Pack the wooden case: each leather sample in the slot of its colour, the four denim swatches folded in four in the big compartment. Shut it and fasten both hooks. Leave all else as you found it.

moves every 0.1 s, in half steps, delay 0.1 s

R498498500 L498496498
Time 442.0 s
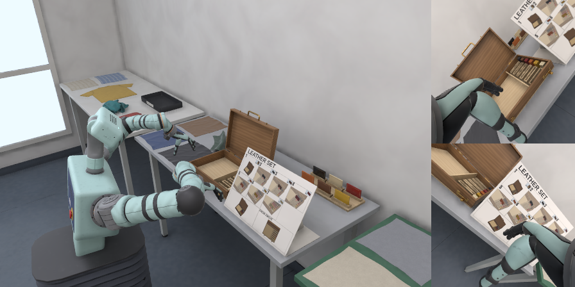C527 R480727566500600500590500543081t513490603i518589604m503590605e471666483 L449710650500600500410500457081t513510603i518411604m503410605e372687686

R498494498 L498494498
R498484498e498494500 L497486497e497482497
R497474497e496484499 L497474497500500498500e491464496
R495466497500500498500e492472500 L494464499e490456492
R496460499e492464500 L494458499e491454492
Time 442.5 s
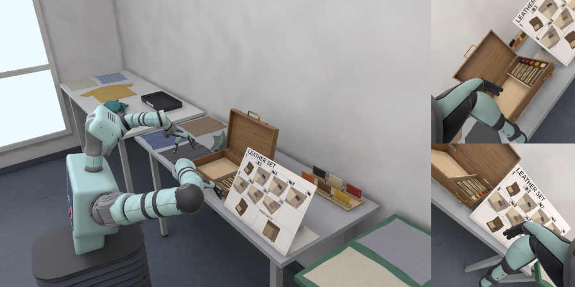C527 R480723566500600500591500542081t513490603i518589604m503590605e470664483 L449707650500600500410500457081t513510603i518411604m503410605e371683685

R498450500e490460500 L497450497e494450490
R498446500e488458497 L498446500e496448489
R498456500e490462498 L500454500e496454491
R498466498e492470498 L500466498e498466491
R500462498e492466498 L498464498e495464493
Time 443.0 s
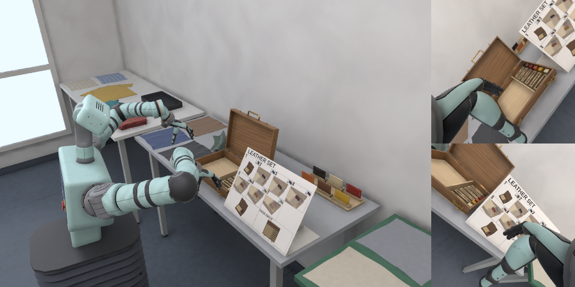C527 R480711566500600500590500543081t513490603i518589604m503590605e467653482 L449694650500600500410500457081t513510603i518411604m503410605e368668683

R498460500e492460500 L498458500e493458492
R496456499e491456502 L496454499e494454490
R498454498e490458500 L497454497e496454491
R498460498e492466498 L498462498e498464491
R500464500e494468501 L500464498e497466493
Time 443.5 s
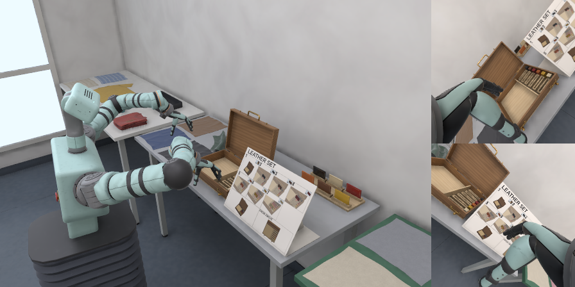C527 R480700565500600500591500542081t513490603i518589604m503590605e464641482 L449683650501600500410500457081t513510603i518411604m503410605e366656681

R500466500e494468501 L500466500e497466493
R498468500e496472501 L498468500e499470496
R498466500e496470501 L498464498e499468494
R498464498e496468501 L498464498e499466494
R498462498e496462501 L498462500e499462496
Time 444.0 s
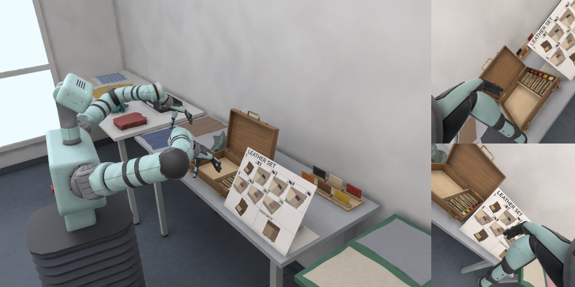C527 R480691566500600500590500543081t513490603i518589604m503590605e462632482 L449674650500600500410500457081t513510603i518411604m503410605e365646679

R498456498e494456501 L498454500e497456493
R498454500e494458501 L498456498e499456494
R498464500e496466501 L498466498e501464496
R498468500e498470502 L498468500e501468496
R500462500e498466502 L500462500e501462496
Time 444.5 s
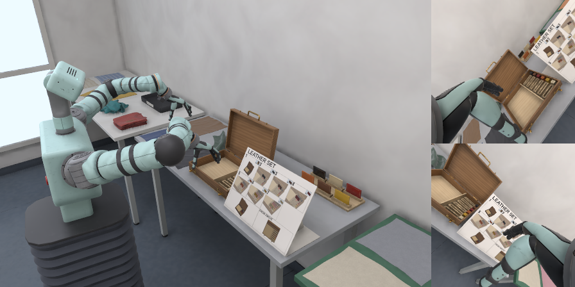C527 R480680566500600500590500543081t513490603i518589604m503590605e460622482 L449664650500600500410500457081t513510603i518411604m503410605e364635678

R500458498e496460501 L500458500e501458496
R498460498e496462501 L498458500e501460496
R497466497e498468502 L497464497e501466496
R498466500e500470502 L498466498500500500500e501466496
R498464500e500466502 L498464500e501464496
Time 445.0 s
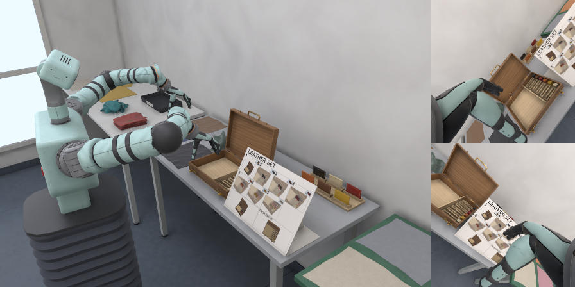C527 R480670566500600500591500542081t513490603i518589604m503590605e459611482 L449654650500600500410500457081t513510603i518411604m503410605e364624677

R498468500e500466502 L498468500e500464498
R498476500e502472502 L498476498e500468498
R498486498e502484502 L498486498e502480498
hold
hold
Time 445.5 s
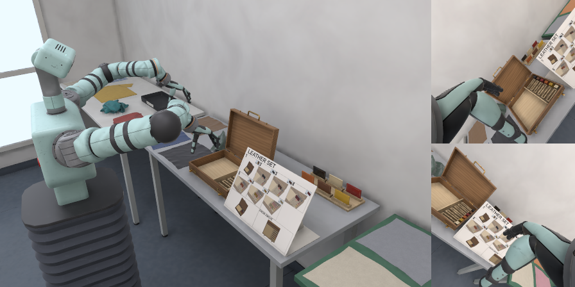C527 R480665566500600500590500543081t513490603i518589604m503590605e459603483 L449648650500600500410500457081t513510603i518411604m503410605e363615676

hold
hold
hold
B501499500
B504496497
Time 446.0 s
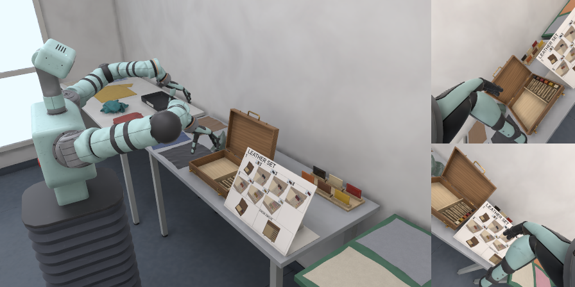C527 R480665566500600500591500543081t513490603i518589604m503590605e459604482 L449648650500600500410500457081t513510603i518411604m503410605e363615676

B510490493
B516484489
R510500492502500502500 B522478485
B528472481
B533466478
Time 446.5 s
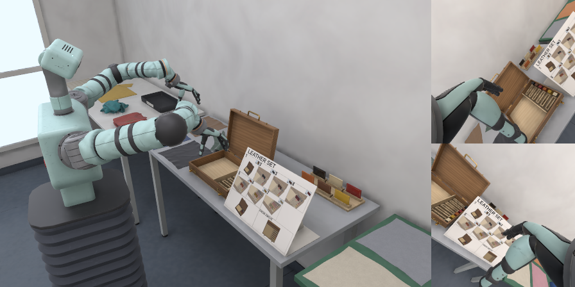C527 R491664557500600500592500539081t513490603i518589604m503590605e466604475 L463648643501600500408500461081t513510603i518411604m503410605e377615673

R505500497 B537462475
B541458472
B544455470
B546453468
B547451467
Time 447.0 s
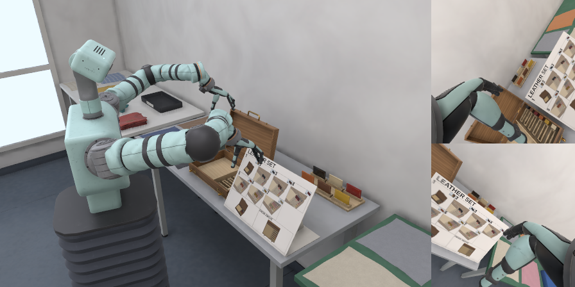C527 R521665531500600500596500529081t513490603i518589604m503590605e486604454 L503648619500600500404500471081t513510603i518411604m503410605e417615659

B547451467
B547451468
B546452469
B544455470
L494494501500500500500 B541458471
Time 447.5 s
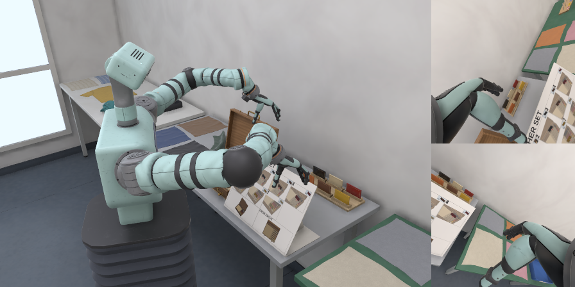C527 R553665496500600500599500517081t513490603i518589604m503590605e508604424 L545648585500600500401500483081t513510603i518411604m503410605e464615636

B537461474
L493496503 B533465477
B529471480
B524477484
B518482488
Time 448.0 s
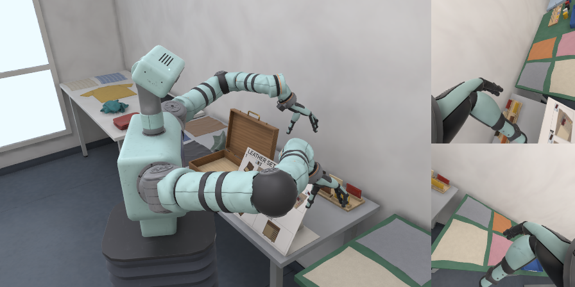C527 R572665468500600501600500508081t513490603i518589604m503590605e521603399 L573648557500600500400500492081t513510603i518411604m503410605e499615615

B511488492
hold
hold
hold
hold
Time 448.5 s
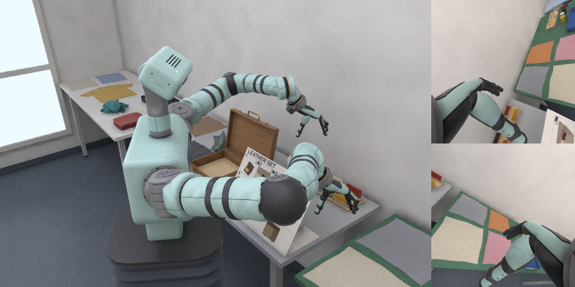C527 R575664462500600500600500506081t513490603i518589604m503590605e525603393 L578648552500600500400500494081t513510603i518411604m503410605e507615609

hold
hold
hold
hold
hold
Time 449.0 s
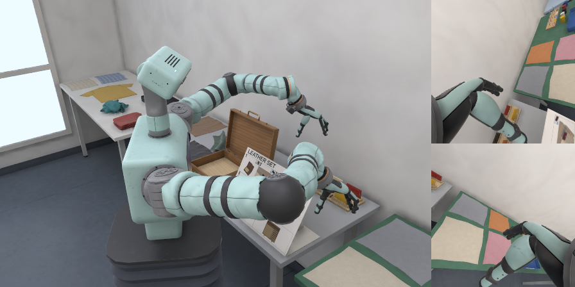C527 R576665462500600500600500506081t513490603i518589604m503590605e525604393 L578648552500600500400500494081t513510603i518411604m503410605e508615608

hold
hold
B502501494
B505504483
B509507469
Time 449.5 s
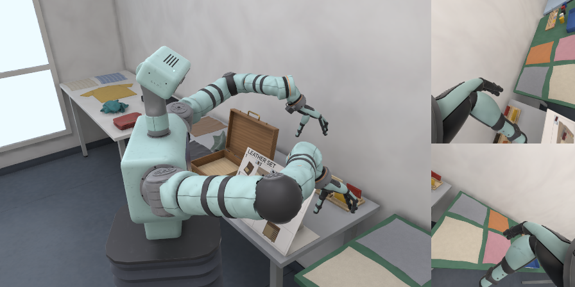C527 R575664461500600500600500505081t513490603i518589604m503590605e524604392 L579647551500600500400500495081t513510603i518411604m503410605e509615608

B512510456
B516512445
B519514437
B520515431
B521515428
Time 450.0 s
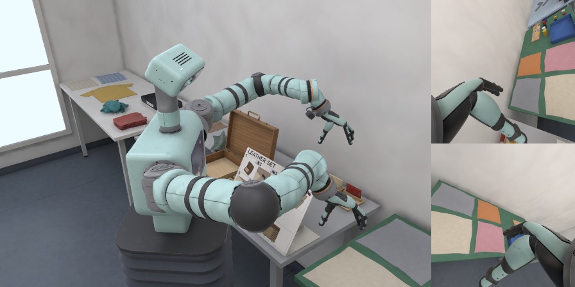C527 R575665445500600500599500485081t513490603i518589604m503590605e513604388 L597648532500600500401500515081t513510603i518411604m503410605e536615602

B521515428
B520515432
B518514437
B516512446
B513509457
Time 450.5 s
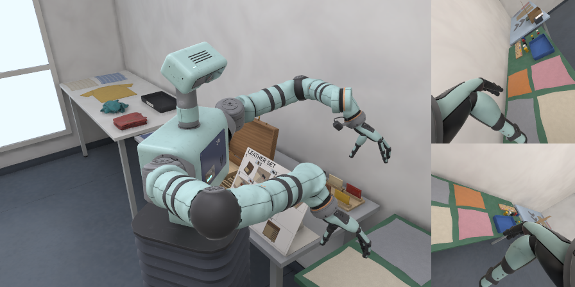C527 R570665423500600500592500460081t513490603i518589604m503590605e494604384 L613648502500600500408500540081t513510603i518411604m503410605e573615586

B509506470
B504504484
hold
hold
hold
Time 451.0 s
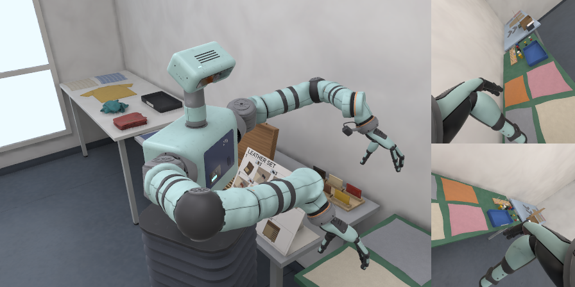C527 R567665417500600500588500453081t513490603i518589604m503590605e487603384 L616648492500600500412500547081t513510603i518411604m503410605e585615577

hold
hold
L507506522500496500500t500498501i500502501m500503500
L510512547500490500500t500492501i500508501m500508500
L510516566500488500500t500489501i500511501m500512500
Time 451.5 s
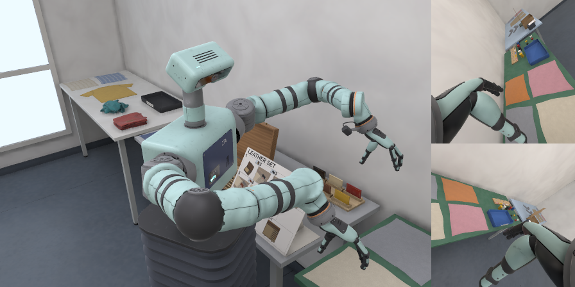C527 R567665417500600500588500453081t513490603i518589604m503590605e487604384 L617649495500600500411500545081t513509604i518412605m503412605e585615579

L512520578500486500500t500488500i500512500m500512500
L516522585500484500500t500488500i500511500m500512500
L520524588500482500500t500488500i500511500m500512500
L522526589502482500500t500486500i500512500m500512500
L522528589502482500500t500496500i500501500m500501500
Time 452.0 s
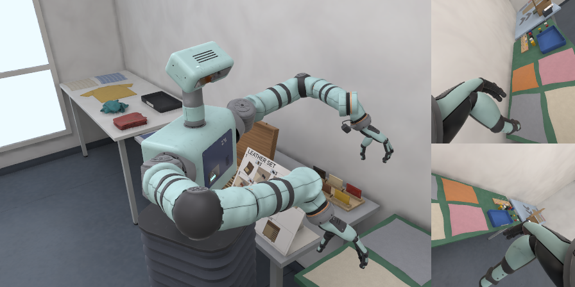C527 R566664417500600500588500453081t513490603i518589604m503590605e487604384 L622656518500600499405500531047t513491605i518431606m504431605e577616595

L520526586500482500500t500488498i500506499m500503499
L518526588500482500500t500498500i500504500m500504500
L517526590502482500500t500497500m500505500
L517524590502480500500t500502500i500501500m500502500
L517526590500480498500t501490498i500507498m500502499
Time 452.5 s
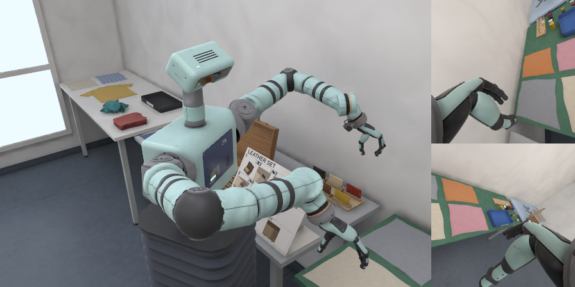C527 R567665417500600500588500453081t513490603i518589604m503590605e487604384 L628664543499600500401500514032t513483604i518438605m504437605e566614608

L515528589500482498500t500499500i500501500m500502500
L512530586500482500500t500496500i500503500m500502500
L508532588500482500500t499504501i500497501m500500501
L506532587502482500500
L502532586502482500500
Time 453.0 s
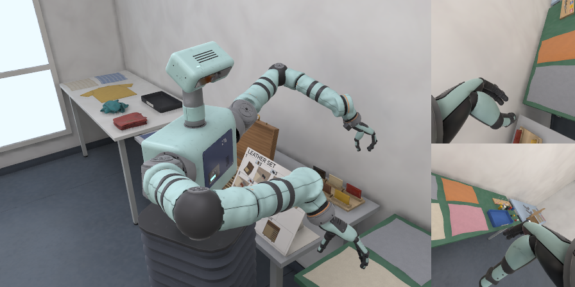C527 R567665417500600500588500453081t513490603i518589604m503590605e487604384 L632674568500600500400500496028t513480604i518440605m504439605e556610615

L497536587500482500500
L495536587500482498500t500501500
L492538586502482498500
L490540586502482500500
L486540583500482500500
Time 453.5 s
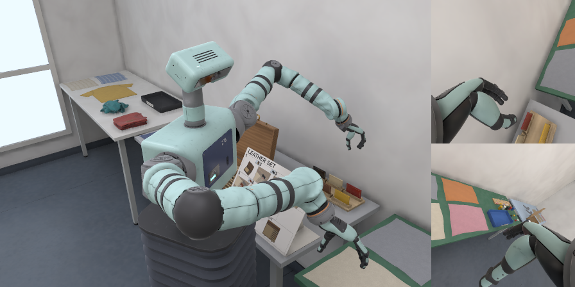C527 R567665417500600500588500453081t513490603i518589604m503590605e487604384 L632685592500600500402500479031t513482604i518439605m504438606e550607618

L482540582500484500500
L480542582500484500500
L479544579500484498500
L477544579502484498500
L476542581502482500500
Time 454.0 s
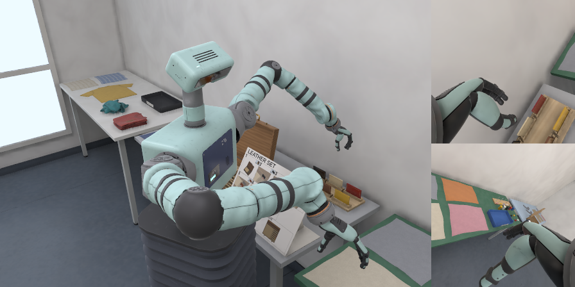C527 R567665417500600500588500453081t513490603i518589604m503590605e487604384 L628698615500600500407500464031t512482604i518439605m504438606e549608619

L477542579500482500500
L478540573500484498500
L482534566502488498500
L484528556502490500500
L486522544500490500500
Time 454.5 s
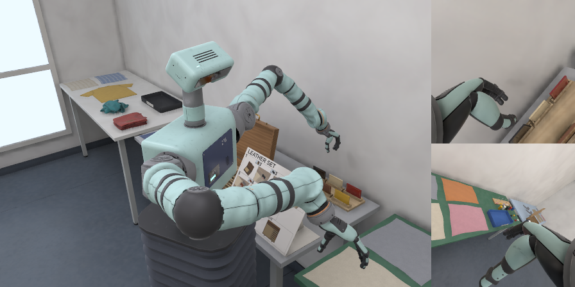C527 R567665417500600500588500453081t513490603i518589604m503590605e487604384 L623710636500600500413500451031t512482604i518439605m504438606e550613619

L488516534500492500500
L492506517
L497498503502498498500
hold
hold
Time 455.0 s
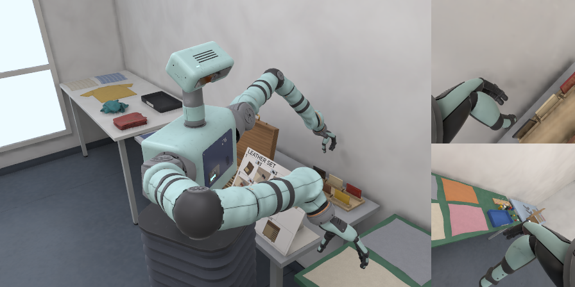C527 R567665417500600500588500453081t513490603i518589604m503590605e487604384 L621713642500600500415500447031t512482604i518439605m504438606e551616620

L491510512
L486528526
L484538535500498500500
L483544539
L483548539500498500500
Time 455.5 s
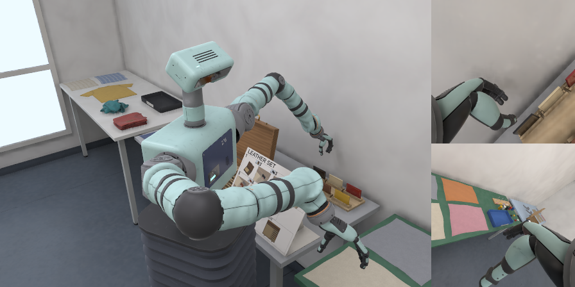C527 R567665417500600500588500453081t513490603i518589604m503590605e487604384 L619720648500600500416500446031t512482604i518439605m504438606e552621620

L487550534
L491550523502498498500
L494546511
L495538505
L498528500
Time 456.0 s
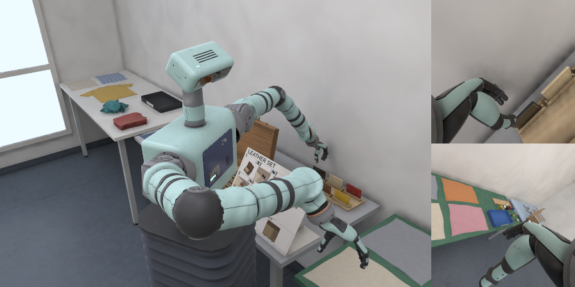C527 R567665417500600500588500453081t513490603i518589604m503590605e487604384 L617735654500600500416500445031t512482604i518439605m504438606e553635620

L498514500500500500500
L498502500
hold
hold
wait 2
L497494497
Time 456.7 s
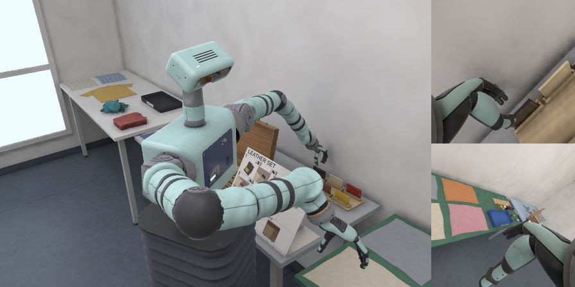C527 R567665417500600500588500453081t513490603i518589604m503590605e487604384 L617738654500600500416500445031t512482604i518439605m504438606e554639619

L497492497
hold
hold
L496518499
L497538497
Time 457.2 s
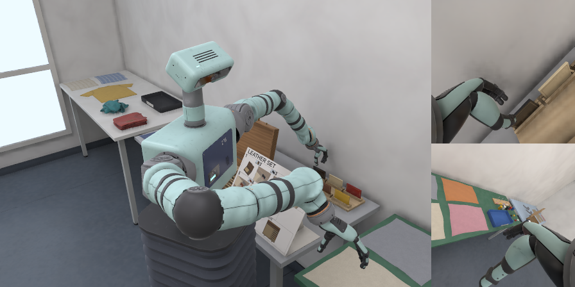C527 R567665417500600500588500453081t513490603i518589604m503590605e487604384 L617738654500600500416500445031t512482604i518439605m504438606e554639619

L497542497
L498534500
L498518500
hold
hold
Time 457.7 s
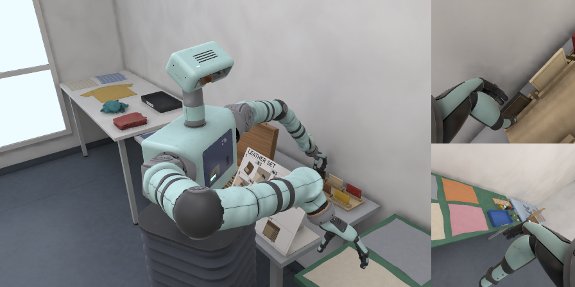C527 R567665418500600500588500453081t513490603i518589604m503590605e487604384 L617747654500600500416500445031t512482604i518439605m504438606e555649616

hold
Lt500498500i500503500m500503500
Lt500495500i500505500m500506500
Li500505500
Lt500496500i500505500m500506500
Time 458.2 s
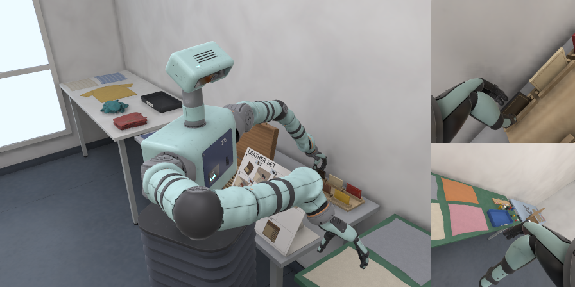C527 R567665417500600500588500453081t513490603i518589604m503590605e487604384 L616747654500600500416500445027t513480604i518441605m504441606e555649616

Lt500496500i500505500m500506500
Li500505500m500506500
Lt500497500i500505500m500506500
Lt500496500i500506500m500506500
Lt500496500i500506500m500506500
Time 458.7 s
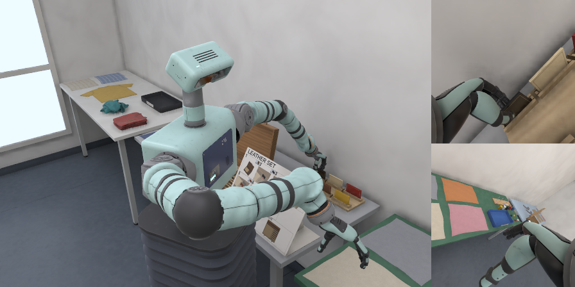C527 R567665417500600500588500453081t513490603i518589604m503590605e487604384 L616747654500600500416500445013t513475604i518449606m504450606e555649616

Lt500496500i500506499m500506499
Lt500496500i500506499m500505499
Li500504500m500501499
Lt501490497i499505498m500503498
Lt502480491i499511494m500506496
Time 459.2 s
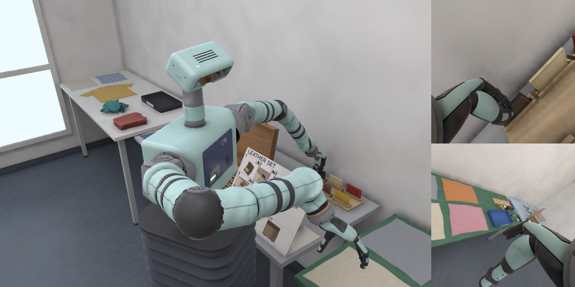C527 R567665417500600500588500453081t513490603i518589604m503590605e487604384 L616747654500600500416500445003t513471605i518456606m503456606e555649616

Lt503473487i499516491m501510495
Lt503475488i499516491
Li498517491m501511495
hold
Lt503475488
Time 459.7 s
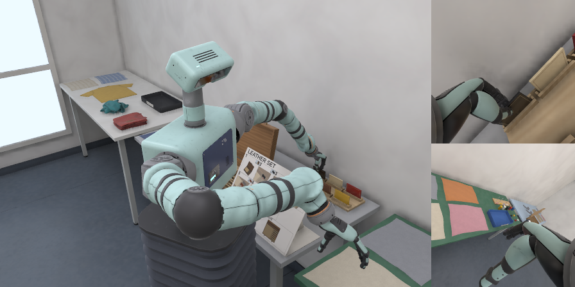C527 R567665417500600500588500453081t513490603i518589604m503590605e487604384 L617748654500600500416500445000t513469604i517457605m507457605e555649616

hold
hold
hold
Le493506505
hold
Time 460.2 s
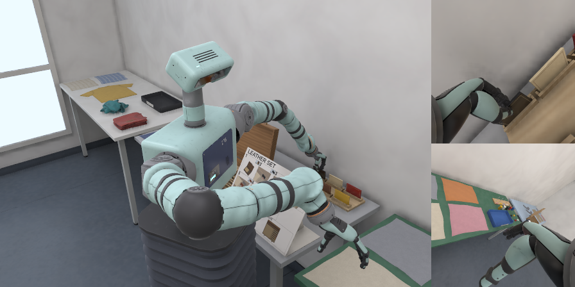C527 R567665417500600500588500453081t513490603i518589604m503590605e487604384 L617747654500600500416500445000t514469604i519457605m507457605e555649616

Le486508507
Le479512510
Le475516511
Lt503474487i497515492m497511494e473518511
Le474522509
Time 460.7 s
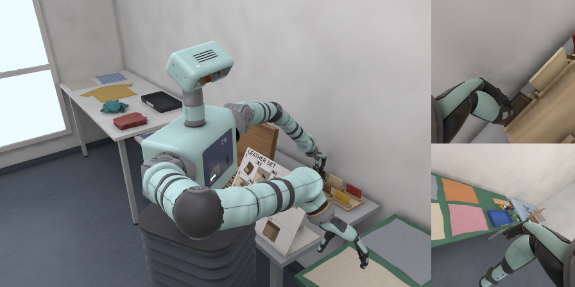C527 R567665417500600500588500453081t513490603i518589604m503590605e487604384 L616747654499600500416500445000t514469604i519457605m507457605e550652619

Le472528508
Le472528504
Lt504475487m499510494e473532502
L498496498e472534498
Le475540494
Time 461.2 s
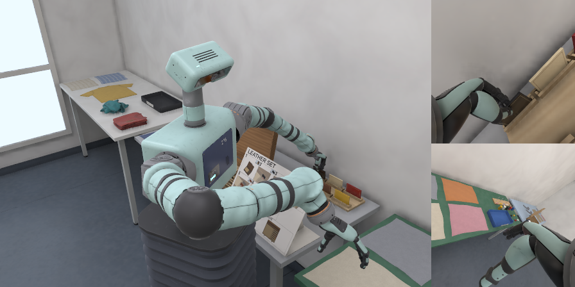C527 R567665417500600500588500453081t513490603i518589604m503590605e487604384 L616748654499600500416499445000t513469604i519457605m502457605e542659620

Lm503508496e475540491
Le478542487
Le481544482
Le487546477
Lt503475488i497516492m501510495e490544471
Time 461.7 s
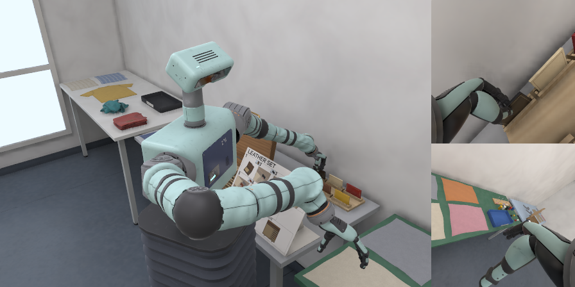C527 R567665417500600500588500453081t513490603i518589604m503590605e487604384 L616747654499600500416499445000t514469604i519457605m504457605e536670618

Le497544467
L498494498e499538467
L498480498m497511494e493522484
L498464498e485504503
L496448499
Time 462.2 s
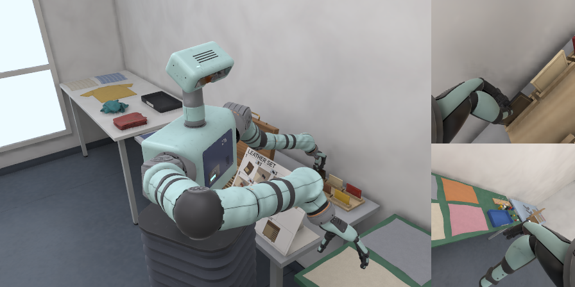C527 R567665417500600500588500453081t513490603i518589604m503590605e487604384 L616745654500600500416500445000t514469604i518457605m504457605e534680611

L495436497m501509495
L482430488
L468428477
L453436463
L438446454
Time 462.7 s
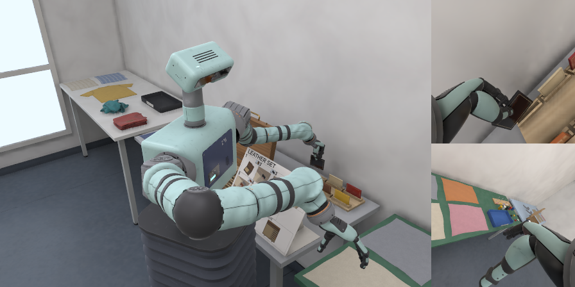C527 R567665417500600500588500453081t513490603i518589604m503590605e487604384 L611728651500600501416500445000t514469604i518457605m502458605e523678616

L432450453
L431452452
L429456452
L427458451
L424462455
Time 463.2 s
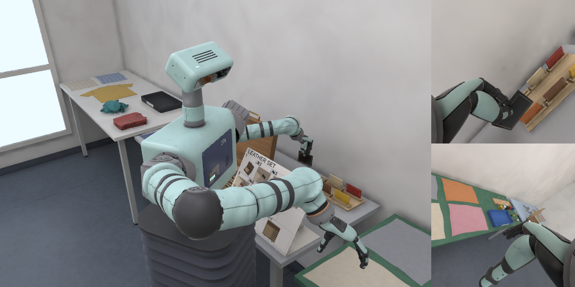C527 R567665417500600500588500453081t513490603i518589604m503590605e487604384 L593715638500600501417501445000t514469604i518457605m502458605e501677618

L421468456
L419472458
L417474459t501475488i498517490
L414476463e418484470
L412478471e418496452
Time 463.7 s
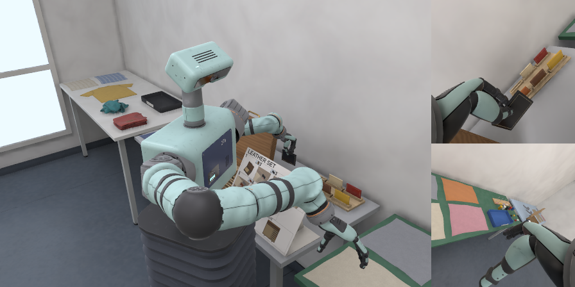C527 R567665417500600500588500453081t513490603i518589604m503590605e487604384 L571707627500600501417501445000t514469604i518457605m502458605e480672615

L414482492e426512435
L415486516e437524423
L424492541e452514438
L432498559e460488467
L440504571e466474487
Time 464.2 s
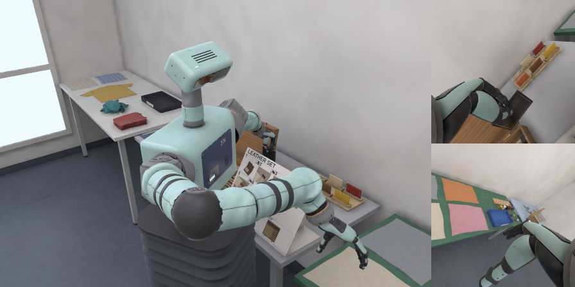C527 R566665417500600500588500453081t513490603i518589604m503590605e487604384 L548703631500600500416500445000t513469604i517457604m502458605e461675599

L443506576e475476494
L445510574
L447518574e497502495
L455528568e512524490
L463538557e516526493
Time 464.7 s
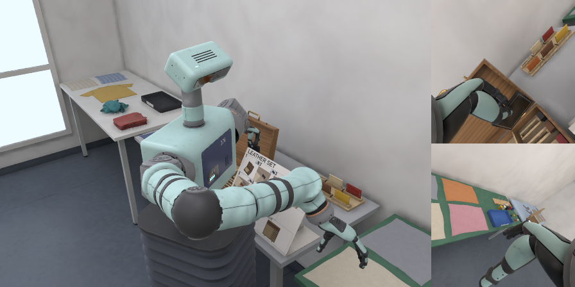C527 R566664418500600500588500453081t513490603i518589604m503590605e487604384 L533707652500600500416500445000t513469604i517457604m502458605e455670596

L477548538
L492554519
L500548508
L503536503t500476488
L502518498
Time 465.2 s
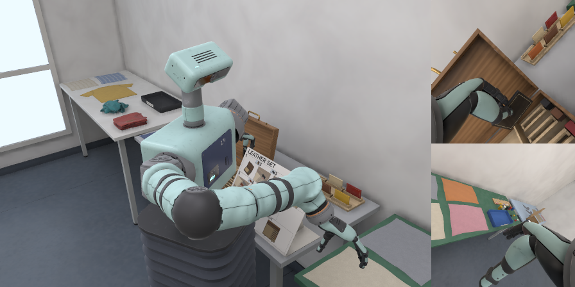C527 R566664418500600500588500453081t513490603i518589604m503590605e487604384 L529721660500600500416500445000t513469604i517457604m502458605e460676595

hold
hold
hold
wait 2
L502498500
L504498501
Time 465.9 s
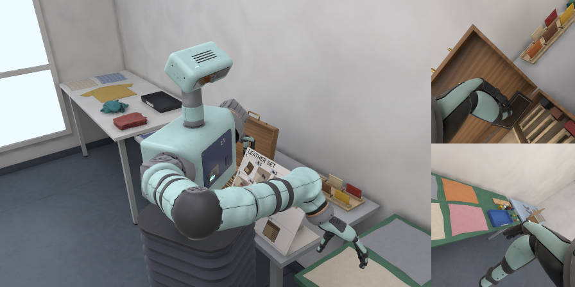C527 R566664417500600500588500453081t513490603i518589604m503590605e487604384 L529722660500600500416500445000t513469604i517457604m502458605e460678594

hold
hold
hold
L502520502502504498500
L505542507503508497500
L506552510503510497500
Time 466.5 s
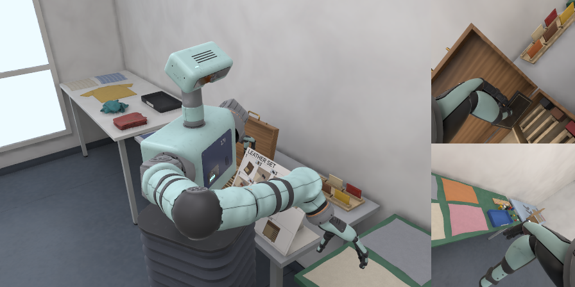C527 R566664417500600500588500453081t513490603i518589604m503590605e487604384 L530725660500600501416501446000t513469604i517457604m502458605e461679594

L506552510502510498500e527522498
L504544509502508498500
L505532507502508498500
L502518502t500476489i499517491m502510494
hold
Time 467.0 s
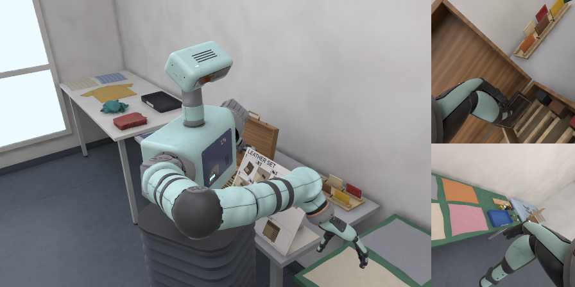C527 R566664418500600500588500453081t513490603i518589604m503590605e487604384 L531738663503600502411504454000t513469604i517457604m502458605e468683594

L498496498
hold
hold
hold
L500504500502498498500
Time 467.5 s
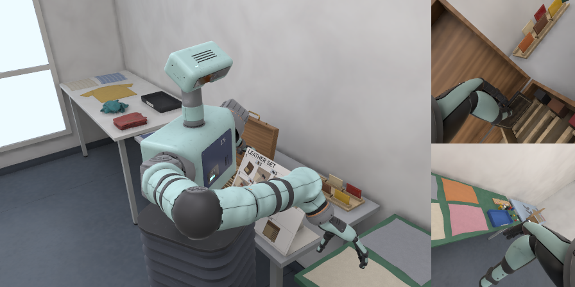C527 R566665417500600500588500453081t513490603i518589604m503590605e487604384 L531739663503600502411504454000t512469604i517457604m502458605e468684594

L500512500
L500514500
L500514500500498498500
L500514500
L500512500
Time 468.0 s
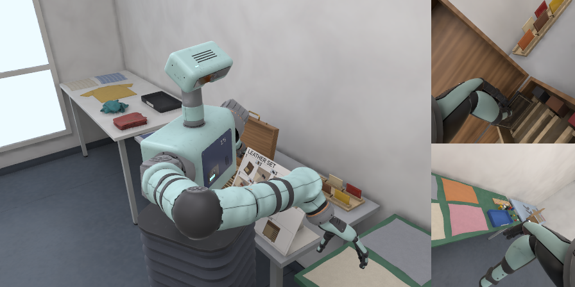C527 R566665417500600500588500453081t513490603i518589604m503590605e487604384 L531743663504600503412505453000t512469604i517457604m502458605e469685593

L500512500
L500514500
L500514500
L498516500
L500514500
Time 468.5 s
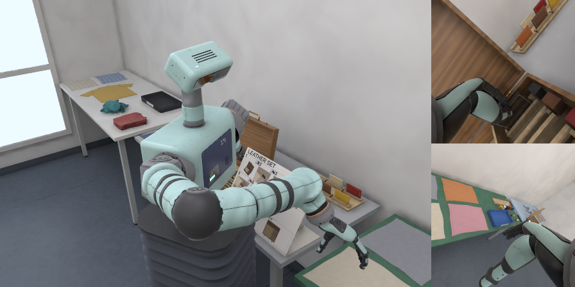C527 R566665417500600500588500453081t513490603i518589604m503590605e487604384 L531747663504600504412506453000t512469604i517457604m502458605e471687593

L500512500
L500506500
hold
hold
hold
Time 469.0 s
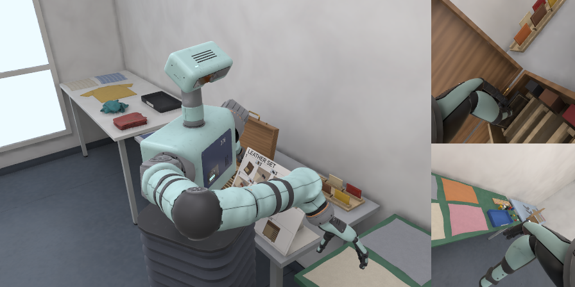C527 R566665417500600500588500453081t513490603i518589604m503590605e487604384 L531749663504600504412506453000t512469604i517457604m502458605e472687593

L500502500
L500504500
L500506500
L500508500
hold
L500508500500500500500
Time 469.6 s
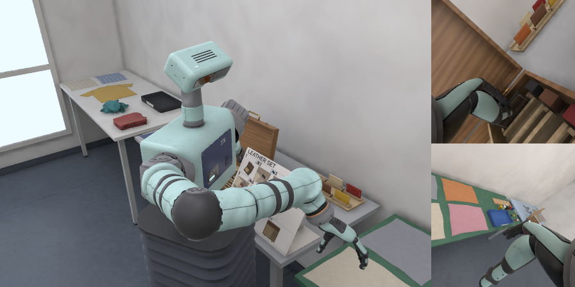C527 R566665417500600500588500453081t513490603i518589604m503590605e487604384 L531749663504600504412506453000t512469604i517457604m502458605e472688593

hold
hold
L500504500
L500500500
L500496500
L500492500
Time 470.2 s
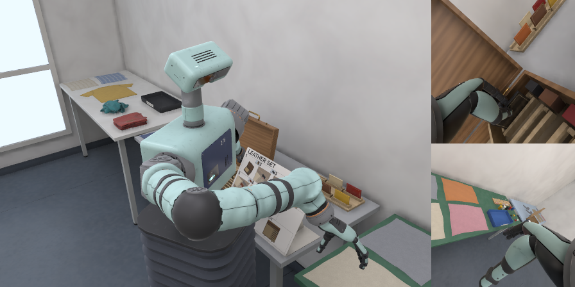C527 R566665417500600500588500453081t513490603i518589604m503590605e487604384 L531749663504600504412506453000t512469604i517457604m502458605e472688593

hold
hold
hold
hold
L500500500
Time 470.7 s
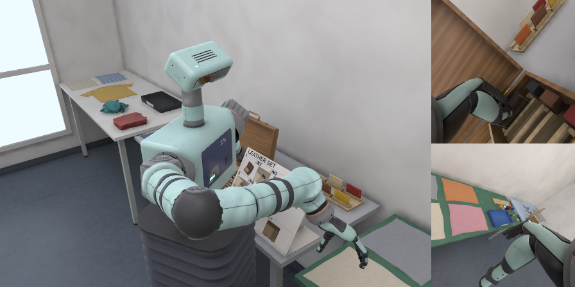C527 R566664417500600500588500453081t513490603i518589604m503590605e487604384 L531749663504600504412506453000t512469604i517457604m502458605e472687593

L500504500
L500504500
L500506500
L500508500
L500510500
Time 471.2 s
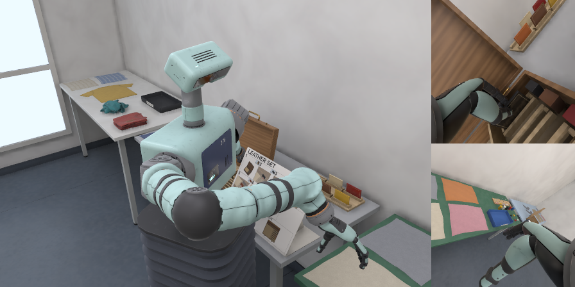C527 R566665417500600500588500453081t513490603i518589604m503590605e487604384 L531749663505600504412506453000t512469604i517457604m502458605e472687593

L500514500
L500516500
L500516500
Lt504475488i499516492m502508495
hold
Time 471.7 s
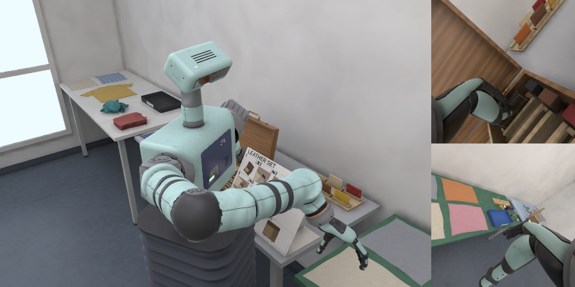C527 R566665417500600500588500453081t513490603i518589604m503590605e487604384 L531750663505600505412506453000t512469604i517457604m502458605e472688593

hold
L502508500
L502500498e501506494
L502500498
L502500500
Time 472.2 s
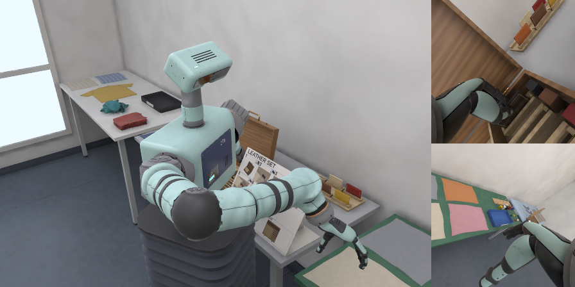C527 R566665417500600500588500453081t513490603i518589604m503590605e487604384 L531749663504600504412506453000t514468603i518457605m504457605e472688593

hold
hold
Lt501487495i499509496m500505498
Lt500501500i500501500m500501500
Li500499500m500499500
Lt500501500i500498500m500498500
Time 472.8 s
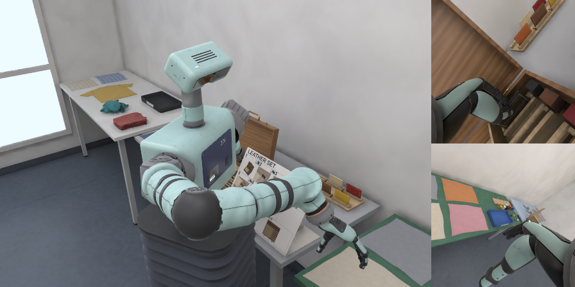C527 R566664417500600500588500453081t513490603i518589604m503590605e487604384 L531749663504600504412506453000t514470604i517456605m504457605e472688592

Lt500501500i500498500m500497500
Lt500502500i500497500m500496500
Lt500505500i500494500m500491500
Lt499505500i500494500m500489500
Lt499503500i500495500m499486501
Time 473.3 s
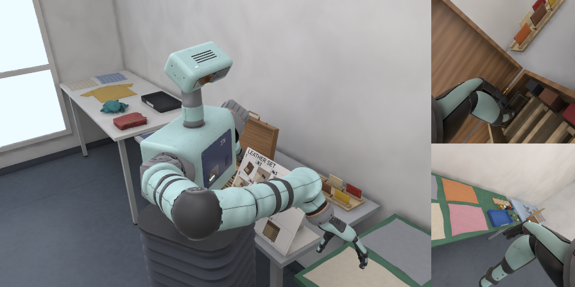C527 R566664417500600500588500453081t513490603i518589604m503590605e487604384 L531749663504600504412506453006t514473604i518452605m504456603e472688592

Lt499500501m499487503
Lt500498500m499488503
Lt500498500
Lm499490504
Lm499490504
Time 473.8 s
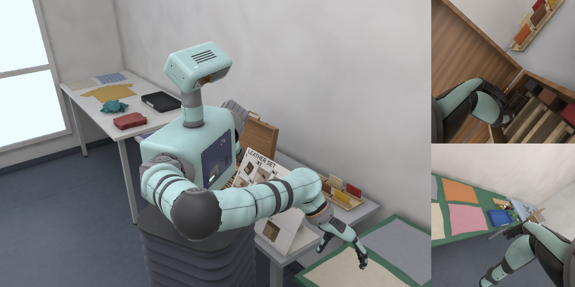C527 R566665417500600500588500453081t513490603i518589604m503590605e487604384 L531749663505600504412506453014t513474604i518447605m504448603e472688592

hold
L503494503m499489504
L505480503m499489505
L503462503m499491504
L502446500
L499434496m501505498
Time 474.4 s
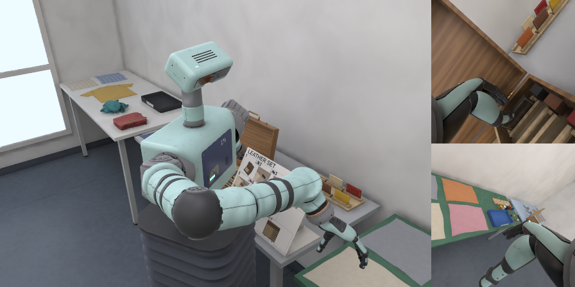C527 R566664418500600500588500453081t513490603i518589604m503590605e487604384 L531743663504600504412506453019t513474604i518447605m502438608e470687593

L493422492498498502500m501509497
L490414490498494502500e468470505
L489412485497492503500e467468503
L493412478495492503500e466464507
L500414471495492503500m500501500e468462507
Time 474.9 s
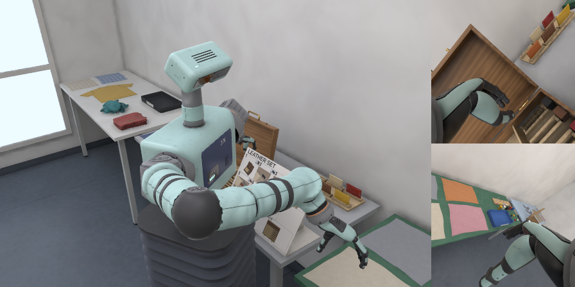C527 R566664417500600500588500453081t513490603i518589604m503590605e487604384 L529722660502600503414503449015t513474604i518447605m503446605e461679594

L513426458495492503500e476468507
L531442443e487482503
L545460434e498496502
L554472430e507506504
L558478429e517514506
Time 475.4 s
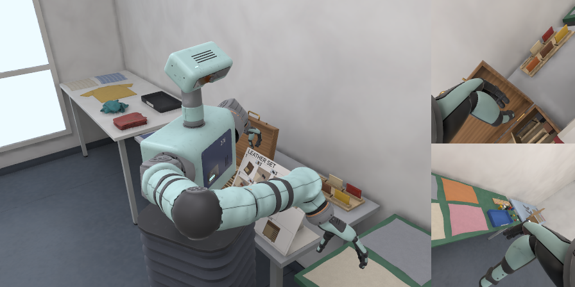C527 R566664417500600500588500453081t513490603i518589604m503590605e487604384 L536706646500600501417500445015t513474604i518447605m503447605e456673595

L560484429e525518509
L561490434e534522513
L565492436e543526518
L572492444e556528524
L577494455e571528532
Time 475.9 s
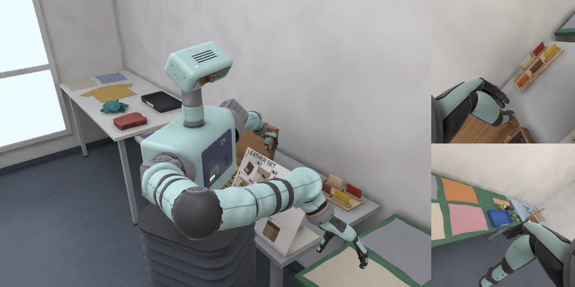C527 R566664417500600500588500453081t513490603i518589604m503590605e487604384 L554703628500600500417500445015t513474604i518447605m503447605e464678598

L584496471e582526536
L587498484e590522536
L588496490e592518530
L587496494
L579496495
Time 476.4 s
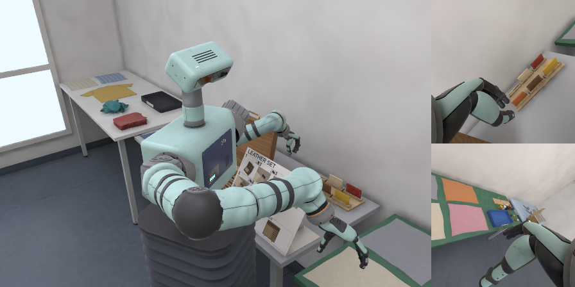C527 R567665417500600500588500453081t513490603i518589604m503590605e487604384 L578703622500600500417500445015t513474604i518447605m503447605e487685607

L569496494
L547496498
L519496498
hold
hold
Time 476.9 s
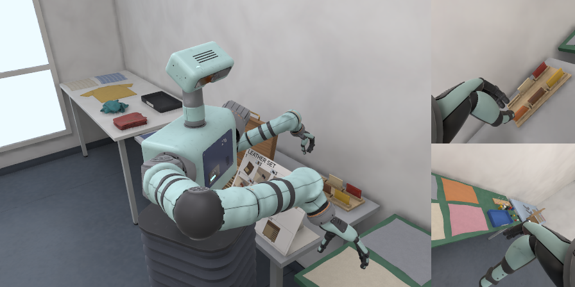C527 R567665417500600500588500453081t513490603i518589604m503590605e487604384 L591703621500600500417500445015t513474604i518447605m503447605e503686610

hold
L498496500
hold
L498496500
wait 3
Le485458540
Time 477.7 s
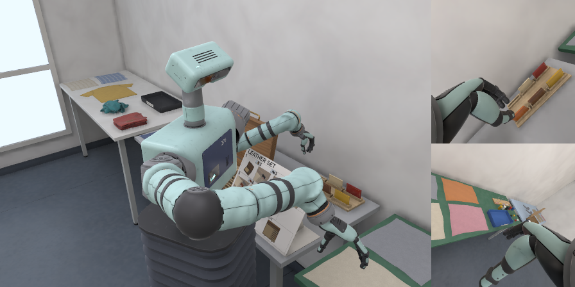C527 R567665417500600500588500453081t513490603i518589604m503590605e487604384 L591703621500600500417500445015t513474604i518447605m503447605e503686610

Le475410576
Le480388582
Le493380572
Le503372562
Le516372549
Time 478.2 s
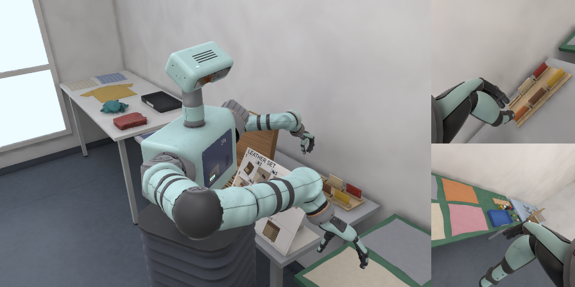C527 R567665418500600500588500453081t513490603i518589604m503590605e487604384 L591703621500600501417500445015t513474604i518447605m503447605e499664626

Le527376535
L498496500e536380522
Le534406512
hold
L497496497
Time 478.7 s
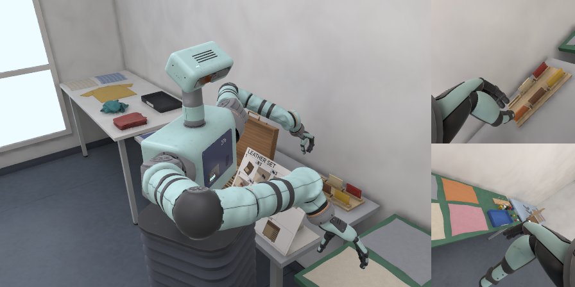C527 R567665417500600500588500453081t513490603i518589604m503590605e487604384 L591703621500600500417500445015t513474604i518447605m503447605e507632635

hold
L498496500
Lt500503500i500497500m500498500
L513506499500502500500t500505500i500495500m500495500
L529520500502504498500e523536497
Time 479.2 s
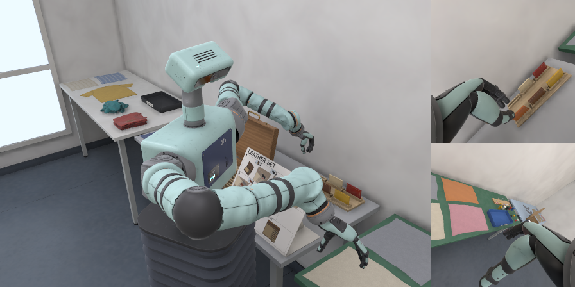C527 R567665418500600500588500453081t513490603i518589604m503590605e487604384 L591703621500600500417500445015t513475604i518447605m503447605e507631635

L543530501503504497500e526564493
L553538501501504496500e531568490
R498496500 L559544501501506496500e546554487
L562548499503508497500e550548484
L555552500503506497500e547550482
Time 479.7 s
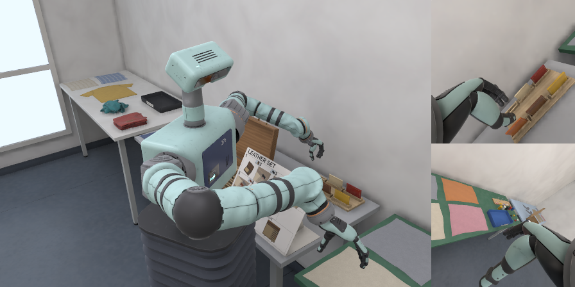C527 R567664418500600500588500453081t513490603i518589604m503590605e487604384 L604713621502600501414502449024t513479604i518442605m503442605e516644633

L543558499503504497500e535552479
L525558499
L508552500500502498500
L500544500
L496534499
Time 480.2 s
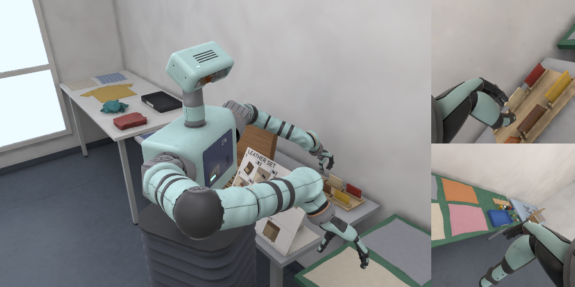C527 R567665417500600500588500453081t513490603i518589604m503590605e487604384 L614729622503600503412504452024t513479604i518442605m503442605e525658627

L496520499
hold
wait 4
L496494499
hold
hold
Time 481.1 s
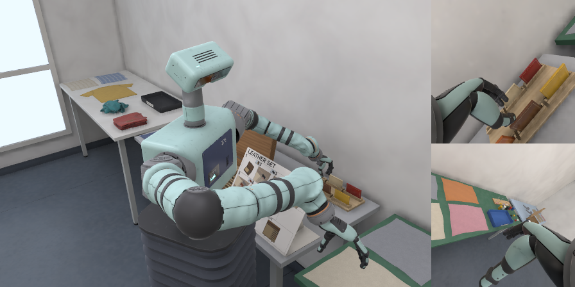C527 R567665417500600500588500453081t513490603i518589604m503590605e487604384 L614734622504600503412505452024t513479604i518442605m503442605e526662625

hold
Le515472507
L498496498e534444513
Le543432511
Le544434505
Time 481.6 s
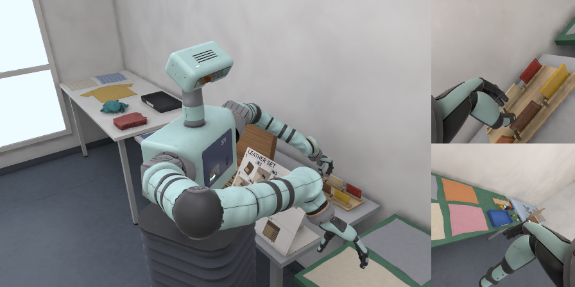C527 R567665418500600500588500453081t513490603i518589604m503590605e487604384 L614735621504600503412505452024t513479604i518442605m503442605e529656627

Le543440499
Le544448493
L496494499e534456493
Le522476494
hold
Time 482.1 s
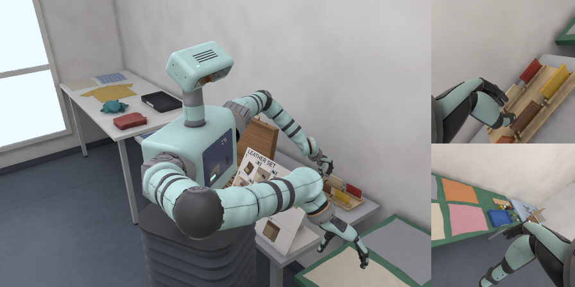C527 R567665417500600500588500453081t513490603i518589604m503590605e487604384 L614734622504600503412505452024t513479604i518442605m503442605e540641626

hold
hold
L498516500
L498536500
L496542499
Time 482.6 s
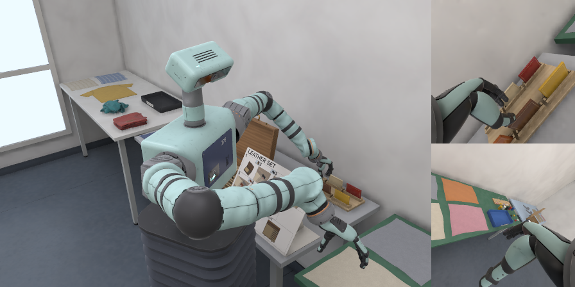C527 R567665417500600500588500453081t513490603i518589604m503590605e487604384 L614737622504600503412505452024t513479604i518442605m503442605e541642626

L496540499
L496536499
L496528499
L496514499
hold
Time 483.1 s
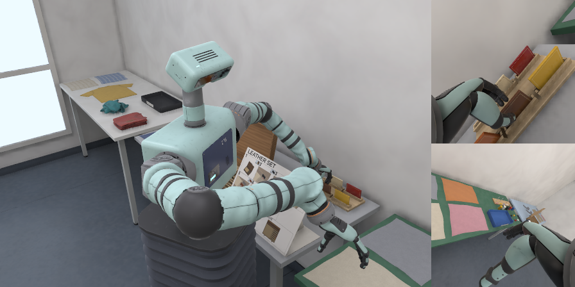C527 R567665417500600500588500453081t513490603i518589604m503590605e487604384 L614748622504600503412504452024t513479604i518442605m503442605e540653624

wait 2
Lt500496500i500504500m500505500
hold
Lt500496500m500505500
Lt500496500i500504500m500505500
Li500504500m500505500
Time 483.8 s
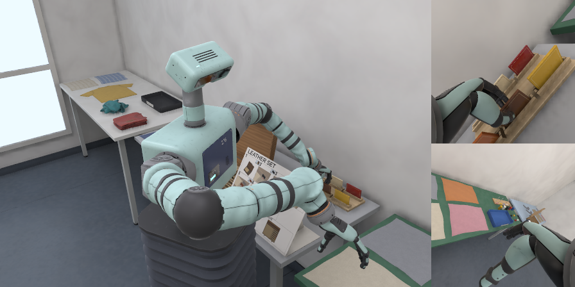C527 R567665417500600500588500453081t513490603i518589604m503590605e487604384 L614748622504600503412505452017t513476604i518446605m503447605e540654623

Lt500497500i500504500m500505500
Lt500497500i500504500m500505500
Lt500496500i500504500m500505500
Lt500496500i500504500m500506500
Lt500496500i500505500
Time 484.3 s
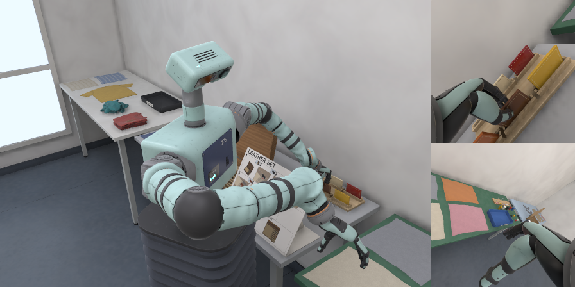C527 R567665417500600500588500453081t513490603i518589604m503590605e487604384 L614748622504600503412505452006t513471604i518452605m503454606e540654623

Lt500501500i500505500m500501499
Lt500499500i500503500m500502499
Lt501488496i500505497m501505497
Lt502477490i499511494m501508496
Lt503471486i499515492m501510495
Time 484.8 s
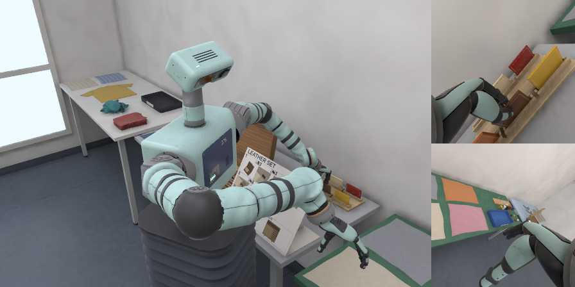C527 R567665417500600500588500453081t513490603i518589604m503590605e487604384 L614748622504600503412505452002t513470605i518456605m503457605e540654623

Lt503473487i498516492
hold
Lm499511494
hold
hold
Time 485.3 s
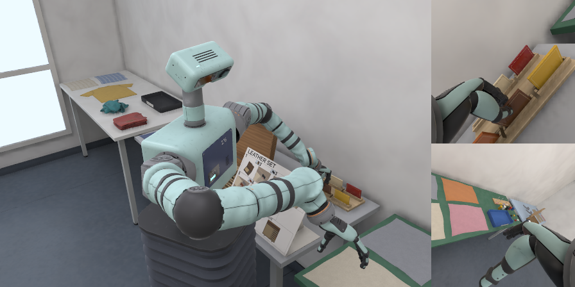C527 R567665417500600500588500453081t513490603i518589604m503590605e487604384 L614748622504600503412505452000t514468604i519456605m505457606e540654623

hold
hold
Le481518502
Le469534501
L496496499e468538497
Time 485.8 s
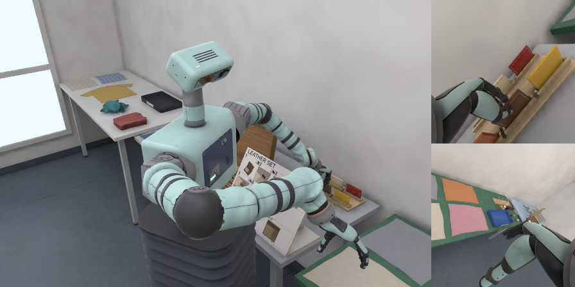C527 R567665417500600500588500453081t513490603i518589604m503590605e487604384 L614748621504600503412505452000t514468604i519456605m502457605e538656623

Le470534496
hold
L498498500
hold
hold
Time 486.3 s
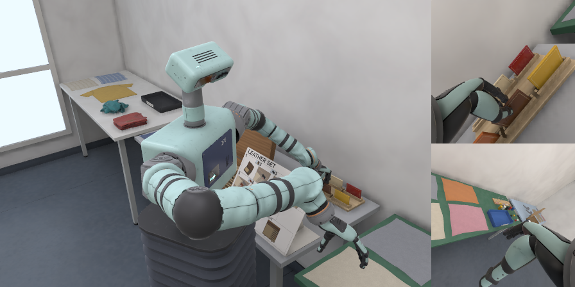C527 R567665418500600500588500453081t513490603i518589604m503590605e487604384 L614748622504600503412505452000t514468604i519456605m502457605e533662623

hold
L496480499
L496460499
L496446499
L496438499
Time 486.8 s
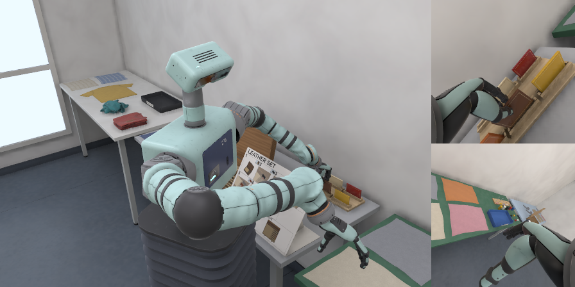C527 R567665418500600500588500453081t513490603i518589604m503590605e487604384 L614743622504600503412505452000t514468604i519456605m502457605e533659625

L492428509
L484424519
L465436537
L449452555
L440458561
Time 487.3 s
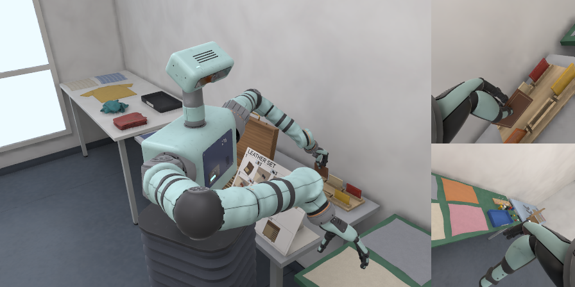C527 R567665417500600500588500453081t513490603i518589604m503590605e487604384 L609726628504600503412505452000t514468604i519456605m502458605e530640630

L433460555
Re500498500 L424460537e423466514
L417460517e382510513
L413460497e354552501
L412462481t501474486i497516491e356572483
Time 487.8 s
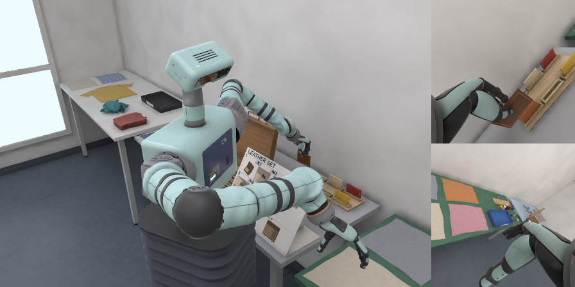C527 R567664417500600500588500453081t513490603i518589604m503590605e487603384 L590715638504600503412505452000t514468604i519456605m502458605e510630634

L414466471e366574467
L415468465e381568454
L416470463e388564441
L415470467e396556430
L413474485e401554417
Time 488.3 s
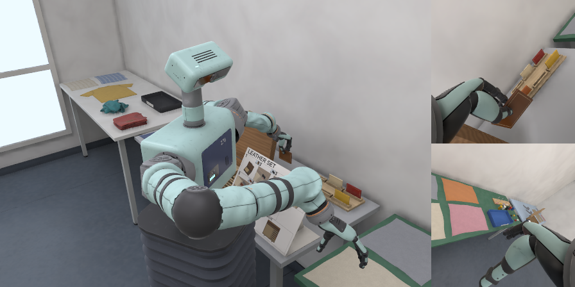C527 R566664418500600500588500453081t513490603i518589604m503590605e487604384 L566706629504600503412505452000t513468604i518456604m502458605e474648625

L412482508e411552409
L417492533e432538418
L425500555e451526434
L433504565e472526449
L438510570e487532458
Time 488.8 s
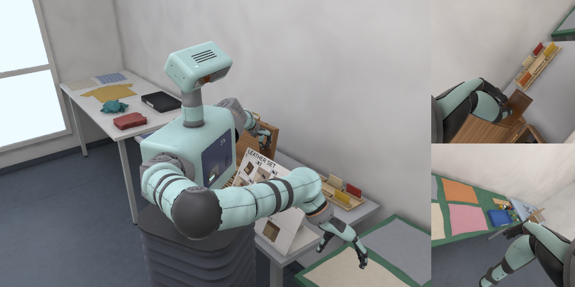C527 R566664417500600500588500453081t513490603i518589604m503590605e487603384 L544703637504600503412505452000t513468604i518456604m502458605e453659603

L440514571e500542463
L442520569e513552468
L445532564e519546478
L451544555e515530489
L462560533e513528486
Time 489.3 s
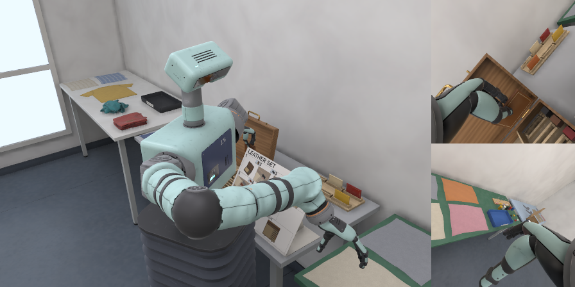C527 R566664417500600500588500453081t513490603i518589604m503590605e487603384 L528710656505600502412505452000t513468604i518456604m502458605e454670594

L475572511e515534479
L488570497t501474488m502511494
L493562494
L497548495
L500536498t501474487m498508496
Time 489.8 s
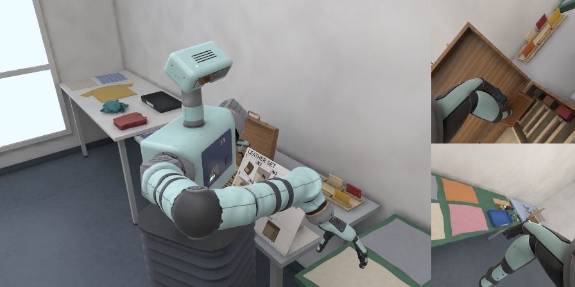C527 R566664417500600500588500453081t513490603i518589604m503590605e487603384 L523728659504600502412505452000t513468604i518457604m507457606e458678590

L500520498
hold
Lt502474487i498515492m500511494
hold
L500496500
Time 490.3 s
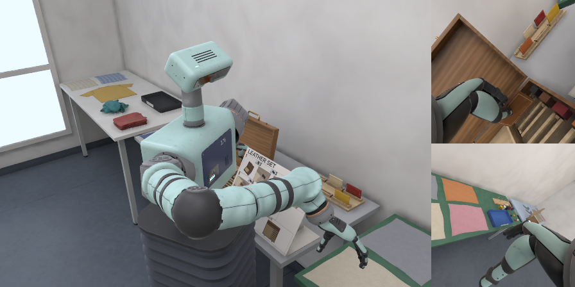C527 R566664417500600500588500453081t513490603i518589604m503590605e487603384 L523733658504600503412505452000t512468604i518457604m503457606e459680589

hold
L502498500t503474487m501512493
L504498501
hold
Lm499510494
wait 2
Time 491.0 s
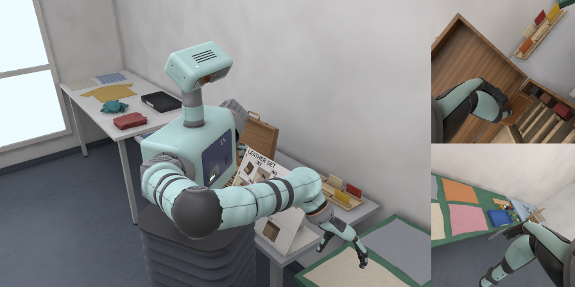C527 R566664418500600500588500453081t513490603i518589604m503590605e487603384 L524733659504600503412505452000t513468604i519457604m505457606e460680589

L498512500502496500500
L498526500505494503500
L500530498507492504500
L500528498507492504500
L500526498505494503500
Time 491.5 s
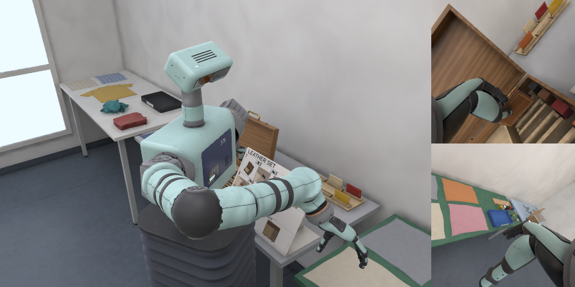C527 R566664417500600500588500453081t513490603i518589604m503590605e487604384 L523738659502600506414505449000t513468604i519457604m504457606e461683587

L500524498e515518489
L500522500
L500520500
L500518500
L500516498t504474487m500511494
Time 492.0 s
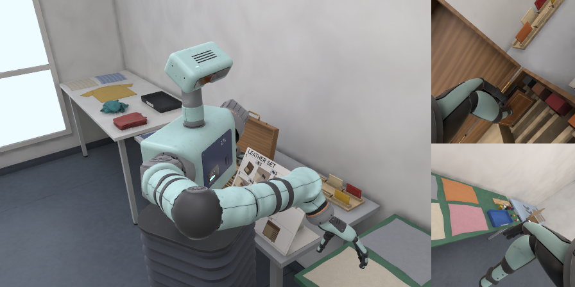C527 R566664417500600500588500453081t513490603i518589604m503590605e487604384 L523745659501600508416505446000t513468604i519457604m504457606e465687584

L498516500
L500512500
L500508500
L500508500
hold
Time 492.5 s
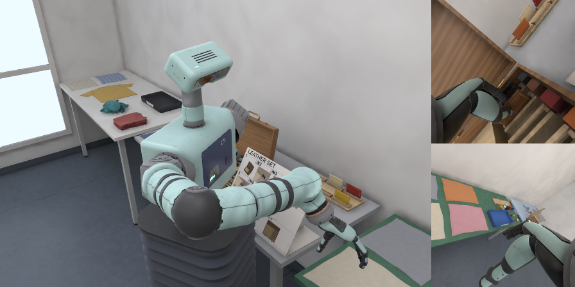C527 R566664417500600500588500453081t513490603i518589604m503590605e487604384 L523749659501600508416505446000t513468604i519457604m505457606e466688584

hold
hold
L500500500
Lt502480491i498511495m499508496
Lt501493498i499504499m500503499
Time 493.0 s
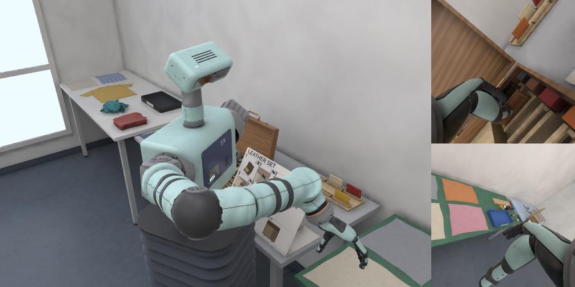C527 R566664417500600500588500453081t513490603i518589604m503590605e487604384 L523750659501600509416505447000t513468604i518456604m504457606e466688584

Lt500501500i501500500m501500500
Lt500501500i501499500m501499500
Lt500501500i501498500m500498500
Lt500502500i500498500m500497500
Lt500504500i500495500m500493500
Lt500504500i499494500m500493499
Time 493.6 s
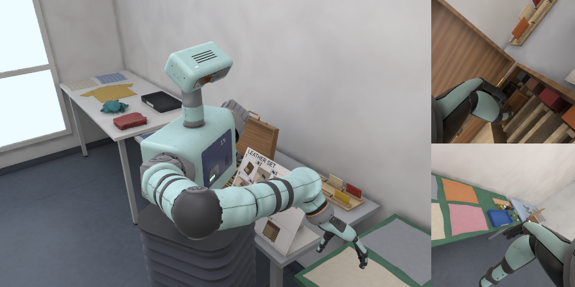C527 R566664417500600500588500453081t513490603i518589604m503590605e487604384 L523750659501600508416505447004t513471604i519454605m505454606e466688584

Lt500502500i499496500m499495499
Li499498500
hold
hold
L500480500i500499500
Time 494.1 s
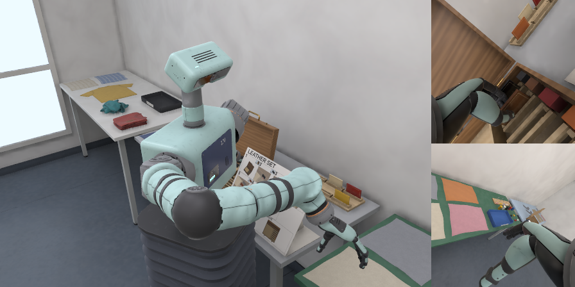C527 R566664417500600500588500453081t513490603i518589604m503590605e487604384 L523750659501600508416505446013t513474604i518449605m504447605e466688584

L500460500
L500446500i500499501
L500434498
L502420500498502500500e477476511
L505410505497504497500e479468522
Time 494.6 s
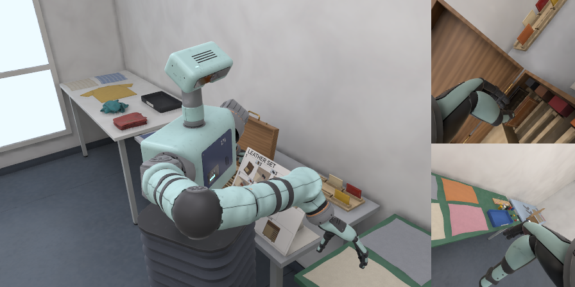C527 R566664417500600500588500453081t513490603i518589604m503590605e487604384 L523739659500600509416505446014t513474604i518447606m504447605e462685585

L509404506495506497500e476458534
L513402505493508496500e475452538
L523410489493508496500
L536420467495506497500
L547440445
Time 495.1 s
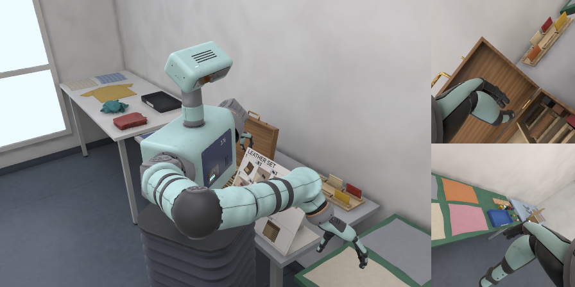C527 R566664418500600500588500453081t513490603i518589604m503590605e487603384 L527714659503600504413505451014t513474604i518447606m504447605e456674593

L554458430e498500498
L557470424e507512497
L561476425e514516501
L563480426e523520507
L565484428e532522513
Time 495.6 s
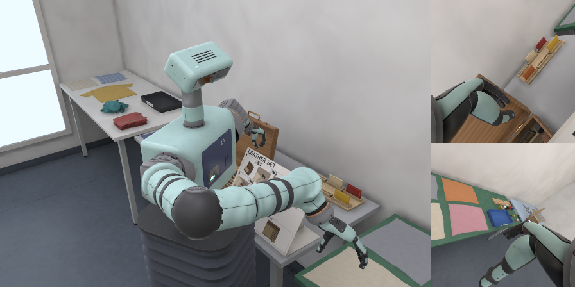C527 R566665417500600500588500453081t513490603i518589604m503590605e487604384 L541703640504600503413505452014t513474604i518447606m504447605e456674594

L572488434e544528524
L580486444e560528535
L586488461e577526543
L593488475e590522546
L595490488e595518543
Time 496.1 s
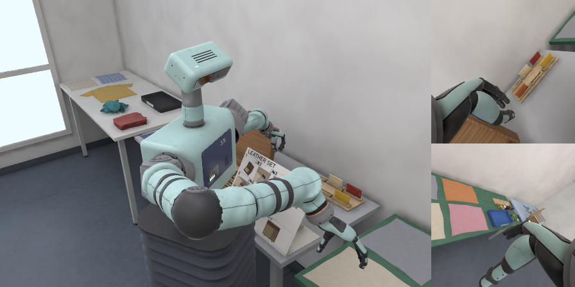C527 R566664417500600500588500453081t513490603i518589604m503590605e487603384 L562700624504600503413505452014t513474604i518447606m504447605e471681602

L591490495e594514537
L580490497
L566490496
L537490498
L511494498
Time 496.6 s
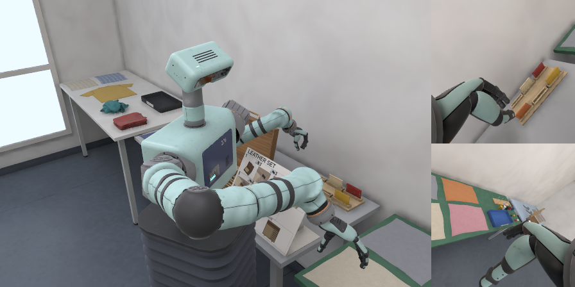C527 R567665418500600500588500453081t513490603i518589604m503590605e487604384 L586698622503600503413504452014t513474604i518447606m504447605e496684611

hold
hold
hold
hold
L496498499
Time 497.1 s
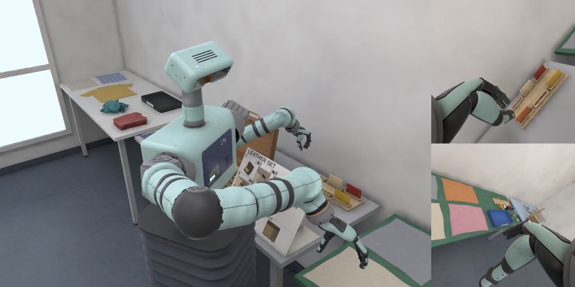C527 R566665417500600500588500453081t513490603i518589604m503590605e487604384 L587698622504600503412505452014t513474604i518447606m504447605e497684611

hold
hold
Le497494505
Le483460533
Le474420562
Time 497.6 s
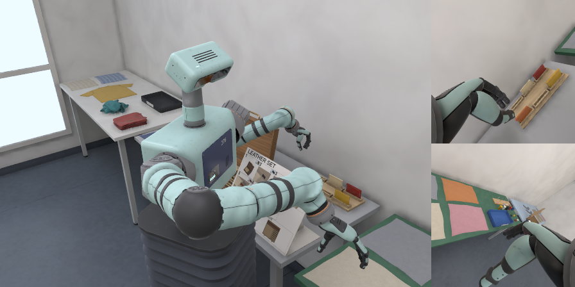C527 R567665417500600500588500453081t513490603i518589604m503590605e487604384 L587698622504600503413505452014t513474604i518447606m504447605e497683612

Le477398569
Le486390563
Le496382556
Le506382546
Le516398532
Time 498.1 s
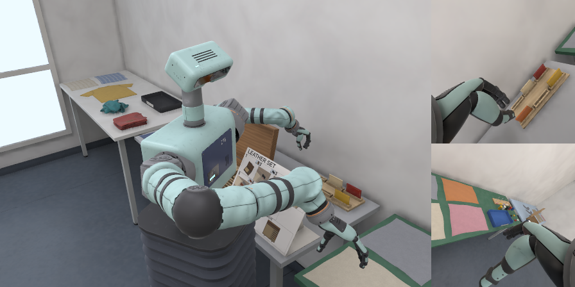C527 R566665418500600500588500453081t513490603i518589604m503590605e487603384 L587698622504600503413505452014t513474604i518447606m504447605e493656628

Le511444515
hold
hold
hold
L512496482t500505500i500495500m500495500e515518499
L528496465e531540497
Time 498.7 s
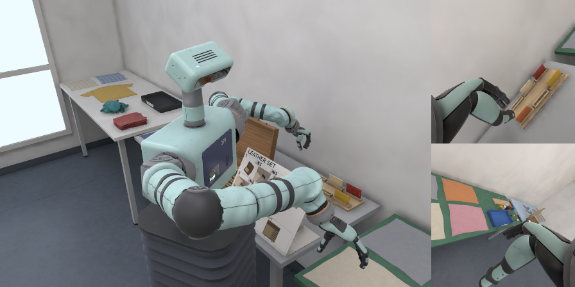C527 R567665417500600500588500453081t513490603i518589604m503590605e487604384 L587698622504600503412505452014t513474604i518447606m504447605e495642633

L541496452e546552494
L549498443e565546492
L555496436
L557496435
L561500437
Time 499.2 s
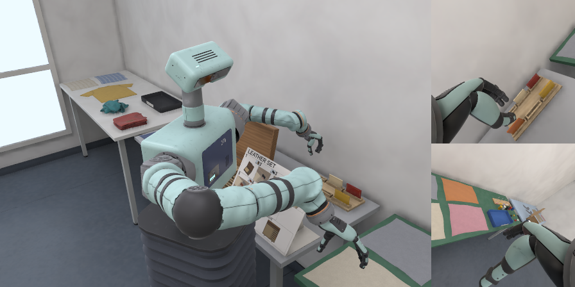C527 R567665418500600500588500453081t513490603i518589604m503590605e487604384 L599698608504600503412505452024t513479604i518443606m504442605e510653631

L564504442
L569510456
L575520473
L574532498
L570538519
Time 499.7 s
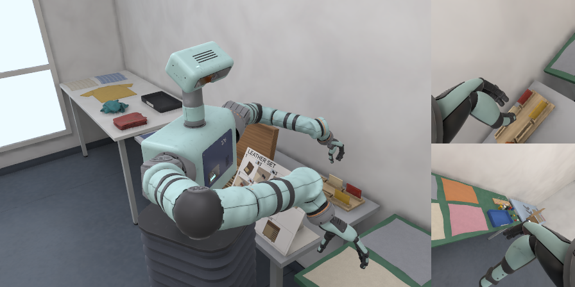C527 R567665417500600500588500453081t513490603i518589604m503590605e487603384 L618702595503600503413504452024t513479604i518443606m504442605e535656625

L564542534
L558544543
L555546547
L554548544
L545554536
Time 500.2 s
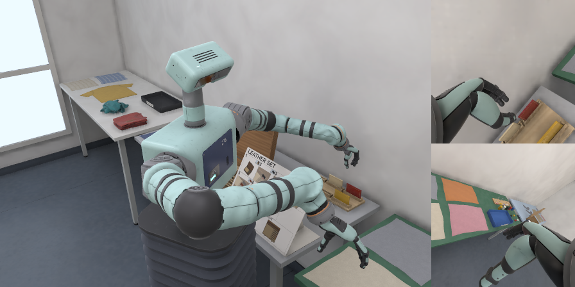C527 R567664418500600500588500453081t513490603i518589604m503590605e487603384 L637714604503600503413504452024t513479604i518443606m504442605e545662617

L533562528
L517562518
L503556507
L496546501
L494536501
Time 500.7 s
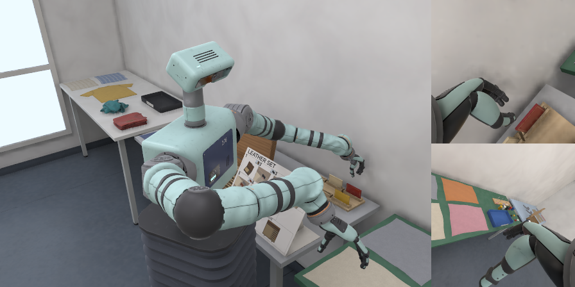C527 R567665417500600500588500453081t513490603i518589604m503590605e487603384 L646730611503600502412504452024t513479604i518443606m504442605e552669608

L496520501500500498500
hold
hold
hold
hold
hold
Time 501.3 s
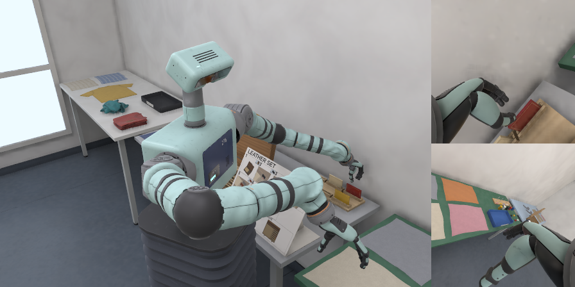C527 R567665417500600500588500453081t513490603i518589604m503590605e487603384 L646736611504600503412505452024t513479604i518443606m504442605e552672606

L496494499
hold
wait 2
L496514499
L496530499
L498536498
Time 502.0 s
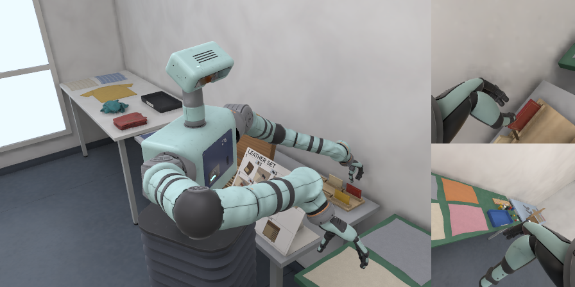C527 R567665417500600500588500453081t513490603i518589604m503590605e487603384 L645737611504600503412505452024t513479604i518443606m504442605e552672606

L498538498
L496532499
L496524499
L496512499
hold
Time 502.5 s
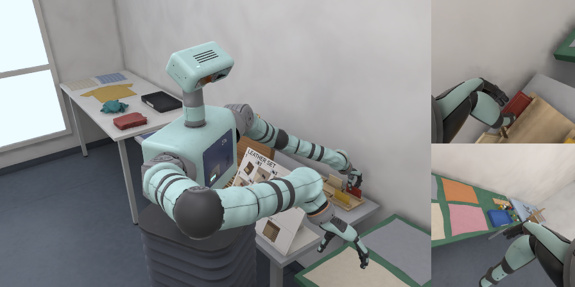C527 R567665417500600500588500453081t513490603i518589604m503590605e487603384 L645748611504600503412505452024t513479604i518443606m504442605e554676600

hold
hold
Lt500495500i500507500m500505500
L498496500
Lt500495500i500507499m500505500
Lt500496500i500507499m500505500
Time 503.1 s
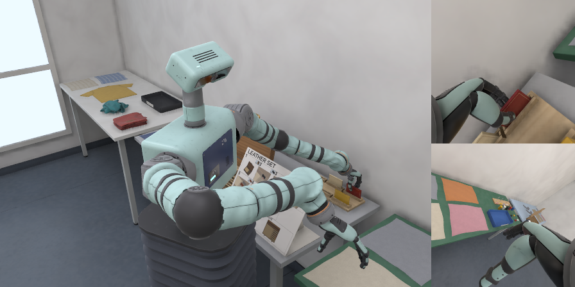C527 R567665417500600500588500453081t513490603i518589604m503590605e487603384 L645748611504600503412505452017t513476604i518447606m504446605e555676600

Lt500496500i500506500m500505500
Lt500496500m500505500
Lt500496500i500505500m500505500
Lt500496500i500505500m500505500
Lt499500500i500502499m500505500
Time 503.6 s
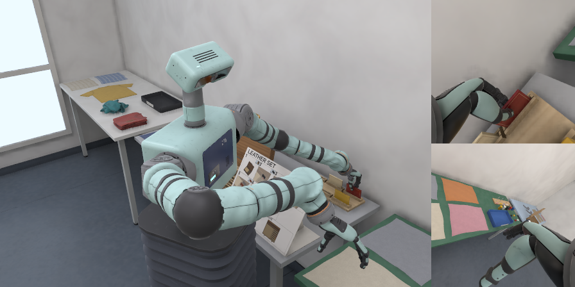C527 R567665417500600500588500453081t513490603i518589604m503590605e487603384 L645748611504600503412505452004t513471605i518454606m504453605e555676600

Lt500494498i499506498m500501499
Lt501483493i499511495m500503497
Lt503472487i498515492m500506496
Lt503471486i498517491m500506496
Lt503471486i497519491m500507497
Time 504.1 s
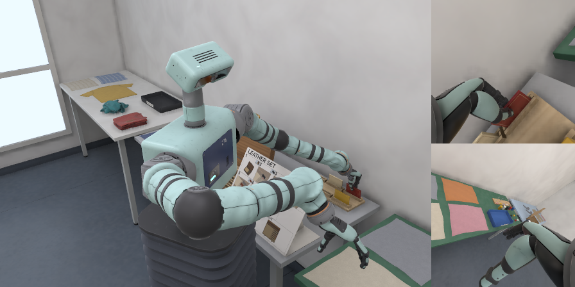C527 R567665417500600500588500453081t513490603i518589604m503590605e487603384 L645748611504600503413505452000t513470604i519458606m504457604e555676600

hold
Lt503473487i497520490
hold
L498486500
L498470500
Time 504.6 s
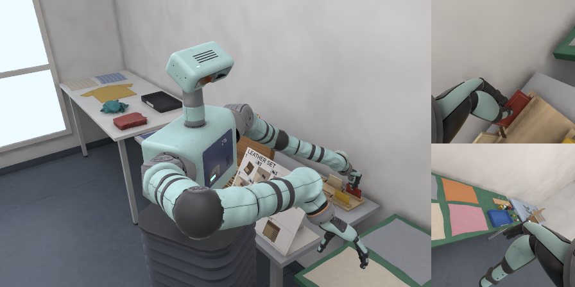C527 R567665417500600500588500453081t513490603i518589604m503590605e487603384 L645748611504600503413505452000t513469604i518457606m503457604e555676600

L496456499
L496442499
L491430502
L481426510e478464546
L462436524
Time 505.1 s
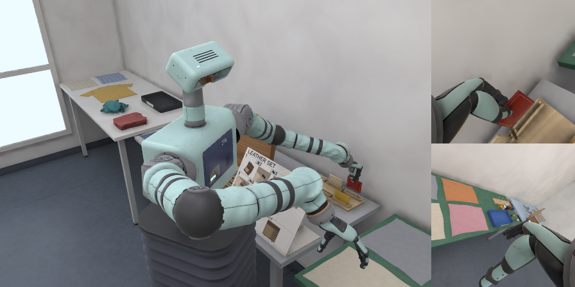C527 R567665417500600500588500453081t513490603i518589604m503590605e487603384 L645736611504600503413505452000t513469604i518457606m503457605e551672607

L438458540
L424472549m501508495
L418478550
L418480550
L419480552
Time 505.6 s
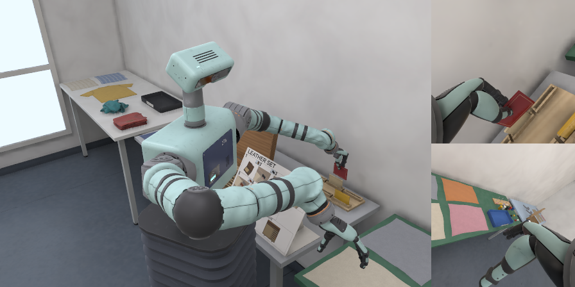C527 R567664418500600500588500453081t513490603i518589604m503590605e487604384 L629725622505600503412505452000t513469604i518457606m503457604e536661622

L419480552
L420478550
L418478546
L414476539
L409472523
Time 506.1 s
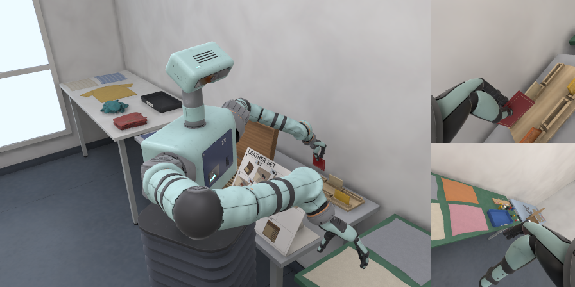C527 R567665417500600500588500453081t513490603i518589604m503590605e487604384 L607720635504600503412505452000t513469604i518457606m503456604e516650631

L407470506e404490500
L408470492e395518485
L411468479e394538471
L415468469e396546459
L416468463e402546450
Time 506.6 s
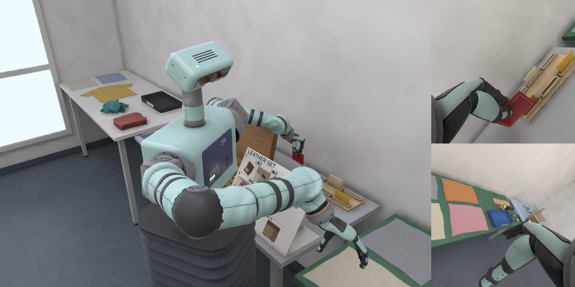C527 R566664418500600500588500453081t513490603i518589604m503590605e487603384 L583712636505600503412505452000t513469604i518457606m503456604e489650630

L416468463e406544441
L413470469e409540429
L411474485e415534422
L412482510e425528420
L417492535e441526424
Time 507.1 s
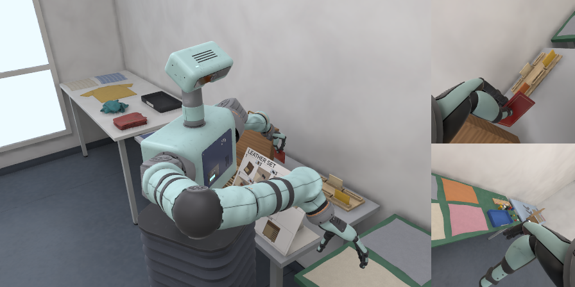C527 R566664417500600500588500453081t513490603i518589604m503590605e487603384 L559704628505600503412505452000t512469604i518457606m503456604e463661612

L425498555e461528434
L433504565e481534447
L436512568e495536458
L440516571t505473486m501510494e504532470
L442520571e508524483
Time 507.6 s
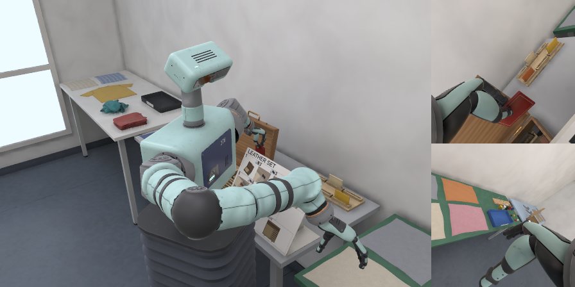C527 R566665417500600500588500453081t513490603i518589604m503590605e487604384 L539704643505600502412505452000t512469604i518457606m503456604e454669596

L442530561e504514489
L439542546m498509495e499512485
L440552522
L448562493
L460562479
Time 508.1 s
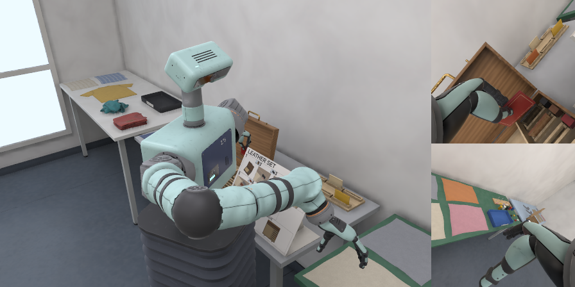C527 R566665418500600500588500453081t513490603i518589604m503590605e487604384 L522715657505600502412505452000t514469604i518458606m507457604e454674590

L472558480
L485550484e500508482
L495542493e499502496
L498528500e502502500
L500512500
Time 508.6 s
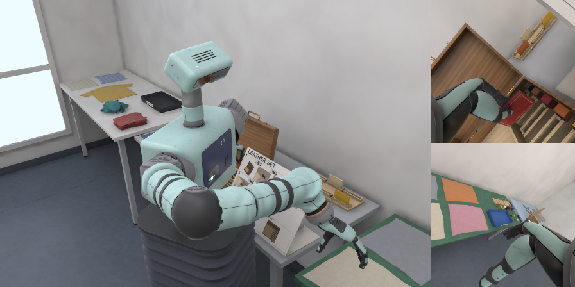C527 R566664417500600500588500453081t513490603i518589604m503590605e487603384 L516731653504600503412505452000t514469604i518458606m507457604e454678583

hold
hold
hold
Lt505473487m497510495
hold
L504498501
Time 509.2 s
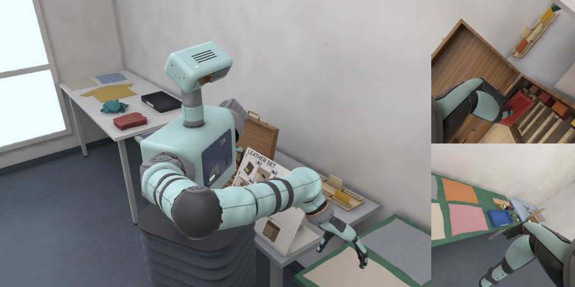C527 R566664417500600500588500453081t513490603i518589604m503590605e487603384 L515732653504600503412505452000t514469604i518457606m505456604e454678583

Lm502508495
hold
hold
L500512500
L500526502498502500500
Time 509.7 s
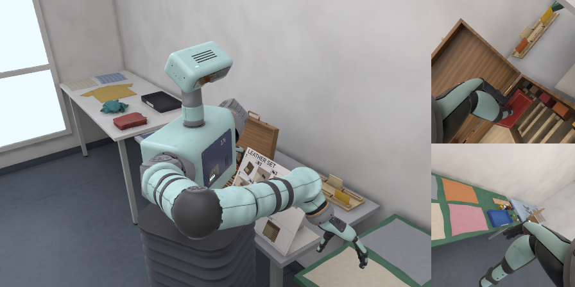C527 R566664417500600500588500453081t513490603i518589604m503590605e487603384 L516733654504600503412505452000t514469604i518457606m504458604e454678583

L502530502
L502530502500502500500
L500526500
L500524500
L502522500
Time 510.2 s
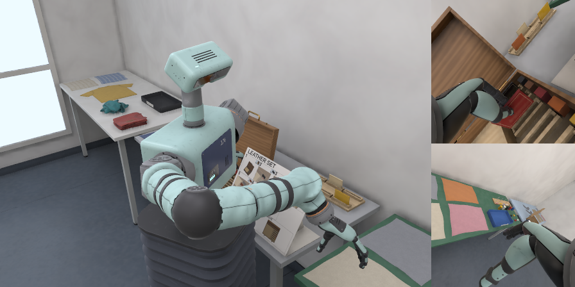C527 R566664418500600500588500453081t513490603i518589604m503590605e487603384 L516741654505600502412505453000t514469604i518457606m504458604e457681584

L500520500500500500500
L500518498
L500516498
L500514500
L500512500t503472486
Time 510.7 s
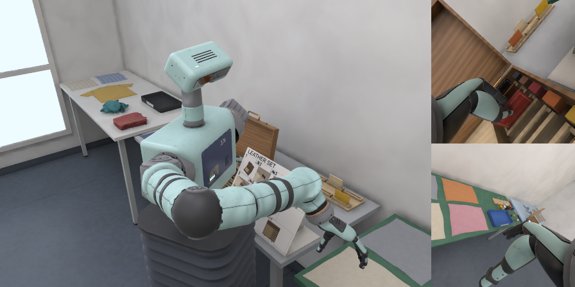C527 R566664417500600500588500453081t513490603i518589604m503590605e487603384 L516747654505600502412505453000t514469604i518457606m504458604e460683584

L500510500
L500508500
hold
hold
L500502500
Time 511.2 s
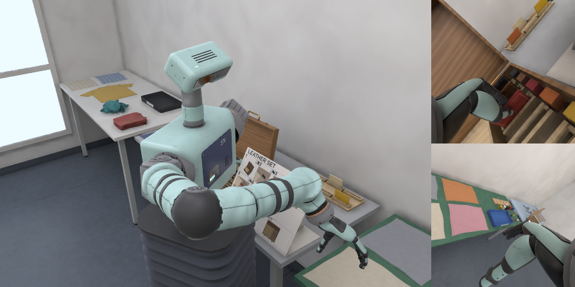C527 R566665417500600500588500453081t513490603i518589604m503590605e487603384 L516750654505600502412505453000t514469604i518457606m504458604e461684584

hold
Lt502479491i498515493m500506497
Lt501492498i499505498m500502499
Lt500501500i500499500m500499500
Lt500501500i501499500m500499500
Lt500502500i500498500m500498500
Lt500502500i500498500m500498500
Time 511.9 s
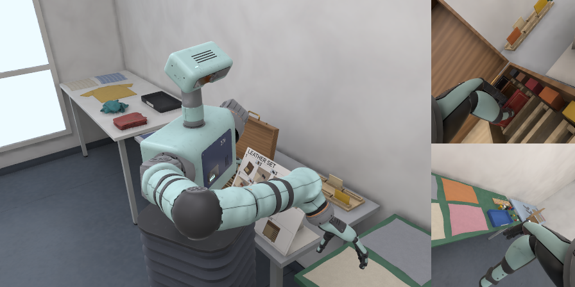C527 R566665417500600500588500453081t513490603i518589604m503590605e487604384 L516750654505600502412505453003t514471605i518455606m504456604e461684584

Lt500505500i500493500m500494500
Li500492500m500494501
Lt499502500i500494500m500495501
Lt499499500m500497501
Lm500497501
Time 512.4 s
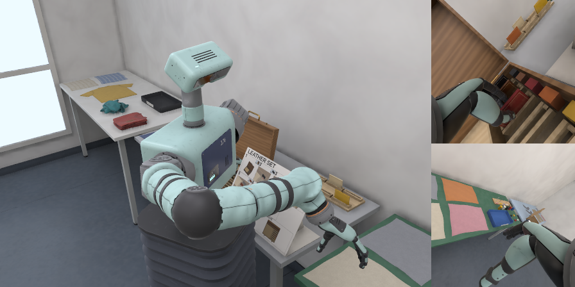C527 R566664417500600500588500453081t513490603i518589604m503590605e487603384 L516750654505600502412505453014t513475605i518447606m504450605e461684584

Lm500497501
Lm500497501
hold
Lm500497501
L502496500
L502482500m499497501
L502466500e491492496
L500452500m500499500
L500438500i500501499m500501499
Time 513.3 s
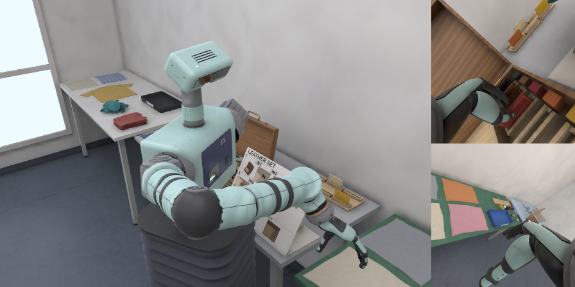C527 R566664417500600500588500453081t513490603i518589604m503590605e487603384 L516746654505600502412505453015t513474605i518447606m503446606e460683583

L507428504
L514420509
L523416515
L531416519500498500500e493472533
L536416514
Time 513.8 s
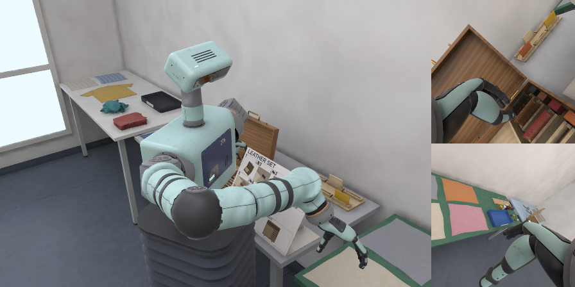C527 R566664417500600500588500453081t513490603i518589604m503590605e487603384 L520725657504600502412505453014t513474605i518448605m503447605e454675588

L540418503502498500500
L548430478e503492515
L553446454e511516498
L554460438e509516496
L554470430e507510497
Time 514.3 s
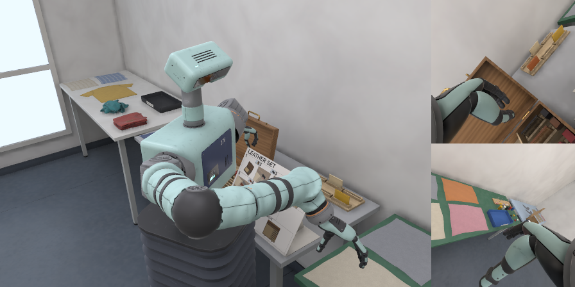C527 R566664418500600500588500453081t513490603i518589604m503590605e487603384 L533707651504600503413505452014t513474605i518448605m503447605e455672594

L555476428e512512501
L558480431e519516506
L562484432e526520512
L563486434e535524516
L570488443e550526525
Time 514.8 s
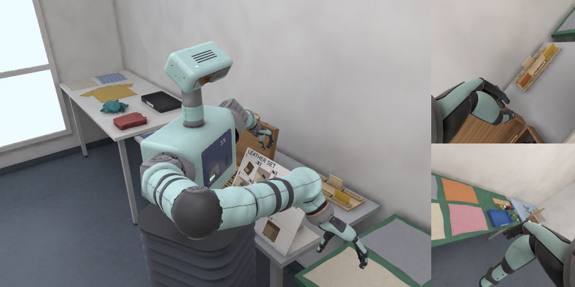C527 R566664417500600500588500453081t513490603i518589604m503590605e487603384 L549701632504600503413505452014t513474605i518448605m503447605e459676595

L578490453e564526536
L583490467e577524543
L588490480e584516547
L588488490e585502551
L585488496
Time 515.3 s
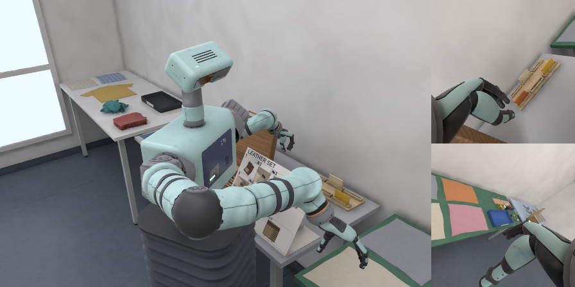C527 R566664417500600500588500453081t513490603i518589604m503590605e487603384 L571699622504600503413505452014t513474605i518448605m503447605e478682605

L576492498
L562490497
L533492497
L509494498
hold
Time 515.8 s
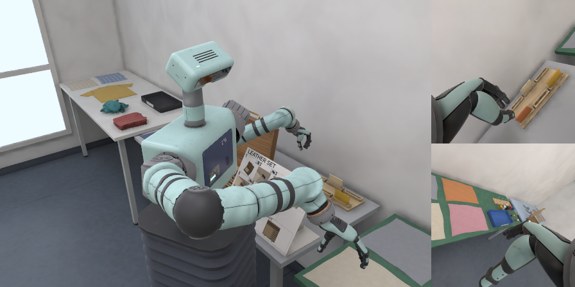C527 R567665417500600500588500453081t513490603i518589604m503590605e487603384 L588698622503600503413504452014t513474605i518448605m503447605e497682613

hold
hold
hold
L498498500
L496498499
hold
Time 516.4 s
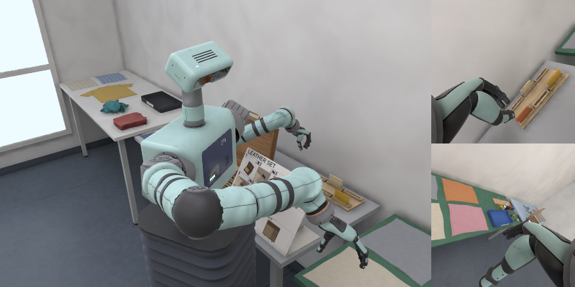C527 R567665417500600500588500453081t513490603i518589604m503590605e487603384 L587698622504600503413505452014t513474605i518448605m503447605e497682612

hold
hold
L504500499498500498500e501494506
L522508501497500497500e507478522
L540520503497498497500e515456542
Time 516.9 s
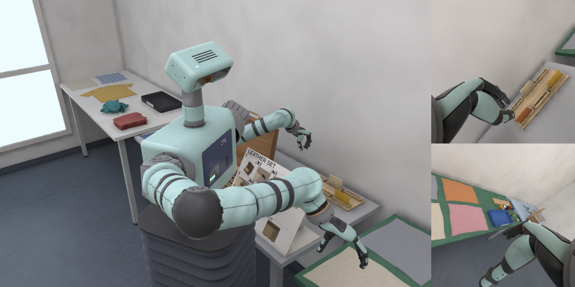C527 R566665417500600500588500453081t513490603i518589604m503590605e487604384 L589698622505600502413505452014t513474605i518448605m503447605e496682613

L552534505495498495500e523430556
L552550513495498495500e529410564
L544562526497498495500e540394562
L528568543500498498500e548388551
L508562559502500500500e555386539
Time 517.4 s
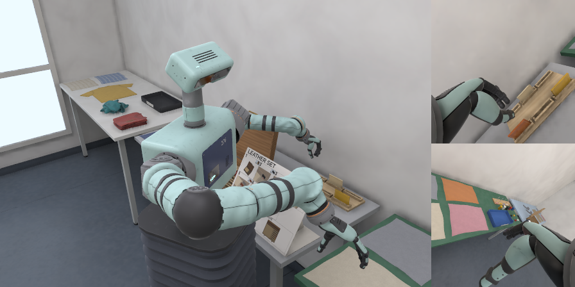C527 R567665418500600500588500453081t513490603i518589604m503590605e487604384 L602713626507600499414506450014t513474605i518448605m503447605e504662628

L493548568504502501500e554396524
L485532568503502503500e553416511
L484514554503504503500e538438504
L488504534503502503500e527464500
Le515484499
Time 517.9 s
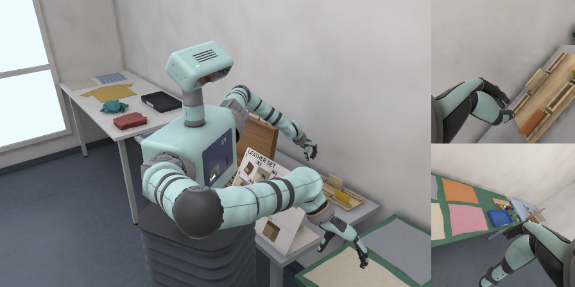C527 R567665418500600500588500453081t513490603i518589604m503590605e487603384 L600723643505600502413505452014t513474605i518448605m503447605e518637633

L496496501
hold
hold
L498496500
hold
L498506500t500504500i500495500m500496500
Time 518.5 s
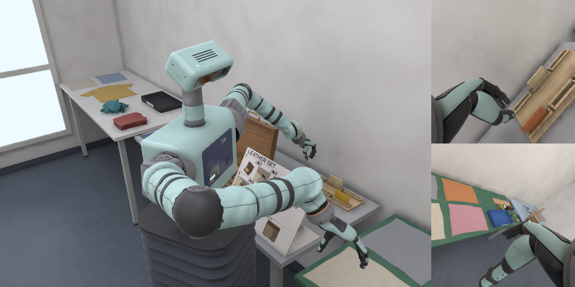C527 R567664417500600500588500453081t513490603i518589604m503590605e487603384 L600723644504600503413505452014t513474605i518448605m503447605e520635633

L498526500
L498544500t500504500
L498552500
L498552498
L497550497
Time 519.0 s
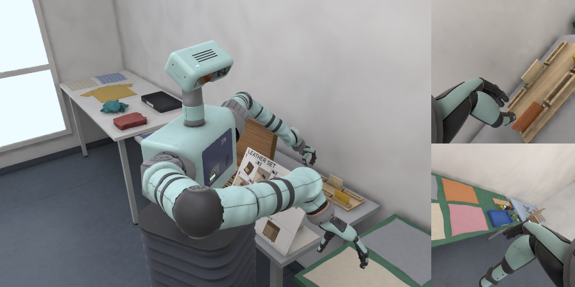C527 R567665418500600500588500453081t513490603i518589604m503590605e487603384 L600734644504600502413505451022t513478605i518443605m503443605e520644632

L497546497
L498540500
L498532500
L498524500
L496516499
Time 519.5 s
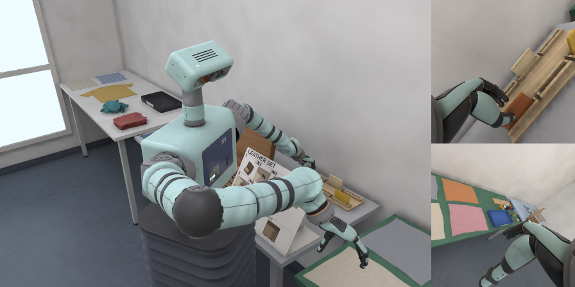C527 R567665417500600500588500453081t513490603i518589604m503590605e487603384 L600747644504600503413505452022t513478605i518443605m503443605e521656628

hold
L498498500
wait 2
Lt500494500i500504500m500505500
hold
Lt500494500m500505500
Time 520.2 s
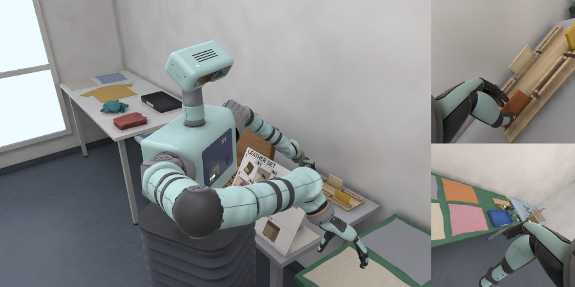C527 R567665417500600500588500453081t513490603i518589604m503590605e487603384 L600748644504600503413505452021t513477605i518444605m503444605e521659627

Lt500495500i500504500m500505500
Lt500495500i500504500m500505500
Lt500495500i500504500m500505500
Lt500495500i500504500m500505500
Lt500494500i500504500m500505500
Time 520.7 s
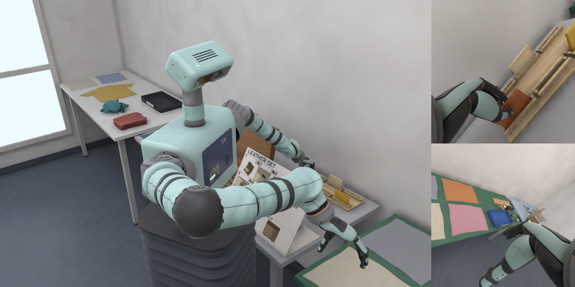C527 R567665418500600500588500453081t513490603i518589604m503590605e487603384 L600748644504600503413505452005t513469605i518450605m503452605e521659628

Lt500499499i500504500m501500499
Lt500494498i499502499m501502499
Lt501483493i499508496m501506497
Lt503474488i499514493m500510496
Lt504471485i499517492m500511494
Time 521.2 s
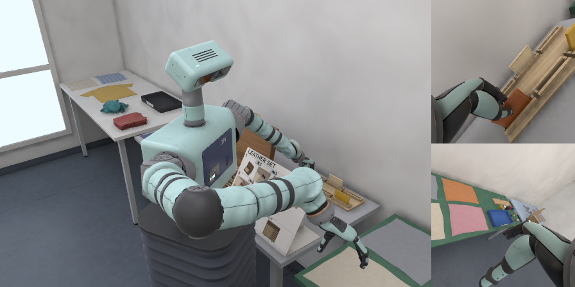C527 R567665418500600500588500453081t513490603i518589604m503590605e487603384 L600748644504600503413505451001t513467605i518453605m504454606e521659628

hold
hold
hold
L498480500m503510495
L498462500
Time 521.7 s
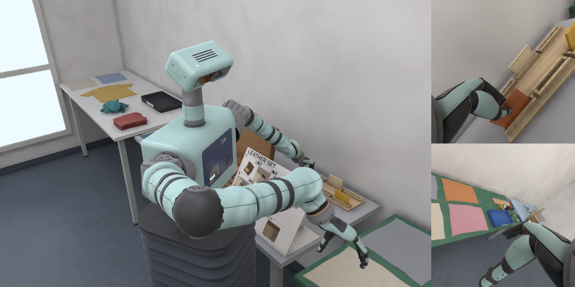C527 R567665417500600500588500453081t513490603i518589604m503590605e487603384 L600748644504600503413505452000t512466604i515454604m501455605e521659627

L498446500
L498434500
L494424499t503473486e496426520
L491416496e494416517
L478416489e479418514
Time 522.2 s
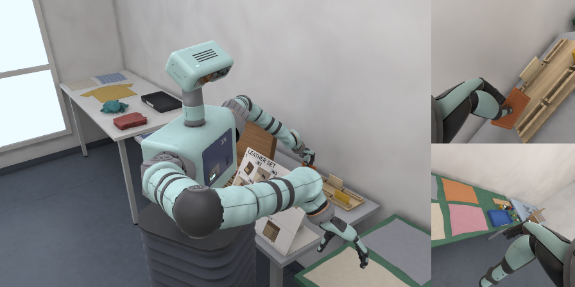C527 R567664418500600500588500453081t513490603i518589604m503590605e487603384 L600733644504600503413505451000t513465604i515453605m504455605e519645632

L461420483e457434511
L440436475e421472507
L425448467e385514500
L418458464e370548486
L416464463t501473486i502517492e371564470
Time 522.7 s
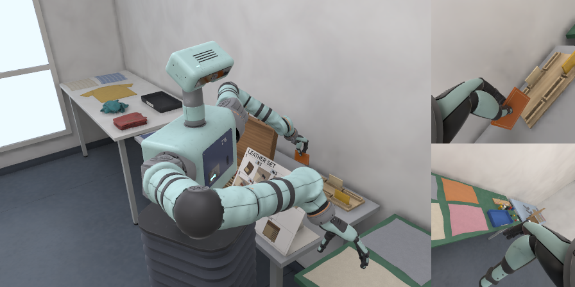C527 R567665417500600500588500453081t513490603i518589604m503590605e487603384 L588715638504600503413505452000t513465604i515453605m504455605e502634634

L416466461e379566455
L416468461e386564442
L415472469e391560429
L412476481e400560415
L412482508e411552409
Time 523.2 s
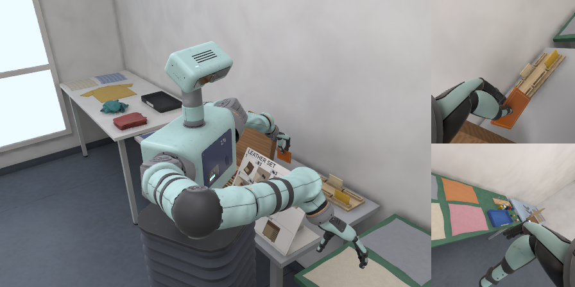C527 R566665418500600500588500453081t513490603i518589604m503590605e487603384 L564706629505600503413506452000t513466604i516453605m504455605e469650621

L417492533e430542415
L423500553e451526432
L427504562e467522446
L429508562500500500500e478530448
L428514558e491542449
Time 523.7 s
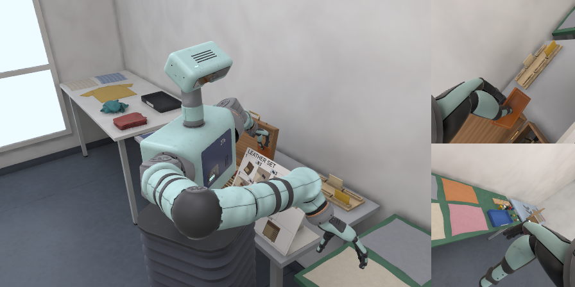C527 R566664417500600500588500453081t513490603i518589604m503590605e487603384 L542704639505600503413505452000t513466604i516453605m504455605e452660601

L425518553e493532456
L425524545e488510469
L424536531e486504470
L427548517e488512463
L437556497e491516457
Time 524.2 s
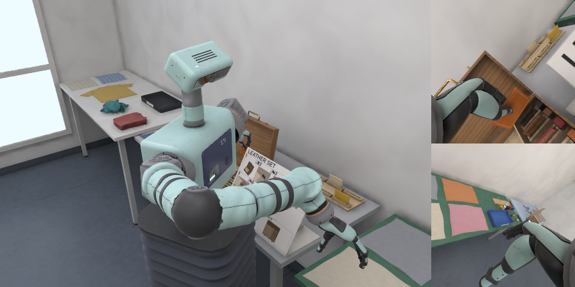C527 R566665417500600500588500453081t513490603i518589604m503590605e487603384 L521711652505600502413506452000t513466604i516453605m504455605e448666589

L451560479t500473486e486500462
L466560476e484488478
L479556483e489486496
L490546492e497492505
L497534497e503502505
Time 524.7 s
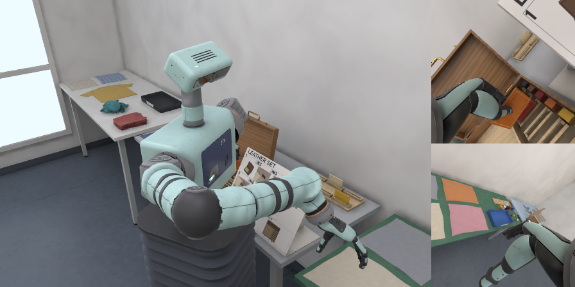C527 R566665417500600500588500453081t513490603i518589604m503590605e487603384 L509728649505600503413506452000t513466604i516453605m504455605e445666582

L500520500
hold
hold
hold
hold
hold
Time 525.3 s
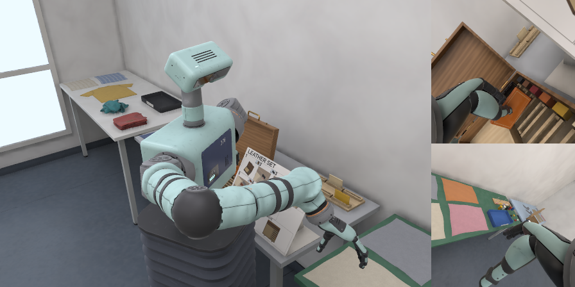C527 R566664417500600500588500453081t513490603i518589604m503590605e487603384 L509733649505600503413505452000t513466604i516453605m504455605e445667582

L502496500
L504496501
hold
hold
hold
L498512500500506500500
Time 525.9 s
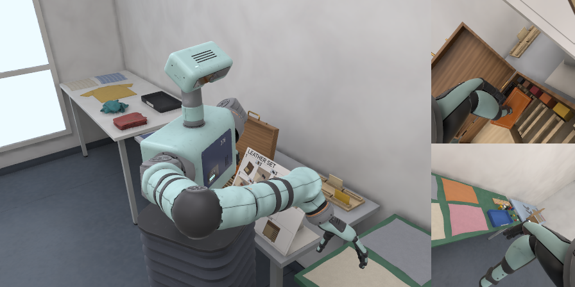C527 R566664417500600500588500453081t513490603i518589604m503590605e487603384 L509733649505600503413505452000t513466604i516453605m504455605e445667583

L498526500500510500500
L498530500500512498500t499474487
L498528500500512498500
L498526500500508500500
L498524500500504500500
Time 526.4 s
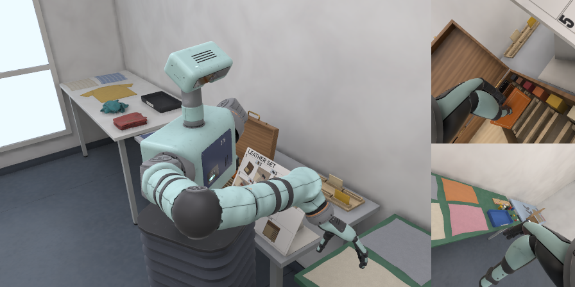C527 R566664417500600500588500453081t513490603i518589604m503590605e487603384 L508740649506600502409506460000t512466604i516453605m504455605e448670584

L500524498
L500520498
L500518500
L500516500
L502514500
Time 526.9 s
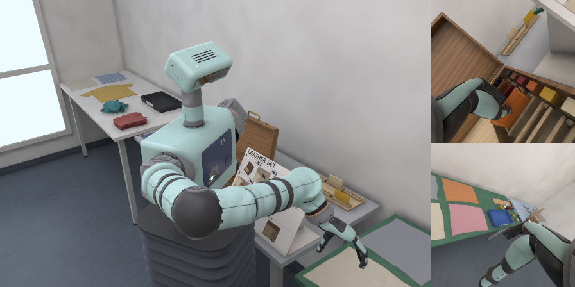C527 R566664417500600500588500453081t513490603i518589604m503590605e487603384 L508747649506600502408506461000t512466604i516454605m504455605e451674584

L500512500
L500510500
L500508500
L500504500
hold
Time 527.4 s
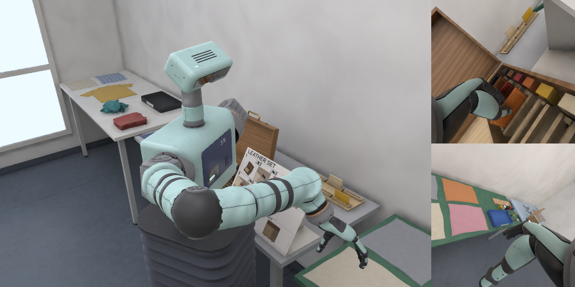C527 R566664417500600500588500453081t513490603i518589604m503590605e487603384 L508750649506600502408507461000t512466604i516453605m504455605e453676584

hold
hold
Lt499486494i501509496m500505497
Lt499500500i500501500m500501500
Lt500501500i500499500m500499500
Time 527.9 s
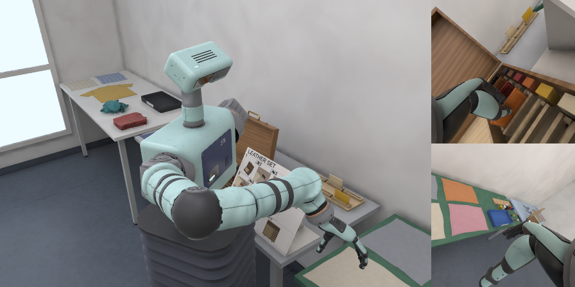C527 R566665417500600500588500453081t513490603i518589604m503590605e487603384 L508750649506600502408507461000t513466605i517453605m504455605e453676584

Lt500501500i499498500m500498500
Lt500501500i499498500m500497500
Lt500502500i499497500m500497500
Lt500506499i500495500m500495500
Li501496500
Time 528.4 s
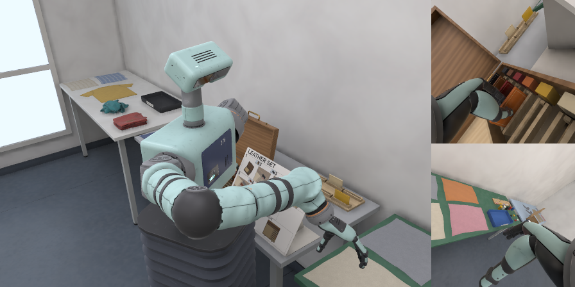C527 R566664418500600500588500453081t513490603i518589604m503590605e487603384 L508751649506600502408506461006t513469605i515450605m504451605e453676584

Lt500504500i501498500
Lt500501500i502501500
hold
hold
L500482500m499500500
L500462500
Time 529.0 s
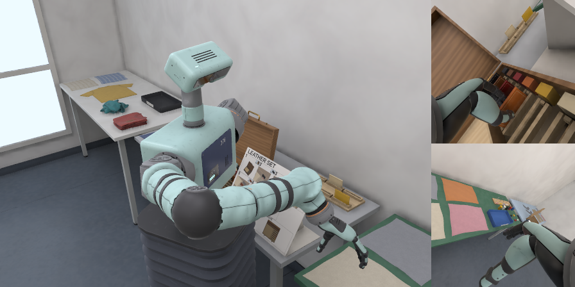C527 R566664417500600500588500453081t513490603i518589604m503590605e487603384 L508750649506600502408506461013t513474604i518448605m504448605e453676584

L500448500
L502438500
L509428504500498500500
L518420510498496500500e486474507
L527416516498494500500e499496504
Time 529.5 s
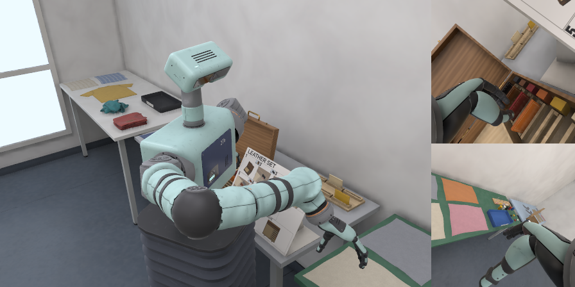C527 R566664417500600500588500453081t513490603i518589604m503590605e487603384 L509734650505600503409506460013t513473604i518448605m503448605e447668585

L535414520500490500500e509510506
L541416517500488502500e517520508
L549422509500490502500e524528511
L559434490500494500500e526528512
L568450470e519516514
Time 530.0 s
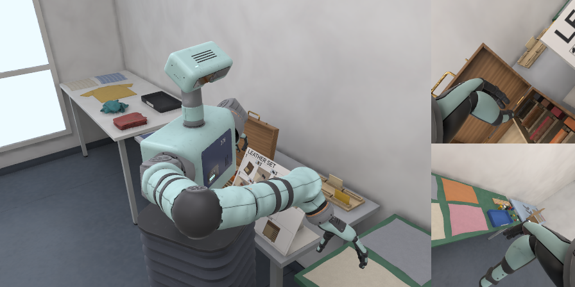C527 R566664417500600500588500453081t513490603i518589604m503590605e487603384 L521712653504600502412505452013t513473604i518448605m503448605e450670587

L573462456e515508517
L575470447e519510518
L574476442e523514517
L570478440e527518516
L567484435
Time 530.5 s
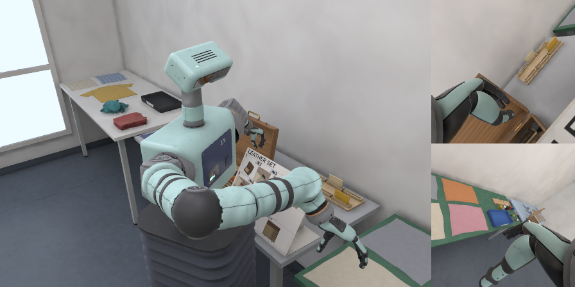C527 R566664417500600500588500453081t513490603i518589604m503590605e487603384 L541703640504600503413505452013t513473604i518448605m503448605e455674592

L567486435
L572488442
L578488451e565530532
L585488465e580530538
L591488479e583512553
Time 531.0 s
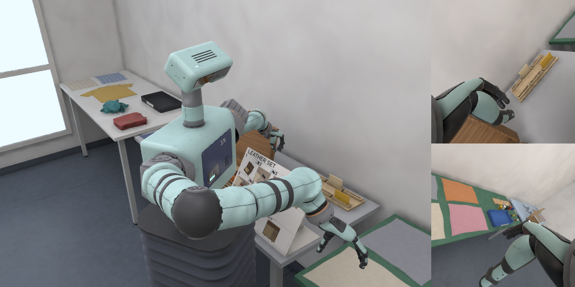C527 R566664417500600500588500453081t513490603i518589604m503590605e487603384 L561700624504600502413505452013t513473604i518448605m503448605e468681599

L590490489e585502553
L585490496e588506539
L576488498
L564490497
L535492497
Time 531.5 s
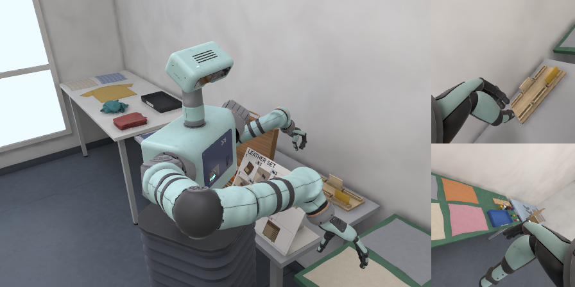C527 R567665418500600500588500453081t513490603i518589604m503590605e487603384 L585698622504600502413504452013t513473604i518448605m503448605e492683610

hold
hold
hold
hold
hold
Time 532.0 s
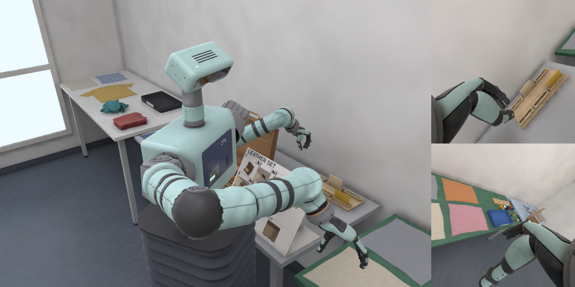C527 R566665417500600500588500453081t513490603i518589604m503590605e487603384 L587698622504600502412505452013t513473604i518448605m503448605e497683612

L498498500
hold
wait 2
L501498496
L518498481498504498500e515496507
L548500457493508496500e537486520
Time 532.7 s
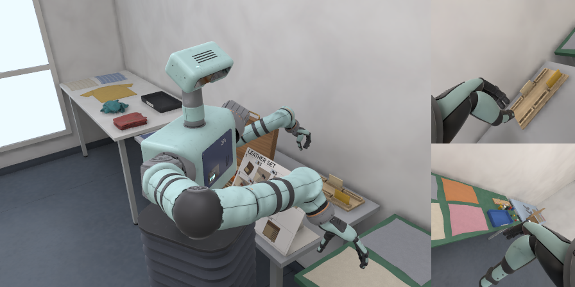C527 R567665417500600500588500453081t513490603i518589604m503590605e487603384 L588698621504600502412505452013t513473604i518448605m503448605e497684611

L577504429489512496500e563474530
L596508406486516497500e586460537
L598514396488516499500e602444539
L589518399491512502500e609428536
L575522418495506503500e608412530
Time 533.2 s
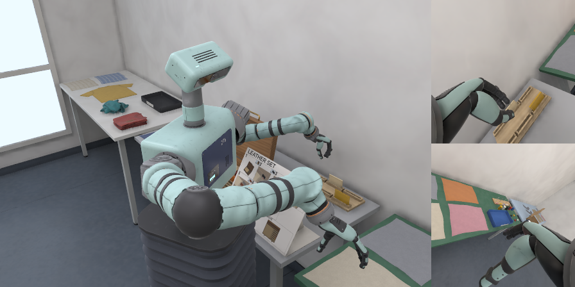C527 R567665418500600500588500453081t513490603i518589604m503590605e487603384 L609701601506600493408502462013t513473604i518448605m503448605e516675620

L560522452501500504500e600400522
L546516487505492503500e583396514
L537506520510486500500e566398506
L530498543513486497500e549408500
L520490547511486496500e533428497
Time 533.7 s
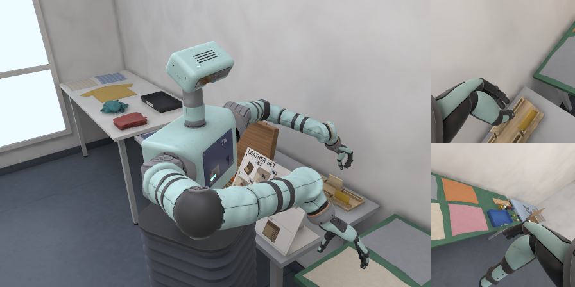C527 R567665417500600500588500453081t513490603i518589604m503590605e487603384 L625707592502600497409500459013t513473604i518448605m503448605e542649624

L512486537507490497500e521450496
L504490519503494497500e509478498
Le504492499
L498494500
hold
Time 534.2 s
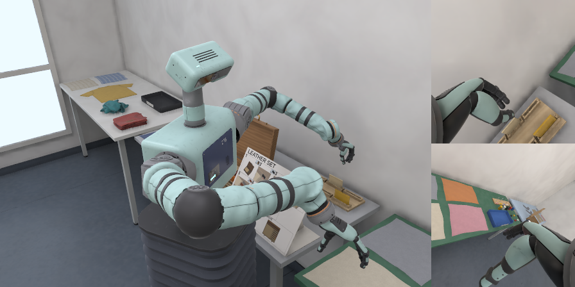C527 R567664417500600500588500453081t513490603i518589604m503590605e487603384 L629706600505600502413505451013t513473604i518448605m503448605e546636624

hold
hold
hold
L494496499
hold
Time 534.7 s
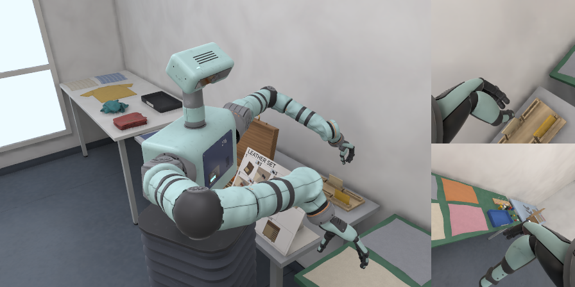C527 R567665417500600500588500453081t513490603i518589604m503590605e487604384 L629706600505600502413505452013t513473604i518448605m503448605e547637624

hold
hold
L498516498t500505500i500495500m500495500
L498536498
L498546500
L496550501
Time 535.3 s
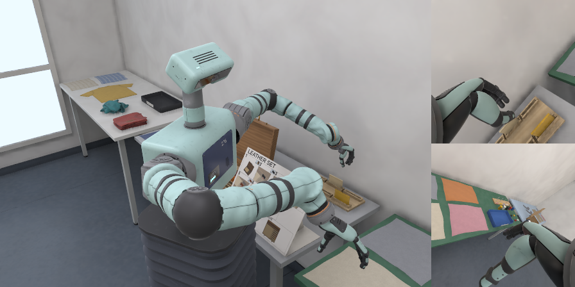C527 R567665417500600500588500453081t513490603i518589604m503590605e487604384 L629710599505600502413505452019t513476604i518445605m503445605e546641623

L496556499
L496560499
L496560499
L496560499
L498556500
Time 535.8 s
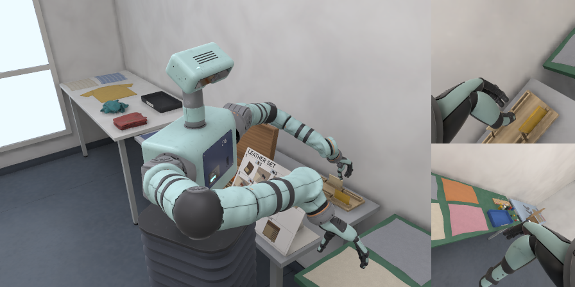C527 R567665417500600500588500453081t513490603i518589604m503590605e487604384 L629727600504600502413505452022t513478604i518443605m503443605e546655620

L498550498
L496544499
L496538499
L498534500
L498530500
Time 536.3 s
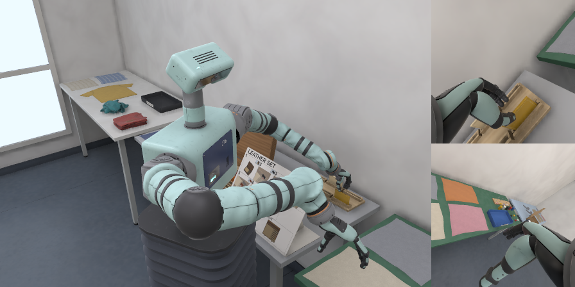C527 R567665417500600500588500453081t513490603i518589604m503590605e487604384 L629742599505600502413505452022t513478604i518443605m503443605e546665616

L496522499
L498516500502500500500
L498508500
hold
L496496499
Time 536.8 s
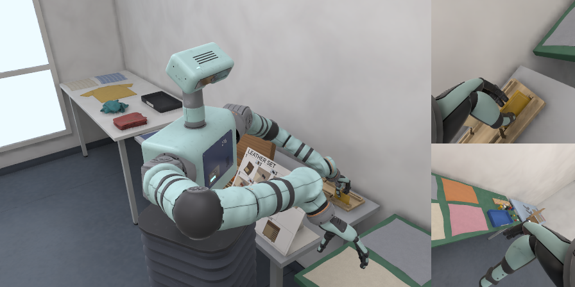C527 R567665417500600500588500453081t513490603i518589604m503590605e487604384 L629748600504600503413505452022t513478604i518443605m503443605e546670613

hold
Lt500497500i500501500m500503500
Lt500495500i500503500m500505500
Lm500505500
Lt500496500i500503500m500505500
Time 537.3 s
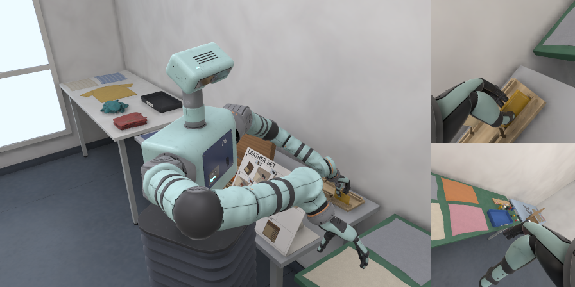C527 R567665417500600500588500453081t513490603i518589604m503590605e487604384 L629748600504600503413505452017t513475604i518445605m503446605e546670613

Lt500496500i500504500m500505500
Lm500506499
Lt500496500i500504500m500506499
Lt500496500i500504500m500505500
Lt500496500i500504500m500504500
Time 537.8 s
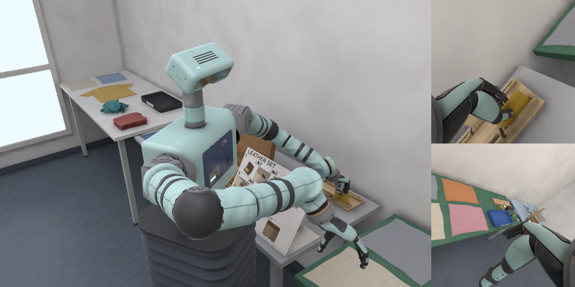C527 R567665417500600500588500453081t513490603i518589604m503590605e487604384 L629748600504600503413505452005t513470604i518450605m503454605e546670613

Lt500501500i500504500m501499500
Li500504501
Li500504501
Lt500498500m500501500
Lt501487496i499507496m500505498
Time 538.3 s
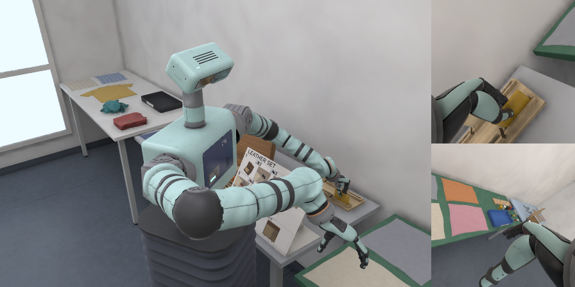C527 R567665417500600500588500453081t513490603i518589604m503590605e487604384 L629748600504600503413505452004t513471605i518455606m504454605e546670613

Lt502477491i499513493m500508497
Lt503471486i499517490m500509495
Lt503473487
Lm501509495
hold
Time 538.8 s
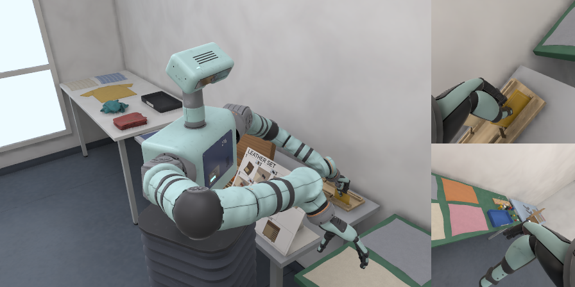C527 R567665417500600500588500453081t513490603i518589604m503590605e487604384 L629748600504600503413505452000t513467604i517456605m502456604e546670613

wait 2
L498496500
hold
L498494500
hold
L498496500
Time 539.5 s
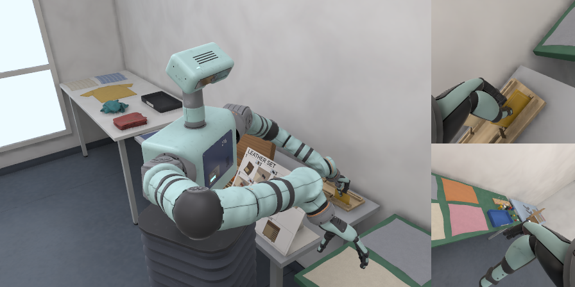C527 R567665417500600500588500453081t513490603i518589604m503590605e487604384 L629748600504600503413505452000t513467604i516456605m505456605e546670613

hold
hold
L498496498e484524488
Le464554476
L498496500e457568464
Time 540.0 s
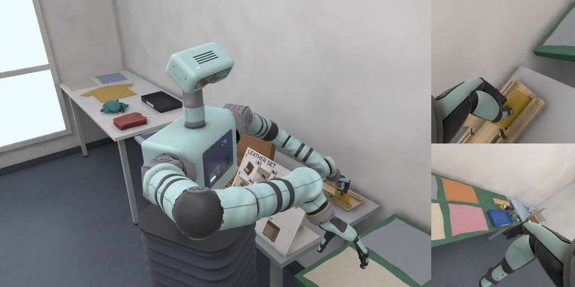C527 R567665417500600500588500453081t513490603i518589604m503590605e487604384 L629748599504600503413505452000t513468604i516456605m505456605e545672612

Le461572455
L498498500500500498500e465568445
L498496500500500500500
hold
hold
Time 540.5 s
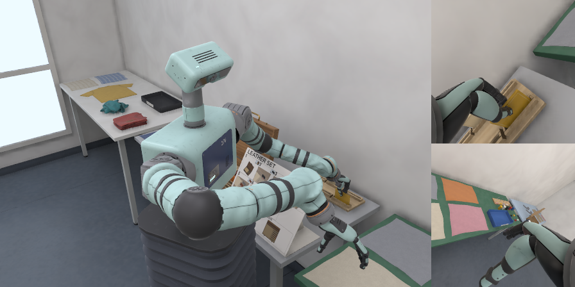C527 R567665417500600500588500453081t513490603i518589604m503590605e487603384 L629748599504600502413504452000t513467604i516456605m505456605e539682606

hold
hold
L500480500
L498462500500500498500
L498446502
L498434502
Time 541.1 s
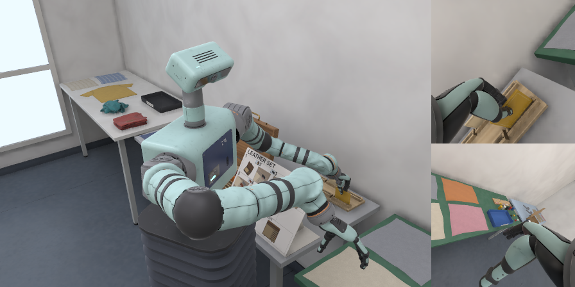C527 R567665417500600500588500453081t513490603i518589604m503590605e487603384 L629744599504600503413505452000t513467604i516456605m505456605e538681608

L496422501
L490412506
L484408515
L481408522500500500500i500516492m500510495
L480410526
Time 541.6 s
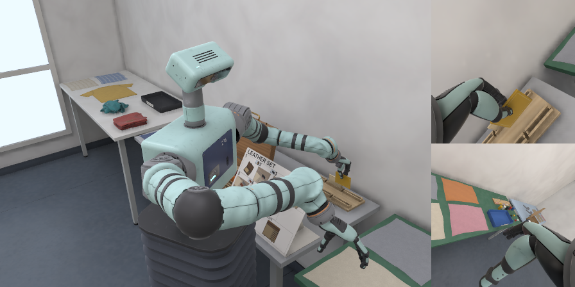C527 R567665417500600500588500453081t513490603i518589604m503590605e487603384 L628723602505600503413505452000t513467604i516456605m505456605e535673616

L478414528
L480422524t502473486i499514493m497512493e485450532
L484434519500500500500
L490460510
L495486503t503473486i501516492m498511494
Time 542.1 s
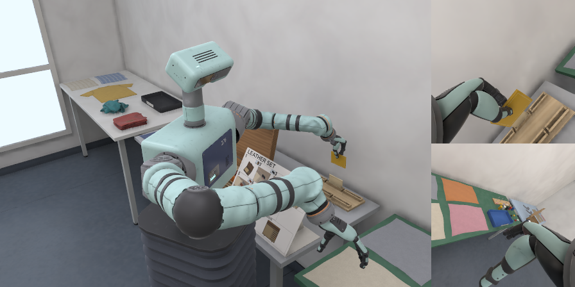C527 R567664418500600500588500453081t513490603i518589604m503590605e487603384 L623702608505600503413506452000t513468604i515456605m506457604e531661624

hold
hold
Li499514493m498511493e498508498
Le495550476
L496494499e495592450
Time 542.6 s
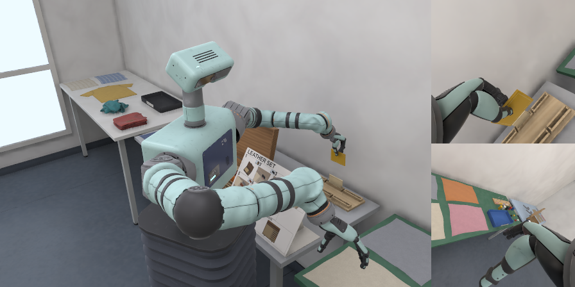C527 R567665417500600500588500453081t513490603i518589604m503590605e487603384 L623701609505600503413505452000t513468604i518456605m506456605e530660625

Li501518492m500509495e501604431
Li502519491e510600418
Le518590408
Li499515493m498513493e526578399
L498496502500500500500i498514493m497514491
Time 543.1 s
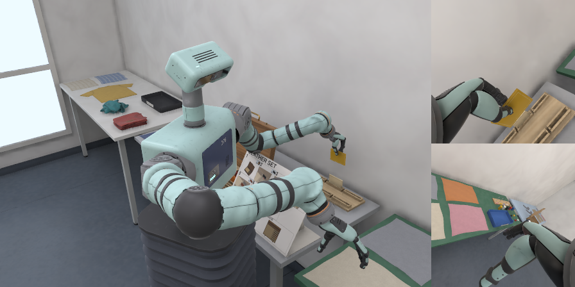C527 R567665417500600500588500453081t513490603i518589604m503590605e487603384 L622700609505600502413505452000t514467604i518456605m508456605e531683609

Lm498513492
L498496502i497512494m501509495
Li494506497
Li495507497m500511494
Li497512495m500512493
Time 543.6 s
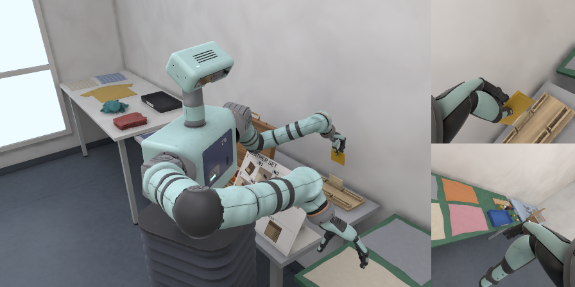C527 R567664418500600500588500453081t513490603i518589604m503590605e487603384 L623700609505600502412505452000t513467604i520455605m505455605e531683609

Lt503476487i497517492e496480520
Lt503476488m503509495e493458540
Le493452543
Li495514494e496468528
Lt503475487i495512495m501513493
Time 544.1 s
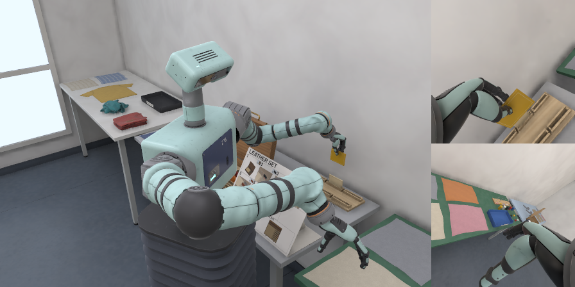C527 R567665417500600500588500453081t513490603i518589604m503590605e487603384 L623700609505600502413505452000t513466604i522455605m503454605e530676616

hold
Li497516492m500514492
hold
hold
L484492509
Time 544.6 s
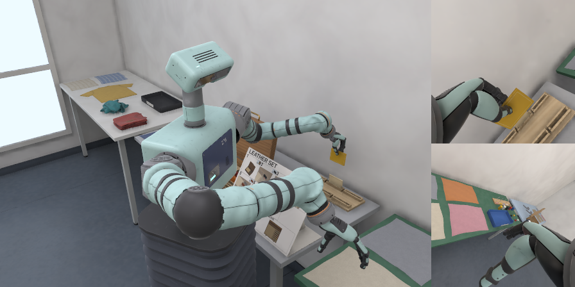C527 R567665417500600500588500453081t513490603i518589604m503590605e487603384 L623700609505600502412505452000t514466604i519454606m505455605e530674617

L467490521
L450490530
L441488536
L431486542
L422486547
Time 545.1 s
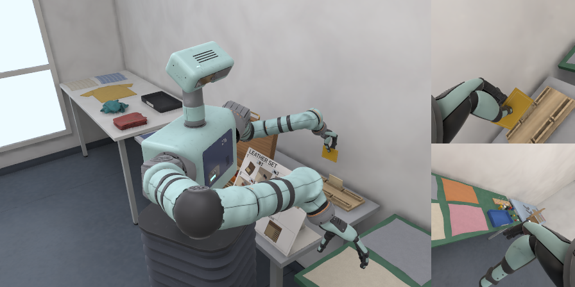C527 R567665418500600500588500453081t513490603i518589604m503590605e487603384 L613698615505600502412506452000t514466604i518454606m505455605e520673620

L415488543
L408492537
L405498524
L403502514
L402506501
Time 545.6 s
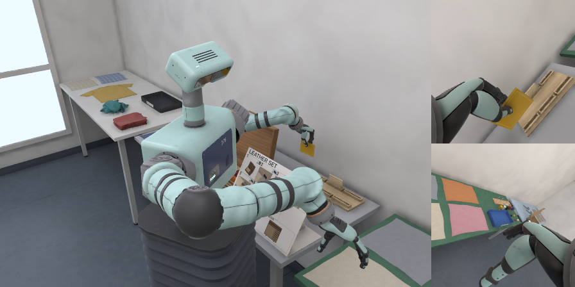C527 R567665418500600500588500453081t513490603i518589604m503590605e487603384 L590697626505600502412506452000t514466604i518454606m505455605e495670622

L402510491
L409512486e414514444
L419512487e428524435
L447508489e454514455
L480502496t502476488m499514492e483502486
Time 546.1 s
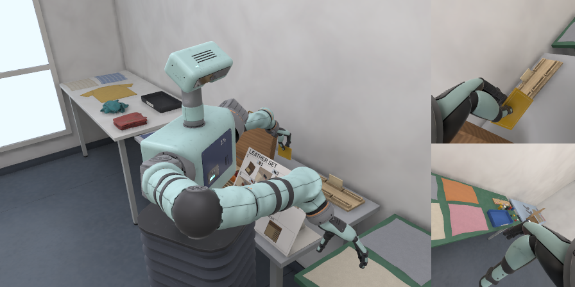C527 R566664417500600500588500453081t513490603i518589604m503590605e487603384 L565700625506600503413506452000t514466604i518454606m505455605e470672609

L498500500502500502500
hold
L502498498
hold
Le511536476
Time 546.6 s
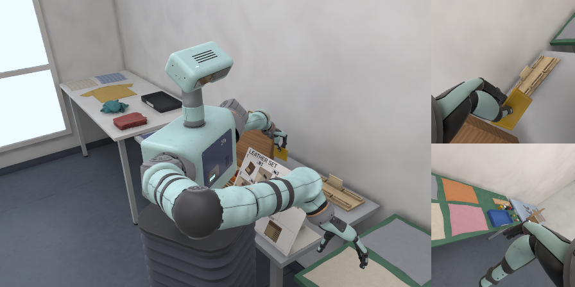C527 R567664418500600500588500453081t513490603i518589604m503590605e487603384 L562700625504600503413506452000t514466604i518454606m505456605e467672607

L498496500e531578443
Le548592429
Le561586425
Le572578423
Le582568424
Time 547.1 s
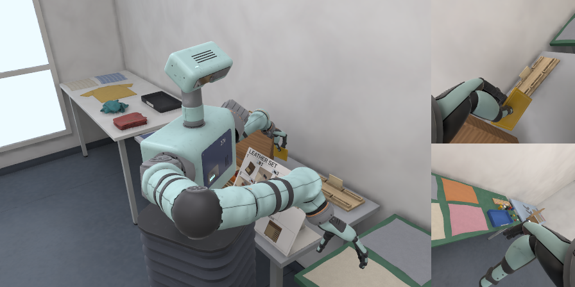C527 R566664417500600500588500453081t513490603i518589604m503590605e487603384 L562700625505600503412506452000t514466604i518454606m505456605e477690593

Le591558428
Le599548431
Le605536433
Le610522436
Le615510441
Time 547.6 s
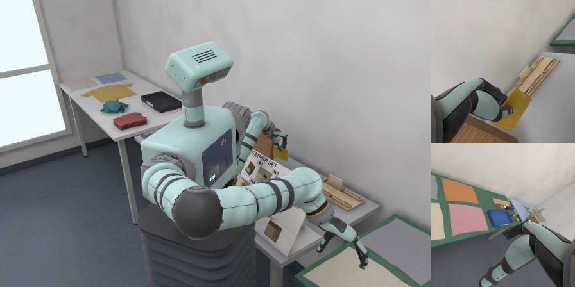C527 R566665417500600500588500453081t513490603i518589604m503590605e487603384 L562700625505600503412506452000t514466604i518454606m505457605e502705573

Le618500446
L477502511e571496473
L449506528500498502500e503500507
L428506542e462502526
L418508550e448500534
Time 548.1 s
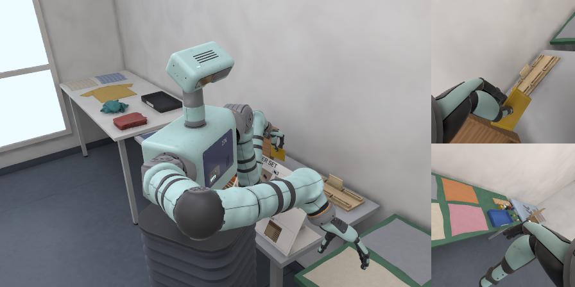C527 R567665417500600500588500453081t513490603i518589604m503590605e487603384 L558701627505600503413506452000t514466604i518454606m505457605e521706564

L420510556e449498536
L426510560e456496542
L428514560e461494539
L428518558e464492533
L426526549e468492524
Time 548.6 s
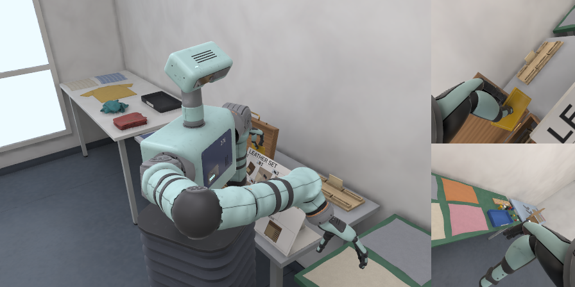C527 R566665417500600500588500453081t513490603i518589604m503590605e487604384 L536705643505600502413505452000t515466604i518454606m505457605e508705575

L422534540e473494513
L419542523e476498499
L419548505t500475488i498516493m500512492e477502485
L428550484e480506469
L437550468e485506458
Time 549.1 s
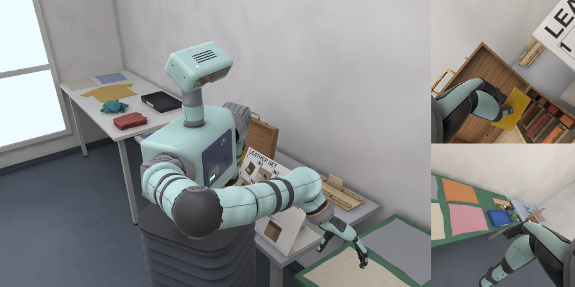C527 R566664418500600500588500453081t513490603i518589604m503590605e487603384 L515716652505600502413506452000t515467604i519454606m504457604e500704577

L448548464t500475487i497515493m501510493e491506457
L458544466e496506462
L474540478e502504474
L490536490i501519491m500511493e509504488
L497524497
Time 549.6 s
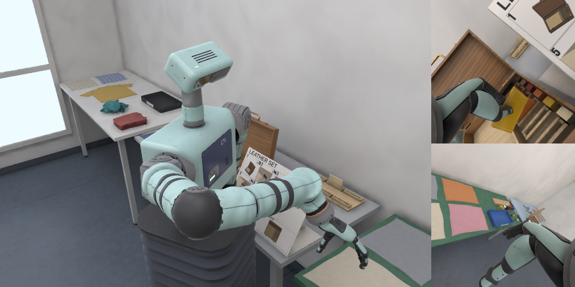C527 R566665417500600500588500453081t513490603i518589604m503590605e487603384 L502730644505600503413506452000t515466604i514454605m505458603e498705567

hold
L500498500t498475487i499516492m501510494
Li498514493
Lm501509495
L498508502500506500500i500517492m502508496
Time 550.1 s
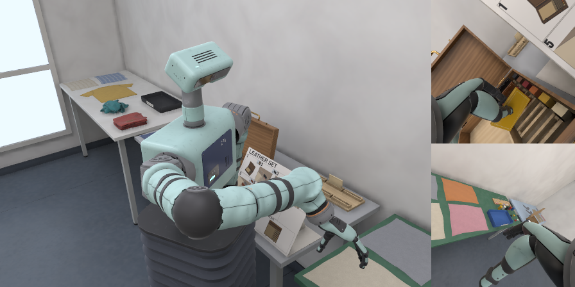C527 R566664417500600500588500453081t513490603i518589604m503590605e487603384 L501733643505600503413505451000t514467604i516454605m502458603e499706567

L499522504498512498500i501519491
L499528504497516495500
L500528502497516497500i498515493
L500526502496512499500t499475487i498513494m503510494
L500524502498508500500i496510496e506498511
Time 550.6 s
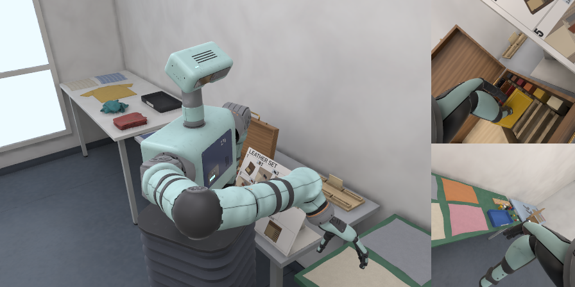C527 R566665417500600500588500453081t513490603i518589604m503590605e487603384 L501739644507600500408506461000t513467604i521456605m501456605e497705569

L500522500t501474487i494505498m504512493e511500506
L500522498i495508497e508500502
L500520500500500500500i497514494e506500501
L500516500t502477488i498517492
L498516502t501478489i498519491
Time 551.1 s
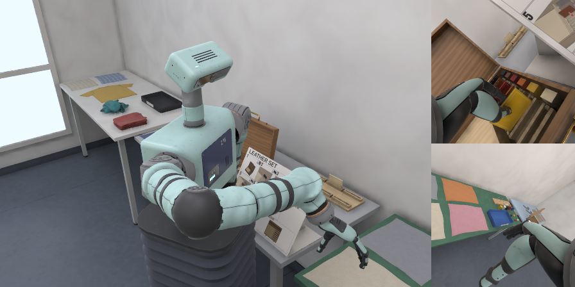C527 R566665417500600500588500453081t513490603i518589604m503590605e487603384 L502746644508600499407507465000t512465603i518453606m501456605e498705571

L495518503
L495518505
L494518507t497477489i497517492
L494514509
Li495516493m503511493
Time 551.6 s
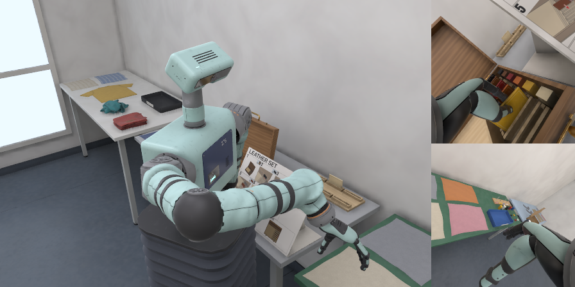C527 R567665417500600500588500453081t513490603i518589604m503590605e487603384 L502750644507600499407507465000t515466604i521453606m501457604e499705571

Lt496474487i493512495
hold
Lt499476489m500508495
Lt498489496i500506498m499505497
Lt502501501i505501500m500501500
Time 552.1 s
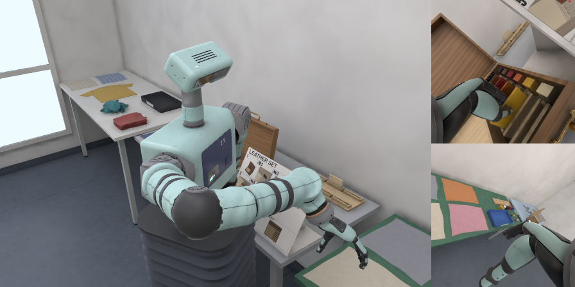C527 R566665417500600500588500453081t513490603i518589604m503590605e487603384 L501750644507600499407506464000t514467604i519454606m504457604e499705572

Lt502502500i505500499m501500499
Lt501502500i503499500m501499500
Lt500502499i501498499m500498499
Lt499503500i500495500m500495501
Lt498505500i497493500m500493501
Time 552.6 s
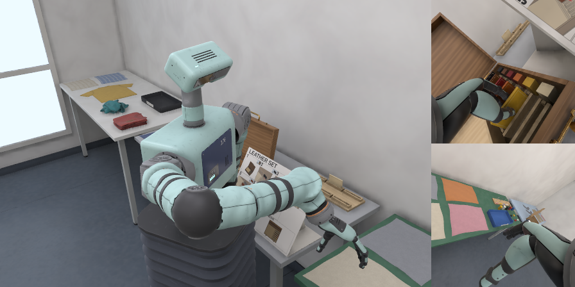C527 R566664418500600500588500453081t513490603i518589604m503590605e487603384 L501751644507600499407506465004t516471605i524453606m503456604e499705572

Lt497503500i496495500m500494501
Lt498501500i495498500m500496501
Lm500497501
Lt499499500i498501500m500497501
Li499501500m500497501
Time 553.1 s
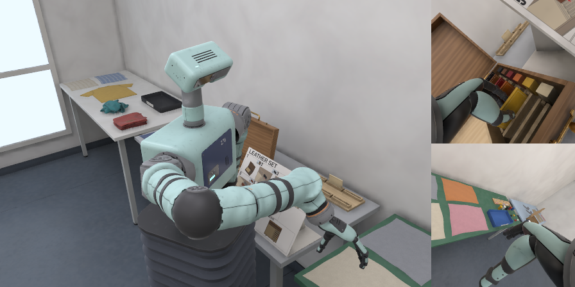C527 R566664417500600500588500453081t513490603i518589604m503590605e487603384 L501751644507600499407506465014t513475605i519447605m503450605e499705572

hold
Lm500497501
hold
L500488500
L500474500
L500462500e498500500
L500452500m500501500e496500501
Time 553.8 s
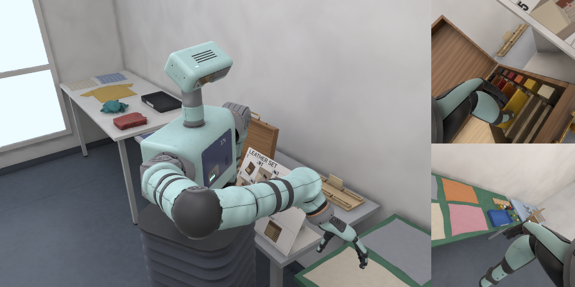C527 R566664417500600500588500453081t513490603i518589604m503590605e487603384 L501748644507600499407506465014t513474605i518448605m503447606e498705571

L503442503500498500500e492500500
L509434506500494500500e491498502
L518430512502490500500e497498503
L525430516504486501500e505498507
L527438516504486501500e506500510
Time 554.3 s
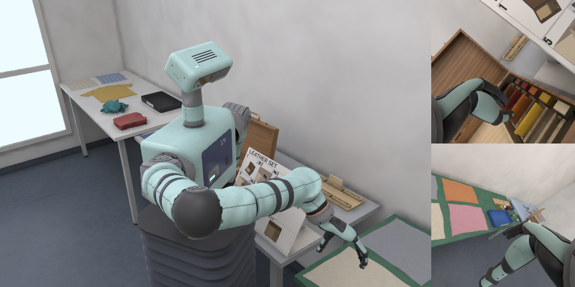C527 R566664417500600500588500453081t513490603i518589604m503590605e487603384 L503732646506600500408506460014t513474605i518448605m504447606e497704571

L525446516502486500500e506500511
L518462512502490500500e504500509
Le501498504
L500496500
hold
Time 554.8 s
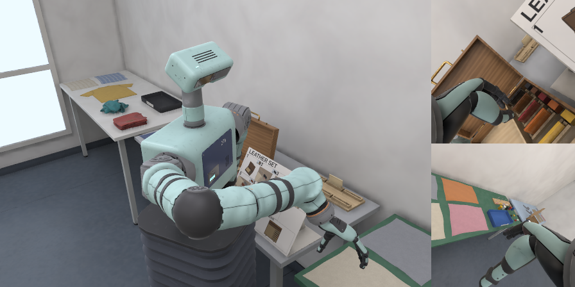C527 R566665417500600500588500453081t513490603i518589604m503590605e487603384 L509720649505600503413506451014t513474605i518448605m504447606e498704574

hold
hold
hold
L500500500
hold
hold
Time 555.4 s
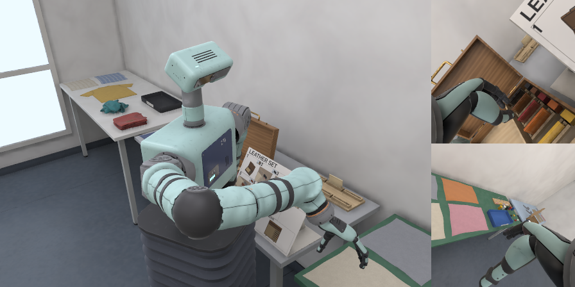C527 R566665417500600500588500453081t513490603i518589604m503590605e487603384 L509721649505600503413506452014t513474605i518448605m504447606e498704573

hold
Le470496496
Le427488486
Le405478486
Le402468489
Le405460494
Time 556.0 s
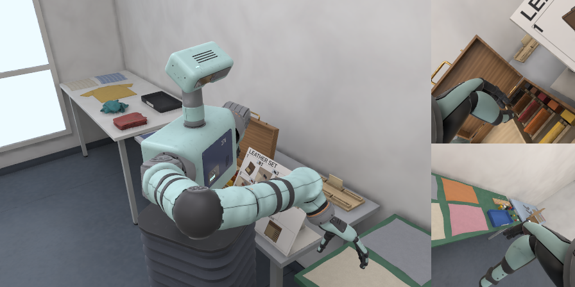C527 R567665417500600500588500453081t513490603i518589604m503590605e487603384 L509721649504600503413505452013t513474605i518448605m504447606e485702571

L498498500e410454499
Le415448504
Le428450509
hold
hold
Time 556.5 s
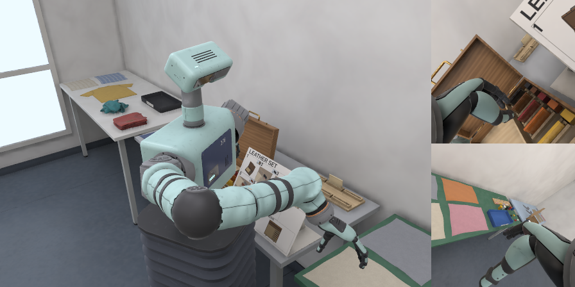C527 R566664417500600500588500453081t513490603i518589604m503590605e487603384 L509721649504600503413505452013t513474605i518448605m504447606e462689571

hold
L520482502
L538468506
L549458509
L560452507
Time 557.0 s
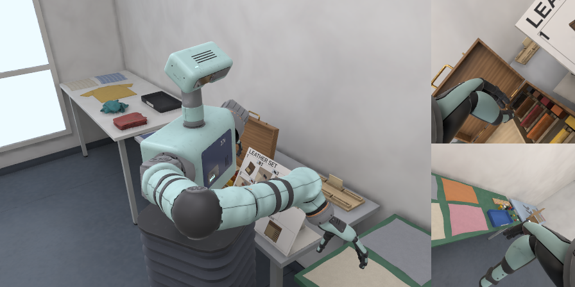C527 R566664417500600500588500453081t513490603i518589604m503590605e487603384 L513718650505600503413506452013t513474605i518448605m504447606e462688574

L570452497e503486544
L576454482e502486539
L575462465e504490529
L576470453e514502519
L573472446e525510516
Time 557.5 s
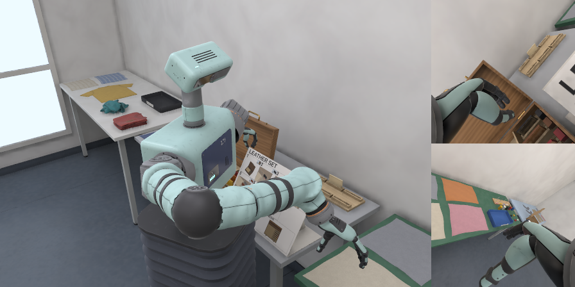C527 R566664418500600500588500453081t513490603i518589604m503590605e487604384 L532706647504600503413506451013t513474605i518448605m504447606e463686584

L573474444e531514517
L573478448e537516520
R500498500 L570480452e542516521
L563482456e542512521
L551484464e537510518
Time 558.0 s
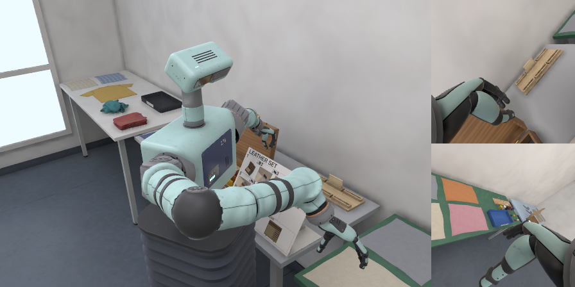C527 R566665417500600500588500453081t513490603i518589604m503590605e487603384 L552700632505600504413506451013t513474605i518448605m504447606e472690589

L527490479e524506511
L508494491
hold
hold
hold
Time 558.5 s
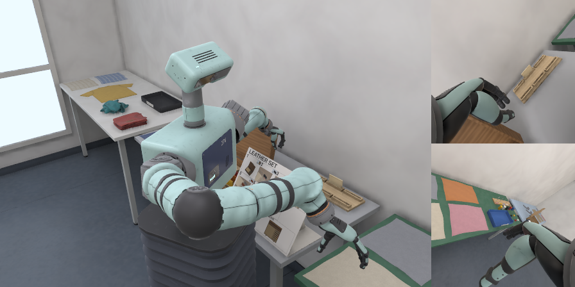C527 R567665417500600500588500453081t513490603i518589604m503590605e487604384 L559698627505600503413506452013t513474605i518448605m504447606e477691592

hold
L502498500
L515498497496502499500
L537496492493506494500e515492526
L561496484491510492500e524484542
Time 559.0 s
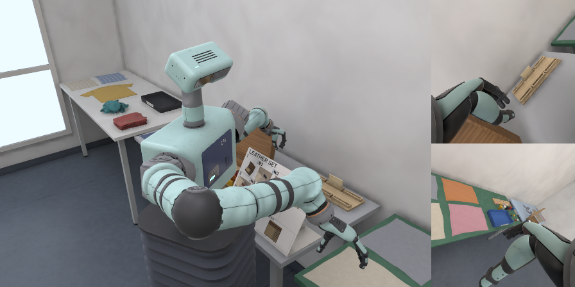C527 R566665417500600500588500453081t513490603i518589604m503590605e487604384 L562698626506600501412506453013t513474605i518448605m504447606e478691593

L581496477490514492500e537480555
L599498466486516491500e551472566
L610502454483518494500e562460575
L612506446482518498500e573448577
L606512445484514501500e582436575
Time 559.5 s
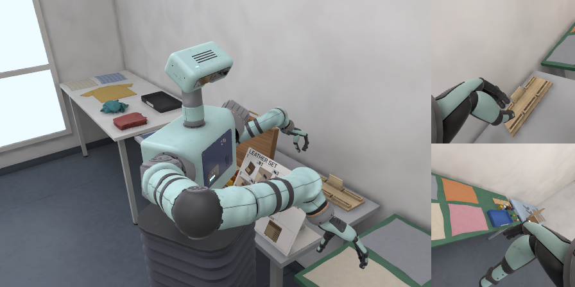C527 R566664418500600500588500453081t513490603i518589604m503590605e487603384 L588699617510599487407505465013t513474605i518448605m504447606e490684609

L599520448487510505500e587424570
L587524459492506509500e593412561
L575526477496502511500e596402549
L564526499502496511500e592396536
L554518524509490508500e585392523
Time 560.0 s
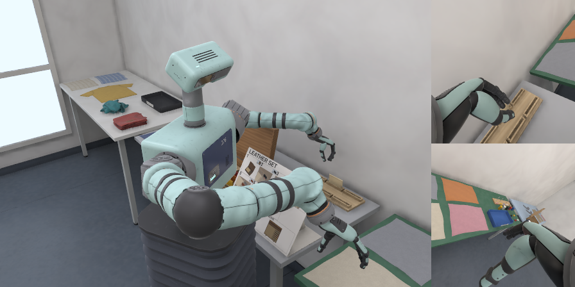C527 R567665418500600500588500453081t513490603i518589604m503590605e487603384 L612706607500598479405494470013t513474605i518448605m504447606e515662627

L547506547513486505500e580390509
L544490563518484502500e572396497
L540474570519484498500e562406489
L536462569520486494500e549422484
L532458562518488492500e539436482
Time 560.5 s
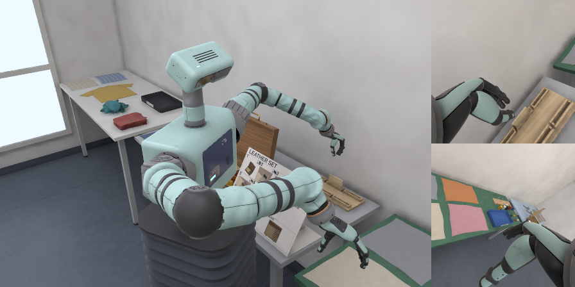C527 R567665417500600500588500453081t513490603i518589604m503590605e487603384 L626706622499600492410496457013t513474605i518448605m504447606e536633629

L526458551514492493500e529444482
L517466536511494494500e519462486
L506478518
L501488506
hold
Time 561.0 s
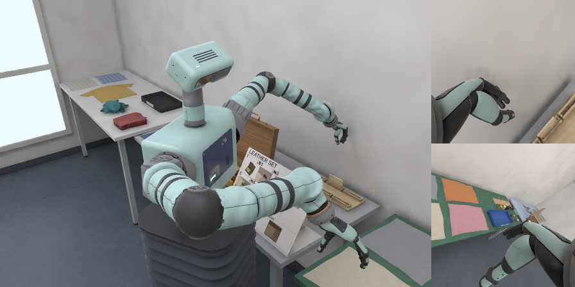C527 R567665417500600500588500453081t513490603i518589604m503590605e487603384 L632698633504600502412505452013t513474605i518448605m504447606e544620625

hold
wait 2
L495496497
L493494496
hold
hold
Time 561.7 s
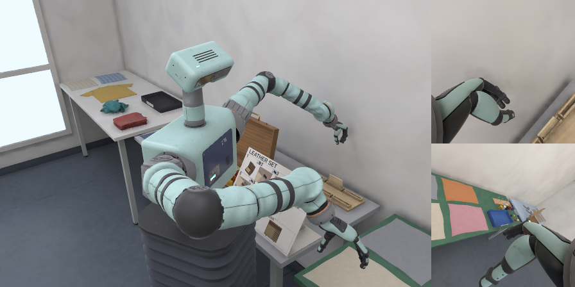C527 R567665417500600500588500453081t513490603i518589604m503590605e487603384 L631698633504600502412505452013t513474605i518448605m504447606e543620625

hold
L496518501t500503500i500497500m500497500
L496540501t500505500i500495500m500495500
L498554500
L498560500
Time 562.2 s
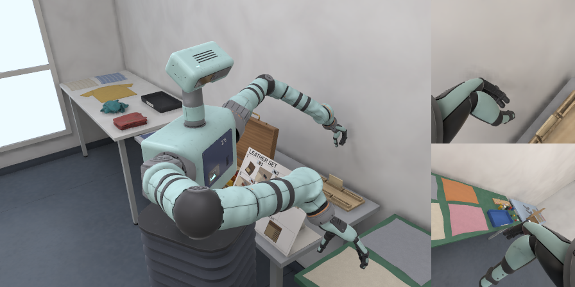C527 R567665417500600500588500453081t513490603i518589604m503590605e487603384 L631703633504600503412505452018t513476605i518446605m503445606e543625626

L498566498500500498500
L497570497
L497572497
L496572499
L496568499
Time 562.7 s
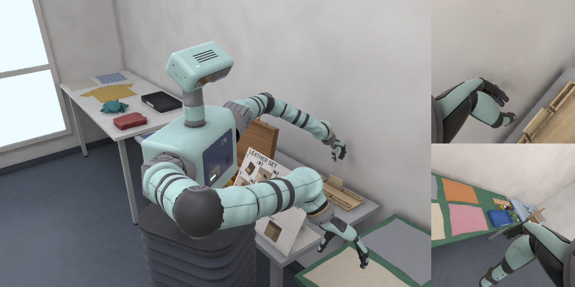C527 R567665418500600500588500453081t513490603i518589604m503590605e487603384 L631723633504600503412505452023t513479605i518443605m503443606e543646624

L496562499
L498554500
L498548500
L498540500
L496534499
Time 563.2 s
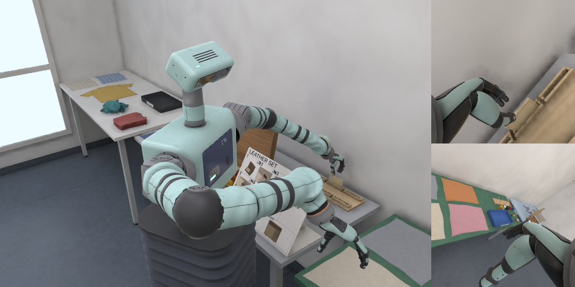C527 R567665418500600500588500453081t513490603i518589604m503590605e487603384 L631740633504600502412505452023t513479605i518443605m503443606e545660618

L496528499
L497520497
L496510499
hold
L498496500
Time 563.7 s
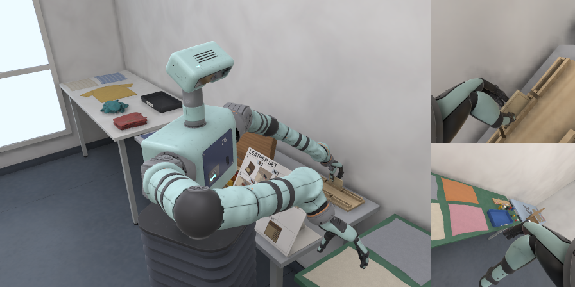C527 R567665417500600500588500453081t513490603i518589604m503590605e487603384 L631748632504600503412505452023t513479605i518443605m503443606e546666614

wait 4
L500494502
hold
hold
hold
Lt500494500i500506500m500506500
hold
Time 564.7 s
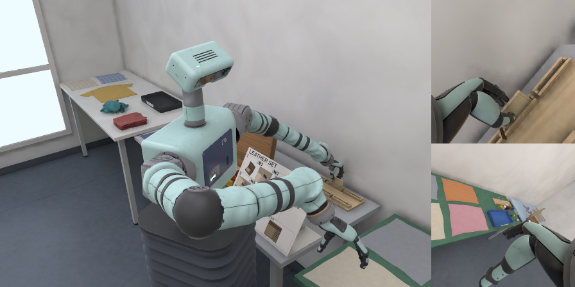C527 R567665417500600500588500453081t513490603i518589604m503590605e487603384 L631748633504600503412505452023t513479605i518443605m503443606e546666614

Lt500494500i500506500m500506500
Lt500495500i500506500m500506500
Lt500495500i500506500m500506500
Lt500495500i500506500m500506500
Lt500495499i500507499m500507499
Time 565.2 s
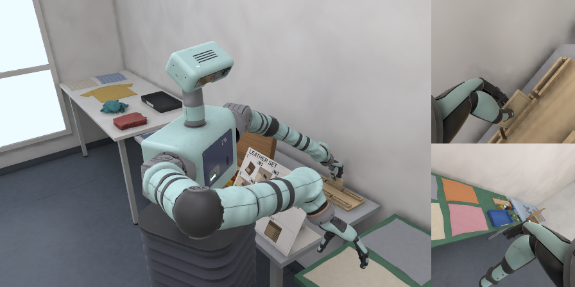C527 R567665417500600500588500453081t513490603i518589604m503590605e487603384 L631748633504600503412505452006t513471605i518452606m503452606e546666614

Lt500498499i499504499m500502499
Lt501488495i499508496m500503497
Lt503477490i498513493m500506496
Lt504472486i498517491m501508495
Lm501508496
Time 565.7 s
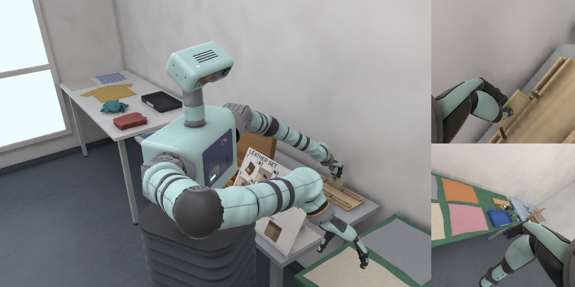C527 R567665417500600500588500453081t513490603i518589604m503590605e487603384 L631748633504600503412505452000t513468604i517455605m503456605e546666614

hold
Lt503475487
hold
hold
L497482497
L497466497
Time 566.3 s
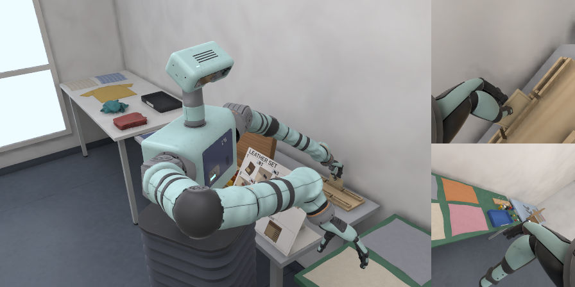C527 R567665417500600500588500453081t513490603i518589604m503590605e487603384 L631748633504600503413505452000t514467604i519455605m504455605e546666614

L498454500
L496444501
L494434499
L492426500
L479424504e487426532
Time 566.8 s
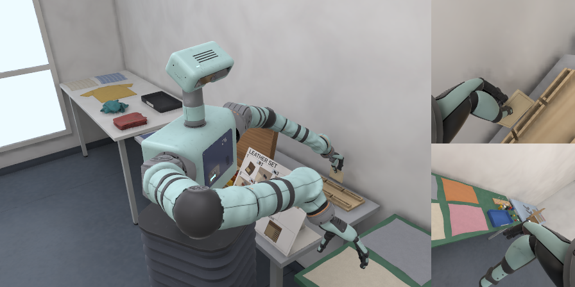C527 R567665418500600500588500453081t513490603i518589604m503590605e487603384 L631736633505600503413506452000t513467604i519455605m504455605e543657621

L466424505
L456426507
L449432507
L454442506
L462454504
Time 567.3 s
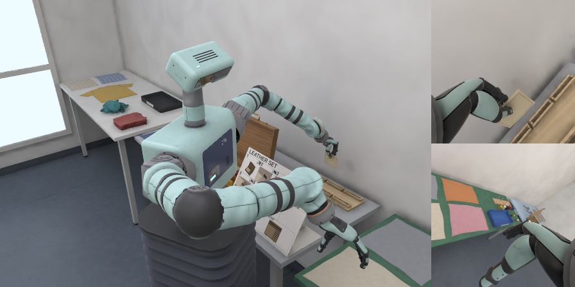C527 R567665418500600500588500453081t513490603i518589604m503590605e487603384 L622716635505600503412506452000t513467604i519455605m504455605e537633628

L477472501
hold
hold
L498496500
hold
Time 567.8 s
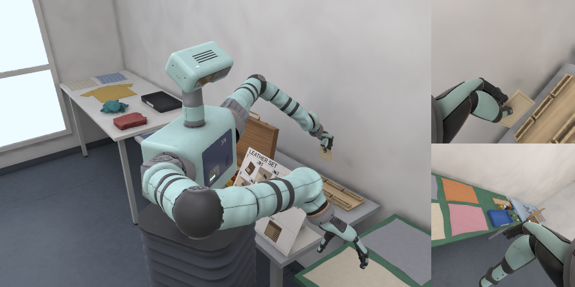C527 R567665417500600500588500453081t513490603i518589604m503590605e487603384 L617710635505600503412505452000t513467604i519455605m504455605e535624629

L493496496
L488500489e489516506
L482506480e475532511
L476510468500502500500e462550514
L468510458500504500500e450562514
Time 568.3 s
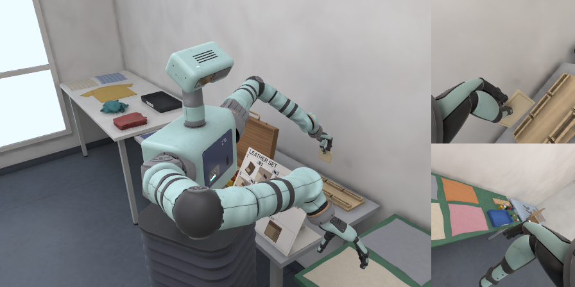C527 R567665417500600500588500453081t513490603i518589604m503590605e487603384 L615711633504600503413505452000t513467604i519455605m504455605e532627630

L461504453500506500500e434578510
L455490451500506500500e420590503
L446478458498506500500e412596491
L437466472e407600478
L429458489500504500500e404600463
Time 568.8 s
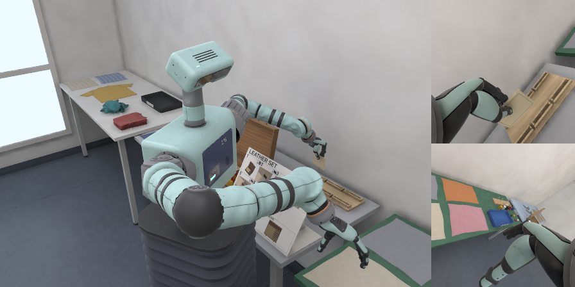C527 R567665418500600500588500453081t513490603i518589604m503590605e487603384 L605711621505600502410505456000t513467604i519455605m504455605e512649632

L419460505e403594448
L408464517500498500500e407584437
L403470522500496500500e416576426
L405478522500496502500e426564425
L410484517502494502500e438550425
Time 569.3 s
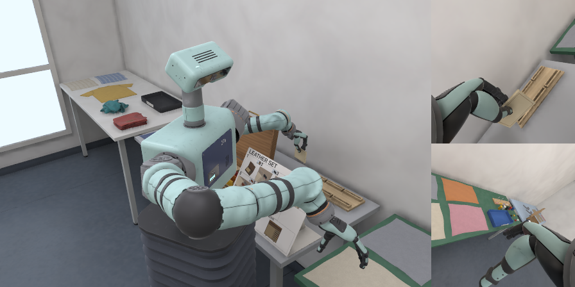C527 R566665418500600500588500453081t513490603i518589604m503590605e487604384 L582701623506600502410506456000t513467604i519455605m504455605e486674617

L421490514502494502500e451540432
L435494508500494502500t503476488i497518491m500510495e463528443
L454496504e474518460
L475496503e486510479
L491498502
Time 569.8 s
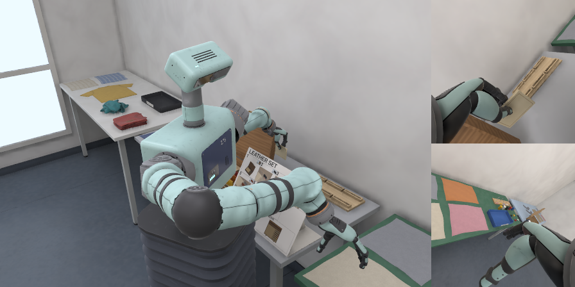C527 R566665417500600500588500453081t513490603i518589604m503590605e487603384 L562699627505600503412505452000t513467604i518455605m504455605e473684600

hold
L500498500
hold
hold
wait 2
L500498498
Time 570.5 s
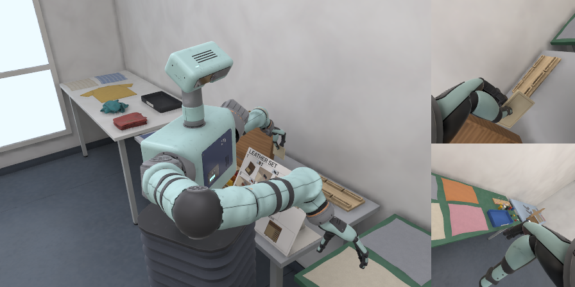C527 R566665417500600500588500453081t513490603i518589604m503590605e487603384 L561699627504600502412505452000t513467604i518455605m504455605e473684599

hold
hold
hold
L480502508
L459506518
L445510525
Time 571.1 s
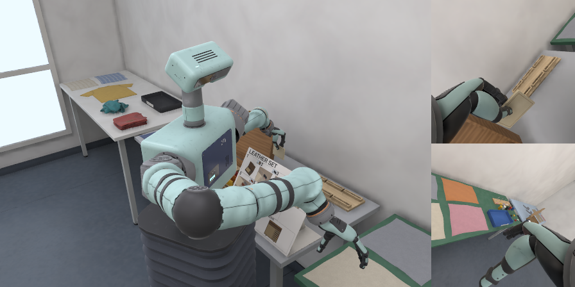C527 R567665417500600500588500453081t513490603i518589604m503590605e487603384 L560700628504600502412505452000t513467604i518455605m504455605e471684598

L436512531
L432514540
L432516549e465486472
L435516553e474490478
L437518556
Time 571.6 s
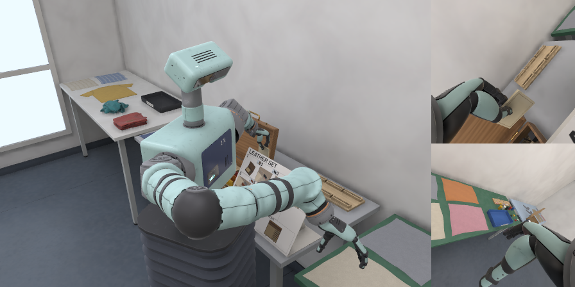C527 R566665417500600500588500453081t513490603i518589604m503590605e487603384 L543704638504600502412505452000t513467604i518455605m504455605e460679590

L434526549
L430532540
L430538530
L430542522
L435542515e476482480
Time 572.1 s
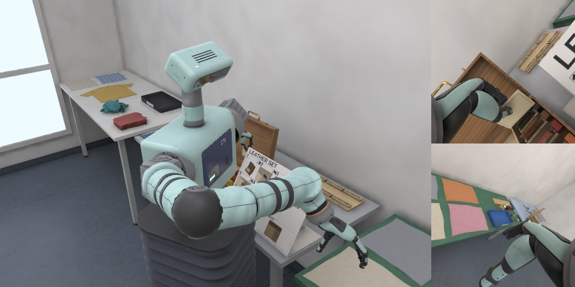C527 R566664418500600500588500453081t513490603i518589604m503590605e487603384 L524712650504600502412505452000t513467604i518455605m504455605e454676585

L446536511e471470492
L468520507e482478498
hold
hold
hold
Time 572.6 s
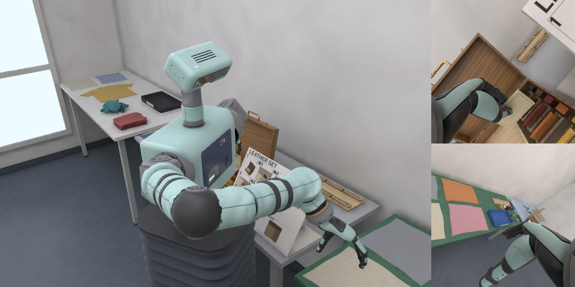C527 R566664417500600500588500453081t513490603i518589604m503590605e487603384 L512720653505600502412505452000t513467604i518455605m504455605e449672583

hold
hold
hold
L502496500
hold
hold
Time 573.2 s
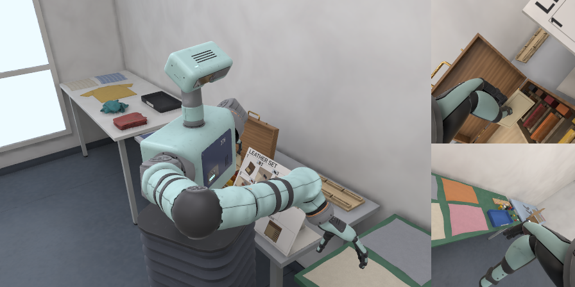C527 R566664417500600500588500453081t513490603i518589604m503590605e487603384 L513720653504600502412505452000t513467604i518455605m504455605e449672583

hold
Le513522488
Le538558476
Le560578470
Le572578471
Le583572477
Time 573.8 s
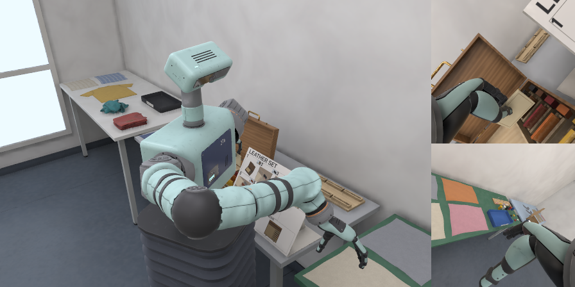C527 R566665417500600500588500453081t513490603i518589604m503590605e487604384 L513720653505600502412505452000t513467604i518455605m504455605e457682579

Le590566483
Le596558490
Le603550498
Le609540505
L497500497e601530506
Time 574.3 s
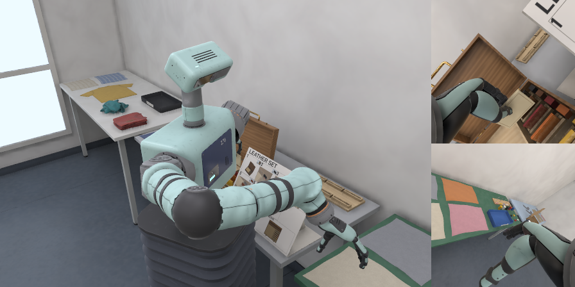C527 R566665417500600500588500453081t513490603i518589604m503590605e487603384 L513720653505600502412506452000t513467604i518455605m504455605e481699575

L476510480e552516487
L455520464e508508465
L442522455e505508460
L440524454e517510467
L447524460e525508479
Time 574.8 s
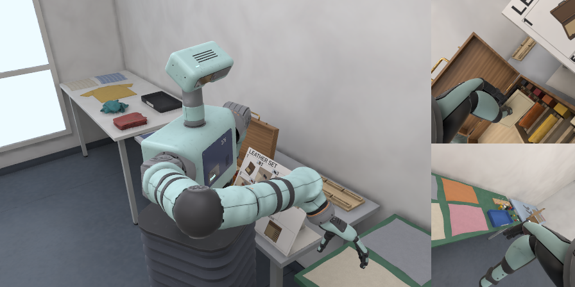C527 R567665418500600500588500453081t513490603i518589604m503590605e487603384 L504724646505600503412505452000t513467604i518455605m504455605e494704570

L460524469e527506487
L476528480e522504493
L490528492e515504495
L497514497
Lt503477489m500510494
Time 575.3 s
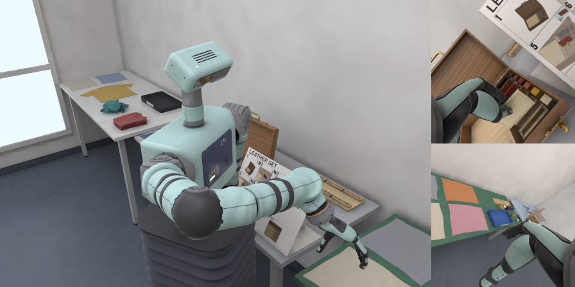C527 R566665417500600500588500453081t513490603i518589604m503590605e487603384 L495732639505600503412505452000t513467604i518455605m504455605e500706566

hold
hold
hold
Lm502508496
L500498502
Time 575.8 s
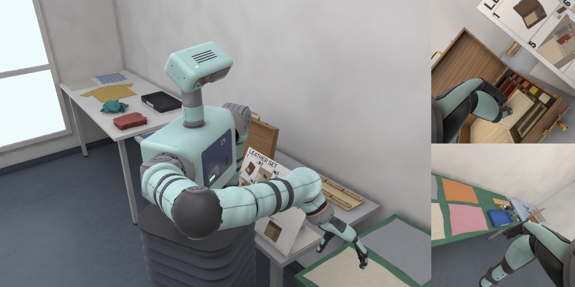C527 R566665417500600500588500453081t513490603i518589604m503590605e487603384 L494733639504600502412505452000t513467604i518455605m502456605e500706566

hold
L498498502m500510495
hold
hold
L500500500500498498500
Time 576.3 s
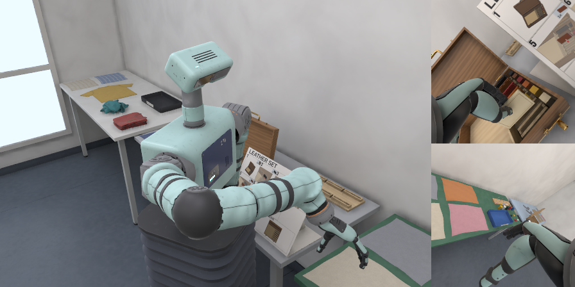C527 R566665417500600500588500453081t513490603i518589604m503590605e487603384 L494733639504600502412505452000t513467604i518456605m504455605e500706566

L500512500503496495500
L498524500504494493500
L498528500504494491500
L498528500504494491500
L498526500503496495500e500500490
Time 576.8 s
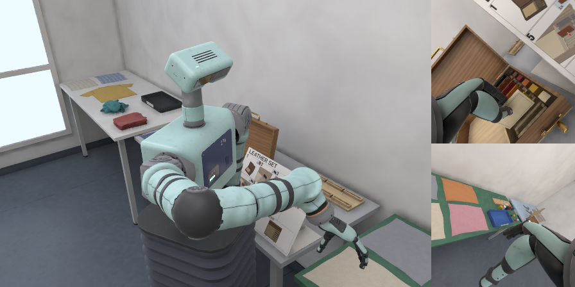C527 R566665417500600500588500453081t513490603i518589604m503590605e487603384 L494738639510599505415511449000t513467604i518456605m503455605e502706565

L498524500502498498500e496500491
L498522498e499500494
L500522498e500500498
L500518500
L500516500
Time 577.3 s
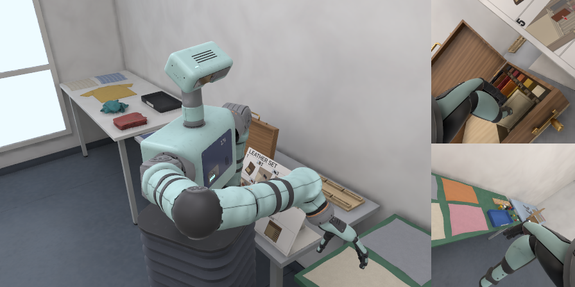C527 R566665417500600500588500453081t513490603i518589604m503590605e487603384 L494745639512599507416514448000t513467604i518456605m503455605e502706564

L500514500
L500512500
L500510500
L500508500
hold
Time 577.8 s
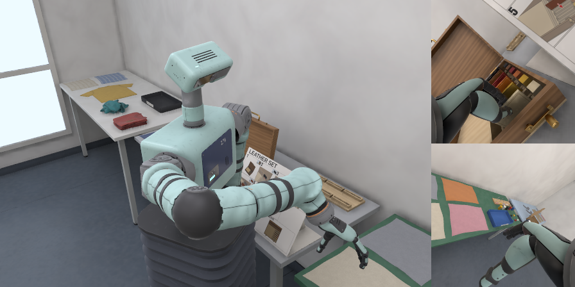C527 R566665417500600500588500453081t513490603i518589604m503590605e487603384 L494750639512599507416514448000t513467604i518456605m503455605e502706564

hold
hold
Lt502482492i499514493m500507496
Lt501494498i500505498m500502499
Lt500501500i501500500m500499500
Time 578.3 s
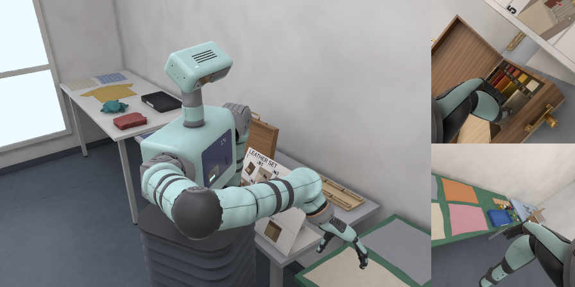C527 R566665417500600500588500453081t513490603i518589604m503590605e487603384 L494750639512599507416514448000t512467604i516456605m503455605e502706564

Li501499500
Lt500501500i500498500m500498500
L500500502t500502500i500498500m500497500
Lt500505500i500494500m500494500
L500498500500500498500t500505500
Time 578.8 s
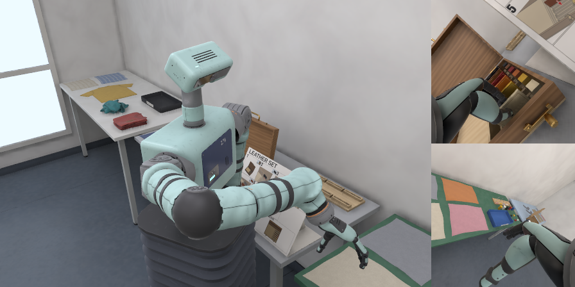C527 R566665417500600500588500453081t513490603i518589604m503590605e487603384 L494750639512599507416514448005t512470604i517453605m503452605e502706564

Lt500503500i500496500
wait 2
Lt501500500
hold
Lt501500501
hold
L500496500
L500484500
L500470500
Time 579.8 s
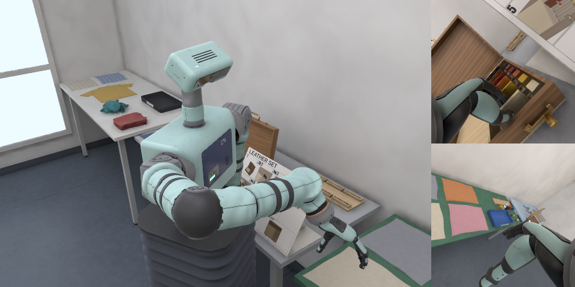C527 R566665417500600500588500453081t513490603i518589604m503590605e487603384 L494750639513599507416515448013t513474605i517448605m503448605e502706564

L500458502e498500500
L500450502e497500503
L500440508498502502500t499500500e486498509
L501432516497506503500e473494519
L500430529496510507500e464490535
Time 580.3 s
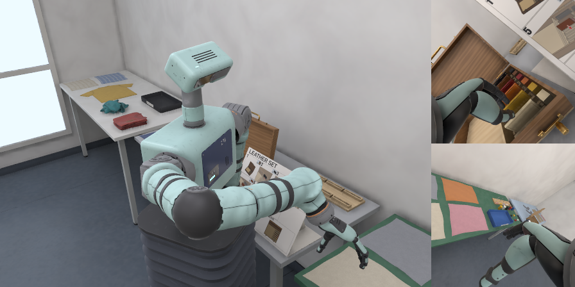C527 R566665417500600500588500453081t513490603i518589604m503590605e487603384 L494738640512599507416514448013t513474605i517448605m503448605e500706564

L502428539496514509500e456486550
L501430541496516509500e453480555
L501434541496514509500e453476557
L502440537496512509500e458474552
L502450529496510507500e464476543
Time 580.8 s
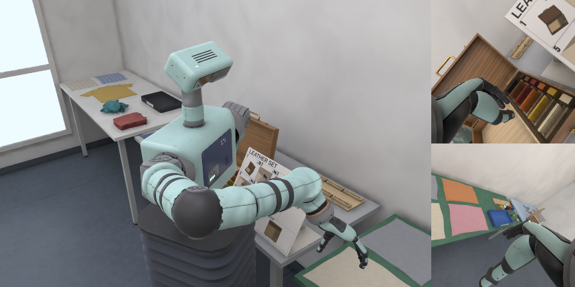C527 R566664417500600500588500453081t513490603i518589604m503590605e487603384 L494719650503600502409504458013t512474605i517448605m503448605e489701577

L501470515e480484526
L499488504
hold
hold
hold
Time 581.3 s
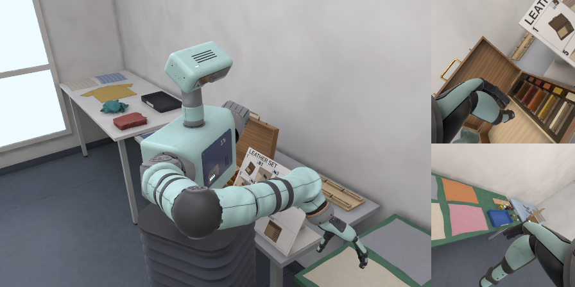C527 R566665417500600500588500453081t513490603i518589604m503590605e487603384 L494713654500600500407500462013t512474605i517448605m503448605e484698583

hold
B497498502
B488491507
B476481513
B466473519
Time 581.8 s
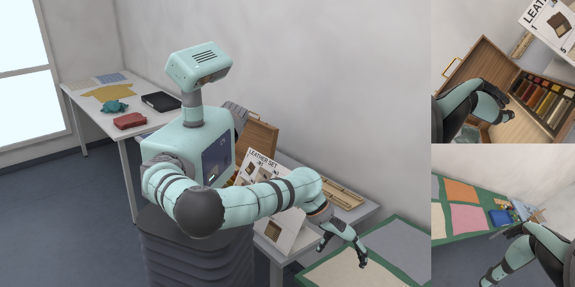C527 R566665419499600500589501454081t513490603i518589604m503590605e486603384 L490713653499600500408499461013t512474605i517448605m503448605e480698583

B460468523
B458467523
B461469522
B468475518
B479483512
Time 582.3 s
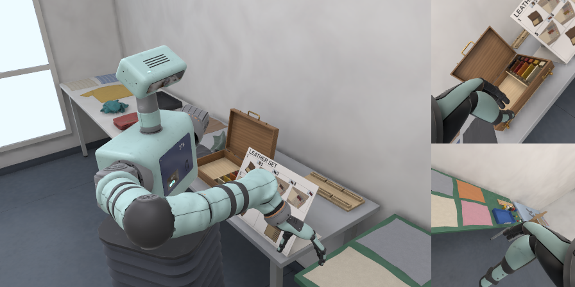C527 R541664419501600500592499462081t513490603i518589604m503590605e469603379 L446713647501600500412501453013t512474605i517448605m503448605e448698577

hold
B498501503
B497507505
B494512507
B491516510
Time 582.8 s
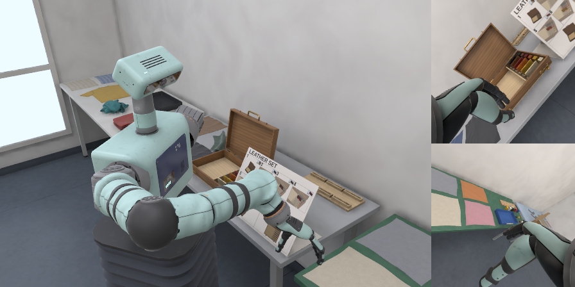C527 R543665422500600501593501464081t513490603i518589604m503590605e467604380 L442712648499600501413500451013t512474605i517448605m503448605e439698576

B488520514
B486524517
B484528520
B482533522
B480537525
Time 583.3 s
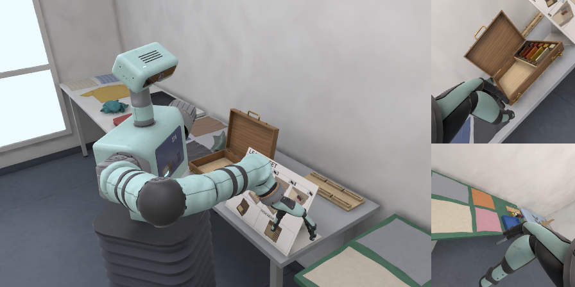C527 R542665443500600500595500470081t513490603i518589604m503590605e471603394 L428713662500600501416500446013t512474605i517448605m503448605e432698589

B477540528
B474543530
B472547532
B471550535
B469552537
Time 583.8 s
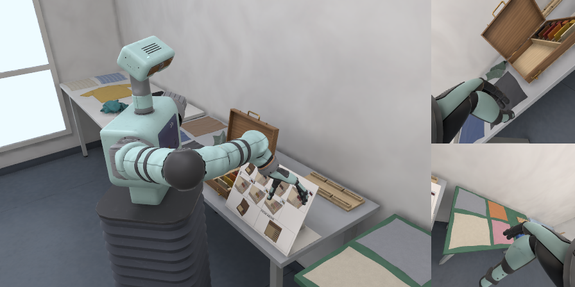C527 R544665483500600500598500481081t513490603i518589604m503590605e477603424 L405713687500600500423500437013t512474605i517448605m503448605e418698614

L502500502 B468554538
B467556540
B465558541
B464560542
B463561543
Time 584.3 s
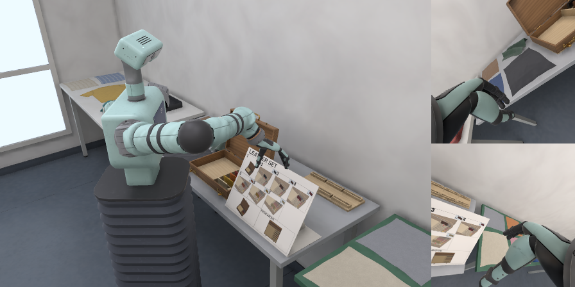C527 R538665534500600500600500496081t513490603i518589604m503590605e481603465 L370713714500600500433500425013t512474605i517448605m503448605e394698643

B463562543
B463563544
B462563544
B462562544
B463562544
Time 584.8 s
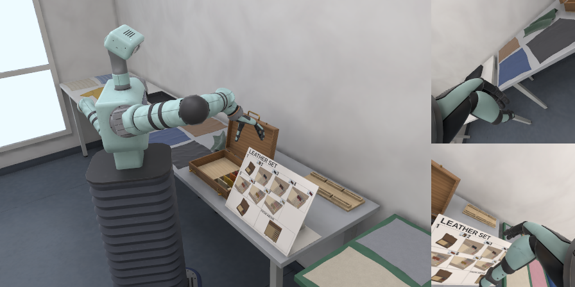C527 R522665589500600500599500513081t513490603i518589604m503590605e478603511 L326713739500600500447500415013t512474605i517448605m503448605e362698672

B463561543
B464560542
B465559541
B466557540
B467555539
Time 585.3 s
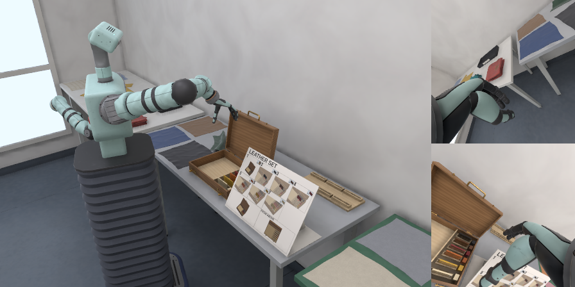C527 R498665639500600500596500529081t513490603i518589604m503590605e467603555 L280713754500600500461500408013t512474605i517448605m503448605e326698695

B469553537
B471550535
B472547533
B474544531
B476541529
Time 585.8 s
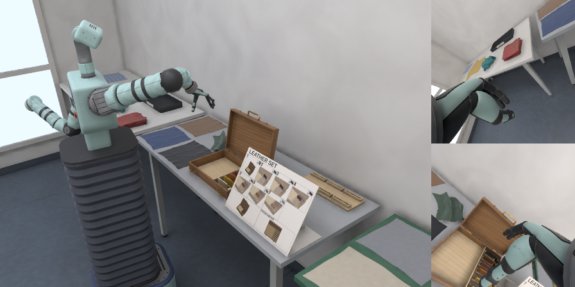C527 R472664677500600500591500542081t513490603i518589604m503590605e452603590 L240713761500600500474500403013t512474605i517448605m503448605e293698709

B478537526
B481533523
B483530520
B485526518
B488521515
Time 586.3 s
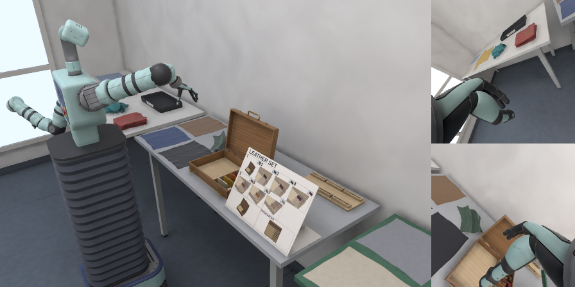C527 R451664700500600500586500550081t513490603i518589604m503590605e439603613 L212713763500600500483500401013t512474605i517448605m503448605e269698716

B491516511
B493512508
B496508506
hold
hold
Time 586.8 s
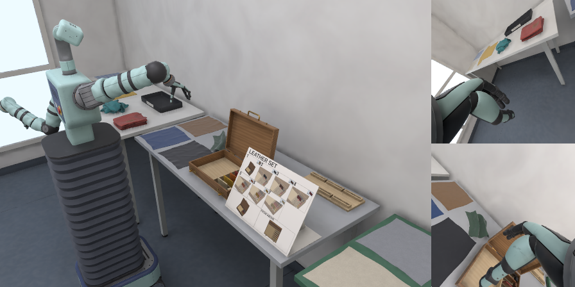C527 R443664708500600500584500553081t513490603i518589604m503590605e433603622 L202713762500600500487500401013t512474605i517448605m503448605e259698718

hold
hold
hold
hold
hold
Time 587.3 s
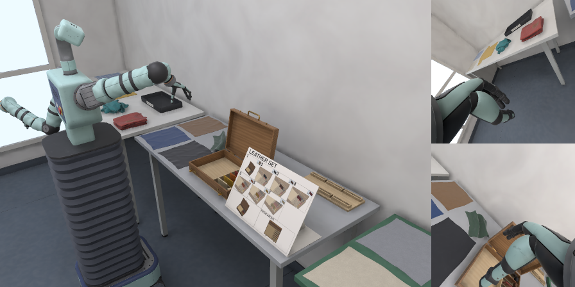C527 R444665708500600500584500553081t513490603i518589604m503590605e433603623 L203713762500600500487500401013t512474605i517448605m503448605e259698718

L502498502
L510500510496500499500
L520502523493502496500
L529504535491504496500
L541506546487504495500
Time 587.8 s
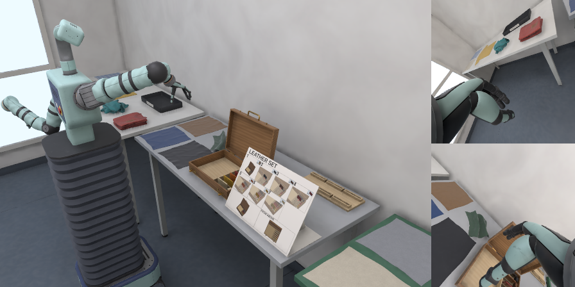C527 R444665708500600500585500553081t513490603i518589604m503590605e433603623 L206714766501600496486496401013t512474605i517448605m503448605e259698719

L553506557482504496500
L566508565480506496500e511508527
L579508570480506498500
L592504575480504500500
L606500576481504502500
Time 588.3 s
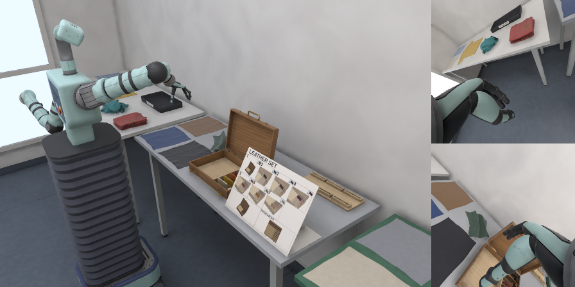C527 R443665708500600500585500553081t513490603i518589604m503590605e433603623 L224716783503597478481479404013t512474605i517448605m503448605e261700725

L621498573482504506500
L634494570486504509500
L648490565492502510500
L667484559498504508500e535508538
L691476552506508501500e539508545
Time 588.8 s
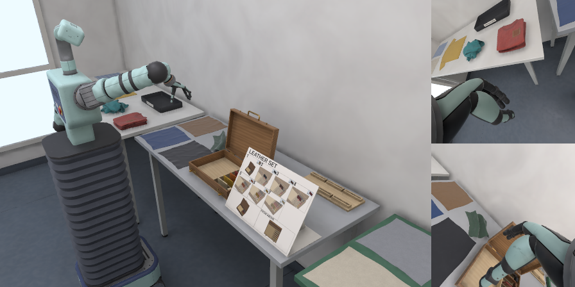C527 R444665708500600500585500553081t513490603i518589604m503590605e433603623 L260716802494593465481464409013t512474605i517448605m503448605e267702734

L725466549512516490500e553506559
L764452539514526474500e569502576
L794428521512538462500e588492593
L809404489512546455500e605478602
L799386452509552457500e611460602
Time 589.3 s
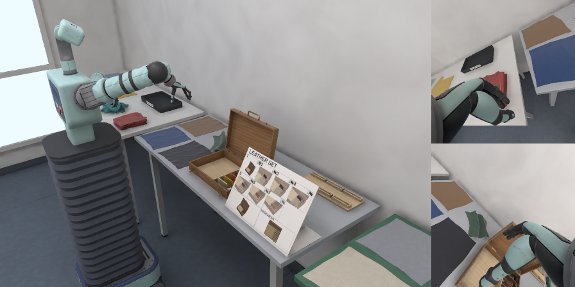C527 R444665708500600500585500553081t513490603i518589604m503590605e433603623 L331703812503597475454479414013t512474605i517448605m503448605e284702753

L766378414506554462500e610444596
L725382387506550471500e606430586
L683396372506544481500e598420575
L644416372506538489500e588412564
L610438381509530496500e578406556
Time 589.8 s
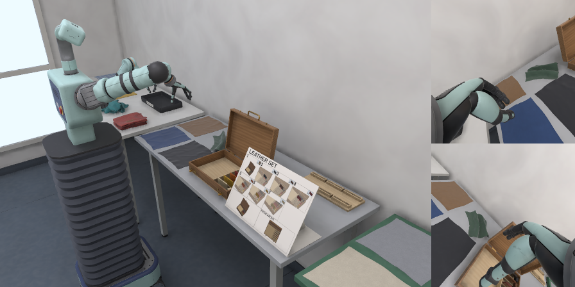C527 R444665708500600500585500553081t513490603i518589604m503590605e433603623 L396674785514596477418498443013t512474605i517448605m503448605e314685779

L582458397510524500500e566404547
L561474419509516504500e553404538
L543486442511508506500e545404530
L530494464511502506500e534408524
L522498482511498506500e524414520
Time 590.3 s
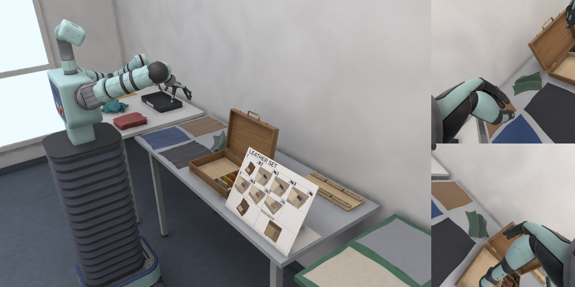C527 R444665708500600500585500553081t513490603i518589604m503590605e433603623 L415667763506599487410499456013t512474605i517448605m503448605e332658791

L515498497511494506500e519420514
L509500508509490506500e512430511
L505498515507490504500e507440508
L502496519508490502500e503452505
L500496518506492501500e503460503
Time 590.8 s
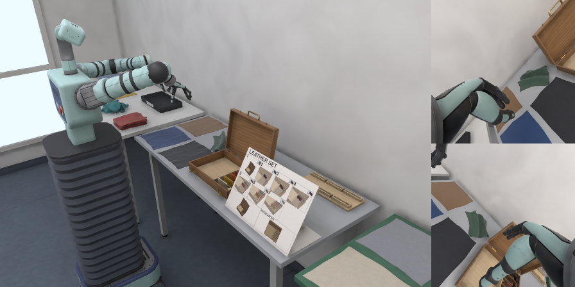C527 R444665708500600500585500553081t513490603i518589604m503590605e433603623 L418668764501600497414499449013t512474605i517448605m503448605e336637795

L499496516504494501500e502472500
L498496510502496500500e502486498
L499494504502498500500e502490498
L498500500
hold
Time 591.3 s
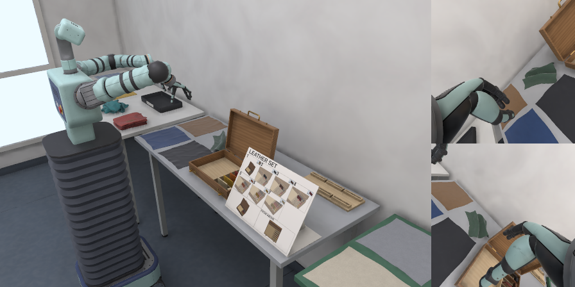C527 R444665708500600500584500554081t513490603i518589604m503590605e433603623 L419668768500600500416500445013t512474605i517448605m503448605e336630796

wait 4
L495498497
hold
L496496499
hold
hold
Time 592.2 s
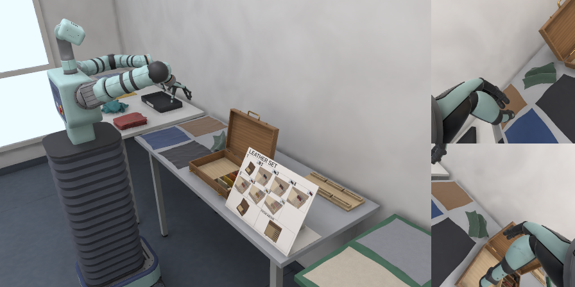C527 R444665708500600500585500553081t513490603i518589604m503590605e433603623 L418668767500600500416500445013t512474605i517448605m503448605e336630796

Re500504502 L498498500e502500498
R498504500 L498504500
R498514500e502520502 L498514500e502514500
R498522500e502530500 L498522498e504522501
R498534500e502542500 L498534498e504536501
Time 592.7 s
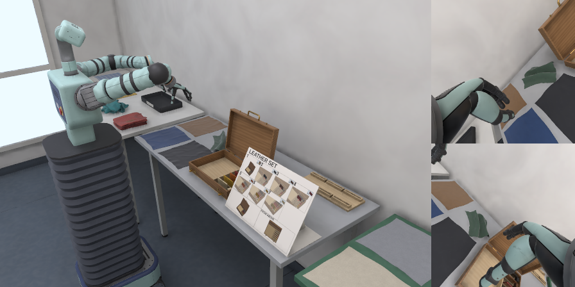C527 R444667708500600500584500553081t513490603i518589604m503590605e433605623 L418671767500600500416500445013t512474605i517448605m503448605e336631796

R498540500e503546503 L498540500e503542503
R498550500e505550503 L498550500e503546503
R498550500e507550504 L498550500e503546503
R496540499e505542503 L498538500e503540503
R497530497500500500500e504536501 L498530500e505534503
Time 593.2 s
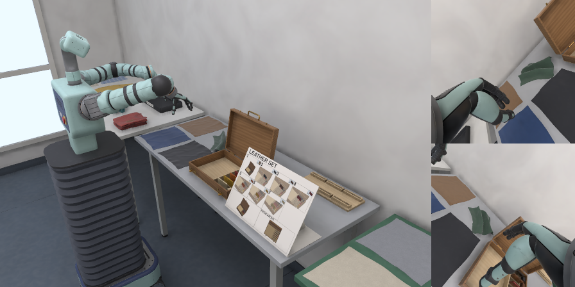C527 R444681708500600500585500553081t513490603i518589604m503590605e435618623 L419684767500600500416500445013t512474605i517448605m503448605e337643797

R498534498e506542501 L496534499e505538503
R498534500e505542503 L498534500e505538503
R498536500e507540504 L498536500e507538504
R498536500e507540504 L498536500e507536506
R498536500e507542504 L498536500e507538506
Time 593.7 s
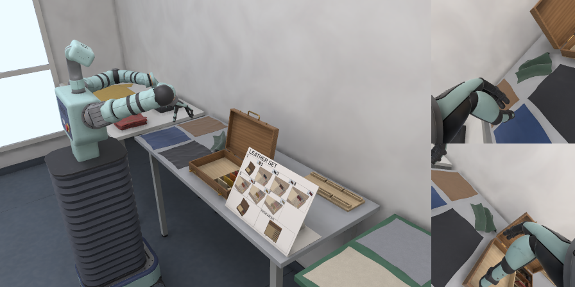C527 R444692708500600500585500553081t513490603i518589604m503590605e436628623 L419695767500600500416500445013t512474605i517448605m503448605e338653798

R498538500e510546502 L498538498500500502500e507542506
R498534500e507540504 L498534498e507536506
R498534498e507540504 L498532498e507536508
R497538497e510546502 L496536499e507540508
R498536500e509544504 L498536500e507538508
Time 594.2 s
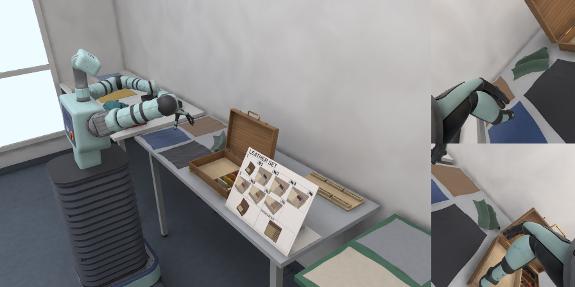C527 R444703708500600500585500553081t513490603i518589604m503590605e438640624 L419706767499600500416499445013t512474605i517448605m503448605e339663800

R498532500e509540504 L498534500e507534508
R498532500e509540504 L496534499e507534508
R496530499e509540504 L496530499e507532508
R496528499e510540502 L498526500e509530508
R497520497e510538502 L498520498500500498500e509526508
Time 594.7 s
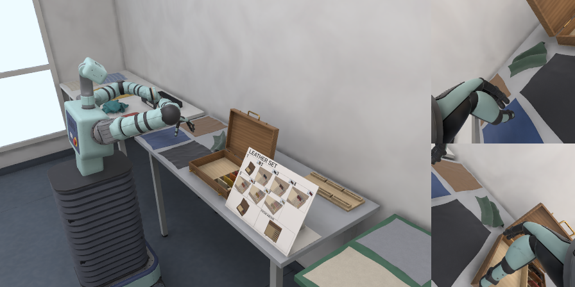C527 R444712708500600500584500554081t513490603i518589604m503590605e441651624 L418716768499600500416499445013t512474605i517448605m503448605e341672802

R498510498e506526501 L497510497e507514506
R496500499 L497498497
hold
hold
hold
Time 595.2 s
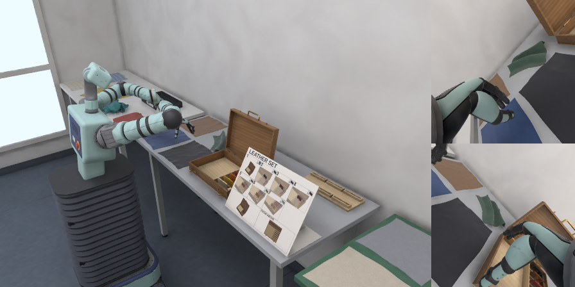C527 R444714708500600500585500553081t513490603i518589604m503590605e442656623 L418717767500600500416500445013t512474605i517448605m503448605e342675804

R500500500
R505504503t500504501i500497501m500496500 L503504503t500503500i500497500m500497500
R516516512t500509501i500491501m500491500 L513514507t500509500i500491500m500491500
R526528522t500511501i500489501m500488500 L523526509t500510500i500490500m500490500
R535536528t500513500i500488500m500488500 L530534513
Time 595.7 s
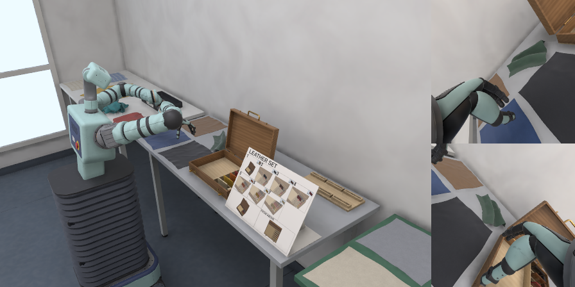C527 R446717710500600500585500553075t513496605i518582606m503584605e442657625 L421720768500600500416500445023t512479605i517443605m503443605e343676803

R542540534t500511500i500490500m500488500 L535538516
R547546537500498498500t500511500i500489500m500488500 L539542519
R551550540t500511500i500489500m500488500 L543546520
R554554542t500505500i500496500m500495500 L547550518
R556556543t500504500i500495500m500496500 L549550519
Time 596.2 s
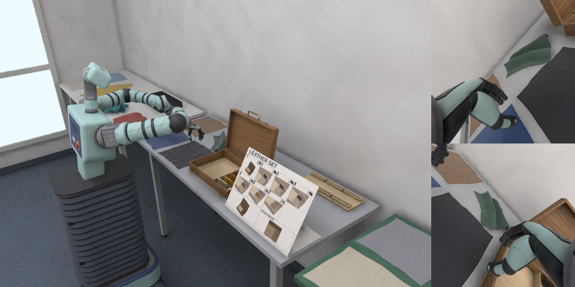C527 R459730720500600499584501554040t513512605i518566606m503565605e445665634 L432732773499600500416499445034t512484605i517437605m503437605e348685800

R556556543t500499500i500499500m500499500 L549552521
R554554542502498498500t500506499i500494499m500497499 L547550520
R551550540t500502500i500499500m500499500 L543544518
R544546534t500506499i500495499m500498499 L537540516
R535542528t500500501i500501500m500500501 L530540513
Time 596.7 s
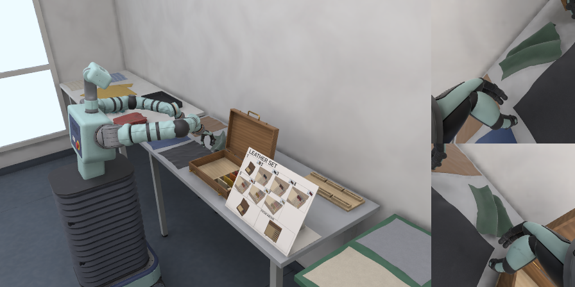C527 R475745732499600500584501555033t513516604i518562605m504562605e446678646 L446746779499600500416499445034t512484605i517437605m503437605e355694794

R526540522t500499500 L523538509
R515540514 L513538505
R507536506t500499500 L506536501
R502530500 L500530500
R498522500 L498522500
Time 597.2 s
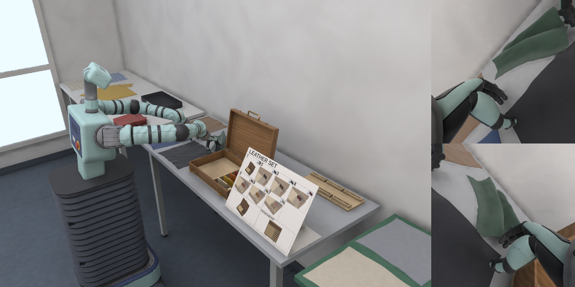C527 R481757736500600500584500555034t513516604i518562605m503562606e444687654 L451757781499600500416499445034t512484605i517437605m503437605e359700788

R496510499m500500499 L498510500
L496500499
hold
hold
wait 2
R497494497
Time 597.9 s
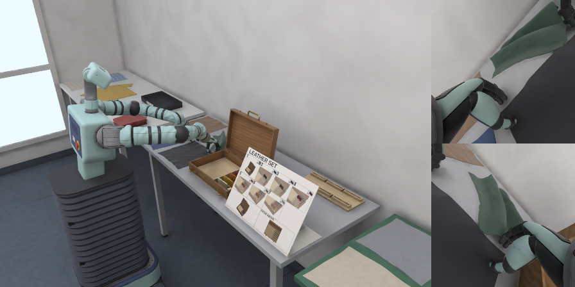C527 R480759736500600500584500555034t513516605i518562605m504562605e444689655 L450760781500600500416500445034t512484605i517437605m503437605e359702788

hold
hold
R496500499 L498500500
R496504499 L498502500
R496508499 L497504497
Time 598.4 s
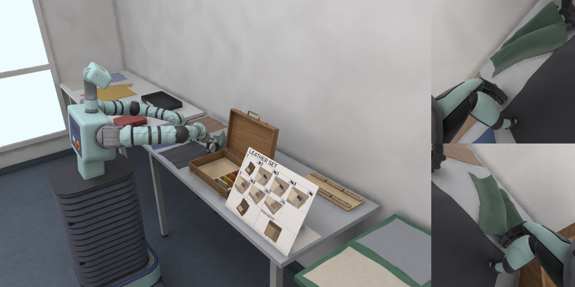C527 R480759736500600500584500555034t513516605i518562605m504562605e444689654 L450760781500600500416500445034t512484605i517437605m503437605e359702788

R497508497 L497504497
hold
Lt501500500
hold
hold
Rt500504500i500496500m500496500 Lt501494500i500505500m500505500
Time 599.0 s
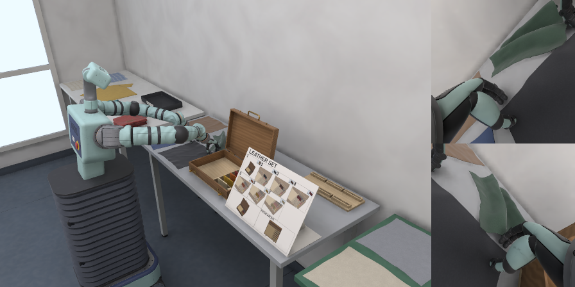C527 R480760736500600500584500555033t513517604i518562605m504562605e444690655 L450760781500600500416500445033t512483605i517437605m503437605e359702787

Lt501495500
Rt500505500i500496500m500496500 Lt501495500i500505500m500505500
Rt500505500i500496500m500496500 Lt500495500i500505500m500505500
Ri500496500m500496500 Lt500495500i500505500m500505500
Rt500505500i500496500m500496500 Lt500495500i500505500m500505500
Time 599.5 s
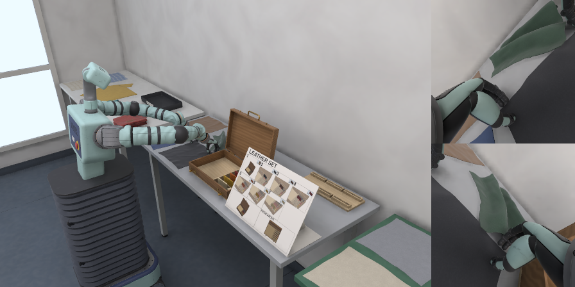C527 R480760736500600500584500555024t513520605i518557605m504557605e444690655 L450760781500600500416500445022t512479605i517444605m503444605e359703787

Rt500505500i500496500m500496500 Lt500494500i500505500m500505500
Rt500505500i500496500m500496500 Lt500494500i500505500m500505500
Rt500505500i500495500m500495500 Lt500493500i500506500m500506500
Rt500506500i500495500m500495500 Lt501493500i500506500m500506500
Rt500507500i500495500m500495500 L498504500t501493500i500506500m500506500
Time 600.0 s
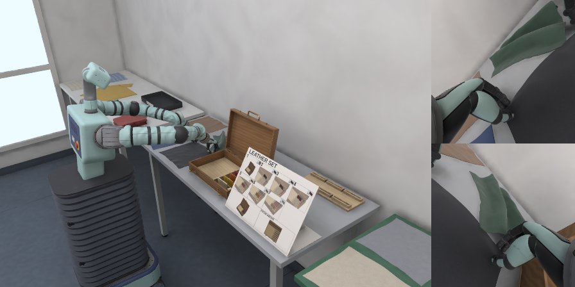C527 R480760736500600500584500555015t512524605i518551606m504552605e444690655 L450760780500600500416500445009t512473605i517451606m503452606e359702787

Rt500502500i500494500m500494500 Lt501492499i500506499m500506499
Rt500501499i500494500m500494500 Lt500491499i500507499m500506500
Ri500493499m500494499 Lt500494499i500506498m500506499
Ri500493498m500494499 Lt500496499i500506498
Ri500494498m500494499 Lt501488497i499506498m501504498
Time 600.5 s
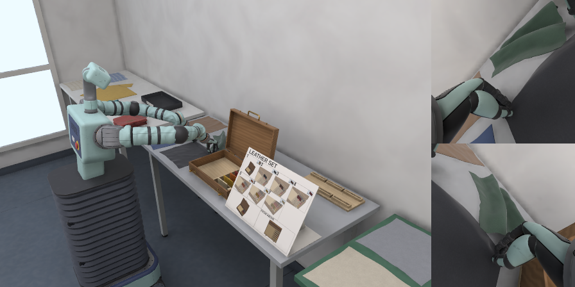C527 R480760736500600500584500555006t512525605i518543606m503544605e444690655 L450760780500600500416500445000t512469606i518456606m502458607e359702787

Rm500495500 Lt502477491i498512495m502507496
Rm500496500 Lt504467485i498519491m502511494
Rt501507498i499500500m500499499 Lt504466483i499520490m501512493
Rt502518494i499494497m500496497 Li500520490
Rt503527489i498487493m501493495
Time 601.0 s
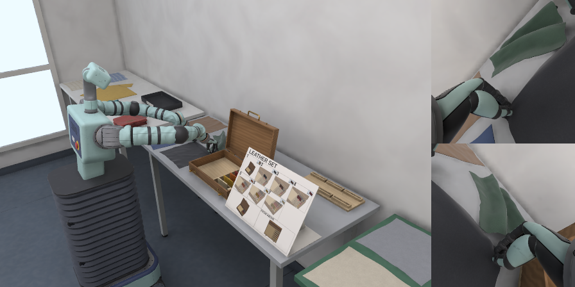C527 R480760736500600500584500555000t513527604i517539604m503539605e444690655 L450760780500600500416500445000t512468606i517457606m503458606e359702787

Rt503526489i498486493
hold
Ri498485492m501495497
Rt505520490i497484491m502493497
Rt505520490
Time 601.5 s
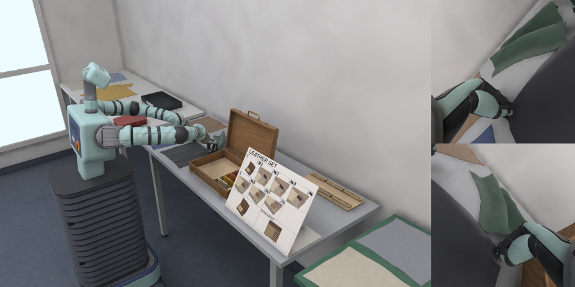C527 R480761736500600500584500555000t511537602i518537604m504537603e444690655 L450760781500600500416500445000t513468606i518458606m504458606e359702787

hold
hold
Rt505521489
hold
R498492500 L498496498
R497482497 L497486497
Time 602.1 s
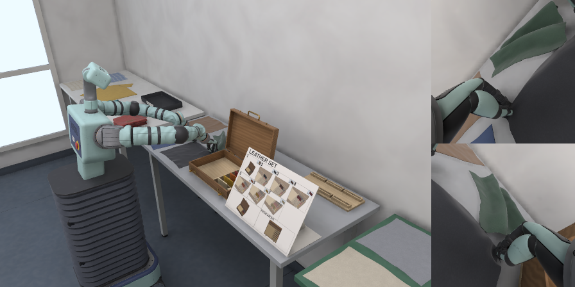C527 R480760736500600500584500555000t511537602i518536603m503536603e444690655 L450760781500600500416500445000t513468606i518458606m504458606e359702787

R495474497i497485491 L495474497
R495468497 L493468496e501480504
R493468496 L493468496
R495470497 L495470497
R497482497 L496482499
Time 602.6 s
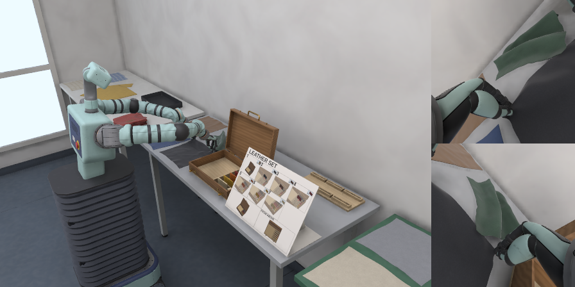C527 R479754735500600500584500555000t511537602i518536603m503536604e445685653 L449754780500600500416500445000t513468606i518458606m504458606e359699789

Rt504518491i498490494m501498497
R498498500t504513494i499493496m501499498
Rt502506498i500497499m500501500
Rt501499500i501501500m500503501
Rt501496501i502501501m499503502
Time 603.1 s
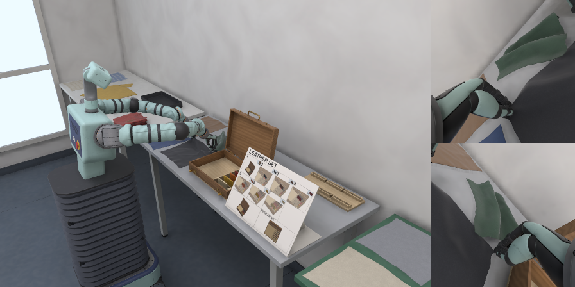C527 R479752736500600500584500555000t511538602i518540605m503538604e445684653 L449752780500600500416500445000t513468606i518458606m504458606e358698790

R498500500500500498500t500491501i501506502m499508502
R498504502t500484502i501516503m498516503
R498508502503500497500t500481501i501521502m500519501
R498508502503500495500t500485501i501518501
R498506500t501492500i499513499m501510499 L498496498
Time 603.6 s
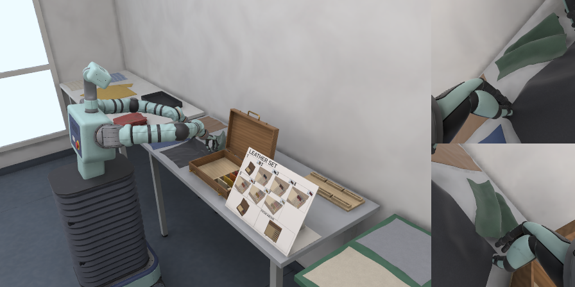C527 R479754736502600502584497555022t511520604i520554608m502556607e445685653 L449752780500600500416500445000t513468606i518458606m504458606e358698790

R498506500503500497500i499507498m501505499
R498506502503500495500i498502498
R498506502i499500499
Rt501501501i499499500m501500500
hold
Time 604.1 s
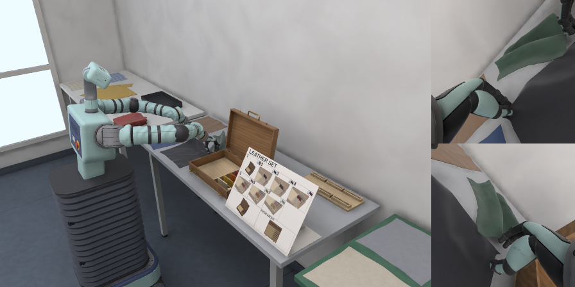C527 R479756737505600503583494555035t512515604i518563606m503563605e445687653 L449752780500600500416500445000t513468606i518458606m504458606e359698790

hold
hold
hold
R498498500
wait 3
R498502498
R498508498
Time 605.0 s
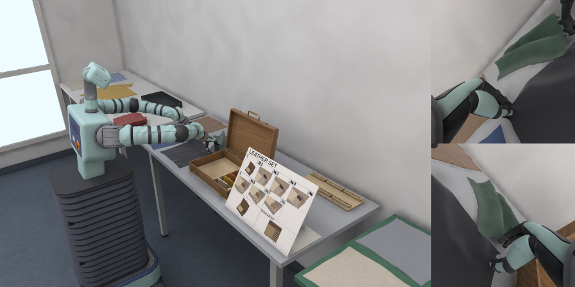C527 R479757737505600503583494555033t513517605i518562606m504563605e444687653 L449752780500600500416500445000t513468606i518458606m504458606e359698790

R498510500
R498510500
R496510499
R496510499
hold
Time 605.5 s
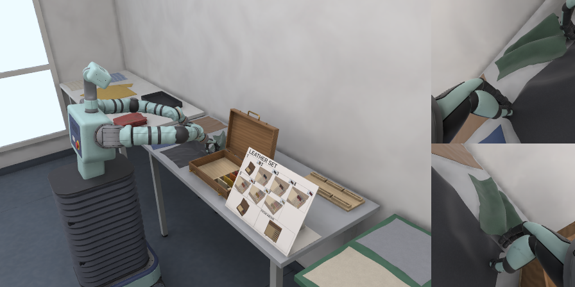C527 R479760737505600503583494555033t512517605i518562606m504563605e444689654 L449752780500600500416500445000t513468606i518458606m504458606e359698790

Rt501499500
hold
hold
R498506498502500498500t501502500i500495499m500497499
Rt501504501i500493500m500495500
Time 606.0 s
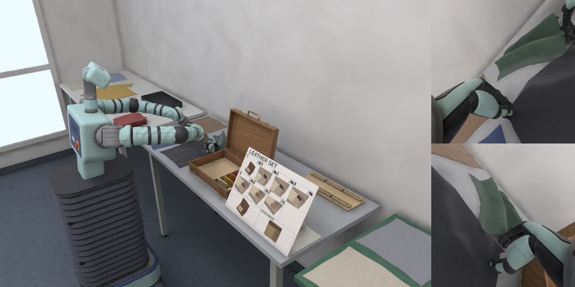C527 R479760737505600503583494555033t512517604i518562606m504562605e444689654 L449752780500600500416500445000t513468606i518458606m504458606e359698789

Rt501504500i500494500m500495500
Rt501504500i500495500m500496500
Rt501505500i500494500m500495500
Ri500494500m500495500
Rt501504500i500494500m500495500
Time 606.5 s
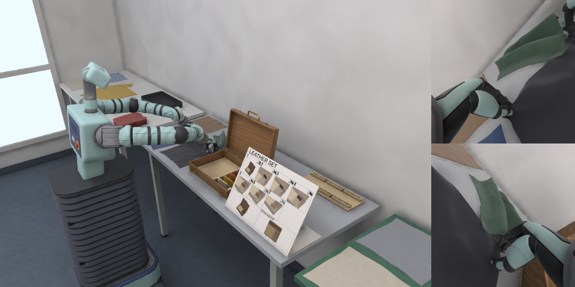C527 R479760737505600504583493555021t512521604i518553606m504555605e444690654 L449752780500600500416500445000t513468606i518458606m504458606e359698789

Rt501505500i500493500m500495500
Rt501505500i500493499m500495500
Ri500492499m500495500
Rt500505500i500493499m500494500
Rt500506500i500494499m500494500
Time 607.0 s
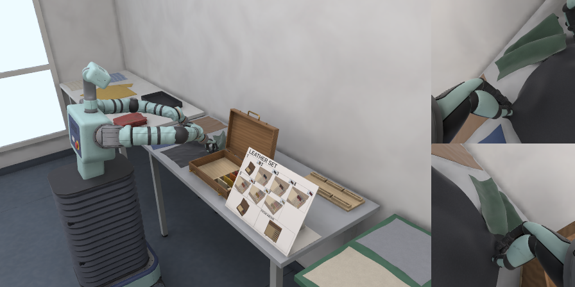C527 R479760737505600504583493555009t512525605i518544606m504548606e444690654 L449752780500600500416500445000t513468606i518458606m504458606e359698789

R500506498m500494500
Rt501507500i500497499m500494500
Rt501507499m500494499
Rt501508500m500497500
R498506498m500500499
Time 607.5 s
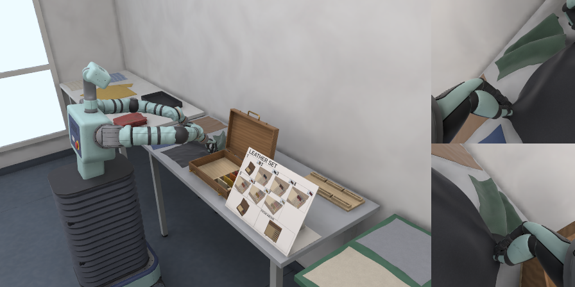C527 R479760737506600504583493555000t512530605i518539604m504541606e444690654 L449752780500600500416500445000t513468606i518458606m504458606e359698789

Rt501513496i498493497m500496498
Rt503524490i497486493m500491496
Rt504530484i497481489m501489495
hold
hold
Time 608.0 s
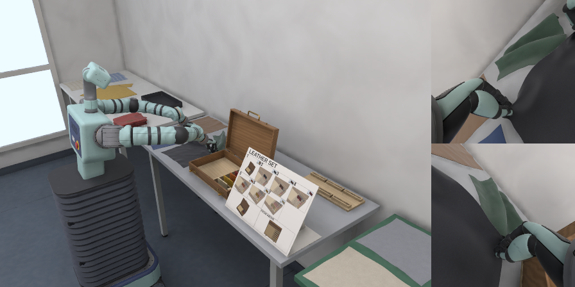C527 R479760737506600504583493555000t511537604i518537604m503538605e444690654 L449752780500600500416500445000t513468606i518458606m504458606e359698789

Rt505525486
hold
hold
R500490498497500503500
R500480498495500505500
R502472500497500503500
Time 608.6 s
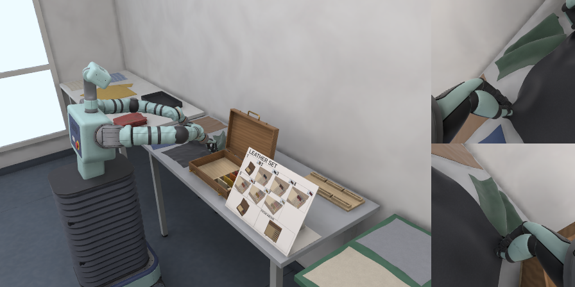C527 R480759737504600503583495555000t511538603i518537604m503538605e444689654 L449752780500600500416500445000t513468606i518458606m504458606e359698790

R502468502499500504500
R502470502
R502474500
R502482500t503506498i499499500m501501499
hold
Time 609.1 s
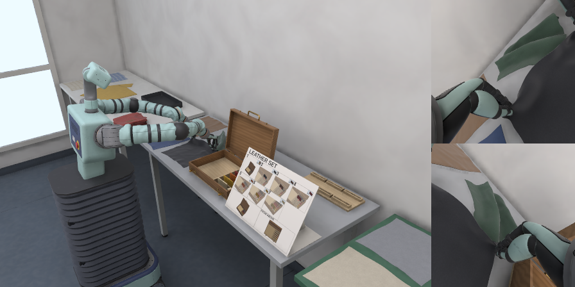C527 R481752737502600502583497555000t511538603i518537604m503538605e444685654 L449752780500600500416500445000t513468606i518458606m504458606e358698790

hold
Rt502506497i500496498m500499499
Rt501501499i501499500m499500500
Rt501499499i501500500m499501500
Rt500492501i501509502m499509502
Rt500479501i501521502m499522502
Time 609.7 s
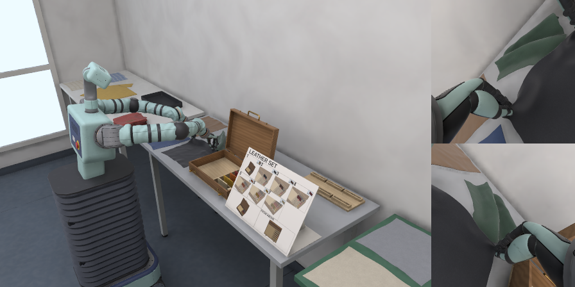C527 R481752737502600502583497555000t511536604i518542605m503541605e444684654 L449752780500600500416500445000t513468606i518458606m504458606e358698790

Rt501473501i501525501m500525501
Rt501478500i500521499m501522499
R496496499i499513498
hold
hold
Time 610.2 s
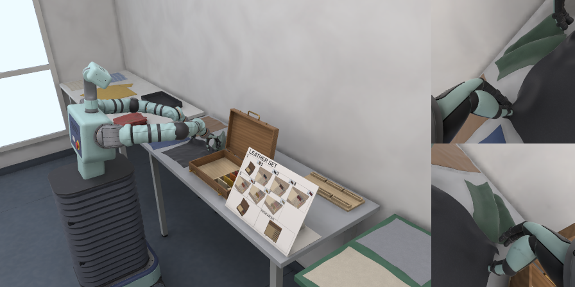C527 R481752738502600502583497555048t512509605i519569606m503569606e444684654 L449752780500600500416500445000t513468606i518458606m504458606e358698790

Rt501500500i499501500
Ri499500500
hold
hold
R492504498
R484512497
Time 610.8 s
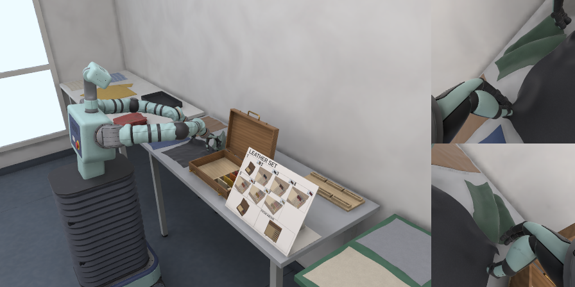C527 R480752738502600502583497555051t513508604i518571606m503571606e444684654 L449752780500600500416500445000t513468606i518458606m504458606e359698790

R483514494e500518500
R487514495e500520502
R490516498
R494518499
R496516499
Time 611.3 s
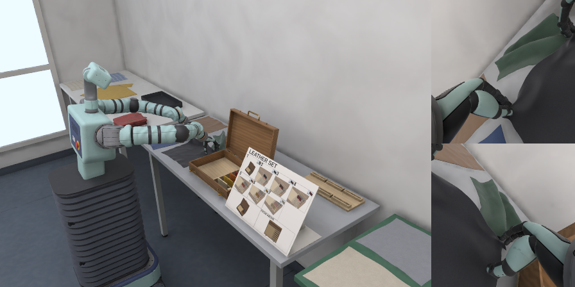C527 R477758737502600502583498555051t513508604i518571605m503571606e444688654 L449752780500600500416500445000t513468606i518458606m504458606e359698790

R496512499
R497506497
R498500498
hold
hold
Rt500505500i500496500m500495500
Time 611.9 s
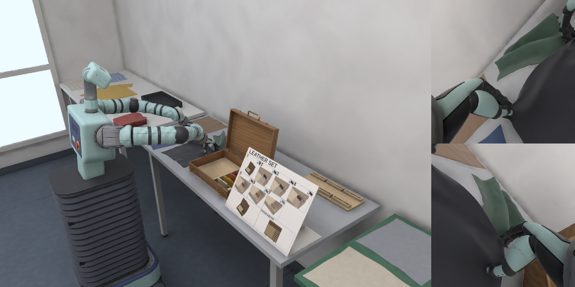C527 R477760737502600502583497555051t513508604i518571605m503571606e444689654 L449752780500600500416500445000t513468606i518458606m504458606e359698790

hold
Ri500495500m500495500
Rt500505500i500495500m500495500
Ri500495500m500495500
Rt499504500i500495500m500494500
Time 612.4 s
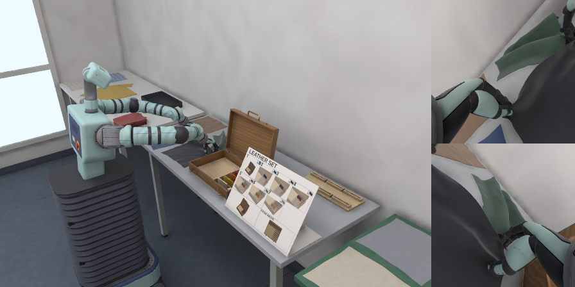C527 R477760737502600502583498555041t513512604i518565606m503565606e444689654 L449752780500600500416500445000t513468606i518458606m504458606e359698790

Rt499504500i500494500m500494500
Rt500504500i500494500m500494500
Rt500504500i500494500m500494500
Rt500505500i500494500m500494500
Rt500505500i500494500m500494500
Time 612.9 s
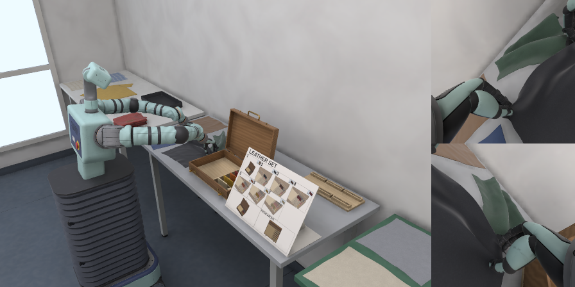C527 R477760737502600502583498555029t513516605i518557606m503556606e444689654 L449752780500600500416500445000t513468606i518458606m504458606e359698790

Rt500505500i500494500m500494500
Rt500506500i500493500m500494500
Rt500506500i500493500m500494500
Rt500506500i500493500m500494500
Rt500506499i500493499m500494499
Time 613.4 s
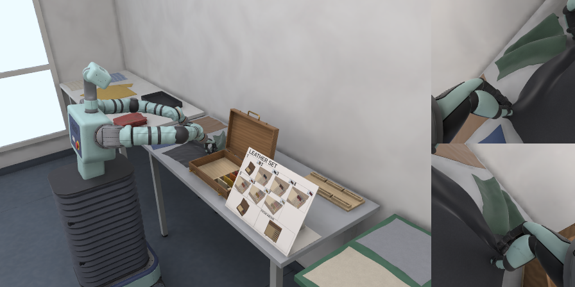C527 R477760737502600502583498555013t513522605i518548606m503547606e444689654 L449752780500600500416500445000t513468606i518458606m504458606e359698790

Rt500506500i500492499m500494500
Rt500506500i500493498m500494500
Rt500506500m500494500
Rt500504499i500497499m500498499
Rt501516495i499491496m501495497
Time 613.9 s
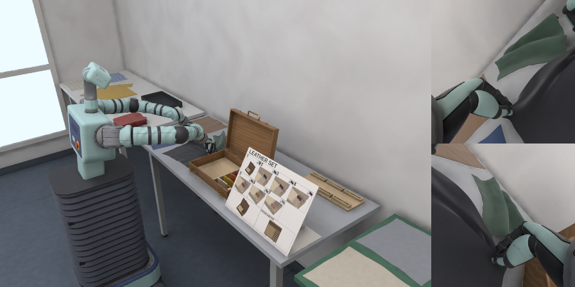C527 R477760737502600502583497555003t513525606i518541605m503540606e444689654 L449752780500600500416500445000t513468606i518458606m504458606e359698790

Rt502526490i497484492m501492495
Rt504533486i496480489m501490494
Rm500490494
hold
hold
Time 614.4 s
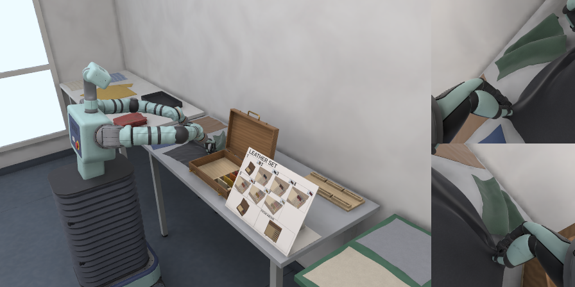C527 R477760737502600502583497555000t513527605i519540605m505540605e444689654 L449752780500600500416500445000t513468606i518458606m504458606e359698790

Rm500489494
Rt504532485
hold
R497496497498500500500 L497492497
R495484495 L491484494
R491470494500500502500 L485478493
R487460493500500502500 L482474490
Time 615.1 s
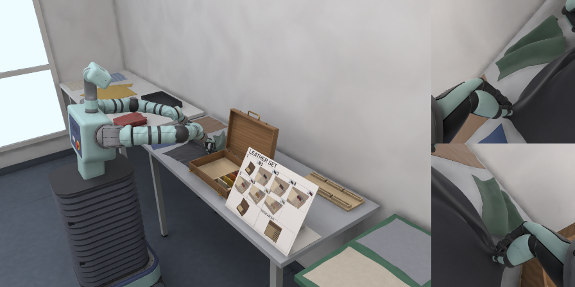C527 R477758736502600501583498555000t513527605i518540605m504539606e444688654 L448751779500600500416500445000t513468606i518458606m504458606e358697790

R484460488498500502500 L476470487
R480464488 L473470482
R478470487500500502500 L473474482
R479474485 L471476481
R479476485 L471474481
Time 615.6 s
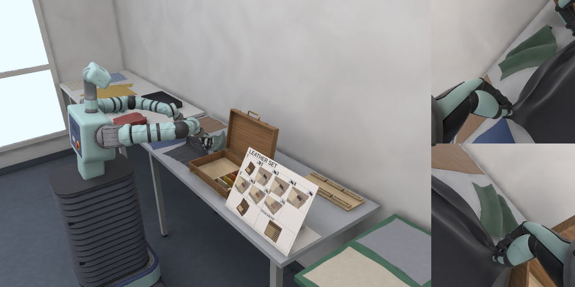C527 R472749733500600500583500555000t513527605i518540605m504539606e446681650 L442744775500600500416500445000t513468606i518458606m504458606e355694794

R477478485 L472474480
R477478485 L469476481
R475478484 L469476481
R477478485 L471476481
R481480486 L475478482
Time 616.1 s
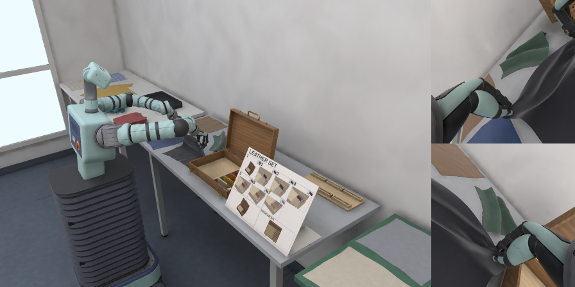C527 R466744729500600500583500555000t513527605i518540605m504539606e446676645 L434738770500600500416500445000t513468606i518458606m504458606e351691797

R486486491 L482484488
R493492496 L491492494
hold
hold
hold
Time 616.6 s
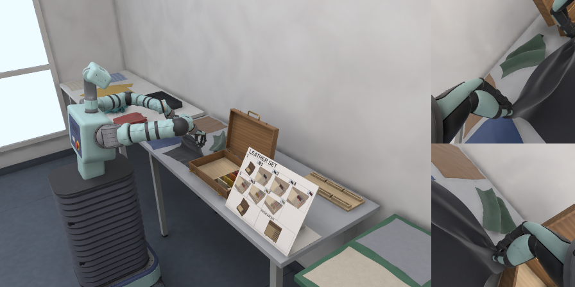C527 R464742728500600500583500555000t513527605i518540605m504539606e446674643 L432735768500600500416500445000t513468606i518458606m504458606e350689798

R491500492 L486502489503498497500
R486504487 L474506478503496495500
R485506484 L471508473506496493500
R483506484 L469508471506496491500
R483508484 L469510471506496491500e503506497
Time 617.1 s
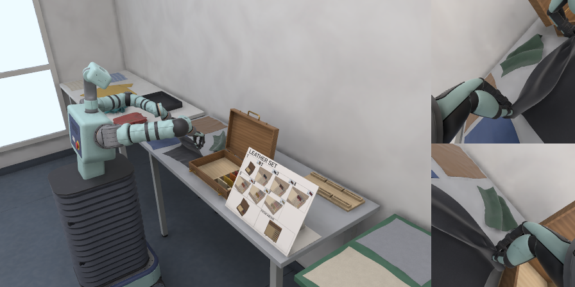C527 R462743725500600500583500555000t513527605i518540605m504539606e446675641 L427737764505600504418506443000t513468606i518458606m504458606e349690799

R485508484 L469512471506496493500
R485510483 L469512471506496493500
R485510483 L471514471506496491500
R485512484 L473518474506496493500
R485514486 L474522476505496495500
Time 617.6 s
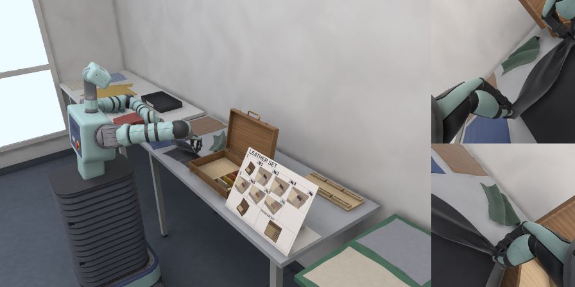C527 R458746721500600500583500555000t513527605i518540605m504539606e447676638 L419742756513599509421516441000t513468606i518458605m504458606e350693798

R486516487 L476524476
R489518485 L478526479502498498500
R486518487 L480528481
R488518487 L480532481500496500500
R488520487 L480530481500496498500
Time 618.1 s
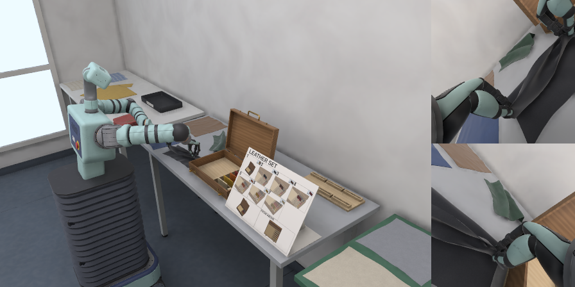C527 R454752718500600500583500555000t513527605i518540605m504539606e447678636 L414750751515598512423519439000t513468606i518458605m504458606e351700795

R488520489 L481530482e503522488
R490516492 L483526484502498498500e504518489
R491512492 L486520487
R495506495 L491510492
hold
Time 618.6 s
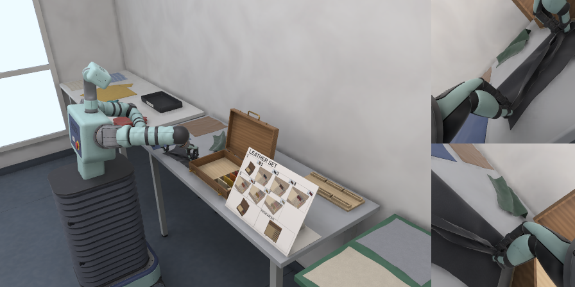C527 R452757715500600500583500555000t513527605i518540605m504539606e447681635 L410757746516598513425521438000t513468606i518458605m504458606e352707792

hold
hold
Rt503528488i497484491m500492495 Lt503470486i498516492m501509494
Rt501511496i499502500m499506500 Lt501487494i499503498m500498498
Rt500492500i500520502m498522502 Lt499506499i500488501m499487500
Rt499485500i500523501m499522500 Lt499514499i500485500m497482501
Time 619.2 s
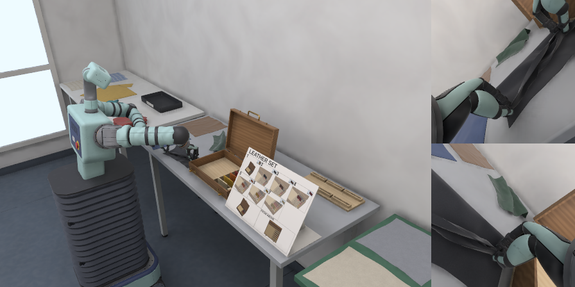C527 R452757715500600500583500555002t513529604i518543605m505543606e447682635 L410757746516598513425521438000t514468605i518456606m506456605e352707792

Rt500482500i499520499m499517499 Lt499516499i500483499m498484499
Rt500489500m500510498 Lt500511500i500490499m499492499
Rt500496500i500505499m499505499 Lt500504500i500496500m500498499
hold
hold
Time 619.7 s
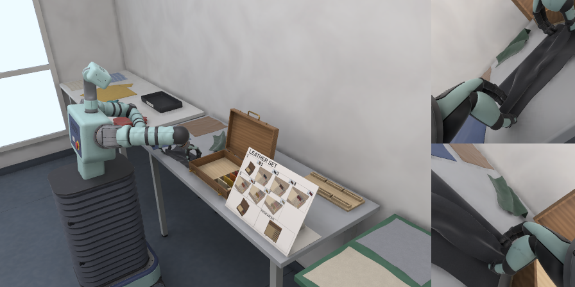C527 R452757715500600500583500555041t513513605i518566605m503566605e447682635 L410757746516598513424521438030t513482605i518439606m503440605e352707792

hold
hold
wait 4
R489494494498500502500 L491496496497502503500
R483490486497500503500 L486494491492506509500
R479488483497500503500 L485494486492508510500
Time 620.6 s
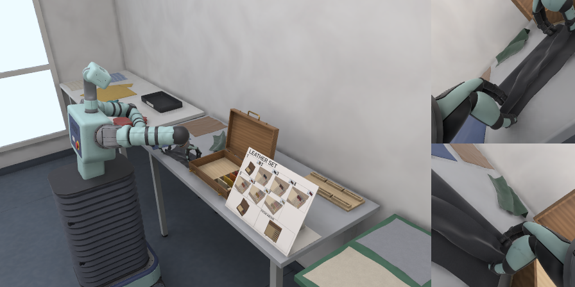C527 R452757715499600499583501555041t513513605i518566605m503566605e447681635 L409757746515598513424519438030t513482605i518439606m504440605e351707792

R477488485497500505500 L485492486492508510500
R477488485497500505500 L482492488491506512500
R479488483497500505500 L482494488491506512500
R479490483497500505500 L485496486492506510500
R477492485497500505500 L485496486492506509500
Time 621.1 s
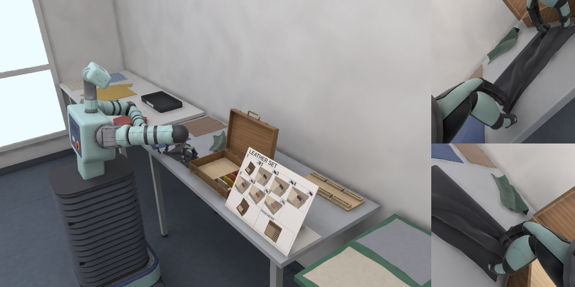C527 R446754710495600497583506555041t513513605i518566605m503566605e447678632 L405756742504600504418506443030t513482605i518439606m504440605e350705794

R477494483497500503500 L484496488
R477496483497500503500 L484496488
R477498483497500503500 L486498489500500502500
R477500483 L486498489
R477500483498500502500 L485498486
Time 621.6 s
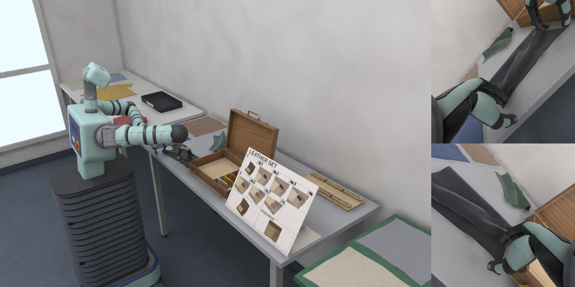C527 R440754705491599494583511555041t513513605i518566605m503566605e446677630 L401756739500600500417500445030t513482605i518439606m504440605e350705794

R477500483497500503500 L485498486
R479500485497500503500 L486498489
R481500486497500503500 L488498491
R488500491
R495498497
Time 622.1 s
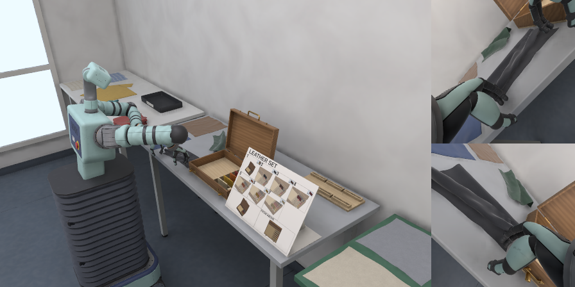C527 R434755701489599492583514555041t513513605i518566605m503566605e446677628 L398756736500600500417500445030t513482605i518439606m504440605e351706793

hold
hold
R499474506504500493500 L500476502
R502452511509500488500 L505454507
R505438513509500486500 L512444513
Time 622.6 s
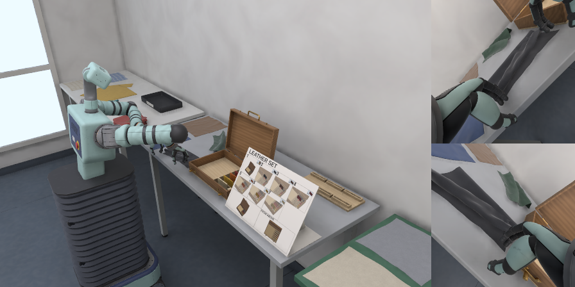C527 R434751702492599494583510555041t513513605i518566605m503566605e446676628 L398753736500600500417500445030t513482605i518439606m504440605e352704793

R511430515509500488500 L518438520
R522426519503500497500 L532436533
R531426525495500505500 L544438540
R535428526494500509500 L548442543
R534432524494500509500 L546446545
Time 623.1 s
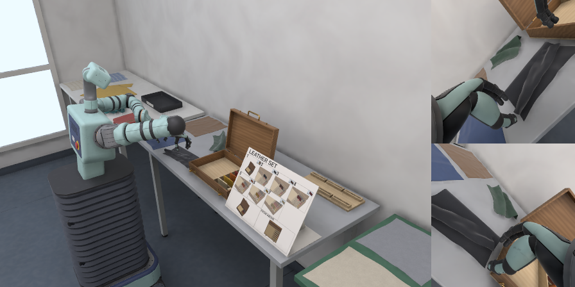C527 R441732707495600497583506555041t513513605i518566605m503566605e445666627 L407737745499600500417499445030t513482605i518440606m504440605e351692797

R528442520494500507500 L539452537
R525450518497500505500 L532458532
R519458514497500503500 L525466526
R514468509497500503500 L520474519
R507480506 L510486510
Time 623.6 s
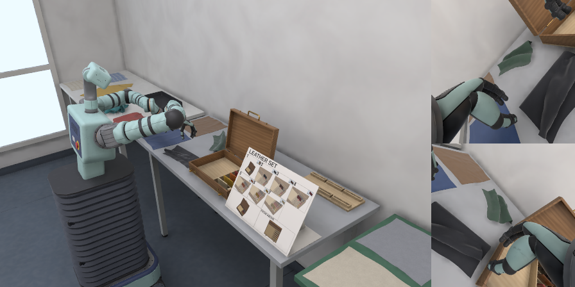C527 R448719712489599492582514555041t513513605i518566605m503566605e443658629 L417726754499600500417499445030t513482605i518440606m504440605e350686799

hold
L498496500
hold
R498500500t500505500i500498500m500497500
R498516508500500498500t500510500i500492500m500492500
R499532516500498498500t500513500i500488500m500488500
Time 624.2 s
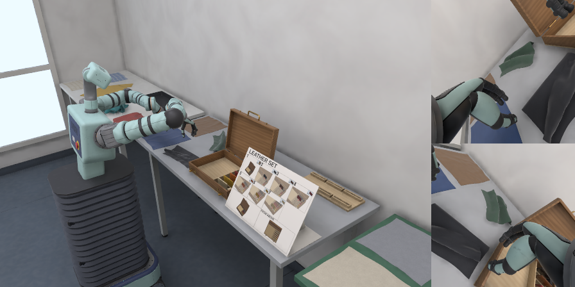C527 R449718713488599492582514555039t513513605i518566605m503565605e443658629 L418725755500600500417500445030t513482605i518440606m504440605e350685799

R500540520502496498500t500506500i500489500m500490500
R500544520503496497500t500505500i500496500m500495500
R499548522503498497500t500501499m500499500
R499550522503498497500t500507498i500497499m500498499
R499550522503496497500t500502500i500498500m500499500
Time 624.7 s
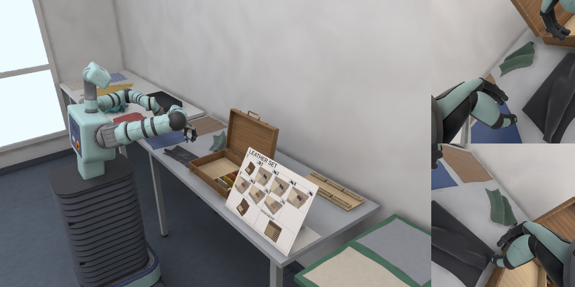C527 R449730718490599493581512557017t513525605i518554605m503554605e445664636 L418725755500600500417500445030t513482605i518440606m504440605e350685799

R499548524503496497500t500503500i500498500m500499500
R499546522503496497500t501508498i499495499m500497499
R500542520t500499500i500500501m500499500
R500540518503498497500
R499538514503498497500i500502501m500501501
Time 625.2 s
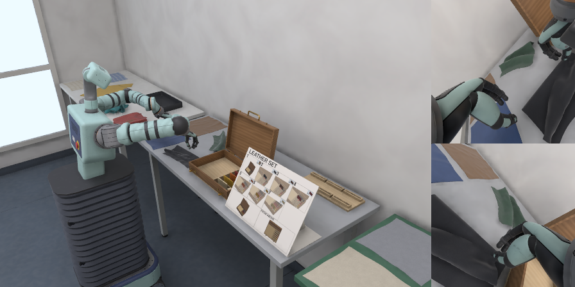C527 R450744725493600494580509560007t513532603i517550605m503551604e446673643 L418725755500600500417500445030t513482605i518440606m504440605e350685799

R498534510
R499530506
R497528503
R498524502
R498520500
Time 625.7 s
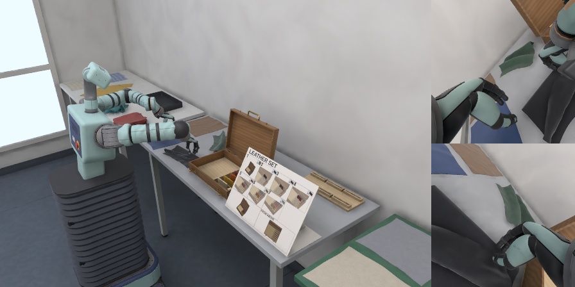C527 R450754728494600495579508560013t513527604i517552606m503552605e446680647 L418725755500600500417500445030t513482605i518440606m504440605e350685799

R498516498
R498514498e500520500
R498510498
R500504500
hold
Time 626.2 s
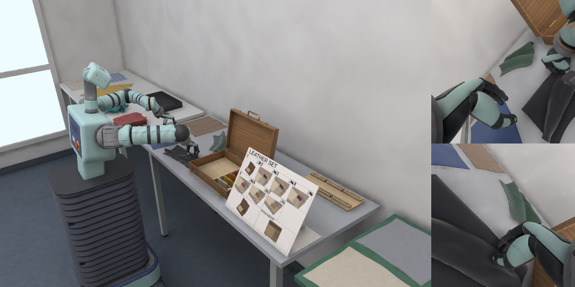C527 R450759728494600495579507560013t513527604i517552606m503552605e446684647 L418725755500600500417500445030t513482605i518440606m504440605e350685799

hold
hold
R498496498495500505500
R498496500491500512500
R498496502489498514500
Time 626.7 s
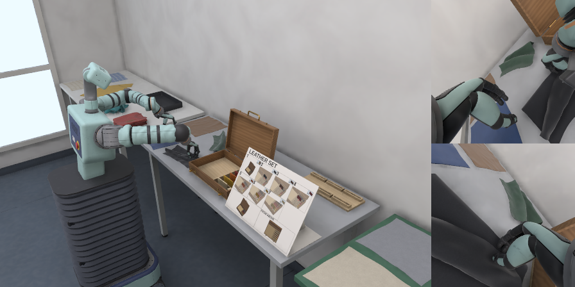C527 R450759728491599493579511560013t513527604i517552606m503552605e446684648 L418725755500600500417500445030t513482605i518440606m504440605e350685799

R498494500489498514500
R498494500489500514500
R498496500491502514500
R498496500494500509500
hold
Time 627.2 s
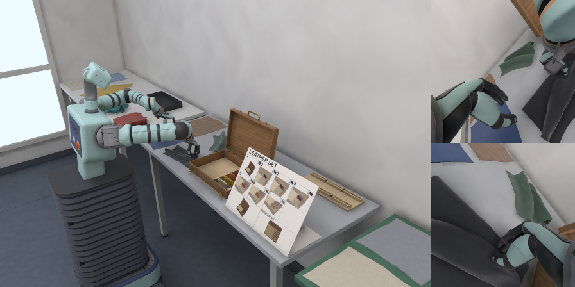C527 R450759728478596484576527558013t513527604i517552606m503552605e445683651 L418725755500600500417500445030t513482605i518440606m504440605e350685799

hold
Rt500502501i500496500m500497500
Rt500504501i500494500m500494500
Rt500505500i500494500
Rt500507500i500493500m500494500
Rt500507499i500493499m500494499
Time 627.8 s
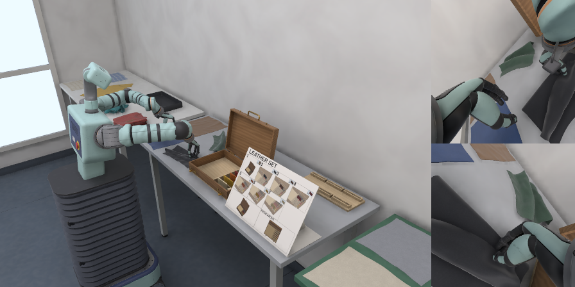C527 R450759728478596483576528559005t513530605i517547606m503547606e445683651 L418725755500600500417500445030t513482605i518440606m504440605e350685799

R497496497t500506500i500493499m500494500
Rt500506499i500494498m500494499
R497498497t500506499m500495500
R497498497t501507498i500496499m500498499
Rt502516494i499491496m501496497
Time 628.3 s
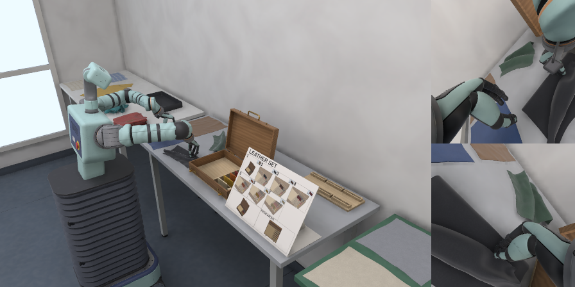C527 R449759727478596483576528559000t512534606i518541605m503540606e445683651 L418725755500600500417500445030t513482605i518440606m504440605e350685799

Rt503526488i498484492m501493495
Rt504531484i496480489m501491494
hold
Rt505526486i497482490m502492495
Rm501491495
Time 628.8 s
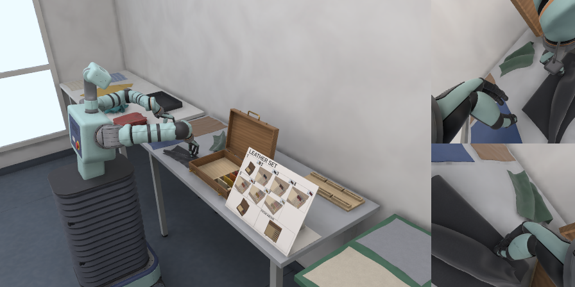C527 R449759727478596483576528559000t511541603i518538604m504540605e445683651 L418725755500600500417500445030t513482605i518440606m504440605e350685799

hold
Rt505524487
hold
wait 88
R491496494
R486496491
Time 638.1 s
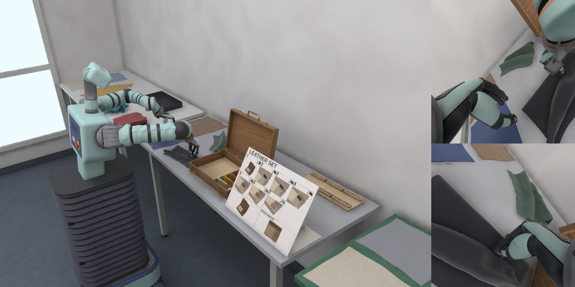C527 R449759727478596483576528559000t511541603i518538604m502539605e445683651 L418725755500600500417500445030t513482605i518440606m504440605e350685799

R486496489
R486494489
R486492489
R486492491
R486492491
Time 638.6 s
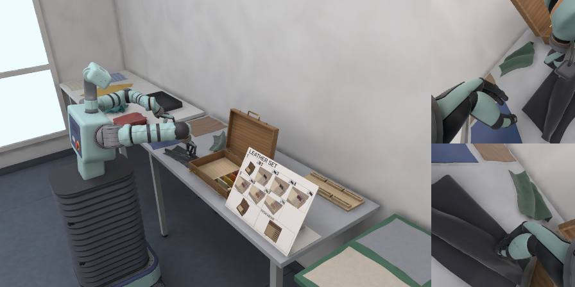C527 R446758724478596483576528559000t511541603i518538604m502539605e446682649 L418725755500600500417500445030t513482605i518440606m504440605e350685799

R486490489
R488490489
R488490491
R488490491
R488490491
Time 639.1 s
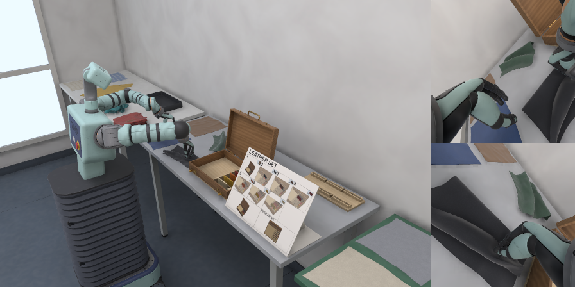C527 R442756722478596483576528559000t511541603i518538604m502539605e446680647 L418725755500600500417500445030t513482605i518440606m504440605e350685799

R491492494
hold
hold
hold
hold
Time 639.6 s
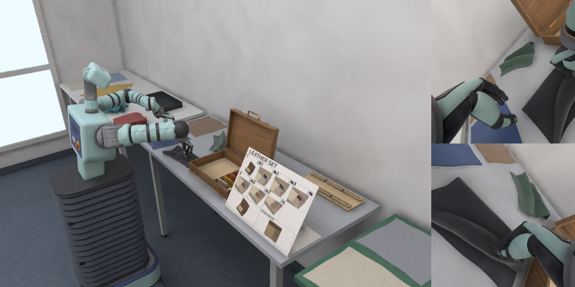C527 R441755721478596483576528559000t511541603i518538604m502539605e446679646 L418725755500600500417500445030t513482605i518440606m504440605e350685799

hold
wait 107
R503478495506500493500t505521489i497486492m502493496 L509518504500498498500t500504500i500496500m500496500
R510460492511500486500t503504497i500503500m501503499 L523540509502494498500
R522460493514500483500t502484501i501519503m500519502 L529556508502492498500t500503500
R537468492514500481500t501475501i500523501m500522500 L532562505503492497500
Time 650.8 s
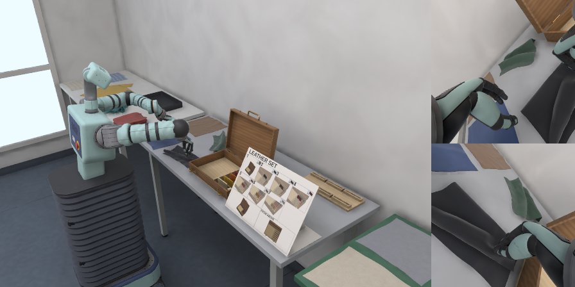C527 R443750720485598488578519560000t512541603i519541605m504542605e446677643 L421731756500600501418500442036t513485605i518436606m504436605e351689798

R548482494514498481500m500519501 L528562502501492496500
R554496497514496483500t500483500i499512499m500510499 L522558501500494498500
R549502498511496486500t500492500m500504500 L516548499500496498500
R537500498508498490500 L513534499500496498500
R519498498 L504518499
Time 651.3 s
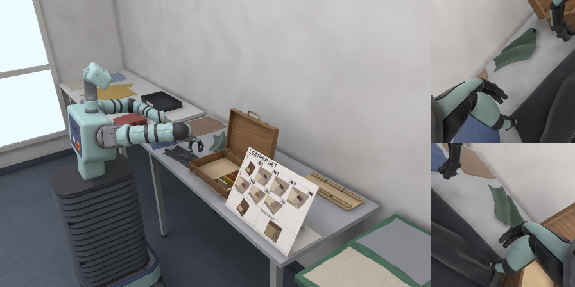C527 R457748720500600500578500563036t512515604i518564605m503564605e447676636 L429747757501600501422502437037t513485605i518436606m504436605e354700793

hold
R498498500500500498500 L498498500500500498500
L498496500
hold
hold
hold
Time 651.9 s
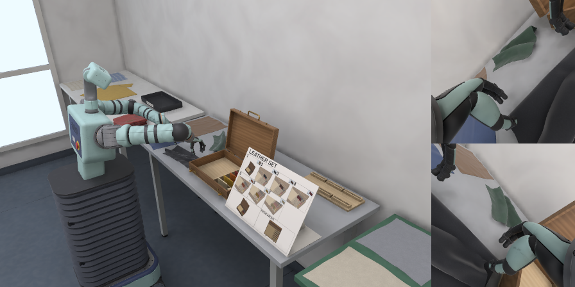C527 R459748720502600501578497563037t512514604i518564605m503564605e447677635 L429749757502600501422502437037t513485605i518436606m504436605e354701792

R504506493500504502500t500502500i500498500m500499500 L494504507502500498500t500498500i500502500m500502500
R511516488498508502500t501508499i500496499m500497499 L491512514503500497500t500492499i500505499
R511522488498508502500t500503500i500498500m500498500 L491520514t500497500i500503500
R508528490500508502500t500504500i500498500 L492526510500500498500t500496499i500503499m500501500
R506530493500504502500t501511498i500492499m500496499 L494528507t501491498i500507499m500504499
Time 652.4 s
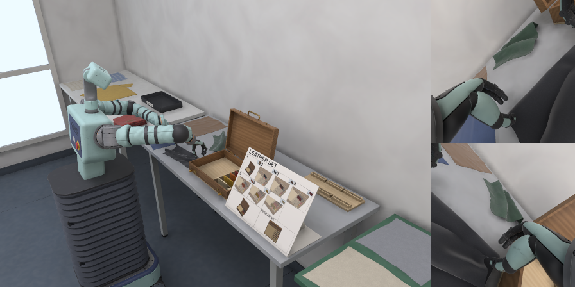C527 R461753717500600500581500559031t513519604i518562605m503562605e447679634 L428753759504600503422504437030t513481604i518439605m504437605e352703793

R501530494t500501500i500499500m500499500 L495528503t500499500i500501500m500501500
R501524496t500507498i500495499m500496499 L496524499t500495500i500503500m500502500
R498518498t499494501i500503501m500501501 L496516499t499506501i500497501m500500501
L498508500
R498500500
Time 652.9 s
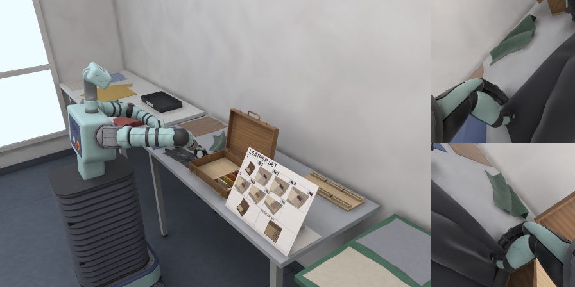C527 R462760717500600500581500558022t513524603i518558605m503559605e447684635 L427760760504600503422505437024t513477604i518442605m504440605e351707793

Rt500495501
Rt500496501 Lt500504501
Rt500500501i500497500m500497500 Lt500500501i500504500m500503500
Rt500503501i500495500m500495500 Lt500497501i500506500m500506500
Ri500494500m500494500 Lt500496501i500506500
Rt500505500i500494500m500494500 Lt500495500i500507500m500506500
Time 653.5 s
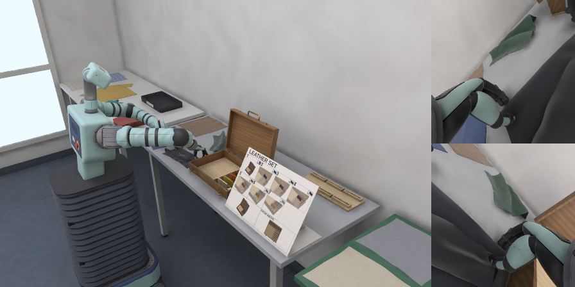C527 R462760717500600500581500558024t512521604i518557605m503558606e447684635 L427760760504600503422505437023t513478605i518443606m504442606e351707793

Rt500505500i500494500m500494500 Lt500494500i500507500m500506500
Rt500506500i500494500m500494500 Lt500494500i500507500m500506500
Rt500506500i500494500m500494500 Lt500494499i500508499m500506499
Rt500502499i500493499m500493499 Lt500493499i500508499m500506499
Ri500492499m500493499 Lt500493499i500508498m500506499
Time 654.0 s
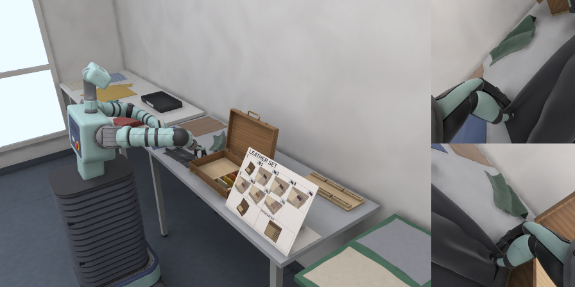C527 R462760717500600500581500558013t512524605i518550606m503550606e447684635 L427760760504600503422505437009t513473605i518451606m504450606e351707793

Ri500492499m500493499 Lt500495500m500506500
Ri499492498m500493499 Lt500499499i499503499m500506499
Ri499492498m500493499 Lm500507499
Ri499497499m500496499 Lm500508499
Rt501514497i499492497m501496498 Lt500495499i500503499m500502499
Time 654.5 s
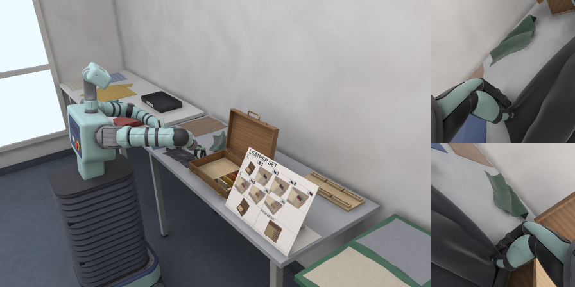C527 R462760717500600500581500558007t512523605i518543606m503542606e447684635 L428760760504600503422505437006t513473605i518454606m503455606e351707793

Rt502524492i498486493m501494496 Lt501484496i499510497m501504497
Rt503529487i498481490m501492494 Lt502474490i498516493m501507494
Rt503526488m501492495 Lt503469486i498520490m501510494
Lm501511493
hold
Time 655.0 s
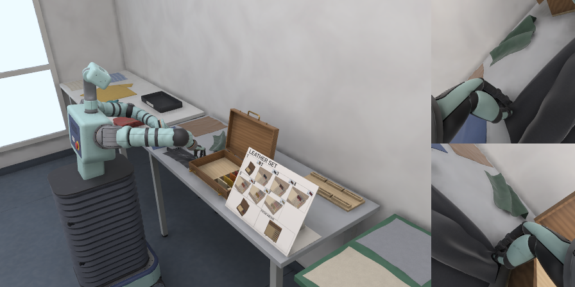C527 R462760717500600500581500558000t513530603i518540605m503539604e447684635 L428759760504600503422505437000t513468604i521457606m504456606e351707793

Rt503526488i498481490 Li497519490
Lm497511494
R498498498m502492496 L498500502
R497488497498502502500i497481489 L496490501500500502500
R493474496t503527488 L494476501499500504500
R487460495497502503500 L490462498497502505500
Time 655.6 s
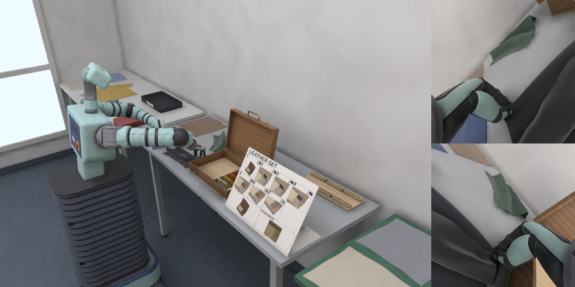C527 R462759716499600499582501558000t513530604i518540605m503538604e447683635 L427759760503600502422504437000t512467604i518457606m507457606e351707793

R481452492497502503500m501491495 L485454495495502505500e502468511
R478450489497502505500 L483450494494502507500
R478450489494502507500 L481452494494504509500
R477454491494500507500 L481454492494504509500
R475454491494500507500 L481454494494504509500
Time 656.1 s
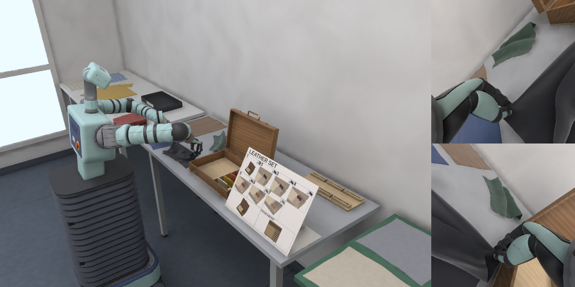C527 R457747714495600497583506556000t514531604i519540605m503538605e447675633 L424748759498600498421497439000t512467604i518457606m507457606e351699796

R474454488494500507500 L481454494494504509500
R474454488494500507500 L479454493494504507500
R474454488494502507500 L479454491494504507500
R474454488494502507500 L479452493494504509500
R474454488494500507500 L479454493496504509500
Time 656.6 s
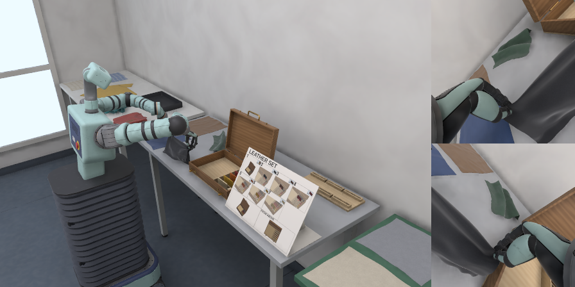C527 R451735711489599492582514555000t514531604i519540605m503538605e445666630 L419735757490599493419488442000t512467604i518457606m507457606e350690799

R474454488496500507500 L479456493496504509500
R478460489497500505500 L483460492494504507500
R481468492497500505500 L487466495495502505500
R489480496 L490480498
hold
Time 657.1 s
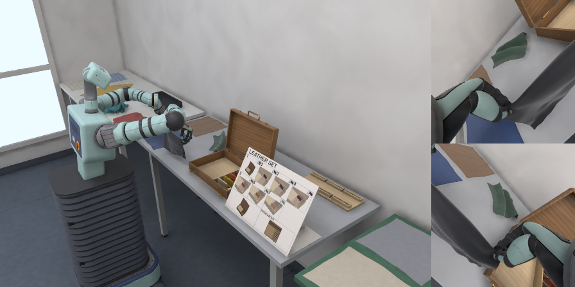C527 R444725708483598489582520554000t514531604i519540605m503538605e444660628 L414725755483598489418480446000t512467604i518457606m507457606e349681800

hold
hold
hold
hold
hold
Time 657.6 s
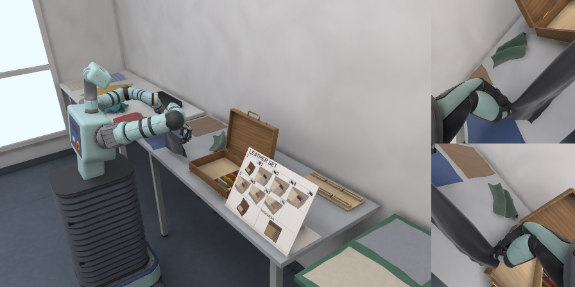C527 R444724708483598489581521554000t514531604i519540605m503538605e444659628 L414724755483598488419479446000t512467604i518457606m507457606e349681800

hold
hold
hold
hold
hold
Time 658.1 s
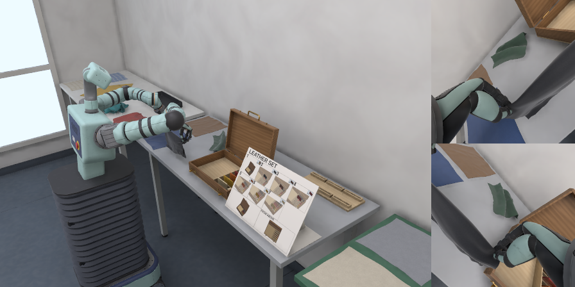C527 R444724708483598489581521554000t514531604i519540605m503538605e444659628 L413724755483598488419479446000t512467604i518457606m507457606e349681800

hold
hold
hold
hold
hold
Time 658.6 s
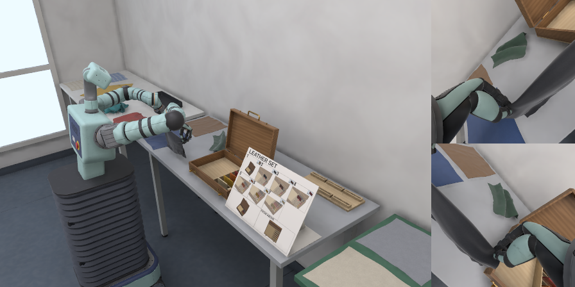C527 R444724708483598489581521554000t514531604i519540605m503538605e444659628 L413724755483598488419479446000t512467604i518457606m507457606e349681800

hold
hold
hold
hold
hold
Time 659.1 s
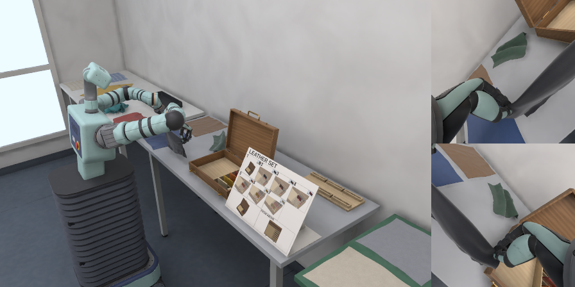C527 R444724708483598489581521554000t514531604i519540605m503538605e444659628 L413724755483598488419479446000t512467604i518457606m507457606e349681800

hold
hold
hold
hold
hold
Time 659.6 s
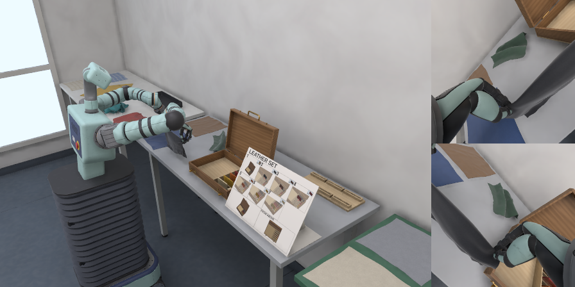C527 R444724708483598489581521554000t514531604i519540605m503538605e444659628 L413724755483598488419479446000t512467604i518457606m507457606e349681800

hold
hold
hold
hold
hold
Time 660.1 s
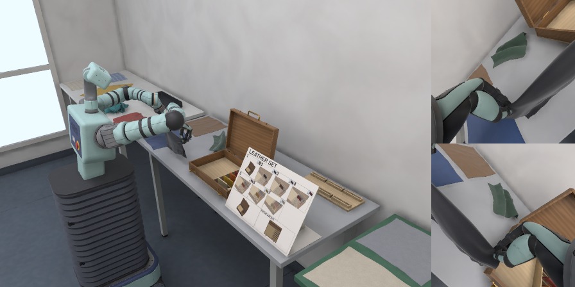C527 R444724708483598489581521554000t514531604i519540605m503538605e444659628 L413724755483598488419479446000t512467604i518457606m507457606e349681800

hold
hold
hold
L497496497
R497496495 L497496495 B501501500
R498496489 L498498491 B502503500
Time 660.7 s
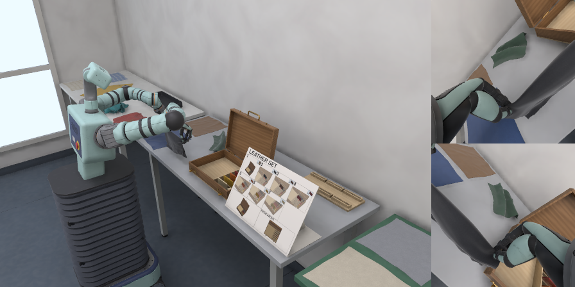C527 R444724708483598489581521554000t514531604i519540605m503538605e444659628 L413724755483598488419479446000t512467604i518457606m507457606e349681800

R499498487 L498498489 B503505501
R497498485498502500500 L499498487 B504506501
R496496483 L498496483 B505507501
R499496477 L497496477500502500500 B506509501
R498498473 L498496473 B507510501
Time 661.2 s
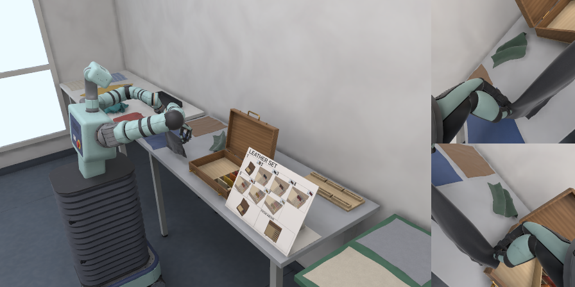C527 R444724708483598488582521554000t514531604i519540605m503538605e443659628 L414724755483598488419479446000t512467604i518457606m507457606e351680802

R496498471 L498498473 B507511501
R499496469 L498498471 B508512501
R499496469 L497496469 B509512502
R497496467 L499496469 B509512502
R497498465 L499498465e523504480 B508513501
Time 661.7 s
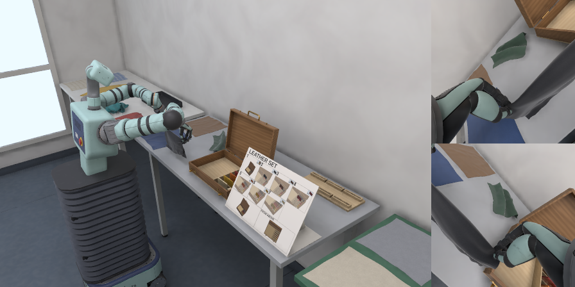C527 R444724708483598488581521554000t514531604i519540605m503538605e442659628 L413724755483598489419479446000t512467604i518457606m507457606e356678806

R497498465 L497496465 B509513501
R497496467 L495496466 B509513502
R499496467500502500500 L499498469 B508513502
R499496469 L500498471500502500500 B508512501
R496496471 L498496471 B508511501
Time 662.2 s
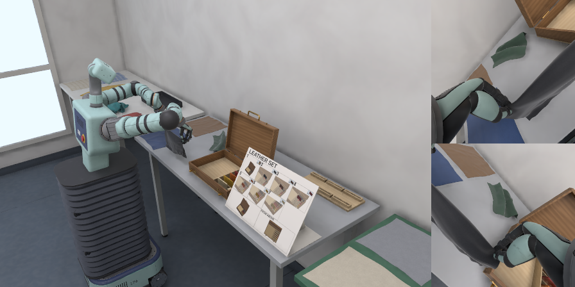C527 R444724708483598489582520554000t514531604i519540605m503538605e438658627 L414724754483598489419479445000t512467604i518457606m507457606e361677809

R498498471 L498496473 B507511501
R497498475 L497496475 B507510501
R496496479 L496496479 B506508501
R498496483 L498498483 B505507501
R497498485 L497498487 B504505501
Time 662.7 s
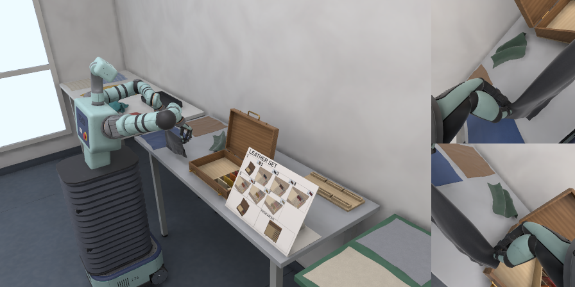C527 R444724708483598489581521554000t514531604i519540605m503538605e435658627 L414724754483598489419479446000t512467604i518457606m507457606e365675812

R498498489 L498496491 B502504500
R497496493 L497496493 B501502500
hold
R498496498
hold
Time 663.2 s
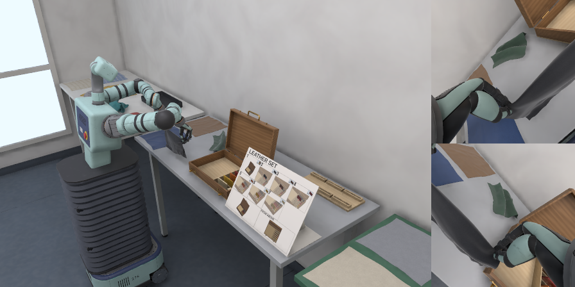C527 R444724708483598489581521554000t514531604i519540605m503538605e434658627 L414724754483598489419479446000t512467604i518457606m507457606e366674812

hold
hold
hold
hold
hold
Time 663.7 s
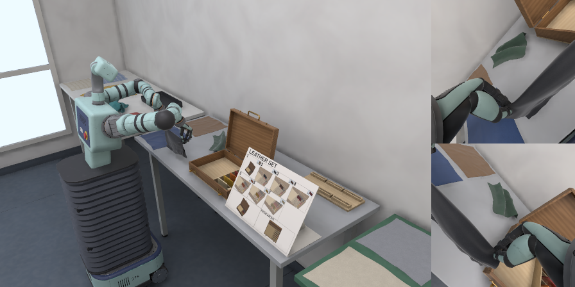C527 R444724708483598489581521554000t514531604i519540605m503538605e434658627 L414724754483598489419479446000t512467604i518456606m507457606e366675812

hold
hold
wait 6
R496498499 L496498499
R488510497497500505500 L488510497497500505500
R480522496491500512500 L480522496492502510500
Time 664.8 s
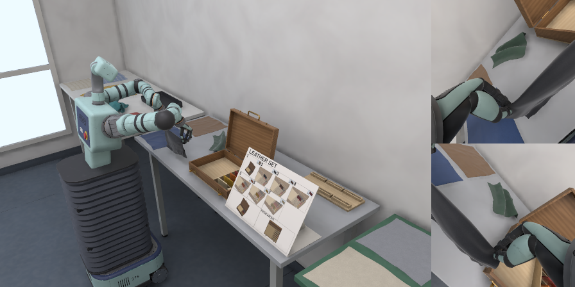C527 R444725707482598488581521554000t514531604i519540605m503538605e434658627 L413725754482598488419479446000t512467604i518457606m507457606e366675812

R489532502489502514500 L489532502489502514500
R504538509491502514500 L504538511491500514500
R517540516494500511500 L519540516492500510500
R526536520494500507500 L526536520494500507500
R530534521494500507500 L530534523494500507500
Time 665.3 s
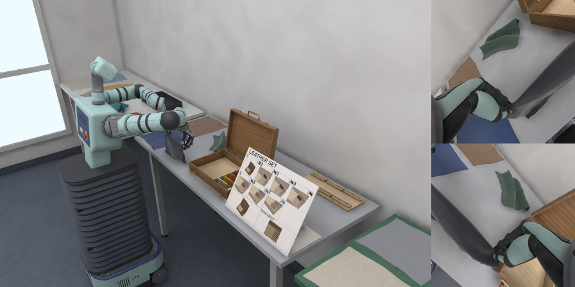C527 R445735709470593481578536551000t514531604i519540605m503538605e438662633 L414735756471594480422465448000t512467604i518457606m507457606e365683813

R530532521494500507500 L530534523494500507500e499544494
R530532523497500505500 L530534523497500505500e500544490
R532532523497498505500 L532532523497500505500
R532532523497498505500 L534530524495500505500
R534530524497500503500 L534530524495500503500
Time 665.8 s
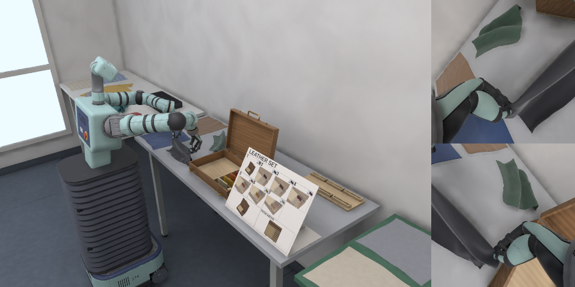C527 R454745715463590476575544550000t514531604i519540605m503538605e444667643 L424745762464590476425456450000t512467604i518457606m507456606e365693811

R534528524498500502500 L533530526498500502500
R532528523497500503500 L533530526498500502500
R534528524497500503500 L533528526497500503500
R534526524498500502500 L532528523499500504500
R529522519498500502500 L526524520500500502500
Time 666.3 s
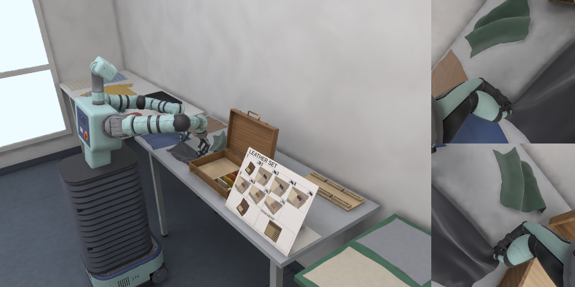C527 R464754722459587473573549548000t514531604i519540605m503538605e447674654 L434754768459587473427451452000t512467604i518457606m507456606e368700806

R521518515 L521516517498500502500
R509508508500500500500 L510506510
hold
hold
hold
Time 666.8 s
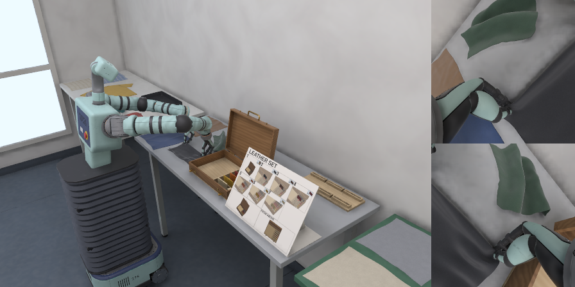C527 R468757725458587472572550548000t514531604i519540605m503538604e448678660 L438757771458586472428450452000t512467604i518457606m507456606e370702802

hold
hold
L500496502
hold
hold
hold
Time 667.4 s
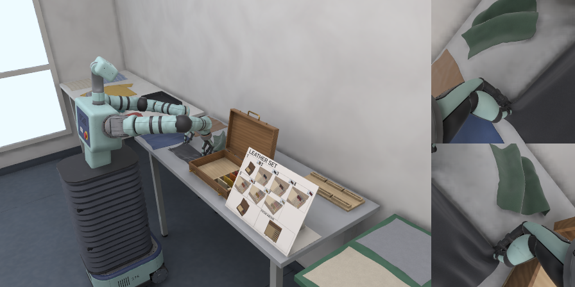C527 R468757725458587472572550548000t514531604i519540605m503538604e448678660 L438757771458586472428450452000t512467604i518457606m507456606e370701802

Lt503477489i498517492m497510495
Lt502489495i499506496m497502497
Lt501503500i500494499m497494499
Lt501509501i500487501m498490500
Lt501511502i500489500m498490500
Lt500508501i500493500m499494500
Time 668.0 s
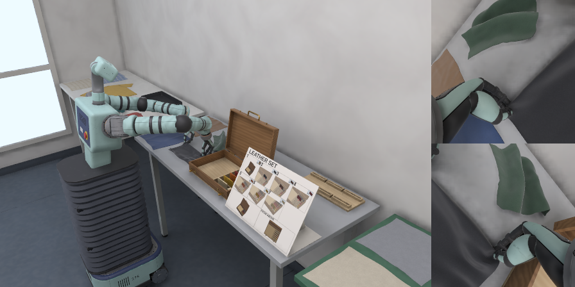C527 R468757725458587472572550548000t514531604i519540605m503538604e448678660 L438757771458586472428450452010t513471604i518448606m504449606e370701802

Lt500503500i500499499
Li500501500
Lt500499500
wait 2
L503482505
L510466512
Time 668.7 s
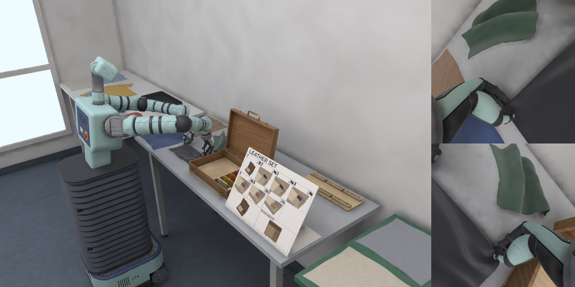C527 R468757725458587472572550548000t514531604i519540605m503538604e448678660 L438757771458586472428450452018t513476605i518446605m503445605e370701802

L510452521500500498500
L503444525503500497500
L480440535506500491500
L456438544509500486500
L442438549510500484500
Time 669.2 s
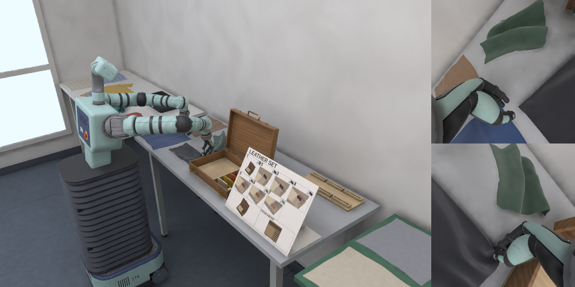C527 R468758724458587472572550548000t514531604i519540605m503538604e448678660 L438743779463590475425455451018t513476605i518446605m503445605e368695807

L438440552510500484500
L431448553511500486500
L425458553511500486500
L421472554511500486500
L418484556511500486500e409502550
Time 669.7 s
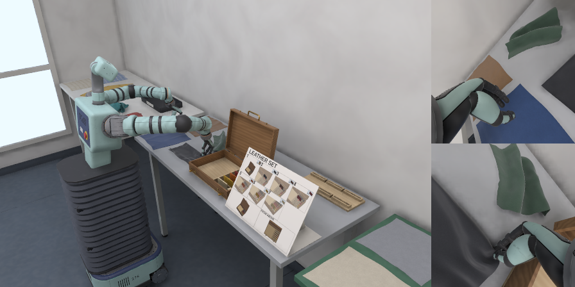C527 R468757725458587472572550548000t514531604i519540605m503538604e448678660 L420730794479597485419474447018t513476605i518446605m503445605e350687827

L419490554509500486500
L422492551509500488500
L429492544508500490500
L439494536508500490500
L453496529506500491500
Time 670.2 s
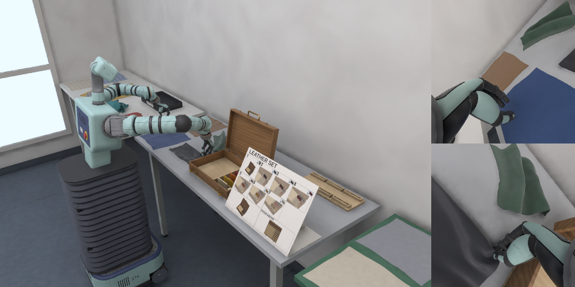C527 R468757725458587472572550548000t514531604i519540605m503538604e448678660 L400728808492600494417490445018t513476605i518446605m503445605e323686838

L465496521503500495500
L479496512502500498500
hold
hold
hold
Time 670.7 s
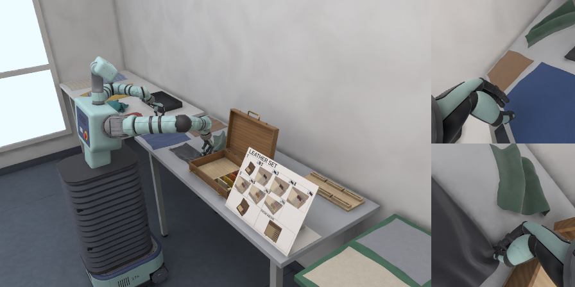C527 R468757725458587472572550548000t514531604i519540605m503538604e448678660 L394728812496600497416495445018t513476605i518446605m503445605e312685840

hold
hold
L498498498
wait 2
R489490496503510497500
R479482493504520493500
R473478490504526491500
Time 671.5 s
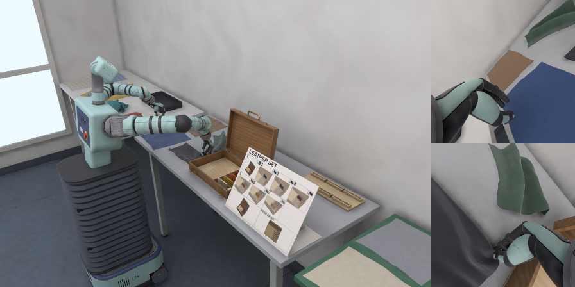C527 R467757725459587474574549546000t514531604i519540605m503538604e448677659 L395728812496600497417495445018t513476605i518446605m503445605e312685839

R470478489506530489500
R467480493507530487500
R466482495504530489500
R466484497503530488500
R467486499501530488500
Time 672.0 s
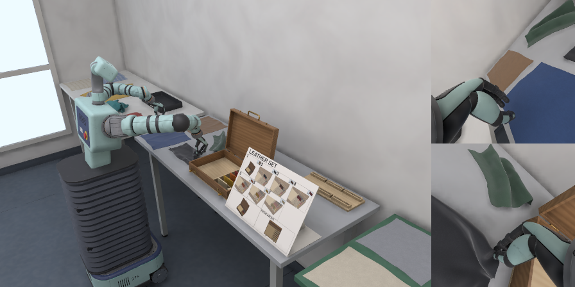C527 R460752723464593490589538526000t513531604i519540605m503538605e447673652 L394728812496600497417495445018t513476605i518446605m503445605e312685839

R469486500501530488500
R467486501501530486500
R467488503501530486500
R470488506501530488500
R472488508499532487500
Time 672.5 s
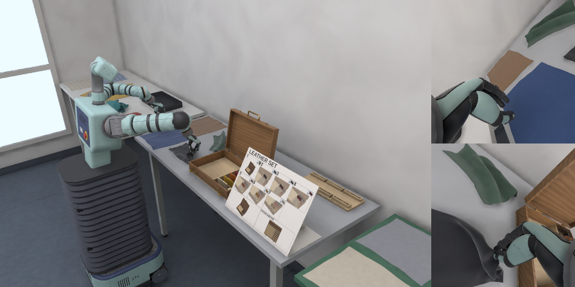C527 R451749724475597500597525499000t513531604i518540605m503538605e447671655 L394728812496600497417495445018t513476605i518446605m503445605e312685839

R471490510497532487500
R471490512497530493500
R473490513498532498500
R475490513500534500500
R475492513500532500500
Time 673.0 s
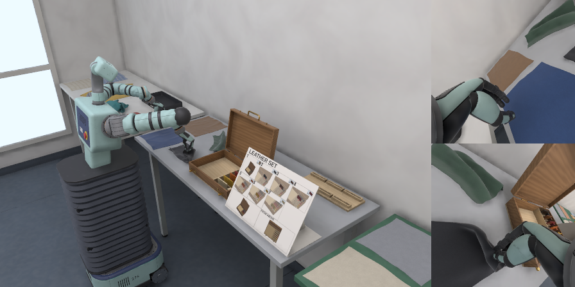C527 R444747727484599505593517469000t514531604i518540605m503538605e448670666 L394728812496600497417495445018t513476605i518446605m503445605e312685839

R476492515500532500500
R478492516500534500500
R478494516500534500500
R480494518500532500500
R482496519500532500500
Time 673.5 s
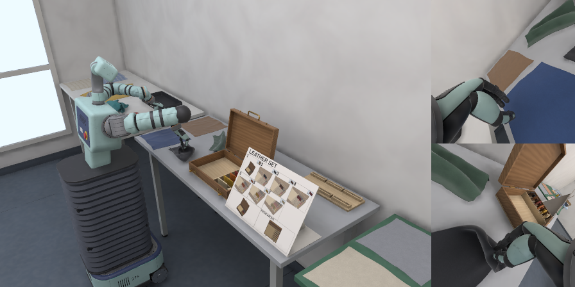C527 R438745732487599511579517441000t514531604i518540605m503538605e447672676 L394728812496600497417495445018t513476605i518446605m503445605e312685839

R482496519500532500500
R481496520500534500500
R483496521500534500500
R485498521500532500500
R487498522502532500500
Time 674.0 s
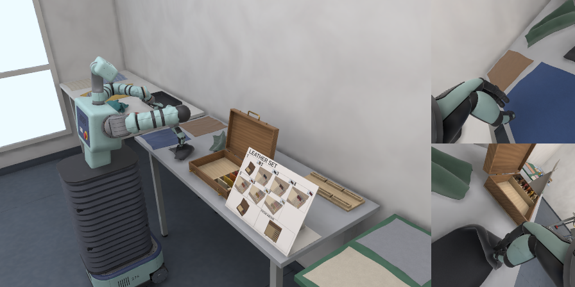C527 R434745738491599514556517419000t514531604i518540605m503538604e446675685 L394728812496600497417495445018t513476605i518446605m503445605e312685839

R489498522502534500500
R491498523500532500500
R491500521500528500500
R492500517502524500500
R494498507502514500500
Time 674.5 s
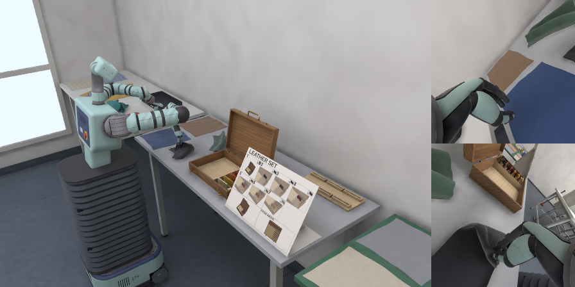C527 R431745745495599516529517406000t514531604i518540605m503538604e443679693 L394728812496600497417495445018t513476605i518446605m503445605e312685840

hold
R500498498
hold
hold
R497498512500512500500
R495498523500524500500
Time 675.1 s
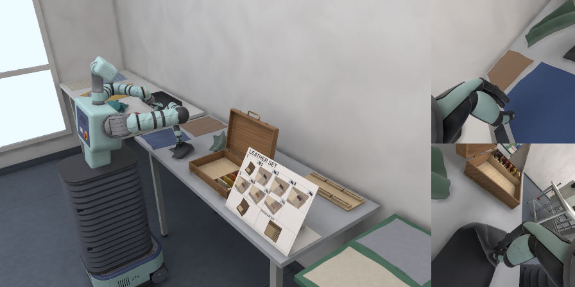C527 R431746746496598517523518404000t514531604i518540605m503538604e443680694 L394728812496600497417495445018t513476605i518446605m503445605e312685840

R493500531500530500500
R495502534500532498500
R497504532500532498500
R500504529502532500500
R504504528504534499500
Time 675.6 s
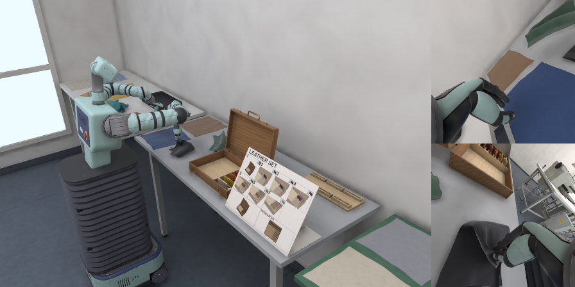C527 R430747755501599517496517402000t514531604i518540605m503537604e439684702 L394728812496600497417495445018t513476605i518446605m503445605e312685840

R507506526502534498500e484528519
R507506526502532498500
R507508524502534498500
R511510525502534498500
R515512524504532499500
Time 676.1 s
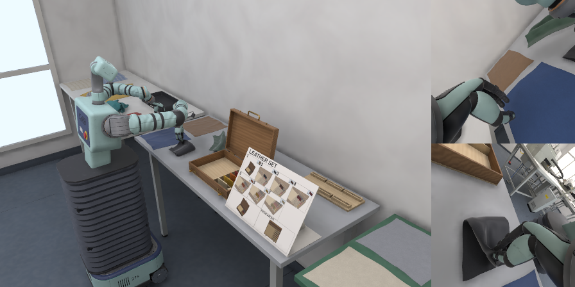C527 R432749763507598517464518408000t514531604i518540605m503537604e435690707 L394728812496600497417495445018t513476605i518446605m503445605e312685839

R518512522504532499500
R518512522502532498500
R515510517502528498500
R512506513502522498500
R505502505502512498500
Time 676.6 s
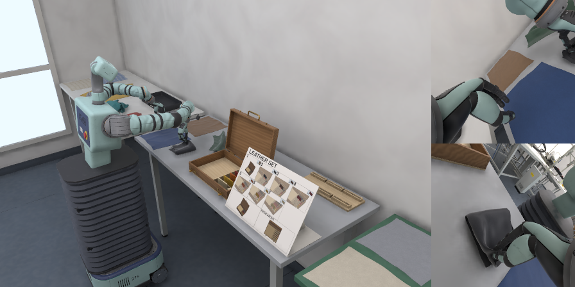C527 R437753770512598515439520423000t514531604i518540605m503537604e430694713 L394728812496600497417495445018t513476605i518446605m503445605e312685839

hold
hold
hold
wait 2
R501496496
hold
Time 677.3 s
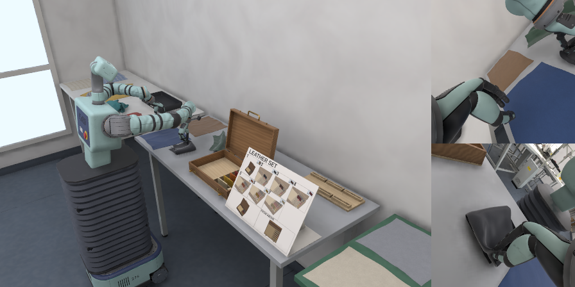C527 R438754771514598516435521427000t514531604i518540605m503537604e429695714 L394728812496600497417495445018t513476605i518446605m503445605e312685839

hold
hold
R494502490498504502500
R491504484495506505500
R490506481492506507500
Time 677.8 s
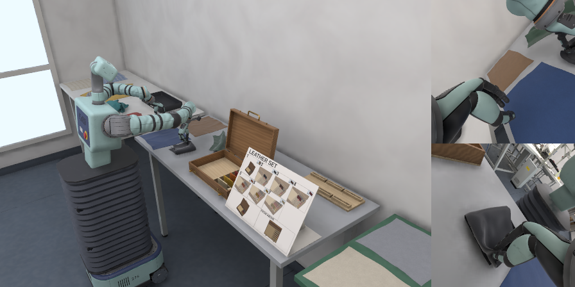C527 R437755770513598514433519428000t514531604i518540605m503537604e429695714 L394728812496600497417495445018t513476605i518446605m503445605e312685839

R491506484492506507500
R494502490
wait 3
Rt502525488i496482490m501493496
Rt501516493i498491495m500500498
Rt499502499i499506500m500510501
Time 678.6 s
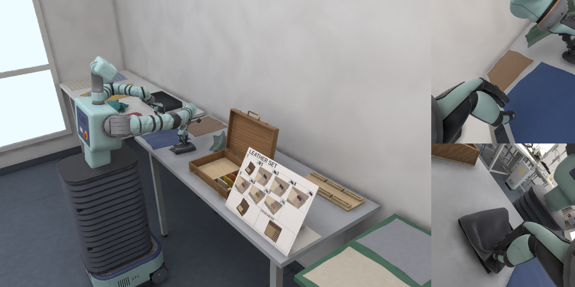C527 R436756768510599510431514429000t514531604i518540605m503537604e429696714 L394728812496600497417495445018t513476605i518446605m503445605e312685839

Rt499494501i500513501m500515502
Rt499492501i499514501m501513501
Ri500511500m500511500
Rt500497500i500504500m500505500
hold
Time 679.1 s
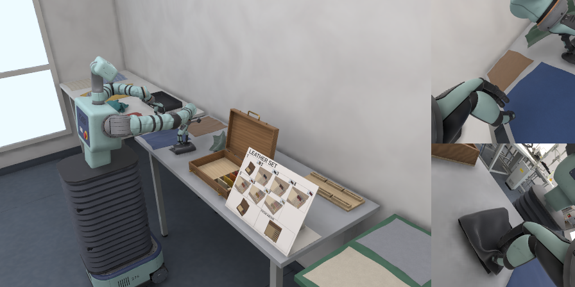C527 R436756768510599510431514429016t513525605i518554606m504552605e429696714 L394728812496600497417495445018t513476605i518446605m503445605e312685839

Ri500499500
hold
hold
R499480494502498498500
R498464491503494497500
R499458487503490497500
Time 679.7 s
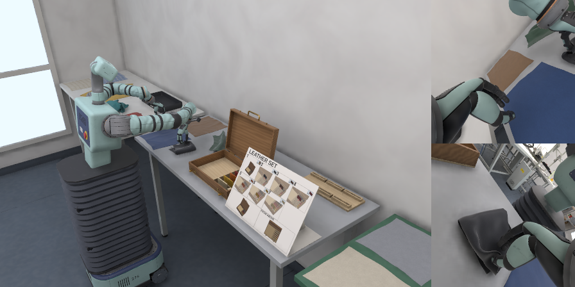C527 R436753768511599511432515428018t513524604i518555605m503555605e430695713 L394728812496600497417495445018t513476605i518446605m503445605e312685839

R499460484502486498500
R499470484500480500500
R501484484496474501500
R501490484494470501500
R502490482496468501500
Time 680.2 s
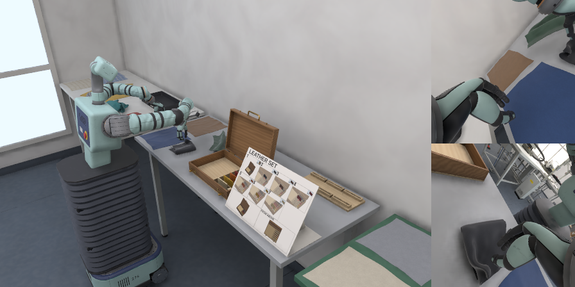C527 R436746765509599512447515417018t513524604i518555605m503555605e434689710 L394728812496600497417495445018t513476605i518446605m503445605e312685839

R502492480496468501500
R503494478494468501500
R503492478496468499500e505488497
R501492478496468501500e506490493
R500492480494468501500
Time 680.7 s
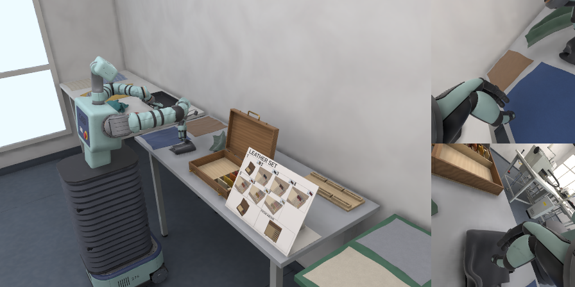C527 R437745760505599510475511404018t513524604i518555605m503555605e435684708 L394728812496600497417495445018t513476605i518446605m503445605e312685839

R502492480494468499500
R502492480496468501500
R502494480496468501500
R503494478496468501500
R503492478496468501500
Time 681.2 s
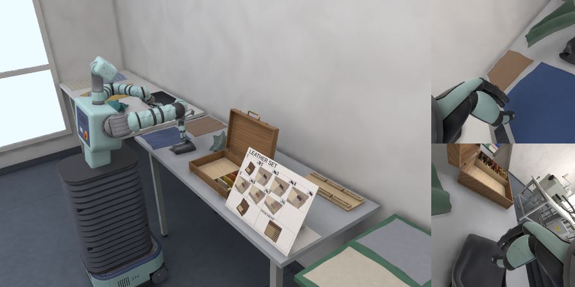C527 R437744755502600507506507400018t513524604i518555605m503555605e437679706 L394728812496600497417495445018t513476605i518446605m503445605e312685839

R502492480494468501500
R502492480494468499500
R500492480496470499500
R500494482496472501500
R501494484496474501500
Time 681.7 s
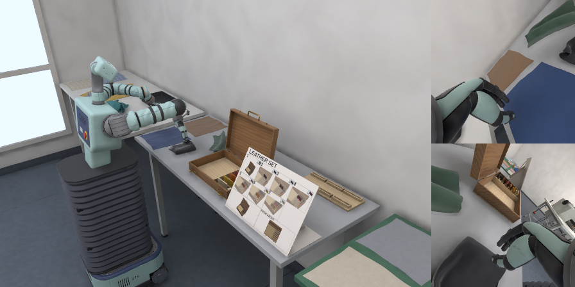C527 R438742749501600503536502407018t513524604i518555605m503555605e438673703 L394728812496600497417495445018t513476605i518446605m503445605e312685839

R501494484496478501500
R501494486498482502500
R500496490498486500500
hold
R500496498500498500500
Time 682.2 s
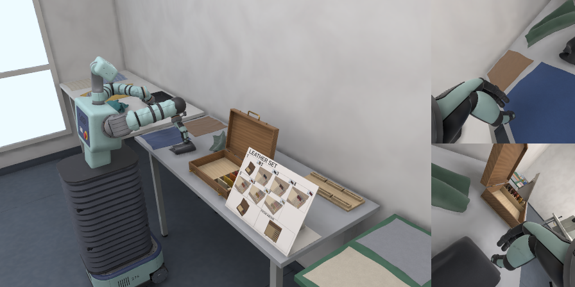C527 R439742746500600500552500414018t513524604i518555605m503555605e439669701 L394728812496600497417495445018t513476605i518446605m503445605e312685839

R500496498
hold
R498500498t500497500i500503500m500503500
R498510498504502501500t500491500i500508500m500508500e504522499
R498522500505506503500t500491500i500509500m500509500
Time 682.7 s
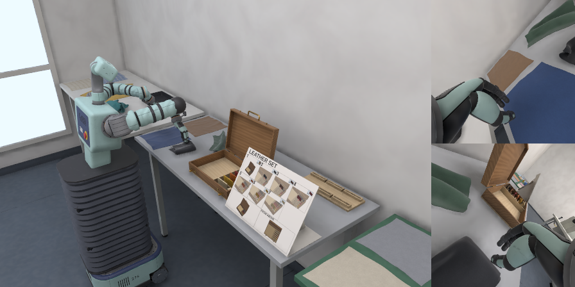C527 R439742747500600500552500415021t513523604i518556605m503556605e439669701 L394728812496600497417495445018t513476605i518446605m503445605e312685839

R498532500505508503500t500493500
R498534500505506503500
R496534499
R496534499502502500500
R498534498
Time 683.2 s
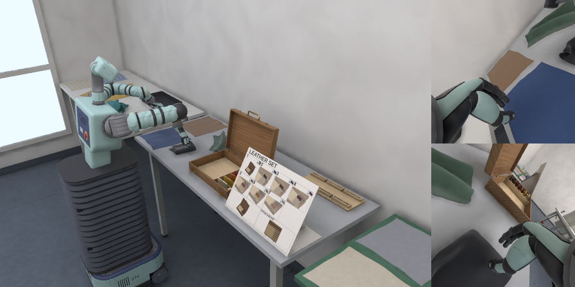C527 R438752747497600504548505412037t513515604i518564605m503564605e440678700 L394728812496600497417495445018t513476605i518446605m503445605e312685840

R500532498
R498528498
R498520498
R499510496
hold
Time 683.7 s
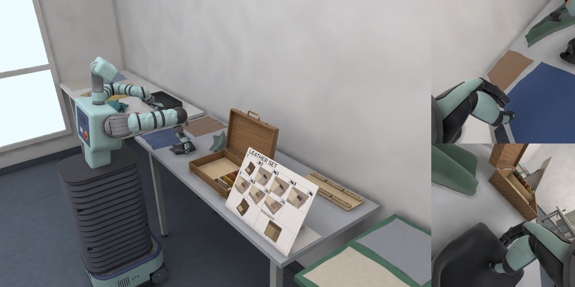C527 R438760747497600504547505412037t513515604i518564605m503564605e440684701 L394728812496600497417495445018t513476605i518446605m503445605e312685840

hold
R500498498
Rt500504500i500497500m500497500
R498498500t500506500i500495500m500495500
R498498502i500495500m500495500
R497498503t500505500i500495500m500494500
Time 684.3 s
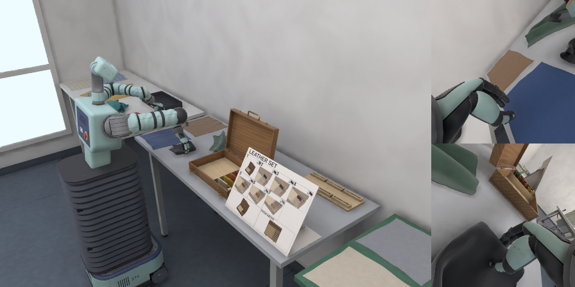C527 R438760748497600504547505412031t513517605i518561605m503561606e440684701 L394728812496600497417495445018t513476605i518446605m503445605e312685840

R497498503t500505500i500494500m500494500
R498498502i500494500m500494500
R496498501t500505500i500494500m500494500
R496498501t500505500i500494500m500494500
R497498503t500505500i500493500m500493500
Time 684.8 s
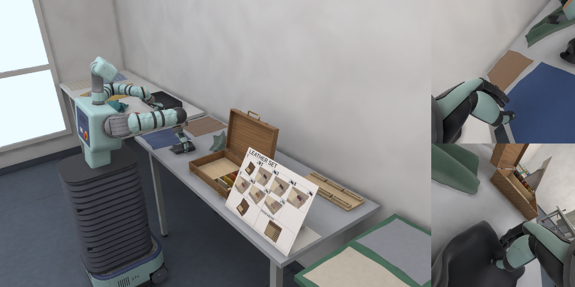C527 R437760749498600504547505412019t513522605i518554606m503554606e439684702 L394728812496600497417495445018t513476605i518446605m503445605e312685840

R497500503t500506499i500493499m500493499
R496500501t500507500i500492500m500492499
R496498501i500492499m500492498
R497500503t500507500i500491499m500493499
R497500503t500509499i500491497m500493499
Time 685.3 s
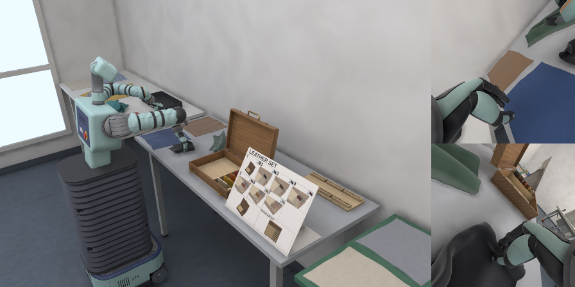C527 R436760750498600504547505412007t512526606i518546607m503545606e438684704 L394728812496600497417495445018t513476605i518446605m503445605e312685840

R496500501t500504499i499496499m500493499
Rt501512497i499493498m500496498
R498502500t502524492i498487494m501492495
Rt504533486i497480490m501489493
Rt504534484i497478488
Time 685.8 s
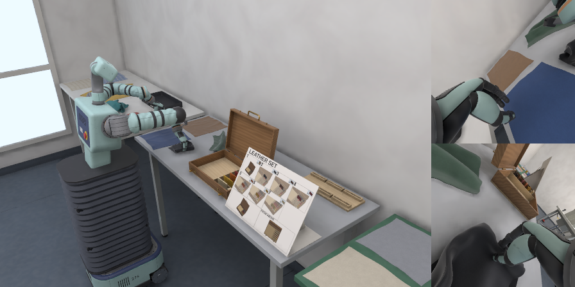C527 R436760751498600504547505412002t512529605i517543606m503543606e438684704 L394728812496600497417495445018t513476605i518446605m503445605e312685840

Rm500488493
Ri497479489
R498498498
R498486498502498500500
R500472498503498503500
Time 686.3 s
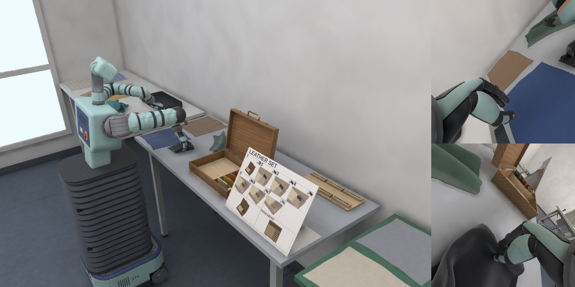C527 R436759751498600505547505412000t511529605i518542605m502543606e438684705 L394728812496600497417495445018t513476605i518446605m503445605e312685840

R500456500505500503500e507480485
R502442500507500504500e510474482
R503434497507498504500
R508430491509498506500
R517428485509498506500
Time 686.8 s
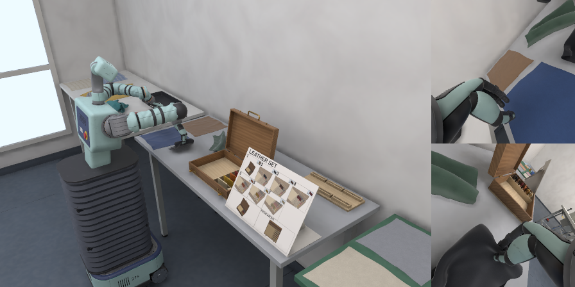C527 R437745752494599511549512413000t511529605i518541605m502543606e440677700 L394728812496600497417495445018t513476605i518446605m503445605e312685839

R523432478507498504500
R526434473505498503500
R527434469505496505500
R530436468505496505500
R534442464505498503500
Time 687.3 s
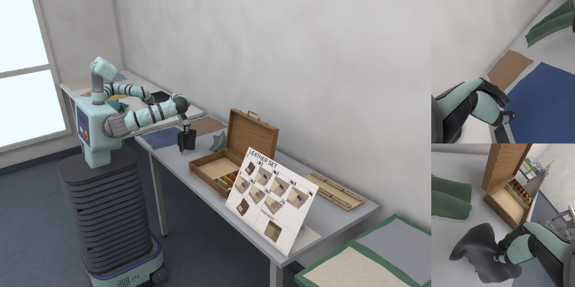C527 R444727745489598518550521416000t511529605i518541605m502543606e444664688 L394728812496600497417495445018t513476605i518446605m503445605e312685839

R540454457505498503500
R543466452505498503500e507490438
R546482447503498503500
R549492443503498503500
R549496443503500503500
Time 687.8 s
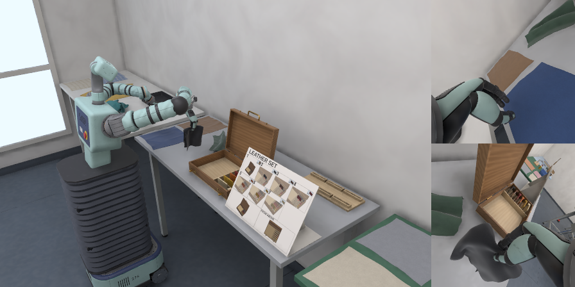C527 R455718733486596522551526418000t511529605i518541605m502543606e445659671 L394728812496600497417495445018t513476605i518446605m503445605e312685839

R547498443504500501500
R547498443504498501500
R547496443503498503500
R547498443
R547498445504500501500
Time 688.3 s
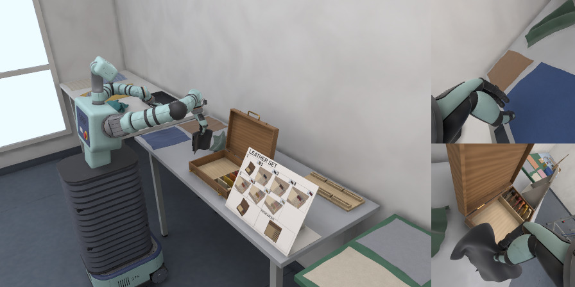C527 R469718718483595526551531420000t511529605i518541605m502543606e445659655 L394728812496600497417495445018t513476605i518446605m503445605e312685839

R544496450504498501500
R541496454502498500500
R533498460502498500500
R525498471502500500500
R512496484
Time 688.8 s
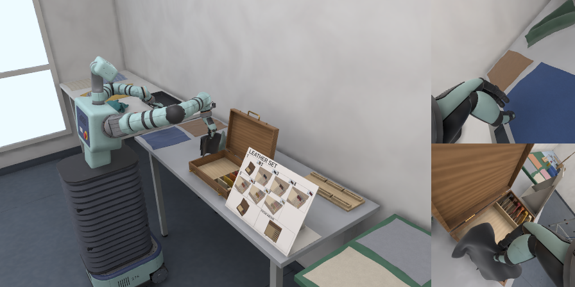C527 R481718705481594528552534421000t511529605i518541605m502543606e443659645 L394728812496600497417495445018t513476605i518446605m503445605e312685839

hold
hold
hold
hold
hold
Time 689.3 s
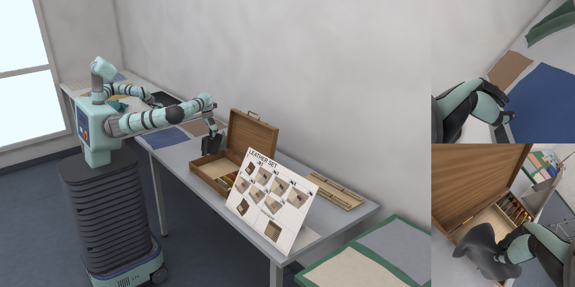C527 R482718704482594528552534421000t511529605i518541605m502543606e442659644 L394728812496600497417495445018t513476605i518446605m503445605e312685839

R496496501
hold
hold
hold
hold
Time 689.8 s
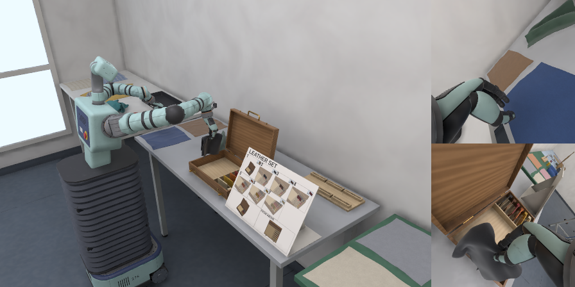C527 R481718704482594528552534421000t511529605i518541605m502543606e442659644 L394728812496600497417495445018t513476605i518446605m503445605e312685839

hold
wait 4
R508508491503500503500
R516522485505500503500
R514536485505500503500
R511544488505500503500
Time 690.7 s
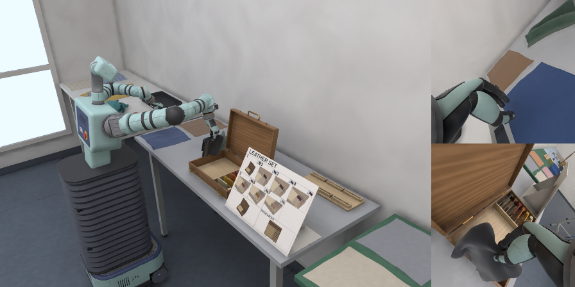C527 R483720703480593530551536422000t511529605i518541605m502543606e442661644 L394728812496600497417495445018t513476605i518446605m503445605e312685839

R506548491505500503500
R502548490506500501500
R507546485506500501500m502489494
R513542476505500503500
R517540471505500503500
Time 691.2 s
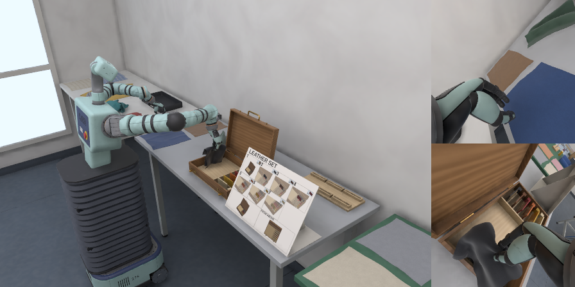C527 R486734700477591535550542424000t511529605i518541605m503543606e443668641 L394728812496600497417495445018t513476605i518446605m503445605e312685839

R517538469505500503500
R517536467505500503500
R519536467506500501500
R519534467506500501500
R520532465505500503500
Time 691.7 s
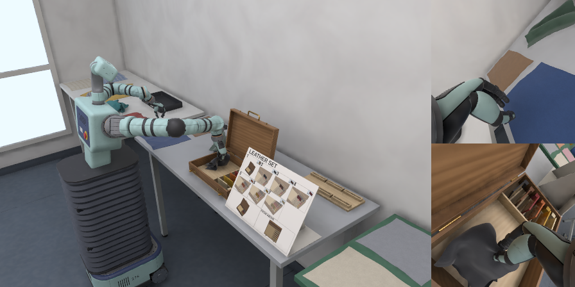C527 R491746692474588539548547426000t511529605i518541605m507543606e443674638 L394728812496600497417495445018t513476605i518446605m503445605e312685839

R520532465505500503500
R520530465506500501500
R517522471504500501500
R511516480502500500500
R504508489
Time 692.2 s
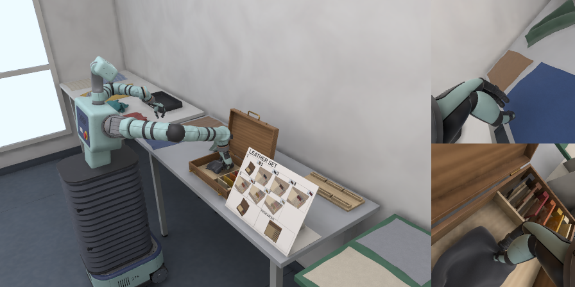C527 R497755683471585544547553429000t511529605i518541605m507543606e442679637 L395728812496600497417495445018t513476605i518446605m503445605e312685839

hold
R498496500500500500500
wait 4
Rt505532485i497481490
Rt503522491i498490495m497494496
Rt502505497i500506501m497505499
Rt502494499i501510500m497513500
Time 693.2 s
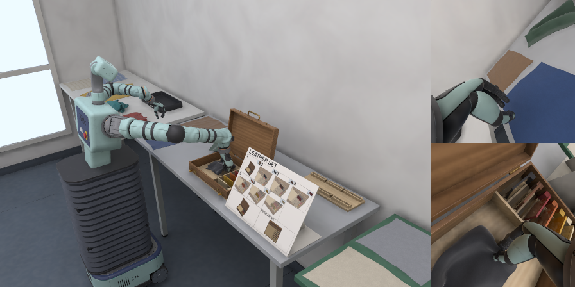C527 R498756681471585544547553429000t511529605i517541605m507543606e442680637 L394728812496600497417495445018t513476605i518446605m503445605e312685839

Rt502492499i503515500m498512499
Rt501490500i502514499m499510500
Rt500496500i501507500m500504500
Ri500501500m500501500
hold
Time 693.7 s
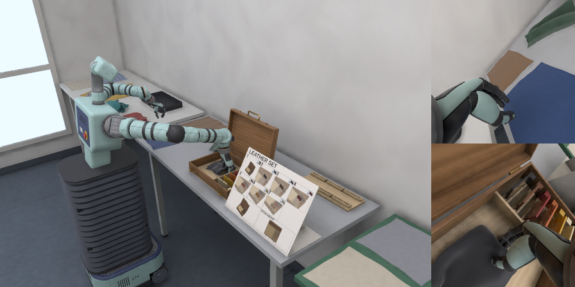C527 R498756681471585544547553429023t513522604i518558605m503557605e442680637 L394728812496600497417495445018t513476605i518446605m503445605e312685839

hold
R501484496
R504472491
R505460487
R503452486498498500500
R495446493497494497500
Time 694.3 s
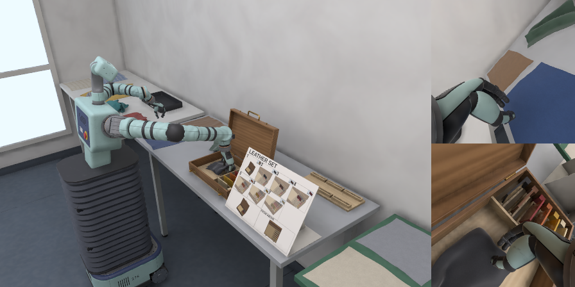C527 R499751680471585544547553429022t513522604i518556605m503557605e442677636 L395728812496600497417495445018t513476605i518446605m503445605e312685839

R490444500495492495500
R487444505495492497500
R487448505497494497500
R487456503497494497500
R489466502496494499500
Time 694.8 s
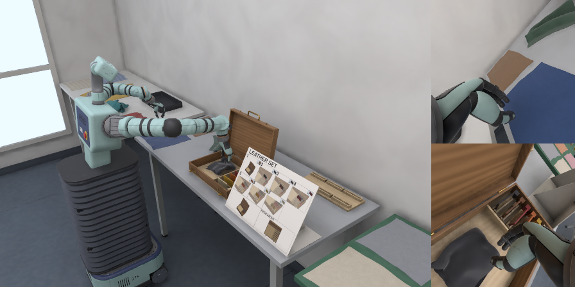C527 R497737679471587539553548430022t513522604i518556605m503557605e440670632 L394728812496600497417495445018t513476605i518446605m503445605e312685839

R494480501
R498492500
hold
hold
R482492519498494498500t500497500i500504500m500503500 L495500503t500503500i500497500m500498500
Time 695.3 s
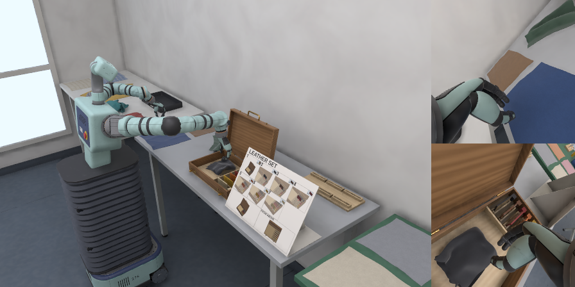C527 R496733679471588537555547431022t513522604i518556605m503557605e439668632 L395728812496600497417495445018t513476605i518446605m503445605e312685839

R467488540497486495500t500491500i500509500m500509500 L492502507t500508500i500492500m500492500
R458486554497480495500t500487500i500513500m500513500 L492502509500500498500t500514500i500487500m500487500
R452486561497478495500 L492504510t500513500i500488500m500488500
R446484568497476495500 L492506510502502498500i500492500m500492500
R441484573497474495500 L492506510
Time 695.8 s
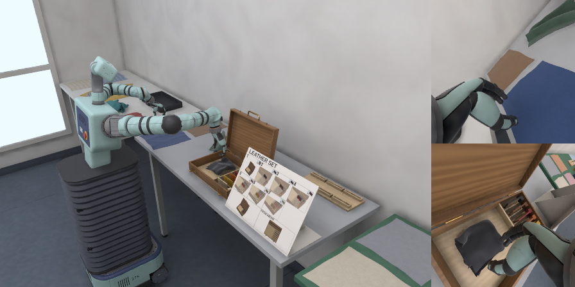C527 R488731690469590530566543438044t513511604i518568605m503568605e440666634 L393729813496600497416495445041t513487605i518434605m503434605e310685840

R441482575497472495500 L491506512500500498500
R441482575495472495500 L491508512500500498500
R441484575495472495500 L491508512502502498500
R441486575497472495500 L491508512
R439490575497472493500 L492508510500500498500
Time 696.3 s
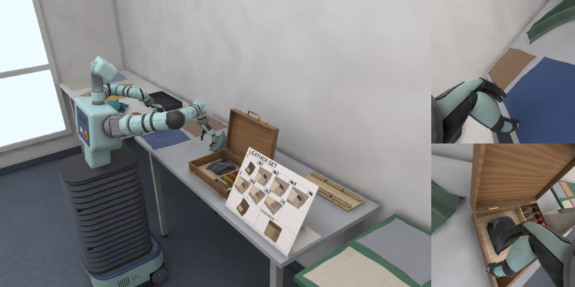C527 R472727711468593518582536456049t513509604i518570605m503570605e443664643 L392732817498600499416497446048t513491605i518431605m503430605e306686840

R439494573498472491500 L492508509
R437500572500472492500 L492510509500502498500
R435506572500472490500 L494508509
R436510570500472490500 L492508509502500498500
R438510568502472490500 L492508509502500498500
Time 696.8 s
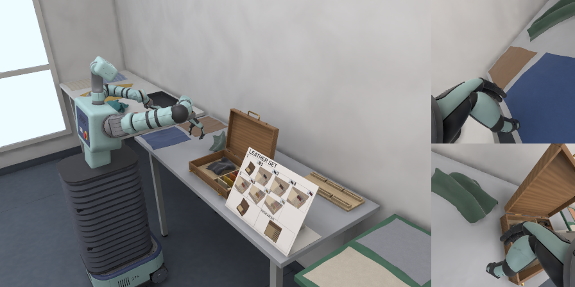C527 R456727731473596507594528479049t513509604i518570605m503570605e446664659 L390735820499600499415499447048t513491605i518431605m503430605e302687839

R438510570503472488500 L494510507500502498500
R436510570501472488500 L494510509
R436510568500472490500 L492508509500500498500
R436510568502472490500 L492510507
R436510570503472488500 L495510505502502498500
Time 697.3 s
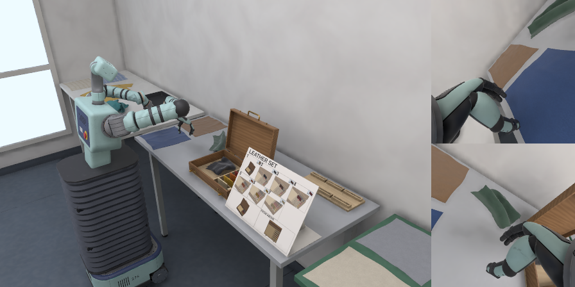C527 R439731751482598501598518505049t513509604i518570605m503570605e445665680 L388739823501600500415501448048t513491605i518431605m503430605e299688839

R438510568501472488500e477514579 L495510505
R439514566501470488500 L495510505500500498500
R441522563502472490500 L495512505500500498500
R449536555504476491500e465512566 L494520507
R458550544504480491500e465508558 L494530509
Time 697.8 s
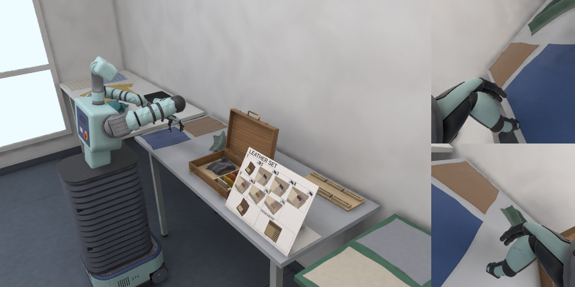C527 R422736771493600498595507532049t513509604i518570605m503570605e438667702 L387743825502600501414502448048t513491605i518431605m503430605e296689839

R470552532504486493500e469514547 L494534507
R479552522503490495500e476518536 L495530503
R485544513505492497500e480514528 L496524499
R490532510503492497500e486514519 L498516498
R495516505502496498500e492510510 L498506498
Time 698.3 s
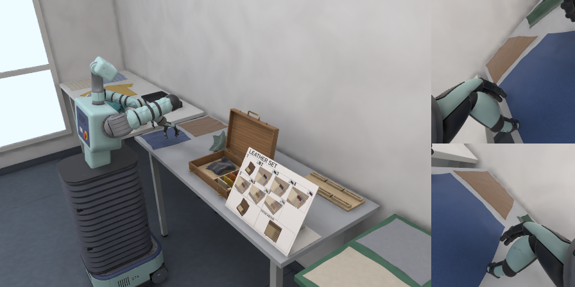C527 R414751780500600500590500544049t513509604i518570605m503570605e430670715 L386752827502600501414502448048t513491605i518431605m503430605e295694838

Re500506500 L498500498
hold
hold
hold
hold
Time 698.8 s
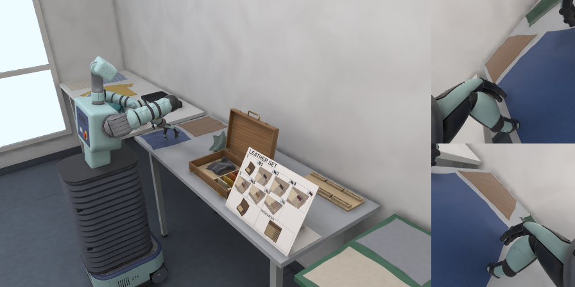C527 R413753781501600500589499546049t513509604i518570605m503570605e429672716 L386753827502600501414502448048t513491605i518431605m503430605e295694838

R501498496
R503496495 L501496496
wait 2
R498498498
hold
R498504498 L498502498
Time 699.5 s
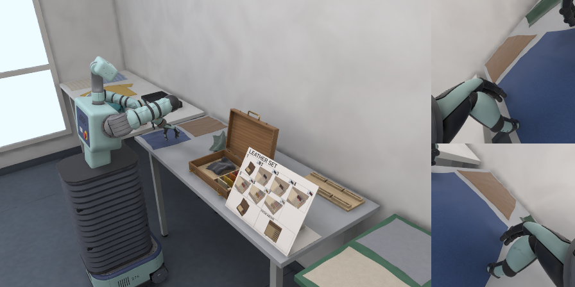C527 R414753781501600500589499546049t513509604i518570605m503570605e429672716 L386753827502600501414502448048t513491605i518431605m503430605e295694838

R499514496 L498512498
R499520496e492506510 L498520498
R499522496e489504512 L500522498
R497520497e492512510 L498520498
R497518495 L499518496
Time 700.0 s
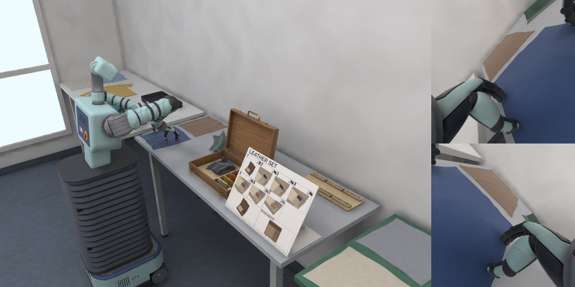C527 R414758780501600500589499546049t513509604i518570605m503570605e428673718 L386758827502600501414502448048t513491605i518431605m503430605e295697837

R499512496 L499512496
hold
hold
hold
Rt500504500i500497500m500498500 Lt500497500i500503500m500503500
Rt500506500i500495500m500495500 Lt500494500i500505500m500505500
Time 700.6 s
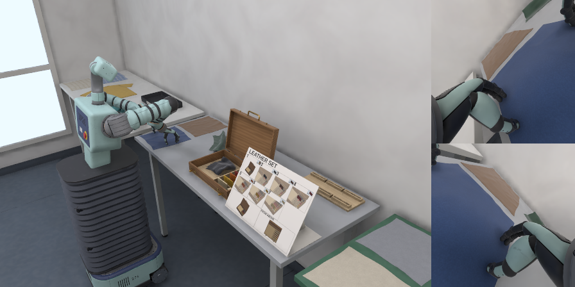C527 R413760780501600500589499546049t513509604i518570605m503570605e427675718 L386760827502600501414502448048t512491605i518431605m503430605e296699837

Ri500495500 Lm500505500
Rt500505500i500495500m500496500 Li500505500m500505500
Rt500504500i500495500m500496500 Li500505500m500505500
Rt500504500i500495500m500496500 Lt500495500i500505500m500505500
Rt500504500i500495500m500496500 Li500506500m500505500
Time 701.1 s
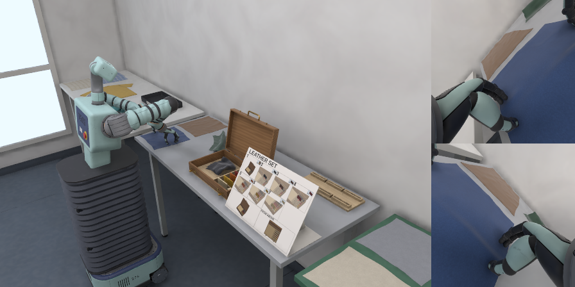C527 R413760780501600500589499546037t513513604i518562605m503564605e427675718 L386760827502600501414502448037t512488605i518438605m503438605e296699837

Rt500504500i500495500m500496500 Li500506500m500505500
Rt500504500i500495500m500496500 Lt501495500i500506500m500505500
Rt500504500i500495500m500496500 Lt501495500i500506500m500505500
Rt500504500i500495500m500496501 Lt500494500i500506500m500505500
Rt500504500i500495500m500496501 Lt500494500i500506500m500505500
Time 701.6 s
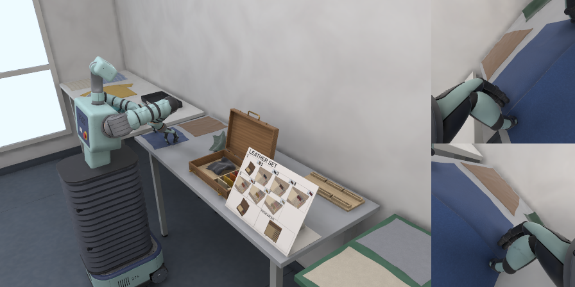C527 R413760780501600501589499546027t513517604i518556605m503558605e427675718 L386760827502600501414502448026t512484605i518447606m503445605e296699837

Rt500504500i500495500m500496500 Lt500494500i500506500m500505500
Rt500504500i500495500m500495500 Lt500493500i500507500m500506500
Rt499505500i500494500m500495500 Lt500493500i500507500m500506500
Ri500494500m500495500 Lt500493500i500507499m500506500
Rt499505500i500494500m500495500 L500502500t500492499i500508498m500506499
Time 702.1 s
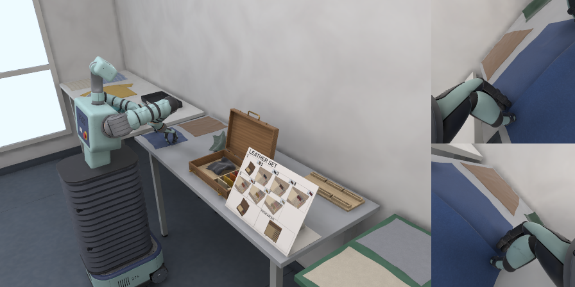C527 R413760780501600501589499546016t513521605i518549606m504551605e427675718 L386760827502600501414502448012t512479605i518455606m503452606e296699837

Rt500505500i500493499m500495500 Lt500491499m500507499
Rt500505500i500493499m500495500 Lt500491499m500506499
Rt499506500i500494498m500495500 Lt500497499m500506499
Rt499506500i500495499m500495500 Lt501490497i499505498m500503498
Rt499506500m500495500 Lt502479493i498511495m501506497
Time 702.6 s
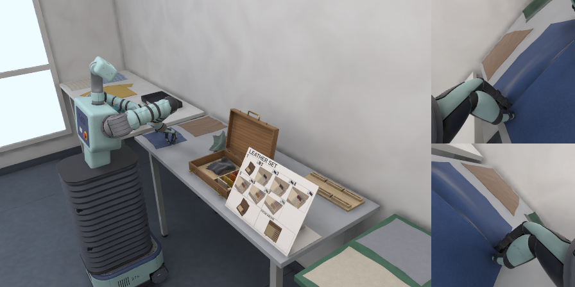C527 R413760780501600501589499546003t513527605i518541605m504544605e427675718 L386760827502600501414502448003t513475605i518461605m503459606e296699837

Rt499501499m500495500 Lt503469488i497517491m501508495
Rt500510497m500497498 Lt503468486i497517490m501509495
Rt501521492i498489495m500494496 Li498517490
Rt503531487i497483492m501492495
Rt503532486i497482491m501491495
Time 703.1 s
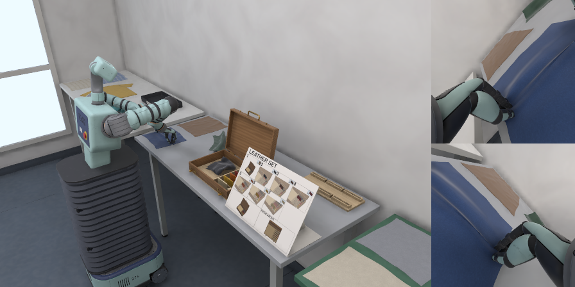C527 R413760780501600501589499546000t513528605i518541605m503541605e427675718 L386760827502600501414502448000t513473605i518462604m502459605e296699837

hold
Rt503532485i497482490
Rm499491495
hold
R501500496 L498500498
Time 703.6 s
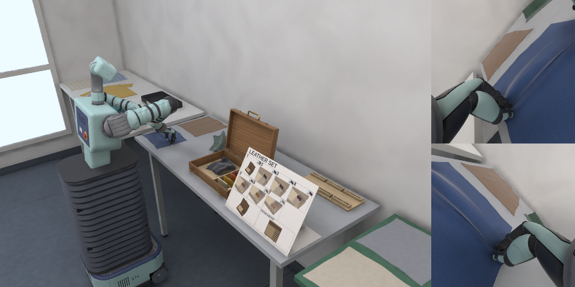C527 R413760780501600501589499546000t514529605i518541605m506541605e427675718 L386760827502600501414502448000t513473605i518462604m502459605e296699837

R501490496 L498488498
R503476497498498502500 L498476498
R501462496 L498462498500500502500
R499454494500498502500 L499452494
R502450490499498504500 L498450489497498503500
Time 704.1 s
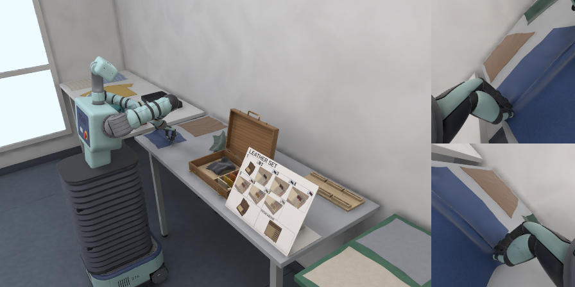C527 R414755780500600500588500547000t514529605i518541605m507541605e428671717 L386755827501600500414501448000t513472605i518462604m502460605e295696837

R505450487497498505500 L499450487497498505500
R503452484497498505500 L501452484496500507500
R504454482497496505500 L502454482496498507500
R504454480496496507500 L502452480496498507500m502508495
R504456480496498507500 L502454480496500507500
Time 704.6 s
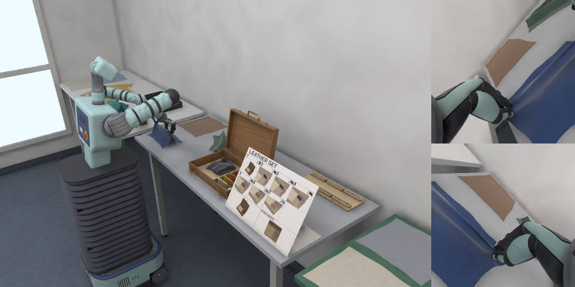C527 R414742777495600497587506549000t514529605i518541605m507541605e431661711 L386742823496600497415495447000t513472605i518461604m502460605e298689839

R506460483497498505500 L502460482496500507500m501509495
R503468486497498503500 L501466484497498505500
R502480490 L500480490
hold
hold
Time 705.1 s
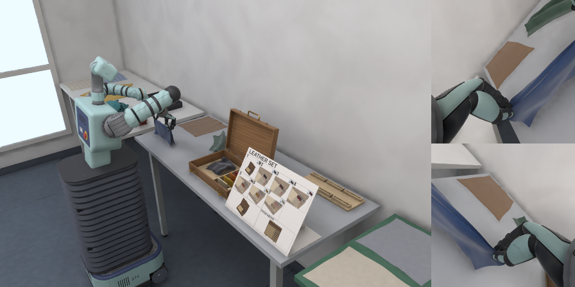C527 R415734774491599495586510550000t514529605i518541605m507541605e433655705 L386734820492599494416490447000t513472605i518462604m506459605e301685839

hold
hold
hold
R504492482498498502500 L502490482500500502500
R509484467497498503500 L507482467497500503500
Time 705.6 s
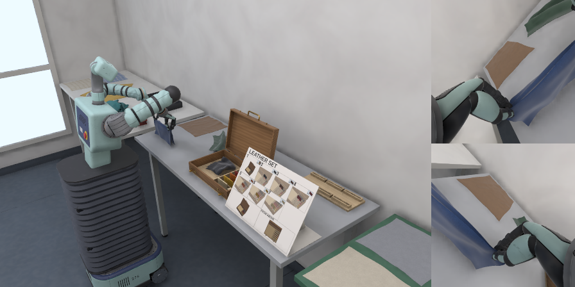C527 R415734773491599495586511550000t514529605i518541605m507541605e433655705 L386734819491599494416490447000t513472605i518462604m506459605e301685839

R514478454497498505500 L510478453497498505500
R516476444497498505500 L512476443497498505500
R517476440497496505500 L515476440497498505500
R517480438497496505500 L516478438497498505500
R519486439495498505500 L517484438497500505500
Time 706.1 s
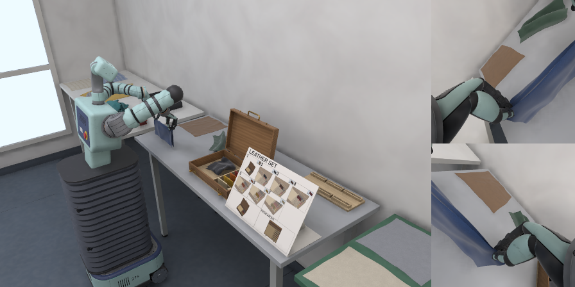C527 R419729760486599492584516553000t514529605i518541605m507541605e438651693 L390729805487599491417484446000t513472605i518462604m506459605e313683840

R522490437495498505500 L520492437497500505500
R522496437497500505500 L522496437497500505500
R522502435497500505500 L522498437497500503500
R524502436495500503500 L522502437497500503500
R524502438495500503500 L522502437497500503500
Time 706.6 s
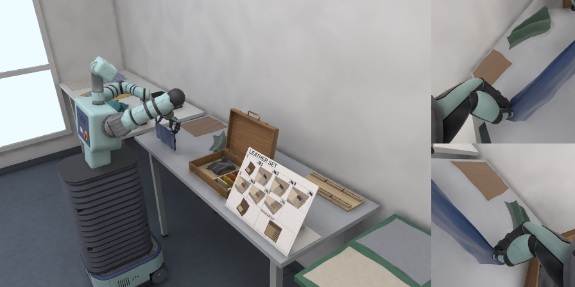C527 R425728743482598489582521553000t514529605i518541605m507541605e442649674 L396728788483598488418479446000t513472605i518462604m506459605e331682836

R522502437497500505500 L522502437497500503500
R522502437497500503500 L522502437497500503500e562506468
R522502437497498503500 L521502439497500503500
R522504437495498503500 L521502439495500503500
R521504439495500503500 L521502439497500503500
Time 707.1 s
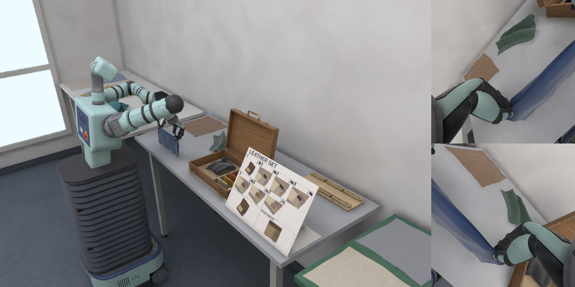C527 R432729725478597486581525553000t514529605i518541605m507541605e442650655 L402729771479597486419475447000t513472605i518462604m506459605e349682828

R523502440497500505500 L521502439497500503500
R521502439497500505500 L521502439495500503500
R522504443495500503500 L522504443495500503500e544512458
R532514464495500505500 L530514466495500505500e529528469
R541524490494498509500 L541524492492500509500e517538477
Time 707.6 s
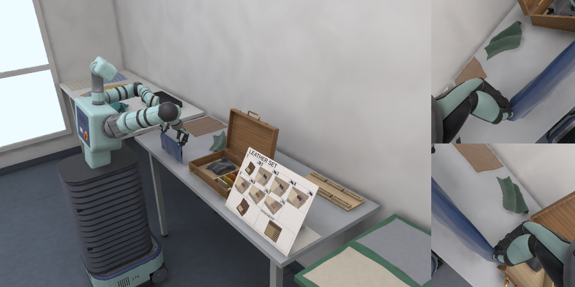C527 R439731709474595483580531552000t514529605i518541605m507541605e437652636 L409731755474595484421470447000t513472605i518462604m506459605e363681816

R544530514492500510500 L546532516492500509500e507544487
R543534528492500509500 L545536530492500509500
R542534532494500507500 L542536534494500507500
R542534532497500505500 L542536532495500505500
R541536529497500503500 L542538532495500503500
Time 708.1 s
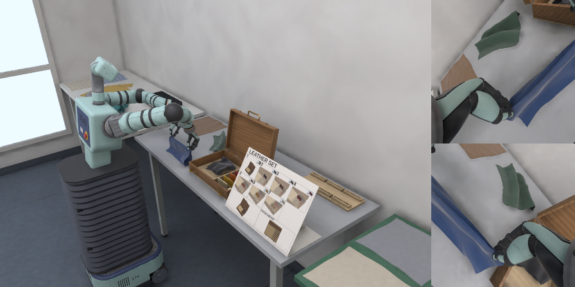C527 R451741714465591477576541550000t514529605i518541605m507541605e441657644 L421741759466591478424459450000t513472605i518462604m506459605e366691812

R541536529497500503500 L540538531495500503500
R542536532497500505500 L542538534497500503500
R542536532497500505500 L542538534497500503500
R540534531497500503500 L540536531495500505500
R537530528498500502500 L538532531495500503500
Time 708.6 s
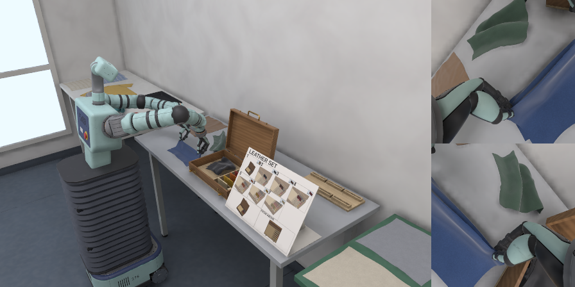C527 R464752722460588474573548548000t514529605i518541605m507541605e446665657 L434751767460588474426453452000t513472605i518461604m506459605e368699806

R530524523498500502500 L531528527498500502500
R521518517498500502500 L520520521
R510508510 L510510512500500500500
hold
hold
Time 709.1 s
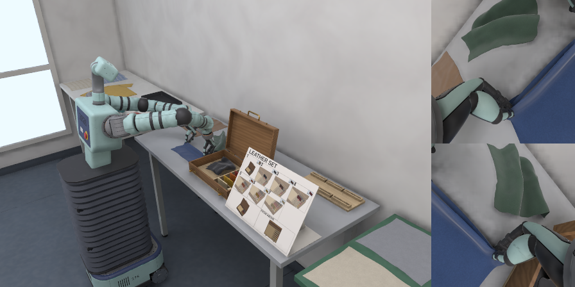C527 R470758726458586472572550547000t514529605i518541605m507541605e448671666 L441757772458586473428450453000t513472605i518462604m506459605e371702799

L495498503
hold
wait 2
Lt503474489i498514492m498507495
Lt501487495i500500498m498498498
Lt500501499i500488501m499490500
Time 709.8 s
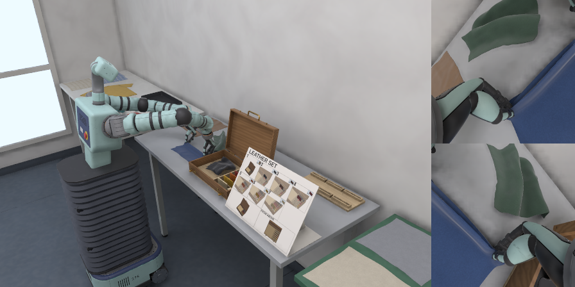C527 R470758726458587472572550547000t514529605i518541605m507541605e448671666 L441757772458587473427450453000t513472605i518461604m505459605e371702799

Lt500505500i500485501m501489500
Lt500507501i499486501m501488501
Li499489500m501491500
Lt500502500i499492500m500494500
Li500498500m500499500
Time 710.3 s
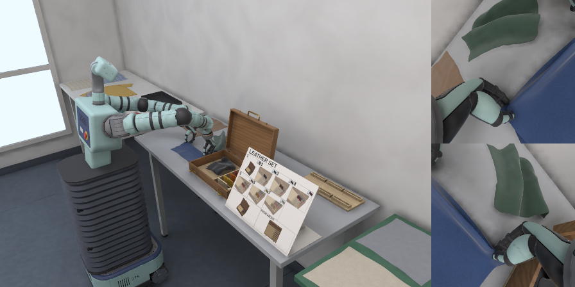C527 R470758726458587472573550547000t514529605i518541605m507541605e448671666 L440757772458587473427450453019t513476605i517445605m504444605e371702799

Lm499500500
Lt500494499m500501500
Lt501489498i500505499m500503499
Lt501484496i500508498m500505499
Lt501488496
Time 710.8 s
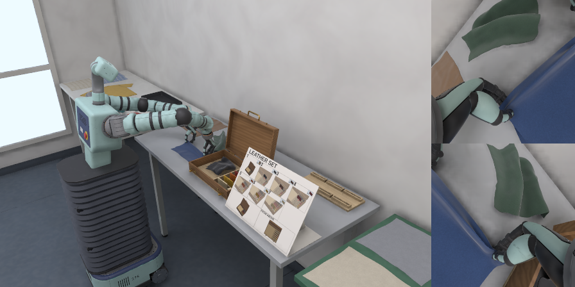C527 R470758726458587472572550547000t514529605i518541605m507541605e448671666 L440757772458587473427450453012t513469603i517445605m504444605e371702799

Lt500494498
L496496501t500501500i500500501
Lt500503502i500499501m500499501
L496496501t500504502i500498501
L496496501
hold
Lt500502501
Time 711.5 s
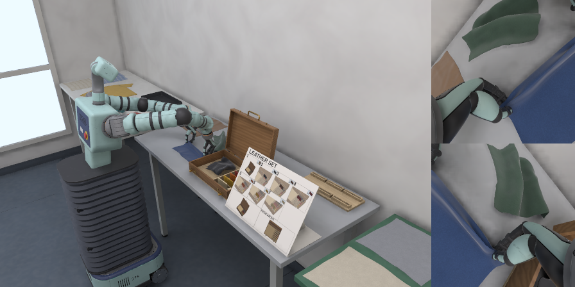C527 R470758726458587472572550547000t514529605i518541605m507541605e448671666 L440757772458587473427450453008t513467603i518446605m503446605e371702800

L498494502
L503484505
L506474510
L508466512
L508460512500498498500
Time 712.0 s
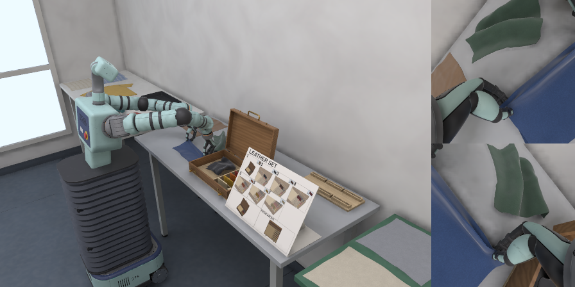C527 R470758726458587472572550547000t514529605i518541605m507541605e448671666 L442754774458587473428450453010t513469604i518446605m503446605e372700800

L501456506503498495500
L491456502506500491500t499503500i500501500m500502500
L487462501506500489500t499507500i500499500m500499500
L487472501504500493500
L492484500i500499500
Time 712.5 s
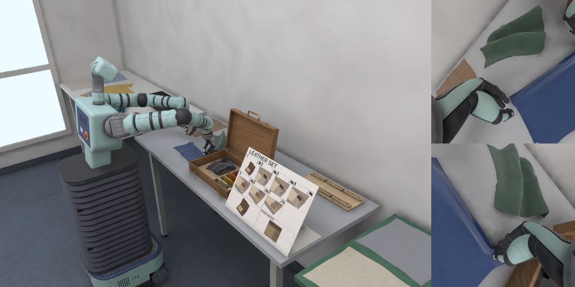C527 R470757726458587472572550547000t514529605i518541605m507541605e448671666 L442744775464590476425457450014t512473604i518446605m503447605e371695804

hold
L498496500500500500500
hold
L494496507500500498500t501504500i500496500m500496500
L491490525503500495500t501510500i500491500m500491500
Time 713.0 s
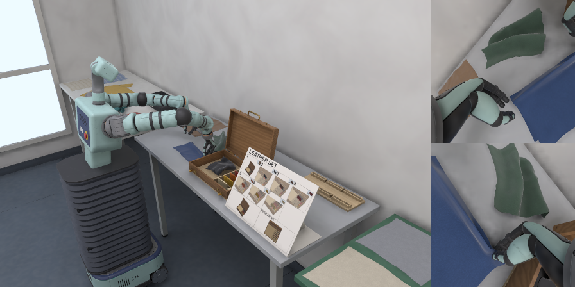C527 R470758726458587472572550547000t514529605i518541605m507541605e448671666 L441743775465591477424458450018t512476604i518445605m503445605e370694805

L488484545506500491500t500515500i500486500m500486500
L487482561508500490500t500512500
L485480568509500488500i500493500m500493500
L486476575509500486500
L485478581510500484500
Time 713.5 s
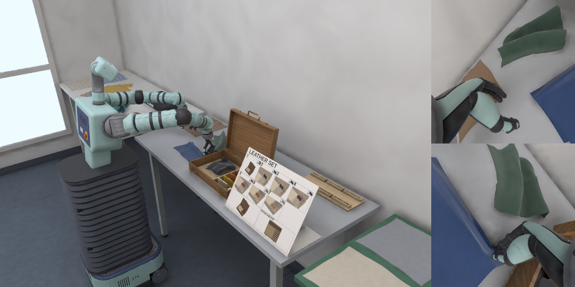C527 R470758726458587472572550547000t514529605i518541605m507541605e448671666 L439739790474595483421469448047t513490604i518431605m503431605e363693814

L488486585510500484500
L494496587511500486500
L502508584511500486500
L507518579509500486500
L508520575509500486500
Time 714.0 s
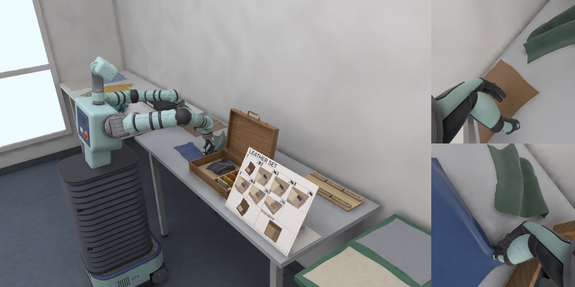C527 R470757726458587472573550547000t514529605i518541605m507541605e448671666 L439739814488599492417486446048t513491604i518430605m503430605e353695823

L508520569509500488500
L505518560506500489500
L505514550506500489500
L504512540506500491500
L504508529
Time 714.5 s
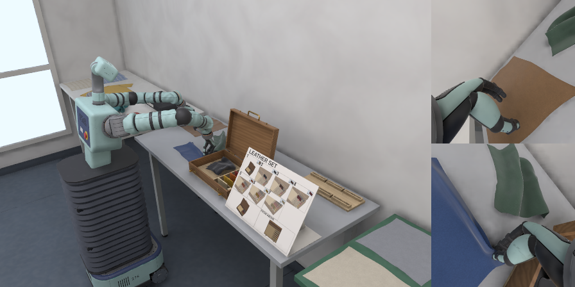C527 R470757726458587472573550547000t514529605i518541605m507541605e448671666 L442744831498600499416498445048t513491604i518430605m503430605e348699825

L501502515503500497500
hold
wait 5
L498496498
hold
hold
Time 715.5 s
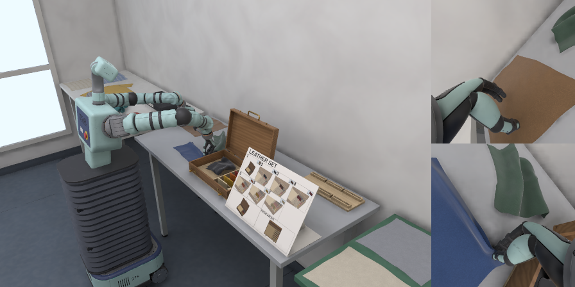C527 R470758726458587472572550547000t514529605i518541605m507541605e448671666 L442745834500600500416500445048t513491604i518430605m503430605e348700826

R490490498503508497500
R480484496504518493500
R472480496504524491500
R470478496506528491500
R468480495506528489500
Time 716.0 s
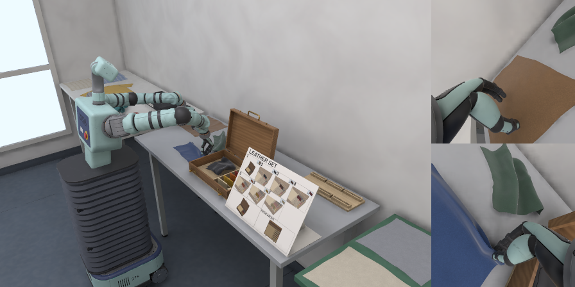C527 R467755726460589479580545540000t514529605i518541605m507541605e447668663 L443745834500600500416500445048t513491604i518430605m503430605e348700825

R467482499504530489500
R467484501503530488500
R469484501503530486500
R471486504501532486500
R470486506501532488500
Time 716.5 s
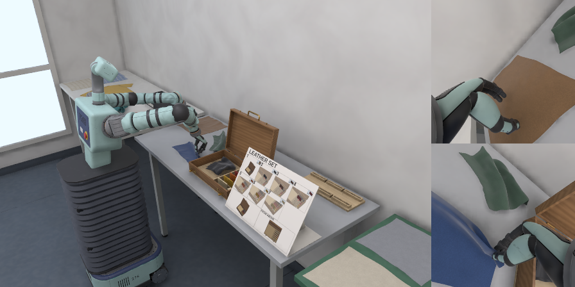C527 R459751727467594494593533517000t513529605i518541605m507541605e446663660 L442745834500600500416500445048t513491604i518430605m503430605e348700825

R470488508501530488500
R472488508499530487500
R473488511499530487500
R473490513499530487500
R473490513498530491500
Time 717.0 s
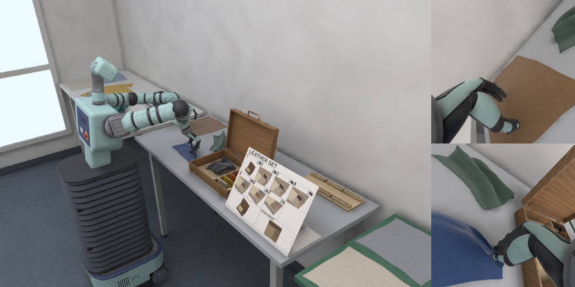C527 R452749729478598503597522488000t513530605i518541605m507541605e446661668 L442745834500600500416500445048t513491604i518430605m503430605e348700825

R475490513499532496500
R476492515500532498500
R476492515500532500500
R478492516500534502500
R480492518500534502500
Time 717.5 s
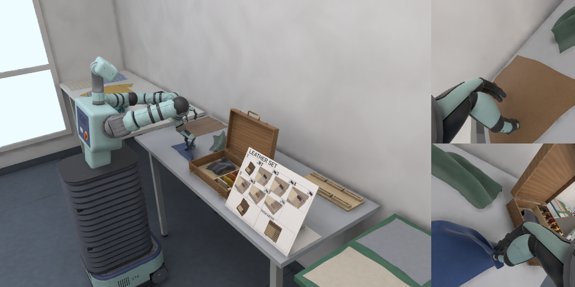C527 R446747734485599508590517459000t513530605i518541605m507541605e445661678 L442745834500600500416500445048t513491604i518430605m503430605e348700825

R480494518498532500500
R482494519500532500500
R484494519500532500500
R484496519500532500500
R485496521500534500500
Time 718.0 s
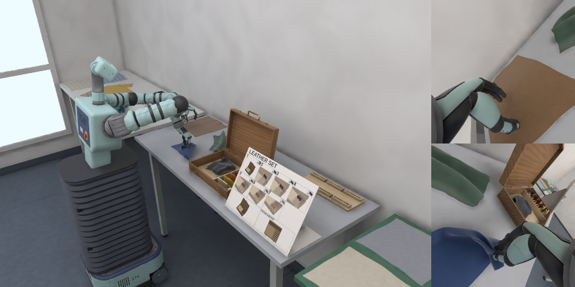C527 R441746739487598511572517433000t513530605i518541605m507541605e444663687 L442745834500600500416500445048t513491604i518430605m503430605e348700825

R488496520500534498500
R488498520500532498500
R487498522502532500500
R489498522502532500500
R491500521500532500500
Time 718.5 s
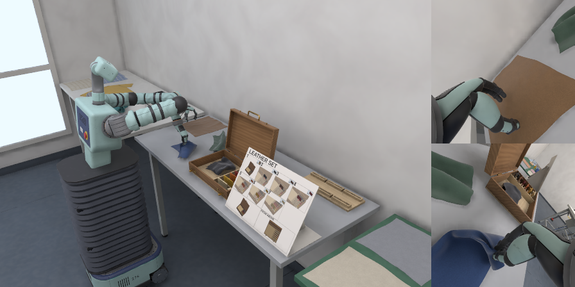C527 R438746746492598515547517413000t513530605i518541605m507541605e442666695 L442745834500600500416500445048t513491604i518430605m503430605e348700825

R493502523500532500500
R493500523502534500500
R495500523502534500500
R497502524502532498500
R497504524504532499500
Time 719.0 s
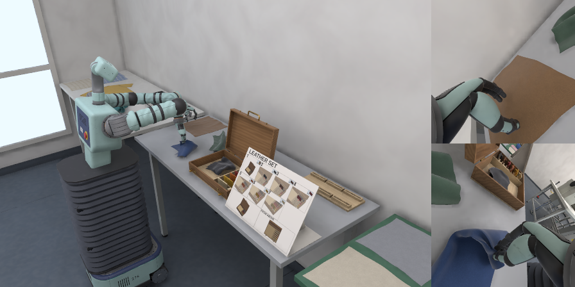C527 R436747753497598517517517403000t513530605i518541605m507541605e439671701 L442745834500600500416500445048t513491604i518430605m503430605e348700825

R499504522504532501500
R501504523502532500500
R503504523502534498500
R505504524504534499500
R505506524504532499500
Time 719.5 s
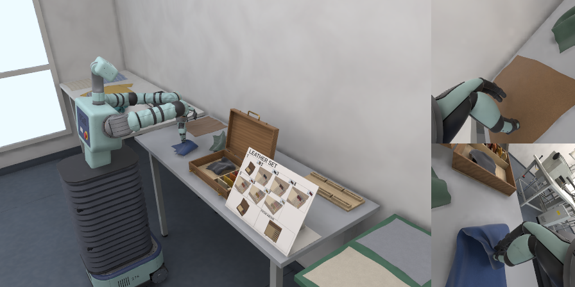C527 R437748760503598519486519403000t513530605i518541605m507541606e436677707 L442745834500600500416500445048t513491604i518430605m503430605e348700825

R507508522504532499500
R509508523502532498500
R512508521502532498500
R512510519505532497500
R514512519505532497500
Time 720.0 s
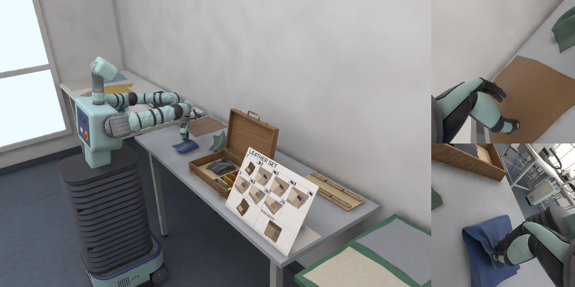C527 R440751767509598519456521413000t512530605i518541605m507541606e433683712 L442745834500600500416500445048t513491604i518430605m503430605e348700825

R515512517502530498500
R512512513502524498500
R509508508502516498500
R503502503502510498500
R500498498
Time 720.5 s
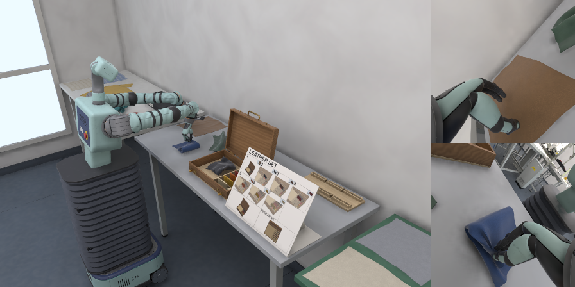C527 R444755772515597518437524426000t512530605i518541605m507541606e428688717 L442745835500600500416500445048t513491604i518430605m503430605e348700826

hold
hold
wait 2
R497498495
R495496493
hold
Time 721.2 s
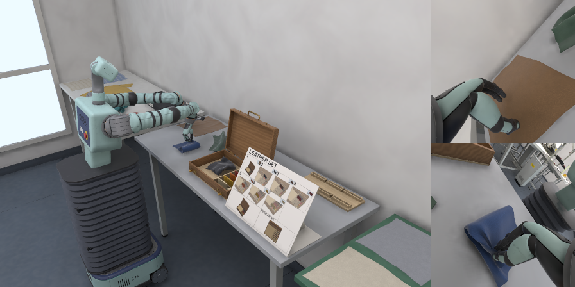C527 R444756772516597518435524428000t512530605i518541605m507541606e428688717 L442745835500600500416500445048t513491604i518430605m503430605e348700826

hold
hold
R493498505
R489496512502502498500
R486494515503504497500
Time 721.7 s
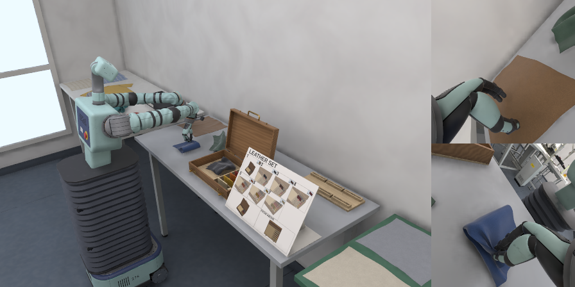C527 R443755773516597519435525428000t512530605i518541605m507541606e428688717 L442745834500600500416500445048t513491604i518430605m503430605e348700826

R486496515503504495500
R486496515505504495500
R487494512
R493496505
hold
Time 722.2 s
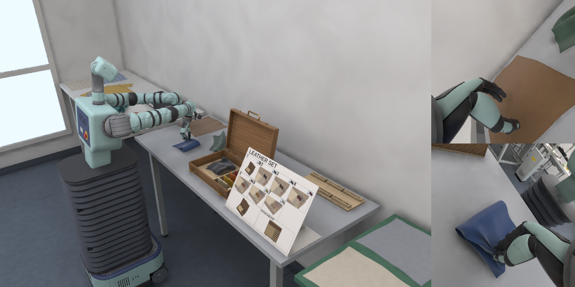C527 R441755778520596521434529430000t512530605i518541605m507541606e425689720 L442745834500600500416500445048t513491604i518430605m503430605e348700826

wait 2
Rt504528488i497484492m497491495
Rt502515494i499496497m497499497
Rt501500499i499510501m497509500
Rt501494500i500512501m499512500
Rt501492500i499513500m499512500
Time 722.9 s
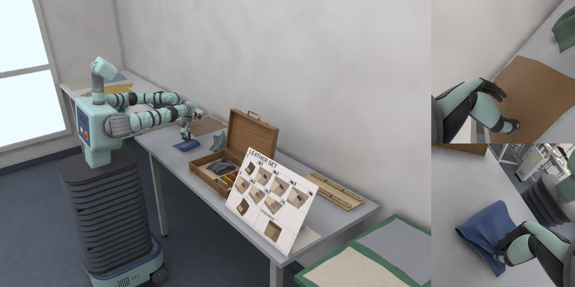C527 R441755778520596521434529431001t512531604i518544605m504545605e425689720 L442745834500600500416500445048t513491604i518430605m503430605e348700826

Ri500507500m500507500
Rt500498500m500502500
hold
Ri500499500
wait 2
R497478493500496500500
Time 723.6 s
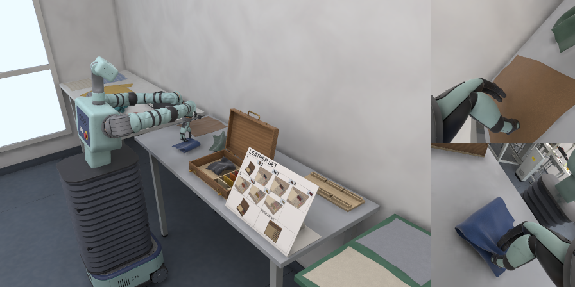C527 R441755778520596521434529431018t513524605i518554606m504555605e425689720 L442745835500600500416500445048t513491604i518430605m503430605e348700826

R496462491498492502500
R497458485495488503500
R498462481495484503500
R500474482495476503500
R501486484496472501500
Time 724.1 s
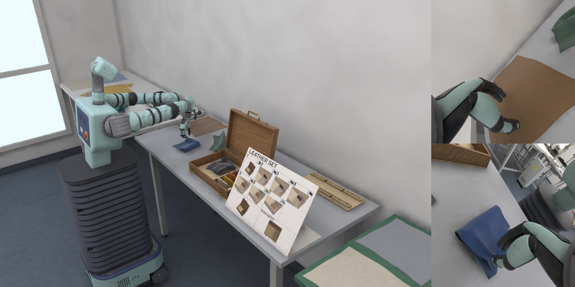C527 R440747776517597520440526424018t513524605i518554606m504555605e427683719 L442745835500600500416500445048t513491604i518430605m503430605e348700826

R501492484494470501500
R504492482494468501500
R504492482494468499500
R502494482496468499500
R504494480496468499500
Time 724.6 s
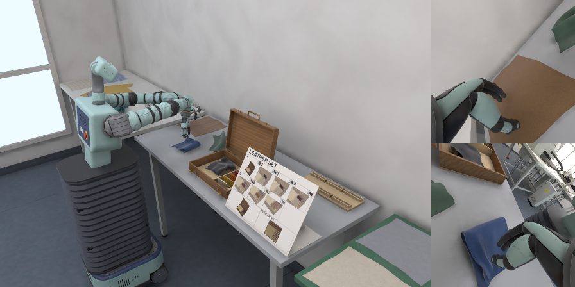C527 R441745773510598519465521409018t513524605i518554606m504555605e427679718 L442745835500600500416500445048t513491604i518430605m503430605e348700825

R504494480494468499500
R504496480494468501500
R504496480494468501500
R504494482494468501500
R504494482494468499500e504492493
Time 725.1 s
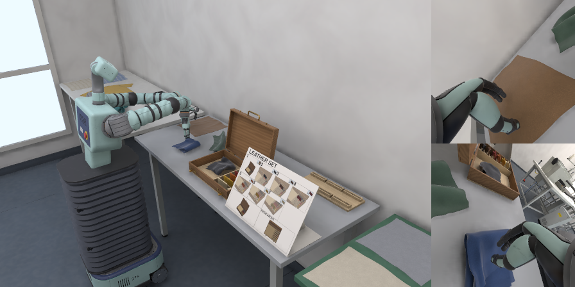C527 R442745768505599516495517402018t513524605i518554606m504555605e429674716 L442745835500600500416500445048t513491604i518430605m503430605e348700826

R504494482496468499500e508494490
R504494482496468501500
R504494482494468501500
R504494482494468499500
R502496482496468499500
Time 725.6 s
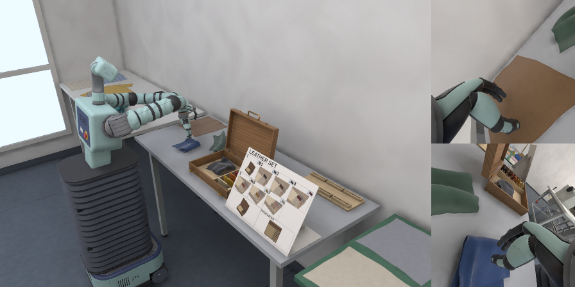C527 R444744764500599512526512404018t513524605i518554606m504555605e431670713 L442745834500600500416500445048t513491604i518430605m503430605e348700826

R504494482496468501500
R504494482494468501500
R503494484494470499500
R503496486496474499500
R501496488496478501500
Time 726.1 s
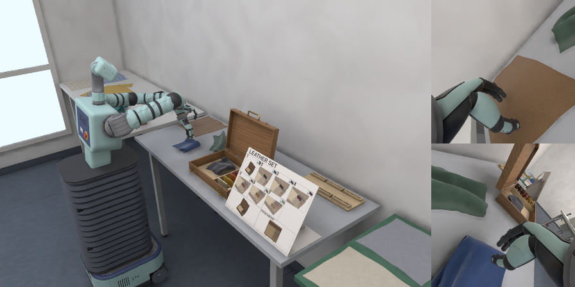C527 R445743760498600507554507416018t513524605i518554606m504555605e433666710 L442745834500600500416500445048t513491604i518430605m503430605e348700826

R502494490498482500500
R502496490498488500500
R499498494498494500500
hold
R498496498
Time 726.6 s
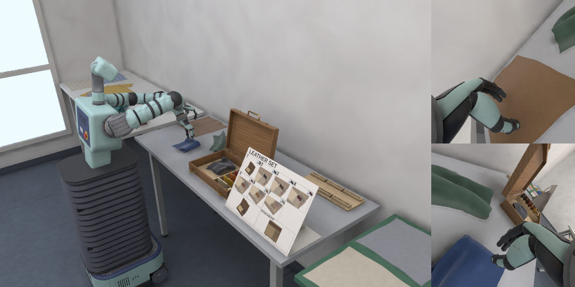C527 R446743758497600504566505425018t513524605i518554606m504555605e434664708 L442745834500600500416500445048t513491604i518430605m503430605e348700826

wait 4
R500498498
hold
hold
hold
R502508490500494500500t500495500i500506500m500505500
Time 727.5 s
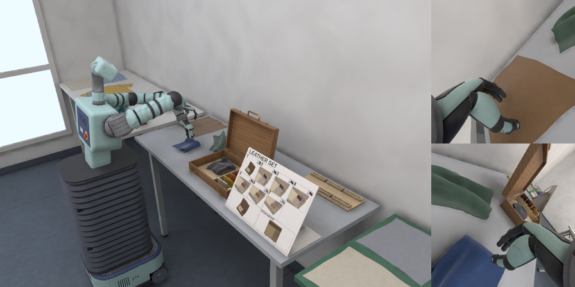C527 R446743758497600504566505425018t513524605i518554606m504555605e434664708 L442745834500600500416500445048t513491604i518430605m503430605e348700825

R506518483500490500500t500489500i500511500m500511500
R506524481500490500500t500489500i500511500m500511500
R506528483502490500500
R503530486502492500500
R502532492
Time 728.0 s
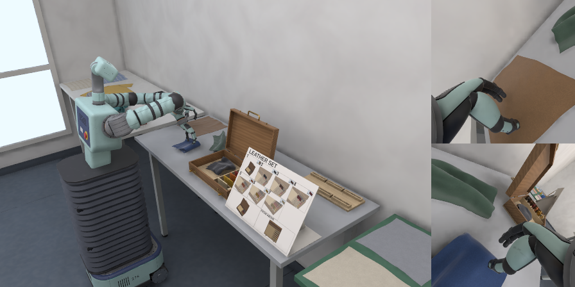C527 R447749754496600504571505430039t513514605i518565606m504566606e436666705 L442745834500600500416500445048t513491604i518430605m503430605e348700826

R499534496
R498532498
R498526500500500500500
R498522498
hold
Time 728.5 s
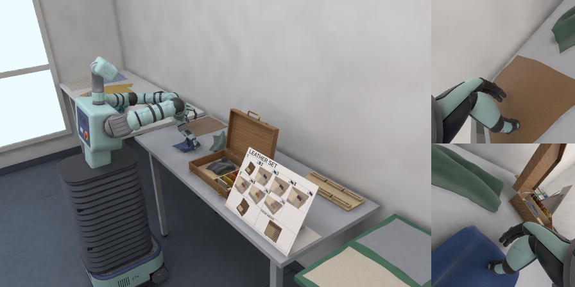C527 R447758754496600503572505431041t513513605i518566606m504566606e436673706 L442745834500600500416500445048t513491604i518430605m503430605e348700826

R498500498
R498498498
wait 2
R496498501
R490498506
R488498508t499499500
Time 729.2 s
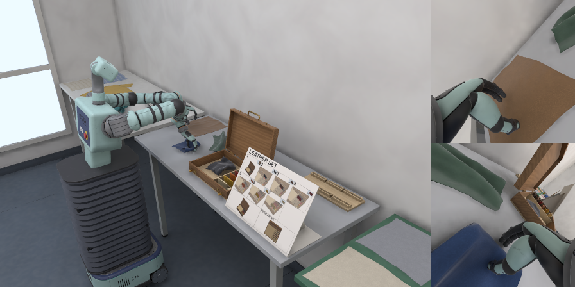C527 R447760754496600504572505431041t513513605i518566606m504566606e436674707 L442745834500600500416500445048t513491604i518430605m503430605e348700825

R489498506
R490498506
R490498506
Rt500499500
R498498500i500500499
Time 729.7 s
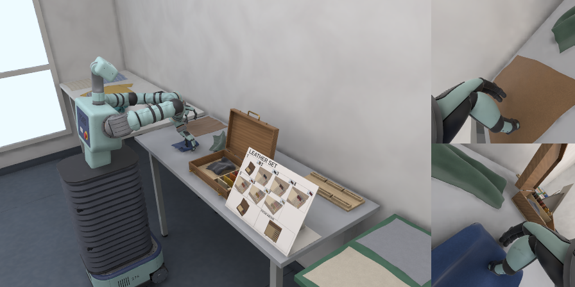C527 R445760756496600504572505431041t512513604i518566606m504567606e435674709 L442745834500600500416500445048t513491604i518430605m503430605e348700825

hold
hold
R496498501495500495500
R492500507490500490500t501499500i500500501
R492500510493500492500
R492502509497500495500
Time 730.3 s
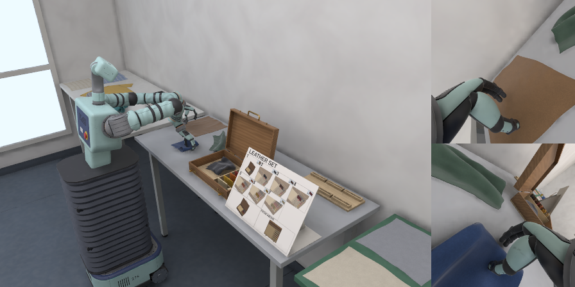C527 R444760757500600500572500431040t512513604i518566605m504566605e432674712 L442745834500600500416500445048t513491604i518430605m503430605e348700825

R494502509e492516510
R494502509t501496501
R492502509500500500500
R492502510 L498498498
Rt501495501
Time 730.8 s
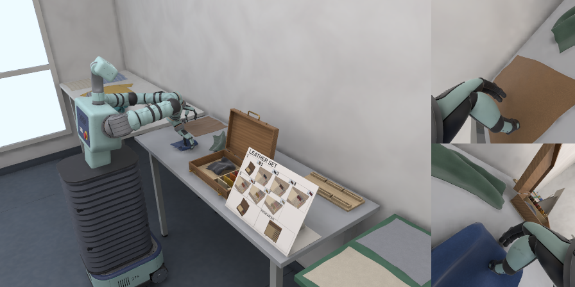C527 R442760760501600499572498431040t512514604i518566606m504566605e430676715 L442745834500600500416500445048t513491604i518430605m503430605e348700825

hold
Rt502495500
Rt502495500
Rt501501500i500496500m500497500
R496502499502500502500t500504500i500494500m500495500
R494502501503500505500i500494500m500495500
R496502501503500503500t500504500i500494500m500495500
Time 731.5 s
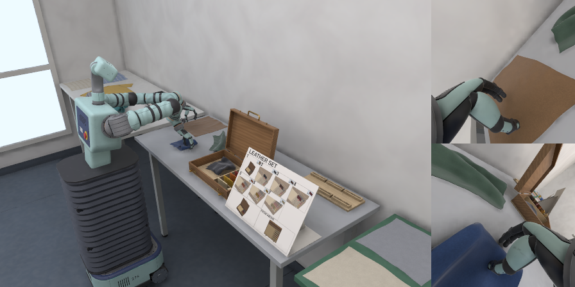C527 R442760761500600500572500431037t513514604i518563606m504564605e430676715 L442745834500600500416500445048t513491604i518430605m503430605e348700825

R496502501t500504500i500493500m500495500
Rt500504500i500493500m500495500
R494502499i500493500m500495500
R494502501t500504500i500493499m500494499
R496502501t500504500i500492499m500494500
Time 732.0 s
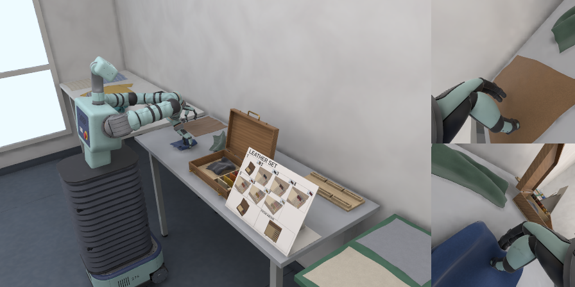C527 R440760762499600502572502431023t513520604i518554606m504556605e430676715 L442745834500600500416500445048t513491604i518430605m503430605e348700825

R496502501t500504500i500493499m500495500
R494502501t500504500i500494500m500495500
R494502501t500504500i500494500m500495500
R496502501t500504500i500493499m500494500
R495502503t500505500i500491498m500494500
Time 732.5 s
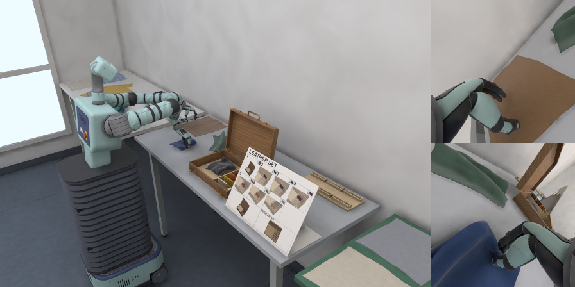C527 R439760763499600502572502431012t513524604i518547606m504549606e429677716 L442745834500600500416500445048t513491604i518430605m503430605e348700825

R493502503t500506500i500496499m500493499
R494504501t500501500i499497499m500493499
R496504501m500492499
R496504501t500511497i499491497m500495497
Rt502523493i498486494m501493495
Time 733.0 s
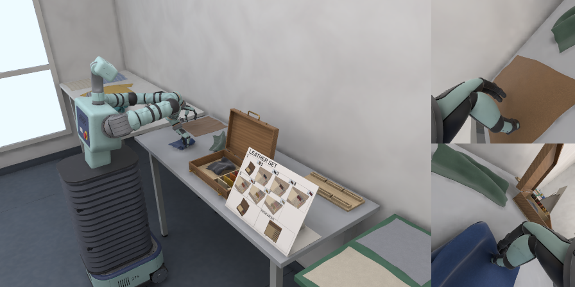C527 R438760764499600502572502431008t513523605i518543606m503544607e429677717 L442745834500600500416500445048t513491604i518430605m503430605e348700825

Rt503532487i497481490m501491493
Rt503532486i496481490m501490494
Ri495483491
Ri496482490
Rm502490495
Rt504529487i497482490m502491495
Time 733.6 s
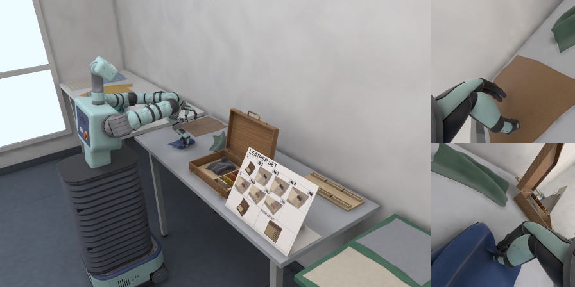C527 R438760765499600502572502431001t512528605i518540605m502542605e428677717 L442745834500600500416500445048t513491604i518430605m503430605e348700825

Rt502517493i499494496m502500498
Rt501499499i500512501m501511500
Rt500488500i500520501m499520501
Rt500485500i499519500m500518500
Rt500483501i499516500m500512500
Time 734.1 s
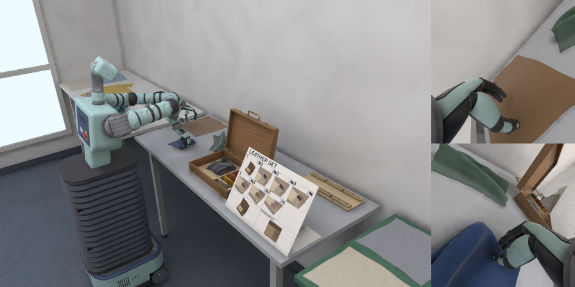C527 R438760765499600501572502431017t513526603i518554606m503556606e428677717 L442745834500600500416500445048t513491604i518430605m503430605e348700825

Rt500486501i500507500
Rt500489500m500501500
hold
Ri500499500
hold
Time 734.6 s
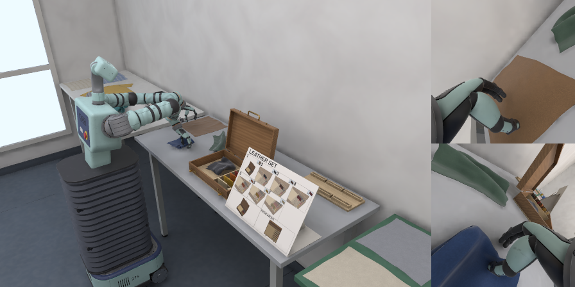C527 R438760764499600502572502431040t512511604i518564606m504564605e428677717 L442745834500600500416500445048t513491604i518430605m503430605e348700825

Rt501499501
Rt501500501
Rt501501501
Rt501501501
R498496498t500502501
R498482498500500502500t500503501
R498466498502500502500
R496452499503500503500t500503500
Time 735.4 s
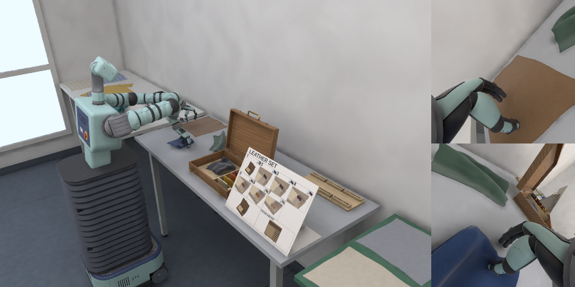C527 R438759765498600501572502431038t513513605i518563606m504564605e429676717 L442746834500600500416500445048t513491604i518430605m503430605e348700825

R490448500503496503500
R485450501503484503500t500501499
R481454504501474504500
R481458504501472504500
R481464504502474502500
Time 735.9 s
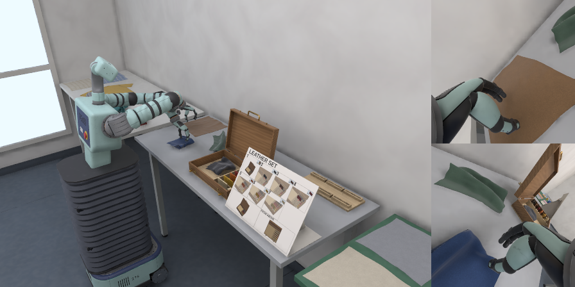C527 R435746766495600504580507440035t513515605i518563606m504564605e430665714 L442745834500600500416500445048t513491604i518430605m503430605e347700825

R483468504502478502500
R485476503502482502500
R492486500
R498494498
hold
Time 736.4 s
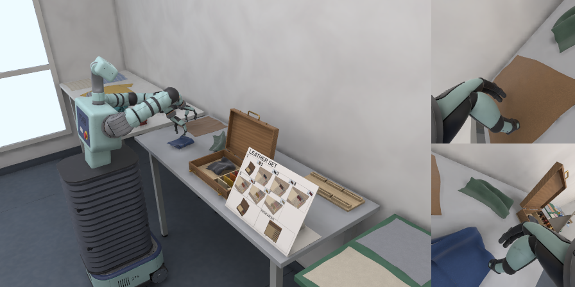C527 R431739767492600504589509455036t513515604i518563606m504564605e430659712 L442745834500600500416500445048t513491604i518430605m503430605e348700825

hold
R508500502500488502500t500504500i500495500m500496500
R515502507501476504500t500509500i500489500m500491500
R516504510501470506500t500511500i500488500m500488500
R516504510501470506500t500510500i500493499m500492500
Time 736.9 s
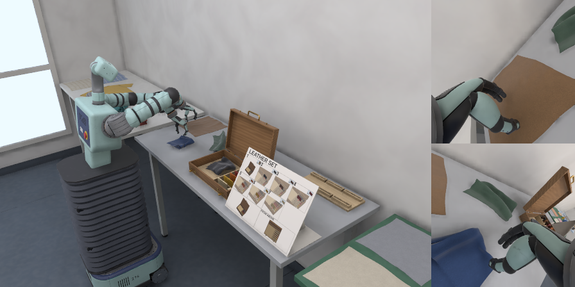C527 R433740768490599503593510463028t513518604i518559606m504560605e431660711 L442745834500600500416500445048t513491604i518430605m503430605e348700825

R519504508503470507500t500503500i500496499m500495500
R519504508503470507500t500503500m500497500
R516504510501470504500t500501499i500497499m500499499e516520483
R516504510501470504500t500508498i500493499m500497499e516522483
R515504507503470507500t500501500i500501500m500499500e514516485
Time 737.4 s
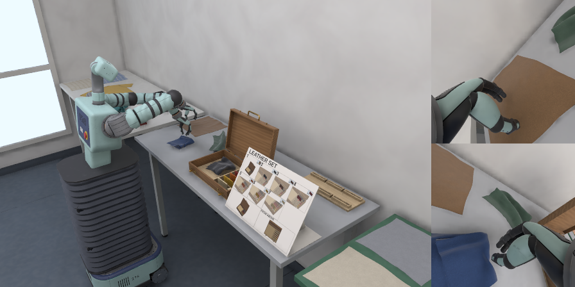C527 R438742771484599500598516492011t513527604i518550605m504550605e435662706 L442745834500600500416500445048t513491604i518430605m503430605e348700825

R515506507503470507500t500505499i500499500m500498500
R516508510501470506500t500498501i500503501m500501501
R518514512501472506500
R515518514501472504500
R514522511499472504500i500501500
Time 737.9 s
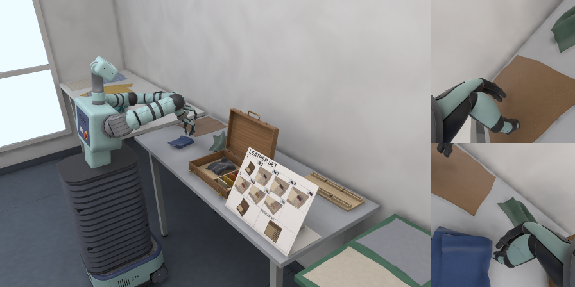C527 R442745775478597495595522520007t513530604i518549605m504550605e437666703 L442745834500600500416500445048t513491604i518430605m503430605e348700825

R510526508499476504500
R507532506501482504500
R502536502502490502500
R500538498
R498532498
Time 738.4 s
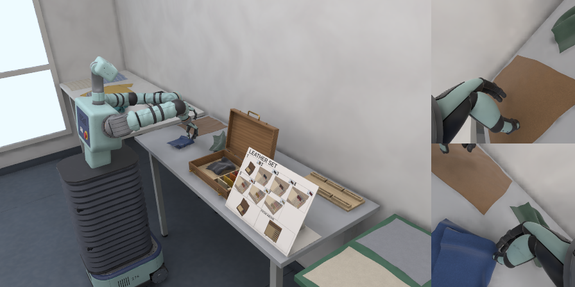C527 R445754777476597489589526538009t513529604i518550605m504550606e438674704 L442745834500600500416500445048t513491604i518430605m503430605e348700825

R498524498
R498512498
hold
hold
Rm500503500
Rm500503501 L497496495t500497500i500502500m500502500
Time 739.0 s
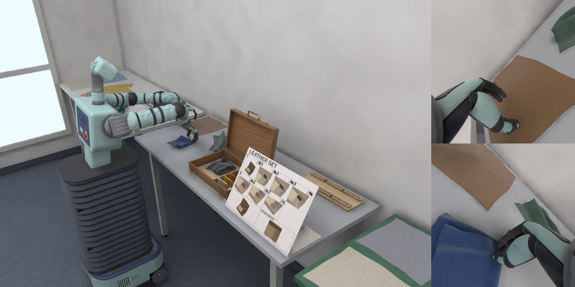C527 R445759777476597490589526538007t513529604i518549605m504548605e438678705 L442745834500600500416500445048t513491604i518430605m503430605e348700825

Ri500501501 L483490486502500498500t500494500i500508500m500508500
Rm500503501 L463484472503500495500i500511500m500511500
Ri500502501m500503501 L449480462504500493500t500495500i500505500m500505500
L444478457504500493500t500496500i500504500m500504500
L442478455506500493500t500496500
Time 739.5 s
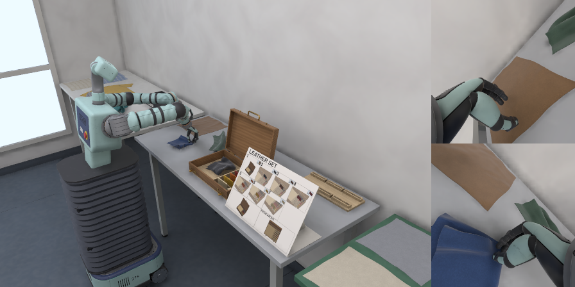C527 R445759777476597490589526538008t513529604i518549605m504550605e438678704 L436743829504600502416505445034t513486604i518439605m503439605e340700829

Ri500502500 L441480452506500493500t500496500
Rm499503501 L441480452504500493500i500502500m500502500
Ri500503501m499503502 L441478450504500493500t500493499i500505499m500503499
L446484445506500493500t500499500i500501500m500501500
L452490440506500491500i500499500m500499500
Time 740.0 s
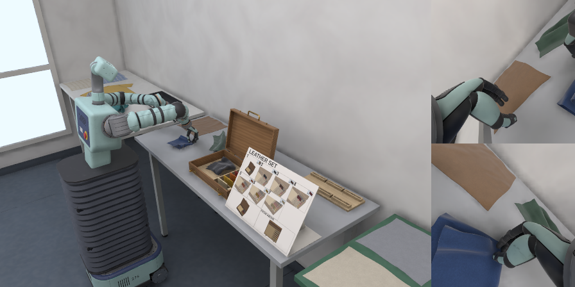C527 R445759777476597490589526538008t513529604i518550605m503550605e438678705 L420738817513599507417515446025t513480604i518442605m503442605e327701834

Rm500502501 L461496432508500490500
L471504428509502486500
L477510425509504486500
L480512424509502486500e522546476
Rm501502501 L482514424509502486500e525550471
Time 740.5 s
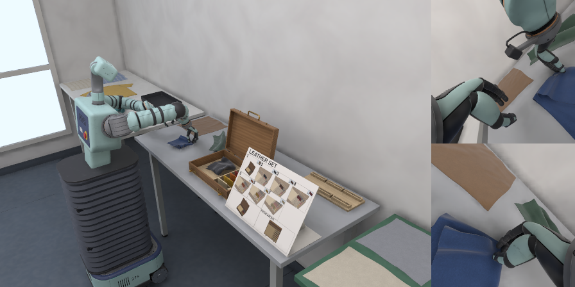C527 R445759777476597490589526538009t513529604i517550605m503551606e438678705 L410738799525596515419529449026t513480604i518441605m503441605e326708832

L484514425512504484500e524556464
L484514425512504484500e521560458
L486516425510502484500e522558454
L495520427507502487500e527552449
L507526430506502491500e530544447
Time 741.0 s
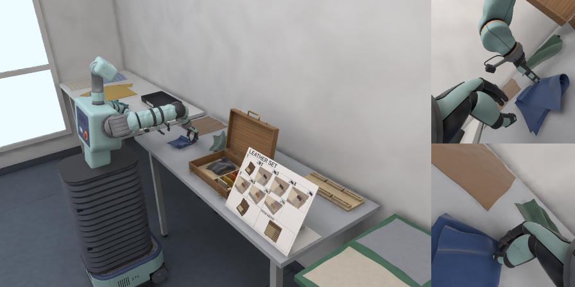C527 R445759777476597490589526538009t513529604i518550605m504550606e438678705 L406742779540589523424546454026t513480604i518441605m503441605e332724821

Ri500503500m500501500 L519532439e533532450
L527536449e534520458
Rm499501500 L526538465e529510471
L521538480e519500486
Ri501503501 L514532493
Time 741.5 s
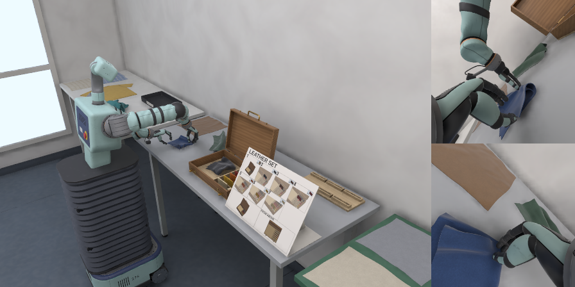C527 R445759777476597490589526538009t513529604i518550605m504550605e438678705 L411752764543586526426550456026t513480604i518441605m503441605e341733809

L508522500
L504512501
L500502500
R498500498i500503501m500501501
hold
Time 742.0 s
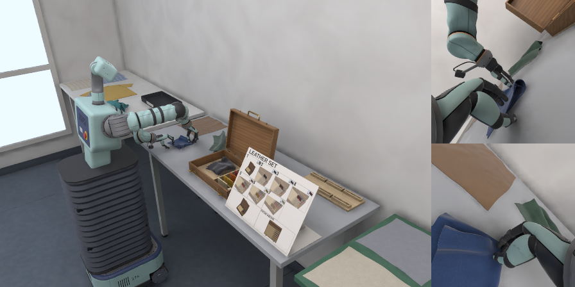C527 R445759777476597490589526538009t513529604i518550605m503550605e438678705 L414758763543586525425550456026t513480604i518441605m503441605e342732808

hold
L507498504
L517498508
Rm501501500 L522496511
L522496511
L520498511e517480508
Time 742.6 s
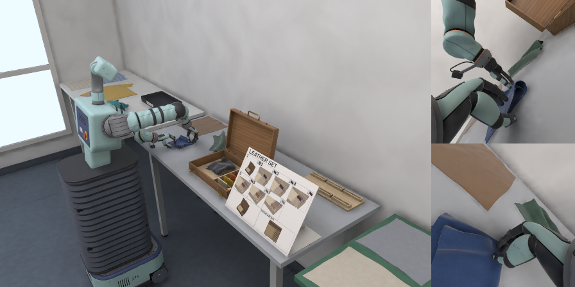C527 R445759777476597490589526538009t513529604i518550605m503550605e438678705 L417758765543587525425550456026t513480604i518441605m503441605e343731809

L518498510
L513496505
Ri500503502
Rm499501501
hold
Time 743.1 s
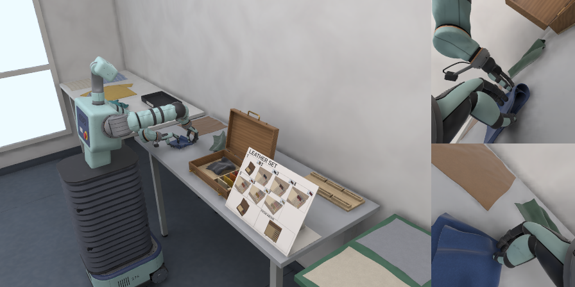C527 R445759777476597490589526538009t513529604i518550605m504550605e438678705 L421758767543587525425550456026t513480604i518441605m503441605e346728810

Ri500504501 L498498500t500498500i500501500m500502500
L496498499t500495500i500504500m500505500
L497496497t500495500m500505500
L497496497t500495500i500504500m500505500
L495498497t500496500i500504500m500505500
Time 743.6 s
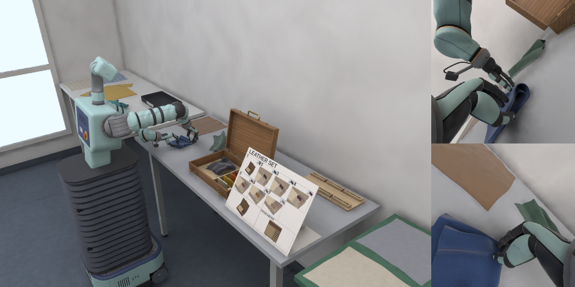C527 R445759777476597490589526538008t513529604i518549606m503550606e438678705 L421757767543587525425550456018t513476605i518445605m503445605e346728810

Ri500504500 L495498497t500496500i500504500m500505500
Rm500501500 Lt500496500i500504500m500505500
L497498497t500496500i500504500m500505500
Ri500504501 L495498495t500495500i500505500m500505500
L495496495t500495500i500505500m500506500
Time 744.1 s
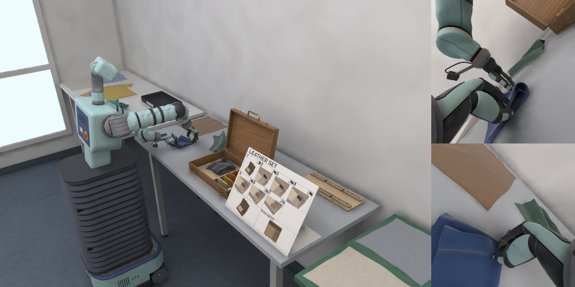C527 R445759777476597490589526538009t513529604i517550605m503550605e438678705 L420758766543587525425550456006t513470605i518450605m503453606e345729809

L495496497t500495500i500505500m500506500
Ri501504501m501500500 Lt500495500i500505500m500506500
Lt500494500i500506500m500505500
Lt500493499i500507498m500504499
Lt500492499i500505499
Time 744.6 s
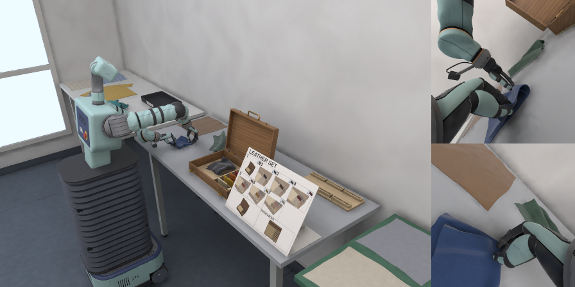C527 R445759777476597490589526538009t513529604i518550605m504550605e438678705 L419757766543587525425550456000t513467606i518455606m503459607e345729809

Lt501484495i499510497m501507497
Lt503472489i498516493m501510495
Lt504464483i497522489m502513492
Rm499501500 Lt504465483
Rm499501501
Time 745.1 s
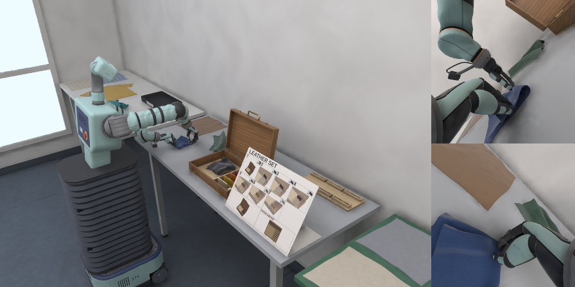C527 R445759777476597490589526538009t513529604i518550605m504550605e438678705 L419757766543587525425550456000t512466606i518457606m504460607e345729809

Ri500504502
hold
hold
Ri500504501
hold
L494496509500508500500
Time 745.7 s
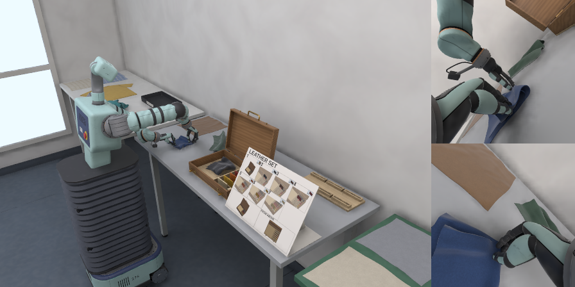C527 R445759777476597490589526538008t513529604i518550606m503550605e438678705 L419757766543587525425550456000t512465606i518457606m502460606e345729809

L490494518500516500500
L489494522500518500500
L489494524500520500500e489446549
L491494525500520500500
Rm500501500 L493496525500520502500
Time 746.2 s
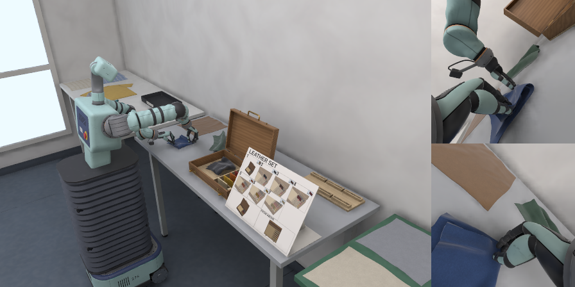C527 R445759777476597490589526538008t513529604i518550606m503550605e438678705 L417757771547586519420551469000t512465606i518458606m502460606e342720819

L493496525500520502500
Ri500505500 L493496525500520500500
L495498523500518500500
L495498522498516500500
Rm500502501 L497498512500510500500e493470513
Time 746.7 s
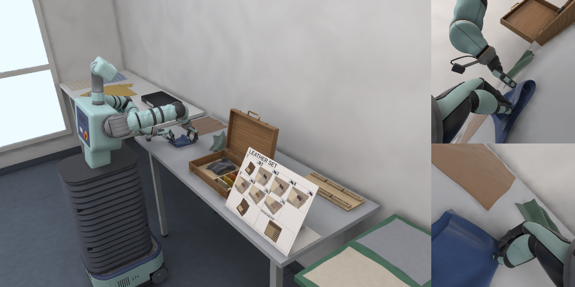C527 R445759777476597490589526538008t513529604i517551605m503549605e438678705 L416757778549586510415550483000t512465606i518458606m502460606e337707829

Rm500503501 L497498503e501486504
hold
Ri501503501
Ri501503502m500503502
hold
Ri501503502 L498496502
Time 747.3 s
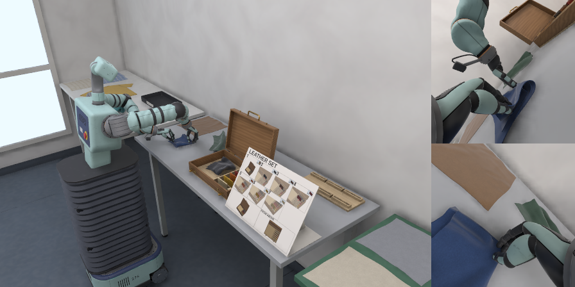C527 R445759777476597490589526538009t513529604i518551605m503550605e438678705 L415757779550586508415550486000t512465606i518458605m502460606e335704831

L496496507
Ri500503501m500503501 L496496511
L493496513
L494496509
hold
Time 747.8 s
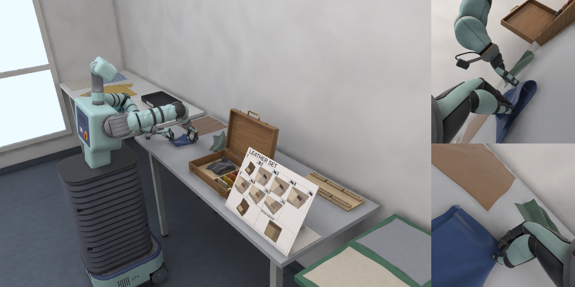C527 R445759777476597490589526538008t513529604i518550606m504550605e438678704 L414756782550586508415550486000t512465606i518458605m502460606e333703832

L498496500
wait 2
Ri500503500 Lt504470486i498518491m502509494
Lt502486494i499504498m501499498
Lt501505499i500493500m501490500
Lt501509499i500489500m501487499
Lt501514499i500488499m501487499
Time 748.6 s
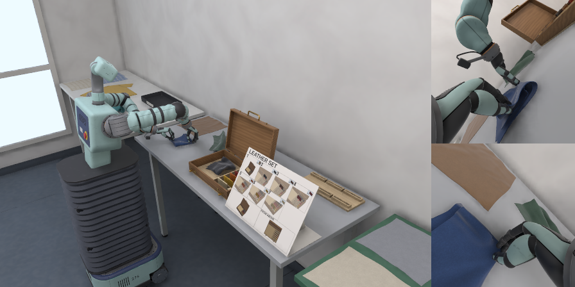C527 R445759777476597490589526538009t513529604i518550605m504550605e438678705 L414756782550586508415550486000t512464605i518455606m503456606e333702832

Li500492499m500492499
Lt500505500i500497500m500497500
hold
Lt500499500i500501500m500501500
Lm500501500
Li500501500
hold
Ri500502501
hold
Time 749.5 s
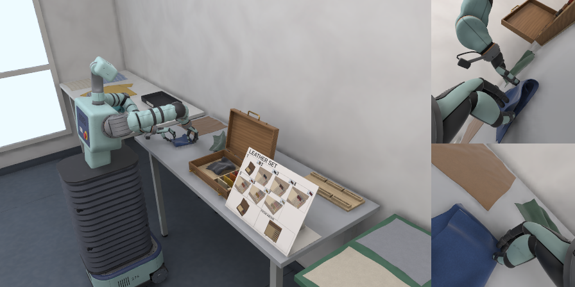C527 R445759777476597490589526538009t513529604i518550605m504550605e438678705 L414756782550586508415550486018t513476604i518446605m504446605e333702832

hold
L502498498
hold
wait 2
L484492497499498506500
Rm499502500 L472486496497496514500
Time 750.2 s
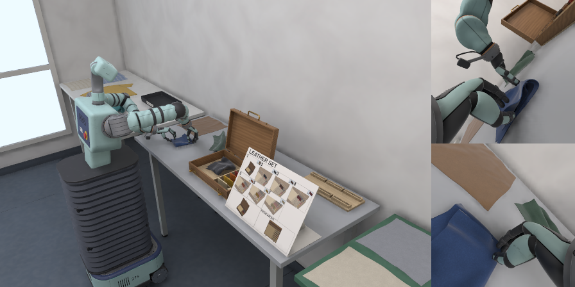C527 R445759777476597490589526538009t513529604i518550605m504550605e438678705 L414756782549587508414550486018t513476604i518446605m504446605e333702832

L469478500496492520500e498470508
L472474506495488523500e502460509
Rm500501501 L481470514492486527500e504452509
L491468523492484529500e509446508
L496466528492484529500e507442508
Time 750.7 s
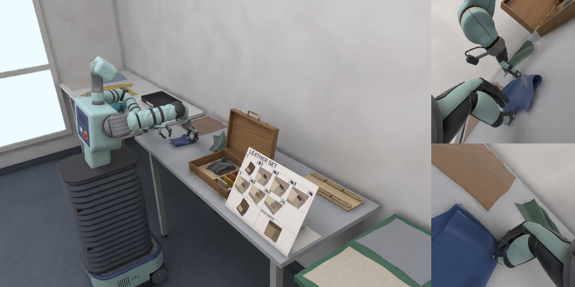C527 R445759777476597490589526538009t513529604i518550605m503551605e438678705 L407750785529595507408530474018t513476604i518446605m504446605e332694834

L496466530492484527500e505442503
Ri500503501 L497468532492484527500
Rm501500500 L500468539493484525500
L500468545494482519500
L501470551496482511500
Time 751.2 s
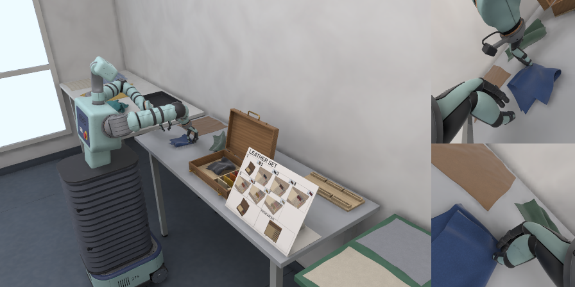C527 R445759777476597490589526538009t513529604i518550605m503551605e438678705 L405742795505600502409505459018t513476604i518446605m504446605e332679836

L503472554496484509500
L503474554496486509500
L502476547497488505500
L503482535497490503500
Rm499500501 L502488519499494504500
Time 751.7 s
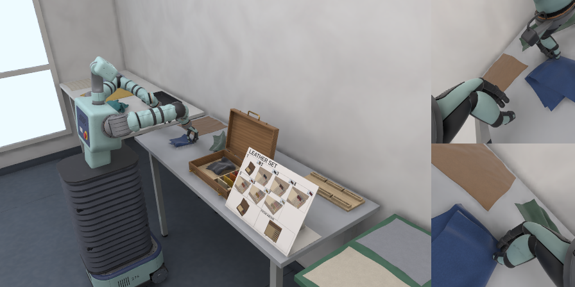C527 R445759777477597490589526538009t513529604i518550605m504550605e438678705 L406736809497600497416496447018t513476604i518446605m504446605e327672837

hold
hold
hold
hold
R497500495504500493500
R495502493505500485500m500501500
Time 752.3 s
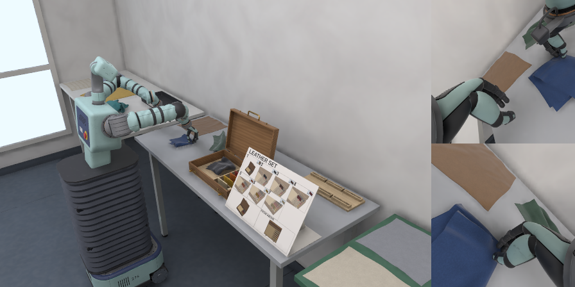C527 R445759777477597490589525538008t513529604i518550605m503550606e438678705 L406735810496600497416495445018t513476604i518446605m504446605e326671837

R496502491509500477500
R496502489512500474500m501501499
R499500475508498483500
R504500462504496493500
R508500455500496498500
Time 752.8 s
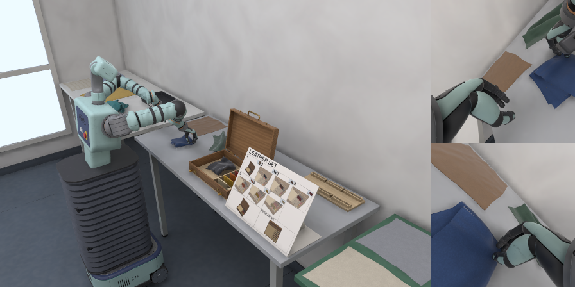C527 R445759774495600498591506541009t513529604i518551606m504550605e438675703 L406735810496600497416495445018t513476604i518446605m504446605e326671837

R508500453498496500500t499499500i501502500
R508500453500496500500m500500501
R508500453500496502500i500501500
R508500453498496502500m499500501
R508500453498496500500i500499500
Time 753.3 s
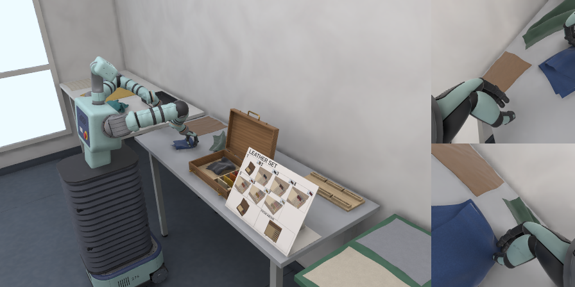C527 R448759762495600498589505545010t513528604i518552606m504550605e443672693 L406735810496600497416495445018t513476604i518446605m504446605e326671837

R508500455500496500500i500499500
R508500455500496502500i500499500
R507500459498496502500i500499500
R506500464
R503500478500498500500i499499499
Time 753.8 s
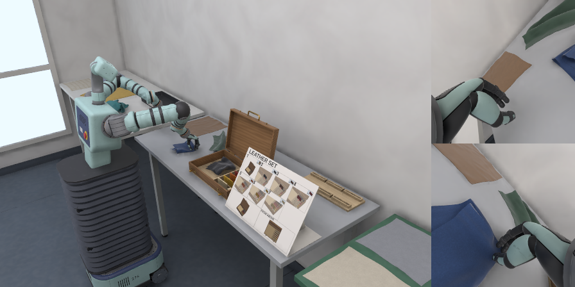C527 R450759751495600497587505549010t513528604i518551606m503550605e446670683 L406735810496600497416495445018t513476604i518446605m504446605e326671837

hold
Ri499499499
Rt500501500i500499500
R498496498500502500500
R498486498500506502500i500498500m500502500
R496472501497510505500
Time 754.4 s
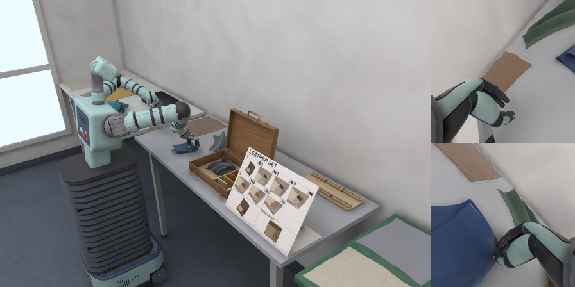C527 R450759750495600497587505548009t513529604i518550605m503550605e446669681 L406735810496600497416495445018t513476604i518446605m504446605e326671837

R493462505496516507500i500500501m501501500
R492460507497520505500i500501500
R493470505499524504500m500499500
R495482503499528504500
R495488503500532502500
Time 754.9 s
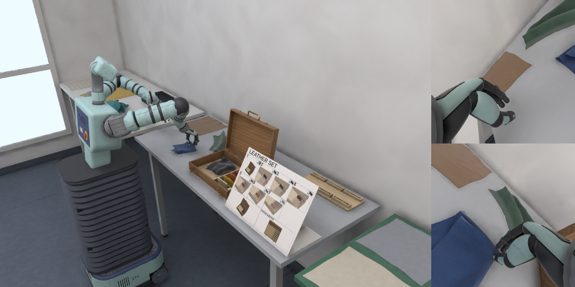C527 R448751751489599497594511531009t513529604i517550605m504551605e445664683 L406735810496600497416495445018t513476604i518446605m504446605e326671837

R495488505502534502500
R493488505502532502500
R493490505500532502500
R493488505500534502500
R493488505502532502500
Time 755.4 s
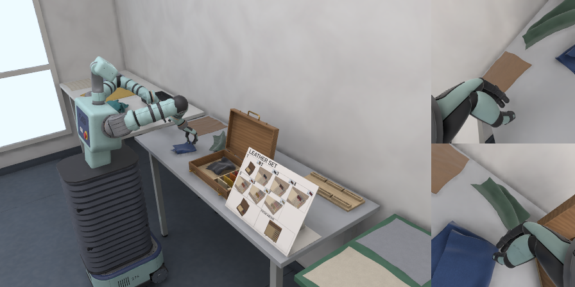C527 R447749753487599501599513500009t513529604i517550605m503550605e443663689 L406735810496600497416495445018t513476604i518446605m504446605e326671837

R493490505502532502500
R493490505500532502500
R493490505500532502500
R493490505502534502500
R495490505502534502500
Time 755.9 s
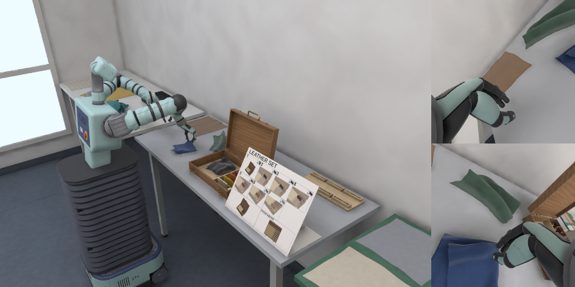C527 R445747755485599507594516469009t513529604i517550605m503550605e441663694 L406735810496600497416495445018t513476604i518446605m504446605e326671837

R495490505502532502500
R493490505502532502500
R493490505500532502500
R493492505500532502500
R495492505502532502500
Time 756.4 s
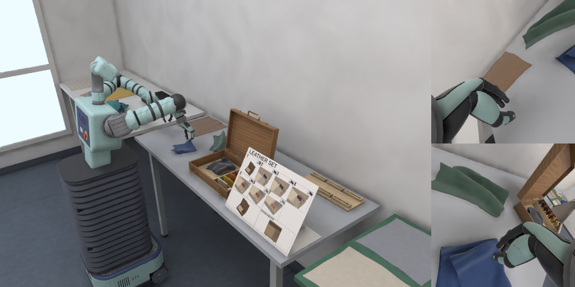C527 R444745757486598512579518442009t513529604i517550605m503550605e439664699 L406735810496600497416495445018t513476604i518446605m504446605e326671837

R495492505502532502500
R493492503502534502500e497518512
R493492503502534502500
R495494503500532502500
R495494503500532502500
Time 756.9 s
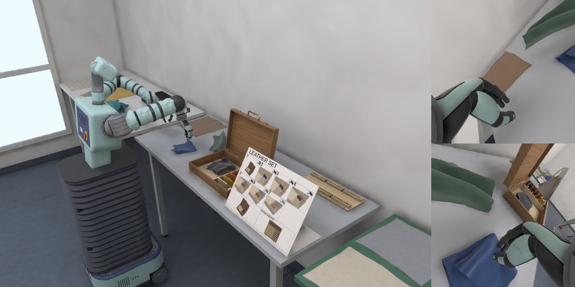C527 R443743759488598517556520420009t513529604i517550605m503550605e438667702 L406735810496600497416495445018t513476604i518446605m504446605e326671837

R493494505500532500500
R493494505500532500500
R495496505500532500500
R495496503500534500500
R495496503498534500500
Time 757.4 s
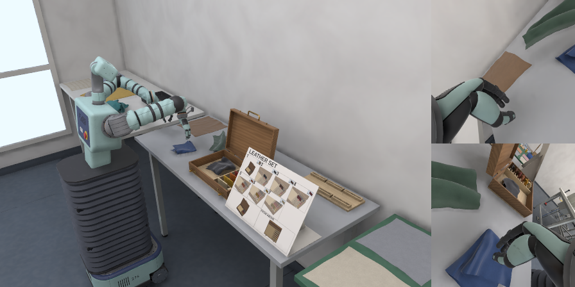C527 R442742761494598519528520406009t513529604i517550605m503550605e436669706 L406735810496600497416495445018t513476604i518446605m504446605e326671837

R495496503498532500500
R493496503500532500500
R493498505500532500500
R495498503500532500500
R497498503500532500500
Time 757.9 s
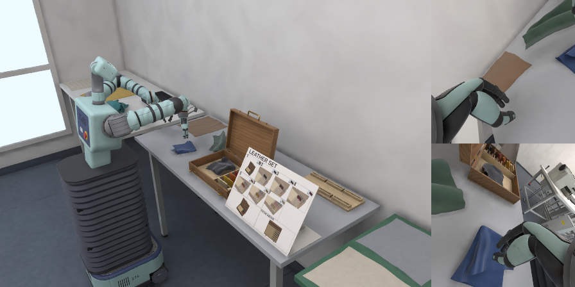C527 R440742763500598519497519402009t513529604i517550605m503550605e435672709 L406735810496600497416495445018t513476604i518446605m504446605e326671837

R495498503500534500500
R493498503500534500500
R495498503500532500500
R497498505500532500500
R495498505498532500500
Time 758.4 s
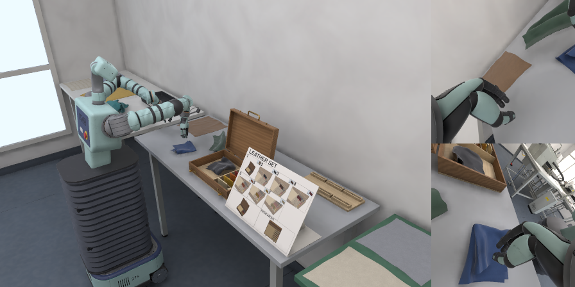C527 R440742765506598518466519408009t513529604i517550605m503550605e434675710 L406735810496600497416495445018t513476604i518446605m504446605e326671837

R493498503498532500500
R495498503500532500500
R497498503500532500500
R495498503500532500500
R496498501500528500500
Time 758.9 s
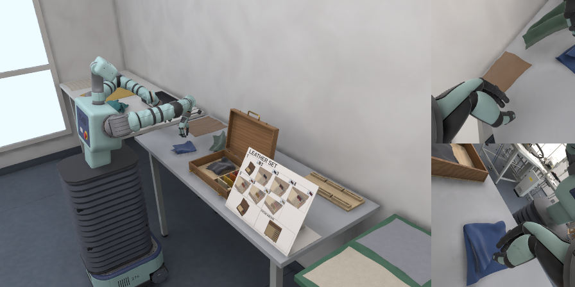C527 R439743766511599514439517422009t513529604i517550605m503550605e433679711 L406735810496600497416495445018t513476604i518446605m504446605e326671837

R496498501500522500500
R496498501500518500500
R498498500500514500500
R498498498
hold
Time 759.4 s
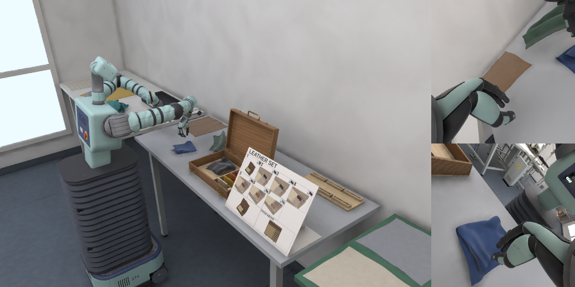C527 R439743767513599511426517435009t513529604i517550605m503550605e434681711 L406735810496600497416495445018t513476604i518446605m504446605e326671837

hold
R502504500500502502500t500496500i500503500m500503500
R505512503500506502500t500491500i500509500m500509500
R507518506498506502500t500486500i500514500m500512500
R507518506498506502500t500486500i500514500m500513500
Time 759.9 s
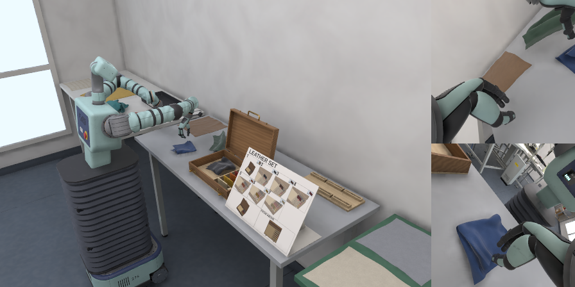C527 R439745768512599510424516437019t513524604i517555605m503555605e432683712 L406735810496600497416495445018t513476604i518446605m504446605e326671837

R503518503500504502500m500509500
R502520498
R501520496500502500500
R498520498
R498520498
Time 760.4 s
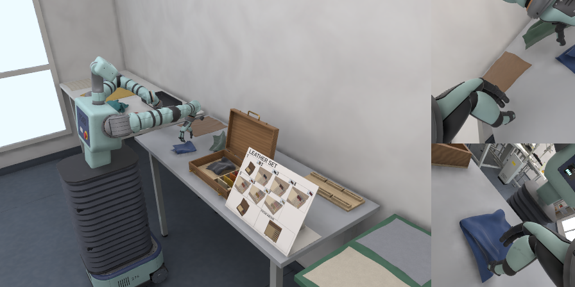C527 R441752769511599508422513439042t512512604i517567605m503566605e428687717 L406735810496600497416495445018t513476604i518446605m504446605e326671837

R497520495
R497518495
R499514496
R499508496
hold
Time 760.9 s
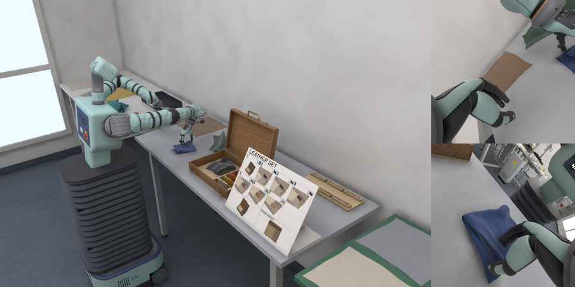C527 R441757770511599508422513439042t512512604i517567605m503566605e426691718 L406735810496600497416495445018t513476604i518446605m504446605e326671837

hold
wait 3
R497496493
hold
hold
hold
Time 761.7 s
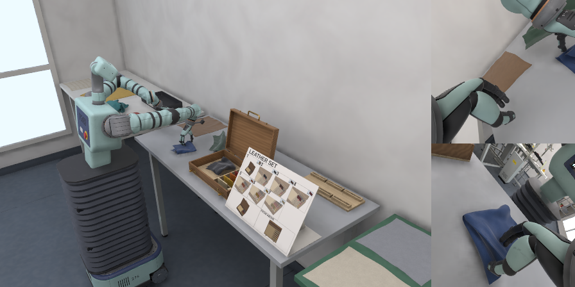C527 R441757769511599508422514439042t512512604i517567605m503566605e426691718 L406735810496600497416495445018t513476604i518446605m504446605e326671837

R501502494495498505500t500506500i500495500m500495500
R501500496494500509500
R498492502m500495500
Rt500504500i500496500m500495500e462514526
R497494495t500504500i500496500m500495500
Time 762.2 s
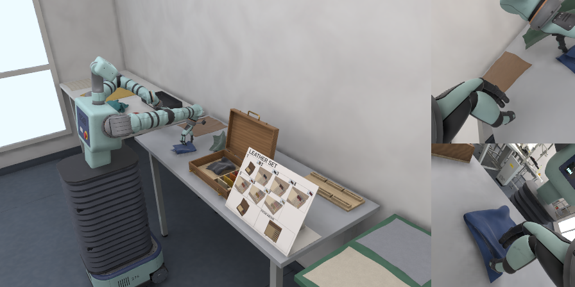C527 R441758770507600506422509438032t513517604i517562605m503561605e419694724 L406735810496600497416495445018t513476604i518446605m504446605e326671837

Rt500504500i500496500m500495500
Rt500504500i500496500m500495500
Rt500504500i500496500m500495500
R497494495t500504500i500496500m500495500
Rt500504500i500496500m500495500
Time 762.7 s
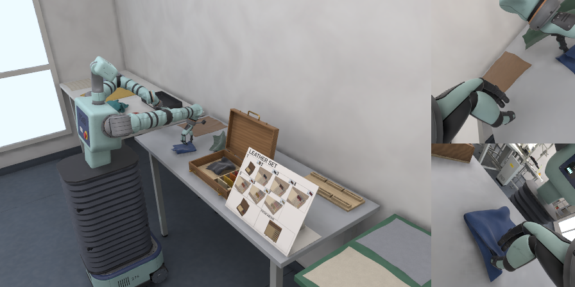C527 R441757770507600506422509438020t513522605i517556605m503554605e416695726 L406735810496600497416495445018t513476604i518446605m504446605e326671837

R495496493t500504500i500496500m500495500
Rt500505500i500496500m500495500
Rt500505500i500496500m500494500
Rt500505500i500496500m500494500
Rt500505500i500496500m500494500
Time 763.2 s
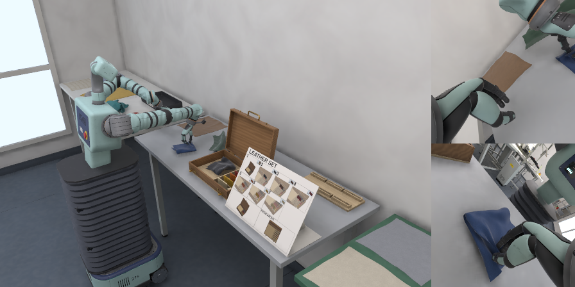C527 R441757770507600506422509438007t513528605i517550605m503546606e415695727 L406735810496600497416495445018t513476604i518446605m504446605e326671837

Rt500505500i500496500m500494499
Rt500506500i500495500m500494499
Rt500507499i500495500
Rt500508499i500495500
Rt500504499i500494499
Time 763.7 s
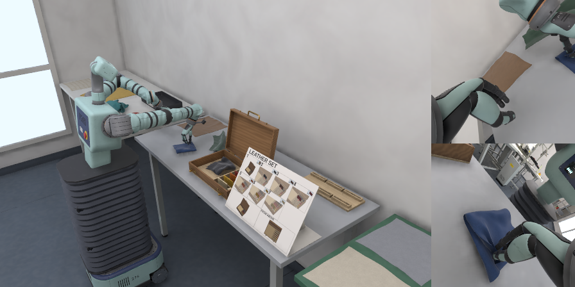C527 R441757770507600506422509438000t513531606i518546606m503542607e415695727 L406735810496600497416495445018t513476604i518446605m504446605e326671837

Ri500493498
Rt501516495i499491497m501493497
Rt502527490i498486494m502490495
Rt504535483i498481490m502487493
R499496494500500498500t503536483i497481490m502487492e519492488
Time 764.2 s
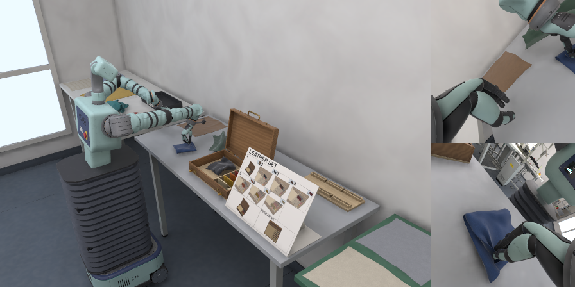C527 R441757770507600506422509438000t514531606i520542606m503541607e415695727 L406735810496600497416495445018t513476604i518446605m504446605e326671837

R501496494503498495500e546480469
R501494494508498493500i497480490e551478462
R501494494508500491500
R501494494508502491500
R501494496508500493500
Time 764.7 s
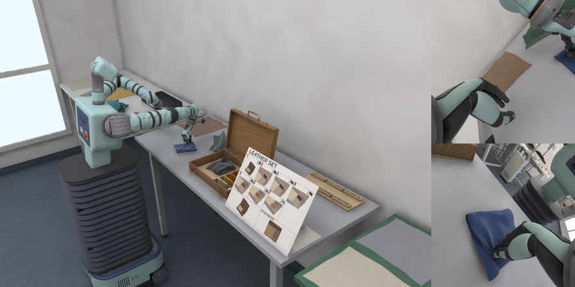C527 R443757770513599510423517438000t513533606i518543606m503540606e425690719 L406735810496600497416495445018t513476604i518446605m504446605e326671837

R501494496505500495500
hold
hold
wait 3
Rt503530486i498481491m501491494
Rt501517493i499493497m501499497
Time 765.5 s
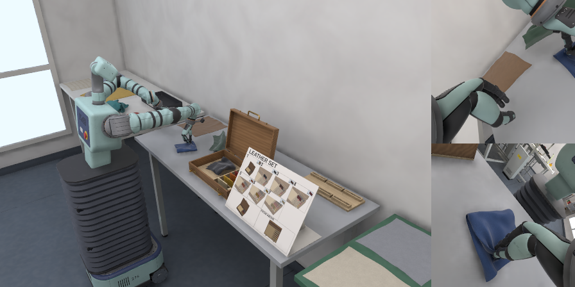C527 R443756771516598513423521439000t513533606i518543606m503540606e429689716 L406735810496600497416495445018t513476604i518446605m504446605e326671837

Rt500500498i500503499m500508499
Rt498494499i500509500m499509499
Rt498492499i500509500m499510500
Ri500506499m500508500
Rt500497500i500501499m500503500
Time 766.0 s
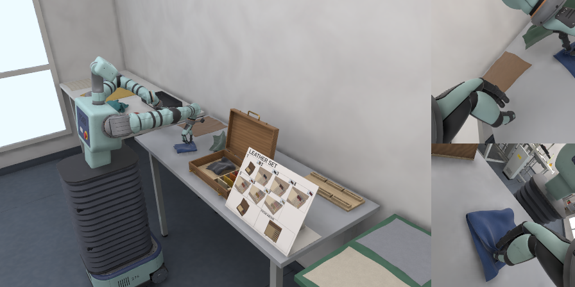C527 R443756771516598513423521439008t513530605i518551606m503549605e429689716 L406735810496600497416495445018t513476604i518446605m504446605e326671837

Ri500498499
Rm500499500
Rt500504499
Rt500508498i499497499m500499499
hold
hold
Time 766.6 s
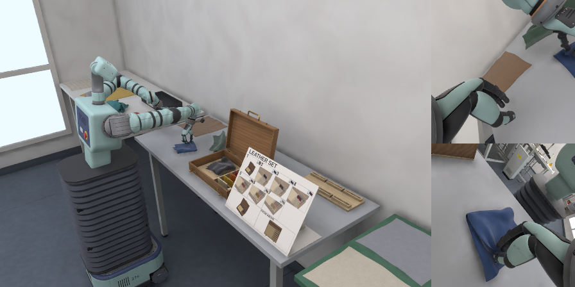C527 R443756771516598513423521439007t513531603i517550604m503552604e429689716 L406735810496600497416495445018t513476604i518446605m504446605e326671837

hold
R497484495502498500500
R495470493502496498500t500499500i500501500
R494460489500494498500t500493502i501502501m500500501
R495456485500490498500
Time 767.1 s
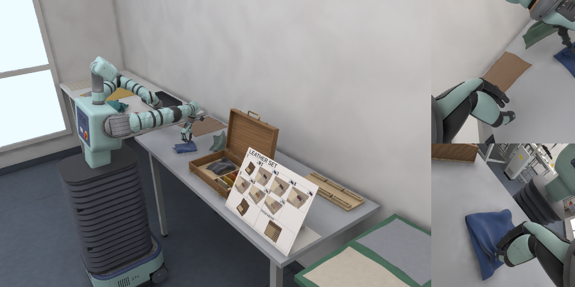C527 R443752770517598514425522438004t513534603i517549604m503551604e430687714 L406735810496600497416495445018t513476604i518446605m504446605e326671837

R496468483498482500500
R498482483496472501500
R499488484496468501500
R500492482495468503500
R500492480495468503500
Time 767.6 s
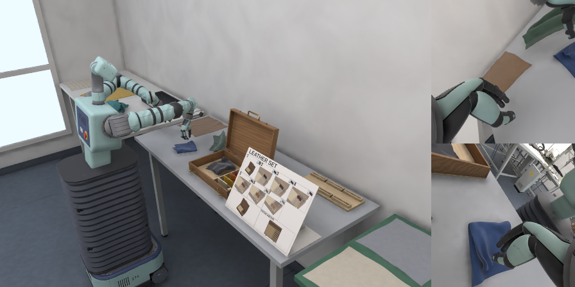C527 R442747766513598515441520422011t513528605i518551605m503551605e433680712 L406735810496600497416495445018t513476604i518446605m504446605e326671837

R498492479494468501500
R498494479494468501500
R498494479496468501500
R500492480496468501500
R500492480496468501500
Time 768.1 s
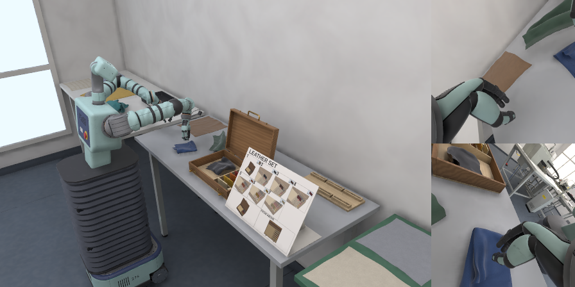C527 R442745762507599514468515407011t513528605i518551605m503551605e433676711 L406735810496600497416495445018t513476604i518446605m504446605e326671837

R498492479494468501500
R500494480494468501500
R500492480496468501500
R498492479496468501500
R498492481496468501500
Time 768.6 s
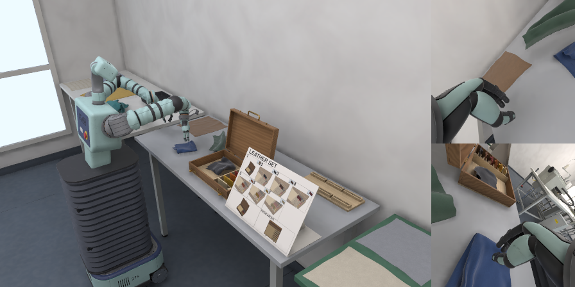C527 R442744757503599511498511401011t513528605i518551605m503551605e434670709 L406735810496600497416495445018t513476604i518446605m504446605e326671837

R500494480494468501500
R500494482494470501500
R499494484496474501500
R499494485498478502500
R499494487498484502500
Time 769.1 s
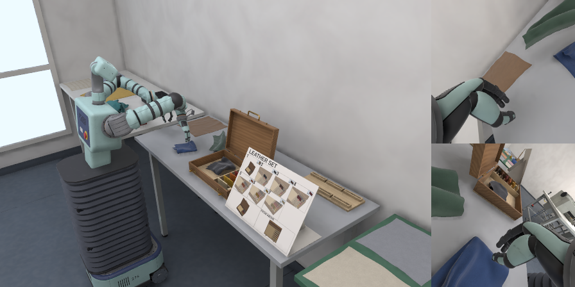C527 R442743752499600506526506404011t513528605i518551605m503551605e435665707 L406735810496600497416495445018t513476604i518446605m504446605e326671837

R500496492498490502500
hold
hold
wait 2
R498498500
hold
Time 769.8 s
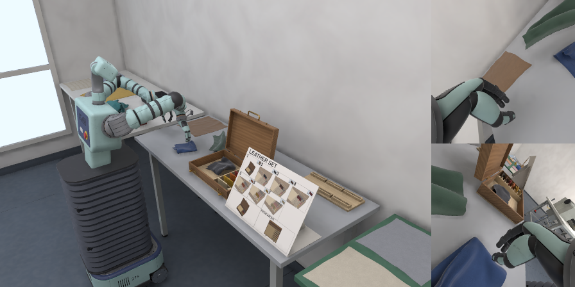C527 R442743751498600505532505405011t513528605i518551605m503551605e435664706 L406735810496600497416495445018t513476604i518446605m504446605e326671837

hold
hold
Re505514497
Re510526492
Re512534490
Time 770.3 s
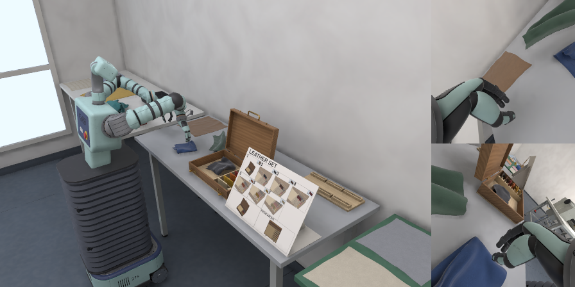C527 R442743751498600505532505405011t513528605i518551605m503551605e435665706 L406735810496600497416495445018t513476604i518446605m504446605e326671837

Re510532490
hold
hold
hold
R500496498500498498500
R502498502500486498500t500494500i500506500m500506500
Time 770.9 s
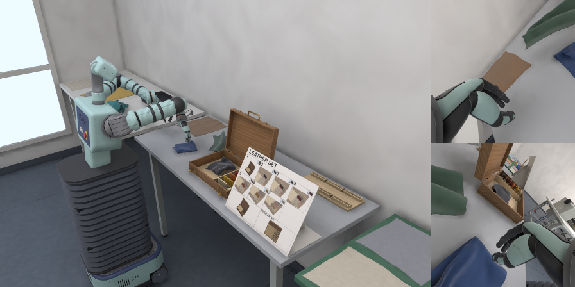C527 R442743751498600505532505405011t513528605i518551605m503551605e438670704 L406735810496600497416495445018t513476604i518446605m504446605e326671837

R503498507500474500500t500488500i500512500m500512500
R502498509500468500500t500484500i500516500m500513500
R503498507500466500500t500487500m500512500e500500500
R503498507500466500500
R503498507502466500500
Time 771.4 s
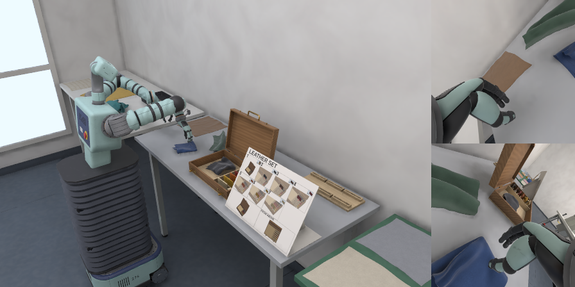C527 R443743754497600504553505416039t513514605i518566605m503565605e437669704 L406735810496600497416495445018t513476604i518446605m504446605e326671837

R503498507502468500500
R504498509500468500500
R502498509500466500500
R502498509500466500500
R503498507500468500500
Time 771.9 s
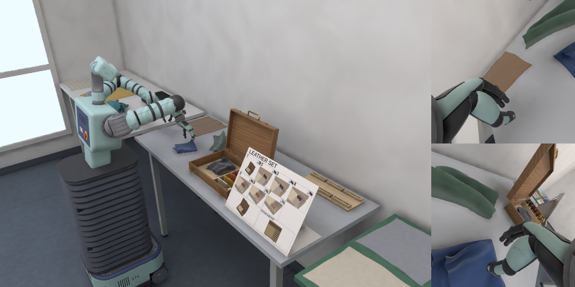C527 R444744756496600503577505437046t513510605i518568605m503568605e437667703 L406735810496600497416495445018t513476604i518446605m504446605e326671837

R503498505500468500500
R503500505502468500500
R503500507502468498500
R501500506500466498500
R503498505500466500500
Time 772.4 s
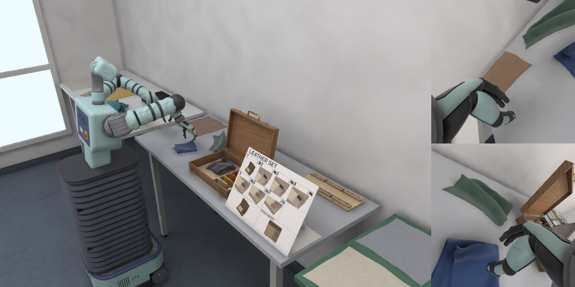C527 R445744759495600502593505464046t513510605i518568605m503568605e438666701 L406735810496600497416495445018t513476604i518446605m504446605e326671837

R503500505500468500500
R503502507500468500500e509512486
R504506509502468500500
R506510511502466500500
R504512511500466500500
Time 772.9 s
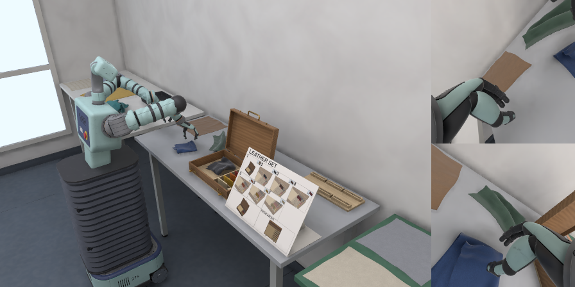C527 R446745761495600500600505495046t513510605i518568605m503568605e440667697 L406735810496600497416495445018t513476604i518446605m504446605e326671837

R501516506500468500500
R502522502502476500500
R502528502502484500500
R500536500
R500538500
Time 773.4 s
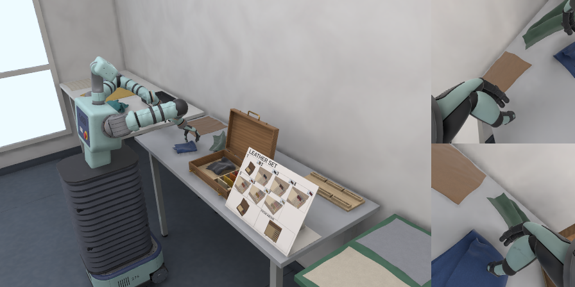C527 R447752764495600499598505521046t513510605i518568605m503568605e442671695 L406735810496600497416495445018t513476604i518446605m504446605e326671837

R498532498
R498524498
R498512498
hold
R498498498
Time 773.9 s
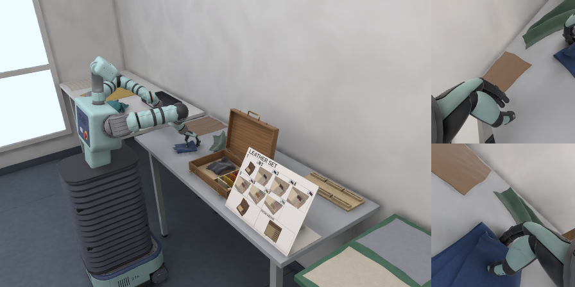C527 R447760764495600499597505522046t513510605i518568605m503568605e442676696 L406735810496600497416495445018t513476604i518446605m504446605e326671837

hold
Rt500504500i500497500m500498500
R497498497500500498500t500509500i500491500m500492500
R495496497501500496500t500512500i500488500m500488500
R493496496501500494500t500505499i500498500m500499500
R493498496501500494500t501516496i499492498m500496499
R495498497501500496500t502526492i499485496m500492498
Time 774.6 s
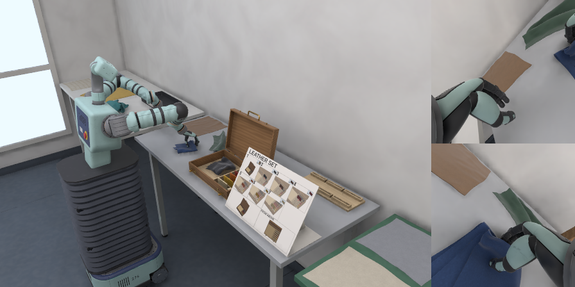C527 R446760764497600500598503522029t512518605i518559605m503560605e442676697 L406735810496600497416495445018t513476604i518446605m504446605e326671837

R495498497501500496500t503527491i499482495m500490497
R493496496501500494500i500487496m500492498
R491496496t501510496i500491497m500495499
R493496496501500496500t501505499i500494499m500498501
R495496497501500494500t500502500i500496499
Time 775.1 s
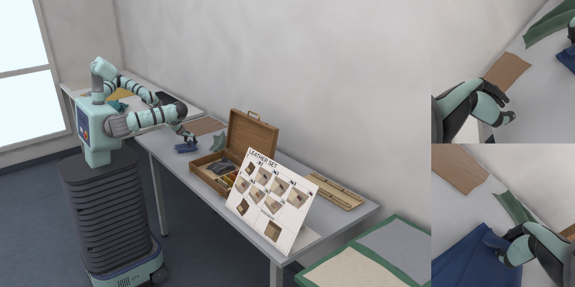C527 R445760763501600501598499522002t514536600i518550603m503552603e441675698 L406735810496600497416495445018t513476604i518446605m504446605e326671837

R495498497t500499501i500497500e496494509
Rt500498501i500498500
Rt499497502i500499501m500500501
Rt499497502i500500501
Rt499497502
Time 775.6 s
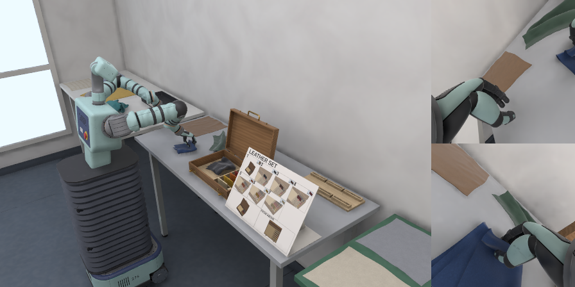C527 R444760763504600501598496522005t514533602i518549604m503551604e440674700 L406735810496600497416495445018t513476604i518446605m504446605e326671837

Rt500498501
Rm500499500
Rt500502500i500498500m500498500
Rt501510496i499492497m500495498
Rt502520491i499486494m501492497
Rt503524488i499483492m501491496
Ri499484493
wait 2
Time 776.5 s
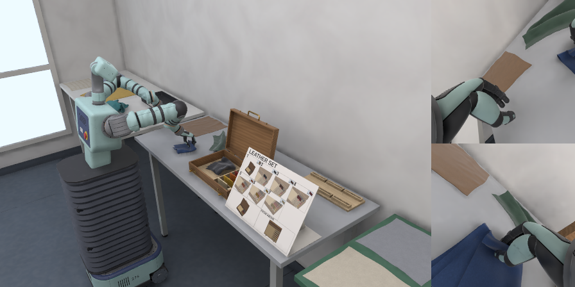C527 R444760763504600501598496522001t513534603i517547604m504548604e440674700 L406735810496600497416495445018t513476604i518446605m504446605e326671837

Rm500492497
Ri499483492
R499490496t503524488
R497476493500502502500
R494460489500504502500
R493448486500506502500
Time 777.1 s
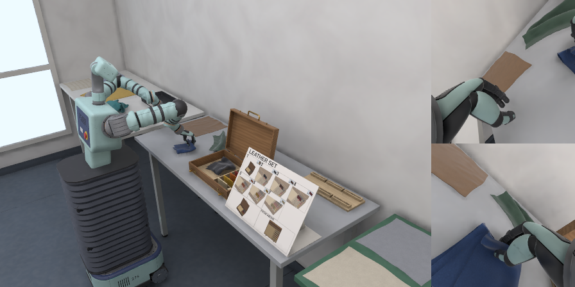C527 R444756762503600501598497521001t513534603i518547605m504547604e441672699 L406735810496600497416495445018t513476604i518446605m504446605e326671837

R494440480499508504500
R495434474499510504500
R501432467499514504500
R506432462500520502500
R509434459500524500500
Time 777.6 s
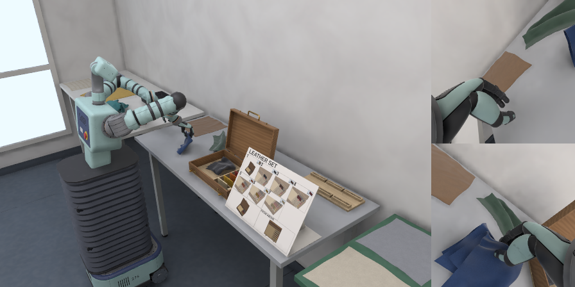C527 R443740756500600501599500510001t513534603i518547605m504547604e441660692 L406735810496600497416495445018t513476604i518446605m504446605e326671837

R511438457498526500500
R514440454498526500500
R516442452498526500500
R520448447498528502500
R525458442500530502500
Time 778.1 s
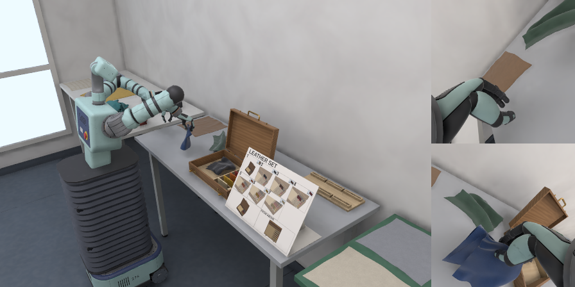C527 R447724744500600501599500486000t513534603i518547605m504547604e440648682 L406735810496600497416495445018t513476604i518446605m504446605e326671837

R530472437500530500500m500492496
R535484434498528500500
R537492434498528500500
R535496434498528500500
R535496434498528500500
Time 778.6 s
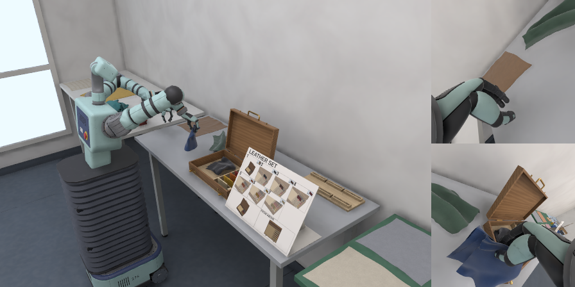C527 R456719727500600501592500460000t512534603i518547605m503547604e440644669 L406735810496600497416495445018t513476604i518446605m504446605e326671837

R535496434500528500500
R534496436500528500500
R535496434498528500500
R537496434498528500500
R536496436498528500500
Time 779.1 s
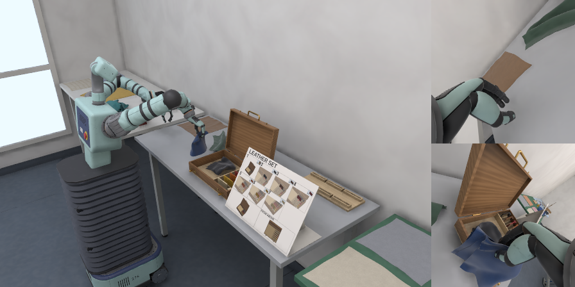C527 R466719708500600501578501437000t512534603i518547605m503547604e440645656 L406735810496600497416495445018t513476604i518446605m504446605e326671837

R534496440500528498500
R531494443500524498500
R525494450498520500500
R519496461498518500500
R511496476500512500500
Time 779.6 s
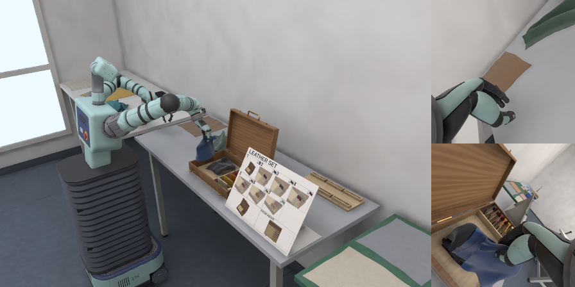C527 R475718693500600500561500421000t511534603i518546605m503547605e438646647 L406735810496600497416495445018t513476604i518446605m504446605e326671837

hold
R498498498
hold
R498496500
hold
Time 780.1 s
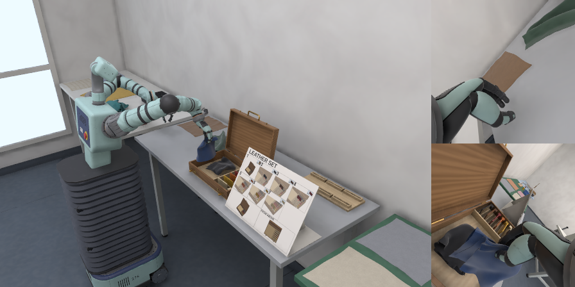C527 R476718691500600501558501419000t511534603i518546605m503547605e438647645 L406735810496600497416495445018t513476604i518446605m504446605e326671837

hold
R498496502
hold
hold
hold
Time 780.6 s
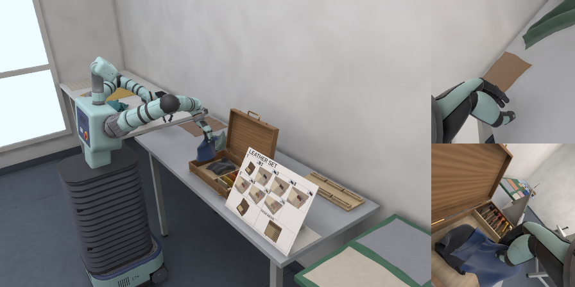C527 R476718691500600500558501419000t511534603i518546605m503547605e438646645 L406735810496600497416495445018t513476604i518446605m504446605e326671837

hold
hold
hold
hold
R506498491493500494500
R514502483484502488500
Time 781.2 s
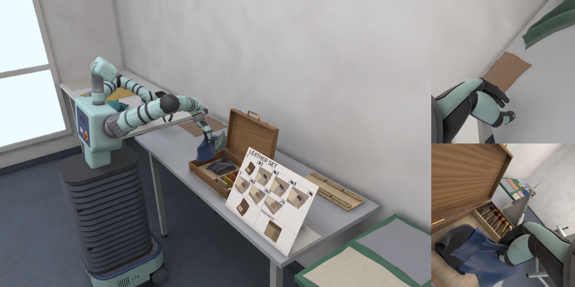C527 R477718691500600500558500419000t511534603i518546605m503547605e438646645 L406735810496600497416495445018t513476604i518446605m504446605e326671837

R522504476481502486500
R526506473479502485500
R527508471477502483500
R527508471475502482500
R527508471475502482500e512512531
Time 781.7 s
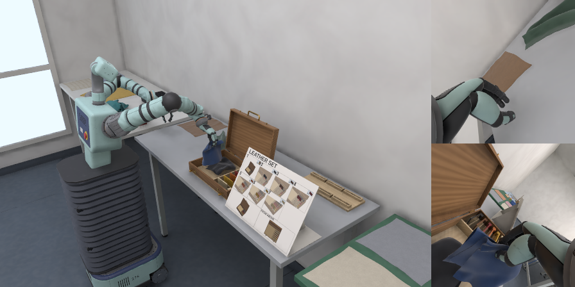C527 R484721683514597480555476420000t511534603i518546605m503548605e439646651 L406735810496600497416495445018t513476604i518446605m504446605e326671837

R526508473477502483500
R524508474479502485500
R517506479482500488500
R507502487491500492500
hold
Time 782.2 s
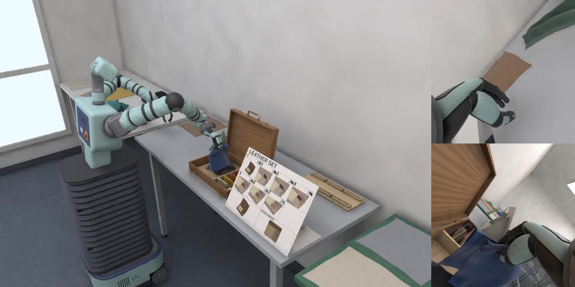C527 R491723676525589462549454426000t510534603i518546605m503548605e442649658 L406735810496600497416495445018t513476604i518446605m504446605e326671837

R498496500
hold
R498496500 L498498500
hold
hold
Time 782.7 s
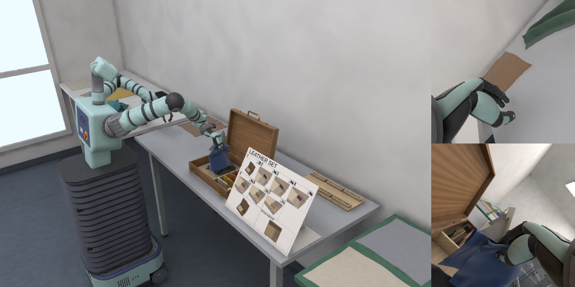C527 R492723676526589462549454426000t510534603i518546605m503548605e442649659 L406735810496600497416495445018t513476604i518446605m504446605e326671837

hold
hold
hold
hold
hold
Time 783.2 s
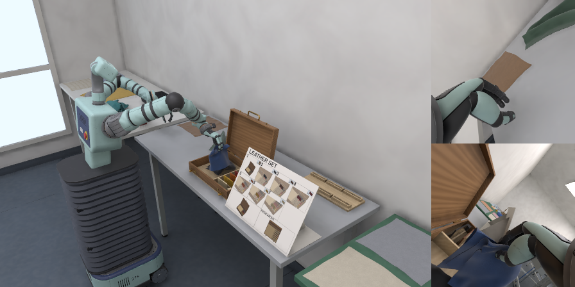C527 R492723676526589462549454426000t510534603i518546605m503548605e442649658 L406735810496600497416495445018t513476604i518446605m504446605e326671837

hold
hold
hold
hold
R499512494
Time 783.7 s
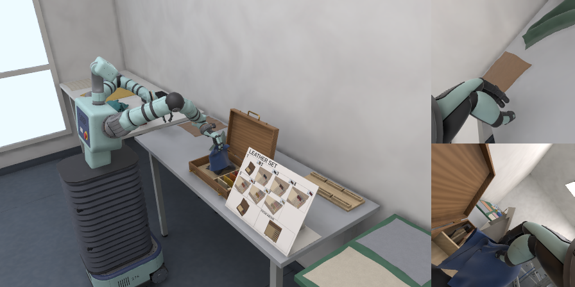C527 R492723676526589462549454426000t510534603i518546605m503548605e442649658 L406735810496600497416495445018t513476604i518446605m504446605e326671837

R501528486
R503534484
R503536488
R493536503
R484532515
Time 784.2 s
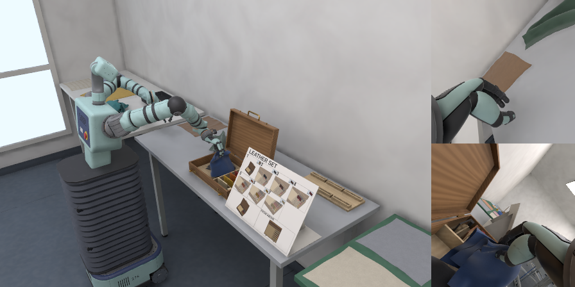C527 R492732674526589461549454426000t510534603i518546605m503548605e444654658 L406735810496600497416495445018t513476604i518446605m504446605e326671837

R481528522
R480526526500500500500
R478526526
R480526526502500502500
R480526526
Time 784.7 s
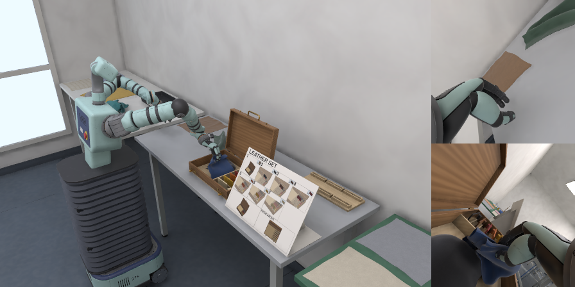C527 R487741681526588461549453426000t510534603i518546605m503548605e446660666 L406735810496600497416495445018t513476604i518446605m504446605e326671837

R480526526504500501500
R480526526
R480524526502500500500
R481522522502500502500
R486518517e502522511
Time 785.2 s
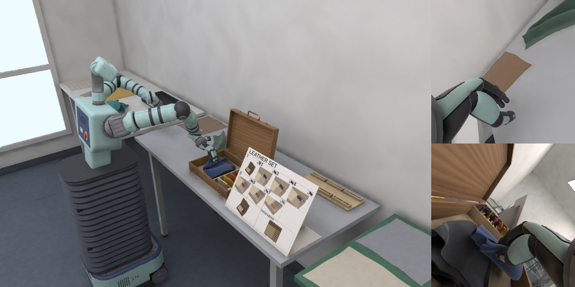C527 R482749688525589463549455425000t510534603i518546605m503548605e447666673 L406735810496600497416495445018t513476604i518446605m504446605e326671837

R492508509502500500500
R495500503
hold
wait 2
R498496498t505523489i498484493
R498494498t504513494i499492496m500497497
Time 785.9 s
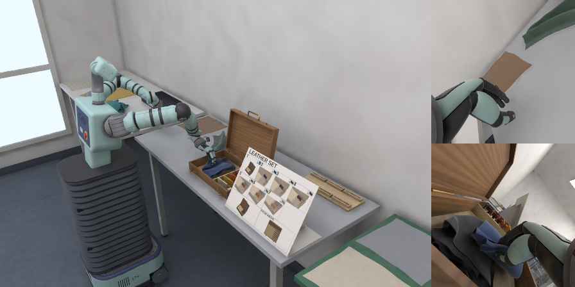C527 R481751690524590464550456425000t510534603i518546605m503548605e447668674 L406736810496600497416495445018t513476604i518446605m504446605e326671837

R498492498t502497500i498504500m500505500
R498492498t502488501i498511500m500509500
R498492500t502486502i499511501m500509501
R498492500t501488502m500505501
R498492500t500495501i500503501
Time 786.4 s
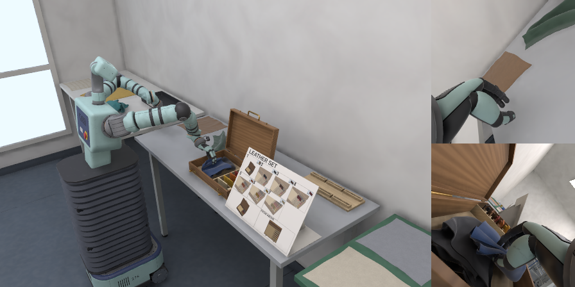C527 R481750690524590464550456425020t512524604i518556605m503557605e447667674 L406735810496600497416495445018t513476604i518446605m504446605e326671837

R498492498t500499500
hold
hold
Rt500501500
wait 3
R492490510
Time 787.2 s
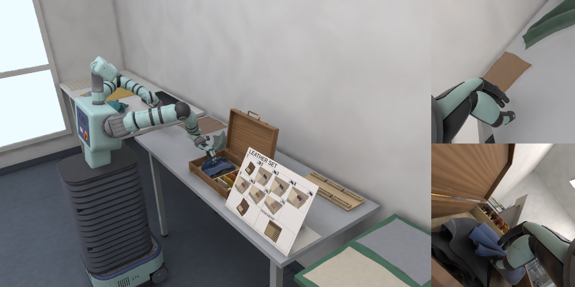C527 R481749690524590464550456425023t513522605i518557606m503557606e447667674 L406735810496600497416495445018t513476604i518446605m504446605e326671837

R483482523
R477474530503498503500
R477464532509498506500
R480456528516498512500
R482452525521496515500
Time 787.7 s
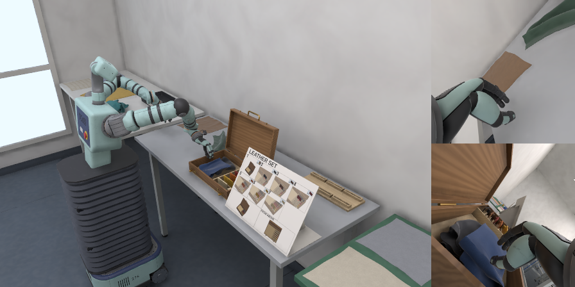C527 R476743697522592468552462424023t513522605i518557606m503557606e446663676 L406736810496600497416495445018t513476604i518446605m504446605e326671837

R482454525521494515500
R483456529521496517500
R485458533523496517500
R485460533523496517500
R485460533521496517500
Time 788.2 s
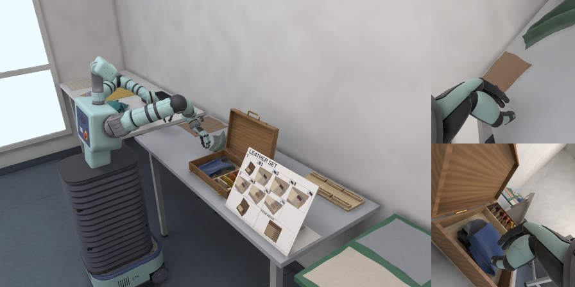C527 R472732707508599490559487421023t513522605i518557606m503557606e444655667 L406735810496600497416495445018t513476604i518446605m504446605e326671837

R485460533521496517500
R485466530519498514500
R488472526516498512500
R493482515509498506500
hold
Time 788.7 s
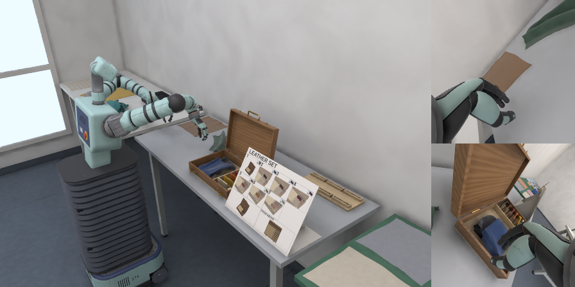C527 R468723716495600507562508422023t513522605i518557606m503557606e443652662 L406735810496600497416495445018t513476604i518446605m504446605e326671837

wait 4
R497500497
hold
hold
hold
R496496507500492500500t500496500i500503500m500503500 L509502506t500506500i500494500m500494500
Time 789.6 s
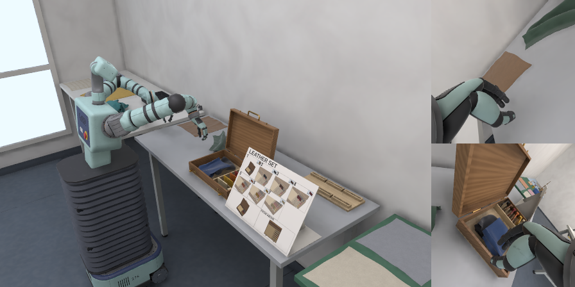C527 R468723716495600507562509422023t513522605i518557606m503557606e443652662 L406735810496600497416495445018t513476604i518446605m504446605e326671837

R492496519500482500500 L522506513500500498500
R490498527500476500500 L529508519503500497500
R489496530500472500500 L534510522
R489496532500470500500 L538512525
R487496534500468500500e503508513 L540514525501500496500
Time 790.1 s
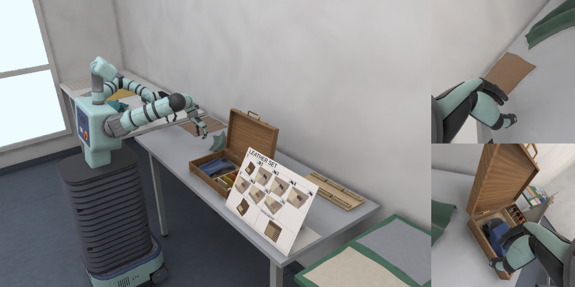C527 R466723721493600506575509434030t512518605i518560606m503560606e443652664 L413738814497600498417496445029t513482604i518440605m504440605e330673836

R486496536502466500500 L542514525503500495500
R486498536502466500500 L541512527
R488498534500466500500 L542512525503500497500
R488498534500468498500 L542514525
R488498536502468498500 L539516527503500497500
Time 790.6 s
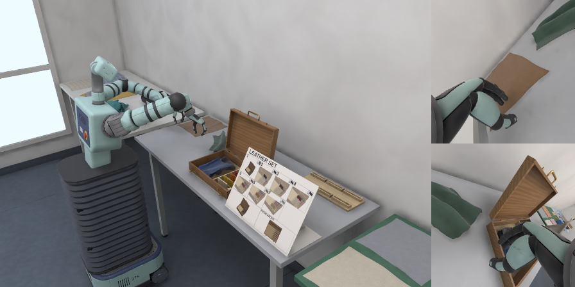C527 R463723731492600503592509461030t512518605i518560606m503560606e444652668 L425742822499600499416499445030t513482604i518440605m504440605e337678834

R486500536502466500500 L538516525503500495500e530516486
R486502538500466500500 L534518522
R485502542500466500500 L529520517
R485506550502466498500 L522522513
R484510554502468498500 L514522509
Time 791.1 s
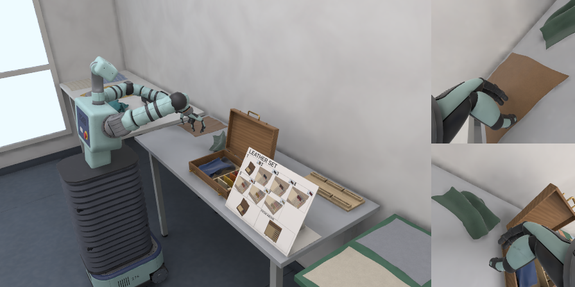C527 R460724742492600500599508492030t512518605i518560606m503560606e444654673 L435748829501600500416501445030t513482604i518440605m504440605e344683830

R482512555500468498500 L510522508
R482512555501466496500 L511524506
R485512552503468497500 L509524506
R486510546502472498500 L507522504
R488508536502478498500 L505518503
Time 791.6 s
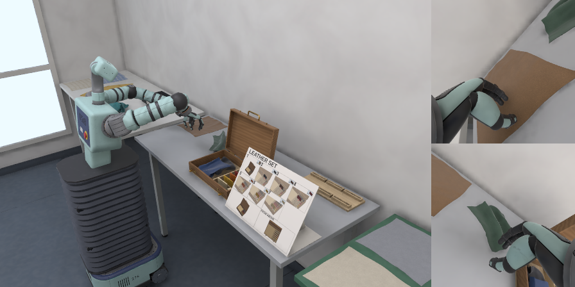C527 R456728758494600498597506524030t512518605i518560606m503560606e443658682 L439756831501600500416501445030t513482604i518440605m504440605e348689827

R490506528502482498500 L506514501
R491504523502486498500 L504508501
R493502515500490500500 L500504500
R496500507500494500500 L498502498
hold
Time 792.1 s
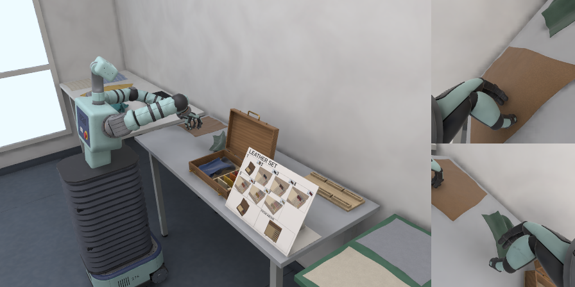C527 R453730766495600498592506539030t512518605i518560606m503560606e443660687 L441760832501600501416501445030t513482604i518440605m504440605e350692826

hold
hold
L488500491
L477500483
R498496498 L465498474t500501501
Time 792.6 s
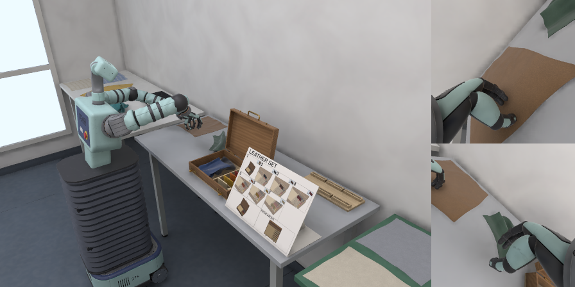C527 R453731766495600498591505540030t512518605i518560606m503560606e443661687 L439760831501600501416501445028t513480604i518440605m504440605e349692826

L456498468t500502501
L452500465t500503501
L449500462500500500500e472492516
L449500462
L449500462t499504501
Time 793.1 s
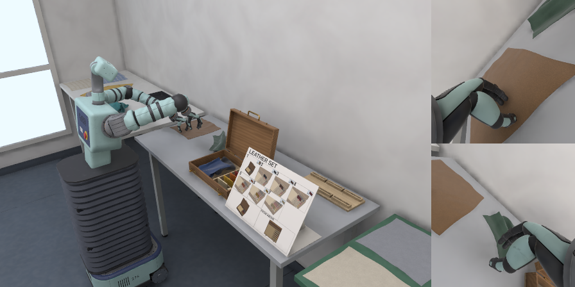C527 R453731766495600498591505540030t512518605i518560606m503560606e443661687 L428760822502600501416502445028t513481605i518440605m504440605e341690831

L447500462
L447502462
L449502460t500503500
L449502460
L449502462e482500506
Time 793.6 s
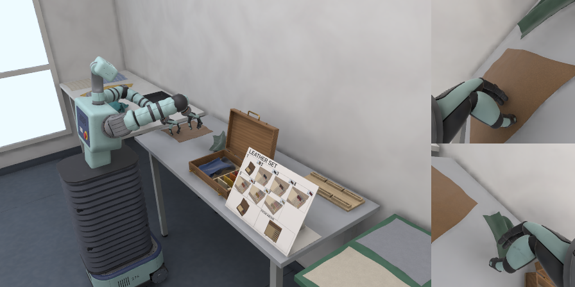C527 R453731766495600498591505540030t512518605i518560606m503560606e443661687 L414760813502600501416502445029t512481605i518440605m504440605e334690835

L450502465t501503500e485498505
L459502471
L468502477t501504500
L481500486
L491500494
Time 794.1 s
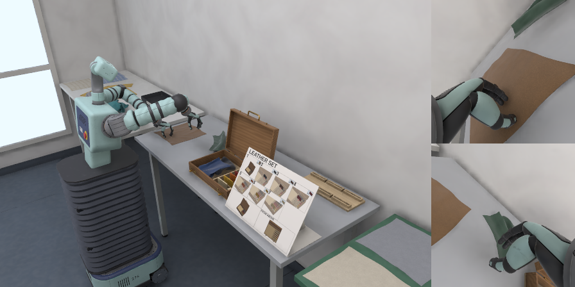C527 R453731766495600498591505540030t512518605i518560606m503560606e443661687 L404760805502600501416502445030t513482604i518440605m504440605e329690836

hold
hold
R492504510500498498500 L498492500
R482512525500496498500 L498482500t500502501
R476518536502494498500 L499474504t500499500
R473522541502492498500 L500470510t500498500
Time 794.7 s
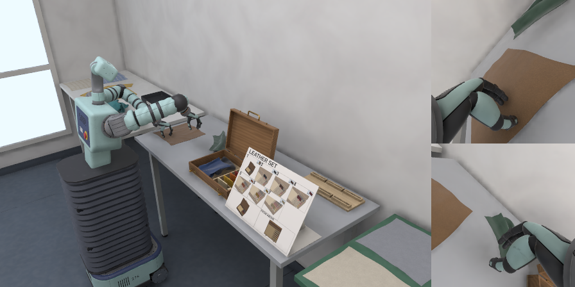C527 R452732769496600498591505541030t512518605i518560606m503560606e442662690 L403759805501600501416502445033t513485605i518440605m504440605e329689836

R472526543500492498500 L501472533t500497500
R472526543503492497500 L506476559500498500500
R472526545503492497500 L506480577
R472530545503492497500 L506482585500498500500
R470530543503492497500 L506484585
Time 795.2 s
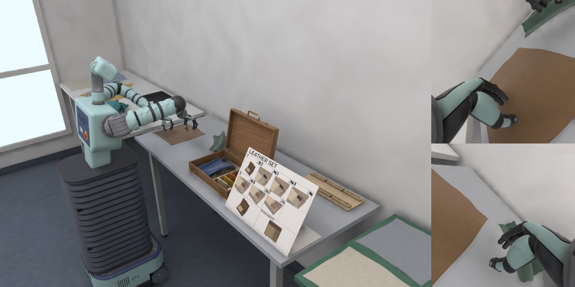C527 R445740782498600499588502548030t512518605i518560606m503560606e438668702 L405753817501600500417501444030t513482605i518440605m504440605e323683838

R471528541503492497500 L505486581502498498500e485484503
R476530534503494497500 L504492566502496498500
R482534527502496498500 L504500550
R488534516 L502512529
R495530505502498498500 L500520508
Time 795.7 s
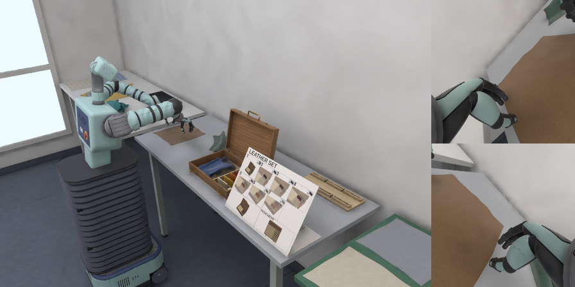C527 R438750793500600500585500553030t512518605i518560606m503560606e432676712 L406751838502600501418502442030t513482605i518440605m504440605e318680839

R498518500 L498512500
L499502496500500500500
hold
hold
hold
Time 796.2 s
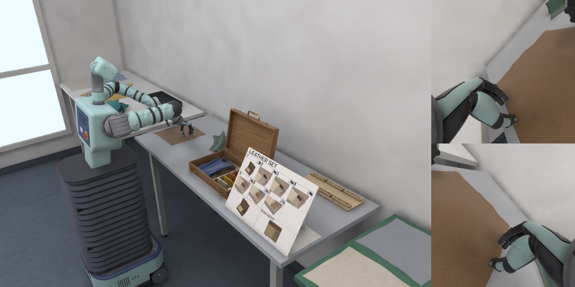C527 R437754794501600501584499554030t512518605i518560606m503560606e431680714 L406754840502600501418502442030t513482605i518440605m504440605e319682839

hold
hold
R501496496 L498496498
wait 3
R498506498 L499506496
R498514498 L499514496
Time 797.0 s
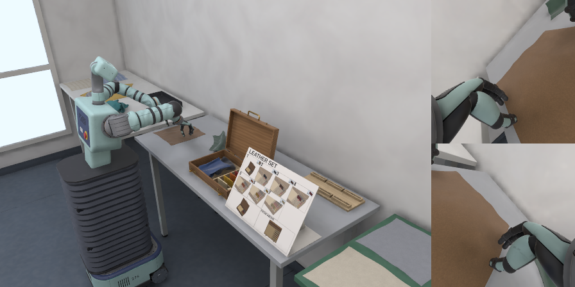C527 R438754794501600501584499554030t512518605i518560606m503560606e432679714 L406755840502600501418502442030t513482605i518440605m504440605e318682839

R500518498 L499518496
R500518498 L499518496
R500516498 L499516496
R500512498 L499512496
R500506498
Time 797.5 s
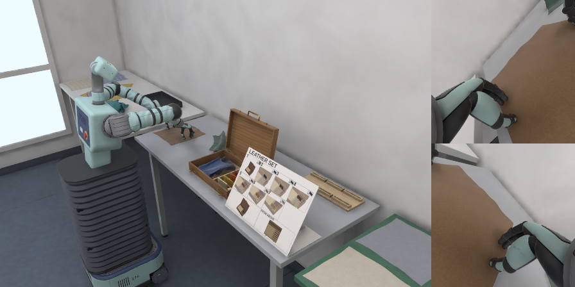C527 R438760795501600501584499554030t512518605i518560606m503560606e431683714 L406760839502600501418502442030t513482605i518440605m504440605e319685839

L499502496
Lt500501500
hold
Rt500504500i500495500m500497500 Lt501498500i500503500m500502500
Rt500506500i500493500m500494500 Lt501495500i500505500m500505500
Li500505500
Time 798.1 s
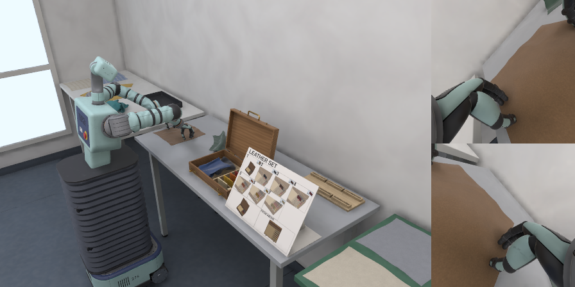C527 R438760795501600501584499554027t512519605i518558606m503559605e430684715 L406760839502600501418502442027t512481604i518441605m504441605e320685839

Rt500506500i500493500m500494500 Lt501495500i500505500m500505500
Rt500505500i500493500m500494500 Lt500495500i500505500m500505500
Rt500505500i500493500m500494500 Li500505500m500505500
Rt500506499i500492499m500494499 Lt500496500i500506500m500505500
Rt500507499i500492499m500494499 Lt500495500i500506500m500505500
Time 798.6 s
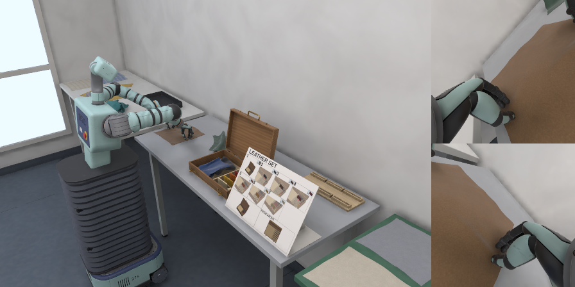C527 R438760795501600501584499554012t512525605i518548606m503550606e430684715 L406760839502600501418502442015t512476605i518449606m504448605e320685839

Ri500493499m500494500 Lt500494500i500506500m500505500
Rt500506500i500494499 Lt501493500i500507500m500505500
Rt501506500m500494500 Lt501498499i500508499m500505500
Rt501506500i499497499m500494500 Li500509498m500505500
Rt501508499m500494499 Li500507498m500506500
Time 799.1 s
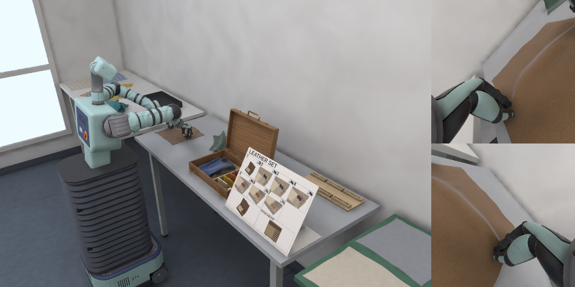C527 R438760795501600501584499554000t512529605i518540605m503544606e430684715 L406760839502600501418502442004t513472605i518455606m504455606e320685839

Rm500499499 Lm500506500
Rt501514495i499493497m501495497 Lt500494499i499505498m500501499
Rt503524489i498486493m501492495 Lt501482495i498511495m500504497
Rt504531484i497482490m501488494 Lt503473489i497516491m501507495
Lt503473487i498516491m501508495
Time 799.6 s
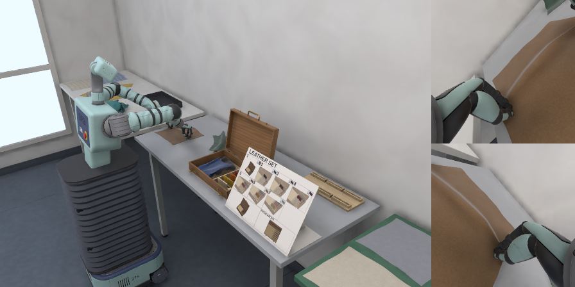C527 R438760795501600501584499554000t512533605i517536603m503542605e430684715 L406760839502600501418502442000t513470604i517464603m503460605e320686839

hold
hold
hold
R498502498 Lt504474487i498515491m501509495
Lt504474488
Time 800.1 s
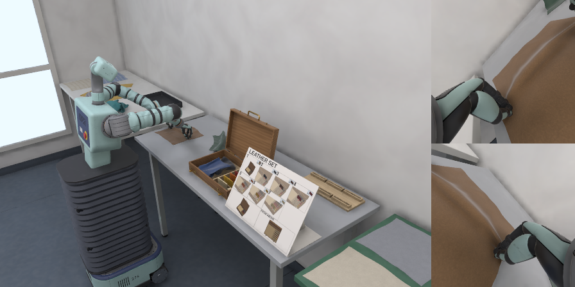C527 R438760795501600501584499554000t511534604i517535603m505543606e430684715 L406760839502600501418502442000t512469604i517464603m503460604e320686839

hold
hold
R498490498 L498488500m500510495
R499480496e506496493 L498478500
R499470496 L498470498
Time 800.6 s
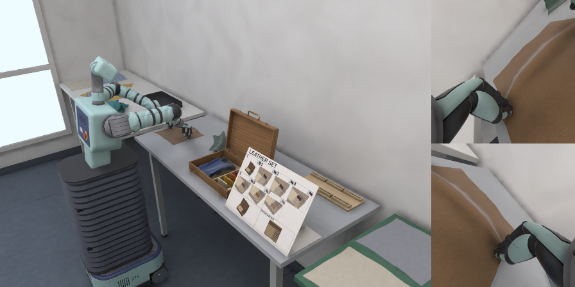C527 R438759795501600501584499554000t511534604i517535603m505543606e430683715 L406759839502600501418502442000t512469604i517465603m503460605e319685839

R499466496 L499464496t505473487
R499464496 L498462498m502510495
R498468498 L498468498
R500480498 L500480498
hold
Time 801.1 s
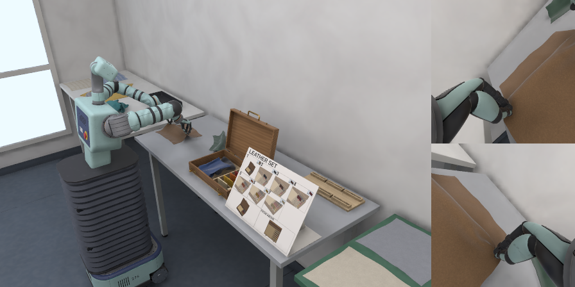C527 R438751795501600501584499554000t511534604i517535603m505543606e432678713 L406751839502600501418502442000t512468604i517465603m503460605e318681839

hold
hold
hold
R496480491500500502500 L497480493500500502500
R495464487497500503500 L496464489497500505500
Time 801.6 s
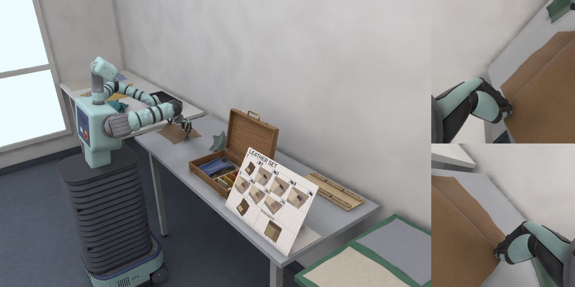C527 R438750794501600501584499554000t511534604i517535603m505543606e432678713 L406751839501600501418502442000t512468604i517465603m503460605e318680839

R493452484497500505500 L495450485496502507500e502466498
R490444479496500507500 L494444480494502507500e505462497
R490444469494500509500 L494442472494502507500
R492448461494500509500 L494448462494502509500
R492456451494500507500 L496456452494502509500
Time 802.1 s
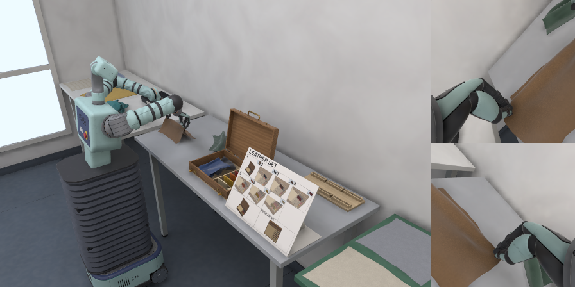C527 R435737789495600497584506554000t511534604i517535603m505543606e435669708 L405737834495600496418494444000t512468604i517465603m503460605e317672839

R494466441494500507500 L498464444496500507500
R495472438494500509500 L499472440496500507500
R496474436494502509500 L499474440494502507500
R495476438494500507500 L497474440494502507500
R495476438494500507500 L497476438496502507500
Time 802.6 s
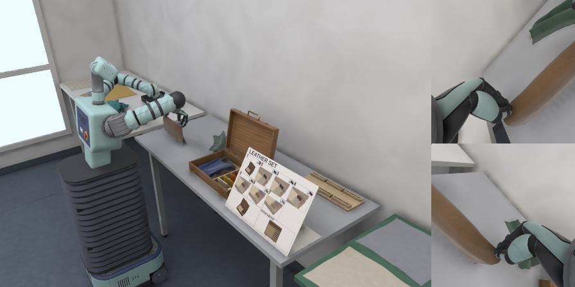C527 R434729773488599493583514553000t511535604i517535603m505543607e440660696 L404729818489599492418486445000t512468604i517465603m503460605e321666837

R497478436494500507500t505527486 L499478438496500507500
R500482434494500507500 L501482439494500507500
R502486433494500507500 L502486435494502507500
R504490433 L504490433497500505500
R506496434497500503500e511506439 L508494434497500503500
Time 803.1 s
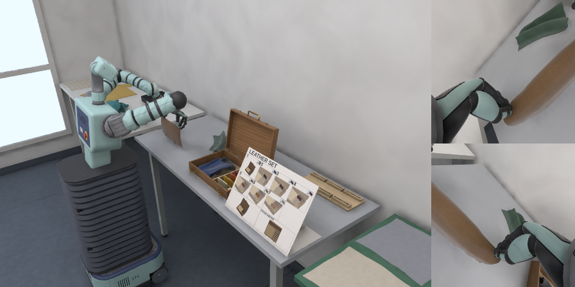C527 R433725756482598489582521553000t511535604i517535603m505543607e443655680 L404725801482598488418479446000t512468604i517465603m503460605e329662834

R510500435497500505500e507504438 L508496434
R510500435e503500437 L508498434497500503500
R508500434495500503500 L508498434
R508500434495500503500 L508500434497500503500
R510500435497500503500 L508500436
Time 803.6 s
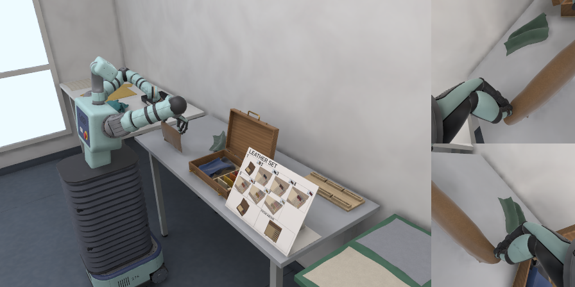C527 R436725737479597487582525552000t511535604i517535603m505543607e444655663 L407725783479597486419475447000t512468604i517465603m503460605e342659828

R510500435497500503500 L510500437498500502500
R508500436497500503500 L508500434497500503500
R508500436497500503500 L508498436497500503500
R508500436495500503500 L508498436
R507498440 L507498438498500502500
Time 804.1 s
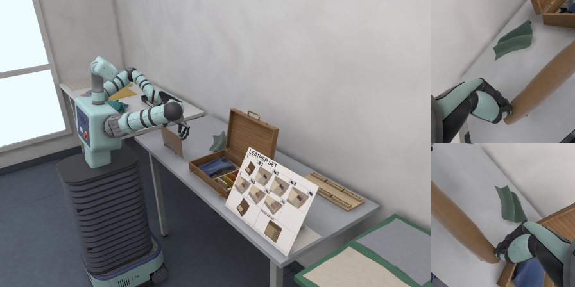C527 R439726719476596485581528552000t511535604i517535603m505543607e441655644 L409726765476596484420472447000t512468604i517465603m503460605e356657819

R508498444497500503500 L506500444497500503500
R506498454 L506498454
R503498466 L503498466
R500498482 L499498484498500500500
hold
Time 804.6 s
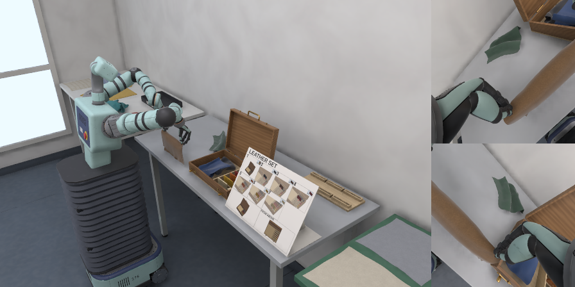C527 R441726707474595484580530552000t511535604i517535603m505543607e435656630 L411726752474595484421470447000t512468604i517465603m503460605e365655809

hold
hold
hold
hold
L496496499
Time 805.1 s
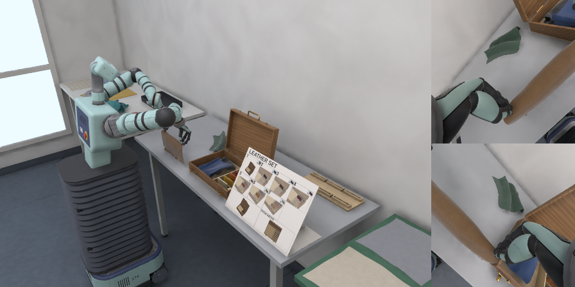C527 R441726706474595484580530552000t511535604i517535603m505543607e434656629 L411726752475595483421469447000t512468604i517465603m503460605e365656808

R496496501
hold
hold
R496498501 L496498501
hold
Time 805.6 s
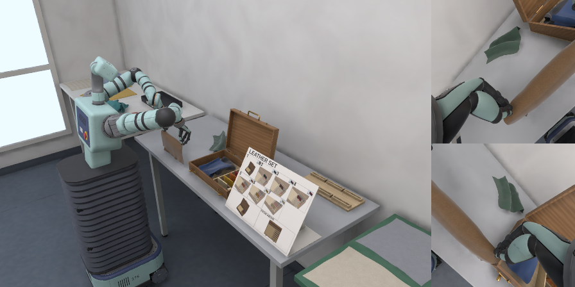C527 R441726707474595484580530552000t511535604i517535603m505543607e434656629 L411726752475595483421469447000t512468604i517465603m503460605e365656808

hold
hold
hold
hold
hold
hold
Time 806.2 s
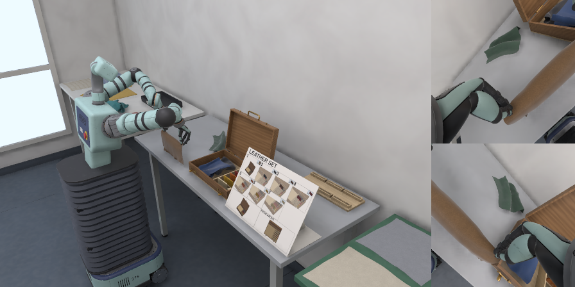C527 R441726707474595484580530552000t511535604i517535603m505543607e434656629 L411726752475595483421469447000t512468604i517465603m503460605e365656808

hold
R507514506498498502500 L507514506500500502500
R515530514497498503500 L515532514497500503500
R523534517497498505500 L520536519495500505500
R524532520496498507500 L524532520494500507500
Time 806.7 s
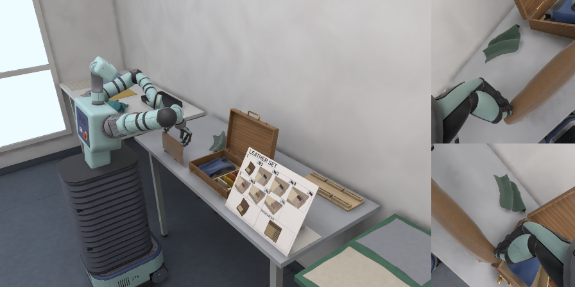C527 R443730708473595482579532552000t511535604i517535603m505543607e436657632 L413730753473595482421468448000t512468604i517465603m503460605e366659809

R524530520494500507500 L526530520496500507500
R526530520495500505500 L526530520497500505500
R526528520497500505500 L524530520495500503500
R526528520497500503500 L526528520495500503500
R526526520498500502500 L528528520497500503500
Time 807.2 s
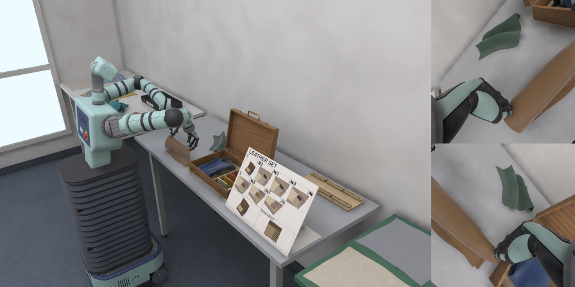C527 R450739713466591478576540551000t511535604i517535603m505543607e442662641 L421739759467592478424460449000t512468604i517465603m503460605e368669810

R526528520497500503500 L526528520497500503500
R528528520497500503500 L526528520497500503500
R528526520498500502500 L528526520
R528526520500500502500 L528526520498500502500
R528526520499500504500 L526526520497500503500
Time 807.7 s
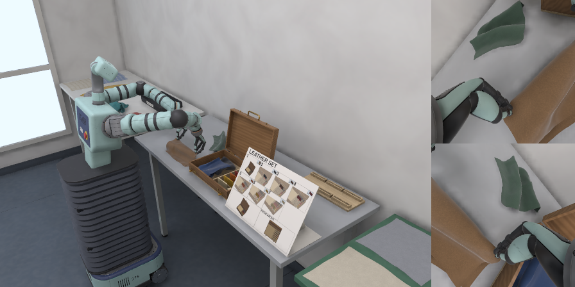C527 R459748719463589475574545550000t511535604i517535603m505543607e446667650 L429748764463589475425455451000t512468604i517465603m503460605e370678808

R528526520497500503500 L528528520497500503500
R526526520497500503500 L528526520497500503500
R524524520497500503500 L524524520498500502500
R521518517 L521520517498500502500
R510508510 L510510508
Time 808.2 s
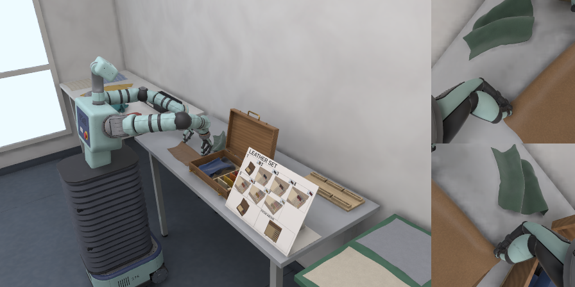C527 R467756724458587473572550548000t511535604i517535603m505543607e448674660 L438756770459587473427450452000t512468604i517465603m503460605e373686802

R502500502 L500500502
hold
hold
L498498500t504474488
L498500500t503481492i499507496m501505496
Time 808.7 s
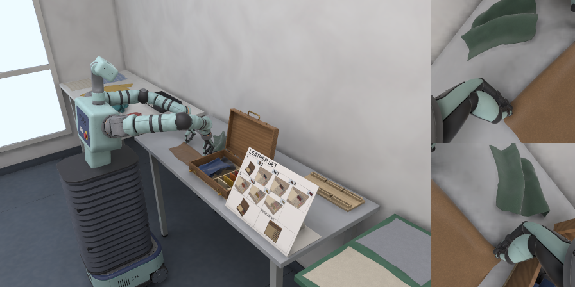C527 R469758725459587473572549549000t511535604i517534603m505543607e448675662 L439757771458587472428450452000t512468604i517465603m503460605e373688801

L498500502t502496498i501492502m500494499
Lt501507501i501483503m500487501
Lt501509501m500489500
Lt500510501i500489500m501490500
Lt500505500m500496499
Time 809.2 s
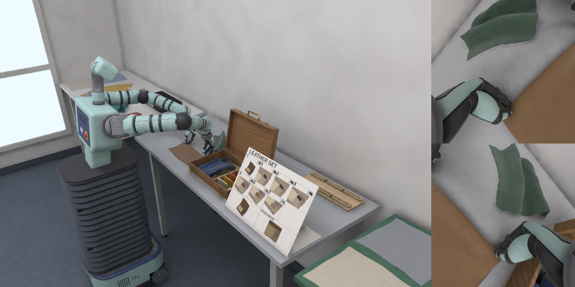C527 R469758725459587473572549549000t511535604i517534603m505543607e448675662 L440758771458587472428450453009t513471604i518451606m503450606e374688801

Lm500498500
hold
hold
L501482504500500498500
L506468511503500497500
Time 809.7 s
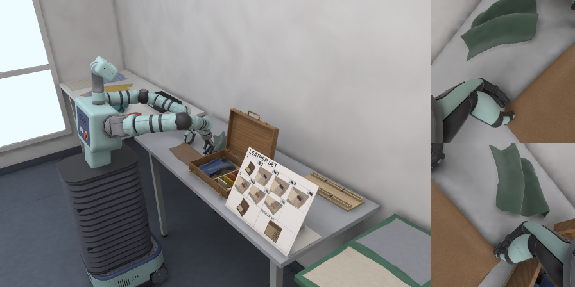C527 R469758725459587473572549549000t511535604i517534603m505543607e448675662 L440758771458587472428450452018t513476604i518446605m503445605e374688801

L506458518503500497500
L503450525503500495500t500499500
L481450539506500491500
L460454551506500489500
R496496501 L448456558506500489500
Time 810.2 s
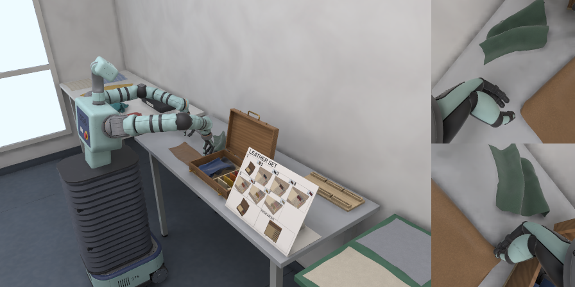C527 R469758725459587473572549549000t511535604i517534603m505543607e448675662 L439746779464590476425457450017t513476604i518446605m503445605e371681806

L442456561508500490500
L438460560508500490500
L436464560508500490500
L432468557508500490500
L430474557506500491500
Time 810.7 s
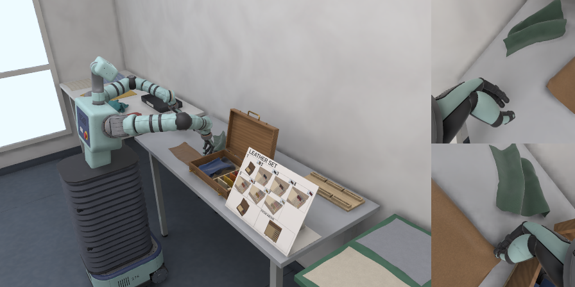C527 R469758725459587473572549549000t511535604i517534603m505543607e448675662 L424736796475595483420470448017t513475604i518446605m503445605e353672825

L429480552506500493500
L430482548506500493500
L438486542506500493500
L449488536505500495500
L459490528503500497500
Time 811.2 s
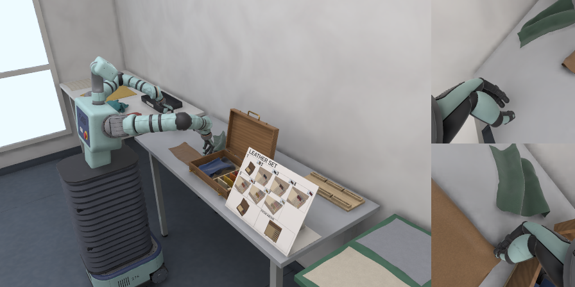C527 R469758726459587473572549548000t511535604i517534603m505543607e448675662 L406731809484598489418480446017t513475604i518446605m503445605e331668835

L467492519503500497500
L481494510
L493496503
hold
hold
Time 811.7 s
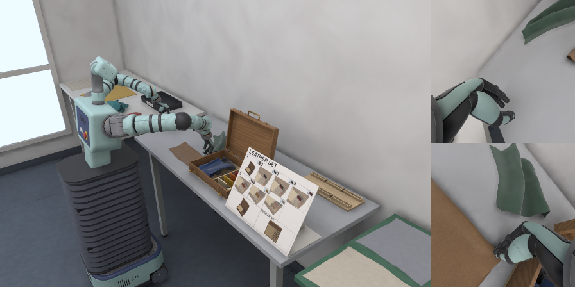C527 R469758726459587473572549548000t511535604i517534603m505543607e448676662 L401730813486599490418483446017t513475604i518446605m503445605e322667837

hold
R487488495501512496500
R475480491504524493500
R468478489506528491500e496476479
R467478491506528489500
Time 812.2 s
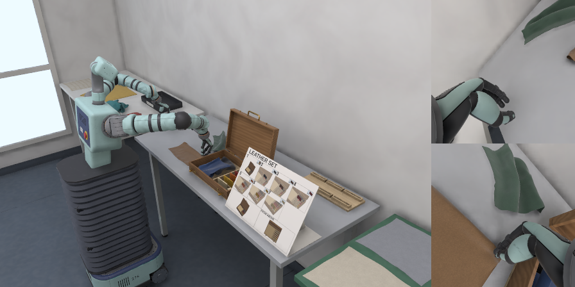C527 R466755725459589479579546540000t511535604i517534603m505544607e448674659 L401730813486598490418483446017t513475604i518446605m503445605e322667837

R467480493505528487500
R466482495504530489500
R468486497503530488500
R467486499503530488500
R467486501503530488500
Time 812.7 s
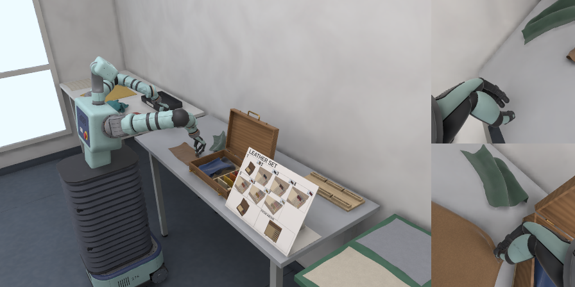C527 R457751724467594494592534518000t510536604i517534602m506544607e447668655 L401730813486598490418483446017t513475604i518446605m503445605e322667837

R469486503501530488500
R469488503499530487500m499486492
R468488505499530487500
R470490508499530487500
R472490508499530487500
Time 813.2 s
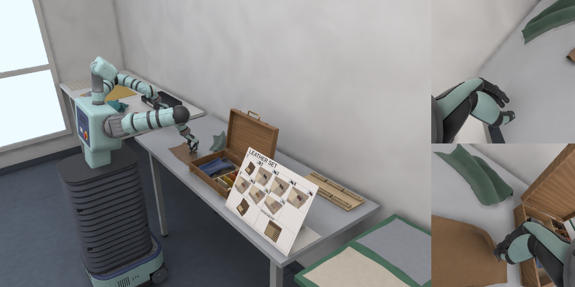C527 R449748725478598503597522490000t509537603i517533602m502544607e447666660 L401730813486599490418483446017t513475604i518446605m503445605e322667837

R471490510497530493500i498488493
R471490512498532498500
R475490513500532500500
R475492513500532500500
R475492513500532500500
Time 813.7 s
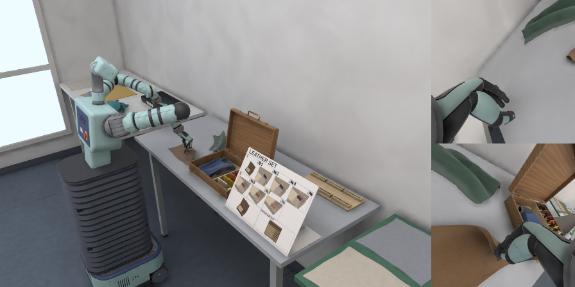C527 R442747729484598507590517461000t509538603i517533602m502544607e447666670 L401730813486599490418483446017t513475604i518446605m503445605e322667837

R476492515500532500500
R478494516500532502500
R480494518500532502500
R480494518500532500500
R480496518500532500500
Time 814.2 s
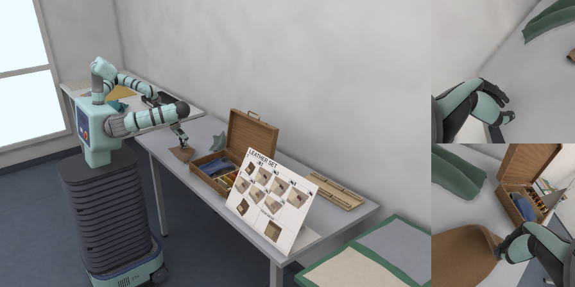C527 R436745734487598512574518435000t509538603i517533602m502544607e446668680 L401730813486599490418483446017t513475604i518446605m503445605e322667837

R482496519500532500500
R484496519500532500500
R484498519500532500500
R486498519500532500500
R487498522500532500500
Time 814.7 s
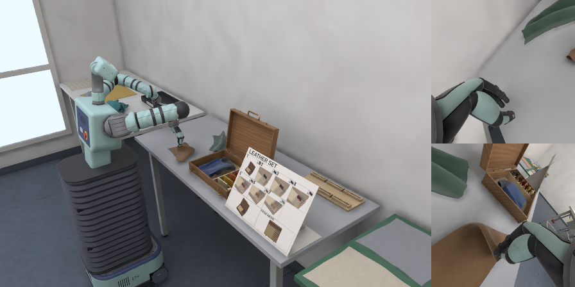C527 R432745740491598515550517415000t509539603i517533602m502544607e444671688 L401730813486599490418483446017t513475604i518446605m503445605e322667837

R487500522500532500500
R489500522502532500500
R489500524502532500500
R491502525502532500500
R493502523502532498500
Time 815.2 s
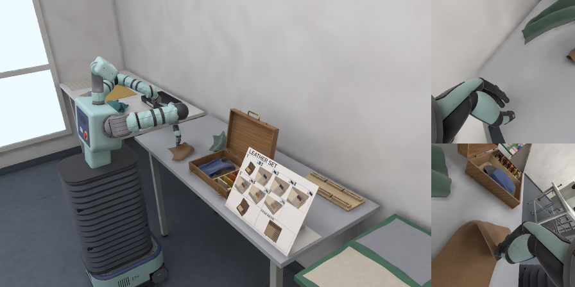C527 R429746747496598517521518404000t509539603i517533602m502544607e442676695 L401730813486599490418483446017t513475604i518446605m503445605e322667837

R495502523502532498500e492528519
R494502525502532500500
R499504524502532500500
R499504524502532500500
R499504524502532500500
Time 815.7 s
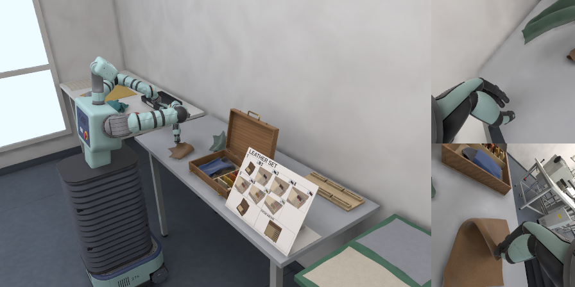C527 R429747755502598518490519402000t509539602i517533602m502544607e440682701 L401730813486599490418483446017t513475604i518446605m503445605e322667837

R503504525502532498500
R505506526502532498500
R507508526502532498500
R509508524502532498500
R511508525502532498500
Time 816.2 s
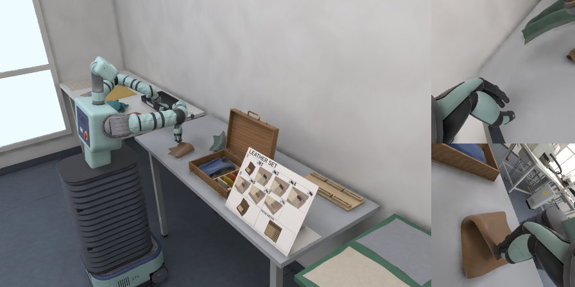C527 R430750763508598518461519410000t510539602i517533602m502544607e436687706 L401730813486599490418483446017t513475604i518446605m503445605e322667837

R511512523502532498500
R514514521502530500500
R513512517502526500500
R510508512502520498500
R505504505
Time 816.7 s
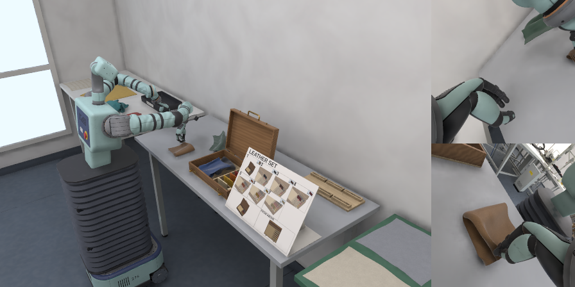C527 R434754769513598515437520425000t510540602i517533602m502544607e432692711 L401731813486599490418483446017t513475604i518446605m503445605e322667837

R500498498502504498500
R499496496
hold
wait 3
R501498496
hold
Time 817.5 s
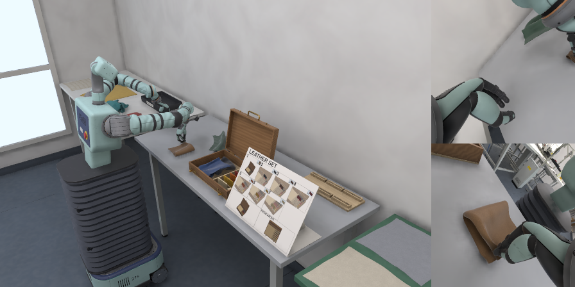C527 R435754770514598516435521427000t510540602i517533602m502544607e432693712 L401731813486599490418483446017t513475604i518446605m503445605e322667837

hold
hold
R499498496t506519490i498491494m502489493
R500500498t504506497i500505502m502498497
R502500498t503490501i502517504m502507498
R502500498t503484503i501519503m502509499
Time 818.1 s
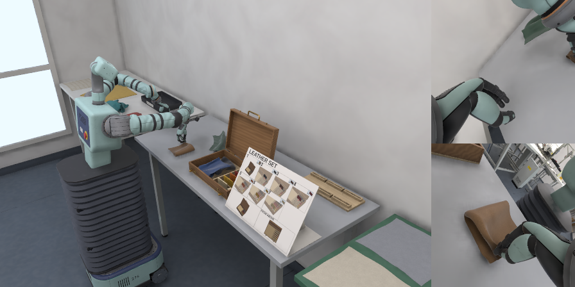C527 R435755770514598516435521427000t510541602i517536603m501546607e431693712 L401730813486599490418483446017t513475604i518446605m503445605e322667837

Rt503481503m502509498
R500496498i500510501
R500496498t501495500i499505500m501502499
Rt500500501i499503500
Rt500501500i499503500m500499500
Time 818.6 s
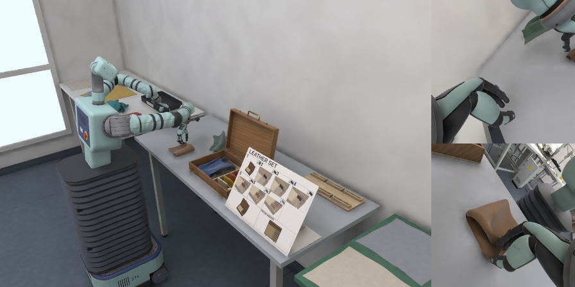C527 R436755770514598516435521427019t513523604i518554605m504556605e431693712 L401730813486599490418483446017t513475604i518446605m503445605e322667837

Ri500502500m500499501
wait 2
R501486496500498500500m500498500
R501470496500496500500i500501501
R501460496500492500500
R501460494500488500500
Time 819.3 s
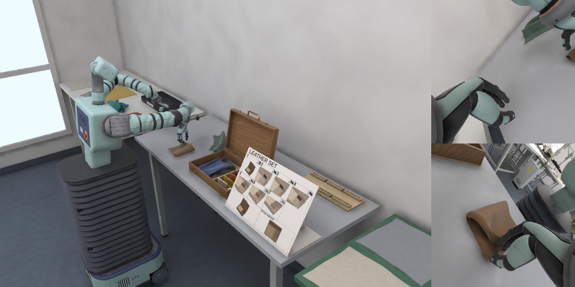C527 R436752770514598516436521426019t513524604i518556605m503554606e431691712 L401731813486598490418483446017t513475604i518446605m503445605e322667837

R502470492500482500500i500499500
R500482492498474500500m500500499
R499488494498468500500
R501492494498466500500i500499499
R499494496500476500500m500501500
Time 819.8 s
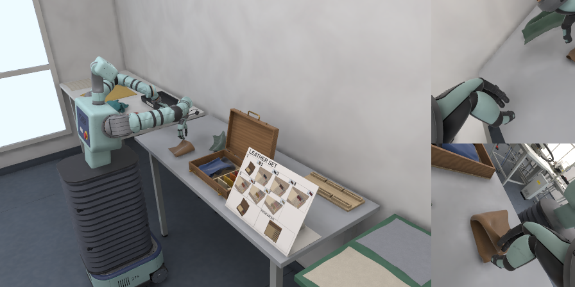C527 R436746769510598518453521414018t513524604i518555606m503554605e432684713 L401730813486599490418483446017t513475604i518446605m503445605e322667837

R499496496500490502500
hold
hold
R499494496500486498500t500498500i500502500m500502500e498502502
R499492494500470498500t500492500i500508500m500508500
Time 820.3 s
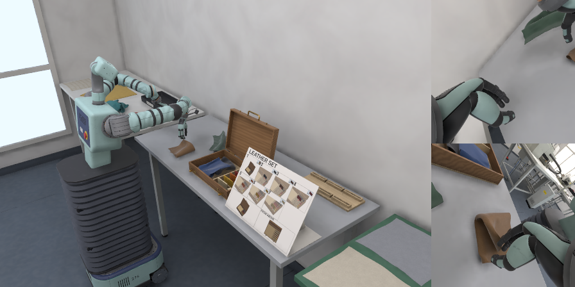C527 R437746769507598518463520409018t513524604i518555605m503554605e432683713 L401730813486599490418483446017t513475604i518446605m503445605e322667837

R500492492500466500500t500487500i500513500m500513500
R502492492498466500500m500512500
R502492492498466500500i500507500
R501492494500466500500
R502492492500464500500
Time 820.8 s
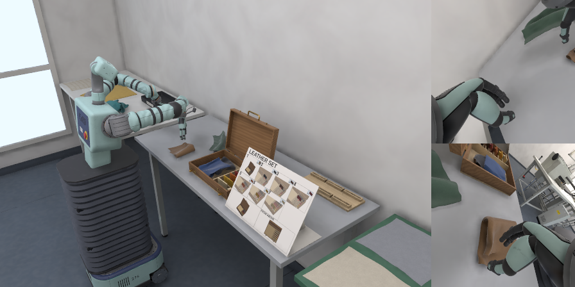C527 R437744768502598519493519402043t513512604i518567605m503568605e432680713 L401730813486599490418483446017t513475604i518446605m503445605e322667837

R502492492498466500500t500499500
R500492492498466500500
R500492492500466500500
R502494492500466502500
R502494492498466502500
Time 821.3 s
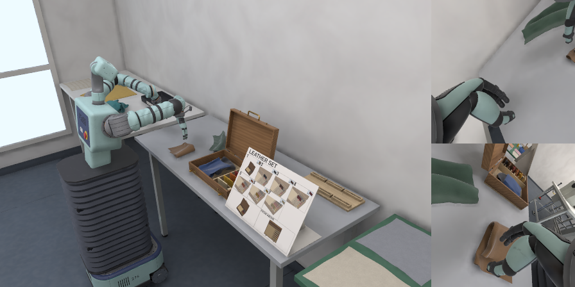C527 R437743767496598518525518405046t513510604i518568605m503569605e433675711 L401730813486599490418483446017t513475604i518446605m503445605e322667837

R502494492498466500500
R501496494500464498500
R502496492500466498500e508500490
R502496492500466500500e509500488
R502496492500466500500
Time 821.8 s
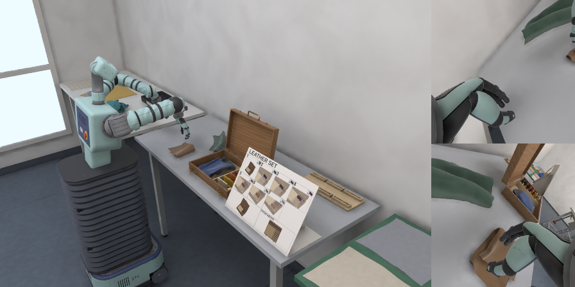C527 R437742765491599515556517419046t513510604i518568605m503569605e435672709 L401731813486599490418483446017t513475604i518446605m503445605e322667837

R501496494500466498500
R501496494500466498500
R502496492498466500500
R502498492498466500500
R502498492500466500500
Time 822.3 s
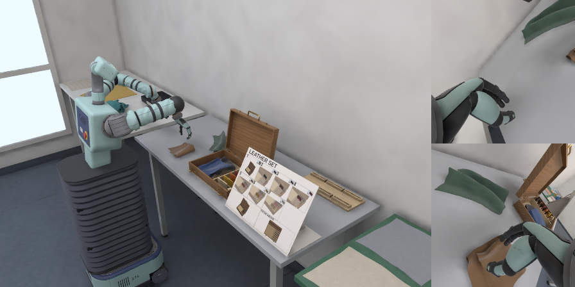C527 R438742764487599510580516442046t513510604i518568605m503569605e437669705 L401730813486599490418483446017t513475604i518446605m503445605e322667837

R502498492500466500500
R501498494500466498500
R501498494500466498500
R501498494500466500500
R502496492500466500500
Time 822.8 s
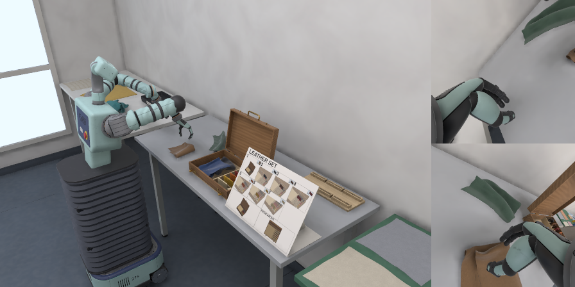C527 R438743763486599505594515471046t513510604i518568605m503569605e439667700 L401730813486599490418483446017t513475604i518446605m503445605e322667837

R502498492500466500500
R502498492500466500500
R502498492500466498500
R501498494500466498500
R501498494500468500500e511510476
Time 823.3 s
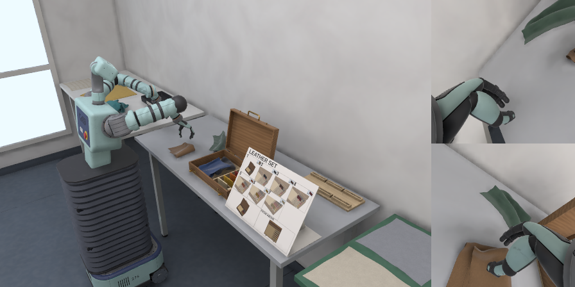C527 R439743761486599500599514504046t513510604i518568605m503569605e441665694 L401730813486599490418483446017t513475604i518446605m503445605e322667837

R501498494500472500500
R501498494500476500500
R499498496500482500500
R499498496500486500500
hold
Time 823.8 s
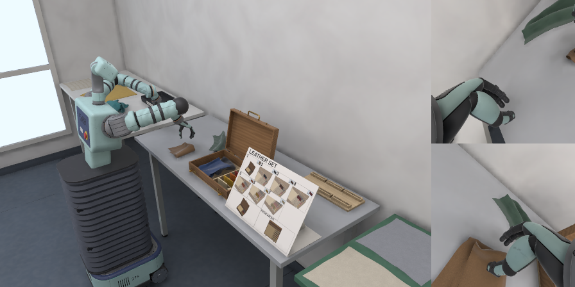C527 R440743760487599496595514528046t513510604i518568605m503569605e444666689 L401730813486599490418483446017t513475604i518446605m503445605e322667837

hold
R503516497503490495500
R505534497504478491500
R505538497504476491500
R505540497506480491500
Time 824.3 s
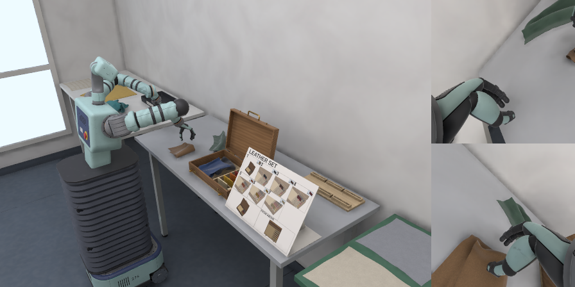C527 R440747760491599496591510539046t513510604i518568605m503569605e444668688 L401730813486599490418483446017t513475604i518446605m503445605e322667837

R503540497
R500538498
R500532498500500498500
R500524498
R498512498
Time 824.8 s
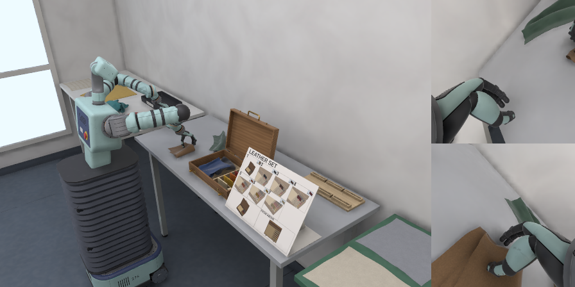C527 R442758760495600498588505548046t513510604i518568605m503569605e445676688 L401730813486599490418483446017t513475604i518446605m503445605e322667837

hold
hold
hold
R497498497500500498500t500505500i500495500m500495500
R495498497503500497500
R493498494t500505500i500495500m500495500
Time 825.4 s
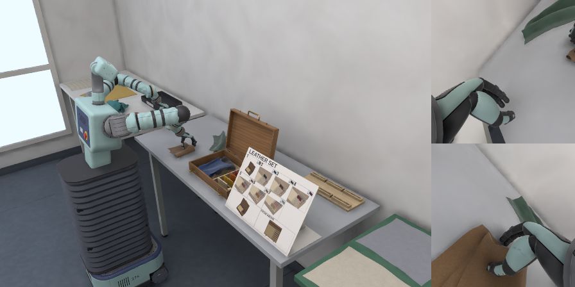C527 R441760760496600498588505548044t513511604i518567605m503568605e445677689 L401730813486599490418483446017t513475604i518446605m503445605e322667837

Rt500504500i500496500m500495500
R495500495t500504500i500496500m500496500
R493500494t500504500i500496500m500496500
Rt500504500i500496500m500495500
R495500495t500503500i500496500
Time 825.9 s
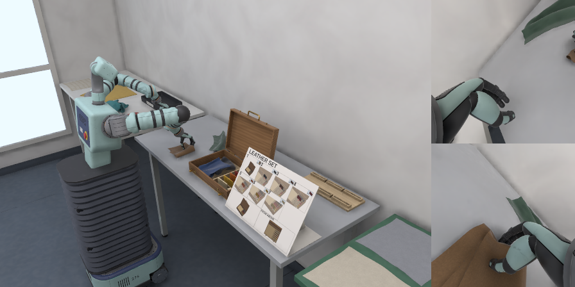C527 R440760759497600499588503548031t513517604i518560605m503561605e445677688 L401730813486599490418483446017t513475604i518446605m503445605e322667837

R493500494t500504500i500496500m500495500
R493500494t500504500i500496500m500495500
R493500494t500504500i500495500m500495500
R493500494t500505500i500495500m500495500
R493500494t500505500i500495500m500495500
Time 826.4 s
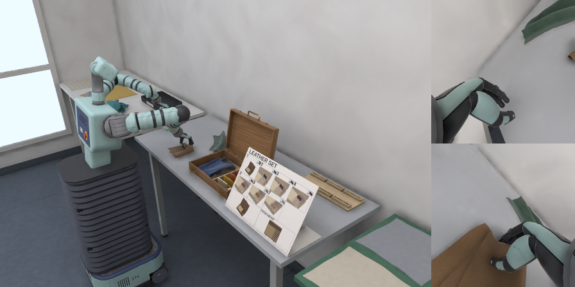C527 R439760758497600499588503548023t513520604i518556605m503555605e445676688 L401730813486599490418483446017t513475604i518446605m503445605e322667837

R493500494t500505500i500494500m500495500
R493500496t500505500i500494500m500495500
R493500496t500506500i500493500m500495500
R493500494t500506500i500493500m500494500
R493500494t500507499i500492499m500494499
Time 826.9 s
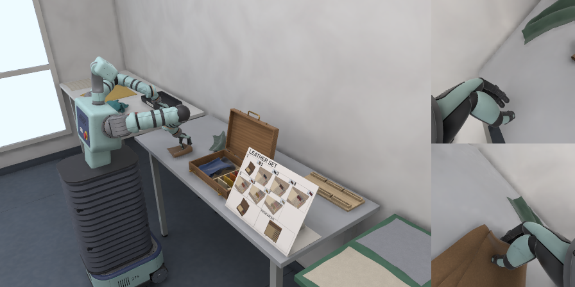C527 R437760758497600499588503548012t512525605i518550606m503548606e445676688 L401730813486599490418483446017t513475604i518446605m503445605e322667837

Rt500507499i500491498m500494499
Rt501505499m500494499
Rt501503500i500493498m500494500
Rt501503499i499498499m500494499
Rt502515496i499491497m501495497
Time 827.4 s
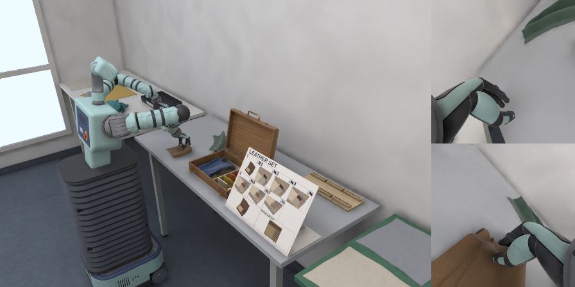C527 R437760757497600499588503548005t512526606i518544606m503543606e445676688 L401730813486599490418483446017t513475604i518446605m503445605e322667837

R498502498t503527490i498485493m501492495
R498500498t504534484i497479489m501490493
R497488495t504533485i497481490
R495476493498500502500
R493462492497500503500
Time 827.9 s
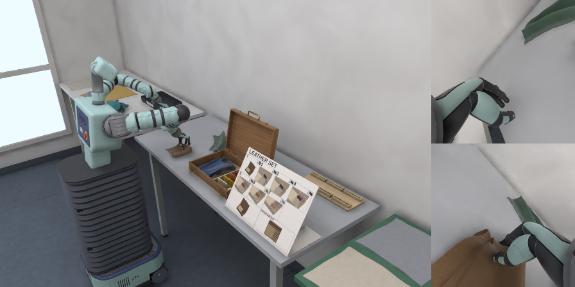C527 R436759757497600499588503548002t512528605i518540605m504543606e445675688 L401731813486599490418483446017t513475604i518446605m503445605e322667837

R490450492499498504500
R488446489499500504500
R488446487497500503500
R489448485497500503500
R491448486497500503500
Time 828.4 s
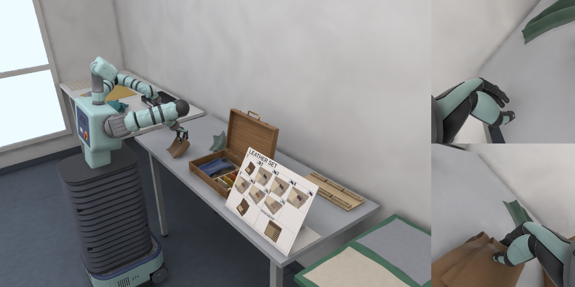C527 R434746755494600497588507548001t512528605i518541605m505543606e445666685 L401730813486599490418483446017t513475604i518446605m503445605e322667837

R491450486497500503500
R490456488
R493474492500500502500
hold
R498498498
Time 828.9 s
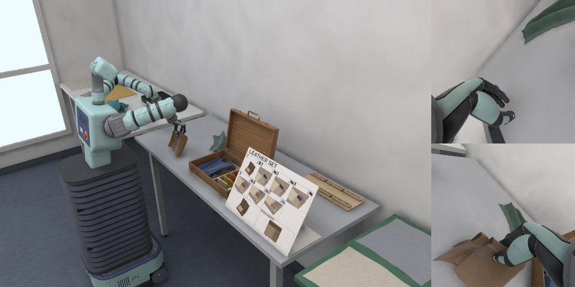C527 R432735752491600496587510548001t512528605i518541605m505543606e444658680 L401730813486599490418483446017t513475604i518446605m503445605e322667837

hold
hold
hold
R506478493500508500500
R511458488500516500500
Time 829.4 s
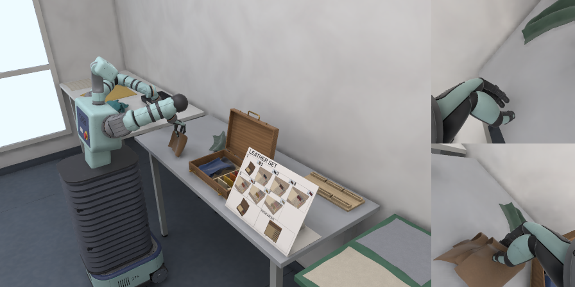C527 R432735752491599495587510548001t512528605i518541605m505543606e444659680 L401730813486599490418483446017t513475604i518446605m503445605e322667837

R516446483500520500500
R521440480500524500500
R528440473498528500500
R534448466498530500500
R532464464499530496500
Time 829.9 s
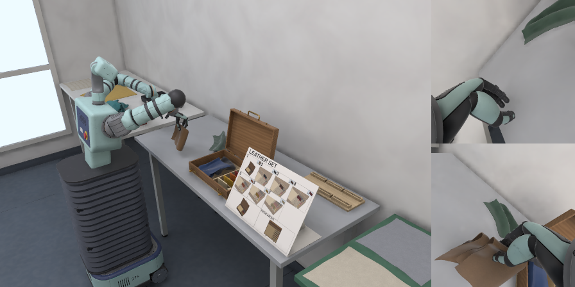C527 R437722747490599497595510529001t511528605i518541605m505543606e442650674 L401730813486599490418483446017t513475604i518446605m503445605e322667837

R530478464499530494500
R532488464497530493500
R535492461497530493500
R536494459497530493500
R536494457497530493500
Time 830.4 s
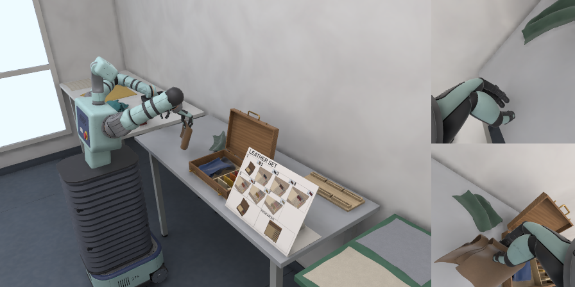C527 R447716737494600499600506500001t511528605i518540605m505543606e441646668 L401730813486599490418483446017t513475604i518446605m503445605e322667837

R536494457497530493500
R538496457497530493500
R538496457497528493500
R536496457499528494500
R536496457499530494500
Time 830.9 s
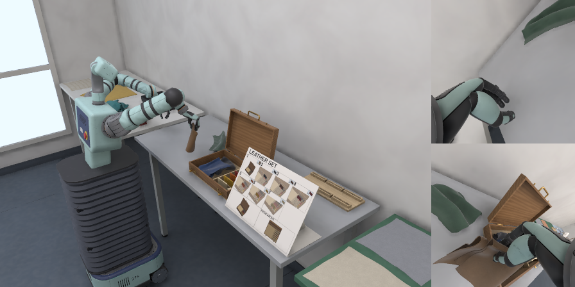C527 R458716725499600498596500472001t510528605i518540605m505543606e440645663 L401730813486599490418483446017t513475604i518446605m503445605e322667837

R536494457497530493500
R536494457497530493500
R536496459497530493500
R536496457497530493500
R536496455497528493500
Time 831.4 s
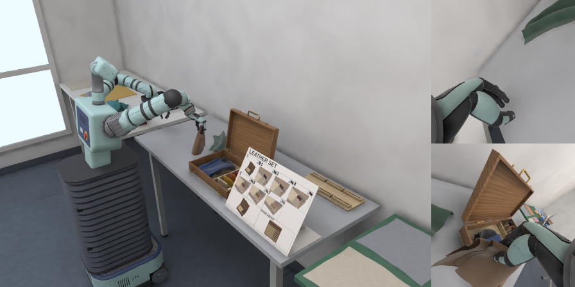C527 R469715714504600496584495446001t510528605i518540605m505544606e440645659 L401730813486599490418483446017t513475604i518446605m503445605e322667837

R537498451494524490500
R540500445488520487500
R543500442486518487500
R542500439486516489500
R542500438486516487500e504510493
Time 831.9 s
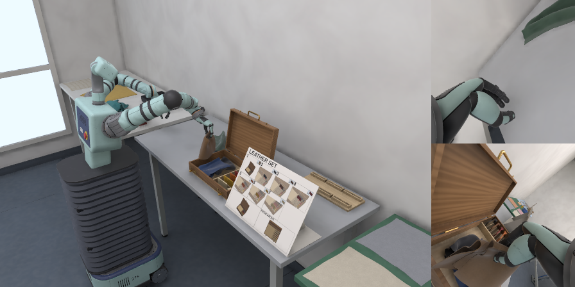C527 R480716699511599487569483429001t509528605i518540605m505544606e440646656 L401730813486599490418483446017t513475604i518446605m503445605e322667837

R542500439486516487500e506514493
R540502439486514487500
R539506441485514486500
R533514452484512488500
R524522464486506489500
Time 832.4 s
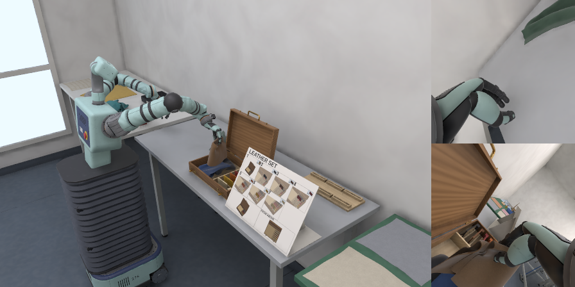C527 R493717682519594472555466423001t509529605i518540605m505544606e441648654 L401730813486599490418483446017t513475604i518446605m503445605e322667837

R516524475488502489500
R508522483490500492500
R502512492
hold
hold
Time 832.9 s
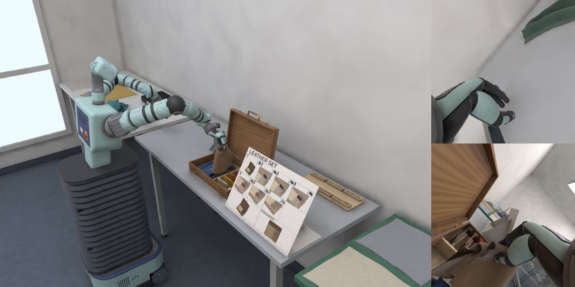C527 R497723675525589462550455426001t509529605i518540605m505544606e443652657 L401730813486599490418483446017t513475604i518446605m503445605e322667837

hold
hold
R498496502
hold
hold
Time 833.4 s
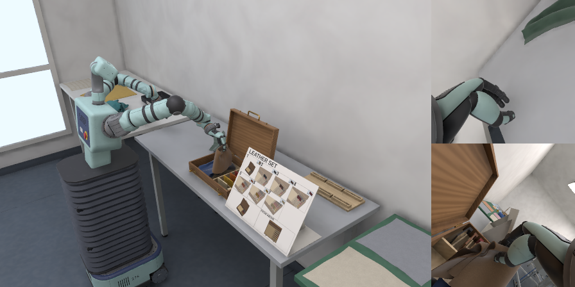C527 R497723675525589462550455426001t509529605i518540605m505544606e443652657 L401730813486599490418483446017t513475604i518446605m503445605e322667837

hold
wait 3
R501506494
R504516489
R504524489
R502528492
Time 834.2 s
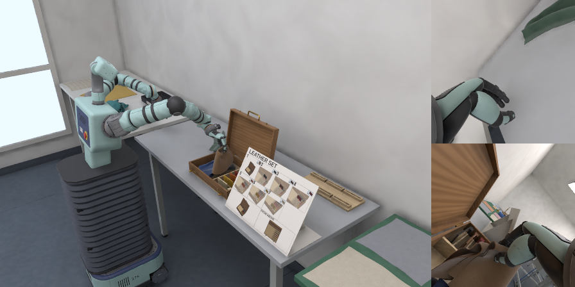C527 R498725674525589462550455426001t509529605i518540605m505544606e443654656 L401730813486599490418483446017t513475604i518446605m503445605e322667837

R495526503
R486522515
R483520521
R483520523
R483520523
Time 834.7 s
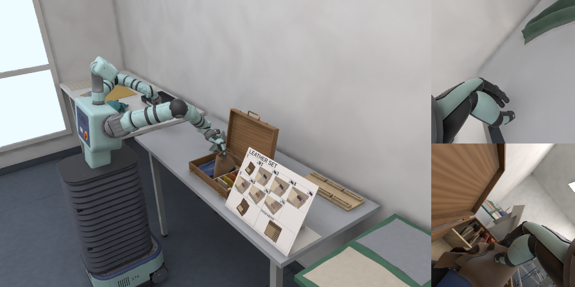C527 R497733676525589462550455426001t509529605i518540605m505544606e445658660 L401730813486599490418483446017t513475604i518446605m503445605e322667837

R481520522
R481520522
R483520521
R483520521
R483520523
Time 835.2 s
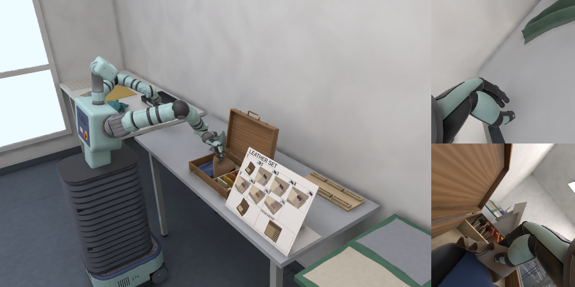C527 R492740683525589462549455426001t509529605i518540605m505544606e446662666 L401730813486599490418483446017t513475604i518446605m503445605e322667837

R483522521
R486522519
R486520515
R487518512
R492508509
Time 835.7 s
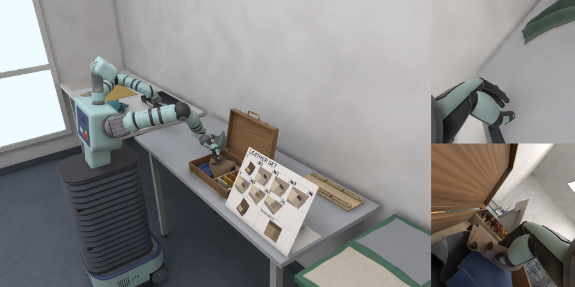C527 R489746689525589462550455426001t509529605i518540605m505544606e447667672 L401730813486599490418483446017t513475604i518446605m503445605e322667837

hold
hold
hold
hold
R498500502t507527488i498486493m499490495
R495502505t505512495i499500498m499501497
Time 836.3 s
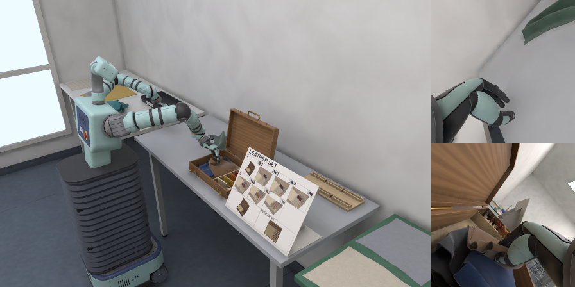C527 R488748690525589462550455426001t509529605i518540605m505544606e447668674 L401730813486599490418483446017t513475604i518446605m503445605e322667837

R492500507t504496499i500514500m499513500
R492498509t504491500i500517500m500511499
R492498509t504488501i500517500m500513500
R492496509t502492501i500510501m500506500
R492494507t500497500i500503500
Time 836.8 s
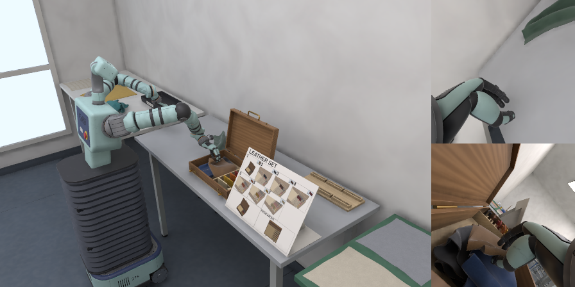C527 R486749692525589462550455426025t513521605i518558605m503558605e447669676 L401730813486599490418483446017t513475604i518446605m503445605e322667837

R493494505
R495496503
Ri500499500
hold
hold
R492486507
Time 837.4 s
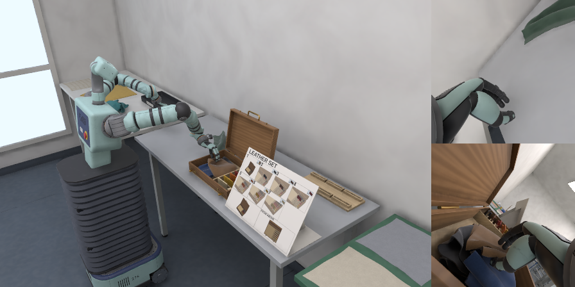C527 R485748694525589462550455426027t513520604i518559605m503559605e447668677 L401730813486599490418483446017t513475604i518446605m503445605e322667837

R486474515
R482466525e496486509
R477462530503498503500e496484509
R474458535509494508500
R471456539514490511500
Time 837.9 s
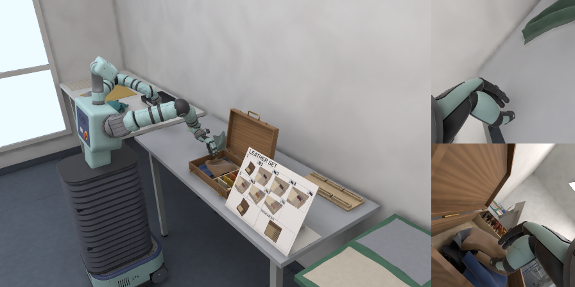C527 R481741700524590465551457426027t512519604i518559605m503559605e446664678 L401730813486598490418483446017t513475604i518446605m503445605e322667837

R469456540516488512500
R469456540515488514500
R471458539515490514500
R474462537515490514500
R476466534514490511500
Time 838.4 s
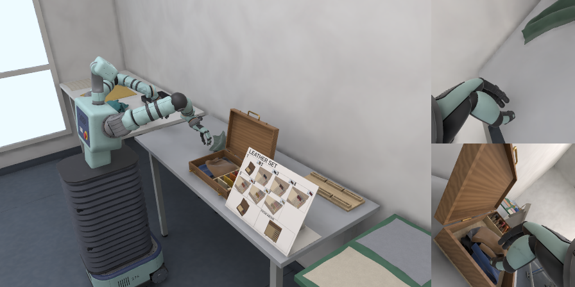C527 R473730712516597481564475427027t512519604i518559605m503559605e444655675 L401730813486599490418483446017t513475604i518446605m503445605e322667837

R480472524510492508500
R489484512
R495494503
hold
hold
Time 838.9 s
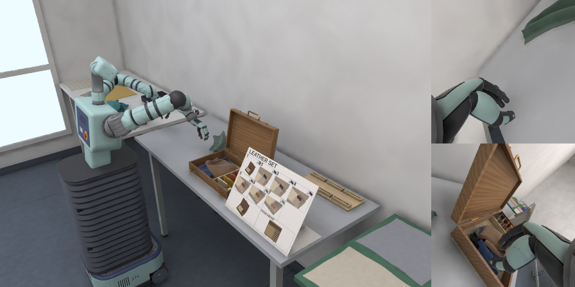C527 R470725717512598487568483429027t512519604i518559605m503559605e443652674 L401730813486599490418483446017t513475604i518446605m503445605e322667837

hold
hold
hold
R499498496
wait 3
B504499500
B515494500
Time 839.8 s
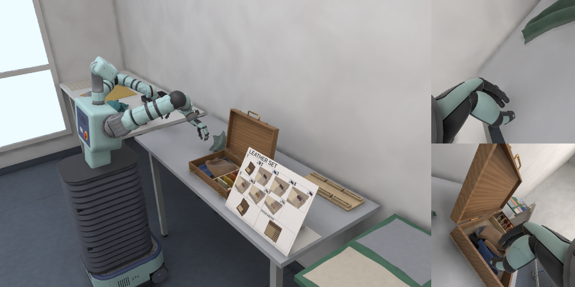C527 R470725717512598487568482429027t512519604i518559605m503559605e443652674 L401730813486599490418483446017t513475604i518446605m503445605e322667837

B527490499
R512506501 B533488499
B530489499
B518493500
hold
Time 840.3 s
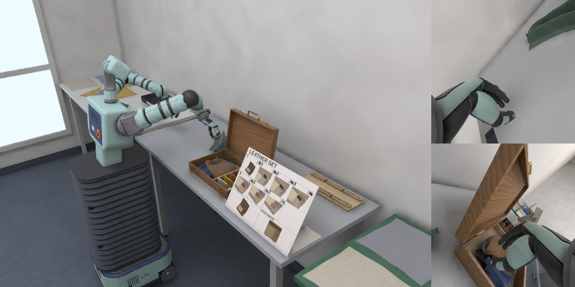C527 R487727721511599487568483429027t512519604i518559605m503559605e457653677 L418732817485598490418482446017t513475604i518446605m503445605e336667840

hold
hold
hold
hold
hold
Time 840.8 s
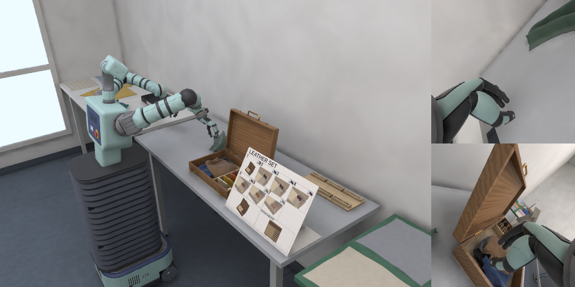C527 R484725720512598487568482429027t512519604i518559605m503559605e458652677 L415730816486599490418483446017t513475604i518446605m503445605e337667841

hold
hold
hold
R496496499t500499500i500501500m500501500 L500496498t500502500i500498500m500499500
R496502511502492502500i500502500 L522500494500508498500t500507500i500493500m500494500
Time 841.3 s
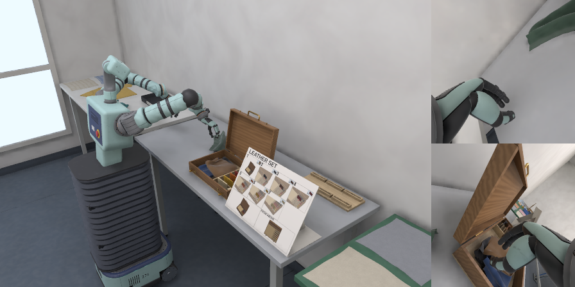C527 R484725720512598487568482429027t512519604i518559605m503559605e458652677 L416730816486599490418483446017t513475604i518446605m503445605e337667841

R491506525503486505500 L541502490501516496500
R485508532505480505500t500499500 L554502487503520497500
R482508537507476508500 L563502485503522495500
R479508540507474508500 L569502482504526493500
R478512544507472508500 L574504481504528491500
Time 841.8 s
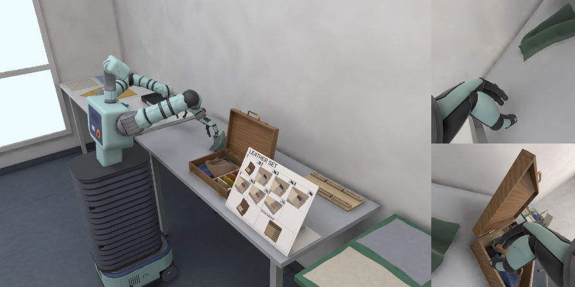C527 R481728729509599493580489441030t512518604i518561605m503560606e458654679 L430732814487599494409486461030t513482604i518439605m503439605e346670839

R480516545507472508500 L578506480502528490500
R484518544507472506500 L579510476500528492500
R487520542507470506500 L580516472498528491500
R490522539507470504500 L580518470496526489500
R492522537508472502500 L576518469496524489500
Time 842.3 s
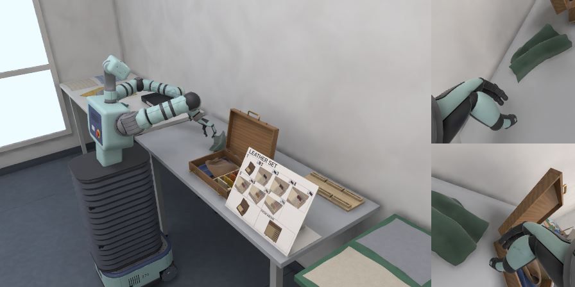C527 R477734742504600500593496465030t512518604i518561605m503560606e459658682 L452735808493600496401492486030t513482604i518439605m503439605e362678833

R491524533508474502500 L570516470496524491500
R492520529508478502500 L561516474498522491500
R494518525506480501500 L554512479498518491500
R496512520504484501500 L543510483497512493500
R495508515504488501500 L532508486499510496500
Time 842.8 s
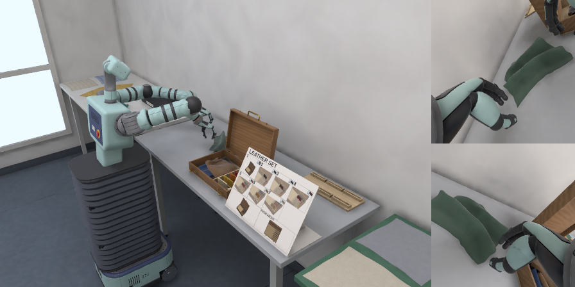C527 R475740750502600506599499486030t512518604i518561605m503560606e460664684 L471740801498600494400498506030t513482604i518439605m503439605e375687822

R496504507 L516502491
R498500502
R496498499500500500500 L496496499500500498500
R496496499
R498498498 L498500498
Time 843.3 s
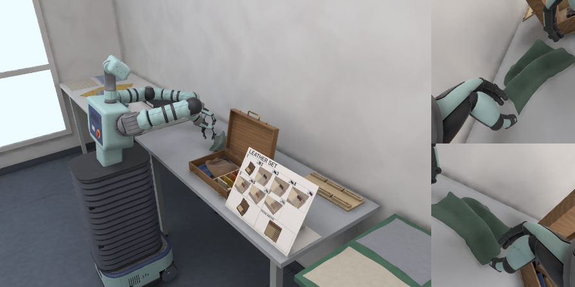C527 R475742752501600507599500490030t512518604i518561605m503560606e460665685 L474741799499600493400500510030t513482604i518439605m503439605e379690818

R505510497500506500500 L512510492
R511524494502514500500 L523522489498498500500
R514530493502516500500 L527528487
R513530495502516498500 L527530487
R511530496502514498500 L525530487498498500500
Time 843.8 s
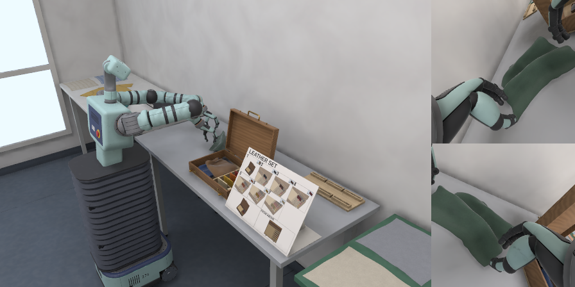C527 R478747751501600508598500480030t512518604i518561605m503560606e461669686 L479747797499600492400500509030t513482604i518439605m503439605e383693812

R507532495502512498500 L519532490
R505536497500508500500 L512536492
R502536498e497520516 L507536495
R500530498 L500530498
R498520500 L497520497
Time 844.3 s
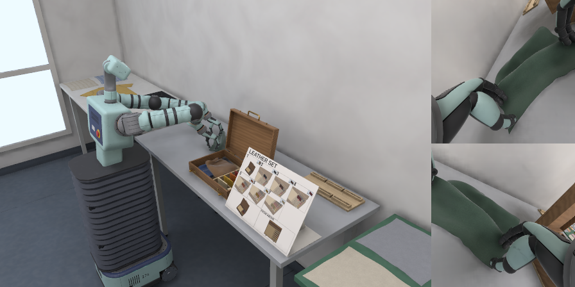C527 R480758750502600508596501473030t512518604i518561605m503560606e461675689 L485758795499600491400500508030t513482604i518439605m503439605e390698798

R498508500 L497508497
R498500500 L494498499
hold
Rm500501500
hold
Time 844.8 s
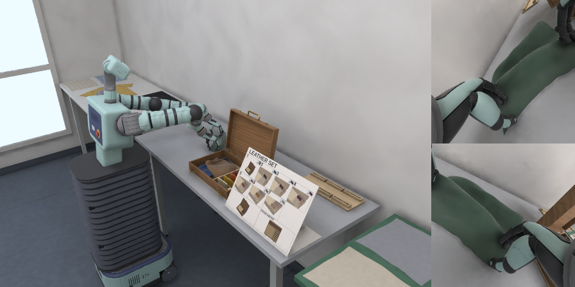C527 R480760751502600508596500473030t512518604i518561605m503560605e460677690 L485760795499600491400500508030t513482604i518439605m503440605e391700793

hold
hold
R498498502
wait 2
R498498500499500496500t500503500i500498500m500498500 L494496499501500496500t500498500i500502500m500502500
R498498500500500492500t500505500i500496500m500495500e497498516 L492498498500500492500t500495500i500504500m500504500
Ri500496500e497496514 Lm500505500
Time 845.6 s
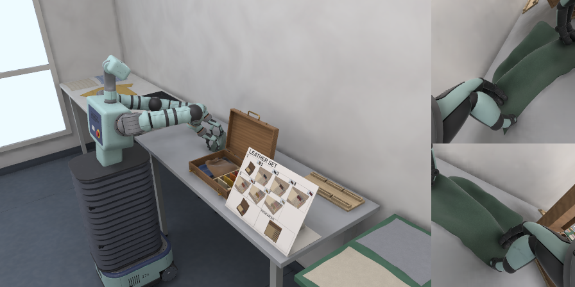C527 R480760751504600508596498473028t512519604i518560605m503559605e460677691 L485760795501600492400502508029t513481604i518440605m503441605e391700795

R498498502t500504500i500496500m500495500 Lt500496500i500504500m500505500
Rt500504500i500495500m500495500 Lt500497500i500504500m500505500
Rt500504500m500495500 Lt500497500i500504500m500505500
Rt500504500i500495500m500495500 Lt500497500i500504500m500505500
Rt500504500i500495500m500495500 Lt500497500i500504500m500505500
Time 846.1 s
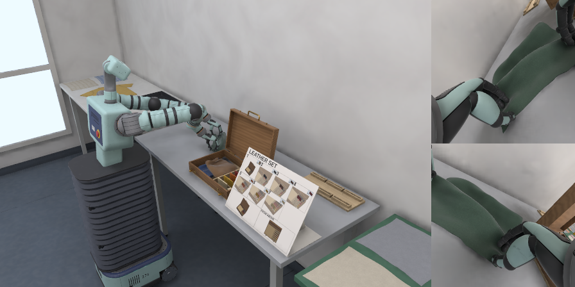C527 R480760751505600508596497473015t513525604i518553605m503552605e460676692 L485760795503600491400503508017t513476604i518446605m503448605e389701799

Rt500504500i500495500m500495500 Lt500496500i500504500m500505500
Rt500505500i500495500m500495500 Li500504500m500505500
Rt500505500i500495500m500495500 Lt500496500i500504500m500505500
Rt500505500i500495500m500495500 Lt500496500i500505500m500505500
Rt500505500i500494500m500495500 Lt500496500i500505500m500505500
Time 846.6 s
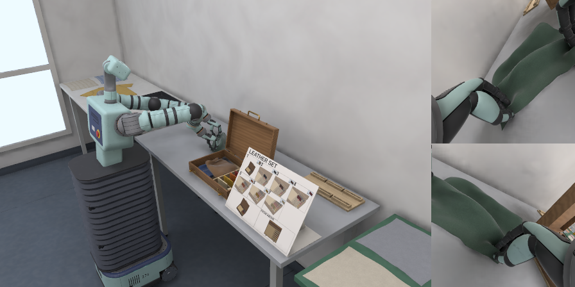C527 R480760751506600508596497473003t513530605i518546606m503545605e460676692 L485760795503600491400504508006t513472604i518452605m503456605e389701799

Rt500506500i500494499m500495500 Lt500495500i500505500m500505500
Ri500493498m500494500 Lt500494500i500506500m500505500
Rt501515495i499490496m501495497 Lt500495500i500506499m500501500
Rt502527489i498483492m501491495 Lt500498499i499507498
Rt504535483i497478489m501488493 Lt501484495i498509497m501507497
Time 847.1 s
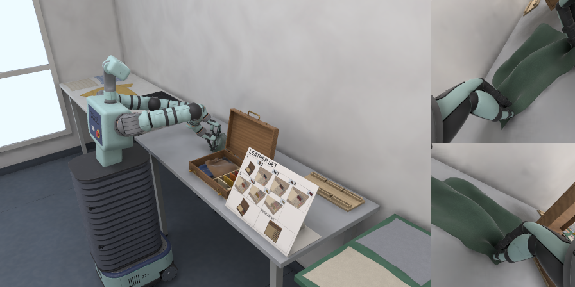C527 R480760751506600508596497473000t513531606i518543606m503542606e460676692 L485760795503600491400504508001t513472606i519458606m503458606e389701798

Lt502474489i498514493m501511495
Lt504466484i498519490m501513493
Rm500487493
hold
hold
R496490499500496502500 L494488499500500502500
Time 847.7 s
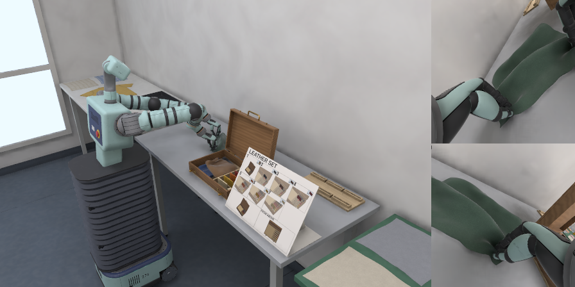C527 R480760751506600508596497473000t513531606i518543606m504542607e460676692 L485760795503600491400504508000t513470605i517459605m504459606e389701798

R494476499499492504500 L492474498501500504500
R494458501499490506500i497479489 L492456500503502507500
R492446500500486508500 L487444501503502507500
R490440498500484510500 L484438499502502509500e501460513
R490436498500482510500 L482436500502502511500e502458511
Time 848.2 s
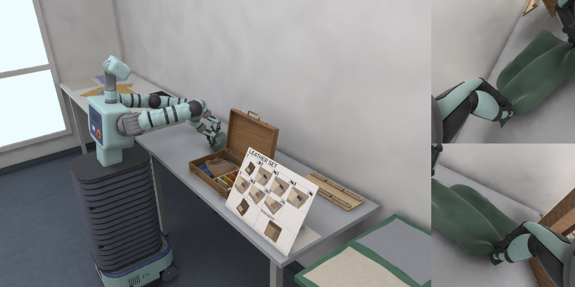C527 R479752751500600508598501481000t513531606i518542606m504543607e461670688 L484752796498600493400499509000t513470605i517459605m504460606e389696802

R488436497500484510500 L478436499502498511500e497462514
R488438497500484510500 L474438496500494510500
R488440497500486510500 L470438496500490510500
R486442497500486510500 L468442495500488510500
R487442495500486510500 L468440495500488510500
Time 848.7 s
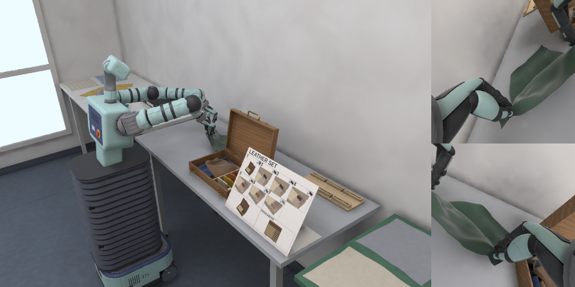C527 R476736750490599507599510496000t513531606i518542606m504542607e460659679 L478736795489599494401490505000t513470605i517459605m504460606e386685809

R487442493500488510500 L467440493500488510500
R488442491500488508500 L465442490498488510500
R486444487500486508500 L464444488498488510500
R487446485498486510500 L463448484498488510500
R489450485498484510500 L461450479498486510500e490456506
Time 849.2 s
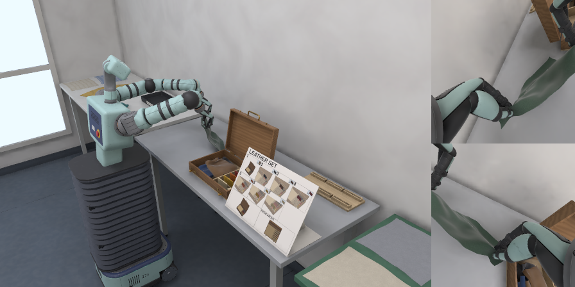C527 R473720748481598506598519509000t513531606i518542606m504542607e458652671 L469720793482598492402481494000t513470605i517459605m504460606e382674815

R489452485498482510500 L462450477498484510500
R488454481496482509500 L462452475498482510500
R488454479496482507500 L461454471498482510500
R488456479498482508500 L460454469496484509500
R486458479498482510500 L460454469496484509500
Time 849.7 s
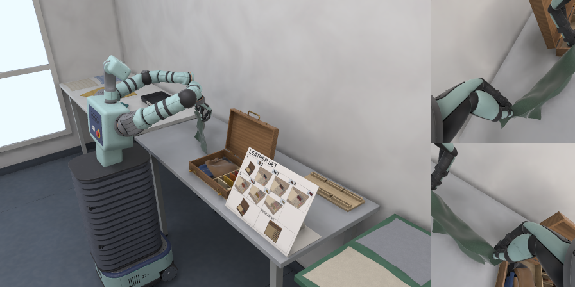C527 R470708743472596499593527524000t513531606i518542606m504542607e456647663 L459708787475596487406473479000t513470605i517459605m504460606e378662816

R486460479496482509500 L462456469498482510500
R486462479496482509500 L460460469498482510500
R484464478498482510500 L458462466496482509500
R481464473498484508500 L457464464496484507500
R476466470497484505500 L455468462496488507500
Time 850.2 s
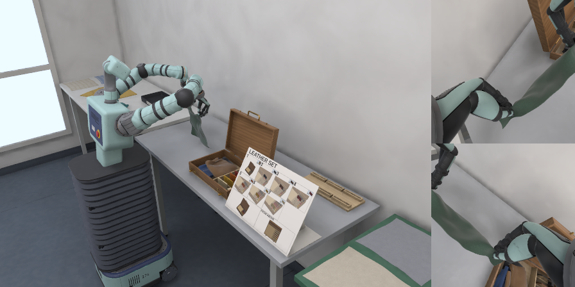C527 R466697737464593492585536539000t513531606i518542606m504542607e454644656 L448697778470593480413465464000t513470605i517459605m504460606e375650815

R472472469497486505500 L453474461497488505500
R472478469497488503500 L453478461497488505500i498519490
R471480471497490503500 L457482462497490505500
R473484474497490503500 L461484465497490503500
R478488479497492503500 L467486472497492503500
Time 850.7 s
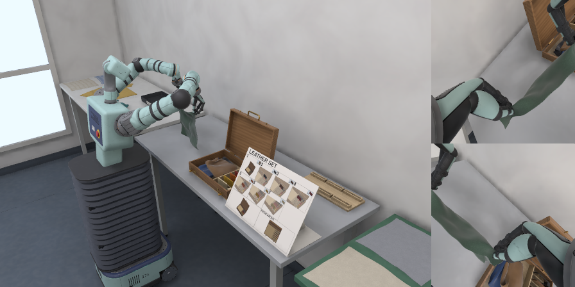C527 R459691728462591485578540549000t513531606i518542606m504542607e451642648 L436691767469591474420460456000t515469605i518458605m504462605e371641814

R485490484497494503500 L476490480
R491492492 L486494491500498502500
R494496499500498500500 L495496497
hold
hold
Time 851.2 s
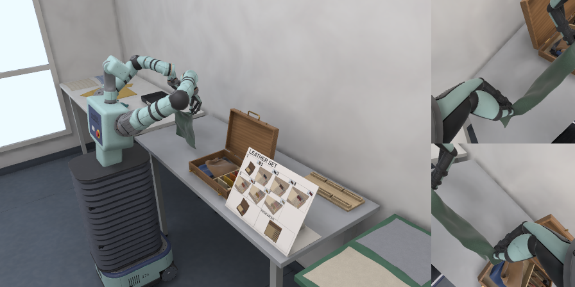C527 R456689724461590482574542552000t513531606i518542606m504542607e449642645 L431689762468591472423458453000t515469605i518458605m504462605e369637812

hold
hold
hold
hold
hold
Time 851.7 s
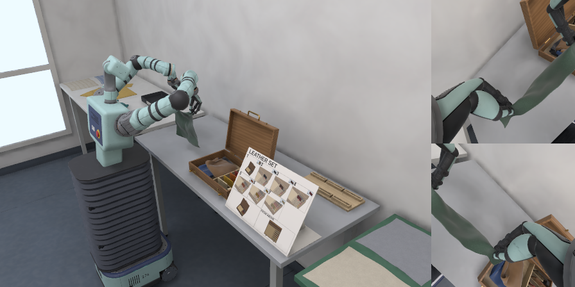C527 R456689724461590482574542552000t513531606i518542606m504542607e449642645 L431689762468590472423458453000t515469605i518458605m504462605e369637812

hold
hold
hold
hold
hold
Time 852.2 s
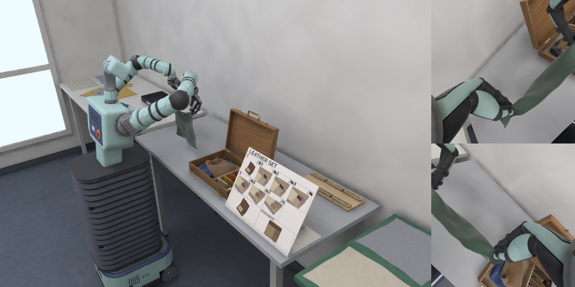C527 R456689725461590482574542552000t513531606i518542606m504542607e449642645 L431689762468590472423458453000t515469605i518458605m504462605e369638812

hold
hold
hold
hold
hold
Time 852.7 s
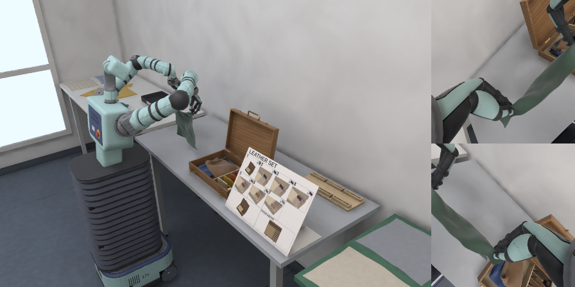C527 R456689725461590482574542552000t513531606i518542606m504542607e449642645 L431689762468590472423458453000t515469605i518458605m504462605e369637812

hold
R491510496 L491512496
R483524492 L483526492
R478534487 L478534489
R476540487 L476538487
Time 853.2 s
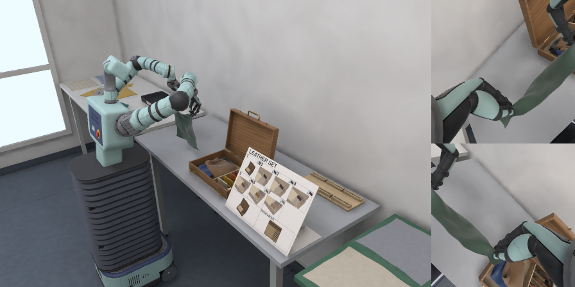C527 R455692724461591482574542552000t513531606i518542606m504542607e449643644 L430692761468590472423458453000t515469605i518458605m504462605e369638813

R478542489 L480542488
R486544491 L485544493
R498544500 L498546502
R510542510 L510544510
R521538517 L521538517
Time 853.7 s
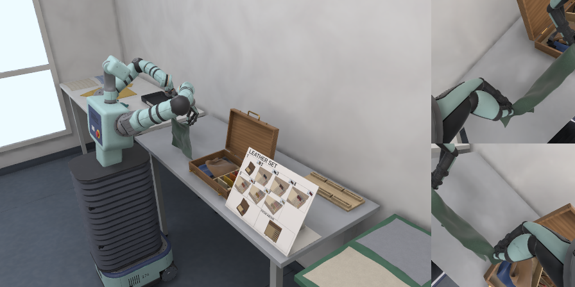C527 R451705721461591482574542552000t513531606i518542606m504542607e451648642 L426705759468590472423458453000t515469605i518458605m504462605e371643815

R526534520 L526532520
R530530521 L528530520
R528530520 L528530522500500498500
R528530520e513510525 L528530522501500496500
R528528520503500497500 L528530520
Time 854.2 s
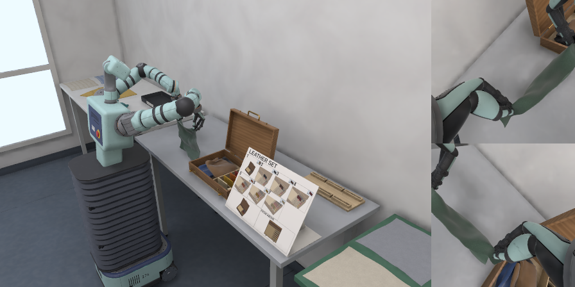C527 R459715726461590482574543552000t513531606i518542605m504542607e455652648 L434715764468590472423458453000t515469605i518458605m504462605e375651816

R528530520 L528532520503498497500
R528534520503500497500 L528534520
R526534520 L526534520501500496500
R522534519501502496500 L524534520501500496500
R523536517503502495500 L523536517503500497500
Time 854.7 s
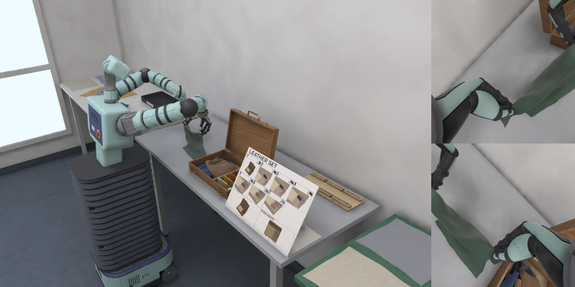C527 R468725732462591483575541553000t513531606i518542605m504542607e458656655 L443725770470591473422460452000t515469605i518458605m504462605e379660815

R521536515 L521536517503500497500
R517530514 L517530514
R514524511501500496500 L514524511501500496500
R507512506 L507512508
hold
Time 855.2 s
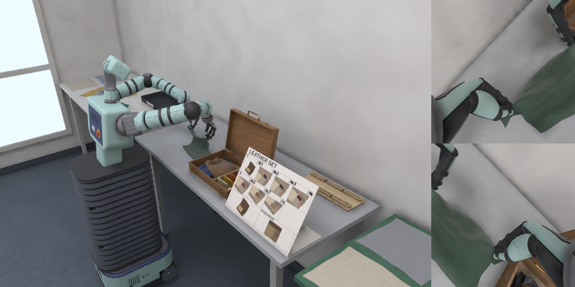C527 R474735736465592485576538553000t513531606i518542605m504542607e461662660 L449735774472592474421462452000t515469605i518458605m504462605e381667814

hold
hold
hold
R498496502
hold
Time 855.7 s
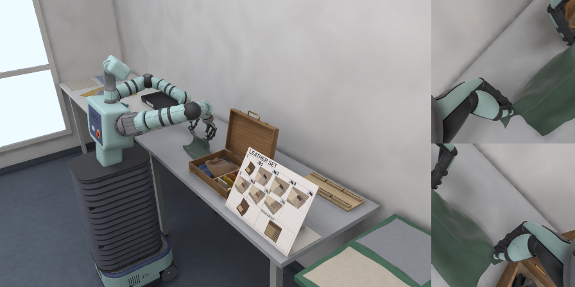C527 R475735737465593485576537553000t513531606i518542605m504542607e461662660 L450735774472593474421463452000t515469605i518458605m504462605e382668815

R497494503
L498496500
R496496499
hold
L498498502
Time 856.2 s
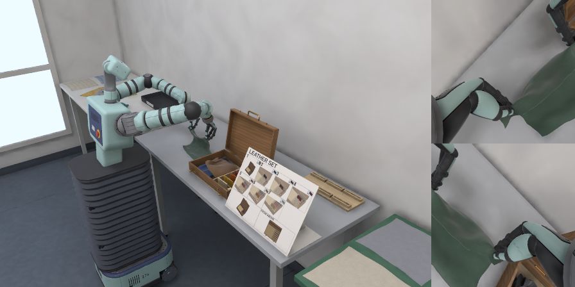C527 R475735737465593485576537553000t513531606i518542605m504542607e461662661 L450735774472593474421463452000t515469605i518458605m504462605e382668814

hold
R491504496502502498500 L495504497500500498500
R482514488503504497500 L488514489503504497500
R478520479503506495500 L485520484503506495500
R476524478503506495500 L483524484503506495500
R474526478503506495500 L481526482503506495500
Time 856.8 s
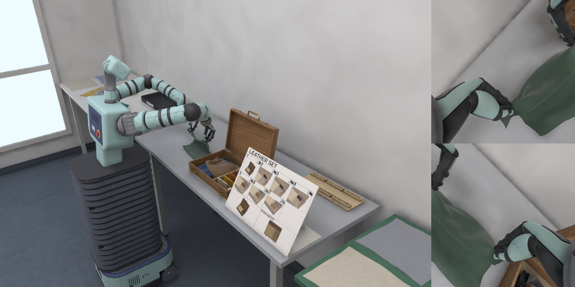C527 R472738734467594488579534551000t513531606i518542605m504542607e460663657 L448738773474594476419466453000t515469605i518458605m504462605e382669815

R472526478503508495500 L481526482504506493500
R474526478503508495500 L481526482504504493500
R474526476504506493500 L481526482503504495500
R474526478504504493500 L481528484503504495500
R474528480503504495500 L481530484504504493500
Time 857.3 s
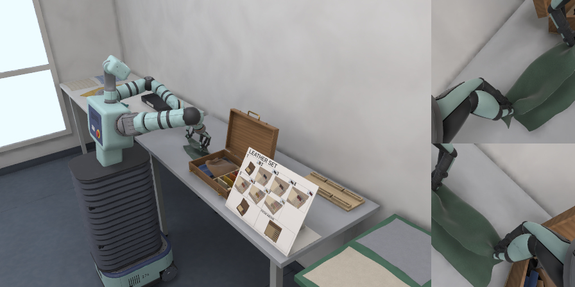C527 R466747728472596493584528547000t513531606i518542605m504542607e460666652 L444747768478596481415472456000t516468605i518457606m504463604e382673815

R476530480501504494500 L483530484504504493500
R477532483501504494500 L483530486501504494500
R481530486503504497500 L482528488501502496500
R482524488503504497500 L486524491503502497500
R488514491501502496500 L489516494
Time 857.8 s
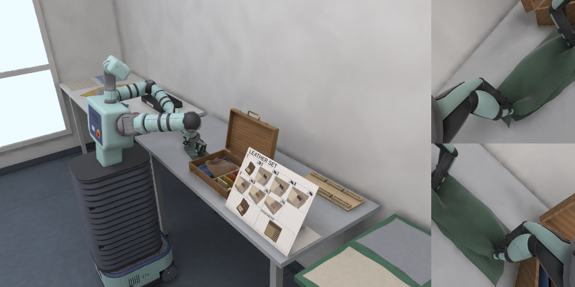C527 R460756723477597496587523545000t513531606i518542605m504542607e460671650 L440756764483597484412478458000t516468605i518457606m504463604e383678814

R493504496 L495506497500500498500
Lm500508495
hold
hold
R497498497t503529486i497483492m500491494 Lt500474488i498516492m500505497
R495498493t501512494i499498498m500502497 L498496498t498490495i499502498m499493500
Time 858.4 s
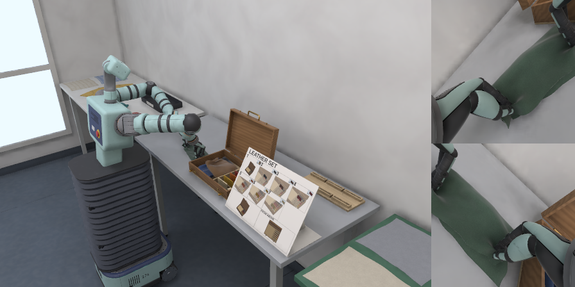C527 R458758722478598497587521544000t513531606i518542605m504542607e460673649 L439758763484598485411479459000t516468605i518457606m504463604e383680814

R491496492t500494499i499512500m500516501 L499496496t497507499i500488500m499483501
R490496492t500488499i500516501m501515500 L499498496t497513499i500486500m500481501
R490496490t500485500i499517500m502514500 L499498496t497515500i500484499m500484500
R491498492t500491500i500510500m501507499 L499496496t499509500i500491499m500491500
R493498494i500503499m501503500 L499496496i500497500m500496500
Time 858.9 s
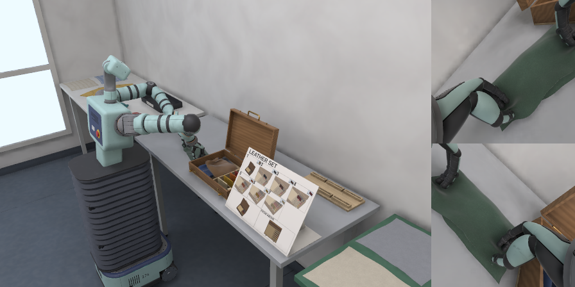C527 R457758720478598497587521544021t513523605i518556606m503556606e460673647 L440758762484598485411479459020t513477604i518444605m504445605e384680813

R495496495
R495496495
hold
Rt500501500 Lt500499501
hold
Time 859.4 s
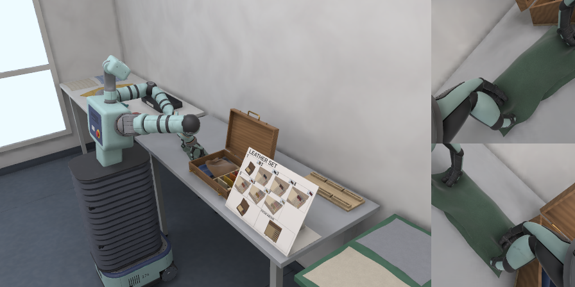C527 R456758718478598497587521544027t513519605i518559605m504559605e459673646 L440758761484598485411479459027t513481604i518441605m503441605e384680813

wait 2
R498494502 L498494500
R498484502 L496484499
R498472502 L496472499
R498462502 L498462502
R502458502e495474495 L501458504
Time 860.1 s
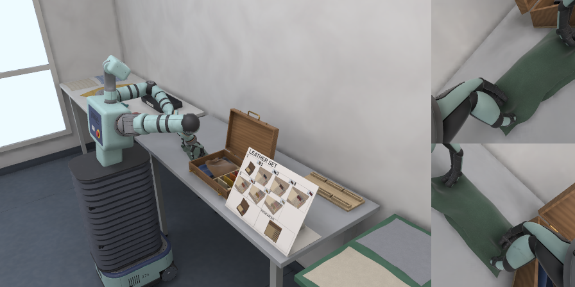C527 R456755719478598497587521544027t513520605i518559605m504559605e459671646 L440755761484598485411479459026t513480605i518441605m503441605e384678813

R512462511500502498500e498476508 L504460511500500498500
R522468521501502496500 L508466518503500497500
R529476527501502494500 L514476521503500497500
R531482529501504494500 L515480524501500496500
R531486527501504494500 L513482523501502494500
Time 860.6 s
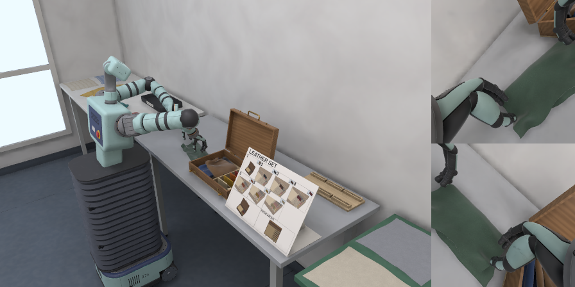C527 R461747723481598498589518543027t513520605i518559605m504559605e459666647 L442746765486598486411482458026t513480605i518441605m503441605e382672815

R531486527501504494500 L511482523503502495500
R527486524501502494500 L512484521503500497500
R522488519501502496500 L510488519501500496500
R512494513
R501496504 L498496502
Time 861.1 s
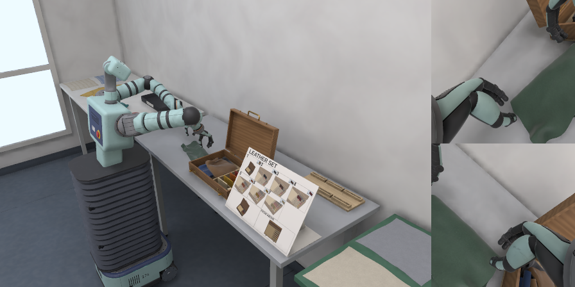C527 R470744729484599499590515540027t513520605i518559605m504559605e460665652 L447743770490599488410486459026t513480605i518441605m503441605e380671817

R498496500500500498500
hold
hold
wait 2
R496498499
hold
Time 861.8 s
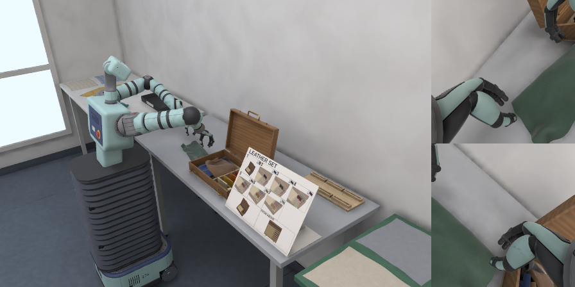C527 R471744730485599499591514540027t513520605i518559605m504559605e460665653 L447743771490599488410486459026t513480605i518441605m503441605e380671817

hold
hold
R500502498500500498500t500496500i500503500m500503500 L486490519502498500500
R503508497499498496500 L472482537502496500500
R505512495497498493500 L461478549502496502500
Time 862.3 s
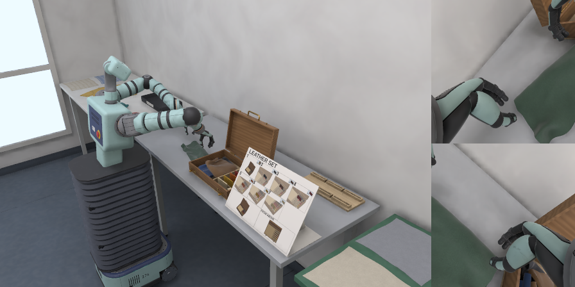C527 R471745729486599499591513540029t513519605i518560605m504560606e460666653 L445742773490599488410486458026t513480605i518441605m504441605e379671819

R505514495500498492500 L457476556502494502500
R505514495500498492500 L454474562502494502500
R506516493497498493500 L450474563501494504500
R505518495499498494500 L450476563501494504500
R505520497499498494500 L449478565503494505500e438476530
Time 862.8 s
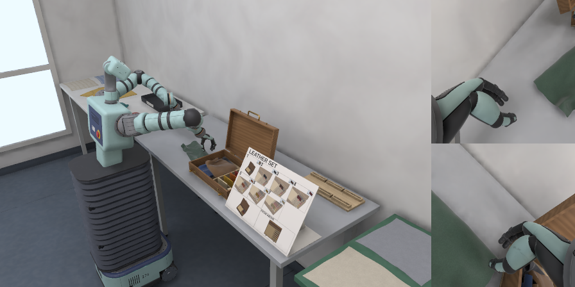C527 R473750728492600498591508542033t513516605i518562605m504562606e461668653 L433736789489599489413485453026t513480605i518441605m504441605e365665829

R503520497 L445482564503494505500
R501520496 L444484561
R498522498 L447490558502496502500
R498520498 L451488555501494504500
R500516498 L459490548501494504500
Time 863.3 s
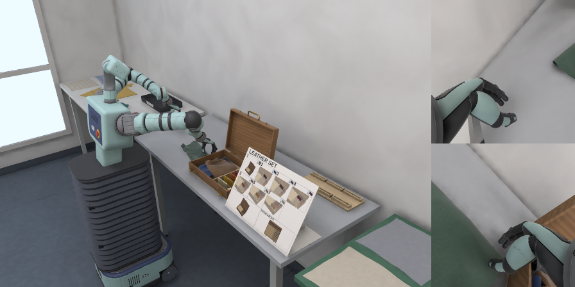C527 R474756727494600497590506542033t513516605i518562605m504562606e461671654 L419732807488599490416484449026t513480605i518441605m504441605e346661837

R500514498 L465490539502496502500
R498510498 L471492531502498502500
R498506498 L479494522502498502500
L488496510
R498498500 L496496501
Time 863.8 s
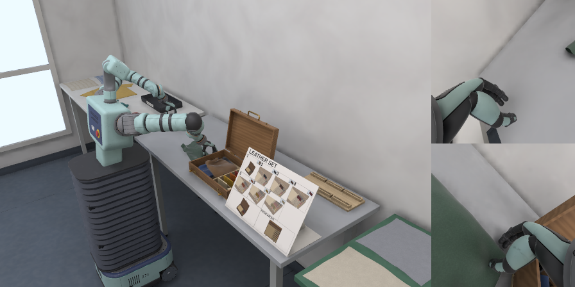C527 R475760727495600497590506542033t513516605i518562605m504562605e462674655 L411730816486599490418483446026t513480605i518441605m504441605e334660840

hold
Rm499501500
hold
hold
R498498498
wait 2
R497498497t500503500i500498500m500497500
R495500497t500505500i500496500m500495500
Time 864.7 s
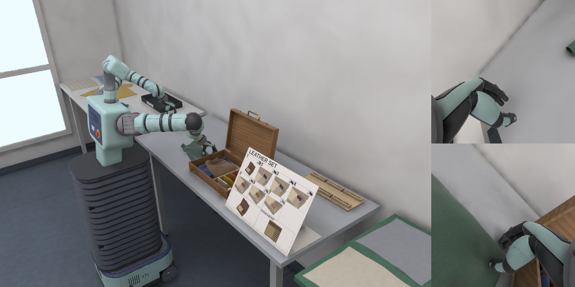C527 R475760727495600497590506542034t513516605i518562605m503563605e462674655 L411730816486598490418483446026t513480605i518441605m504441605e334659840

R493500496t500505500i500496500
R493500494t500505500i500496500m500495500
R493500494t500504500i500496500m500495500
R493500496t500504500i500496500m500495500
R493500496t499504500i500496500m500495500
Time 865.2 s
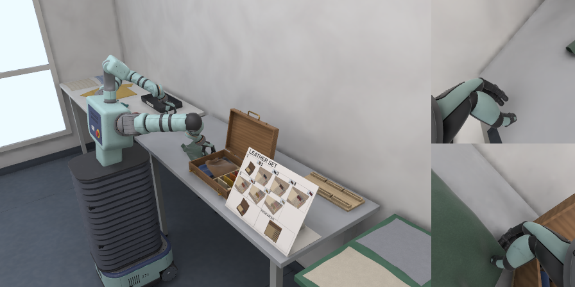C527 R473760726495600497590506542021t513523605i518557605m503555605e462674655 L411730816486598490418483446026t513480605i518441605m504441605e334659840

R493498496t499504500i500496500m500495500
R493498496t499505500i500495500m500495500
R495498497t500505500i500495500m500495500
R495498497t500505500i500495500m500494500
R495498497t500505500i500495500m500494500
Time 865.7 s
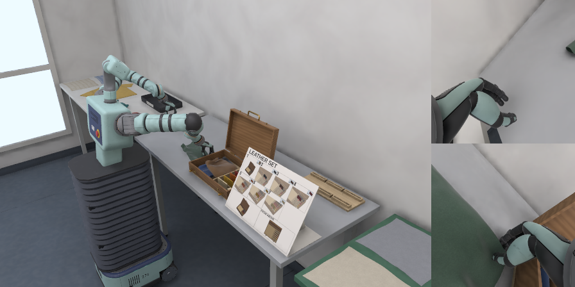C527 R472760726494600497590506542008t513529605i518551605m503548606e461674654 L411730816486598490418483446026t513480605i518441605m504441605e334659840

R495498497t500505500i500495500m500494500
R495498497t500506500i500494500m501493499
R495500497t500507500i500493500m501493499
R497500497t500503499i500492499
Rt500505498m500496498
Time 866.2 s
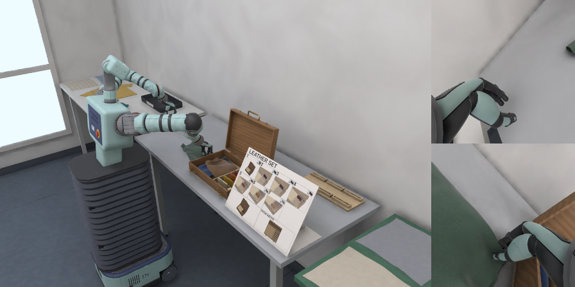C527 R471760725495600497590506542002t513531606i518546607m503544608e461674654 L411730816486598490418483446026t513480605i518441605m504441605e334659840

Rt501518494i498489496m500492495
Rt502530489i497484493m501489494
Rt504537483i497480489m502486492
hold
Ri497480490
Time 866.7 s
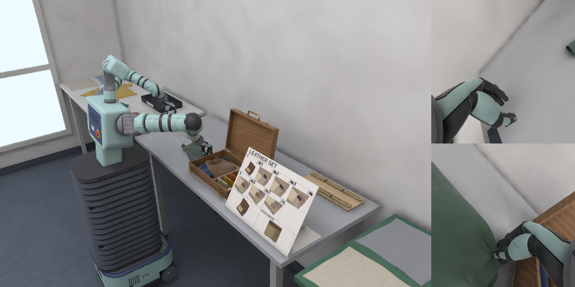C527 R471760725495600497590506542000t513534606i519543606m503543607e461674654 L411730816486598490418483446026t513480605i518441605m504441605e334659840

hold
Rt504532484
hold
R498498500500502500500
R493488503499510504500
R488478508498516508500
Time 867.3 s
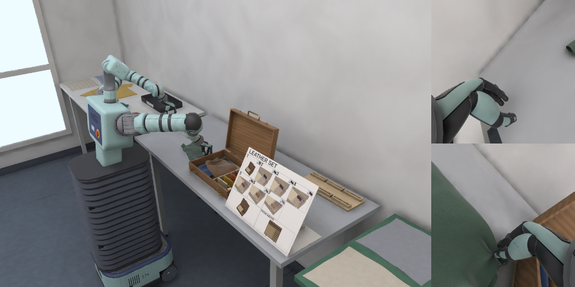C527 R471760725494600497591506542000t512534606i517544606m502541606e461674654 L411730816486598490418483446026t513480605i518441605m504441605e334659840

R483468511496522509500i498479489
R479466512496528509500
R474474509498530508500
R472482506499532504500
R474486507499532504500
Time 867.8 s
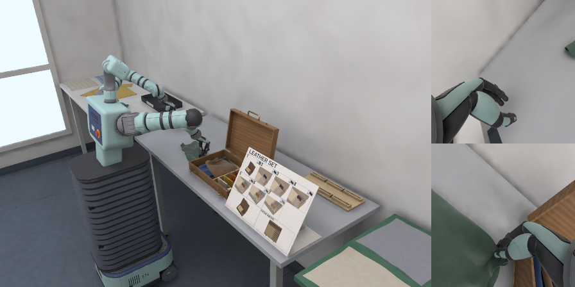C527 R466753728486599498597515520000t513534606i518544606m502541606e462670659 L411730816486598490418483446026t513480605i518441605m504441605e334659840

R474488509499532504500
R474488509500532502500
R476488509499532504500
R477490511499530504500
R477490513500532502500
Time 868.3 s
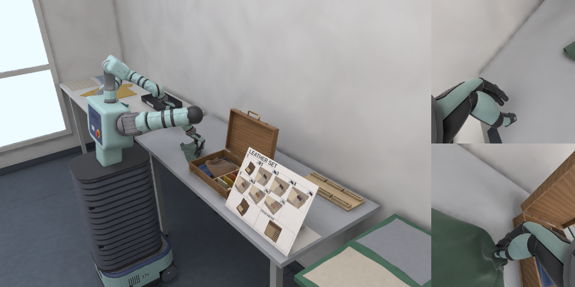C527 R459750731482598502598518489000t513535605i518544606m502541606e463670668 L411730816485598490418483446026t513480605i518441605m504441605e334659840

R477490513500532502500
R477492513500532500500
R479492514500532500500
R481492514500532500500
R483492515500532500500
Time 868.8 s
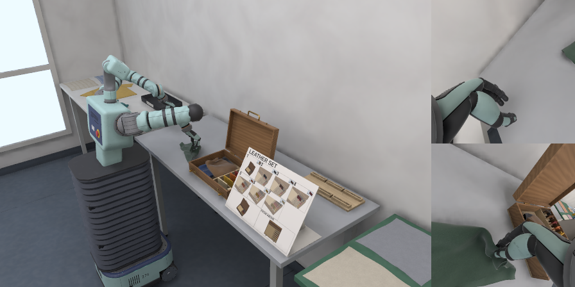C527 R453748735483598508590519460000t513535605i518544606m502541606e462671677 L411730816485598490418483446026t513480605i518441605m504441605e334659840

R482492517500532500500
R482494517500532500500
R484494515500532500500
R486494517500532500500
R486496517500532500500
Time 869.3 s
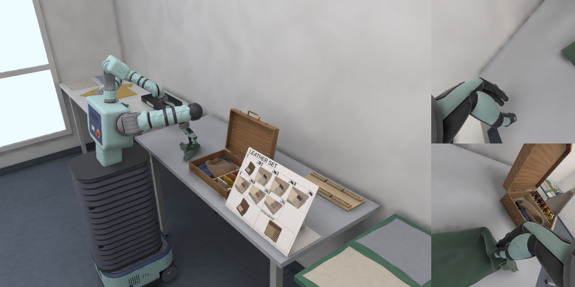C527 R449747740486598512573519434000t513535605i518544606m502541606e461673686 L411730816486598490418483446026t513480605i518441605m504441605e334659840

R486496517502530500500
R488496518502532500500
R490498518500532500500
R489498520500532500500
R489498520500532498500
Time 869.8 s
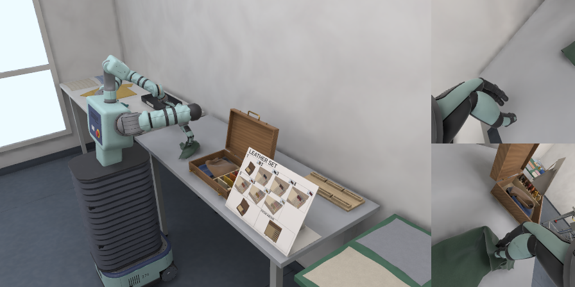C527 R446747746490598516549519415000t513535605i518544606m502540606e459676693 L411730816486598490418483446026t513480605i518441605m504441605e334659840

R492498519500532498500
R493498521502532500500
R493500521502532500500e491526521
R494500519500532500500e492526519
R496500520500532500500
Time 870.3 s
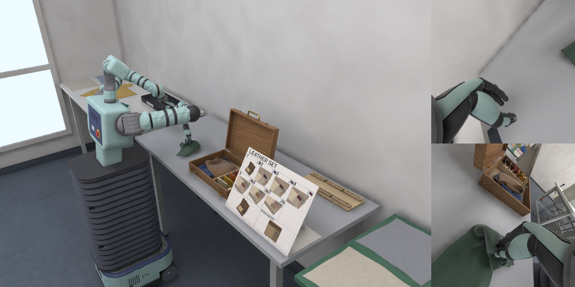C527 R444747752496598519521519404000t513535605i518544606m502540606e457681699 L411730816486598490418483446026t513480605i518441605m504441605e334659840

R497502522502532500500
R499502522502532498500
R500500520502532498500
R500502520502530500500
R504504521502532500500
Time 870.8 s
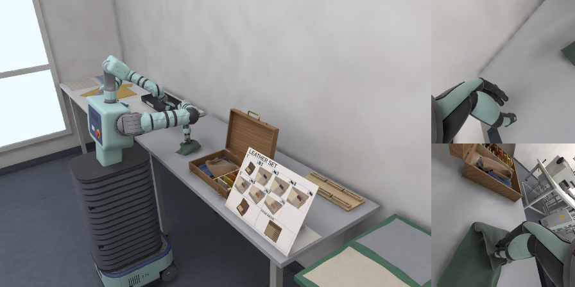C527 R444748759502598519490519402000t513535605i518544606m502540606e455686704 L411730816486598490418483446026t513480605i518441605m504441605e334660840

R506504522502532500500
R506504522502532498500
R508504520500532498500
R508504520500532500500
R510506521502532500500
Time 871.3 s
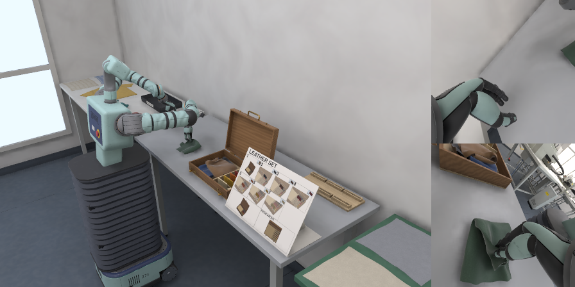C527 R445750765508598518461520410000t513535605i518544606m502540606e451690709 L411730816486598490418483446026t513480605i518441605m504441605e334660840

R512508519502532498500
R515508517502532498500
R515510517502530498500
R515510516502528498500
R512510511500524498500
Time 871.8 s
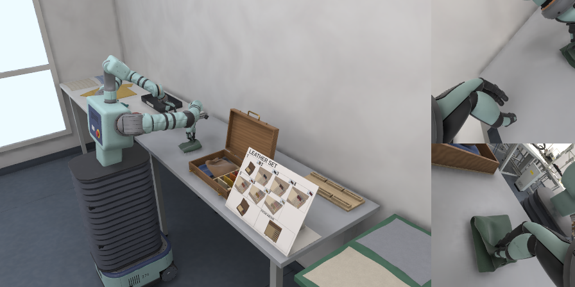C527 R449753771513598516436520426000t513535605i518544606m502540606e447694713 L411730816486598490418483446026t513480605i518441605m504441605e334660840

R509506508500516500500
R504500501502508500500
R500498498
R499498496500500498500
hold
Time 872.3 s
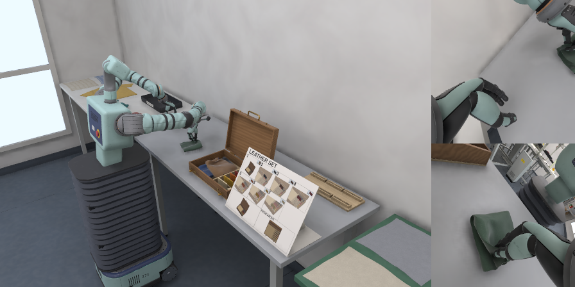C527 R452755774515598514426521436000t513535605i518544606m502540606e445696715 L411730816486598490418483446026t513480605i518441605m504441605e334660840

R498496498
hold
hold
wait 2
R499496496
R499496494
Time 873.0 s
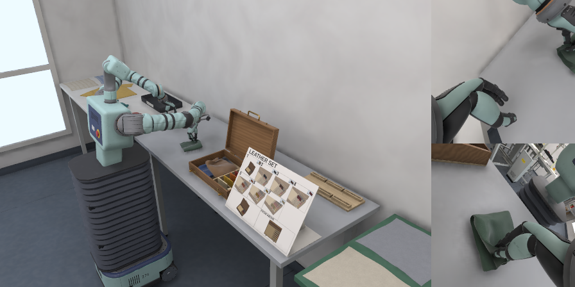C527 R452755774516598514427521435000t513535605i518544606m502540606e445696715 L411730816486598490418483446026t513480605i518441605m504441605e334660840

hold
hold
R504500501500504500500
R507502506502508498500
R507502506502508498500
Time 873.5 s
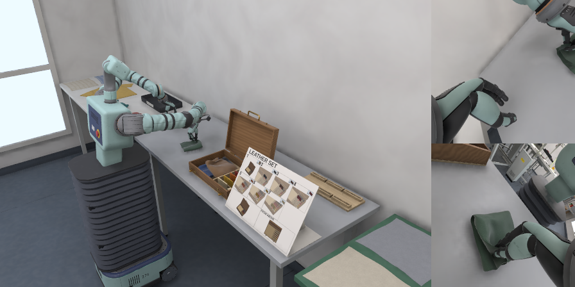C527 R453756774516598514425521437000t513535605i518544606m502540606e445696716 L411730816486598490418483446026t513480605i518441605m504441605e334660840

R507500504502506498500
R506498501
hold
hold
hold
R501498496t503528486i497481491m502491494
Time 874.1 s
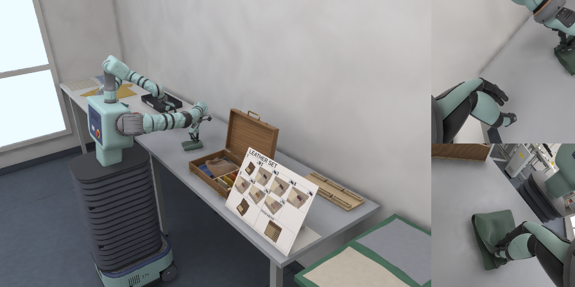C527 R454756775518597514423523440000t513535605i518544606m502540606e444696717 L411730816486598490418483446026t513480605i518441605m504441605e334660840

R502498498t502513494i499493496m501500497
R502498500t500495498i499507500m501511500
R502498500t500489499i499509499m500513499
R502498498t500487499i499510499m500513500
R502496498t500491501m500507500
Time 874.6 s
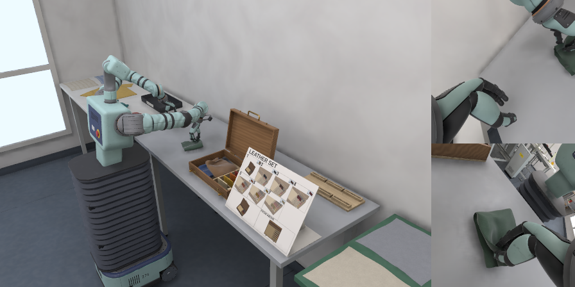C527 R455756776517597514423522440008t513530604i518550605m503551605e443696718 L411730816486598490418483446026t513480605i518441605m504441605e334660840

Ri500503500m500502500
hold
R499498496t500501500m500499500
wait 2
R499480496500498498500
R499462496500494498500
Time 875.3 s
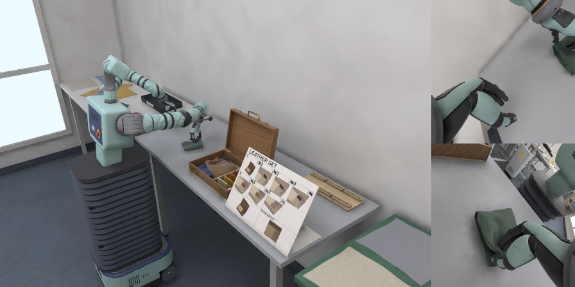C527 R456756776518597514423523440018t513524605i518555605m503555605e443696719 L411730816486598490418483446026t513480605i518441605m504441605e334660840

R497456493500490498500
R496458491502484498500e511484494
R498470489500476500500
R500486492498470502500
R499492494498468502500
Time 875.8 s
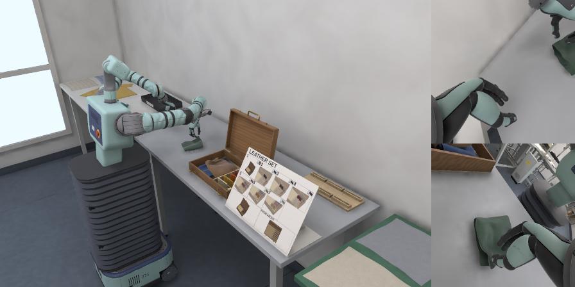C527 R455747775517597517433524430018t513524605i518555605m503555605e446691717 L411730816486598490418483446026t513480605i518441605m504441605e334660840

R499492496498468500500
R499492496500480500500
R499496496500494500500
hold
hold
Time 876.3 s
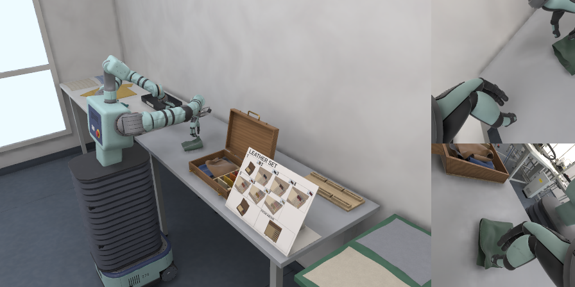C527 R455746775513597519449523417018t513524605i518555605m503555605e445688718 L411730816486598490418483446026t513480605i518441605m504441605e334660840

R499494494500486500500t500497500i500503500m500503500
R498492491498470500500t500491500i500508500m500509500
R498492491498464500500t500489500i500510500m500511500
R499492494498464502500i500508500
R499492494498466502500
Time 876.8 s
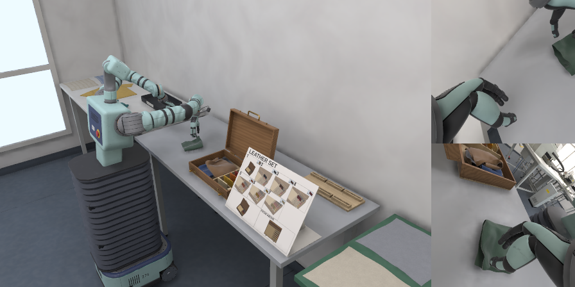C527 R455745774509598520465522409032t513518605i518561605m503562605e445685718 L411730816486598490418483446026t513480605i518441605m504441605e334660840

R498492491498466500500
R498494491498464500500
R500494492498464502500
R500492492498466502500
R500494492498466500500
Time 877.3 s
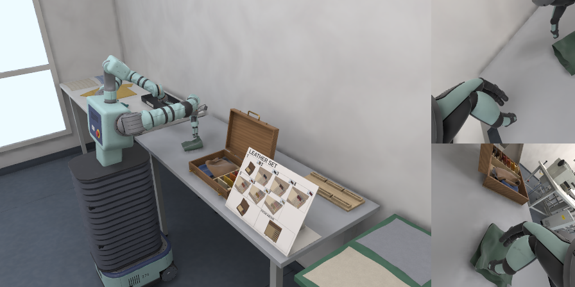C527 R455744773501598519498519402040t512513605i518566605m503566605e446681718 L411730816486598490418483446026t513480605i518441605m504441605e334660840

R499494494498464500500
R499494494500464502500e505496495
R500494492500466502500
R500496492498466500500
R500496492498466498500
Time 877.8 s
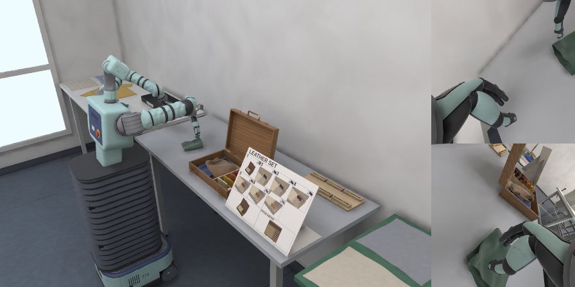C527 R455743772494598517530518406040t512513605i518566605m503566605e448678715 L411730816486598490418483446026t513480605i518441605m504441605e334660840

R500494492498466498500
R502494492500464500500
R499496494500464500500
R500498492498466498500
R500498492498466498500
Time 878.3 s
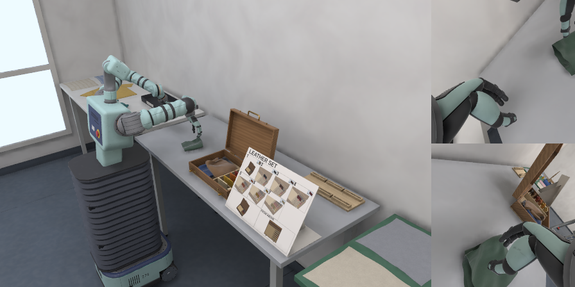C527 R455743771490599514560517422040t512513605i518566605m503566605e450674712 L411730816486598490418483446026t513480605i518441605m504441605e334660840

R499496494500466500500
R501496494500466500500e510500484
R502498492500464498500
R500498490500464498500
R500498492498466500500
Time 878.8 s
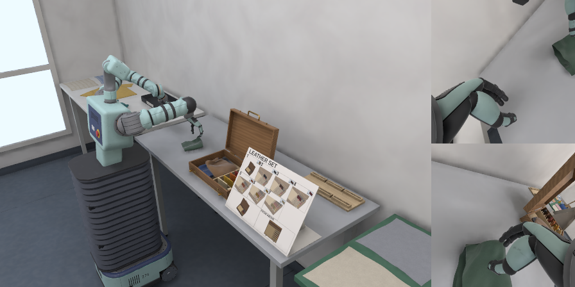C527 R455743769488599509583515447040t512513605i518566605m503566605e452672708 L411730816486598490418483446026t513480605i518441605m504441605e334659840

R501498494498466500500
R499498494500466498500
R500498492500466498500
R500498492500464500500
R502498492500464500500
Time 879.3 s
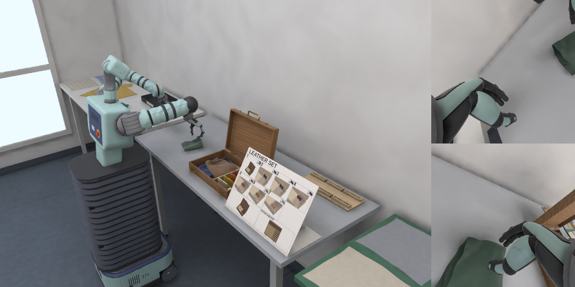C527 R455744768487599504596513477040t512513605i518566605m503566605e455670703 L411730816486598490418483446026t513480605i518441605m504441605e334660840

R500498492500466500500
R500498492500470498500e511508478
R501498494500472498500e508506483
R501498496498476500500
R499496496500480500500
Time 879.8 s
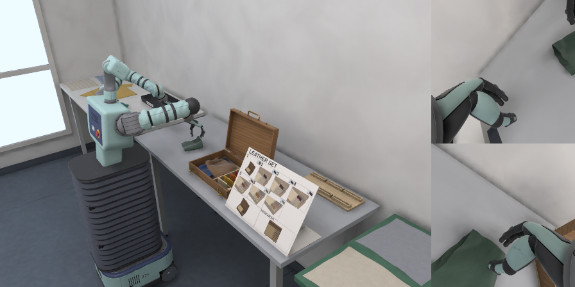C527 R456744766488599500599512508040t512513605i518566605m503566605e458670697 L411730816486598490418483446026t513480605i518441605m504441605e334660840

R499498496500486500500
R499498496500492500500
hold
hold
R507504504501500496500t500498500i500502500m500502500
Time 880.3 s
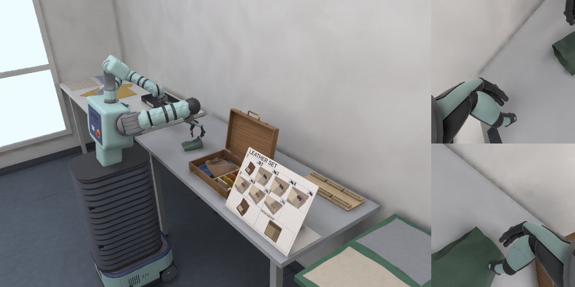C527 R456744766488599498597512520040t512513605i518566605m503566605e458669695 L411730816486598490418483446026t513480605i518441605m504441605e334660840

R514512509502498492500t500496500i500504500m500504500
R514520511502498490500t500496500
R510526508502498492500
R505528503
R500532500503500497500
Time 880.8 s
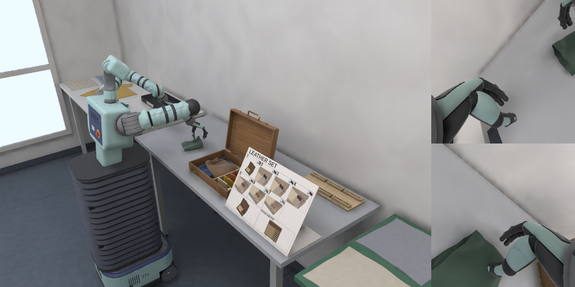C527 R459749768494600498598506521047t512510605i518569605m503570605e458672698 L411730816486598490418483446026t513480605i518441605m504441605e334660840

R497534497502500498500
R495532497
R495528497e496514511
R497520497e496506511
R497510497
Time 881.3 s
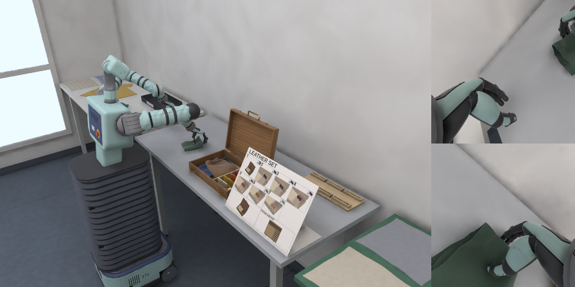C527 R459758768495600499598505521048t512509605i518569605m503570605e457678700 L411730816486598490418483446026t513480605i518441605m504441605e334660840

hold
hold
hold
R497498497500500498500t500506500i500495500m500495500
R495500497501500496500
R495498497i500495500m500495500
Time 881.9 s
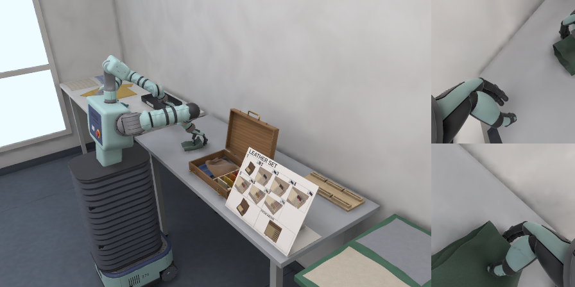C527 R458760768495600499598505521046t512510605i518569605m503569605e457678701 L411730816486598490418483446026t513480605i518441605m504441605e334660840

R495498497t501505500i500495500m500495500
R495500497i500495500m500495500
R493500496t501504500i500495500m500495500
R493498496t501504500i500495500m500495500
R493498496t500504500i500496500m500495500
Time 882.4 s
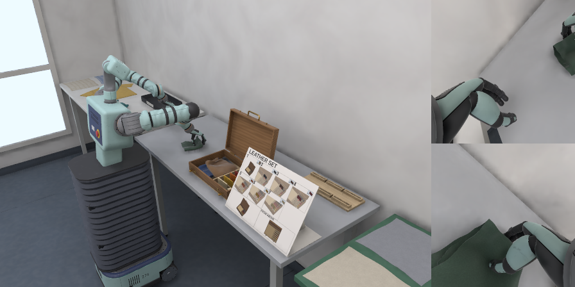C527 R457760768496600499598504521032t512516605i518561605m503561605e456678701 L411730816486598490418483446026t513480605i518441605m504441605e334660840

R493500496t500504500i500495500m500495500
R495500497t500504500i500495500m500495500
R495498497t501504500i500495500m500495500
R493498496t501505500i500495500m500494500e496492507
R493500496t500505500i500495500m500494500e493488513
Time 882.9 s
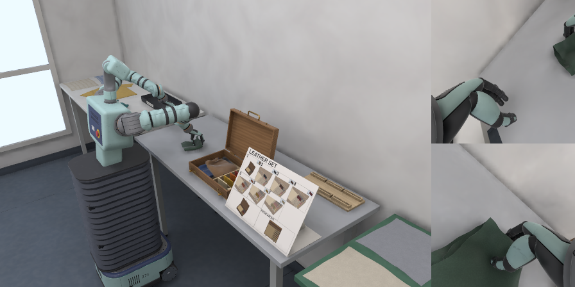C527 R455760768496600499598504521021t512521605i518554605m503554606e456678702 L411730816486598490418483446026t513480605i518441605m504441605e334660840

R493500496t500505500i500494500m500494500e496490507
R493500496t500506500i500493500m500493499
R493500496t500506500i500493500m500493499
R493500494t500507500i500492499m500493499
R493500494t500508499i500491498m500493499
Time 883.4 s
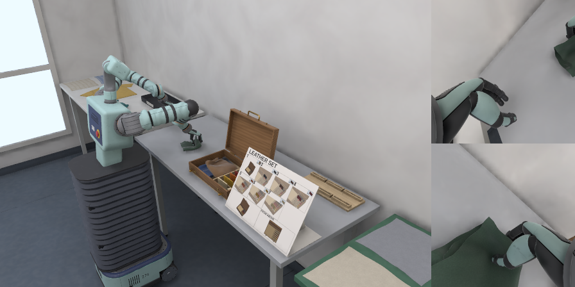C527 R454760767496600500598504521011t512525605i518549607m503548606e455675703 L411730816486598490418483446026t513480605i518441605m504441605e334660840

R495500497t500509499i499491497m500493499
Rt500504499m500493499
Rt501515495i498491497m501495497
Rt502527489i498485493m501491494
Rt504534484i498480490m502489493
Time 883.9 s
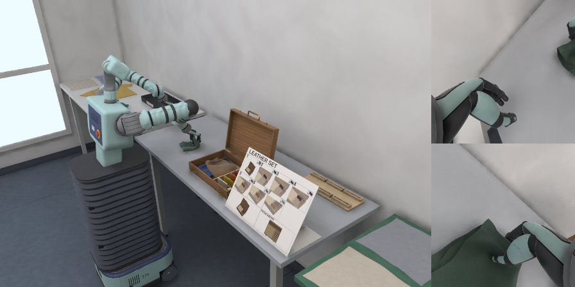C527 R453759767496600500598504521003t513527606i518543606m503542607e455675703 L411730816486598490418483446026t513480605i518441605m504441605e334660840

hold
Rm503490494
R498498498
R497486495500500502500
R495472495499500504500
R493462492499500504500
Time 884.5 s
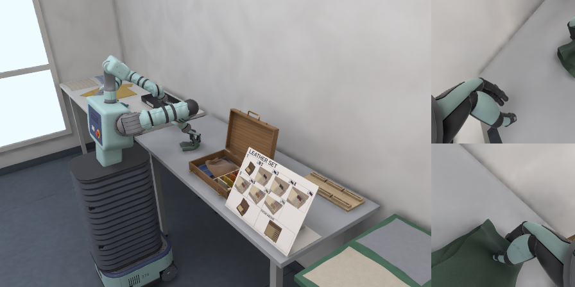C527 R452758767496600499598504521000t513529605i518542605m502542606e455674703 L411730816486598490418483446026t513480605i518441605m504441605e334660840

R493454492499502504500m502490494
R490452490499504504500
R492454488499504506500
R492456488499504506500
R494462490
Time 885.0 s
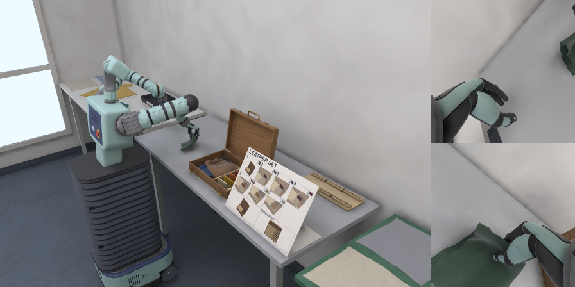C527 R450747765491600499598509519000t513529605i518542606m503542605e456666699 L411730816486598490418483446026t513480605i518441605m504441605e334660840

R495478493498502502500
hold
hold
hold
hold
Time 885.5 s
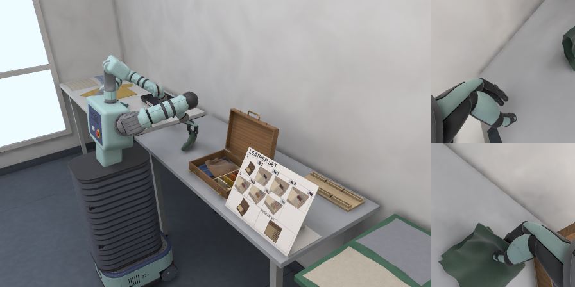C527 R450743764490599498598511518000t513529605i518542606m503542605e456662698 L411730816486598490418483446026t513480605i518441605m504441605e334660840

hold
R500498498
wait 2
R500478492502504500500
R501458486502508500500
R500444480500512502500
R501436476500516502500
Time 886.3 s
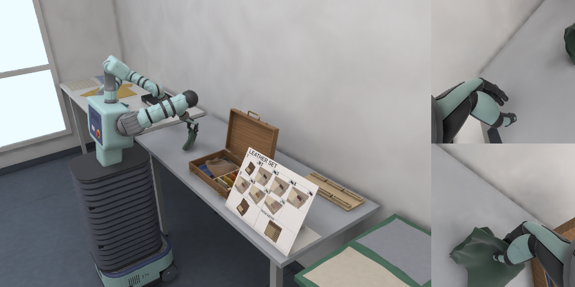C527 R450737762489599499598511514000t513529605i518542606m503542605e456660696 L411730816486598490418483446026t513480605i518441605m504441605e334660840

R504432470500518502500
R507432467498520502500
R513442460498522502500
R518454455500524502500
R523466452500528502500
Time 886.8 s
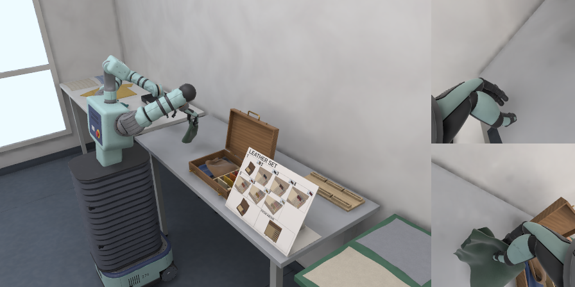C527 R453720753488599501599512495000t512529605i518542605m503542605e455649688 L411730816486598490418483446026t513480605i518441605m504441605e334660840

R527478449500530500500
R530486447500530500500
R530492445498530502500
R531494443498530502500
R533492444500530500500
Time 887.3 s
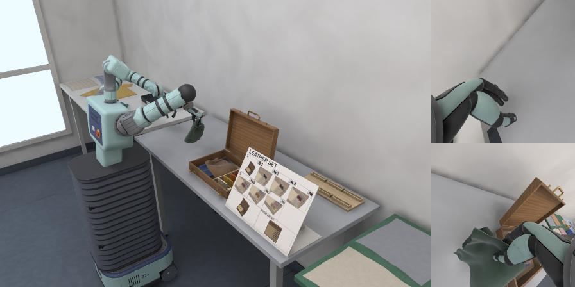C527 R461716739487599505594513467000t512529605i518542605m503542605e455645676 L411730816486598490418483446026t513480605i518441605m504441605e334660840

R533492444500532500500
R533494444500532500500
R533494444498530500500
R533494444498528500500
R533496442500526502500
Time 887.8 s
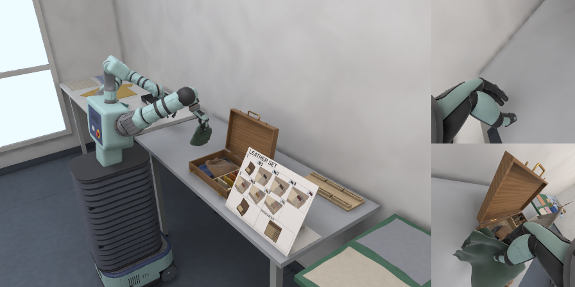C527 R470715724489599508580514442000t511529605i517541605m503542605e455645664 L411730816486598490418483446026t513480605i518441605m504441605e334660840

R535498440502524502500
R538498437502522500500
R539500435500520500500
R539500435500518500500
R538500439502518500500
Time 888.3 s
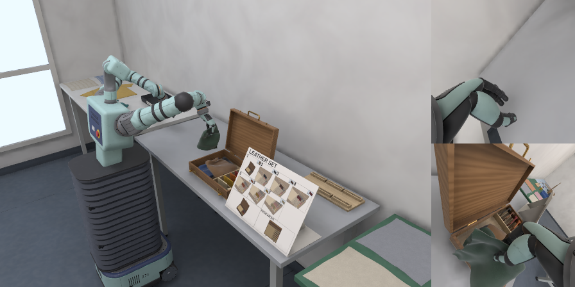C527 R481716707490599512565516426000t511529605i517541605m503542605e454647651 L411730816486598490418483446026t513480605i518441605m504441605e334660840

R535500444502516500500
R529500451500514502500
R523500462500510500500
R516500473500508500500
R507498485
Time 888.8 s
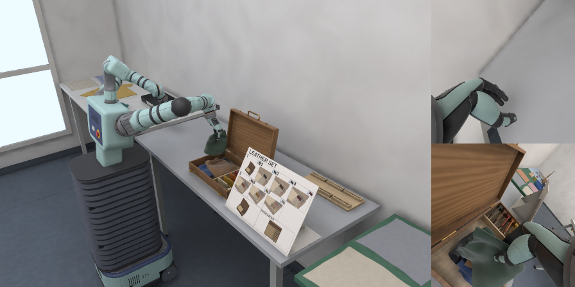C527 R489717694490598515555518418000t511529605i517541605m503542605e451649641 L411730816485598490418483446026t513480605i518441605m504441605e334660840

hold
hold
hold
hold
hold
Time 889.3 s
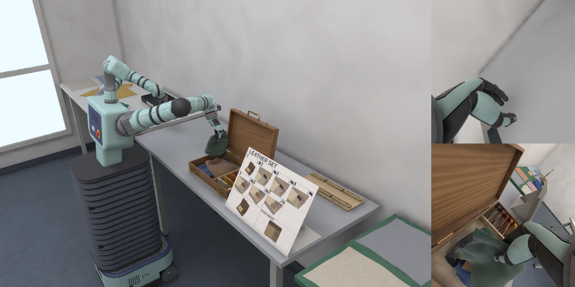C527 R490717693490598515554518418000t511529605i517541605m503542605e451650640 L411730816485598490418483446026t513480605i518441605m504441605e334660840

R496496501
hold
hold
hold
hold
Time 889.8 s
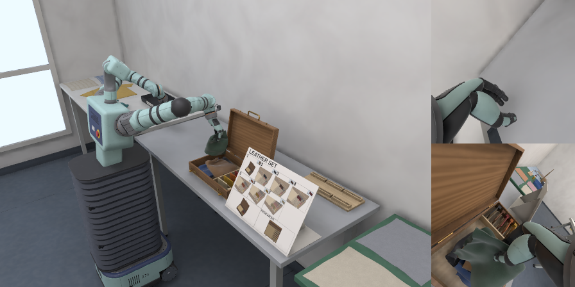C527 R490717693490598515554518418000t511529605i517541605m503542605e451649641 L411730816485598490418483446026t513480605i518441605m504441605e334660840

hold
hold
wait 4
R498498500
R499508496504500501500
R498518491509500504500
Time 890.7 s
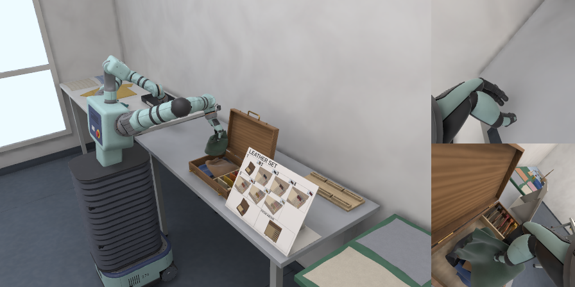C527 R490717693490598515554518418000t511529605i517541605m503542605e451649641 L411730816485598490418483446026t513480605i518441605m504441605e334660840

R498526489511500506500
R501532488512500509500
R503532486512500509500
R503530486512500509500
R503530486515500507500
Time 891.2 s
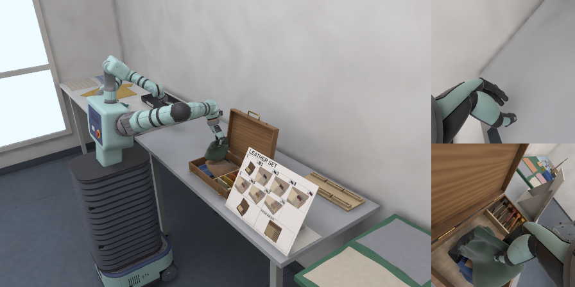C527 R490725691484596524553529420000t511529605i517541605m503542605e451654636 L411730816485598490418483446026t513480605i518441605m504441605e334660840

R505530485515500507500
R508530483512500509500
R508530483512500509500
R510528482513502507500
R510528482511500504500
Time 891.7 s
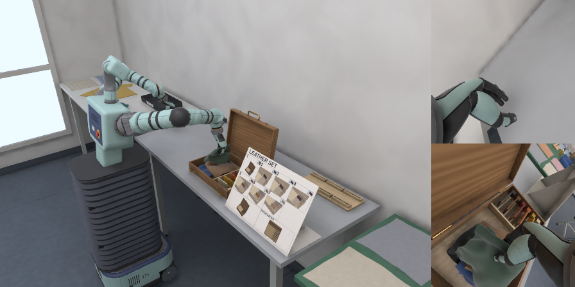C527 R492734687476590536549543425000t510529605i517541605m503542605e450659632 L411730816486598490418483446026t513480605i518441605m504441605e334660840

R511528480509500504500
R511526480509500506500
R508522483509500506500
R507518485507500504500
R504508491 L498498500
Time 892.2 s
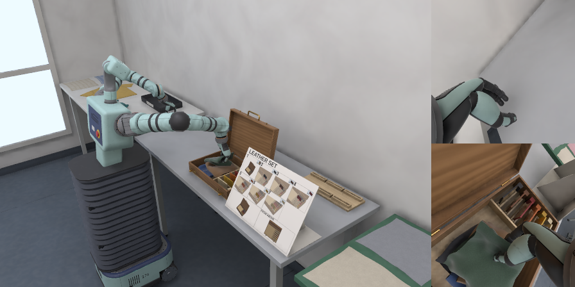C527 R496742682471585544546553429000t510529605i517541605m503542605e449662630 L411730816485598490418483446026t513480605i518441605m504441605e334660840

hold
hold
hold
hold
R498498498t506532485
R501500496t504523491i499490495m501496497
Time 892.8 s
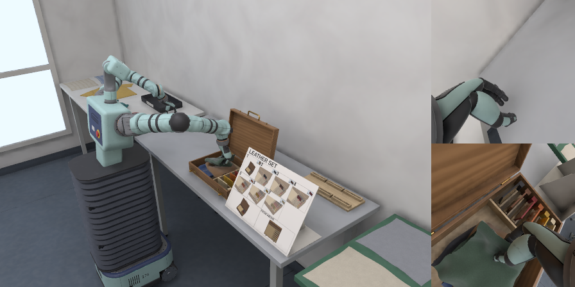C527 R496744681470584546546554430000t510529605i517541605m503542605e449663629 L411730816485598490418483446026t513480605i518441605m504441605e334660840

R501500494t503504497i500507500m500508499
R501498494t502491500i500517501m500512500
R501496494t502488500i500518500m500515500
R501496494t501487500i500515499m500512500
R501496496t500494500i500506500m500506500
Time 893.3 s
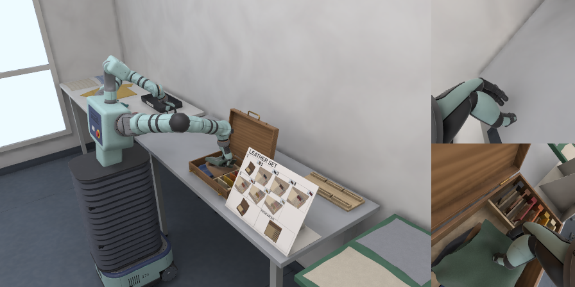C527 R497744680470584546546554430017t512524605i517554606m503554605e449663629 L411730816485598490418483446026t513480605i518441605m504441605e334660840

R501496496i500501500
R498496498
Rt500501500
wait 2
R498494498
R504488493
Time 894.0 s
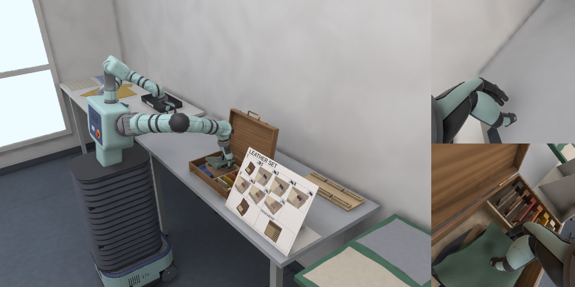C527 R498744679470584546546554430029t513519604i517560605m503560605e449663629 L411730816485598490418483446026t513480605i518441605m504441605e334660840

R507480485
R513472476
R517466471
R517462471
R514458472
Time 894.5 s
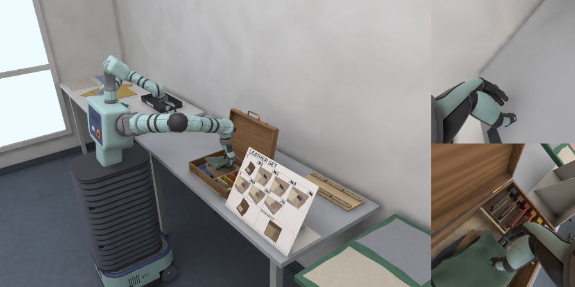C527 R501739674470584546546554430028t513519604i517560605m503560605e447662627 L411730816485598490418483446026t513480605i518441605m504441605e334660840

R511454480495496497500
R507448487490490492500
R503444495488488489500
R498444500488488491500
R498444502486488491500
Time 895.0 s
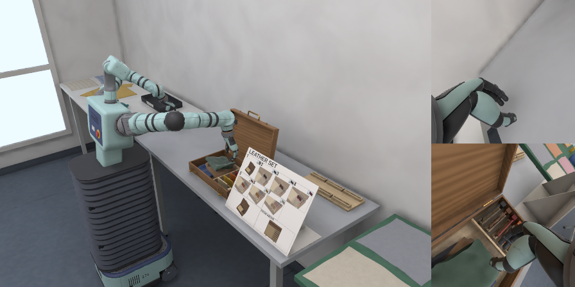C527 R504726669472588539553548430028t513519604i517560605m503560605e445659624 L411730816485598490418483446026t513480605i518441605m504441605e334660840

R498446500486488491500
R498452500490490492500
R498460500491490492500
R498476500
hold
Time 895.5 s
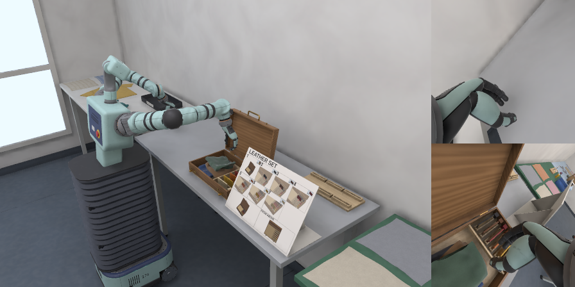C527 R505714668476594526564535432028t513519604i517560605m503560605e443656624 L411730816485598490418483446026t513480605i518441605m504441605e334660840

hold
hold
R482498519502502498500
R463498539
R450496551504504499500
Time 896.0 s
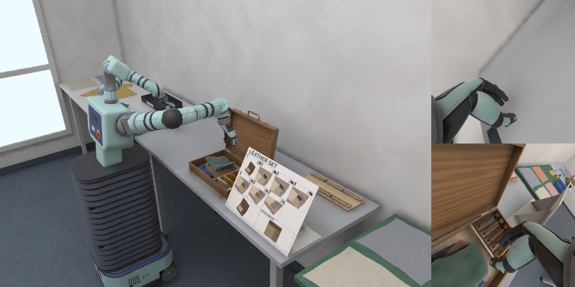C527 R502713671477594526564535431028t513519604i517560605m503560605e443655624 L411730816485598490418483446026t513480605i518441605m504441605e334660840

R444496560507504497500
R440498567509504498500
R436500570509506498500e510490519
R433500572509506498500
R435500574509506498500
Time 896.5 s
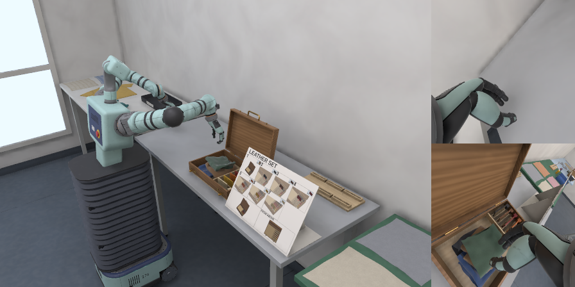C527 R487714689482593533562537431028t513519604i517560605m503560605e444654625 L411730816485598490418483446026t513480605i518441605m504441605e334660840

R435504574509506498500
R435506574509504498500
R437508574511504498500
R439510573511504496500
R439514573509504496500
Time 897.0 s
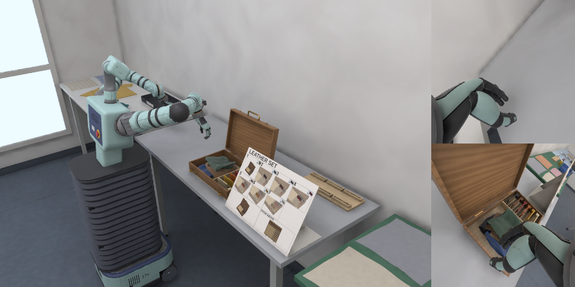C527 R470716710487590541560541431028t513519604i517560605m503560605e449653635 L411730816485598490418483446026t513480605i518441605m504441605e334660840

R441516573509504498500e530500570
R444518572509504498500
R444520568509504496500
R450518561509502498500
R458512550509502498500
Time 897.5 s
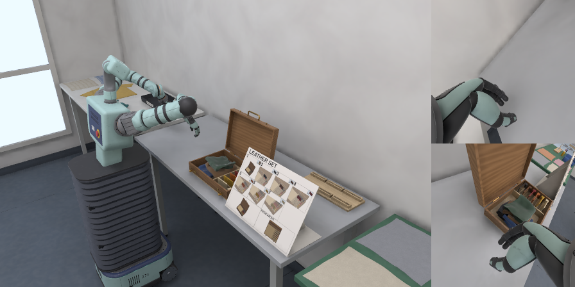C527 R455721730492587548559543432028t513519604i517560605m503560605e457654654 L411730816485598490418483446026t513480605i518441605m504441605e334660840

R467510538
R475508529504500499500
R486502515
R495498503
hold
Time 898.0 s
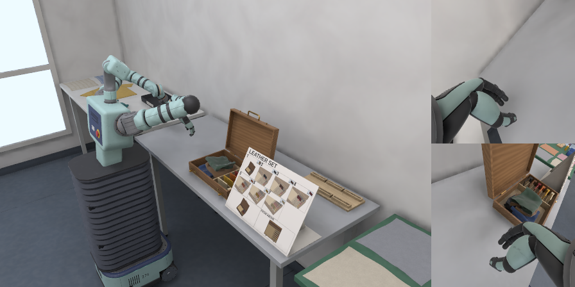C527 R448724739493585551559545433028t513519604i517560605m503560605e460656666 L411730816486598490418483446026t513480605i518441605m504441605e334660840

hold
hold
hold
R500498498
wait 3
B500498500
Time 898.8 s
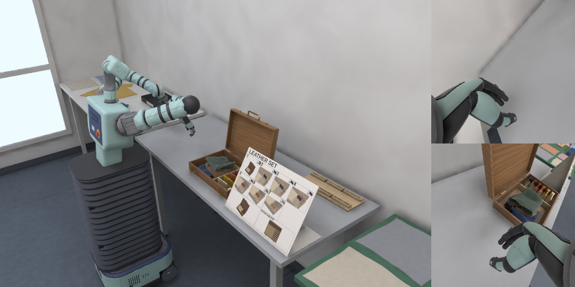C527 R449724739493585552559545433028t513519604i517560605m503560605e460656666 L411730816486598490418483446026t513480605i518441605m504441605e334660840

B498493500
B495486500
B493479500
B491471500
B489464500
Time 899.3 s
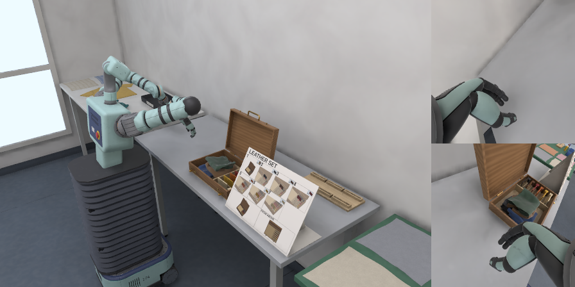C527 R450724732493586551559545433028t513519604i517560605m503560605e461656660 L413731809486598490418483446026t513480605i518441605m504441605e336660834

B486459501
B484453501
B483448500
B482443500
B481440501
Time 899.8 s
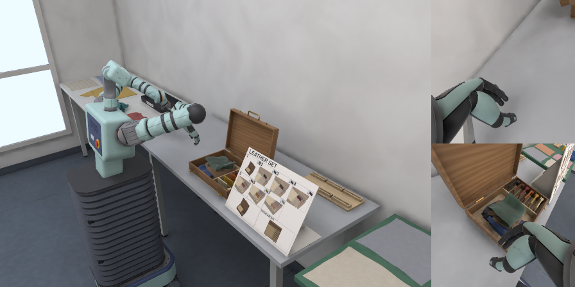C527 R457724706493585551559545433028t513519604i517560605m503560605e468656636 L420730783486598490418483446026t513480605i518441605m504441605e342660810

B480437501
B479435500
B478434500
B478433501
B479434501
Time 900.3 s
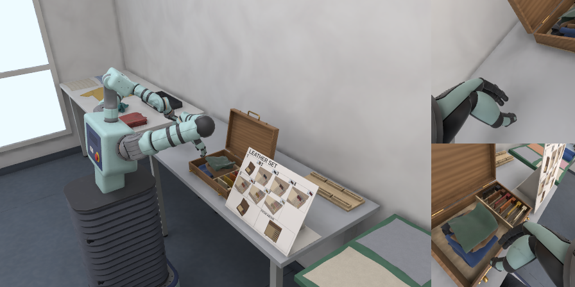C527 R468724670493585552559545433028t513519604i517560605m503560605e478656600 L430730747486598490418483446026t513480605i518441605m504441605e351660774

B479436500
B480438500
B481441501
B482445501
B483449500
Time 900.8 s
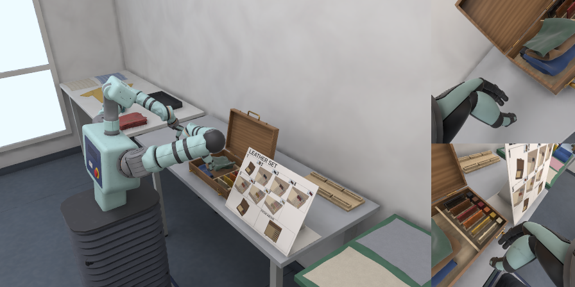C527 R478724635493585552559545433028t513519604i517560605m503560605e488656565 L439730712485598490418483445026t513480605i518441605m504441605e361660738

B485454500
B487460500
B489467500
B492474501
B494481501
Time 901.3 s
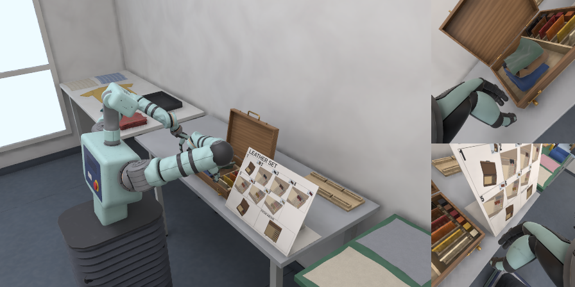C527 R484724611493585552559546434028t513519604i517560605m503560605e495656541 L446730689485598491418483445026t513480605i518441605m504441605e368660714

B496488500
hold
hold
hold
hold
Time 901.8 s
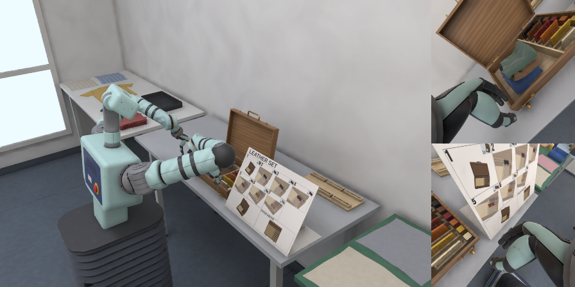C527 R485724608493585552559545433028t513519604i517560605m503560605e497656535 L447730685486598490418483445026t513480605i518441605m504441605e369660708

hold
hold
hold
hold
hold
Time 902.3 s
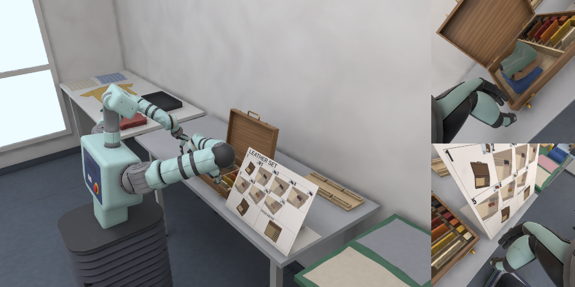C527 R485724608493585552559545433028t513519604i517560605m503560605e497656535 L447730685486598490418483445026t513480605i518441605m504441605e369660708

L504496501500500498500
L533484509506500491500
L579466523515502479500
L630442534526502465500
L670412537533502452500
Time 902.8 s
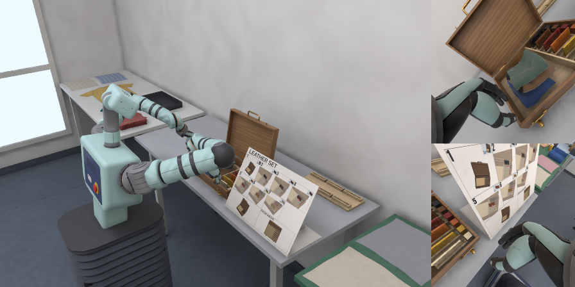C527 R485724608493585552559545433028t513519604i517560605m503560605e497656535 L459725689497600498416496445026t513480605i518441605m504441605e373660708

L692386529537502443500
L693366515538502437500
L678356500538502437500
L650362489535500442500
L614380482531500451500
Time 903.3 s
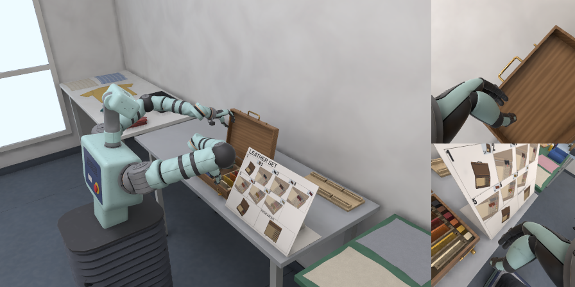C527 R485724608493585551559545433028t513519604i517560605m503560605e497656535 L511692695545584529429554455026t513480605i518441605m503441605e400663697

L582406479525498460500
L553434483519498471500
L525462489510500484500
L507482497
L498494500503500497500
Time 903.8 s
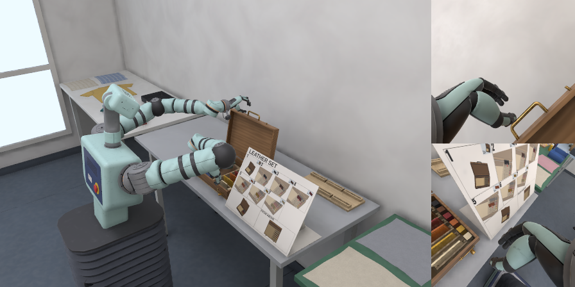C527 R485724608493585552559545433028t513519604i517560605m503560605e497656535 L529674692563565541445576464026t513480605i518441605m503441605e415664685

hold
hold
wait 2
L496496501
L494496501
hold
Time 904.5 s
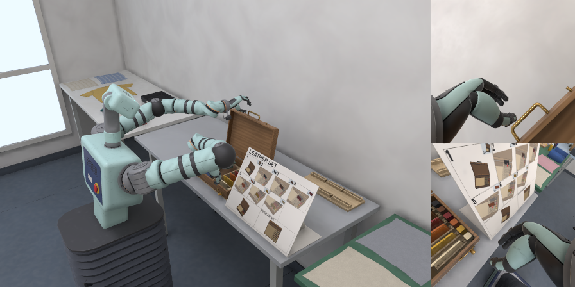C527 R485724608493585552559545433028t513519604i517560605m503560605e497656535 L529674692564564542446577465026t513480605i518441605m503441605e415664685

hold
L498498500
L503504503
L509510508
L514512511
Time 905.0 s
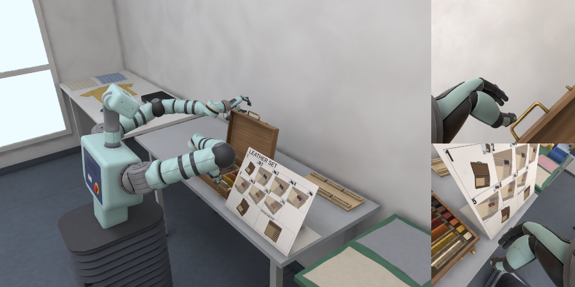C527 R485724608493585552559545433028t513519604i517560605m503560605e497656535 L530675693564564542446577465026t513480605i518441605m504441605e416665685

L516514512
L516516512
L516516512
L514516513
L514516511
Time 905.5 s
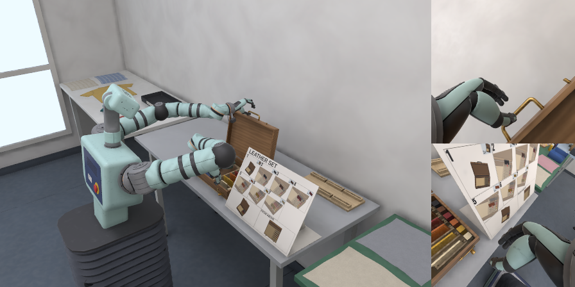C527 R485724608493585552559545433028t513519604i517560605m503560605e497656535 L535680696564564542446576465026t513480605i518441605m503441605e419668681

L515516514
L514514511
L512512509
L509508508
L503504505
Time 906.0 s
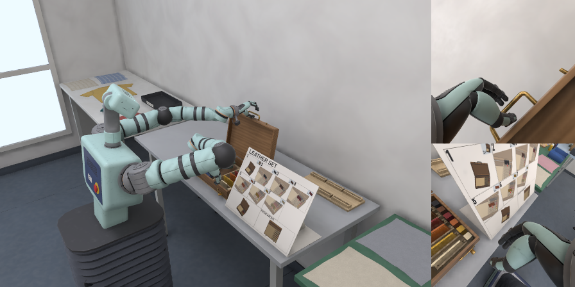C527 R485724608493585552559545433028t513519604i517560605m503560605e497656535 L540685700564565542446576465026t513480605i518441605m503441605e424672675

hold
hold
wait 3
L492496498
hold
hold
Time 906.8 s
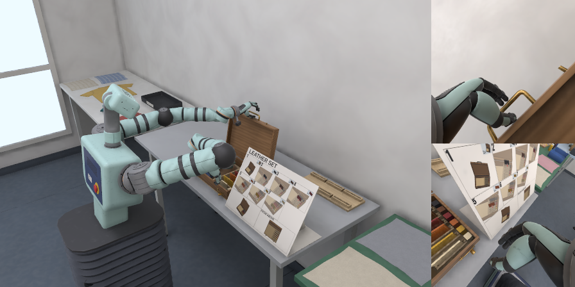C527 R485724608493585552559545433028t513519604i517560605m503560605e497656535 L541685700564564542446577465026t513480605i518441605m504441605e425673673

hold
Lt500494500i500505500m500504501
L494500499
L492500498t500494500i500506500m500505500
L490500498t500494500i500506500m500506500
L491502496t500494500i500506500m500506500
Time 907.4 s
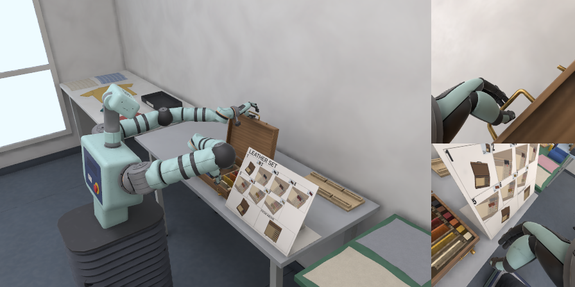C527 R485724608493585552559545433028t513519604i517560605m503560605e497656535 L540686700564564542446577465017t513475605i518446606m504445606e424673674

Lt500494500i500506500m500506500
L494500499t500494500i500506500m500506500
L492500498t500494500i500506500m500506500
L492500498t500495499i500506499m500506499
Lt500495499m500502499
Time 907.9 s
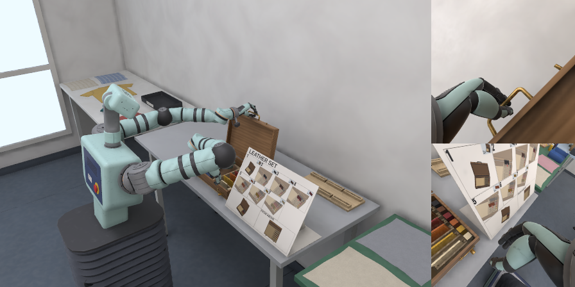C527 R485724608493585552559545433028t513519604i517560605m503560605e497656535 L539687699564564542446577465000t513466605i518454606m504454606e424674676

Lt501490496i499508497m500502498
Lt501484493i499512495m500503498
Lt502481490i498515493m500505497
Lt502482491
hold
L495494497t502485493i494510495
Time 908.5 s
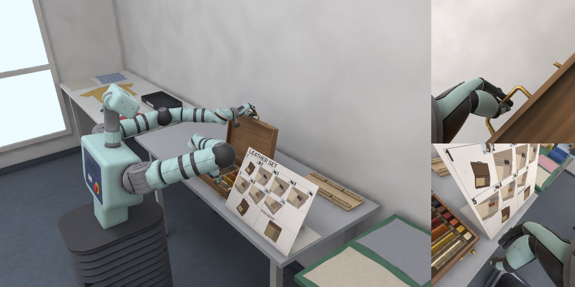C527 R485724608493585552559545433028t513519604i517560605m503560605e497656535 L539687700564564542446576465000t513459603i522459604m503458604e423674676

hold
L487494493t503485493
L480490489i498511495
L472488486
L469488483
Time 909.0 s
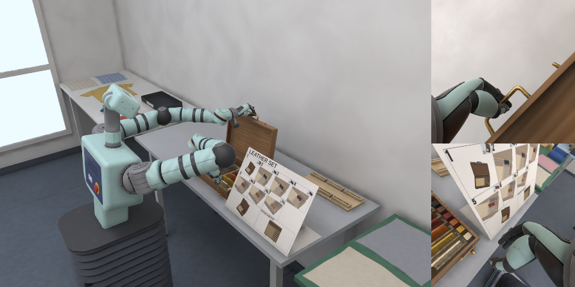C527 R485724608493585552559545433028t513519604i517560605m503560605e497656535 L538687698564564542446577465000t511458602i519458605m503458603e422674678

L464488478i495511495m501503499
L461488473e478490526
L457490470t503485493e476490526
L453490469e476496526
L451492469e476498524
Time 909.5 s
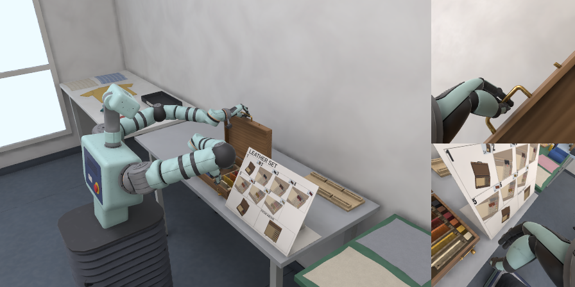C527 R485724608493585552559545433028t513519604i517560605m503560605e497656535 L528685693564564542446577465000t514459603i522459604m504460603e415672687

L452494467e479500520
L452496467e480500518
L451498469
L451500469t504484492i494511494
L451502469
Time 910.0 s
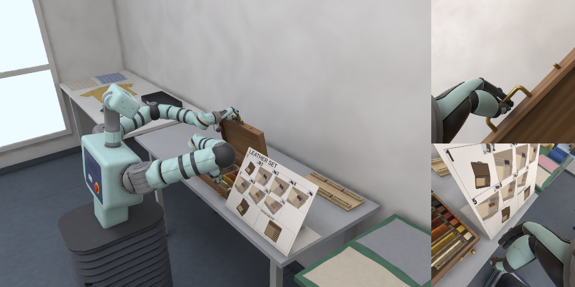C527 R485724608493585552559545433028t513519604i517560605m503560605e497656535 L516686685564564542446577465000t514460603i522460604m504460603e408672693

L453504469t505484492
L453504471t506484492i497511495e488506510
L451508471e490508508
L451510469e490514508
L453512469i494512494e492516507
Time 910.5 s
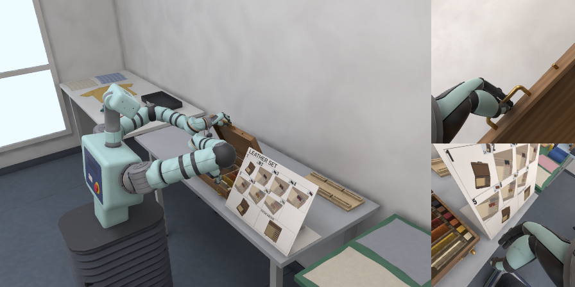C527 R485724608492585552559545433028t513519604i517560605m503560605e497656535 L504690677564564542446577465000t514459603i523460604m504460603e404675697

L455514470e493518505
L455516470e495522503
L455518472t507484492i498512494e495522503
L455522474t503485493e495526503
L456524474e496528501
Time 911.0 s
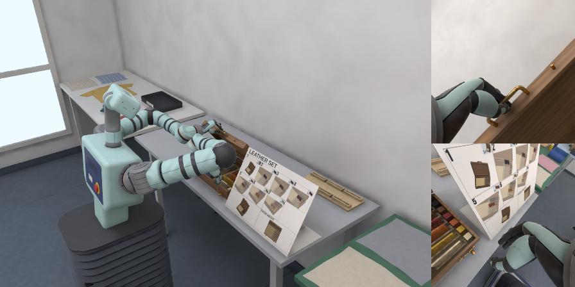C527 R485724608492585552559545433028t513519604i517560605m503560605e497656535 L494696670564564542446577465000t512459603i518457605m504461603e402682698

L459526473i497513494e496530499
L461526473t502484492e497530497
L462530475e497532497
L462534477i501514494e497536497
L466536478e497538495
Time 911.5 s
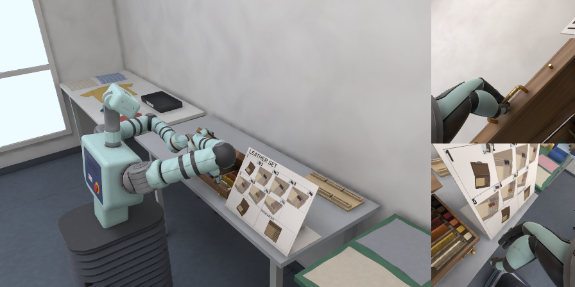C527 R485724608493585552559545433028t513519604i517560605m503560605e497656535 L484705663564564542446577465000t512460603i514454606m504461603e400690698

L468538479e495538495
L469540481e495534493
L471542481e493536492
L473542482e493536492
L475544484e493534492
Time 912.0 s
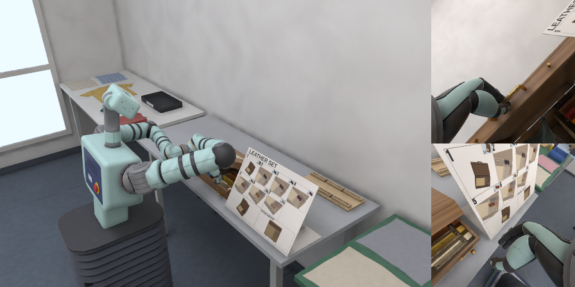C527 R485724608493585552559545433028t513519604i517560605m503560605e497656535 L477716659564564542446577465000t512459603i516454606m504461603e399701697

L477546485e493532492
L479544485e494530490
L482538488e493524492
L486534491e495520495
L487528493e497516495
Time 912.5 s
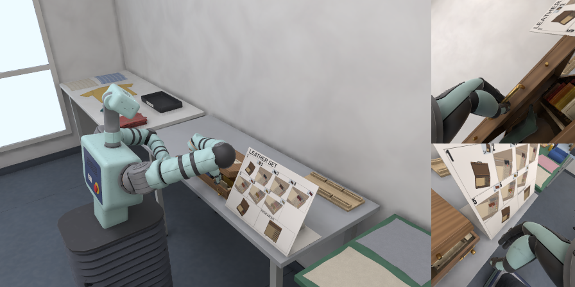C527 R485724608493585552559545433028t513519604i517560605m503560605e497656535 L472729655564564542446577465000t512459603i516454606m504461603e397710695

L489520494e497512495
L493510496e498504498
L495502497
hold
hold
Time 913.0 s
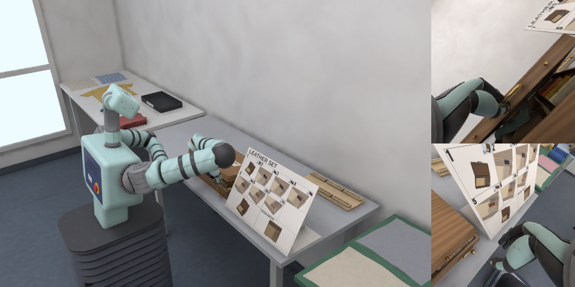C527 R485724608493585552559545433028t513519604i517560605m503560605e497656535 L470734654564564542446577465000t512459603i516454606m504461603e396713694

L495502497
L495510497
L493514496
L493516496
L493518496
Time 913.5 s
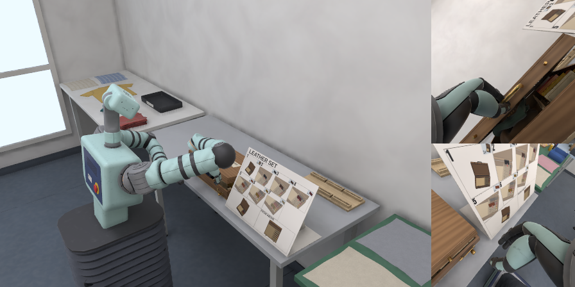C527 R485724608493585552559545433028t513519604i517560605m503560605e497656535 L469737654564564542446577465000t512459603i516454606m504461603e396714693

L493518496
L493518496e501504496
L495518497e503504497
L495518497e501506496
L495518497e501506496
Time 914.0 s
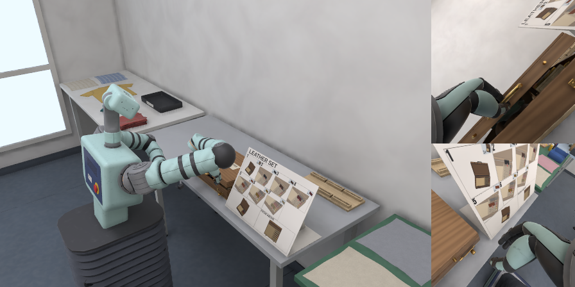C527 R485724608493585552559545433028t513519604i517560605m503560605e497656535 L469743653564564542446577465000t512459603i516454606m504461603e395716692

L495514497e501504496
L496510499
L496504499
hold
hold
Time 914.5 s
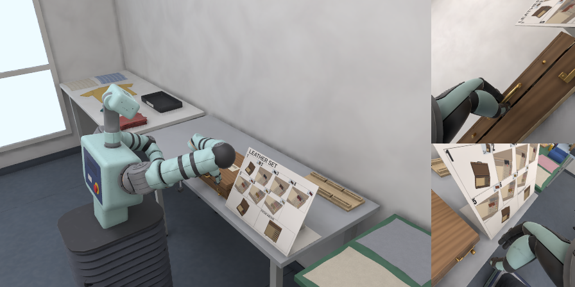C527 R485724608493585552559545433028t513519604i517560605m503560605e497656535 L468747653564564542446577465000t512459603i516454606m504461603e395718691

hold
L496498499
hold
L497500497
L497500497
L496500499
hold
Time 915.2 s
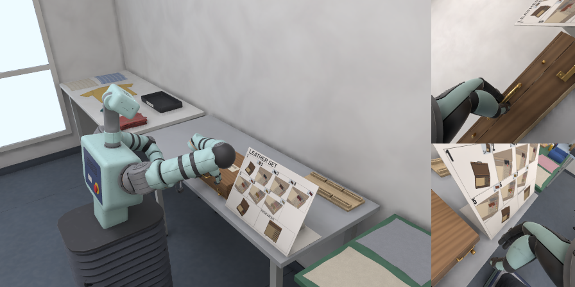C527 R485724608493585552559545433028t513519604i517560605m503560605e497656535 L468748653564564542446577465000t512459603i516454606m504461603e395719691

Li501516493
L498498500
hold
Li503516494
R498500502t500497500i500503500m500503500
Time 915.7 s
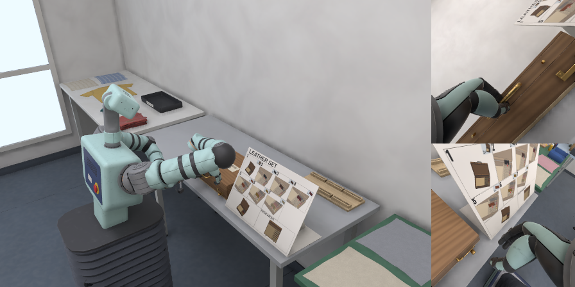C527 R485724608493585552559545433028t513519604i517560605m503560605e497656535 L468748653564564542446577465000t512459603i514453606m504460603e395719691

R497514512497502497500t500496500 Li501516493
R497528524491504492500 Lt502486493i496517492
R495536532490504492500 Lt502486493
R497540534490504490500 L495496495
R497542532490504490500 Lt503486493
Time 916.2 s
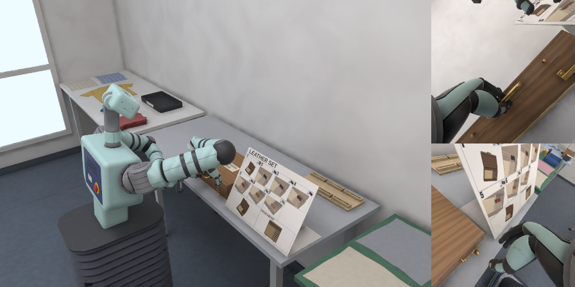C527 R485732614498589546559538429035t512516604i517563605m503563605e497659545 L469748654564564542446576465000t513457602i521457605m504460603e395719691

R498542530490506490500
R498546526491504492500
R500548520495502495500 Li496515493
R501548515
R502548509 Lt502487493i497514493
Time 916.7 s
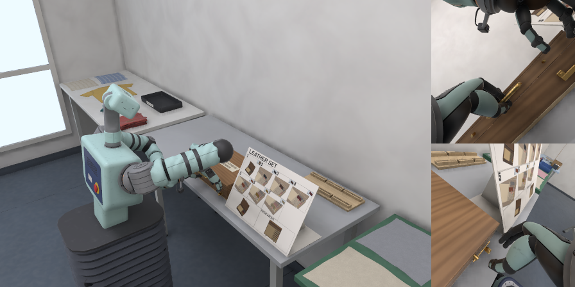C527 R486745621506592539559528424035t512515604i517563605m503563605e495666562 L468748653564565542446576465000t513457602i519456605m504460603e395719691

R501544506 Li498515493
R501536506
R499526504 Li501516493
R495518503
R496508501 Li498516493
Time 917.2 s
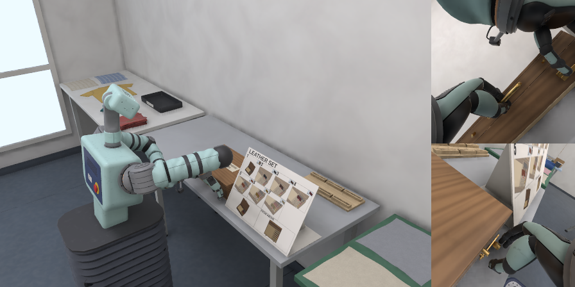C527 R487756623506592539559528425035t512515604i517563605m503563605e495674566 L468748653564564542446576465000t513457602i519455606m504460603e395719691

Lt502487494
hold
Lt503487494i495515493
Li495515493
Lt503486493
R497496497 Lt502487493i497515493
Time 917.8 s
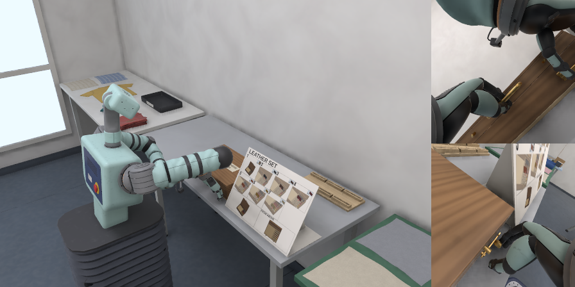C527 R486757624506592539559528425035t512515604i517563605m503563605e495675567 L468748653564564542446576465000t513457602i519455606m504460603e395719691

R497496497 Li498515493
hold
Li500516493
R498496498 Lt502487494i496515493
hold
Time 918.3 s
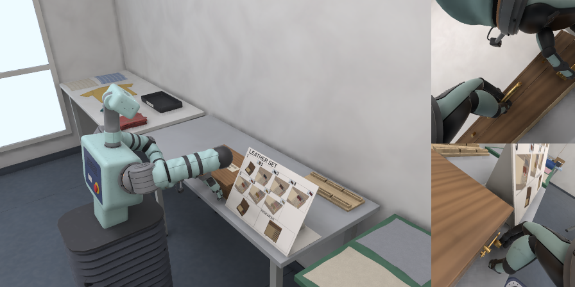C527 R486757624506592539559528425035t512515604i517563605m503563605e495675566 L468748653564564542446576465000t512457602i518455606m504460603e395719691

R496496499
R495498505 Lt503487493i496516493
R492496507 Lt503487493
R492494507
R492490507 Lt502487494i498516493
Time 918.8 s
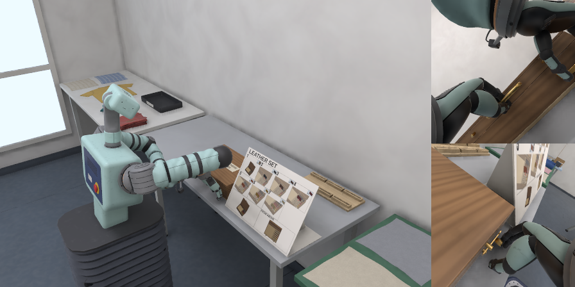C527 R485757625506592539559528425035t512515604i517563605m503563605e494675568 L468748653564564542446576465000t513457602i518455606m504460603e395719691

R493486505 Li499516493
R495482503
R495482503 Li500516493
R496482501i501494500 Lt503486493i502516493
R496482499
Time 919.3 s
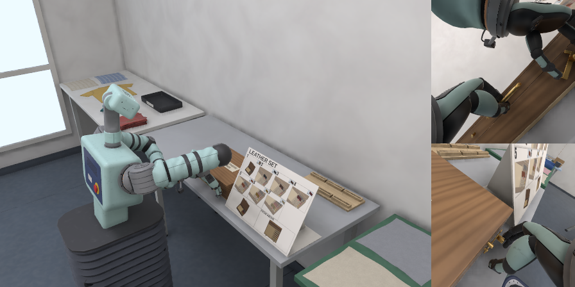C527 R485754626506592539559528425036t512515604i517565605m503563605e494674568 L468748653564564542446576465000t512458602i515453606m504461603e395719691

R498482500 Li499517493
R498482500i500497499 Lt503486493i496516493
R496482501 Lt503486493i495516492
R496484501
R495484503i499500500 Lt502487493i498516493
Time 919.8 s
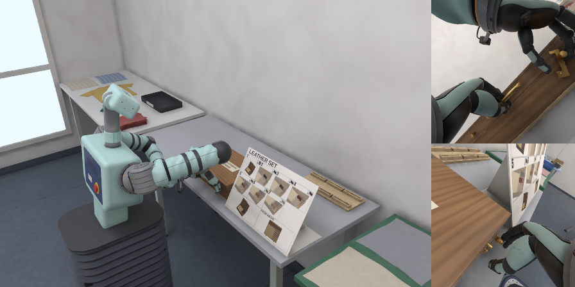C527 R484750627506592539559528425034t512515604i518561605m503563605e494671568 L468748653564564542446576465000t512457602i518455606m504460603e395719691

R495482505 Li499516493
R493484505i500501500
R493486505i500501500
R493488505
R493488505
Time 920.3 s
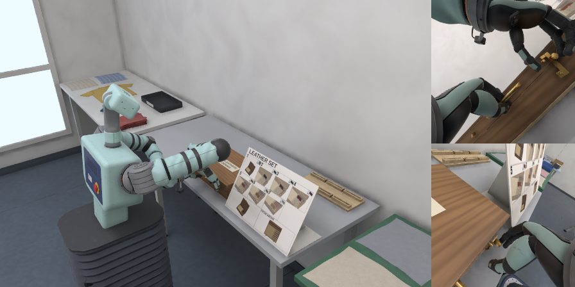C527 R483747628506592539559528425035t512515604i518563605m503563605e493669569 L468748653564564542446576465000t513457602i518455606m504460603e395719691

R495490505
R495492505
hold
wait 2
R496496499
R496496501
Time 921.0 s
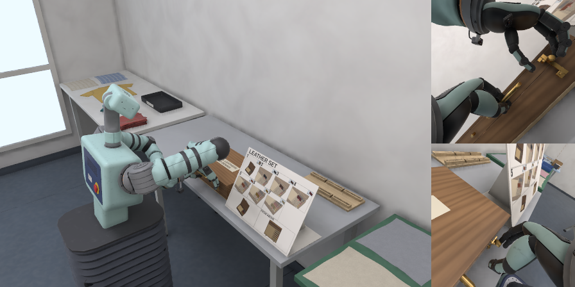C527 R482745629506592539559528425036t512515604i517564605m503563605e492668571 L468748653564564542446576465000t513457602i518455606m504460603e395719691

Ri501497500
hold
hold
R500496490i500495500
R502492480
R497486469
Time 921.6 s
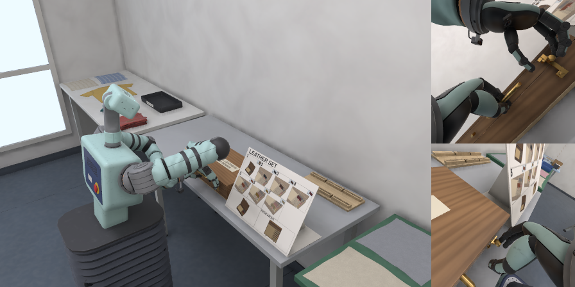C527 R482745629506592539559528425036t512515604i518564605m503563605e492668570 L468748653564564542446576465000t513457602i518455606m504460603e395719691

R490478461i500501500
R485468456
R484460450
R487454446503500505500
R489452446509498508500
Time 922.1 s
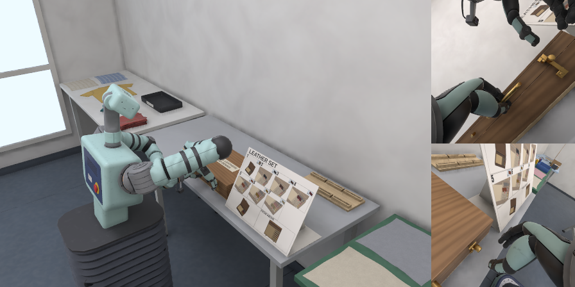C527 R480739618506592540559529425035t512515604i518562605m503563605e495662562 L468748653564564542446576465000t513457602i518455606m504460603e395719691

R493454449510496508500
R495456456509496508500
R495464464507498508500
R498472473505498505500
R498484483
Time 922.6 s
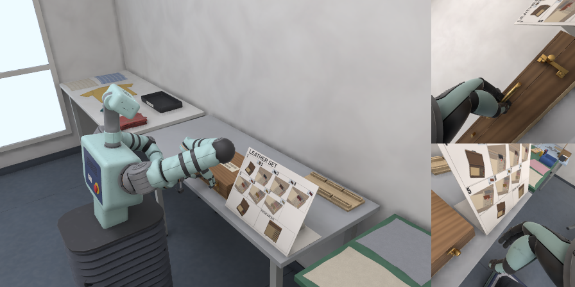C527 R478727606498588548559539430035t512515604i518562605m503563605e496656542 L468748653564564542446576465000t513457602i518455606m504460603e395719691

R497492495500500502500
hold
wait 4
R496498499
hold
hold
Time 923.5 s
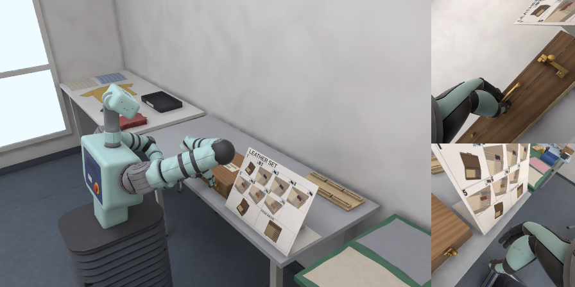C527 R478726604496588548559541430035t512515604i518562605m503563605e496655539 L468748653564564542446576465000t513457602i518455606m504460603e395719691

L497502497t502490495i498512495
L495504495t501497499i499504499m500501500
L493504494t500501500i501500500m500499500
L493504496t500502500i501501499
L493504496t499503500i500502499m500498500
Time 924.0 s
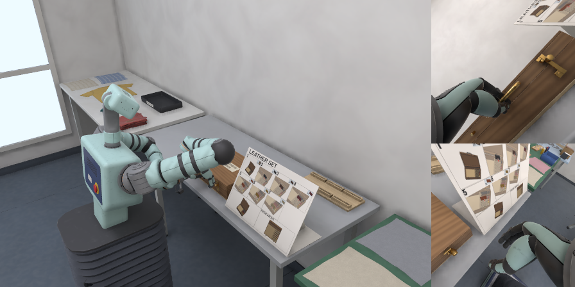C527 R478725604496588548559541430035t512515604i518562605m503563605e496655539 L468749653564564542446577465000t514457602i519450607m504460603e394719691

L493502494t499504501i499502499m500497500
L491498494t499509502i499499499m500493501
L491494494t499517503i499492499m500485502
L493490494t499519503i499486498m500481501
L493486494t499519502i499487497m500484501
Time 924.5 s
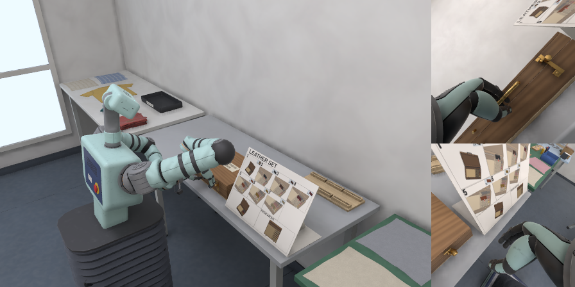C527 R478726604496588548559541430035t512515604i518562605m503563605e496655539 L467749652564565542446576465009t513468604i518444606m504448604e394720690

L495484497i499494499m500491501
L498484500t500508500i500501500m500497501
L498484500
L498486500e505490503
L498490500
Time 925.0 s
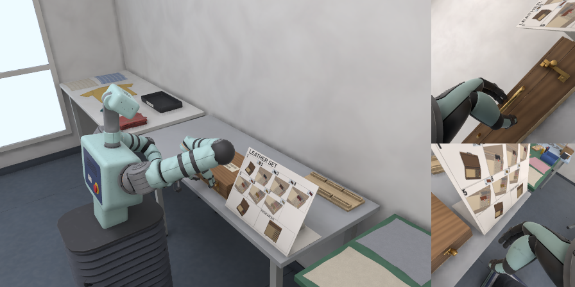C527 R478726604496588548559541430035t512515604i518562605m503563605e496655539 L466746652564564542446576465034t513483605i518437605m504436606e393720691

Lt500501500
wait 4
L500498498
hold
L500498500
hold
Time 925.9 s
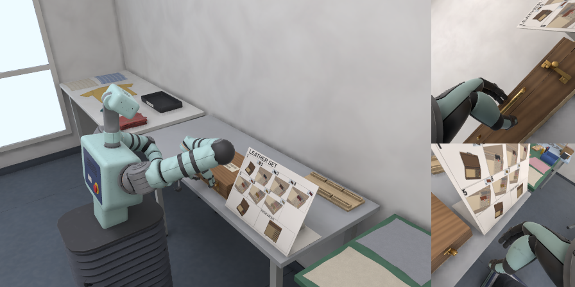C527 R478725604496588548559541430035t512515604i518562605m503563605e496655539 L466745652564564542446577465035t512484605i518437605m504436606e394719691

L498496500
L496496499
L485498495
L473498490
L461500490
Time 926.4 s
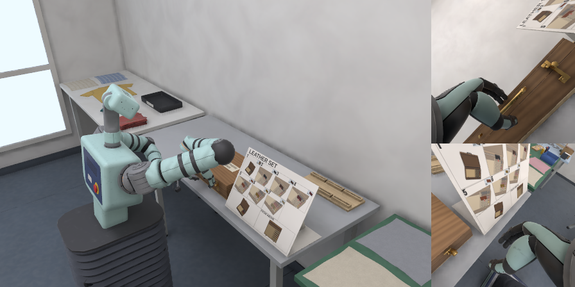C527 R478726604496588548559541430035t512515604i518562605m503563605e496655539 L465745651564564542446577465035t512484605i518437605m504436606e393720691

L451502498
L450506522
L455508548
L458508562
L459508567
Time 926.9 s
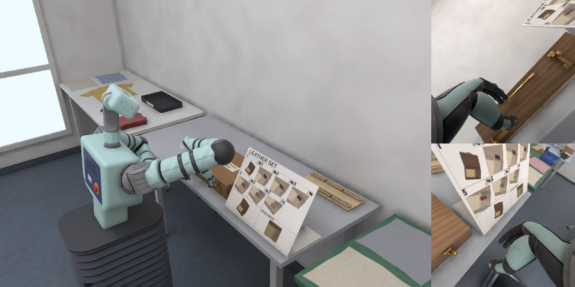C527 R478725604496588548559541430035t512515604i518562605m503563605e496655539 L453747657564564542446577465035t512484605i518437605m504436606e383721696

L461508565
L462508563e454452533
L465508560e455456527
L470508555e449468520
L474506545
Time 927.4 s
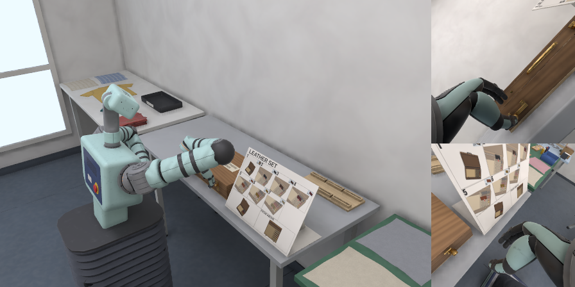C527 R478725604496588548559541430035t512515604i518562605m503563605e496655539 L443750675564564542446577465035t513484605i518437605m504436606e368709706

L478504534
L488502518
hold
hold
hold
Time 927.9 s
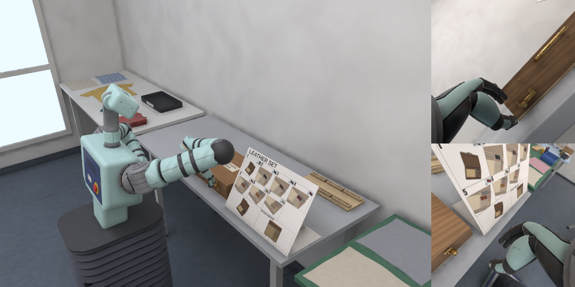C527 R478725604496588548559541430035t512515604i518562605m503563605e496655539 L439751682564564542446577465035t512484605i518437605m504436606e361704708

hold
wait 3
L500496498t501492500i500489500m500492500
Li499492501m500489502
Lt501493500i500489500m500489501
Li501489499m500489500
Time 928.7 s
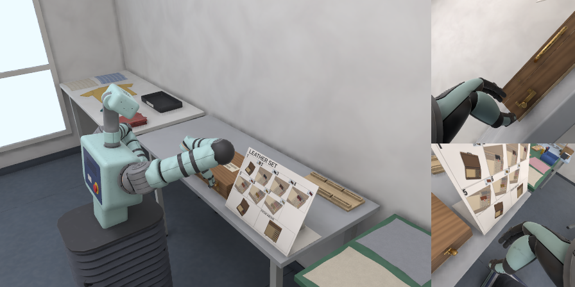C527 R478725604496588548559541430035t512515604i518562605m503563605e496655539 L439751682564564542446577465037t513478605i518429606m504428607e361704708

Li501489499m500489500
Li501489498m500489499
Li501489498m500489499
Li501490497m500489498
Li501490497m500489498
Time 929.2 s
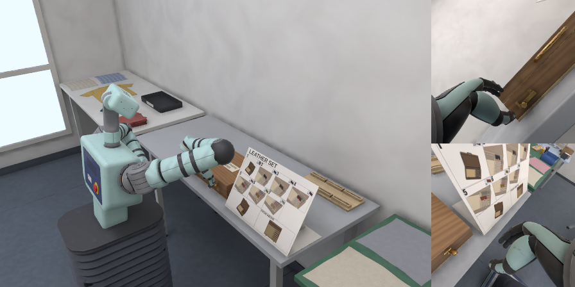C527 R478725604496588548559541430035t512515604i518562605m503563605e496655539 L439751682564564542446577465052t514476605i519412603m504412606e361704708

Li501490496m500489497
Li501490495m500489496
Li501491495m500489496
Li500496498m500494498
Li501491494m500490494
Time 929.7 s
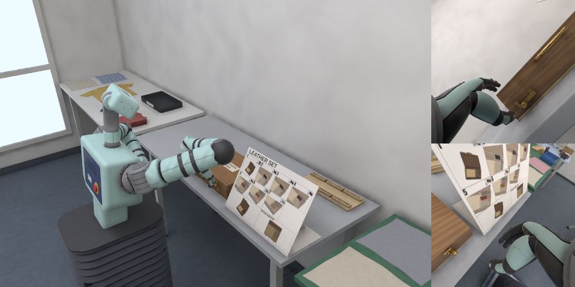C527 R478725604496588548559541430035t512515604i518562605m503563605e496655539 L439751682564564542446577465068t514476605i520397597m503394601e361704708

Li501494495m500490494
Li501495496m500490494
Li501495496m500492495
Li501493494m500494496
Lm500495496
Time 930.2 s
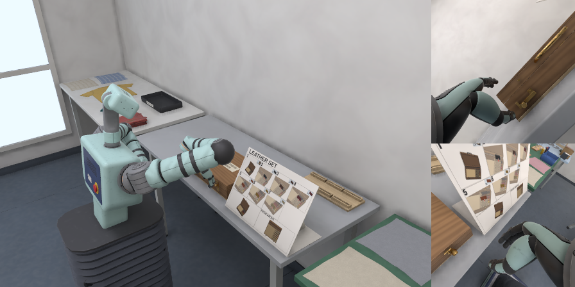C527 R478725604496588548559541430035t512515604i518562605m503563605e496655539 L439751682564564542446577465079t514476605i522388591m503381594e361704708

Li500496496m500496497
Li500496495m500496497
Li500496495
Lm500497498
Lt500501500m500497498
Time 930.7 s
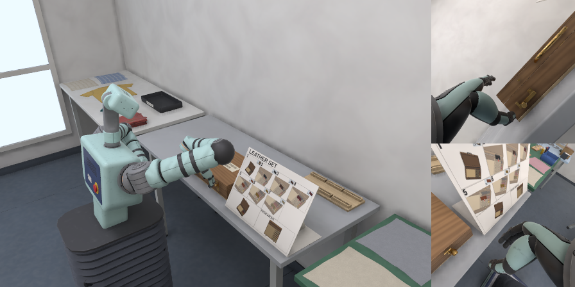C527 R478725604496588548559541430035t512515604i518562605m503563605e496655539 L439751682564564542446577465081t514476605i522381583m503375589e361704708

Lt503502501i500499499m500497498
Lt505503501m500498498
L504502501501500496500t505502500
L511506504503500495500t504502500
L515508507506500493500t504502500
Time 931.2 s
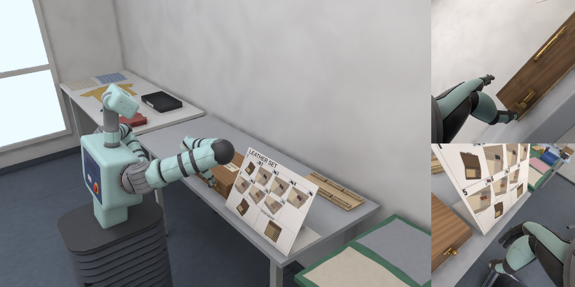C527 R478725604496588548559541430035t512515604i518562605m503563605e496655539 L440752682565563542447578465081t518479605i522380581m503372586e362705708

L517510508506500491500t503500500
L519510508504500493500t503499499e506520493
L519506508503500497500e503516495
L519506508t501498499
L518504510t500498499
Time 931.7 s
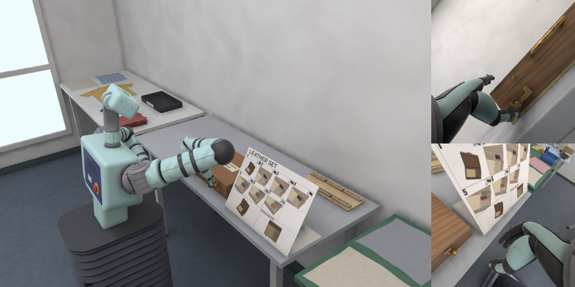C527 R478725604496588548559541430035t512515604i518562605m503563605e496655539 L446755685568558545452582468081t523479605i522380581m503371586e363709706

L517502508
L513502505
Lt500501500
hold
Lt500501500
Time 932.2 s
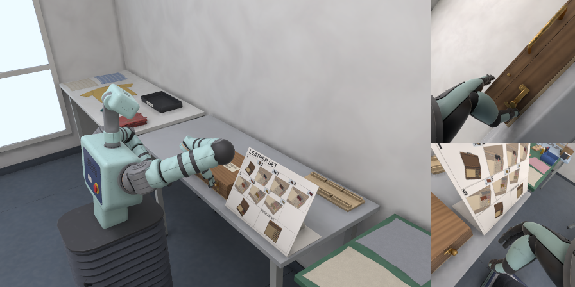C527 R478725604496588548559541430035t512515604i518562605m503563605e496655539 L449756687568558545452582468081t522478604i522380581m503371586e366710706

Lt500499500
hold
L500494498
L500490498
L500486498t500501500
L502484498t500503501
L502482498t500504500
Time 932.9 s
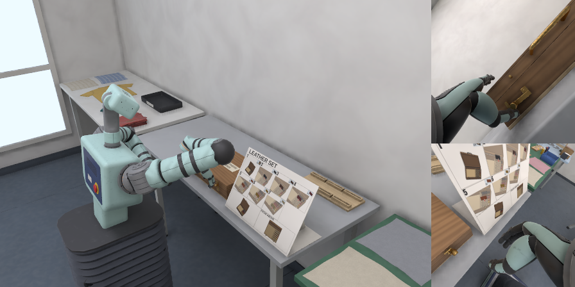C527 R478725604496588548559541430035t512515604i518562605m503563605e496655539 L449755687568558545451582468081t521479604i522380581m503371586e366709706

L500482498t500503500
L499482496
L499482496t501498499
L501482496t502495499e505490503
L501482496t502493499e508488502
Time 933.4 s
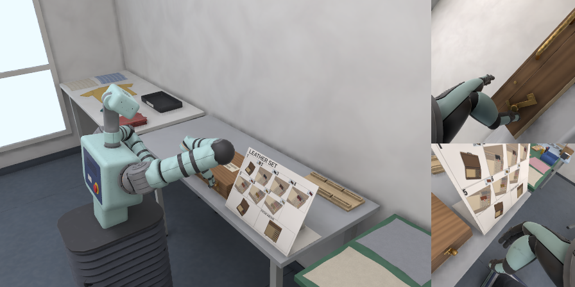C527 R478725604496588548559541430035t512515604i518562605m503563605e496655539 L450751686568558545452582468081t520482604i522380581m503371586e365707707

L501482496t502493499
L501482494t502495500
L502484492t501499501
L504484493t501504502
L504484493t500509502
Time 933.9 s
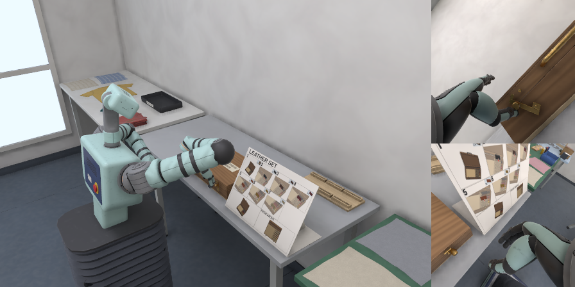C527 R478725604496588548559541430035t512515604i518562605m503563605e496655539 L450747685568558545451582468081t522477605i522380581m503371586e366705707

L504486491t499510501
L504488491t499504500
L504490493t499502499
L502492492t500502499
L502492492
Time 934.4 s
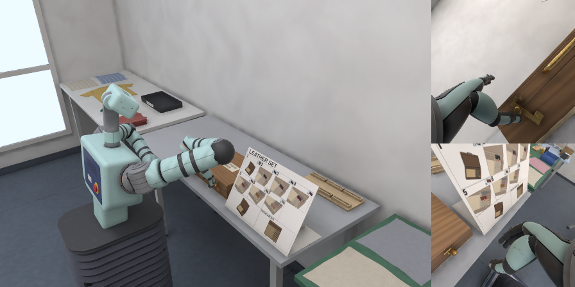C527 R478725604496588548559541430035t512515604i518562605m503563605e496655539 L452744683568558545452582468081t520486606i522380581m503371586e367705707

Lt501498499
Lt502495499
Lt502491499
Lt502490499
Lt501494500
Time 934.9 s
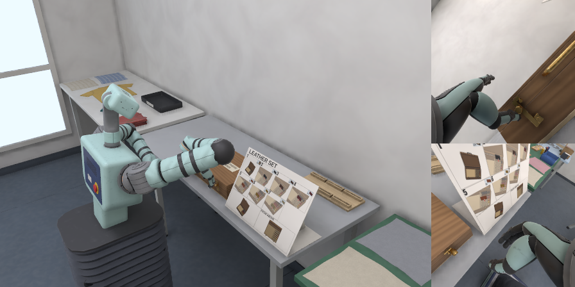C527 R478725604496588548559541430035t512515604i518562605m503563605e496655539 L452744683568558545452582468081t521482604i522380581m503371586e367705707

L500496498t501497501
L501494496t500503501
L501494496t500506501
L503494497t499508500
L503494497t500503499
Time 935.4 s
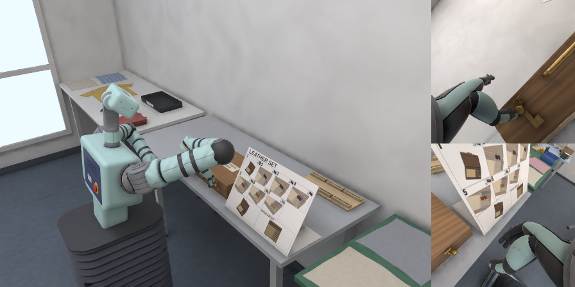C527 R478725604496588548559541430035t512515604i518562605m503563605e496655539 L452743683568558545452582468081t521481605i522380581m503371586e367705707

L501494496t500502499
Lt501502499
Lt501498499
Lt502494499
Lt503490499
L498496498t503489499
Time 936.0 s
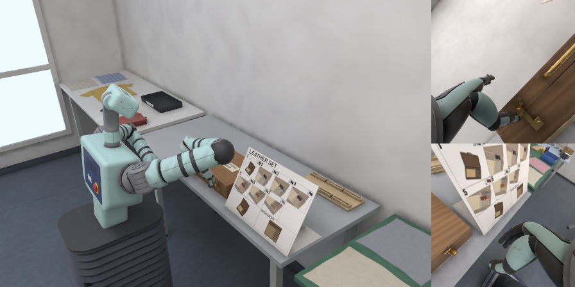C527 R478725604496588548559541430035t512515604i518562605m503563605e496655539 L453743682568558545452582469081t519483604i522380581m503371586e368705707

L494496501t504490500
L489496506t503496501
L483496513t501503502e488484508
L477496520t499505501e482478508
L473492529497500503500t499503500e473468511
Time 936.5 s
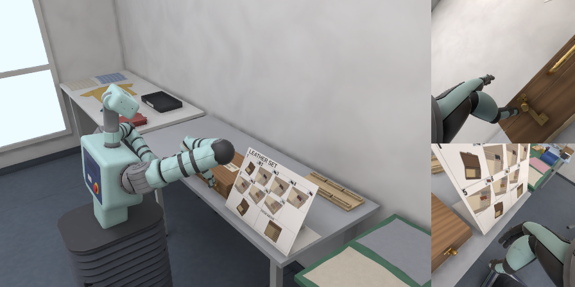C527 R478726604496588548559541430035t512515604i518562605m503563605e496655539 L450742685568558545452582469081t523476605i522380581m503371586e366703708

L472488537497500505500e467458511
L470486543496500507500e463450510
L470486545494500507500t501500499e461448508
L481490529497498505500
hold
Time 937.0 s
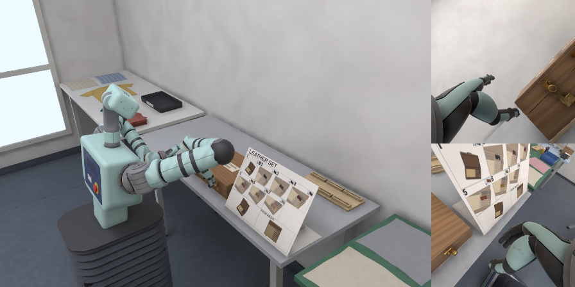C527 R478726604496588548559541430035t512515604i518562605m503563605e496655539 L442740696565563542447578465081t522477605i522380581m503371586e356691711

L500496498500500500500
hold
hold
R498492498t500498500i499503500m500503500 L485490521497500503500t493510501i498514513m500521515
R498488498t500492500i499509500m500509500 L472484545494500509500t490520500i496541523m500551519
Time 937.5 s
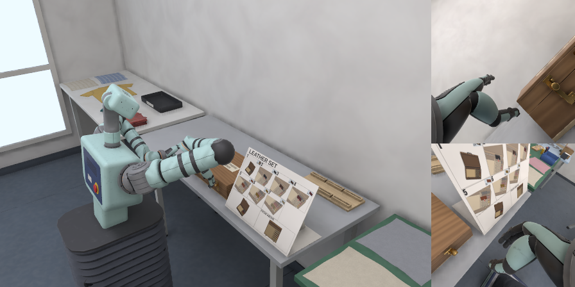C527 R478725604496588548559541430035t512515604i518563605m503563605e496655539 L442740696564564542446577465081t523478604i522380582m503372586e355690711

R498488498t500487500i500514500m500514500 L468480552491500512500t490524500i496533520m500539516
R498488498t500483500i500517500m500517500 L471478551490500516500t495522499i498515509m500517505
R500488498t501484500i500515500m500517500 L474478552488500520500t498517498i499503503m500499500
R500488498t500486498i500511499m500513499 L476476552487500522500
R498488498i500507498 L476476552487500522500t500505499i500500501
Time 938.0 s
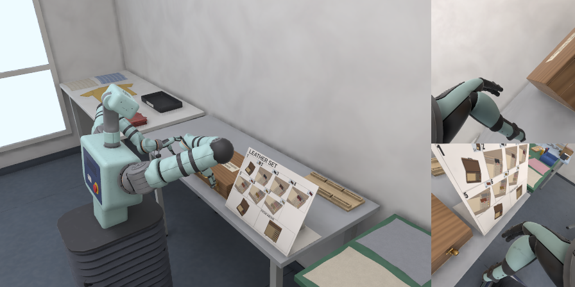C527 R478723604496588548559541430077t513495605i518584606m503584606e496654538 L434736711554577535436564458081t512507604i518411604m503411605e342674709

R498488498t500496499m500504500 L474476552488500520500
R498488498 L474476552486500519500
R498488498 L476476552486498519500
R500488498 L478478546488500518500
R500488498 L481480539490500516500
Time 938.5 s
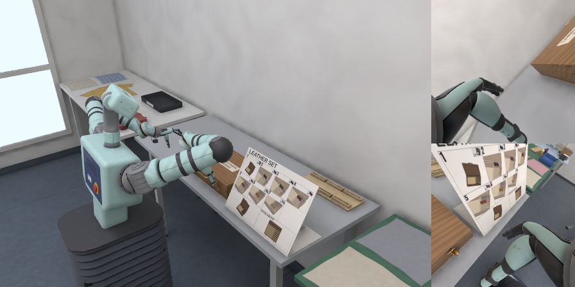C527 R478720604496588548559541430081t513489603i518586605m503590605e495652538 L427731726538589524425545451081t513511603i518412605m503411605e331664704

R498488498 L485482533491500514500
R498488498 L488486526494500511500
L493490513497500505500
hold
hold
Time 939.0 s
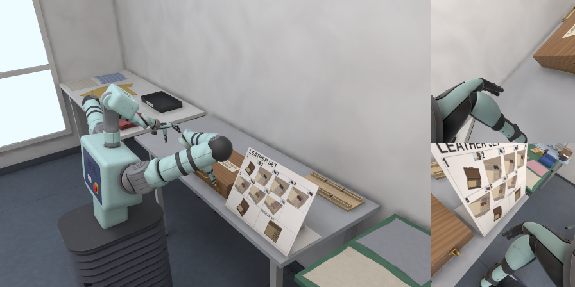C527 R478718605496588548559541430081t513489603i518586605m503590605e495651537 L424728733529594518421534448081t513510603i518412605m503411605e328661702

hold
hold
hold
R501498496
hold
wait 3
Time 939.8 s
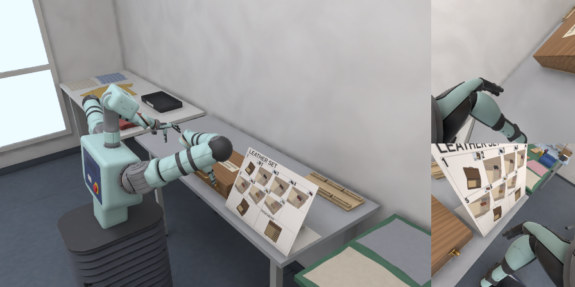C527 R478718604496588548559541430081t513489603i518586605m503590605e495651537 L424728733529594518421534448081t513510603i518412605m503411605e328661702

hold
hold
hold
hold
hold
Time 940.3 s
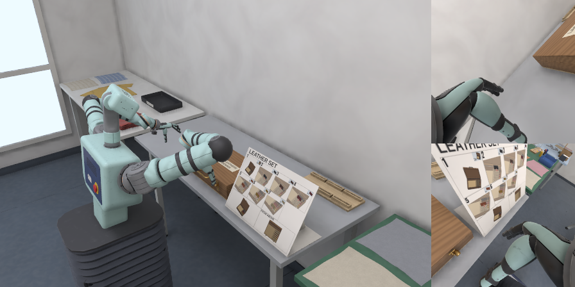C527 R478718604496588548559541430081t513489603i518586605m503590605e495651537 L424728733529594518421534448081t513510603i518412605m503411605e328661702

done
